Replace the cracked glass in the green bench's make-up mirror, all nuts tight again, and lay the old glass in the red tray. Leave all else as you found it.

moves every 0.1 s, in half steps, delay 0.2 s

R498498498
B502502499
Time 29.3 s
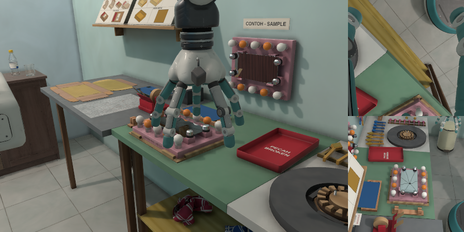C519 R513549385500600500445500584158t500410647i585472647m553573647r447573647l415472647e439417372

B506508497
B513517495
B520526493
B526533490
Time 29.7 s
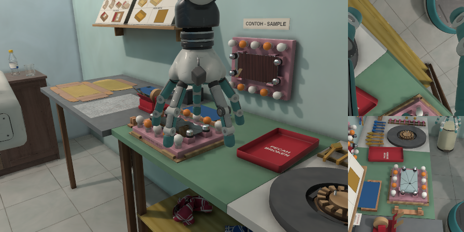C519 R513549387500600500446500584158t500410647i585472647m553573647r447573647l415472647e440417376

B530539488
B534545487
B538549485
B541552484
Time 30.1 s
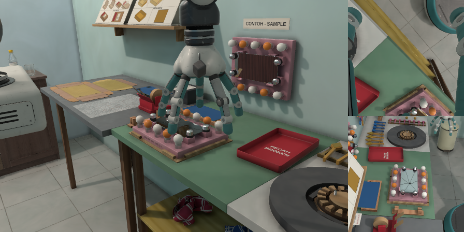C519 R516549404500600500449500586158t500410647i585472647m553573647r447573647l415472647e442417395

B542553484
B542554484
B541552484
B539550484
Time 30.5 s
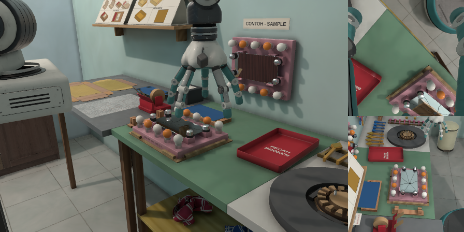C519 R522549431500600500454500589158t500410647i585472647m553573647r447573647l415472647e447417421

B536546486
B532542487
B527536489
B522529491
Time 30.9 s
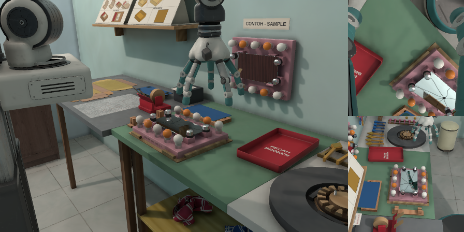C519 R526549448500600500457500590158t500410647i585472647m553573647r447573647l415472647e452417444

B516521494
B510513496
hold
hold
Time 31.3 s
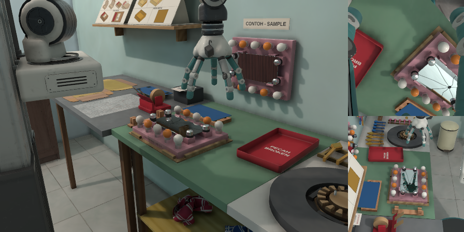C519 R529549458500600500459500591158t500410647i585472647m553573647r447573647l415472647e454417455

R498500496500504500500 B500500500
R496502504500524500500t500504500i496501500m498497500r502497500l504501500
R494506510500548500500t500507500i493502500m496494500r504494500l507502500
R490508512500570500500t500510500i491503500m494492500r506492500l509503500
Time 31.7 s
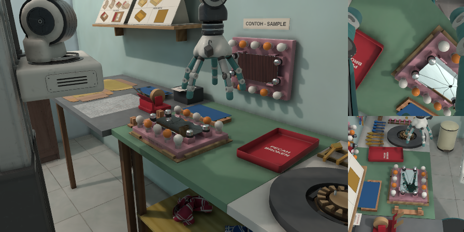C519 R529549457500600500466500594158t500411647i584472647m552572647r448572647l416472647e455417456

R488510512500586500500t500510500i491503500m494492500r506492500l509503500
R486510512500594500500t500508500i490503500m494492500r506492500l510503500
R486512512500598500500t500506500i490503500m494492500r506492500l510503500
R486512514500600498500t500505500i490504500m494491500r506491500l510504500
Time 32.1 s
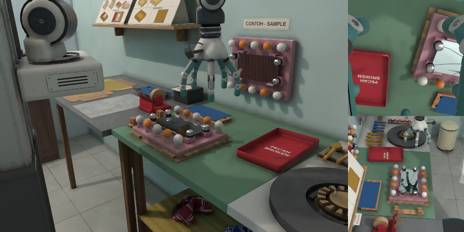C519 R527552461500600500525500597136t500424647i572476647m545562647r455562647l428476647e455417457

R486512514500600500500t500506500i490504500m494491500r506491500l510504500
R486512514502600500500t500507500i490504500m494491500r506491500l510504500
R486514514502600500500t500508500i489503500m493491500r507491500l511503500
R486514514500600500500t500508500i489503500m493491500r507491500l511503500
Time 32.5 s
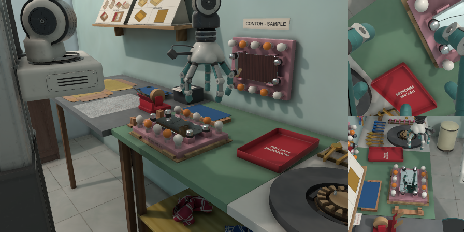C519 R524554464500600500584500554114t500432647i560481647m537551647r463551647l440481647e455417458

R486514514500602500500t500508500i489503500m493491500r507491500l511503500
R486514514500602500500t500508500i489504500m493491500r507491500l511504500
R486516514500600500500t500508500i489504500m493491500r507491500l511504500
R486516512500600500500t500509500i489504500m493490500r507491500l511504500
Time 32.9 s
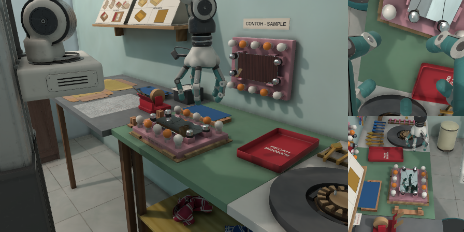C519 R522558468500600500598500482089t500442647i547485647m529540647r471540647l453485647e456418459

R486516512500600500500t500510500i489503500m493490500r507490500l511504500
R486518514500600500500t500511500i489503500m493490500r507490500l511503500
R486520514500600498500t500511499i489504499m493491499r507490499l511503499
R486520514500602498500t500511499i494502499m496495499r504495499l506502499
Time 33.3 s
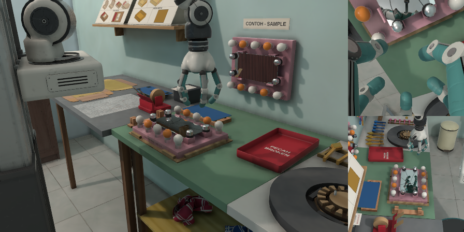C519 R519562471499600500560500420062t500454647i534489647m521529647r479529647l466489647e458419461

R486520514502602500500t500511500i494502500m497495500r503495500l506502500
R486524514502600500500t500511500i496501500r502497500
R486526512500600500500t500506500i499500500m499499500r501499500l501500500
R486530512500600500500t500508497i487504494m491488494r508488494l513504494
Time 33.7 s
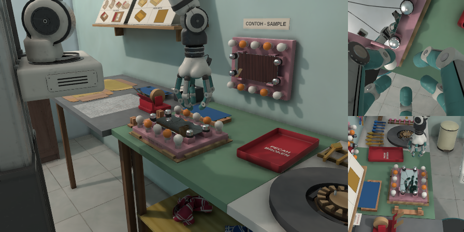C519 R516568475500600500480500402040t500470647i526492647m516522647r484522647l474492647e461420463

R486534514500600500500t500501500i499500500m499499500r501499500l501501500
R486544514500598500500t500501500m501500500l499500500
R488550512500586498500t500508497i491503496m495493496r505493496l509503496
R492548506500554498500t500500501i502500501m502502501r498502501l498499501
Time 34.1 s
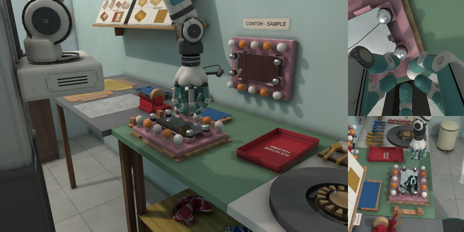C519 R514575478499600500425500434033t500472646i522493646m513518646r487519646l478493646e466423466

R496538502500526500500t500500501i499501499m499500500r501499499l501500500
R498518498i507498503m504506503r496506503l493498503
R498504498t500500501
hold
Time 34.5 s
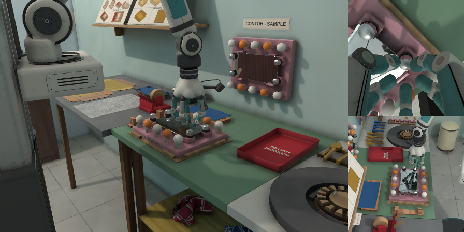C519 R513583479500600500410499456030t500474646i521493645m513518645r487518645l479493645e472428468

hold
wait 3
R498496496
hold
hold
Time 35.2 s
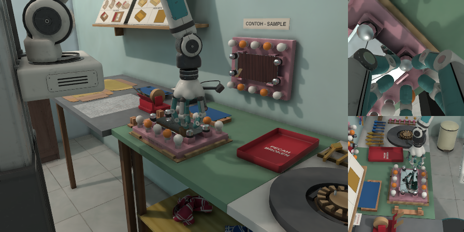C519 R513583479500600500410500456034t500475647i524492647m515520646r485521647l476492646e472428468

hold
R500510500
R500522500
R500528500
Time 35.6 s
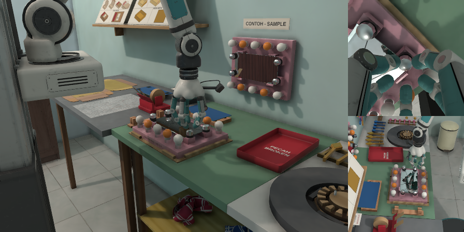C519 R513584479500600500410500456034t500475647i524492647m515520646r485521647l476492646e473428468

R498528500
R498522498
R500514498502500498500
R498506498
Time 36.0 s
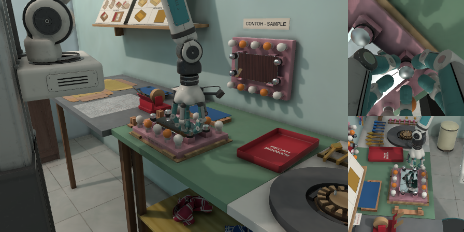C519 R513589479499600500410499456034t500475647i524492647m515520646r485521647l476492646e477432470

R498502498
hold
hold
Rt500502500i498500500m499499500r501499500l501500500
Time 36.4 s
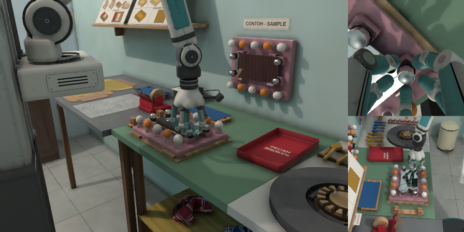C519 R513591479500600500410500456034t500475647i524492647m515520646r485521647l476492646e478433470

Rt500506500i495501500m497496500r503496500l504501500
hold
Rt500506500i495502500m497496500r503496500l505501500
Rt500506500i495502500m497496500r503496500l505501500
Rt500506500i495502500m497496500r503496500l505502500
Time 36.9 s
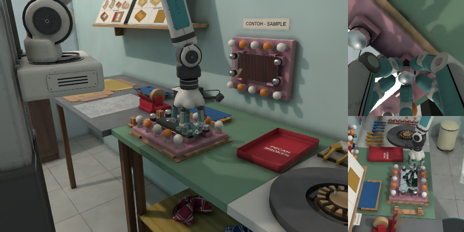C519 R513591479500600500410500456024t500481647i520493647m512517647r488517647l480493647e478433470

Rt500501500i495502500m497496500r503495500l505502500
Rt500500499i499500499m500499499r500499499l505502500
Rt500506497i494502497m497495497r504495496l505502497
Rt500513494i486505492m492488492r509488492l512504492
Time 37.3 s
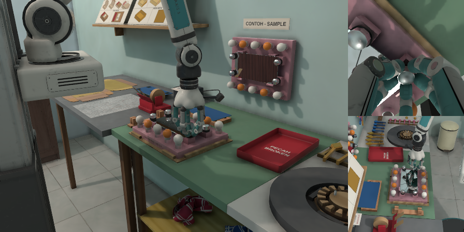C519 R513591479500600500410500456020t500483647i517494647m511514647r489515647l484495648e478433470

Rt500517491i480507487m487483488r513482488l519506487
hold
Rm488483487r513483487
Rt500516491i481507488r514483487l519505488
Rm488482487
Ri480507487
Rt500517490m487482487r515482486l520506487
Ri479508487
R498498498500494500500i479508486m487481486l521506486
R498498498500488500500
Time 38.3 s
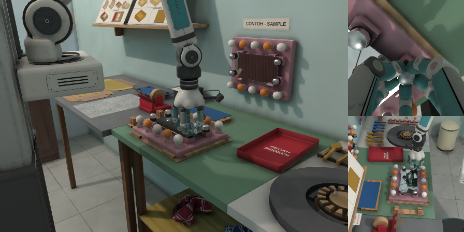C519 R513591479500600501410500456017t500485647i515495646m510513646r489514647l485495646e478433470

R498498498500476500500
R498496498500464500500
R498496498500448500500
R498498498500432500500
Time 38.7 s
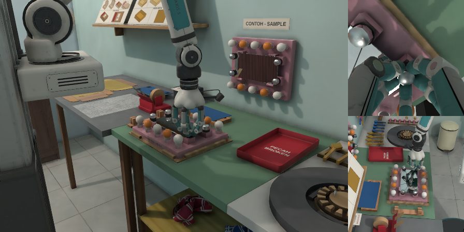C519 R513591479500600500417500444017t500485647i515495646m510513646r489514647l485495646e478433470

R498498498500414500500
R498496498500400500500
R498496498500394500500
R498498498500394500500
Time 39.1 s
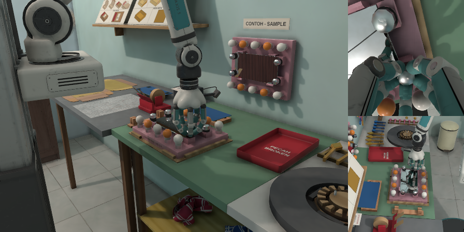C519 R513591479500600500458500409017t500485647i515495646m510513646r489514647l485495646e478433470

R498498498500394500500
R498496498500394500500i480509486r516482485l521505486
R498496498500394500500
R498498498500394500500
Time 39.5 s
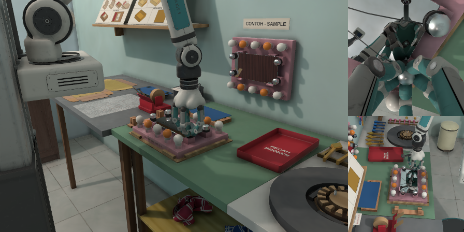C519 R513591479500600500535500406017t500485647i515495646m510513646r489514647l485495646e478433470

R500496496500394500500
R500496496500394500500
R500498498500394500500
R500496498500394500500
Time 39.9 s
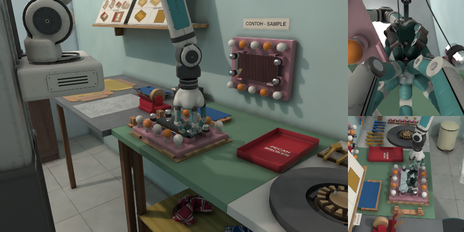C519 R513591479500600500591500459017t500485647i515495646m510513646r490514647l485495646e478433470

R500496498500394500500
R500498498500394500500
R500496498500394500500
R500496498500394500500
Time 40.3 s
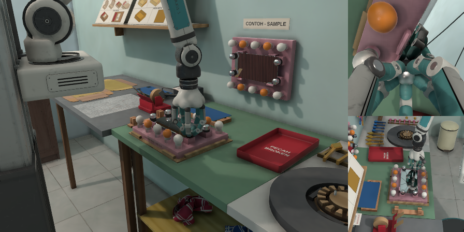C519 R513591479500600500593500536017t500485647i515495646m510513646r490514647l485495646e478433470

R500498498500394500500
R500496498500392500500
R500496500500392500500
R500498500500394500500
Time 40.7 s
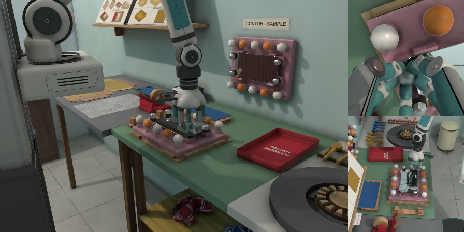C519 R513591479500600500540500592017t500485647i515495646m510513646r490514647l485495646e478433470

R500496500500394500500
R500496500502394500500
R498498500502394500500i480510486m486482486l521504487
R498496498500394500500
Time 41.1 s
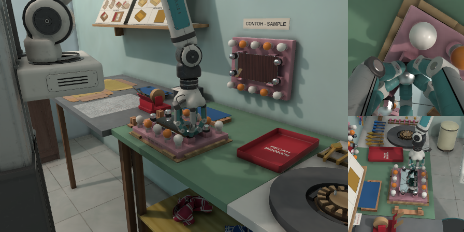C519 R513591479500600500463500593017t500485647i515495646m510513646r490514647l485495646e478433470

R498496498500394500500
R498498500500394500500
R498496500500394500500
R498496498500424500500
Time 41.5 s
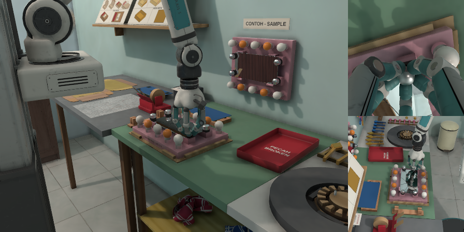C519 R513591479500600500408500539017t500485647i515496646m509514646r489514647l485495646e478433470

R498498498500468500500
hold
hold
Ri480508487m488481486r517483486l521505487
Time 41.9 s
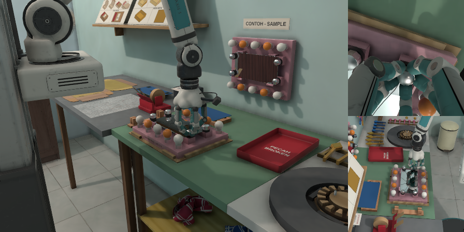C519 R513591479500600500400500496017t500485647i515496646m509514646r489514647l485495646e478433470

hold
R496496498
hold
hold
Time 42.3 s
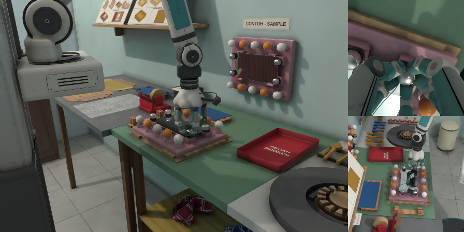C519 R513591479500600500400500497017t500485647i515495646m510513646r490514647l485495646e478433470

Rt500516491i481508488m488483488r515484487l519505488
R498496498500502500500t500507496i491504495m494492495r507492495l509502495
R498496498500504500500t500499500i500501500m500500501r500500501l500499500
R498496498500508500500i501500500m500501500r500501500
R498498498502524500500m500501499r500501499l500500499
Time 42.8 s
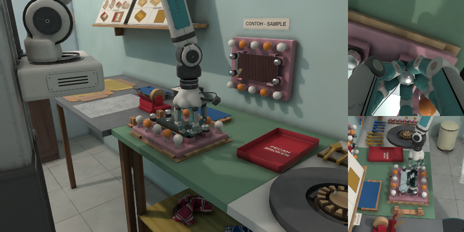C519 R513591479500600500400500498019t500484647i516494647m510514647r489515647l484495646e478433470

R498500498502542500500t500500499i500500499m500501499l500500499
R498498498500570500500t500499499i501500499m501501499r499501499l499499499
R498498498500594500500t500494499i505499499m503504500r497504500l495498500
R498498498500604500500t500492499i507499499m504505500r496505500l493497500
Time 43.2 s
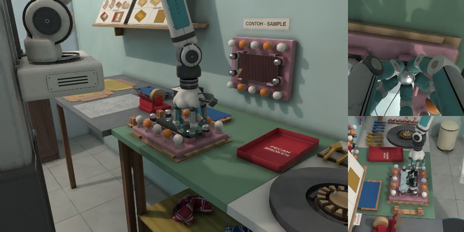C519 R513591479500600500405500530021t500482647i517493647m511515646r489516647l482494646e478433470

R498498498500606500500t500495500i505499500m503504500r498503500l494498500
R498498498500606500500m501501500r499501500l498500500
R500498498500606500500
R500498498500606500500
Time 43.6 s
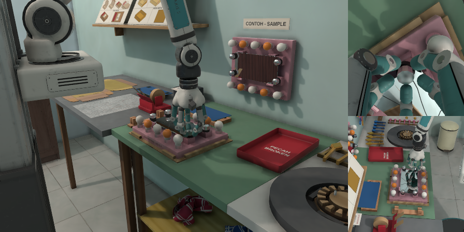C519 R513590479500600500453500588033t500476646i523492646m514520646r486520646l476492646e478433469

R498500498500606500500
R498500500500606500500
R498498500500606500500
R500498498500606500500
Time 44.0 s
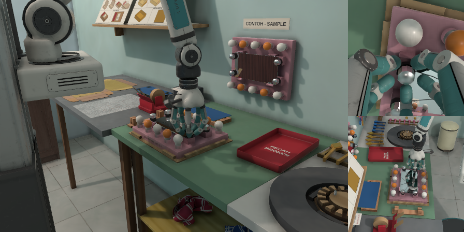C519 R513591479500600500530500595032t500476647i523492646m514519646r486520647l477493646e478433470

R500498498500606500500
R498498498500606500500
R498498498500606500500
R498498498502606500500
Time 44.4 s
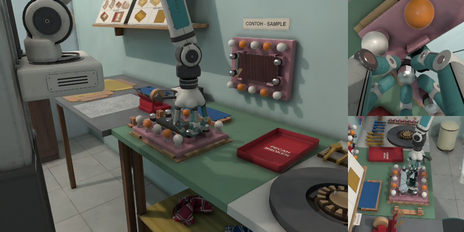C519 R513590479500600500589500546032t500476647i523492646m514519646r486520647l477493646e478433470

R500500498502606500500
R500500498500608500500
R498498498500606500500
R498498498500606500500
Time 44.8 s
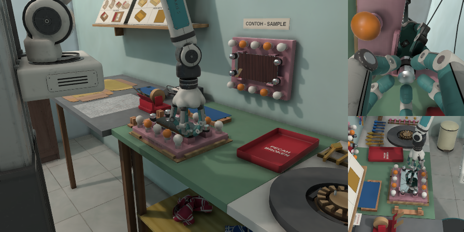C519 R513591479500600500595500469032t500476647i523492646m514519646r486520647l477493646e478433470

R498498498500606500500
R500498498500606500500
R500498500500606500500
R498498498500606500500
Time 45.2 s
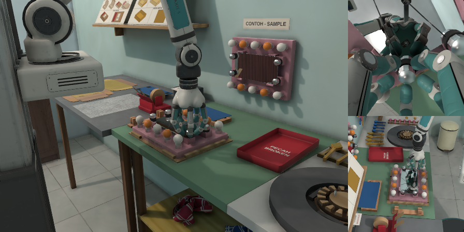C519 R513590479500600500545500411032t500476647i523492646m514519646r486520647l477493646e478433470

R498500498500606500500
R500498498500606498500
R500498498500606498500
R498498498500606500500
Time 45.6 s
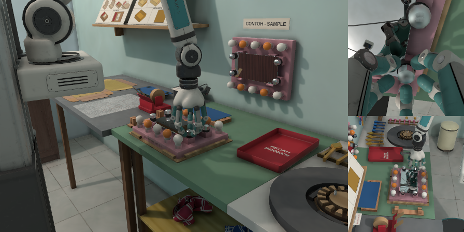C519 R513590479500600500459500409032t500476647i523492646m514519646r486520647l477493646e478433470

R498500498500608500500
R498500500500588500500
R498498500500544500500
R500498498500512500500
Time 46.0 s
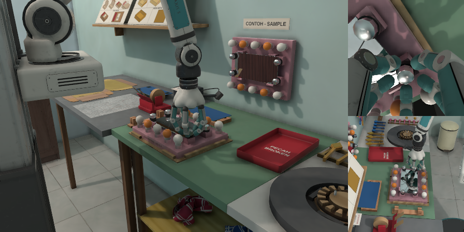C519 R513591479500600500413500451032t500476647i523492646m514519646r486520647l477493646e478433470

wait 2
R498498498
Rt500501500r500499500
Rt500505500i496501500m497497500r503496500l503501500
R498498498500498500500
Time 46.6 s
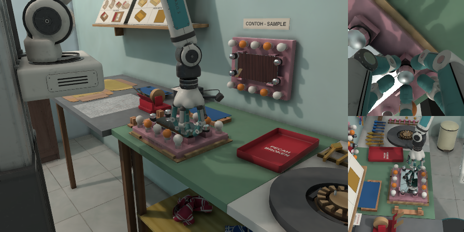C519 R513590479500600500410500456032t500476647i523492646m514519646r486520647l477493646e478433470

R498498498500496500500t500505500i496502500m497496500r503496500l504501500
R500498500500492500500t500505500i496502500m497496500r503496500l504501500
R500500500502478500500t500505500i496502500m497496500r503496500
R498500498502460500500t500499500i496501500m497496500r503496500l504501500
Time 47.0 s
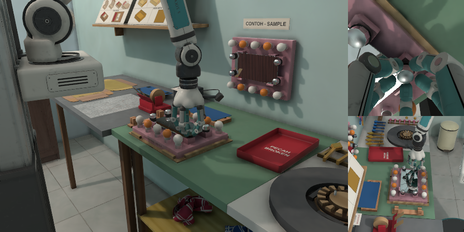C519 R513590479500600500412500453021t500482647i519494646m511515647r489515647l481494646e478433470

R498498498500432500500i500499500m500500499r500500499l504501501
R498500498500408500500t500499499m501500499l502501500
R500500498500396500500t500506498i494502497m497494497r505495497l504502497
R500498498500394500500t500510496i488504494m493489494r508490494l508503494
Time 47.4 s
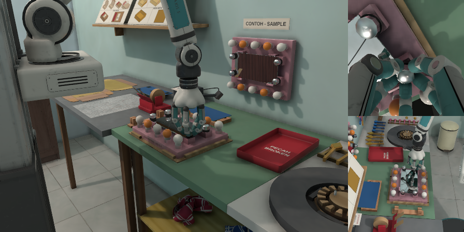C519 R513590479500600500435500424020t500481647i518494647m510515647r489514647l483494647e478433470

R500498498500394498500t500513494i485505492m491487492r510487492l512504492
R498498498500394500500i487504493r510487492
R498498498500394500500m493487492
R498498498500394500500l510505494
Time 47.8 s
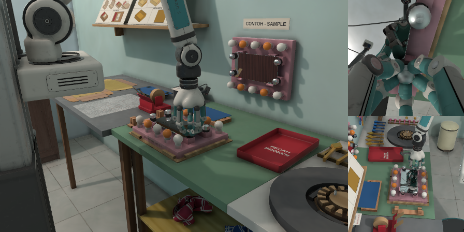C519 R513591479500600500508500400017t500483647i516495646m508514646r490513647l485494646e478433470

R498496498500394500500
R498498498500392500500
R498498498500392500500
R498496498500394500500
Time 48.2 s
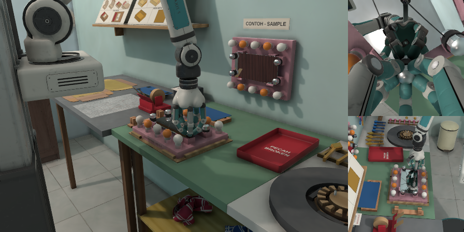C519 R513591479500600500576500435017t500483647i516495646m508514646r490513647l485494645e478433470

R498498498500394500500
R498498498500394502500
R498498498500394502500i487503493m493486492r509487491l509505495
R498498498500394500500
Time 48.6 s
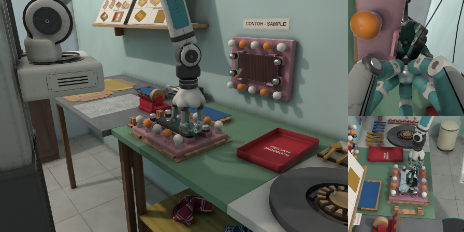C519 R513590479500600500598500519017t500483647i516495646m508514646r490513647l485495645e478433470

R498498498500394500500
R498498498500394500500
R498498498500392500500
R498498498500392500500
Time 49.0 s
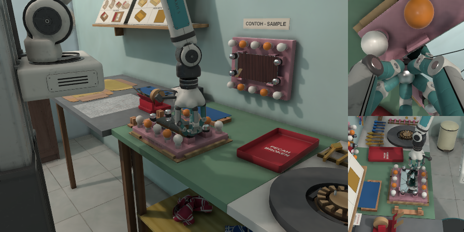C519 R513590479500600500564500577017t500483647i516495646m508514646r490513647l484495646e478433470

R498498498500394500500
R498498498500394500500
R498498498500394500500
R498498498500394500500
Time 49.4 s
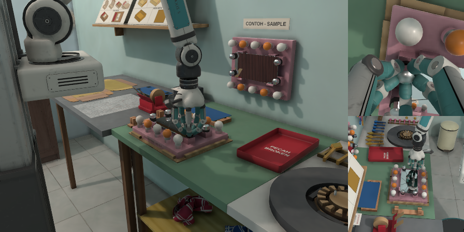C519 R513590479500600500490500600017t500483647i516495646m508514646r490513647l484495646e478433470

R498498498500394500500m494486492r509486491l508506495
R498498498500394498500
R498498498500394498500
R500498498500392500500
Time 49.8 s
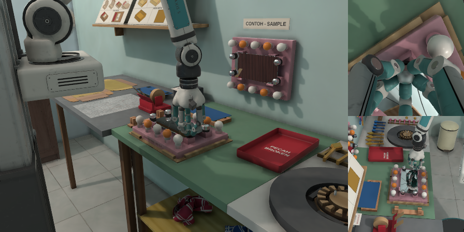C519 R513590479500600500422500563017t500483647i515495646m508513646r490512647l484495646e478433470

R500498498500410500500
R500498498500450500500
hold
hold
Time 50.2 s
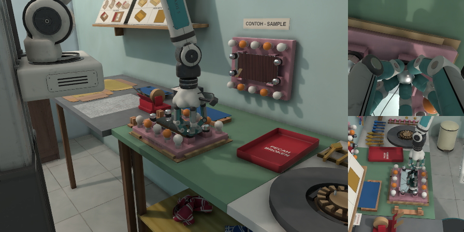C519 R513590479500600500400500497017t500483647i515495646m508513646r490513647l484495646e478433470

hold
hold
Rt499513493i488503494r509485490l507505496
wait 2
Rt500508496i493502496m496491495r506491494l505503497
R500498498500502500500t500501499i499500499m499498499r501498499l501501499
R500498498500504500500t500499500i501500500m500501500r500501500l499500500
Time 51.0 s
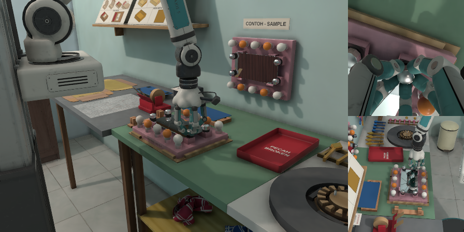C519 R513590479500600500400500497017t500483647i516495646m508513646r490513647l484495646e478433470

R500498498500508500500
R500498498500524500500t500499500i501500500m501500500r500500499l499500500
R500500498500544500500m501500500r499500500
R500500498500570500500t500496499i504499499m502503499r497502499l496499499
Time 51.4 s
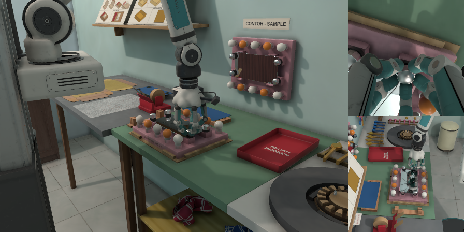C519 R513590479500600500401500510021t500481647i518494647m510515647r489515647l482494646e478433470

R500498500500592500500t500495500i505498500m504505499r496505499l495498500
R498498500500604500500t500496500m504505499
R498498498500606498500m503503500r499503500
R498500498500606498500m501501501
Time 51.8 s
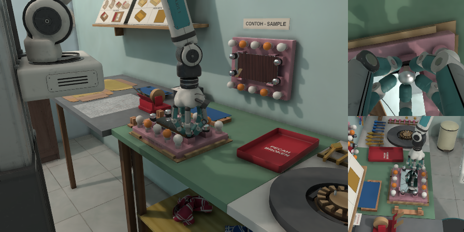C519 R513590479500600500423500563031t500476647i522493646m513519646r486519646l478493646e478433470

R498498498502606500500
R498498498502606500500m500499500
R498498498500606500500m500499500
R498500498500606500500
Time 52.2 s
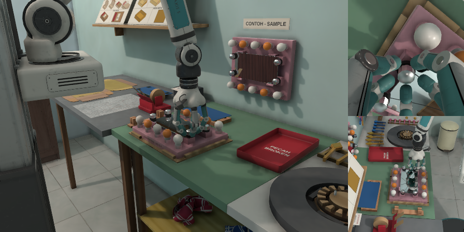C519 R513590479500600500491500600033t500476647i522492647m514520647r486520646l477493646e477432469

R500500498500606500500
R500498498500606500500
R498498498500606500500
R498498498502606500500
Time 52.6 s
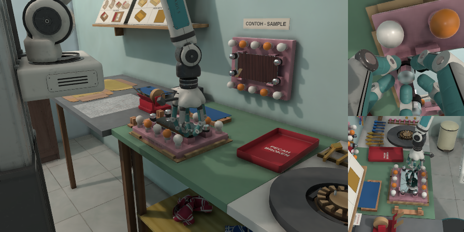C519 R513590479500600500564500577032t500476647i522492647m514519647r486520646l477493646e478433470

R498498500502606500500
R500498498500608500500
R500500498500608500500
R498500498500606500500
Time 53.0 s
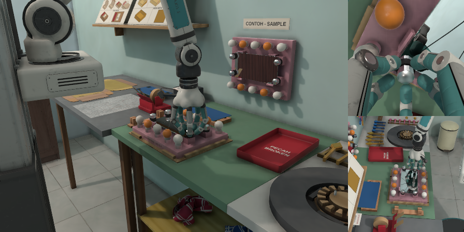C519 R513590479500600500600500508032t500476647i522492647m514519647r486520646l477493646e477432470

R498498498500606500500
R500498498502606500500
R500498498502606500500
R498498498500606500500
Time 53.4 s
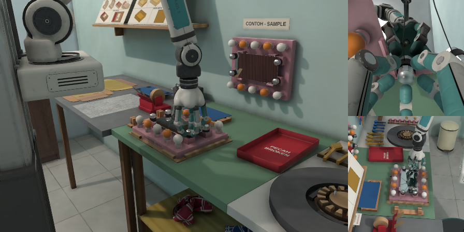C519 R513590479500600500576500435032t500476647i522492647m514519647r486520646l477493646e478433470

R498498500500606500500
R498498500500606500500
R500500498500606500500
R500500498500606500500
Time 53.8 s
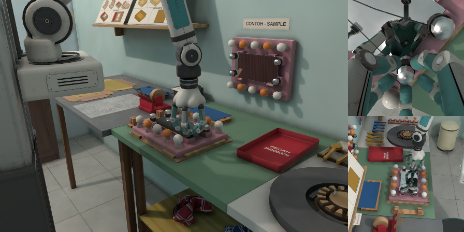C519 R513590479500600500507500400032t500476647i522492647m514519647r486520646l477493646e478433470

R498498498500606500500
R498498498500606500500
R498498498500606500500
R500498498500586500500
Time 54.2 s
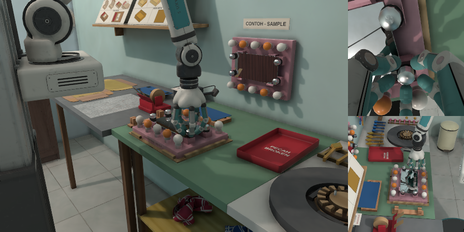C519 R513590479500600500434500425032t500476647i522492647m514519647r486520646l477493646e478433470

R500498498500546500500
hold
hold
Rt500502500i499501500m499499500r500499500l501500500
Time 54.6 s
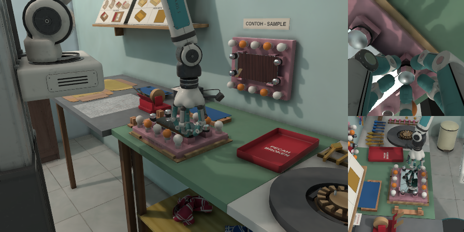C519 R513590479500600500410500457032t500476647i522492647m514519647r486520646l477493646e478433469

R498498498500496498500t500505500i495502500m497496500r502497500l504501500
R498498498500494498500t500506500m497496500r503496500
R498500498500490500500t500506500i495502500m497496500l504502500
R498500500500476500500t500506500i495502500m497495500r503496500l504502500
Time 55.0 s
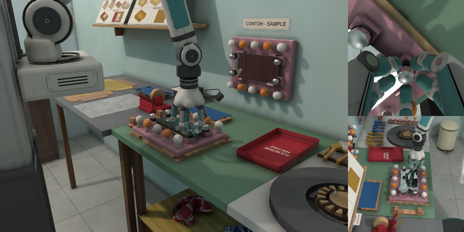C519 R513590479501600500411501454025t500480647i519494647m512517647r487517646l480493646e477432470

R500498500500458500500t500506500i495502500m497495500r503496500l504501500
R498498498500432500500t500500499i499500499m499499499r501498500l505501500
R498500498500408500500t500503498i496501498m498497498r502498499l502500499
R498500498500396500500t500507496i491502495m495492495r505494495l506502496
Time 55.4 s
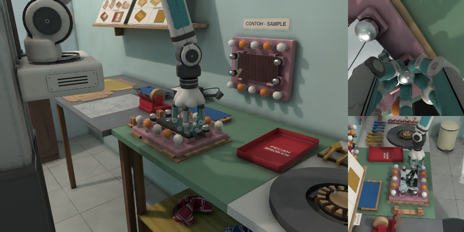C519 R513590479500600500430500429019t500484648i517495648m510515648r488515648l483494647e477432470

R498498498500394500500t500512495i486504493m492488493r508490493l511504493
R498498498500394500500t500512494i485504492m491487492r510489492l513505492
R498498498500392500500t500512494
R498498498500392500500m492487492
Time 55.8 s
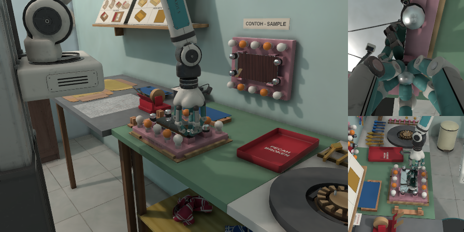C519 R513590479500600500500500400017t500485647i515495647m509514647r489514646l484495646e478433470

R498498498500394500500i486505492
R500498496500394500500
R500498496500394500500
R500498498500394500500
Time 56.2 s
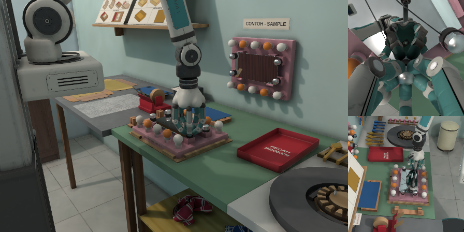C519 R513590479500600500571500430017t500485647i515495647m509513647r489514646l484495646e478433470

R500498498500394500500
R500498498500394500500
R502498498500394500500
R502498498500392500500
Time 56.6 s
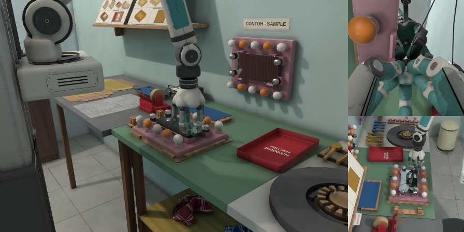C519 R513590479500600500599500511017t500485647i515495647m509513647r489514646l484495646e478433470

R502498498500392498500
R500498498500394498500
R500498498500394500500
R500498500500394500500
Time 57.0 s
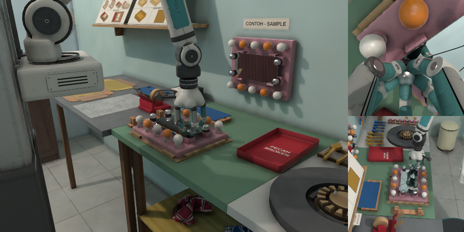C519 R513590479500600500570500572017t500485647i515495647m509513647r489514646l484495646e478433470

R500498500500394500500
R500498500500394498500
R500498500500392498500i487506492l513503493
R500498500500392500500
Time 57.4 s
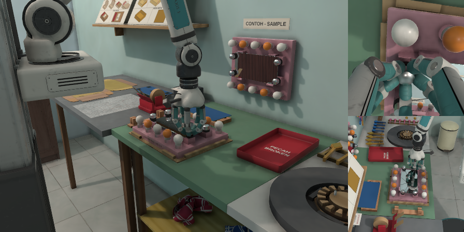C519 R513590479500600500498500600017t500485647i515495647m509513647r489514646l484495646e478433470

R500498500500394500500
R498498500500394500500
R498496500500394500500
R498498500500394500500
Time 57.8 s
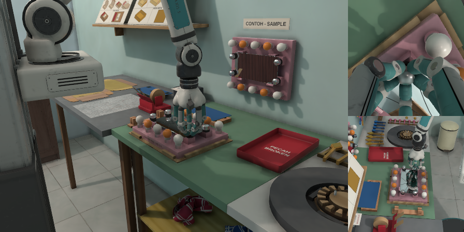C519 R513590479500600500421500561017t500485647i515495647m509513647r489514646l484495646e478433470

R498498500500394500500
R498498500502412500500
R498498500502454500500
hold
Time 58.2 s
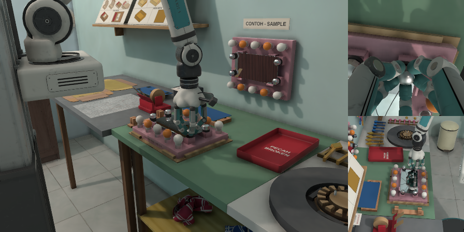C519 R513590479500600500400500502017t500485647i515495647m510514647r489514646l484495646e478433470

hold
Rt500509495i489504494m494489494r509492494l510503495
R498498500500502500500t500504498i496502498m498496498r503497498l504501498
R496498500500506500500t500499500i501500500m500501500r499500500l500499500
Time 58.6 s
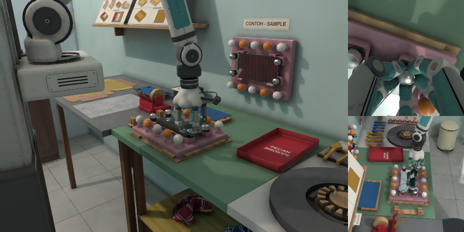C519 R513590479500600500400500496017t500485647i515495647m510514647r489514646l484495646e478433470

R498498498500510500500r499500500l499500500
R498498498500524500500t500499500m500501500r499501500l499500500
R498498500500544500500i500500499
R498498500500570500500t500498499i502500499m501502499r499502499l498499499
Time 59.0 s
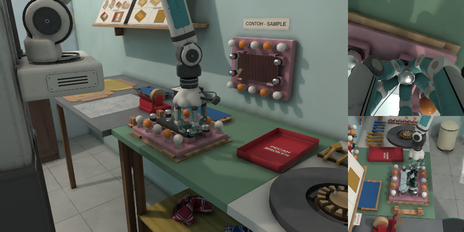C519 R513590479500600500400500505021t500483648i517495647m511515648r488515647l482495646e477432470

R498498498500592500500t500493499i506499499m503505499r497505500l494497500
R498500498500604500500t500492499i506498500m504506499l494497500
R498500498500606500500t500495500i504498501m503503500l496498501
R500498498500606500500t500499500i501499500m501501500r500501500
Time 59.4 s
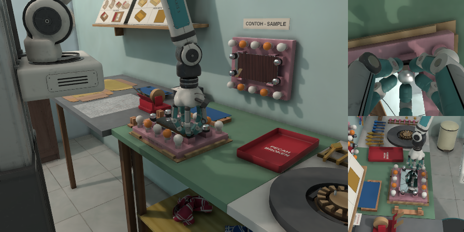C519 R513590479500600500422500563031t500477647i522494646m513519646r486519646l478493646e477432470

R500498498500606500500t500501500l501500500
R498498498500606498500r501499500
R498498498500606498500
R498498500502606500500
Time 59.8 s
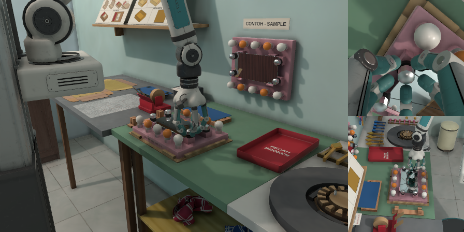C519 R513590479500600500490500600033t500476647i523493646m515520647r486520646l477492646e477432470

R500500498502608500500
R500500498500608500500
R498498498500606500500
R498498498500606500500
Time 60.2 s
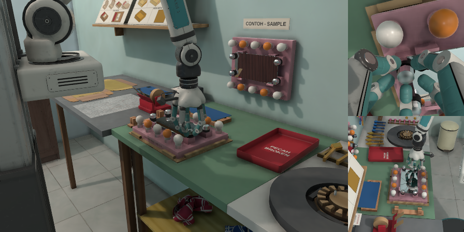C519 R513590479500600500564500577032t500476646i523493646m515520647r486519647l477492646e477432470

R500498498500606500500
R500498498502606500500
R498498498502606500500
R498500498500606500500
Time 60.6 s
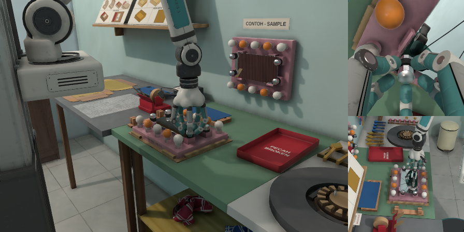C519 R513590479500600500600500508032t500476646i523493646m515520647r486519647l477492646e477432470

R498500500500606500500
R498498500500606500500
R500498498500606500500
R500498498500606500500
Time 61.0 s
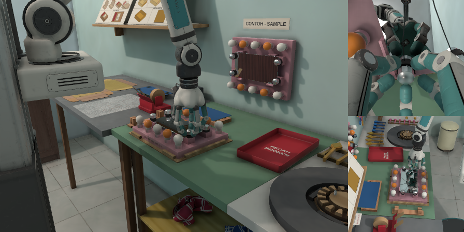C519 R513590479500600500576500435032t500476646i523493646m514520647r486519647l477492646e477432470

R498498498500606500500
R498498498500606498500
R498498498500606498500
R498498498502606500500
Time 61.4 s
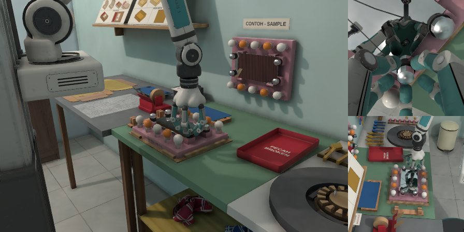C519 R513590479500600500507500400032t500476646i523493646m514520647r486519647l477492646e477432470

R500500498502606500500
R500500498500606500500
R498498498500606500500
R498498498500586500500
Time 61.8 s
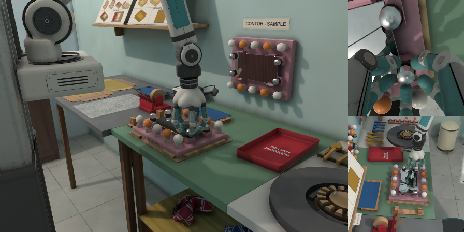C519 R513590479500600500434500424032t500476646i523493646m514520647r486519647l477492646e478433470

R498498498500546500500
hold
hold
Rt500501500i499500500m499499500r501499500l501501500
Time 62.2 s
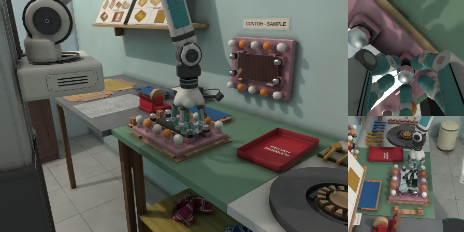C519 R513590479500600500410500456032t500476646i523493646m514520647r486519647l477492646e477432470

R500500498500498500500t500505500i496501500m497496500r503496500l504502500
R500500498500494500500
R500498498500490500500t500505500i496501500m497496500r503496500l504501500
R498498500500476500500t500505500i496502500m497496500r503496500l505501500
R498498500500458500500t500505500i496502500m497496500r503496500l504501500
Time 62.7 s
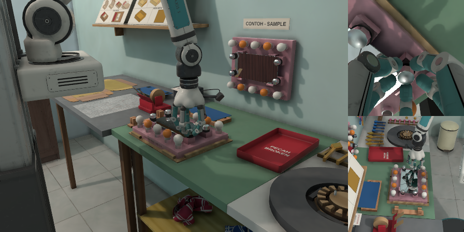C519 R513590479500600500412500453023t500481647i519494646m512516647r489515647l481494646e478433470

R498498498500430500500t500501500i495502500m498498500r500499500l505502500
R498498498500408500500t500502498i496500498m498496498r503497498l503502498
R498500498500398500500t500506496i492502495m495492495r507492494l508504495
R498500498500394500500t500510495i487503492m492488492r510488492l513505492
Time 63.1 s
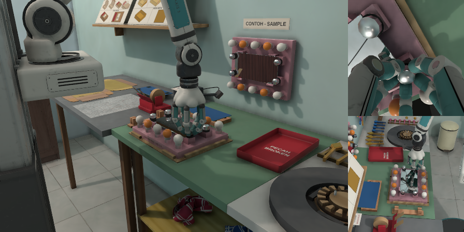C519 R513590479500600500437500423020t500483647i517495648m510515648r489514648l483494648e477432470

R500498498502394500500t500510495i486503492m492488492r509488492l513505492
R500498498502394500500r509489492
R500498498500394500500
R500496498500394500500i487503493
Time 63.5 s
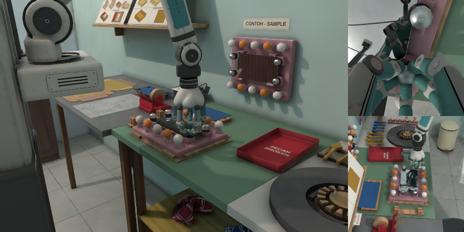C519 R513590479500600500509500400017t500484646i516495646m510514646r490513647l484494646e477432470

R500496498500394500500
R500496498500394500500
R500494500500394500500
R500494500500394500500
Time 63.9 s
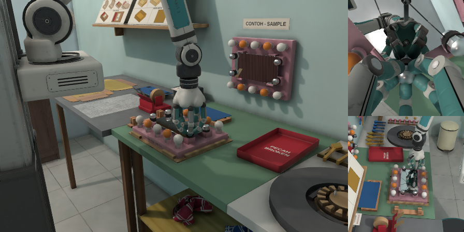C519 R513590479500600500577500437017t500484646i516495646m510514646r490513646l484494646e477432470

R500494498500394500500
R498492498500400500500
R498492498500438500500
R498494498500476500500
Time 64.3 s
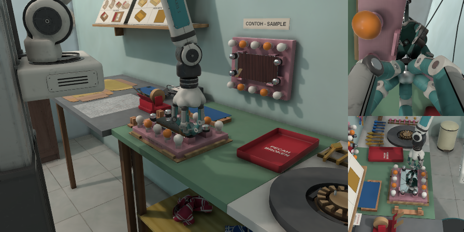C519 R513590479500600500600500509017t500484646i516495646m510514646r490513646l484494646e477432470

Ri486502493r510490493l512506493
hold
R498492498502498500500
R498492498502482500500
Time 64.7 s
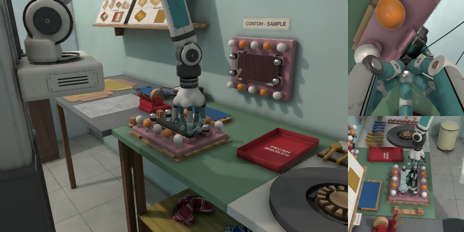C519 R513590479500600500596500528017t500484646i516495646m510513646r491513647l484494646e477432470

R500494498500460500500
R500494500500432500500
R498494500500408500500
R498494498500398498500m491490492r509489492l513504492
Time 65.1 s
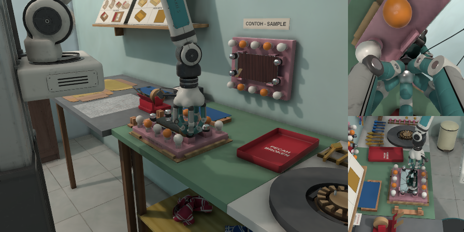C519 R513590479500600500588500548017t500484646i516495646m510513646r491513647l484495646e477432469

R498494498500396498500
R498494498500396500500
R498494498500394500500
R498494498500394500500
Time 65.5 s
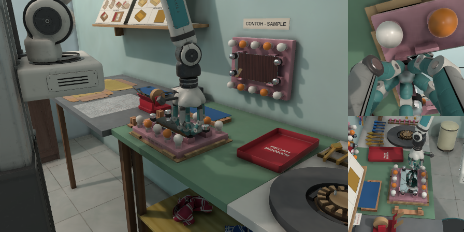C519 R513590479500600500532500595017t500484646i516495646m510514646r490513647l484494646e477432469

R500492498500396500500
R500492498500396500500
R500494498500396498500
R498494498500396498500
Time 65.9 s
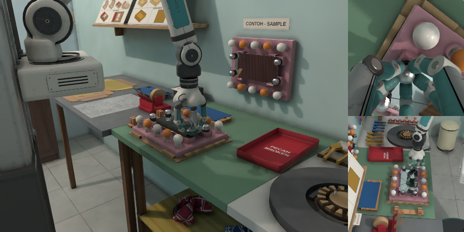C519 R513590479500600500456500590017t500484646i516495646m510514646r490513647l484494646e477432469

R498494498500394500500
R498492498500394500500
R498498498500402500500
R498500498500440500500
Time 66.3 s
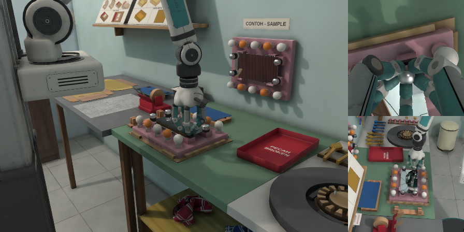C519 R513589479500600500405500533016t500484646i516495646m510513646r491513646l485494646e477432469

R498500498500478500500
R498498498
hold
hold
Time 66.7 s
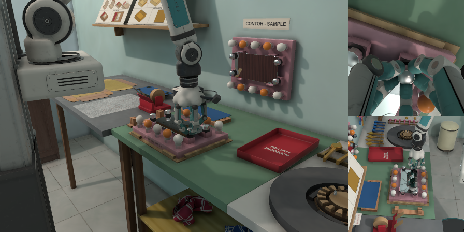C519 R513589479500600500400500496016t500484646i516495646m510513646r491513646l485494646e477432469

hold
R500490498i486502491m491491493l512505493
R500482498500502500500
R502480496500512500500
R504484494500528500500
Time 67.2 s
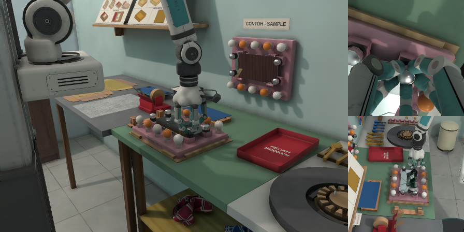C519 R513588479500600500400500497017t500484646i516495646m510514646r491513646l484494646e475431469

R510488490500558500500
R518492487500584500500
R522494485500600500500
R521496483500608500500
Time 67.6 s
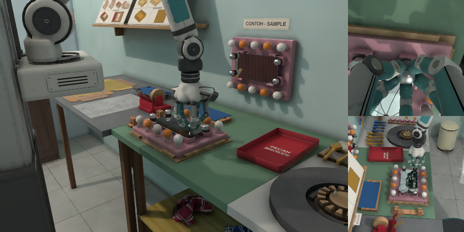C519 R515585477500600500407500536017t500484646i516495646m510514646r491513646l484494646e475430468

R519496481500610500500
R521498483500610500500
R521498483500610500500
R521498483500610500500
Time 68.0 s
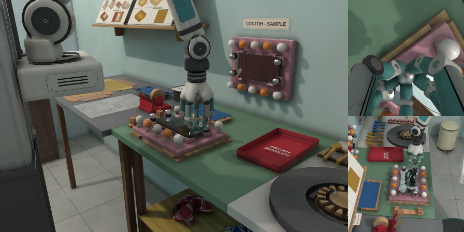C519 R520585474500600500462500592017t500484646i516495646m510514646r491513646l484494646e476431465

R521498483500610498500
R519500483500610500500
R521502483500610500500
R521506483500610500500
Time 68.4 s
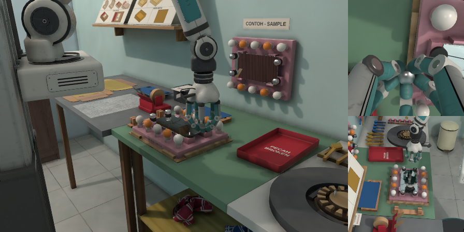C519 R525585471500600500541500591017t500484646i516495646m510514646r491513646l484494646e478432463

R521512483500610500500
R521516483500610500500i486502493l512504493
R519528483500610500500
R519540483500606498500
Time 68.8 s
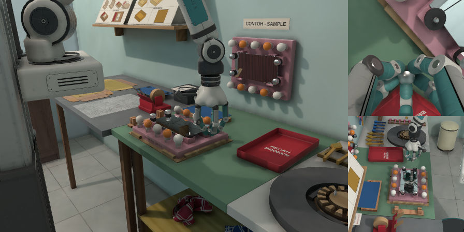C519 R530588467500600500595500532017t500484646i516495646m510514646r491513646l484494646e482435462

R518556485500588498500
R512566490500566500500
R506556494500536500500
R502538498500514498500
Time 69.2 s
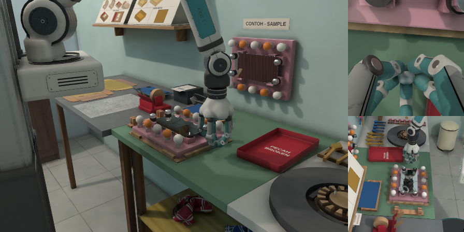C519 R534599465500600500595500468017t500484646i516494646m510514646r491513646l485494646e490445461

R498522500
R498516500
hold
Ri487504493m491489493r508489492l512505493
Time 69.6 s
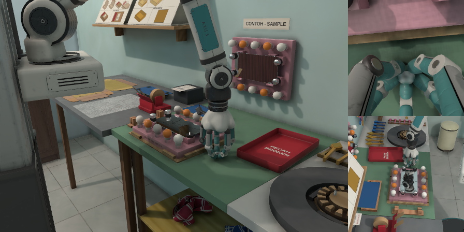C519 R534606464500600500592500462016t500484646i516494646m510514646r491513646l485494646e494449461

hold
hold
R500498498
hold
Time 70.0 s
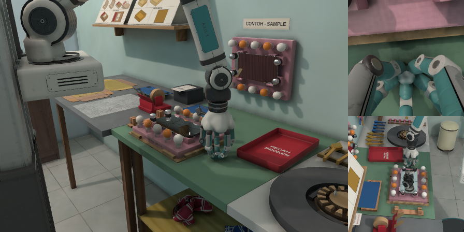C519 R534606464500600500592500462016t500484646i516495646m510514646r491513646l485494646e494450461

hold
hold
Rt500508496i488503494m492490494r508490494l511504494
Rt500504498i495501497m496495497r504495497l505502497
Rt500499500i500500499m500500499r500500499l499500500
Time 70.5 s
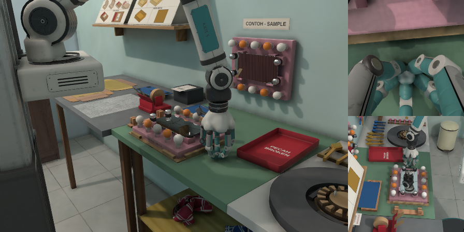C519 R535606464500600500592500462017t500484646i517495646m511514646r491513646l484494646e494449461

R498500500i501500500m500501500r499500500
Rt500499500m500501500r500501500
Rt500499500i501500500m500501500r500501500l499500500
Rt500498500i502499500m501501500r499502500l498499500
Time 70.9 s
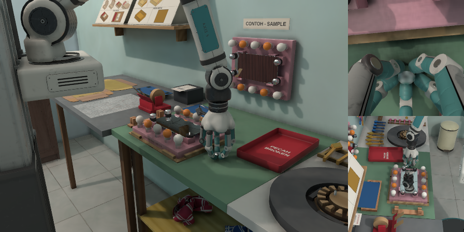C519 R535606464500600500592499462020t500483646i518495646m511515646r490514646l483494646e494449461

Rt500493500i505498500m504505500r496505500l494498500
Rt500491500i506498500m505507500r495507500l492498500
Rt500491500m505507500r495507500l494498500
Rt500493500m502503500r498503500
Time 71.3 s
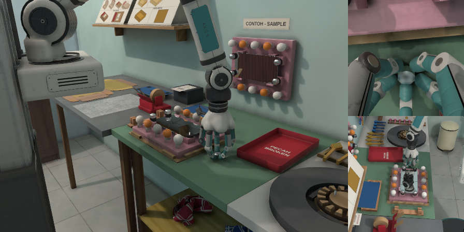C519 R535606465500600500592500462029t500477646i522493646m514518646r487518646l478493646e494449461

R498492498t500495501i501499501l499500501
R496482498t500501500i498500499m498498499r501498499l502501499
R498466500500502500500t500507498i493502497m495494497r504494497l507503497
R498452500500506500500t500499500i501500500m501501500r499501500l499500500
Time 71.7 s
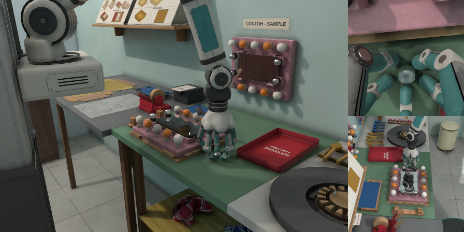C519 R534604464500600500592500462038t500471646i524492646m516521646r485521646l476492646e493448461

R496436508500524500500t500501501i502499502m501501502r499502502l498499502
R493420518500548500500t500500501i500500501m500500501r500500501l500500501
R493426528500570500500t500499501i501499501m501502501r499502501l499500501
R491446534502586500500t500501500m500501500r500501500l499500500
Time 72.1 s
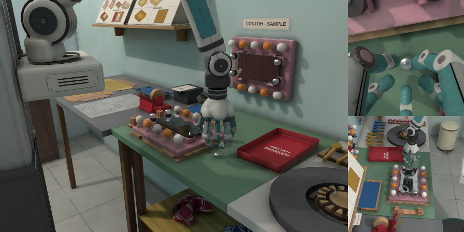C519 R534591466500600500584499445035t500474646i523493646m515520646r485520646l477492646e485439462

R489468536502594500500
R489482536500596500500i501500500
R489490538500596502500
R489494538502596500500
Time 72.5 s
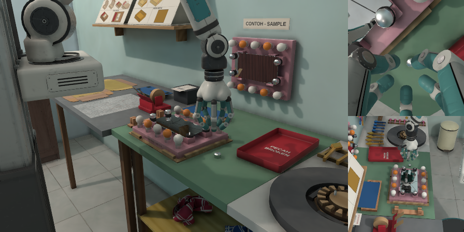C519 R532583474501600500532499405035t500474646i524492647m515521646r485521646l476492646e479433465

R489498536502598500500
R489502536500598500500
R489504536500596500500
R491506536500592500500
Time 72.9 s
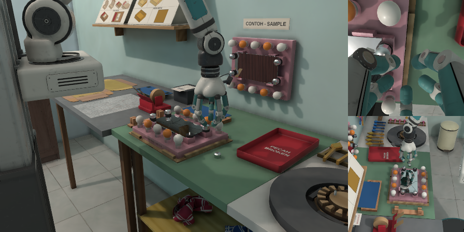C519 R530583483500600500461500408035t500475646i524492647m515521646r485521646l476492647e478433470

R491510532500586500500
R493518522500562500500
R494526510502532498500
R498528500502512498500
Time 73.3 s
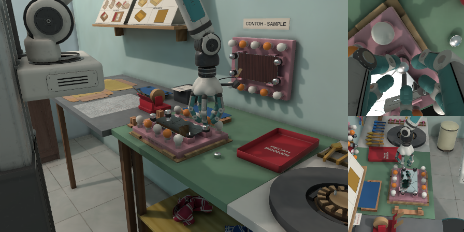C519 R528586490500600500415500448035t500475646i524492647m515521646r485521646l476492647e479435474

R498524498
R498514498
R498504498500500500500
hold
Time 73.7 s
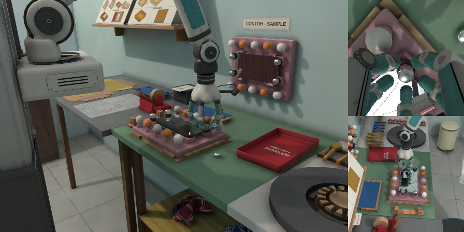C519 R528591490500600500413500450035t500475646i524492647m515521646r485521646l476492647e482438475

hold
Rt500501500i499500500m500499500r500499500l501500500
Rt500504500i496501500m498496500r502496500l505501500
Rt500504500
Rt500504500i495502500m497496500r503496500l505502500
Rt500504500i495502500m497496500r503496500l505502500
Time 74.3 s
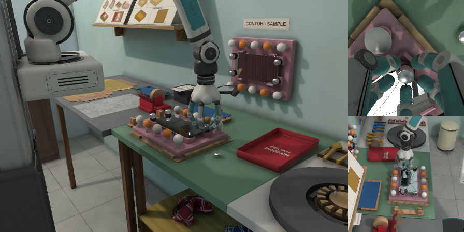C519 R528591490500600500413500450030t500478646i521493647m514519646r486519646l479493647e482438475

Rt500504500i495502500m497496500r503496500l505502500
Rt500504500i495502500m497496500r503496500l505502500
Rt500501500i497501500m497496500r503496500l501500500
Rm499499500r501499499l502501499
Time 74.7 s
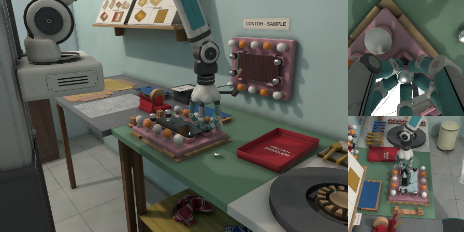C519 R528590490500600500413500450020t500482647i517495648m510514647r489515648l483495648e482438475

Rt500506497i490503494m495493495r505492495l510503494
Rt500513493i482506489m490487490r510486490l519506489
Rt500517490i477508484m487482485r514481485l524508484
Rm488483487l523507485
hold
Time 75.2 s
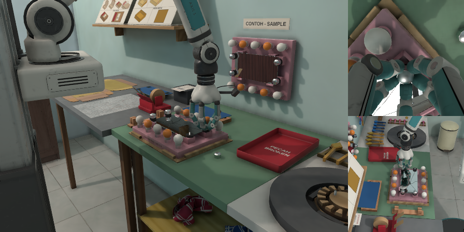C519 R528591490500600500413500450016t500484646i515495646m509513646r491514646l484495647e482438475

Rt500515492i479507486r512481486
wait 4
R498496498
hold
Rt500515491i479508486r511481486
hold
hold
R498496498500494500500
R498496498500486500500
R498496498500476500500
R498496498500466500500
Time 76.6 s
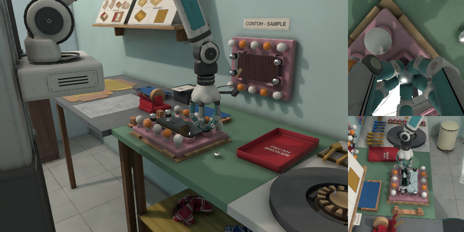C519 R528591490500600500415500448016t500483646i515495646m509513646r490513646l484495647e482438475

R498496500500448500500
R498496500500430500500
R498496498500414500500
R498496498500402500500i479508486m490482487r511480486
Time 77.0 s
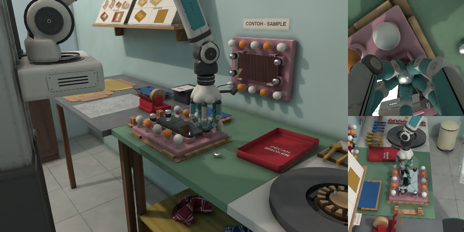C519 R528591490500600500435500424016t500484646i515495646m509513646r490513646l484495647e482438475

R498496498500396500500
R498496498500394500500
R498496498500394500500
R498496498500394500500
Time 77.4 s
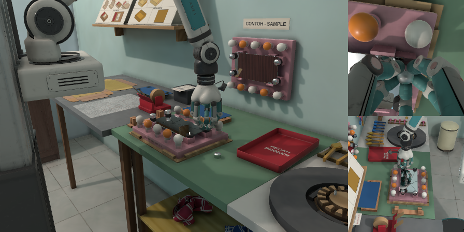C519 R528591490500600500502500400016t500483646i515495646m509512646r490513646l484495647e482438475

R498496498500394500500
R498496498500394500500
R498496498500394500500
R498496498500394500500
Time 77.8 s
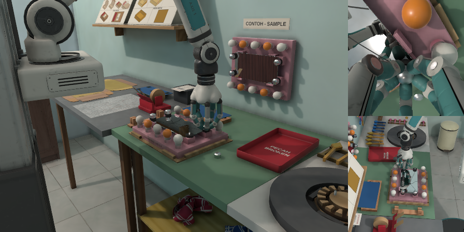C519 R528591490500600500573500431016t500484646i515495646m509513646r490513646l484495647e482438475

R498496498500394500500
R498496498500394500500
R498496498500394500500
R498496498500394500500
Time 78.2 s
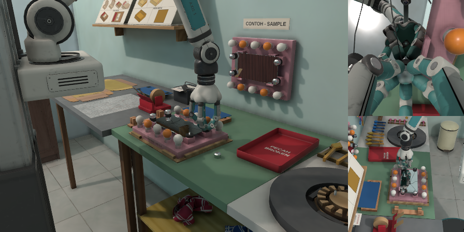C519 R528591490500600500600500503016t500484646i515495646m509513646r490513646l484495647e482438475

R498496498500394500500
R498496498500396500500
R498496498500396500500
R500496498500394500500
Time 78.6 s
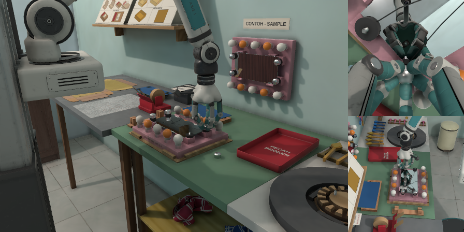C519 R528591490500600500561500579016t500484646i515495646m509513646r490513646l484495647e482438475

R500496498500394500500
R500496498502394500500
R500496498502394500500
R500496498500394498500
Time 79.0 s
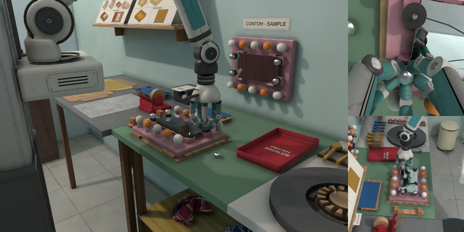C519 R528591490500600500497500600016t500483646i515495646m509512646r490513646l484495647e482438475

R500496498500394498500
R500496498500394500500
R500496498500394500500
R500496498500394500500
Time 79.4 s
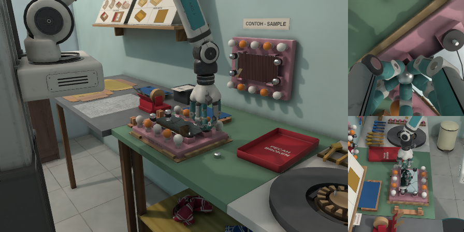C519 R528591490500600500427500569016t500484646i515495646m509513646r490513646l484495647e482438475

R500496498500396500500
R500496498500426500500
R500496498500468500500
hold
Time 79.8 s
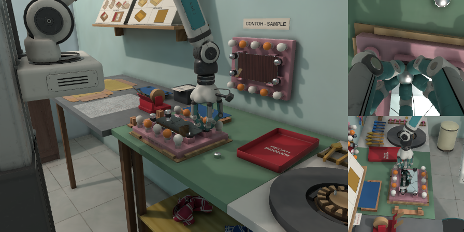C519 R528591490500600500400500500016t500484646i515495646m509513646r490513646l484495647e482438475

hold
Rt500510494i486505492m493488492r507486492l515505491
R498496498502502500500t500502498i497501498m498497498r502497498l504501498
R498496498502504500500t500499500i501500500m500501500r500501500l499500500
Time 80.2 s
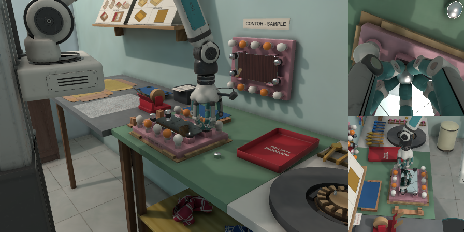C519 R528591490500600500400500493017t500484646i515495646m509513646r490513646l484495647e482438475

R498496498500510500500
R498496498500524500500t500499500m500500499r500500499
R498498500500542500500i500500499m500500499r499500499l500499499
R498498498500570500500t500497499i503499499m502502499r497502499l497498499
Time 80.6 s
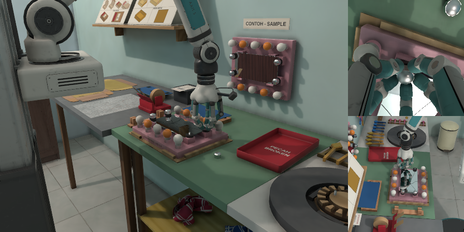C519 R528590490500600500400500506021t500481646i517494647m510514646r489516647l482495647e482438475

R498498498500592500500t500495500i506499499m504505500r496504500l494497499
R498498498500604500500i506499500r498503501
R498500498500606500500i504499501m502503501r499502501l497499501
R500500498500606500500i501500501l499500501
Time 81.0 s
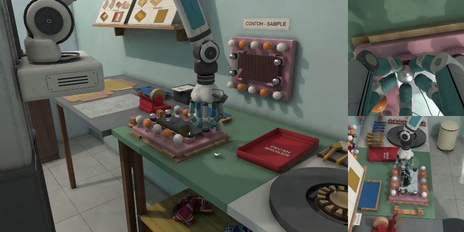C519 R528590490500600500420500560030t500477646i522493646m513518646r486518646l478493646e482438475

R500498498500606500500
R498498498500606500500
R498498498500604500500
R498498498500604500500
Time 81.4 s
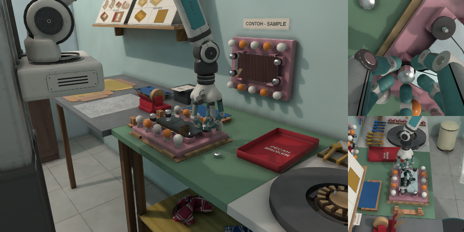C519 R528590490500600500487500599031t500476646i523493647m514519646r486519647l477493647e482438475

R500498500500606500500
R500498500502606500500
R498498498502606500500
R498498496500606500500
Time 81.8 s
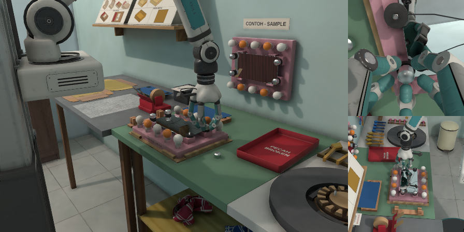C519 R528590490500600500560500580031t500476646i523493647m514519646r486519647l477493647e482438475

R498498498500606500500
R500500498500606500500
R500500498500606500500
R498498498500606500500
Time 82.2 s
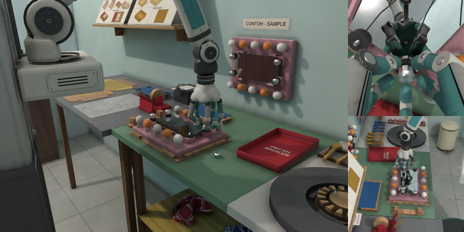C519 R528590490500600500600500503031t500476646i523493647m514519646r486519647l477493647e482438475

R498498498500606500500
R498498498502604500500
R500498498502604500500
R500498498500606500500
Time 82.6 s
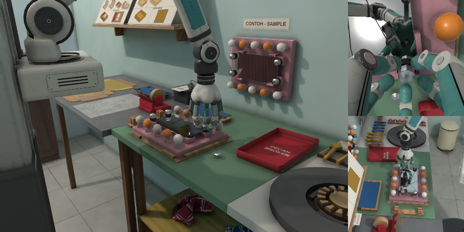C519 R528590490500600500580500439031t500476646i523493647m514519646r486519647l477493647e482438475

R498498498500606500500
R498498498500606500500
R498498498500606500500
R500498498500606500500
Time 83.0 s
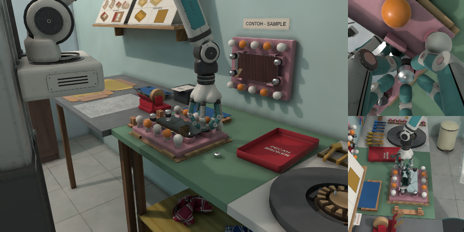C519 R528590490500600500503500400031t500476646i523493647m514519646r486519647l477493647e482438475

R498498498500606500500
R498500498500606500500
R498500498500604500500
R500498498500586500500
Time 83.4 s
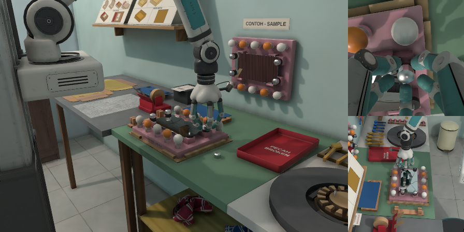C519 R528590490500600500439500421031t500476646i523493647m514519646r486519647l477493647e482438475

R500498498500546500500
hold
hold
hold
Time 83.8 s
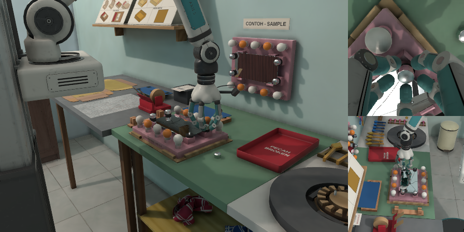C519 R528590490500600500413500451031t500476646i523493647m514519646r486519647l477493647e482438475

R498498500500498498500t500502500i496501500m498498500r502497500l503501500
R498498498500496498500t500504500i494501500m497496500r503496500l505502500
R498498498500496500500i494502500r503496500l505502500
R500498498500492500500t500504501i494502500m497496500r504496500l506502500
R500498498500476500500t500504501i494502500m497496500r504496500l506502500
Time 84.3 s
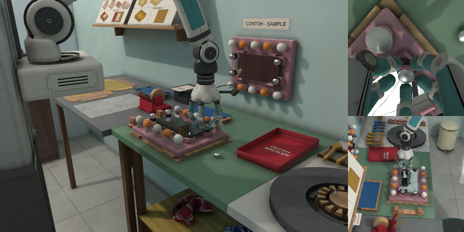C519 R528590490500600500414500449025t500479646i519494647m512517647r488516647l480494647e482438475

R498498498500458500500t500505500i499500499m497496500r504495499l501500499
R498498498500430500500m498497500r500499499
R498500498500406500500t500504497i491502495m497495497r505494496l508503496
R500500498500396500500t500508495i485504493m494491494r508490493l513505494
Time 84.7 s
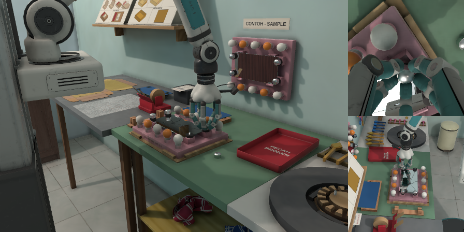C519 R528590490500600500428500430019t500482648i518495648m510514647r490514648l482494647e481438475

R498498498500396500500t500511494i482505491m492488491r511487491l516505492
R498498500500394500500m492489492
R498498500500394500500
R498498498500394500500l515503492
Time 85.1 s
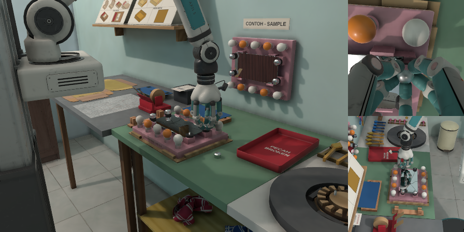C519 R528590490500600500496500400016t500483647i516496647m510513646r490513647l484495647e482438475

R498498498500394500500i483503491
R498498498500394500500
R498498498500394500500
R498498498500394500500
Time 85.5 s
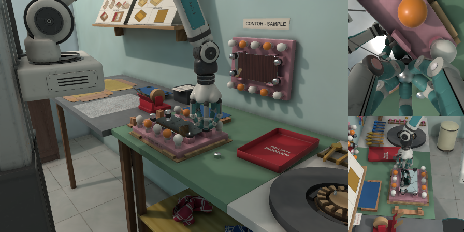C519 R528590490500600500568500427016t500484647i516496647m509513646r490513647l484495647e482438475

R498498498500394500500
R498498498500394500500
R498498498500394500500
R498498498498394500500
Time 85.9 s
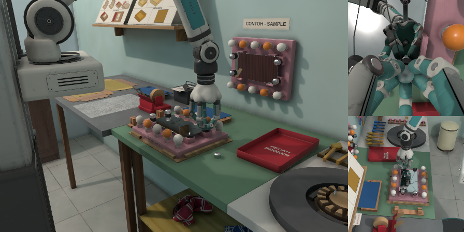C519 R528590490501600500600499497016t500484647i516496647m509513646r490513647l484495647e482438475

R498498498498394500500
R498498498500394500500
R498498498500396500500i483502491m491489492r511489491
R498498498500396500500
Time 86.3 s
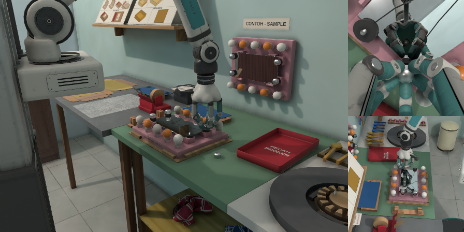C519 R528590490500600500573500569016t500484647i516496647m509513646r490513647l484495647e482438475

R498498498500394500500
R498498498500394500500
R498498498500394500500l515502492
R498498498500394500500
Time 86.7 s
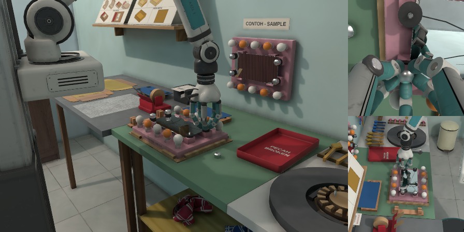C519 R528590490500600500503500600016t500483647i516496647m509513646r490513647l484495647e482438475

R498498496500394500500
R500498496500394500500
R500498498500394500500
R500498498500394498500
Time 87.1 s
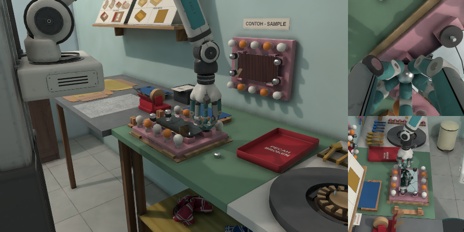C519 R528590490500600500432500573016t500483647i516495647m509513646r490513647l484495647e482438475

R500498498500394498500
R500498498500414500500
R500498498500454500500
hold
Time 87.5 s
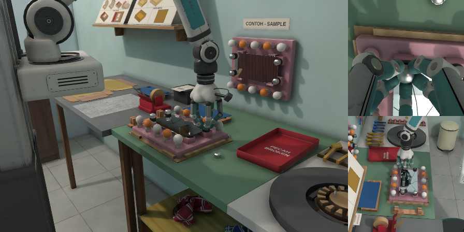C519 R528590490500600500400500504016t500483647i516495647m509513646r490513647l484495647e482438475

hold
R500498498500502500500t500508496i486502494m493491494r509492494l512501495
R500498498500504500500t500503498i495501498m497497498r504497498l505501498
R500498498500504500500t500499500i500500499m500501500r499500500l500500499
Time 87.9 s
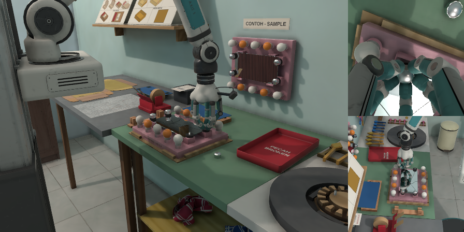C519 R528590490500600500400500493016t500483647i516495647m509513646r490513647l484495647e481438475

R500498498500508500500i501500500l500500499
R498500498502524500500t500499500m500500499r500500499l500499500
R498500498502542500500i501500500m500500499r500500499l500499500
R498498498500570500500t500497500i502499500m501502500r499502500l498498500
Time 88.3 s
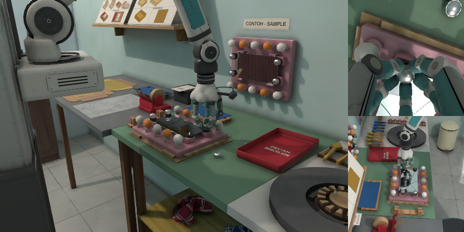C519 R528590490500600500400500498020t500482647i518495648m510514647r489514647l482495647e482438475

R500498498500594500500t500494500i506498499m503506500r496506500l494497500
R500498498500604500500i505498499m503506500l495497499
R498498498500606500500t500498500m502503500r498503500l497499500
R498498498500606500500i501499500l499500500
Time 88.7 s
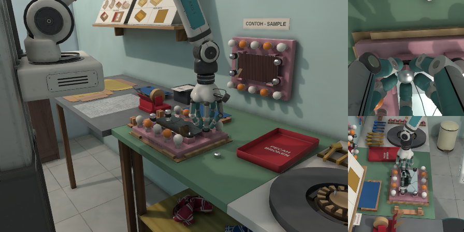C519 R528590490500600500420500560030t500476647i522494647m513518646r487518647l478493647e482438475

R498498498500606500500
R498500498500606500500
R498500498500604500500
R500498498500604500500
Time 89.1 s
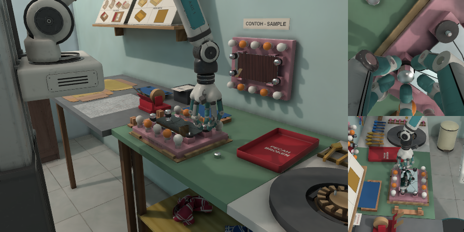C519 R528590490500600500477500597031t500476647i523493647m514519646r486519647l477493647e481438475

R500498500500606500500
R500498500500606500500
R498498498500606500500
R498498498502606500500
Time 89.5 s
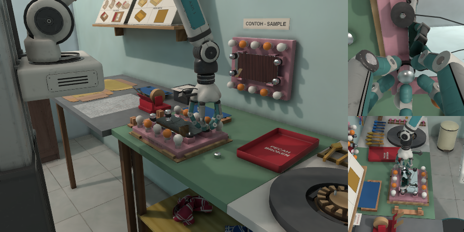C519 R528590490500600500552500585031t500476647i523493647m514519646r486519647l477493647e482438475

R498498498502606500500
R498498498500606500500
R500498498500606500500
R500500498500606500500
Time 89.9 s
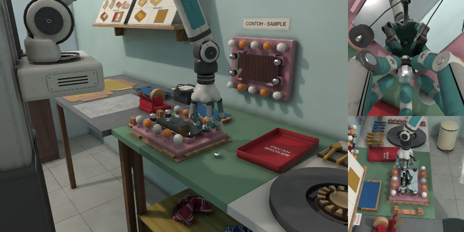C519 R528590490500600500599500513031t500476647i523493647m514519646r486519647l477493647e481438475

R498500498500606500500
R498498498500604500500
R498498498500604500500
R500498498500606500500
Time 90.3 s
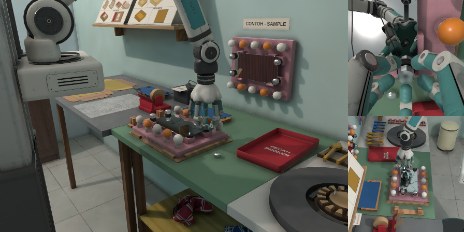C519 R528590490500600500585500447031t500476647i523493647m514519646r486519647l477493647e482438475

R500498498500606498500
R498498498500606498500
R498498498500606500500
R498498498502606500500
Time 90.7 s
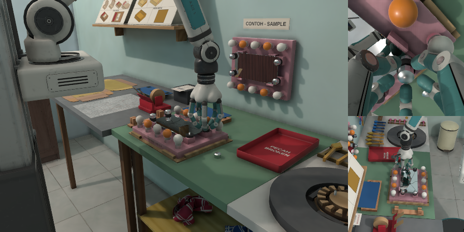C519 R528590490500600500523500403031t500476647i523493647m514519646r486519647l477493647e481438475

R500500498500606500500
R500498498500606500500
R498498498500604500500
R498498498500586500500
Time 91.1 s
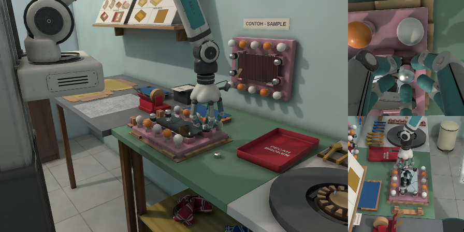C519 R528590490500600500447500415031t500476647i523493647m514519646r486519647l477493647e482438475

R498498498500546500500
hold
hold
Rt500502500i498500500m500499500r501498500l502500500
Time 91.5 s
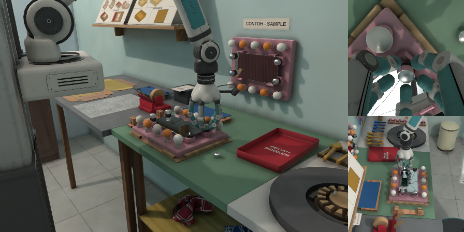C519 R528590490500600500413500451031t500476647i523493647m514519646r486519647l477493647e482438475

R500500498500496500500t500506500i495501500m498496500r503496500l505502500
R500500498500494500500i494502500r503496500
R498498498500490498500t500506500i494502500m497496501r504495500l505502500
R498498498500476498500t500506499i494502499m497496500r504495499l506502499
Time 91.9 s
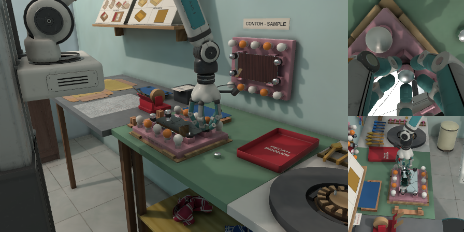C519 R528590490500600500414500449026t500480647i520493647m513517647r487517647l480493647e482438475

R498498498500458500500t500501500i494502500m497496500r504495500l506502500
R498498498500432500500t500502499i498501499m499498499r501498499l502500499
R498498498500408500500t500506497i493502496m496495496r504494496l506502496
R498500498500396500500t500511495i487503493m493490494r508490493l511504493
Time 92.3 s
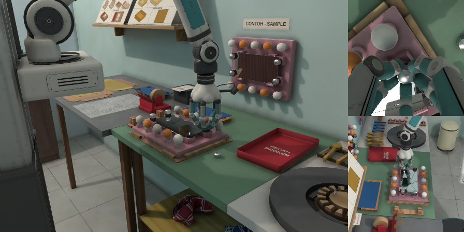C519 R528590490500600500428500430019t500482648i517495648m511515648r490514648l483494648e481437475

R500498498500394500500t500512493i484504490m491488492r510488491l514506491
R498498498500394500500
R498498498500394500500t500511494i485503491l513506492
R498496498500394500500
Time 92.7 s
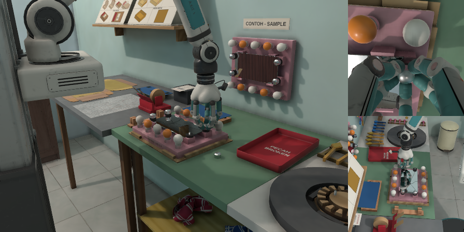C519 R528590490501600500506500400017t500484647i516496647m510514647r490513647l484494646e481438475

R500496498500394500500i485502492
R500498498500394500500
R500496498500394500500
R500496498500394500500
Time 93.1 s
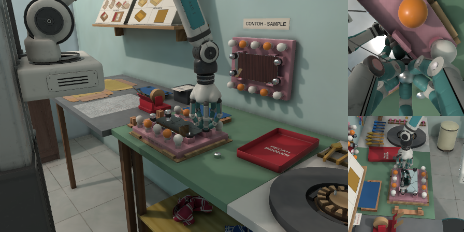C519 R528590490501600500575500434017t500484647i516496647m510514647r490513647l484495646e481438475

R500498498500394500500
R498498498500394500500
R498496498500394500500
R500496498500394500500
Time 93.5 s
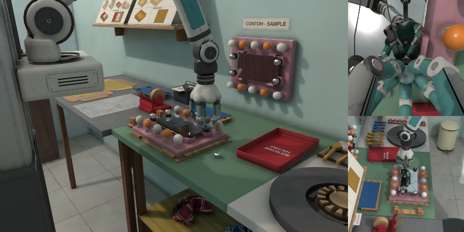C519 R528590490500600500600500497017t500484647i516496647m510514647r490513647l484495646e481438475

R500498498498394500500
R498496498498394500500
R498496500500394500500i484501492r510489492l512507493
R498498498500394500500
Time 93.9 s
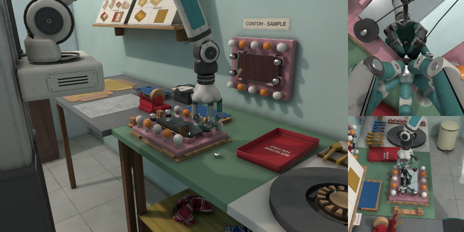C519 R528590490500600500573500569017t500484647i516496647m510514647r490513647l484495646e481438475

R498496498500396500500
R498496500500396500500
R498498498500394500500
R498498498500394500500
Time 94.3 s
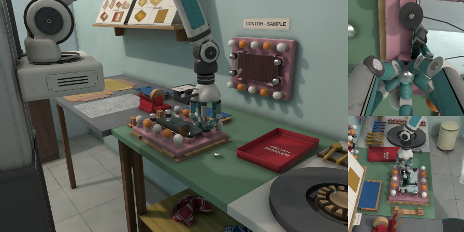C519 R528590490500600500503500600017t500484647i516495647m510513646r490513647l484495646e481438475

R498498498500394500500
R498498498500394500500
R498496498500394500500
R498496498500394500500
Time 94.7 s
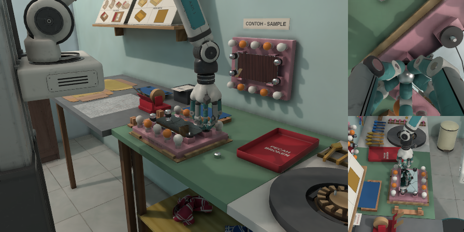C519 R528590490500600500431500573017t500484647i515495647m510513646r490513647l484495646e482438475

R498498498500394500500r510488491l513505492
R498498498500414500500
R498498498500454500500
Rt500509496i486500493m493491494r509490493l511505494
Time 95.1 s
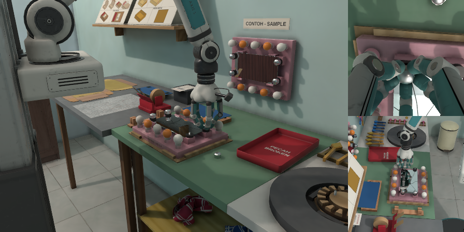C519 R528590490500600500400500504017t500484647i516495647m510513646r490513647l484495646e481438475

Rt500507496i488500494m494493495r507492494l509505495
hold
Rt500504498i493500497m496496498r504495497l505503498
R498498498500502500500t500501500i499500500m500499500r501499500l501500500
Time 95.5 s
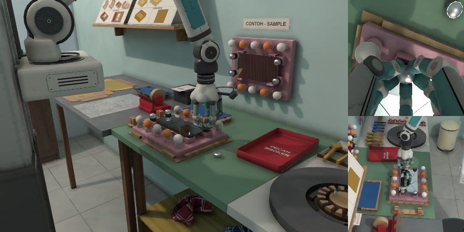C519 R528590490500600500400500492017t500484647i516495647m510513646r490513647l484495647e481438475

R498498498500504500500t500499500i501500500m500501500r500501500l500500499
R498498498502506500500l500500499
R498498498502514500500t500500499i500500499m500501499r500501499l499500499
R500498498500530500500t500499500i501500500m500501500r499501500
R500498498500552500500t500496500i504499500m503504500r497503500l496499500
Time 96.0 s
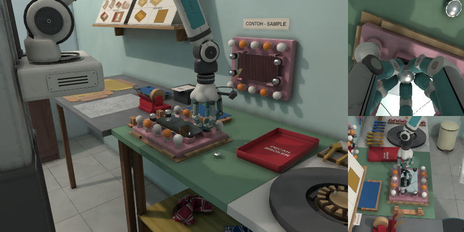C519 R528590490500600500400500496020t500482647i517494647m512515647r490514647l482494647e481437475

R498498498500580500500t500493499i506498499m503505500r496505500l494498500
R498498498500598500500t500495499l496499500
R500498498500604500500t500498500i503499500m501502500
R500498498500606500500i501500500r500501500
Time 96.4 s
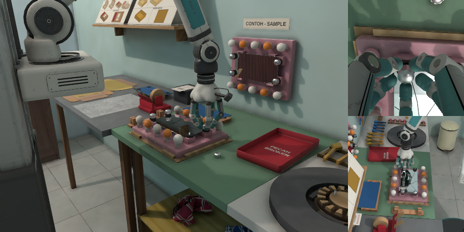C519 R528590490500600500409500542030t500476647i521493647m514518647r487518647l478493646e481437475

R500500498500606500500t500501500
R498500498500606500500
R498498498500606500500
R498498498500606500500
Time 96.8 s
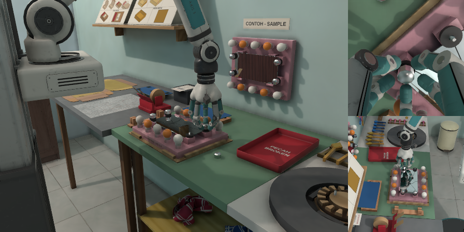C519 R528590490500600500465500594032t500476647i523493646m514519647r486520647l477493646e482438475

R500498500500606500500
R500498500500606500500
R498498498500606500500
R498498498500606500500
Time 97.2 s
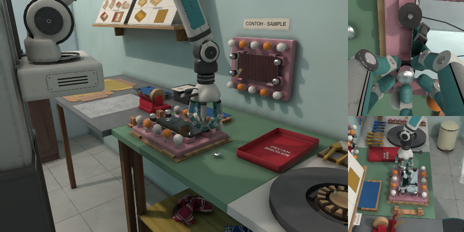C519 R528590490500600500542500591032t500476647i523493646m514519647r486520647l477493646e481438475

R500498498500604500500
R500498498500604498500
R498500498500606498500
R498498498502606500500
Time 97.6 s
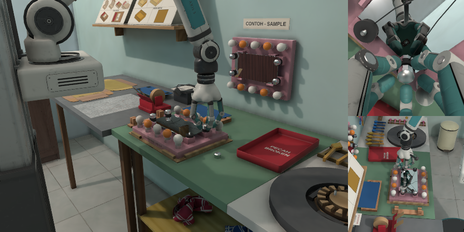C519 R528590490500600500597500525032t500476647i523493646m514519647r486520647l477493646e481438475

R498498498502606500500
R500498498500606500500
R498498498500606500500
R498498498500606500500
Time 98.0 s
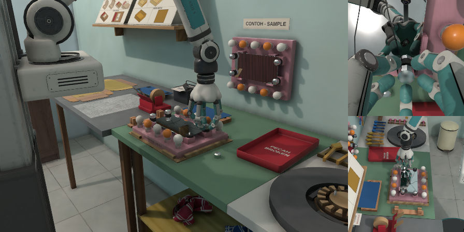C519 R528590490500600500586500449032t500476647i523493646m514519647r486520647l477493646e481438475

R498498498500606500500
R500500498500604500500
R500500498500604498500
R500498498500606498500
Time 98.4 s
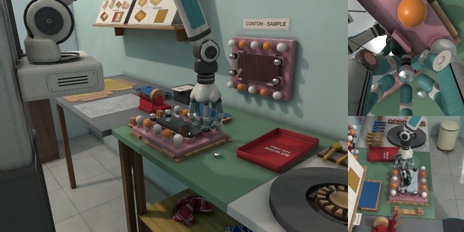C519 R528590490500600500525500403032t500476647i523493646m514519647r486520647l477493646e481438475

R498498498502606500500
R498498498502606500500
R498498498500606500500
R500498498500602500500
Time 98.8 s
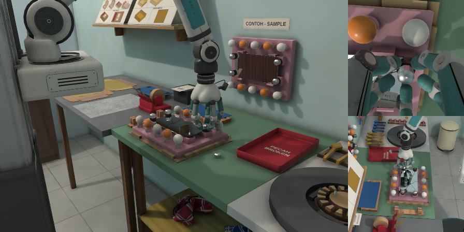C519 R528590490500600500458500409032t500476647i523493646m514519647r486520647l477493646e481438475

R500498498500570500500
R498498498500530500500
hold
hold
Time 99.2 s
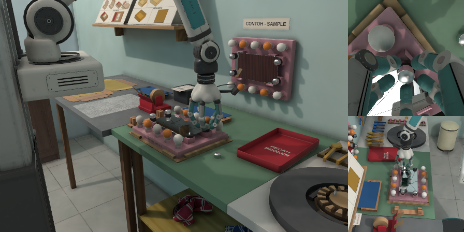C519 R528590490500600500413500450032t500476647i523493646m514519647r486520647l477493646e481438475

R500498498500498500500t500501500i499500500m499499500r501499500
R500498498500496500500t500505500i496501500m497496500r503496500l504501500
R498500498500494500500r503495500
R498500498500492500500t500505500i495501500m497496500r503495500l504501500
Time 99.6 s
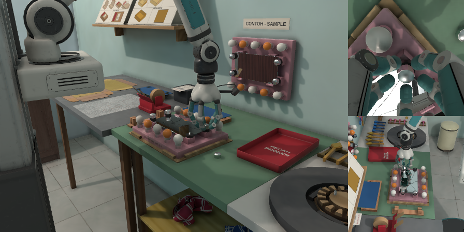C519 R528590490500600500414500449029t500478647i522493646m514518647r487518647l478493646e481438475

R498498498500478500500t500505500i495501500m497496500r503495500l504501500
R498498498500458500500t500501500i495501500m497496500r504495500l504501500
R498498498500430500500t500499499i495502500r501499499l504502500
R498498498500406500500t500502499i499501500m499498499r502498499l500501500
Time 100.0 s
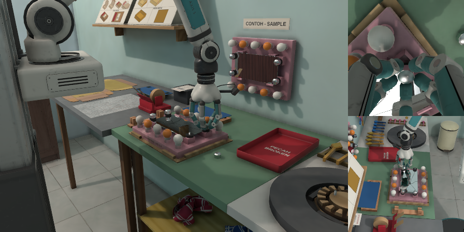C519 R528590490500600500424500435020t500482648i517494647m510515647r489514648l483494647e481438475

R500500498500396500500t500507497i494502496m496494496r505494496l504502497
R500500498500394500500t500510496i489503493m493490493r508489493l510504494
R498498498500394500500t500512494i485504491m491487491r510487491l513505492
R498498498500394500500t500511495i486503492m492487492
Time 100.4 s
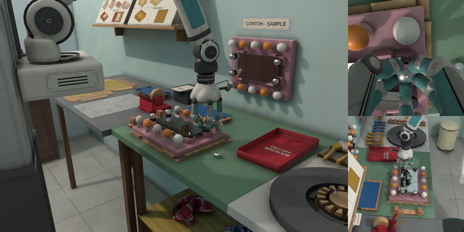C519 R528590490500600500477500403018t500482647i516495647m509514647r490513647l483494646e481438475

R498498498500394500500
R498498498500394500500m493486492l511506493
R498498498500394500500
R498498498500394500500
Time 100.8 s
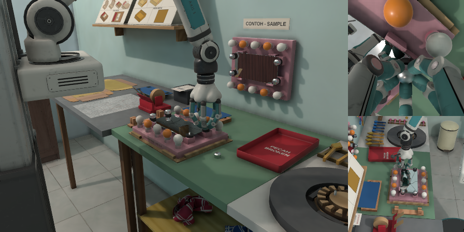C519 R528590490500600500553499415017t500483647i516495646m509514647r491513647l485494646e481437475

R498498498500394502500
R498498498500394502500
R498498498500396500500
R498498498500396500500
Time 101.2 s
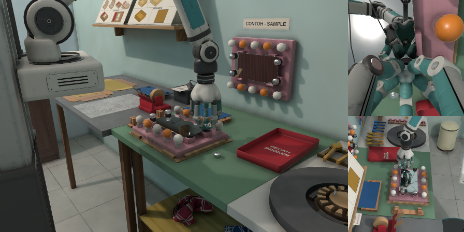C519 R528590490500600500599500487017t500483647i516495646m509514647r491513647l484495646e481438475

R498498498500394500500
R498498498500394500500
R498498498500394500500
R498498498500394500500
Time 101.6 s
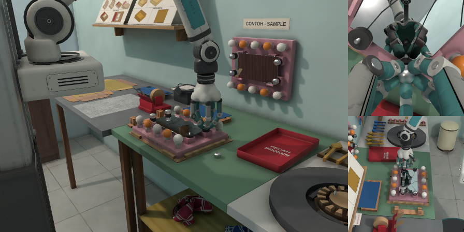C519 R528590490500600500579500561017t500483647i516495646m509514647r491513647l484495646e481437475

R498498498500394500500
R498498498500394500500i486502492m494485491l511506494
R498498498500394500500
R498498498500394500500
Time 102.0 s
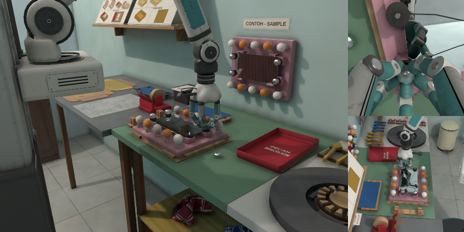C519 R528590490500600500523500597017t500483647i516495646m509514647r491513647l484495646e481437475

R498496498500394500500
R498496498500394500500
R498496498500394498500
R498494498500394498500
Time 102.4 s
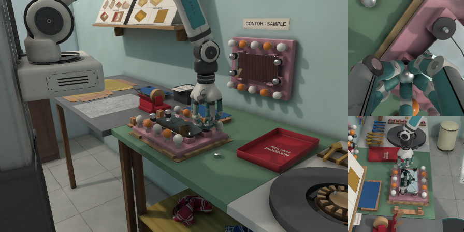C519 R528590490500600500439500579017t500483647i516495646m510514647r491513647l484495646e481437475

R500494498500394500500
R500496498500394500500i486504492r507487492
R500496498500414500500
R498498498500456500500
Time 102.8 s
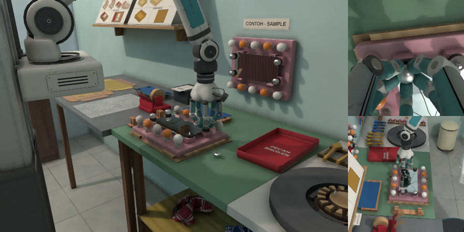C519 R528589490500600500402500522017t500483647i516494646m510513647r491513647l484495646e481437475

R498498498500488500500
hold
hold
R500490498
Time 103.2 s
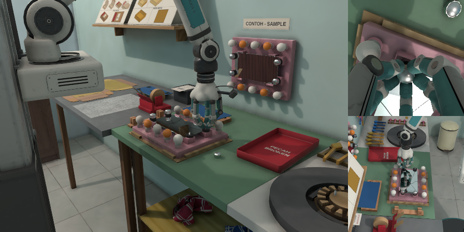C519 R528589490500600500400500492017t500483647i516495646m510513647r491513647l484495646e481437475

R500480498500502500500
R498480494500514500500
R498484488500532500500
R497488478500562500500
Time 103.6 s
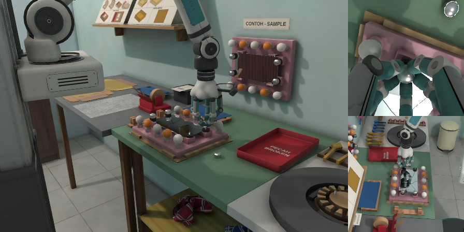C519 R527586490500600500400500497017t500483647i516495646m510513647r491513647l484495646e479435474

R495492470500588500500m492487492l511504494
R493496464500604500500
R493496462500610500500
R495496462500612500500
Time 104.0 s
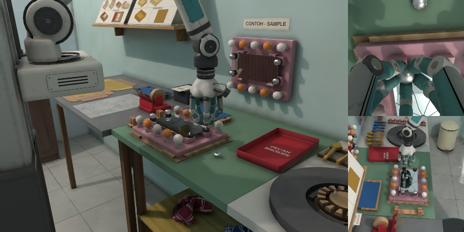C519 R527585484500600500415500553017t500483647i516495646m510513647r491512647l485494646e478433471

R495498464500614500500
R495498464500614500500
R493498462500612500500
R493498462498612500500m493486492r506488493l511506493
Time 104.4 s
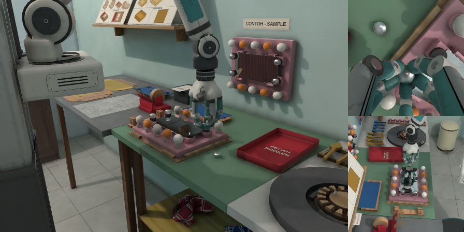C519 R526584476500600500494500600017t500483647i516495646m510513647r491512647l485494646e478432467

R493500462498614500500
R495502464500614500500
R495506464500614498500
R495510464500612500500
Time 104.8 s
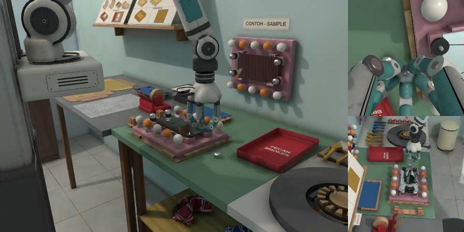C519 R525585468500600500570500571017t500483647i516495646m510513647r491512647l485494646e478432462

R493516462500612500500
R493526462500614500500
R493536464500610500500
R495552470500594500500
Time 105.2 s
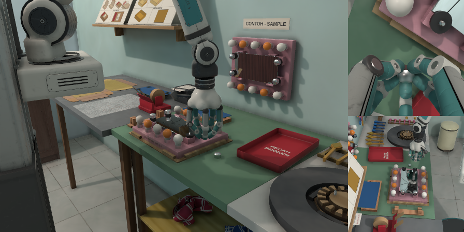C519 R524590460500600500600500495017t500483647i516495646m510513647r491512647l485494646e481434458

R497564476500574498500
R498558486500544498500
R496540494500518500500
R496526500
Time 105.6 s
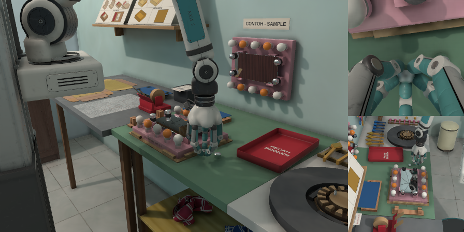C519 R523601456500600500588500452017t500483647i516495646m510513647r491512647l485494646e489442456

R498518500
hold
hold
hold
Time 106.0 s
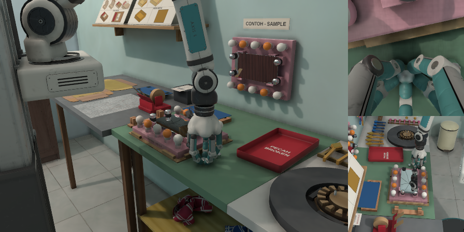C519 R523605456500600500587500450017t500483647i516495646m510513647r491512647l485494646e492446456

hold
Rt500506497i492502496m497493496r503494497l506503497
Rt500501500i499500500m500499500r500499500l501500500
Rt500499500i501500500m500501500r500501500l499500500
hold
Rt500499499i501500499m501500499r499500499l499500499
Rm501501500r499501500
Rt500495500i505498500m503504500r496504500l495499500
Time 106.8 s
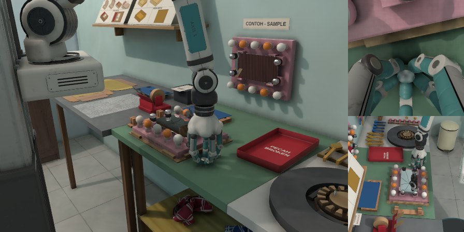C519 R523605456500600500587500451021t500481647i518494646m511515647r490514647l483494646e492446456

Rt500492500i508497500m505507500r494508500l492498501
Ri506498501m506507500r493509500
Rm503503500r497505500l497499501
Rr500501500
Rt500500499m499499500
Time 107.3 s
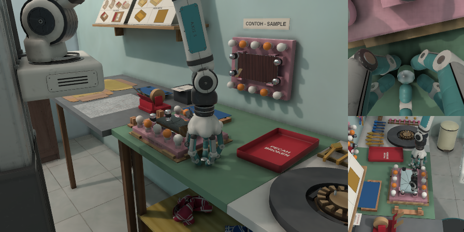C519 R523605456500600500587500451036t500474647i524492647m515521647r484521647l476492647e492446456

R498492500t500501500
R498480500
R498462500
R498446502500502500500t500501500
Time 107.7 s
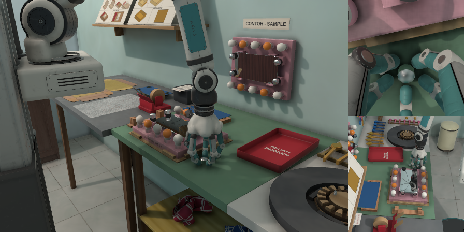C519 R523604456500600500587500451036t500474647i525492647m515521647r485521647l476492647e490444456

R493426516500512500500
R483408541500524500500
R474408567500536500500
R465424589500550500500
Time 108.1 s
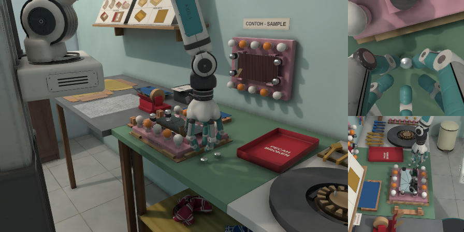C519 R521589460500600500582500443035t500475647i525492647m515520647r485521647l476492647e480433458

R459446603500560500500
R458464613502564500500
R456480618502568500500
R456490618502570500500
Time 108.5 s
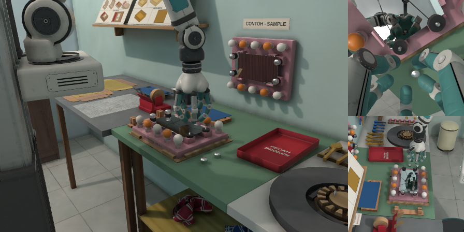C519 R513576482501600499552499415035t500475647i525492647m515520647r485521647l476492647e466424468

R454496618502568502500
R454498620502568502500
R456502620502570500500
R454508620502570500500
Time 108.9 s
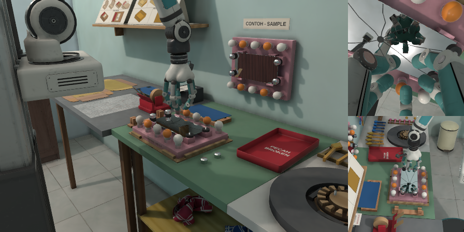C519 R504574508500600499504499400035t500475647i525492647m515520647r485521647l476492647e460424480

R458522609502564500500
R465542595502554500500
R476554567502540500500
R487552532502520500500
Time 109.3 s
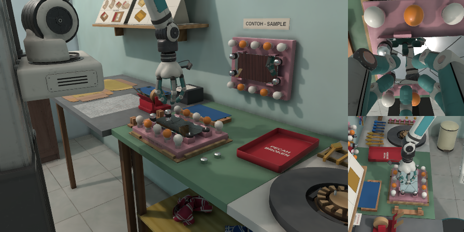C519 R495579531501600499458499409035t500475647i525492647m515520647r485521647l476492647e459429494

R496542506502506500500
R498534496
R500522496502500500500
R500508498
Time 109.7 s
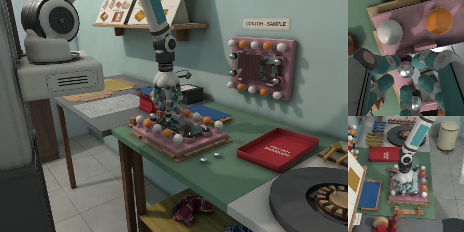C519 R493589536500600499450499413035t500475647i525492647m515520647r485521647l476492647e462436501

hold
hold
Rt500503500i496501500m498497500r502497500l504502500
Rt500505500i494502500m497496500r503496500l505502500
Rt500505500m497496500r503496500l506502500
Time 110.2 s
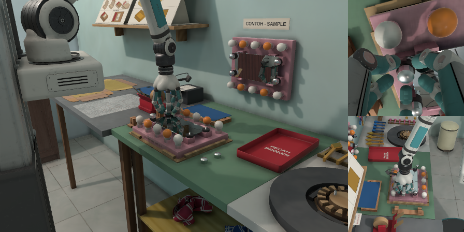C519 R493591536500600500450500413034t500475647i524492647m515520647r485520647l477492647e463437502

Rt500505500i494502499m497496500r503496500l506502499
Rt500505500i494502499m497496500r503496500l506502499
Rt500505500i494502500m497496500r503496500l506502500
Rt500501500i499500500m497496500r503495500l501500500
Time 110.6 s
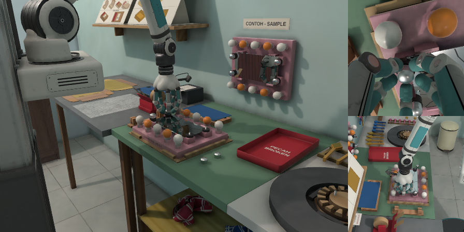C519 R493591536500600500450500413023t500481647i518494647m512516647r488516647l482494647e463437502

Rt500502499i497501498m499498499r501498499l503501498
Rt500508496i489503493m494492494r506492494l512503493
Rt500514492i481506488m489486489r511486489l520506488
Rt500517490i476507485m486482486r514482486l524507485
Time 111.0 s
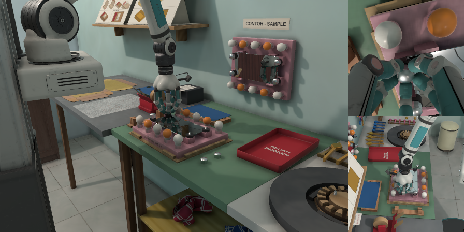C519 R493591536500600500450500413018t500483647i517495647m510513647r490513647l483495647e463437502

Rr513483487
Ri477506486
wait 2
R498498498500494500500
R500498498500488500500
R500498498500478500500
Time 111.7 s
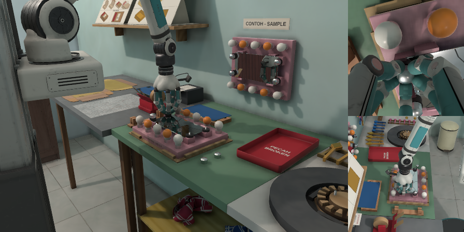C519 R493591536500600500452500412016t500484646i516496646m509512646r490513646l484496647e463437502

R500498498500466500500i477504486l523505485
R500498498500448500500
R500498498500430500500
R498498498500412500500
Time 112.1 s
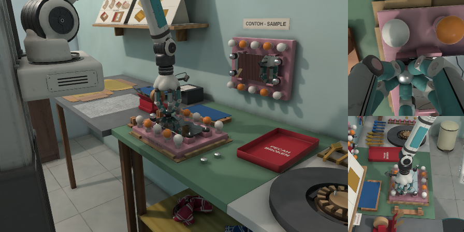C519 R493591536500600500482500402016t500484646i516496646m509512646r490512646l484495647e463437502

R498498498500402500500
R498498500500396500500
R498498500500394502500
R498498498500394502500
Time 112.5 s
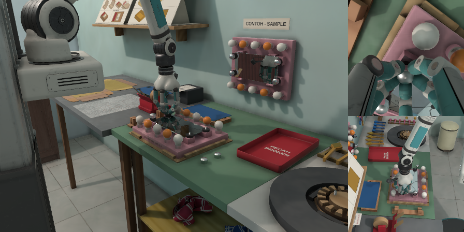C519 R493591536501600500544499410016t500484646i516496646m509513646r490513646l484495647e463437502

R498498498500394500500i477503486r514484486
R498498498500394500500
R498498498500394500500
R498498498500394500500
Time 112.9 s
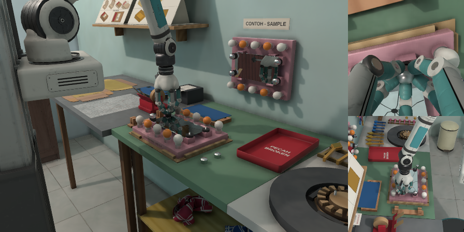C519 R493591536500600500595500468015t500484646i516496646m509513646r490513646l484496647e463437502

R498498498500394500500
R498498498500396500500i477503486r514484487l524504485
R498498498500396500500
R498498498500394500500
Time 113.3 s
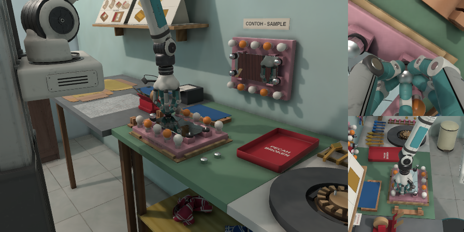C519 R493591536501600500590500544015t500484646i516496646m509512646r490513646l484495647e463437502

R498498498500394500500
R498498498500394500500
R498498498500394500500
R498498498500394500500
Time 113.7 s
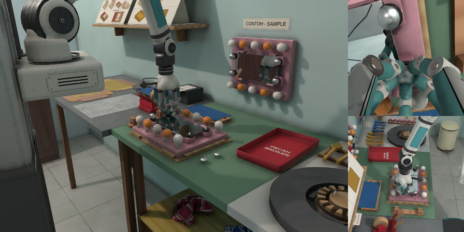C519 R493591536500600500532500595015t500484646i516495646m509512646r490512646l484495647e463437502

R498498496500394500500
R498498496500396500500i477502486r514485488l524504485
R498498496500396500500
R498498496500394500500
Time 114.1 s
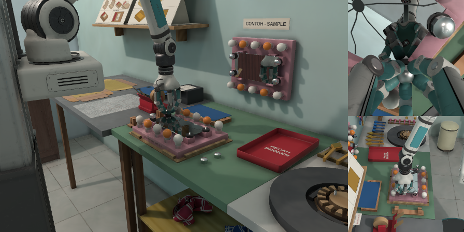C519 R493591536500600500456500590015t500484646i516495646m509512646r490512646l484495647e463437502

R498498496500394500500
R498498496500394500500
R500498496500394500500
R500498498500394500500
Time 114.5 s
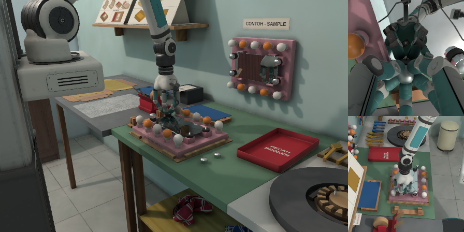C519 R493591536500600500405500532015t500484646i515495646m509512646r490512646l484495647e463437502

R500498498500394498500
R500498498500396498500
R500498498500426500500
R500498498500468500500
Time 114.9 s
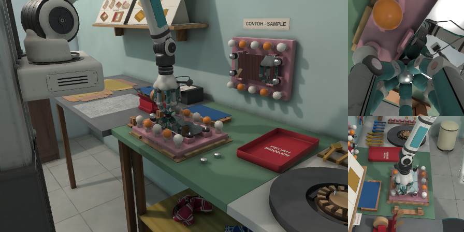C519 R493590536500600500410500456015t500484646i516495646m509512646r491512646l484495647e463437502

Rl524503485
hold
hold
hold
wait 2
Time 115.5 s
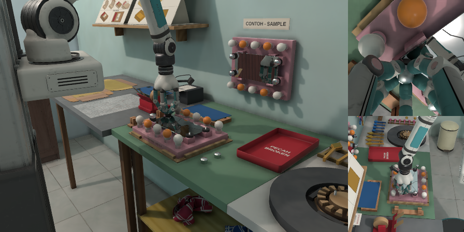C519 R493590536500600500417500444016t500484646i516495647m510512646r491513646l484495647e463437502

hold
Rt500511494i484502492m491489492r509490493l517502491
Rt500503498i496500498m498497498r502498498l504500498
R500498498500504500500t500499500i501500500m500501500r500501500l499500500
R500500498500510500500
R500500498502524500500t500499500m500500499r500500499
R500500498502542500500i500499500r499500500l500499500
R500498498500570500500t500496500i503498500m502503500r498502500l497498500
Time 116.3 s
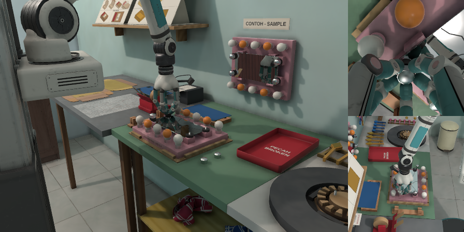C519 R493590536500600500412500452020t500482647i518495647m511514647r490515646l482496647e463437502

R500498498500592500500t500495500i506498499m503506500r496505500l494497499
R498498498500602500500m503507500r496505500
R498498496500606500500i503499500m502504500r498503500l497499500
R498498498500606500500t500499500m500501501
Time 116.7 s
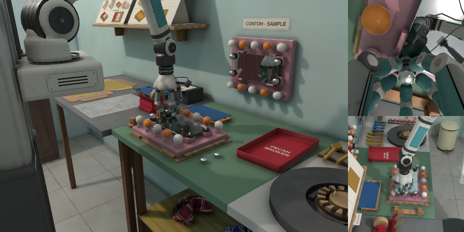C519 R493591536500600500401500512030t500477647i522493646m514518646r487518646l478493646e463437502

R500498498500606500500
R500498498500606500500
R498498498502606500500
R498498498502606500500
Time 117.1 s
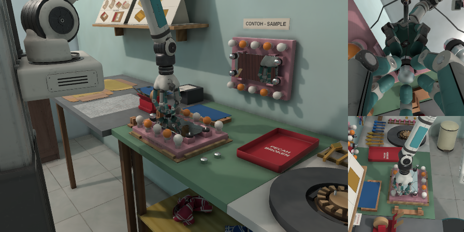C519 R493590536500600500438500579032t500476647i523492647m514520647r486520646l477493647e463437502

R500498498500606500500
R500498498500606500500
R498498498500606500500
R498498496500606500500
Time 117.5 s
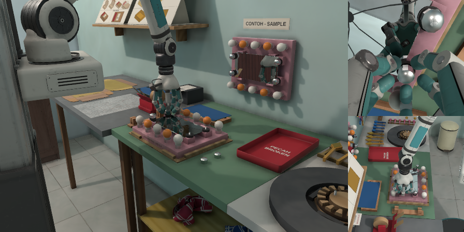C519 R493591536500600500513500599032t500476647i523492647m514520647r486520646l477493647e463437502

R500498496500604500500
R500498498500604500500
R500498498502606500500
R498498498502606500500
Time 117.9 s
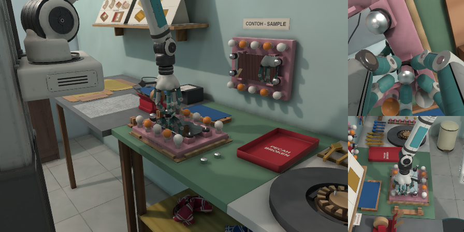C519 R493590536500600500579500562032t500476647i523492647m514520647r486520646l477493647e463437502

R498498496500606500500
R500498498500606500500
R500500498500606500500
R500498498500606500500
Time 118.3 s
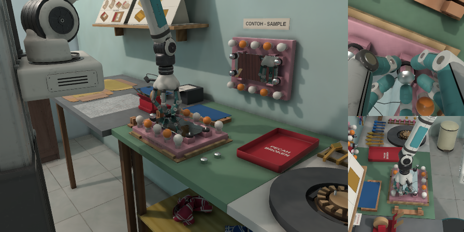C519 R493590536500600500599500487032t500476647i523492647m514520647r486520646l477493647e463437502

R498498498500606500500
R498498498502606500500
R498498496500604500500
R500498496500604500500
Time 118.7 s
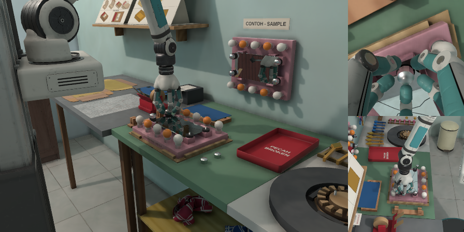C519 R493591536500600500561500421032t500476647i523492647m514520647r486520646l477493647e463437502

R500498498500606498500
R500498498500606498500
R498498498500606500500
R500498498500586500500
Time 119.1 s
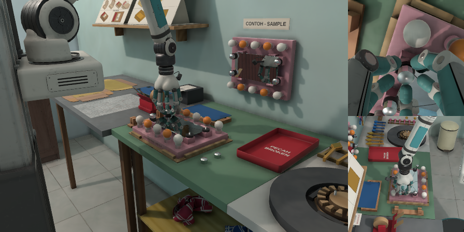C519 R493591536500600500487500401032t500476647i523492647m514520647r486520646l477493647e463437502

R500498498500544500500
hold
hold
Rt500502500i499501500m499498499l502500500
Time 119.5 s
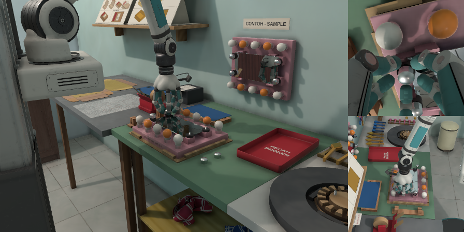C519 R493591536500600500450500413032t500476647i523492647m514520647r486520646l477493647e463437502

Rt500505500i496502500m497495499r502497500l505501500
R498498496502496500500t500505500i495502500l505501500
R498498496502490500500t500505500i495501500m497496500r502497500l505502500
R500498498500476500500t500505500i495501500m497496500r502496500l505502500
R500498498500458500500t500501500i495502500m497496500r502497500l505502500
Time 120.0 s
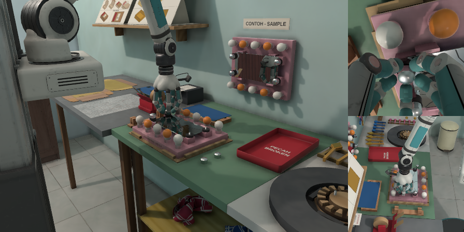C519 R493591536500600500453500412023t500481647i519494647m511515647r488517646l481494647e463437502

R498498498500430500500i495502499m500500499r503496500l501500499
R498498498500408500500t500499499i499500499m501500499r503496500
R498500498500396500500t500503499i496501498m498496498r501499499l505502498
R500500498500394500500t500507497i490502495m494491496r504495496l510504496
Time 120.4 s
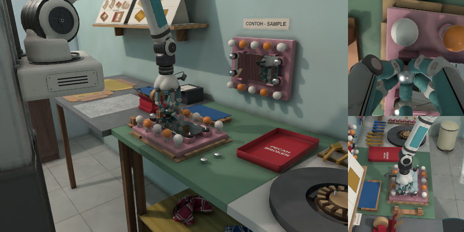C519 R493590536500600500500500400020t500482647i517495648m511516647r489514647l483494647e463437502

R500498498500394500500t500510495i485504492m491487493r507491493l515506493
R500498498500394500500t500510495i484504491m491487492r509489492l516506491
R500498498500394500500
R500498498502394500500
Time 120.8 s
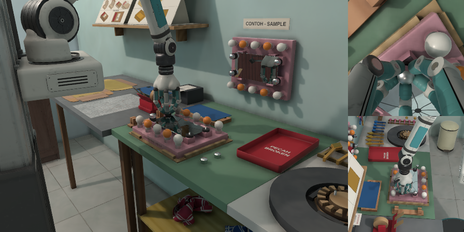C519 R493591536500600500571500429017t500484646i516496647m510514647r489513646l484494647e463437502

R500498498502394500500r508490493
R500498498500396500500i485503492
R500498498500394500500
R500498498500394500500
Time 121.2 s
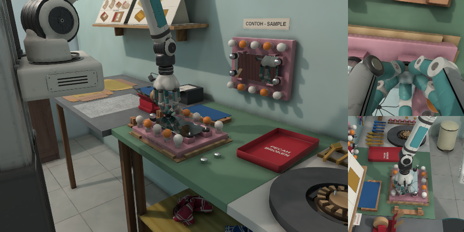C519 R493591536500600500600500500017t500484646i516496647m509513647r489513646l484494647e463437502

R500498498500394500500
R500498498500394500500m491488492r508491494l516507491
R500498498500394500500
R500498498500394500500
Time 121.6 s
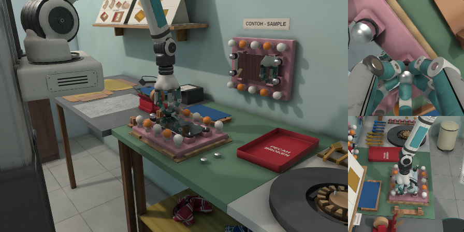C519 R493590536500600500570500571017t500484646i516496647m509513647r489513646l484494647e463437502

R500498498500394500500
R500498498500394500500
R500498498500394500500
R500498498502394500500
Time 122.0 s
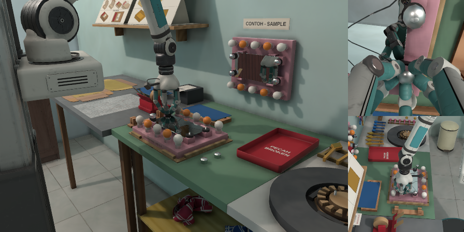C519 R493590536500600500499500600017t500484646i516496647m510513647r490513646l484494647e463437502

R500498498502394500500i484502492m490488491r508492494l516507490
R500498498500394500500
R498498498500394498500
R498498498500394500500
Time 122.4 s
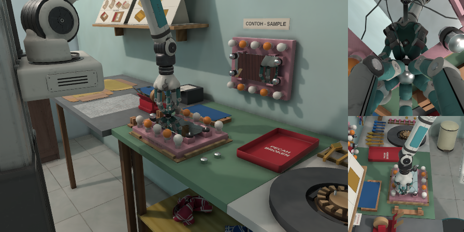C519 R493590536500600500429500570017t500484646i516496647m510514647r490513646l484495647e463437502

R498498498500394500500
R500498498500396500500
R498498498500396500500
R498498498500394500500
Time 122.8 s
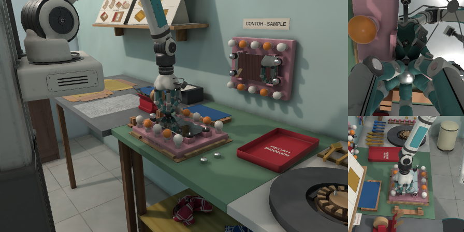C519 R493590536500600500400500500017t500484646i516496647m510514647r490513646l484495647e463437502

R498498498500414500500
R498498498502454500500
hold
Rr507492495l517506490
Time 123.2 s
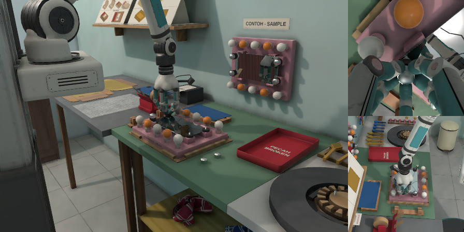C519 R493590536500600500417500444017t500484646i516496647m510514647r490513646l484495647e463437502

Ri486502492m490489492r506494496l515506491
Rt500505498i492501496m494494496r503496498l509503495
R498498498500502500500t500501500i499500500m499499500r500499500l501500500
R498498498500504500500t500499500i501500500m500501500r500500499l499500500
R500498498500506500500r500501500
R500500498500514500500t500499499i500500499m500501499r500501499l499500499
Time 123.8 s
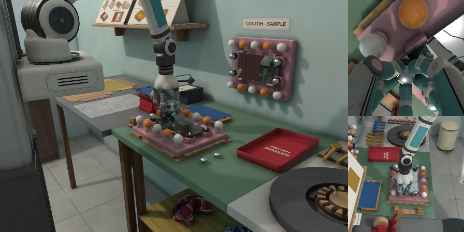C519 R493590536500600500417500444019t500483647i517496648m511514647r489514647l483494648e463436502

R500500498500530500500i501500499r499501499
R498498498500554500500t500495500i504498500m502504500r497503500l496499500
R498498496500580500500t500494500i506497500m503505500r496505501l494498500
R498498496500598500500i504497500l495499500
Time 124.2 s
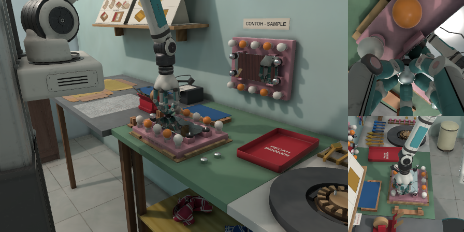C519 R493590536500600500409500459022t500482646i518496647m512516647r489515646l482494647e463437502

R500498498500604500500m501502500r499502500
R500498498500606500500l499500500
R500498498502606500500m500499500
R498498496502606500500
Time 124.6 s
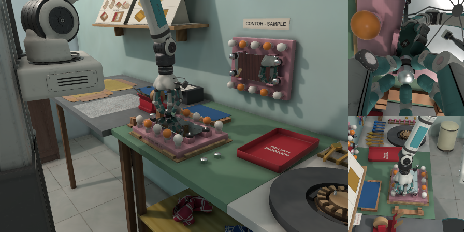C519 R493590536500600500404500529032t500476646i523493647m514520647r486519646l477493647e463437502

R498498496500606500500
R500498498500606500500
R500498500500604500500
R500498498500606500500
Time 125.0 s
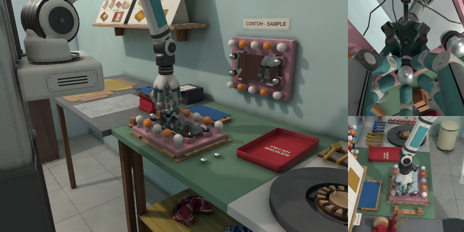C519 R493590536500600500462500593032t500476646i523492647m514519647r486519646l477493647e463436502

R498498498500606500500
R498498496500606500500
R500498496500606500500
R500498498500606500500
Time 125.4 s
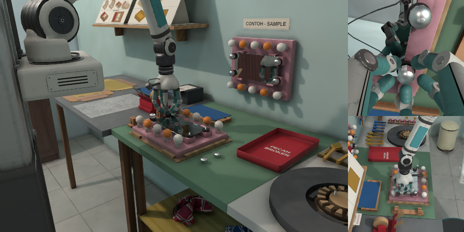C519 R493590536500600500530500596032t500476646i523492647m514519647r486519646l477493647e463436502

R500498498502604500500
R498498498502604500500
R500498498500606500500
R500498498500606500500
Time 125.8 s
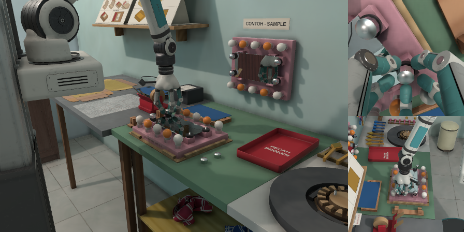C519 R493590536500600500593500538032t500476646i523492647m514519647r486519646l477493647e463436502

R498498498500606500500
R498498496500606500500
R500498498500606500500
R500498498502606500500
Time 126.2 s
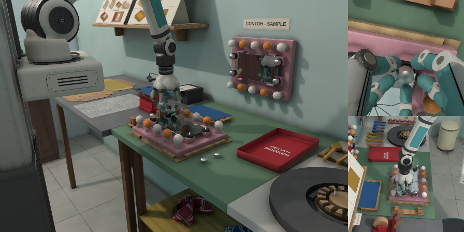C519 R493590536500600500595500470032t500476646i523492647m514519647r486519646l477493647e463437502

R498498498502606500500
R498498496500606500500
R500498496500604500500
R500498498500604500500
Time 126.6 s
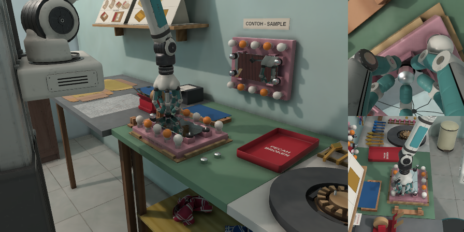C519 R493590536500600500546500411032t500476646i523492647m514519647r486519646l477493647e463436502

R500498498500606500500
R498498498500604500500
R498498498500570500500
R498498498500528498500
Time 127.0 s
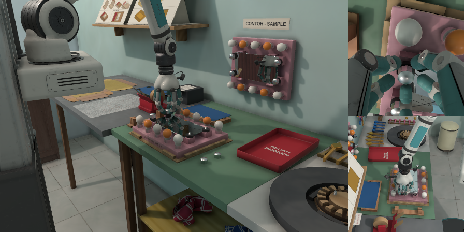C519 R493590536500600500461500408032t500476646i523492647m514519647r486519646l477493647e463436502

hold
R500498498500500500500
hold
Rt500501500i498501500m499499500l502500500
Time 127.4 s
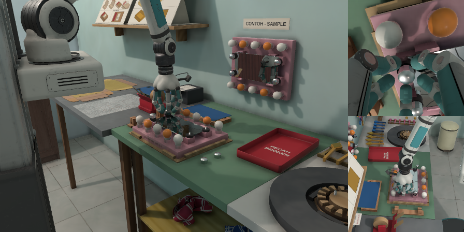C519 R493590536500600500450500413032t500476646i523492647m514519647r486519646l477493647e463436502

Rt500504500i495502500m497496500r502497500l505501500
R498498496500498500500i495502500l505502500
R498498496500496500500t500505500i494502499m496495499r502497500l505502499
R500498498500492500500t500505500i494502499m496495499r503496500l506502499
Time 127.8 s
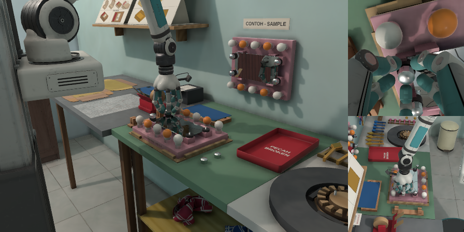C519 R493590536500600500450500413026t500479646i519494647m512516647r487518646l480494647e463436502

R500498498500480500500t500505500i495502500m497496500
R500498498500462500500t500499500i500499500m500500499r503496500l500499500
R498498498500436500500t500502499i498500499m499497499r501499500l502501499
R498500498500412500500t500506497i492502496m496492496r504495497l507503496
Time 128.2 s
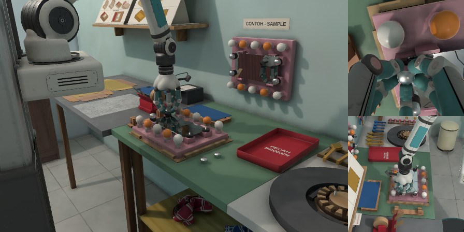C519 R493590536500600500460500408020t500482647i516495648m510515648r489515647l483494647e463436502

R500498498502398500500t500510495i487504493m493488493r506492494l512505493
R500498498500394500500t500511494i484504491m491486491r508490492l514506492
R500498498500394500500t500510495
R498498498500394500500
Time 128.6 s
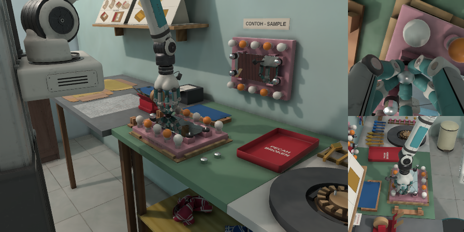C519 R493590536500600500525500403018t500483646i516496647m509514647r490513646l484494646e463437502

R500498496500394500500m493486492
R500498498500394500500
R500496498500394500500
R500496498500394500500
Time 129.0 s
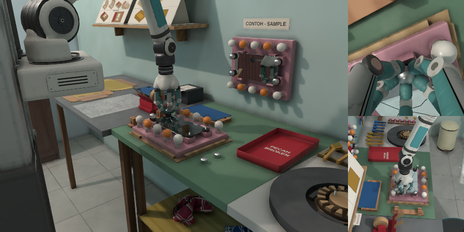C519 R493590536500600500586500449017t500484646i515496647m509514647r490513646l485494646e463436502

R500498498500394500500
R500498498500394500500
R500498498500394500500
R500498498500394500500i485503492m494485492r508491494l513507493
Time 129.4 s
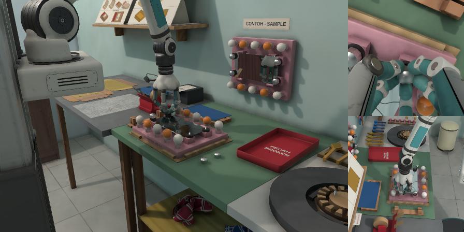C519 R493590536500600500597500525017t500484646i515496647m509514647r490513646l485494646e463436502

R500496498500394500500
R500496498500394500500
R500498498500394500500
R498498498500394500500
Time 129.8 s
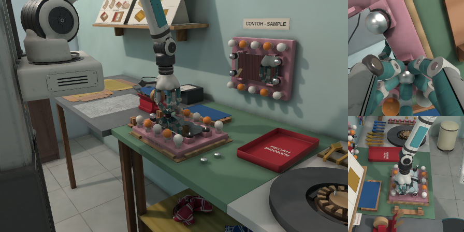C519 R493590536500600500550500586017t500483646i516495647m510514647r491513646l485495646e463436502

R498498498500394500500
R498498498500394498500
R498498498500394498500
R498498498500394500500
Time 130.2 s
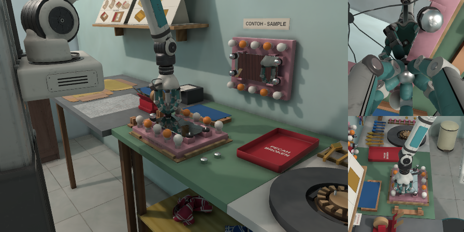C519 R493590536500600500474500597017t500484646i516495647m510514647r491513646l485495646e463436502

R500498498500394500500
R500498498500396500500
R498498498500396500500
R498498498500394500500m492486491r506491494
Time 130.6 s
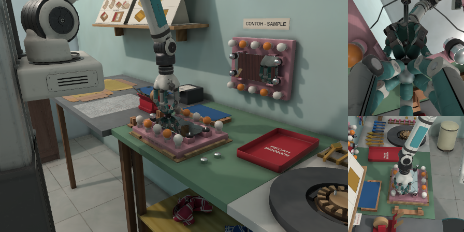C519 R493590536500600500413500550017t500484646i516495647m510514647r491514646l485495646e463436502

R498498498500394500500
R498498496500394500500
R500498496500406500500
R500498498500446500500
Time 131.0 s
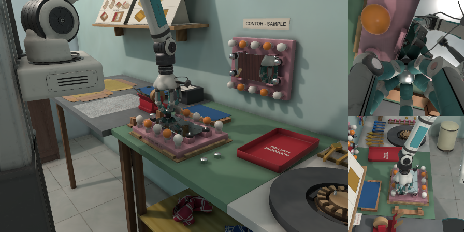C519 R493590536500600500403500474017t500484646i516495647m510514647r491513646l485495646e463436502

hold
R500498498502498500500
hold
hold
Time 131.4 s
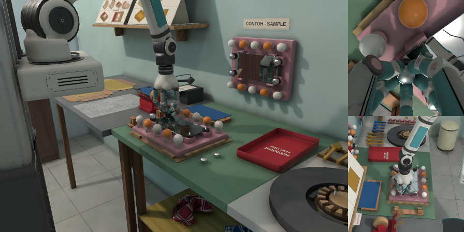C519 R493590536500600500417500444017t500484646i516495647m510514647r491513646l485495647e463436502

R498498498500502500500t500506497i490503494m495490495r504494496l508504495
Rt500501499i497501499m499498499r501498499l502501499
R500498498500504500500t500499500i501500500m500501500r500501500l499500500
R500498498500510500500r500501500
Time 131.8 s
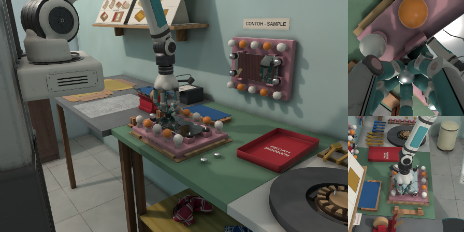C519 R493590536500600500417500444018t500483647i516495647m510514647r491514646l485495647e463436502

R500498496500524500500t500499500m500500499r499500500l499500500
R498498496500542500500i501500500m501500500r499500500
R498498496500570500500t500496499i503499499m502503499r497502499l497498499
R498498498500592500500t500494499i507497499m503504499r495505499l494497499
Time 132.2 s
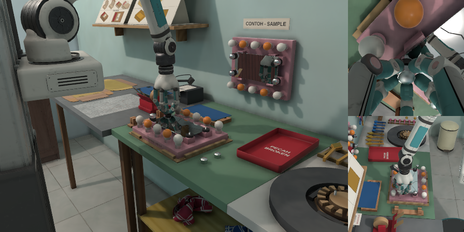C519 R493590536500600500408500460022t500481647i517495647m511516647r490516647l482495647e463436502

R500498498502602500500t500495500m503503500r496504500l495498500
R500498498502606500500i503498500r498502501
R500498496500606500500t500500501r500500501
R498498498500606500500
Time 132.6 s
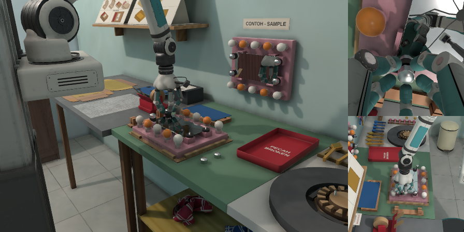C519 R493590536500600500402500521031t500476646i523493646m513519646r486519646l478492646e463436502

R498498498500606500500
R500498498500606500500
R500498498500606500500
R500500498500606500500
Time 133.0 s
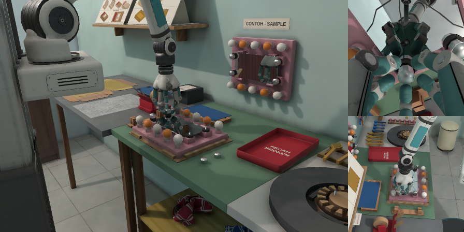C519 R493590536500600500446500584031t500476647i523492646m514519647r486519647l477492647e463436502

R498498498500606500500
R498498496500604500500
R500498496502604500500
R500498498502606500500
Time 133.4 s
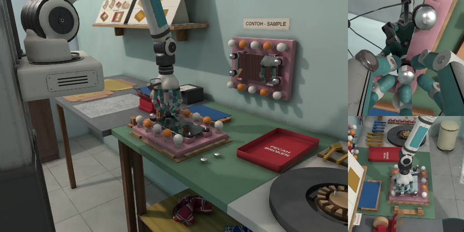C519 R493590536500600500522500598031t500476647i523492646m514519647r486519647l477492647e463436502

R500498498500606500500
R498498498500606500500
R498498498500606500500
R500498498500606500500
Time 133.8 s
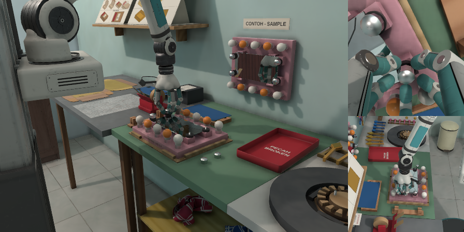C519 R493590536500600500584500554031t500476647i523492646m514519647r486519647l477492647e463436502

R500498498500606500500
R500498496502606500500
R498498496502606500500
R498498498500606500500
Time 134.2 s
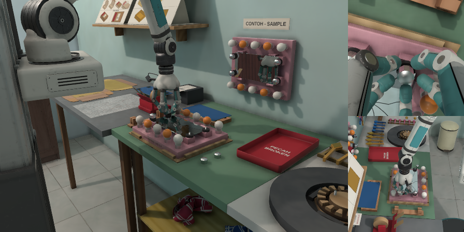C519 R493590536500600500595500468031t500476647i523492646m514519647r486519647l477492647e463436502

R500498498500604500500
R500498498500604500500
R498498498500606500500
R498498498500606500500
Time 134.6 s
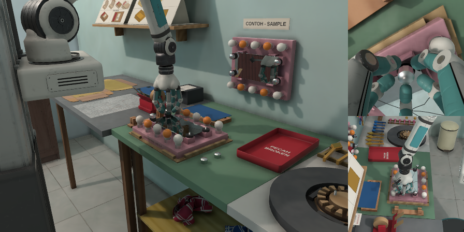C519 R493590536500600500553500415031t500476647i523492646m514519647r486519647l477492647e463436502

R500498496500606500500
R500498496500606500500
R498498498500586498500
R498498498500544498500
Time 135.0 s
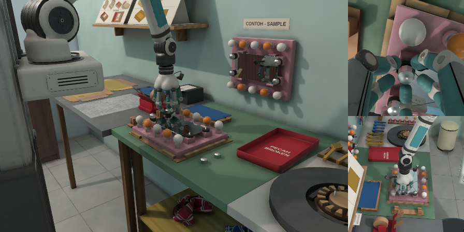C519 R493590536500600500477500403031t500476647i523492646m514519647r486519647l477492647e463436502

R500498498500512500500
hold
hold
R498498498t500504500i498501500m498497500r502498500l503501500
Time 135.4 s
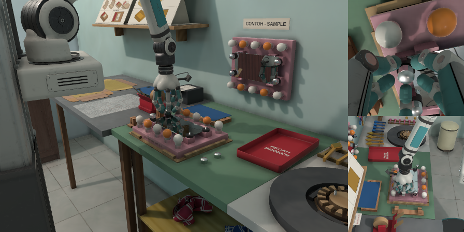C519 R493590536500600500450500413031t500476647i523492646m514519647r486519647l477492647e463436502

R498498498500498500500t500506500i496502500m497496500r503496500l505502500
R498498498500496500500t500506500m497495500r503496500
R500498498502490500500t500506500i496502500m496495500r503496500l505502500
R500498498502476500500t500506500i496501500m496495500r503496500l505502500
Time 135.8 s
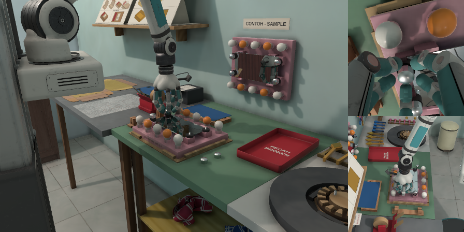C519 R493590536500600500451500413024t500481647i521493646m512516647r488517647l480493647e463436502

R500498496500458500500t500501499i496501500m499499499r501499500l505502500
R498500496500430500500i495501500l501500499
R498500498500406500500i495502500
R500498496500396500500t500506498i496501498m496494497r504495497l506502497
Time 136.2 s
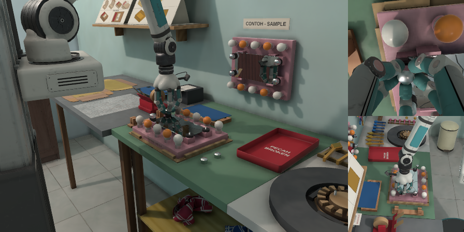C519 R493590536500600500473500404020t500482648i517494647m510515648r488515648l483494648e463436502

R498498496500396500500t500510496i492503494m493489494r508491494l511505494
R498498496500396500500t500513494i487504491m491486492r511487491l516506492
R500498496500394500500r510487492l515506492
R500498496500394500500m491487492r509487492
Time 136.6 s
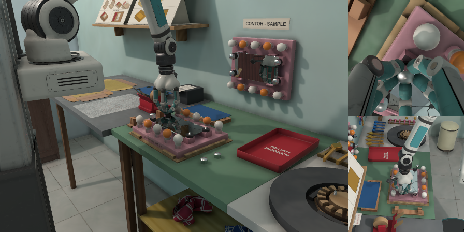C519 R493590536500600500547500412018t500484647i516495646m510514647r489514647l484495647e463436502

R500498498500394500500
R500498498500394500500
R500498498500394500500
R500498498500394500500
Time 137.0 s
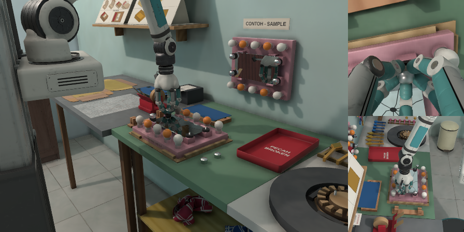C519 R493590536500600500596500471017t500484647i515494646m510513647r490514647l485495647e463436502

R500498498500394500500
R500498498502394500500
R500498498502394500500
R500498498500394500500i488506492r508487492l515505492
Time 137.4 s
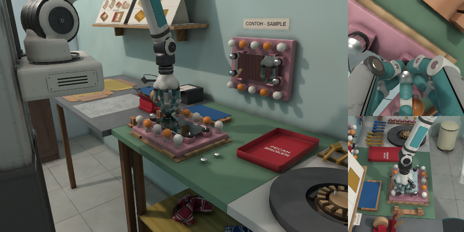C519 R493590536500600500588500547017t500484647i515494646m510513647r490514647l485495647e463436502

R500498498500394500500
R500498498500394500500
R500498498500394500500
R500498498500394500500
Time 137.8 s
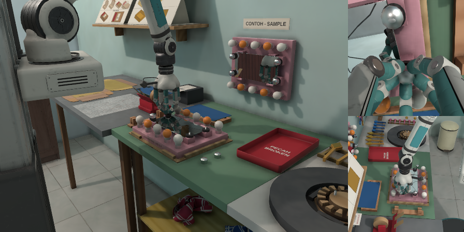C519 R493590536500600500529500596017t500484647i516495646m510513647r490514647l485495647e463436502

R500498498500394500500
R498498498500394500500
R498498498500394500500
R498496498500394500500
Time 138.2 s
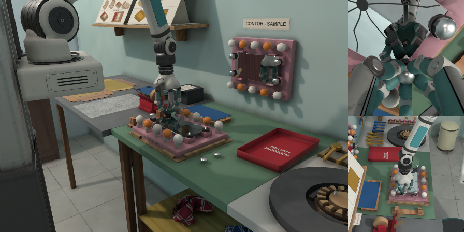C519 R493590536500600500452500588017t500484647i516495646m510513647r490514647l485495647e463436502

R498496498500394500500
R500496498500394500500
R498494498500394500500
R498494496500396500500
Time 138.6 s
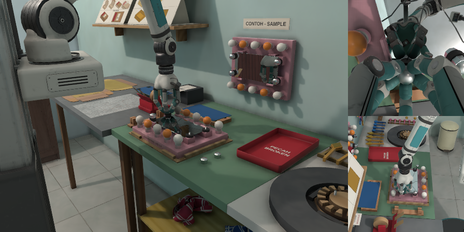C519 R493590536500600500404500528017t500484647i516495646m509513647r489514647l485495647e462436502

R500496496500396500500
R500498498502414500500
R500498498502454500500
hold
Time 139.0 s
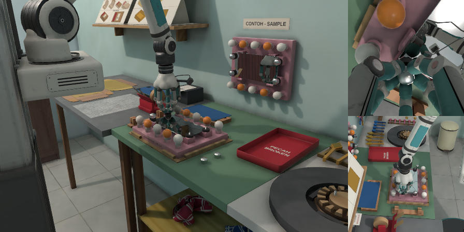C519 R493589536500600500411500454017t500484647i515495646m510513647r489514647l485495647e462436501

Rt500510495i490505494m492490493r507488493l513503493
Rt500509496i492504495m493491495r506490494l511503494
R498494498
R498486498
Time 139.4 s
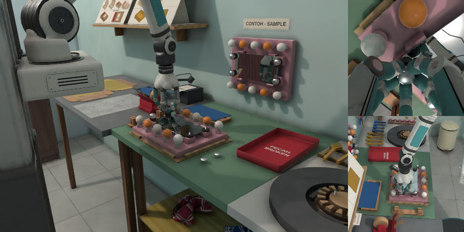C519 R493589536500600500417500444017t500484647i515495646m509514647r489514647l485495647e462436501

R500480492500504500500
R505480482500512500500
R513486464500530500500
R524490441500552500500
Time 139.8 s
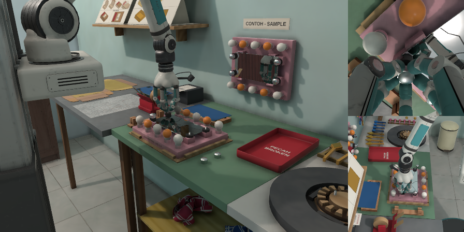C519 R494587535500600500416500446018t500484648i516495646m509514647r489514647l485495647e461433499

R535492417500572500500
R541496395500590500500t500510495i490505494m492489493r507489493l512504493
R544496384500600500500t500511494i489505493m491488492r508488492l513504492
R546496382500604500500t500512494i488505493m490487492r509486492l515505492
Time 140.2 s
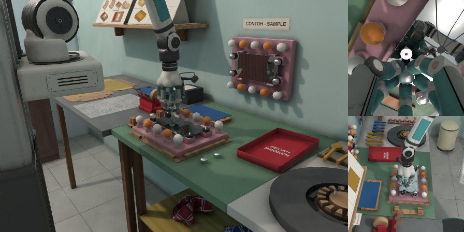C519 R500585521500600500401500486018t500484647i516495646m509514647r489514647l485495647e465431490

R546498382498604500500
R548498384498604500500r509486491
R548500382498604500500
R546502382498604500500
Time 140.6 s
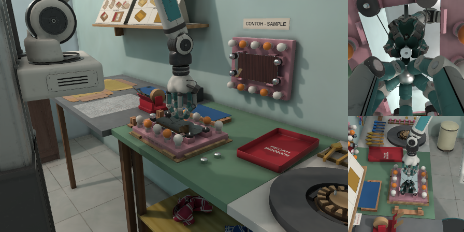C519 R510585496500600501419500559017t500484647i515495646m509514647r489514648l485495647e472430476

R546506382498602500500
R548512382498602498500
R546522384498602498500
R544532388500598500500
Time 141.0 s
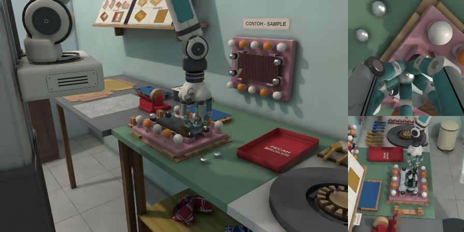C519 R520586472500600501484499599017t500484647i515495646m509514647r489514647l485495647e478432462

R541546403500586500500
R531562423498568500500
R520564449498546500500
R509550476498522498500
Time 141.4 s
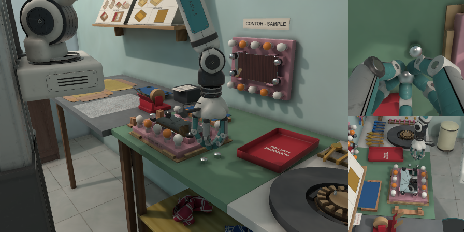C519 R530594450500600501550499587017t500484647i515495646m509514647r489514647l485495647e488441450

R502534494498506498500
R498522500t500510495i491505495m492489493r508488492l513504493
R498514500t500508496i493504496m493490494r506490494l511503494
hold
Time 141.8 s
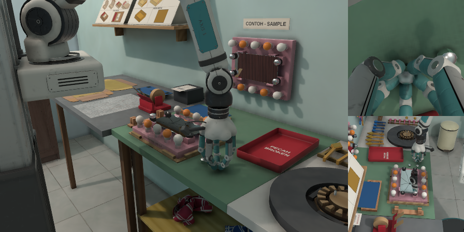C519 R531605445500600500562500578017t500484647i515495646m509514647r489514647l485495647e493448448

Rt500510495i491505495m492489493r507488493l512504493
Rt500511494i489505494m491488492r508487492l514504492
Rt500512494i488505493m491487491r509486491l515505491
R498498498
hold
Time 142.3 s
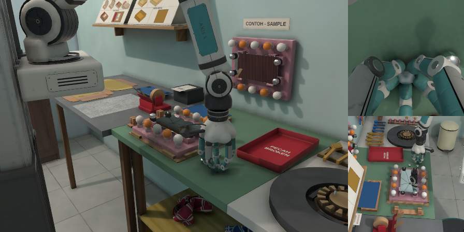C519 R532605445500600500562500578017t500484647i516495646m509514647r489514647l485495647e493448448

hold
R498498500
Rt500508496i492504496m494492495r506491494l510503495
Rt500502499i498501499m498498499r501498499l502501499
Rt500499500i501500500m500501500r499500500l499500500
Rr499500500
Rt500499500m501500500r500501500
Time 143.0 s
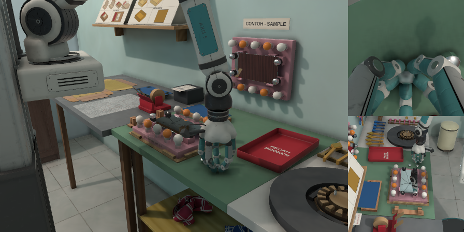C519 R532605445500600500562500578019t500483648i516495646m510514647r489515648l484495648e493448448

Ri501500500m501500500r500501500l499500500
Rt500496499i504499499m502503499r498503499l497499499
Rt500492499i508498500m505506499r496506499l493497499
Rt500492499i508497500m505506499r496506499l493497499
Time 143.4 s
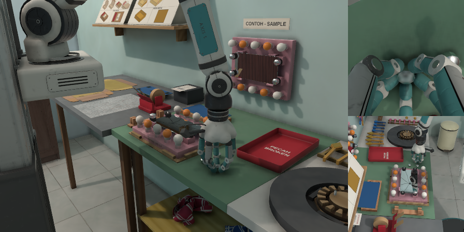C519 R532605445500600500562500578022t500482648i518494647m511515648r488516648l482495648e493448448

Rt500496500i505498501m503504500r498503500l495498500
Rt500499500i501499500
hold
R498496500
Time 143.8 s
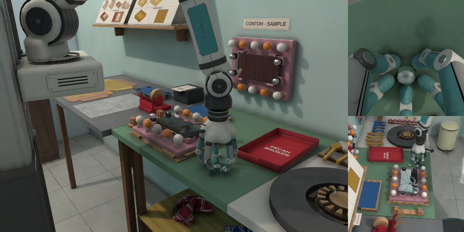C519 R532605445500600500562500578036t500474647i525492646m515521647r485521647l476492647e493448448

R498486500
R498470500
R496450502500504500500
R490432510500512500500
R481410527500528500500
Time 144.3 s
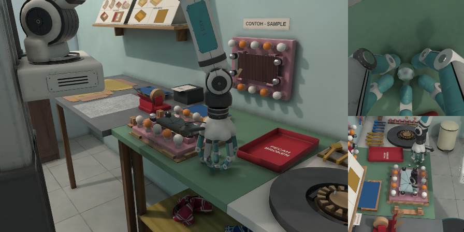C519 R532601445500600500562500578036t500474647i525492646m515521647r485521647l476492647e490444449

R469402545500546500500
R458414561500564500500
R450434572502576500500
R448454576502580500500
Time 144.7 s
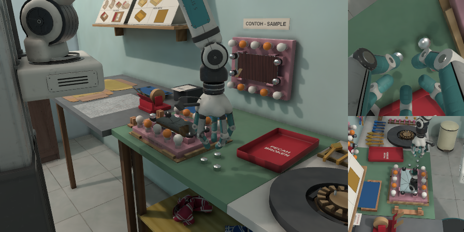C519 R527582452501600500581500559036t500474647i525492646m515521647r485521647l476492647e475429454

R448468574502580502500
R450478572502580502500
R450484572502580500500
R450490574500580500500
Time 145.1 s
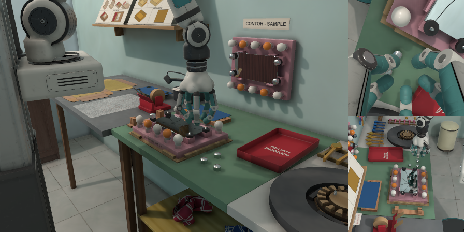C519 R516573468500600500600500505036t500474647i525492646m515521647r485521647l476492647e464422462

R450494572502578500500
R450496572502578500500
R450498570502578502500
R452500570502576502500
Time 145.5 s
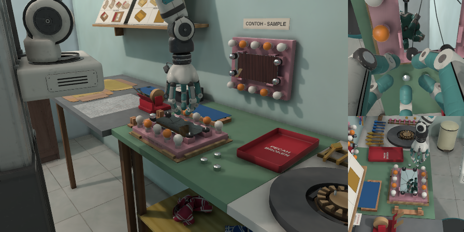C519 R504571486501600499582499442036t500474647i525492646m515521647r485521647l476492647e458420469

R452504568502576500500
R452506568502578500500
R452508570502578500500
R452512570502576500500
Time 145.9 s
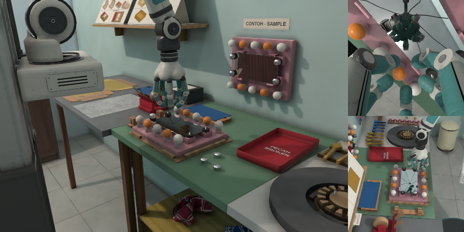C519 R495572499500600499545499410036t500474647i525492646m515521647r485521647l476492647e454419476

R452518570502576500500
R454526568502576500500
R456542563502574500500
R462552553502562502500
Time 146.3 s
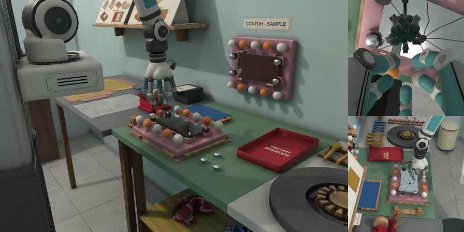C519 R485576515501600500489500401036t500474647i525492646m515521647r485521647l476492647e452422486

R477550531502538502500
R492542510
R498534498502504500500
R498524496
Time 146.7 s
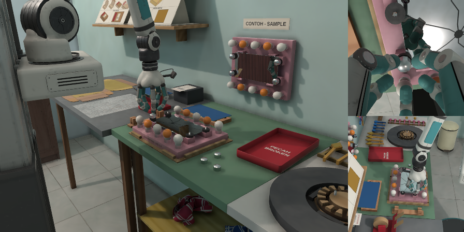C519 R479586525500600500454500411036t500474647i525492646m515521647r485521647l476492647e456429497

R498512496
R500502498
hold
hold
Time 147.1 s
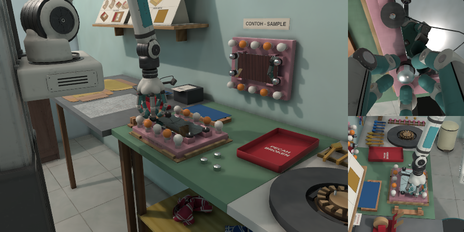C519 R478591525500600500453500412036t500474647i525492646m515521647r485521647l476492647e458432499

Rt500503500i498501500m499498500r502498500l502501500
Rt500506500i496502500m497496500r503496500l505502500
Rr503496500
Rt500506500i496501500m497496500r503495500l505502500
Rt500505500i496501500m497496500r503495500l505502500
Rt500506500i496501500m497496500r503495500l505502500
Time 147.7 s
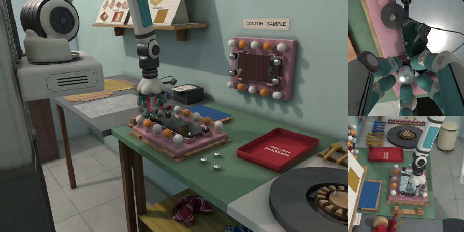C519 R478591525500600500453500412026t500480647i521493646m513518647r487517647l480493647e458432499

Rt500501500i496502500m497496500r504495500l505502500
Rt500500499i496502500m497495499r501499499l501500499
Rt500504498i498501499m498497498r503496498l504501498
Rt500511495i490503494m493491494r508489493l512504493
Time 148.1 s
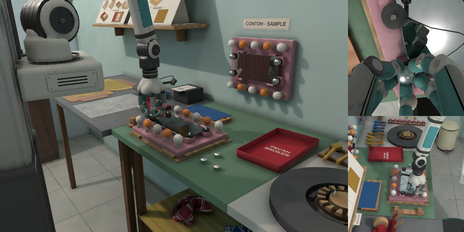C519 R478591525500600500453500412019t500482647i517494647m510514648r490514648l483495647e458432499

Rt500515492i484505490m490487490r511485489l518506489
Rt500514493l518505490
Ri486504492
Rr511486490l517504491
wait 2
R500498498500494500500
R500498498500486500500
R500498498500476500500
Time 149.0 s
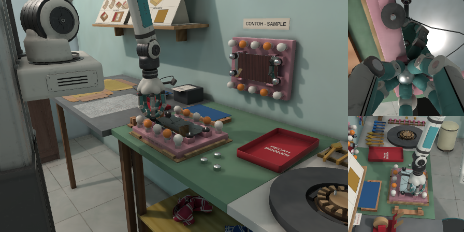C519 R478591525500600500455500411016t500484647i516495646m510513646r490513647l484495647e458432499

R500498498500466500500
R500498498500448500500
R500498498500430498500
R500498498500414498500
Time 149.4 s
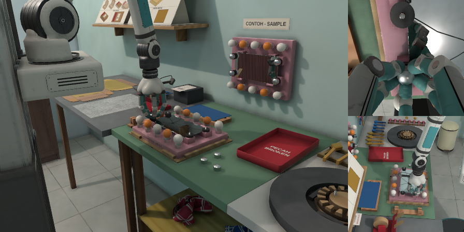C519 R478591525500600500474500404016t500484647i516495646m510513646r490513647l484495647e458432500

R500498498500402500500t500515492i483504490m489486490r513485489l519505489
R500498498500396500500t500516491i481504489m488484488r514483487l521505487
R500498498500394500500t500518490i479505487m486482486r515481485l523506485
R500498498500394500500
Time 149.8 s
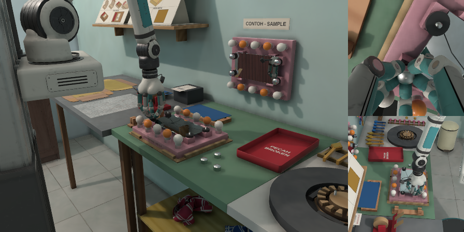C519 R478591525500600500547500412016t500484647i516495646m509513646r490513647l484496647e458432500

R500498498500394500500t500517490
R500498498500394500500
R500498498500394500500
R498498498500394500500
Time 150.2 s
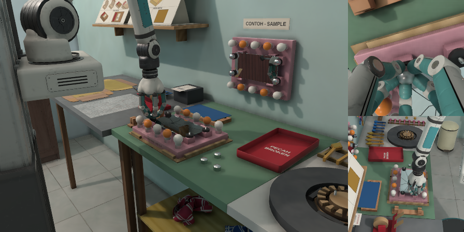C519 R478591525500600500593500462016t500484647i516495646m509513646r490513647l484496647e458432500

R498498498500394500500
R500498498500394500500
R500496498500394500500
R500496498500394500500
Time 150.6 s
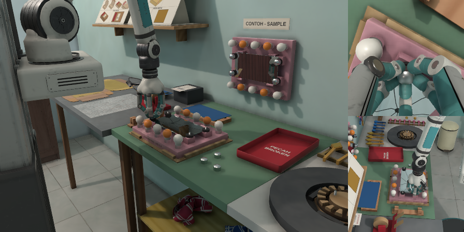C519 R478591525500600500592500539016t500485647i516495646m509513646r490513647l484496647e457432500

R500498498500394500500
R498498498500396500500
R498498498502396500500
R500498498500394500500
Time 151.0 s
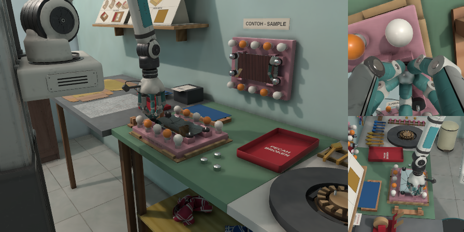C519 R478591525500600500538500593016t500484647i516495646m509513646r490513647l484496647e457432500

R500496498500394500500
R498496498500394500500
R498498496500394500500
R498498496500394500500
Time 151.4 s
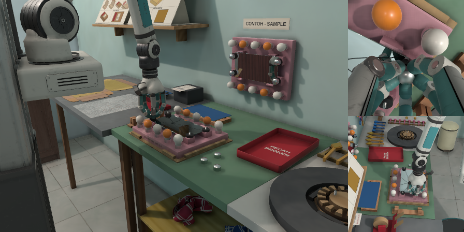C519 R478591525500600500461500592016t500484647i516495646m509513646r490513647l485496647e457432499

R498496498500394500500
R500498498500394500500
R500498498500394500500r516482485l523505486
R498496498500394500500
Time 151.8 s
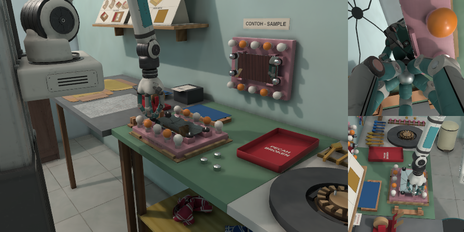C519 R479591525500600500404500528016t500485647i516495646m509513646r490513647l485496647e457432499

R498498498500394500500
R500498496500396500500
R500496496500426500500
R498498498500468500500
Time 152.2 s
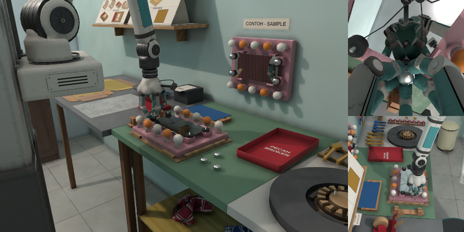C519 R478591525500600500412500452016t500485647i516495646m509513646r490513647l485496647e457432499

Rt500514492i483503490m489486489r514485488l519503489
Rt500513493i485503491m490487490r512487490l517503490
Rm490488491l517503491
R500498496
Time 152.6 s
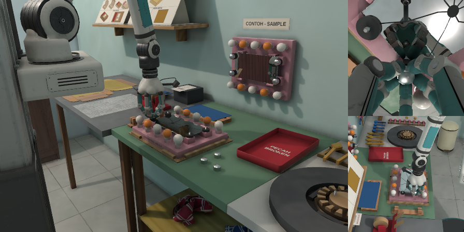C519 R478591525500600500420500440016t500484647i516494646m510513646r490513647l485496647e457432499

Rt500509495i490502494m493492494r508491494l511502494
Rt500502499i498500499m498498499r502498499l503500499
R500498496500502500500t500499500i501500500m501500500r500501500l500500499
R500498498500506500500l500500499
R500498498500512500500i501500500m500501500r500500499l500500499
R500498498500526500500t500499500m500501500r500500499l500499500
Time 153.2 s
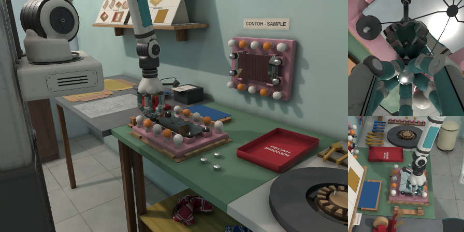C519 R478591525500600500419500441019t500482648i518494646m511514647r489514648l483495647e457431499

R498498498500548500500t500496500i503499500m502503500r498503500l497498500
R498498498500576500500t500492499i506498500m504506499r496506499l494497499
R500498498500596500500t500494499
R500498498500604500500t500498499i503499500m501503500r498503500l497499500
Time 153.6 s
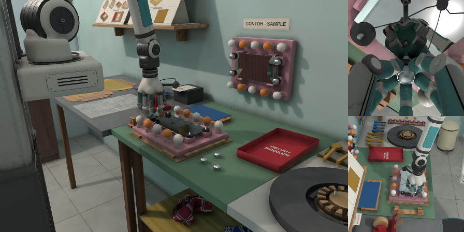C519 R478591525500600500406500466024t500480647i519493646m512516647r488516647l481494647e457431499

R500498496500604500500i500500501
R498498496500604500500
R498498498500606498500r500499500
R498498498500606498500
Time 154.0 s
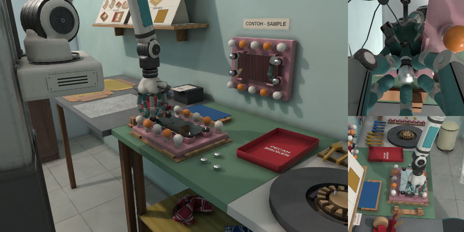C519 R479591525500600500408500540033t500476646i523492647m514520647r486520647l477493646e458431499

R500498498502606500500
R500498498502606500500
R500500498500606500500
R498500498500606500500
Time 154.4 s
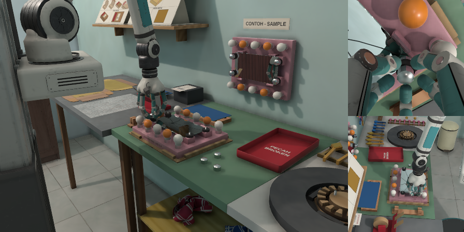C519 R478590525500600500473500596032t500476646i523492647m514520647r486519647l477493646e457431499

R500498498500606500500
R500498498500606500500
R500498498502604500500
R498498496502604500500
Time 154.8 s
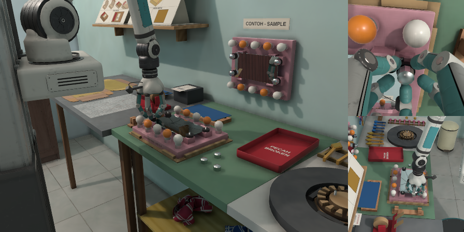C519 R479591525500600500550500587032t500476646i523492647m514520647r486519647l477493646e457432500

R498498496500606500500
R500498498500606500500
R500498498500606500500
R500498498502606500500
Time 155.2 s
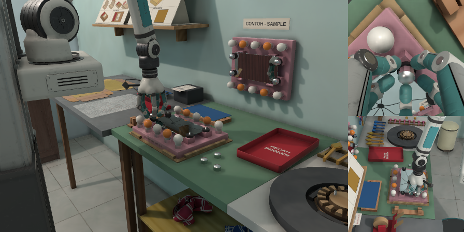C519 R478591525500600500593500536032t500476646i523492647m514520647r486519647l477493646e457431499

R500498498502606500500
R498498498500606500500
R498498498500606500500
R498498498500606500500
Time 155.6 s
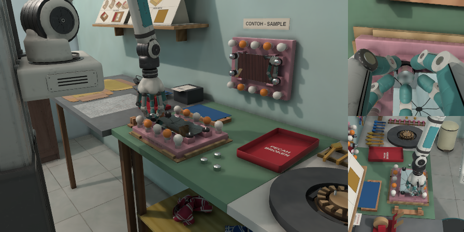C519 R479591525500600500591500459032t500476646i523492647m514520647r486519647l477493646e457431499

R500498496500606500500
R500498496500604500500
R500498498500604500500
R498498498500606500500
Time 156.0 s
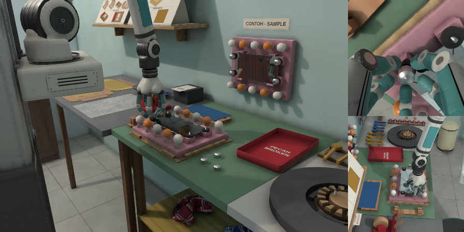C519 R478591525500600500526500404032t500476646i523492647m514520647r486519647l477493646e457431499

R498500498500606498500
R500500498500578498500
R500498498502536500500
hold
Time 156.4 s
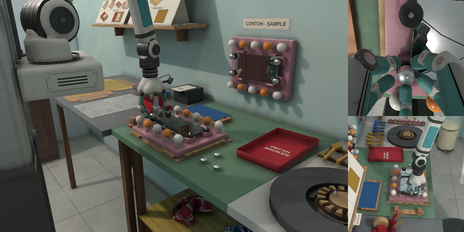C519 R478591525500600500461500408032t500476646i523492647m514520647r486519647l477493646e457432500

R498498496500500500500
hold
hold
R500498498i499501499
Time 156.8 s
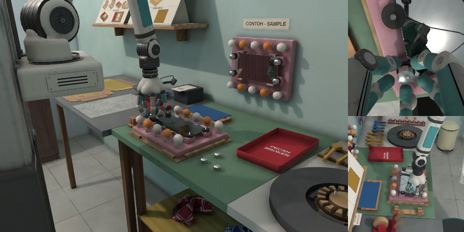C519 R478591525500600500453500411032t500476646i523492647m514520647r486519647l477493646e457431499

Rt500503500i495502499m498497500r503497500l503501500
R500498498500498500500t500504500m497496500r503496500l505501500
R500498498500496500500t500504500i495501500m497496500r503496500
R498498498500490500500t500504500i496501500m497495500r503496500l505501500
R498498498500476500500t500504500i496501500m497495500r503496500l505502500
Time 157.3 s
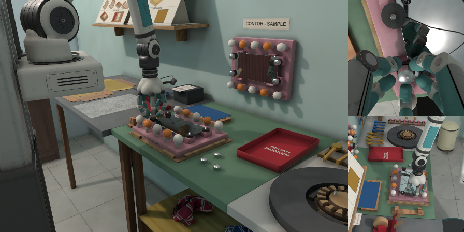C519 R478591525500600500454500411026t500479646i519494646m512517647r488517647l480493647e457431499

R500498498500458500500t500504500i498501500m497495500r503496500l505502500
R500498498502430500500t500501500m499498499r501499499l501501499
R500500498502408500500t500504498i493502496m496493495r505494496l506502496
R500500498500398500500t500507496i488503493m493489492r508490493l511504493
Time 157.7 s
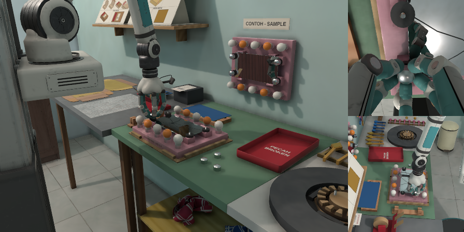C519 R478590525500600500486500401019t500482647i517495647m510515648r490514648l483494648e457431499

R500498498500394500500t500509495i485504492m491487491r509488492l514505492
R498498498500394500500m492487492r509489492
R498498498500394500500i487503493l513506492
R498498498500394500500
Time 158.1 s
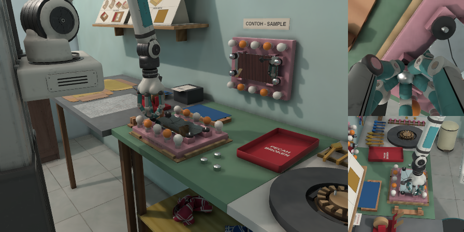C519 R479591525500600500551500414017t500483646i516496646m509514647r490513647l484494646e457432499

R498498498500394500500
R498498498500394500500
R500498498500394500500
R500496498500394500500
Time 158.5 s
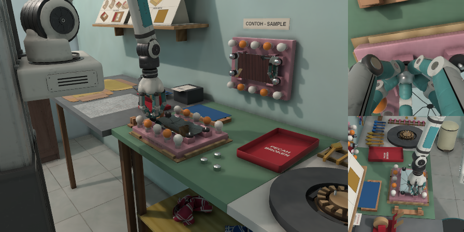C519 R478591525500600500597500475017t500484646i516496646m509514647r490513647l484494646e457432500

R498498498500394500500
R498498498500394500500i486502492r509490492
R498496498500394500500
R500498498500394500500
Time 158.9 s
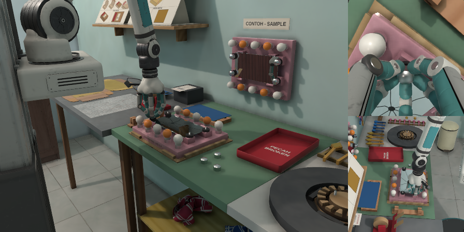C519 R478591525500600500586500551017t500483646i516496646m509514647r490513647l484494646e457431499

R500498498500394500500i487502493l512507493
R498496498500394500500
R498496498500394500500
R500498496500394500500
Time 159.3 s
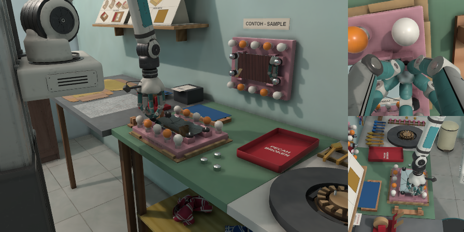C519 R478591525500600500525500597017t500483646i515495646m510514647r490513646l484494646e457431499

R500498496500394500500
R498496498500394500500
R498496498500394500500
R500498498500394500500
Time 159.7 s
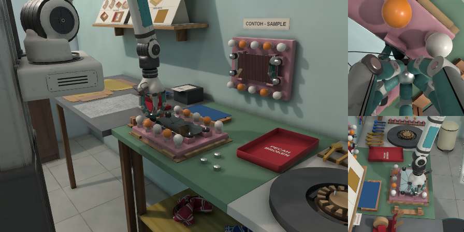C519 R478591525500600500449500586017t500483646i515495646m510514647r491513646l484495646e457431499

R500498498500394500500
R500496498500394500500
R500496498502394500500
R500498498502396500500
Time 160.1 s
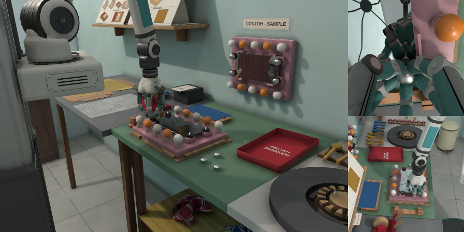C519 R478591525500600500403500524017t500483646i515495646m510514647r491513646l484495646e457431499

R500498498500396498500
R500496498500414498500
R500498498500454500500
hold
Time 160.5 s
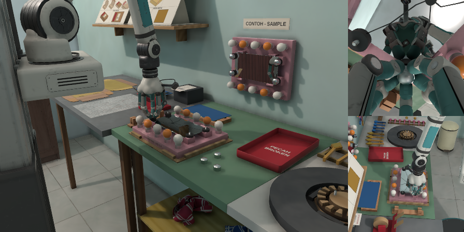C519 R478590525500600500413500450017t500483646i516495646m510514647r491513646l484495646e457431499

hold
Rt500507496i489502494m493490494r507492494l510505494
R500498498502502500500t500503499i496501498m497496498r503497498l504502498
R500498498502504500500t500499500i501500500m501500500r499500500l499500500
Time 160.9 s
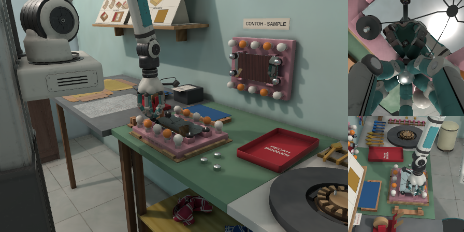C519 R478591525500600500420500440017t500483646i516495646m510514647r491513646l484495646e457431499

R498498498500510500500
R498498498500524500500t500499500m500500499r500500499l499500500
R500498498500542500500t500499500i500499500m500501500r500500499l499500500
R500498496500570500500t500497500i502499500m501502500r498502500l498499500
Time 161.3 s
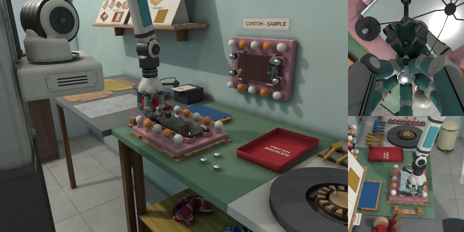C519 R478590525500600500415500448021t500482646i517494647m512515647r490514647l483494647e457431499

R498498496500594500500t500494500i506498500m503505500r496504500l495498500
R498498498500604500500t500496500i505499500r496505500
R500498498500604500500m502503500r498503500
R500498498500606500500
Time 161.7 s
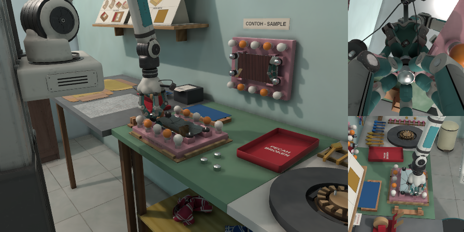C519 R478590525500600500400500508030t500477647i521493647m514519647r487518646l479493646e457431499

R500498496500606500500
R498498498500606500500
R498498498500606500500
R500498498500606500500
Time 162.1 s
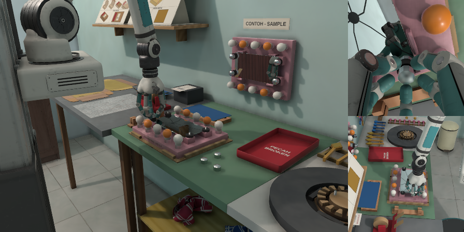C519 R478590525500600500435500576032t500477647i522493647m514520647r486519646l477493647e457431499

R500498498500606500500
R500500498502606500500
R498500496502604500500
R498498496500604500500
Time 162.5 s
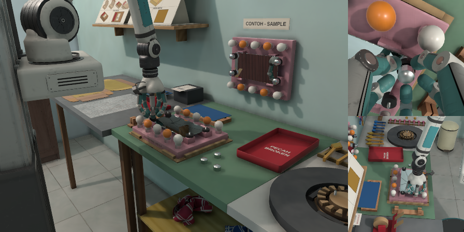C519 R479590525500600500509500600032t500477646i522493647m514520647r486519646l477493647e457431499

R500498498500606500500
R500498498500606500500
R500498498500606500500
R500498498500606500500
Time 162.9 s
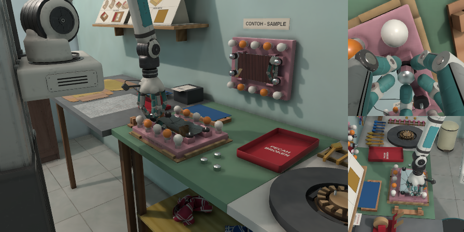C519 R478590525500600500576500565032t500477646i522493647m514520647r486519646l477493647e457431499

R498498498500606500500
R498498498500606500500
R500498498500606500500
R500498496502606500500
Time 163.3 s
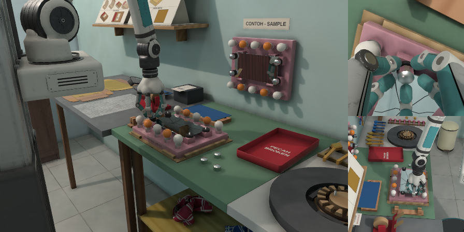C519 R478590525500600500600500491032t500477647i522493647m514520647r486519646l477493647e457431499

R498498496502606500500
R498498498500604500500
R500498498500604500500
R500498498500606500500
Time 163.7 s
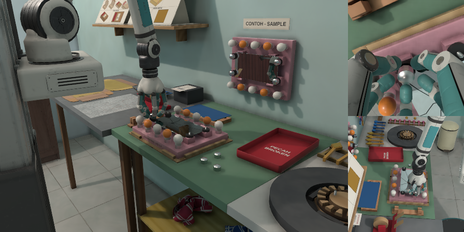C519 R478590525500600500564500423032t500477646i522493647m514520647r486519646l477493647e457431499

R500498498500606500500
R500498498500606500500
R498498496500606500500
R498498496500586500500
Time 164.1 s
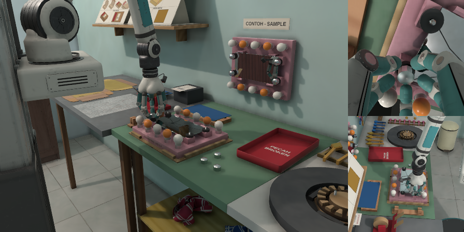C519 R479590525500600500491500400032t500477646i522493647m514520647r486519646l477493647e457431499

R498498498500544500500
hold
R500500498
hold
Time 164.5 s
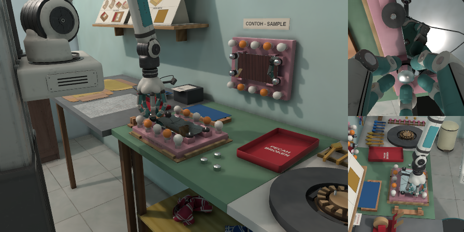C519 R478590525500600500453500412032t500477646i522493647m514520647r486519646l477493647e457431499

Rt500503500i497501500m498496499r501498500l503501500
Rt500505500i495502500m496495499r502496500l505502500
R498498498500498498500t500505500i495502500r503496500
R498498498500494498500t500505500i494502500m497496500r503496500l505502500
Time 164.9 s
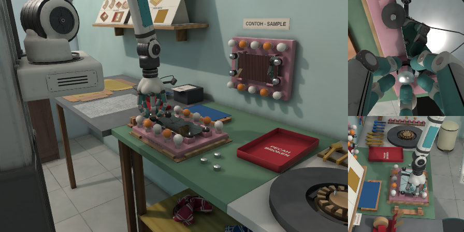C519 R479590525500600500454500411027t500479647i520493647m513517647r487518646l479493647e457431499

R500498498500486500500t500505500i494502500m497496500r503496500l505502500
R500498496500470500500t500499500i499500499r503496500l505501500
R500498496500446500500t500502499i496501498m499498499r502498499l503501499
R498498498500420500500t500506496i492502495m497494496r505495495l508503495
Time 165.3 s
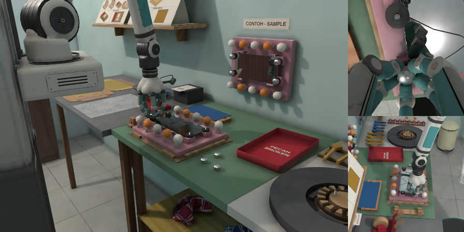C519 R479590525500600500465500406020t500482647i517495648m510515647r489515647l483495648e457431499

R500498498500402500500t500510495i488504494m495491494r507492494l511505493
R500498498500394500500t500510495i487504493m494490494r507491494l511505493
R500498498500394500500t500510495i486504492m494489493r507490493l513505492
R500498496500394500500t500510495m494488493r508489493
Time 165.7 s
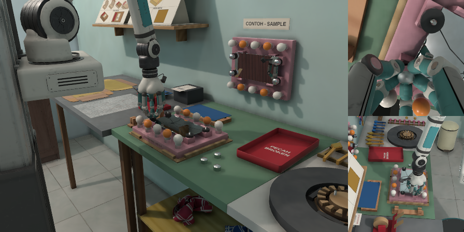C519 R478590525500600500531500405018t500483646i516495647m509514646r490514646l484495647e457431499

R500496496500394500500
R500496498500394500500
R500496498500394500500l513506492
R500496498500394500500
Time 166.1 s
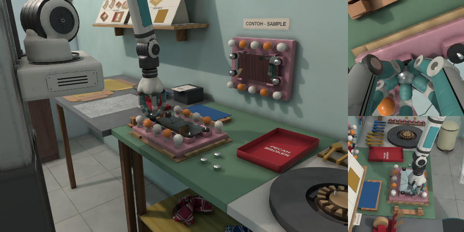C519 R478590525500600500593500464018t500483646i515495646m509514646r490514646l485495647e457431499

R500496498500394500500
R500496498500394500500
R500496498500396500500
R500496498500396500500
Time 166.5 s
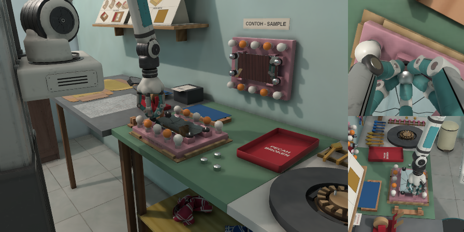C519 R478590525500600500595500531018t500483646i515495647m509514646r490514646l485495647e457431499

R500496498500394500500
R500496498500394500500
R500496498500394500500
R500496498500394500500i486503493m495487493r507489493
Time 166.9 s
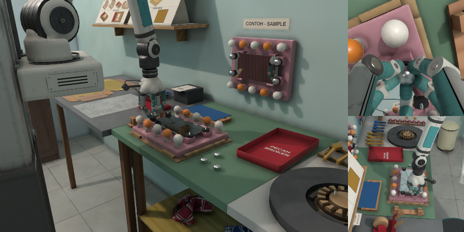C519 R478590525500600500545500589018t500483646i515495647m509514646r490514646l485495646e457431499

R500496498500394500500
R500496498500394498500
R500496498500394498500
R500498498500394500500
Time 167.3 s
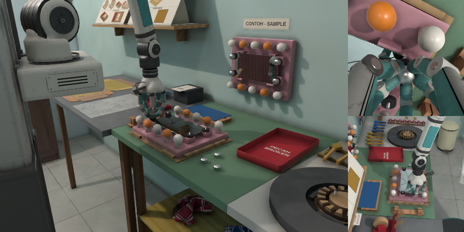C519 R479590525500600500469500595018t500483646i515495647m510513646r490514646l485495646e457431499

R500498498500394500500
R500496498500394500500
R498496498500394500500
R498496498500394500500
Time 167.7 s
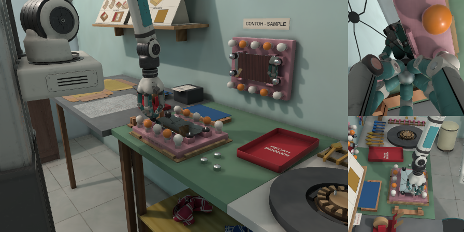C519 R479590525500600500411500545018t500483646i515495647m510513646r490514646l485495646e457431499

R500496498502394500500i486505492r506488493l513505492
R500498498502394500500
R500498498500398500500
R498496498500430500500
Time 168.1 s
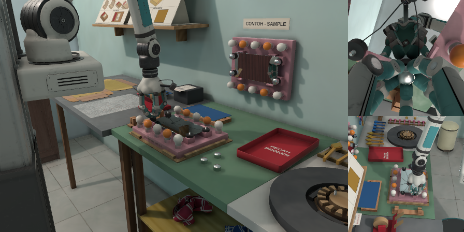C519 R479590525500600500405500469018t500483646i515495647m510513646r490514646l485495646e457431499

R498496498500470500500
hold
hold
hold
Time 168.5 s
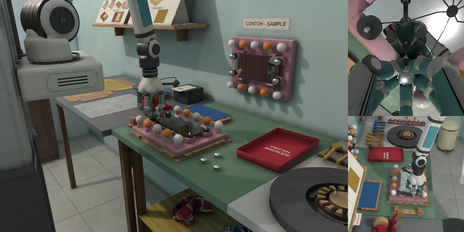C519 R478590525500600500420500440018t500483646i515495647m510513646r490514646l485495646e457431499

Rt500509496i488504494m494489494r505490495l512503494
R500498496502502500500t500504499i495502498m498496498r502496498l505501498
R500498496502506500500t500499500i501500500m501500500r500500499l499500500
R498498498500510500500m501500500r500501500
R498498498500524500500t500499499m501500499l500500499
R500498498500542500500i501500499m500501499r499500499l500500499
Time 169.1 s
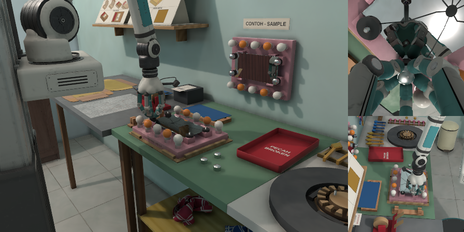C519 R479590525500600500418500443020t500482647i517494647m510514647r489515646l483495647e457431499

R500498496500570500500t500498500i502500500m501502500r498501500l498499500
R500498498500592500500t500495500i506499499m503505500r496504500l494498500
R498498498500602500500l494497499
R498498498500606500500m502503500r498502500l496498500
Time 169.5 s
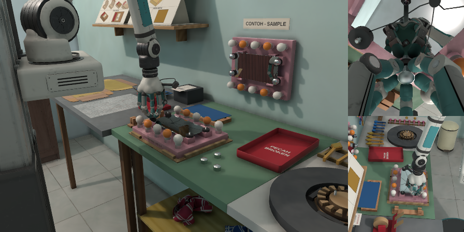C519 R479590525500600500402500479024t500480647i519494647m512516646r488516646l481495647e457431499

R500498496500606500500i501499500
R500498498500606500500
R500498498502606500500
R498500498502606500500l501500500
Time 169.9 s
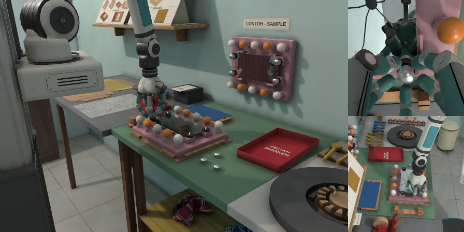C519 R479590525500600500416500554031t500477646i523493646m514519646r486519646l477492646e457431499

R498498496500606500500
R500498498500606500500
R500498498500606500500
R500498498500606500500
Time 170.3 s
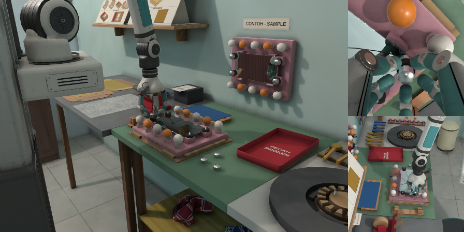C519 R479590525500600500489500599031t500477646i523492646m514519646r486519646l477492646e457431499

R500498498500604500500
R498498498500604500500
R498498496502606500500
R500498496502606500500
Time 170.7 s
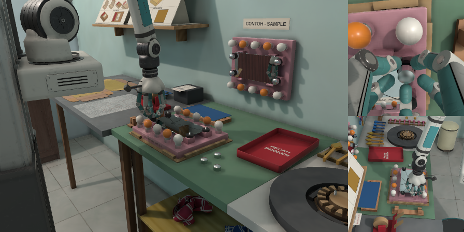C519 R479590525500600500554500584031t500477646i523492646m514519646r486519646l477492646e457431499

R500498498500606500500
R498500498500606500500
R498500498500606500500
R500498498500606500500
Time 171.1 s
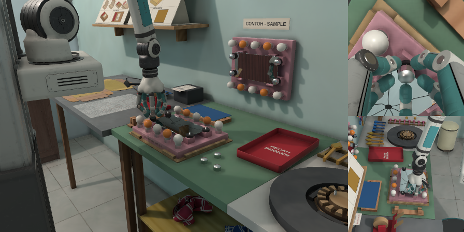C519 R478590525500600500599500511031t500477646i523492646m514519646r486519646l477492646e457431499

R500496498502606500500
R500498498502606500500
R498498496500606500500
R498498498500604500500
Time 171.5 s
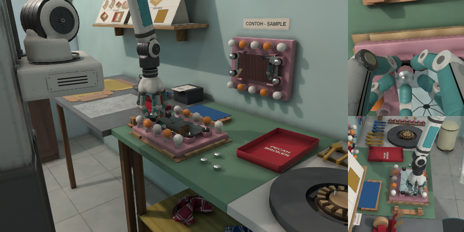C519 R478590525500600500584500445031t500477646i523492646m514519646r486519646l477492646e457431499

R500498498500604500500
R500498498500606500500
R500498498500606500500
R498498498500606500500
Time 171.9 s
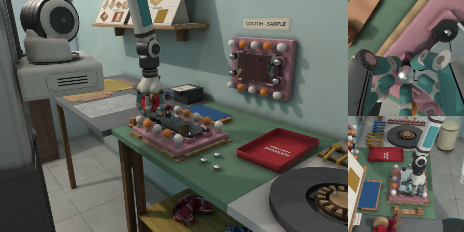C519 R479590525500600500521500402031t500477646i523492646m514519646r486519646l477492646e457431499

R498498496500586500500
R498498496500544498500
hold
hold
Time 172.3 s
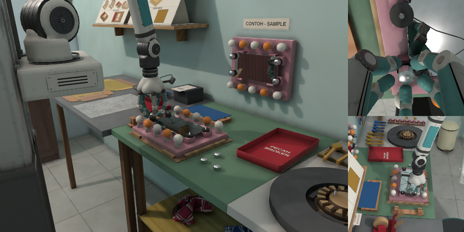C519 R478590525500600500454500411031t500477646i523492646m514519646r486519646l477492646e457431499

R500500498
Rt500503500i498501500m499498500r502498500l503501500
R500498498t500505500i496502500m497497500r503497500l504502500
R500498498500498500500m497497500r503497500l504502500
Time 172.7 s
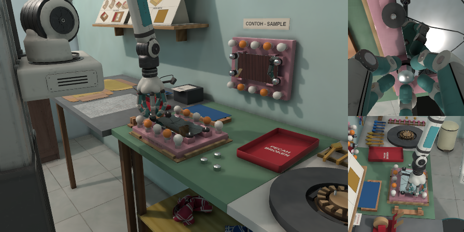C519 R478590525501600500454500411031t500477646i523492646m514519646r486519646l478492646e457431499

R500498498500494500500t500505500i496502500m497497500r503496500l505502500
R498498498500486500500t500505500i496501500m498496500r503496500l505501500
R498498498502470500500t500505500i496501500m498496500r503496500l505501500
R500498496500448500500t500499500m497496500r500500499l500500499
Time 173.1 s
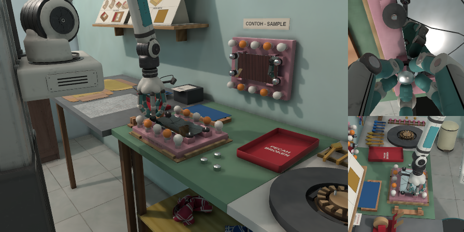C519 R479590525500600500457500410021t500482647i518494646m511516646r489515647l482494647e457431499

R500498496500420500500t500503498i495501498m497496498r503496497l505502497
R500500498500402500500t500508496i491503495m495493495r507492495l511504494
R500498498500394500500t500512494i487504492m493489492r510488492l515506492
R498498498500394500500t500511494
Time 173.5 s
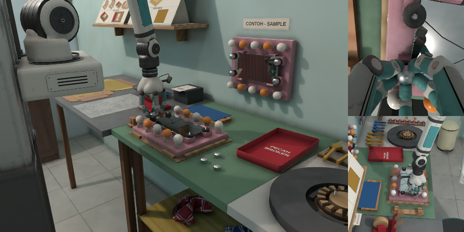C519 R479590525500600500502500400019t500483647i517495647m509514647r489514647l483494647e457431499

R500498496500394500500l514505492
R500498496500394500500
R500498498500394500500l514504493
R500496498500394500500
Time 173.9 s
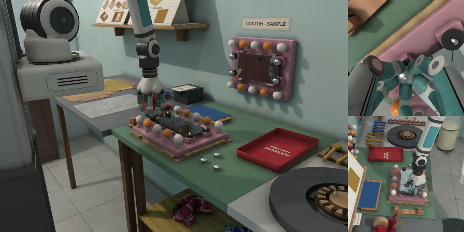C519 R478590525500600500572500431017t500484646i516495646m509513646r490513646l484495646e457431499

R500498498500394500500
R500498498500394500500
R500496498500394500500
R500498498500394500500
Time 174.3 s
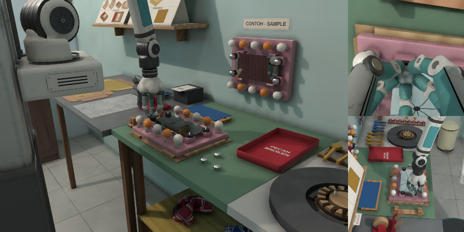C519 R478590525500600500600500502017t500484646i516495646m509513646r490513646l484495647e457431499

R500498498500394500500
R500498498500394500500
R500498498500394500500
R500498498500394500500
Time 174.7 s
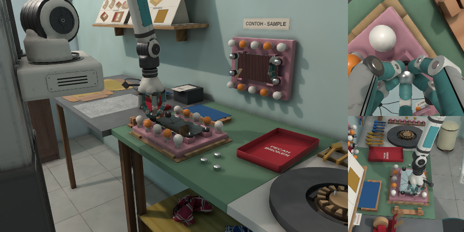C519 R478590525500600500569500572017t500484646i516495646m509513646r490513646l484495647e457431499

R500498498500394500500i487503493r510490493
R500496498500396500500
R500496498500396500500
R498498498500394500500
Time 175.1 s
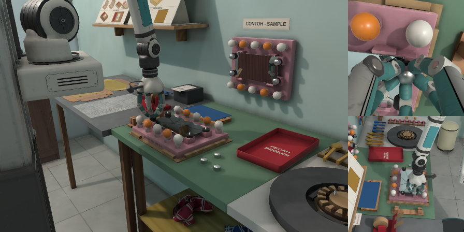C519 R479590525500600500497500600017t500484646i516495646m510513646r490514646l484495647e457431499

R498498498500394500500
R498496498500394500500
R498496498500394500500r509490493l514503492
R498496498500394500500
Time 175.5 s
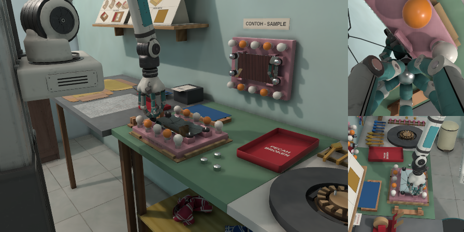C519 R479590525500600500421500562017t500484646i516495646m510513646r490514646l484495647e457431499

R498494498500394500500
R500496496500394500500
R500496496500394500500
R500496498500396500500
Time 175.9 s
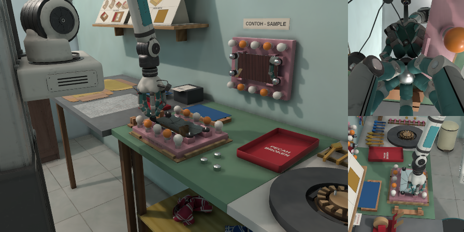C519 R478589525500600500400500498017t500484646i516495646m510513646r490514646l485495647e457431499

R498496498500430500500
R498498498500472500500
Rm492490493l514502493
hold
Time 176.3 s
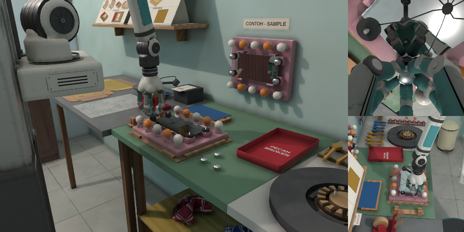C519 R478589525500600500419500441017t500484646i516495646m510513646r490514646l485495647e456430499

R500498496
R500492496
R500484496
R504480490500502500500
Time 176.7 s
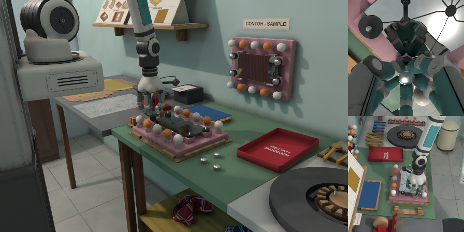C519 R479589525500600500420500441017t500484646i516495646m510513646r490514646l484495647e456430498

R511482480500508500500
R527488457500520500500
R542492433500532500500i487504493r508489493l514501492
R557494412502540500500
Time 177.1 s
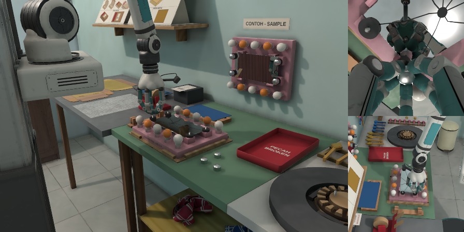C519 R480586522500600500417500444017t500484646i516495646m510513646r490514646l484495647e457428494

R563494402500544500500
R565496398500546500500
R565498398500548500500
R567498398498548498500
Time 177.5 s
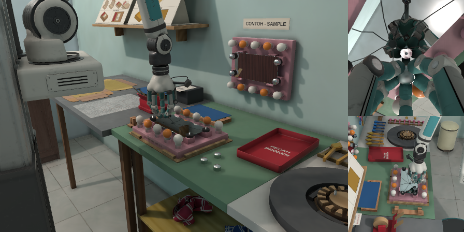C519 R493585503500600500404500471017t500484646i516495646m510513646r490513646l485495647e465427482

R567498398498548498500
R567498396498548500500
R567500396498548500500
R567504398498548500500
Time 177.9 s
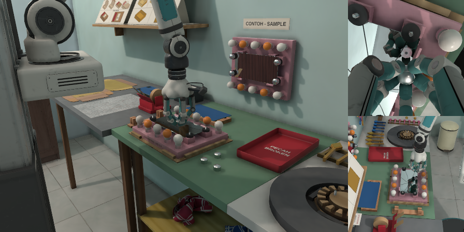C519 R507585482500600501400500507017t500484646i516495646m510513646r490513646l485495647e472428469

R567506398498548500500
R567510400498546498500
R565516400498546498500
R565528402500546498500
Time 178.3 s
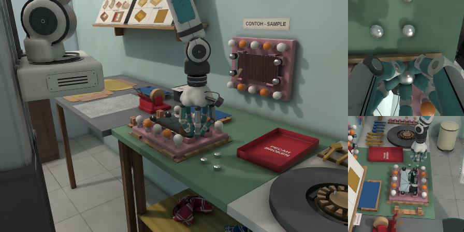C519 R524586457500600500411499545017t500484646i516495646m510513646r490513646l485495647e479432456

R561538406500544500500
R551552422498536500500
R538562443498528498500
R521556467498516498500
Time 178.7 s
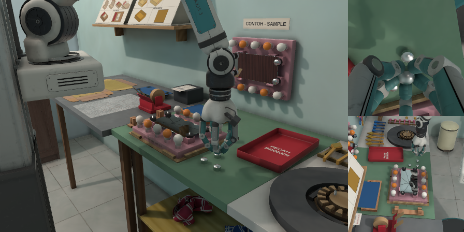C519 R536593440499600501428499569017t500484646i516495646m510513646r490513646l485495647e488443445

R508540488
R500526498
R498518502
R498510502
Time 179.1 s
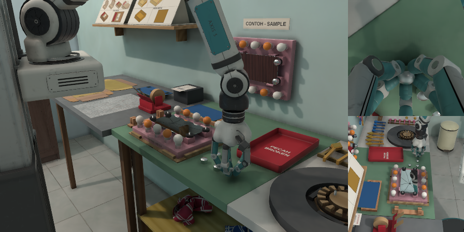C519 R540604433500600500435500576017t500484646i516495646m510513646r490513646l485495647e494451441

R498502500
R498500500500502500500
hold
Ri487503492r509491493
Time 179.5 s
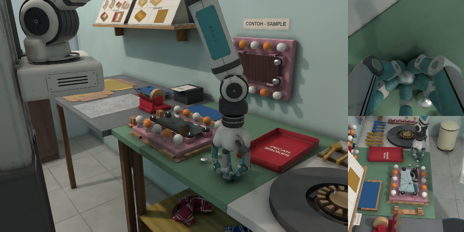C519 R540606433500600500435500576017t500484646i516495646m510513646r490513646l485495646e495452441

R498498500
hold
hold
hold
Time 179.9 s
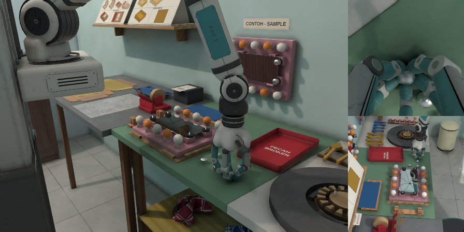C519 R540606433500600500435500576017t500484646i516495646m510513646r490514646l485495646e495452441

Rt500509495i488504493r508491494l513502493
Rt500504498i494502497m496495497r504495497l506501497
Rt500500499i499500500m500500501r501500500l501500500
Rt500499500i501500500m500501500r500501500l499500500
Rm500501500r500501500
Rt500500499i501500499m500501499r500501499l499500499
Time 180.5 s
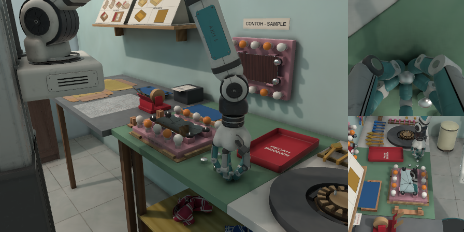C519 R540605433500600500435500576019t500483647i517494647m510514647r490514647l484495647e494452442

Rt500499499i501499499m501501499r499501499l499499499
Rt500494500i505498500m503505500r497505500l495498500
Rt500492500i507498500m505506500r496506500l493497500
Ri505498501m503505501
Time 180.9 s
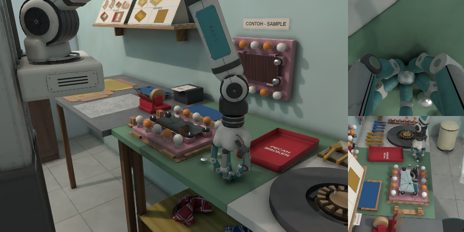C519 R540606433500600500435500576022t500481646i519494646m511515646r489516646l482494646e495452442

Rt500497500m502502500r498502500l497499500
R498492500
R498482500
R498470500
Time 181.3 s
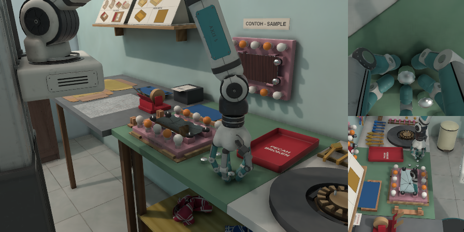C519 R540605433500600500435500576035t500474646i524492646m515520646r485521646l476492646e494452442

R498460500
R496440502
R492420508
R485418525
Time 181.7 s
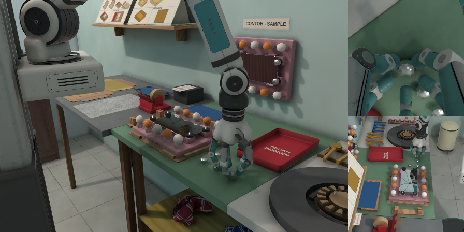C519 R540598433500600500435500576035t500474646i525492647m515520646r485521646l476492646e490445442

R471432545
R468458549
R473480543
R483494527
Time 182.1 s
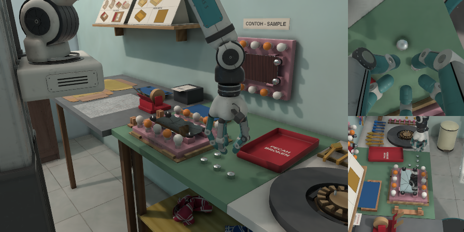C519 R535582441500600500435501576035t500474646i525492647m515520646r485520646l476492646e480434448

hold
hold
hold
Rt500496502i506499502m502504502r498504502l494498503
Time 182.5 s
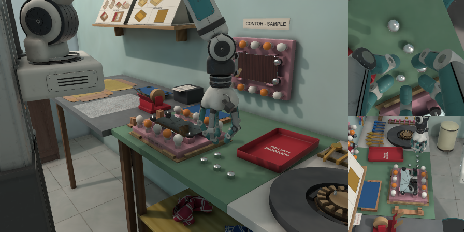C519 R533582445500600500435500576035t500474646i525492647m515520646r485520646l476492646e479433450

Rt500480506i526492506m512517506r488517506l474492506
Rt500457505i551484503m525535505r474535505l446483502
Rt500446499i569478489m531542500r469542500l431478489
Rt500460495i556482482m526536495r474536495l444482483
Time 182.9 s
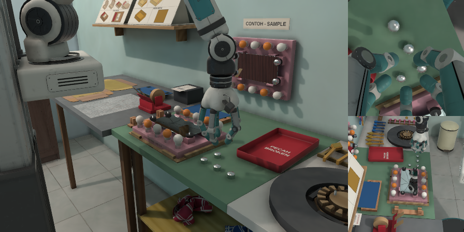C519 R533582445500600500435500576060t500461651i540487652m522530651r478531651l461487651e479433450

Rt500477494i533489483r485521494
Ri515495490l486495491
Ri510496492l489496491
Rt500499500i508497494m501501499l492497493
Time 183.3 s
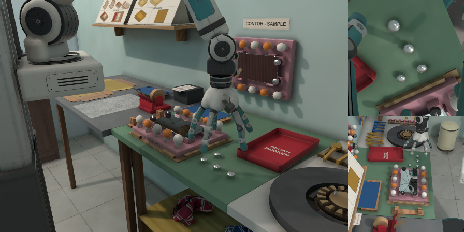C519 R533582445500600500435500576158t500412647i603467637m551571648r449571648l397467637e479433450

Rt500501500
R492496508500504500500t500507500m498497499r502497500
R485492523500510500500t500511500i501500499m496495500r504494500
R471492545500522500500t500512500m495493500r505492500
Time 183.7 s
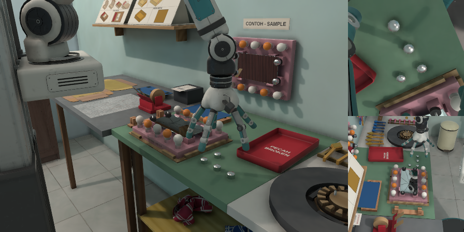C519 R533582445500600500436500577158t500412647i612463630m552571647r448572647l389464631e479432450

R458494569500536500500t500509500m494492500r506492500
R449496588500546500500t500506500m494492500r506492500
R441498596502550500500t500504500m494492500r506492500
R441508594502548500500t500504500m494492500r506492500
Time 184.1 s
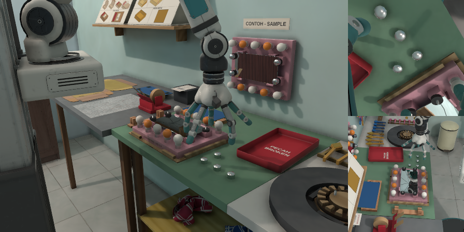C519 R526581457500600500453500588137t500425647i613463629m545563647r454562647l389463630e475429457

R445522586500546500500t500505500m494491500r506492500
R460532563500534500500t500507500m494491500r506492500
R479536535502518500500t500508500m494491500r506492500
R490528510502508500500t500508500m494491500r506491500
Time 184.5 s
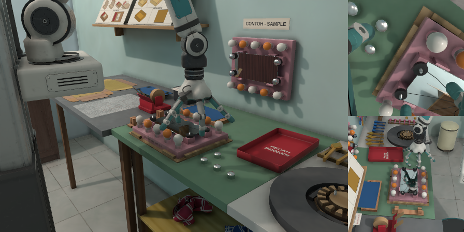C519 R515584476500600499485501599117t500431647i613463629m538553647r462553647l389463630e474429468

R496512500t500507500m493491500r507491500
Rt500507500m493491500r507491500
Rt500507500m493491497r507491498
Rt500509500m493491493r507491494
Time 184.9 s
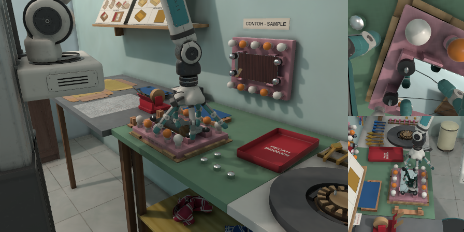C519 R513589479500600500491500600093t500440647i613463629m531542647r469542647l389463630e476431470

R500498498t500510500m493491490r507491490
Rt500511498m494491488r506491488
Rt500511494m494492492r506492491
Rt500511491m497496496
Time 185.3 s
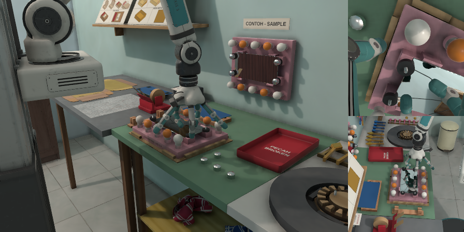C519 R513589479500600500491500600065t500452647i613463629m521530639r478530639l389463630e476431469

Rt500510489m498497499r502497499
Rt500510492m498497500r502496500
Rt500508496m500499500r500499500
Rt500499502i498500501m498498499r502498499
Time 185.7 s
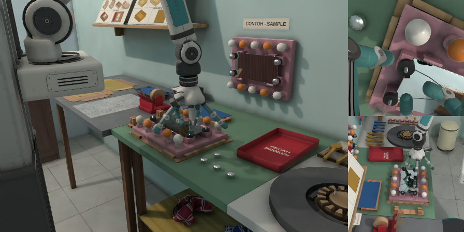C519 R513589479500600500491500600044t500468635i613463629m517523633r483523633l389463630e476431469

Rt500495502i501500500m499499500r501499500
Rt500499498
Rt500504497i501500499
Rt500505498
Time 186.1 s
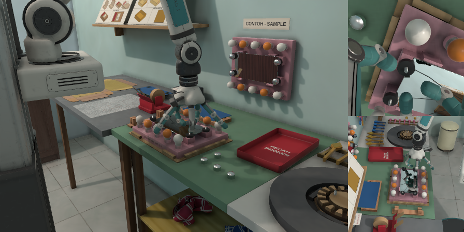C519 R513589479500600500491500600041t500467635i613463629m516522633r484522633l389463630e476431469

Rt500504499
R498502498t500502499m499498499r501498499l499500499
R498512498t500502500m500499500r500499500
R500522498t500501500l498500498
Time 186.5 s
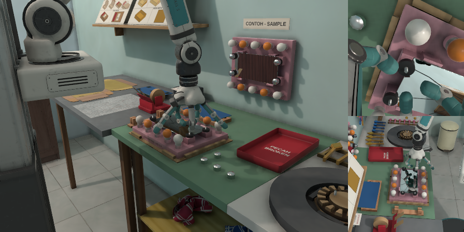C519 R513589479500600500491500600037t500473632i612464629m516521633r485521633l389464630e476431469

R500526498r500501500
R500526500l497499497
R498520498
R498512498
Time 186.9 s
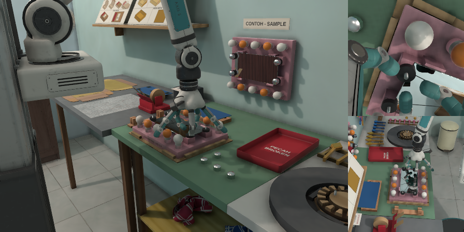C519 R513593479500600500491500600036t500474632i612464629m516521633r485521633l389464631e480435471

hold
hold
Rm499500500r500499500l499500499
Rt500504500m497497500r502497500
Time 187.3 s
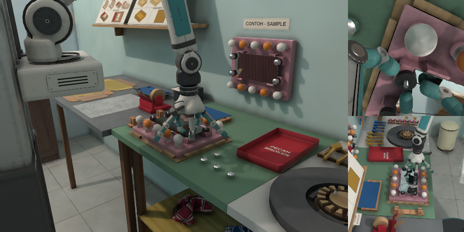C519 R513596479500600500491500600036t500474632i612464629m515521633r485521632l388464630e482437471

Rt500505500m497496500r503496500
Rm497496500r503496500l498499498
Rt500504500m497496500r503496500
Rt500504500m497496500r503496500
Rt500504500m497496500r503496500
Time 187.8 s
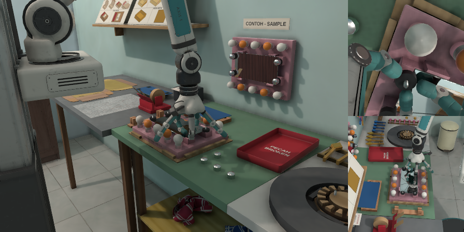C519 R513596479500600500491500600025t500479632i612464629m512517633r488517633l389464631e482437471

Rt500499500m500499500r500499500
Rt500501498i499500501m499498498r501499498l500500499
Rt500504497i497501503m497497497r502497497l503501503
Ri494502505m497497497l507502506
Ri494502505l507502506
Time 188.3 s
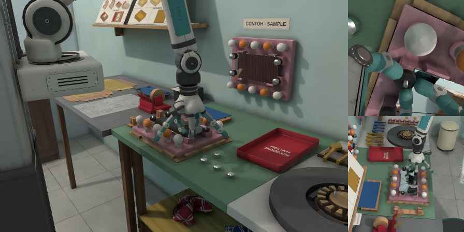C519 R513596479500600500491500600022t500480632i612464629m511515633r489515633l389464631e482437471

Ri494502505l507502505
Ri494502505l505502504
Ri494502504l504501503
Ri494502504l504502503
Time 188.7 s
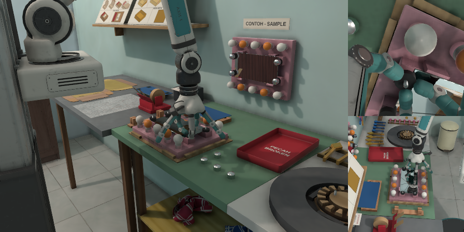C519 R513596479500600500491500600021t500481632i605466635m510515633r489515632l398467638e482437471

R500492498i493502504l502501501
R500484498i493502504r503497498
R498480498i494502504m498496497l501500501
R498478498i495502503l504501502
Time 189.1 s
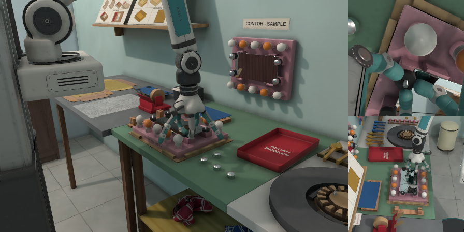C519 R513594479500600500491500600020t500482632i596469641m510515633r489514632l401468641e481435471

R500474496i495502503r503498498l504501502
R500468494500498500500
R499462470500490500500i497501501m498497498l503501501
R498460438500478502500l504501502
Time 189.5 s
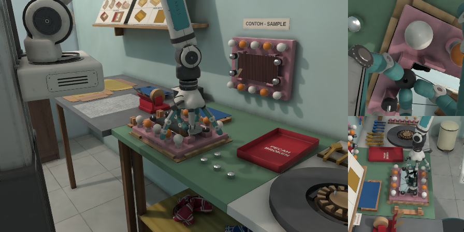C519 R513590479500600500491500600020t500481632i591471644m511515632r489514632l405469643e477432469

R497474408502466502500
R498492390500458500500l504501502
R498526394500458500500
R499562410500464500500
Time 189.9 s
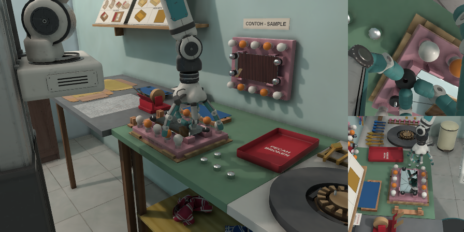C519 R513584464500600501472499596020t500481632i589471645m511515632r489514632l409470644e473427458

R498586438498476500500
R499594464498486498500
R500576486
R498550496
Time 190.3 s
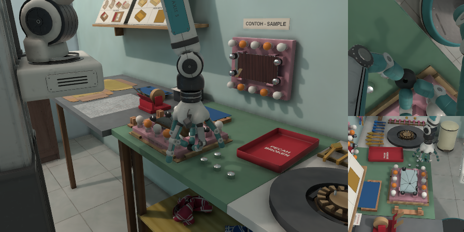C519 R513597447499600501451499587020t500481632i589471645m511515632r489514632l411471645e486439449

R496528500
R498518500
R498514500
hold
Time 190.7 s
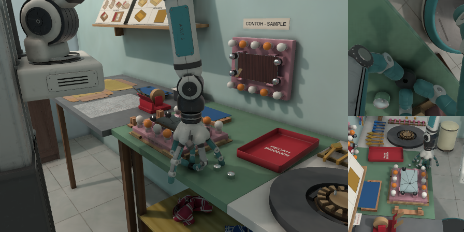C519 R513607446501600500450500586020t500481632i589471645m511515632r489514632l410470644e491445448

hold
hold
R500500500500500500500
hold
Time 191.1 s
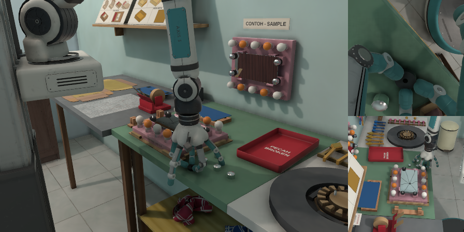C519 R513608446504600500450502586020t500481632i589471645m511515632r489514632l409470644e491446448

hold
hold
hold
hold
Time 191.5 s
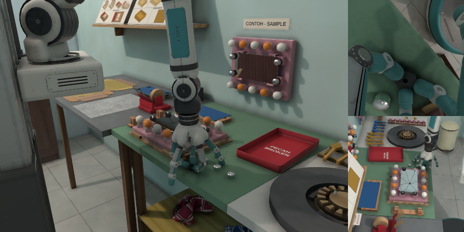C519 R513608446505600500450502586020t500481632i589471645m511515632r489514632l410470645e491445448

R498498500500500500500
hold
hold
R498500498
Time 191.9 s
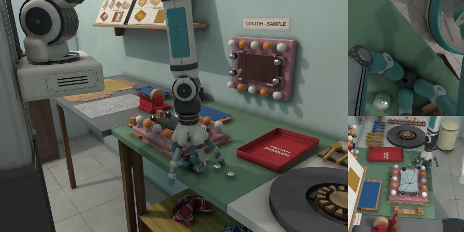C519 R513608447505600500450503586020t500481632i589471645m511515632r489514632l411471645e491445448

Rt500503498m499498499r502499499
Rt500501500m500499500r501500500
Rt500499500m500501500r499500500
Rm501501500r499500500
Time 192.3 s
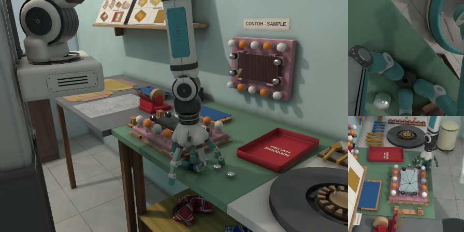C519 R513608447505600500450503586020t500482632i589471645m511514632r490514632l410471645e491445448

Rt500498500m501502500r499501500
Rt500498500r499502500
Rt500496500i502499499m502503500r497504500l498499499
Rt500494500i510497495m504505500r496506500l491497495
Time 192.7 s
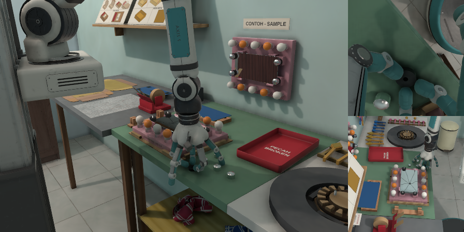C519 R513608447505600500450503586023t500480632i589471645m512516632r489515632l410471645e491445448

Ri513496493l488496493
Ri516495490l484495490
Ri514495490l487496490
Rl490497492
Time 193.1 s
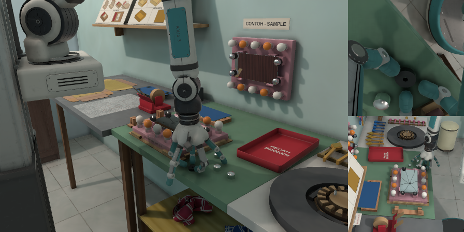C519 R513608446505600500450502586035t500474632i601467638m515520632r485521632l398467638e491445448

R498496500500500502500i506498495l496499496
R498488500500500508500i503499497
R498474500500498508500l496499496
R500444508500496504500l496499496
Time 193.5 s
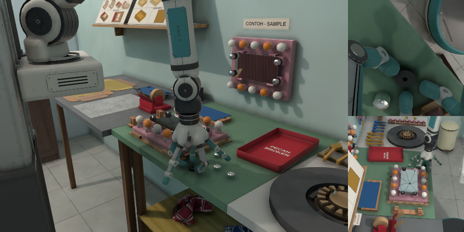C519 R513606447501600500449500586036t500474632i612464630m515521633r485521632l392465634e490445448

R505420522500490502500l496499496
R516412550500478500500
R524424575500466500500
R533450597500458500500
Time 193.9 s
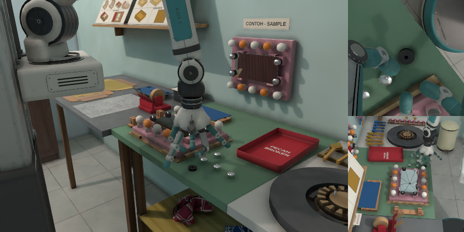C519 R515592452500600500442500582036t500474632i612464629m515521633r485521632l392465634e480434453

R538476607500452500500
R540494613502450502500
R538508609502452502500l496499496
R531524591502458500500
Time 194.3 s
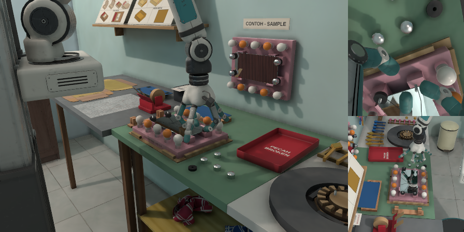C519 R522585474500600500418500557036t500474632i612464629m515521633r485521632l392465634e478432466

R522534569502468498500
R511534538502482498500
R504528512l496498497
R500524498
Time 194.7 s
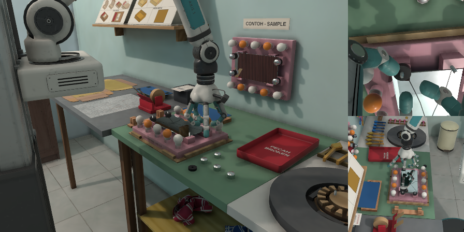C519 R528592490500600500407500536036t500474632i612464629m515521633r485521632l392465634e483439475

R500518496l496499496
R498510498l497499497
hold
hold
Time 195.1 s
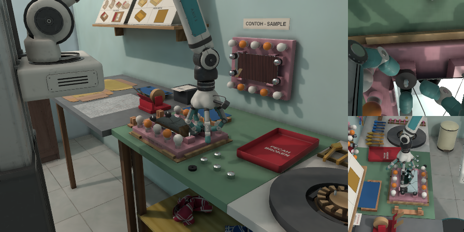C519 R528596490500600500407500536036t500474632i612464629m515521633r485521632l388464630e485442476

hold
Rt500502500m499498500r501499500
Rt500505500m497496500r503496500
hold
Rt500504500m497496500r503496500
Rt500504500m497496500r503496500
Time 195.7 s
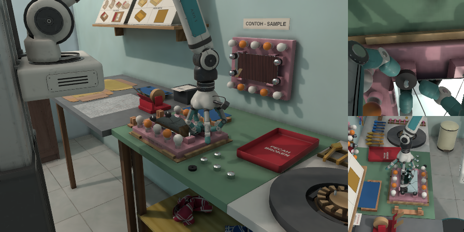C519 R528596490500600500407500536030t500477632i612464629m514519633r486519633l388463629e485442476

Rt500504500m497496500r503496500
Rt500504500m497496500r503496500
Rt500501499m499499499r501499499
Rt500502497i496501504m498498497r502498497l504501504
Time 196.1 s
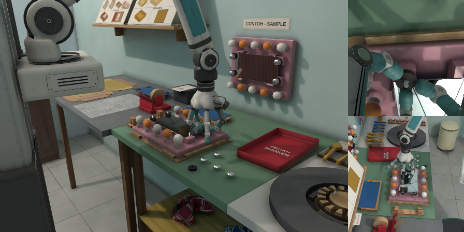C519 R528596490500600500407500536022t500481633i612464629m511515633r489515633l388463629e485442476

Rt500503496i494502505m498497496r502497496l506502505
R500500498t500504497i494502505m497497497l506502505
Rt500504498i494502505m497497498r502497498l506502505
Ri494502505r502497499l506502505
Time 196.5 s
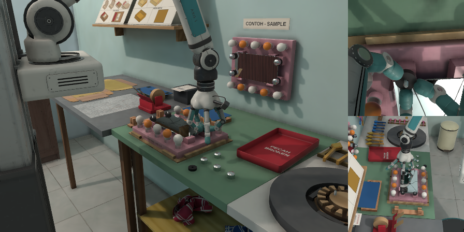C519 R528596490500600500407500536021t500481632i607465634m511514632r489515632l393465634e485442476

Ri494502504l506502505
Ri494502504l506502504
R498498498i494502504l505502503
R498490498i493502504
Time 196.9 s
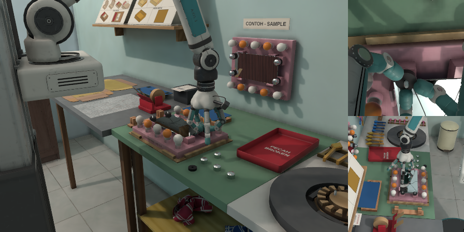C519 R528596490500600500407500536021t500481632i600468639m511514632r489515633l399467639e485442476

R500482498l505502503
R500476498
R500476496500502500500i496501502r502496497l505501503
R498476492500508502500
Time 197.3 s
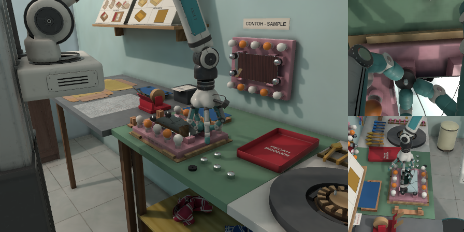C519 R528594490500600500407500536020t500482632i594469643m511514632r489515633l404469642e483440475

R495476482500518502500i496501502
R493480458500542500500
R490484436500570500500
R489488418500592500500
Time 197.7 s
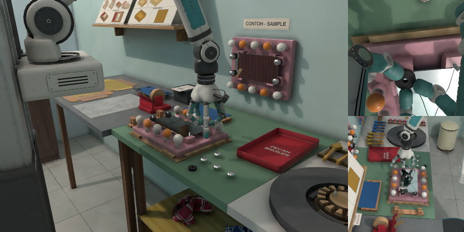C519 R527589488500600500411500546020t500481632i590470645m511514632r489515632l408470644e481436472

R487492406500604500500
R485496402500608500500
R485500402500608500500
R485506402498610500500
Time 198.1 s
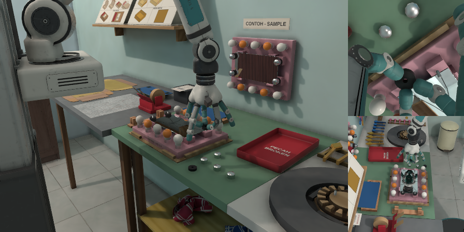C519 R525587470500600501461499592020t500481632i589471645m511514632r489515632l408470644e479433461

R485514402498610502500
R485532404500606502500
R487550412498598500500
R488568434498574500500
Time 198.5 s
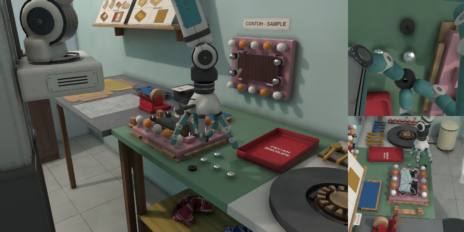C519 R522591446500600501549499587020t500481632i589471645m511514632r489515632l408470644e481435449

R493574460498548500500
R495560482498524498500
R498538494500508498500
R498522498
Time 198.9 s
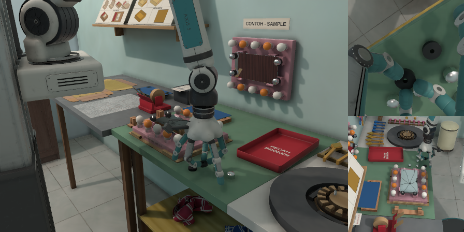C519 R520604436499600500579500561020t500481632i589471645m511514632r489515632l408470644e490445442

R498516500
R496516500
R496514500
hold
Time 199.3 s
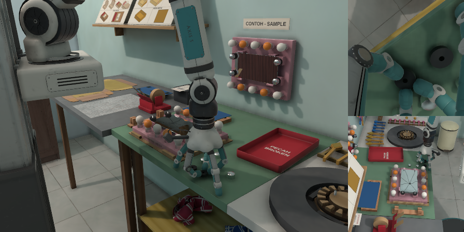C519 R521607436500600500580500560020t500481632i591470644m511514632r489515632l407469644e492447442

hold
R500500498500500500500
hold
hold
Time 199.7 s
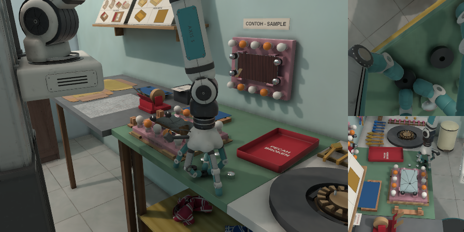C519 R521607436499600499580501560020t500481632i591470644m511514632r489515632l407470644e491447442

hold
hold
R498498500500500500500
hold
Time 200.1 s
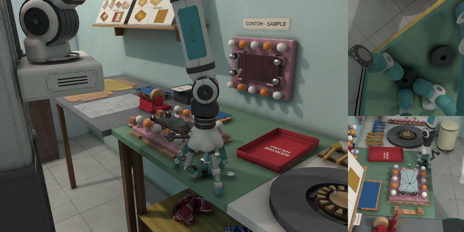C519 R521607436499600499580502559020t500481632i592470644m511514632r489515632l407469644e491447442

hold
hold
R498498500500500500500
hold
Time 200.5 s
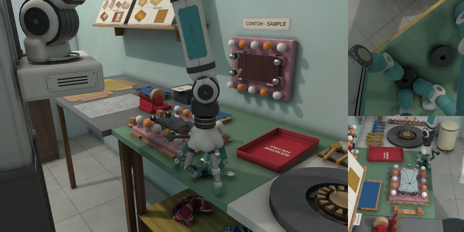C519 R521607436498600499581502559020t500481632i591470644m511514632r489515632l407470644e491447442

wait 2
Rt500503498m498498498r502497498
Rt500501499i499500500m499499499r501499499
Rt500499500i501500500m500501500r500501500l500501500
Ri501500500l500501500
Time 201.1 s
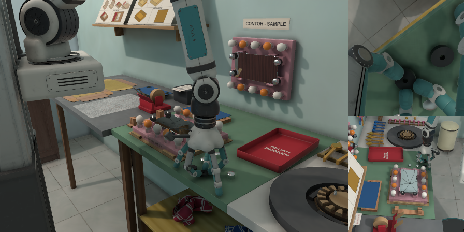C519 R521607436498600499581503559020t500481632i591470645m511514632r489515632l407470644e491447442

Rt500499500m501501500r499501500l500499500
Rt500498500i499500500m501501500r498501500l500499500
Rt500497500m502503500r498503500
Rt500494500i504499498m505506500r496505500l496499498
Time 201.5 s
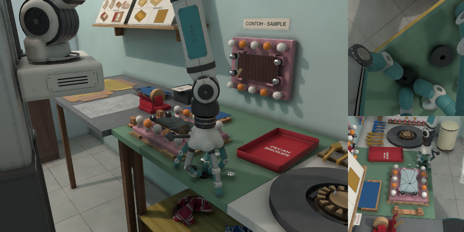C519 R521607436498600499581503559022t500480632i592470644m511514632r489516632l407469644e491447442

Ri511497493r497505500l491498494
Ri515496491l488497492
Ri513496491l490497493
Ri511496491l490497492
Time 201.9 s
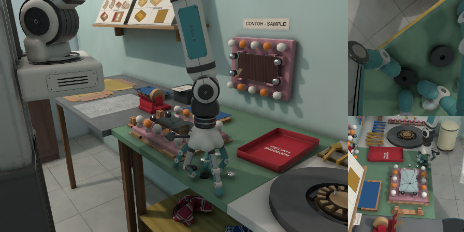C519 R521607436498600499581503559034t500474632i598468641m515520632r485520632l401468640e491447442

Ri505498496l493498494
R496492500502498496500i507498494
R494482504504498496500i504499496m500501500
R492450512502506498500l496498496
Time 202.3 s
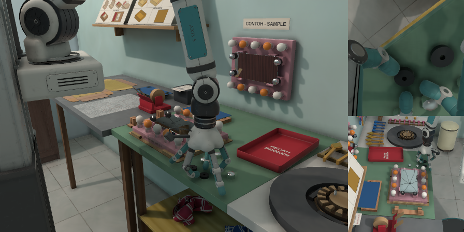C519 R521607436498600499580502559036t500474632i609464632m516521632r485521632l391465633e491447442

R491418526500514500500i502499498
R486404552500530500500
R477410577500546500500
R471428597500560500500i501500499
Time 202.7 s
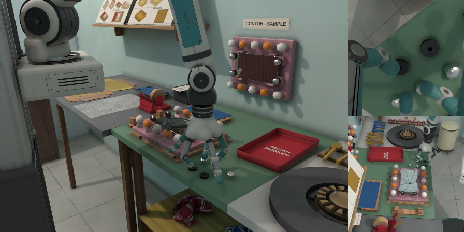C519 R520594440500600500584500554037t500474632i611464631m516521632r485521632l389464631e481435447

R470448609502568500500
R468466613502570500500
R468476613502568502500
R468486611502568502500
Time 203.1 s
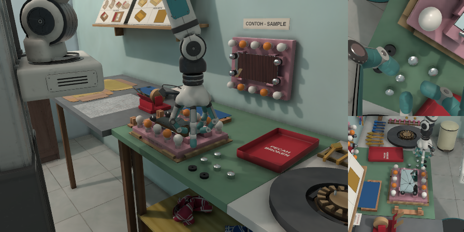C519 R514580461501600500599499511037t500474632i612463630m516521632r485521632l388463630e469425460

R468492611502568500500
R470498613502570500500
R470502613502570500500
R470504613502568500500
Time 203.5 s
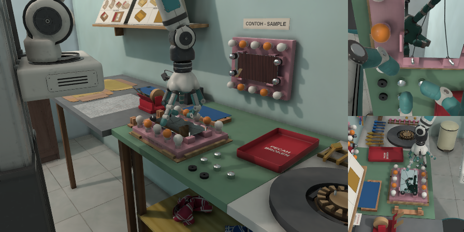C519 R507577486500600499592499461037t500474632i613464629m516521632r485521632l388463630e464423472

R468508611502568500500
R470514613502570500500
R468522615502572500500
R468532613502570502500
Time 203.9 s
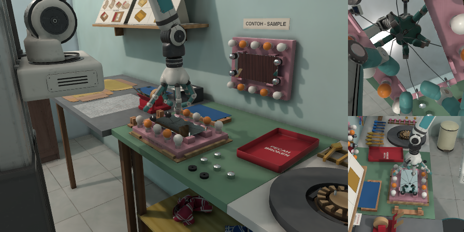C519 R500579510501600499561499420037t500474632i613464629m516521632r485521632l388463630e461426485

R473548595504560502500
R480556571502544500500
R489550538502524500500
R496538512502510500500
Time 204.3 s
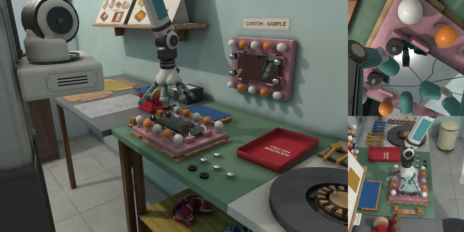C519 R494588534500600499515499401037t500474632i613464629m516521632r485521632l388463630e462435500

R500528498
R500522498
R498512498
hold
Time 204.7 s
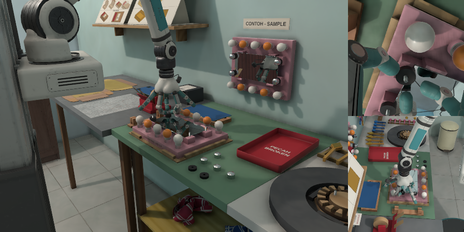C519 R493595536500600500510500401037t500474632i613464629m516521632r485521632l388463630e465440504

hold
Rl499500499
Rt500504500m498497500r502497500
R500498498t500505500m497496500r503496500
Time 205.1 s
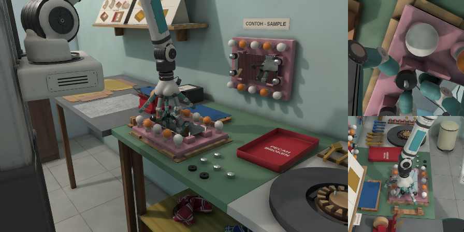C519 R493596536500600500510500401037t500474632i613464629m516521632r485521632l388463630e465440505

hold
Rt500504500m497496500r503496500
Rt500504500m497496500r503496500
Rt500504500m497496500r503496500
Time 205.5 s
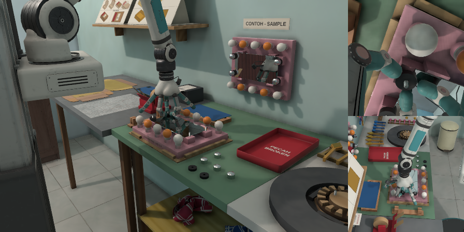C519 R493596536500600500510500401026t500479632i613464629m513517632r488517632l389464631e465440505

Rt500499500m499498500r501498500
Rt500501499i499500501m499499499r501499499
Rt500504497i495501504m498498497r502498497l501501501
Ri494502505l505502504
Ri494502505m498497498r502497498l507502506
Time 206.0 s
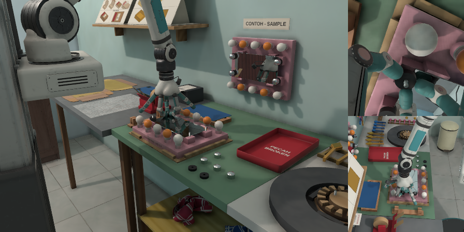C519 R493596536500600500510500401022t500480632i612463630m511515633r489515633l389464631e465440505

Ri494502505l506502505
Ri494502505l503501502
Ri494502504l503501502
Ri494502504
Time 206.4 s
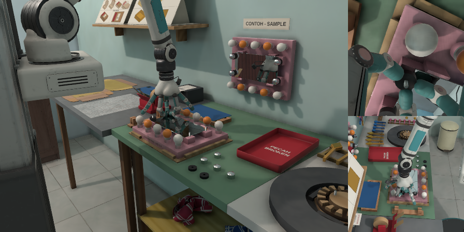C519 R493596536500600500510500401021t500481632i605466636m511515632r489515632l398467638e465440505

R500492498i494502504l503501502
R500484498i493502504l503501502
R500478498
R498476498
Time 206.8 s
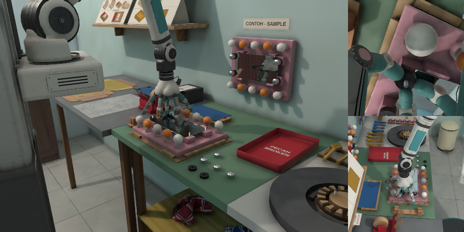C519 R493595536500600500510500401021t500482632i597468641m511515632r489514632l401468640e465439504

R500472492i497501502r503498498l502500501
R503470482
R515468455
R523470419500502500500l501501501
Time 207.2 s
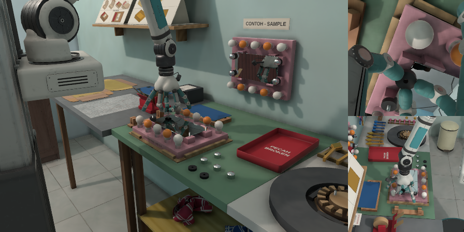C519 R493590535500600500510500401021t500482632i592470644m511515632r489514632l403468642e463435501

R532474393500504500500i501500499l501501501
R536482383500504500500
R536488379i500500499l499500499
R536492377500504500500i498501501
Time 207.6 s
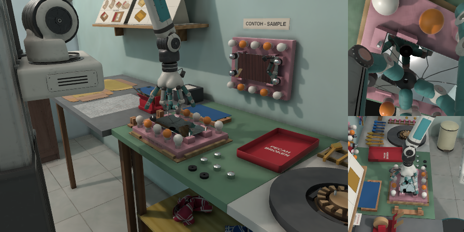C519 R499584518500600500508500400021t500482632i591470645m511515632r489514632l404469643e465429488

R536496377
R538498377498504498500i498501501l502500501
R538498377498504498500
R536500377498504500500
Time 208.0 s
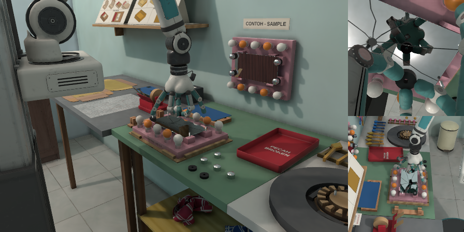C519 R507583492499600501506501400021t500482632i590471645m511515632r489514632l404469642e470427473

R536504377
R538508377498504500500
R540514377
R538522377498504498500
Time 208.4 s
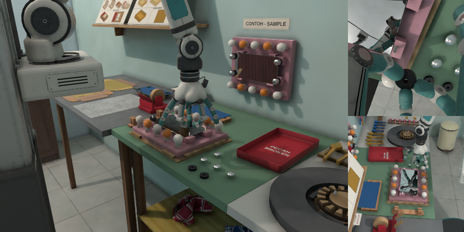C519 R515584466499600501504501400021t500482632i589471645m511515632r489514632l406469643e475429459

R536532381
R534546387498502500500
R529562405498502500500
R522578427
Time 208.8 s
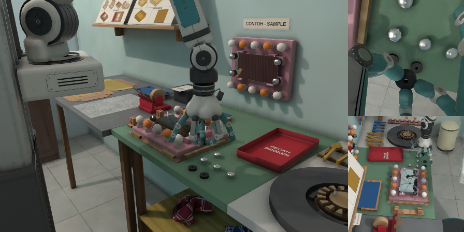C519 R524589440500600501501501400021t500482632i589471645m511515632r489514632l406469643e482436444

R515574455498502498500
R505556480
R500536494
R498522500
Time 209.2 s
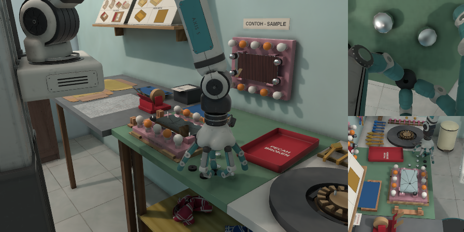C519 R528605426500600500499500400021t500482632i589471645m511515632r489514632l406469643e491449436

R498516502
R500512502
hold
hold
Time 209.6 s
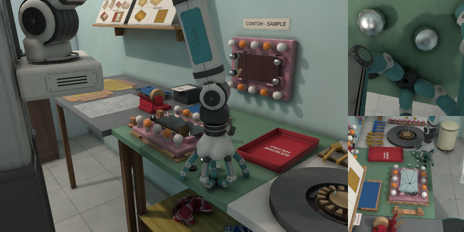C519 R528608426503600500499500400021t500482632i591470644m511515632r489514632l406469643e492450435

R500500500500500500500
hold
hold
hold
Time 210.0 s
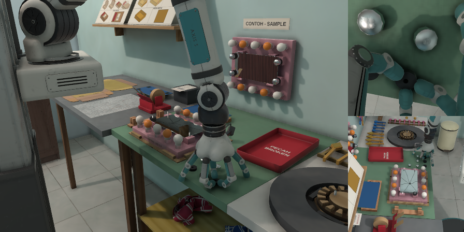C519 R528608425506600501499501400021t500482632i590470644m511515632r489514632l406469643e491450435

hold
hold
R498498500500500500500
hold
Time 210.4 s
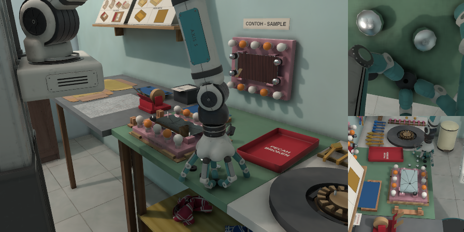C519 R528608426505600501500501400021t500482632i590470644m511515632r489514632l406469643e492450435

hold
hold
Rm498498498r503499498
Rt500501499m499499499r501500499
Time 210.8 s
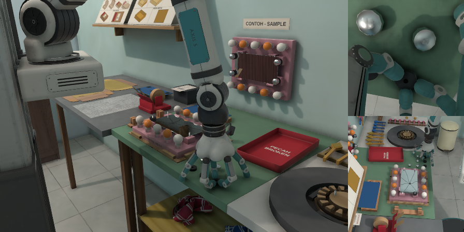C519 R528608426505600501500501400021t500482632i590471645m511515632r489514632l406469643e491450435

Rt500499500i500499500m500501500r499500500
Ri500499500r499500500
Rt500499500i499500500m501501500r499501500
Rt500498500i500501500m501501500r499502500
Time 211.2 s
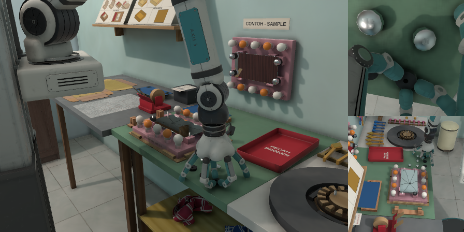C519 R528608426505600501500501400021t500481632i590470645m511515632r489515632l406469643e491450435

Rt500497500m502502500r498503500
Rt500494500i507498497m504505500r496506500l495498497
Ri511497494l489497493
Ri517494489l489497492
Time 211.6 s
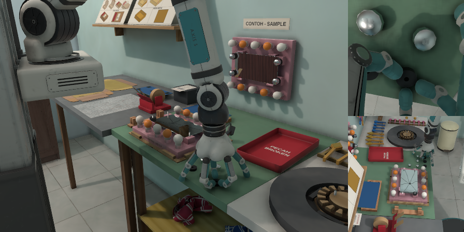C519 R528608426505600501500501400026t500478632i591471644m513517632r487517632l406469643e491450435

Rl492498494
R498488502500500508500i510497491l493498494
R496476506498500510500i506498495l492497493
R491450518498494506500
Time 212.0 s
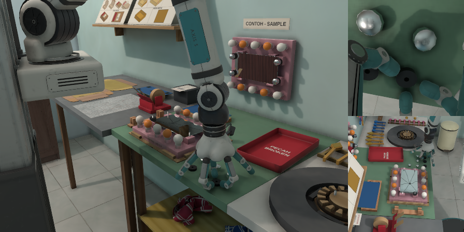C519 R528608426504600501500501400036t500474632i608465634m516521632r484521632l395466636e491449435

R479426537500488502500i503499497
R466422563500478500500i504499497
R455434588500470500500
R447452602500464500500i502499498
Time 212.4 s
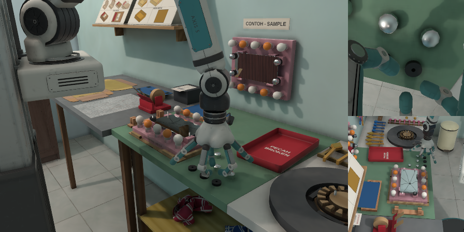C519 R525596431500600500506500400036t500474632i610464632m516521632r484521632l388463630e484438442

R444466608500462500500
R442478612502462500500
R444486612502462500500
R442492612502460502500
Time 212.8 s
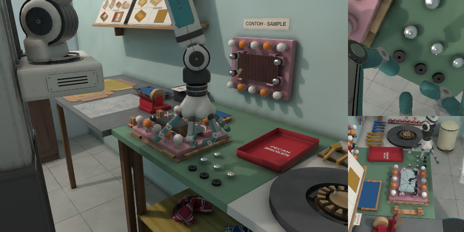C519 R514586454501600499532499405036t500474632i613463629m516521632r484521632l388463630e475429456

R442496614502460502500
R442498614502460500500
R444500612502460500500
R444502612502460500500
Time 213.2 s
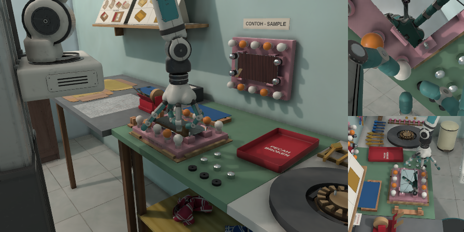C519 R502585478500600500558500419036t500474632i613463629m516521632r484521632l388463630e469426471

R442504612502460500500
R442508614502460502500
R444512612502462502500
R449520602502466500500
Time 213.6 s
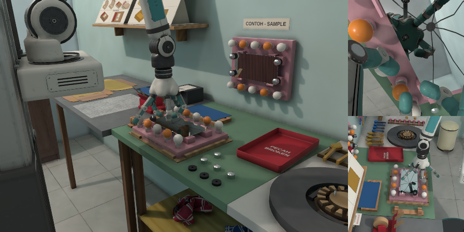C519 R489586502501600499580499440036t500474632i613463629m516521632r484521632l388463630e462427486

R457526585502470500500
R472530557502480502500
R487530526502490502500
R496526506
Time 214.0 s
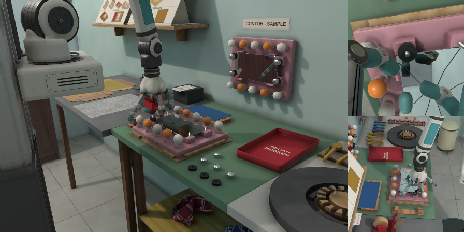C519 R479590523501600499592499461036t500474632i613463629m516521632r484521632l388463630e458432499

R500520498
R500512498
hold
hold
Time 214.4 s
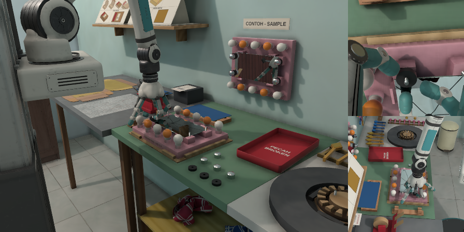C519 R478596525500600500593500463036t500474632i613463629m516521632r484521632l388463630e460435503

hold
Rt500503500m498498500r502498500
Rt500505500m497497500r503497500
Rm497497500r503497500
Rt500504500m497496500r503496500
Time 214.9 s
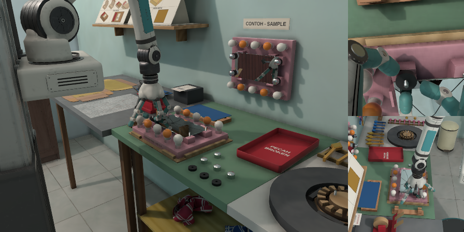C519 R478596525500600500593500463034t500476632i613463629m515520632r485520632l388463630e460436503

Rt500504500m497496500r502496500
Rm497496500r502496500
Rt500504500m497496500r503496500
Rt500500499m500499499r501499499
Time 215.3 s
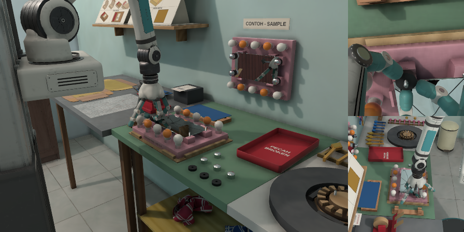C519 R478596525500600500593500463023t500481632i613463629m511516633r488516632l388463630e460436503

Rt500502498i498501502m499498498r501498498l503501503
Rt500503497i494502505m498498497r502498497l506502505
Ri493503506l506502505
Rt500504498i494502505m498498498l506502505
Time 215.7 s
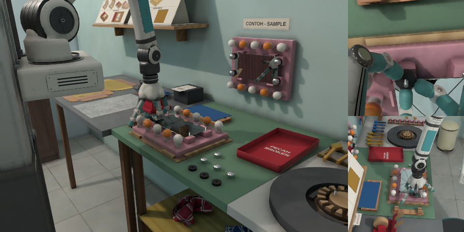C519 R478596525500600500593500463021t500481632i612463630m511515632r489515632l389464631e460436503

Ri494502505l506502505
Ri494502505r502497499l506502505
Ri494502504l506502504
R500494498
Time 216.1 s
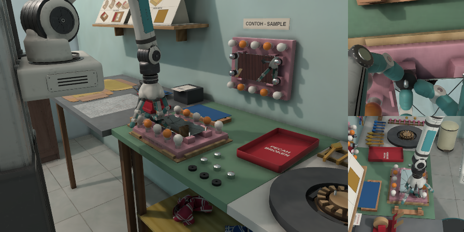C519 R478596525500600500593500463021t500482632i604466637m511515632r489515632l396466637e460435503

R500486498
R500480496i496501503m498497498l504502503
R498478496i494502503l505502503
R500476494i496501502
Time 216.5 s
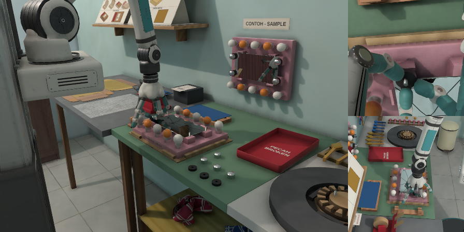C519 R479594525500600500593500463020t500482632i599468640m511515632r489515632l402468641e459434501

R504472490500502500500i500500499l501500501
R513470472500508500500i498501501l502500501
R530470441500516500500i496501502l501500500
R543474413500524500500l498499498
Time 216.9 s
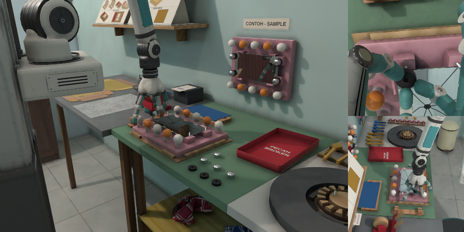C519 R479589523500600500592500462020t500482632i594469643m511515632r489515632l405469643e457429496

R553480396500528500500i497501501l499500499
R554486390500530500500i498501501l502501501
R554490388500530500500
R556494388498530498500
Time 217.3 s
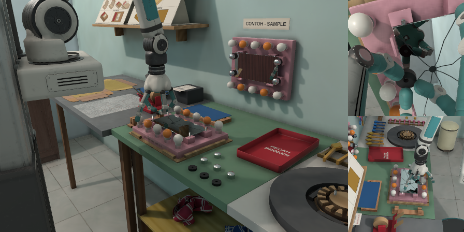C519 R489584505500600501584501446020t500482632i590471645m511515632r489515632l406469643e462425482

R556496388498530498500m498497499r502497498l502501501
R556498388498530500500
R556498388498532500500
R556500388498532498500l502500501
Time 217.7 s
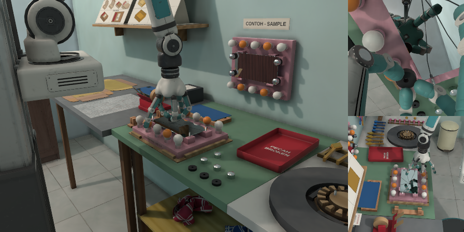C519 R501583481500600501570501428020t500482632i589471645m511515632r489515632l409470644e468425468

R556502388498530498500
R556506388498530500500
R558510388498530500500
R558516390498530500500
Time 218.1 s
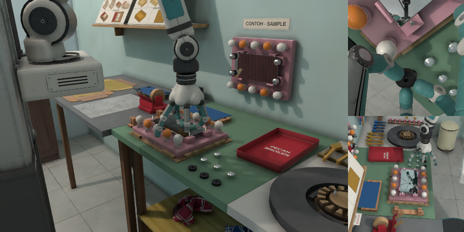C519 R514583458500600501552501414020t500482632i589471645m511514633r490515632l410471645e474428454

R556522392498530500500
R555532394498530498500
R551544398498528498500
R545558410500524498500
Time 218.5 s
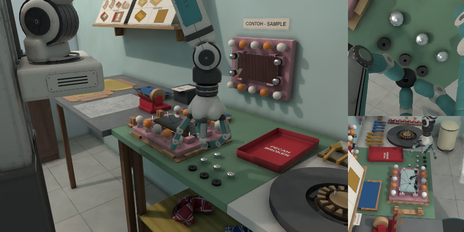C519 R526587434499600501531501405020t500482632i589471645m511514633r490515632l411471645e481436441

R534572433500518500500
R521572457498512500500
R509556482498506498500
R502536496
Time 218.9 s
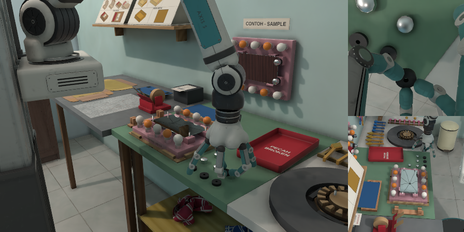C519 R535601417499600501515501401020t500482632i589471645m511514633r490515632l411471645e491450431

R498522502
R496514502
R498512502
hold
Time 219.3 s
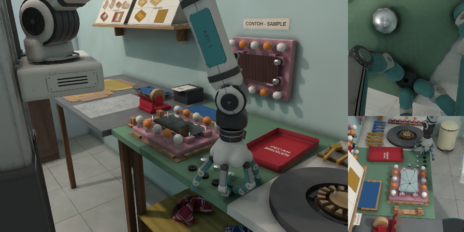C519 R536608415502600501514501401020t500482632i591470644m511514633r490515632l411471645e492454429

hold
R500500500500500500500
Rm497497497
hold
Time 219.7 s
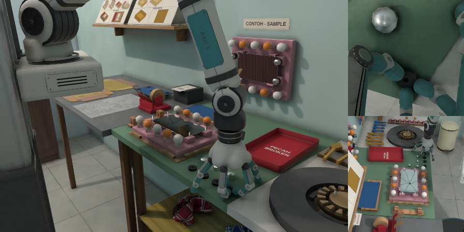C519 R536608415504600502514501401020t500482632i591470644m511514633r490515632l411471645e492453429

hold
hold
R498498500500500500500
hold
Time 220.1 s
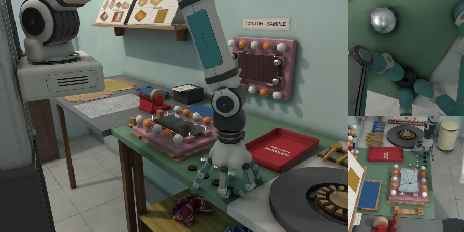C519 R536608415504600502514501401020t500482632i590470645m511514633r489515632l411471645e492453429

hold
hold
Rt500503498m498498498r501498498
Rt500501499m499499499r501499499
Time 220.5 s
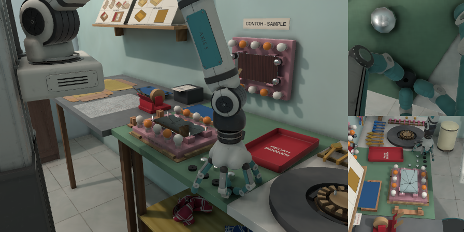C519 R536608415504600502514502401020t500482632i590470645m511514633r489515632l411471645e492453429

Rt500499500i500499500m500501500r500501500
Ri500499500
Rt500499500i500501500m501501500r499501500
Rt500498500i500501500m501501500r499501500
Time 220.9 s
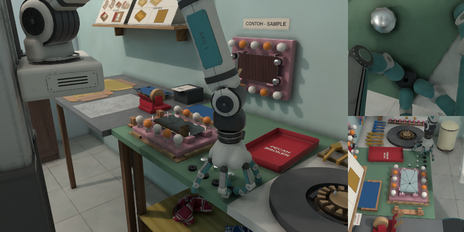C519 R536608415504600502514501401021t500481632i590470645m511515632r489515632l411471645e492453429

Rt500497500m502503500r498503500
Rt500495500i505499497m504505500r496505500l493498496
Ri513496493m503504500l487496492
Rt500497500i512496493l485496491
Ri514495490l486496490
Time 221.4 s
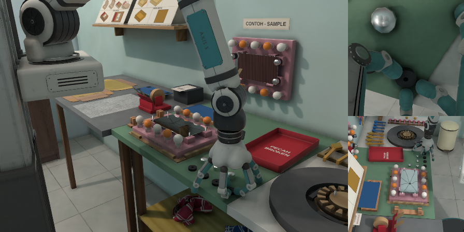C519 R536608415504600502514501401031t500476632i596469642m514519632r486519632l405469642e492453429

R496494502498500504500i506498495l489496491
R496488504496500508500i506498495l492497493
R498478504i504499496
R498470502i505498495
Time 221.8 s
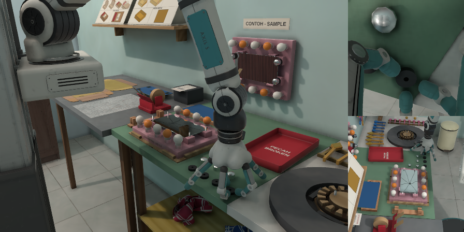C519 R536607415502600501514501401034t500475632i607465634m515520632r485520632l391465632e492453430

R496476500i504499496
Rl499500499
hold
hold
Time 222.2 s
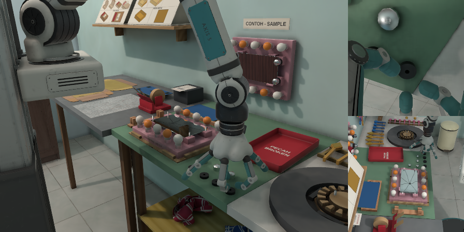C519 R536603416500600500514500401034t500475632i612464630m515520632r485520632l388463630e490450431

hold
hold
R498498502
hold
R498498502
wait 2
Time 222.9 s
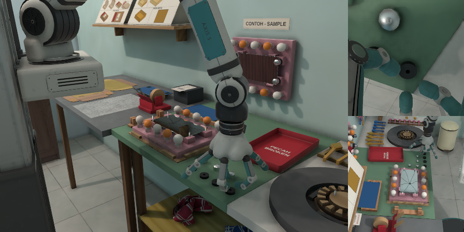C519 R536603416500600500514500401034t500475632i612464629m515520632r485520632l387463629e491450431

R496480502500498500500t500498500m501502500r499501500
R494462510500494500500t500495500m503505500r497504500
R487444532500480500500t500492502m505507502r495507502
R478436559500464500500t500490507m506508507r494509507
R471442585500448500500t500490510m507509510r494509510
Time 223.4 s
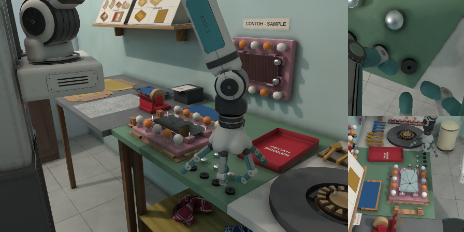C519 R535596419500600500521500402043t500470633i612464629m517524633r482524633l387463629e487444434

R465458601500436500500t500490511m505507510r493509512
R464472609500430502500t500491507m507509507r494509507
R464480609500430502500t500490504m507509504r494508504
R464488609500430500500t500490501m507510502r494508501
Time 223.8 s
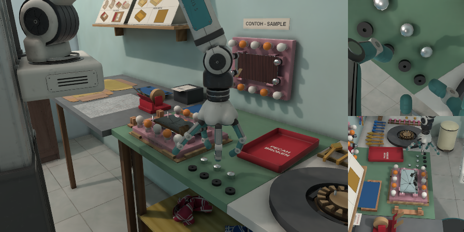C519 R527586443500600500566500425074t500456646i612464629m526536645r473537646l387463629e480434446

R462492611502428500500t500489500m507509500r493509500
R462496611502428500500t500488500m507509500r493510500
R464498611502428500500t500487500m507509500r493510500
R464500611502428502500m505507500
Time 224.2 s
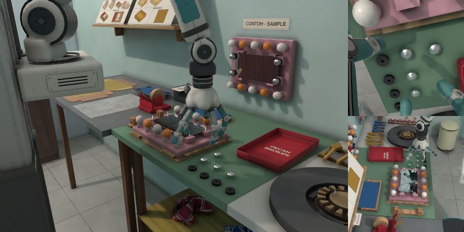C519 R520585464500600499593499464098t500443646i612464629m534546646r466546647l387463629e476430460

R464498611502428500500
R464500611502430500500t500499500
R464500609502430500500
R467502601502434500500
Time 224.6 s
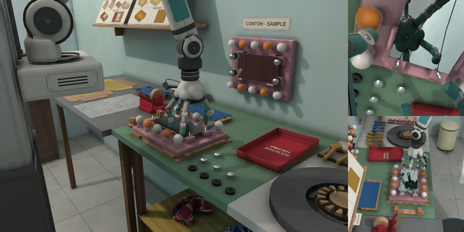C519 R512585488500600500599500517114t500435647i612464629m538552646r462553647l387463629e472429474

R471502589502442500500
R478506563502458502500
R485508539500476502500
R495504516500490500500
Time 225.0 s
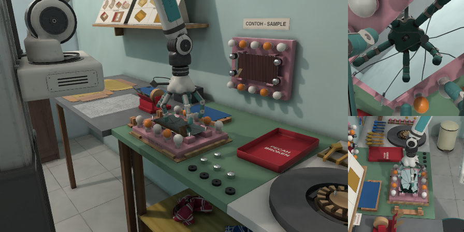C519 R506586507500600500583500556114t500435647i612464629m539553646r462553647l387463629e469431485

R498500502
R498498496502500500500
hold
hold
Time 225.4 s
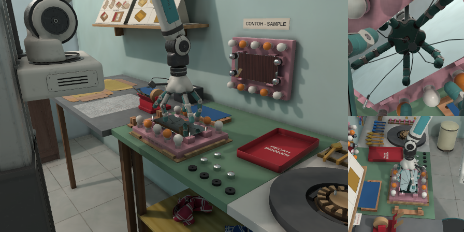C519 R505587510500600500580500560114t500435647i612464629m539553646r462553647l387463629e469432486

hold
hold
R500498496
R502500496
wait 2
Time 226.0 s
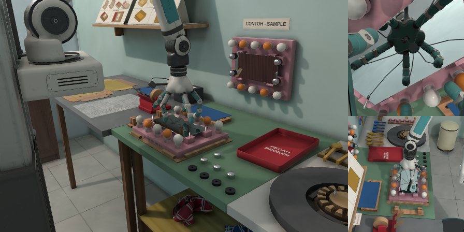C519 R505587509500600500580500560114t500435647i612464629m539553646r462553647l387463629e469432486

hold
R498498496t500495500i501499499m501502500r498502500l499500499
hold
Ri501500499l499500499
Rt500497500i501500499
Rt500497500
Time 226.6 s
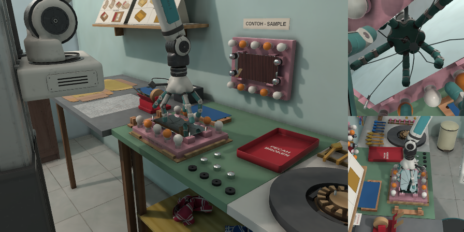C519 R505587509500600500580500560120t500430647i613463628m539554646r460554647l387463628e469432486

Ri501500499
Rt500498500
Rt500498500
Rt500498500
Rt500498500
Rt500498500
Rt500498500
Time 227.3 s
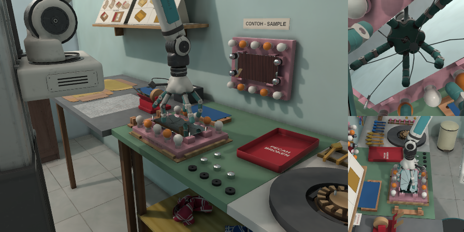C519 R506587509500600500580500560124t500424647i614463627m539554646r460554647l386463628e469432486

R500500498t500498500i497501502l502500502
R500510498t500498500
R500524498
R498530498
R500528498
R500524498
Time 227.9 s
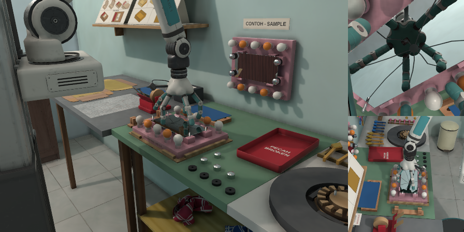C519 R506590509500600500580500560125t500422647i611464630m539554646r460554647l388463630e472435488

R500518498
R498510496
hold
hold
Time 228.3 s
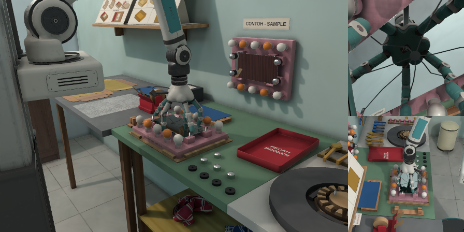C519 R506596509500600500580500560125t500422647i611464630m539554646r460554647l388463630e475438489

hold
Rt500508500m494492500r506492500
hold
hold
Rt500506500m496494500r504495500
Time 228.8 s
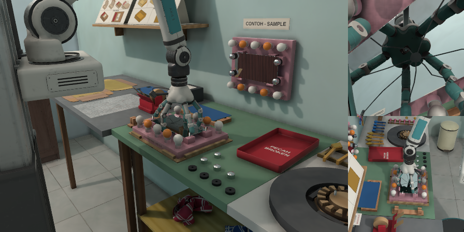C519 R506596509500600500580500560117t500426647i611464630m537551646r463551647l388463630e475438489

Rt500509499m495492500r505492499
Rt500512499m494489500r507490499
Rt500514500m493488500r508488499
Rt500517501m493486499r508486499
Rt500518502m493486499r507485499
hold
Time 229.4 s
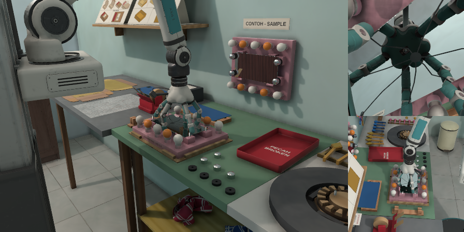C519 R506596509500600500580500560099t500433646i611464630m530543647r470543646l388463630e475438489

Rt500496501m507509500r492508501
Rt500493500m511513499r487514500
Rt500488499m510513499
Rt500494499m502503500r497504499
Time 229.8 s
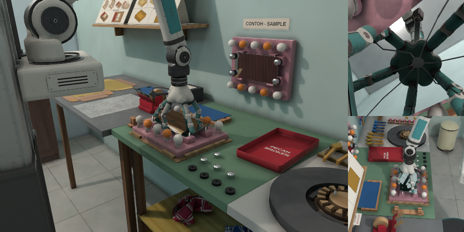C519 R506596509500600500580500560110t500429647i611464630m534548647r465548647l388463630e475438489

Rt500501500m496495501r505495500
Rt500507500m494492500r507492500
Rt500506500
Rt500506500m495493500r505495500
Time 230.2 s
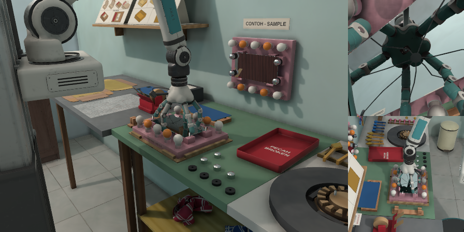C519 R506596509500600500580500560114t500425647i611464630m535549647r464549646l388463630e475438489

R498498498t500509500m493490500r507492500
Rt500512500m492487499r509489499
Rt500515500m491485498r509486498
Rt500517501m491483498r508484498
Rt500513502m495487498r503487499
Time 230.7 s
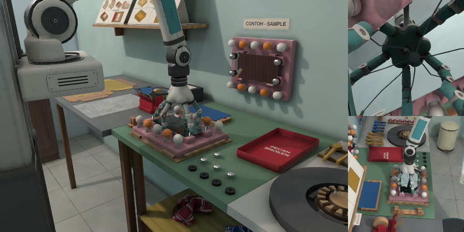C519 R506596509500600500580500560099t500430646i611464630m529542646r471543646l388463630e475438490

hold
hold
R500488498
R500478498
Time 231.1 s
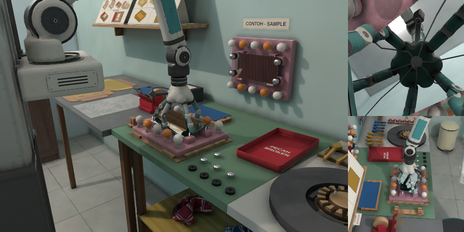C519 R506595509500600500580500560092t500430647i611464630m527537646r472538646l388463630e475438489

R498472498
R502468496
R520464487500510500500
R543462477500522500500
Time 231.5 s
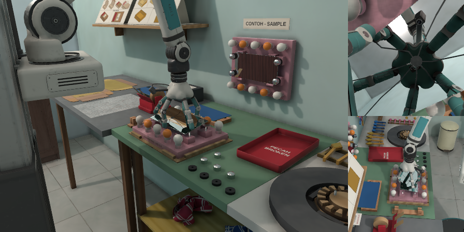C519 R506590509500600500580500560092t500430647i611464630m527537646r472537646l388463630e472434487

R571468464500536500500
R590476453500546500500
R600484449500552500500
R600490449500554500500
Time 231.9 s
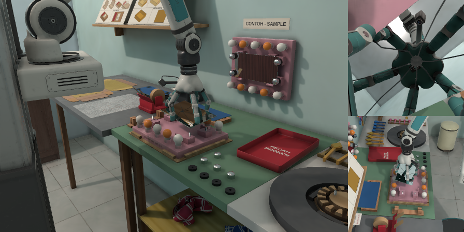C519 R520584502500600500592500539092t500430647i611464630m527537646r472537646l388463630e474433480

R600492449500554500500
R602494449500552498500
R602498449500552498500
R600500449500552498500
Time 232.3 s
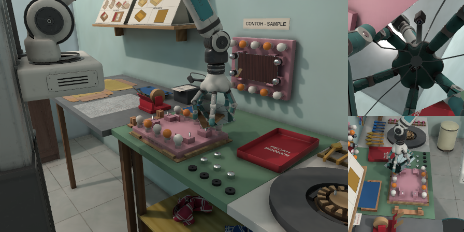C519 R545583490500600500600500494092t500430647i611464630m527537646r472537646l388463630e483439474

R600500449500552498500
R600502449500552500500
R600508449500552500500
R600516449498552498500
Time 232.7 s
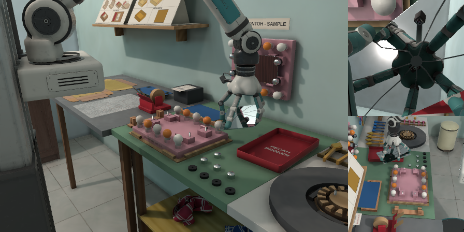C519 R567583480499600501590501456092t500430647i611464630m527537646r472537646l388463630e493449468

R594526453498550498500
R583534459500544498500
R555540472500530498500
R528538485500514498500
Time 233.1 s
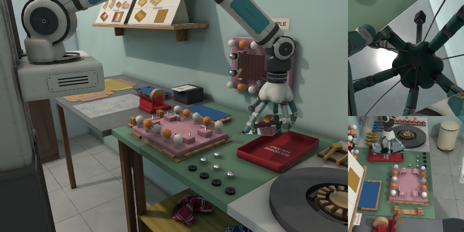C519 R585589471499600500571501430092t500430647i611464630m527537646r472537646l388463630e503466463

R508522496500504498500
hold
hold
hold
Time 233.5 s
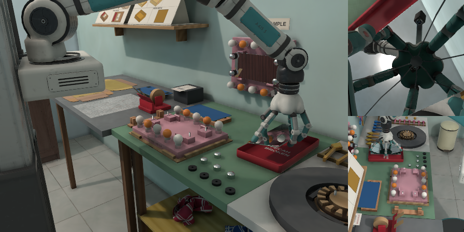C519 R589595469500600500566500425092t500430647i611464630m527537646r472537646l388463630e505473462

R498498500
hold
hold
R498498502
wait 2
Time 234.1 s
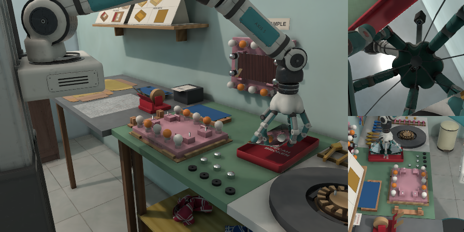C519 R589595469500600500567500426092t500430647i611464630m527537646r472537646l388463630e505473462

hold
R498508498
R496520498
R496528498
R498528500
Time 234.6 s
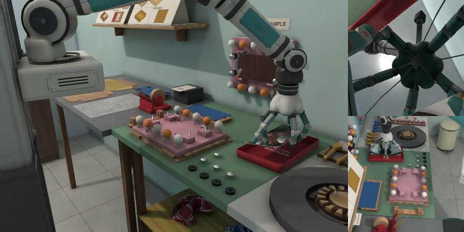C519 R588597469500600500567500426092t500430647i611464630m527537646r472537646l388463630e506475462

R498524500
R498518500
R498512498
R498510498
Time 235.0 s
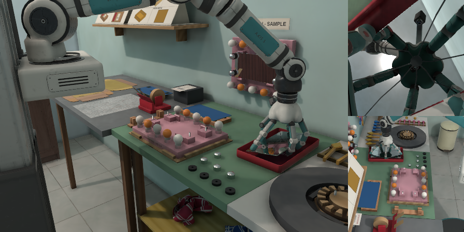C519 R588603470500600500567500426092t500430647i611464630m527537646r472537646l388463630e507479462

hold
R498500500
hold
hold
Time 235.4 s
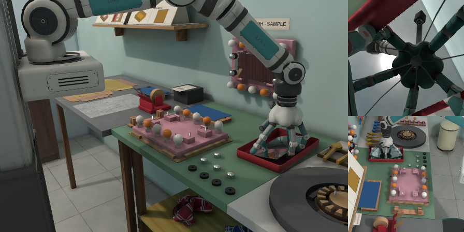C519 R588605469500600500567500426092t500430647i611464630m527537646r472537646l388463630e507480462

Rt500489499m507510500r493510500
Rt500484498m512516501r488516501
Rt500482496m512516500r488517500
Rt500490498m510514499r488517499
Rt500488497m506510498r490515497
Rt500487497m504510498r493514497
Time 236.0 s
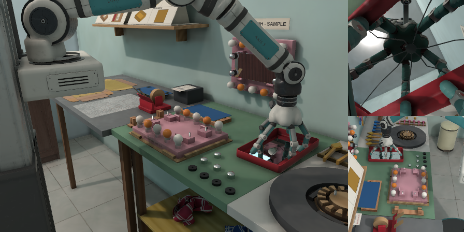C519 R588604469500600500567500426119t500420647i611464630m537549646r462549647l388463630e507480462

Rt500485496m502508498r498511497
Rt500482494m499507498r503509497
R498502498t500479492m497506499r507507498
Rt500478491m495506500r510505499
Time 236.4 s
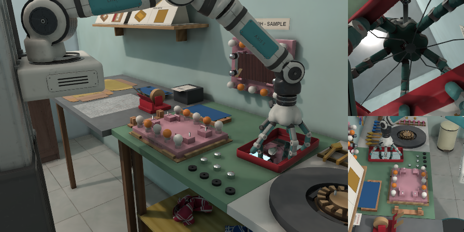C519 R588604469500600500567500426125t500421648i611464630m540552645r458552646l388463630e507480462

hold
hold
Rt500512500m495495502r503495503
Rt500515499m492493503r503492504
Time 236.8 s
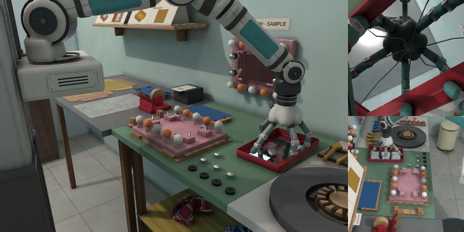C519 R589604469501600499567498426121t500418647i611464630m538550645r465550645l388463630e507480463

Rt500517499r501491504
Rt500516498m497496501r501496501
Rt500505500m501500500r500499499
Rt500495501m503502499r499502497
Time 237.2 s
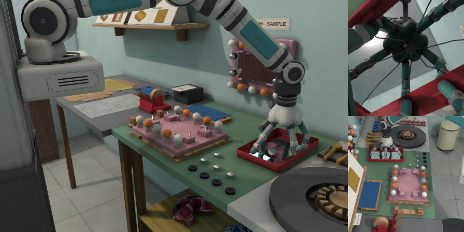C519 R589604469500600499567499426101t500434646i611464630m531544648r467545649l388463630e507480462

Rt500490502r497505496
Rt500492501m505504498r498503498
Rt500489500m503502499r500501500
Rt500487499m501501500r501500502
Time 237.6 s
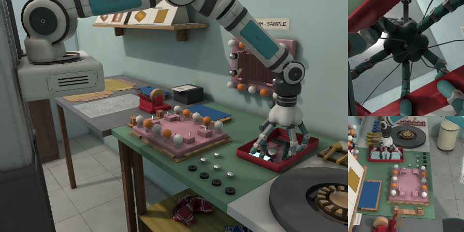C519 R588604469500600500567500426106t500432647i611464630m533546647r466546645l388463630e507480462

Rt500487498m499500500r502499503
Rt500494499m498499501r503498503
Rt500505500m497499501
R500492500t500512501
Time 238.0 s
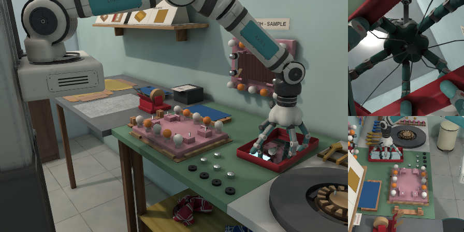C519 R588604469500600500567500426114t500419646i611464630m534546646r466546648l388463630e507480462

R500482498t500513501m499500500r501500499
R502470496t500506500m501500500r499501498
R500468496t500499500
hold
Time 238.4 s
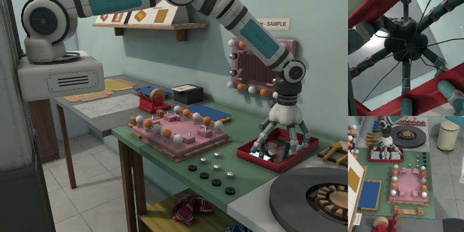C519 R589602469500600500567500426104t500431647i611464630m532546647r468545648l388463630e506478462

hold
hold
R498498500
R498494500
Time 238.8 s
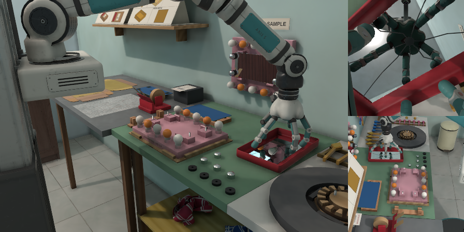C519 R589599469500600500567500426107t500429647i611464630m533546647r467546647l388463630e506477462

R498482498
R498476498
R498482498
hold
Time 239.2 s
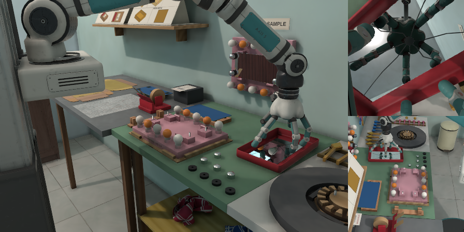C519 R589596469500600500567500426107t500429647i611464630m533546647r467546647l388463630e506475462

R498498500
hold
R496498504t500507500i502499499m504506500r495505500l499500499
R489494516500494500500t500504500m507509500r493508500
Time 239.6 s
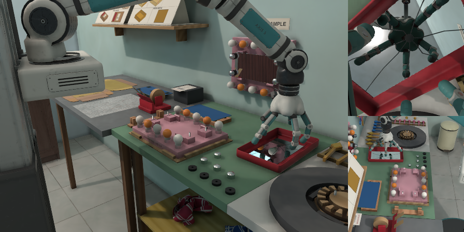C519 R589596469500600500567500426107t500429647i611464630m533546647r467546647l388463630e505474462

R479490535500486500500
R468484557498474502500
R456480575498466502500
R449482588500460502500r500501500
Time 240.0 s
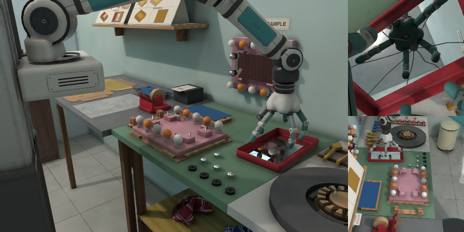C519 R584594478499600499577500436118t500433647i613463629m540554647r460554647l387463629e504470466

R447486594500458502500
R447492596500458502500
R447496594500460502500
R447500592500460502500
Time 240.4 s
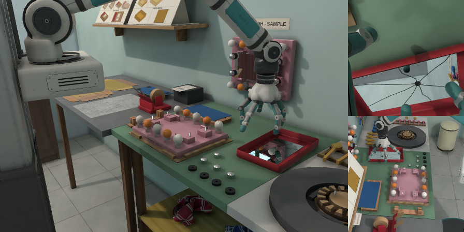C519 R574591496499600499591501459119t500433647i613463629m540554647r461554647l387463629e499464476

R447504594500460504500
R447506594500460504500
R447506594500460504500
R447506592502460502500
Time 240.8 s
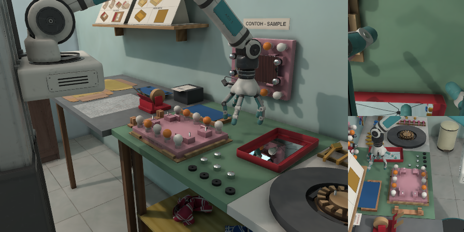C519 R563592517497600497599503488119t500433647i613463629m540554647r461555647l387463629e494462487

R447504592502460502500
R447504592502460504500
R447502594502460504500
R447502594502460504500
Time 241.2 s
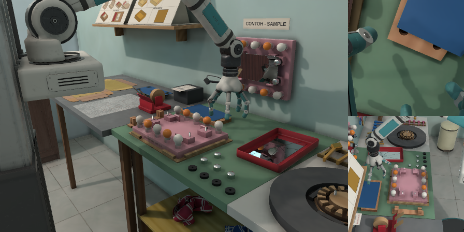C519 R551594537496600497598504518119t500433647i613463629m540555647r461555647l387463629e489463498

R449500592502460502500
R451498586502462502500
R456498575502466504500
R468498555500476504500
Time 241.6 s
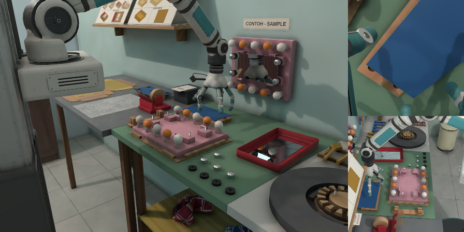C519 R540594557495600496588506546119t500433647i613463629m540555647r461555647l387463629e483466508

R481496535502484502500
R490496514502492500500
hold
hold
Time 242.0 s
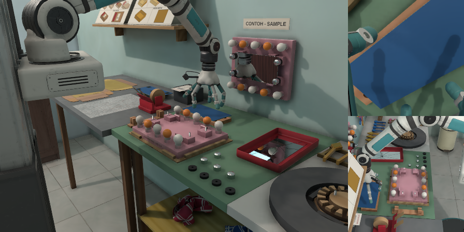C519 R536594566494600496581507558119t500433647i613463629m540555647r461555647l387463629e481469513

hold
hold
hold
R500498494
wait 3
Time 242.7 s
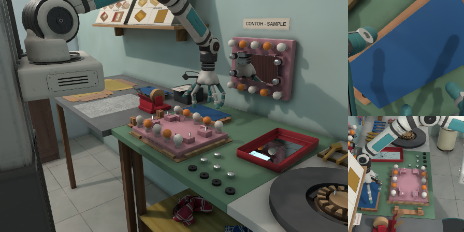C519 R536594566494600496581507558119t500433647i613463629m540555647r461555647l387463629e481469512

Rt500489500i498501501l501500501
hold
hold
hold
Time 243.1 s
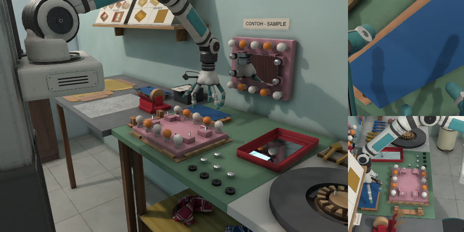C519 R536594566494600496581507558125t500423647i611464630m540555647r461555647l388463629e481469512

hold
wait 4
R504506502
R508516506
R510524508
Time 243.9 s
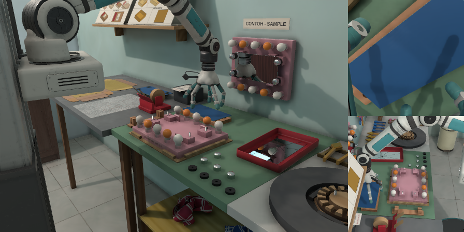C519 R536594566494600496581507558126t500422647i611464630m540555647r461555647l388463630e481470513

R508524506500498500500
R504524500
R498522496502500498500
R490512492
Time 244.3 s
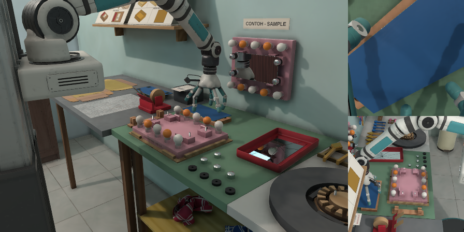C519 R538600568494600495581508558126t500422647i611464630m540555647r461555647l388463630e483476514

R484506487504500496500
R484504487506500492500
R486504488506500492500m499500499
R490502492504500496500
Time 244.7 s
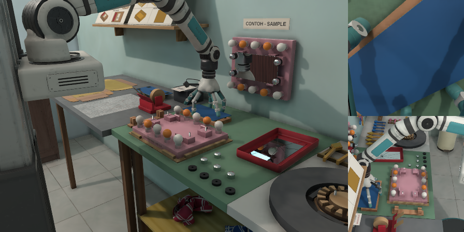C519 R536603566497600498581504558126t500422647i611464630m540555647r461555647l388463630e482473514

R496498496502500498500
hold
hold
Rt500508500m495492501r506491500
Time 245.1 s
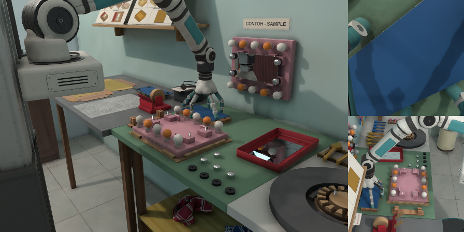C519 R535604565500600500581500558126t500422647i611464630m539555646r461555647l388463630e481471513

hold
hold
Rt500505499m496495499r505492499
Rt500508499m495492499r507490499
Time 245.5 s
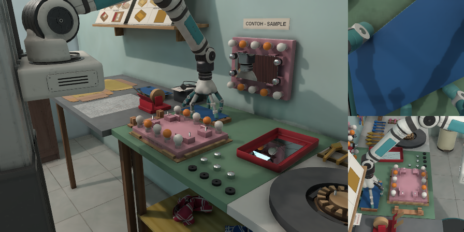C519 R535604565500600500581500558114t500427647i611464630m536550647r464549647l388463630e481471513

Rt500511499m494490498r508488498
Rt500515500m493489498r508487498
Rt500518501m493488499
Rt500518502m496490500r503491500
hold
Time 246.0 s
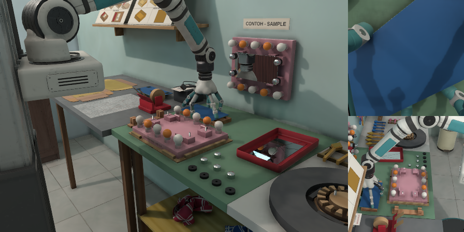C519 R535604565500600500581500558098t500432646i611464630m530543645r471542645l388463630e481471513

hold
R500490496t500496500m505506501r494506501
R504482494500500500500t500493499m509510501r490511501
R513482482498498502500t500490498m512512500r486514500
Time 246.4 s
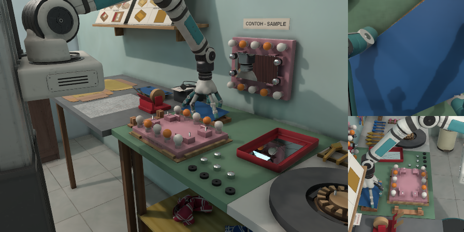C519 R535604565500600500581500558097t500433647i611464630m530542646r471542646l388463630e481471513

R521488467t500495499m506505500r493507500
R529496459498498504500t500502500m499498500r502498500
R525498465t500505501m495495500r507493500
R511498482498500502500t500505501m495495500
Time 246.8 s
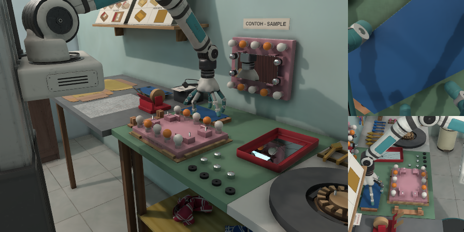C519 R538601561499600499581502559123t500425646i611464630m540553647r459554647l388463630e483470510

Rm496497500
R498498498m498498500r502498500
hold
Rt500496500m503504500r496506500
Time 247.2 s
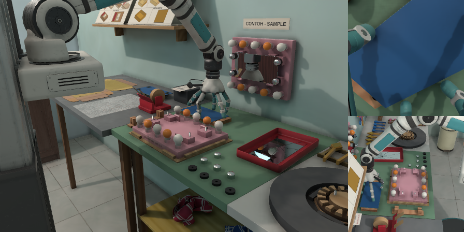C519 R540601558497600498580504559109t500430647i611464630m534547647r466547647l388463630e484470509

Rt500492500m506508500r494508500
Rm505507500
hold
hold
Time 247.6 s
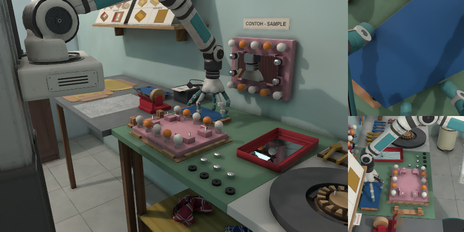C519 R541601558497600498580504559120t500425647i611464630m538552647r462553647l388463630e484470509

hold
hold
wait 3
R492496506
R484496515502500498500
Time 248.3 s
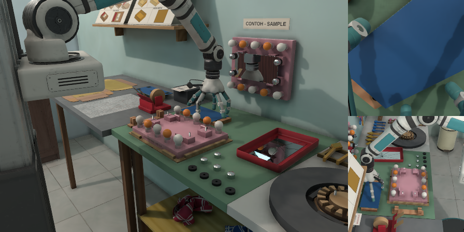C519 R541601558497600498580504559125t500422647i611464630m539554647r460554647l388463630e484470509

R479498521504500496500
R479498521
R479500521502502498500
R483504517502502498500
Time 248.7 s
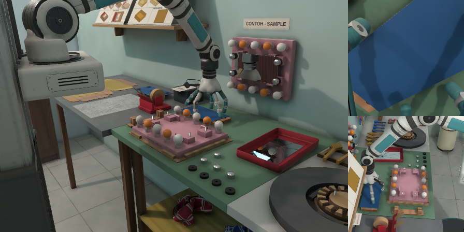C519 R537601562499600499580502559125t500422647i611464630m539554647r460555647l388463630e482469511

R490508508
R496510500
R498506498
hold
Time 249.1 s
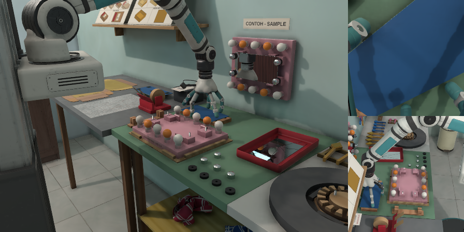C519 R535603565500600500581500559125t500422647i611464630m539554647r460555647l388463630e481470513

hold
hold
Rt500508500m493490500r507490500
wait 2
Rt500506500m495493499r505493499
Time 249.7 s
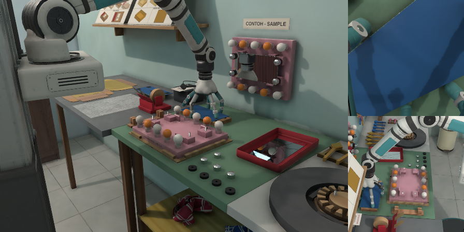C519 R534603565500600500581500559115t500426647i611464630m536550647r464550647l388463630e481470513

Rt500510499m493490498r507490498
Rt500514499m491488498r508488498
Rt500518499m491486497r509486497
Rt500522500m491484498r509485498
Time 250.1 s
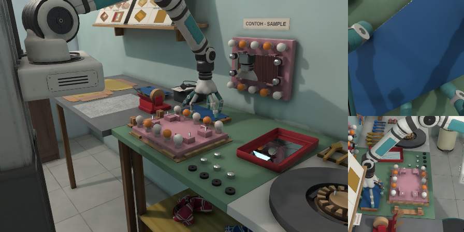C519 R535603565500600500581500559109t500426645i611464630m532547646r467547646l388463630e481470513

Rt500523502m492483498r509484498
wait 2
R502490494
R504484490
R513486480
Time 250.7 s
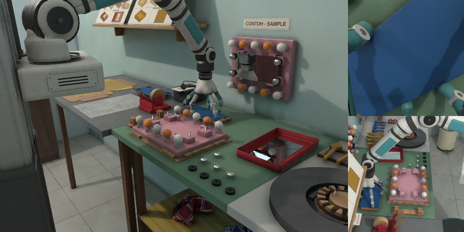C519 R535603565500600500581500559107t500426646i611464630m532546646r469546646l388463630e481470513

R521490471
R527494465500498500500
R527496463
R525500463
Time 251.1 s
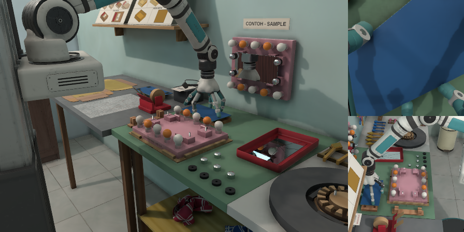C519 R538601560500600500581500559107t500426646i611464630m532546646r469546646l388463630e483468510

R523504467
R513508480
R506510490
hold
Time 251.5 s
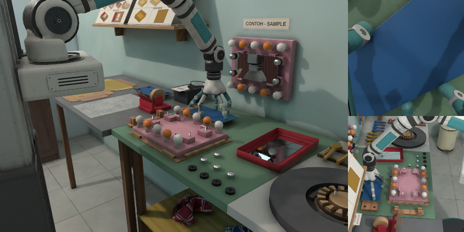C519 R543602553500600500580500559107t500426646i611464630m532546646r469546646l388463630e486469507

hold
hold
hold
Rt500488499m509513500r491513500
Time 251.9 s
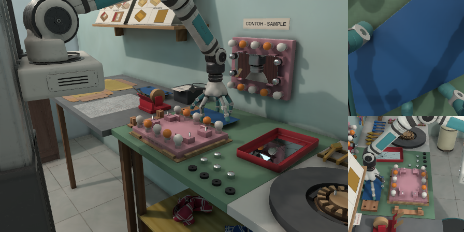C519 R544603553500600500580500559107t500426646i611464630m532546646r469546646l388463630e486470507

Rt500486498m512517499r488517499
Rt500483496m512517498r488517498
Rt500493499m505506499r495506499
Rt500504501m499497500r501496500
Rt500510503m497493501r503493501
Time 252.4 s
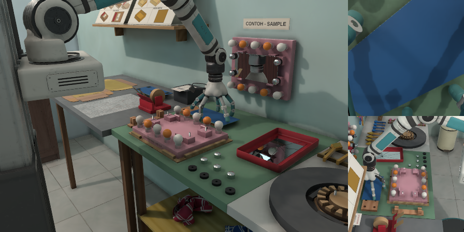C519 R544603553500600500580500559144t500410644i611464630m543562646r458562646l388463630e486470507

Rt500509502
hold
Rt500503500
Rr500499500
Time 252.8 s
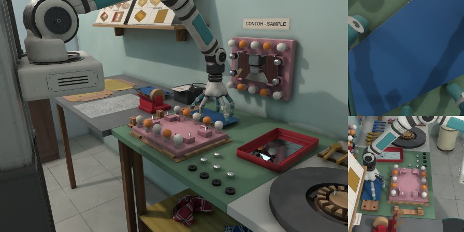C519 R544603553500600500580500559128t500421647i611464630m540555647r460555647l388463630e486470507

hold
hold
R500490498
R500482496
R506474488
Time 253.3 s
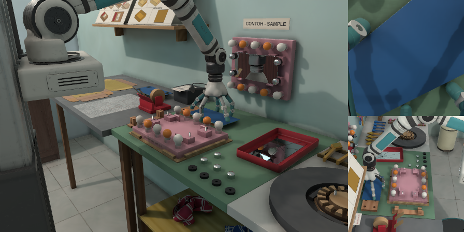C519 R544603553500600500580500559126t500422646i611464630m540555647r460555646l388463630e486469507

R511474478
R513478478
R511484482
R506492490
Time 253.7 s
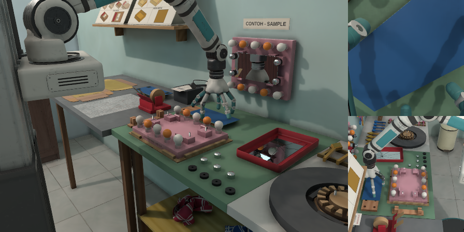C519 R546598550500600500580500559126t500422646i611464630m540555647r460555646l388463630e486466505

hold
hold
hold
Rt500511500i495502504m493491500r506491500
Rt500535501i485504511m489486501r510486501l510503508
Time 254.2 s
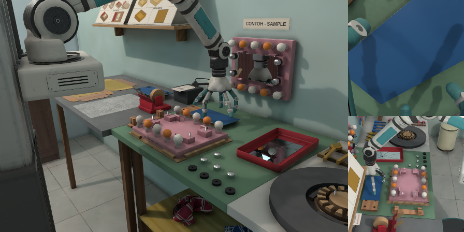C519 R547597549500600500580500559126t500422646i611464630m540555647r460555646l388463630e486465504

Rt500533501i482506512m495493504r505494504l517506513
Rt500527499i481506511m495493503r505494503l517506512
Rt500512499i484505507m495493503r505493503l513504508
Ri487504505m493490501r507490501l508503504
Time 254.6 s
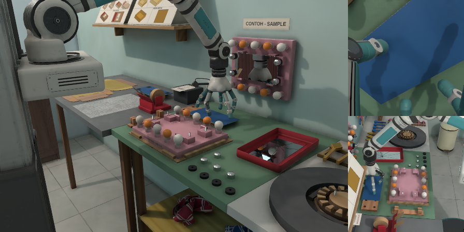C519 R547597549500600500580500559083t500460647i591471643m532544650r468544650l404469642e486465504

Ri491503503m493490501r507490501l506502502
Rm492489500r508489500l506502502
Rm492489499r508489499l506502502
Rm492488498r508488498l506502501
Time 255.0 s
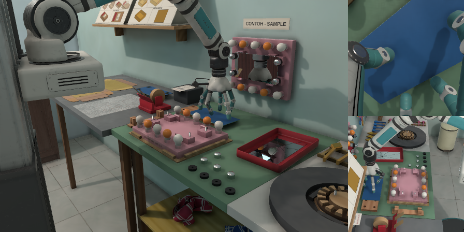C519 R547597549500600500580500559061t500463647i580474647m523531651r477532651l413472645e486465504

Rm492488498r508489498l506502501
Rm492488497r508489498l505501501
R500496496502502500500m493490497r508490497
R502496492504510502500m495494498r505493498
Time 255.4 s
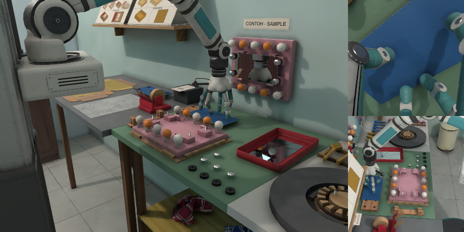C519 R547597549500600500580500559039t500463647i580474647m513517648r486519649l419474647e486465504

R506494486508522506500
R509492480510530508500
R511490478510536510500
R509490478510538512500
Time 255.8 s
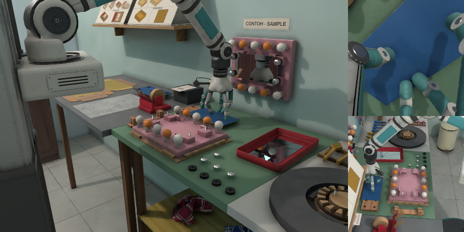C519 R548596547497600505588501547031t500463647i580474647m510513647r490513647l420474647e488465501

R509490478510538514500
R509492478508536514500
R509492478508536514500
R509492478509536516500
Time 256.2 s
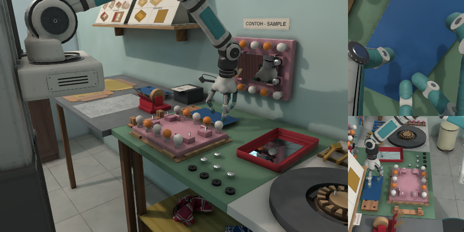C519 R550595543490599514597507521030t500463647i580474647m509513647r490513647l420474647e491464496

R509490478507536516500
R511492478507536518500
R509494480507536518500
R509496478507536518500
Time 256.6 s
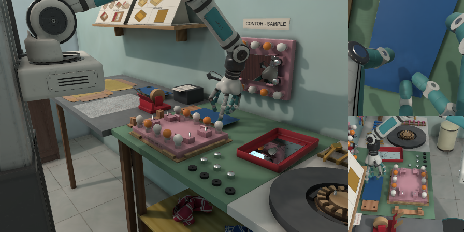C519 R552593539483596523598519495030t500463647i580474647m509513647r490513647l420474647e494465491

R509494478505536520500
R511494478505536520500
R511496478503534520500
R509496478503534522500
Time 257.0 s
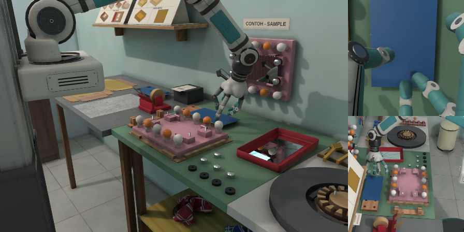C519 R555592535477592532590533470030t500463647i580474647m509513647r490513647l420474647e497468486

R509498478503534524500
R509498480503532524500
R509496478501532524500
R509498478501532524500
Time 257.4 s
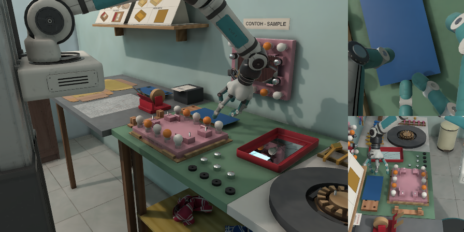C519 R557592531470587540573547450030t500463647i580474647m509513647r490513647l420474647e501472481

R509500480501530524500
R506504486501522518500
R504508490500514510500
R500510496
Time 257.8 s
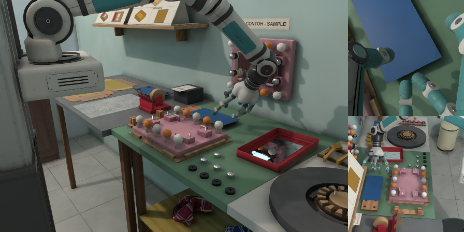C519 R559592527465581547552558437030t500463647i580474647m509513647r490513647l420474647e504477477

R498510498
R498506498500500500500
hold
hold
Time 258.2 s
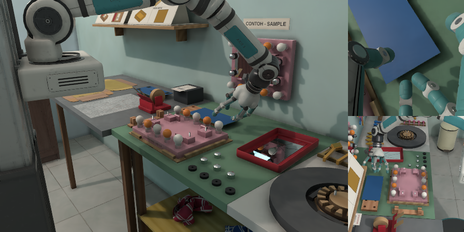C519 R559595527465581547549559436030t500463647i580474647m509513647r490513647l420474647e504479477

hold
R498508498
R498518500
R498526500
R500526500
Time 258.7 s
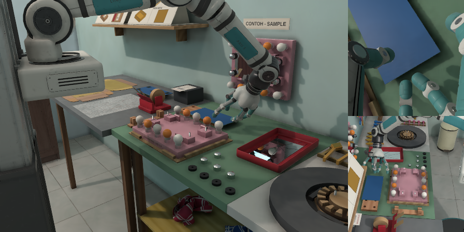C519 R559597527465581547549559435030t500463647i580474647m509513647r490513647l420474647e505481477

R498524498
R498520498
R496516500
R496510502
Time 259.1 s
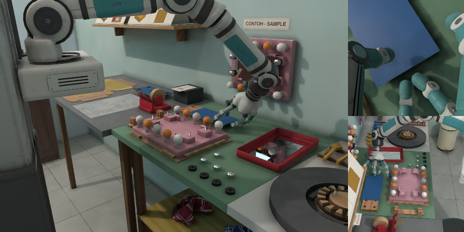C519 R559602527465581547549559435030t500463647i580474647m509513647r490513647l420474647e505486477

R498504500
hold
Rr501501500
Rm501502500r501502500
R496498500r501503500
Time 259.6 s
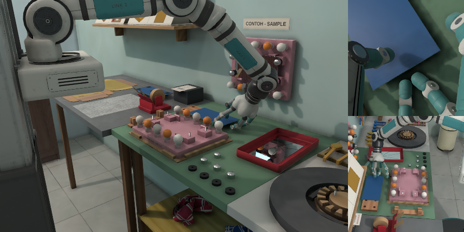C519 R559604527465581547549559435029t500463647i580474647m509512646r491512646l420474647e505487477

R492498506m501503500
R488498512m501503501r499504501
R487500516r498503502
R487500516
R486498512
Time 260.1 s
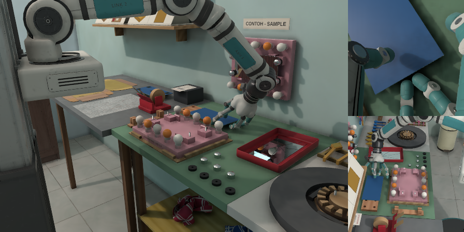C519 R557604530465581547549559435031t500463647i580474647m510514646r492514646l420474647e505486479

R488494510m499498501r498498501
R492488506m499497501
R496482502m498495500r499496500
Rm499498499r500497499
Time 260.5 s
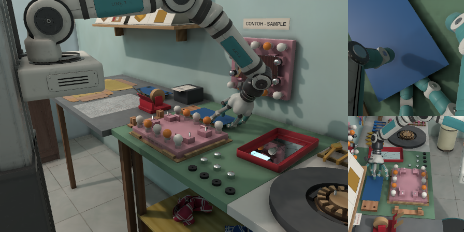C519 R555603532465581547549559435031t500463647i580474647m510514648r489514648l420474647e504484480

R500492498r501499499
Rm501502498r501501499
hold
R498498498m501501500
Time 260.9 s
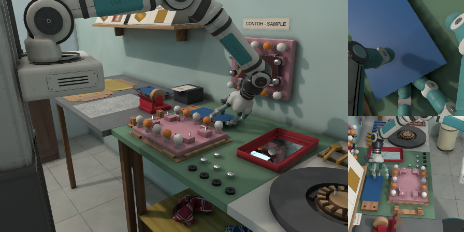C519 R555601532465581547549559435029t500463647i580474647m509512646r490512647l420474647e504483480

Rm501501501
R498496498m500500501
R498488500r501500500
R496476502
R494464504
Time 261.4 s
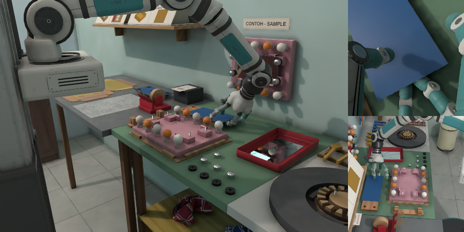C519 R555601532465581547549559435031t500463647i580474647m510514647r490513647l420474647e504482480

R494454504r501499500
R492446506
R490444508r501498499
R488446512
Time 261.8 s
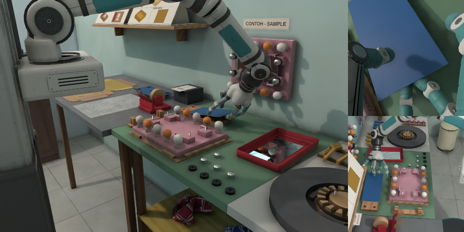C519 R554592534465581548549559435031t500463647i580474647m510514647r491514647l420474647e502474480

R488454512r499499499
R490464508
R494476506r498500500
R496486502
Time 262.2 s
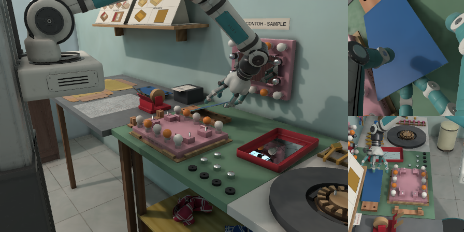C519 R552582536465581547549559435031t500463647i580474647m510514647r490513646l420474647e499467481

hold
Rr501500500
Rr502500500
Rr503499500
Rr501499500
Rt500503502m499499500
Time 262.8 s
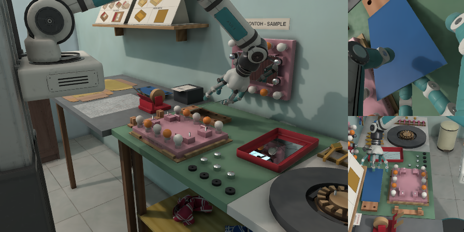C519 R551581537465581547549559435031t500463647i580474647m510514647r491514647l420474647e498466481

Rt500505501m500499500
Rt500505500r499500499
Rt500505500r498500499
Rt500505500r499500499
Rt500505500
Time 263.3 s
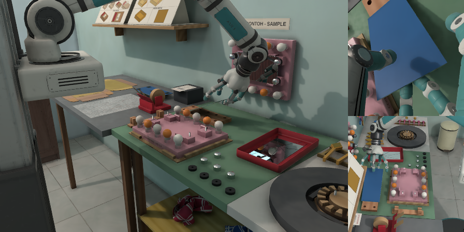C519 R551581537465581547549559435027t500468648i580474647m510513647r490513647l420474647e498466481

Rt500505500r501499500
Rt500505500r502498500
Rt500505500
Rt500505500
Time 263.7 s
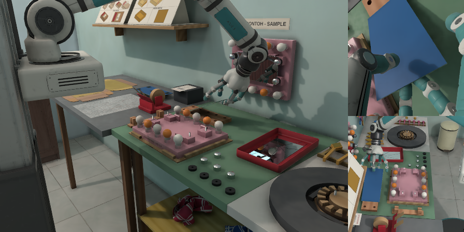C519 R551581537465581547549559435023t500474648i580474647m510513647r490514646l420474647e498466481

Rt500506499r501499500
Rt500507498
Rt500507498r499500500
Rt500505499
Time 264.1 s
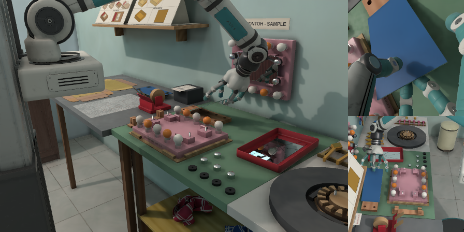C519 R551581537465581547549559435018t500481647i580474647m510513647r491513647l420474647e498466481

Rt500507498r498501500
Rt500508497r498501500
Rt500508496
Rt500508496m499500499r501500500
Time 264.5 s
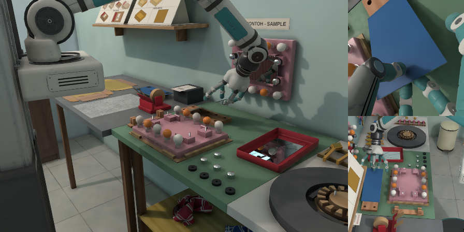C519 R551581537465581547549559435013t500490645i580474647m510513647r490513647l420474647e498466481

Rt500508496r501499500
Rt500507496
Rt500507496
Rt500506497m500497499r502498499
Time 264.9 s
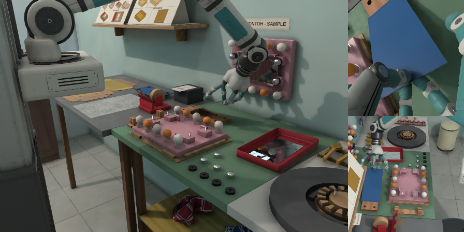C519 R551581537465581547549559435008t500499641i580474647m509514647r490514647l420474647e498466481

Rt500506497m500495498r502496497
Rt500506497m500494498
Rt500507496m500493497r502494497
Rt500508494r501494497
R498496498498500500500
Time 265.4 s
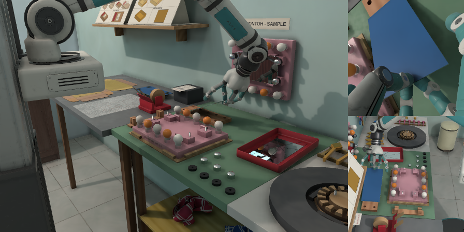C519 R551581537465581547549559435010t500503640i580474647m510515647r490515647l420474647e498466481

R496490502496500498500
R492482506494500496500
R488472512492500492500
R485464517488500490500
R481456523484500489500
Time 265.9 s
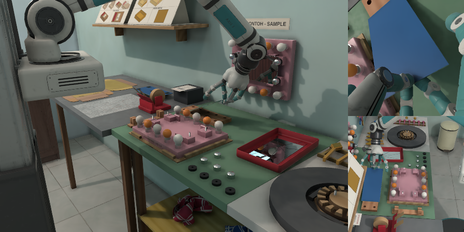C519 R551579538467583545550556433011t500504639i580474647m510515647r490515647l420474647e496461483

R479454525482500487500
R477454529481500485500
R475456531481500485500
R473458533482500487500
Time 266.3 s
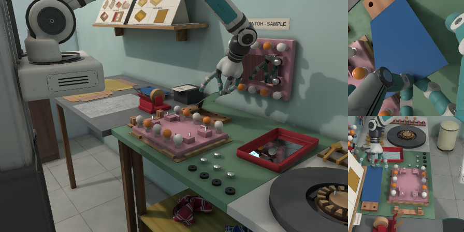C519 R547570543475591534554542427011t500504639i580474647m510515647r490515647l420474647e487451487

R473460533480500487500
R471464533480500487500
R471466537482500487500
R469468537482498487500
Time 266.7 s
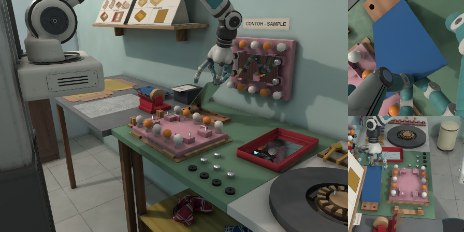C519 R542562550485597520558525422011t500504639i580474647m510515647r490515647l420474647e478443493

R467470539481498485500
R467474541481500485500
R467478541482500487500
R467482541482500487500
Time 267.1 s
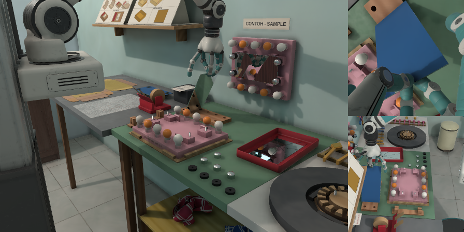C519 R535556559496600506560507420011t500504639i580474647m510515647r490516647l420474647e470440499

R467484539482500487500
R469488537484500487500
R473490531486500488500
R479492523490500492500
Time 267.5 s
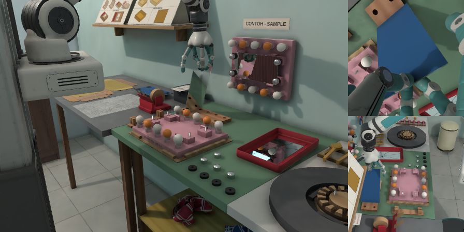C519 R529553567506599492560490420011t500503639i580474647m510515647r490516647l420474647e465441506

R486494514494500496500
R492496504496500498500
hold
hold
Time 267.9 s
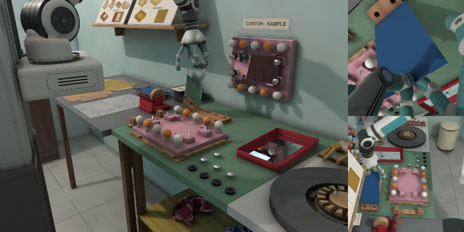C519 R525552572511598485559481421011t500503639i580474647m510515647r490516647l420474647e463443510

R498498498496500496500
R498500500492500492500
R498502500490500492500
R498502500490500492500
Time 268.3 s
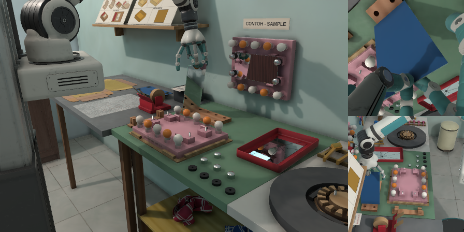C519 R525552572514597481558476422011t500503639i580474647m510515647r490516647l420474647e462444511

hold
hold
hold
Rt500492505m499496500r500496500
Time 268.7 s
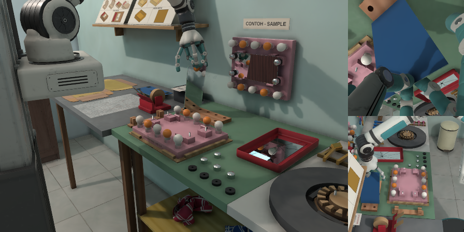C519 R525552572517596477557471423011t500504639i580474647m510515647r490516647l420474647e462445513

Rt500491505m500496500r499496500
Rt500491505r499495500
Rt500491504m500495498r500494498
Rt500492503m500497498r501496498
Rt500493503m499500499r502498498
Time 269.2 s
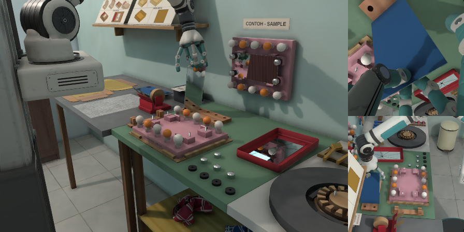C519 R525552573517596477557471423009t500495644i580474647m510512647r489512647l420474647e462446513

Rt500494502m500502500r502501499
Rt500498501m500503501r501503501
Rt500501500
Rt500502499
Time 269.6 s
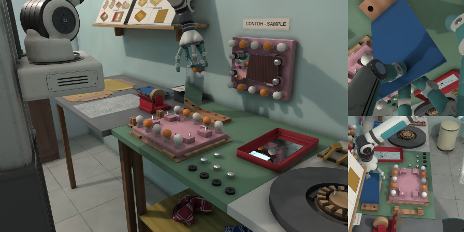C519 R525552573517596477557471423013t500486648i580474647m510512646r491511646l420474647e462446513

hold
hold
R498502498504500502500
R496508500506500504500
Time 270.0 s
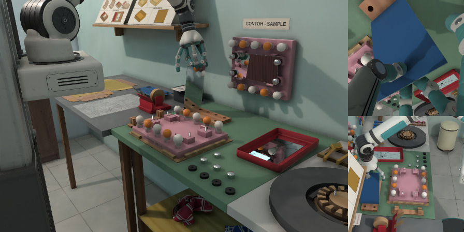C519 R525552573517596477557471423013t500488647i580474647m510513646r491512647l420474647e462445513

R494510502508500506500
R494510504510500508500
R494508504510500508500
R494508502508500506500
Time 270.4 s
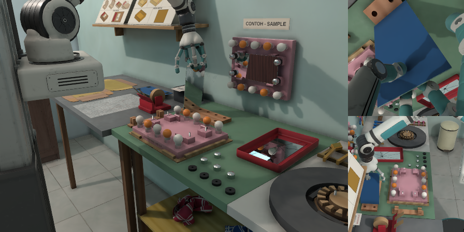C519 R524555574513598482558478422013t500488647i580474647m510513646r491512647l420474647e462445512

hold
R498500498502500502500
hold
hold
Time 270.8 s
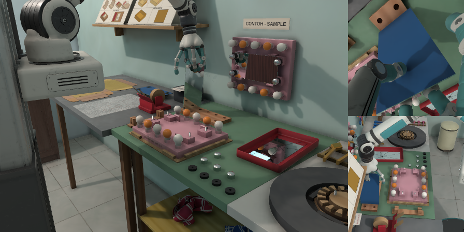C519 R523556575510598486559483421013t500488647i580474647m510513646r491512647l420474647e463445512

Rt500507497
Rt500510494
Rt500510494
Rt500509495
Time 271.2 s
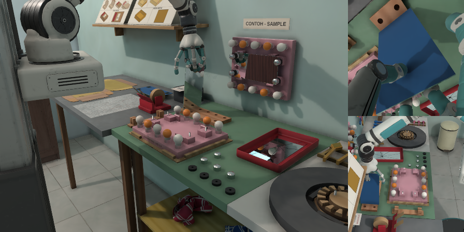C519 R523556575510598486559483421009t500494644i580474647m510513646r491512647l420474647e463445512

Rt500507496r499501500
Rt500506497
Rt500506497
Rt500506497m500497499r499498499
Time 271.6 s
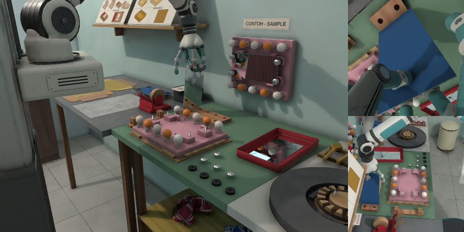C519 R523556575510598486559483421008t500500640i580474647m510514647r490515647l420474647e463445512

Rt500507496m500496498r499496498
Rm500494498r500494498
Rm500493498r500493498
hold
hold
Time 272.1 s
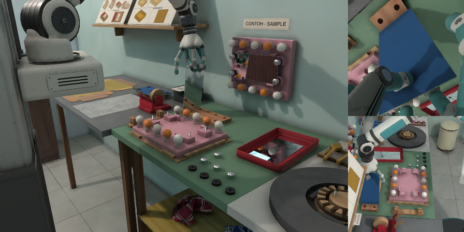C519 R523556575510598486559483421008t500502641i580474647m510514647r490514647l420474647e463445512

R498492496
R498488496500498500500
R500488496498484502500
R500492494498468504500
R502494492498452508500
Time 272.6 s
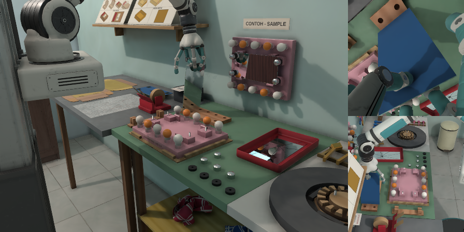C519 R523555575510598486561483422008t500502641i580474647m510514647r490514647l420474647e463445511

R502496490498438512500
R502496492500430514500
R504496492502428514500
R504496490502428512500
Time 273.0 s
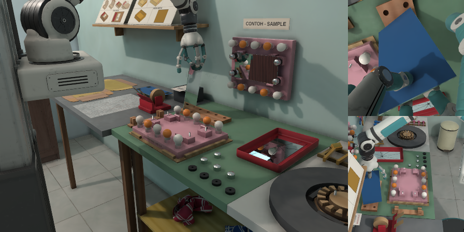C519 R524555573509599488587487452008t500502641i580474647m510514647r490514647l420474647e463443509

R502496488504426510500
R502496490504426510500
R504496490504426510500
R504498490506426510500
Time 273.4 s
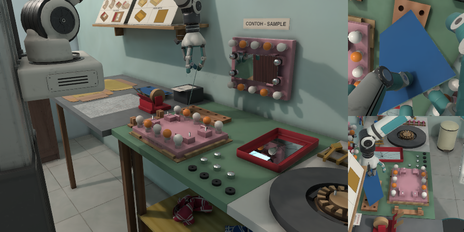C519 R525554572504600495599496511008t500501641i580474647m510514647r490514647l420474647e464442507

R502498490508426508500
R504496490510426508500
R506496490512428508500
R506498490516428505500
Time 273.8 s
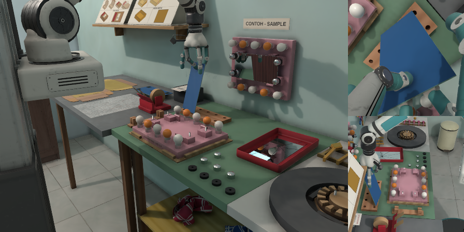C519 R525555571500600501583500556008t500501641i580474647m510514647r490514647l420474647e466441504

R504498490518428505500
R504498490520428503500
R506498490522428503500
R506498490524428501500
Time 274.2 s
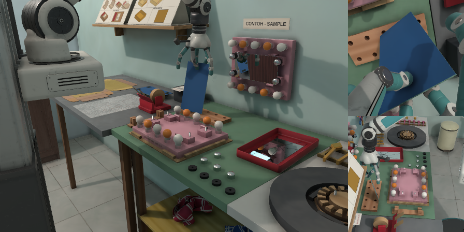C519 R526555569491599512537492593008t500501641i580474647m510514647r490514647l420474647e468440501

R506498490528430499500
R506500490532432499500
R506500490536436499500
R506500490538442499500
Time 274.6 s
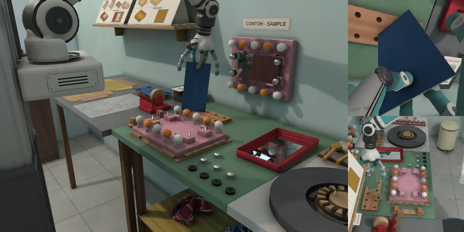C519 R528555568482595525487472595008t500501641i580474647m510514647r490514647l420474647e472441497

R506500492538448499500
R504500494532460497500
R502498494522474497500
R500496496512486498500
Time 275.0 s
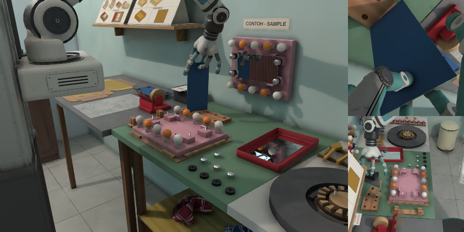C519 R529555568470587540454450574008t500502641i580474647m510514648r490514647l420474647e478444494

hold
hold
R496502496504500504500
R496508496508500508500
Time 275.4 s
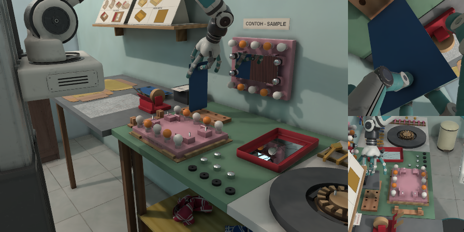C519 R529555568469585543449447568008t500502641i580474647m510514648r490514647l420474647e478444494

R498510496508500508500
R502508494506500504500
R508506486502500500500
R513506474498500498500m500499499r501498499
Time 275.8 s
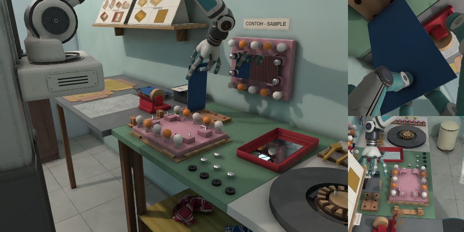C519 R528557568465581546451442565008t500502641i580474647m510514648r490514647l420474647e481446493

R521510463496500496500r501497498
R527514457494500494500m501498499r502496498
R531518455492500494500m501495498r501493497
R531520455492500494500m500492497r500492497
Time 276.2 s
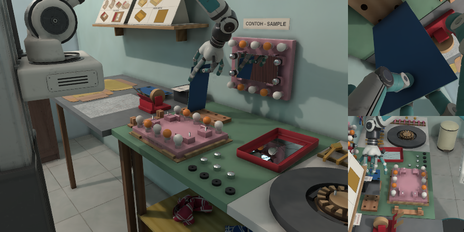C519 R532559562466582545450443566011t500504639i580474647m510516648r490516647l420474647e483447491

R529526455492500496500
R527530457494500496500
R527534457
R527534459
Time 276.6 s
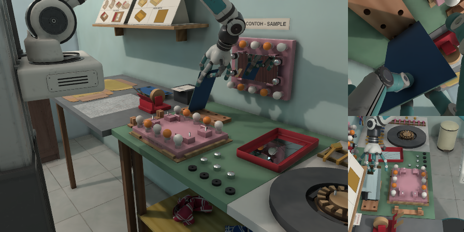C519 R539563553469586541449449569010t500502640i580474647m510516647r490516647l420474647e486450488

R525536461
R523538463
R521542467
R519544469
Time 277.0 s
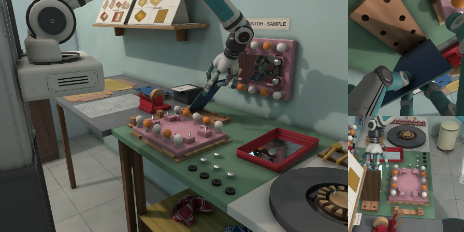C519 R545571545470586541448449569009t500500642i580474647m510516647r490516647l420474647e491455486

R517544473
R513540478
R509530484
R506520488t500510494m500494498
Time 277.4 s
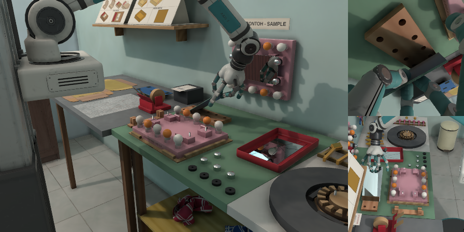C519 R550581539469586541448449569011t500496644i580474647m510516647r490516647l420474647e496462484

R502510494
hold
Rr500495498
hold
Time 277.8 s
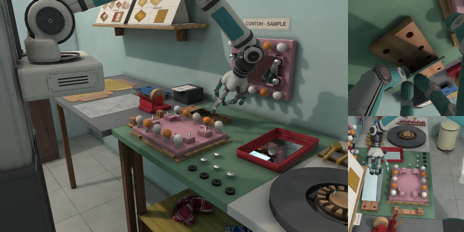C519 R551585537469586541449449569013t500495645i580474647m510517648r490516647l420474647e497465484

Rt500496500m502502500r498502500
hold
Rt500496500m504505502r496505502
Rt500496500m504506502r496506502
Rt500496500m504506502r496506502
Rt500496500m504506502r496506502
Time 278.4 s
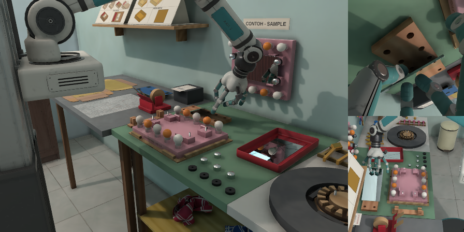C519 R551585537470586540448449569022t500490646i580474647m513520648r488520648l420474647e497465484

Rt500496500m504506502r496506502
Rt500495500m504506502r496506502
Rm504506502r496506502
Rt500499501m504506502r496506502
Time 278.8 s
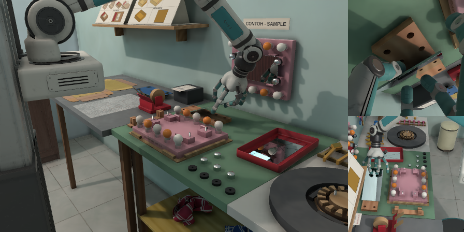C519 R551585537470586540448450569037t500484646i580474647m518527651r483527651l420474647e497464484

Rt500504500m504506501r496506501
Rt500504500m504506501r496506501
Rt500504500m504506501r496506501
Rt500504500m504506501r496506501
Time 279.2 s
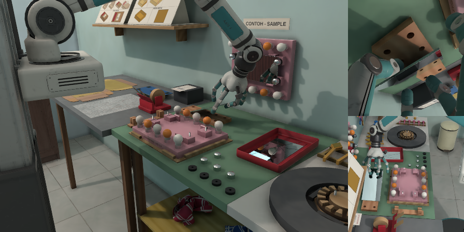C519 R551585537470586540448450569049t500483647i580474647m522534653r478534653l420474647e497464484

Rm505506501r495506501
R500504496m505506500r495506500
R502512494t500500499m505506500r495506500
R502520492t500496500m504506500r496506500
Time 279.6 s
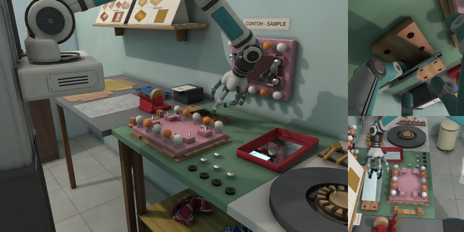C519 R551585537470586540448450569058t500487647i580474647m528541654r473541654l420474647e497465484

R504526492t500496500m504506500r496506500
R504532490t500496500m504506500r496506500
R504534490t500498499m504506499r496506499
R502536492t500501499m504506499r496506499
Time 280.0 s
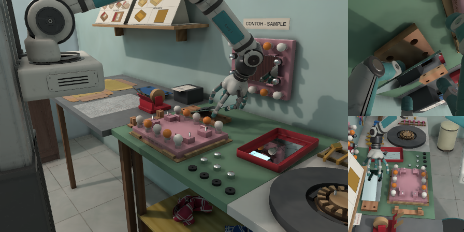C519 R552591536470586540448450569074t500483647i580474647m533549654r467549654l420474647e499469484

R502536494t500504499m505506499r496506499
R502530494t500504500m505506499r495506499
R500524496t500504500m505506499r495506499
R500518496t500504501m504506499r495506499
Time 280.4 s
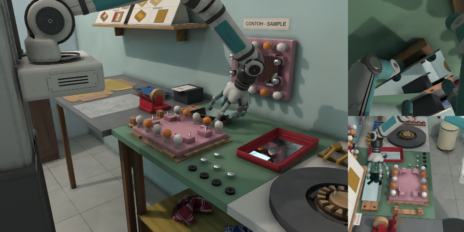C519 R553598535470586540448450569083t500484646i580474647m538555653r463555653l420474647e501475484

R500516498m504506498r496506498
Rt500501500m504506498r496506498
R498502498t500498499m504506498r496506498
Rt500496500m504506498r496506498
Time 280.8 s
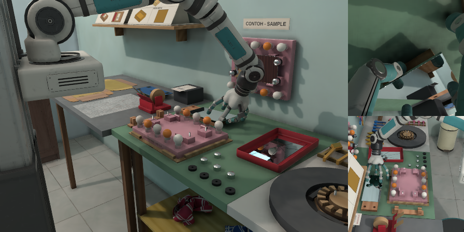C519 R553602534470586540448450569093t500487647i580474647m543562652r457562651l420474647e502478484

Rt500496500i499499499m504506498r496505498
Rt500496500i500498499m504506498r497504499
Rt500496500m504505498r498503499
Rt500495500i498498500r498503499l500500499
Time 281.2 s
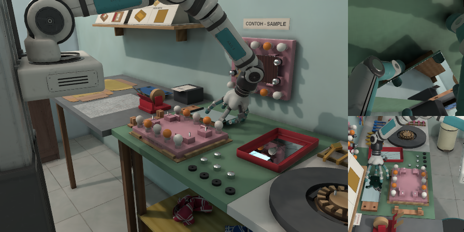C519 R553602534470587540448450569107t500483647i580475646m548569649r452568649l420474647e502478484

Rt500495500i497498500r498503499
Rt500495500i496498501
R498498498500500500500t500495500i494499501
Rt500495500i492499502
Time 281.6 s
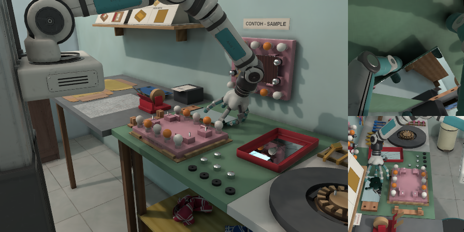C519 R553602534470586540448450569118t500476647i580474646m551573648r450572648l419475646e502478484

Rt500495500i492500502
Rt500495500i493501501
Rt500495500i495502501
Rt500495500i498503500
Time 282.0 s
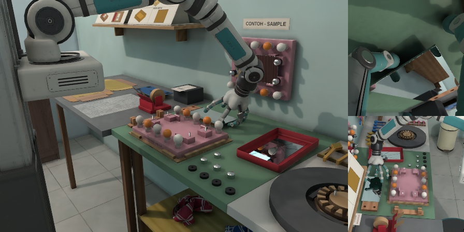C519 R553602534470587540448450570122t500472647i575474647m551573648r449573648l420474646e502478484

Rt500495500i502503500
Rt500495500i504501499
Rt500495500i504499499
Rt500495500
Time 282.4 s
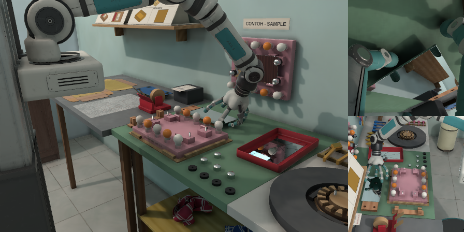C519 R553602534470587540448450569123t500469645i573478647m551573648r449573648l420474646e502478484

R504498492496500496500t500495500i501498500
R508492486492500494500t500495500
R506478488488500490500t500495499
R502462494484502487500t500495499r499500499
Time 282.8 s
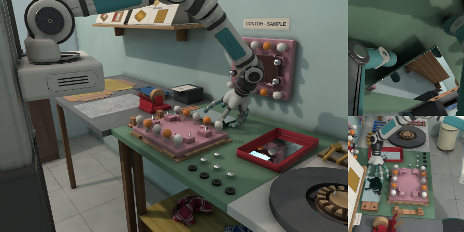C519 R554602533472588538447452570125t500466644i576476646m551573648r449573648l420474646e501477484

R494454506478512489500t500493500m501500499
R488458514474526493500t500493501m502501499r498500499
R485470525474546499500m502500499
R481480533474562505500
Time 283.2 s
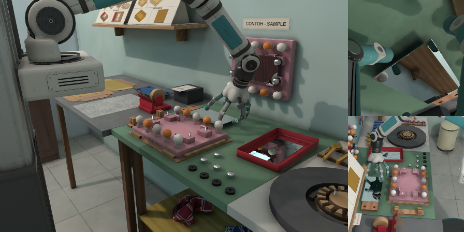C519 R554595533480594527449467579131t500458644i576475647m551573647r449573647l420474646e496465488

R477486537476570507500
R477488537478572505500
R477490537480572501500
R477496537482574501500t500501500
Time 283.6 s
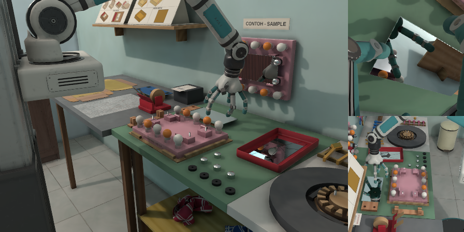C519 R550591540488598516491483598134t500455644i576475647m553573647r447573647l420474646e490461494

R477502535484574499500
R477506535484574499500
R477506533486570496500
R481506531488564494500
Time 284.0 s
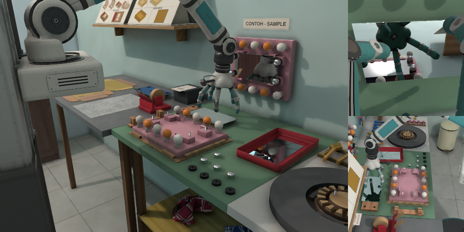C519 R546591548495600507544496590133t500456644i576475647m553573647r447573647l420474646e486461501

R485504523492550494500
R490502514496534496500
R494498506498518498500
hold
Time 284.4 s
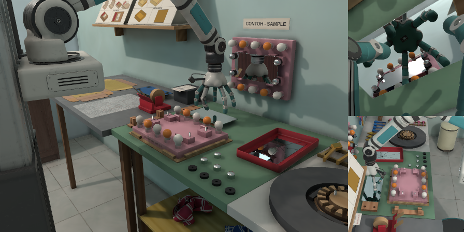C519 R542593554500600500577500564133t500456644i576475647m553573647r447573647l420474646e483462506

hold
hold
Rt500487502i504499499m500501499r500500499l495498499
Ri507498498m500500499l493497498
Rt500487502i507498498m499499500r501499500l493497497
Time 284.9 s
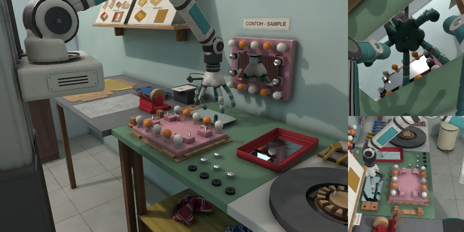C519 R542593555500600500580500560135t500453645i577475646m553573646r447573647l419474646e483462506

Rt500487501i507498498m498498501r502497501l493498497
Rt500487500i507498497m498497501l493498497
Rt500487500i507498497l493498497
Rt500489499i507498497r501498500l494498497
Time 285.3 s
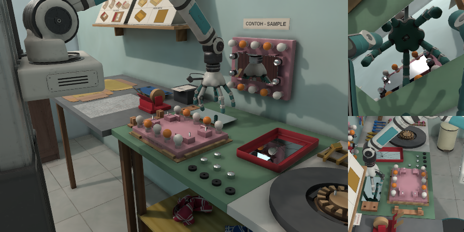C519 R542593555500600500580500560144t500434647i586472644m552571647r449570647l410471642e483462506

Ri506498497m499498500r501498500l494498496
Ri506498497m499498500r501498500l494498496
Rt500500499i506498497m499498500r502498500l494498496
Rt500501500i506498496m498498500r502498500l494498496
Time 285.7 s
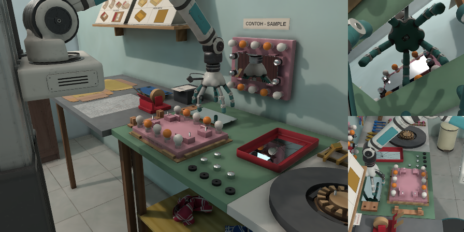C519 R542593555500600500580500560147t500424646i592470641m550569647r450568647l403469639e483462506

Rt500502500i506498496m498498500r502497500l494498496
R500500498t500498501i511496494m495494501r505494501l491497494
R500508498i508497495m495494500r505494500
R498520498i508497495m496494500r504494500l494498496
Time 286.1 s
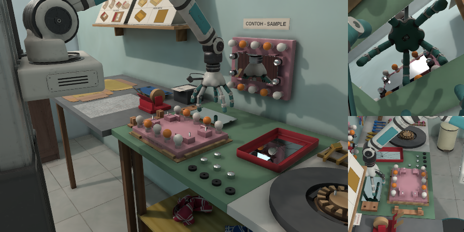C519 R542593555500600500580500560142t500425646i600468636m548566647r453565647l396466634e483462506

R498528496502502500500i506498496m496494499r504494499
R500530496m496494499r503495499
R500524498
R498520498
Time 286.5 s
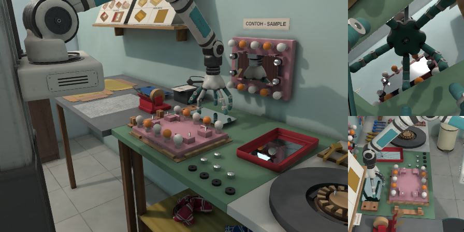C519 R542598555500600500580500559130t500422647i611464630m542557647r459557647l389464629e484466507

R498516498
R500512498
hold
hold
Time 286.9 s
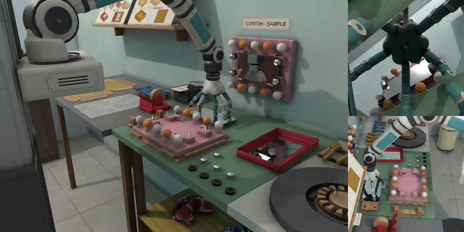C519 R542602555500600500580500559126t500422647i612464629m540555647r460554647l388464629e485469508

hold
Rt500508500m493490500r507490500
hold
hold
Rt500507499m495493500r505493500
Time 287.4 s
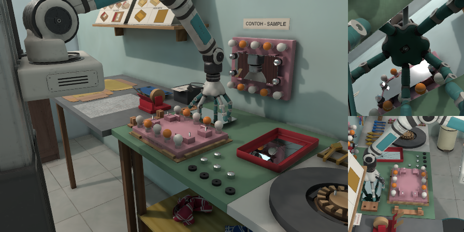C519 R542603555500600500580500559115t500426647i612464629m536550647r464550647l388464629e485469508

Rt500511499m493490499r507490499
Rt500515499m491487499r509487499
Rt500518500m490485498r510484498
Rt500521500m490483497r510483497
Rt500524501m491482497r509482497
hold
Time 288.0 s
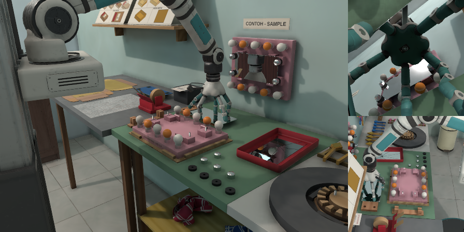C519 R542603555500600500580500559107t500427645i612464629m531546647r468546647l388464629e485469508

hold
R498488496
R498476496
R498460494
R492446488
R475436467
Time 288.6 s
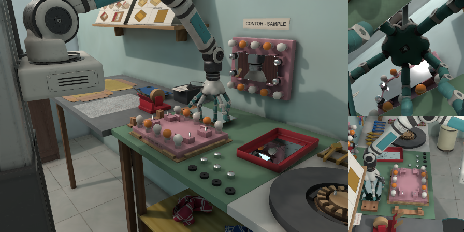C519 R542599554500600501580500559107t500426646i612464629m531546647r468546647l388464629e484466507

R456434443
R441448424
R433466416498498502500
R431484412
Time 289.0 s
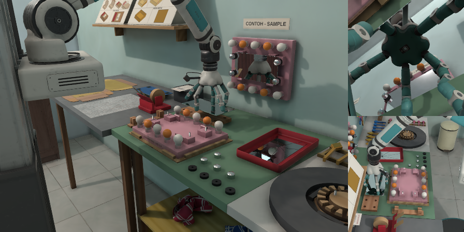C519 R535588546501600501580499559107t500427646i612464629m531546647r468546647l388464629e478449500

R431492412
R429498412
R431498412
R435502416
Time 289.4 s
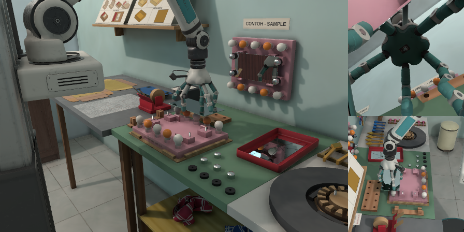C519 R518585525500600500580500560107t500427646i612464629m531546647r468546647l388464629e472437492

R442504426
R460512449
R479516475
R492512490
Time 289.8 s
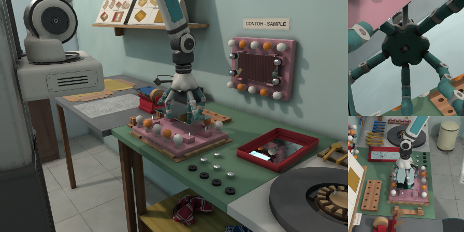C519 R507586511500600500580500560107t500426646i612464629m531546647r468546647l388464629e470432486

R498504496
hold
hold
R500502498502500500500
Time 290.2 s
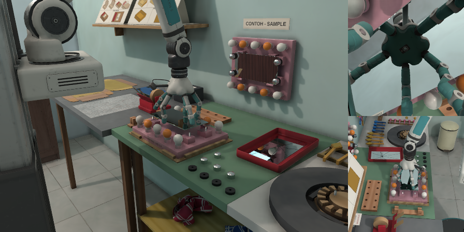C519 R506588509500600500580500560107t500426646i612464629m531546647r468546647l388464629e471433487

R500510500
R500516498
R500518498
R498518498
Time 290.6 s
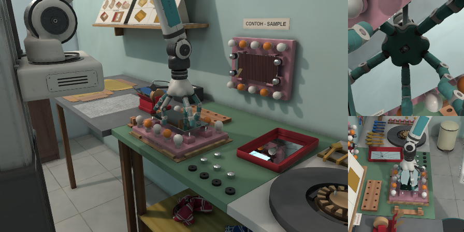C519 R506591510500600501580500560107t500426646i612464629m531546647r468546647l388464629e472434487

R498516498
R498514498
R500510496
R500504498
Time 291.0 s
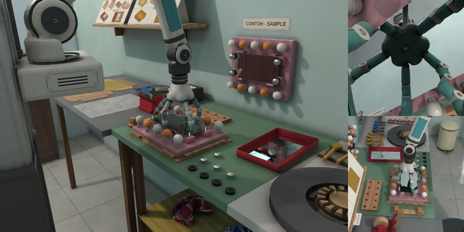C519 R506595510500600501580500560107t500426646i612464629m531546647r468546647l388464629e474437489

hold
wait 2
Rt500488499m509513500r491513500
Rt500486498m512517499r488517499
Rt500484496m512517498r488517498
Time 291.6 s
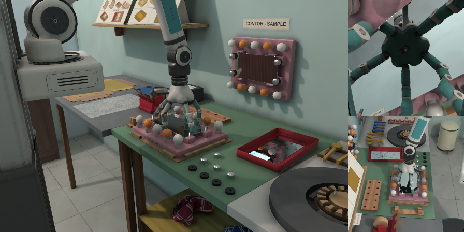C519 R506595510500600501580500560110t500425646i612464629m532547647r468547647l388464629e475438489

Rt500492499m505506499r495506499
Rt500501502m500497500r500497500
Rm498493500r502493500
Rt500504502m496489500r504489500
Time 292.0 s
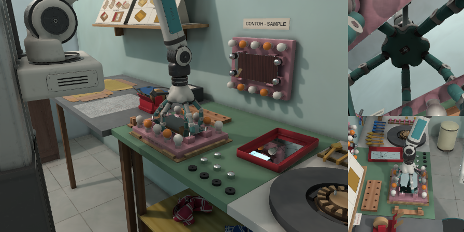C519 R506595510500600501580500560136t500415645i612464629m540558647r459558647l388464629e475438489

Rt500506501m497495500r503495500
Rm500501500r500501500
Rt500503500
Rm502503500r498503500
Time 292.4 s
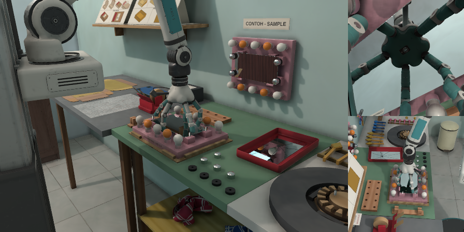C519 R506595510500600501580500560122t500421647i612464629m538551647r462551647l388464629e475438489

Rt500501500r499502500
hold
R498488496
R498478496
R500472498
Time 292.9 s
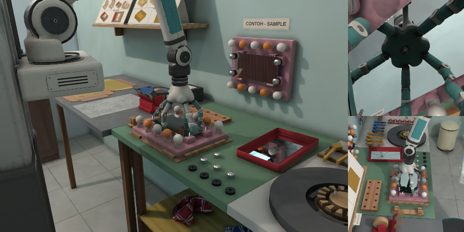C519 R506595510500600501580500560125t500422647i612464629m539554647r461554647l388464629e474437489

R500474498
R500484498
hold
hold
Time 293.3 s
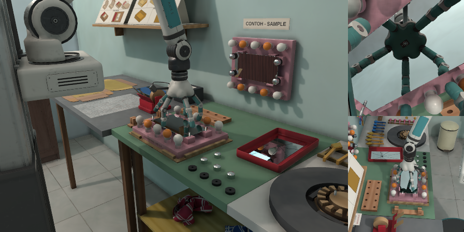C519 R506590510500600501580500560125t500422647i612464629m539554647r461554647l388464629e472434487

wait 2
R502484488500502500500t500509500i501500500m498497500r502497500l499499500
R507470474500506500500t500512500m496494500r504494500
R516468441500510500500t500513499m494492500r506492500
R525474411500516500500t500511499m493491500r506491500
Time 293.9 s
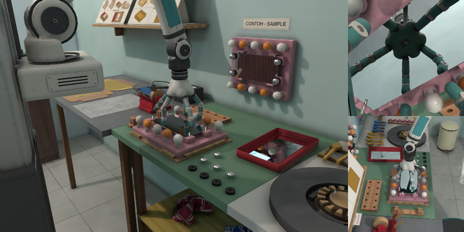C519 R506588508500600500581500559119t500427647i613463629m538553647r462553647l387463629e470432485

R532480393500520500500t500509500m493491500r507491500
R534484387498520500500t500507500m493491500r507491500
R534490385498520500500t500507500m493491498r507491498
R534494385498522498500t500508500m493490494r507490494
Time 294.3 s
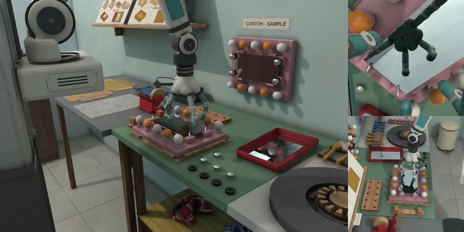C519 R512583489499600501587500549093t500441647i613464629m531542647r469542647l387463629e472428472

R534498383500522498500t500509500m493491491r507491491
R534498383500522500500t500510499m494492489r506491489
R534502383498522500500t500511495m495492492r506492492
R534504385498520500500t500511491m498497495r502497495
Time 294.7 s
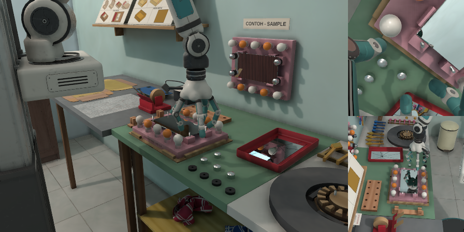C519 R521582462500600501595500532062t500453646i613464629m520529637r479529637l387463629e475429458

R534510387498520500500t500511488m498497498r502497498
R534516387498522500500t500510491m498497499r502497499
R534526389498522500500t500507497m498498499r502497499
R530538393498520498500t500506500i498501502m494492496r506492496l502501502
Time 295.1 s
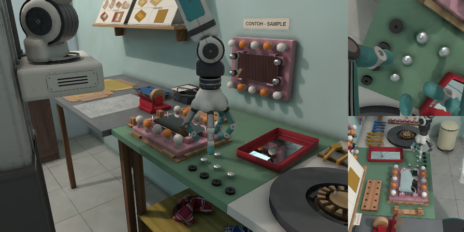C519 R528584440499600501598500519047t500466635i613464629m518524633r482524633l387463629e479433445

R525556409498516498500t500496501i500500499m500499500r500499500l500501500
R520568431498512500500t500499498i500500499m501501501r499501501
R511564462498508500500t500501498l499500499
R504548486t500505497i499500501m497497498r502497498l501500501
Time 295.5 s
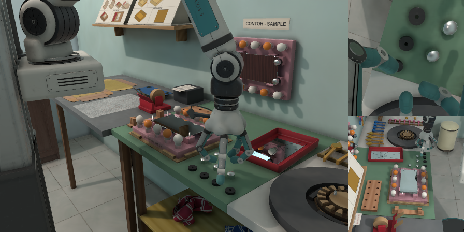C519 R534594419500600501600500505037t500470634i611464630m515520631r485520631l388464630e487445433

R498524498t500511493m493491494r507491494l506501505
Rt500500501i500500501m501501501r499502501l500500499
Ri501499499l498499498
hold
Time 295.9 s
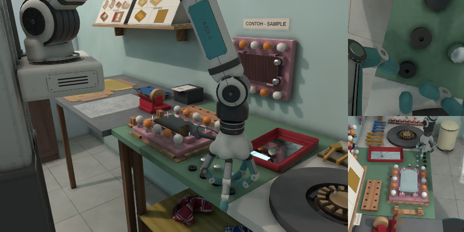C519 R535603415499600500600501503027t500477629i612464630m512517629r488517629l391464632e490450431

Rt500498501
hold
R500498502i502500498
R498498504
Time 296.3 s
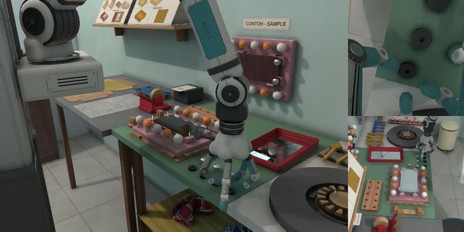C519 R535603415500600500600500503039t500472633i609464633m516522633r484523633l387463629e490450431

Ri502500498
Ri505498495
hold
hold
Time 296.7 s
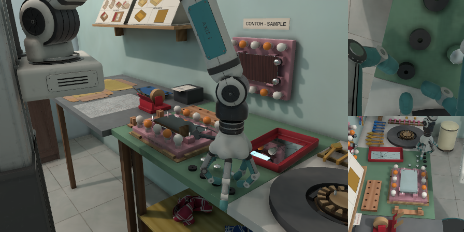C519 R535602416500600500600500503040t500472633i608465634m516522633r484523633l387463629e490450431

R502508498
R504518496i502500498
R502522498i502500498
R500522498
R500516500i502499498
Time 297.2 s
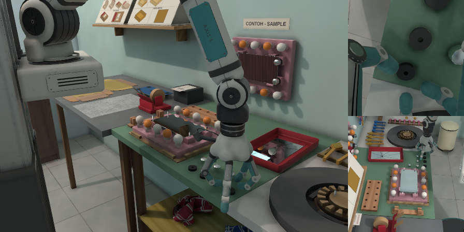C519 R536605415500600500600500503040t500472633i608465633m516522633r484523633l387463629e492453430

R498512500
hold
hold
R498498500
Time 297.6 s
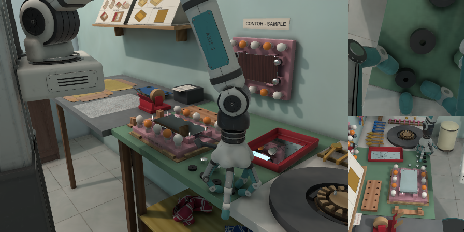C519 R536609415500600500600500503040t500472633i607465635m516522633r484523633l387463629e493455430

hold
Rt500502500i506498494m499499500r501498500
Rt500505500m497496500r503496500
Rt500505500r503496500
Rt500505500m497496500r503496500
Rt500504500m497496500r503496500
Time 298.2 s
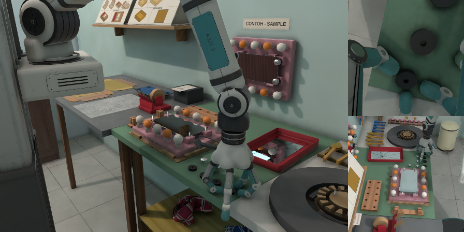C519 R537609415500600500600500503034t500475633i608465634m515520633r485520633l387463629e493455430

Rt500504500m497496500r503496500
Rt500504500m497496500r503496500
Rt500499500m500499500r503496500
Rt500499500r502498500
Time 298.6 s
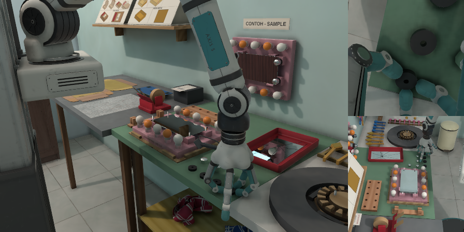C519 R536609415500600500600500503023t500480633i608465633m512516633r489516633l387463629e493455430

Rt500503498i504499496m498498498r501499498l501501501
Rt500505498i501500499m497497498r501499498l506502505
Rt500504498i499500500m498498498
Ri499500500l506502505
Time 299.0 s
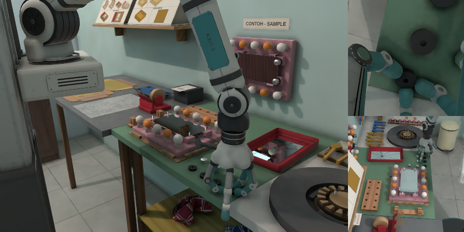C519 R536609415500600500600500503021t500481633i608465634m511515633r490514633l389464631e493455430

Ri499500500m498497498l505502504
Rr501498498l506502504
Ri500501500l506502504
Rl505502504
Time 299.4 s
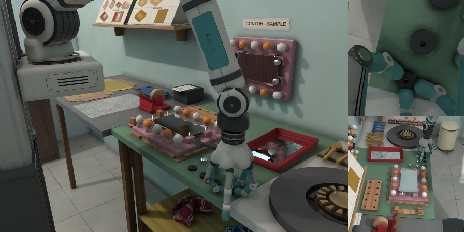C519 R536609415500600500600500503021t500481633i604466636m511515633r489515633l395466636e493455430

R498498500t500503497i499500500r502498498l504501503
R498490500t500504497i499500501m498497498l505502503
R498478502i498501502l507502504
R494458508t500504498l507502504
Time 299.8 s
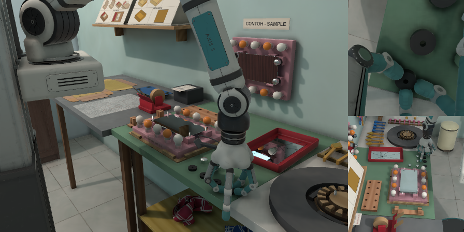C519 R536608415499600501600501503021t500481632i603467638m511515633r489514632l401468640e493455430

R487440520500502500500i499500501m498496498l506502503
R474430547500504500500
R458430575500506500500
R449442596500506500500
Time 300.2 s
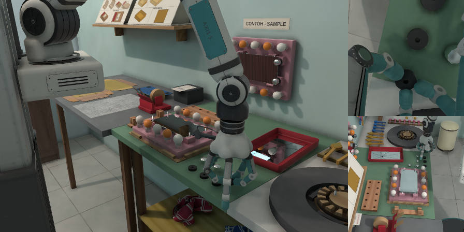C519 R535599418500600500600500502021t500481632i601467639m511515633r489514632l409470644e487445434

R443458604500506500500
R442472608500506500500
R440478610502508500500
R440486610502508500500
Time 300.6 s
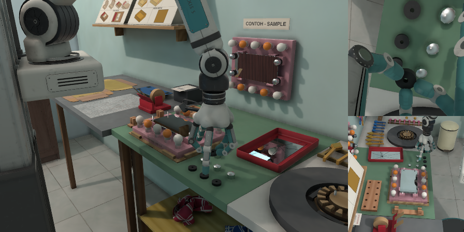C519 R524588439500600500600500497020t500482632i599468641m511515633r489514632l410471644e479433448

R442490608502506500500
R442494610502506502500
R440496610502508502500
R440498610502508500500
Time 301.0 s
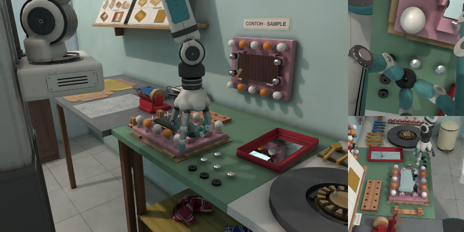C519 R510585466500600500600500491020t500482632i599468641m511515633r489514632l410471644e473428461

R440500610502508500500
R442500610502506500500
R442500610502506500500
R442500612502508502500
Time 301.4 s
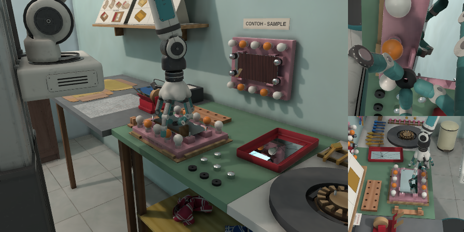C519 R497585490500600500599500486020t500482632i599468641m511515633r489514632l410471644e467426476

R442500612502508502500
R446502608502506500500
R447504598502506500500
R460506573502506502500
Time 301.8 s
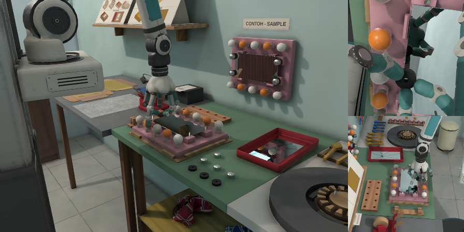C519 R486585511500600499598500481020t500482632i599468641m511515633r489514632l410471644e459427490

R476510547
R491506522
hold
hold
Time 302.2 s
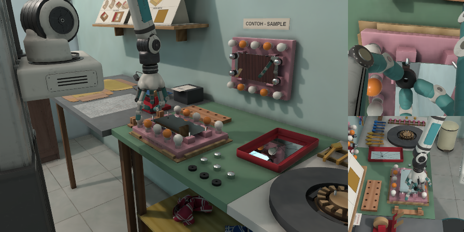C519 R478587525500600500598500478020t500482632i599468641m511514633r489514632l410471644e455429497

hold
hold
hold
R500500496
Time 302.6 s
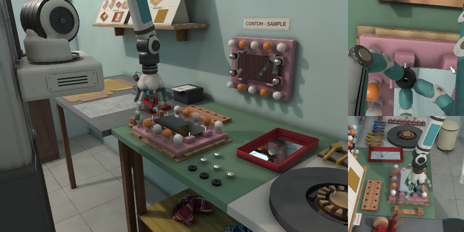C519 R478587525500600500598500478020t500482632i599468641m511514633r489514632l410471644e456429497

hold
Rt500504497i501500499m497497497r502498499l501500501
R500498496
hold
R500500498m498497498r502499500
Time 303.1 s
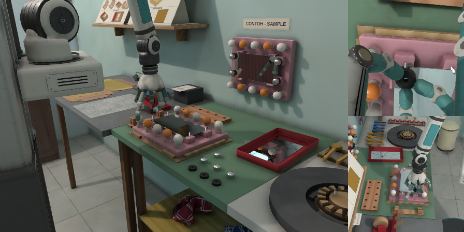C519 R478587525500600500598500478020t500482632i598468641m511515633r489514632l410471645e456429497

R500506498t500503498i505498496m498498498l497499498
R500512496i507498495l495499497
R500514496l495498497
R498512496l496499498
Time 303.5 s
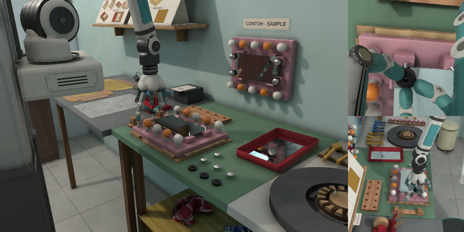C519 R479588525500600500598500478020t500482632i596469643m511515633r490515633l409471644e457430498

R498510498
R500510498
R500512498
R498514496
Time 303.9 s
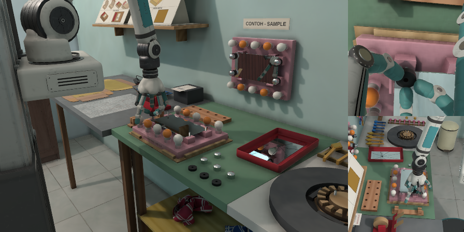C519 R479591525500600500598500478020t500482632i599468641m511515633r490515633l405469642e458432500

R498514498
R500514498
Rt500502499i505498496r501498498l499499499
R498502496
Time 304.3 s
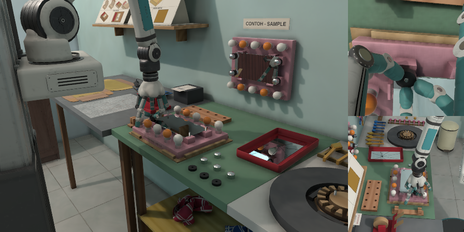C519 R479595525500600500598500478020t500482632i599468641m511515633r490515633l405469642e460435502

Ri504499497
Ri504499497m498498499
R500500498i503499498l501500501
Rt500501500i501499499m500499500r501499500l501500500
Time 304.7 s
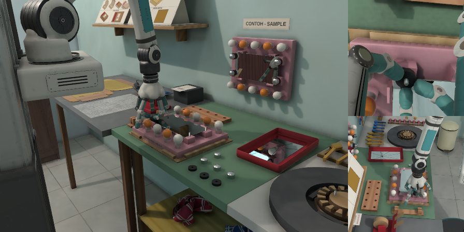C519 R479595525500600500598500478020t500482632i599468640m510515632r489514632l404468641e460435502

Rt500499500i499500500m501500500r500501500l501500500
Ri499500501m501501500l499500500
Rt500498500i498501502r499501500l499500500
Rt500498500i498501502m501502500r499502500
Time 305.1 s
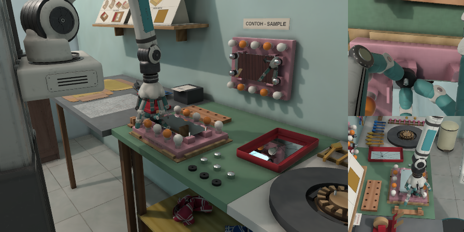C519 R479595525500600500598500478020t500482632i599468640m511515632r489515632l405469641e460435502

Rt500496500i500501500m502503500r498503500
Rt500494500i506498496m504506500r496506500l494498496
Rt500493500i508497494m504506500r495506500l489497492
Ri509497493l488496492
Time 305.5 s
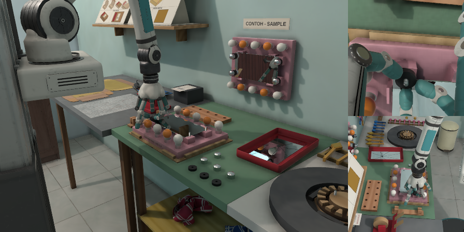C519 R479596525500600500598500478027t500478632i598468641m512517632r488517632l404468641e460435502

Ri507498494l491497493
Ri506498495l494498495
R498496498i505498495l497499497
R498484498l497499498
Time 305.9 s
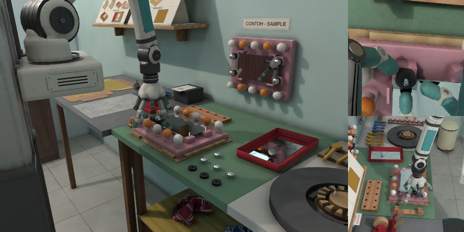C519 R479596525500600500598500478039t500472632i608465634m516522632r484522632l391464633e460435502

R500472496i502499498l496499496
R506468486500506500500
R513470470500512500500
R530478439500522500500
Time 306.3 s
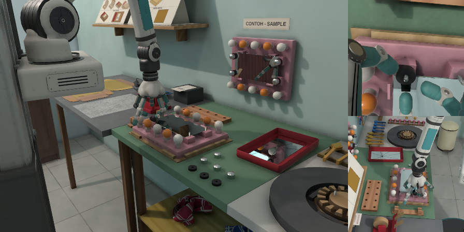C519 R479592524500600500597500478040t500472632i612463629m516522632r484522632l389464631e458432499

R545484408500534500500
R552490392500542500500
R554492386500544500500
R556494382498546498500
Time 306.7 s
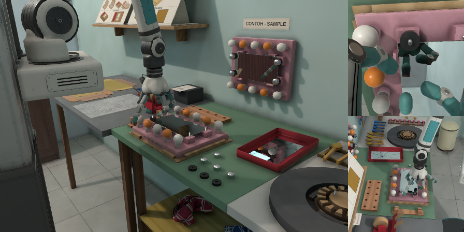C519 R486588510499600500591501459040t500472632i613463629m516522632r484522632l387463629e463428487

R556496382498546498500
R556498382498546500500
R558500382498546500500
R558502382498546500500
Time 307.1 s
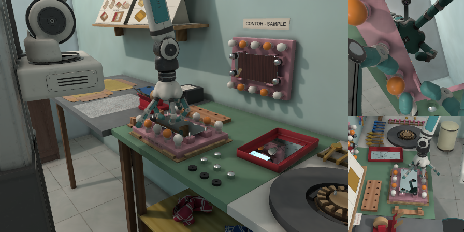C519 R499587485500600501572501431040t500472632i613463629m516522632r484522632l387463629e470427472

R556502382498546498500
R556506382498544498500
R556510384498544500500
R558516384498546500500
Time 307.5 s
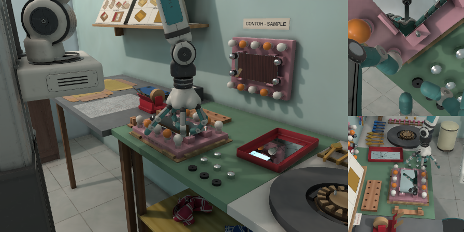C519 R511587460500600501545501411040t500472632i613463629m516522632r484522632l387463629e476430456

R556524386498546498500
R551538396498540498500
R543550411498534500500
R528552441498522500500
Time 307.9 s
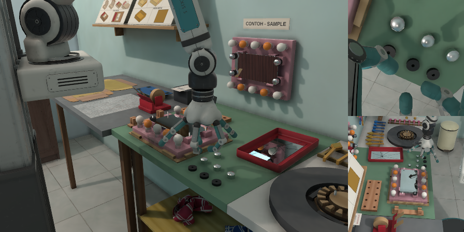C519 R523592436500600501513501401040t500472632i613463629m516522632r484522632l387463629e483438442

R513546474500510498500
R502526494500504498500
R498508500
hold
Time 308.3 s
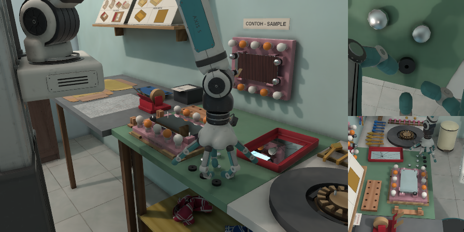C519 R529602425500600501499501400040t500472632i613463629m516522632r484522632l387463629e489446436

hold
hold
hold
R498498502
hold
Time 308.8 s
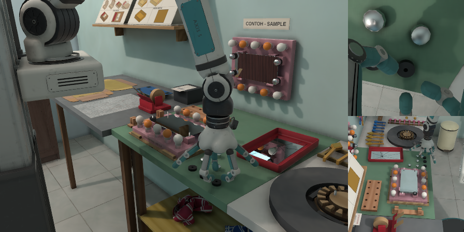C519 R529603426500600501499501400040t500472632i613463629m516522632r484522632l387463629e489446436

hold
hold
R496508500
R496518500
R498522500
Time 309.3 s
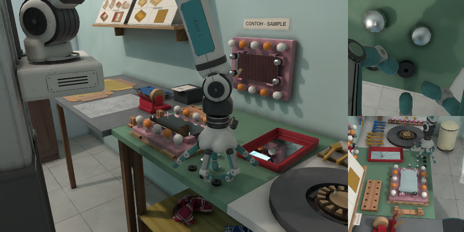C519 R528603426500600501499501400040t500472632i613463629m516522632r484522632l387463629e490447436

R498520498
R498518500
R498512500
R498504500
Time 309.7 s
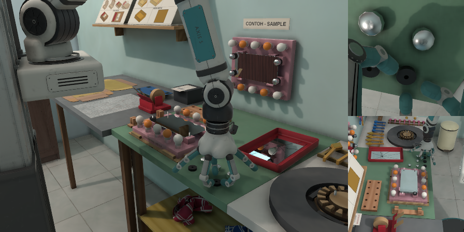C519 R528608426500600501499501400040t500472632i613463629m516522632r484522632l387463629e492451435

hold
hold
Rt500503500m498497500r502497500
Rt500505500m497496500r503496500
R498500500
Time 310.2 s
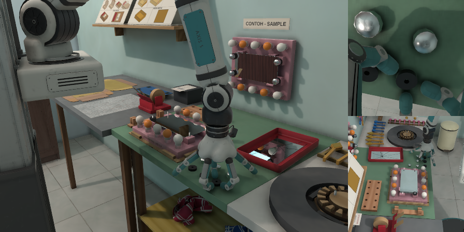C519 R528609426500600501499501400039t500472632i613463629m516522632r484522632l387463629e493451435

Rt500504500m497496500r503496500
Rt500504500m497496500r503496500
Rm497496500r503496500
Rt500504500m497496500r503496500
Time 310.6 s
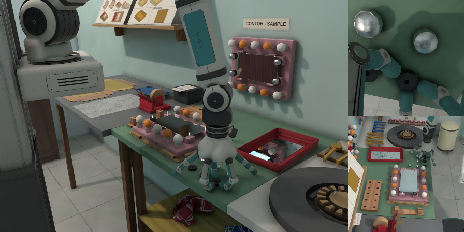C519 R528609426500600501499501400026t500478632i613463629m512517633r487517633l387463629e493451435

Rt500504500m497496500r503496500
Rt500499500m500499500r501500500
Rt500501498i498501502m499498498r502498498l502501502
Rt500503496i494502505m498497496r502497496l505502505
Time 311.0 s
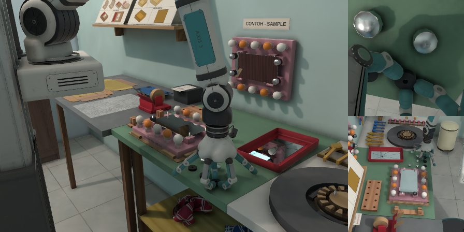C519 R528609426500600501499501400021t500481633i613463629m510515634r489514634l387463629e493451435

Rt500504497i494502505r502497497l506502505
Rt500504498i494502505m497497498l506502505
Ri494502505l506502505
Ri494502505l506502505
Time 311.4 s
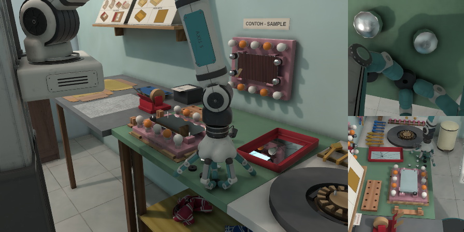C519 R528609426500600501499501400020t500480631i607465634m510514632r490514632l392465634e493451435

R498498500i494502505m498497498l506502504
Ri494502504l506502504
R498494500i495502503l506502504
R496488500l507502504
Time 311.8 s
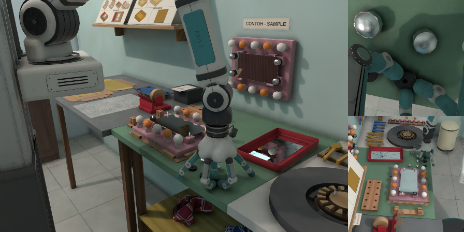C519 R529609426500600501499501400020t500481632i604466637m510514632r489514632l400468639e492451435

R496472502i494502504
R496452508i493502504l504501502
R491434526i493502504l504501502
R482422553
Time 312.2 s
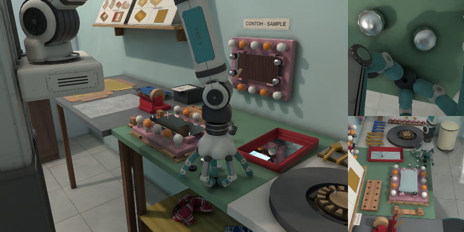C519 R528603426500600501499501400020t500481632i597469642m510514632r489514632l407470643e490446436

R473426579i496501502l503501501
R469440597
R466458607
R464470611i498501501r502498499
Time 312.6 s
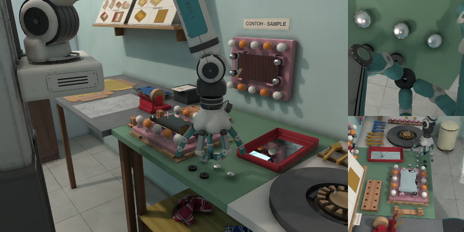C519 R524589439500600500499500400020t500481632i592470644m510514632r489514632l410471645e480433447

R462480611
R462486613
R464490613500498500500
R464494615
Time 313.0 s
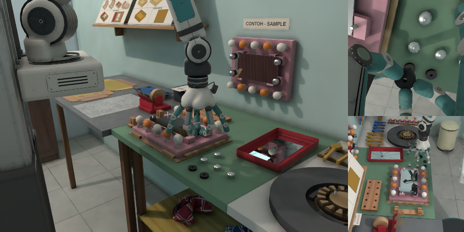C519 R516584463500600500499500400020t500481632i590471645m510514632r489514632l411471645e473428461

R464498615
R462500613
R462500613
R464500613
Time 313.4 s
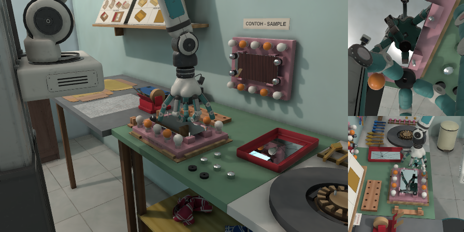C519 R509583488500600499500499400020t500481632i589471645m510514632r489514632l411471645e469427475

R464502613
R464504615
R464506613
R466508607
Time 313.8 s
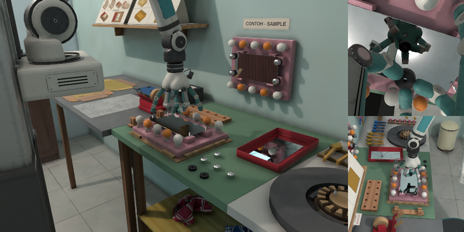C519 R500583513500600499500499400020t500481632i589471645m510514632r489514632l411471645e464429489

R473512585
R482518557
R491516528
hold
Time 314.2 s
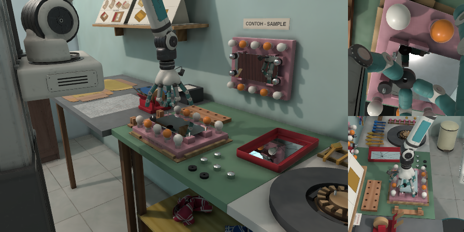C519 R494586534500600499500499400020t500481632i589471645m510514632r489514632l411471645e461434499

hold
hold
Rm497498498r503498498
hold
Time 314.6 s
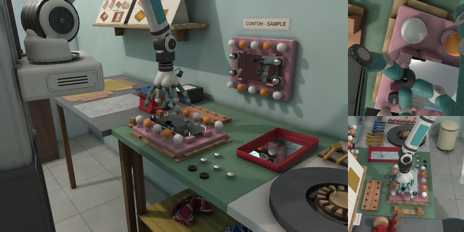C519 R493587536500600500500500400020t500481632i589471645m510514632r489514632l411471645e461435501

R500498496
hold
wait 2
R500506496
R500514496
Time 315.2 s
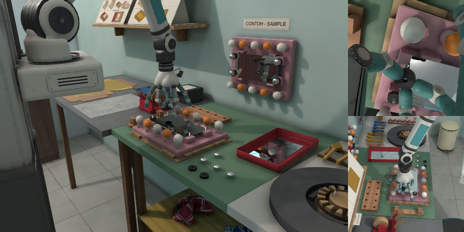C519 R493587536500600500500500400020t500481632i589471645m510514632r489514632l411471645e461434500

R500514496
R500512498
R498512496
R498510498
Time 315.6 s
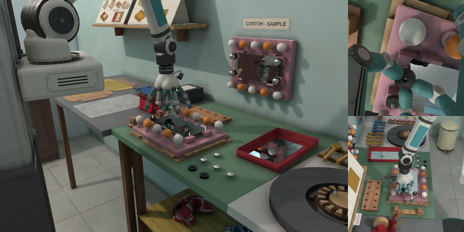C519 R494590536500600500500500400020t500481632i589471645m510514632r489514632l411471645e463437502

R498510498
R500512498
R500516496
R500516496
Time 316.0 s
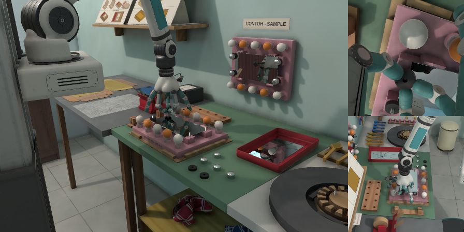C519 R493593536500600500500500400020t500481632i589471645m510514632r489514632l411471645e464438503

R498508498
hold
hold
hold
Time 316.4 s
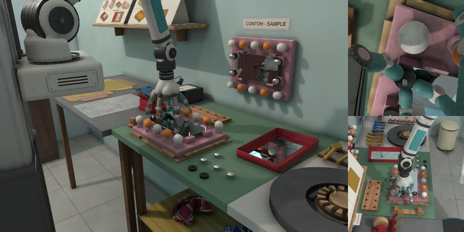C519 R493595536500600500500500400020t500481632i589471645m510514632r489514633l411471645e465440504

Rt500502499m499499499r501499499
Rt500500501m500499500r500499500
Rt500499500m500501500r500501500
Rm500501500r500501500
R500500498t500498500m501501500r499501500
Rt500498500m501501500r499502500
Rt500495500i502500499m503504500r497504500l498500499
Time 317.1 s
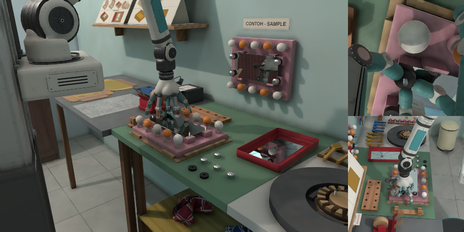C519 R493596536500600500500500400022t500480632i589471645m511515633r489515633l411471645e465440504

Rt500493501i512496493m505507500r495507500l489496494
Ri517494489l484495491
Ri517494488l485495490
Ri512496491l488496491
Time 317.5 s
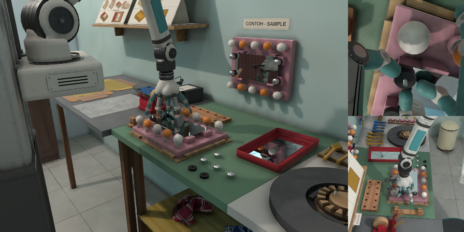C519 R493596536500600500500500400034t500474632i596469642m514520633r485520633l404469642e465440504

Ri507498494l492497493
R498490498i504499496l494498495
R498478498
R500468492
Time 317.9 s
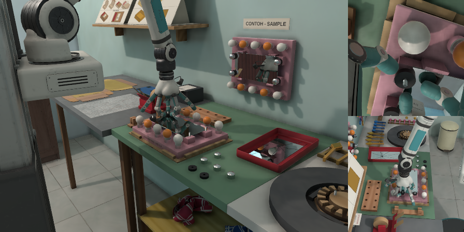C519 R493595536500600500500500400040t500472633i610464631m516522633r484522633l390464631e465440504

R503462484
R511462460
R520466425
R527472397
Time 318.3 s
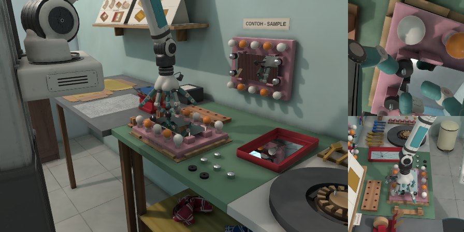C519 R494588532500600500500500400040t500472633i612464629m516522633r483522633l387463629e463434499

R530480383
R532488379
R532492377500498500500
R532496377
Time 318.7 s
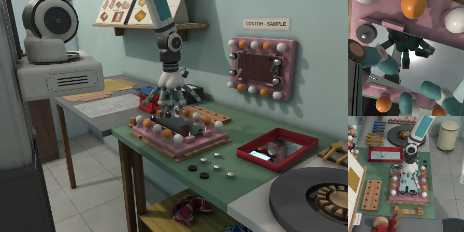C519 R501584509500600500500500400040t500472633i612464629m516522633r483522633l387463629e465428485

R532498377
R532500377
R532502377
R532506377
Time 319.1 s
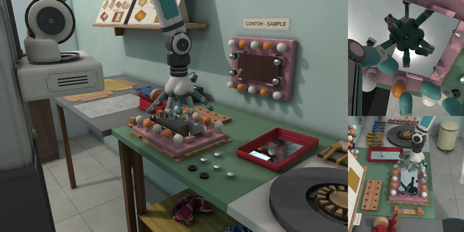C519 R508583483500600501501501400040t500472633i612464629m516522633r483522633l387463629e470427470

R532510377
R532518379
R532526381
R530542391
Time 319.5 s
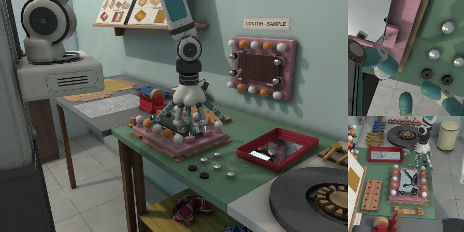C519 R514585460500600501501501400040t500472633i612464629m516522633r483522633l387463629e475429455

R525562405
R518568431
R509558466
R502538490
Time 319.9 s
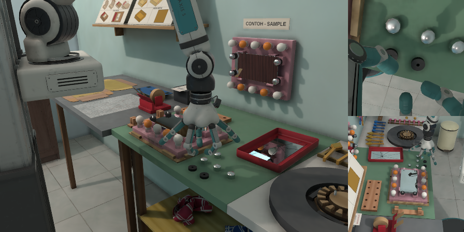C519 R521597436499600501501501400040t500472633i612464629m516523633r483522633l387463629e485439443

R500516498
hold
hold
hold
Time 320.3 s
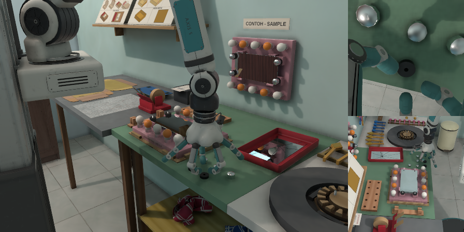C519 R521602435500600500501500400040t500472633i612464629m516523633r483522633l387463629e488444441

R498500500
hold
R498508500
R498518500
R498522500
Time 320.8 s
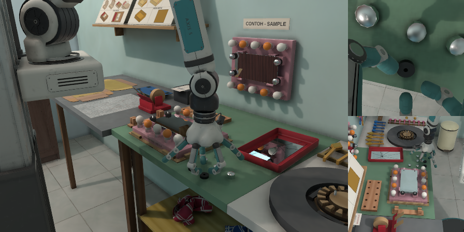C519 R521603435500600500501500400040t500472633i612464629m516523633r483522633l387463629e489444441

R496522500
R496518500
R498512500
R500504500
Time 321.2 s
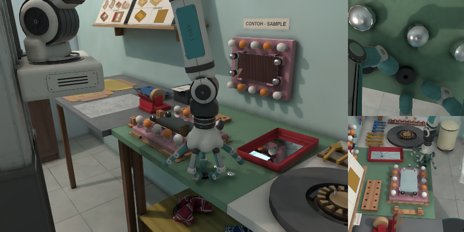C519 R521608435500600500501500400040t500472633i612464629m516523633r483522633l387463629e492448441

hold
hold
hold
hold
hold
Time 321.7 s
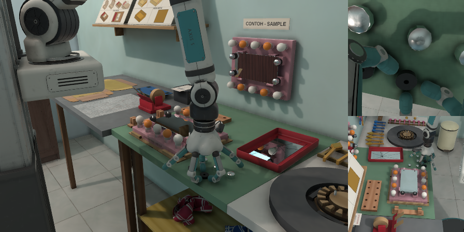C519 R521609435500600500501500400040t500472633i612464629m516523633r483522633l387463629e492449441

R496500502
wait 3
Rt500504500i501500500m498497500r502497500
Rt500505500m497496500r503496500
Rt500505500m497496500r503496500
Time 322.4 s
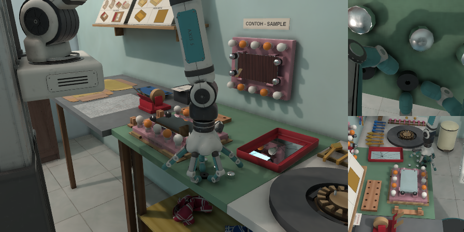C519 R521609436500600500501500400039t500472633i612464629m516522633r484522633l387463629e492449441

Rt500505500m497495500r503496500
Rt500504500m497495500r503496500
Rt500504500m497495500r503496500
Rt500505500m497495500r503496500
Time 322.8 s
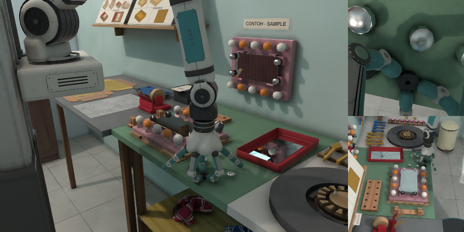C519 R521609436500600500501500400027t500479633i613464629m513517633r487518633l387463629e492449441

Rt500500499m499499499r501499499
Rt500502497i499500501m498498497r502498497l501500501
Rt500504496i495501504m497496496r503497496l504502504
Ri493502506m497497497l507503506
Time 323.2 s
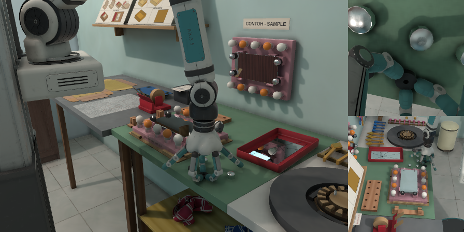C519 R521609436500600500501500400022t500480633i613464629m511515634r489515633l387463629e492449441

Ri494502505r502497499l507503506
Ri494502505l506502505
Ri494502505l506502505
Rt500503498i494502505r502497498l506502504
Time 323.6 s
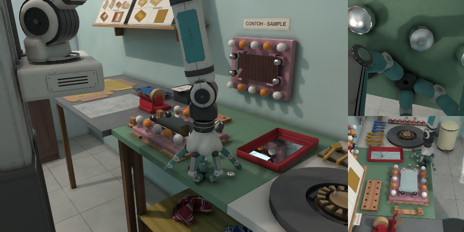C519 R521609436500600500501500400021t500481632i607465634m511514633r489515633l394466636e492449441

R498494500
R498484500
R498468500500496500500i496501503m498497498l505501503
R498446504500490500500
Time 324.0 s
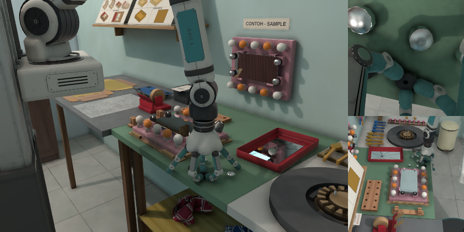C519 R521608436500600500501500400021t500481632i603467638m511515633r489515633l401468640e491448441

R495430516500468500500l505501503
R493420532500434500500
R490428546500408502500
R490448552500394502500
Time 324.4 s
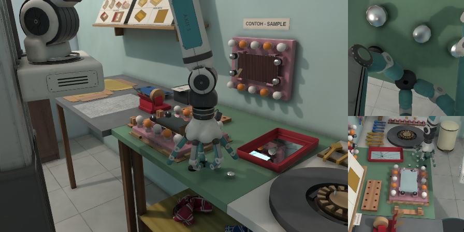C519 R520596438500600500518500402021t500481632i600467640m511514633r489515633l406469643e483437445

R490468554500390500500
R488480554500388500500
R488488554500386500500
R488494554502386500500
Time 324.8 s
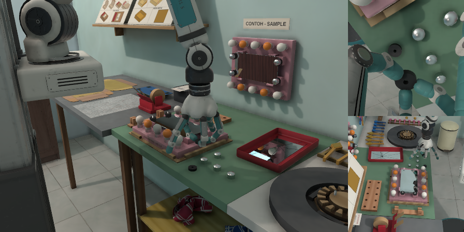C519 R518586449500600500583500444021t500481632i600467640m511514633r489515633l406469643e476430453

R490496554502386500500
R490498554500386500500
R488500556500386500500
R488500554502388500500
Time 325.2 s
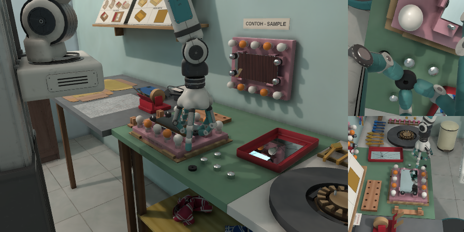C519 R516585461500600500597500525021t500481632i600467640m511514633r489515633l406469643e475429460

R488500552502390500500
R488502552500392500500
R491506544500408500500
R495510528502438500500r503497497l501500500
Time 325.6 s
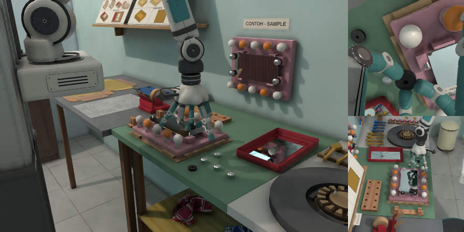C519 R514585473500600500546500589021t500481632i600467640m511514633r489515633l406469643e474429466

R496508514502466500500
Rl501501500
Rl503501501
R498498498500500500500t500503499r502498499
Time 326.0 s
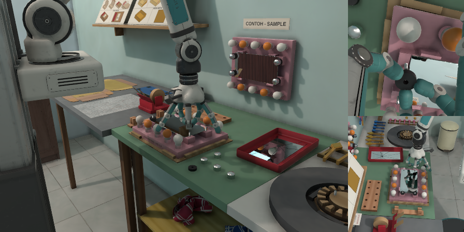C519 R513587479500600500507500600021t500481632i600467640m511514633r489515632l408470644e475430469

Rt500502499i501500499m498499499r502499499l499500500
Ri502500498l496499498
R500504498i503499498l496499498
R500512496r501498498l496499498
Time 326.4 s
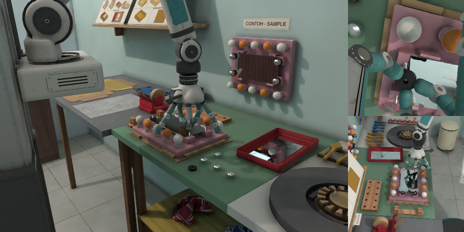C519 R513587479500600500507500600021t500480633i600468640m511514633r489515632l409470644e475430469

R500516496
R500514498
R498512498
R498512498
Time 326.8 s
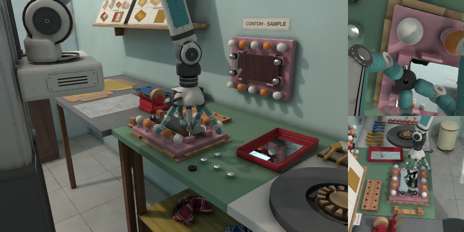C519 R513590479500600500507500600022t500481633i603467638m511515633r489515632l404469642e478433470

R500512498
R500512498
R498514498
R498516498
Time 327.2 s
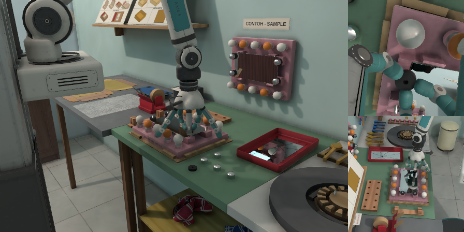C519 R513593479500600500507500600022t500480633i603466638m511515633r489515632l404469642e480435470

R498514498
hold
hold
hold
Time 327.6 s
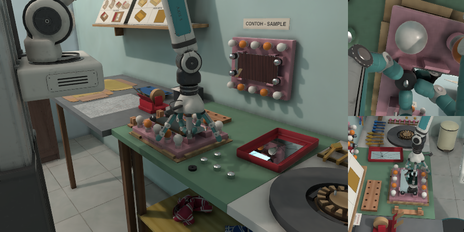C519 R513596479500600500507500600022t500481632i603466638m511515633r489515632l404469642e482437471

hold
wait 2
R500498496i501500499m499498498r502499499
hold
Rm498497498
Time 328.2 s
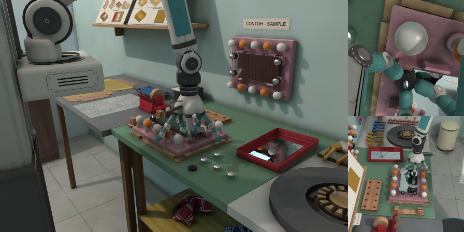C519 R513596479500600500507500600022t500481632i602467638m511515633r489516632l404469642e482437471

Rt500503498r501497499
Rt500502499i502499499m498498499r501498500
Rt500501500i501500499m499499500r500499500
Rt500499500m501500500r500500499
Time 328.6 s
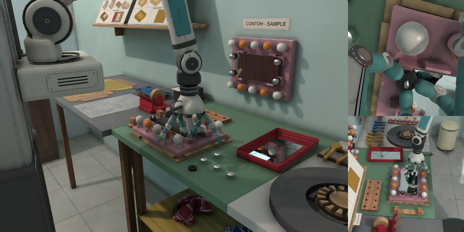C519 R513596479500600500507500600022t500481632i601467640m511515633r489516633l404469642e482437471

Rt500499500m501500499r500501499
Rt500498500i498501502m501501499r500501499
Rr499501500
Rt500497500m502503500r498503500
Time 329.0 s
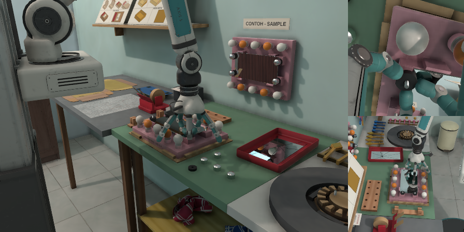C519 R513596479500600500507500600025t500480632i601468639m513516633r488517632l404469642e482437471

Rt500494500i505498496m504506500r496505500l495498496
Rt500494500i508497494l489496492
Ri510496492l488496491
Rl489496492
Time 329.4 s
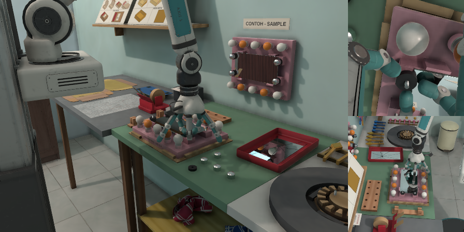C519 R513596479500600500507500600036t500474633i603467637m516521632r485521632l399467639e482437470

Ri505498495m500501500r499501500
Ri504499496l496499497
R498486500
R498474498500498500500i503499498l499500499
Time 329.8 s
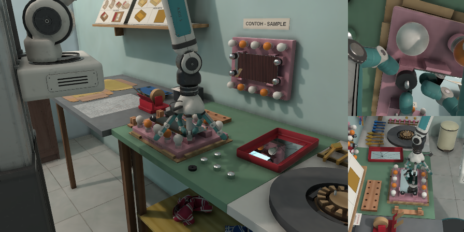C519 R513596479500600500507500600039t500472633i609465633m516522633r484522632l388464630e482437470

R498466492500496500500
R499466480500490500500i503499497
R500472448500474500500l498499498
R499482416500458500500
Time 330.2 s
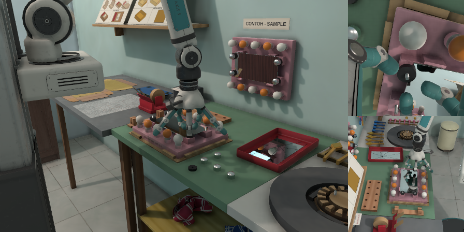C519 R513590477500600500503500600039t500472633i611464631m516522633r484523632l389464631e477432468

R498496394500446500500l498499498
R500512386500442500500
R499540402500448500500
R500564426498460500500
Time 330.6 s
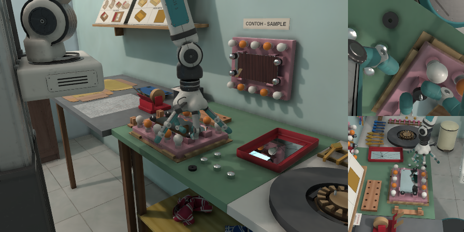C519 R513590454500600501462499593039t500472633i612463630m516522633r484523632l387463629e478431456

R499564458498478500500
R497548484
R498526498
hold
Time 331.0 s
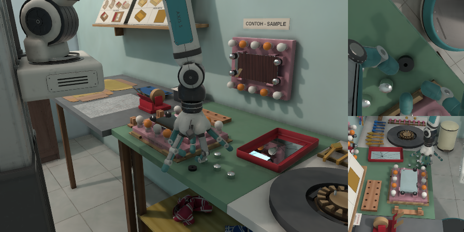C519 R513601446499600501450499587039t500472633i612463630m516522633r484523632l387463629e487440448

hold
hold
hold
hold
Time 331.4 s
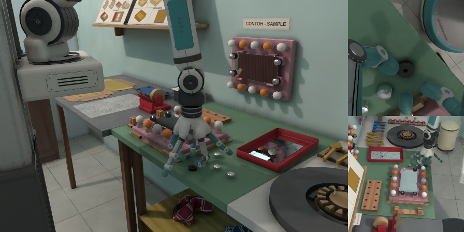C519 R513603446500600500450500587039t500472633i612463630m516522633r484523632l387463629e488441448

R498498500500498500500
hold
R500498500
hold
hold
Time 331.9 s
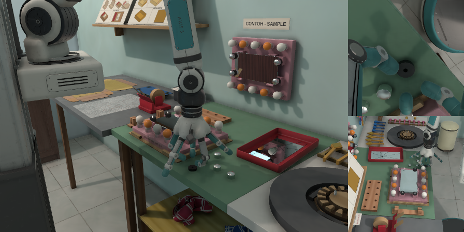C519 R513602446500600500449500586039t500472633i612463630m516522633r484523632l387463629e488441449

hold
R498508500
R496518500
R498524500
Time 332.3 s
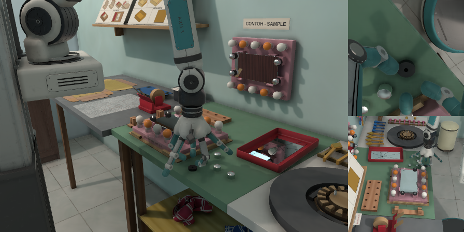C519 R513603446500600500449500586039t500472633i612463630m516522633r484523632l387463629e488442449

R498522500
R498518500
R498512500
hold
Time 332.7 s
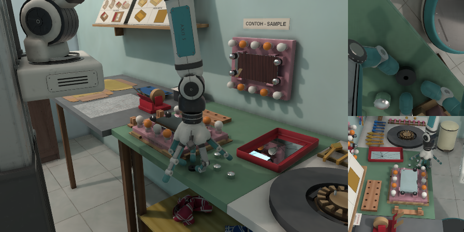C519 R513608447499600500449500586039t500472633i612463630m516522633r484523632l387463629e491446448

R498500498
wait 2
Rt500502500m499499500r501499500
Rt500505500m497496500r503496500
Rt500505500
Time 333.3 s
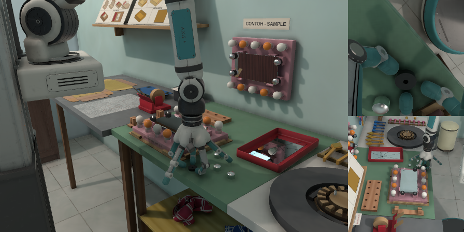C519 R513609446500600500449500586039t500473633i612463630m516522633r484522632l387463629e492447448

Rt500504500m497496500r503496500
Rt500504500m497496500r503496500
Rt500504500m497496500r503496500
Rt500504500m497496500r503496500
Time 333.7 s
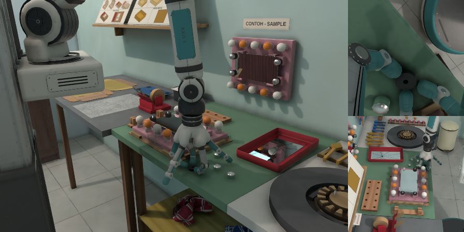C519 R513609446500600500449500586027t500479633i612463630m513518633r487518633l387463629e492447448

Rt500504500m497496500r503496500
Rt500500499m499499499r500499499
R498500500t500502497i498501502m498498497r501498497l502501502
Rt500504497i494502505m498497497r502497497l506502505
Rl507502506
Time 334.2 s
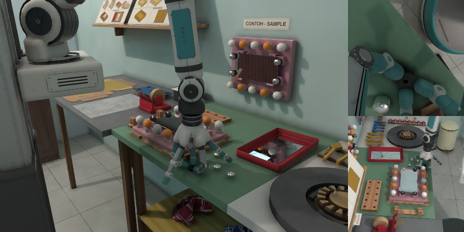C519 R513609446500600500449500586022t500481633i612463630m511515633r489515633l387463629e492447448

Ri494502505l506502505
Ri494502505l506502505
Rt500502498i494502505r502498498l506502505
R498498500i494502504m498498498l506502505
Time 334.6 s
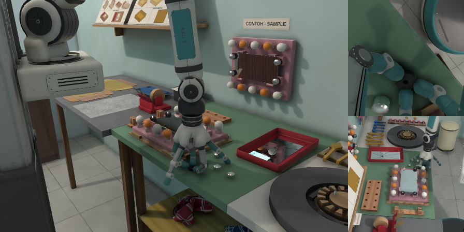C519 R513609446500600500449500586020t500482632i606466635m511515632r489515632l394465635e492447448

R498490500l504501503
R498480500t500502499r502498499l502501501
R498462502t500503499i497501502
R500444506500498500500i495502503l499500499
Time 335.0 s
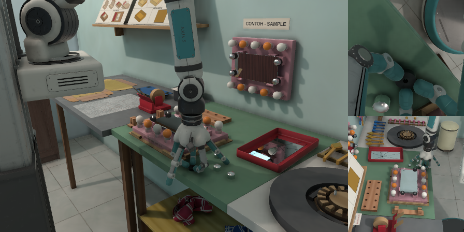C519 R513608447500600500449500586020t500482632i599468640m510514632r489515632l398467639e491445448

R509424524500488500500i494502503m498497498l499500499
R516412548500478500500t500504498r502497498
R524426575500468500500i496501502
R531450595500458500500i497501502
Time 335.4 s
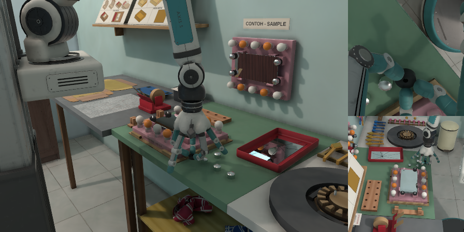C519 R515594450500600500444500583020t500482632i593470643m510514632r489515632l403469642e480433453

R536476607500452500500
R536490609502450500500
R533500605502454500500
R531504593502458500500
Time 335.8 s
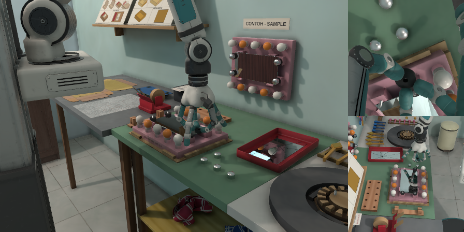C519 R521585471500600499421501562020t500482633i590471645m510514632r489515632l404469643e477432466

R522508567502468500500
R513510540502482500500
R505508516502492500500
hold
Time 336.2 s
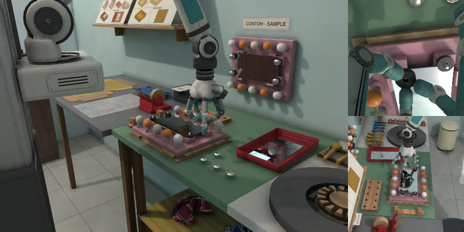C519 R527587489500600500407500538020t500482633i590471645m510514632r489515632l404469643e480436474

hold
hold
hold
hold
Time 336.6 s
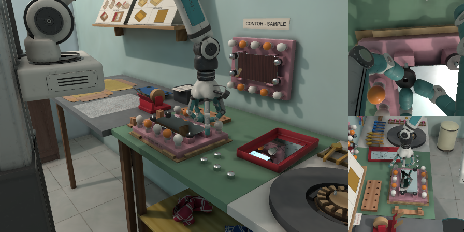C519 R528587490500600500407500536020t500482633i590471645m510514632r489515632l404469643e480436474

hold
R498498496
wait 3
R500506498t500504496m499497499l496498497
R500514498
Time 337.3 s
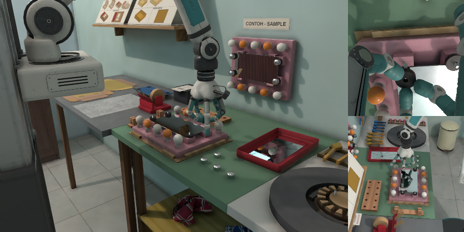C519 R528587490500600500407500536020t500482633i590471645m510515632r489515632l404469643e480436474

R498516498
R498512498
R498510498
R498510498
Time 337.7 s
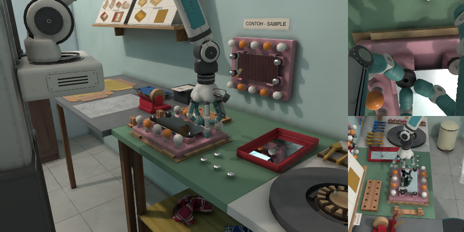C519 R528590490500600500407500536020t500482632i590471645m511515633r489515632l405469643e482438475

R500512498
R500512498
R500514498
R498514498
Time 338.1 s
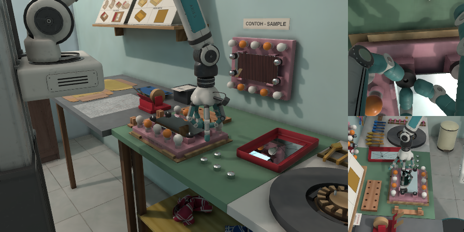C519 R528593490500600500407500536020t500482632i590471645m511515633r489515633l404469643e484440475

R498510498
hold
hold
Rt500503499m498498499r502498499l497499498
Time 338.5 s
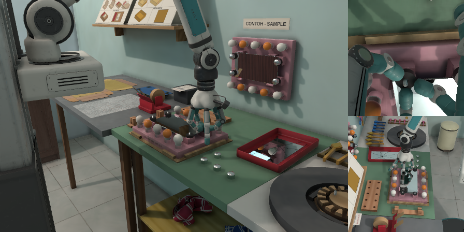C519 R528595490500600500407500536020t500482632i590471645m511514633r489515632l404469643e485441476

Rt500501500m499499500r501499500l499500499
Rt500499500m500501500r500501500l499500500
hold
Rt500498500m501501500r499501500
Rm501501500r499501500
Rt500496500i504499498m503504500r498503500l497499498
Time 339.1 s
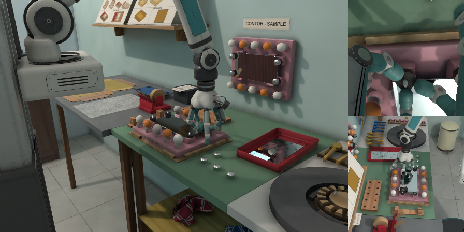C519 R528596490500600500407500536022t500481632i590471645m511515633r489515632l405469643e485442476

Rt500494500i510497494m504506500r496505500l492497495
Ri513496492l490497493
Ri513496492r498503500l489497492
Ri512496491
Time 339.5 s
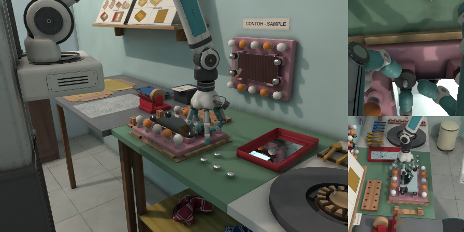C519 R528596490500600500407500536033t500475632i598468641m515520633r486519632l398467638e485442476

Rt500499501i509497492l493498494
R500496498i506498494l494498494
R500486498i504498496l496499496
R498472498l497499497
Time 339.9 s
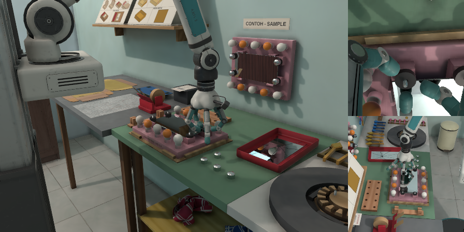C519 R528595490500600500407500536036t500474633i610464631m516521633r485521632l390465632e485441476

R498458496l498499498
R500448490
R507448462l496499496
R512456434
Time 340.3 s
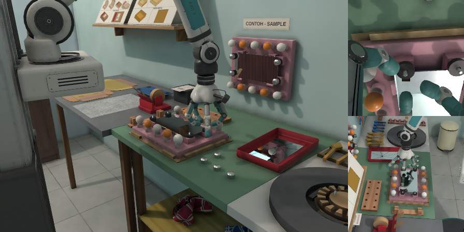C519 R528587489500600500407500536036t500473633i612463629m516521633r485521632l391465633e480436474

R514474432
R510490448
R505500474l496498496
R500500492
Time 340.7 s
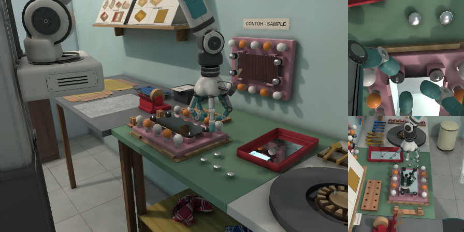C519 R530581477500600501407500536036t500473633i612463629m516521633r485521632l390465632e478432466

hold
hold
hold
Rr499501501
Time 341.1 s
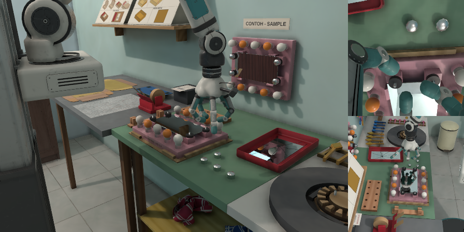C519 R531582476500600500407500536036t500473633i612463629m516521633r485521632l388464630e478432466

Rt500493506i497501503m504506506r495507506l502501502
Rt500478513i488504510m515522515r484522516l511504509
Rt500452515i479507515m526537516r473537516l520507514
Rt500451508i477508514m531543507r469542507l522507513
Rt500462500m523531499r477531499l514505507
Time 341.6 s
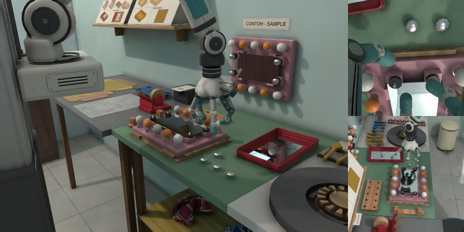C519 R531582476500600500407500536086t500449647i602467638m530541648r470542648l400468640e478432466

Rt500481497l505502501
hold
Rr499502499
R500498494500502500500t500504499i497501500m500500499r501499499l500499498
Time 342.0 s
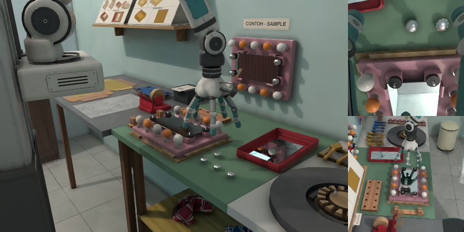C519 R531582476500600500407500536158t500411647i586472646m552572647r447572647l416473649e478432466

R503502480500506500500t500508499i494502500m497496499r503496499l504501499
R507508458500514500500t500510500i492503500m495494500r505494500l507502500
R514514428500524500500t500510500i491503500m494492500r506493500l509503500
R521520401500532500500t500508500i491503500m494492500r506492500l510503500
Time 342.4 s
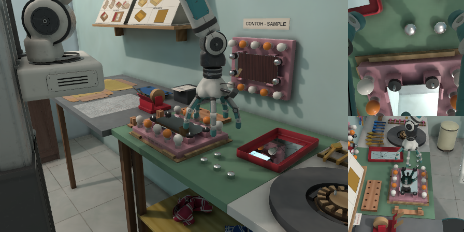C519 R531583472500600500409500541150t500418646i580474647m549568647r450568647l420474647e479433464

R524526385500538500500t500506500i490503500m494492500r506492500l510503500
R522532381498540500500t500504500i490503500m494492500r506492500l510503500
R522540387498538498500t500505500i490503500m494491500r506491500l510503500
R519546401498532498500t500506500i489503500m493491500r506491500l510503500
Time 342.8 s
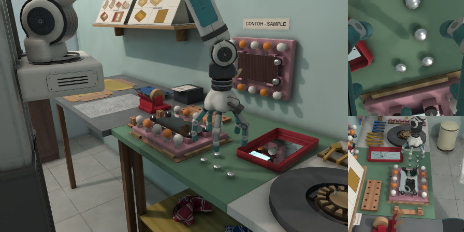C519 R537588449499600500423499563128t500428647i568478647m542558647r458558647l432478647e485438451

R512544434500522500500t500507500i489503500m493491500r506491500l510503500
R505538466500512500500t500507500i489504500m493491500r506491500l510504500
R500522488t500508500i489504500m493491500r507491500l511504500
R498506498498500498500t500508500i489504500m493491500r507491500l511504500
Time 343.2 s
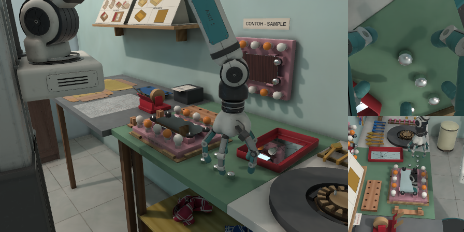C519 R540599433499600501435499576101t500437647i553483647m533546647r466546647l446482647e491446442

Rt500508500i489504500m493490500r507491500l511503500
R498498502t500509500i489504500m493490500r507490500l511503500
Rt500510500i489504500m493490500r507490500l511504500
Rt500510500i489503500m494491500r507490500l511504500
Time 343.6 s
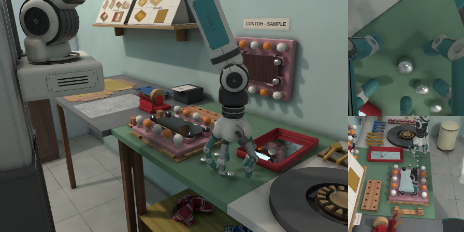C519 R540599433500600500435500576079t500446647i542487647m525536647r474536647l457486647e491447442

R498498502t500511500i489503500m494491500r507491500l511504500
Rt500511500i495501500m497495500r504495500l506502500
R498498502t500511500i495502500m496495500r504495500l506502500
Rt500511500i496501500l505501500
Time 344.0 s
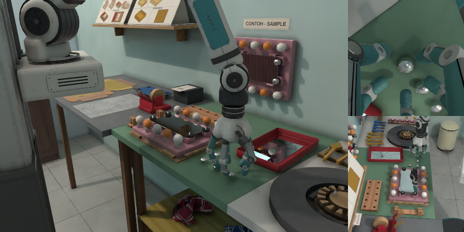C519 R540599433500600500435500576053t500460647i530490647m519526647r481526647l469490647e491447442

Rt500506500i496501500
Rt500506500
R498502500t500503499i495502498m497496498r503496498l505502498
R498512500t500506497i491503496m495492496r506492496l509503496
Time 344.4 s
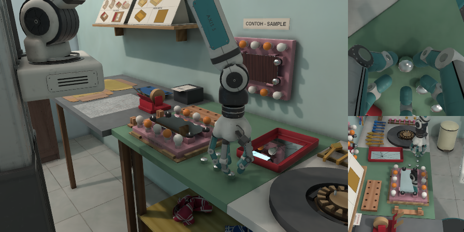C519 R540599434500600500435500576041t500470647i526491647m516523647r484523647l474491647e491447442

R498520500t500501500i501500500m501500500r500500499l499500500
R498522500m502503501r498503501
R498520500r497504502
R498514500m501502501
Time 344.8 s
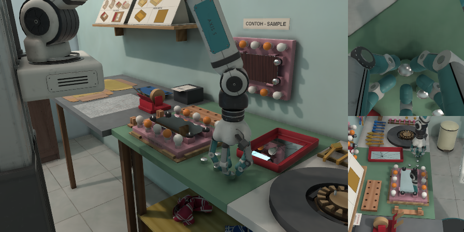C519 R540604434500600500435500576037t500473646i525492646m515521646r485521646l475492646e493450442

R498508500
hold
hold
hold
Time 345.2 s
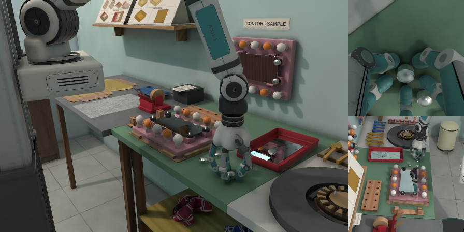C519 R540605434500600500435500576038t500473647i526492646m516522647r484522647l474491647e494452442

Rt500504500i497501500m498497500r502497500l504501500
Rt500507500i494502500m496494500r504494500l507502500
Rt500505500i491503500m497496500r503496500l505502500
Rt500505500i495502500m497495500r503496500l506502500
Rt500505500i495502500m497495500r503496500l505502500
Rt500503499i496501498m497496498r503496498l505502498
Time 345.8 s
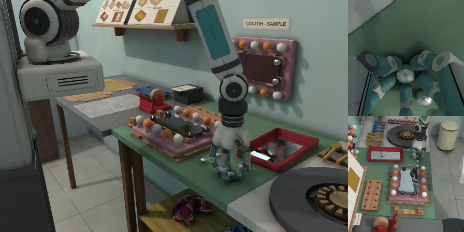C519 R540605434500600500435500576027t500479647i520494647m513518647r487518647l479493647e494452442

Rt500501500i499500500m499499500r501499500l502501500
Rt500502499i497501499m498498499r502498499l504501498
Rt500506498i492502497m495494497r504494497l509502496
Rt500509495i487504493m492489493r508489493l514504492
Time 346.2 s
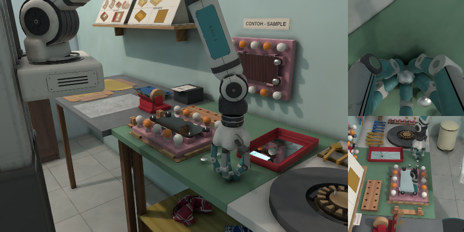C519 R540605434500600500435500576021t500481647i518494647m511515647r489515647l483495647e494452442

Rt500509495i486504492m492489492r508488492l514504492
Ri487504493m493490494r507490494l513504493
Rt500508496r507490494
Rm493490494
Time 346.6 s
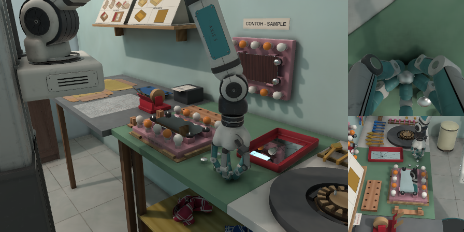C519 R540605434500600500435500576017t500483646i516495646m510513646r490513646l484495646e494452442

Rm492490493r508490493l514503493
R500492500
R498484500
R496466504500498500500
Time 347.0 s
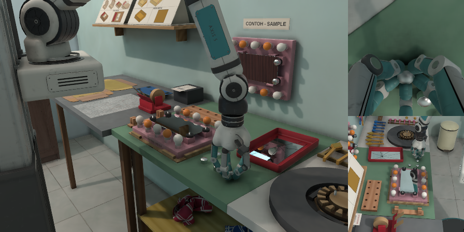C519 R540605434500600500435500576017t500483646i516495646m510513646r490513646l484495646e494451442

R492446512500494500500
R483430535500486500500i487503493m493491494r508491494l513503493
R468426565500474500500
R457434591500462500500
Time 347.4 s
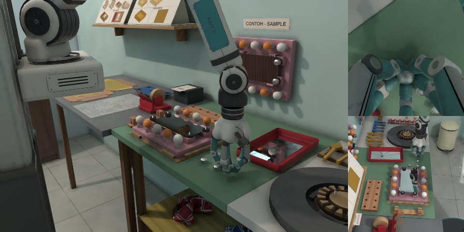C519 R539597436500600500433500574017t500483646i516495646m510513646r490513646l484495646e489443445

R451450606500456500500
R448466612500454500500
R448478614500452502500
R446486614502450502500
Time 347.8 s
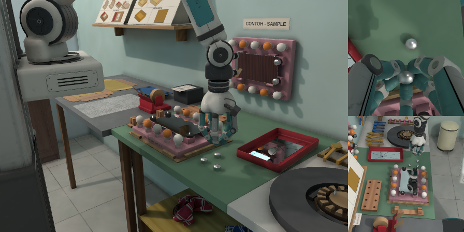C519 R529584459501600499412501548017t500483646i516495646m510513646r490513646l484495646e479432457

R446490616502450502500
R446494616502452500500
R446498616502452500500
R446500616502450500500
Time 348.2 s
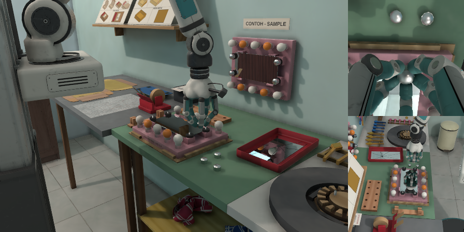C519 R519581481500600499402500518017t500483646i516495646m510513646r490513646l484495646e472428471

R448500616502450502500
R448500616502452502500
R448500616502452500500
R448502614502452500500
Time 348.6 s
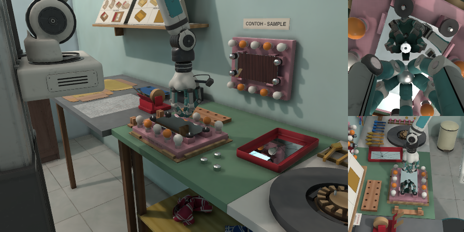C519 R507582506500600499402500481017t500483646i516495646m510513646r490513646l484495646e466428484

R450504608502454502500
R459506589502462502500
R472510561502474500500
R485508533502486500500m493492494r507492494l513502493
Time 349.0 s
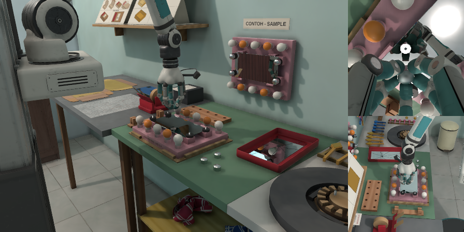C519 R495582532500600499415500447017t500483646i516495646m510513646r490513646l484495646e460431496

hold
hold
R500500496
hold
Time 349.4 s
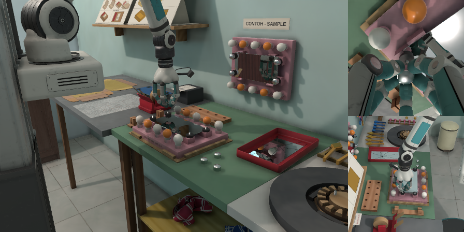C519 R493584536500600500419500441017t500483646i516495646m510513646r490513646l484495646e460432499

R500502498m492491494r507491494l514503492
R500510496
R500514494
R500514496
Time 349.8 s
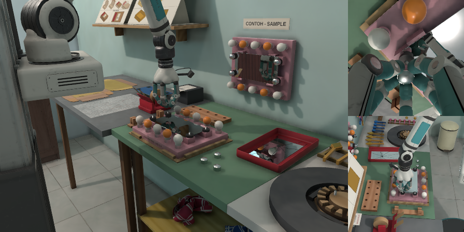C519 R493585536500600500419500442017t500483646i516495646m510513646r490513646l484495646e460433499

R498512496
R498512496
R498510498
R500510498
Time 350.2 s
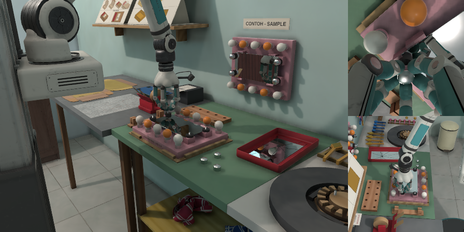C519 R493588536500600500419500442017t500483646i516495646m510513646r490513646l484495646e462435501

R500508498
hold
hold
hold
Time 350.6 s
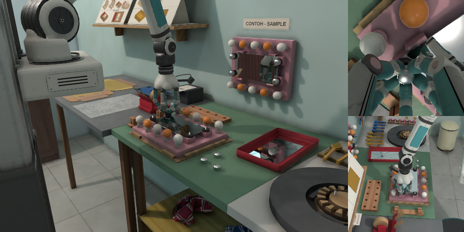C519 R493590536500600500419500442017t500483646i516495646m510513646r490513646l484495646e463436502

hold
R500500498500510500500
R500500498500528500500i486504492r508492494l514502492
R498500498500558500500
R498500498500588500500
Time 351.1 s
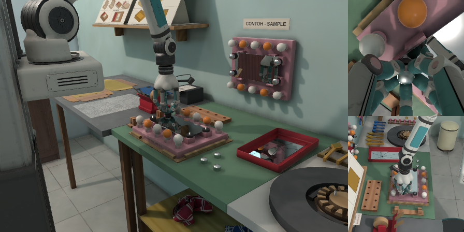C519 R493590536500600500414500449017t500483646i516495646m510513646r490513646l484495646e463436502

R500500498500602500500
R500500498500604500500
R500500498500604500500
R500500498500604500500
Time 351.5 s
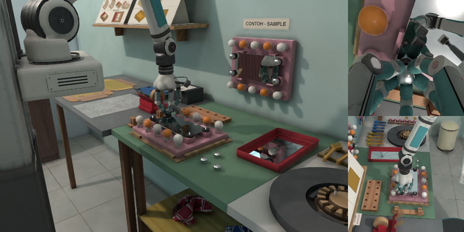C519 R493590536500600500401500516017t500483646i516495646m510513646r491514646l484495646e463436502

R500498498500604500500
R500500498500604500500
R500500498500604500500
R500498498502606500500
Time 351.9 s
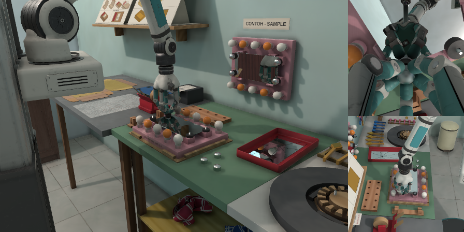C519 R493590536500600500441500580017t500483646i516495646m510513646r491514646l484495646e463437502

R500500498502608500500
R500500498500608500500
R500498498500608500500
R500500498500608500500r506491494l514501493
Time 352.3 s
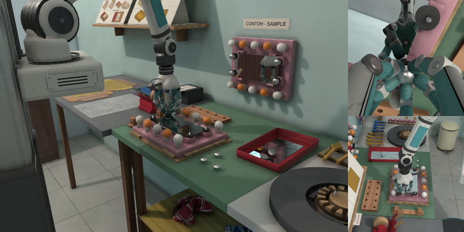C519 R493590536500600500516500599017t500483646i516495646m510513646r491514646l484495646e463436502

R500500498500608500500
R500498498500608500500
R500500498500608500500
R500500498500608500500
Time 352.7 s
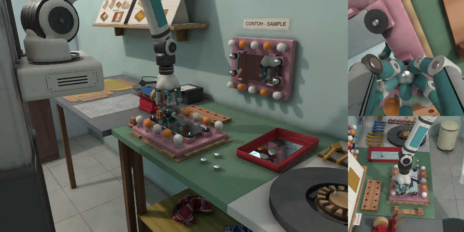C519 R493590536500600500582500557017t500483646i516495646m510513646r490513646l484495646e463437502

R500500496500608500500
R500500496500606500500
R500500496500604500500
R500500496500604498500
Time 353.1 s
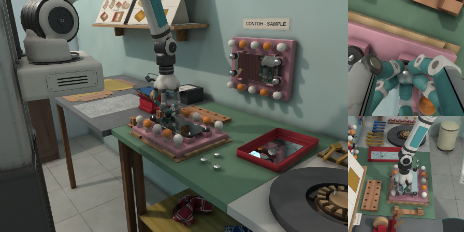C519 R493590536500600500598500481016t500483646i516495646m509512646r490513646l484495646e463437502

R498500496500604498500
R498500498500602500500
R498500498500604500500
R498500498500604500500
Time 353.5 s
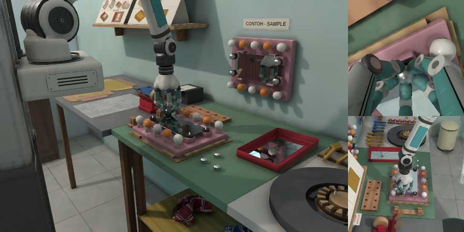C519 R493590536500600500558500418017t500483646i516495646m509512646r490513646l484495646e463437502

R498500498500604500500
R498500498500604500500
R498500498500604498500
R498498498500580498500t500509495r508492495l514502493
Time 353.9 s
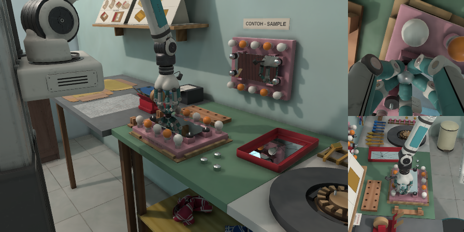C519 R493590536500600500484500401017t500483646i516495646m509513646r490513646l484495646e463437502

R500498498500540500500
hold
hold
R498500498500498500500t500507496i489502494m494493495r506494495l511502494
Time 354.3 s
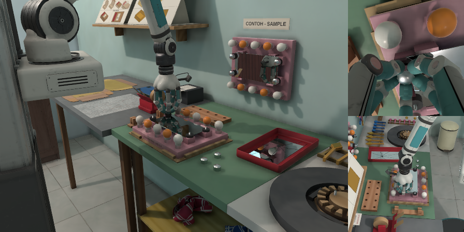C519 R493590536500600500449500414017t500484646i516495646m509513646r490513646l484495646e463437502

R498500498500496500500t500502499i496501498m498498498r502498498l504501498
R500500498500494500500t500499500i501500500m500501500r499500500l499500500
R500500496500492500500r500501500
R498498496502478500500t500499500m501500500r500501500l499499500
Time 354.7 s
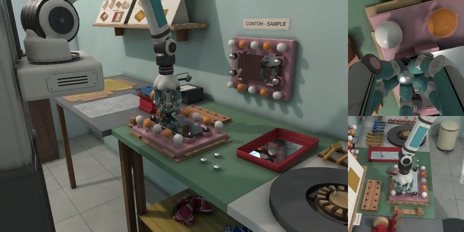C519 R493590536500600500452500412019t500483646i517495646m510514646r489514646l483495647e463437502

R498498498502458500500t500499500i501499500m501500500r500501500
R498498498500430500500t500497500i503498500m502502500r499502500l497499500
R498498498500406500500t500495500i504498500m504505500r498504500l495499500
R500498500500396500500t500495500m504505500r498503500
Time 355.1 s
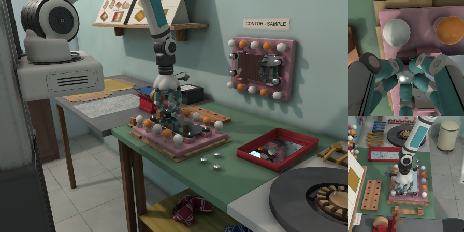C519 R493590536500600500481500402022t500480646i519494646m511515646r489516646l482494647e463436502

R500496498500394500500t500497500m502503500l497499500
R500496498500392500500r499501500
R498496498500394500500i501500500
R498498498500394500500
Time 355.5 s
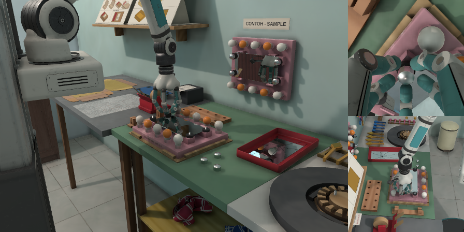C519 R493590536500600500556500417031t500476646i522493646m514519646r487519646l477493647e463436502

R500498498500394500500
R500498498502394500500
R500498498500394500500
R500498496500394500500
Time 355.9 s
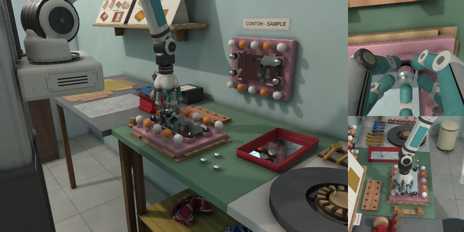C519 R493590536500600500598500481031t500476646i523493646m514519646r486519646l477493647e462436502

R498498498500394500500
R498498498500394500500
R498498498500394500500
R500498498500394500500
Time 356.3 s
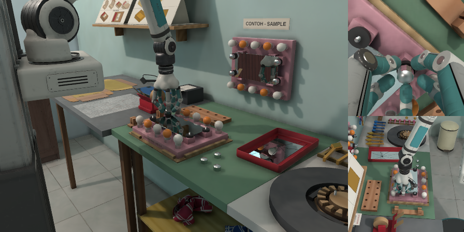C519 R493590536500600500582500557031t500476646i523493646m514519646r486519646l477493647e462436502

R500498498500394500500
R500500498500394500500
R500500496500392500500
R500498496500392500500
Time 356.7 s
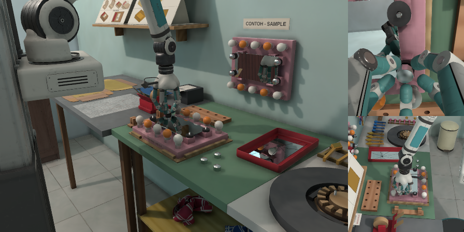C519 R493590536500600500518500598031t500476646i523493646m514519646r486519646l477493647e463436502

R498496498500394500500
R498498498500394500500
R498498498500394500500
R500498498500394500500
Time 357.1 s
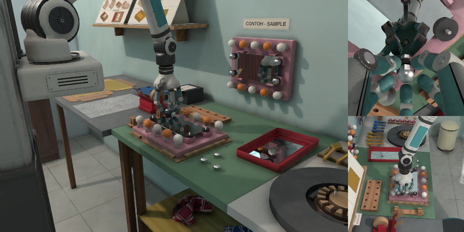C519 R493590536500600500442500582031t500476646i523493646m514519646r486519646l477493647e463436502

R500498498500394500500
R498498496500394500500
R498498496500394500500
R500498498502394500500
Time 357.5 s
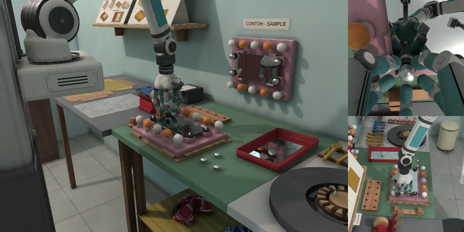C519 R493590536500600500401500516031t500476646i523493646m514519646r486519646l477493647e463436502

R500498498502394500500
R500498498500414500500
R498498498500454500500
hold
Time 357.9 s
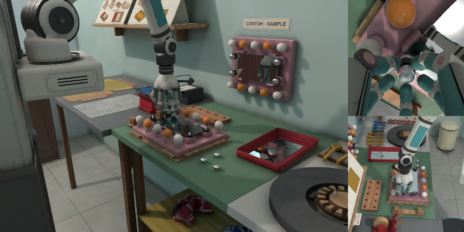C519 R493590536500600500416500446031t500476646i523493646m514519646r486519646l477493647e463436502

hold
hold
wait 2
R500498494
hold
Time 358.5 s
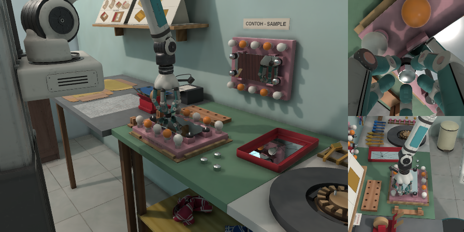C519 R493590536500600500419500441031t500476646i523493646m514519646r486519646l477493647e463436502

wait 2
Rt500502500i497501500m499498500r501498500l503501500
R500498498500502500500t500504500i496501500m497497500r502496500l505501500
R500498498500504500500i496501500m497497500
R500498498500508498500t500504500i495501500m497496500r503496500l505502500
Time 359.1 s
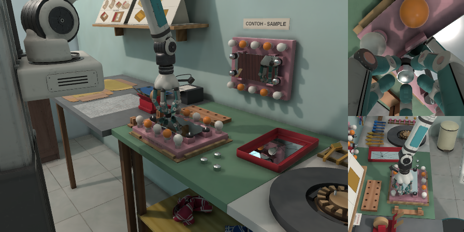C519 R493590536500600500419500442030t500477646i521493647m514519646r487518646l478493647e463436502

R498498498500524498500t500504500i495501500m498496500r503497500l505502500
R498498498500544500500t500504500i495502500m498496500r503496500l505502500
R500498496500570500500t500499500i499500500m497496500r499500500l501500499
R500500496500592500500t500502499i495502497m497497498r502496498l505501497
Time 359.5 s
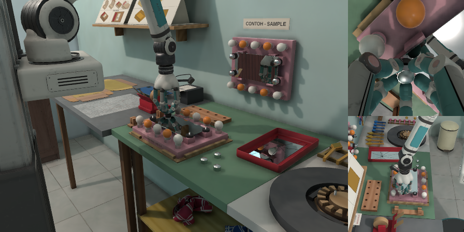C519 R493590536500600500412500453021t500481646i517494647m511515647r490515647l483495647e462436502

R500500498502604500500t500506497i491504494m494493495r506491494l511503494
R500500498502606500500t500510495i487506492m492489492r509487492l516504491
R500498498500606500500
R500498498500606500500
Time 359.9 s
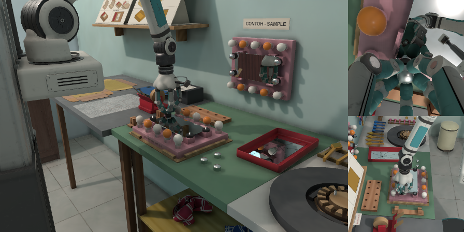C519 R493590536500600500402500519018t500483646i515494646m510513646r491515647l484496647e463436502

R500498498500606500500t500507496r507487492
R500498498500608500500
R500498498500608500500
R500498496500606500500
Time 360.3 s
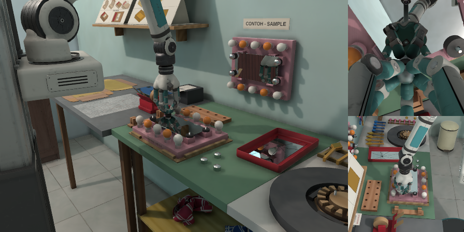C519 R493590536500600500444500583017t500483646i515494646m510513646r491514646l484496646e463436502

R500498496500606500500
R500498496500606500500
R500496496500606500500
R498498496500606500500
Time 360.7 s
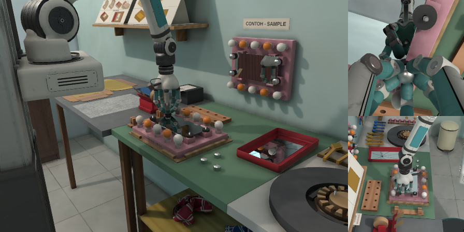C519 R493590536500600500520500598017t500483646i515494646m510513646r491514646l484496646e463436502

R498498496500606500500
R500498496500606500500
R500498496500608500500
R498498496500608500500i488507493m491491493r506487493
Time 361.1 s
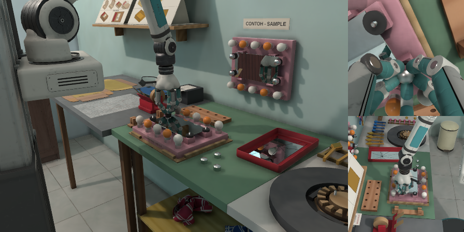C519 R493590536500600500584500555017t500483646i515494646m510513646r491514646l484496646e463436502

R498498496500606500500
R498498496500606500500
R498498496500606500500
R498498496500606500500
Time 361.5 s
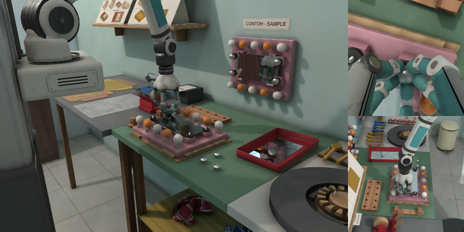C519 R493590536500600500595500469017t500483646i515494646m509513646r491514646l484496646e463436502

R498498496500606500500
R498498496500608500500
R498498496500608500500
R498498498500606500500
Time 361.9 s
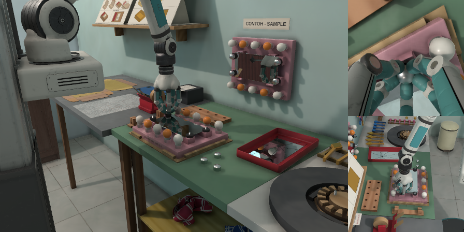C519 R493590536500600500554500416017t500483646i515494646m509513646r491514646l484495646e463436502

R498498498500606500500
R498498498500606498500
R498498498500586498500
R498496498500546500500
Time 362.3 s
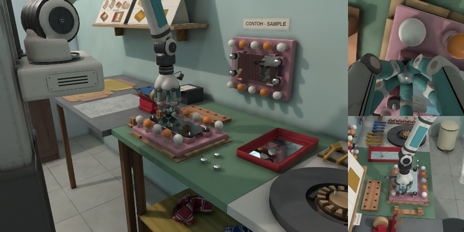C519 R493590536500600500478500403017t500483646i515494646m509513646r491514646l484495647e463436502

Ri488507493m493490493r506487492l514504492
hold
hold
Rt500504498i493504496m496495497r503493496l508503496
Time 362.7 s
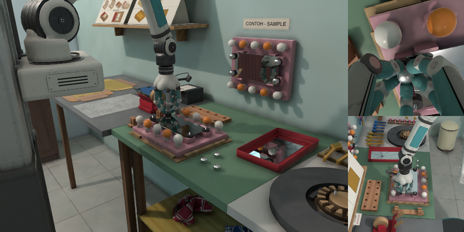C519 R493590536500600500450500414017t500483646i515494646m510513646r491514646l484495646e463436502

R500498498502498500500t500501500i499500500m499500500r500499500l501500500
R500498498502494500500t500499500i501500500m500501500r500501500l499500500
R498498498500490500500
R498498498500476500500t500499499i501500499m501500499r500500499l500500499
R500498498500458500500m501500499r499501499l499500499
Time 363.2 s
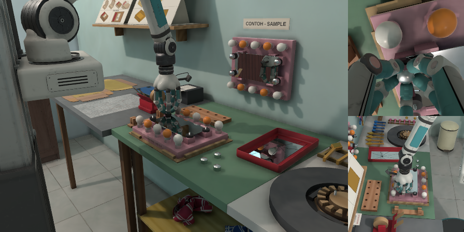C519 R493590536500600500452500412020t500481646i517493647m510514647r490515647l483495647e463436502

R500498496500430500500t500496500i504498500m503503500r497503500l496499500
R500498498500406500500t500496500m503503500
R500498498500396500500t500498500i503499500l497499500
R498498498500394500500t500499500i502500500m501502500r498502500l497499500
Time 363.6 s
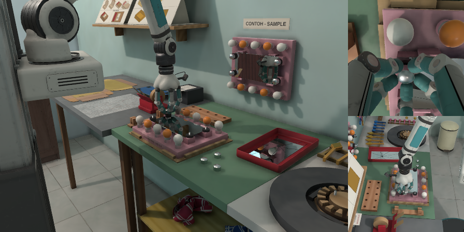C519 R493590536500600500491500400025t500479646i519493646m512516646r488517646l481494647e463436502

R498498496500394500500t500499501i502500500l498499500
R500498498502394500500
R500498498502394500500m500501500
R500498498500394500500
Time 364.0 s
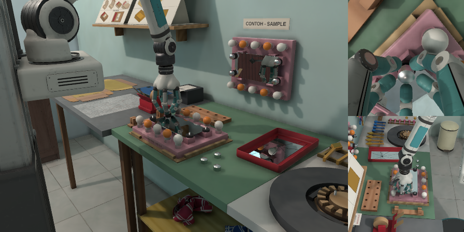C519 R493590536500600500564500423030t500477646i522492646m514518646r486519646l478493647e463436502

R500498498500394500500
R498498498500394500500
R498498496500394500500
R500498498500394500500
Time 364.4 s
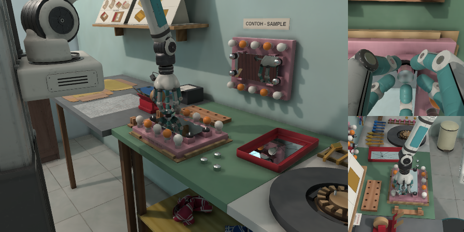C519 R493590536500600500600500491031t500476647i522492646m514519646r486519646l477493647e463436502

R500498498500394500500
R500498498500394500500
R498498496500394500500
R498498498500394500500
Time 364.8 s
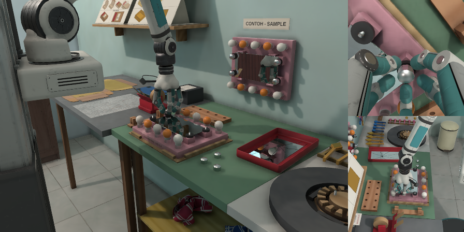C519 R493590536500600500576500565031t500476647i522492646m514519646r486519646l477493647e463436502

R500498498500394500500
R500498498500394500500
R500498496500394500500
R498498498500394500500
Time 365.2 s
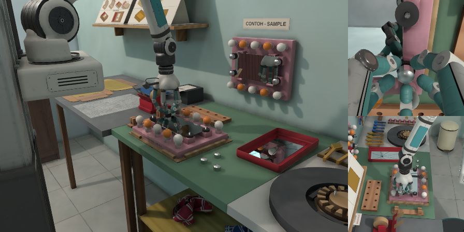C519 R493590536500600500498500600031t500476647i522492646m514519646r486519646l477493647e463436502

R498498498500394500500
R498498498500392500500
R500498496500392500500
R500498498500394500500
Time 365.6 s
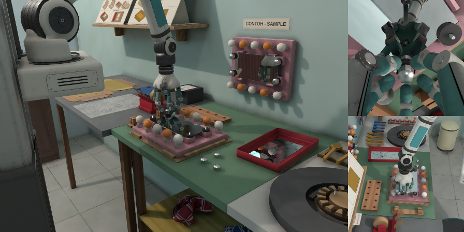C519 R493590536500600500435500576031t500476647i522492646m514519646r486519646l477493647e463436502

R500498498502394500500
R498498498502394500500
R498498496500394500500
R500498498500394500500
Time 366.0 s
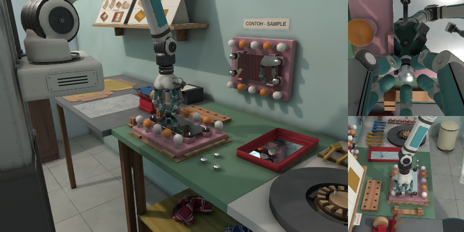C519 R493590536500600500400500506031t500476647i522492646m514519646r486519646l477493647e463436502

R500498498500414500500
R500498496500456500500
hold
R498498498
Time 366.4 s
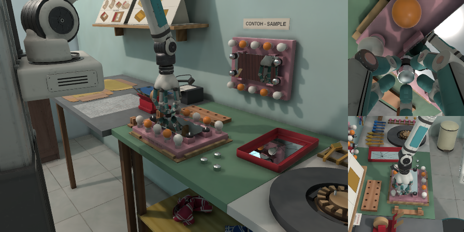C519 R493590536500600500418500443031t500476647i522492646m514519646r486519646l477493647e463436502

R498498498502500500500
hold
hold
hold
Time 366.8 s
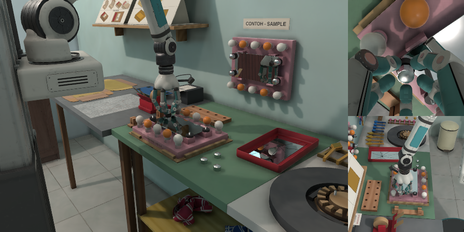C519 R493590536500600500419500441031t500476647i522492646m514519646r486519646l477493647e463436502

Rt500503500i498501500m499498500r502498500l503501500
R500498498500502500500t500505500i496502500m498496500r503496500l505501500
R500498498500504500500t500505500i496502500l505501500
R500498498500510500500t500505500i496502500m497496500r503496500l505501500
R498498498500524500500t500505500i495502500m497496500r503496500l505502500
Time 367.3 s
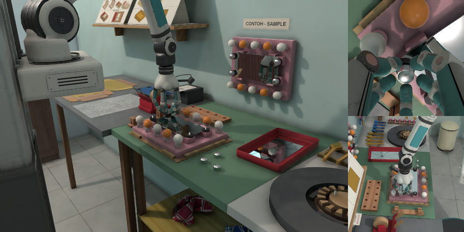C519 R493590536500600500418500442025t500480647i520493647m513517646r488517647l480494647e463436502

R498500498500542500500t500505500m497496500r503496500l506502500
R498500496500570500500t500500499i495502500m500501500r500499500l501500500
R498500496500594500500t500504497i495501497m495496496r503495497l506502496
R498500496500604500500t500509495i490503494m492491493r506491494l511503493
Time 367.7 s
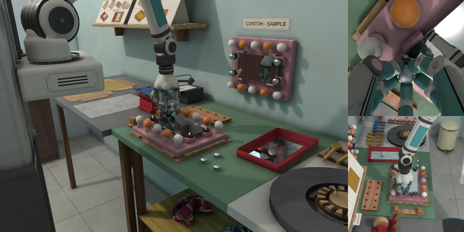C519 R493590536500600500407500463019t500483648i517495647m512514648r490515648l484495648e463436502

R498500498500606500500t500512495i487505492m490488492r508487492l515505491
R498498498500606500500t500511494r508488492
R498498498500606500500
R498498498500606500500i487504492
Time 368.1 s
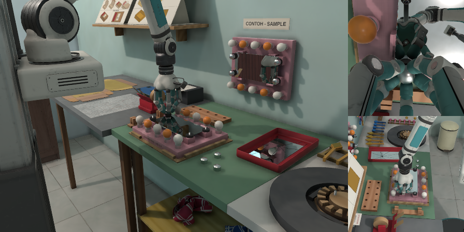C519 R493590536500600500412500547017t500484647i516495647m511514646r491514646l485495647e463436502

R500498498500606500500t500510495m491489493
R500498498500608500500
R500498498500608500500
R500498498500606500500
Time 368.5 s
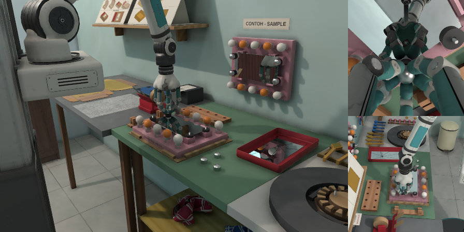C519 R493590536500600500462500592017t500484646i515495646m511514646r491514646l485495647e463436502

R500498498500606500500
R500498498500606500500
R500498498502606500500
R500498498502606500500
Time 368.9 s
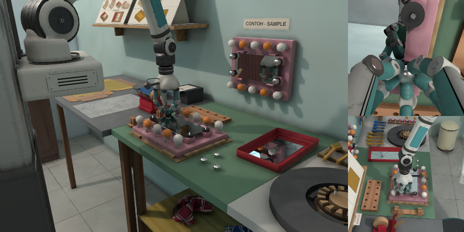C519 R493590536500600499539500592017t500484647i516495646m511514646r491514646l485495647e463437502

R500498498500608500500
R500498498500608500500
R500498498500606500500
R500498498500606500500
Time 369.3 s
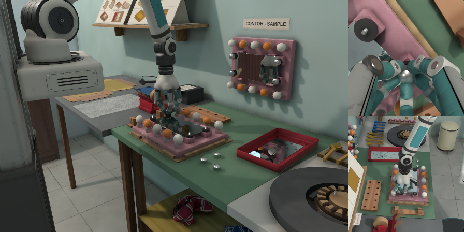C519 R493590536500600500593500537017t500483647i516495646m511514646r491514646l485495647e463437502

R500498498500606500500
R500498498500606498500
R500498498500606498500
R500498498502606500500
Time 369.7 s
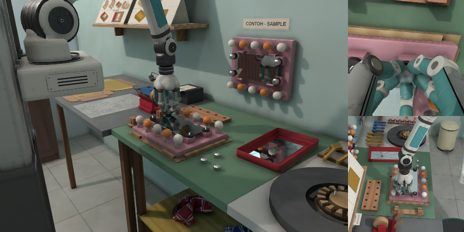C519 R493590536500600500592500460017t500483647i515495646m511513646r491513646l485495647e463437502

R500498496502606500500
R500498496500606500500m492489493r506488493
R500498498500606500500
R500498498500606500500
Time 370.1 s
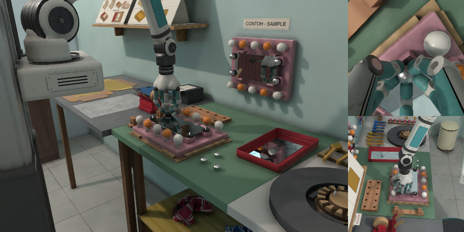C519 R493590536500600500536500407017t500483647i515495646m511513646r491513646l485495647e463437502

R498498496500606500500
R498498496500588500500
R500498498500546498500
hold
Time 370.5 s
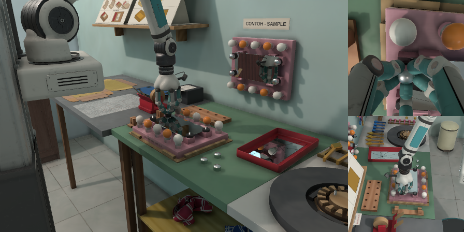C519 R493590536500600500461500408017t500483647i515495646m511513646r491513646l485495647e463436502

R498498496500500500500
hold
hold
Rt500506497i493502496m495494496r504494496l507503496
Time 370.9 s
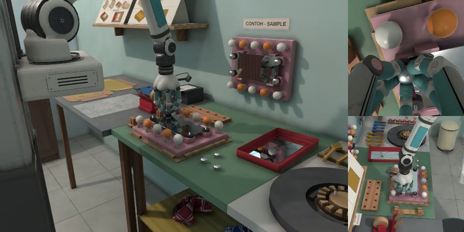C519 R493590536500600500450500413017t500484647i515495646m511513646r491513646l485495647e463436502

R500498498500498500500t500501500i499500500m500499500r500499500l501500500
R500498498500496500500t500499500i501500500m500501500r500501500l499500500
R500498496500492500500
R498498496500476500500t500499499i501500499m500500499r500500499l500500499
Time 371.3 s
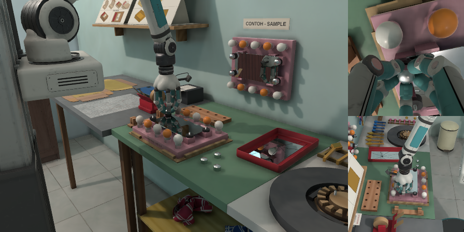C519 R493590536500600500451500413020t500482647i517495647m511514647r490514647l483494647e463436502

R498498498500458500500m501501499r499501499l499500499
R500498498500430500500t500496500i504498500m503504500r497504500l496499500
R500498498500406500500t500494500i506497500m504505500r497505500l493499499
R500498498500396500500t500496500m502503500l495499500
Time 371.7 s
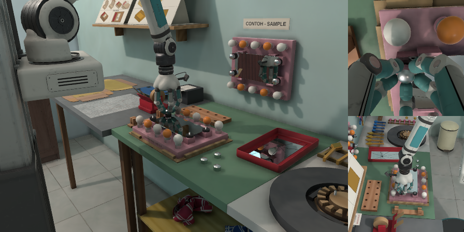C519 R493590536500600500481500402023t500480647i519494646m512516646r489516646l482493647e463436502

R498498498500394500500t500498500i502499500
R500498498500394500500
R500498498500394500500r499500500
R500498498500394500500
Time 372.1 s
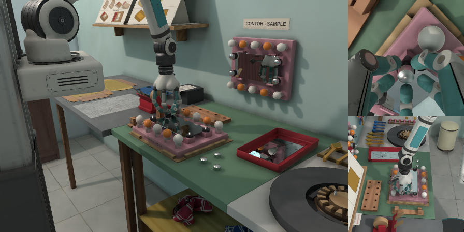C519 R493590536500600500556500417031t500476647i523492646m514519646r487519646l477492646e463436502

R498498496500394500500
R498498496500394500500
R500498498500394500500
R500498498500394502500
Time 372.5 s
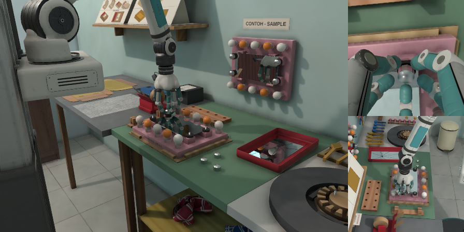C519 R493590536500600500598500481032t500476647i523492646m514519646r486519646l477492647e463436502

R500498498500394502500
R500498498500394500500
R498498498500394500500
R498498498500394500500
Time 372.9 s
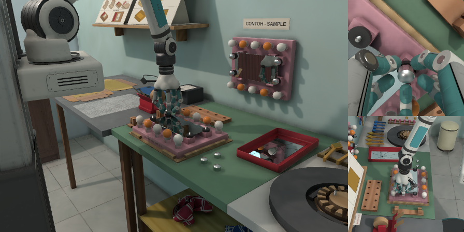C519 R494590536500600500582500557032t500476647i523492646m514519646r486519646l477492647e463437502

R500498498502394500500
R500498496500394500500
R500498496500394500500
R498498498500392500500
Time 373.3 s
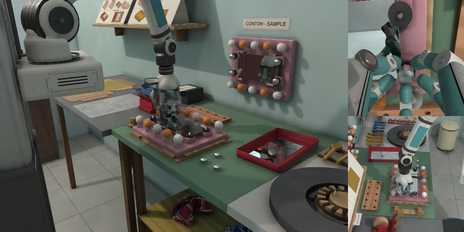C519 R493590536500600500518500598032t500476647i523492646m514519646r486519646l477492647e463436502

R498498498500394500500
R498498498500394500500
R500498498500394500500
R500498498500394500500
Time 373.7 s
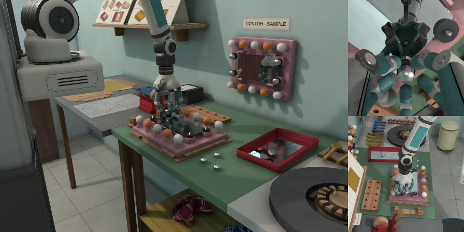C519 R493590536500600500442500582032t500476647i523492646m514519646r486519646l477492647e463436502

R500500498500394500500
R498500498500394500500
R498498496500394500500
R498496496500394500500
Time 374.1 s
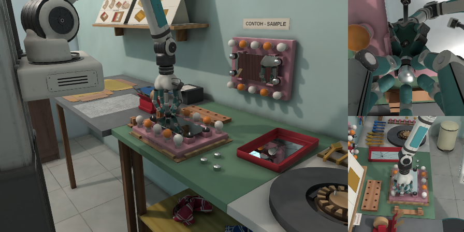C519 R493590536500600500401500517032t500476647i523492646m514519646r486519646l477492647e463437502

R500498498502394500500
R500498498502412500500
R500498496500454500500
hold
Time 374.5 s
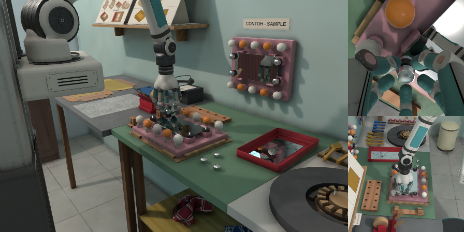C519 R493590536500600500418500442032t500476647i523492646m514519646r486519646l477492647e463436502

hold
Rt500502500l501501500
R498498498500502500500t500505500i496501500m498497500r503497500l504502500
R498498498500506500500t500505500l505502500
R500498498500510500500t500505500m497497501r503497501l505501500
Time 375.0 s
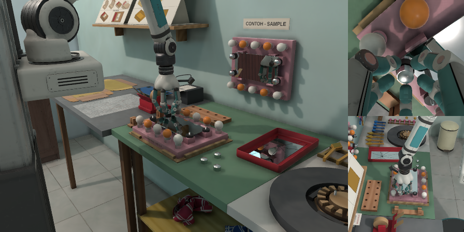C519 R493590536500600500419500441031t500477647i523492646m514519646r486519646l477493647e463436502

R500498498500524500500t500505500i496502500m497497500r502496500l505501500
R500498498500542500500t500505500i496502500m497496500r503496500l505501500
R498498498500570500500t500500499m497496500r503495500l501500500
R498500496502592500500t500503499m498498499r501498499l503501499
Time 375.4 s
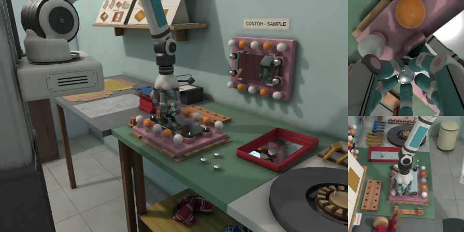C519 R493590536500600500412500453020t500483647i518494646m511515647r489515647l482494647e463437502

R498500496502604500500t500509496i490503495m493492494r506491494l512504494
R500500496500606500500t500516492i482506489m488486489r510485489l520506488
R500498498498606500500t500518489i479507486m486483486r513482486l523507485
R498498498500606500500i480506487r513482486
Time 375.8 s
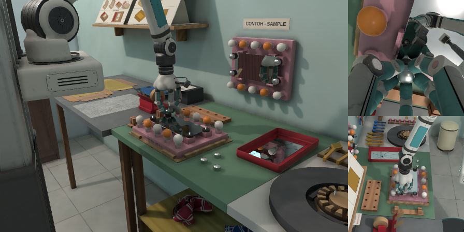C519 R493590536500600500402500519017t500484647i516495646m511513646r490513647l484495647e463437502

R498498498500606500500i480505487
R498496498500606500500t500516490
R498496498500606500500
R498498498500606500500
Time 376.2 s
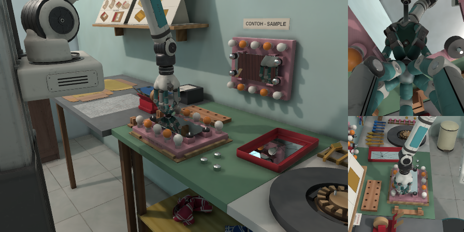C519 R493591536500600500444500583016t500485647i516496646m510513646r491513646l484495646e463437502

R498498498500608500500
R500496498500608500500
R500496498500606500500
R500496498500606500500
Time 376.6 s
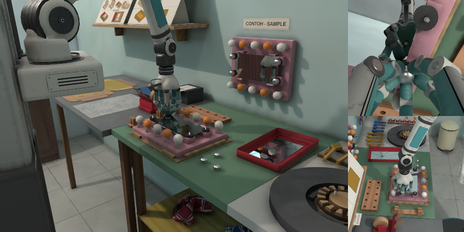C519 R493591536500600500520500598016t500485646i515496646m510513646r491513646l484495646e463437502

R500496498502606500500
R500498498502606498500
R500498498500606500500i480504488m485484487l522506486
R500496498500606500500
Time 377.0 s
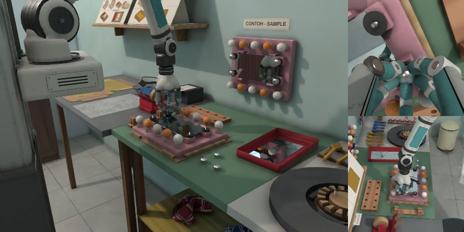C519 R493591536500600500589500546016t500485646i516496646m511513646r491513646l485495646e463437502

R500496498500606500500
R500498498500606500500
R500496498500606500500
R500496498500604500500
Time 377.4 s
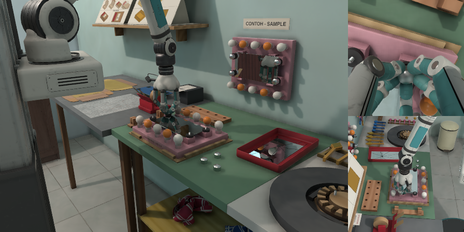C519 R493591536500600500595500470016t500485646i515495646m510513646r491513646l485495646e463437502

R500498498500584498500
R500496498500562498500
R500496496502552500500m484485487
R500498496502550500500
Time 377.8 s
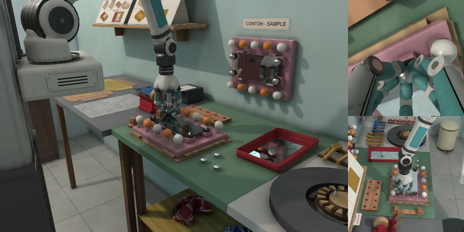C519 R493591536500600500563500423016t500485646i515495646m510513646r491513646l485495646e463437502

R500496496500550500500t500516491i480503487
R498496498500550500500
R498498498500550500500
R498496496500550500500
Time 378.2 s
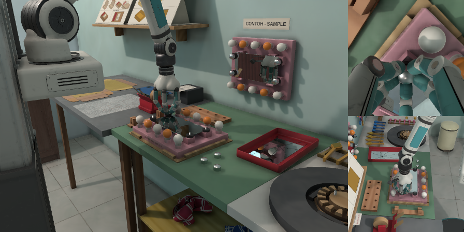C519 R494591536500600500530500405016t500485647i515495646m510513646r491513646l485495646e463437502

R498496496500550500500
R498498496500550500500
R498496496500550500500
R498496496500550500500
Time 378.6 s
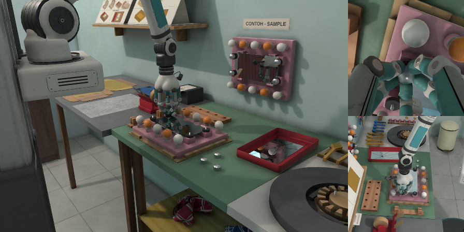C519 R493591536500600500488500401016t500485647i515495646m510513646r491513646l485495646e463437502

R498498498500550500500r511482487l521507486
R500496498500546500500
R500496498500528500500
Rm482486486l522506486
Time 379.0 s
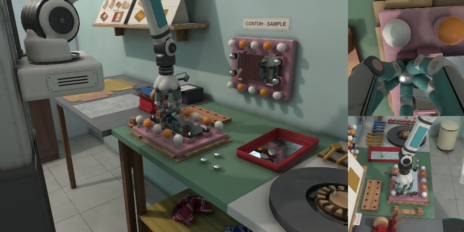C519 R493591536500600500458500409016t500485647i515494646m511513646r491513646l485495646e463437502

R500496498500502500500
hold
Rt500513493i485504491m488488490r508485490l517504490
Rt500504498i495501497m495496497r503495497l506501497
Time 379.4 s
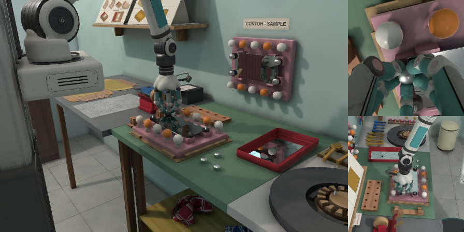C519 R493591536500600500450500413016t500485647i515494646m511512646r491514646l485495646e463437502

R498496498500498500500t500499500i500499500m500501500r500501500l499500500
R498498496500496500500
R498498496500492500500i500500499m500501500r499500500
R500498496500476500500t500500499i500500499r499500499l500500499
R500498498500458500500t500497499i502499499m501502499r498502499l498499499
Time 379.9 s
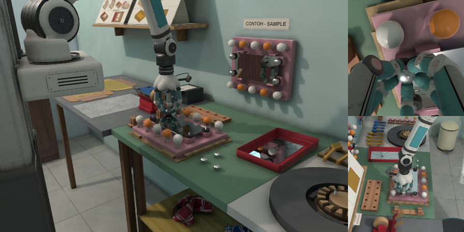C519 R493591536500600500453500412020t500482647i517493646m513514647r491515647l483495647e463437502

R498498498500430500500t500493499i506498500m503505499r496505499l494498499
R498498498500406500500i507498501m502505500r496505500l494498500
R498498498500396500500t500497500i504499501r497503501l496499501
R500498498502394500500i501501501m500502501
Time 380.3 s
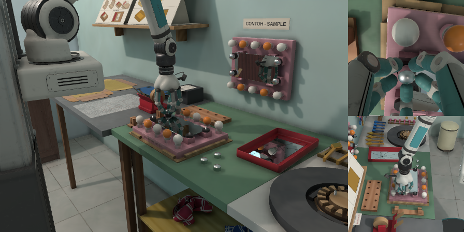C519 R493591536500600500510500401031t500476646i523492646m515518646r487519646l477493646e463437502

R500498496502394500500
R500498496500394500500l501500500
R500498498500394500500r500499500
R498498498500394500500
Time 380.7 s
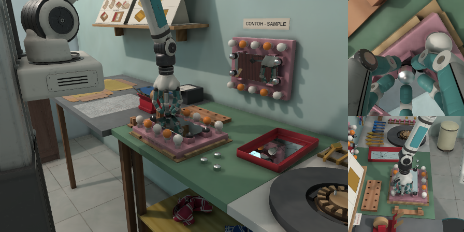C519 R493591536500600500571500430033t500476646i523493647m515520647r486520647l477493647e463437502

R498498498500394500500
R500498498500394500500
R500498498500394500500
R500498498500394500500
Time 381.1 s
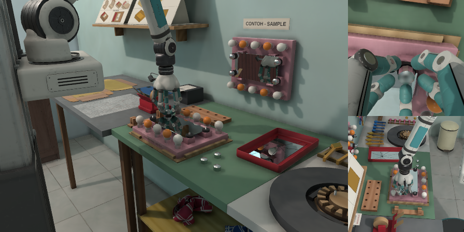C519 R493591536500600500599500511032t500476646i523493647m515520647r486519647l477493647e463437502

R498498498500394500500
R500498498500394500500
R500498496500394500500
R500498496500394500500
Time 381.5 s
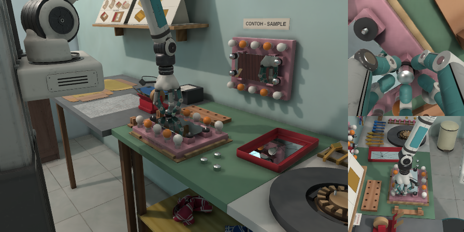C519 R493591536500600500569500572032t500476646i523493647m515520647r486519647l477493647e463437502

R498498498500394500500
R498498498500394500500
R498498498500394500500
R500498498500394500500
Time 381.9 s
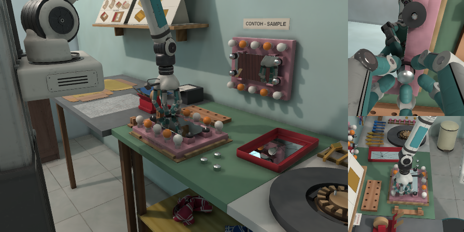C519 R493591536500600500498500600032t500476646i523493647m515520647r486519647l477493647e463437502

R500498498500394500500
R500498498500394500500
R498498498500394500500
R498498496500394500500
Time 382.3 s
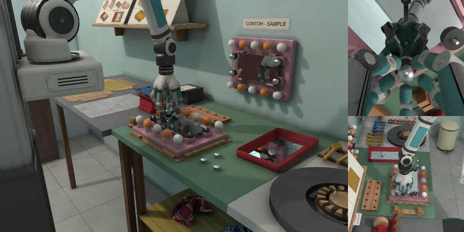C519 R493591536500600500428500569032t500476646i523493647m515520647r486519647l477493647e463437502

R500498496500394500500
R500498498500394500500
R500498498500394500500
R498498498500394500500
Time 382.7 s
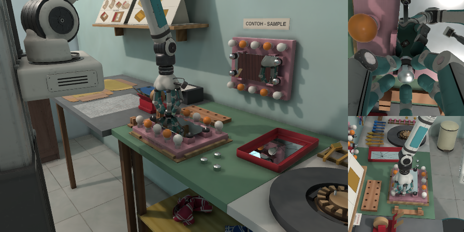C519 R493591536500600500400500497032t500476646i523493647m515520647r486519647l477493647e463437502

R498498498500412500500
R498498498502454500500
R500498496
R500498496500500500500
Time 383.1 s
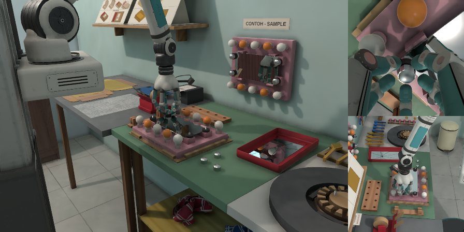C519 R493591536500600500419500441032t500476646i523493647m515520647r486519647l477493647e463437502

hold
hold
Rt500502500i497501500m498498500r502498500l503501500
R500498498500502500500t500504500i495501500m497496500r503496500l505501500
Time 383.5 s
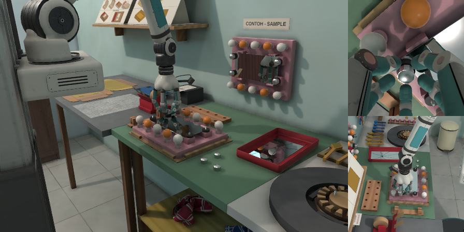C519 R493591536500600500419500441032t500476646i523493647m515520647r486519647l478493647e463437502

R500498498500504500500t500504500i495501500m497496500r503496500l505501500
R500498498500510500500t500504501i494502500m497496500r503496500l505502500
R498498498500524500500t500504501i494502500m497496500r503496500l505502500
R498498496502538500500t500505500i499500499m497496500r503496500l505502500
R498498496502548500500t500506500m499499500r501499500l501500500
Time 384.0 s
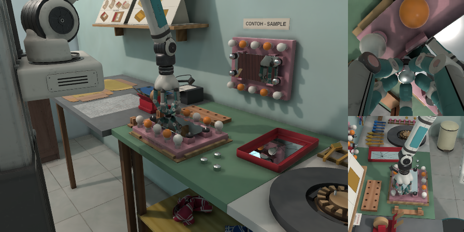C519 R493591536500600500416500446022t500481647i518494647m511515647r489515647l483495647e463437502

R498498498500554500500t500504498i492504496m495495497r503495497l507501496
R500500498500556500500t500510494i484507492m490490492r507488492l515503491
R498500496500556500500t500515490i478508487m484483486r512482487l522505486
R498498496500556500500t500517489i477509485m481482484r512480485l523505485
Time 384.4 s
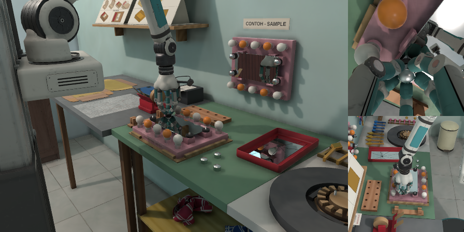C519 R493590536500600500402500480018t500483648i517494647m513513648r491514647l484496647e463437502

R498498496500554500500t500516490m481483485
R498498496500554500500i478510486m480484485r511481486
R498496496500556500500m480485485l522504486
R498496496500556500500
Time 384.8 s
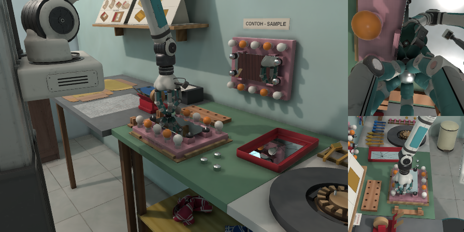C519 R494591536500600500402500520016t500484646i515494647m513511647r492513646l485496646e463437502

R498498496500556500500i479511486r509480486l523502486
R498498498500556500500i480513486m479485484r508479486l523500486
R498496498500556500500i482515487m479487485r507477486l525497486
R498496498500556500500i483517488r505476487l525495486
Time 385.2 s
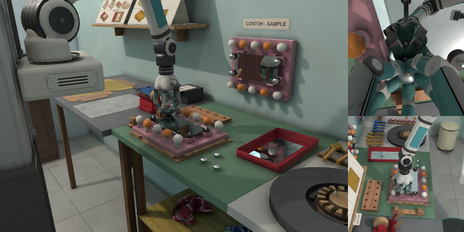C519 R493591536500600500418500558016t500484646i513491646m512511646r495515646l484499646e463437502

R498496498502556500500i484519487m478489486r503476486l525494485
R498496498502558500500r503475486l526493485
R500496498500556500500i485521487m477490486r502474486l526492485
R500496498500542500500
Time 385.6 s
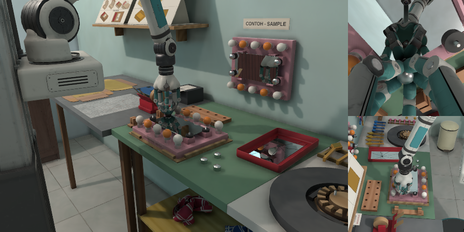C519 R493591536500600500448500585016t500484646i512490646m512510646r495515646l484500646e463437502

R500496498500528500500i486522487r501473485l527490485
R500498498500494500500i486523487m477491486r500473485l527489485
hold
Rt501516490m476491486r500472485l527489485
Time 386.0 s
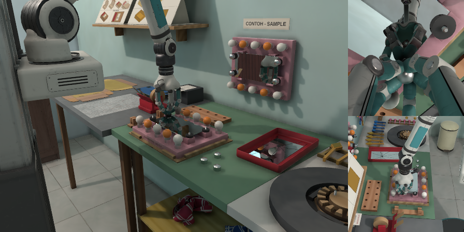C519 R493591536500600500470500595016t500484646i512490646m512510646r495515646l485500646e463437502

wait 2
Rt501512494i487513491m483493491r505482490l520493490
Rt500504499i497505498m495498498r500494498l506499498
Rt500499500i500501500m501500500r499500500l500501500
Ri501501500r498500500l499500500
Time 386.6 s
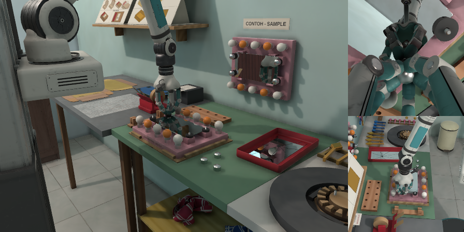C519 R493591536500600500463500593016t500484647i512489646m511511646r495515646l484498647e463437502

Rt500499499m500500499
Ri501501499m499501499r498500499l499498499
Rt500497499i503500499m501503499r497502499l497498499
Rt500493500i510501500m502508500r493504500l493495500
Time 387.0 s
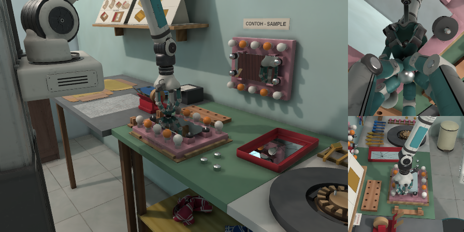C519 R493591536500600500464500593021t500481647i514488647m513512646r493517646l482498647e463437502

Rt500491500i513500499m504510500r492506500l492495500
Rt500494501i509502501m503507501r494504501
Rt500498500m501504501l497497500
Ri501502501r498500501
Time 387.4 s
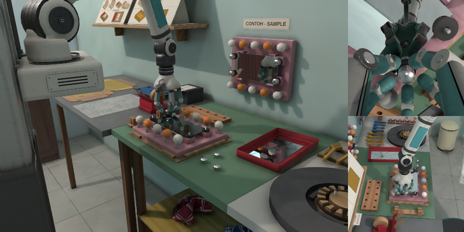C519 R494591536500600500465500594037t500473647i525489646m516521646r486522646l475493646e463437502

R498494496
R498484496
R500470496
R500458494
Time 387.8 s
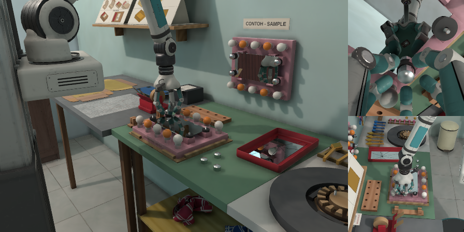C519 R493589536500600500465500594038t500473646i526491647m516522647r484522647l474492646e462436501

R505448482
R518442451500494500500
R531440419500490500500
R539452395500488502500
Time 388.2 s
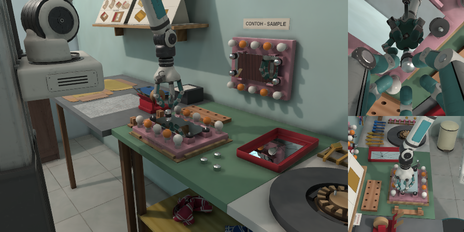C519 R495579531500600500463500593038t500473646i526491647m516522647r484522647l474492646e459429494

R544468384500488500500
R546482380500488500500
R546488378498486500500
R546492378498486500500
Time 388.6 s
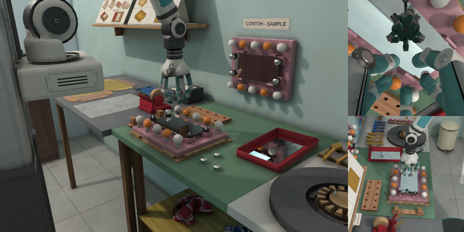C519 R506571505500600501454499589038t500473646i526491647m516522647r484522647l474492646e459423479

R546498376498486500500
R546504376498486498500
R548510378498486498500
R546518378500486500500
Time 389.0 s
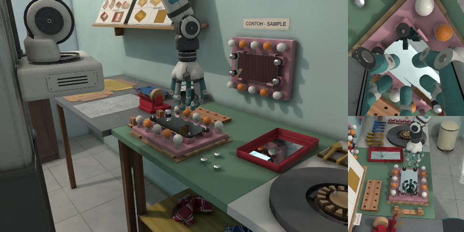C519 R516571479500600501445499583038t500473646i526491647m516522647r484522647l474492646e463422467

R546530380500486500500
R544546386498488498500
R541562399498490498500
R531584421498490498500
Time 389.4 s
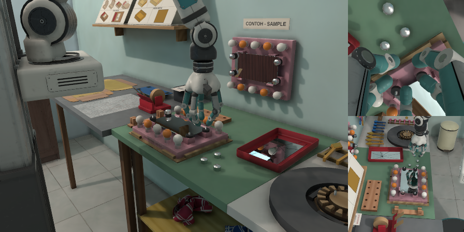C519 R525577457499600501438499578038t500473646i526491647m516522647r484522647l474492646e473427456

R520594443
R509580470498496500500
R504556490
R500528498
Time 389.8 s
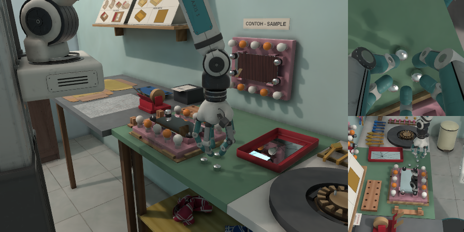C519 R530595444499600501434499575038t500473646i526491647m516522647r484522647l474492646e487440448

hold
hold
hold
hold
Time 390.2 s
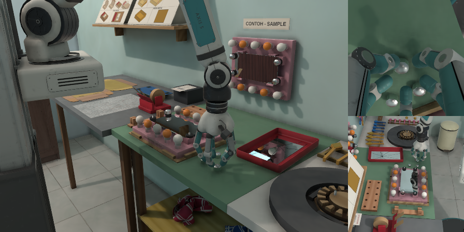C519 R530599444499600500433500575038t500473646i526491647m516522647r484522647l474492646e489443448

hold
R498500502
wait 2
R500500500
R504506502500500498500
R506514504500498498500
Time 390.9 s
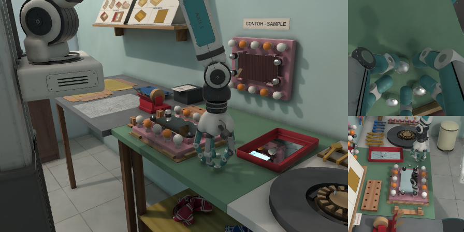C519 R530599444499600500433500575038t500473646i526491647m516522647r484522647l474492646e489443448

R504520504
R502522502
R500518500
R500512500
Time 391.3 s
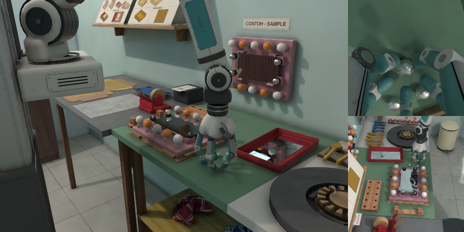C519 R532603445500600500433500574038t500473646i526491647m516522647r484522647l474492646e492447448

R500506500
hold
hold
hold
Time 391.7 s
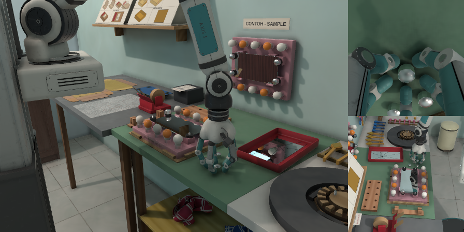C519 R532605445500600500433500574038t500473646i526491647m516522647r484522647l474492646e493448448

Rt500503500i496502500m498497500r502497500l503501500
Rt500507500i493503500m496494500r503495500l506502500
R498498498t500505500i495502500m497496500r503495500l509503500
Rt500505500i494502500m497495500r504495500l505501500
Rt500505500i495502500m497495500r504495500l505502500
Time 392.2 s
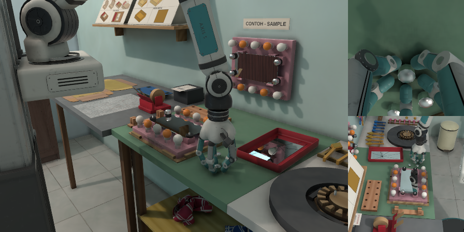C519 R532605445500600500433500574028t500479646i521493647m513518647r486518647l479493647e493448448

Rt500503499i495502498m497496498r503496498l504501498
Rt500501500i498501499m499499499r501498499l501500500
Rt500501500i497501499m498498499r502497499l502501499
Rt500505498i492502496m496494497r505493496l507502497
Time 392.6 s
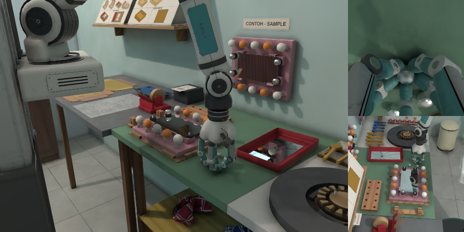C519 R532605445500600500433500574020t500482646i517495647m511514646r489515647l483494646e493448448

Rt500509496i487504493m492490494r508489493l512504494
Rt500509495i485505492m492489493r509488492l514504493
R498498500i486505493m492490494l512504493
Ri487504493m493491494r508490493
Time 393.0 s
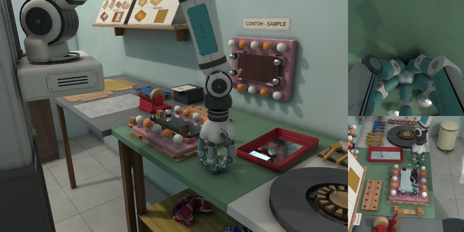C519 R532605445500600500433500574017t500483646i516495646m510513646r490513646l484495646e493448448

Rt500507496i488504493
Rl511503494
R498494500
R498486500i487504493l512503494
R498474500
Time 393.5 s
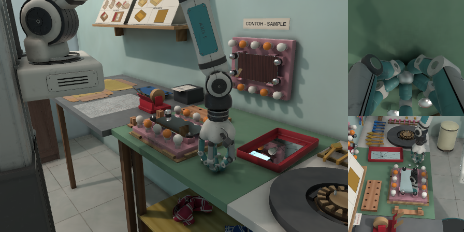C519 R532605445500600500433500574017t500484646i516495646m510513646r490513646l484495646e493448448

R498458500t500508496i486505492m492490493r509489493l513503493
R492440508500494500500
R485420523500484500500
R475416543500468500500
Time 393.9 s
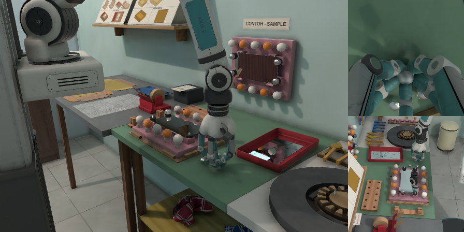C519 R532598445500600500433500574017t500483646i516495646m510513646r490513646l484495646e488442449

R462430565500452500500
R453456584500438500500i487504493m493491494r509490493l512503494
R447480592500432500500
R447494590500434502500
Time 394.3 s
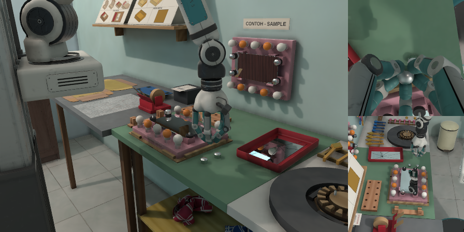C519 R525583456501600500415501552017t500483646i516495646m510513646r490513646l484495646e476430457

R451500582500438502500
R464506563502452500500
R477510539502470500500
R487510518502484500500
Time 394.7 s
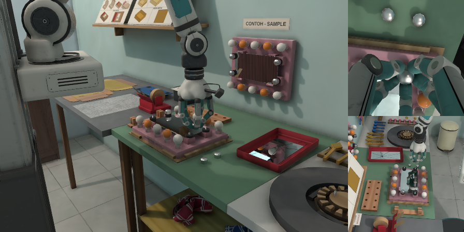C519 R515582475501600499400501507017t500483646i516495646m510513646r490513646l484495646e472427467

Rt500507496i488505493r508491493
hold
hold
Ri487504492r509490493
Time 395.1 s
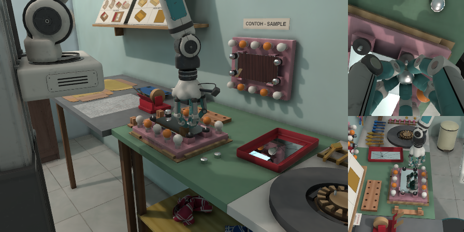C519 R513584479501600500400501496017t500483646i516495646m510513646r490513646l484495646e472428468

Rt500508496i486504492m492490493l513503493
hold
R498500496
hold
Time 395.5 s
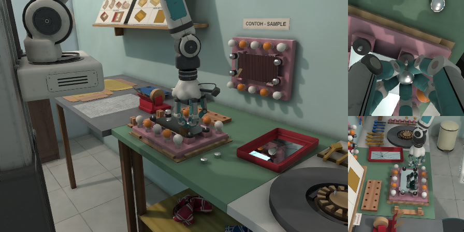C519 R513584479501600500400501497017t500483646i516495646m510513646r490513646l484495646e472428468

hold
hold
R500504498
R500512498500500502500
R498516498
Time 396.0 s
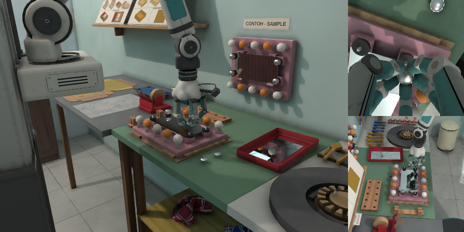C519 R513584479501600500400501497017t500483646i516495646m510513646r490513646l484495646e473428468

R498514498
R498510498
R498510498
R498510498
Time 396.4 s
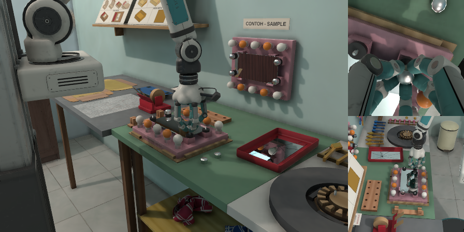C519 R513588479500600500400500497017t500483646i516495646m510513646r490513646l484495646e475431469

R500510498
R500506498
Ri487505492l514502492
hold
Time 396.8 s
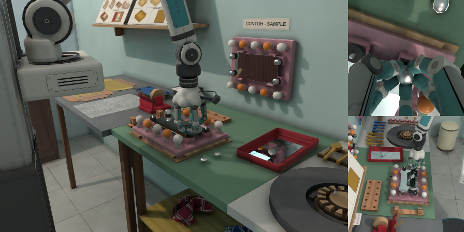C519 R513590479500600500400500497017t500483646i516495646m509513646r490513646l484495646e477432469

hold
R498496498500512500500
R498496498500528500500
R498498500500558500500
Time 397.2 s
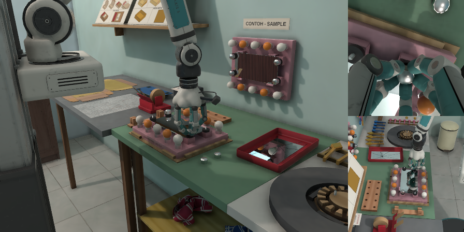C519 R513590479500600500400500500017t500483646i516495646m510513646r490513646l484494646e477432469

R498498500500586500500
R498496498500600500500
R498498498500604500500
R498498498500604500500
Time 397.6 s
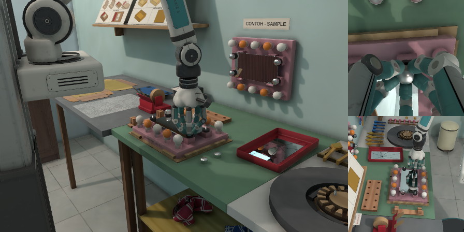C519 R513590479500600500415500553017t500483646i516495646m510512646r490513646l484494646e477432469

R498496500500604500500
R498498500500604500500
R500498498500604500500
R500496498500604500500
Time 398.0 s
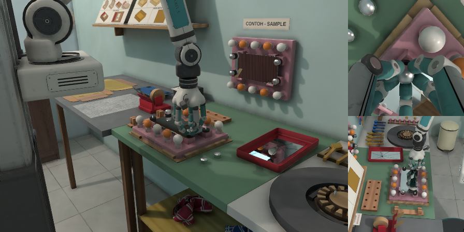C519 R513590479500600500477500597017t500483646i516495646m510512646r490513646l484494646e477432470

R500498498500604500500
R500498498500604500500
R500496498500606500500
R500498498502606500500
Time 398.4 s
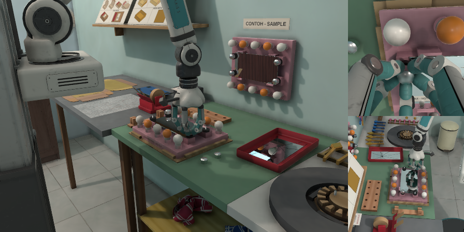C519 R513590479500600499559500580017t500483646i516495646m510512646r490513646l484495646e477432470

R500498498502608500500
R500496498500608500500
R500498498500608500500
R498498498500608498500
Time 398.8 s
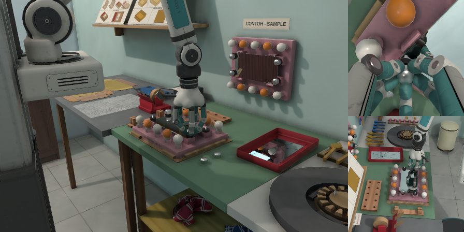C519 R513590479500600500597500523017t500483646i516495646m510512646r490513646l484494646e477432470

R498496498500608498500
R500498498500606500500
R500498498502606500500m491490493l513502493
R498496498502606500500
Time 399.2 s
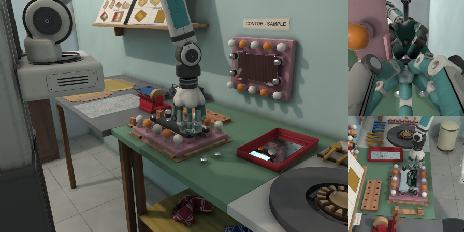C519 R513590479500600499585500447016t500483646i516495646m510512646r490513646l484494646e477432470

R498498498500606500500
R498498498500606500500
R498496498500604498500
R498498498500604498500
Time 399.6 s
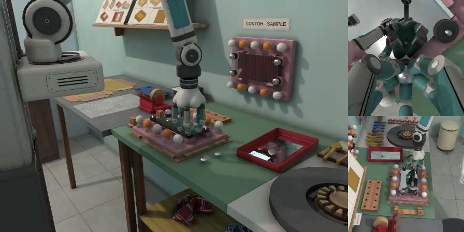C519 R513590479500600500522500402017t500483646i516495646m510512646r490513646l484495646e477432469

R498498498500596500500
R498496498500562500500
hold
hold
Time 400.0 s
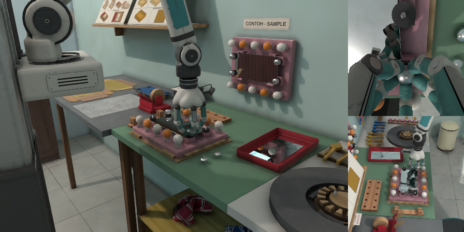C519 R513590479500600500459500409017t500483646i516495646m510512646r490513646l484494646e477432470

hold
Rt500504498i493502497m495495497r504495497l507501497
R500498498500498500500t500501500i499500500m500499500r501500500l501500500
R500498498500496500500t500499500i501500500m500501500r500501500l499500500
R498498498500490500500m500501500
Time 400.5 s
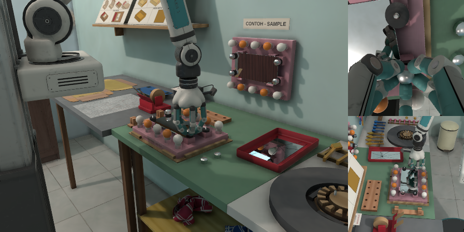C519 R513590479500600500458500409018t500483646i517494647m510513646r490514647l483494646e477432470

R498498498500476500500t500499499i501500499m500501499r500500499l500500499
R498498498500458500500m501501499r500501499l499500499
R498498498500430500500t500496499i504498499m503503499r497504499l496498499
R498498498500406500500t500495500l496499500
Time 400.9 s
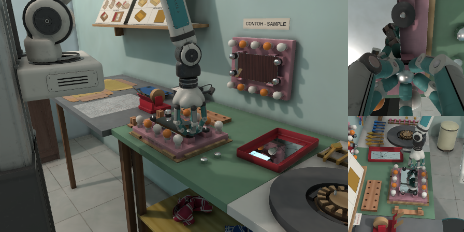C519 R513590479500600500475500403021t500481646i518494646m511515646r489515646l482494646e477432470

R500498500500396500500i503499500r498503500
R500498500500394500500t500499501i502500501m501502501r499502501
R498498498500394500500i501500501m501502501l499500501
R498498498500394500500
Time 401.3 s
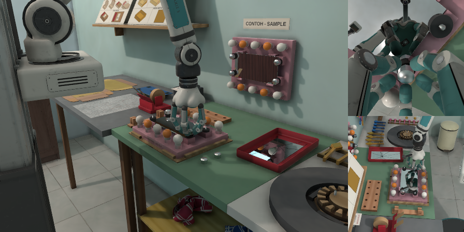C519 R513590479500600500546499411030t500476646i522493646m513517646r486518646l479493646e477432470

R498498498500394500500
R500498498500394502500t500499500l499500500
R500498498500394502500
R500498498500394500500
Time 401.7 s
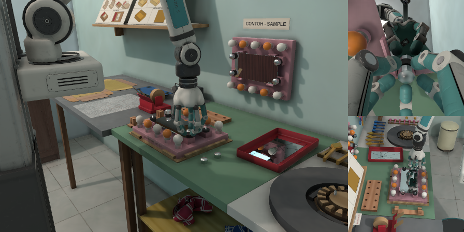C519 R513590479500600500596500471031t500477646i523493647m514518646r486519647l478493647e477432469

R498498498500394500500
R498498500500394500500
R498498500500394500500
R498498498500394500500
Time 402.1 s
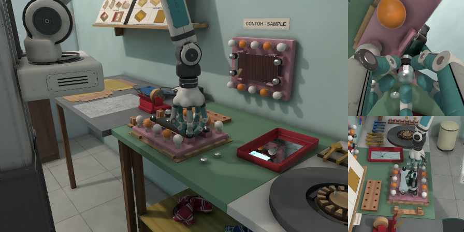C519 R513590479500600500588500547031t500476646i523493647m514519646r486519647l477493646e477432470

R498500498500394500500
R500500498500394500500
R500498498500394500500
R498498498500394500500
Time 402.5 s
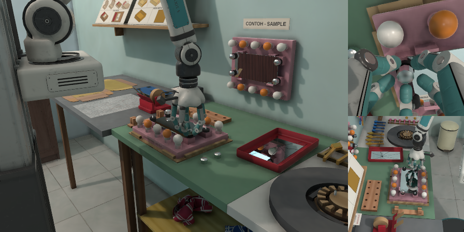C519 R513590479500600500529500596031t500476646i523493647m514519646r486519647l477493646e477432470

R498498498500394500500
R498498498500394500500
R500498498500394500500
R498498498500394500500
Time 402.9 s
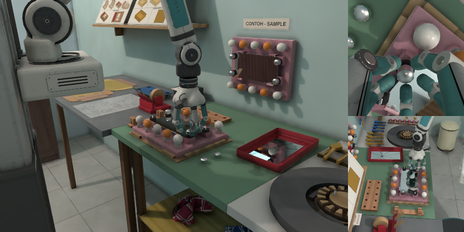C519 R513590479500600500452500588031t500476646i523493647m514519646r486519647l477493646e477432469

R498500498500394500500
R498500498500394500500
R500498498500398500500
R500498498500430500500
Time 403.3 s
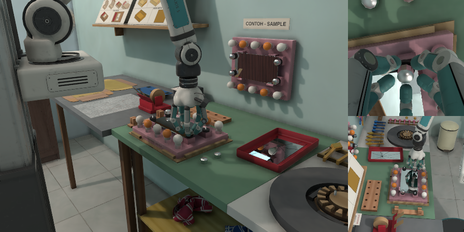C519 R513590479500600500402500519031t500476646i523493647m514519646r486519647l477493646e477432470

R498498498500470500500
hold
hold
R500498500502502500500t500501500i499500500r501499500l501500500
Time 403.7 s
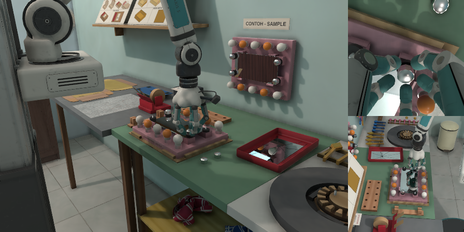C519 R513590479500600499400500496031t500476646i523493647m514519646r486519647l477493646e477432470

R500498500502504500500t500504500i496501500m498497500r503497500l504501500
R500500498500506500500t500505500i495502500m497497500r503496500
R498500498500510500500t500505500i495502500m497497500r503496500l505501500
R498498498500522500500t500505500i495502500m497497500r503496500l505501500
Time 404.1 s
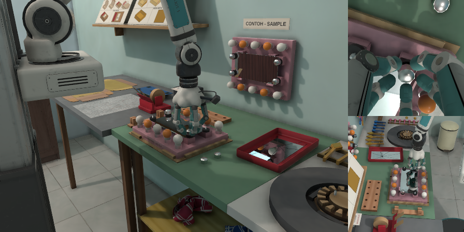C519 R513590479500600500400500499024t500480647i519494647m512516646r489516647l480494647e477432469

R498498498500542500500t500505500i495502500m497496500r503496500l505502500
R498498498500570500500t500499500i499500500m497496500r503495500l505502500
R498500498500594500500t500503499i496501498m499498499r502497498l502501499
R498500498500604500500t500507497i491503495m496494496r504493495l507502496
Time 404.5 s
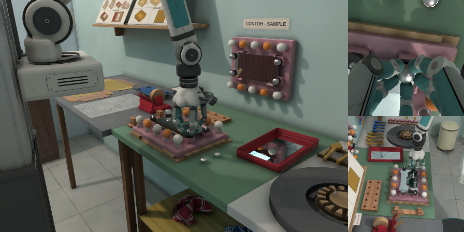C519 R513590479500600500405500530020t500482648i517494648m510515647r490514648l484495647e477432469

R498500498500606500500t500511494i486505492m493491493r507489492l512504492
R498500498500606500500t500512493i485506491m492489492r508488491l514504491
R498498498500606500500t500511494i486506492m492490493r508488492l513503492
R498498498500606500500m493490493r507488492
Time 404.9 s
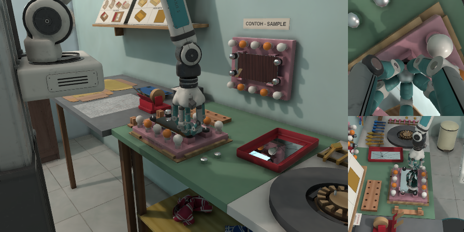C519 R513590479500600500453500588017t500483647i515494647m510513646r491514646l485495646e477432469

R498498498500606500500
R498498498500606500500
R498498498500606500500
R498498500500606500500
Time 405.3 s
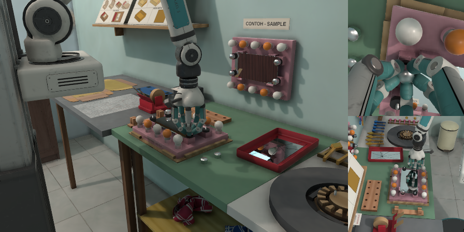C519 R513590479500600500529500596017t500483647i515495647m509514646r491514646l485495646e477432470

R498498500500606500500
R498498498500606500500
R498498498500606500500
R498498498500608500500
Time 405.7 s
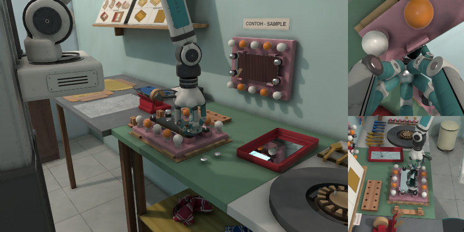C519 R513590479500600500589500547017t500483646i515495647m509514646r491514646l484495646e477432470

R498498498500608498500
R498498498500606498500
R500498498502606500500r506487493
R500498498502606500500
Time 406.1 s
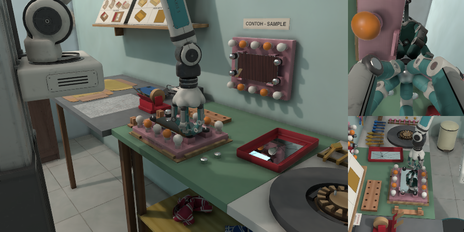C519 R513590479500600499595499469017t500483646i515495647m509514646r491514646l485495646e477432470

R498498498500606500500
R498498498500606500500
R498498498500606500500
R498498498500606500500
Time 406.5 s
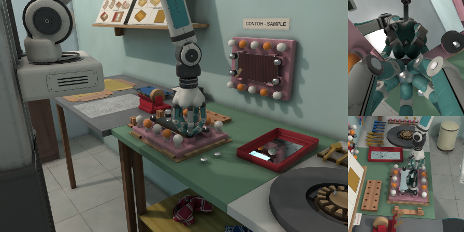C519 R513590479500600500545500411017t500483646i515495647m509514646r491514647l485495646e477432470

R498498498500606500500
R498498498500604500500
R498498498500572500500
hold
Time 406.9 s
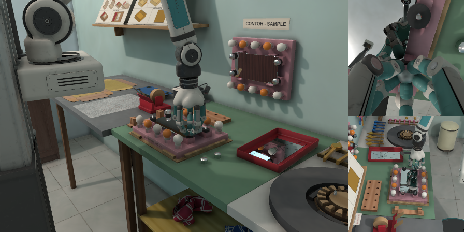C519 R513590479500600500469500405017t500483647i515495647m509514646r491513646l485495646e477432470

R498498498500506498500
Ri487505492m494489493r507487492l513503493
hold
Rt500509496i489505494m495490495r506489494l511503495
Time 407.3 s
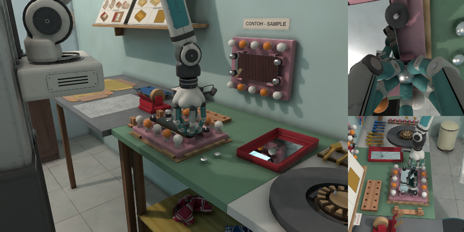C519 R513590479501600500457500410017t500483647i515495647m509514646r491513646l485495646e477432470

R498496498500498500500t500504498i495502498m498496498r502495498l505501498
Rt500500499i500500501m500501500r500501500l500500499
R500498498500496500500t500500499i500500499l499500500
R500498498500492500500t500500499i500500499m500501499r499501499
R498498498500480500500t500499500i501500499l499500500
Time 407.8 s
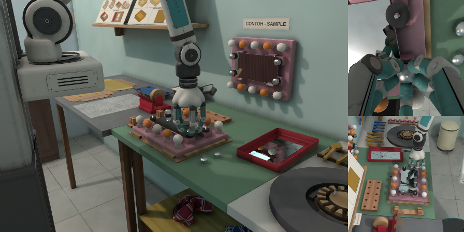C519 R513590479501600500459500409020t500481647i517495648m510515646r490515647l483494647e477432470

R498498498500462500500t500498500i502499500m502501500r499502500l498500499
R500498498500436500500t500495500i506498499m504504500r497504500l495499499
R500498500500410500500l495499500
R500500500500398500500i504499500
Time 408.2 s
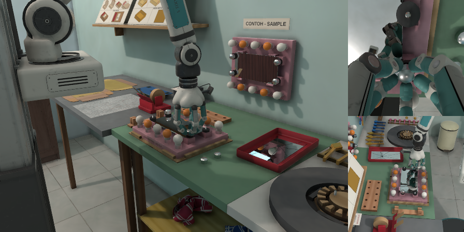C519 R513590479501600500495500400027t500478647i520493646m512518646r488517646l480493646e477432470

R498500498500394500500m501501501
R498498498500394500500
R498498498500394500500
R500498498500394500500
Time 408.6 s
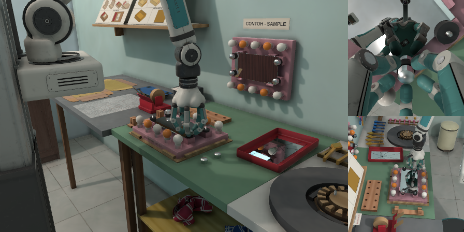C519 R513590479501600500559500420031t500476647i523493647m514520647r487519646l478493646e477432470

R500498498500394502500
R500498498500394500500
R498500498500394500500
R498498498500394500500
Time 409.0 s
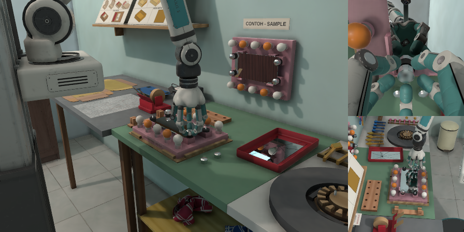C519 R513590479500600500599500486031t500476647i523493647m514519647r487519646l478493646e477432469

R498498500500394500500
R498498498500394500500
R498500498500394500500
R500500498500394500500
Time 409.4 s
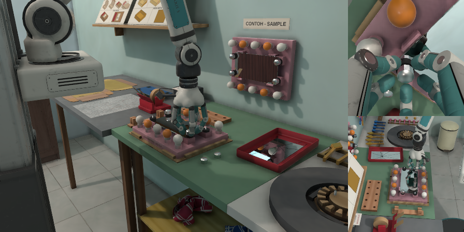C519 R513590479500600500580500560031t500476647i523493647m514519647r487519646l478493646e477432469

R500498498500394500500
R500498498500394500500
R498498498500394500500
R498498498500394500500
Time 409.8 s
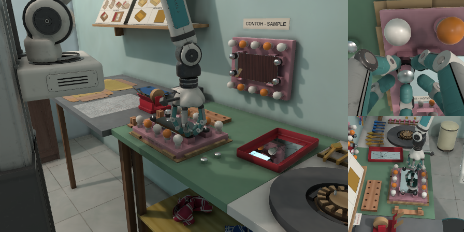C519 R513590479500600500514500599031t500476647i523493647m514519647r487519646l478493646e477432469

R498498498500394498500
R500498500500394498500
R498498500500394500500
R498500498500394500500
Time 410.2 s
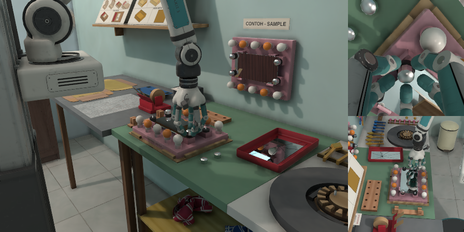C519 R513590479500600500439500579031t500476647i523493647m514519647r487519646l478493646e477432469

R498500498500394500500
R500498498500394500500
R500498498500420500500
R498498498500464500500
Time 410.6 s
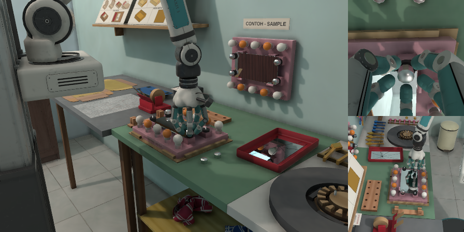C519 R513590479500600500401500513031t500476647i523493647m514519647r487519646l478493646e477432470

hold
hold
Rm500499500
Rt500504500i496501500m498496500r502497500l503501500
R500500498500502500500t500505500i495501500m497496500r502496500l504501500
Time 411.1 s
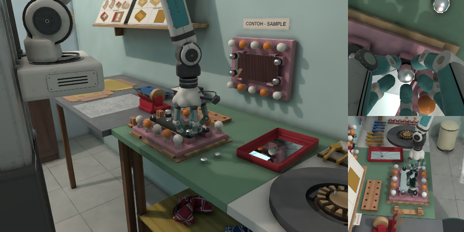C519 R513590479500600500400500497031t500476647i523493647m514519647r487519646l478493646e477432470

R500500498500504500500t500505500i495501500m497496500r502496500l504501500
R500498498500508500500t500505500i495502500m496495500r503496500l505501500
R498498498500524500500t500505500i495502500m497495500r503496500l504501500
R498498498500542500500t500505500i495502500m498497500r503496500l505502500
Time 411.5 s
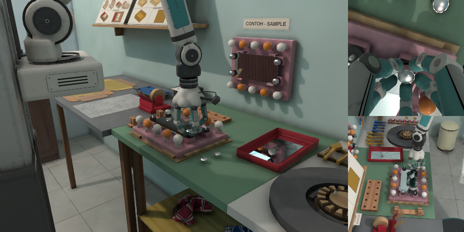C519 R513590479500600500400500502020t500482647i518494647m511514648r489515647l482494647e477432470

R498498498500570500500t500502499i496501498m497497498r502498499l503501499
R498500498500594500500t500506496i491503494m493492494r505493495l508502495
R498500498500604498500t500509494i487505491m490488491r507489492l513503492
R498498498500606498500t500510494i486506492m490488491r508488492l514504492
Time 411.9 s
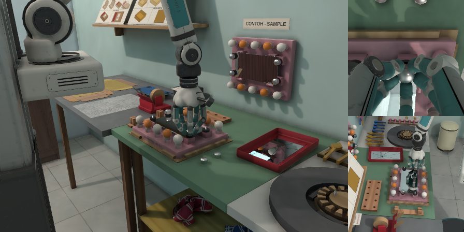C519 R513590479500600500412500547018t500483647i516494647m510513647r490514647l483495647e477432470

R500498498500606500500
R500498498502606500500i487505493r508490493
R500498498502606500500l513503493
R500498498500606500500
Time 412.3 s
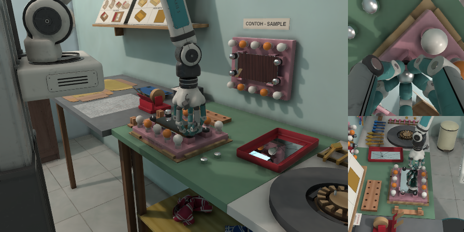C519 R513590479500600500471500596016t500484646i516495647m510513647r490513646l484495646e477432469

R500498498500606500500
R500498498500606500500
R500498498500606500500
R498498498500606500500
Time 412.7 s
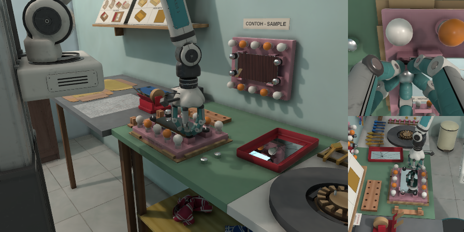C519 R513590479500600500548500588016t500484646i516495647m510513647r490513646l484495646e477432469

R498498498500608500500m490489492l514502493
R498498498500608500500
R498498498500606500500
R498498498500606500500
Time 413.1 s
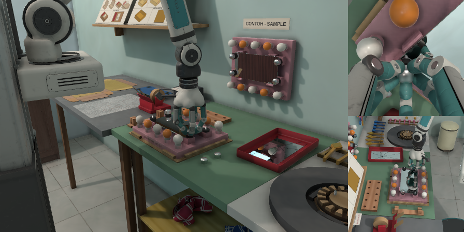C519 R513590479500600500596500528016t500484646i516495647m510513647r490513646l484495646e477432470

R498498498500606500500
R498498498500606500500
R498498498502606500500
R498498498502606498500
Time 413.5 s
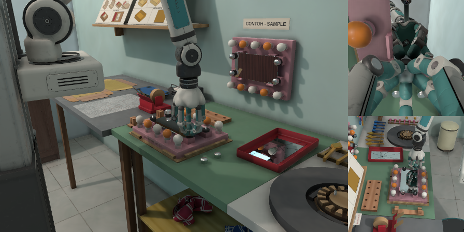C519 R513590479500600500587500451016t500484646i516495647m510513647r490513646l484495646e477432470

R498498498500606500500
R498498498500606500500
R498498498500606500500
R498498498500606500500
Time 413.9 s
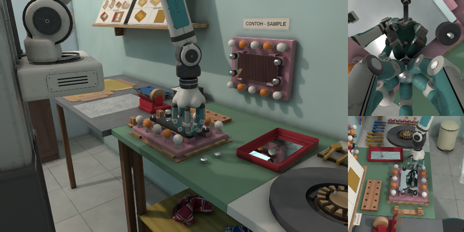C519 R513590479500600500527500404016t500484646i516495647m510513647r490513646l484495646e477432469

R498498498500604500500
R498498500500572500500
R498498500500530500500
hold
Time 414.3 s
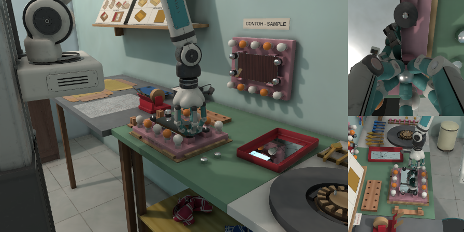C519 R513590479500600500460500409016t500484646i516495647m510513647r490513646l484495646e477432470

hold
Rt500508496i489504494m491491494r506491494l512502494
R498498498500496500500t500503499i495502498m496496498r503496498l505501498
R498498498500494500500t500499500i501500500m500500499r500501500l499500500
R498498498500490500500m500500499
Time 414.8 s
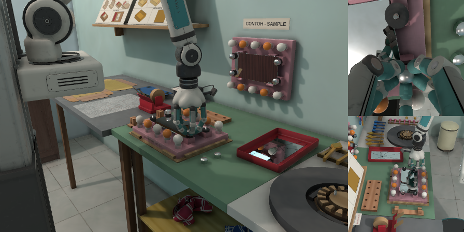C519 R513590479500600500457500410017t500484646i516495647m510513647r490513646l484495646e477432470

R498498498500476500500m500500499r500501499
R500498500502458500500t500499500i500500499m500501500r500501500l499500500
R500498500502430500500t500498500i502499500m501502500r499502500l498499500
R500498498500408500500t500494500i505498500m504505500r497505500l495498500
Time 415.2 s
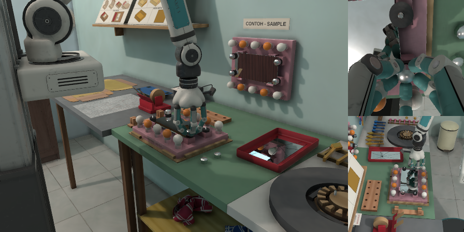C519 R513590479500600500470500405020t500482647i518495647m511514647r489515646l483494647e477432470

R498498498500396498500t500495500m505505499
R498498498500394500500i503499500m503503500r498503500
R498498498500394500500m501501500
R500500498500394500500l499500500
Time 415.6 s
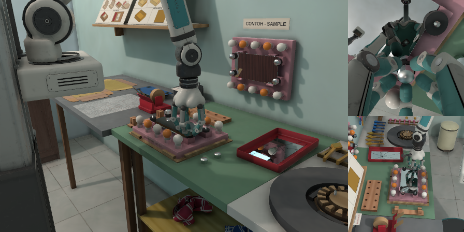C519 R513590479500600500546500411032t500476647i523493647m515519647r486519646l478493647e477432470

R500500498500394500500m499500500
R500498498500394500500
R498498498500394500500
R498498498500394500500
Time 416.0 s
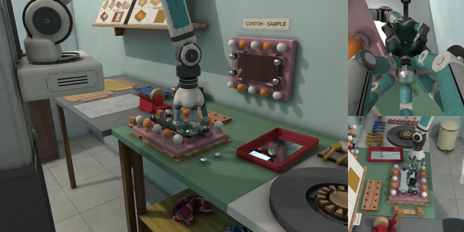C519 R513590479500600500592500461032t500476647i523493647m514520647r486519646l477493647e477432470

R498498498500394500500
R500498498500394500500
R500500498500394500500
R498500498500394500500
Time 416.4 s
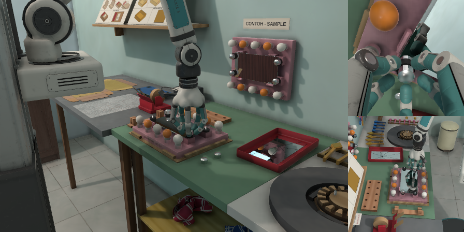C519 R513590479500600500593500538032t500476647i523493647m514520647r486519646l477493647e477432469

R498498498500394500500
R498498498500394500500
R500498500500394500500
R500498500500394500500
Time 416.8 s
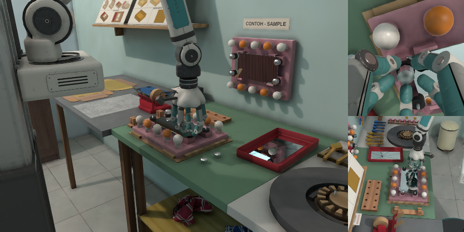C519 R513590479500600500538500592032t500476647i523493647m514520647r486519646l477493647e477432469

R498498498500394500500
R498500498500394500500
R498500498500394500500
R500498498500394498500
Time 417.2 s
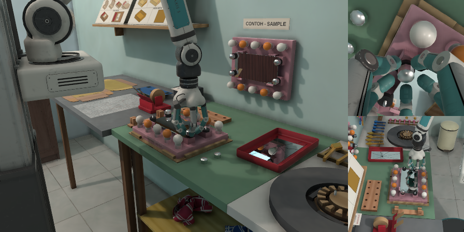C519 R513590479500600500461500592032t500476647i523493647m514520647r486519646l477493647e477432470

R500498498500394498500
R498498498500394500500
R498498498500396500500
R498498498500430500500
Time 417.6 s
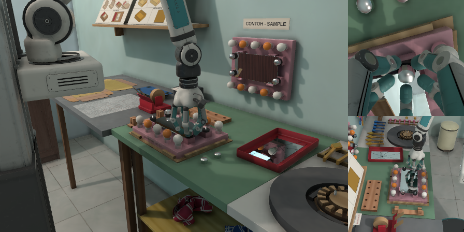C519 R513590479500600500407500538032t500476647i523493647m514520647r486519646l477493647e477432470

R498500498500472500500
R498500498500494500500
R500498498
Rt500501500i498500500m499499500r500499500l501500500
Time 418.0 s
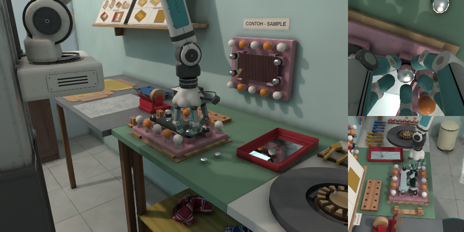C519 R513590479500600500400500497032t500476647i523493647m514520647r486519646l477493647e477432470

Rt500505500i495501500m497496500r502496500l504501500
R498498498500502500500t500505500i495502500m497496500r503496500l505502500
R498498500500504500500t500505500i494502500m497495500r503496500l505502500
R498500500500508500500t500505500i494502500m497495500r503496500l505502500
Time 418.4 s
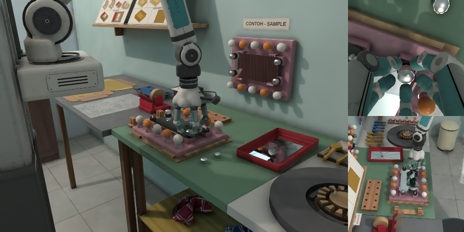C519 R513590479500600500400500497025t500480647i519494647m512517647r487517647l480493647e477432470

R500500498500520500500t500502500i494502500m497495500r503496500l505502500
R498500498502538500500t500500499i499500499m500499499r503496500l505502500
R498500498502564500500t500505497i494502496m496495496r503496497l505501497
R498500498500590500500t500509496i489504493m493491494r505492494l510502494
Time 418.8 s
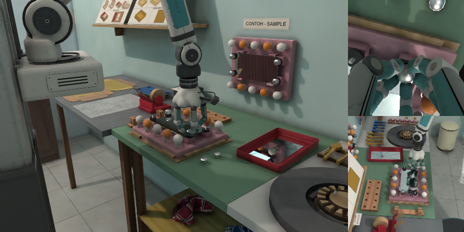C519 R513590479500600500401500513020t500481647i516494648m511514648r490514648l483495648e477432469

R500500498500604500500t500512494i484507491m490488492r507488491l514503491
R498498498500606500500
R498498498500606500500
R498498498500606500500
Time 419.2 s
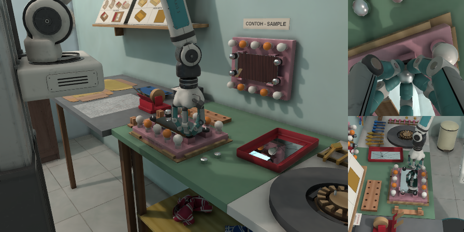C519 R513590479500600500434500575017t500483646i515495647m509514647r490514646l484495647e477432469

R498498498500606500500t500510495m493488493
R500498498500606500500
R500498498500606500500
R498498498500606500500
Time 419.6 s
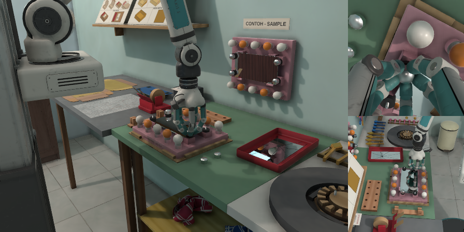C519 R513590479500600500506500600017t500483646i515495647m509514647r490514646l484495647e477432470

R498498498500606500500
R500498498500608500500
R500498498500608500500
R498498498500606498500
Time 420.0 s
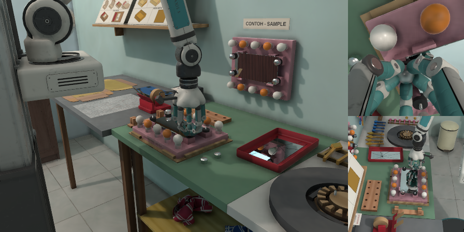C519 R513590479500600500575500566017t500483646i515495647m509514647r490514646l484495646e478433470

R498498498500606498500
R500498498502606500500
R500498498502606500500
R498498498500606500500
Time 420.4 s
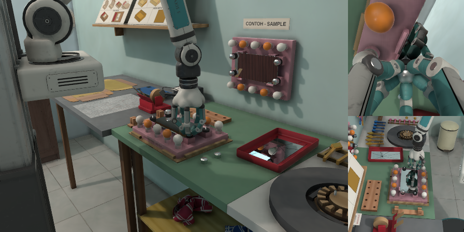C519 R513590479500600500600500493017t500483647i515495647m509514647r490514646l484495646e478433470

R498498498500606500500
R498498498500606500500
R498498498500606500500
R498498498500606500500
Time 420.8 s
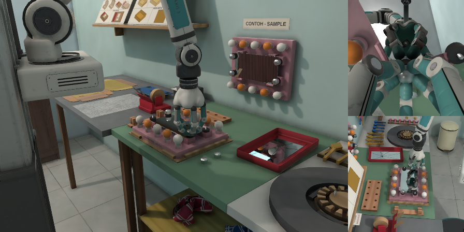C519 R513590479500600500565500424017t500483647i515495647m509514647r490514646l485495646e478433470

R498498498500606500500
R498498498500606500500
R498498498500606500500
R498498498500580500500i486506492m493487493r506488493l514503492
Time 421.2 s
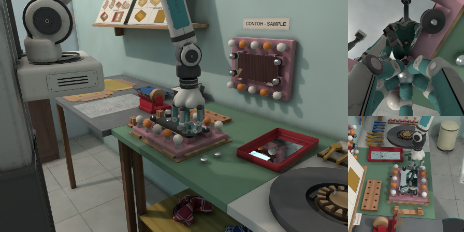C519 R513590479500600500492500400017t500483647i515495647m509514647r490514646l485495646e478433470

R498498498500538500500
hold
hold
R498498498500498500500t500507497i490505495m495491495r504491496l510502495
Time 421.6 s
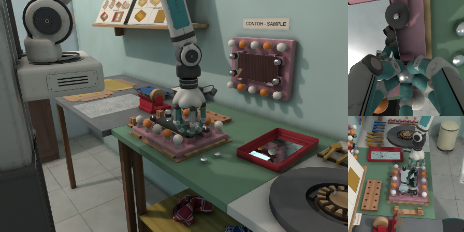C519 R513590479500600500457500410017t500483647i515495647m510513647r490513646l485495646e478433470

Rt500502499i497501499m499497499r501497499l503501499
R498498498500496500500t500499500i501500500m500501500r500501500l499500500
R498498498500490500500
R500500498500476500500t500500499m501501499r500501499
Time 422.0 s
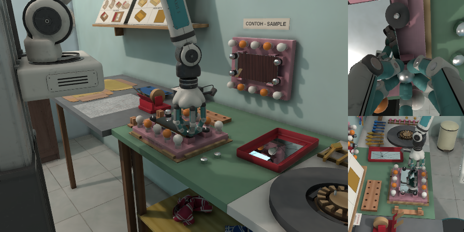C519 R513590479500600500459500409020t500482647i516494648m510514647r490514647l483495647e477432470

R500500498500458500500t500499499i500500499r499501499l499500499
R498498498500430500500t500497500i503499500m503502500r498503500l497499500
R498498500500406500500t500494500i507497499m504505500r496505500l494499499
R500498500500396500500t500496500i507497499m503504500r497504501
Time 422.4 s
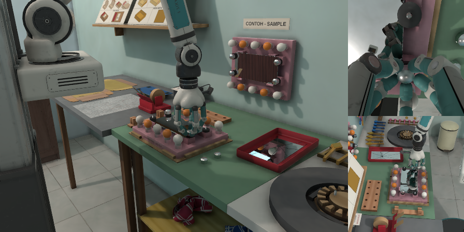C519 R513590479500600500490500401023t500480646i518494647m511516647r489516646l482494647e477432470

R500498498500394500500i504499499l497499500
R498498498500394500500i501500500
R498498498500394500500
R500498498500394500500
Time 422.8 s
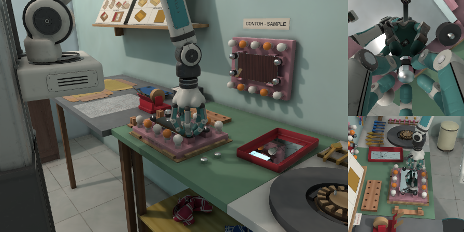C519 R513590479500600500563500422032t500476646i524492646m514519647r486519647l477493646e477432470

R500500498500394500500
R498500498500394500500
R498498498500394500500
R498498498500394500500
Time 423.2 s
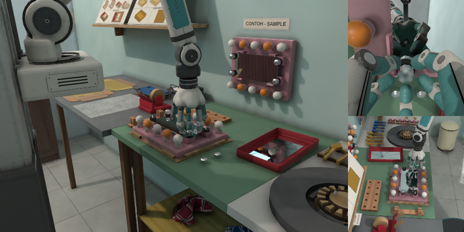C519 R513590479500600500599499490032t500476646i523492646m514520647r486519647l477492646e477432470

R498498498500394500500
R500498498500394500500
R500498498500394500500
R498500498500394500500
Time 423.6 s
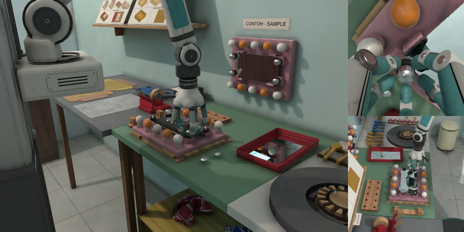C519 R513590479501600500577499563032t500476646i523492646m514520647r486519647l477492646e477432469

R498500498500394500500
R500498498500394500500
R500498500500394500500
R498498500500394500500
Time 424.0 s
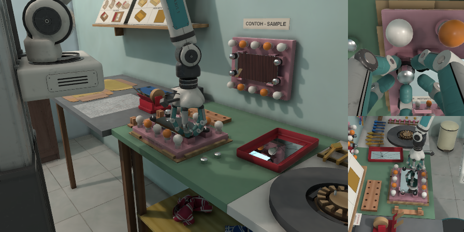C519 R513590479500600500510500600032t500476646i523492646m514520647r486519647l477492646e478432469

R498498498500394500500
R498498498500394498500
R500498498500394498500
R500500498500394500500
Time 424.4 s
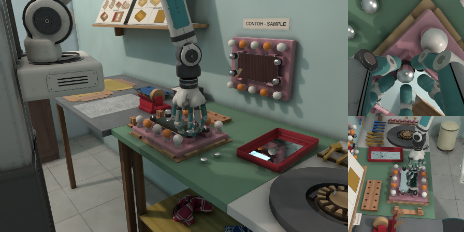C519 R513590479500600500436500577032t500476646i523492646m514520647r486519647l477492646e477432469

R498500498500394500500
R498498498500396500500
R498498498500428500500
hold
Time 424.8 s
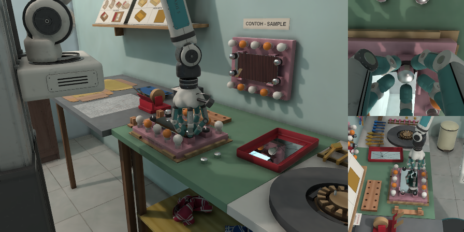C519 R513590479500600500400500509032t500476646i523492646m514520647r486519647l477492646e477432470

hold
R500498498500500498500
hold
R498498500500500500500
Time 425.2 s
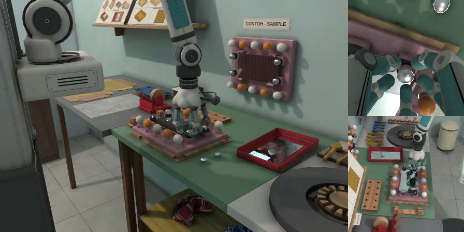C519 R513590479500600500400500497032t500476646i523492646m514520647r486519647l477492646e477432470

hold
Rt500501500i499500500m499499500r501499500
Rt500504500i496501500m497496500r503496500l504501500
R500498498500502500500t500505500
R500498498500504500500t500505500i495502500m497496500r503495500l505502500
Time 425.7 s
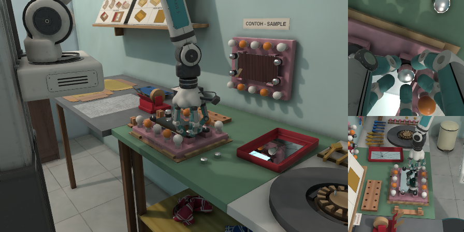C519 R513590479500600500400500497031t500477646i523492646m514519647r486519647l477492646e477432470

R500498498500508500500t500505500i495502500m497495500r503495500l505502500
R498500498500520500500t500505500i495502500m497496500r503495500l505502500
R498500498500538500500t500501500i497501500r501499500l505502500
R498500498500564500500t500503498i496502498m497496497r503495497l504501498
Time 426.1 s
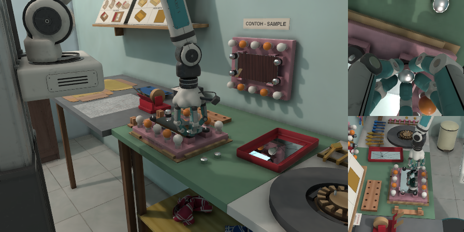C519 R513590479500600500400500502020t500482647i518494647m511514647r489514648l483494647e477432470

R498500498500590500500t500509495i487505493m491489492r509488492l512503493
R498500498502604500500t500515492i480507487m487483487r513482487l520505487
R498498498502608500500t500516490i478508485m485482485r514481484l522506485
R498498498500608500500r514481485
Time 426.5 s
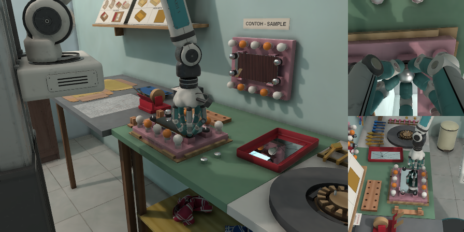C519 R513590479500600500415500552017t500483647i516494647m510513647r491513647l484495647e478433470

R498498498500608500500i479506486m486483486l521505486
R498496498500608500500r514482486
R498496498500608500500
R498498498500606500500
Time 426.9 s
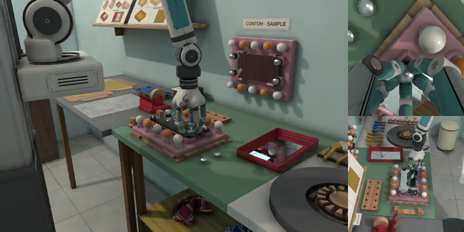C519 R513590479500600500478500598015t500484646i516495646m510512646r491512647l484496646e478433470

R498498498500606500500
R498496498500608500500
R498496498500608500500l522503486
R498498498500608500500m485484486
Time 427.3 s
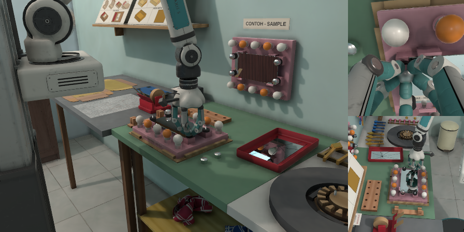C519 R513591479500600500554500584015t500484646i516495646m510512646r491512647l484496646e478433470

R498498498500608500500
R498496498500608500500i480508487m483485487r511481486l522502487
R498496500502606500500
R498498500502590500500t500515491i480509486m480486486r509479485l522500486
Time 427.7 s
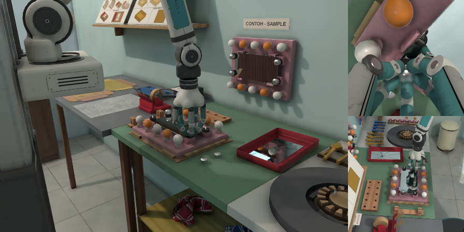C519 R513591479500600500598500520016t500484646i515493646m512511646r493514647l484497646e478433470

R498498500500568500500
R500496500500554500500i481511486m478488485r507478486l521499487
R500496500500550500500
R500496498500540500500i482513487m476489486r505477486l521497488
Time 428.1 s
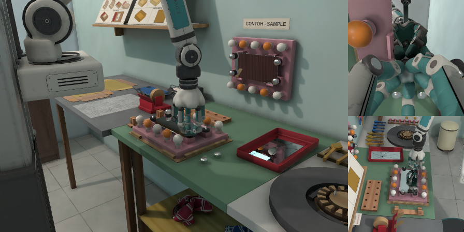C519 R513591479500600500592500461016t500484646i515492646m514510646r495515646l485497645e478433470

R498496498500528500500i484515488m476490486r505476486l523496487
R498496498500520500500i486516489m476491487r503476486l524494487
R498496498500518500500t501516491i486518489r503475486
R498496498500518500500t501516491i486519488r501475486l524493487
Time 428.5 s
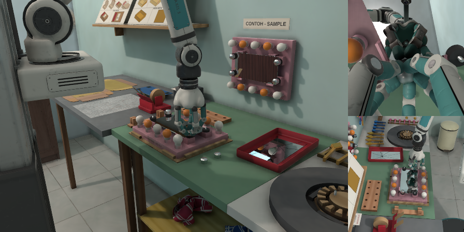C519 R513591479500600500579500439016t500484646i512490645m513510646r496515646l484498646e478433470

R498496498500518500500
R498498498500498500500t501516491i487520488r500474486l524493486
hold
Rt501516491i487521488r500473486l525493486
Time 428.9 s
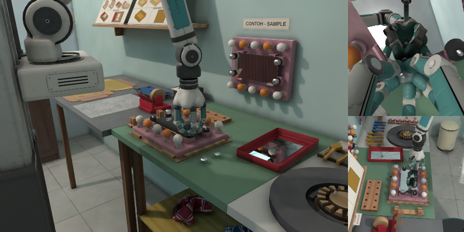C519 R513591479500600500573500431015t500484646i513490645m510512646r495515646l484497646e478433470

hold
hold
Rt501513493i488516490m487488490r502478488l519500489
Rt500505498i495505497m494496497r502492497l508500497
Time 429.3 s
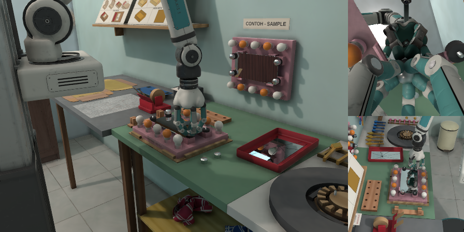C519 R513591479500600500576500435015t500484646i513492646m509512646r495515646l485493646e478433470

Rt500499500i500499500m499500500r499500500l500501500
Ri501500500m499501500r499500500l499500500
Rt500499499m499501499r498500499
Ri501501499m499501499l500499499
Rt500498499i502501499m500502499r497501499l498498499
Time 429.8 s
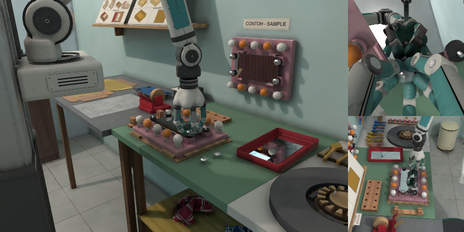C519 R513591479500600500575500434020t500482646i515490646m511514647r495517647l483494647e478433470

Rt500493500i507501500m503506499r493505500l493497500
Rt500491500i512501500m506509499r490507500l491497500
Rt500494501i509501501m505506501r493505501l493499501
Rr496502501
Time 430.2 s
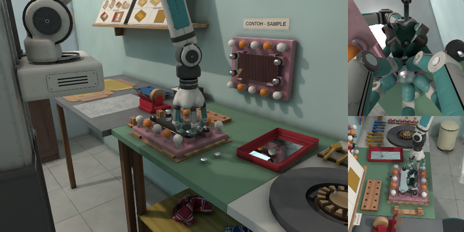C519 R513591479500600500575500434031t500475646i521491645m513519645r488520646l478492646e478433470

hold
hold
R500488498
R500474498
R498462496502494500500
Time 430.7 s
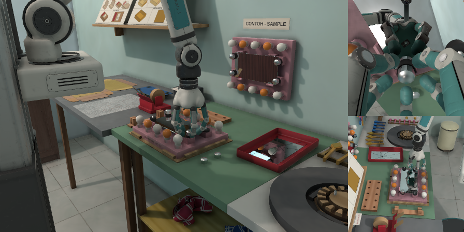C519 R513590479500600500575500434039t500473647i526491646m516522647r484523647l474492647e477432470

R500460494502482500500
R504464486500452500500
R509468476500422500500
R511476472500406500500
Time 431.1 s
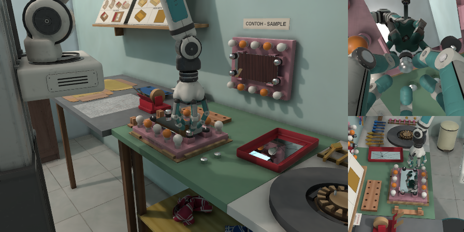C519 R513583478500600501582500442039t500473647i526491646m516522647r484523647l474492647e471427467

R511486472500402500500
R511492472500400500500
R511494470500400500500
R509496472500402498500
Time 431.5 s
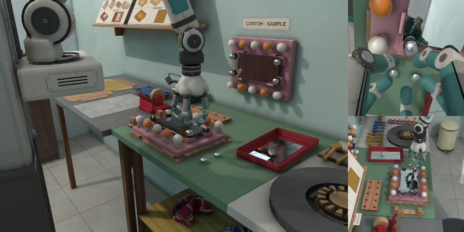C519 R516579473500600501600500508039t500473647i526491646m516522647r484523647l474492647e470426463

R509498472500402498500
R509500472500400500500
R511504472498400500500
R511508472500402498500
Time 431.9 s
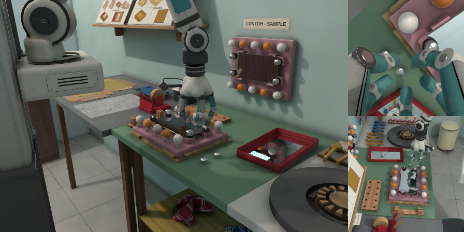C519 R518578467500600501569499573039t500473647i526491646m516522647r484523647l474492647e471426460

R511516472500402500500
R509524472500402500500
R509538472500404498500
R509562476500414498500
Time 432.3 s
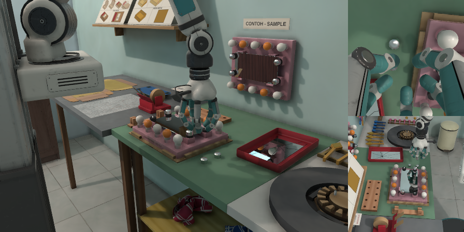C519 R521581461499600500502500600039t500473647i526491646m516522647r484523647l474492647e475429457

R505574482500432500500
R502566490500462500500
R498544494500486498500
R498520498
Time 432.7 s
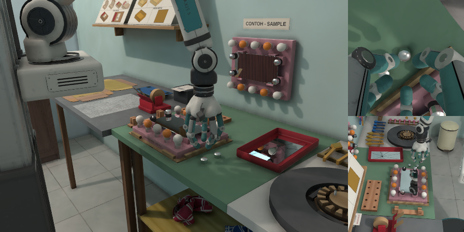C519 R523595456499600501448499586039t500473647i526491646m516522647r484523647l474492647e486439455

hold
hold
hold
hold
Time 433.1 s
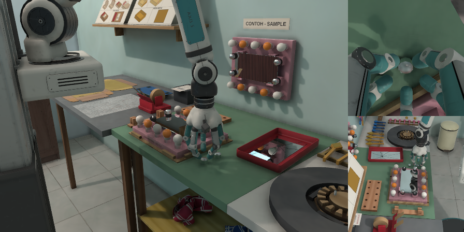C519 R523599456500600501446500584039t500473647i526491646m516522647r484523647l474492647e488441455

R498508500498500500500
R498516502498498500500
R498522502
R500522500
R500516498
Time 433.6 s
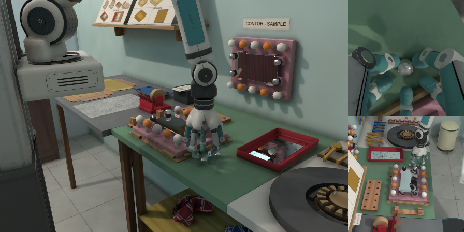C519 R523601456500600500445500584039t500473647i526491646m516522647r484523647l474492647e490443456

R498512498
hold
hold
hold
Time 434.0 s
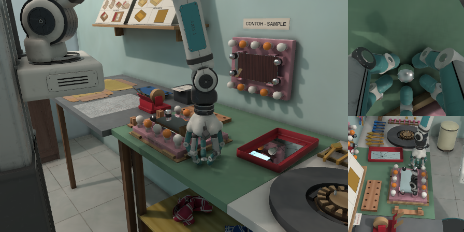C519 R523605456500600500445500584039t500473647i526491646m516522647r484523647l474492647e491446456

hold
hold
R498498500
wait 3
Rt500504500i498501500m497497500r502497500l503501500
Rt500507500i494502500m495494500r504494500l507502500
Rt500505500i491503500m497496500r503495500l505502500
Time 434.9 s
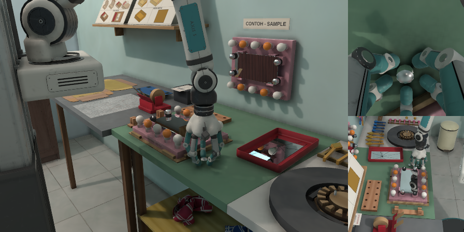C519 R523605456500600500445500584037t500474647i525492646m516522647r485522647l475492647e491446456

Rt500505500i496502500m497495500r503495500l505502500
Rt500505500i495502500m497496500r503495500l505502500
Rt500503499i497501499m497496498r502497498l504501498
Rt500506497i491503496m494492496r505493496l509503496
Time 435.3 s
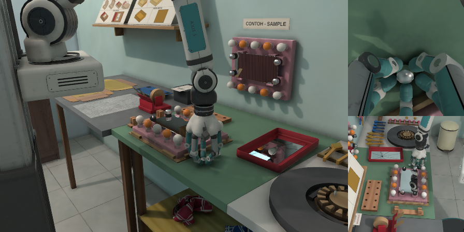C519 R523605456500600500445500584021t500482647i518494647m511515647r489515647l482494647e491446456

Rt500507497i490503495m494491495r506491495l510503495
Rt500507497m495493496
hold
Rr505493496
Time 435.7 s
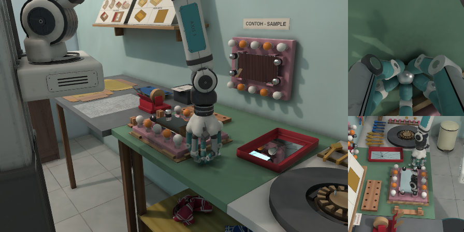C519 R523605456500600500445500584017t500483646i516495646m510513646r490513646l483495646e491446456

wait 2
R498488500
R498474502
R496454504500496500500
R490434512500490500500
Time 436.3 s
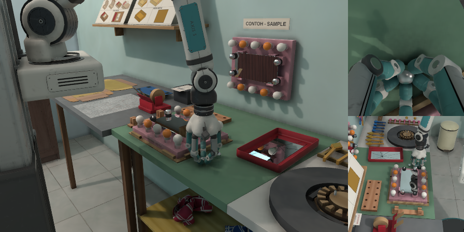C519 R523604456500600500445500584017t500483646i516495646m510513646r490513646l483495646e490444456

R475418537500474500500
R458414561500458500500
R445430584500442500500t500507496i490503495m494493495r506492495l510502495
R435450598500432502500t500508496i488503494m493491494r507491494l512503494
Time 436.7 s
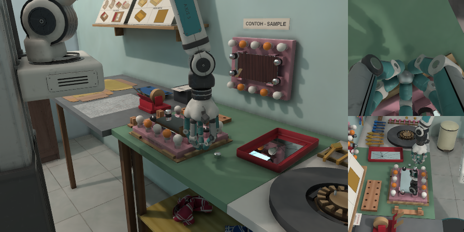C519 R519589462500600500434501575017t500483646i516495646m510513646r490513646l483495646e477431460

R431470604500428502500t500509495i487504493m492490493r508490493l513503493
R431484606502426502500
R430494608502424502500
R428498608502424502500
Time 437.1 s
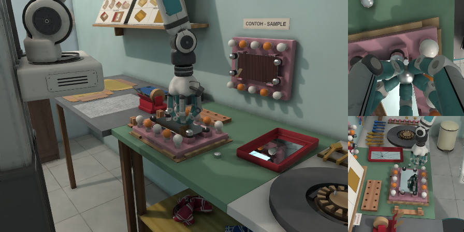C519 R505580483500600499406501534017t500484646i516495646m509513646r490513646l484495646e465424472

R430502608502424500500
R429504606502424500500
R431508602502428502500
R439512592502436502500
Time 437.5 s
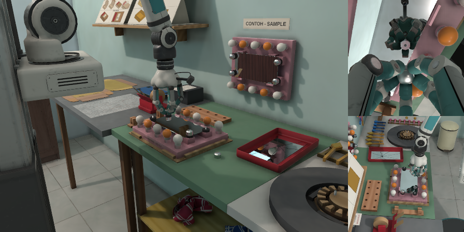C519 R490579507501600499402500478017t500484646i516495646m509513646r490513646l484495646e457423485

R456518565502454502500
R475520537502472502500
R491514516502488502500
hold
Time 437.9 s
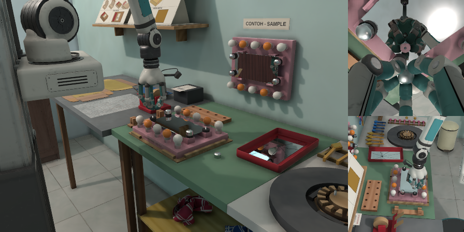C519 R479582524500600499419500441017t500484646i516495646m509513646r490513646l484495646e453426494

R498500498502500500500
hold
hold
hold
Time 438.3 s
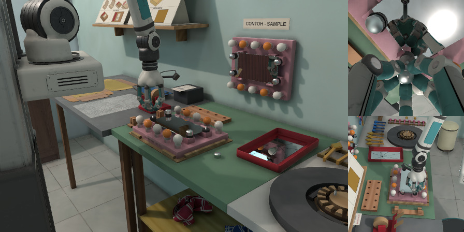C519 R478584525500600500421500438017t500484646i516495646m509513646r490513646l484495646e454427495

hold
R500498496
hold
R500498496
hold
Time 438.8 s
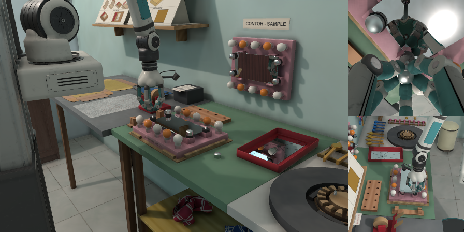C519 R479584525500600500421500438017t500484646i516495646m509513646r490513646l484495646e454427495

hold
R500506496
R500512496
R500514498i487503493m493491494r508491494l513502493
R500512498
R500510496
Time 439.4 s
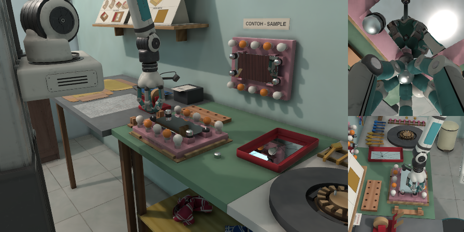C519 R479586525500600500421500438017t500484646i516495646m509513646r490513646l484495646e455429497

R500510496
R500510498
R500510498
hold
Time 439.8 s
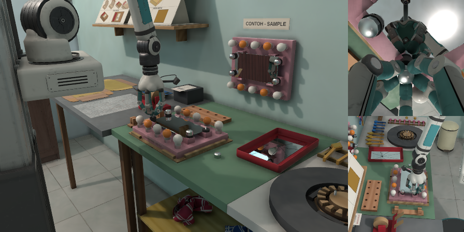C519 R479589525500600500421500438017t500484646i516495646m509513646r490513646l484495646e457430498

hold
hold
R500498498500510500500
R500498498500528500500
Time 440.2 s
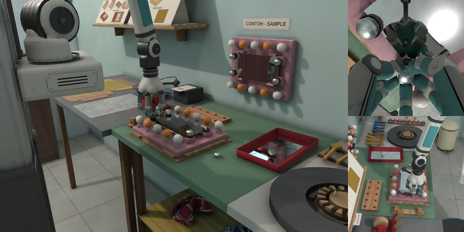C519 R479590525500600500421500438017t500484646i516495646m509513646r490514646l484495646e457431499

R500498498500558500500
R500498498500586500500
R500498498500600498500
R500498498500604498500
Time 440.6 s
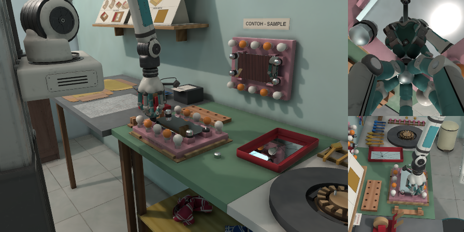C519 R479590525500600500406500466017t500484646i516495646m510513646r490514646l484495646e457431499

R500498498500604500500
R500498496500604500500
R500498496500604500500
R500498496500604500500
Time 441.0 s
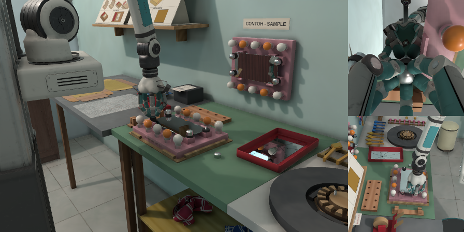C519 R479590525500600500413500549017t500484646i516495646m510513646r490514646l484495646e457431499

R500498496500604500500
R500498496500604498500l513500494
R500498496500604498500
R498498496500602500500
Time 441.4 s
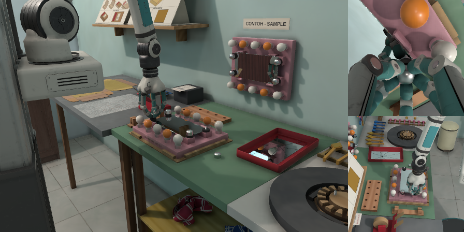C519 R479590525500600500463500593017t500484646i516495646m510513646r491514646l484495646e457431499

R498498496500602500500
R498498496500604500500
R498498496500604500500
R498498496500604500500
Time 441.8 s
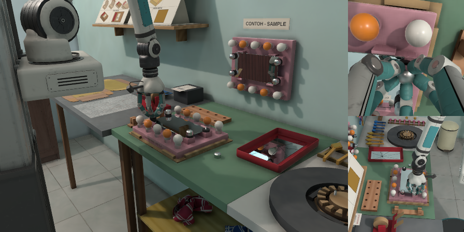C519 R479590525500600500538500593017t500484646i516495646m510513646r490514646l484495646e457431499

R498498496500604500500
R498498496500602500500
R498498498500602500500t500508496m491491493r507490493l513501493
R498498498500604500500
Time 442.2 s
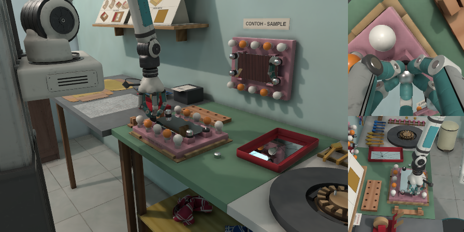C519 R479590525500600500592500540017t500484646i516495646m510513646r491514646l484495646e457431499

R498498498500604498500
R498498498500604498500
R498498498502604500500
R498498498502604500500
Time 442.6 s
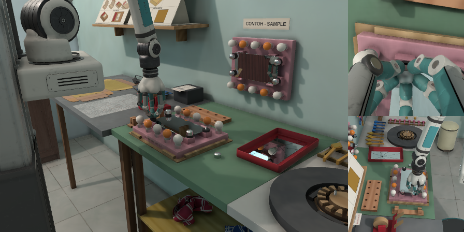C519 R479590525500600499594499465017t500484646i516495646m509513646r490514646l484495646e457431499

R500498498500604500500
R498498498500602500500
R498498498500576500500
R498498498500536500500
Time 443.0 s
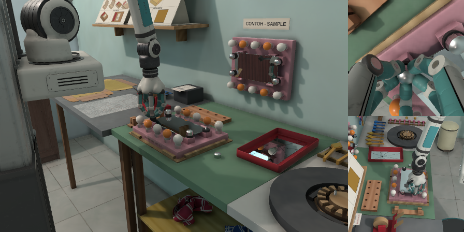C519 R479590525500600500543500410017t500484646i516495646m509513646r490513646l484495646e457431499

hold
hold
Rt500506497i490503495m495493496r505493496l509501496
R498498498500496500500t500502499i497501499m498498499r501498499l503500499
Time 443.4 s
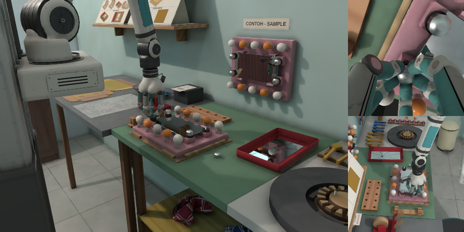C519 R479590525500600500519500402017t500484646i516495646m509513646r490514646l484495646e457431499

R498498498500494500500t500499500i501500500m500501500r500501500l499500500
R500498498500490500500
R500498498500476500500t500499500m500500499r500500499
R500498498500458500500t500499500i501499500m500500499r500500499l499499500
R498498498502430500500t500497500i503498500m502502500r498503500l497499500
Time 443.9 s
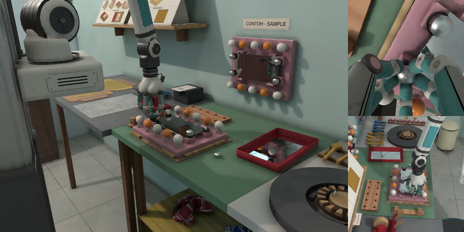C519 R479590525500600499525499403020t500482646i518495646m510515646r489515646l482495646e457431499

R500498498502406500500t500495500i504498500m503504500r498504500l496499500
R500496496500396500500t500497500i503499500m503503500
R500496498500394500500t500498500r499501500l498499500
R498498498500394500500t500499500r499501500
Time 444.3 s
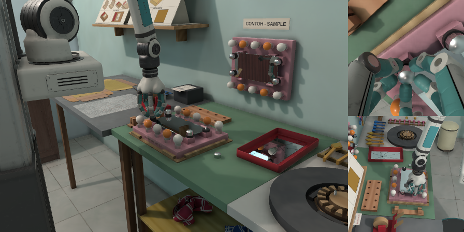C519 R479590525500600500573500432027t500478646i521493646m512518646r487518646l480494646e457431499

R500498498500394500500i501500500l499499500
R500498496500394500500t500499500
R500498498500394500500
R498498498500394500500
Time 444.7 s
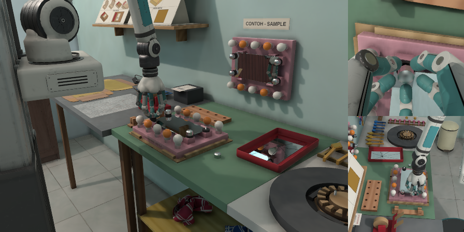C519 R479590525500600500600500503030t500477646i522493646m513519646r486519646l478493646e457431499

R498498498500394500500
R500498496500394500500
R500498498500394500500
R500498498500394500500
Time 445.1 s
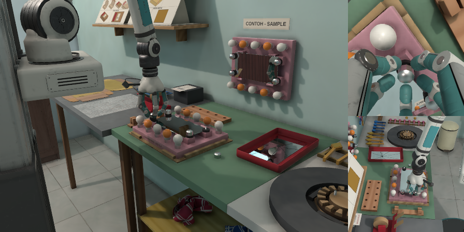C519 R479590525500600500568500573031t500476646i522493646m514519646r486519646l478493646e457431499

R498500498500394500500
R498500498500394500500
R500498498500394500500
R500498498500394500500
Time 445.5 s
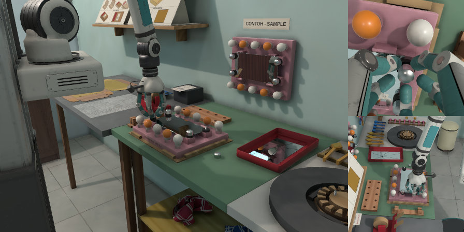C519 R479590525500600500496500600031t500476646i522493646m514519646r486519646l478493646e457431499

R500498496500394500500
R498498496500394500500
R498498498500394500500
R498498498500394500500
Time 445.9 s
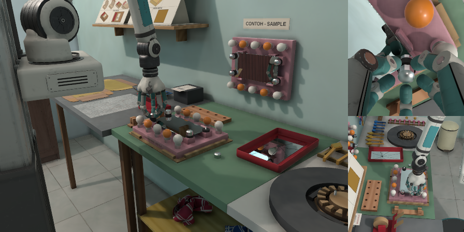C519 R479590525500600500426500567031t500476646i522493646m514519646r486519646l478493646e457431499

R500498498500394500500
R500498498500394500500
R500498498500394500500
R498498496500396500500
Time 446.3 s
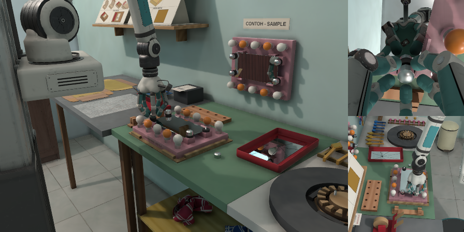C519 R479590525500600500400500495031t500476646i522493646m514519646r486519646l478493646e457431499

R498498496500430500500
R500498498500472500500
R500498498500494500500
hold
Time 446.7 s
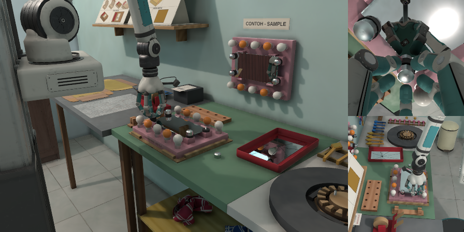C519 R479590525500600499421500439031t500476646i522493646m514519646r486519646l478493646e457431499

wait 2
Rt500502500i498500500m499499500r501499500l502501500
R500498498502502500500t500504500i496501500m498497500r502497500l504502500
R500498498502506500500t500504500
R500498498500510500500t500504500i496501500m498497500r502497500l504501500
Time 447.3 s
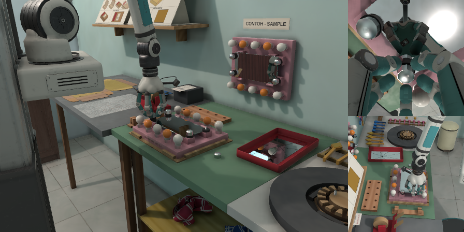C519 R479590525500600500421500438030t500478646i521493646m513518646r486519646l479493646e457431499

R498500498500524500500t500504500i496501500m498497500r502497500l504501500
R498500498500542500500t500504500i496501500m498497500r502497500l504501500
R498498496500570500500t500499500i496502500m500501500r503497500l505501500
R498498496500592500500t500501500i499501500m499499500r500499500l501500500
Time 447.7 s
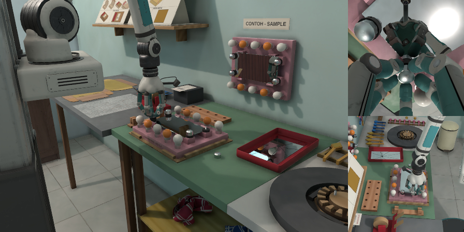C519 R479590525500600500414500450021t500482647i517494647m511515646r489515646l483495647e457431499

R498500496500604500500t500505498i494503497m496495497r503495497l506502497
R500500498500606500500t500509495i489504493m493490494r506491494l511503493
R500498498500606500500t500511494i486506491m492489492r507489492l514504491
R498498498500606500500m493490493r507489493
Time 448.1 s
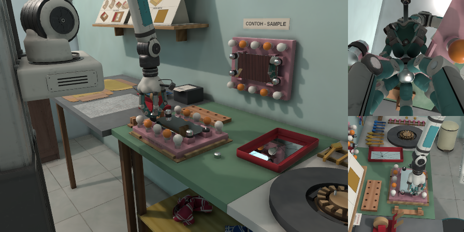C519 R479590525500600500401500515019t500483647i516494647m510514646r490514646l484495647e457431499

R498498498500606500500i488506493m493490494l513503493
R500496498500606500500
R500496498500606500500r506489494
R498498498500606500500
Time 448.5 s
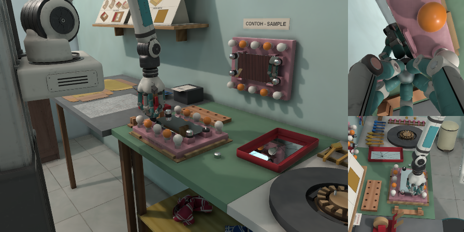C519 R479590525500600500441500581017t500483646i515494646m510513646r490514646l485496646e457431499

R498498498500606500500
R500496498500608498500
R500496498500608498500
R500498498502606500500t500509495r506489493l513502492
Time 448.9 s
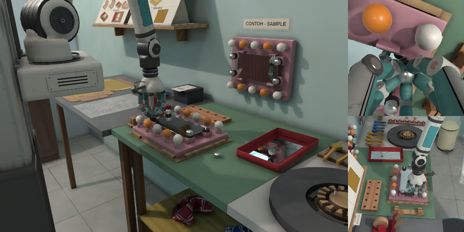C519 R479590525500600499526500597018t500483646i515494646m510513646r490514646l485496646e457431499

R500498498502606500500
R500496498500606500500
R500496498500606500500
R500498498500606500500
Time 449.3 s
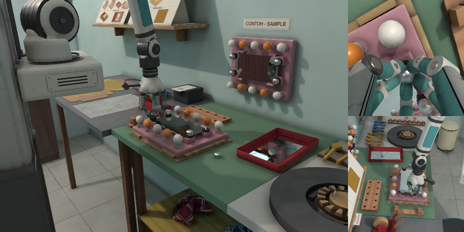C519 R479590525500600500582500558017t500483646i515494646m510513646r490514646l485495646e457431499

R500496498500606500500
R500496498500606500500
R500498498500606500500
R498496498500606498500
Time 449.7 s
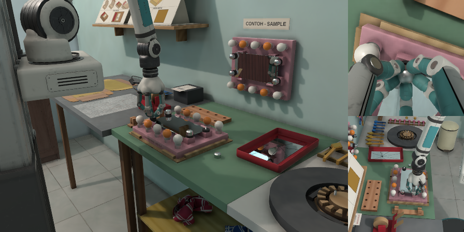C519 R479590525500600500599500483017t500483646i515494646m510513646r490514646l485495646e457431499

R498496498500606498500
R500498498502606500500i488507492m494491494r505489493
R500496498502604500500
R500496498500572500500
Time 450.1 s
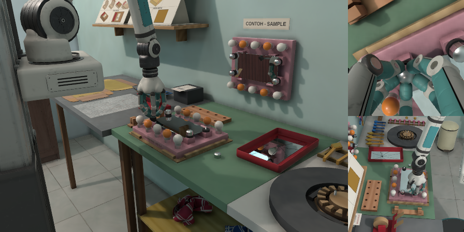C519 R479590525500600500557500418018t500483646i515494646m509513646r490514646l485495646e457431499

hold
R498496498500506500500
hold
hold
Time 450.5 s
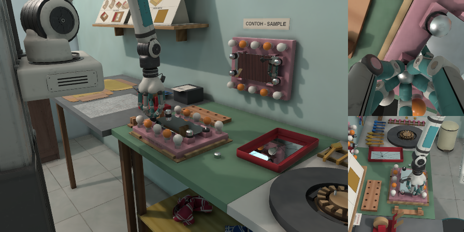C519 R479590525500600500519500402018t500484646i515495646m509514646r489514646l484495646e457431499

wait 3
R498494496
hold
hold
R498494498500498500500t500508496i490505494m496491495r505490495l512502494
Rt500503499i496502498m498496498r502496498l505501498
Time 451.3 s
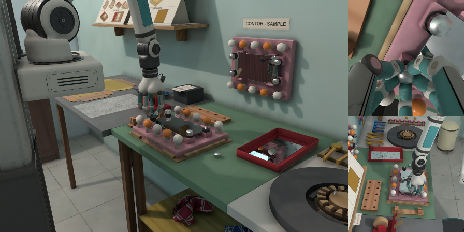C519 R479590525500600500519500402018t500483646i515495646m509514646r489514646l485495646e457431499

R498494498500496500500t500499500i500499500m499500500r500501500l499500500
R498496498500492500500m500501500
R500496498500476500500i500500499r499500499
R500496498500458500500t500499499i501500499m501500499r499500499l499500499
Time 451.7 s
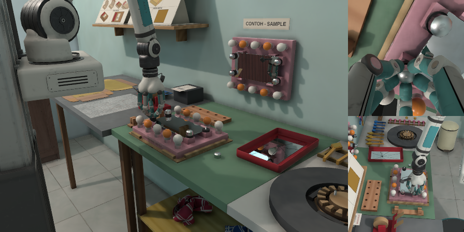C519 R479590525500600500522500403021t500482646i517494647m510516647r489515646l483495646e457431499

R498498498500430500500t500498499i502500499m502501499r498502499l498499499
R498498496500406500500t500496500i504499500m503503499r498503500l496499500
R500498496500396500500
R500498498502394500500i503499500
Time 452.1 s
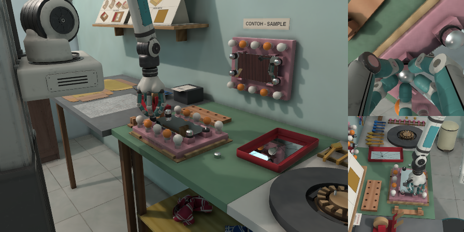C519 R478590525500600499566499425025t500480646i519494646m512517645r487517645l481494646e457431499

R498500498500394500500t500498500i502499500m501501501r500501501l498499500
R498498496500394500500
R500498498500394502500i501500501m501500501r500501501
R500498498500394500500t500499501l499500501
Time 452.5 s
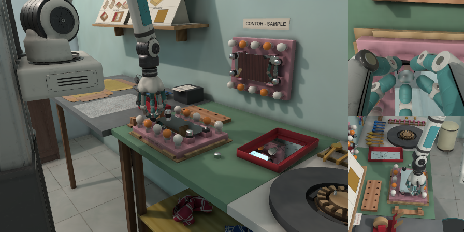C519 R478590525500600500600500494031t500477646i522493646m513519646r486519646l478493646e457431499

R500498498500394500500
R498498498500394500500
R500498498500394500500
R500498496500394500500
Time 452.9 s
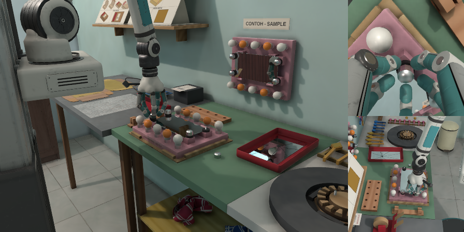C519 R478590525500600500568500573032t500476647i522493647m514519646r486519647l477493647e457431499

R500498496500394500500
R498498498500394500500
R498498498500394500500
R498498498500394500500
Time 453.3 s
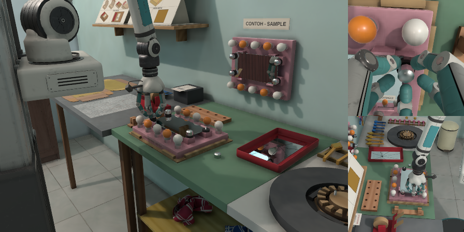C519 R478590525500600500506500600032t500476647i522493647m514519646r486519647l477493647e457431499

R500500498500394500500
R500500498500394500500
R500498498500394500500
R498496498500394500500
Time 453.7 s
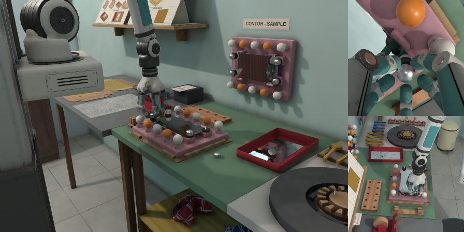C519 R478590525500600500433500574032t500476647i522493647m514519646r486519647l477493647e457431499

R498498496500394500500
R500498496500394500500
R500498498500394500500
R500498498500394500500
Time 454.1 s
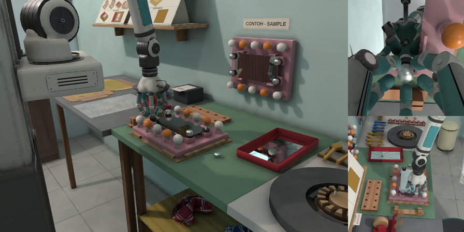C519 R478590525500600500400500505032t500476647i522493647m514519646r486519647l477493647e457431499

R498498498500396500500
R498498498500428500500
hold
hold
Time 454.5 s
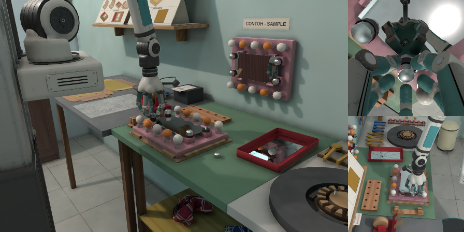C519 R478590525500600499420500440032t500476647i522493647m514519646r486519647l477493647e457431499

R500500496502500500500
hold
hold
hold
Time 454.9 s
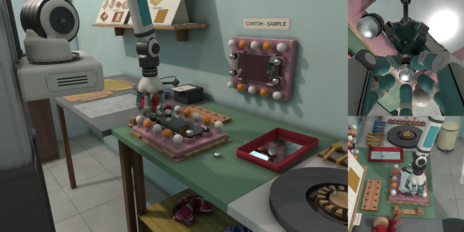C519 R478590525500600500422500438032t500476647i522493647m514519646r486519647l477493647e457431499

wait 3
R500500498
hold
R500498498
hold
Rt500504500i497501500m499498500r502498500l503501500
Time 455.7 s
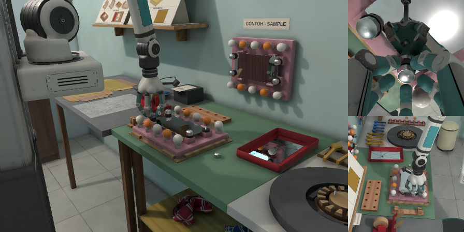C519 R479590525500600500421500438032t500476647i522493647m514519646r486519647l477493647e457431499

R500498498500502500500t500506500i495502500m497496500r503496500l506502500
Rt500506500i495502500r503496500
R498498498500504500500t500506500i494502500m497496500r503496500l506502500
R498498496500512500500t500506500i494502500m497496500r503496500l506502500
R498498496500528500500i499500499m497496500r503495500l504501499
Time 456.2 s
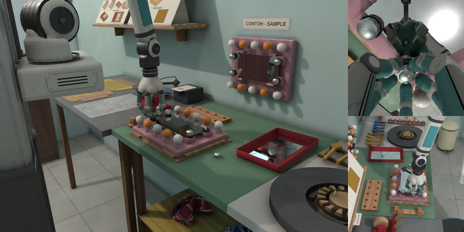C519 R479590525500600500421500439022t500482647i518494647m512516647r489516647l482494647e457431499

R498500496500550500500t500503498i495501497m498498498r502497498l505501497
R498500498500578500500t500507496i490503495m495494495r505493495l510503494
R498500498500598500500t500511493i485506492m492490492r507490492l514504491
R498500496500606500500t500512493i484506491m491489492r508489492l516505491
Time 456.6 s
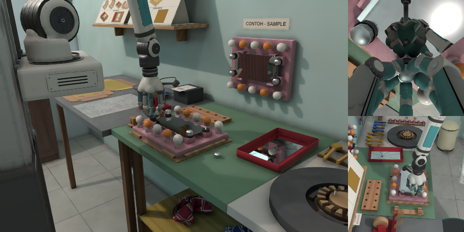C519 R479590525500600500407500464018t500483648i517494647m511514647r490514647l484495648e457431499

R498498496500606500500t500511494l515504492
R498498498500606500500m491490493
R498498498500606500500
R498498498500606500500
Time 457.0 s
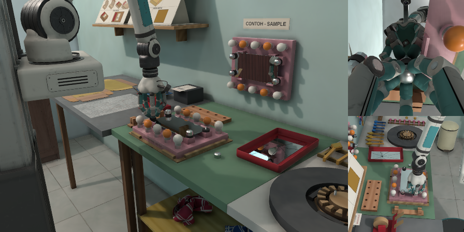C519 R479590525500600500408500540017t500484647i516495647m511513646r491513646l484495647e457431499

R498498498500606500500
R498498498502606500500
R498498498502606500500
R498498498500606500500
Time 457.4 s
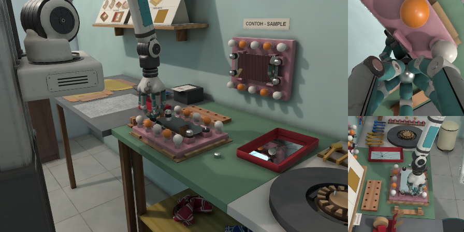C519 R479590525500600499464500593017t500484647i516495647m511513646r490513646l484495647e457431499

R498498500500606500500
R498498500500608500500
R498498500500608500500
R500498500500606500500
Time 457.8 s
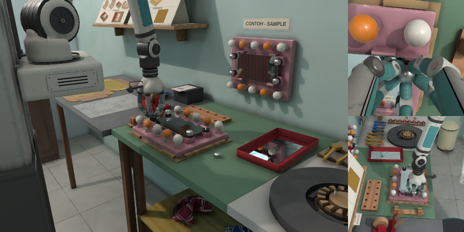C519 R479590525500600500540500591017t500484647i516495647m510514646r490513646l484495647e457431499

R500498500502606498500
R500498500502606498500
R500498500502606500500i485504492l516503491
R500498500500606500500
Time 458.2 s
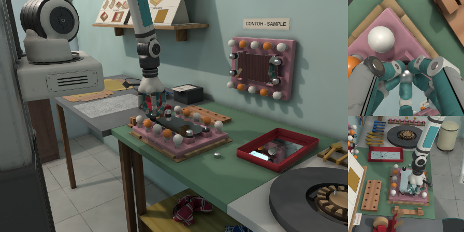C519 R478590525500600500594500535017t500485647i516495647m510514646r490513646l484495647e457431499

R500498498500606500500
R500498498500606500500
R500498498500606500500
R500498498500606498500
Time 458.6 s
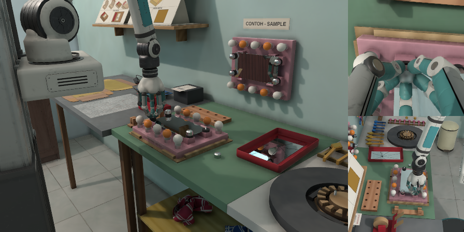C519 R478590525500600500591500459017t500485647i516495647m510514646r490513646l484495647e457431499

R500498498500606498500
R500498498502596500500
R500498498502558500500
R500498498500522500500
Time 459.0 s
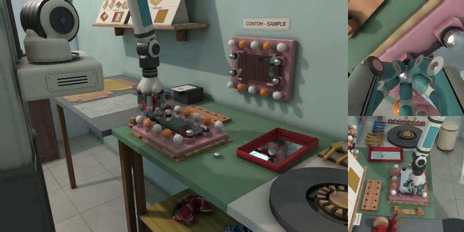C519 R478590525500600500536500407017t500485647i516495647m510514646r490513646l484495647e457431499

hold
hold
R500498498500498500500t500508496i489502495m494493496r506492495l511503494
R500498498500496500500t500502499i497501499m498498499r502498499l503501499
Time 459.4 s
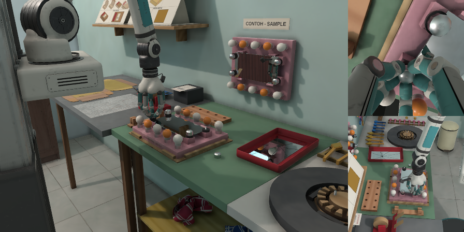C519 R478590525500600500519500402017t500485647i516495647m510514646r490513646l484495647e457431499

R500498498500494500500t500499500i501500500m501500500r500501500l499500500
R500498498500490500500
R500498496500478500500t500499499m501500499r500500499
R500498496500458500500i501499499m501501499r500500499l500500499
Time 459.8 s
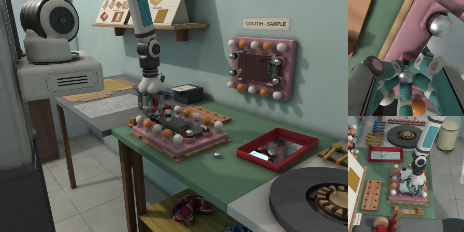C519 R479590525500600500522500402020t500483647i517495647m511515647r489515647l483495648e457431499

R498498498500430500500t500497500i503498500m502503500r498502500l497499500
R498498498500406500500t500493500i506497500m503506501r496506500l494498499
R498498498502396500500i505498500m502504501r496507500
R500498496502394500500t500497500i503499500r498503500l497499500
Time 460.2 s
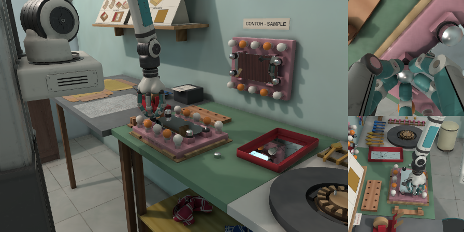C519 R479590525500600499558500419024t500481647i519494647m513516646r487516647l481494647e457431499

R500498496500394500500r501500500
R500500498500394500500r501499500
R498500498500394500500
R498498498500394500500
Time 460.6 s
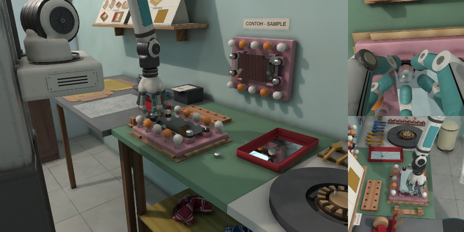C519 R479590525500600500600500494032t500476647i523492647m514519647r486520647l477492647e457431499

R500498498500394500500
R500498498500394500500
R500498496500394500500
R498498498500394500500
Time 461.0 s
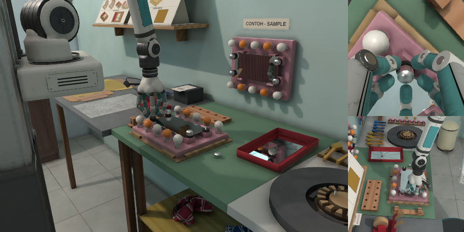C519 R479590525500600500581500559032t500476647i523492647m514519647r486520646l477492647e457431499

R498498498500394500500
R500498498500394500500
R500498496500394500500
R500498498500394500500
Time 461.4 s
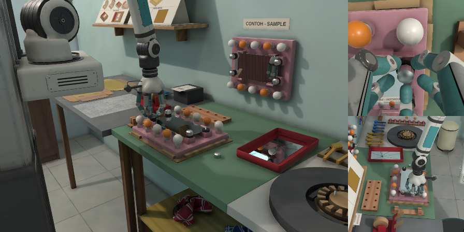C519 R478590525500600500515500599032t500476647i523492647m514519647r486520646l477492647e457431499

R498498498500394500500
R498498498500394500500
R500498498500394500500
R500498498500394500500
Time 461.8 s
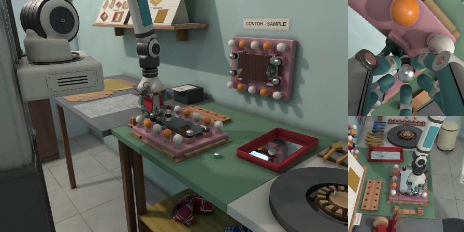C519 R478590525500600500441500580032t500476647i523492647m514519647r486520646l477492647e457431499

R500500496500394500500
R498500496500394500500
R498498498500394500500
R500498498500394500500
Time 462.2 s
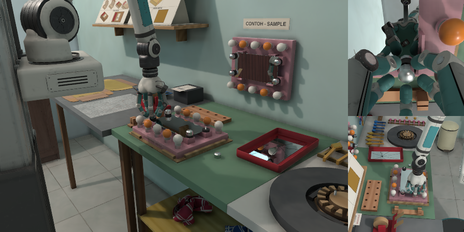C519 R479590525500600500401500514032t500476647i523492647m514519647r486520646l477492647e457431499

R500498498500396500500
R500498498500430500500
R498498498500472500500
hold
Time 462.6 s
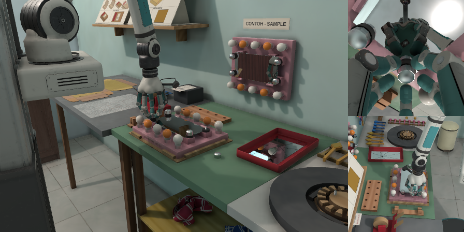C519 R479590525500600499418500443032t500476647i523492647m514519647r486520646l477492647e457431499

hold
Rt500501500i498501500m499499500l502501500
R500498496502502500500t500505500i495502500m497496500r503497500l505502500
R500498496502504500500t500505500i494502500r503496500l506502500
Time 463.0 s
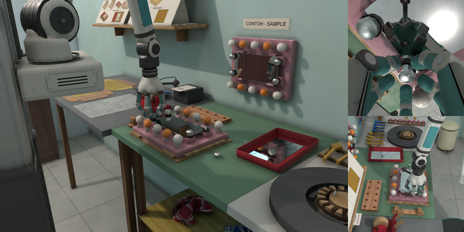C519 R478590525500600499421500438032t500476647i523493647m514519647r486520646l477493647e457431499

R500498498500510500500t500505500i494502500m497496500r503496500l506502500
R500498498500524500500t500505500i494502500m497495500r503496500l506502500
R498498498500542500500t500506500i494502500m497495500r503496500l506502500
R498498498500570500500t500500499i499500499m499499499r503495500l502500499
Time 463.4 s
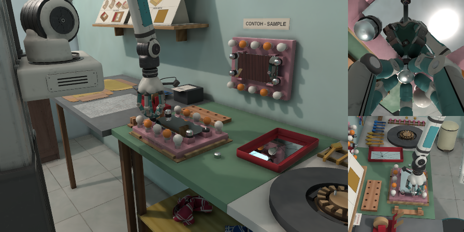C519 R479590525500600500414500449020t500482647i517494648m511515648r489516647l484495648e457431499

R498500498500594500500t500504497i493503496m496495496r503495497l507501496
R498500498500604500500t500508495i487505492m492491493r505492494l512503493
R500498498500606500500t500512494i483507490m490488492r507489492l516505491
R500498498500606500500
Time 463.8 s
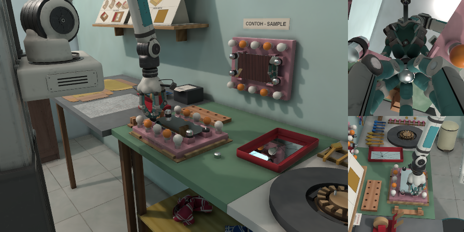C519 R479590525500600500400500506018t500482647i516494648m511513647r490514647l485495647e457431499

R498498498502606500500i485507491m491489493l515504491
R498498498502606500500l515503491
R498498498500606500500
R498498498500606500500
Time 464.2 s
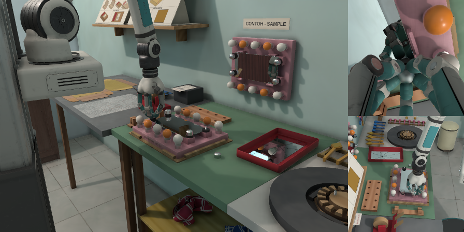C519 R479590525500600500434500575017t500483647i515494647m510513647r490514646l485496647e457431499

R498498498500606500500
R500498498500606500500
R500498498500606500500
R500498498500608500500
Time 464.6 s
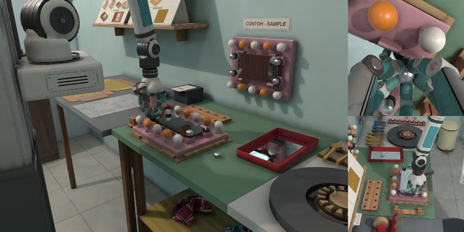C519 R479590525500600500506500600017t500483647i515494647m510513647r490514646l485495647e457431499

R500498498500608500500
R500498498500606500500
R498498498502606500500
R498498498502606500500
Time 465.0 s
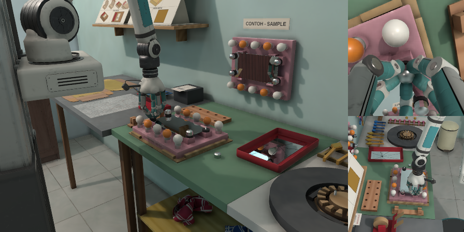C519 R479590525500600499575501566017t500483647i515494647m510513647r490514646l485495647e457431499

R500498498500606500500
R500498498500606500500
R500498498500606500500
R500498498500606500500t500510495m493489492r507488492l516502491
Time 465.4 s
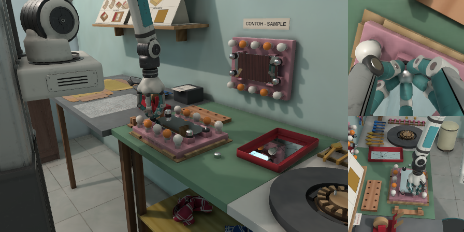C519 R479590525500600500600500493017t500484646i515495647m509513647r490514646l485495647e457431499

R498498498500606500500
R498498498500606500500
R500496498500606500500
R500496498500604500500
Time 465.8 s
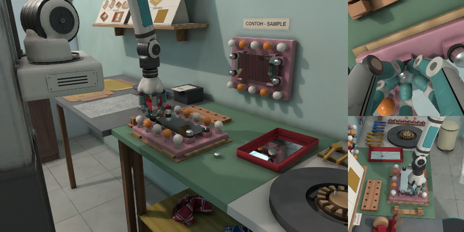C519 R479590525500600500565500424017t500484646i515495647m510514646r490514646l485495647e457431499

R498498498500570498500
R498496498500528498500
R498496498500506500500
hold
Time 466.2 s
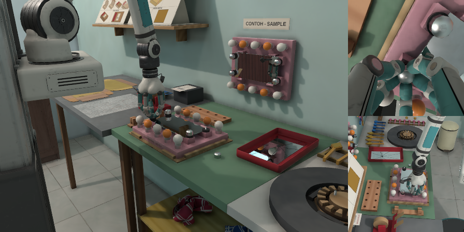C519 R479590525500600500520500402018t500484647i515495647m510514646r490514646l485495647e457431499

hold
Rt500508496i488506493m494490494r506490494l513502493
R500496496500498500500t500503499i495503498m497496498r503496498l506501498
R500496496500496500500t500499500i500499500m500501500r499500500l499500500
R498498498500490500500
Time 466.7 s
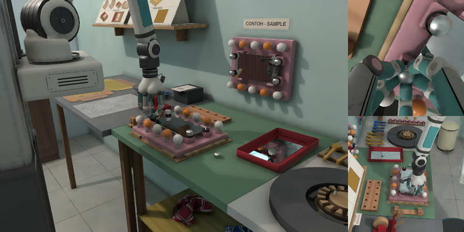C519 R479590525500600500520500402018t500483647i516495647m510514646r490514646l484495647e457431499

R498498498500476500500t500500499i501500499m501500499r500501499
R500498498500458500500t500499499m501500499r500501499l500500499
R500498498500430500500t500498500i502499500m502501500r499502500l498499500
R500498498500406500500t500494500i506498500m504504500r497505500l493498499
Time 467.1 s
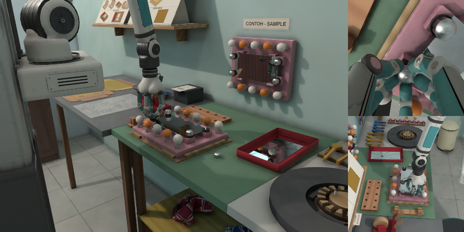C519 R479590525500600500537500407022t500482647i517494647m511516646r489516646l483495647e457431499

R498498496500396500500t500495500m504505500r497504500l493498499
R498498496500394500500m502503500r498502500
R500498498500394500500m500501500l498499500
R500498498500394500500
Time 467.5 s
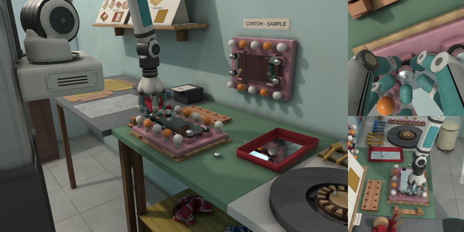C519 R478590525500600500590500456032t500476646i522493647m515520646r486519646l477492646e457431499

R500498498500394500500l501500500
R500498498500394502500
R500498498500394502500
R498500496500394500500
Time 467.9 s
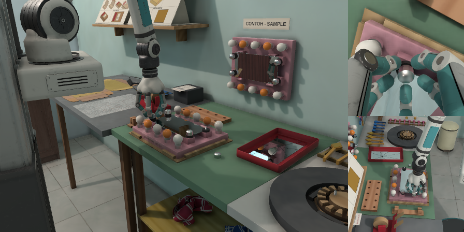C519 R479590525500600500595500533032t500476646i523492647m514520646r486519646l477492646e457431499

R498500496500394500500
R498498498500394500500
R500498498502394500500
R500498498502394500500
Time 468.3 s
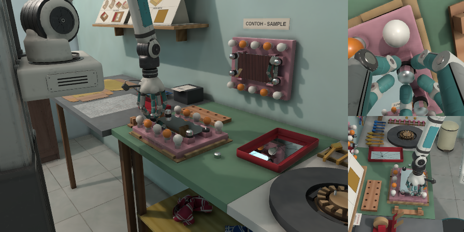C519 R478590525500600500544500590032t500476646i523492647m514520646r486519646l477492646e457431499

R500498498500394500500
R500498498500394500500
R498498498500394500500
R498498498500394500500
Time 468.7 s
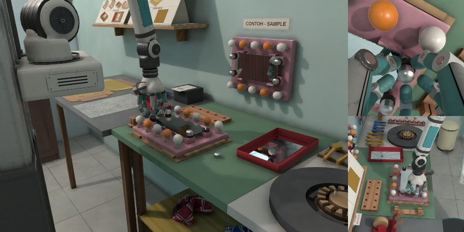C519 R479590525500600500467500594032t500476646i523492647m514520646r486519646l477492646e457431499

R500498498500394500500
R500498496500394500500
R500498496500394500500
R498498498502394500500
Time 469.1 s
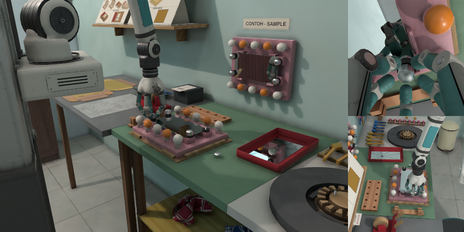C519 R479590525500600500410500543032t500476646i523492647m514520646r486519646l477492646e457431499

R498498498502394500500
R500498496500394500500
R500498498500396500500
R500498498500430500500
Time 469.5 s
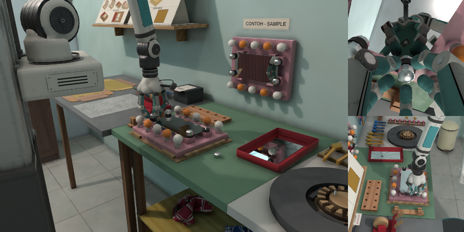C519 R479590525500600500410500457032t500476646i523492647m514520646r486519646l477492646e457431499

R498498498500472500500
hold
hold
Rt500501500i498501499
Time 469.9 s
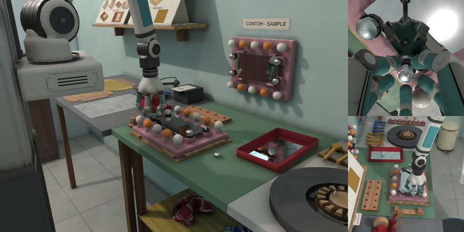C519 R478590525500600499421499438032t500476646i523492647m514520646r486519646l477492646e457431499

R500498496502502500500t500504500i494502499m498497500r502497500l503501500
R500498496502504500500t500505500
R500498498500510500500t500505500i495502500m498496500r503497500l504501500
R500500498500524500500t500505500i496502500m498496500r503497500l504501500
R498500498500542498500t500505500i495501500m498496500r503497500l504501500
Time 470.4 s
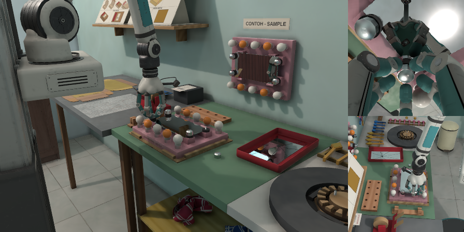C519 R479590525500600500420500440026t500480646i518494646m512517646r487517646l479493646e457431499

R498498498500570500500t500503500i500500499m497496500r502496500l504502500
R498498498500594500500t500499499i501500499m499500500r502496500l504502500
R498500498500606500500r500499500l505502500
R498500498500606500500t500508496i490503496m494493495r505493495l507502496
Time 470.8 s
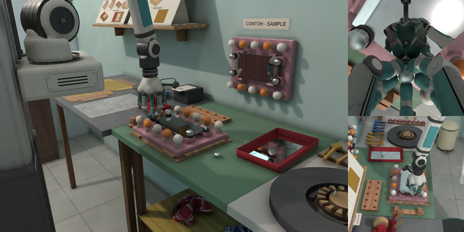C519 R479590525500600500403500477020t500483647i517494647m512514647r490515647l483494647e457431499

R500498496500606500500t500515494i482506491m489485490r509487491l514504491
R500498496500608500500t500519491i476508486m486480486r512482487l520506486
R498498496500608500500t500518490m488481486r512482486
R498498496500608500500m489480487
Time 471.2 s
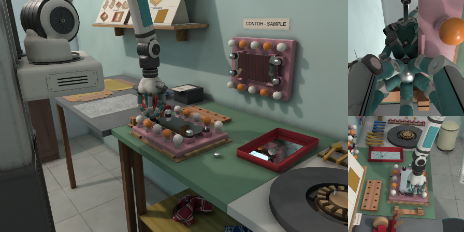C519 R479590525500600500415500553017t500484647i516495646m509514646r491513646l485495646e457431499

R498498498500608500500i478506486
R498498498500608500500m490480486
R498498498500608500500
R498498498502608500500
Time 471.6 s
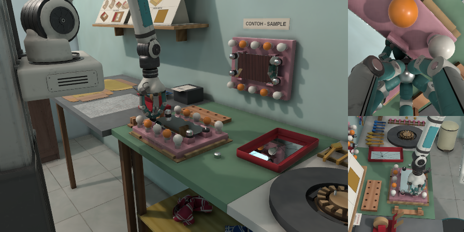C519 R479590525500600500479500598016t500484647i516495646m509514646r491513646l485495646e457431499

R498496498502606500500m491479487
R498496498500606500500
R498498498500608500500
R498498498500602500500t500515492i481505489m492482489r509485490l516504490
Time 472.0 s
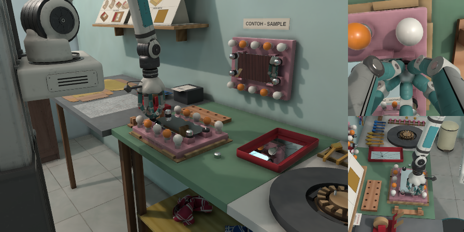C519 R479590525500600500563500578016t500484647i516495646m510514646r492513646l485496646e457431499

R500496498500570500500t500513493i484506490m493484490r507486491l514502491
R500496498500538500500t500514492i483509489m490485489r505483490l516500490
R500496498502520498500t500515491i483511488m488486489r504481489l518498489
R498496498502516498500t500517490i481513487m486485488r505479488l520498488
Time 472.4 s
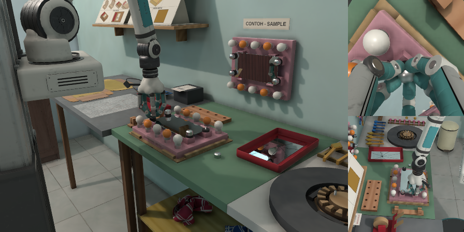C519 R479591525499600500594501535016t500484647i514491646m513511646r495515645l485498645e458432499

R498496498500516500500i481514486m486484487r505478487l521497488
R500496498500518500500m486484487r504478487
R500496498500518500500l522496487
R498496498500518500500i481515486r504478487
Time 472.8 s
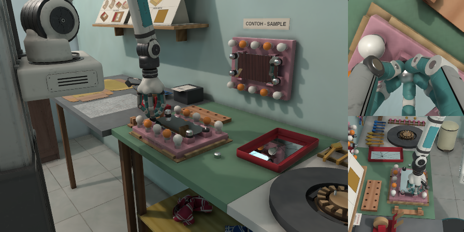C519 R479591525500600500597500525016t500484647i514492646m512511646r495515645l485498645e457431499

R498496498500516500500
R498496498500516500500i482516486m485485487r503477487l522495487
R498496498500518500500
R500498498500496500500i482516486r502476487
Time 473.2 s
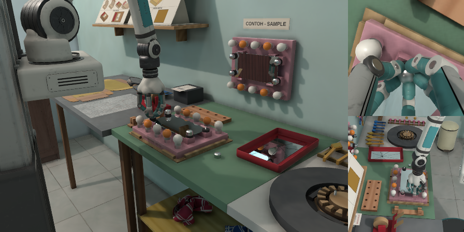C519 R479591525500600500599500513016t500484647i514492646m512511646r494515645l485497645e458431499

hold
hold
R498498496
hold
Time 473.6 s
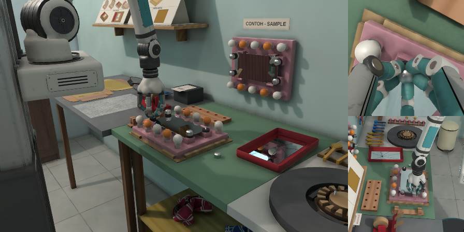C519 R479591525499600500599501513016t500484647i514493646m510512646r492514646l485494646e458432499

R498498496500504500500i482516487r503476487
R498498496500516498500
R498498496502528498500
R498498498502540500500t501518490m487484488r502475486
R500498498500548500500
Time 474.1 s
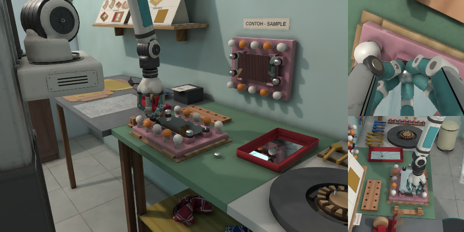C519 R478591525500600500600500500016t500484647i514493646m510512646r492514646l485495646e457431499

R500498498500552500500
R500498498500548500500i483518486
R500498498500536500500
R500498498500524500500m483485486r508481487l522496487
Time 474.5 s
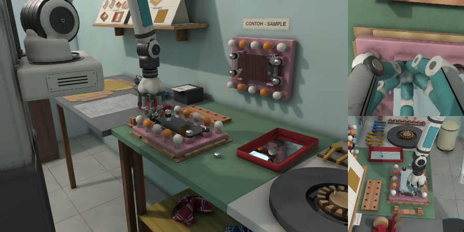C519 R478591525500600500594500466016t500485647i514493646m512511646r487509645l485496645e458431499

R500498498500518500500t501516490r510483487l522495487
R500498498500496500500
Rt501515490m482485486r512481486l512508492
Rt501515491r513482486l512515490
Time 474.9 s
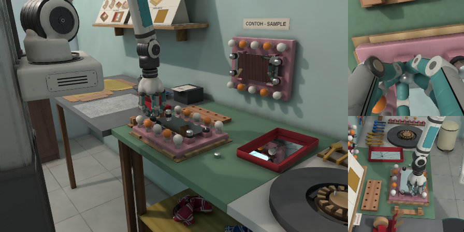C519 R478591525500600500592500461016t500486646i514493646m512512647r486510646l492487643e458432499

hold
Rr514483487l513513490
R500498498500500500500
Rt500513492r515483487l514511490
hold
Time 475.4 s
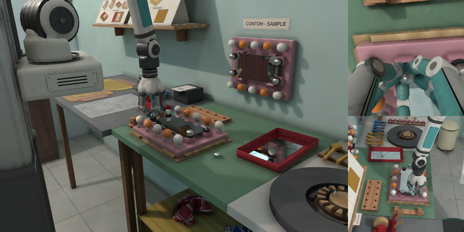C519 R478591525500600500593500463016t500487645i514495646m512513647r486511646l491490643e457432499

Rm482484485r516483486l514510489
Rt500510494i486509490m486487489r513487490l511507492
Rt500503498i496505497m495495497r504495497l504503498
Rt500499500i501500500m500500501r499500500l499500500
Rt500499500m500501500l498501500
Rt500499500i501501500r499500500l497501500
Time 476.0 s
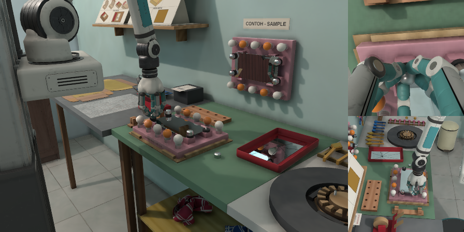C519 R478590525500600500593500463019t500485646i515493646m513515648r486513647l491488644e457431499

Rt500499499m500501499r500501499l497501499
Rt500497499i503500499m501502499r499502499l496501499
Rt500492500i507499500m503506500r497507500l490501501
Rt500489501i512498500m504507500r497509501l487501503
Ri508498501m502505500r499507501l489502503
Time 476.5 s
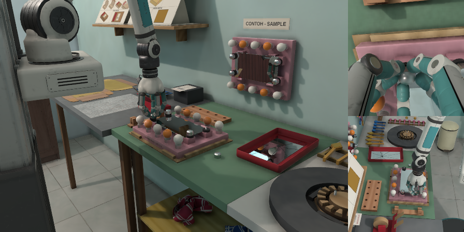C519 R478591525500600500593500463026t500481645i518493646m514517647r484515646l485490643e457432499

hold
Rr501501500l497501501
R498496496
R500486496
R502474496
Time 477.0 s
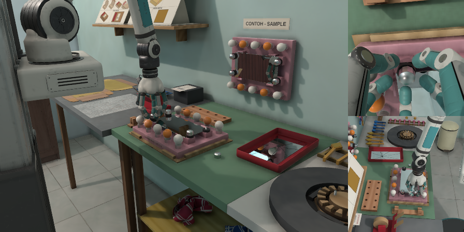C519 R478591525500600500593500463038t500473646i526491647m516522647r483522647l474492646e457431499

R504464492502498500500
R509462484502494500500l500500501
R531464463500478500500
R552468440500464500500l501500500
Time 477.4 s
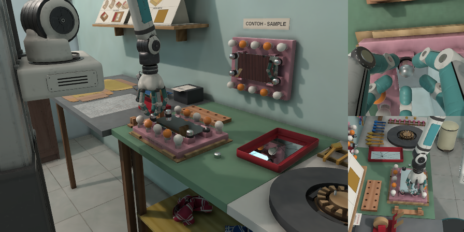C519 R479585524500600501593500464039t500473646i526491647m516522647r484522647l474492646e455427494

R569476422500452500500
R575484413500446498500
R579490411500444498500
R581494409498444498500
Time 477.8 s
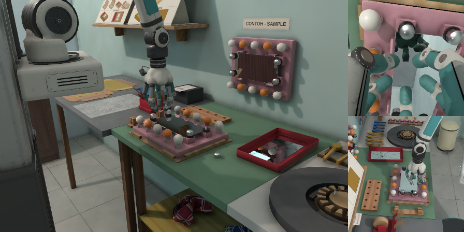C519 R491579511500600501600501492039t500473646i526491647m516522647r484522647l474492647e459424483

R581498407498442498500
R581502407498442500500
R581508409498442500500
R581516409498444498500
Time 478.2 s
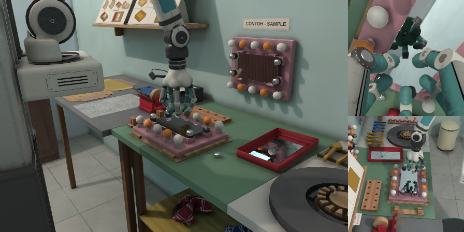C519 R511578489499600501592500538039t500473646i526491647m516522647r484522647l474492647e467425472

R577528411500446498500
R573540418500448498500
R562560432498456498500
R546574448498466498500
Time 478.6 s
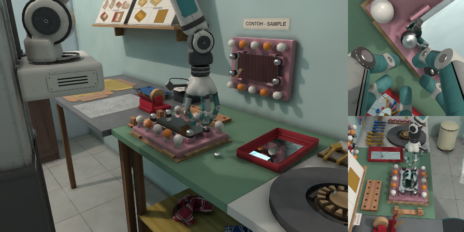C519 R528584471499600501570499572039t500473646i526491647m516522647r484522647l474492647e479432463

R525568471498480498500
R508550490
R500526500
hold
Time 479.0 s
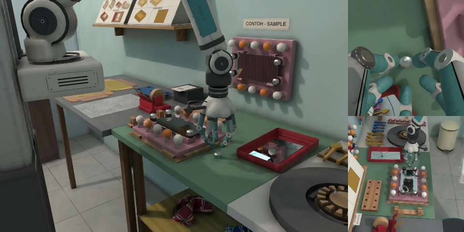C519 R535597464500600500557500582039t500473646i526491647m516522647r484522647l474492647e490444460

R498500500500500500500
hold
hold
hold
hold
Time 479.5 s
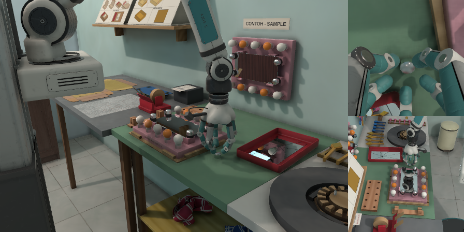C519 R534599464500600500557500582039t500473646i526491647m516522647r484522647l474492647e490445460

R498498500
hold
R498498500
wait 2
R498508500
R498518502
R500522502
R500520502
R498516500
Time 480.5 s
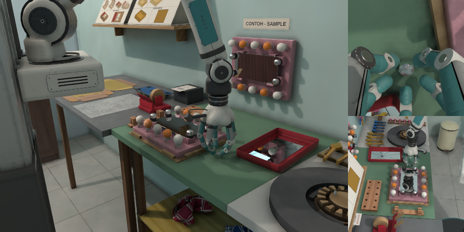C519 R535602465500600500557500582039t500473646i526491647m516522647r484522647l474492647e492447461

R500512500
R500506498
hold
hold
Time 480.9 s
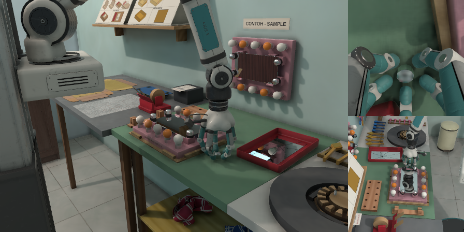C519 R535605465500600500557500582039t500473646i526491647m516522647r484522647l474492647e494449461

hold
Rt500503500i497501500m498497500r503497500l503501500
Rt500506500i493503500m496494500r505494500l507502500
Rt500509500i495502500m497496500r503495500
Rt500505500i495502500m497496500r504495500l505502500
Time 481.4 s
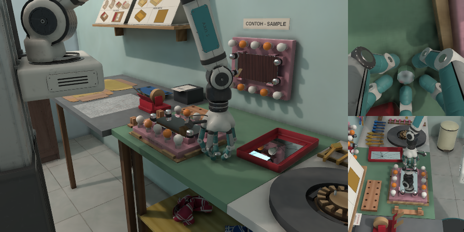C519 R535605465500600500557500582035t500474646i525492647m515521647r485521647l476492647e494449461

Rt500505500i495502500m497496500r503496500l505502500
Rt500502499i495502498m497496498r504495498l505502498
Rt500506497i490503495m494492495r506492495l510503495
Rt500509495i487504492m491489492r508488492l513504492
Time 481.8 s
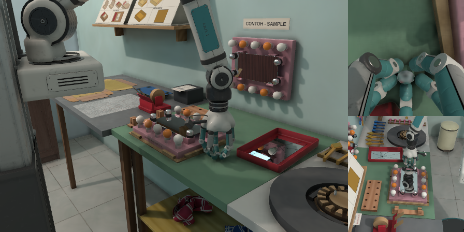C519 R535605465500600500557500582021t500482647i518494647m512515647r489515647l482494647e494449461

Rl512504493
Rt500505497i493502496m495493496r505493496l507503496
Rt500505498i493502497r505494496
hold
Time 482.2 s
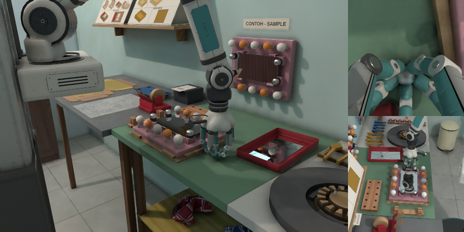C519 R535605465500600500557500582018t500483645i516495645m510514645r490513646l484494646e494449461

Rl507504496
R498492500
R498484500
R498466500500496500500
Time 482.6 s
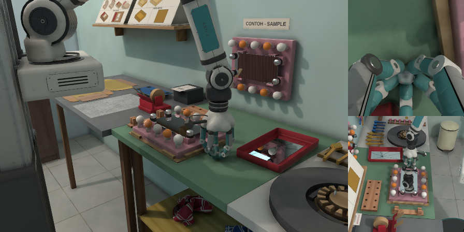C519 R535605465500600500557500582018t500483646i516495646m511514646r490513646l484494646e494449461

R498444502500490500500
R496424510500468500500
R491412524500436500500
R489422534500408500500t500506497i491502496r505493496l508504496
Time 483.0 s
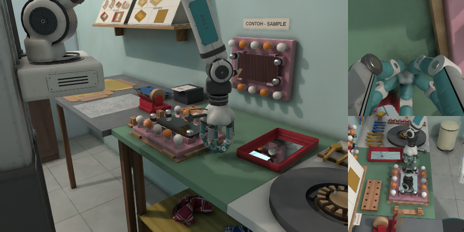C519 R534596465500600500552500585018t500483646i516495646m511514646r490513646l484495646e487441461

R487448540500392500500t500507496i490503495m494492495r505492495l509504495
R487472542500386500500t500508495i489503493m493491494r506490494l510504494
R487486544500384500500t500509495i488503493m492490494l511505494
R487494544500384500500t500508496r507490494
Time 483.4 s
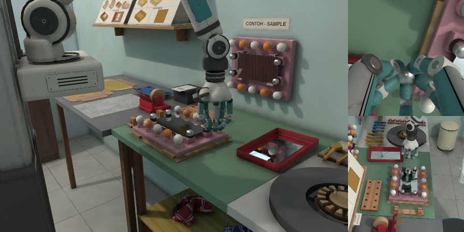C519 R532583473500600500485500599018t500483646i516495646m511514646r490513646l484495646e479433465

R487498542500384500500i489503494m493490494r507490493
R487500542502384500500
R487502542502386500500
R489506534500404500500
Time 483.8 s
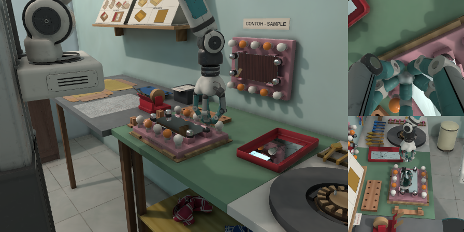C519 R530582483500600500415500553017t500483645i515495645m510514646r490513646l484495646e477432470

R493510522500434500500
R496508512500464500500
R498502504502486500500
Rt500507496i491502495m494492495r506492495l509504495
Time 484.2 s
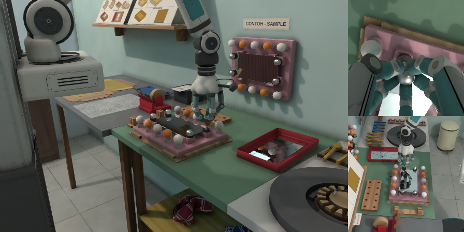C519 R528583490500600500400500494017t500483645i515495645m510514646r490513646l484495646e478434473

R498498496t500505497i493501496m495493496r505494496l507504496
R500498496500500500500
R500504496r504493496
R498510496
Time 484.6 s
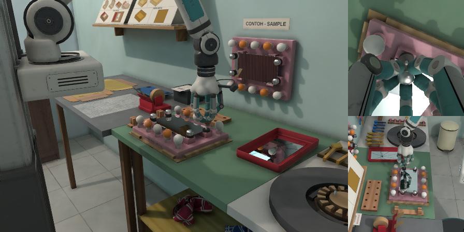C519 R528584490500600501400500491018t500483645i516495645m511514646r490514646l484495646e478434473

R498514496
R500514498
R500514498
R498512498
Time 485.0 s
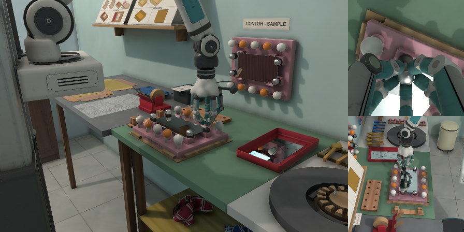C519 R528586490500600500400500490018t500483645i516495645m511514646r490513646l484495646e480436474

R498510498
R498510498
R498508498
hold
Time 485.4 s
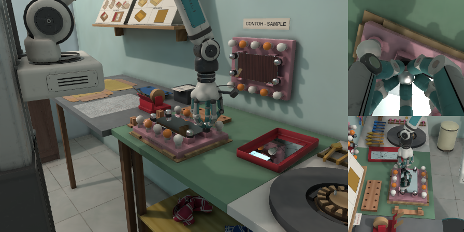C519 R528589490500600500400500490018t500483645i516495645m511514646r490513646l484495646e481437474

hold
hold
R500498496500510500500t500508497i491503496m494492495r506492495l510504495
R500498496500528500500t500509496i490503495m493491494r507491494l511505494
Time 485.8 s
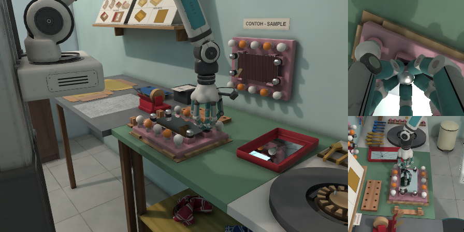C519 R528590490500600500400500490018t500483645i516495645m510514646r490513646l484495646e482438474

R498498496500560500500i489503495m493490494r507490494
R498498496500588500500m493490493
R498498498500602500500
R498498498500604500500
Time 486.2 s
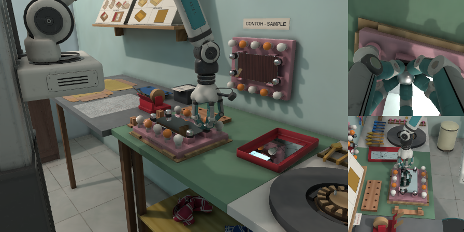C519 R528590490500600500402500521018t500483646i515495646m510514646r490514646l484495646e482438474

R498498498500604500500
R500498498500604500500
R500498498500604500500
R500498498500604500500
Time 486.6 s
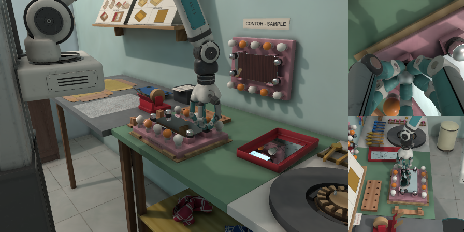C519 R528590490500600500453500588018t500484646i515495646m510514646r490514646l484495646e482438475

R500498498500604500500
R500498498500604500500
R500498496500602500500
R500498496502602500500
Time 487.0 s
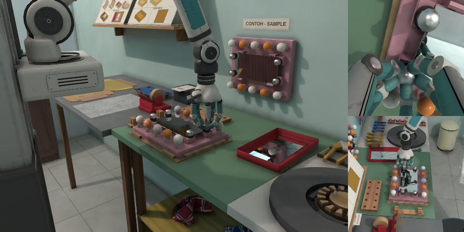C519 R528590490500600500518500598018t500484646i515495646m511514646r491514646l484495646e482438475

R500498498502604500500
R500498498500604500500i489504493m491490493r505489493l511503494
R500498498500604500500
R500498496500604500500
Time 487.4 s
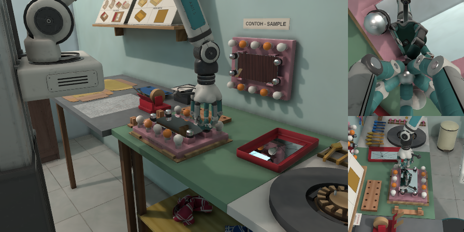C519 R528590490500600500581500558018t500484646i515495646m511514646r491514646l484495646e482438475

R500498496500604500500
R500498496500604500500
R500498496500604498500
R500498496500604498500
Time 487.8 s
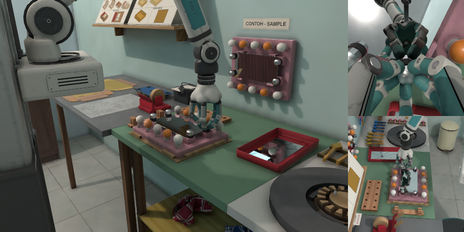C519 R528590490500600500597500475017t500483646i516495646m510514646r490513646l485494646e482438475

R500498496500604500500
R500498496502604500500t500509495m492490494r506491495l510505495
R500498496500604500500
R500498496500604500500
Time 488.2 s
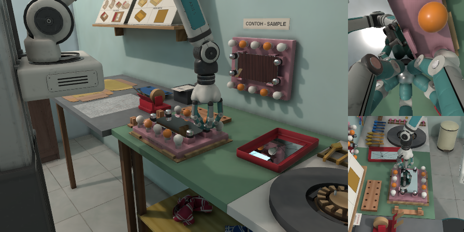C519 R528590490500600500560500420017t500483646i516495645m510514646r490513646l485494646e482438475

R500498496500602500500
R498498496500602498500i489503494l511506493
R498498496500578498500
R500498496500536500500
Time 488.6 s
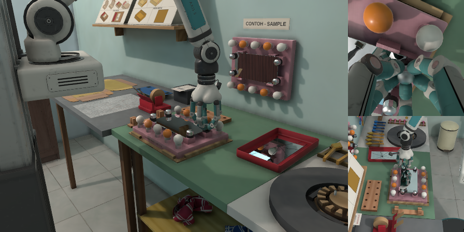C519 R528590490500600500488500401017t500483646i515495645m510513646r490513646l484494646e482438475

hold
hold
R500498498500500500500
hold
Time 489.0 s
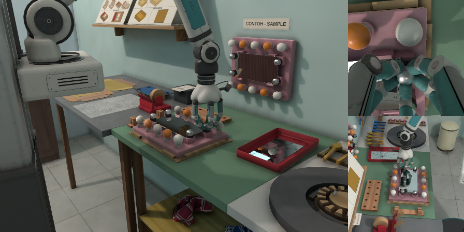C519 R528590490500600500463500407017t500483646i515495645m510514646r490513646l484495646e482438475

hold
hold
R500498498500500500500
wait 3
R498498496500498500500i491503496m493491494l510504495
R498498496502496498500t500504498i496501498m497496498r503496498l505502498
R498498496502494498500t500499500i500500499m500501500r500501500l500501500
R498498496500492500500i500500499l499500500
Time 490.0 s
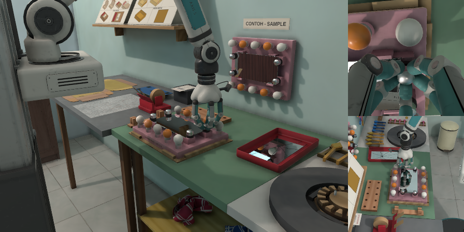C519 R528590490500600500464500407018t500483646i515495646m510514646r490513646l484494646e482438475

R498498496500478500500i500500499m500501500r500501500
R498498498500458500500t500500499i501500500m501501500r499501500l499501500
R498498498500430500500t500498500i502499500m502501500r499502500l498500500
R498498498500406500500t500496500i504498500m503503500r498503500l496500499
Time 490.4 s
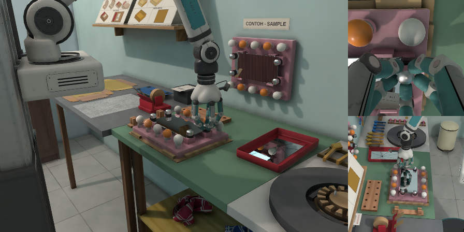C519 R528590490500600500476500403021t500481646i517495646m511515646r489515647l482493647e482438475

R498498498500396500500l497499499
R500496498500394500500r498503500
R500496500500394500500m501502500l498499500
R498498500500394500500t500499500i501500501l499500501
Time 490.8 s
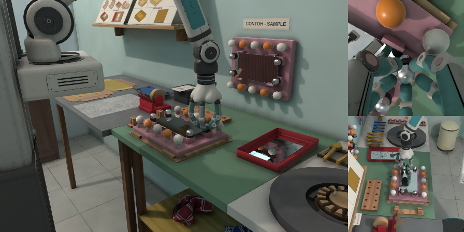C519 R528590490500600500543500410028t500478646i521493646m513518646r487517647l479493646e482438475

R498498498500394500500l499500501
R498498498500394500500t500499501i501500501
R500498498500394500500
R500498498500394500500
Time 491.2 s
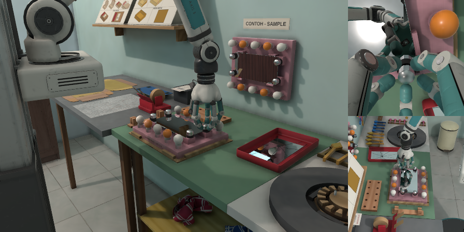C519 R528590490500600500597500477031t500477646i522493647m514519646r486519647l478493647e481437475

R500498498500394500500
R498498498500394500500
R498498498500394500500
R498498498500394500500
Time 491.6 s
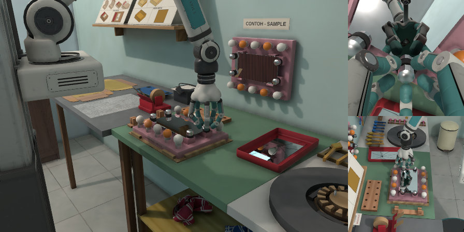C519 R528590490500600500590500544031t500476647i522493647m514519646r486519647l478493647e481437475

R500498498500394500500
R500500498500394500500
R498500498500394500500
R498498498500394500500
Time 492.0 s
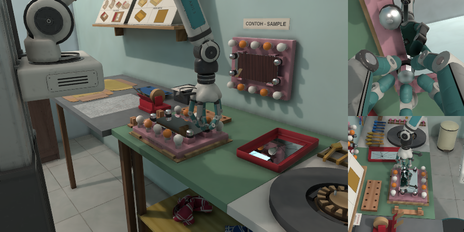C519 R528590490500600500532500595031t500476647i522493647m514519646r486519647l478493647e482438475

R498498498500394498500
R498498498500394498500
R498498500500394500500
R500498500500394500500
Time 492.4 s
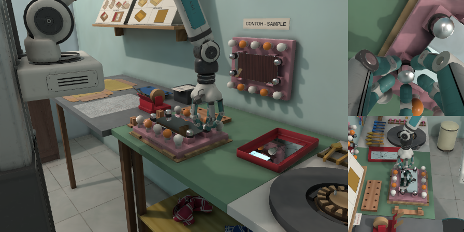C519 R528590490500600500447500585031t500476647i522493647m514519646r486519647l478493647e481437475

R500498498500394500500
R498498498500394500500
R498498498500396500500
R498498498500428500500
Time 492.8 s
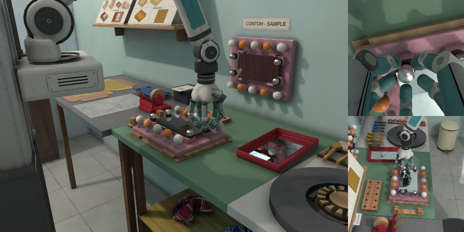C519 R528590490500600500405500531031t500476647i522493647m514519646r486519647l478493647e481437475

hold
hold
R500500498500500500500
Rt500502500i499500500r501499500l501500500
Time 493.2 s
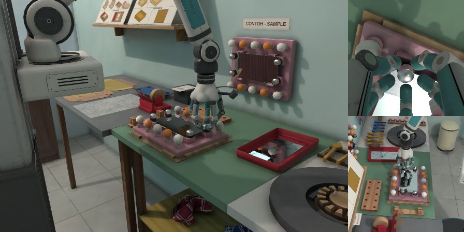C519 R528590490500600500400500490031t500476647i522493647m514519646r486519647l478493647e481437475

Rt500505500i495501500m498497500r503496500l505501500
R498498498500502500500t500506500m497496500
R498498498500504500500t500506500i495502500r503496500l505502500
R498498498500508500500t500506500i495502500m497496500r503496500l505502500
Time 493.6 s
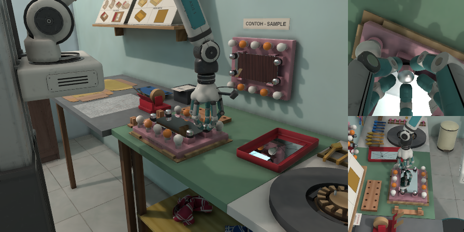C519 R528590490500600500400500490025t500481647i519494647m513517647r488516647l481493647e482438475

R498498498500520500500t500501499i495502500m497496500r503496500l505502500
R498498498500538500500i499500499m497496500r500499499l501500499
R498500498502564500500t500505498i495502498m498498499r502496498l504501498
R500500498502590500500t500509497i490504495m496495496r505492495l509503495
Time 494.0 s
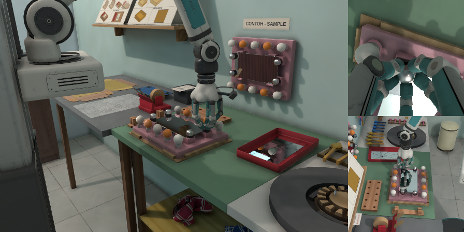C519 R528590490500600500400500506020t500482647i517494648m510514647r490515648l483495648e481437475

R500498498500602500500t500512495i485506492m493491493r508488493l514504493
R498500498500606500500t500512494i485506491m492489492r509486491l516504491
R498498498500606500500
R498498498500606500500l515502491
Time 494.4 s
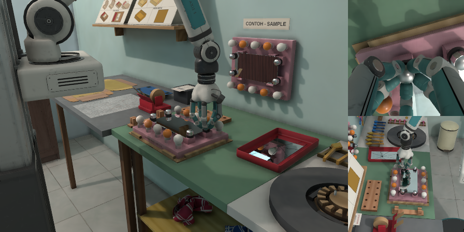C519 R528590490500600500429500570017t500484647i516494647m510513646r490514647l484496647e482438475

R498498500500606500500i486507491
R498498500500606500500
R498498498500606500500
R498498498500608500500
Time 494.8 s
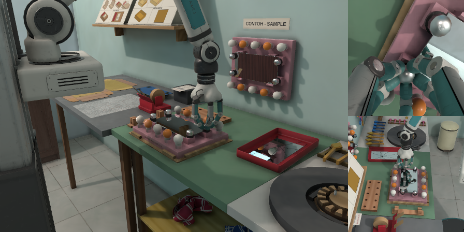C519 R528590490500600500509500600017t500484647i515494647m510513646r490514647l485496646e482438475

R500498498500608500500
R500498498500606500500
R500498498502606500500m492489492l515501492
R500498498502606500500
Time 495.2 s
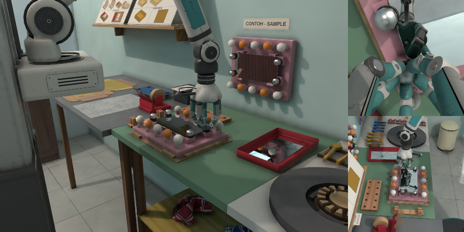C519 R528590490500600500571500571017t500484647i516494647m510513646r490514647l485496646e482438475

R500498498500606500500
R500498498500606500500
R500498498500606498500
R500498498500606498500
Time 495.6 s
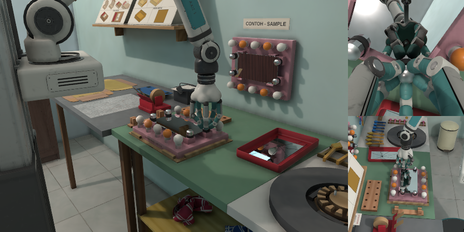C519 R528590490500600500600500500017t500484647i516494647m510513646r490514647l485496646e482438475

R500498498500606500500
R500498498502606500500
R500498498500606500500
R498498498500606500500
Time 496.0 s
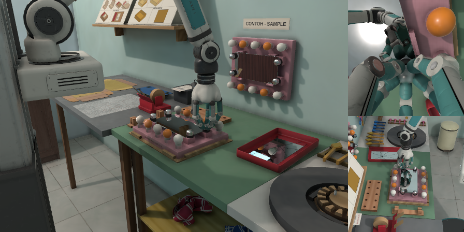C519 R528590490500600500570500429017t500484647i516494647m510513646r490514647l485495646e482438475

R498498498500606498500i486508492m491490493r510488492l515501493
R498498496500608498500
R498498496500606500500
R498498496500578500500
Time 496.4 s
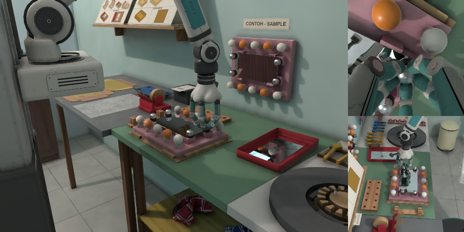C519 R528590490500600500489500401017t500484647i516495647m510514646r490514647l485495647e482438475

R498498496500536500500
R498498498500510500500
hold
Rt500510495m492489493r509488492l514501493
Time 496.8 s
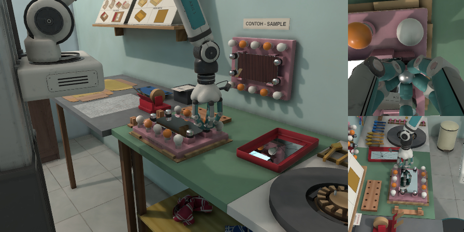C519 R528590490500600500463500407017t500484647i516495647m510514646r490514647l485495647e482438475

R498498496500498500500t500505498i493504497m496495497r504494497l507500497
Rt500499500i499500500m499500500r501500500l500500501
R498498496500496500500i501500500m500501500r500501500l499500500
R498500498500494500500
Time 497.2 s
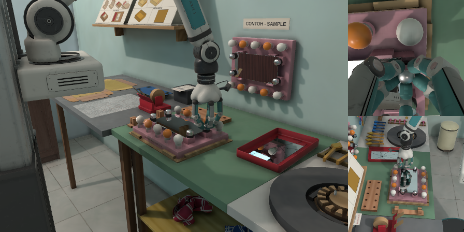C519 R528590490500600500464500407019t500483648i517494648m510514647r490514647l484495648e482438475

R498500498500482500500t500500499i501500499m501501499r500501499l500500499
R498500498500466500500t500499499i501500499r499501499l499500499
R498498498500442500500t500495499i505499499m504504499r497505499l495498499
R500498498500414500500t500493499i506498499m504505500r496505500l494498499
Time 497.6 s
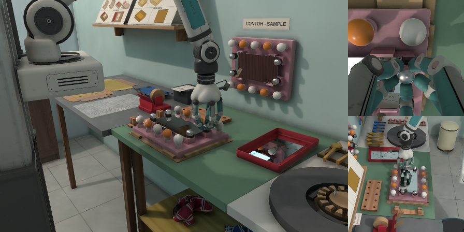C519 R528590490500600500477500403022t500481647i518494647m511515646r489516647l483495647e482438475

R500498498500398500500i504499500m503504501r498503500l495498500
R500498498500394500500t500498500
R500498498500394500500m500500501
R500498498500394500500
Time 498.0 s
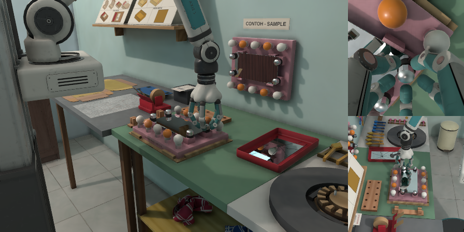C519 R528590490500600500545500411033t500475646i523493647m514520646r486520646l477493646e482438475

R498498498500394500500t500501500
R498498498500394500500
R498498498500394500500
R500498498500394500500
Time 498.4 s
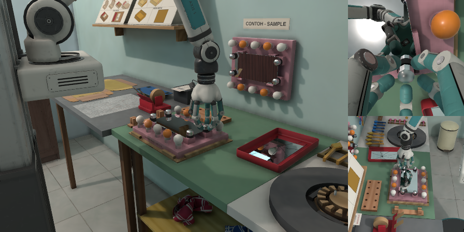C519 R528590490500600500595500469032t500476646i523493647m514519647r486520646l477493646e482438475

R500500498500394500500
R500500498500394500500
R498498498500394500500
R498498498500394500500
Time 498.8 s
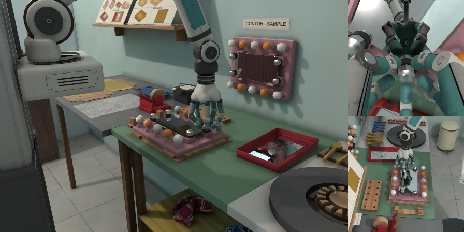C519 R528590490500600500589500546032t500476646i523493647m514519647r486520646l477493646e482438475

R498498498500394500500
R500498498500394500500
R500498498500394500500
R498498500500394500500
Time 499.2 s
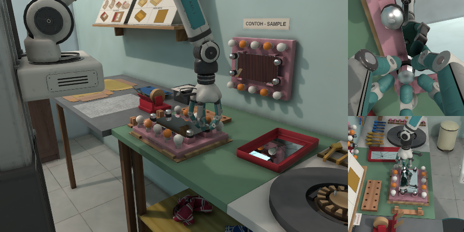C519 R528590490500600500530500595032t500476646i523493647m514519647r486520646l477493646e482438475

R498498500500394500500
R498498498500394500500
R500500498500394500500
R498500498500394500500
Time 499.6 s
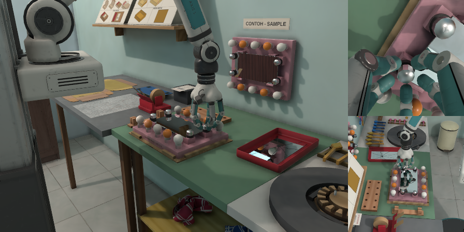C519 R528590490500600500453500588032t500476646i523493647m514519647r486520646l477493646e482438475

R498498498500394500500
R498498498500394500500
R500498498500394500500
R500498498500414500500
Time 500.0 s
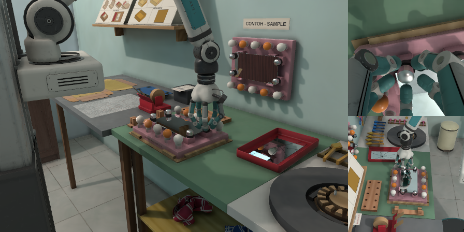C519 R528590490500600500404500529032t500476646i523493647m514519647r486520646l477493646e482438475

R498498498500456500500
R498498498
hold
R500498498502500500500
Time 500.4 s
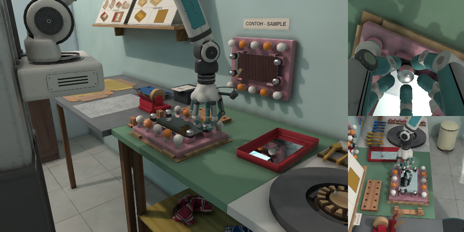C519 R528590490500600500400500490032t500476646i523493647m514519647r486520646l477493646e482438475

hold
hold
hold
hold
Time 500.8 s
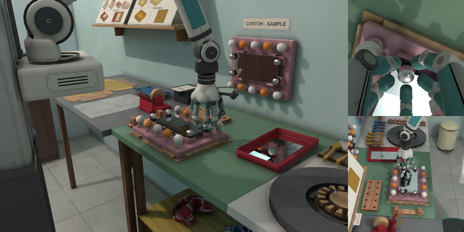C519 R528590490500600500400500490032t500476646i523493647m514519647r486520646l477493646e482438475

hold
hold
R498498496
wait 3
Rt500503500i497501500m498497500r501497500l503501500
R500500498500502498500t500505500i495502500m497495500r503496500l504501500
R500500498500504498500i495502500m497495500l505502500
R498498498500510500500t500505500i494502499m496495499r503496500l505502500
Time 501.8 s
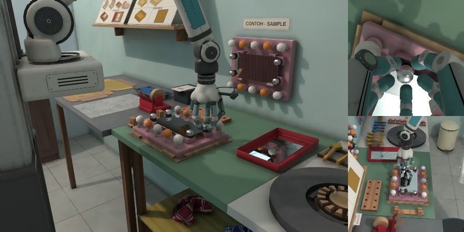C519 R528590490500600500400500490029t500478646i522493647m513518647r487518647l478493647e482438474

R498498498500524500500t500505500i494501499m496495499r503496500l505502500
R498498498500542500500t500503500i495501500m498497500r503496500l501500500
R498498498500570500500t500499499i498501500m499500499r500499499l500500499
R500500498500594500500t500505497i495502497m495495496r503494496l507502496
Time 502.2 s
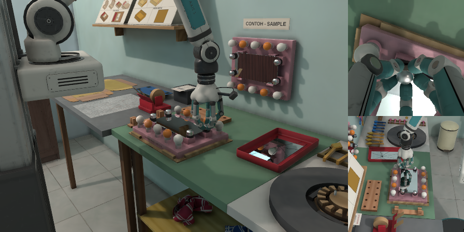C519 R528590490500600500400500503020t500482647i516495647m511514647r490515647l482495648e481437475

R500500498500604500500t500509496i491503494m492491494r506490494l513504494
R500498500500606500500t500511495i488504492m490488492r509487492l516504492
R500498500500606500500
R500498498500606500500r507487492l514504493
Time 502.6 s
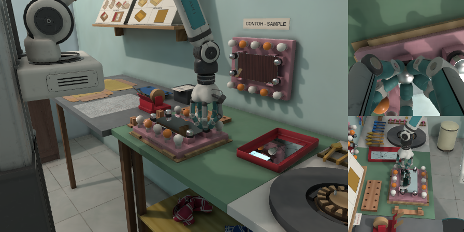C519 R528590490500600500425500566018t500484646i514495646m510513647r490515647l483495647e482438475

R500498498500606500500i488504493m489489491l513504493
R500498498500606498500
R500498498500606498500
R502498498502606500500
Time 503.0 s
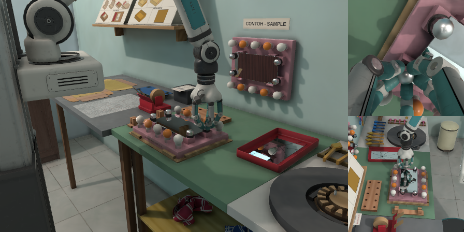C519 R528590490500600499504501600017t500484646i514495646m511513647r491515647l484495647e482438475

R502498498502606500500
R502498496500606500500
R502498496500606500500
R502498496500606500500
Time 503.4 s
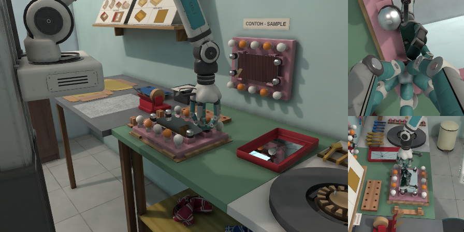C519 R528590490500600500566500575017t500484646i514495646m511513647r491515646l484495646e482438475

R502498496500608498500
R500498496500608498500
R500498496502606500500i488505493m488490492r506487493
R500498494502606500500
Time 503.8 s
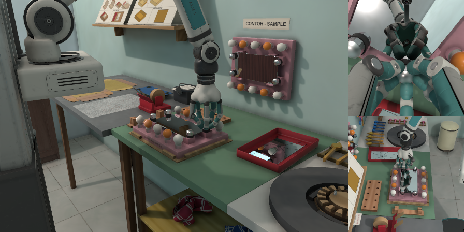C519 R528590490500600499600500495017t500484646i514495646m511513646r491514646l484495646e482438475

R500498494500606500500
R500498494500606500500
R500498494500606500500
R498498494500606500500
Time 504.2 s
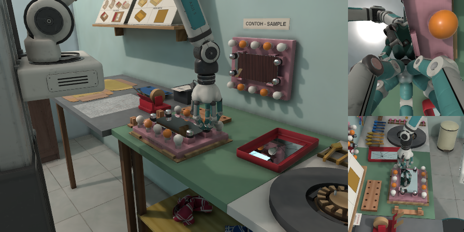C519 R528590490500600500574500433017t500483647i515496646m510513647r490514647l484494646e482438475

R498498496500606500500
R498498496500606500500
R498498496500604500500
R498498496500572500500
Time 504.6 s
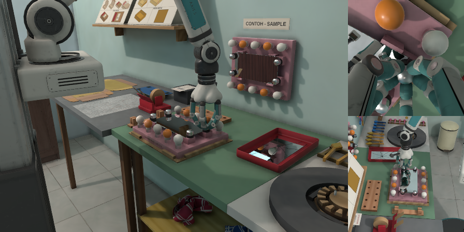C519 R528590490500600500505500400017t500483647i514496646m510513646r490514647l484494647e482438475

R498498496500530500500
Ri488504493l513506493
hold
Rt500509496i490503494m491491494r506489494l511506494
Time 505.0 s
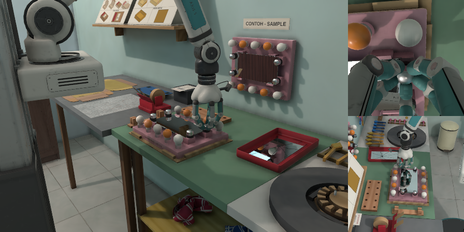C519 R528590490500600500463500407017t500483647i514496646m510513647r490514647l483494647e482438475

Rt500504499i496501498m496496498r503495498l505502498
R496498496500496500500t500499500i501500500m500501500r500500499l500499500
R496498496500494500500r500500499
R498498498500492500500m500501499r499501499l499500499
R498498498500480500500t500500499i500500499m500501499r499501500
R498500498500462500500t500498499i502500499m501502499r498502500l498500499
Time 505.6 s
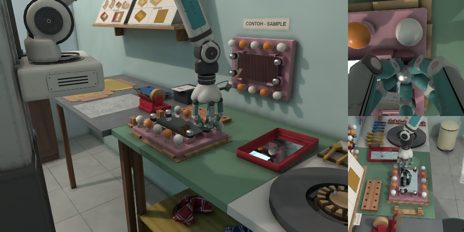C519 R528590490500600500466500406021t500481647i516495647m511514647r489515646l482493647e482438474

R498498498500436500500t500494499i506498499m503505500r497504500l494499500
R500498498500410498500i507497500
R500498498500396498500t500497500l497500500
R498498498500394500500i502499501
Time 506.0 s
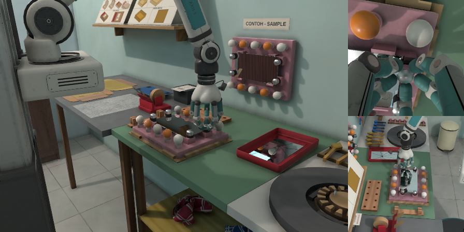C519 R528590490500600500501500400028t500477646i520494646m512517646r487517646l479492646e482438475

R498498498500394500500
R500498498500394500500
R500498498500394500500
R500498498500394500500
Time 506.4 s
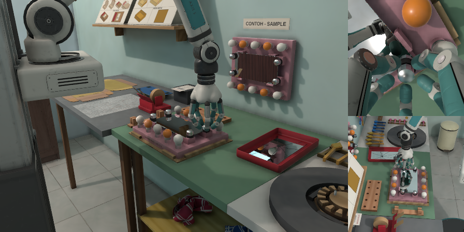C519 R528590490500600500572500431032t500476646i523493647m514519647r486519646l477493646e482438475

R498500498500394500500
R498500498500394500500
R498498498500394500500
R500498498500394500500
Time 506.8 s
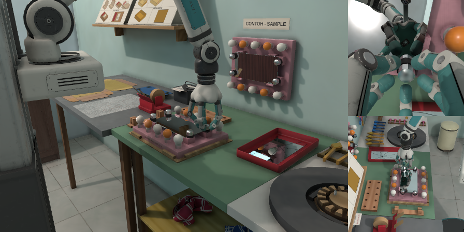C519 R528590490500600500600500502032t500476646i523493647m514519647r486519646l477493646e482438475

R500498498500394500500
R498498498500394500500
R498498498500394500500
R498498498500394500500
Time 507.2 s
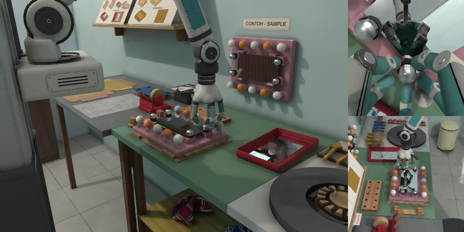C519 R528590490500600500569500573032t500476646i523493647m514519647r486519646l477493646e482438474

R500498500500394500500
R500498500500394500500
R498500498500394498500
R498500498500394498500
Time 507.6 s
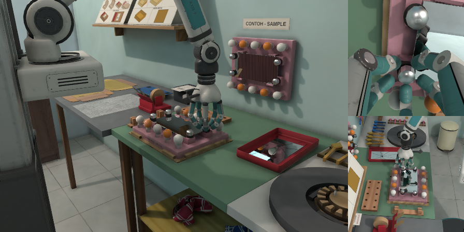C519 R528590490500600500497500600032t500476646i523493647m514519647r486519646l477493646e482438475

R498498498500394500500
R500498498500394500500
R500498498500394500500
R498498498500394500500
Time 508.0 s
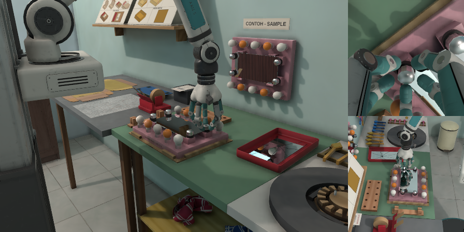C519 R528590490500600500427500568032t500476646i523493647m514519647r486519646l477493646e482438475

R498498498500394500500
R498498498500422500500
R500498498500464500500
hold
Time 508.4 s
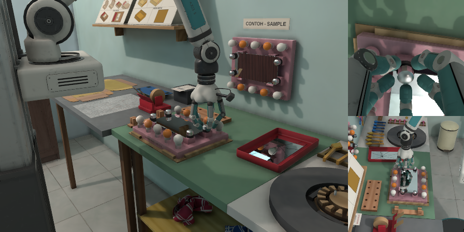C519 R528590490500600500400500498032t500476646i523493647m514519647r486519646l477493646e482438475

hold
hold
Rt500503500i496501500m498497500r502497500l503501500
R498498498500502500500t500504500i495501500m497496500r503496500l504501500
R498498498500504500500t500504500i495501500m497496500l504501500
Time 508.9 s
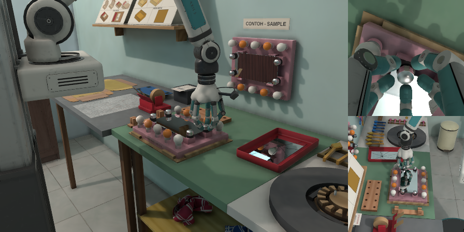C519 R528590490500600500401500490032t500476646i523493647m514519647r486519646l477493646e482438475

R498498498500510500500t500504500i495502500m497496500r503496500l504501500
R498500498500524500500t500504500i495502500m497496500r503496500l504502500
R500500498500542500500t500504500i495502500m497496500r500500499l505502500
R500498498500570498500i499500500m497495500l500500499
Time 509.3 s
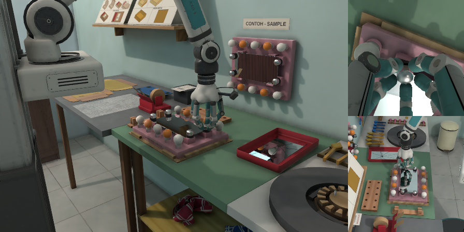C519 R528590490500600500400500496021t500481646i517494647m511515647r489515647l481494647e482438475

R500500498500594498500t500502499i495502497m497496497r503494497l505500497
R498500498502604500500t500505497i490504494m494492494r507489495l510501495
R500500498502606500500t500508495i486505491m491488490r510486492l515503492
R500498498500606500500
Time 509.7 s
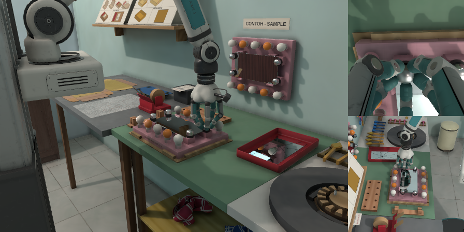C519 R528590490500600500413500550018t500483646i516495647m510513647r489515646l482495646e482438475

R500498498500606500500m490489492r509488493
R500498498500606500500m490490492r509489493l514502493
R500498496500606500500
R502498496500606500500
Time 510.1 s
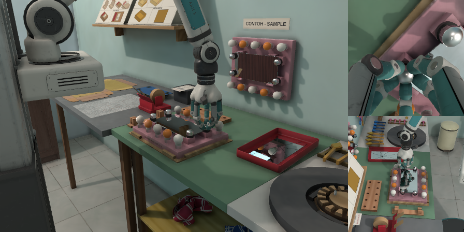C519 R528590490500600500474500597016t500484646i515495646m510512646r490514646l483496646e482438475

R500498496500606500500
R500498496500606500500
R500498496500606500500
R500498496500606500500i486505492m489490492l513500493
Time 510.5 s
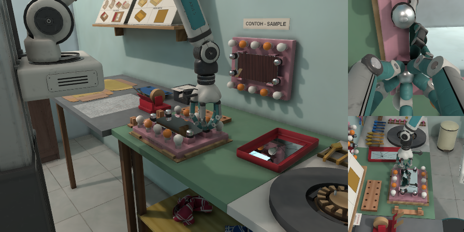C519 R528590490500600500550500586017t500484646i516495646m510512646r490514646l483496646e482438475

R500498496500606500500
R500498496500606500500
R500498496500608500500
R500498496500608500500
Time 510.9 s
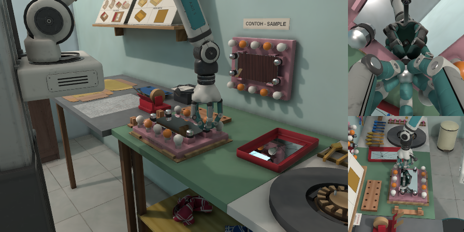C519 R528590490500600500599500516016t500483646i516495646m510512646r490513646l484495646e482438475

R498498496500606500500
R498498496500606500500
R498498496502606500500
R498498496502606500500i486506492m488491492r508491494
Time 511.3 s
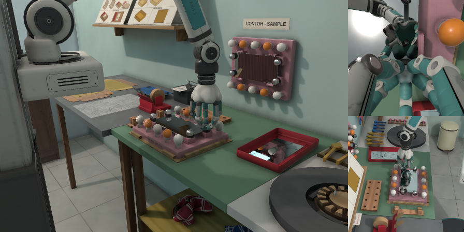C519 R528590490500600500580500440016t500483646i516495646m510512646r490513646l483495646e482438475

R498498496500606500500
R498498496500606500500
R498498496500606500500
R498498498500604500500
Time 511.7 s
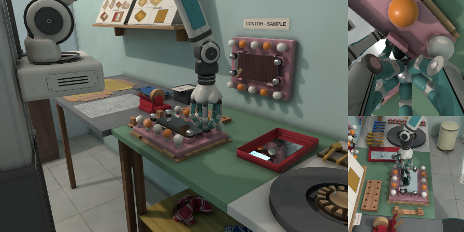C519 R528590490500600500524500403016t500483646i516495646m509512646r490513646l483494646e482438475

R498498498500570500500
R498498498500528500500
hold
hold
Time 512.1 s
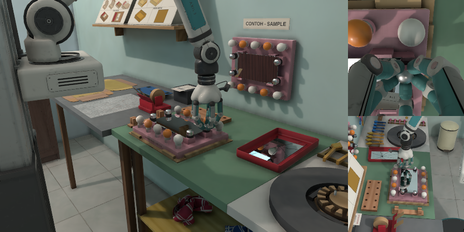C519 R528590490500600500464500407016t500483646i515495646m509512646r490513646l483494646e482438475

Ri488504493m491492493r508493495l512501494
R498498498500498500500t500503498i495502497m496497497r503497498l505501498
R498498498500496500500t500499500i501500500m500501500r499500500l499500500
R498498498500490500500
R498498498500476500500t500499500m500501500r500501500
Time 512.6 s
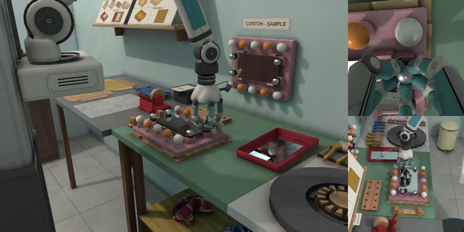C519 R528590490500600500465500407018t500482646i516494647m509513646r489513646l483494646e482438475

R498498498500458500500i500500499r500501500l499500500
R500498498500430500500t500498500i502499500m501502500r499502500l498499500
R500498498500408500500t500495500i505498500m504504500r497505500l496498500
R498498498500396500500t500494500i505498500m504505500r498504500l497499500
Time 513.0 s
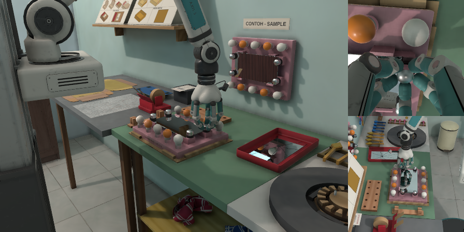C519 R528590490500600500488500401021t500480646i518495647m510514647r488514647l481494646e482438475

R498498498502394500500t500497500l497499500
R500498498502394500500r500502500
R500500498500394500500t500501500r500501500
R498500498500394498500
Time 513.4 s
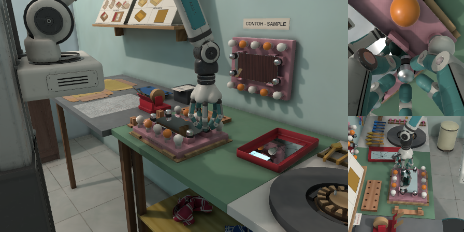C519 R528590490500600500560500420031t500475646i522493647m514519647r486518647l478492646e482438474

R498498500500394500500
R500498498500394500500
R500498498500394500500
R498498498500394500500
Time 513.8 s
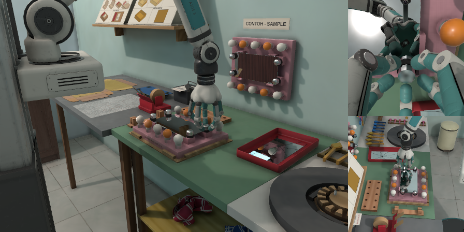C519 R528590490500600500599500486031t500476646i523492647m514519647r486519647l477492646e482438475

R498498498500394500500
R498498498500394500500
R500498498500394500500
R500498498500394500500
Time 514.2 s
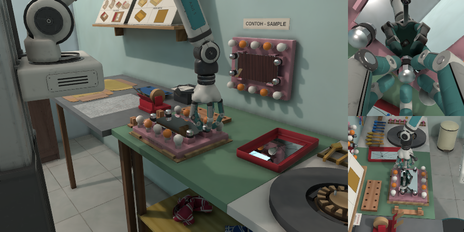C519 R528590490500600500579500561031t500476646i523492647m514519647r486519647l477492646e482438475

R498500498500394500500
R498500498500394500500
R498498498500394500500
R500498498500394500500
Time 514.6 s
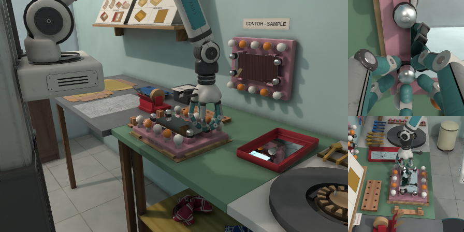C519 R528590490500600500513500599031t500476646i523492647m514519647r486519647l477492646e482438475

R498498498500394500500
R498498498500394500500
R498498500500394498500
R500498500500394498500
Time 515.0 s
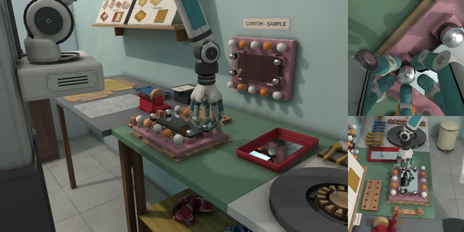C519 R528590490500600500439500579031t500476646i523492647m514519647r486519647l477492646e482438475

R500498498500394500500
R500498498500396500500
R498498498500430500500
R498498498500472500500
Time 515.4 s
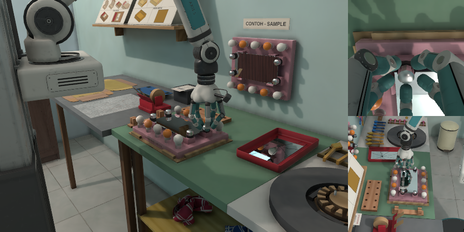C519 R528590490500600500401500512031t500476646i523492647m514519647r486519647l477492646e482438475

R498498498500494500500
hold
Ri499500500m499499500r501499500
Rt500504500i496501500m497496500r503496500l504502500
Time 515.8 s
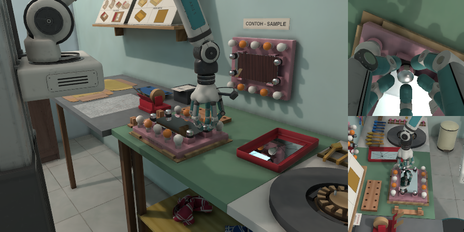C519 R528590490500600500401500490031t500476646i523492647m514519647r486519647l477492646e482438475

R500500498502502500500i495502500
R500500498502504500500t500504500i495502500m497495500r503496500l504502500
R498498498500508500500t500504500i495502500m497495500r503495500l504501500
R498498498500520500500t500504500i495502500m497495500r503495500l504501500
R500498498500538500500i495502500m499500499r500500499l505501500
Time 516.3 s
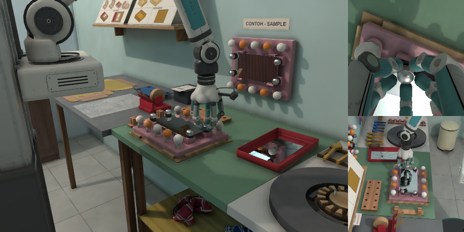C519 R528590490500600500400500492022t500480646i518494647m511515647r489515647l481494646e482438475

R500500498500566500500t500502499i497501499m497497498r503496498l502501499
R500500498500590500500t500508495i489504493m491489492r508488492l511503493
R498498498500602500500t500513492i482506487m486482487r513481487l518505488
R500498498500606500500t500515491i478507485m485479484r515478484l521506486
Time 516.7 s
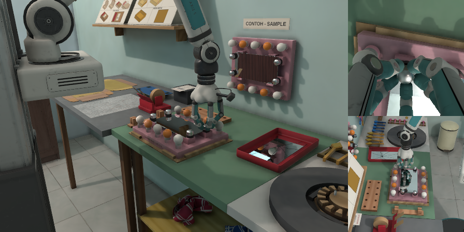C519 R528590490500600500404500529019t500482647i515495647m511514647r490515647l483495647e482438475

R500498498500608500500i479507486m485480485
R500496498500608500500i480508486m486481485r513479485
R500496498500608500500r512479485
R500496496500608500500m485482486
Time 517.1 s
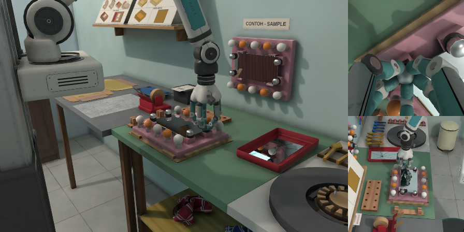C519 R528591490500600500453500588016t500483646i514494646m510512646r492514647l484496646e482438475

R500496496500608498500
R500496496500608498500i481510486r511478485l521505487
R500496496500608500500
R500496496500608500500
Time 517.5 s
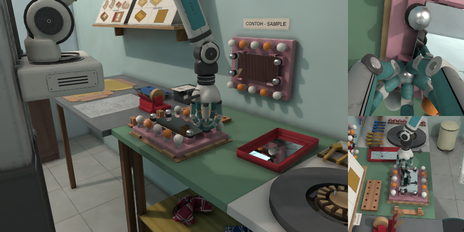C519 R528591490500600500531500595016t500483646i514494646m510512647r492514647l484496646e482438475

R500496496500608500500i481511486r510477485l521504487
R500496496500606500500
R500496496500606500500
R500496496500606500500
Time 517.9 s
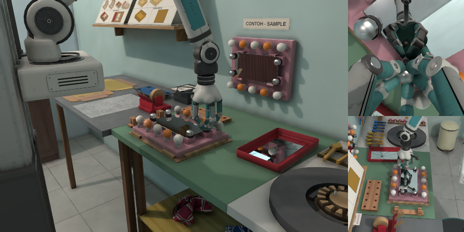C519 R528591490500600500590500544016t500483646i514494646m510512647r492514647l484496646e482438475

R498496496500590500500
R498496496500568500500i481514486m483484486r507476485l521503487
R498496496500554500500m482485486l521501488
R498496496500550500500i482517485m481486486r504475485l521499487
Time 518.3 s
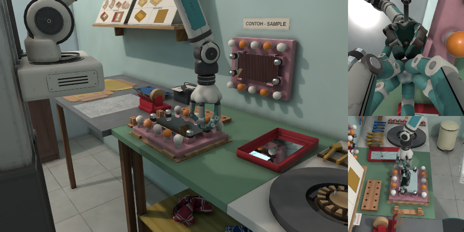C519 R528591490500600500597500476016t500483646i514492646m512510646r494515646l484497645e482438475

R498496496500540500500
R498498498500500500500i482519485m480487486r503474485l522498487
hold
Ri483520485m480488486r503473485l523497487
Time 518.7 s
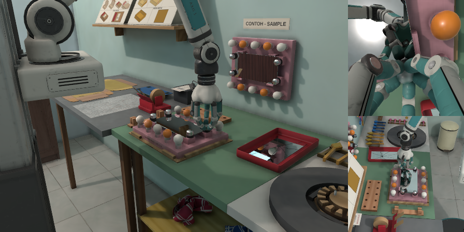C519 R528591490500600500588500452015t500483646i513492646m511510646r494515646l484497646e482438475

hold
hold
R498498496500504500500i483520485r502473484l523497487
R498498496500514500500
R498498496500526500500i483521485r502472484l523496487
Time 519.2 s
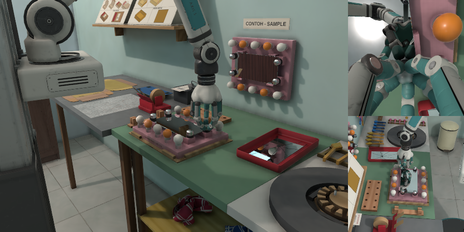C519 R528591490500600500589500455015t500483646i513492646m511510646r493514647l484496646e482438475

R498498496500538502500
R498498496500546502500m480489486l524495486
R498498496500550500500
R498498496500550500500
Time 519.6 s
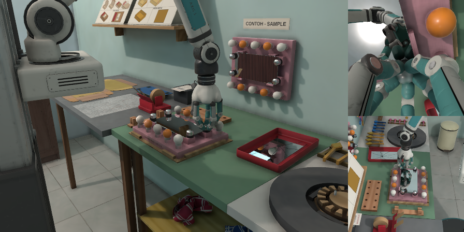C519 R528591490500600500579500439015t500483646i513492646m511510646r493514646l484496646e482438475

R498498496502540500500t501515492m479490487l524493486
R498498498502528500500
R498498498500520500500m477491487l525491486
R500498498500518500500
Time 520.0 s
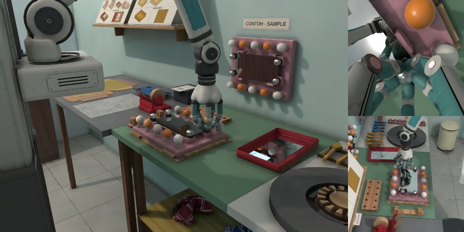C519 R528591490500600500556500417015t500484646i514491646m512509646r490512647l484497645e482438475

R500498498500520500500t501514492m476491486r508477485l524490487
R500498496500520500500
R500498496500520500500t501514492m475492486r509478485
R500498498500520500500
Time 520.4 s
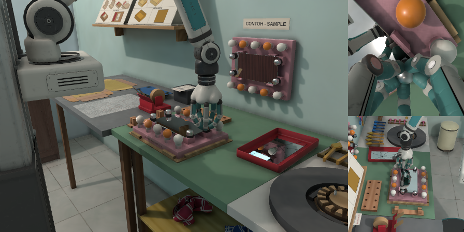C519 R528591490500600500547500411015t500484646i514491646m512509646r488511647l484497646e482438475

R500498498500520500500
R498498496500520500500t501514491i483512486r510477484l519506488
R494498494500520500500i481499488m483491489r515478484l515518488
R494498496500520500500t500516491i488491495m492487491r514478484
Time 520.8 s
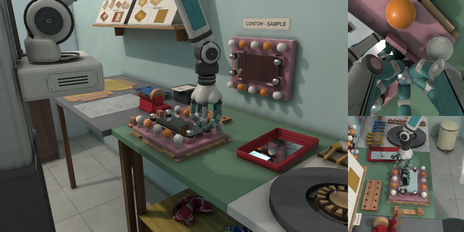C519 R529591490500600500535500406017t500482646i509509641m501514645r487511647l489484644e482438475

R494498496500530500500m494486491r513478484
R496500496500540500500i488490496m494485491l516519487
R496500498500530500500i487491495m494485491
R496500498
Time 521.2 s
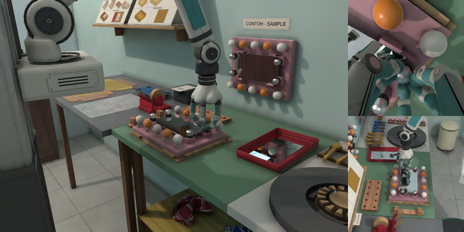C519 R528591490500600500518500402016t500482646i510508641m501514645r489512647l488485645e482438475

hold
Ri485493493m494485490l518517486
R496500498500502502500
R496500498500512502500t499517490m495484491
R496500498500526502500t499516490i484496492m496484491r509477484l519517486
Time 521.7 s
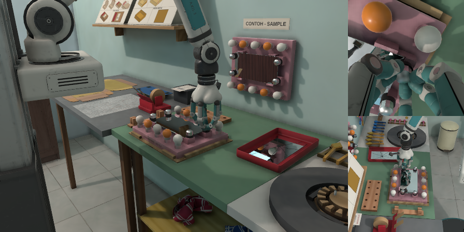C519 R528591489500600500509500400016t500482646i511506642m503514645r490512647l487486645e482438475

R496500498500540500500
R496500498500552500500
R496500498502556500500t499516491i484497492m492482488r507476485l520515486
R496502498502556502500t499516491i483499492r506475485l521513485
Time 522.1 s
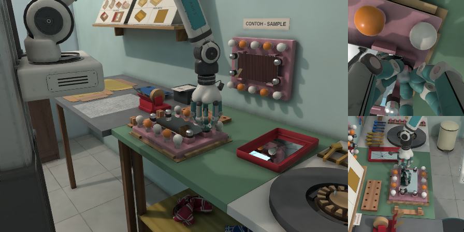C519 R528590489501600499488499401016t500482646i512505642m505513646r492514647l486487646e482438475

R496502498500544502500t499516491i483500491m489483488l522510485
R498502498500530500500t499516491i482502490m488484487l523508484
R498502498500522500500t499517490i482503489m487484487l523506484
R498502498500520502500t499517490i482504489r504476486l524504484
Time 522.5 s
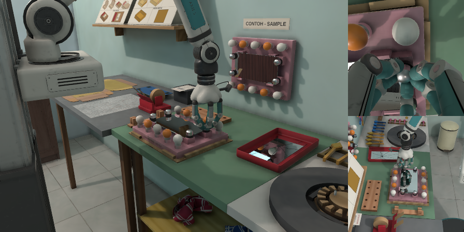C519 R528590489500600500455500410016t500482647i513502644m507512646r493513646l485490646e482438475

R498502498500520502500t499517490i483505489m487485488l525503484
R496502498502520500500t499517490i483506489m487486488l526502483
R496502500502520500500
R498502500500520500500t499517490i485504490m487489489r502477487l526501483
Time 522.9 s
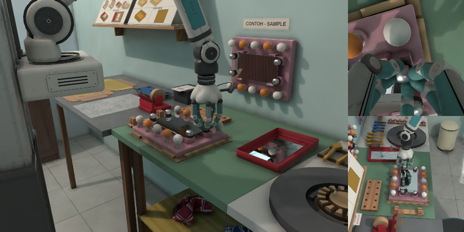C519 R528590489500600500443500418014t500482647i512503643m506511646r493513646l484490646e482438474

R498500500500522500500
R498500500500522500500
R500498498500498500500t499517490i484505490m485490489r500477488l526500484
hold
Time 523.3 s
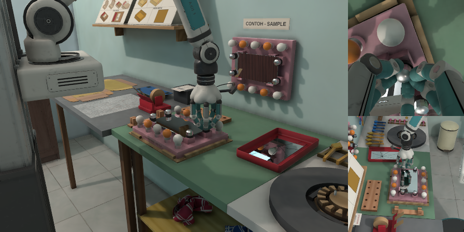C519 R527590489500600500433500426014t500481647i513504643m506511645r495512646l484490646e482438474

hold
Rt499518490i484506489m488489490r500478488l525500484
hold
Rt499515492i486505491m490490492r501481490l522501487
Rt500506497i494502497m496496497r501493497l510500496
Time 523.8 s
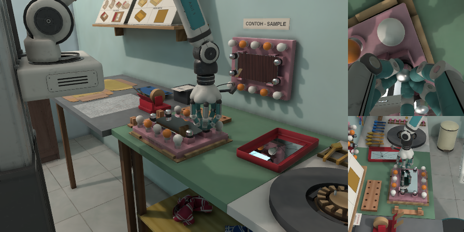C519 R527590489500600500436500424014t500481647i513504643m504513645r494512646l484490646e482438474

Rt500499500i500499500m501500500r499500500l500499500
Rr499500500l500499500
Rt500499500i500500499m500500499l500499500
Ri501500499m500501499r499500499l500499499
Rt500498500i502500500m501502500r499501499l499499499
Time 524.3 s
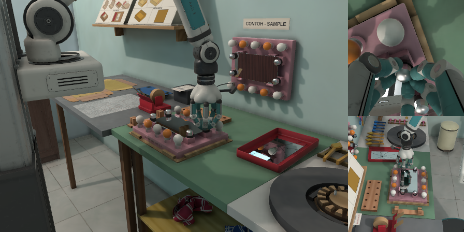C519 R528590489500600500435500424019t500479647i515503643m505514646r493514647l482490647e482438474

Rt500494499i507496501m504505500r496505499l495498499
Ri510493503m507506501r494506500l492500500
Rt500497500i507491503m507505501l494502501
R498498498r496503501l498503501
R498490498t500501500i501496501m503501500
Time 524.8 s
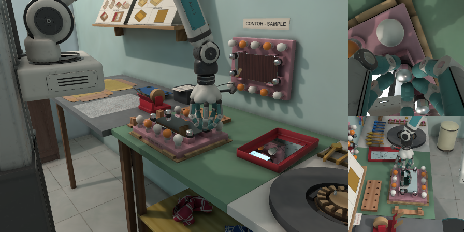C519 R528590489500600500435500424031t500474646i522498645m510519646r488519646l476489646e482438474

R498478498m502500500
R498466498
R498458498i501499500
R494442494
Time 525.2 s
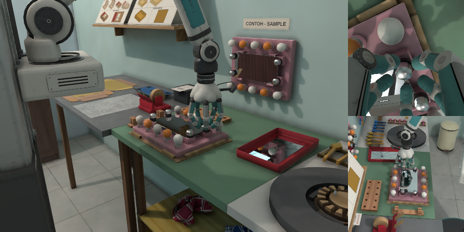C519 R528588489500600500435500424034t500474647i524493646m514520646r486520647l476492647e479435474

R486426488
R475418481
R467420475
R467436477
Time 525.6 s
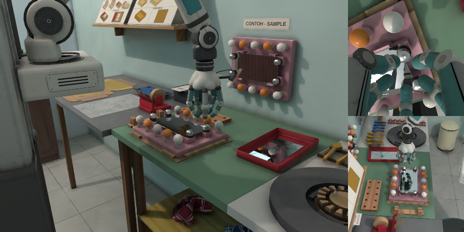C519 R526574488500600500435501424034t500474646i524492646m515520646r486520647l476492647e468426470

R475454481
R486476488
R494492494
hold
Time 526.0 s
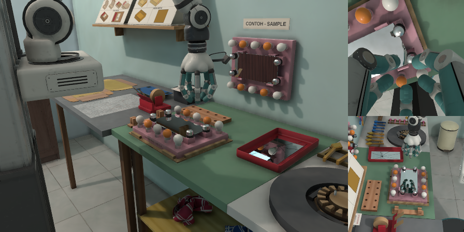C519 R519562483500600500435501424034t500474646i525492646m515520646r486520647l476492647e458419466

hold
hold
hold
hold
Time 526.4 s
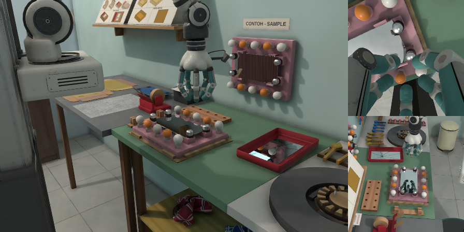C519 R519562483500600500435500424034t500474646i525492646m515520646r486520647l476492647e458419466

hold
hold
hold
hold
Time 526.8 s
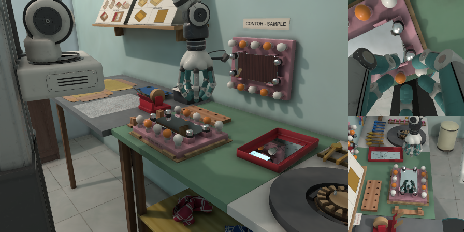C519 R519562483500600500435500424034t500474646i525492646m515520646r486520647l476492647e458419466

hold
hold
hold
hold
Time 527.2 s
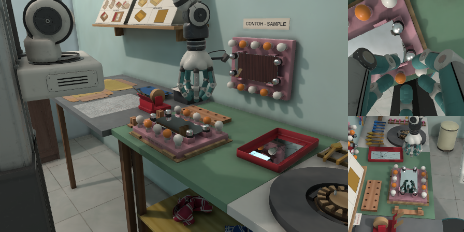C519 R519562483500600500435500424034t500474646i525492646m515520646r486520647l476492647e458419466

done
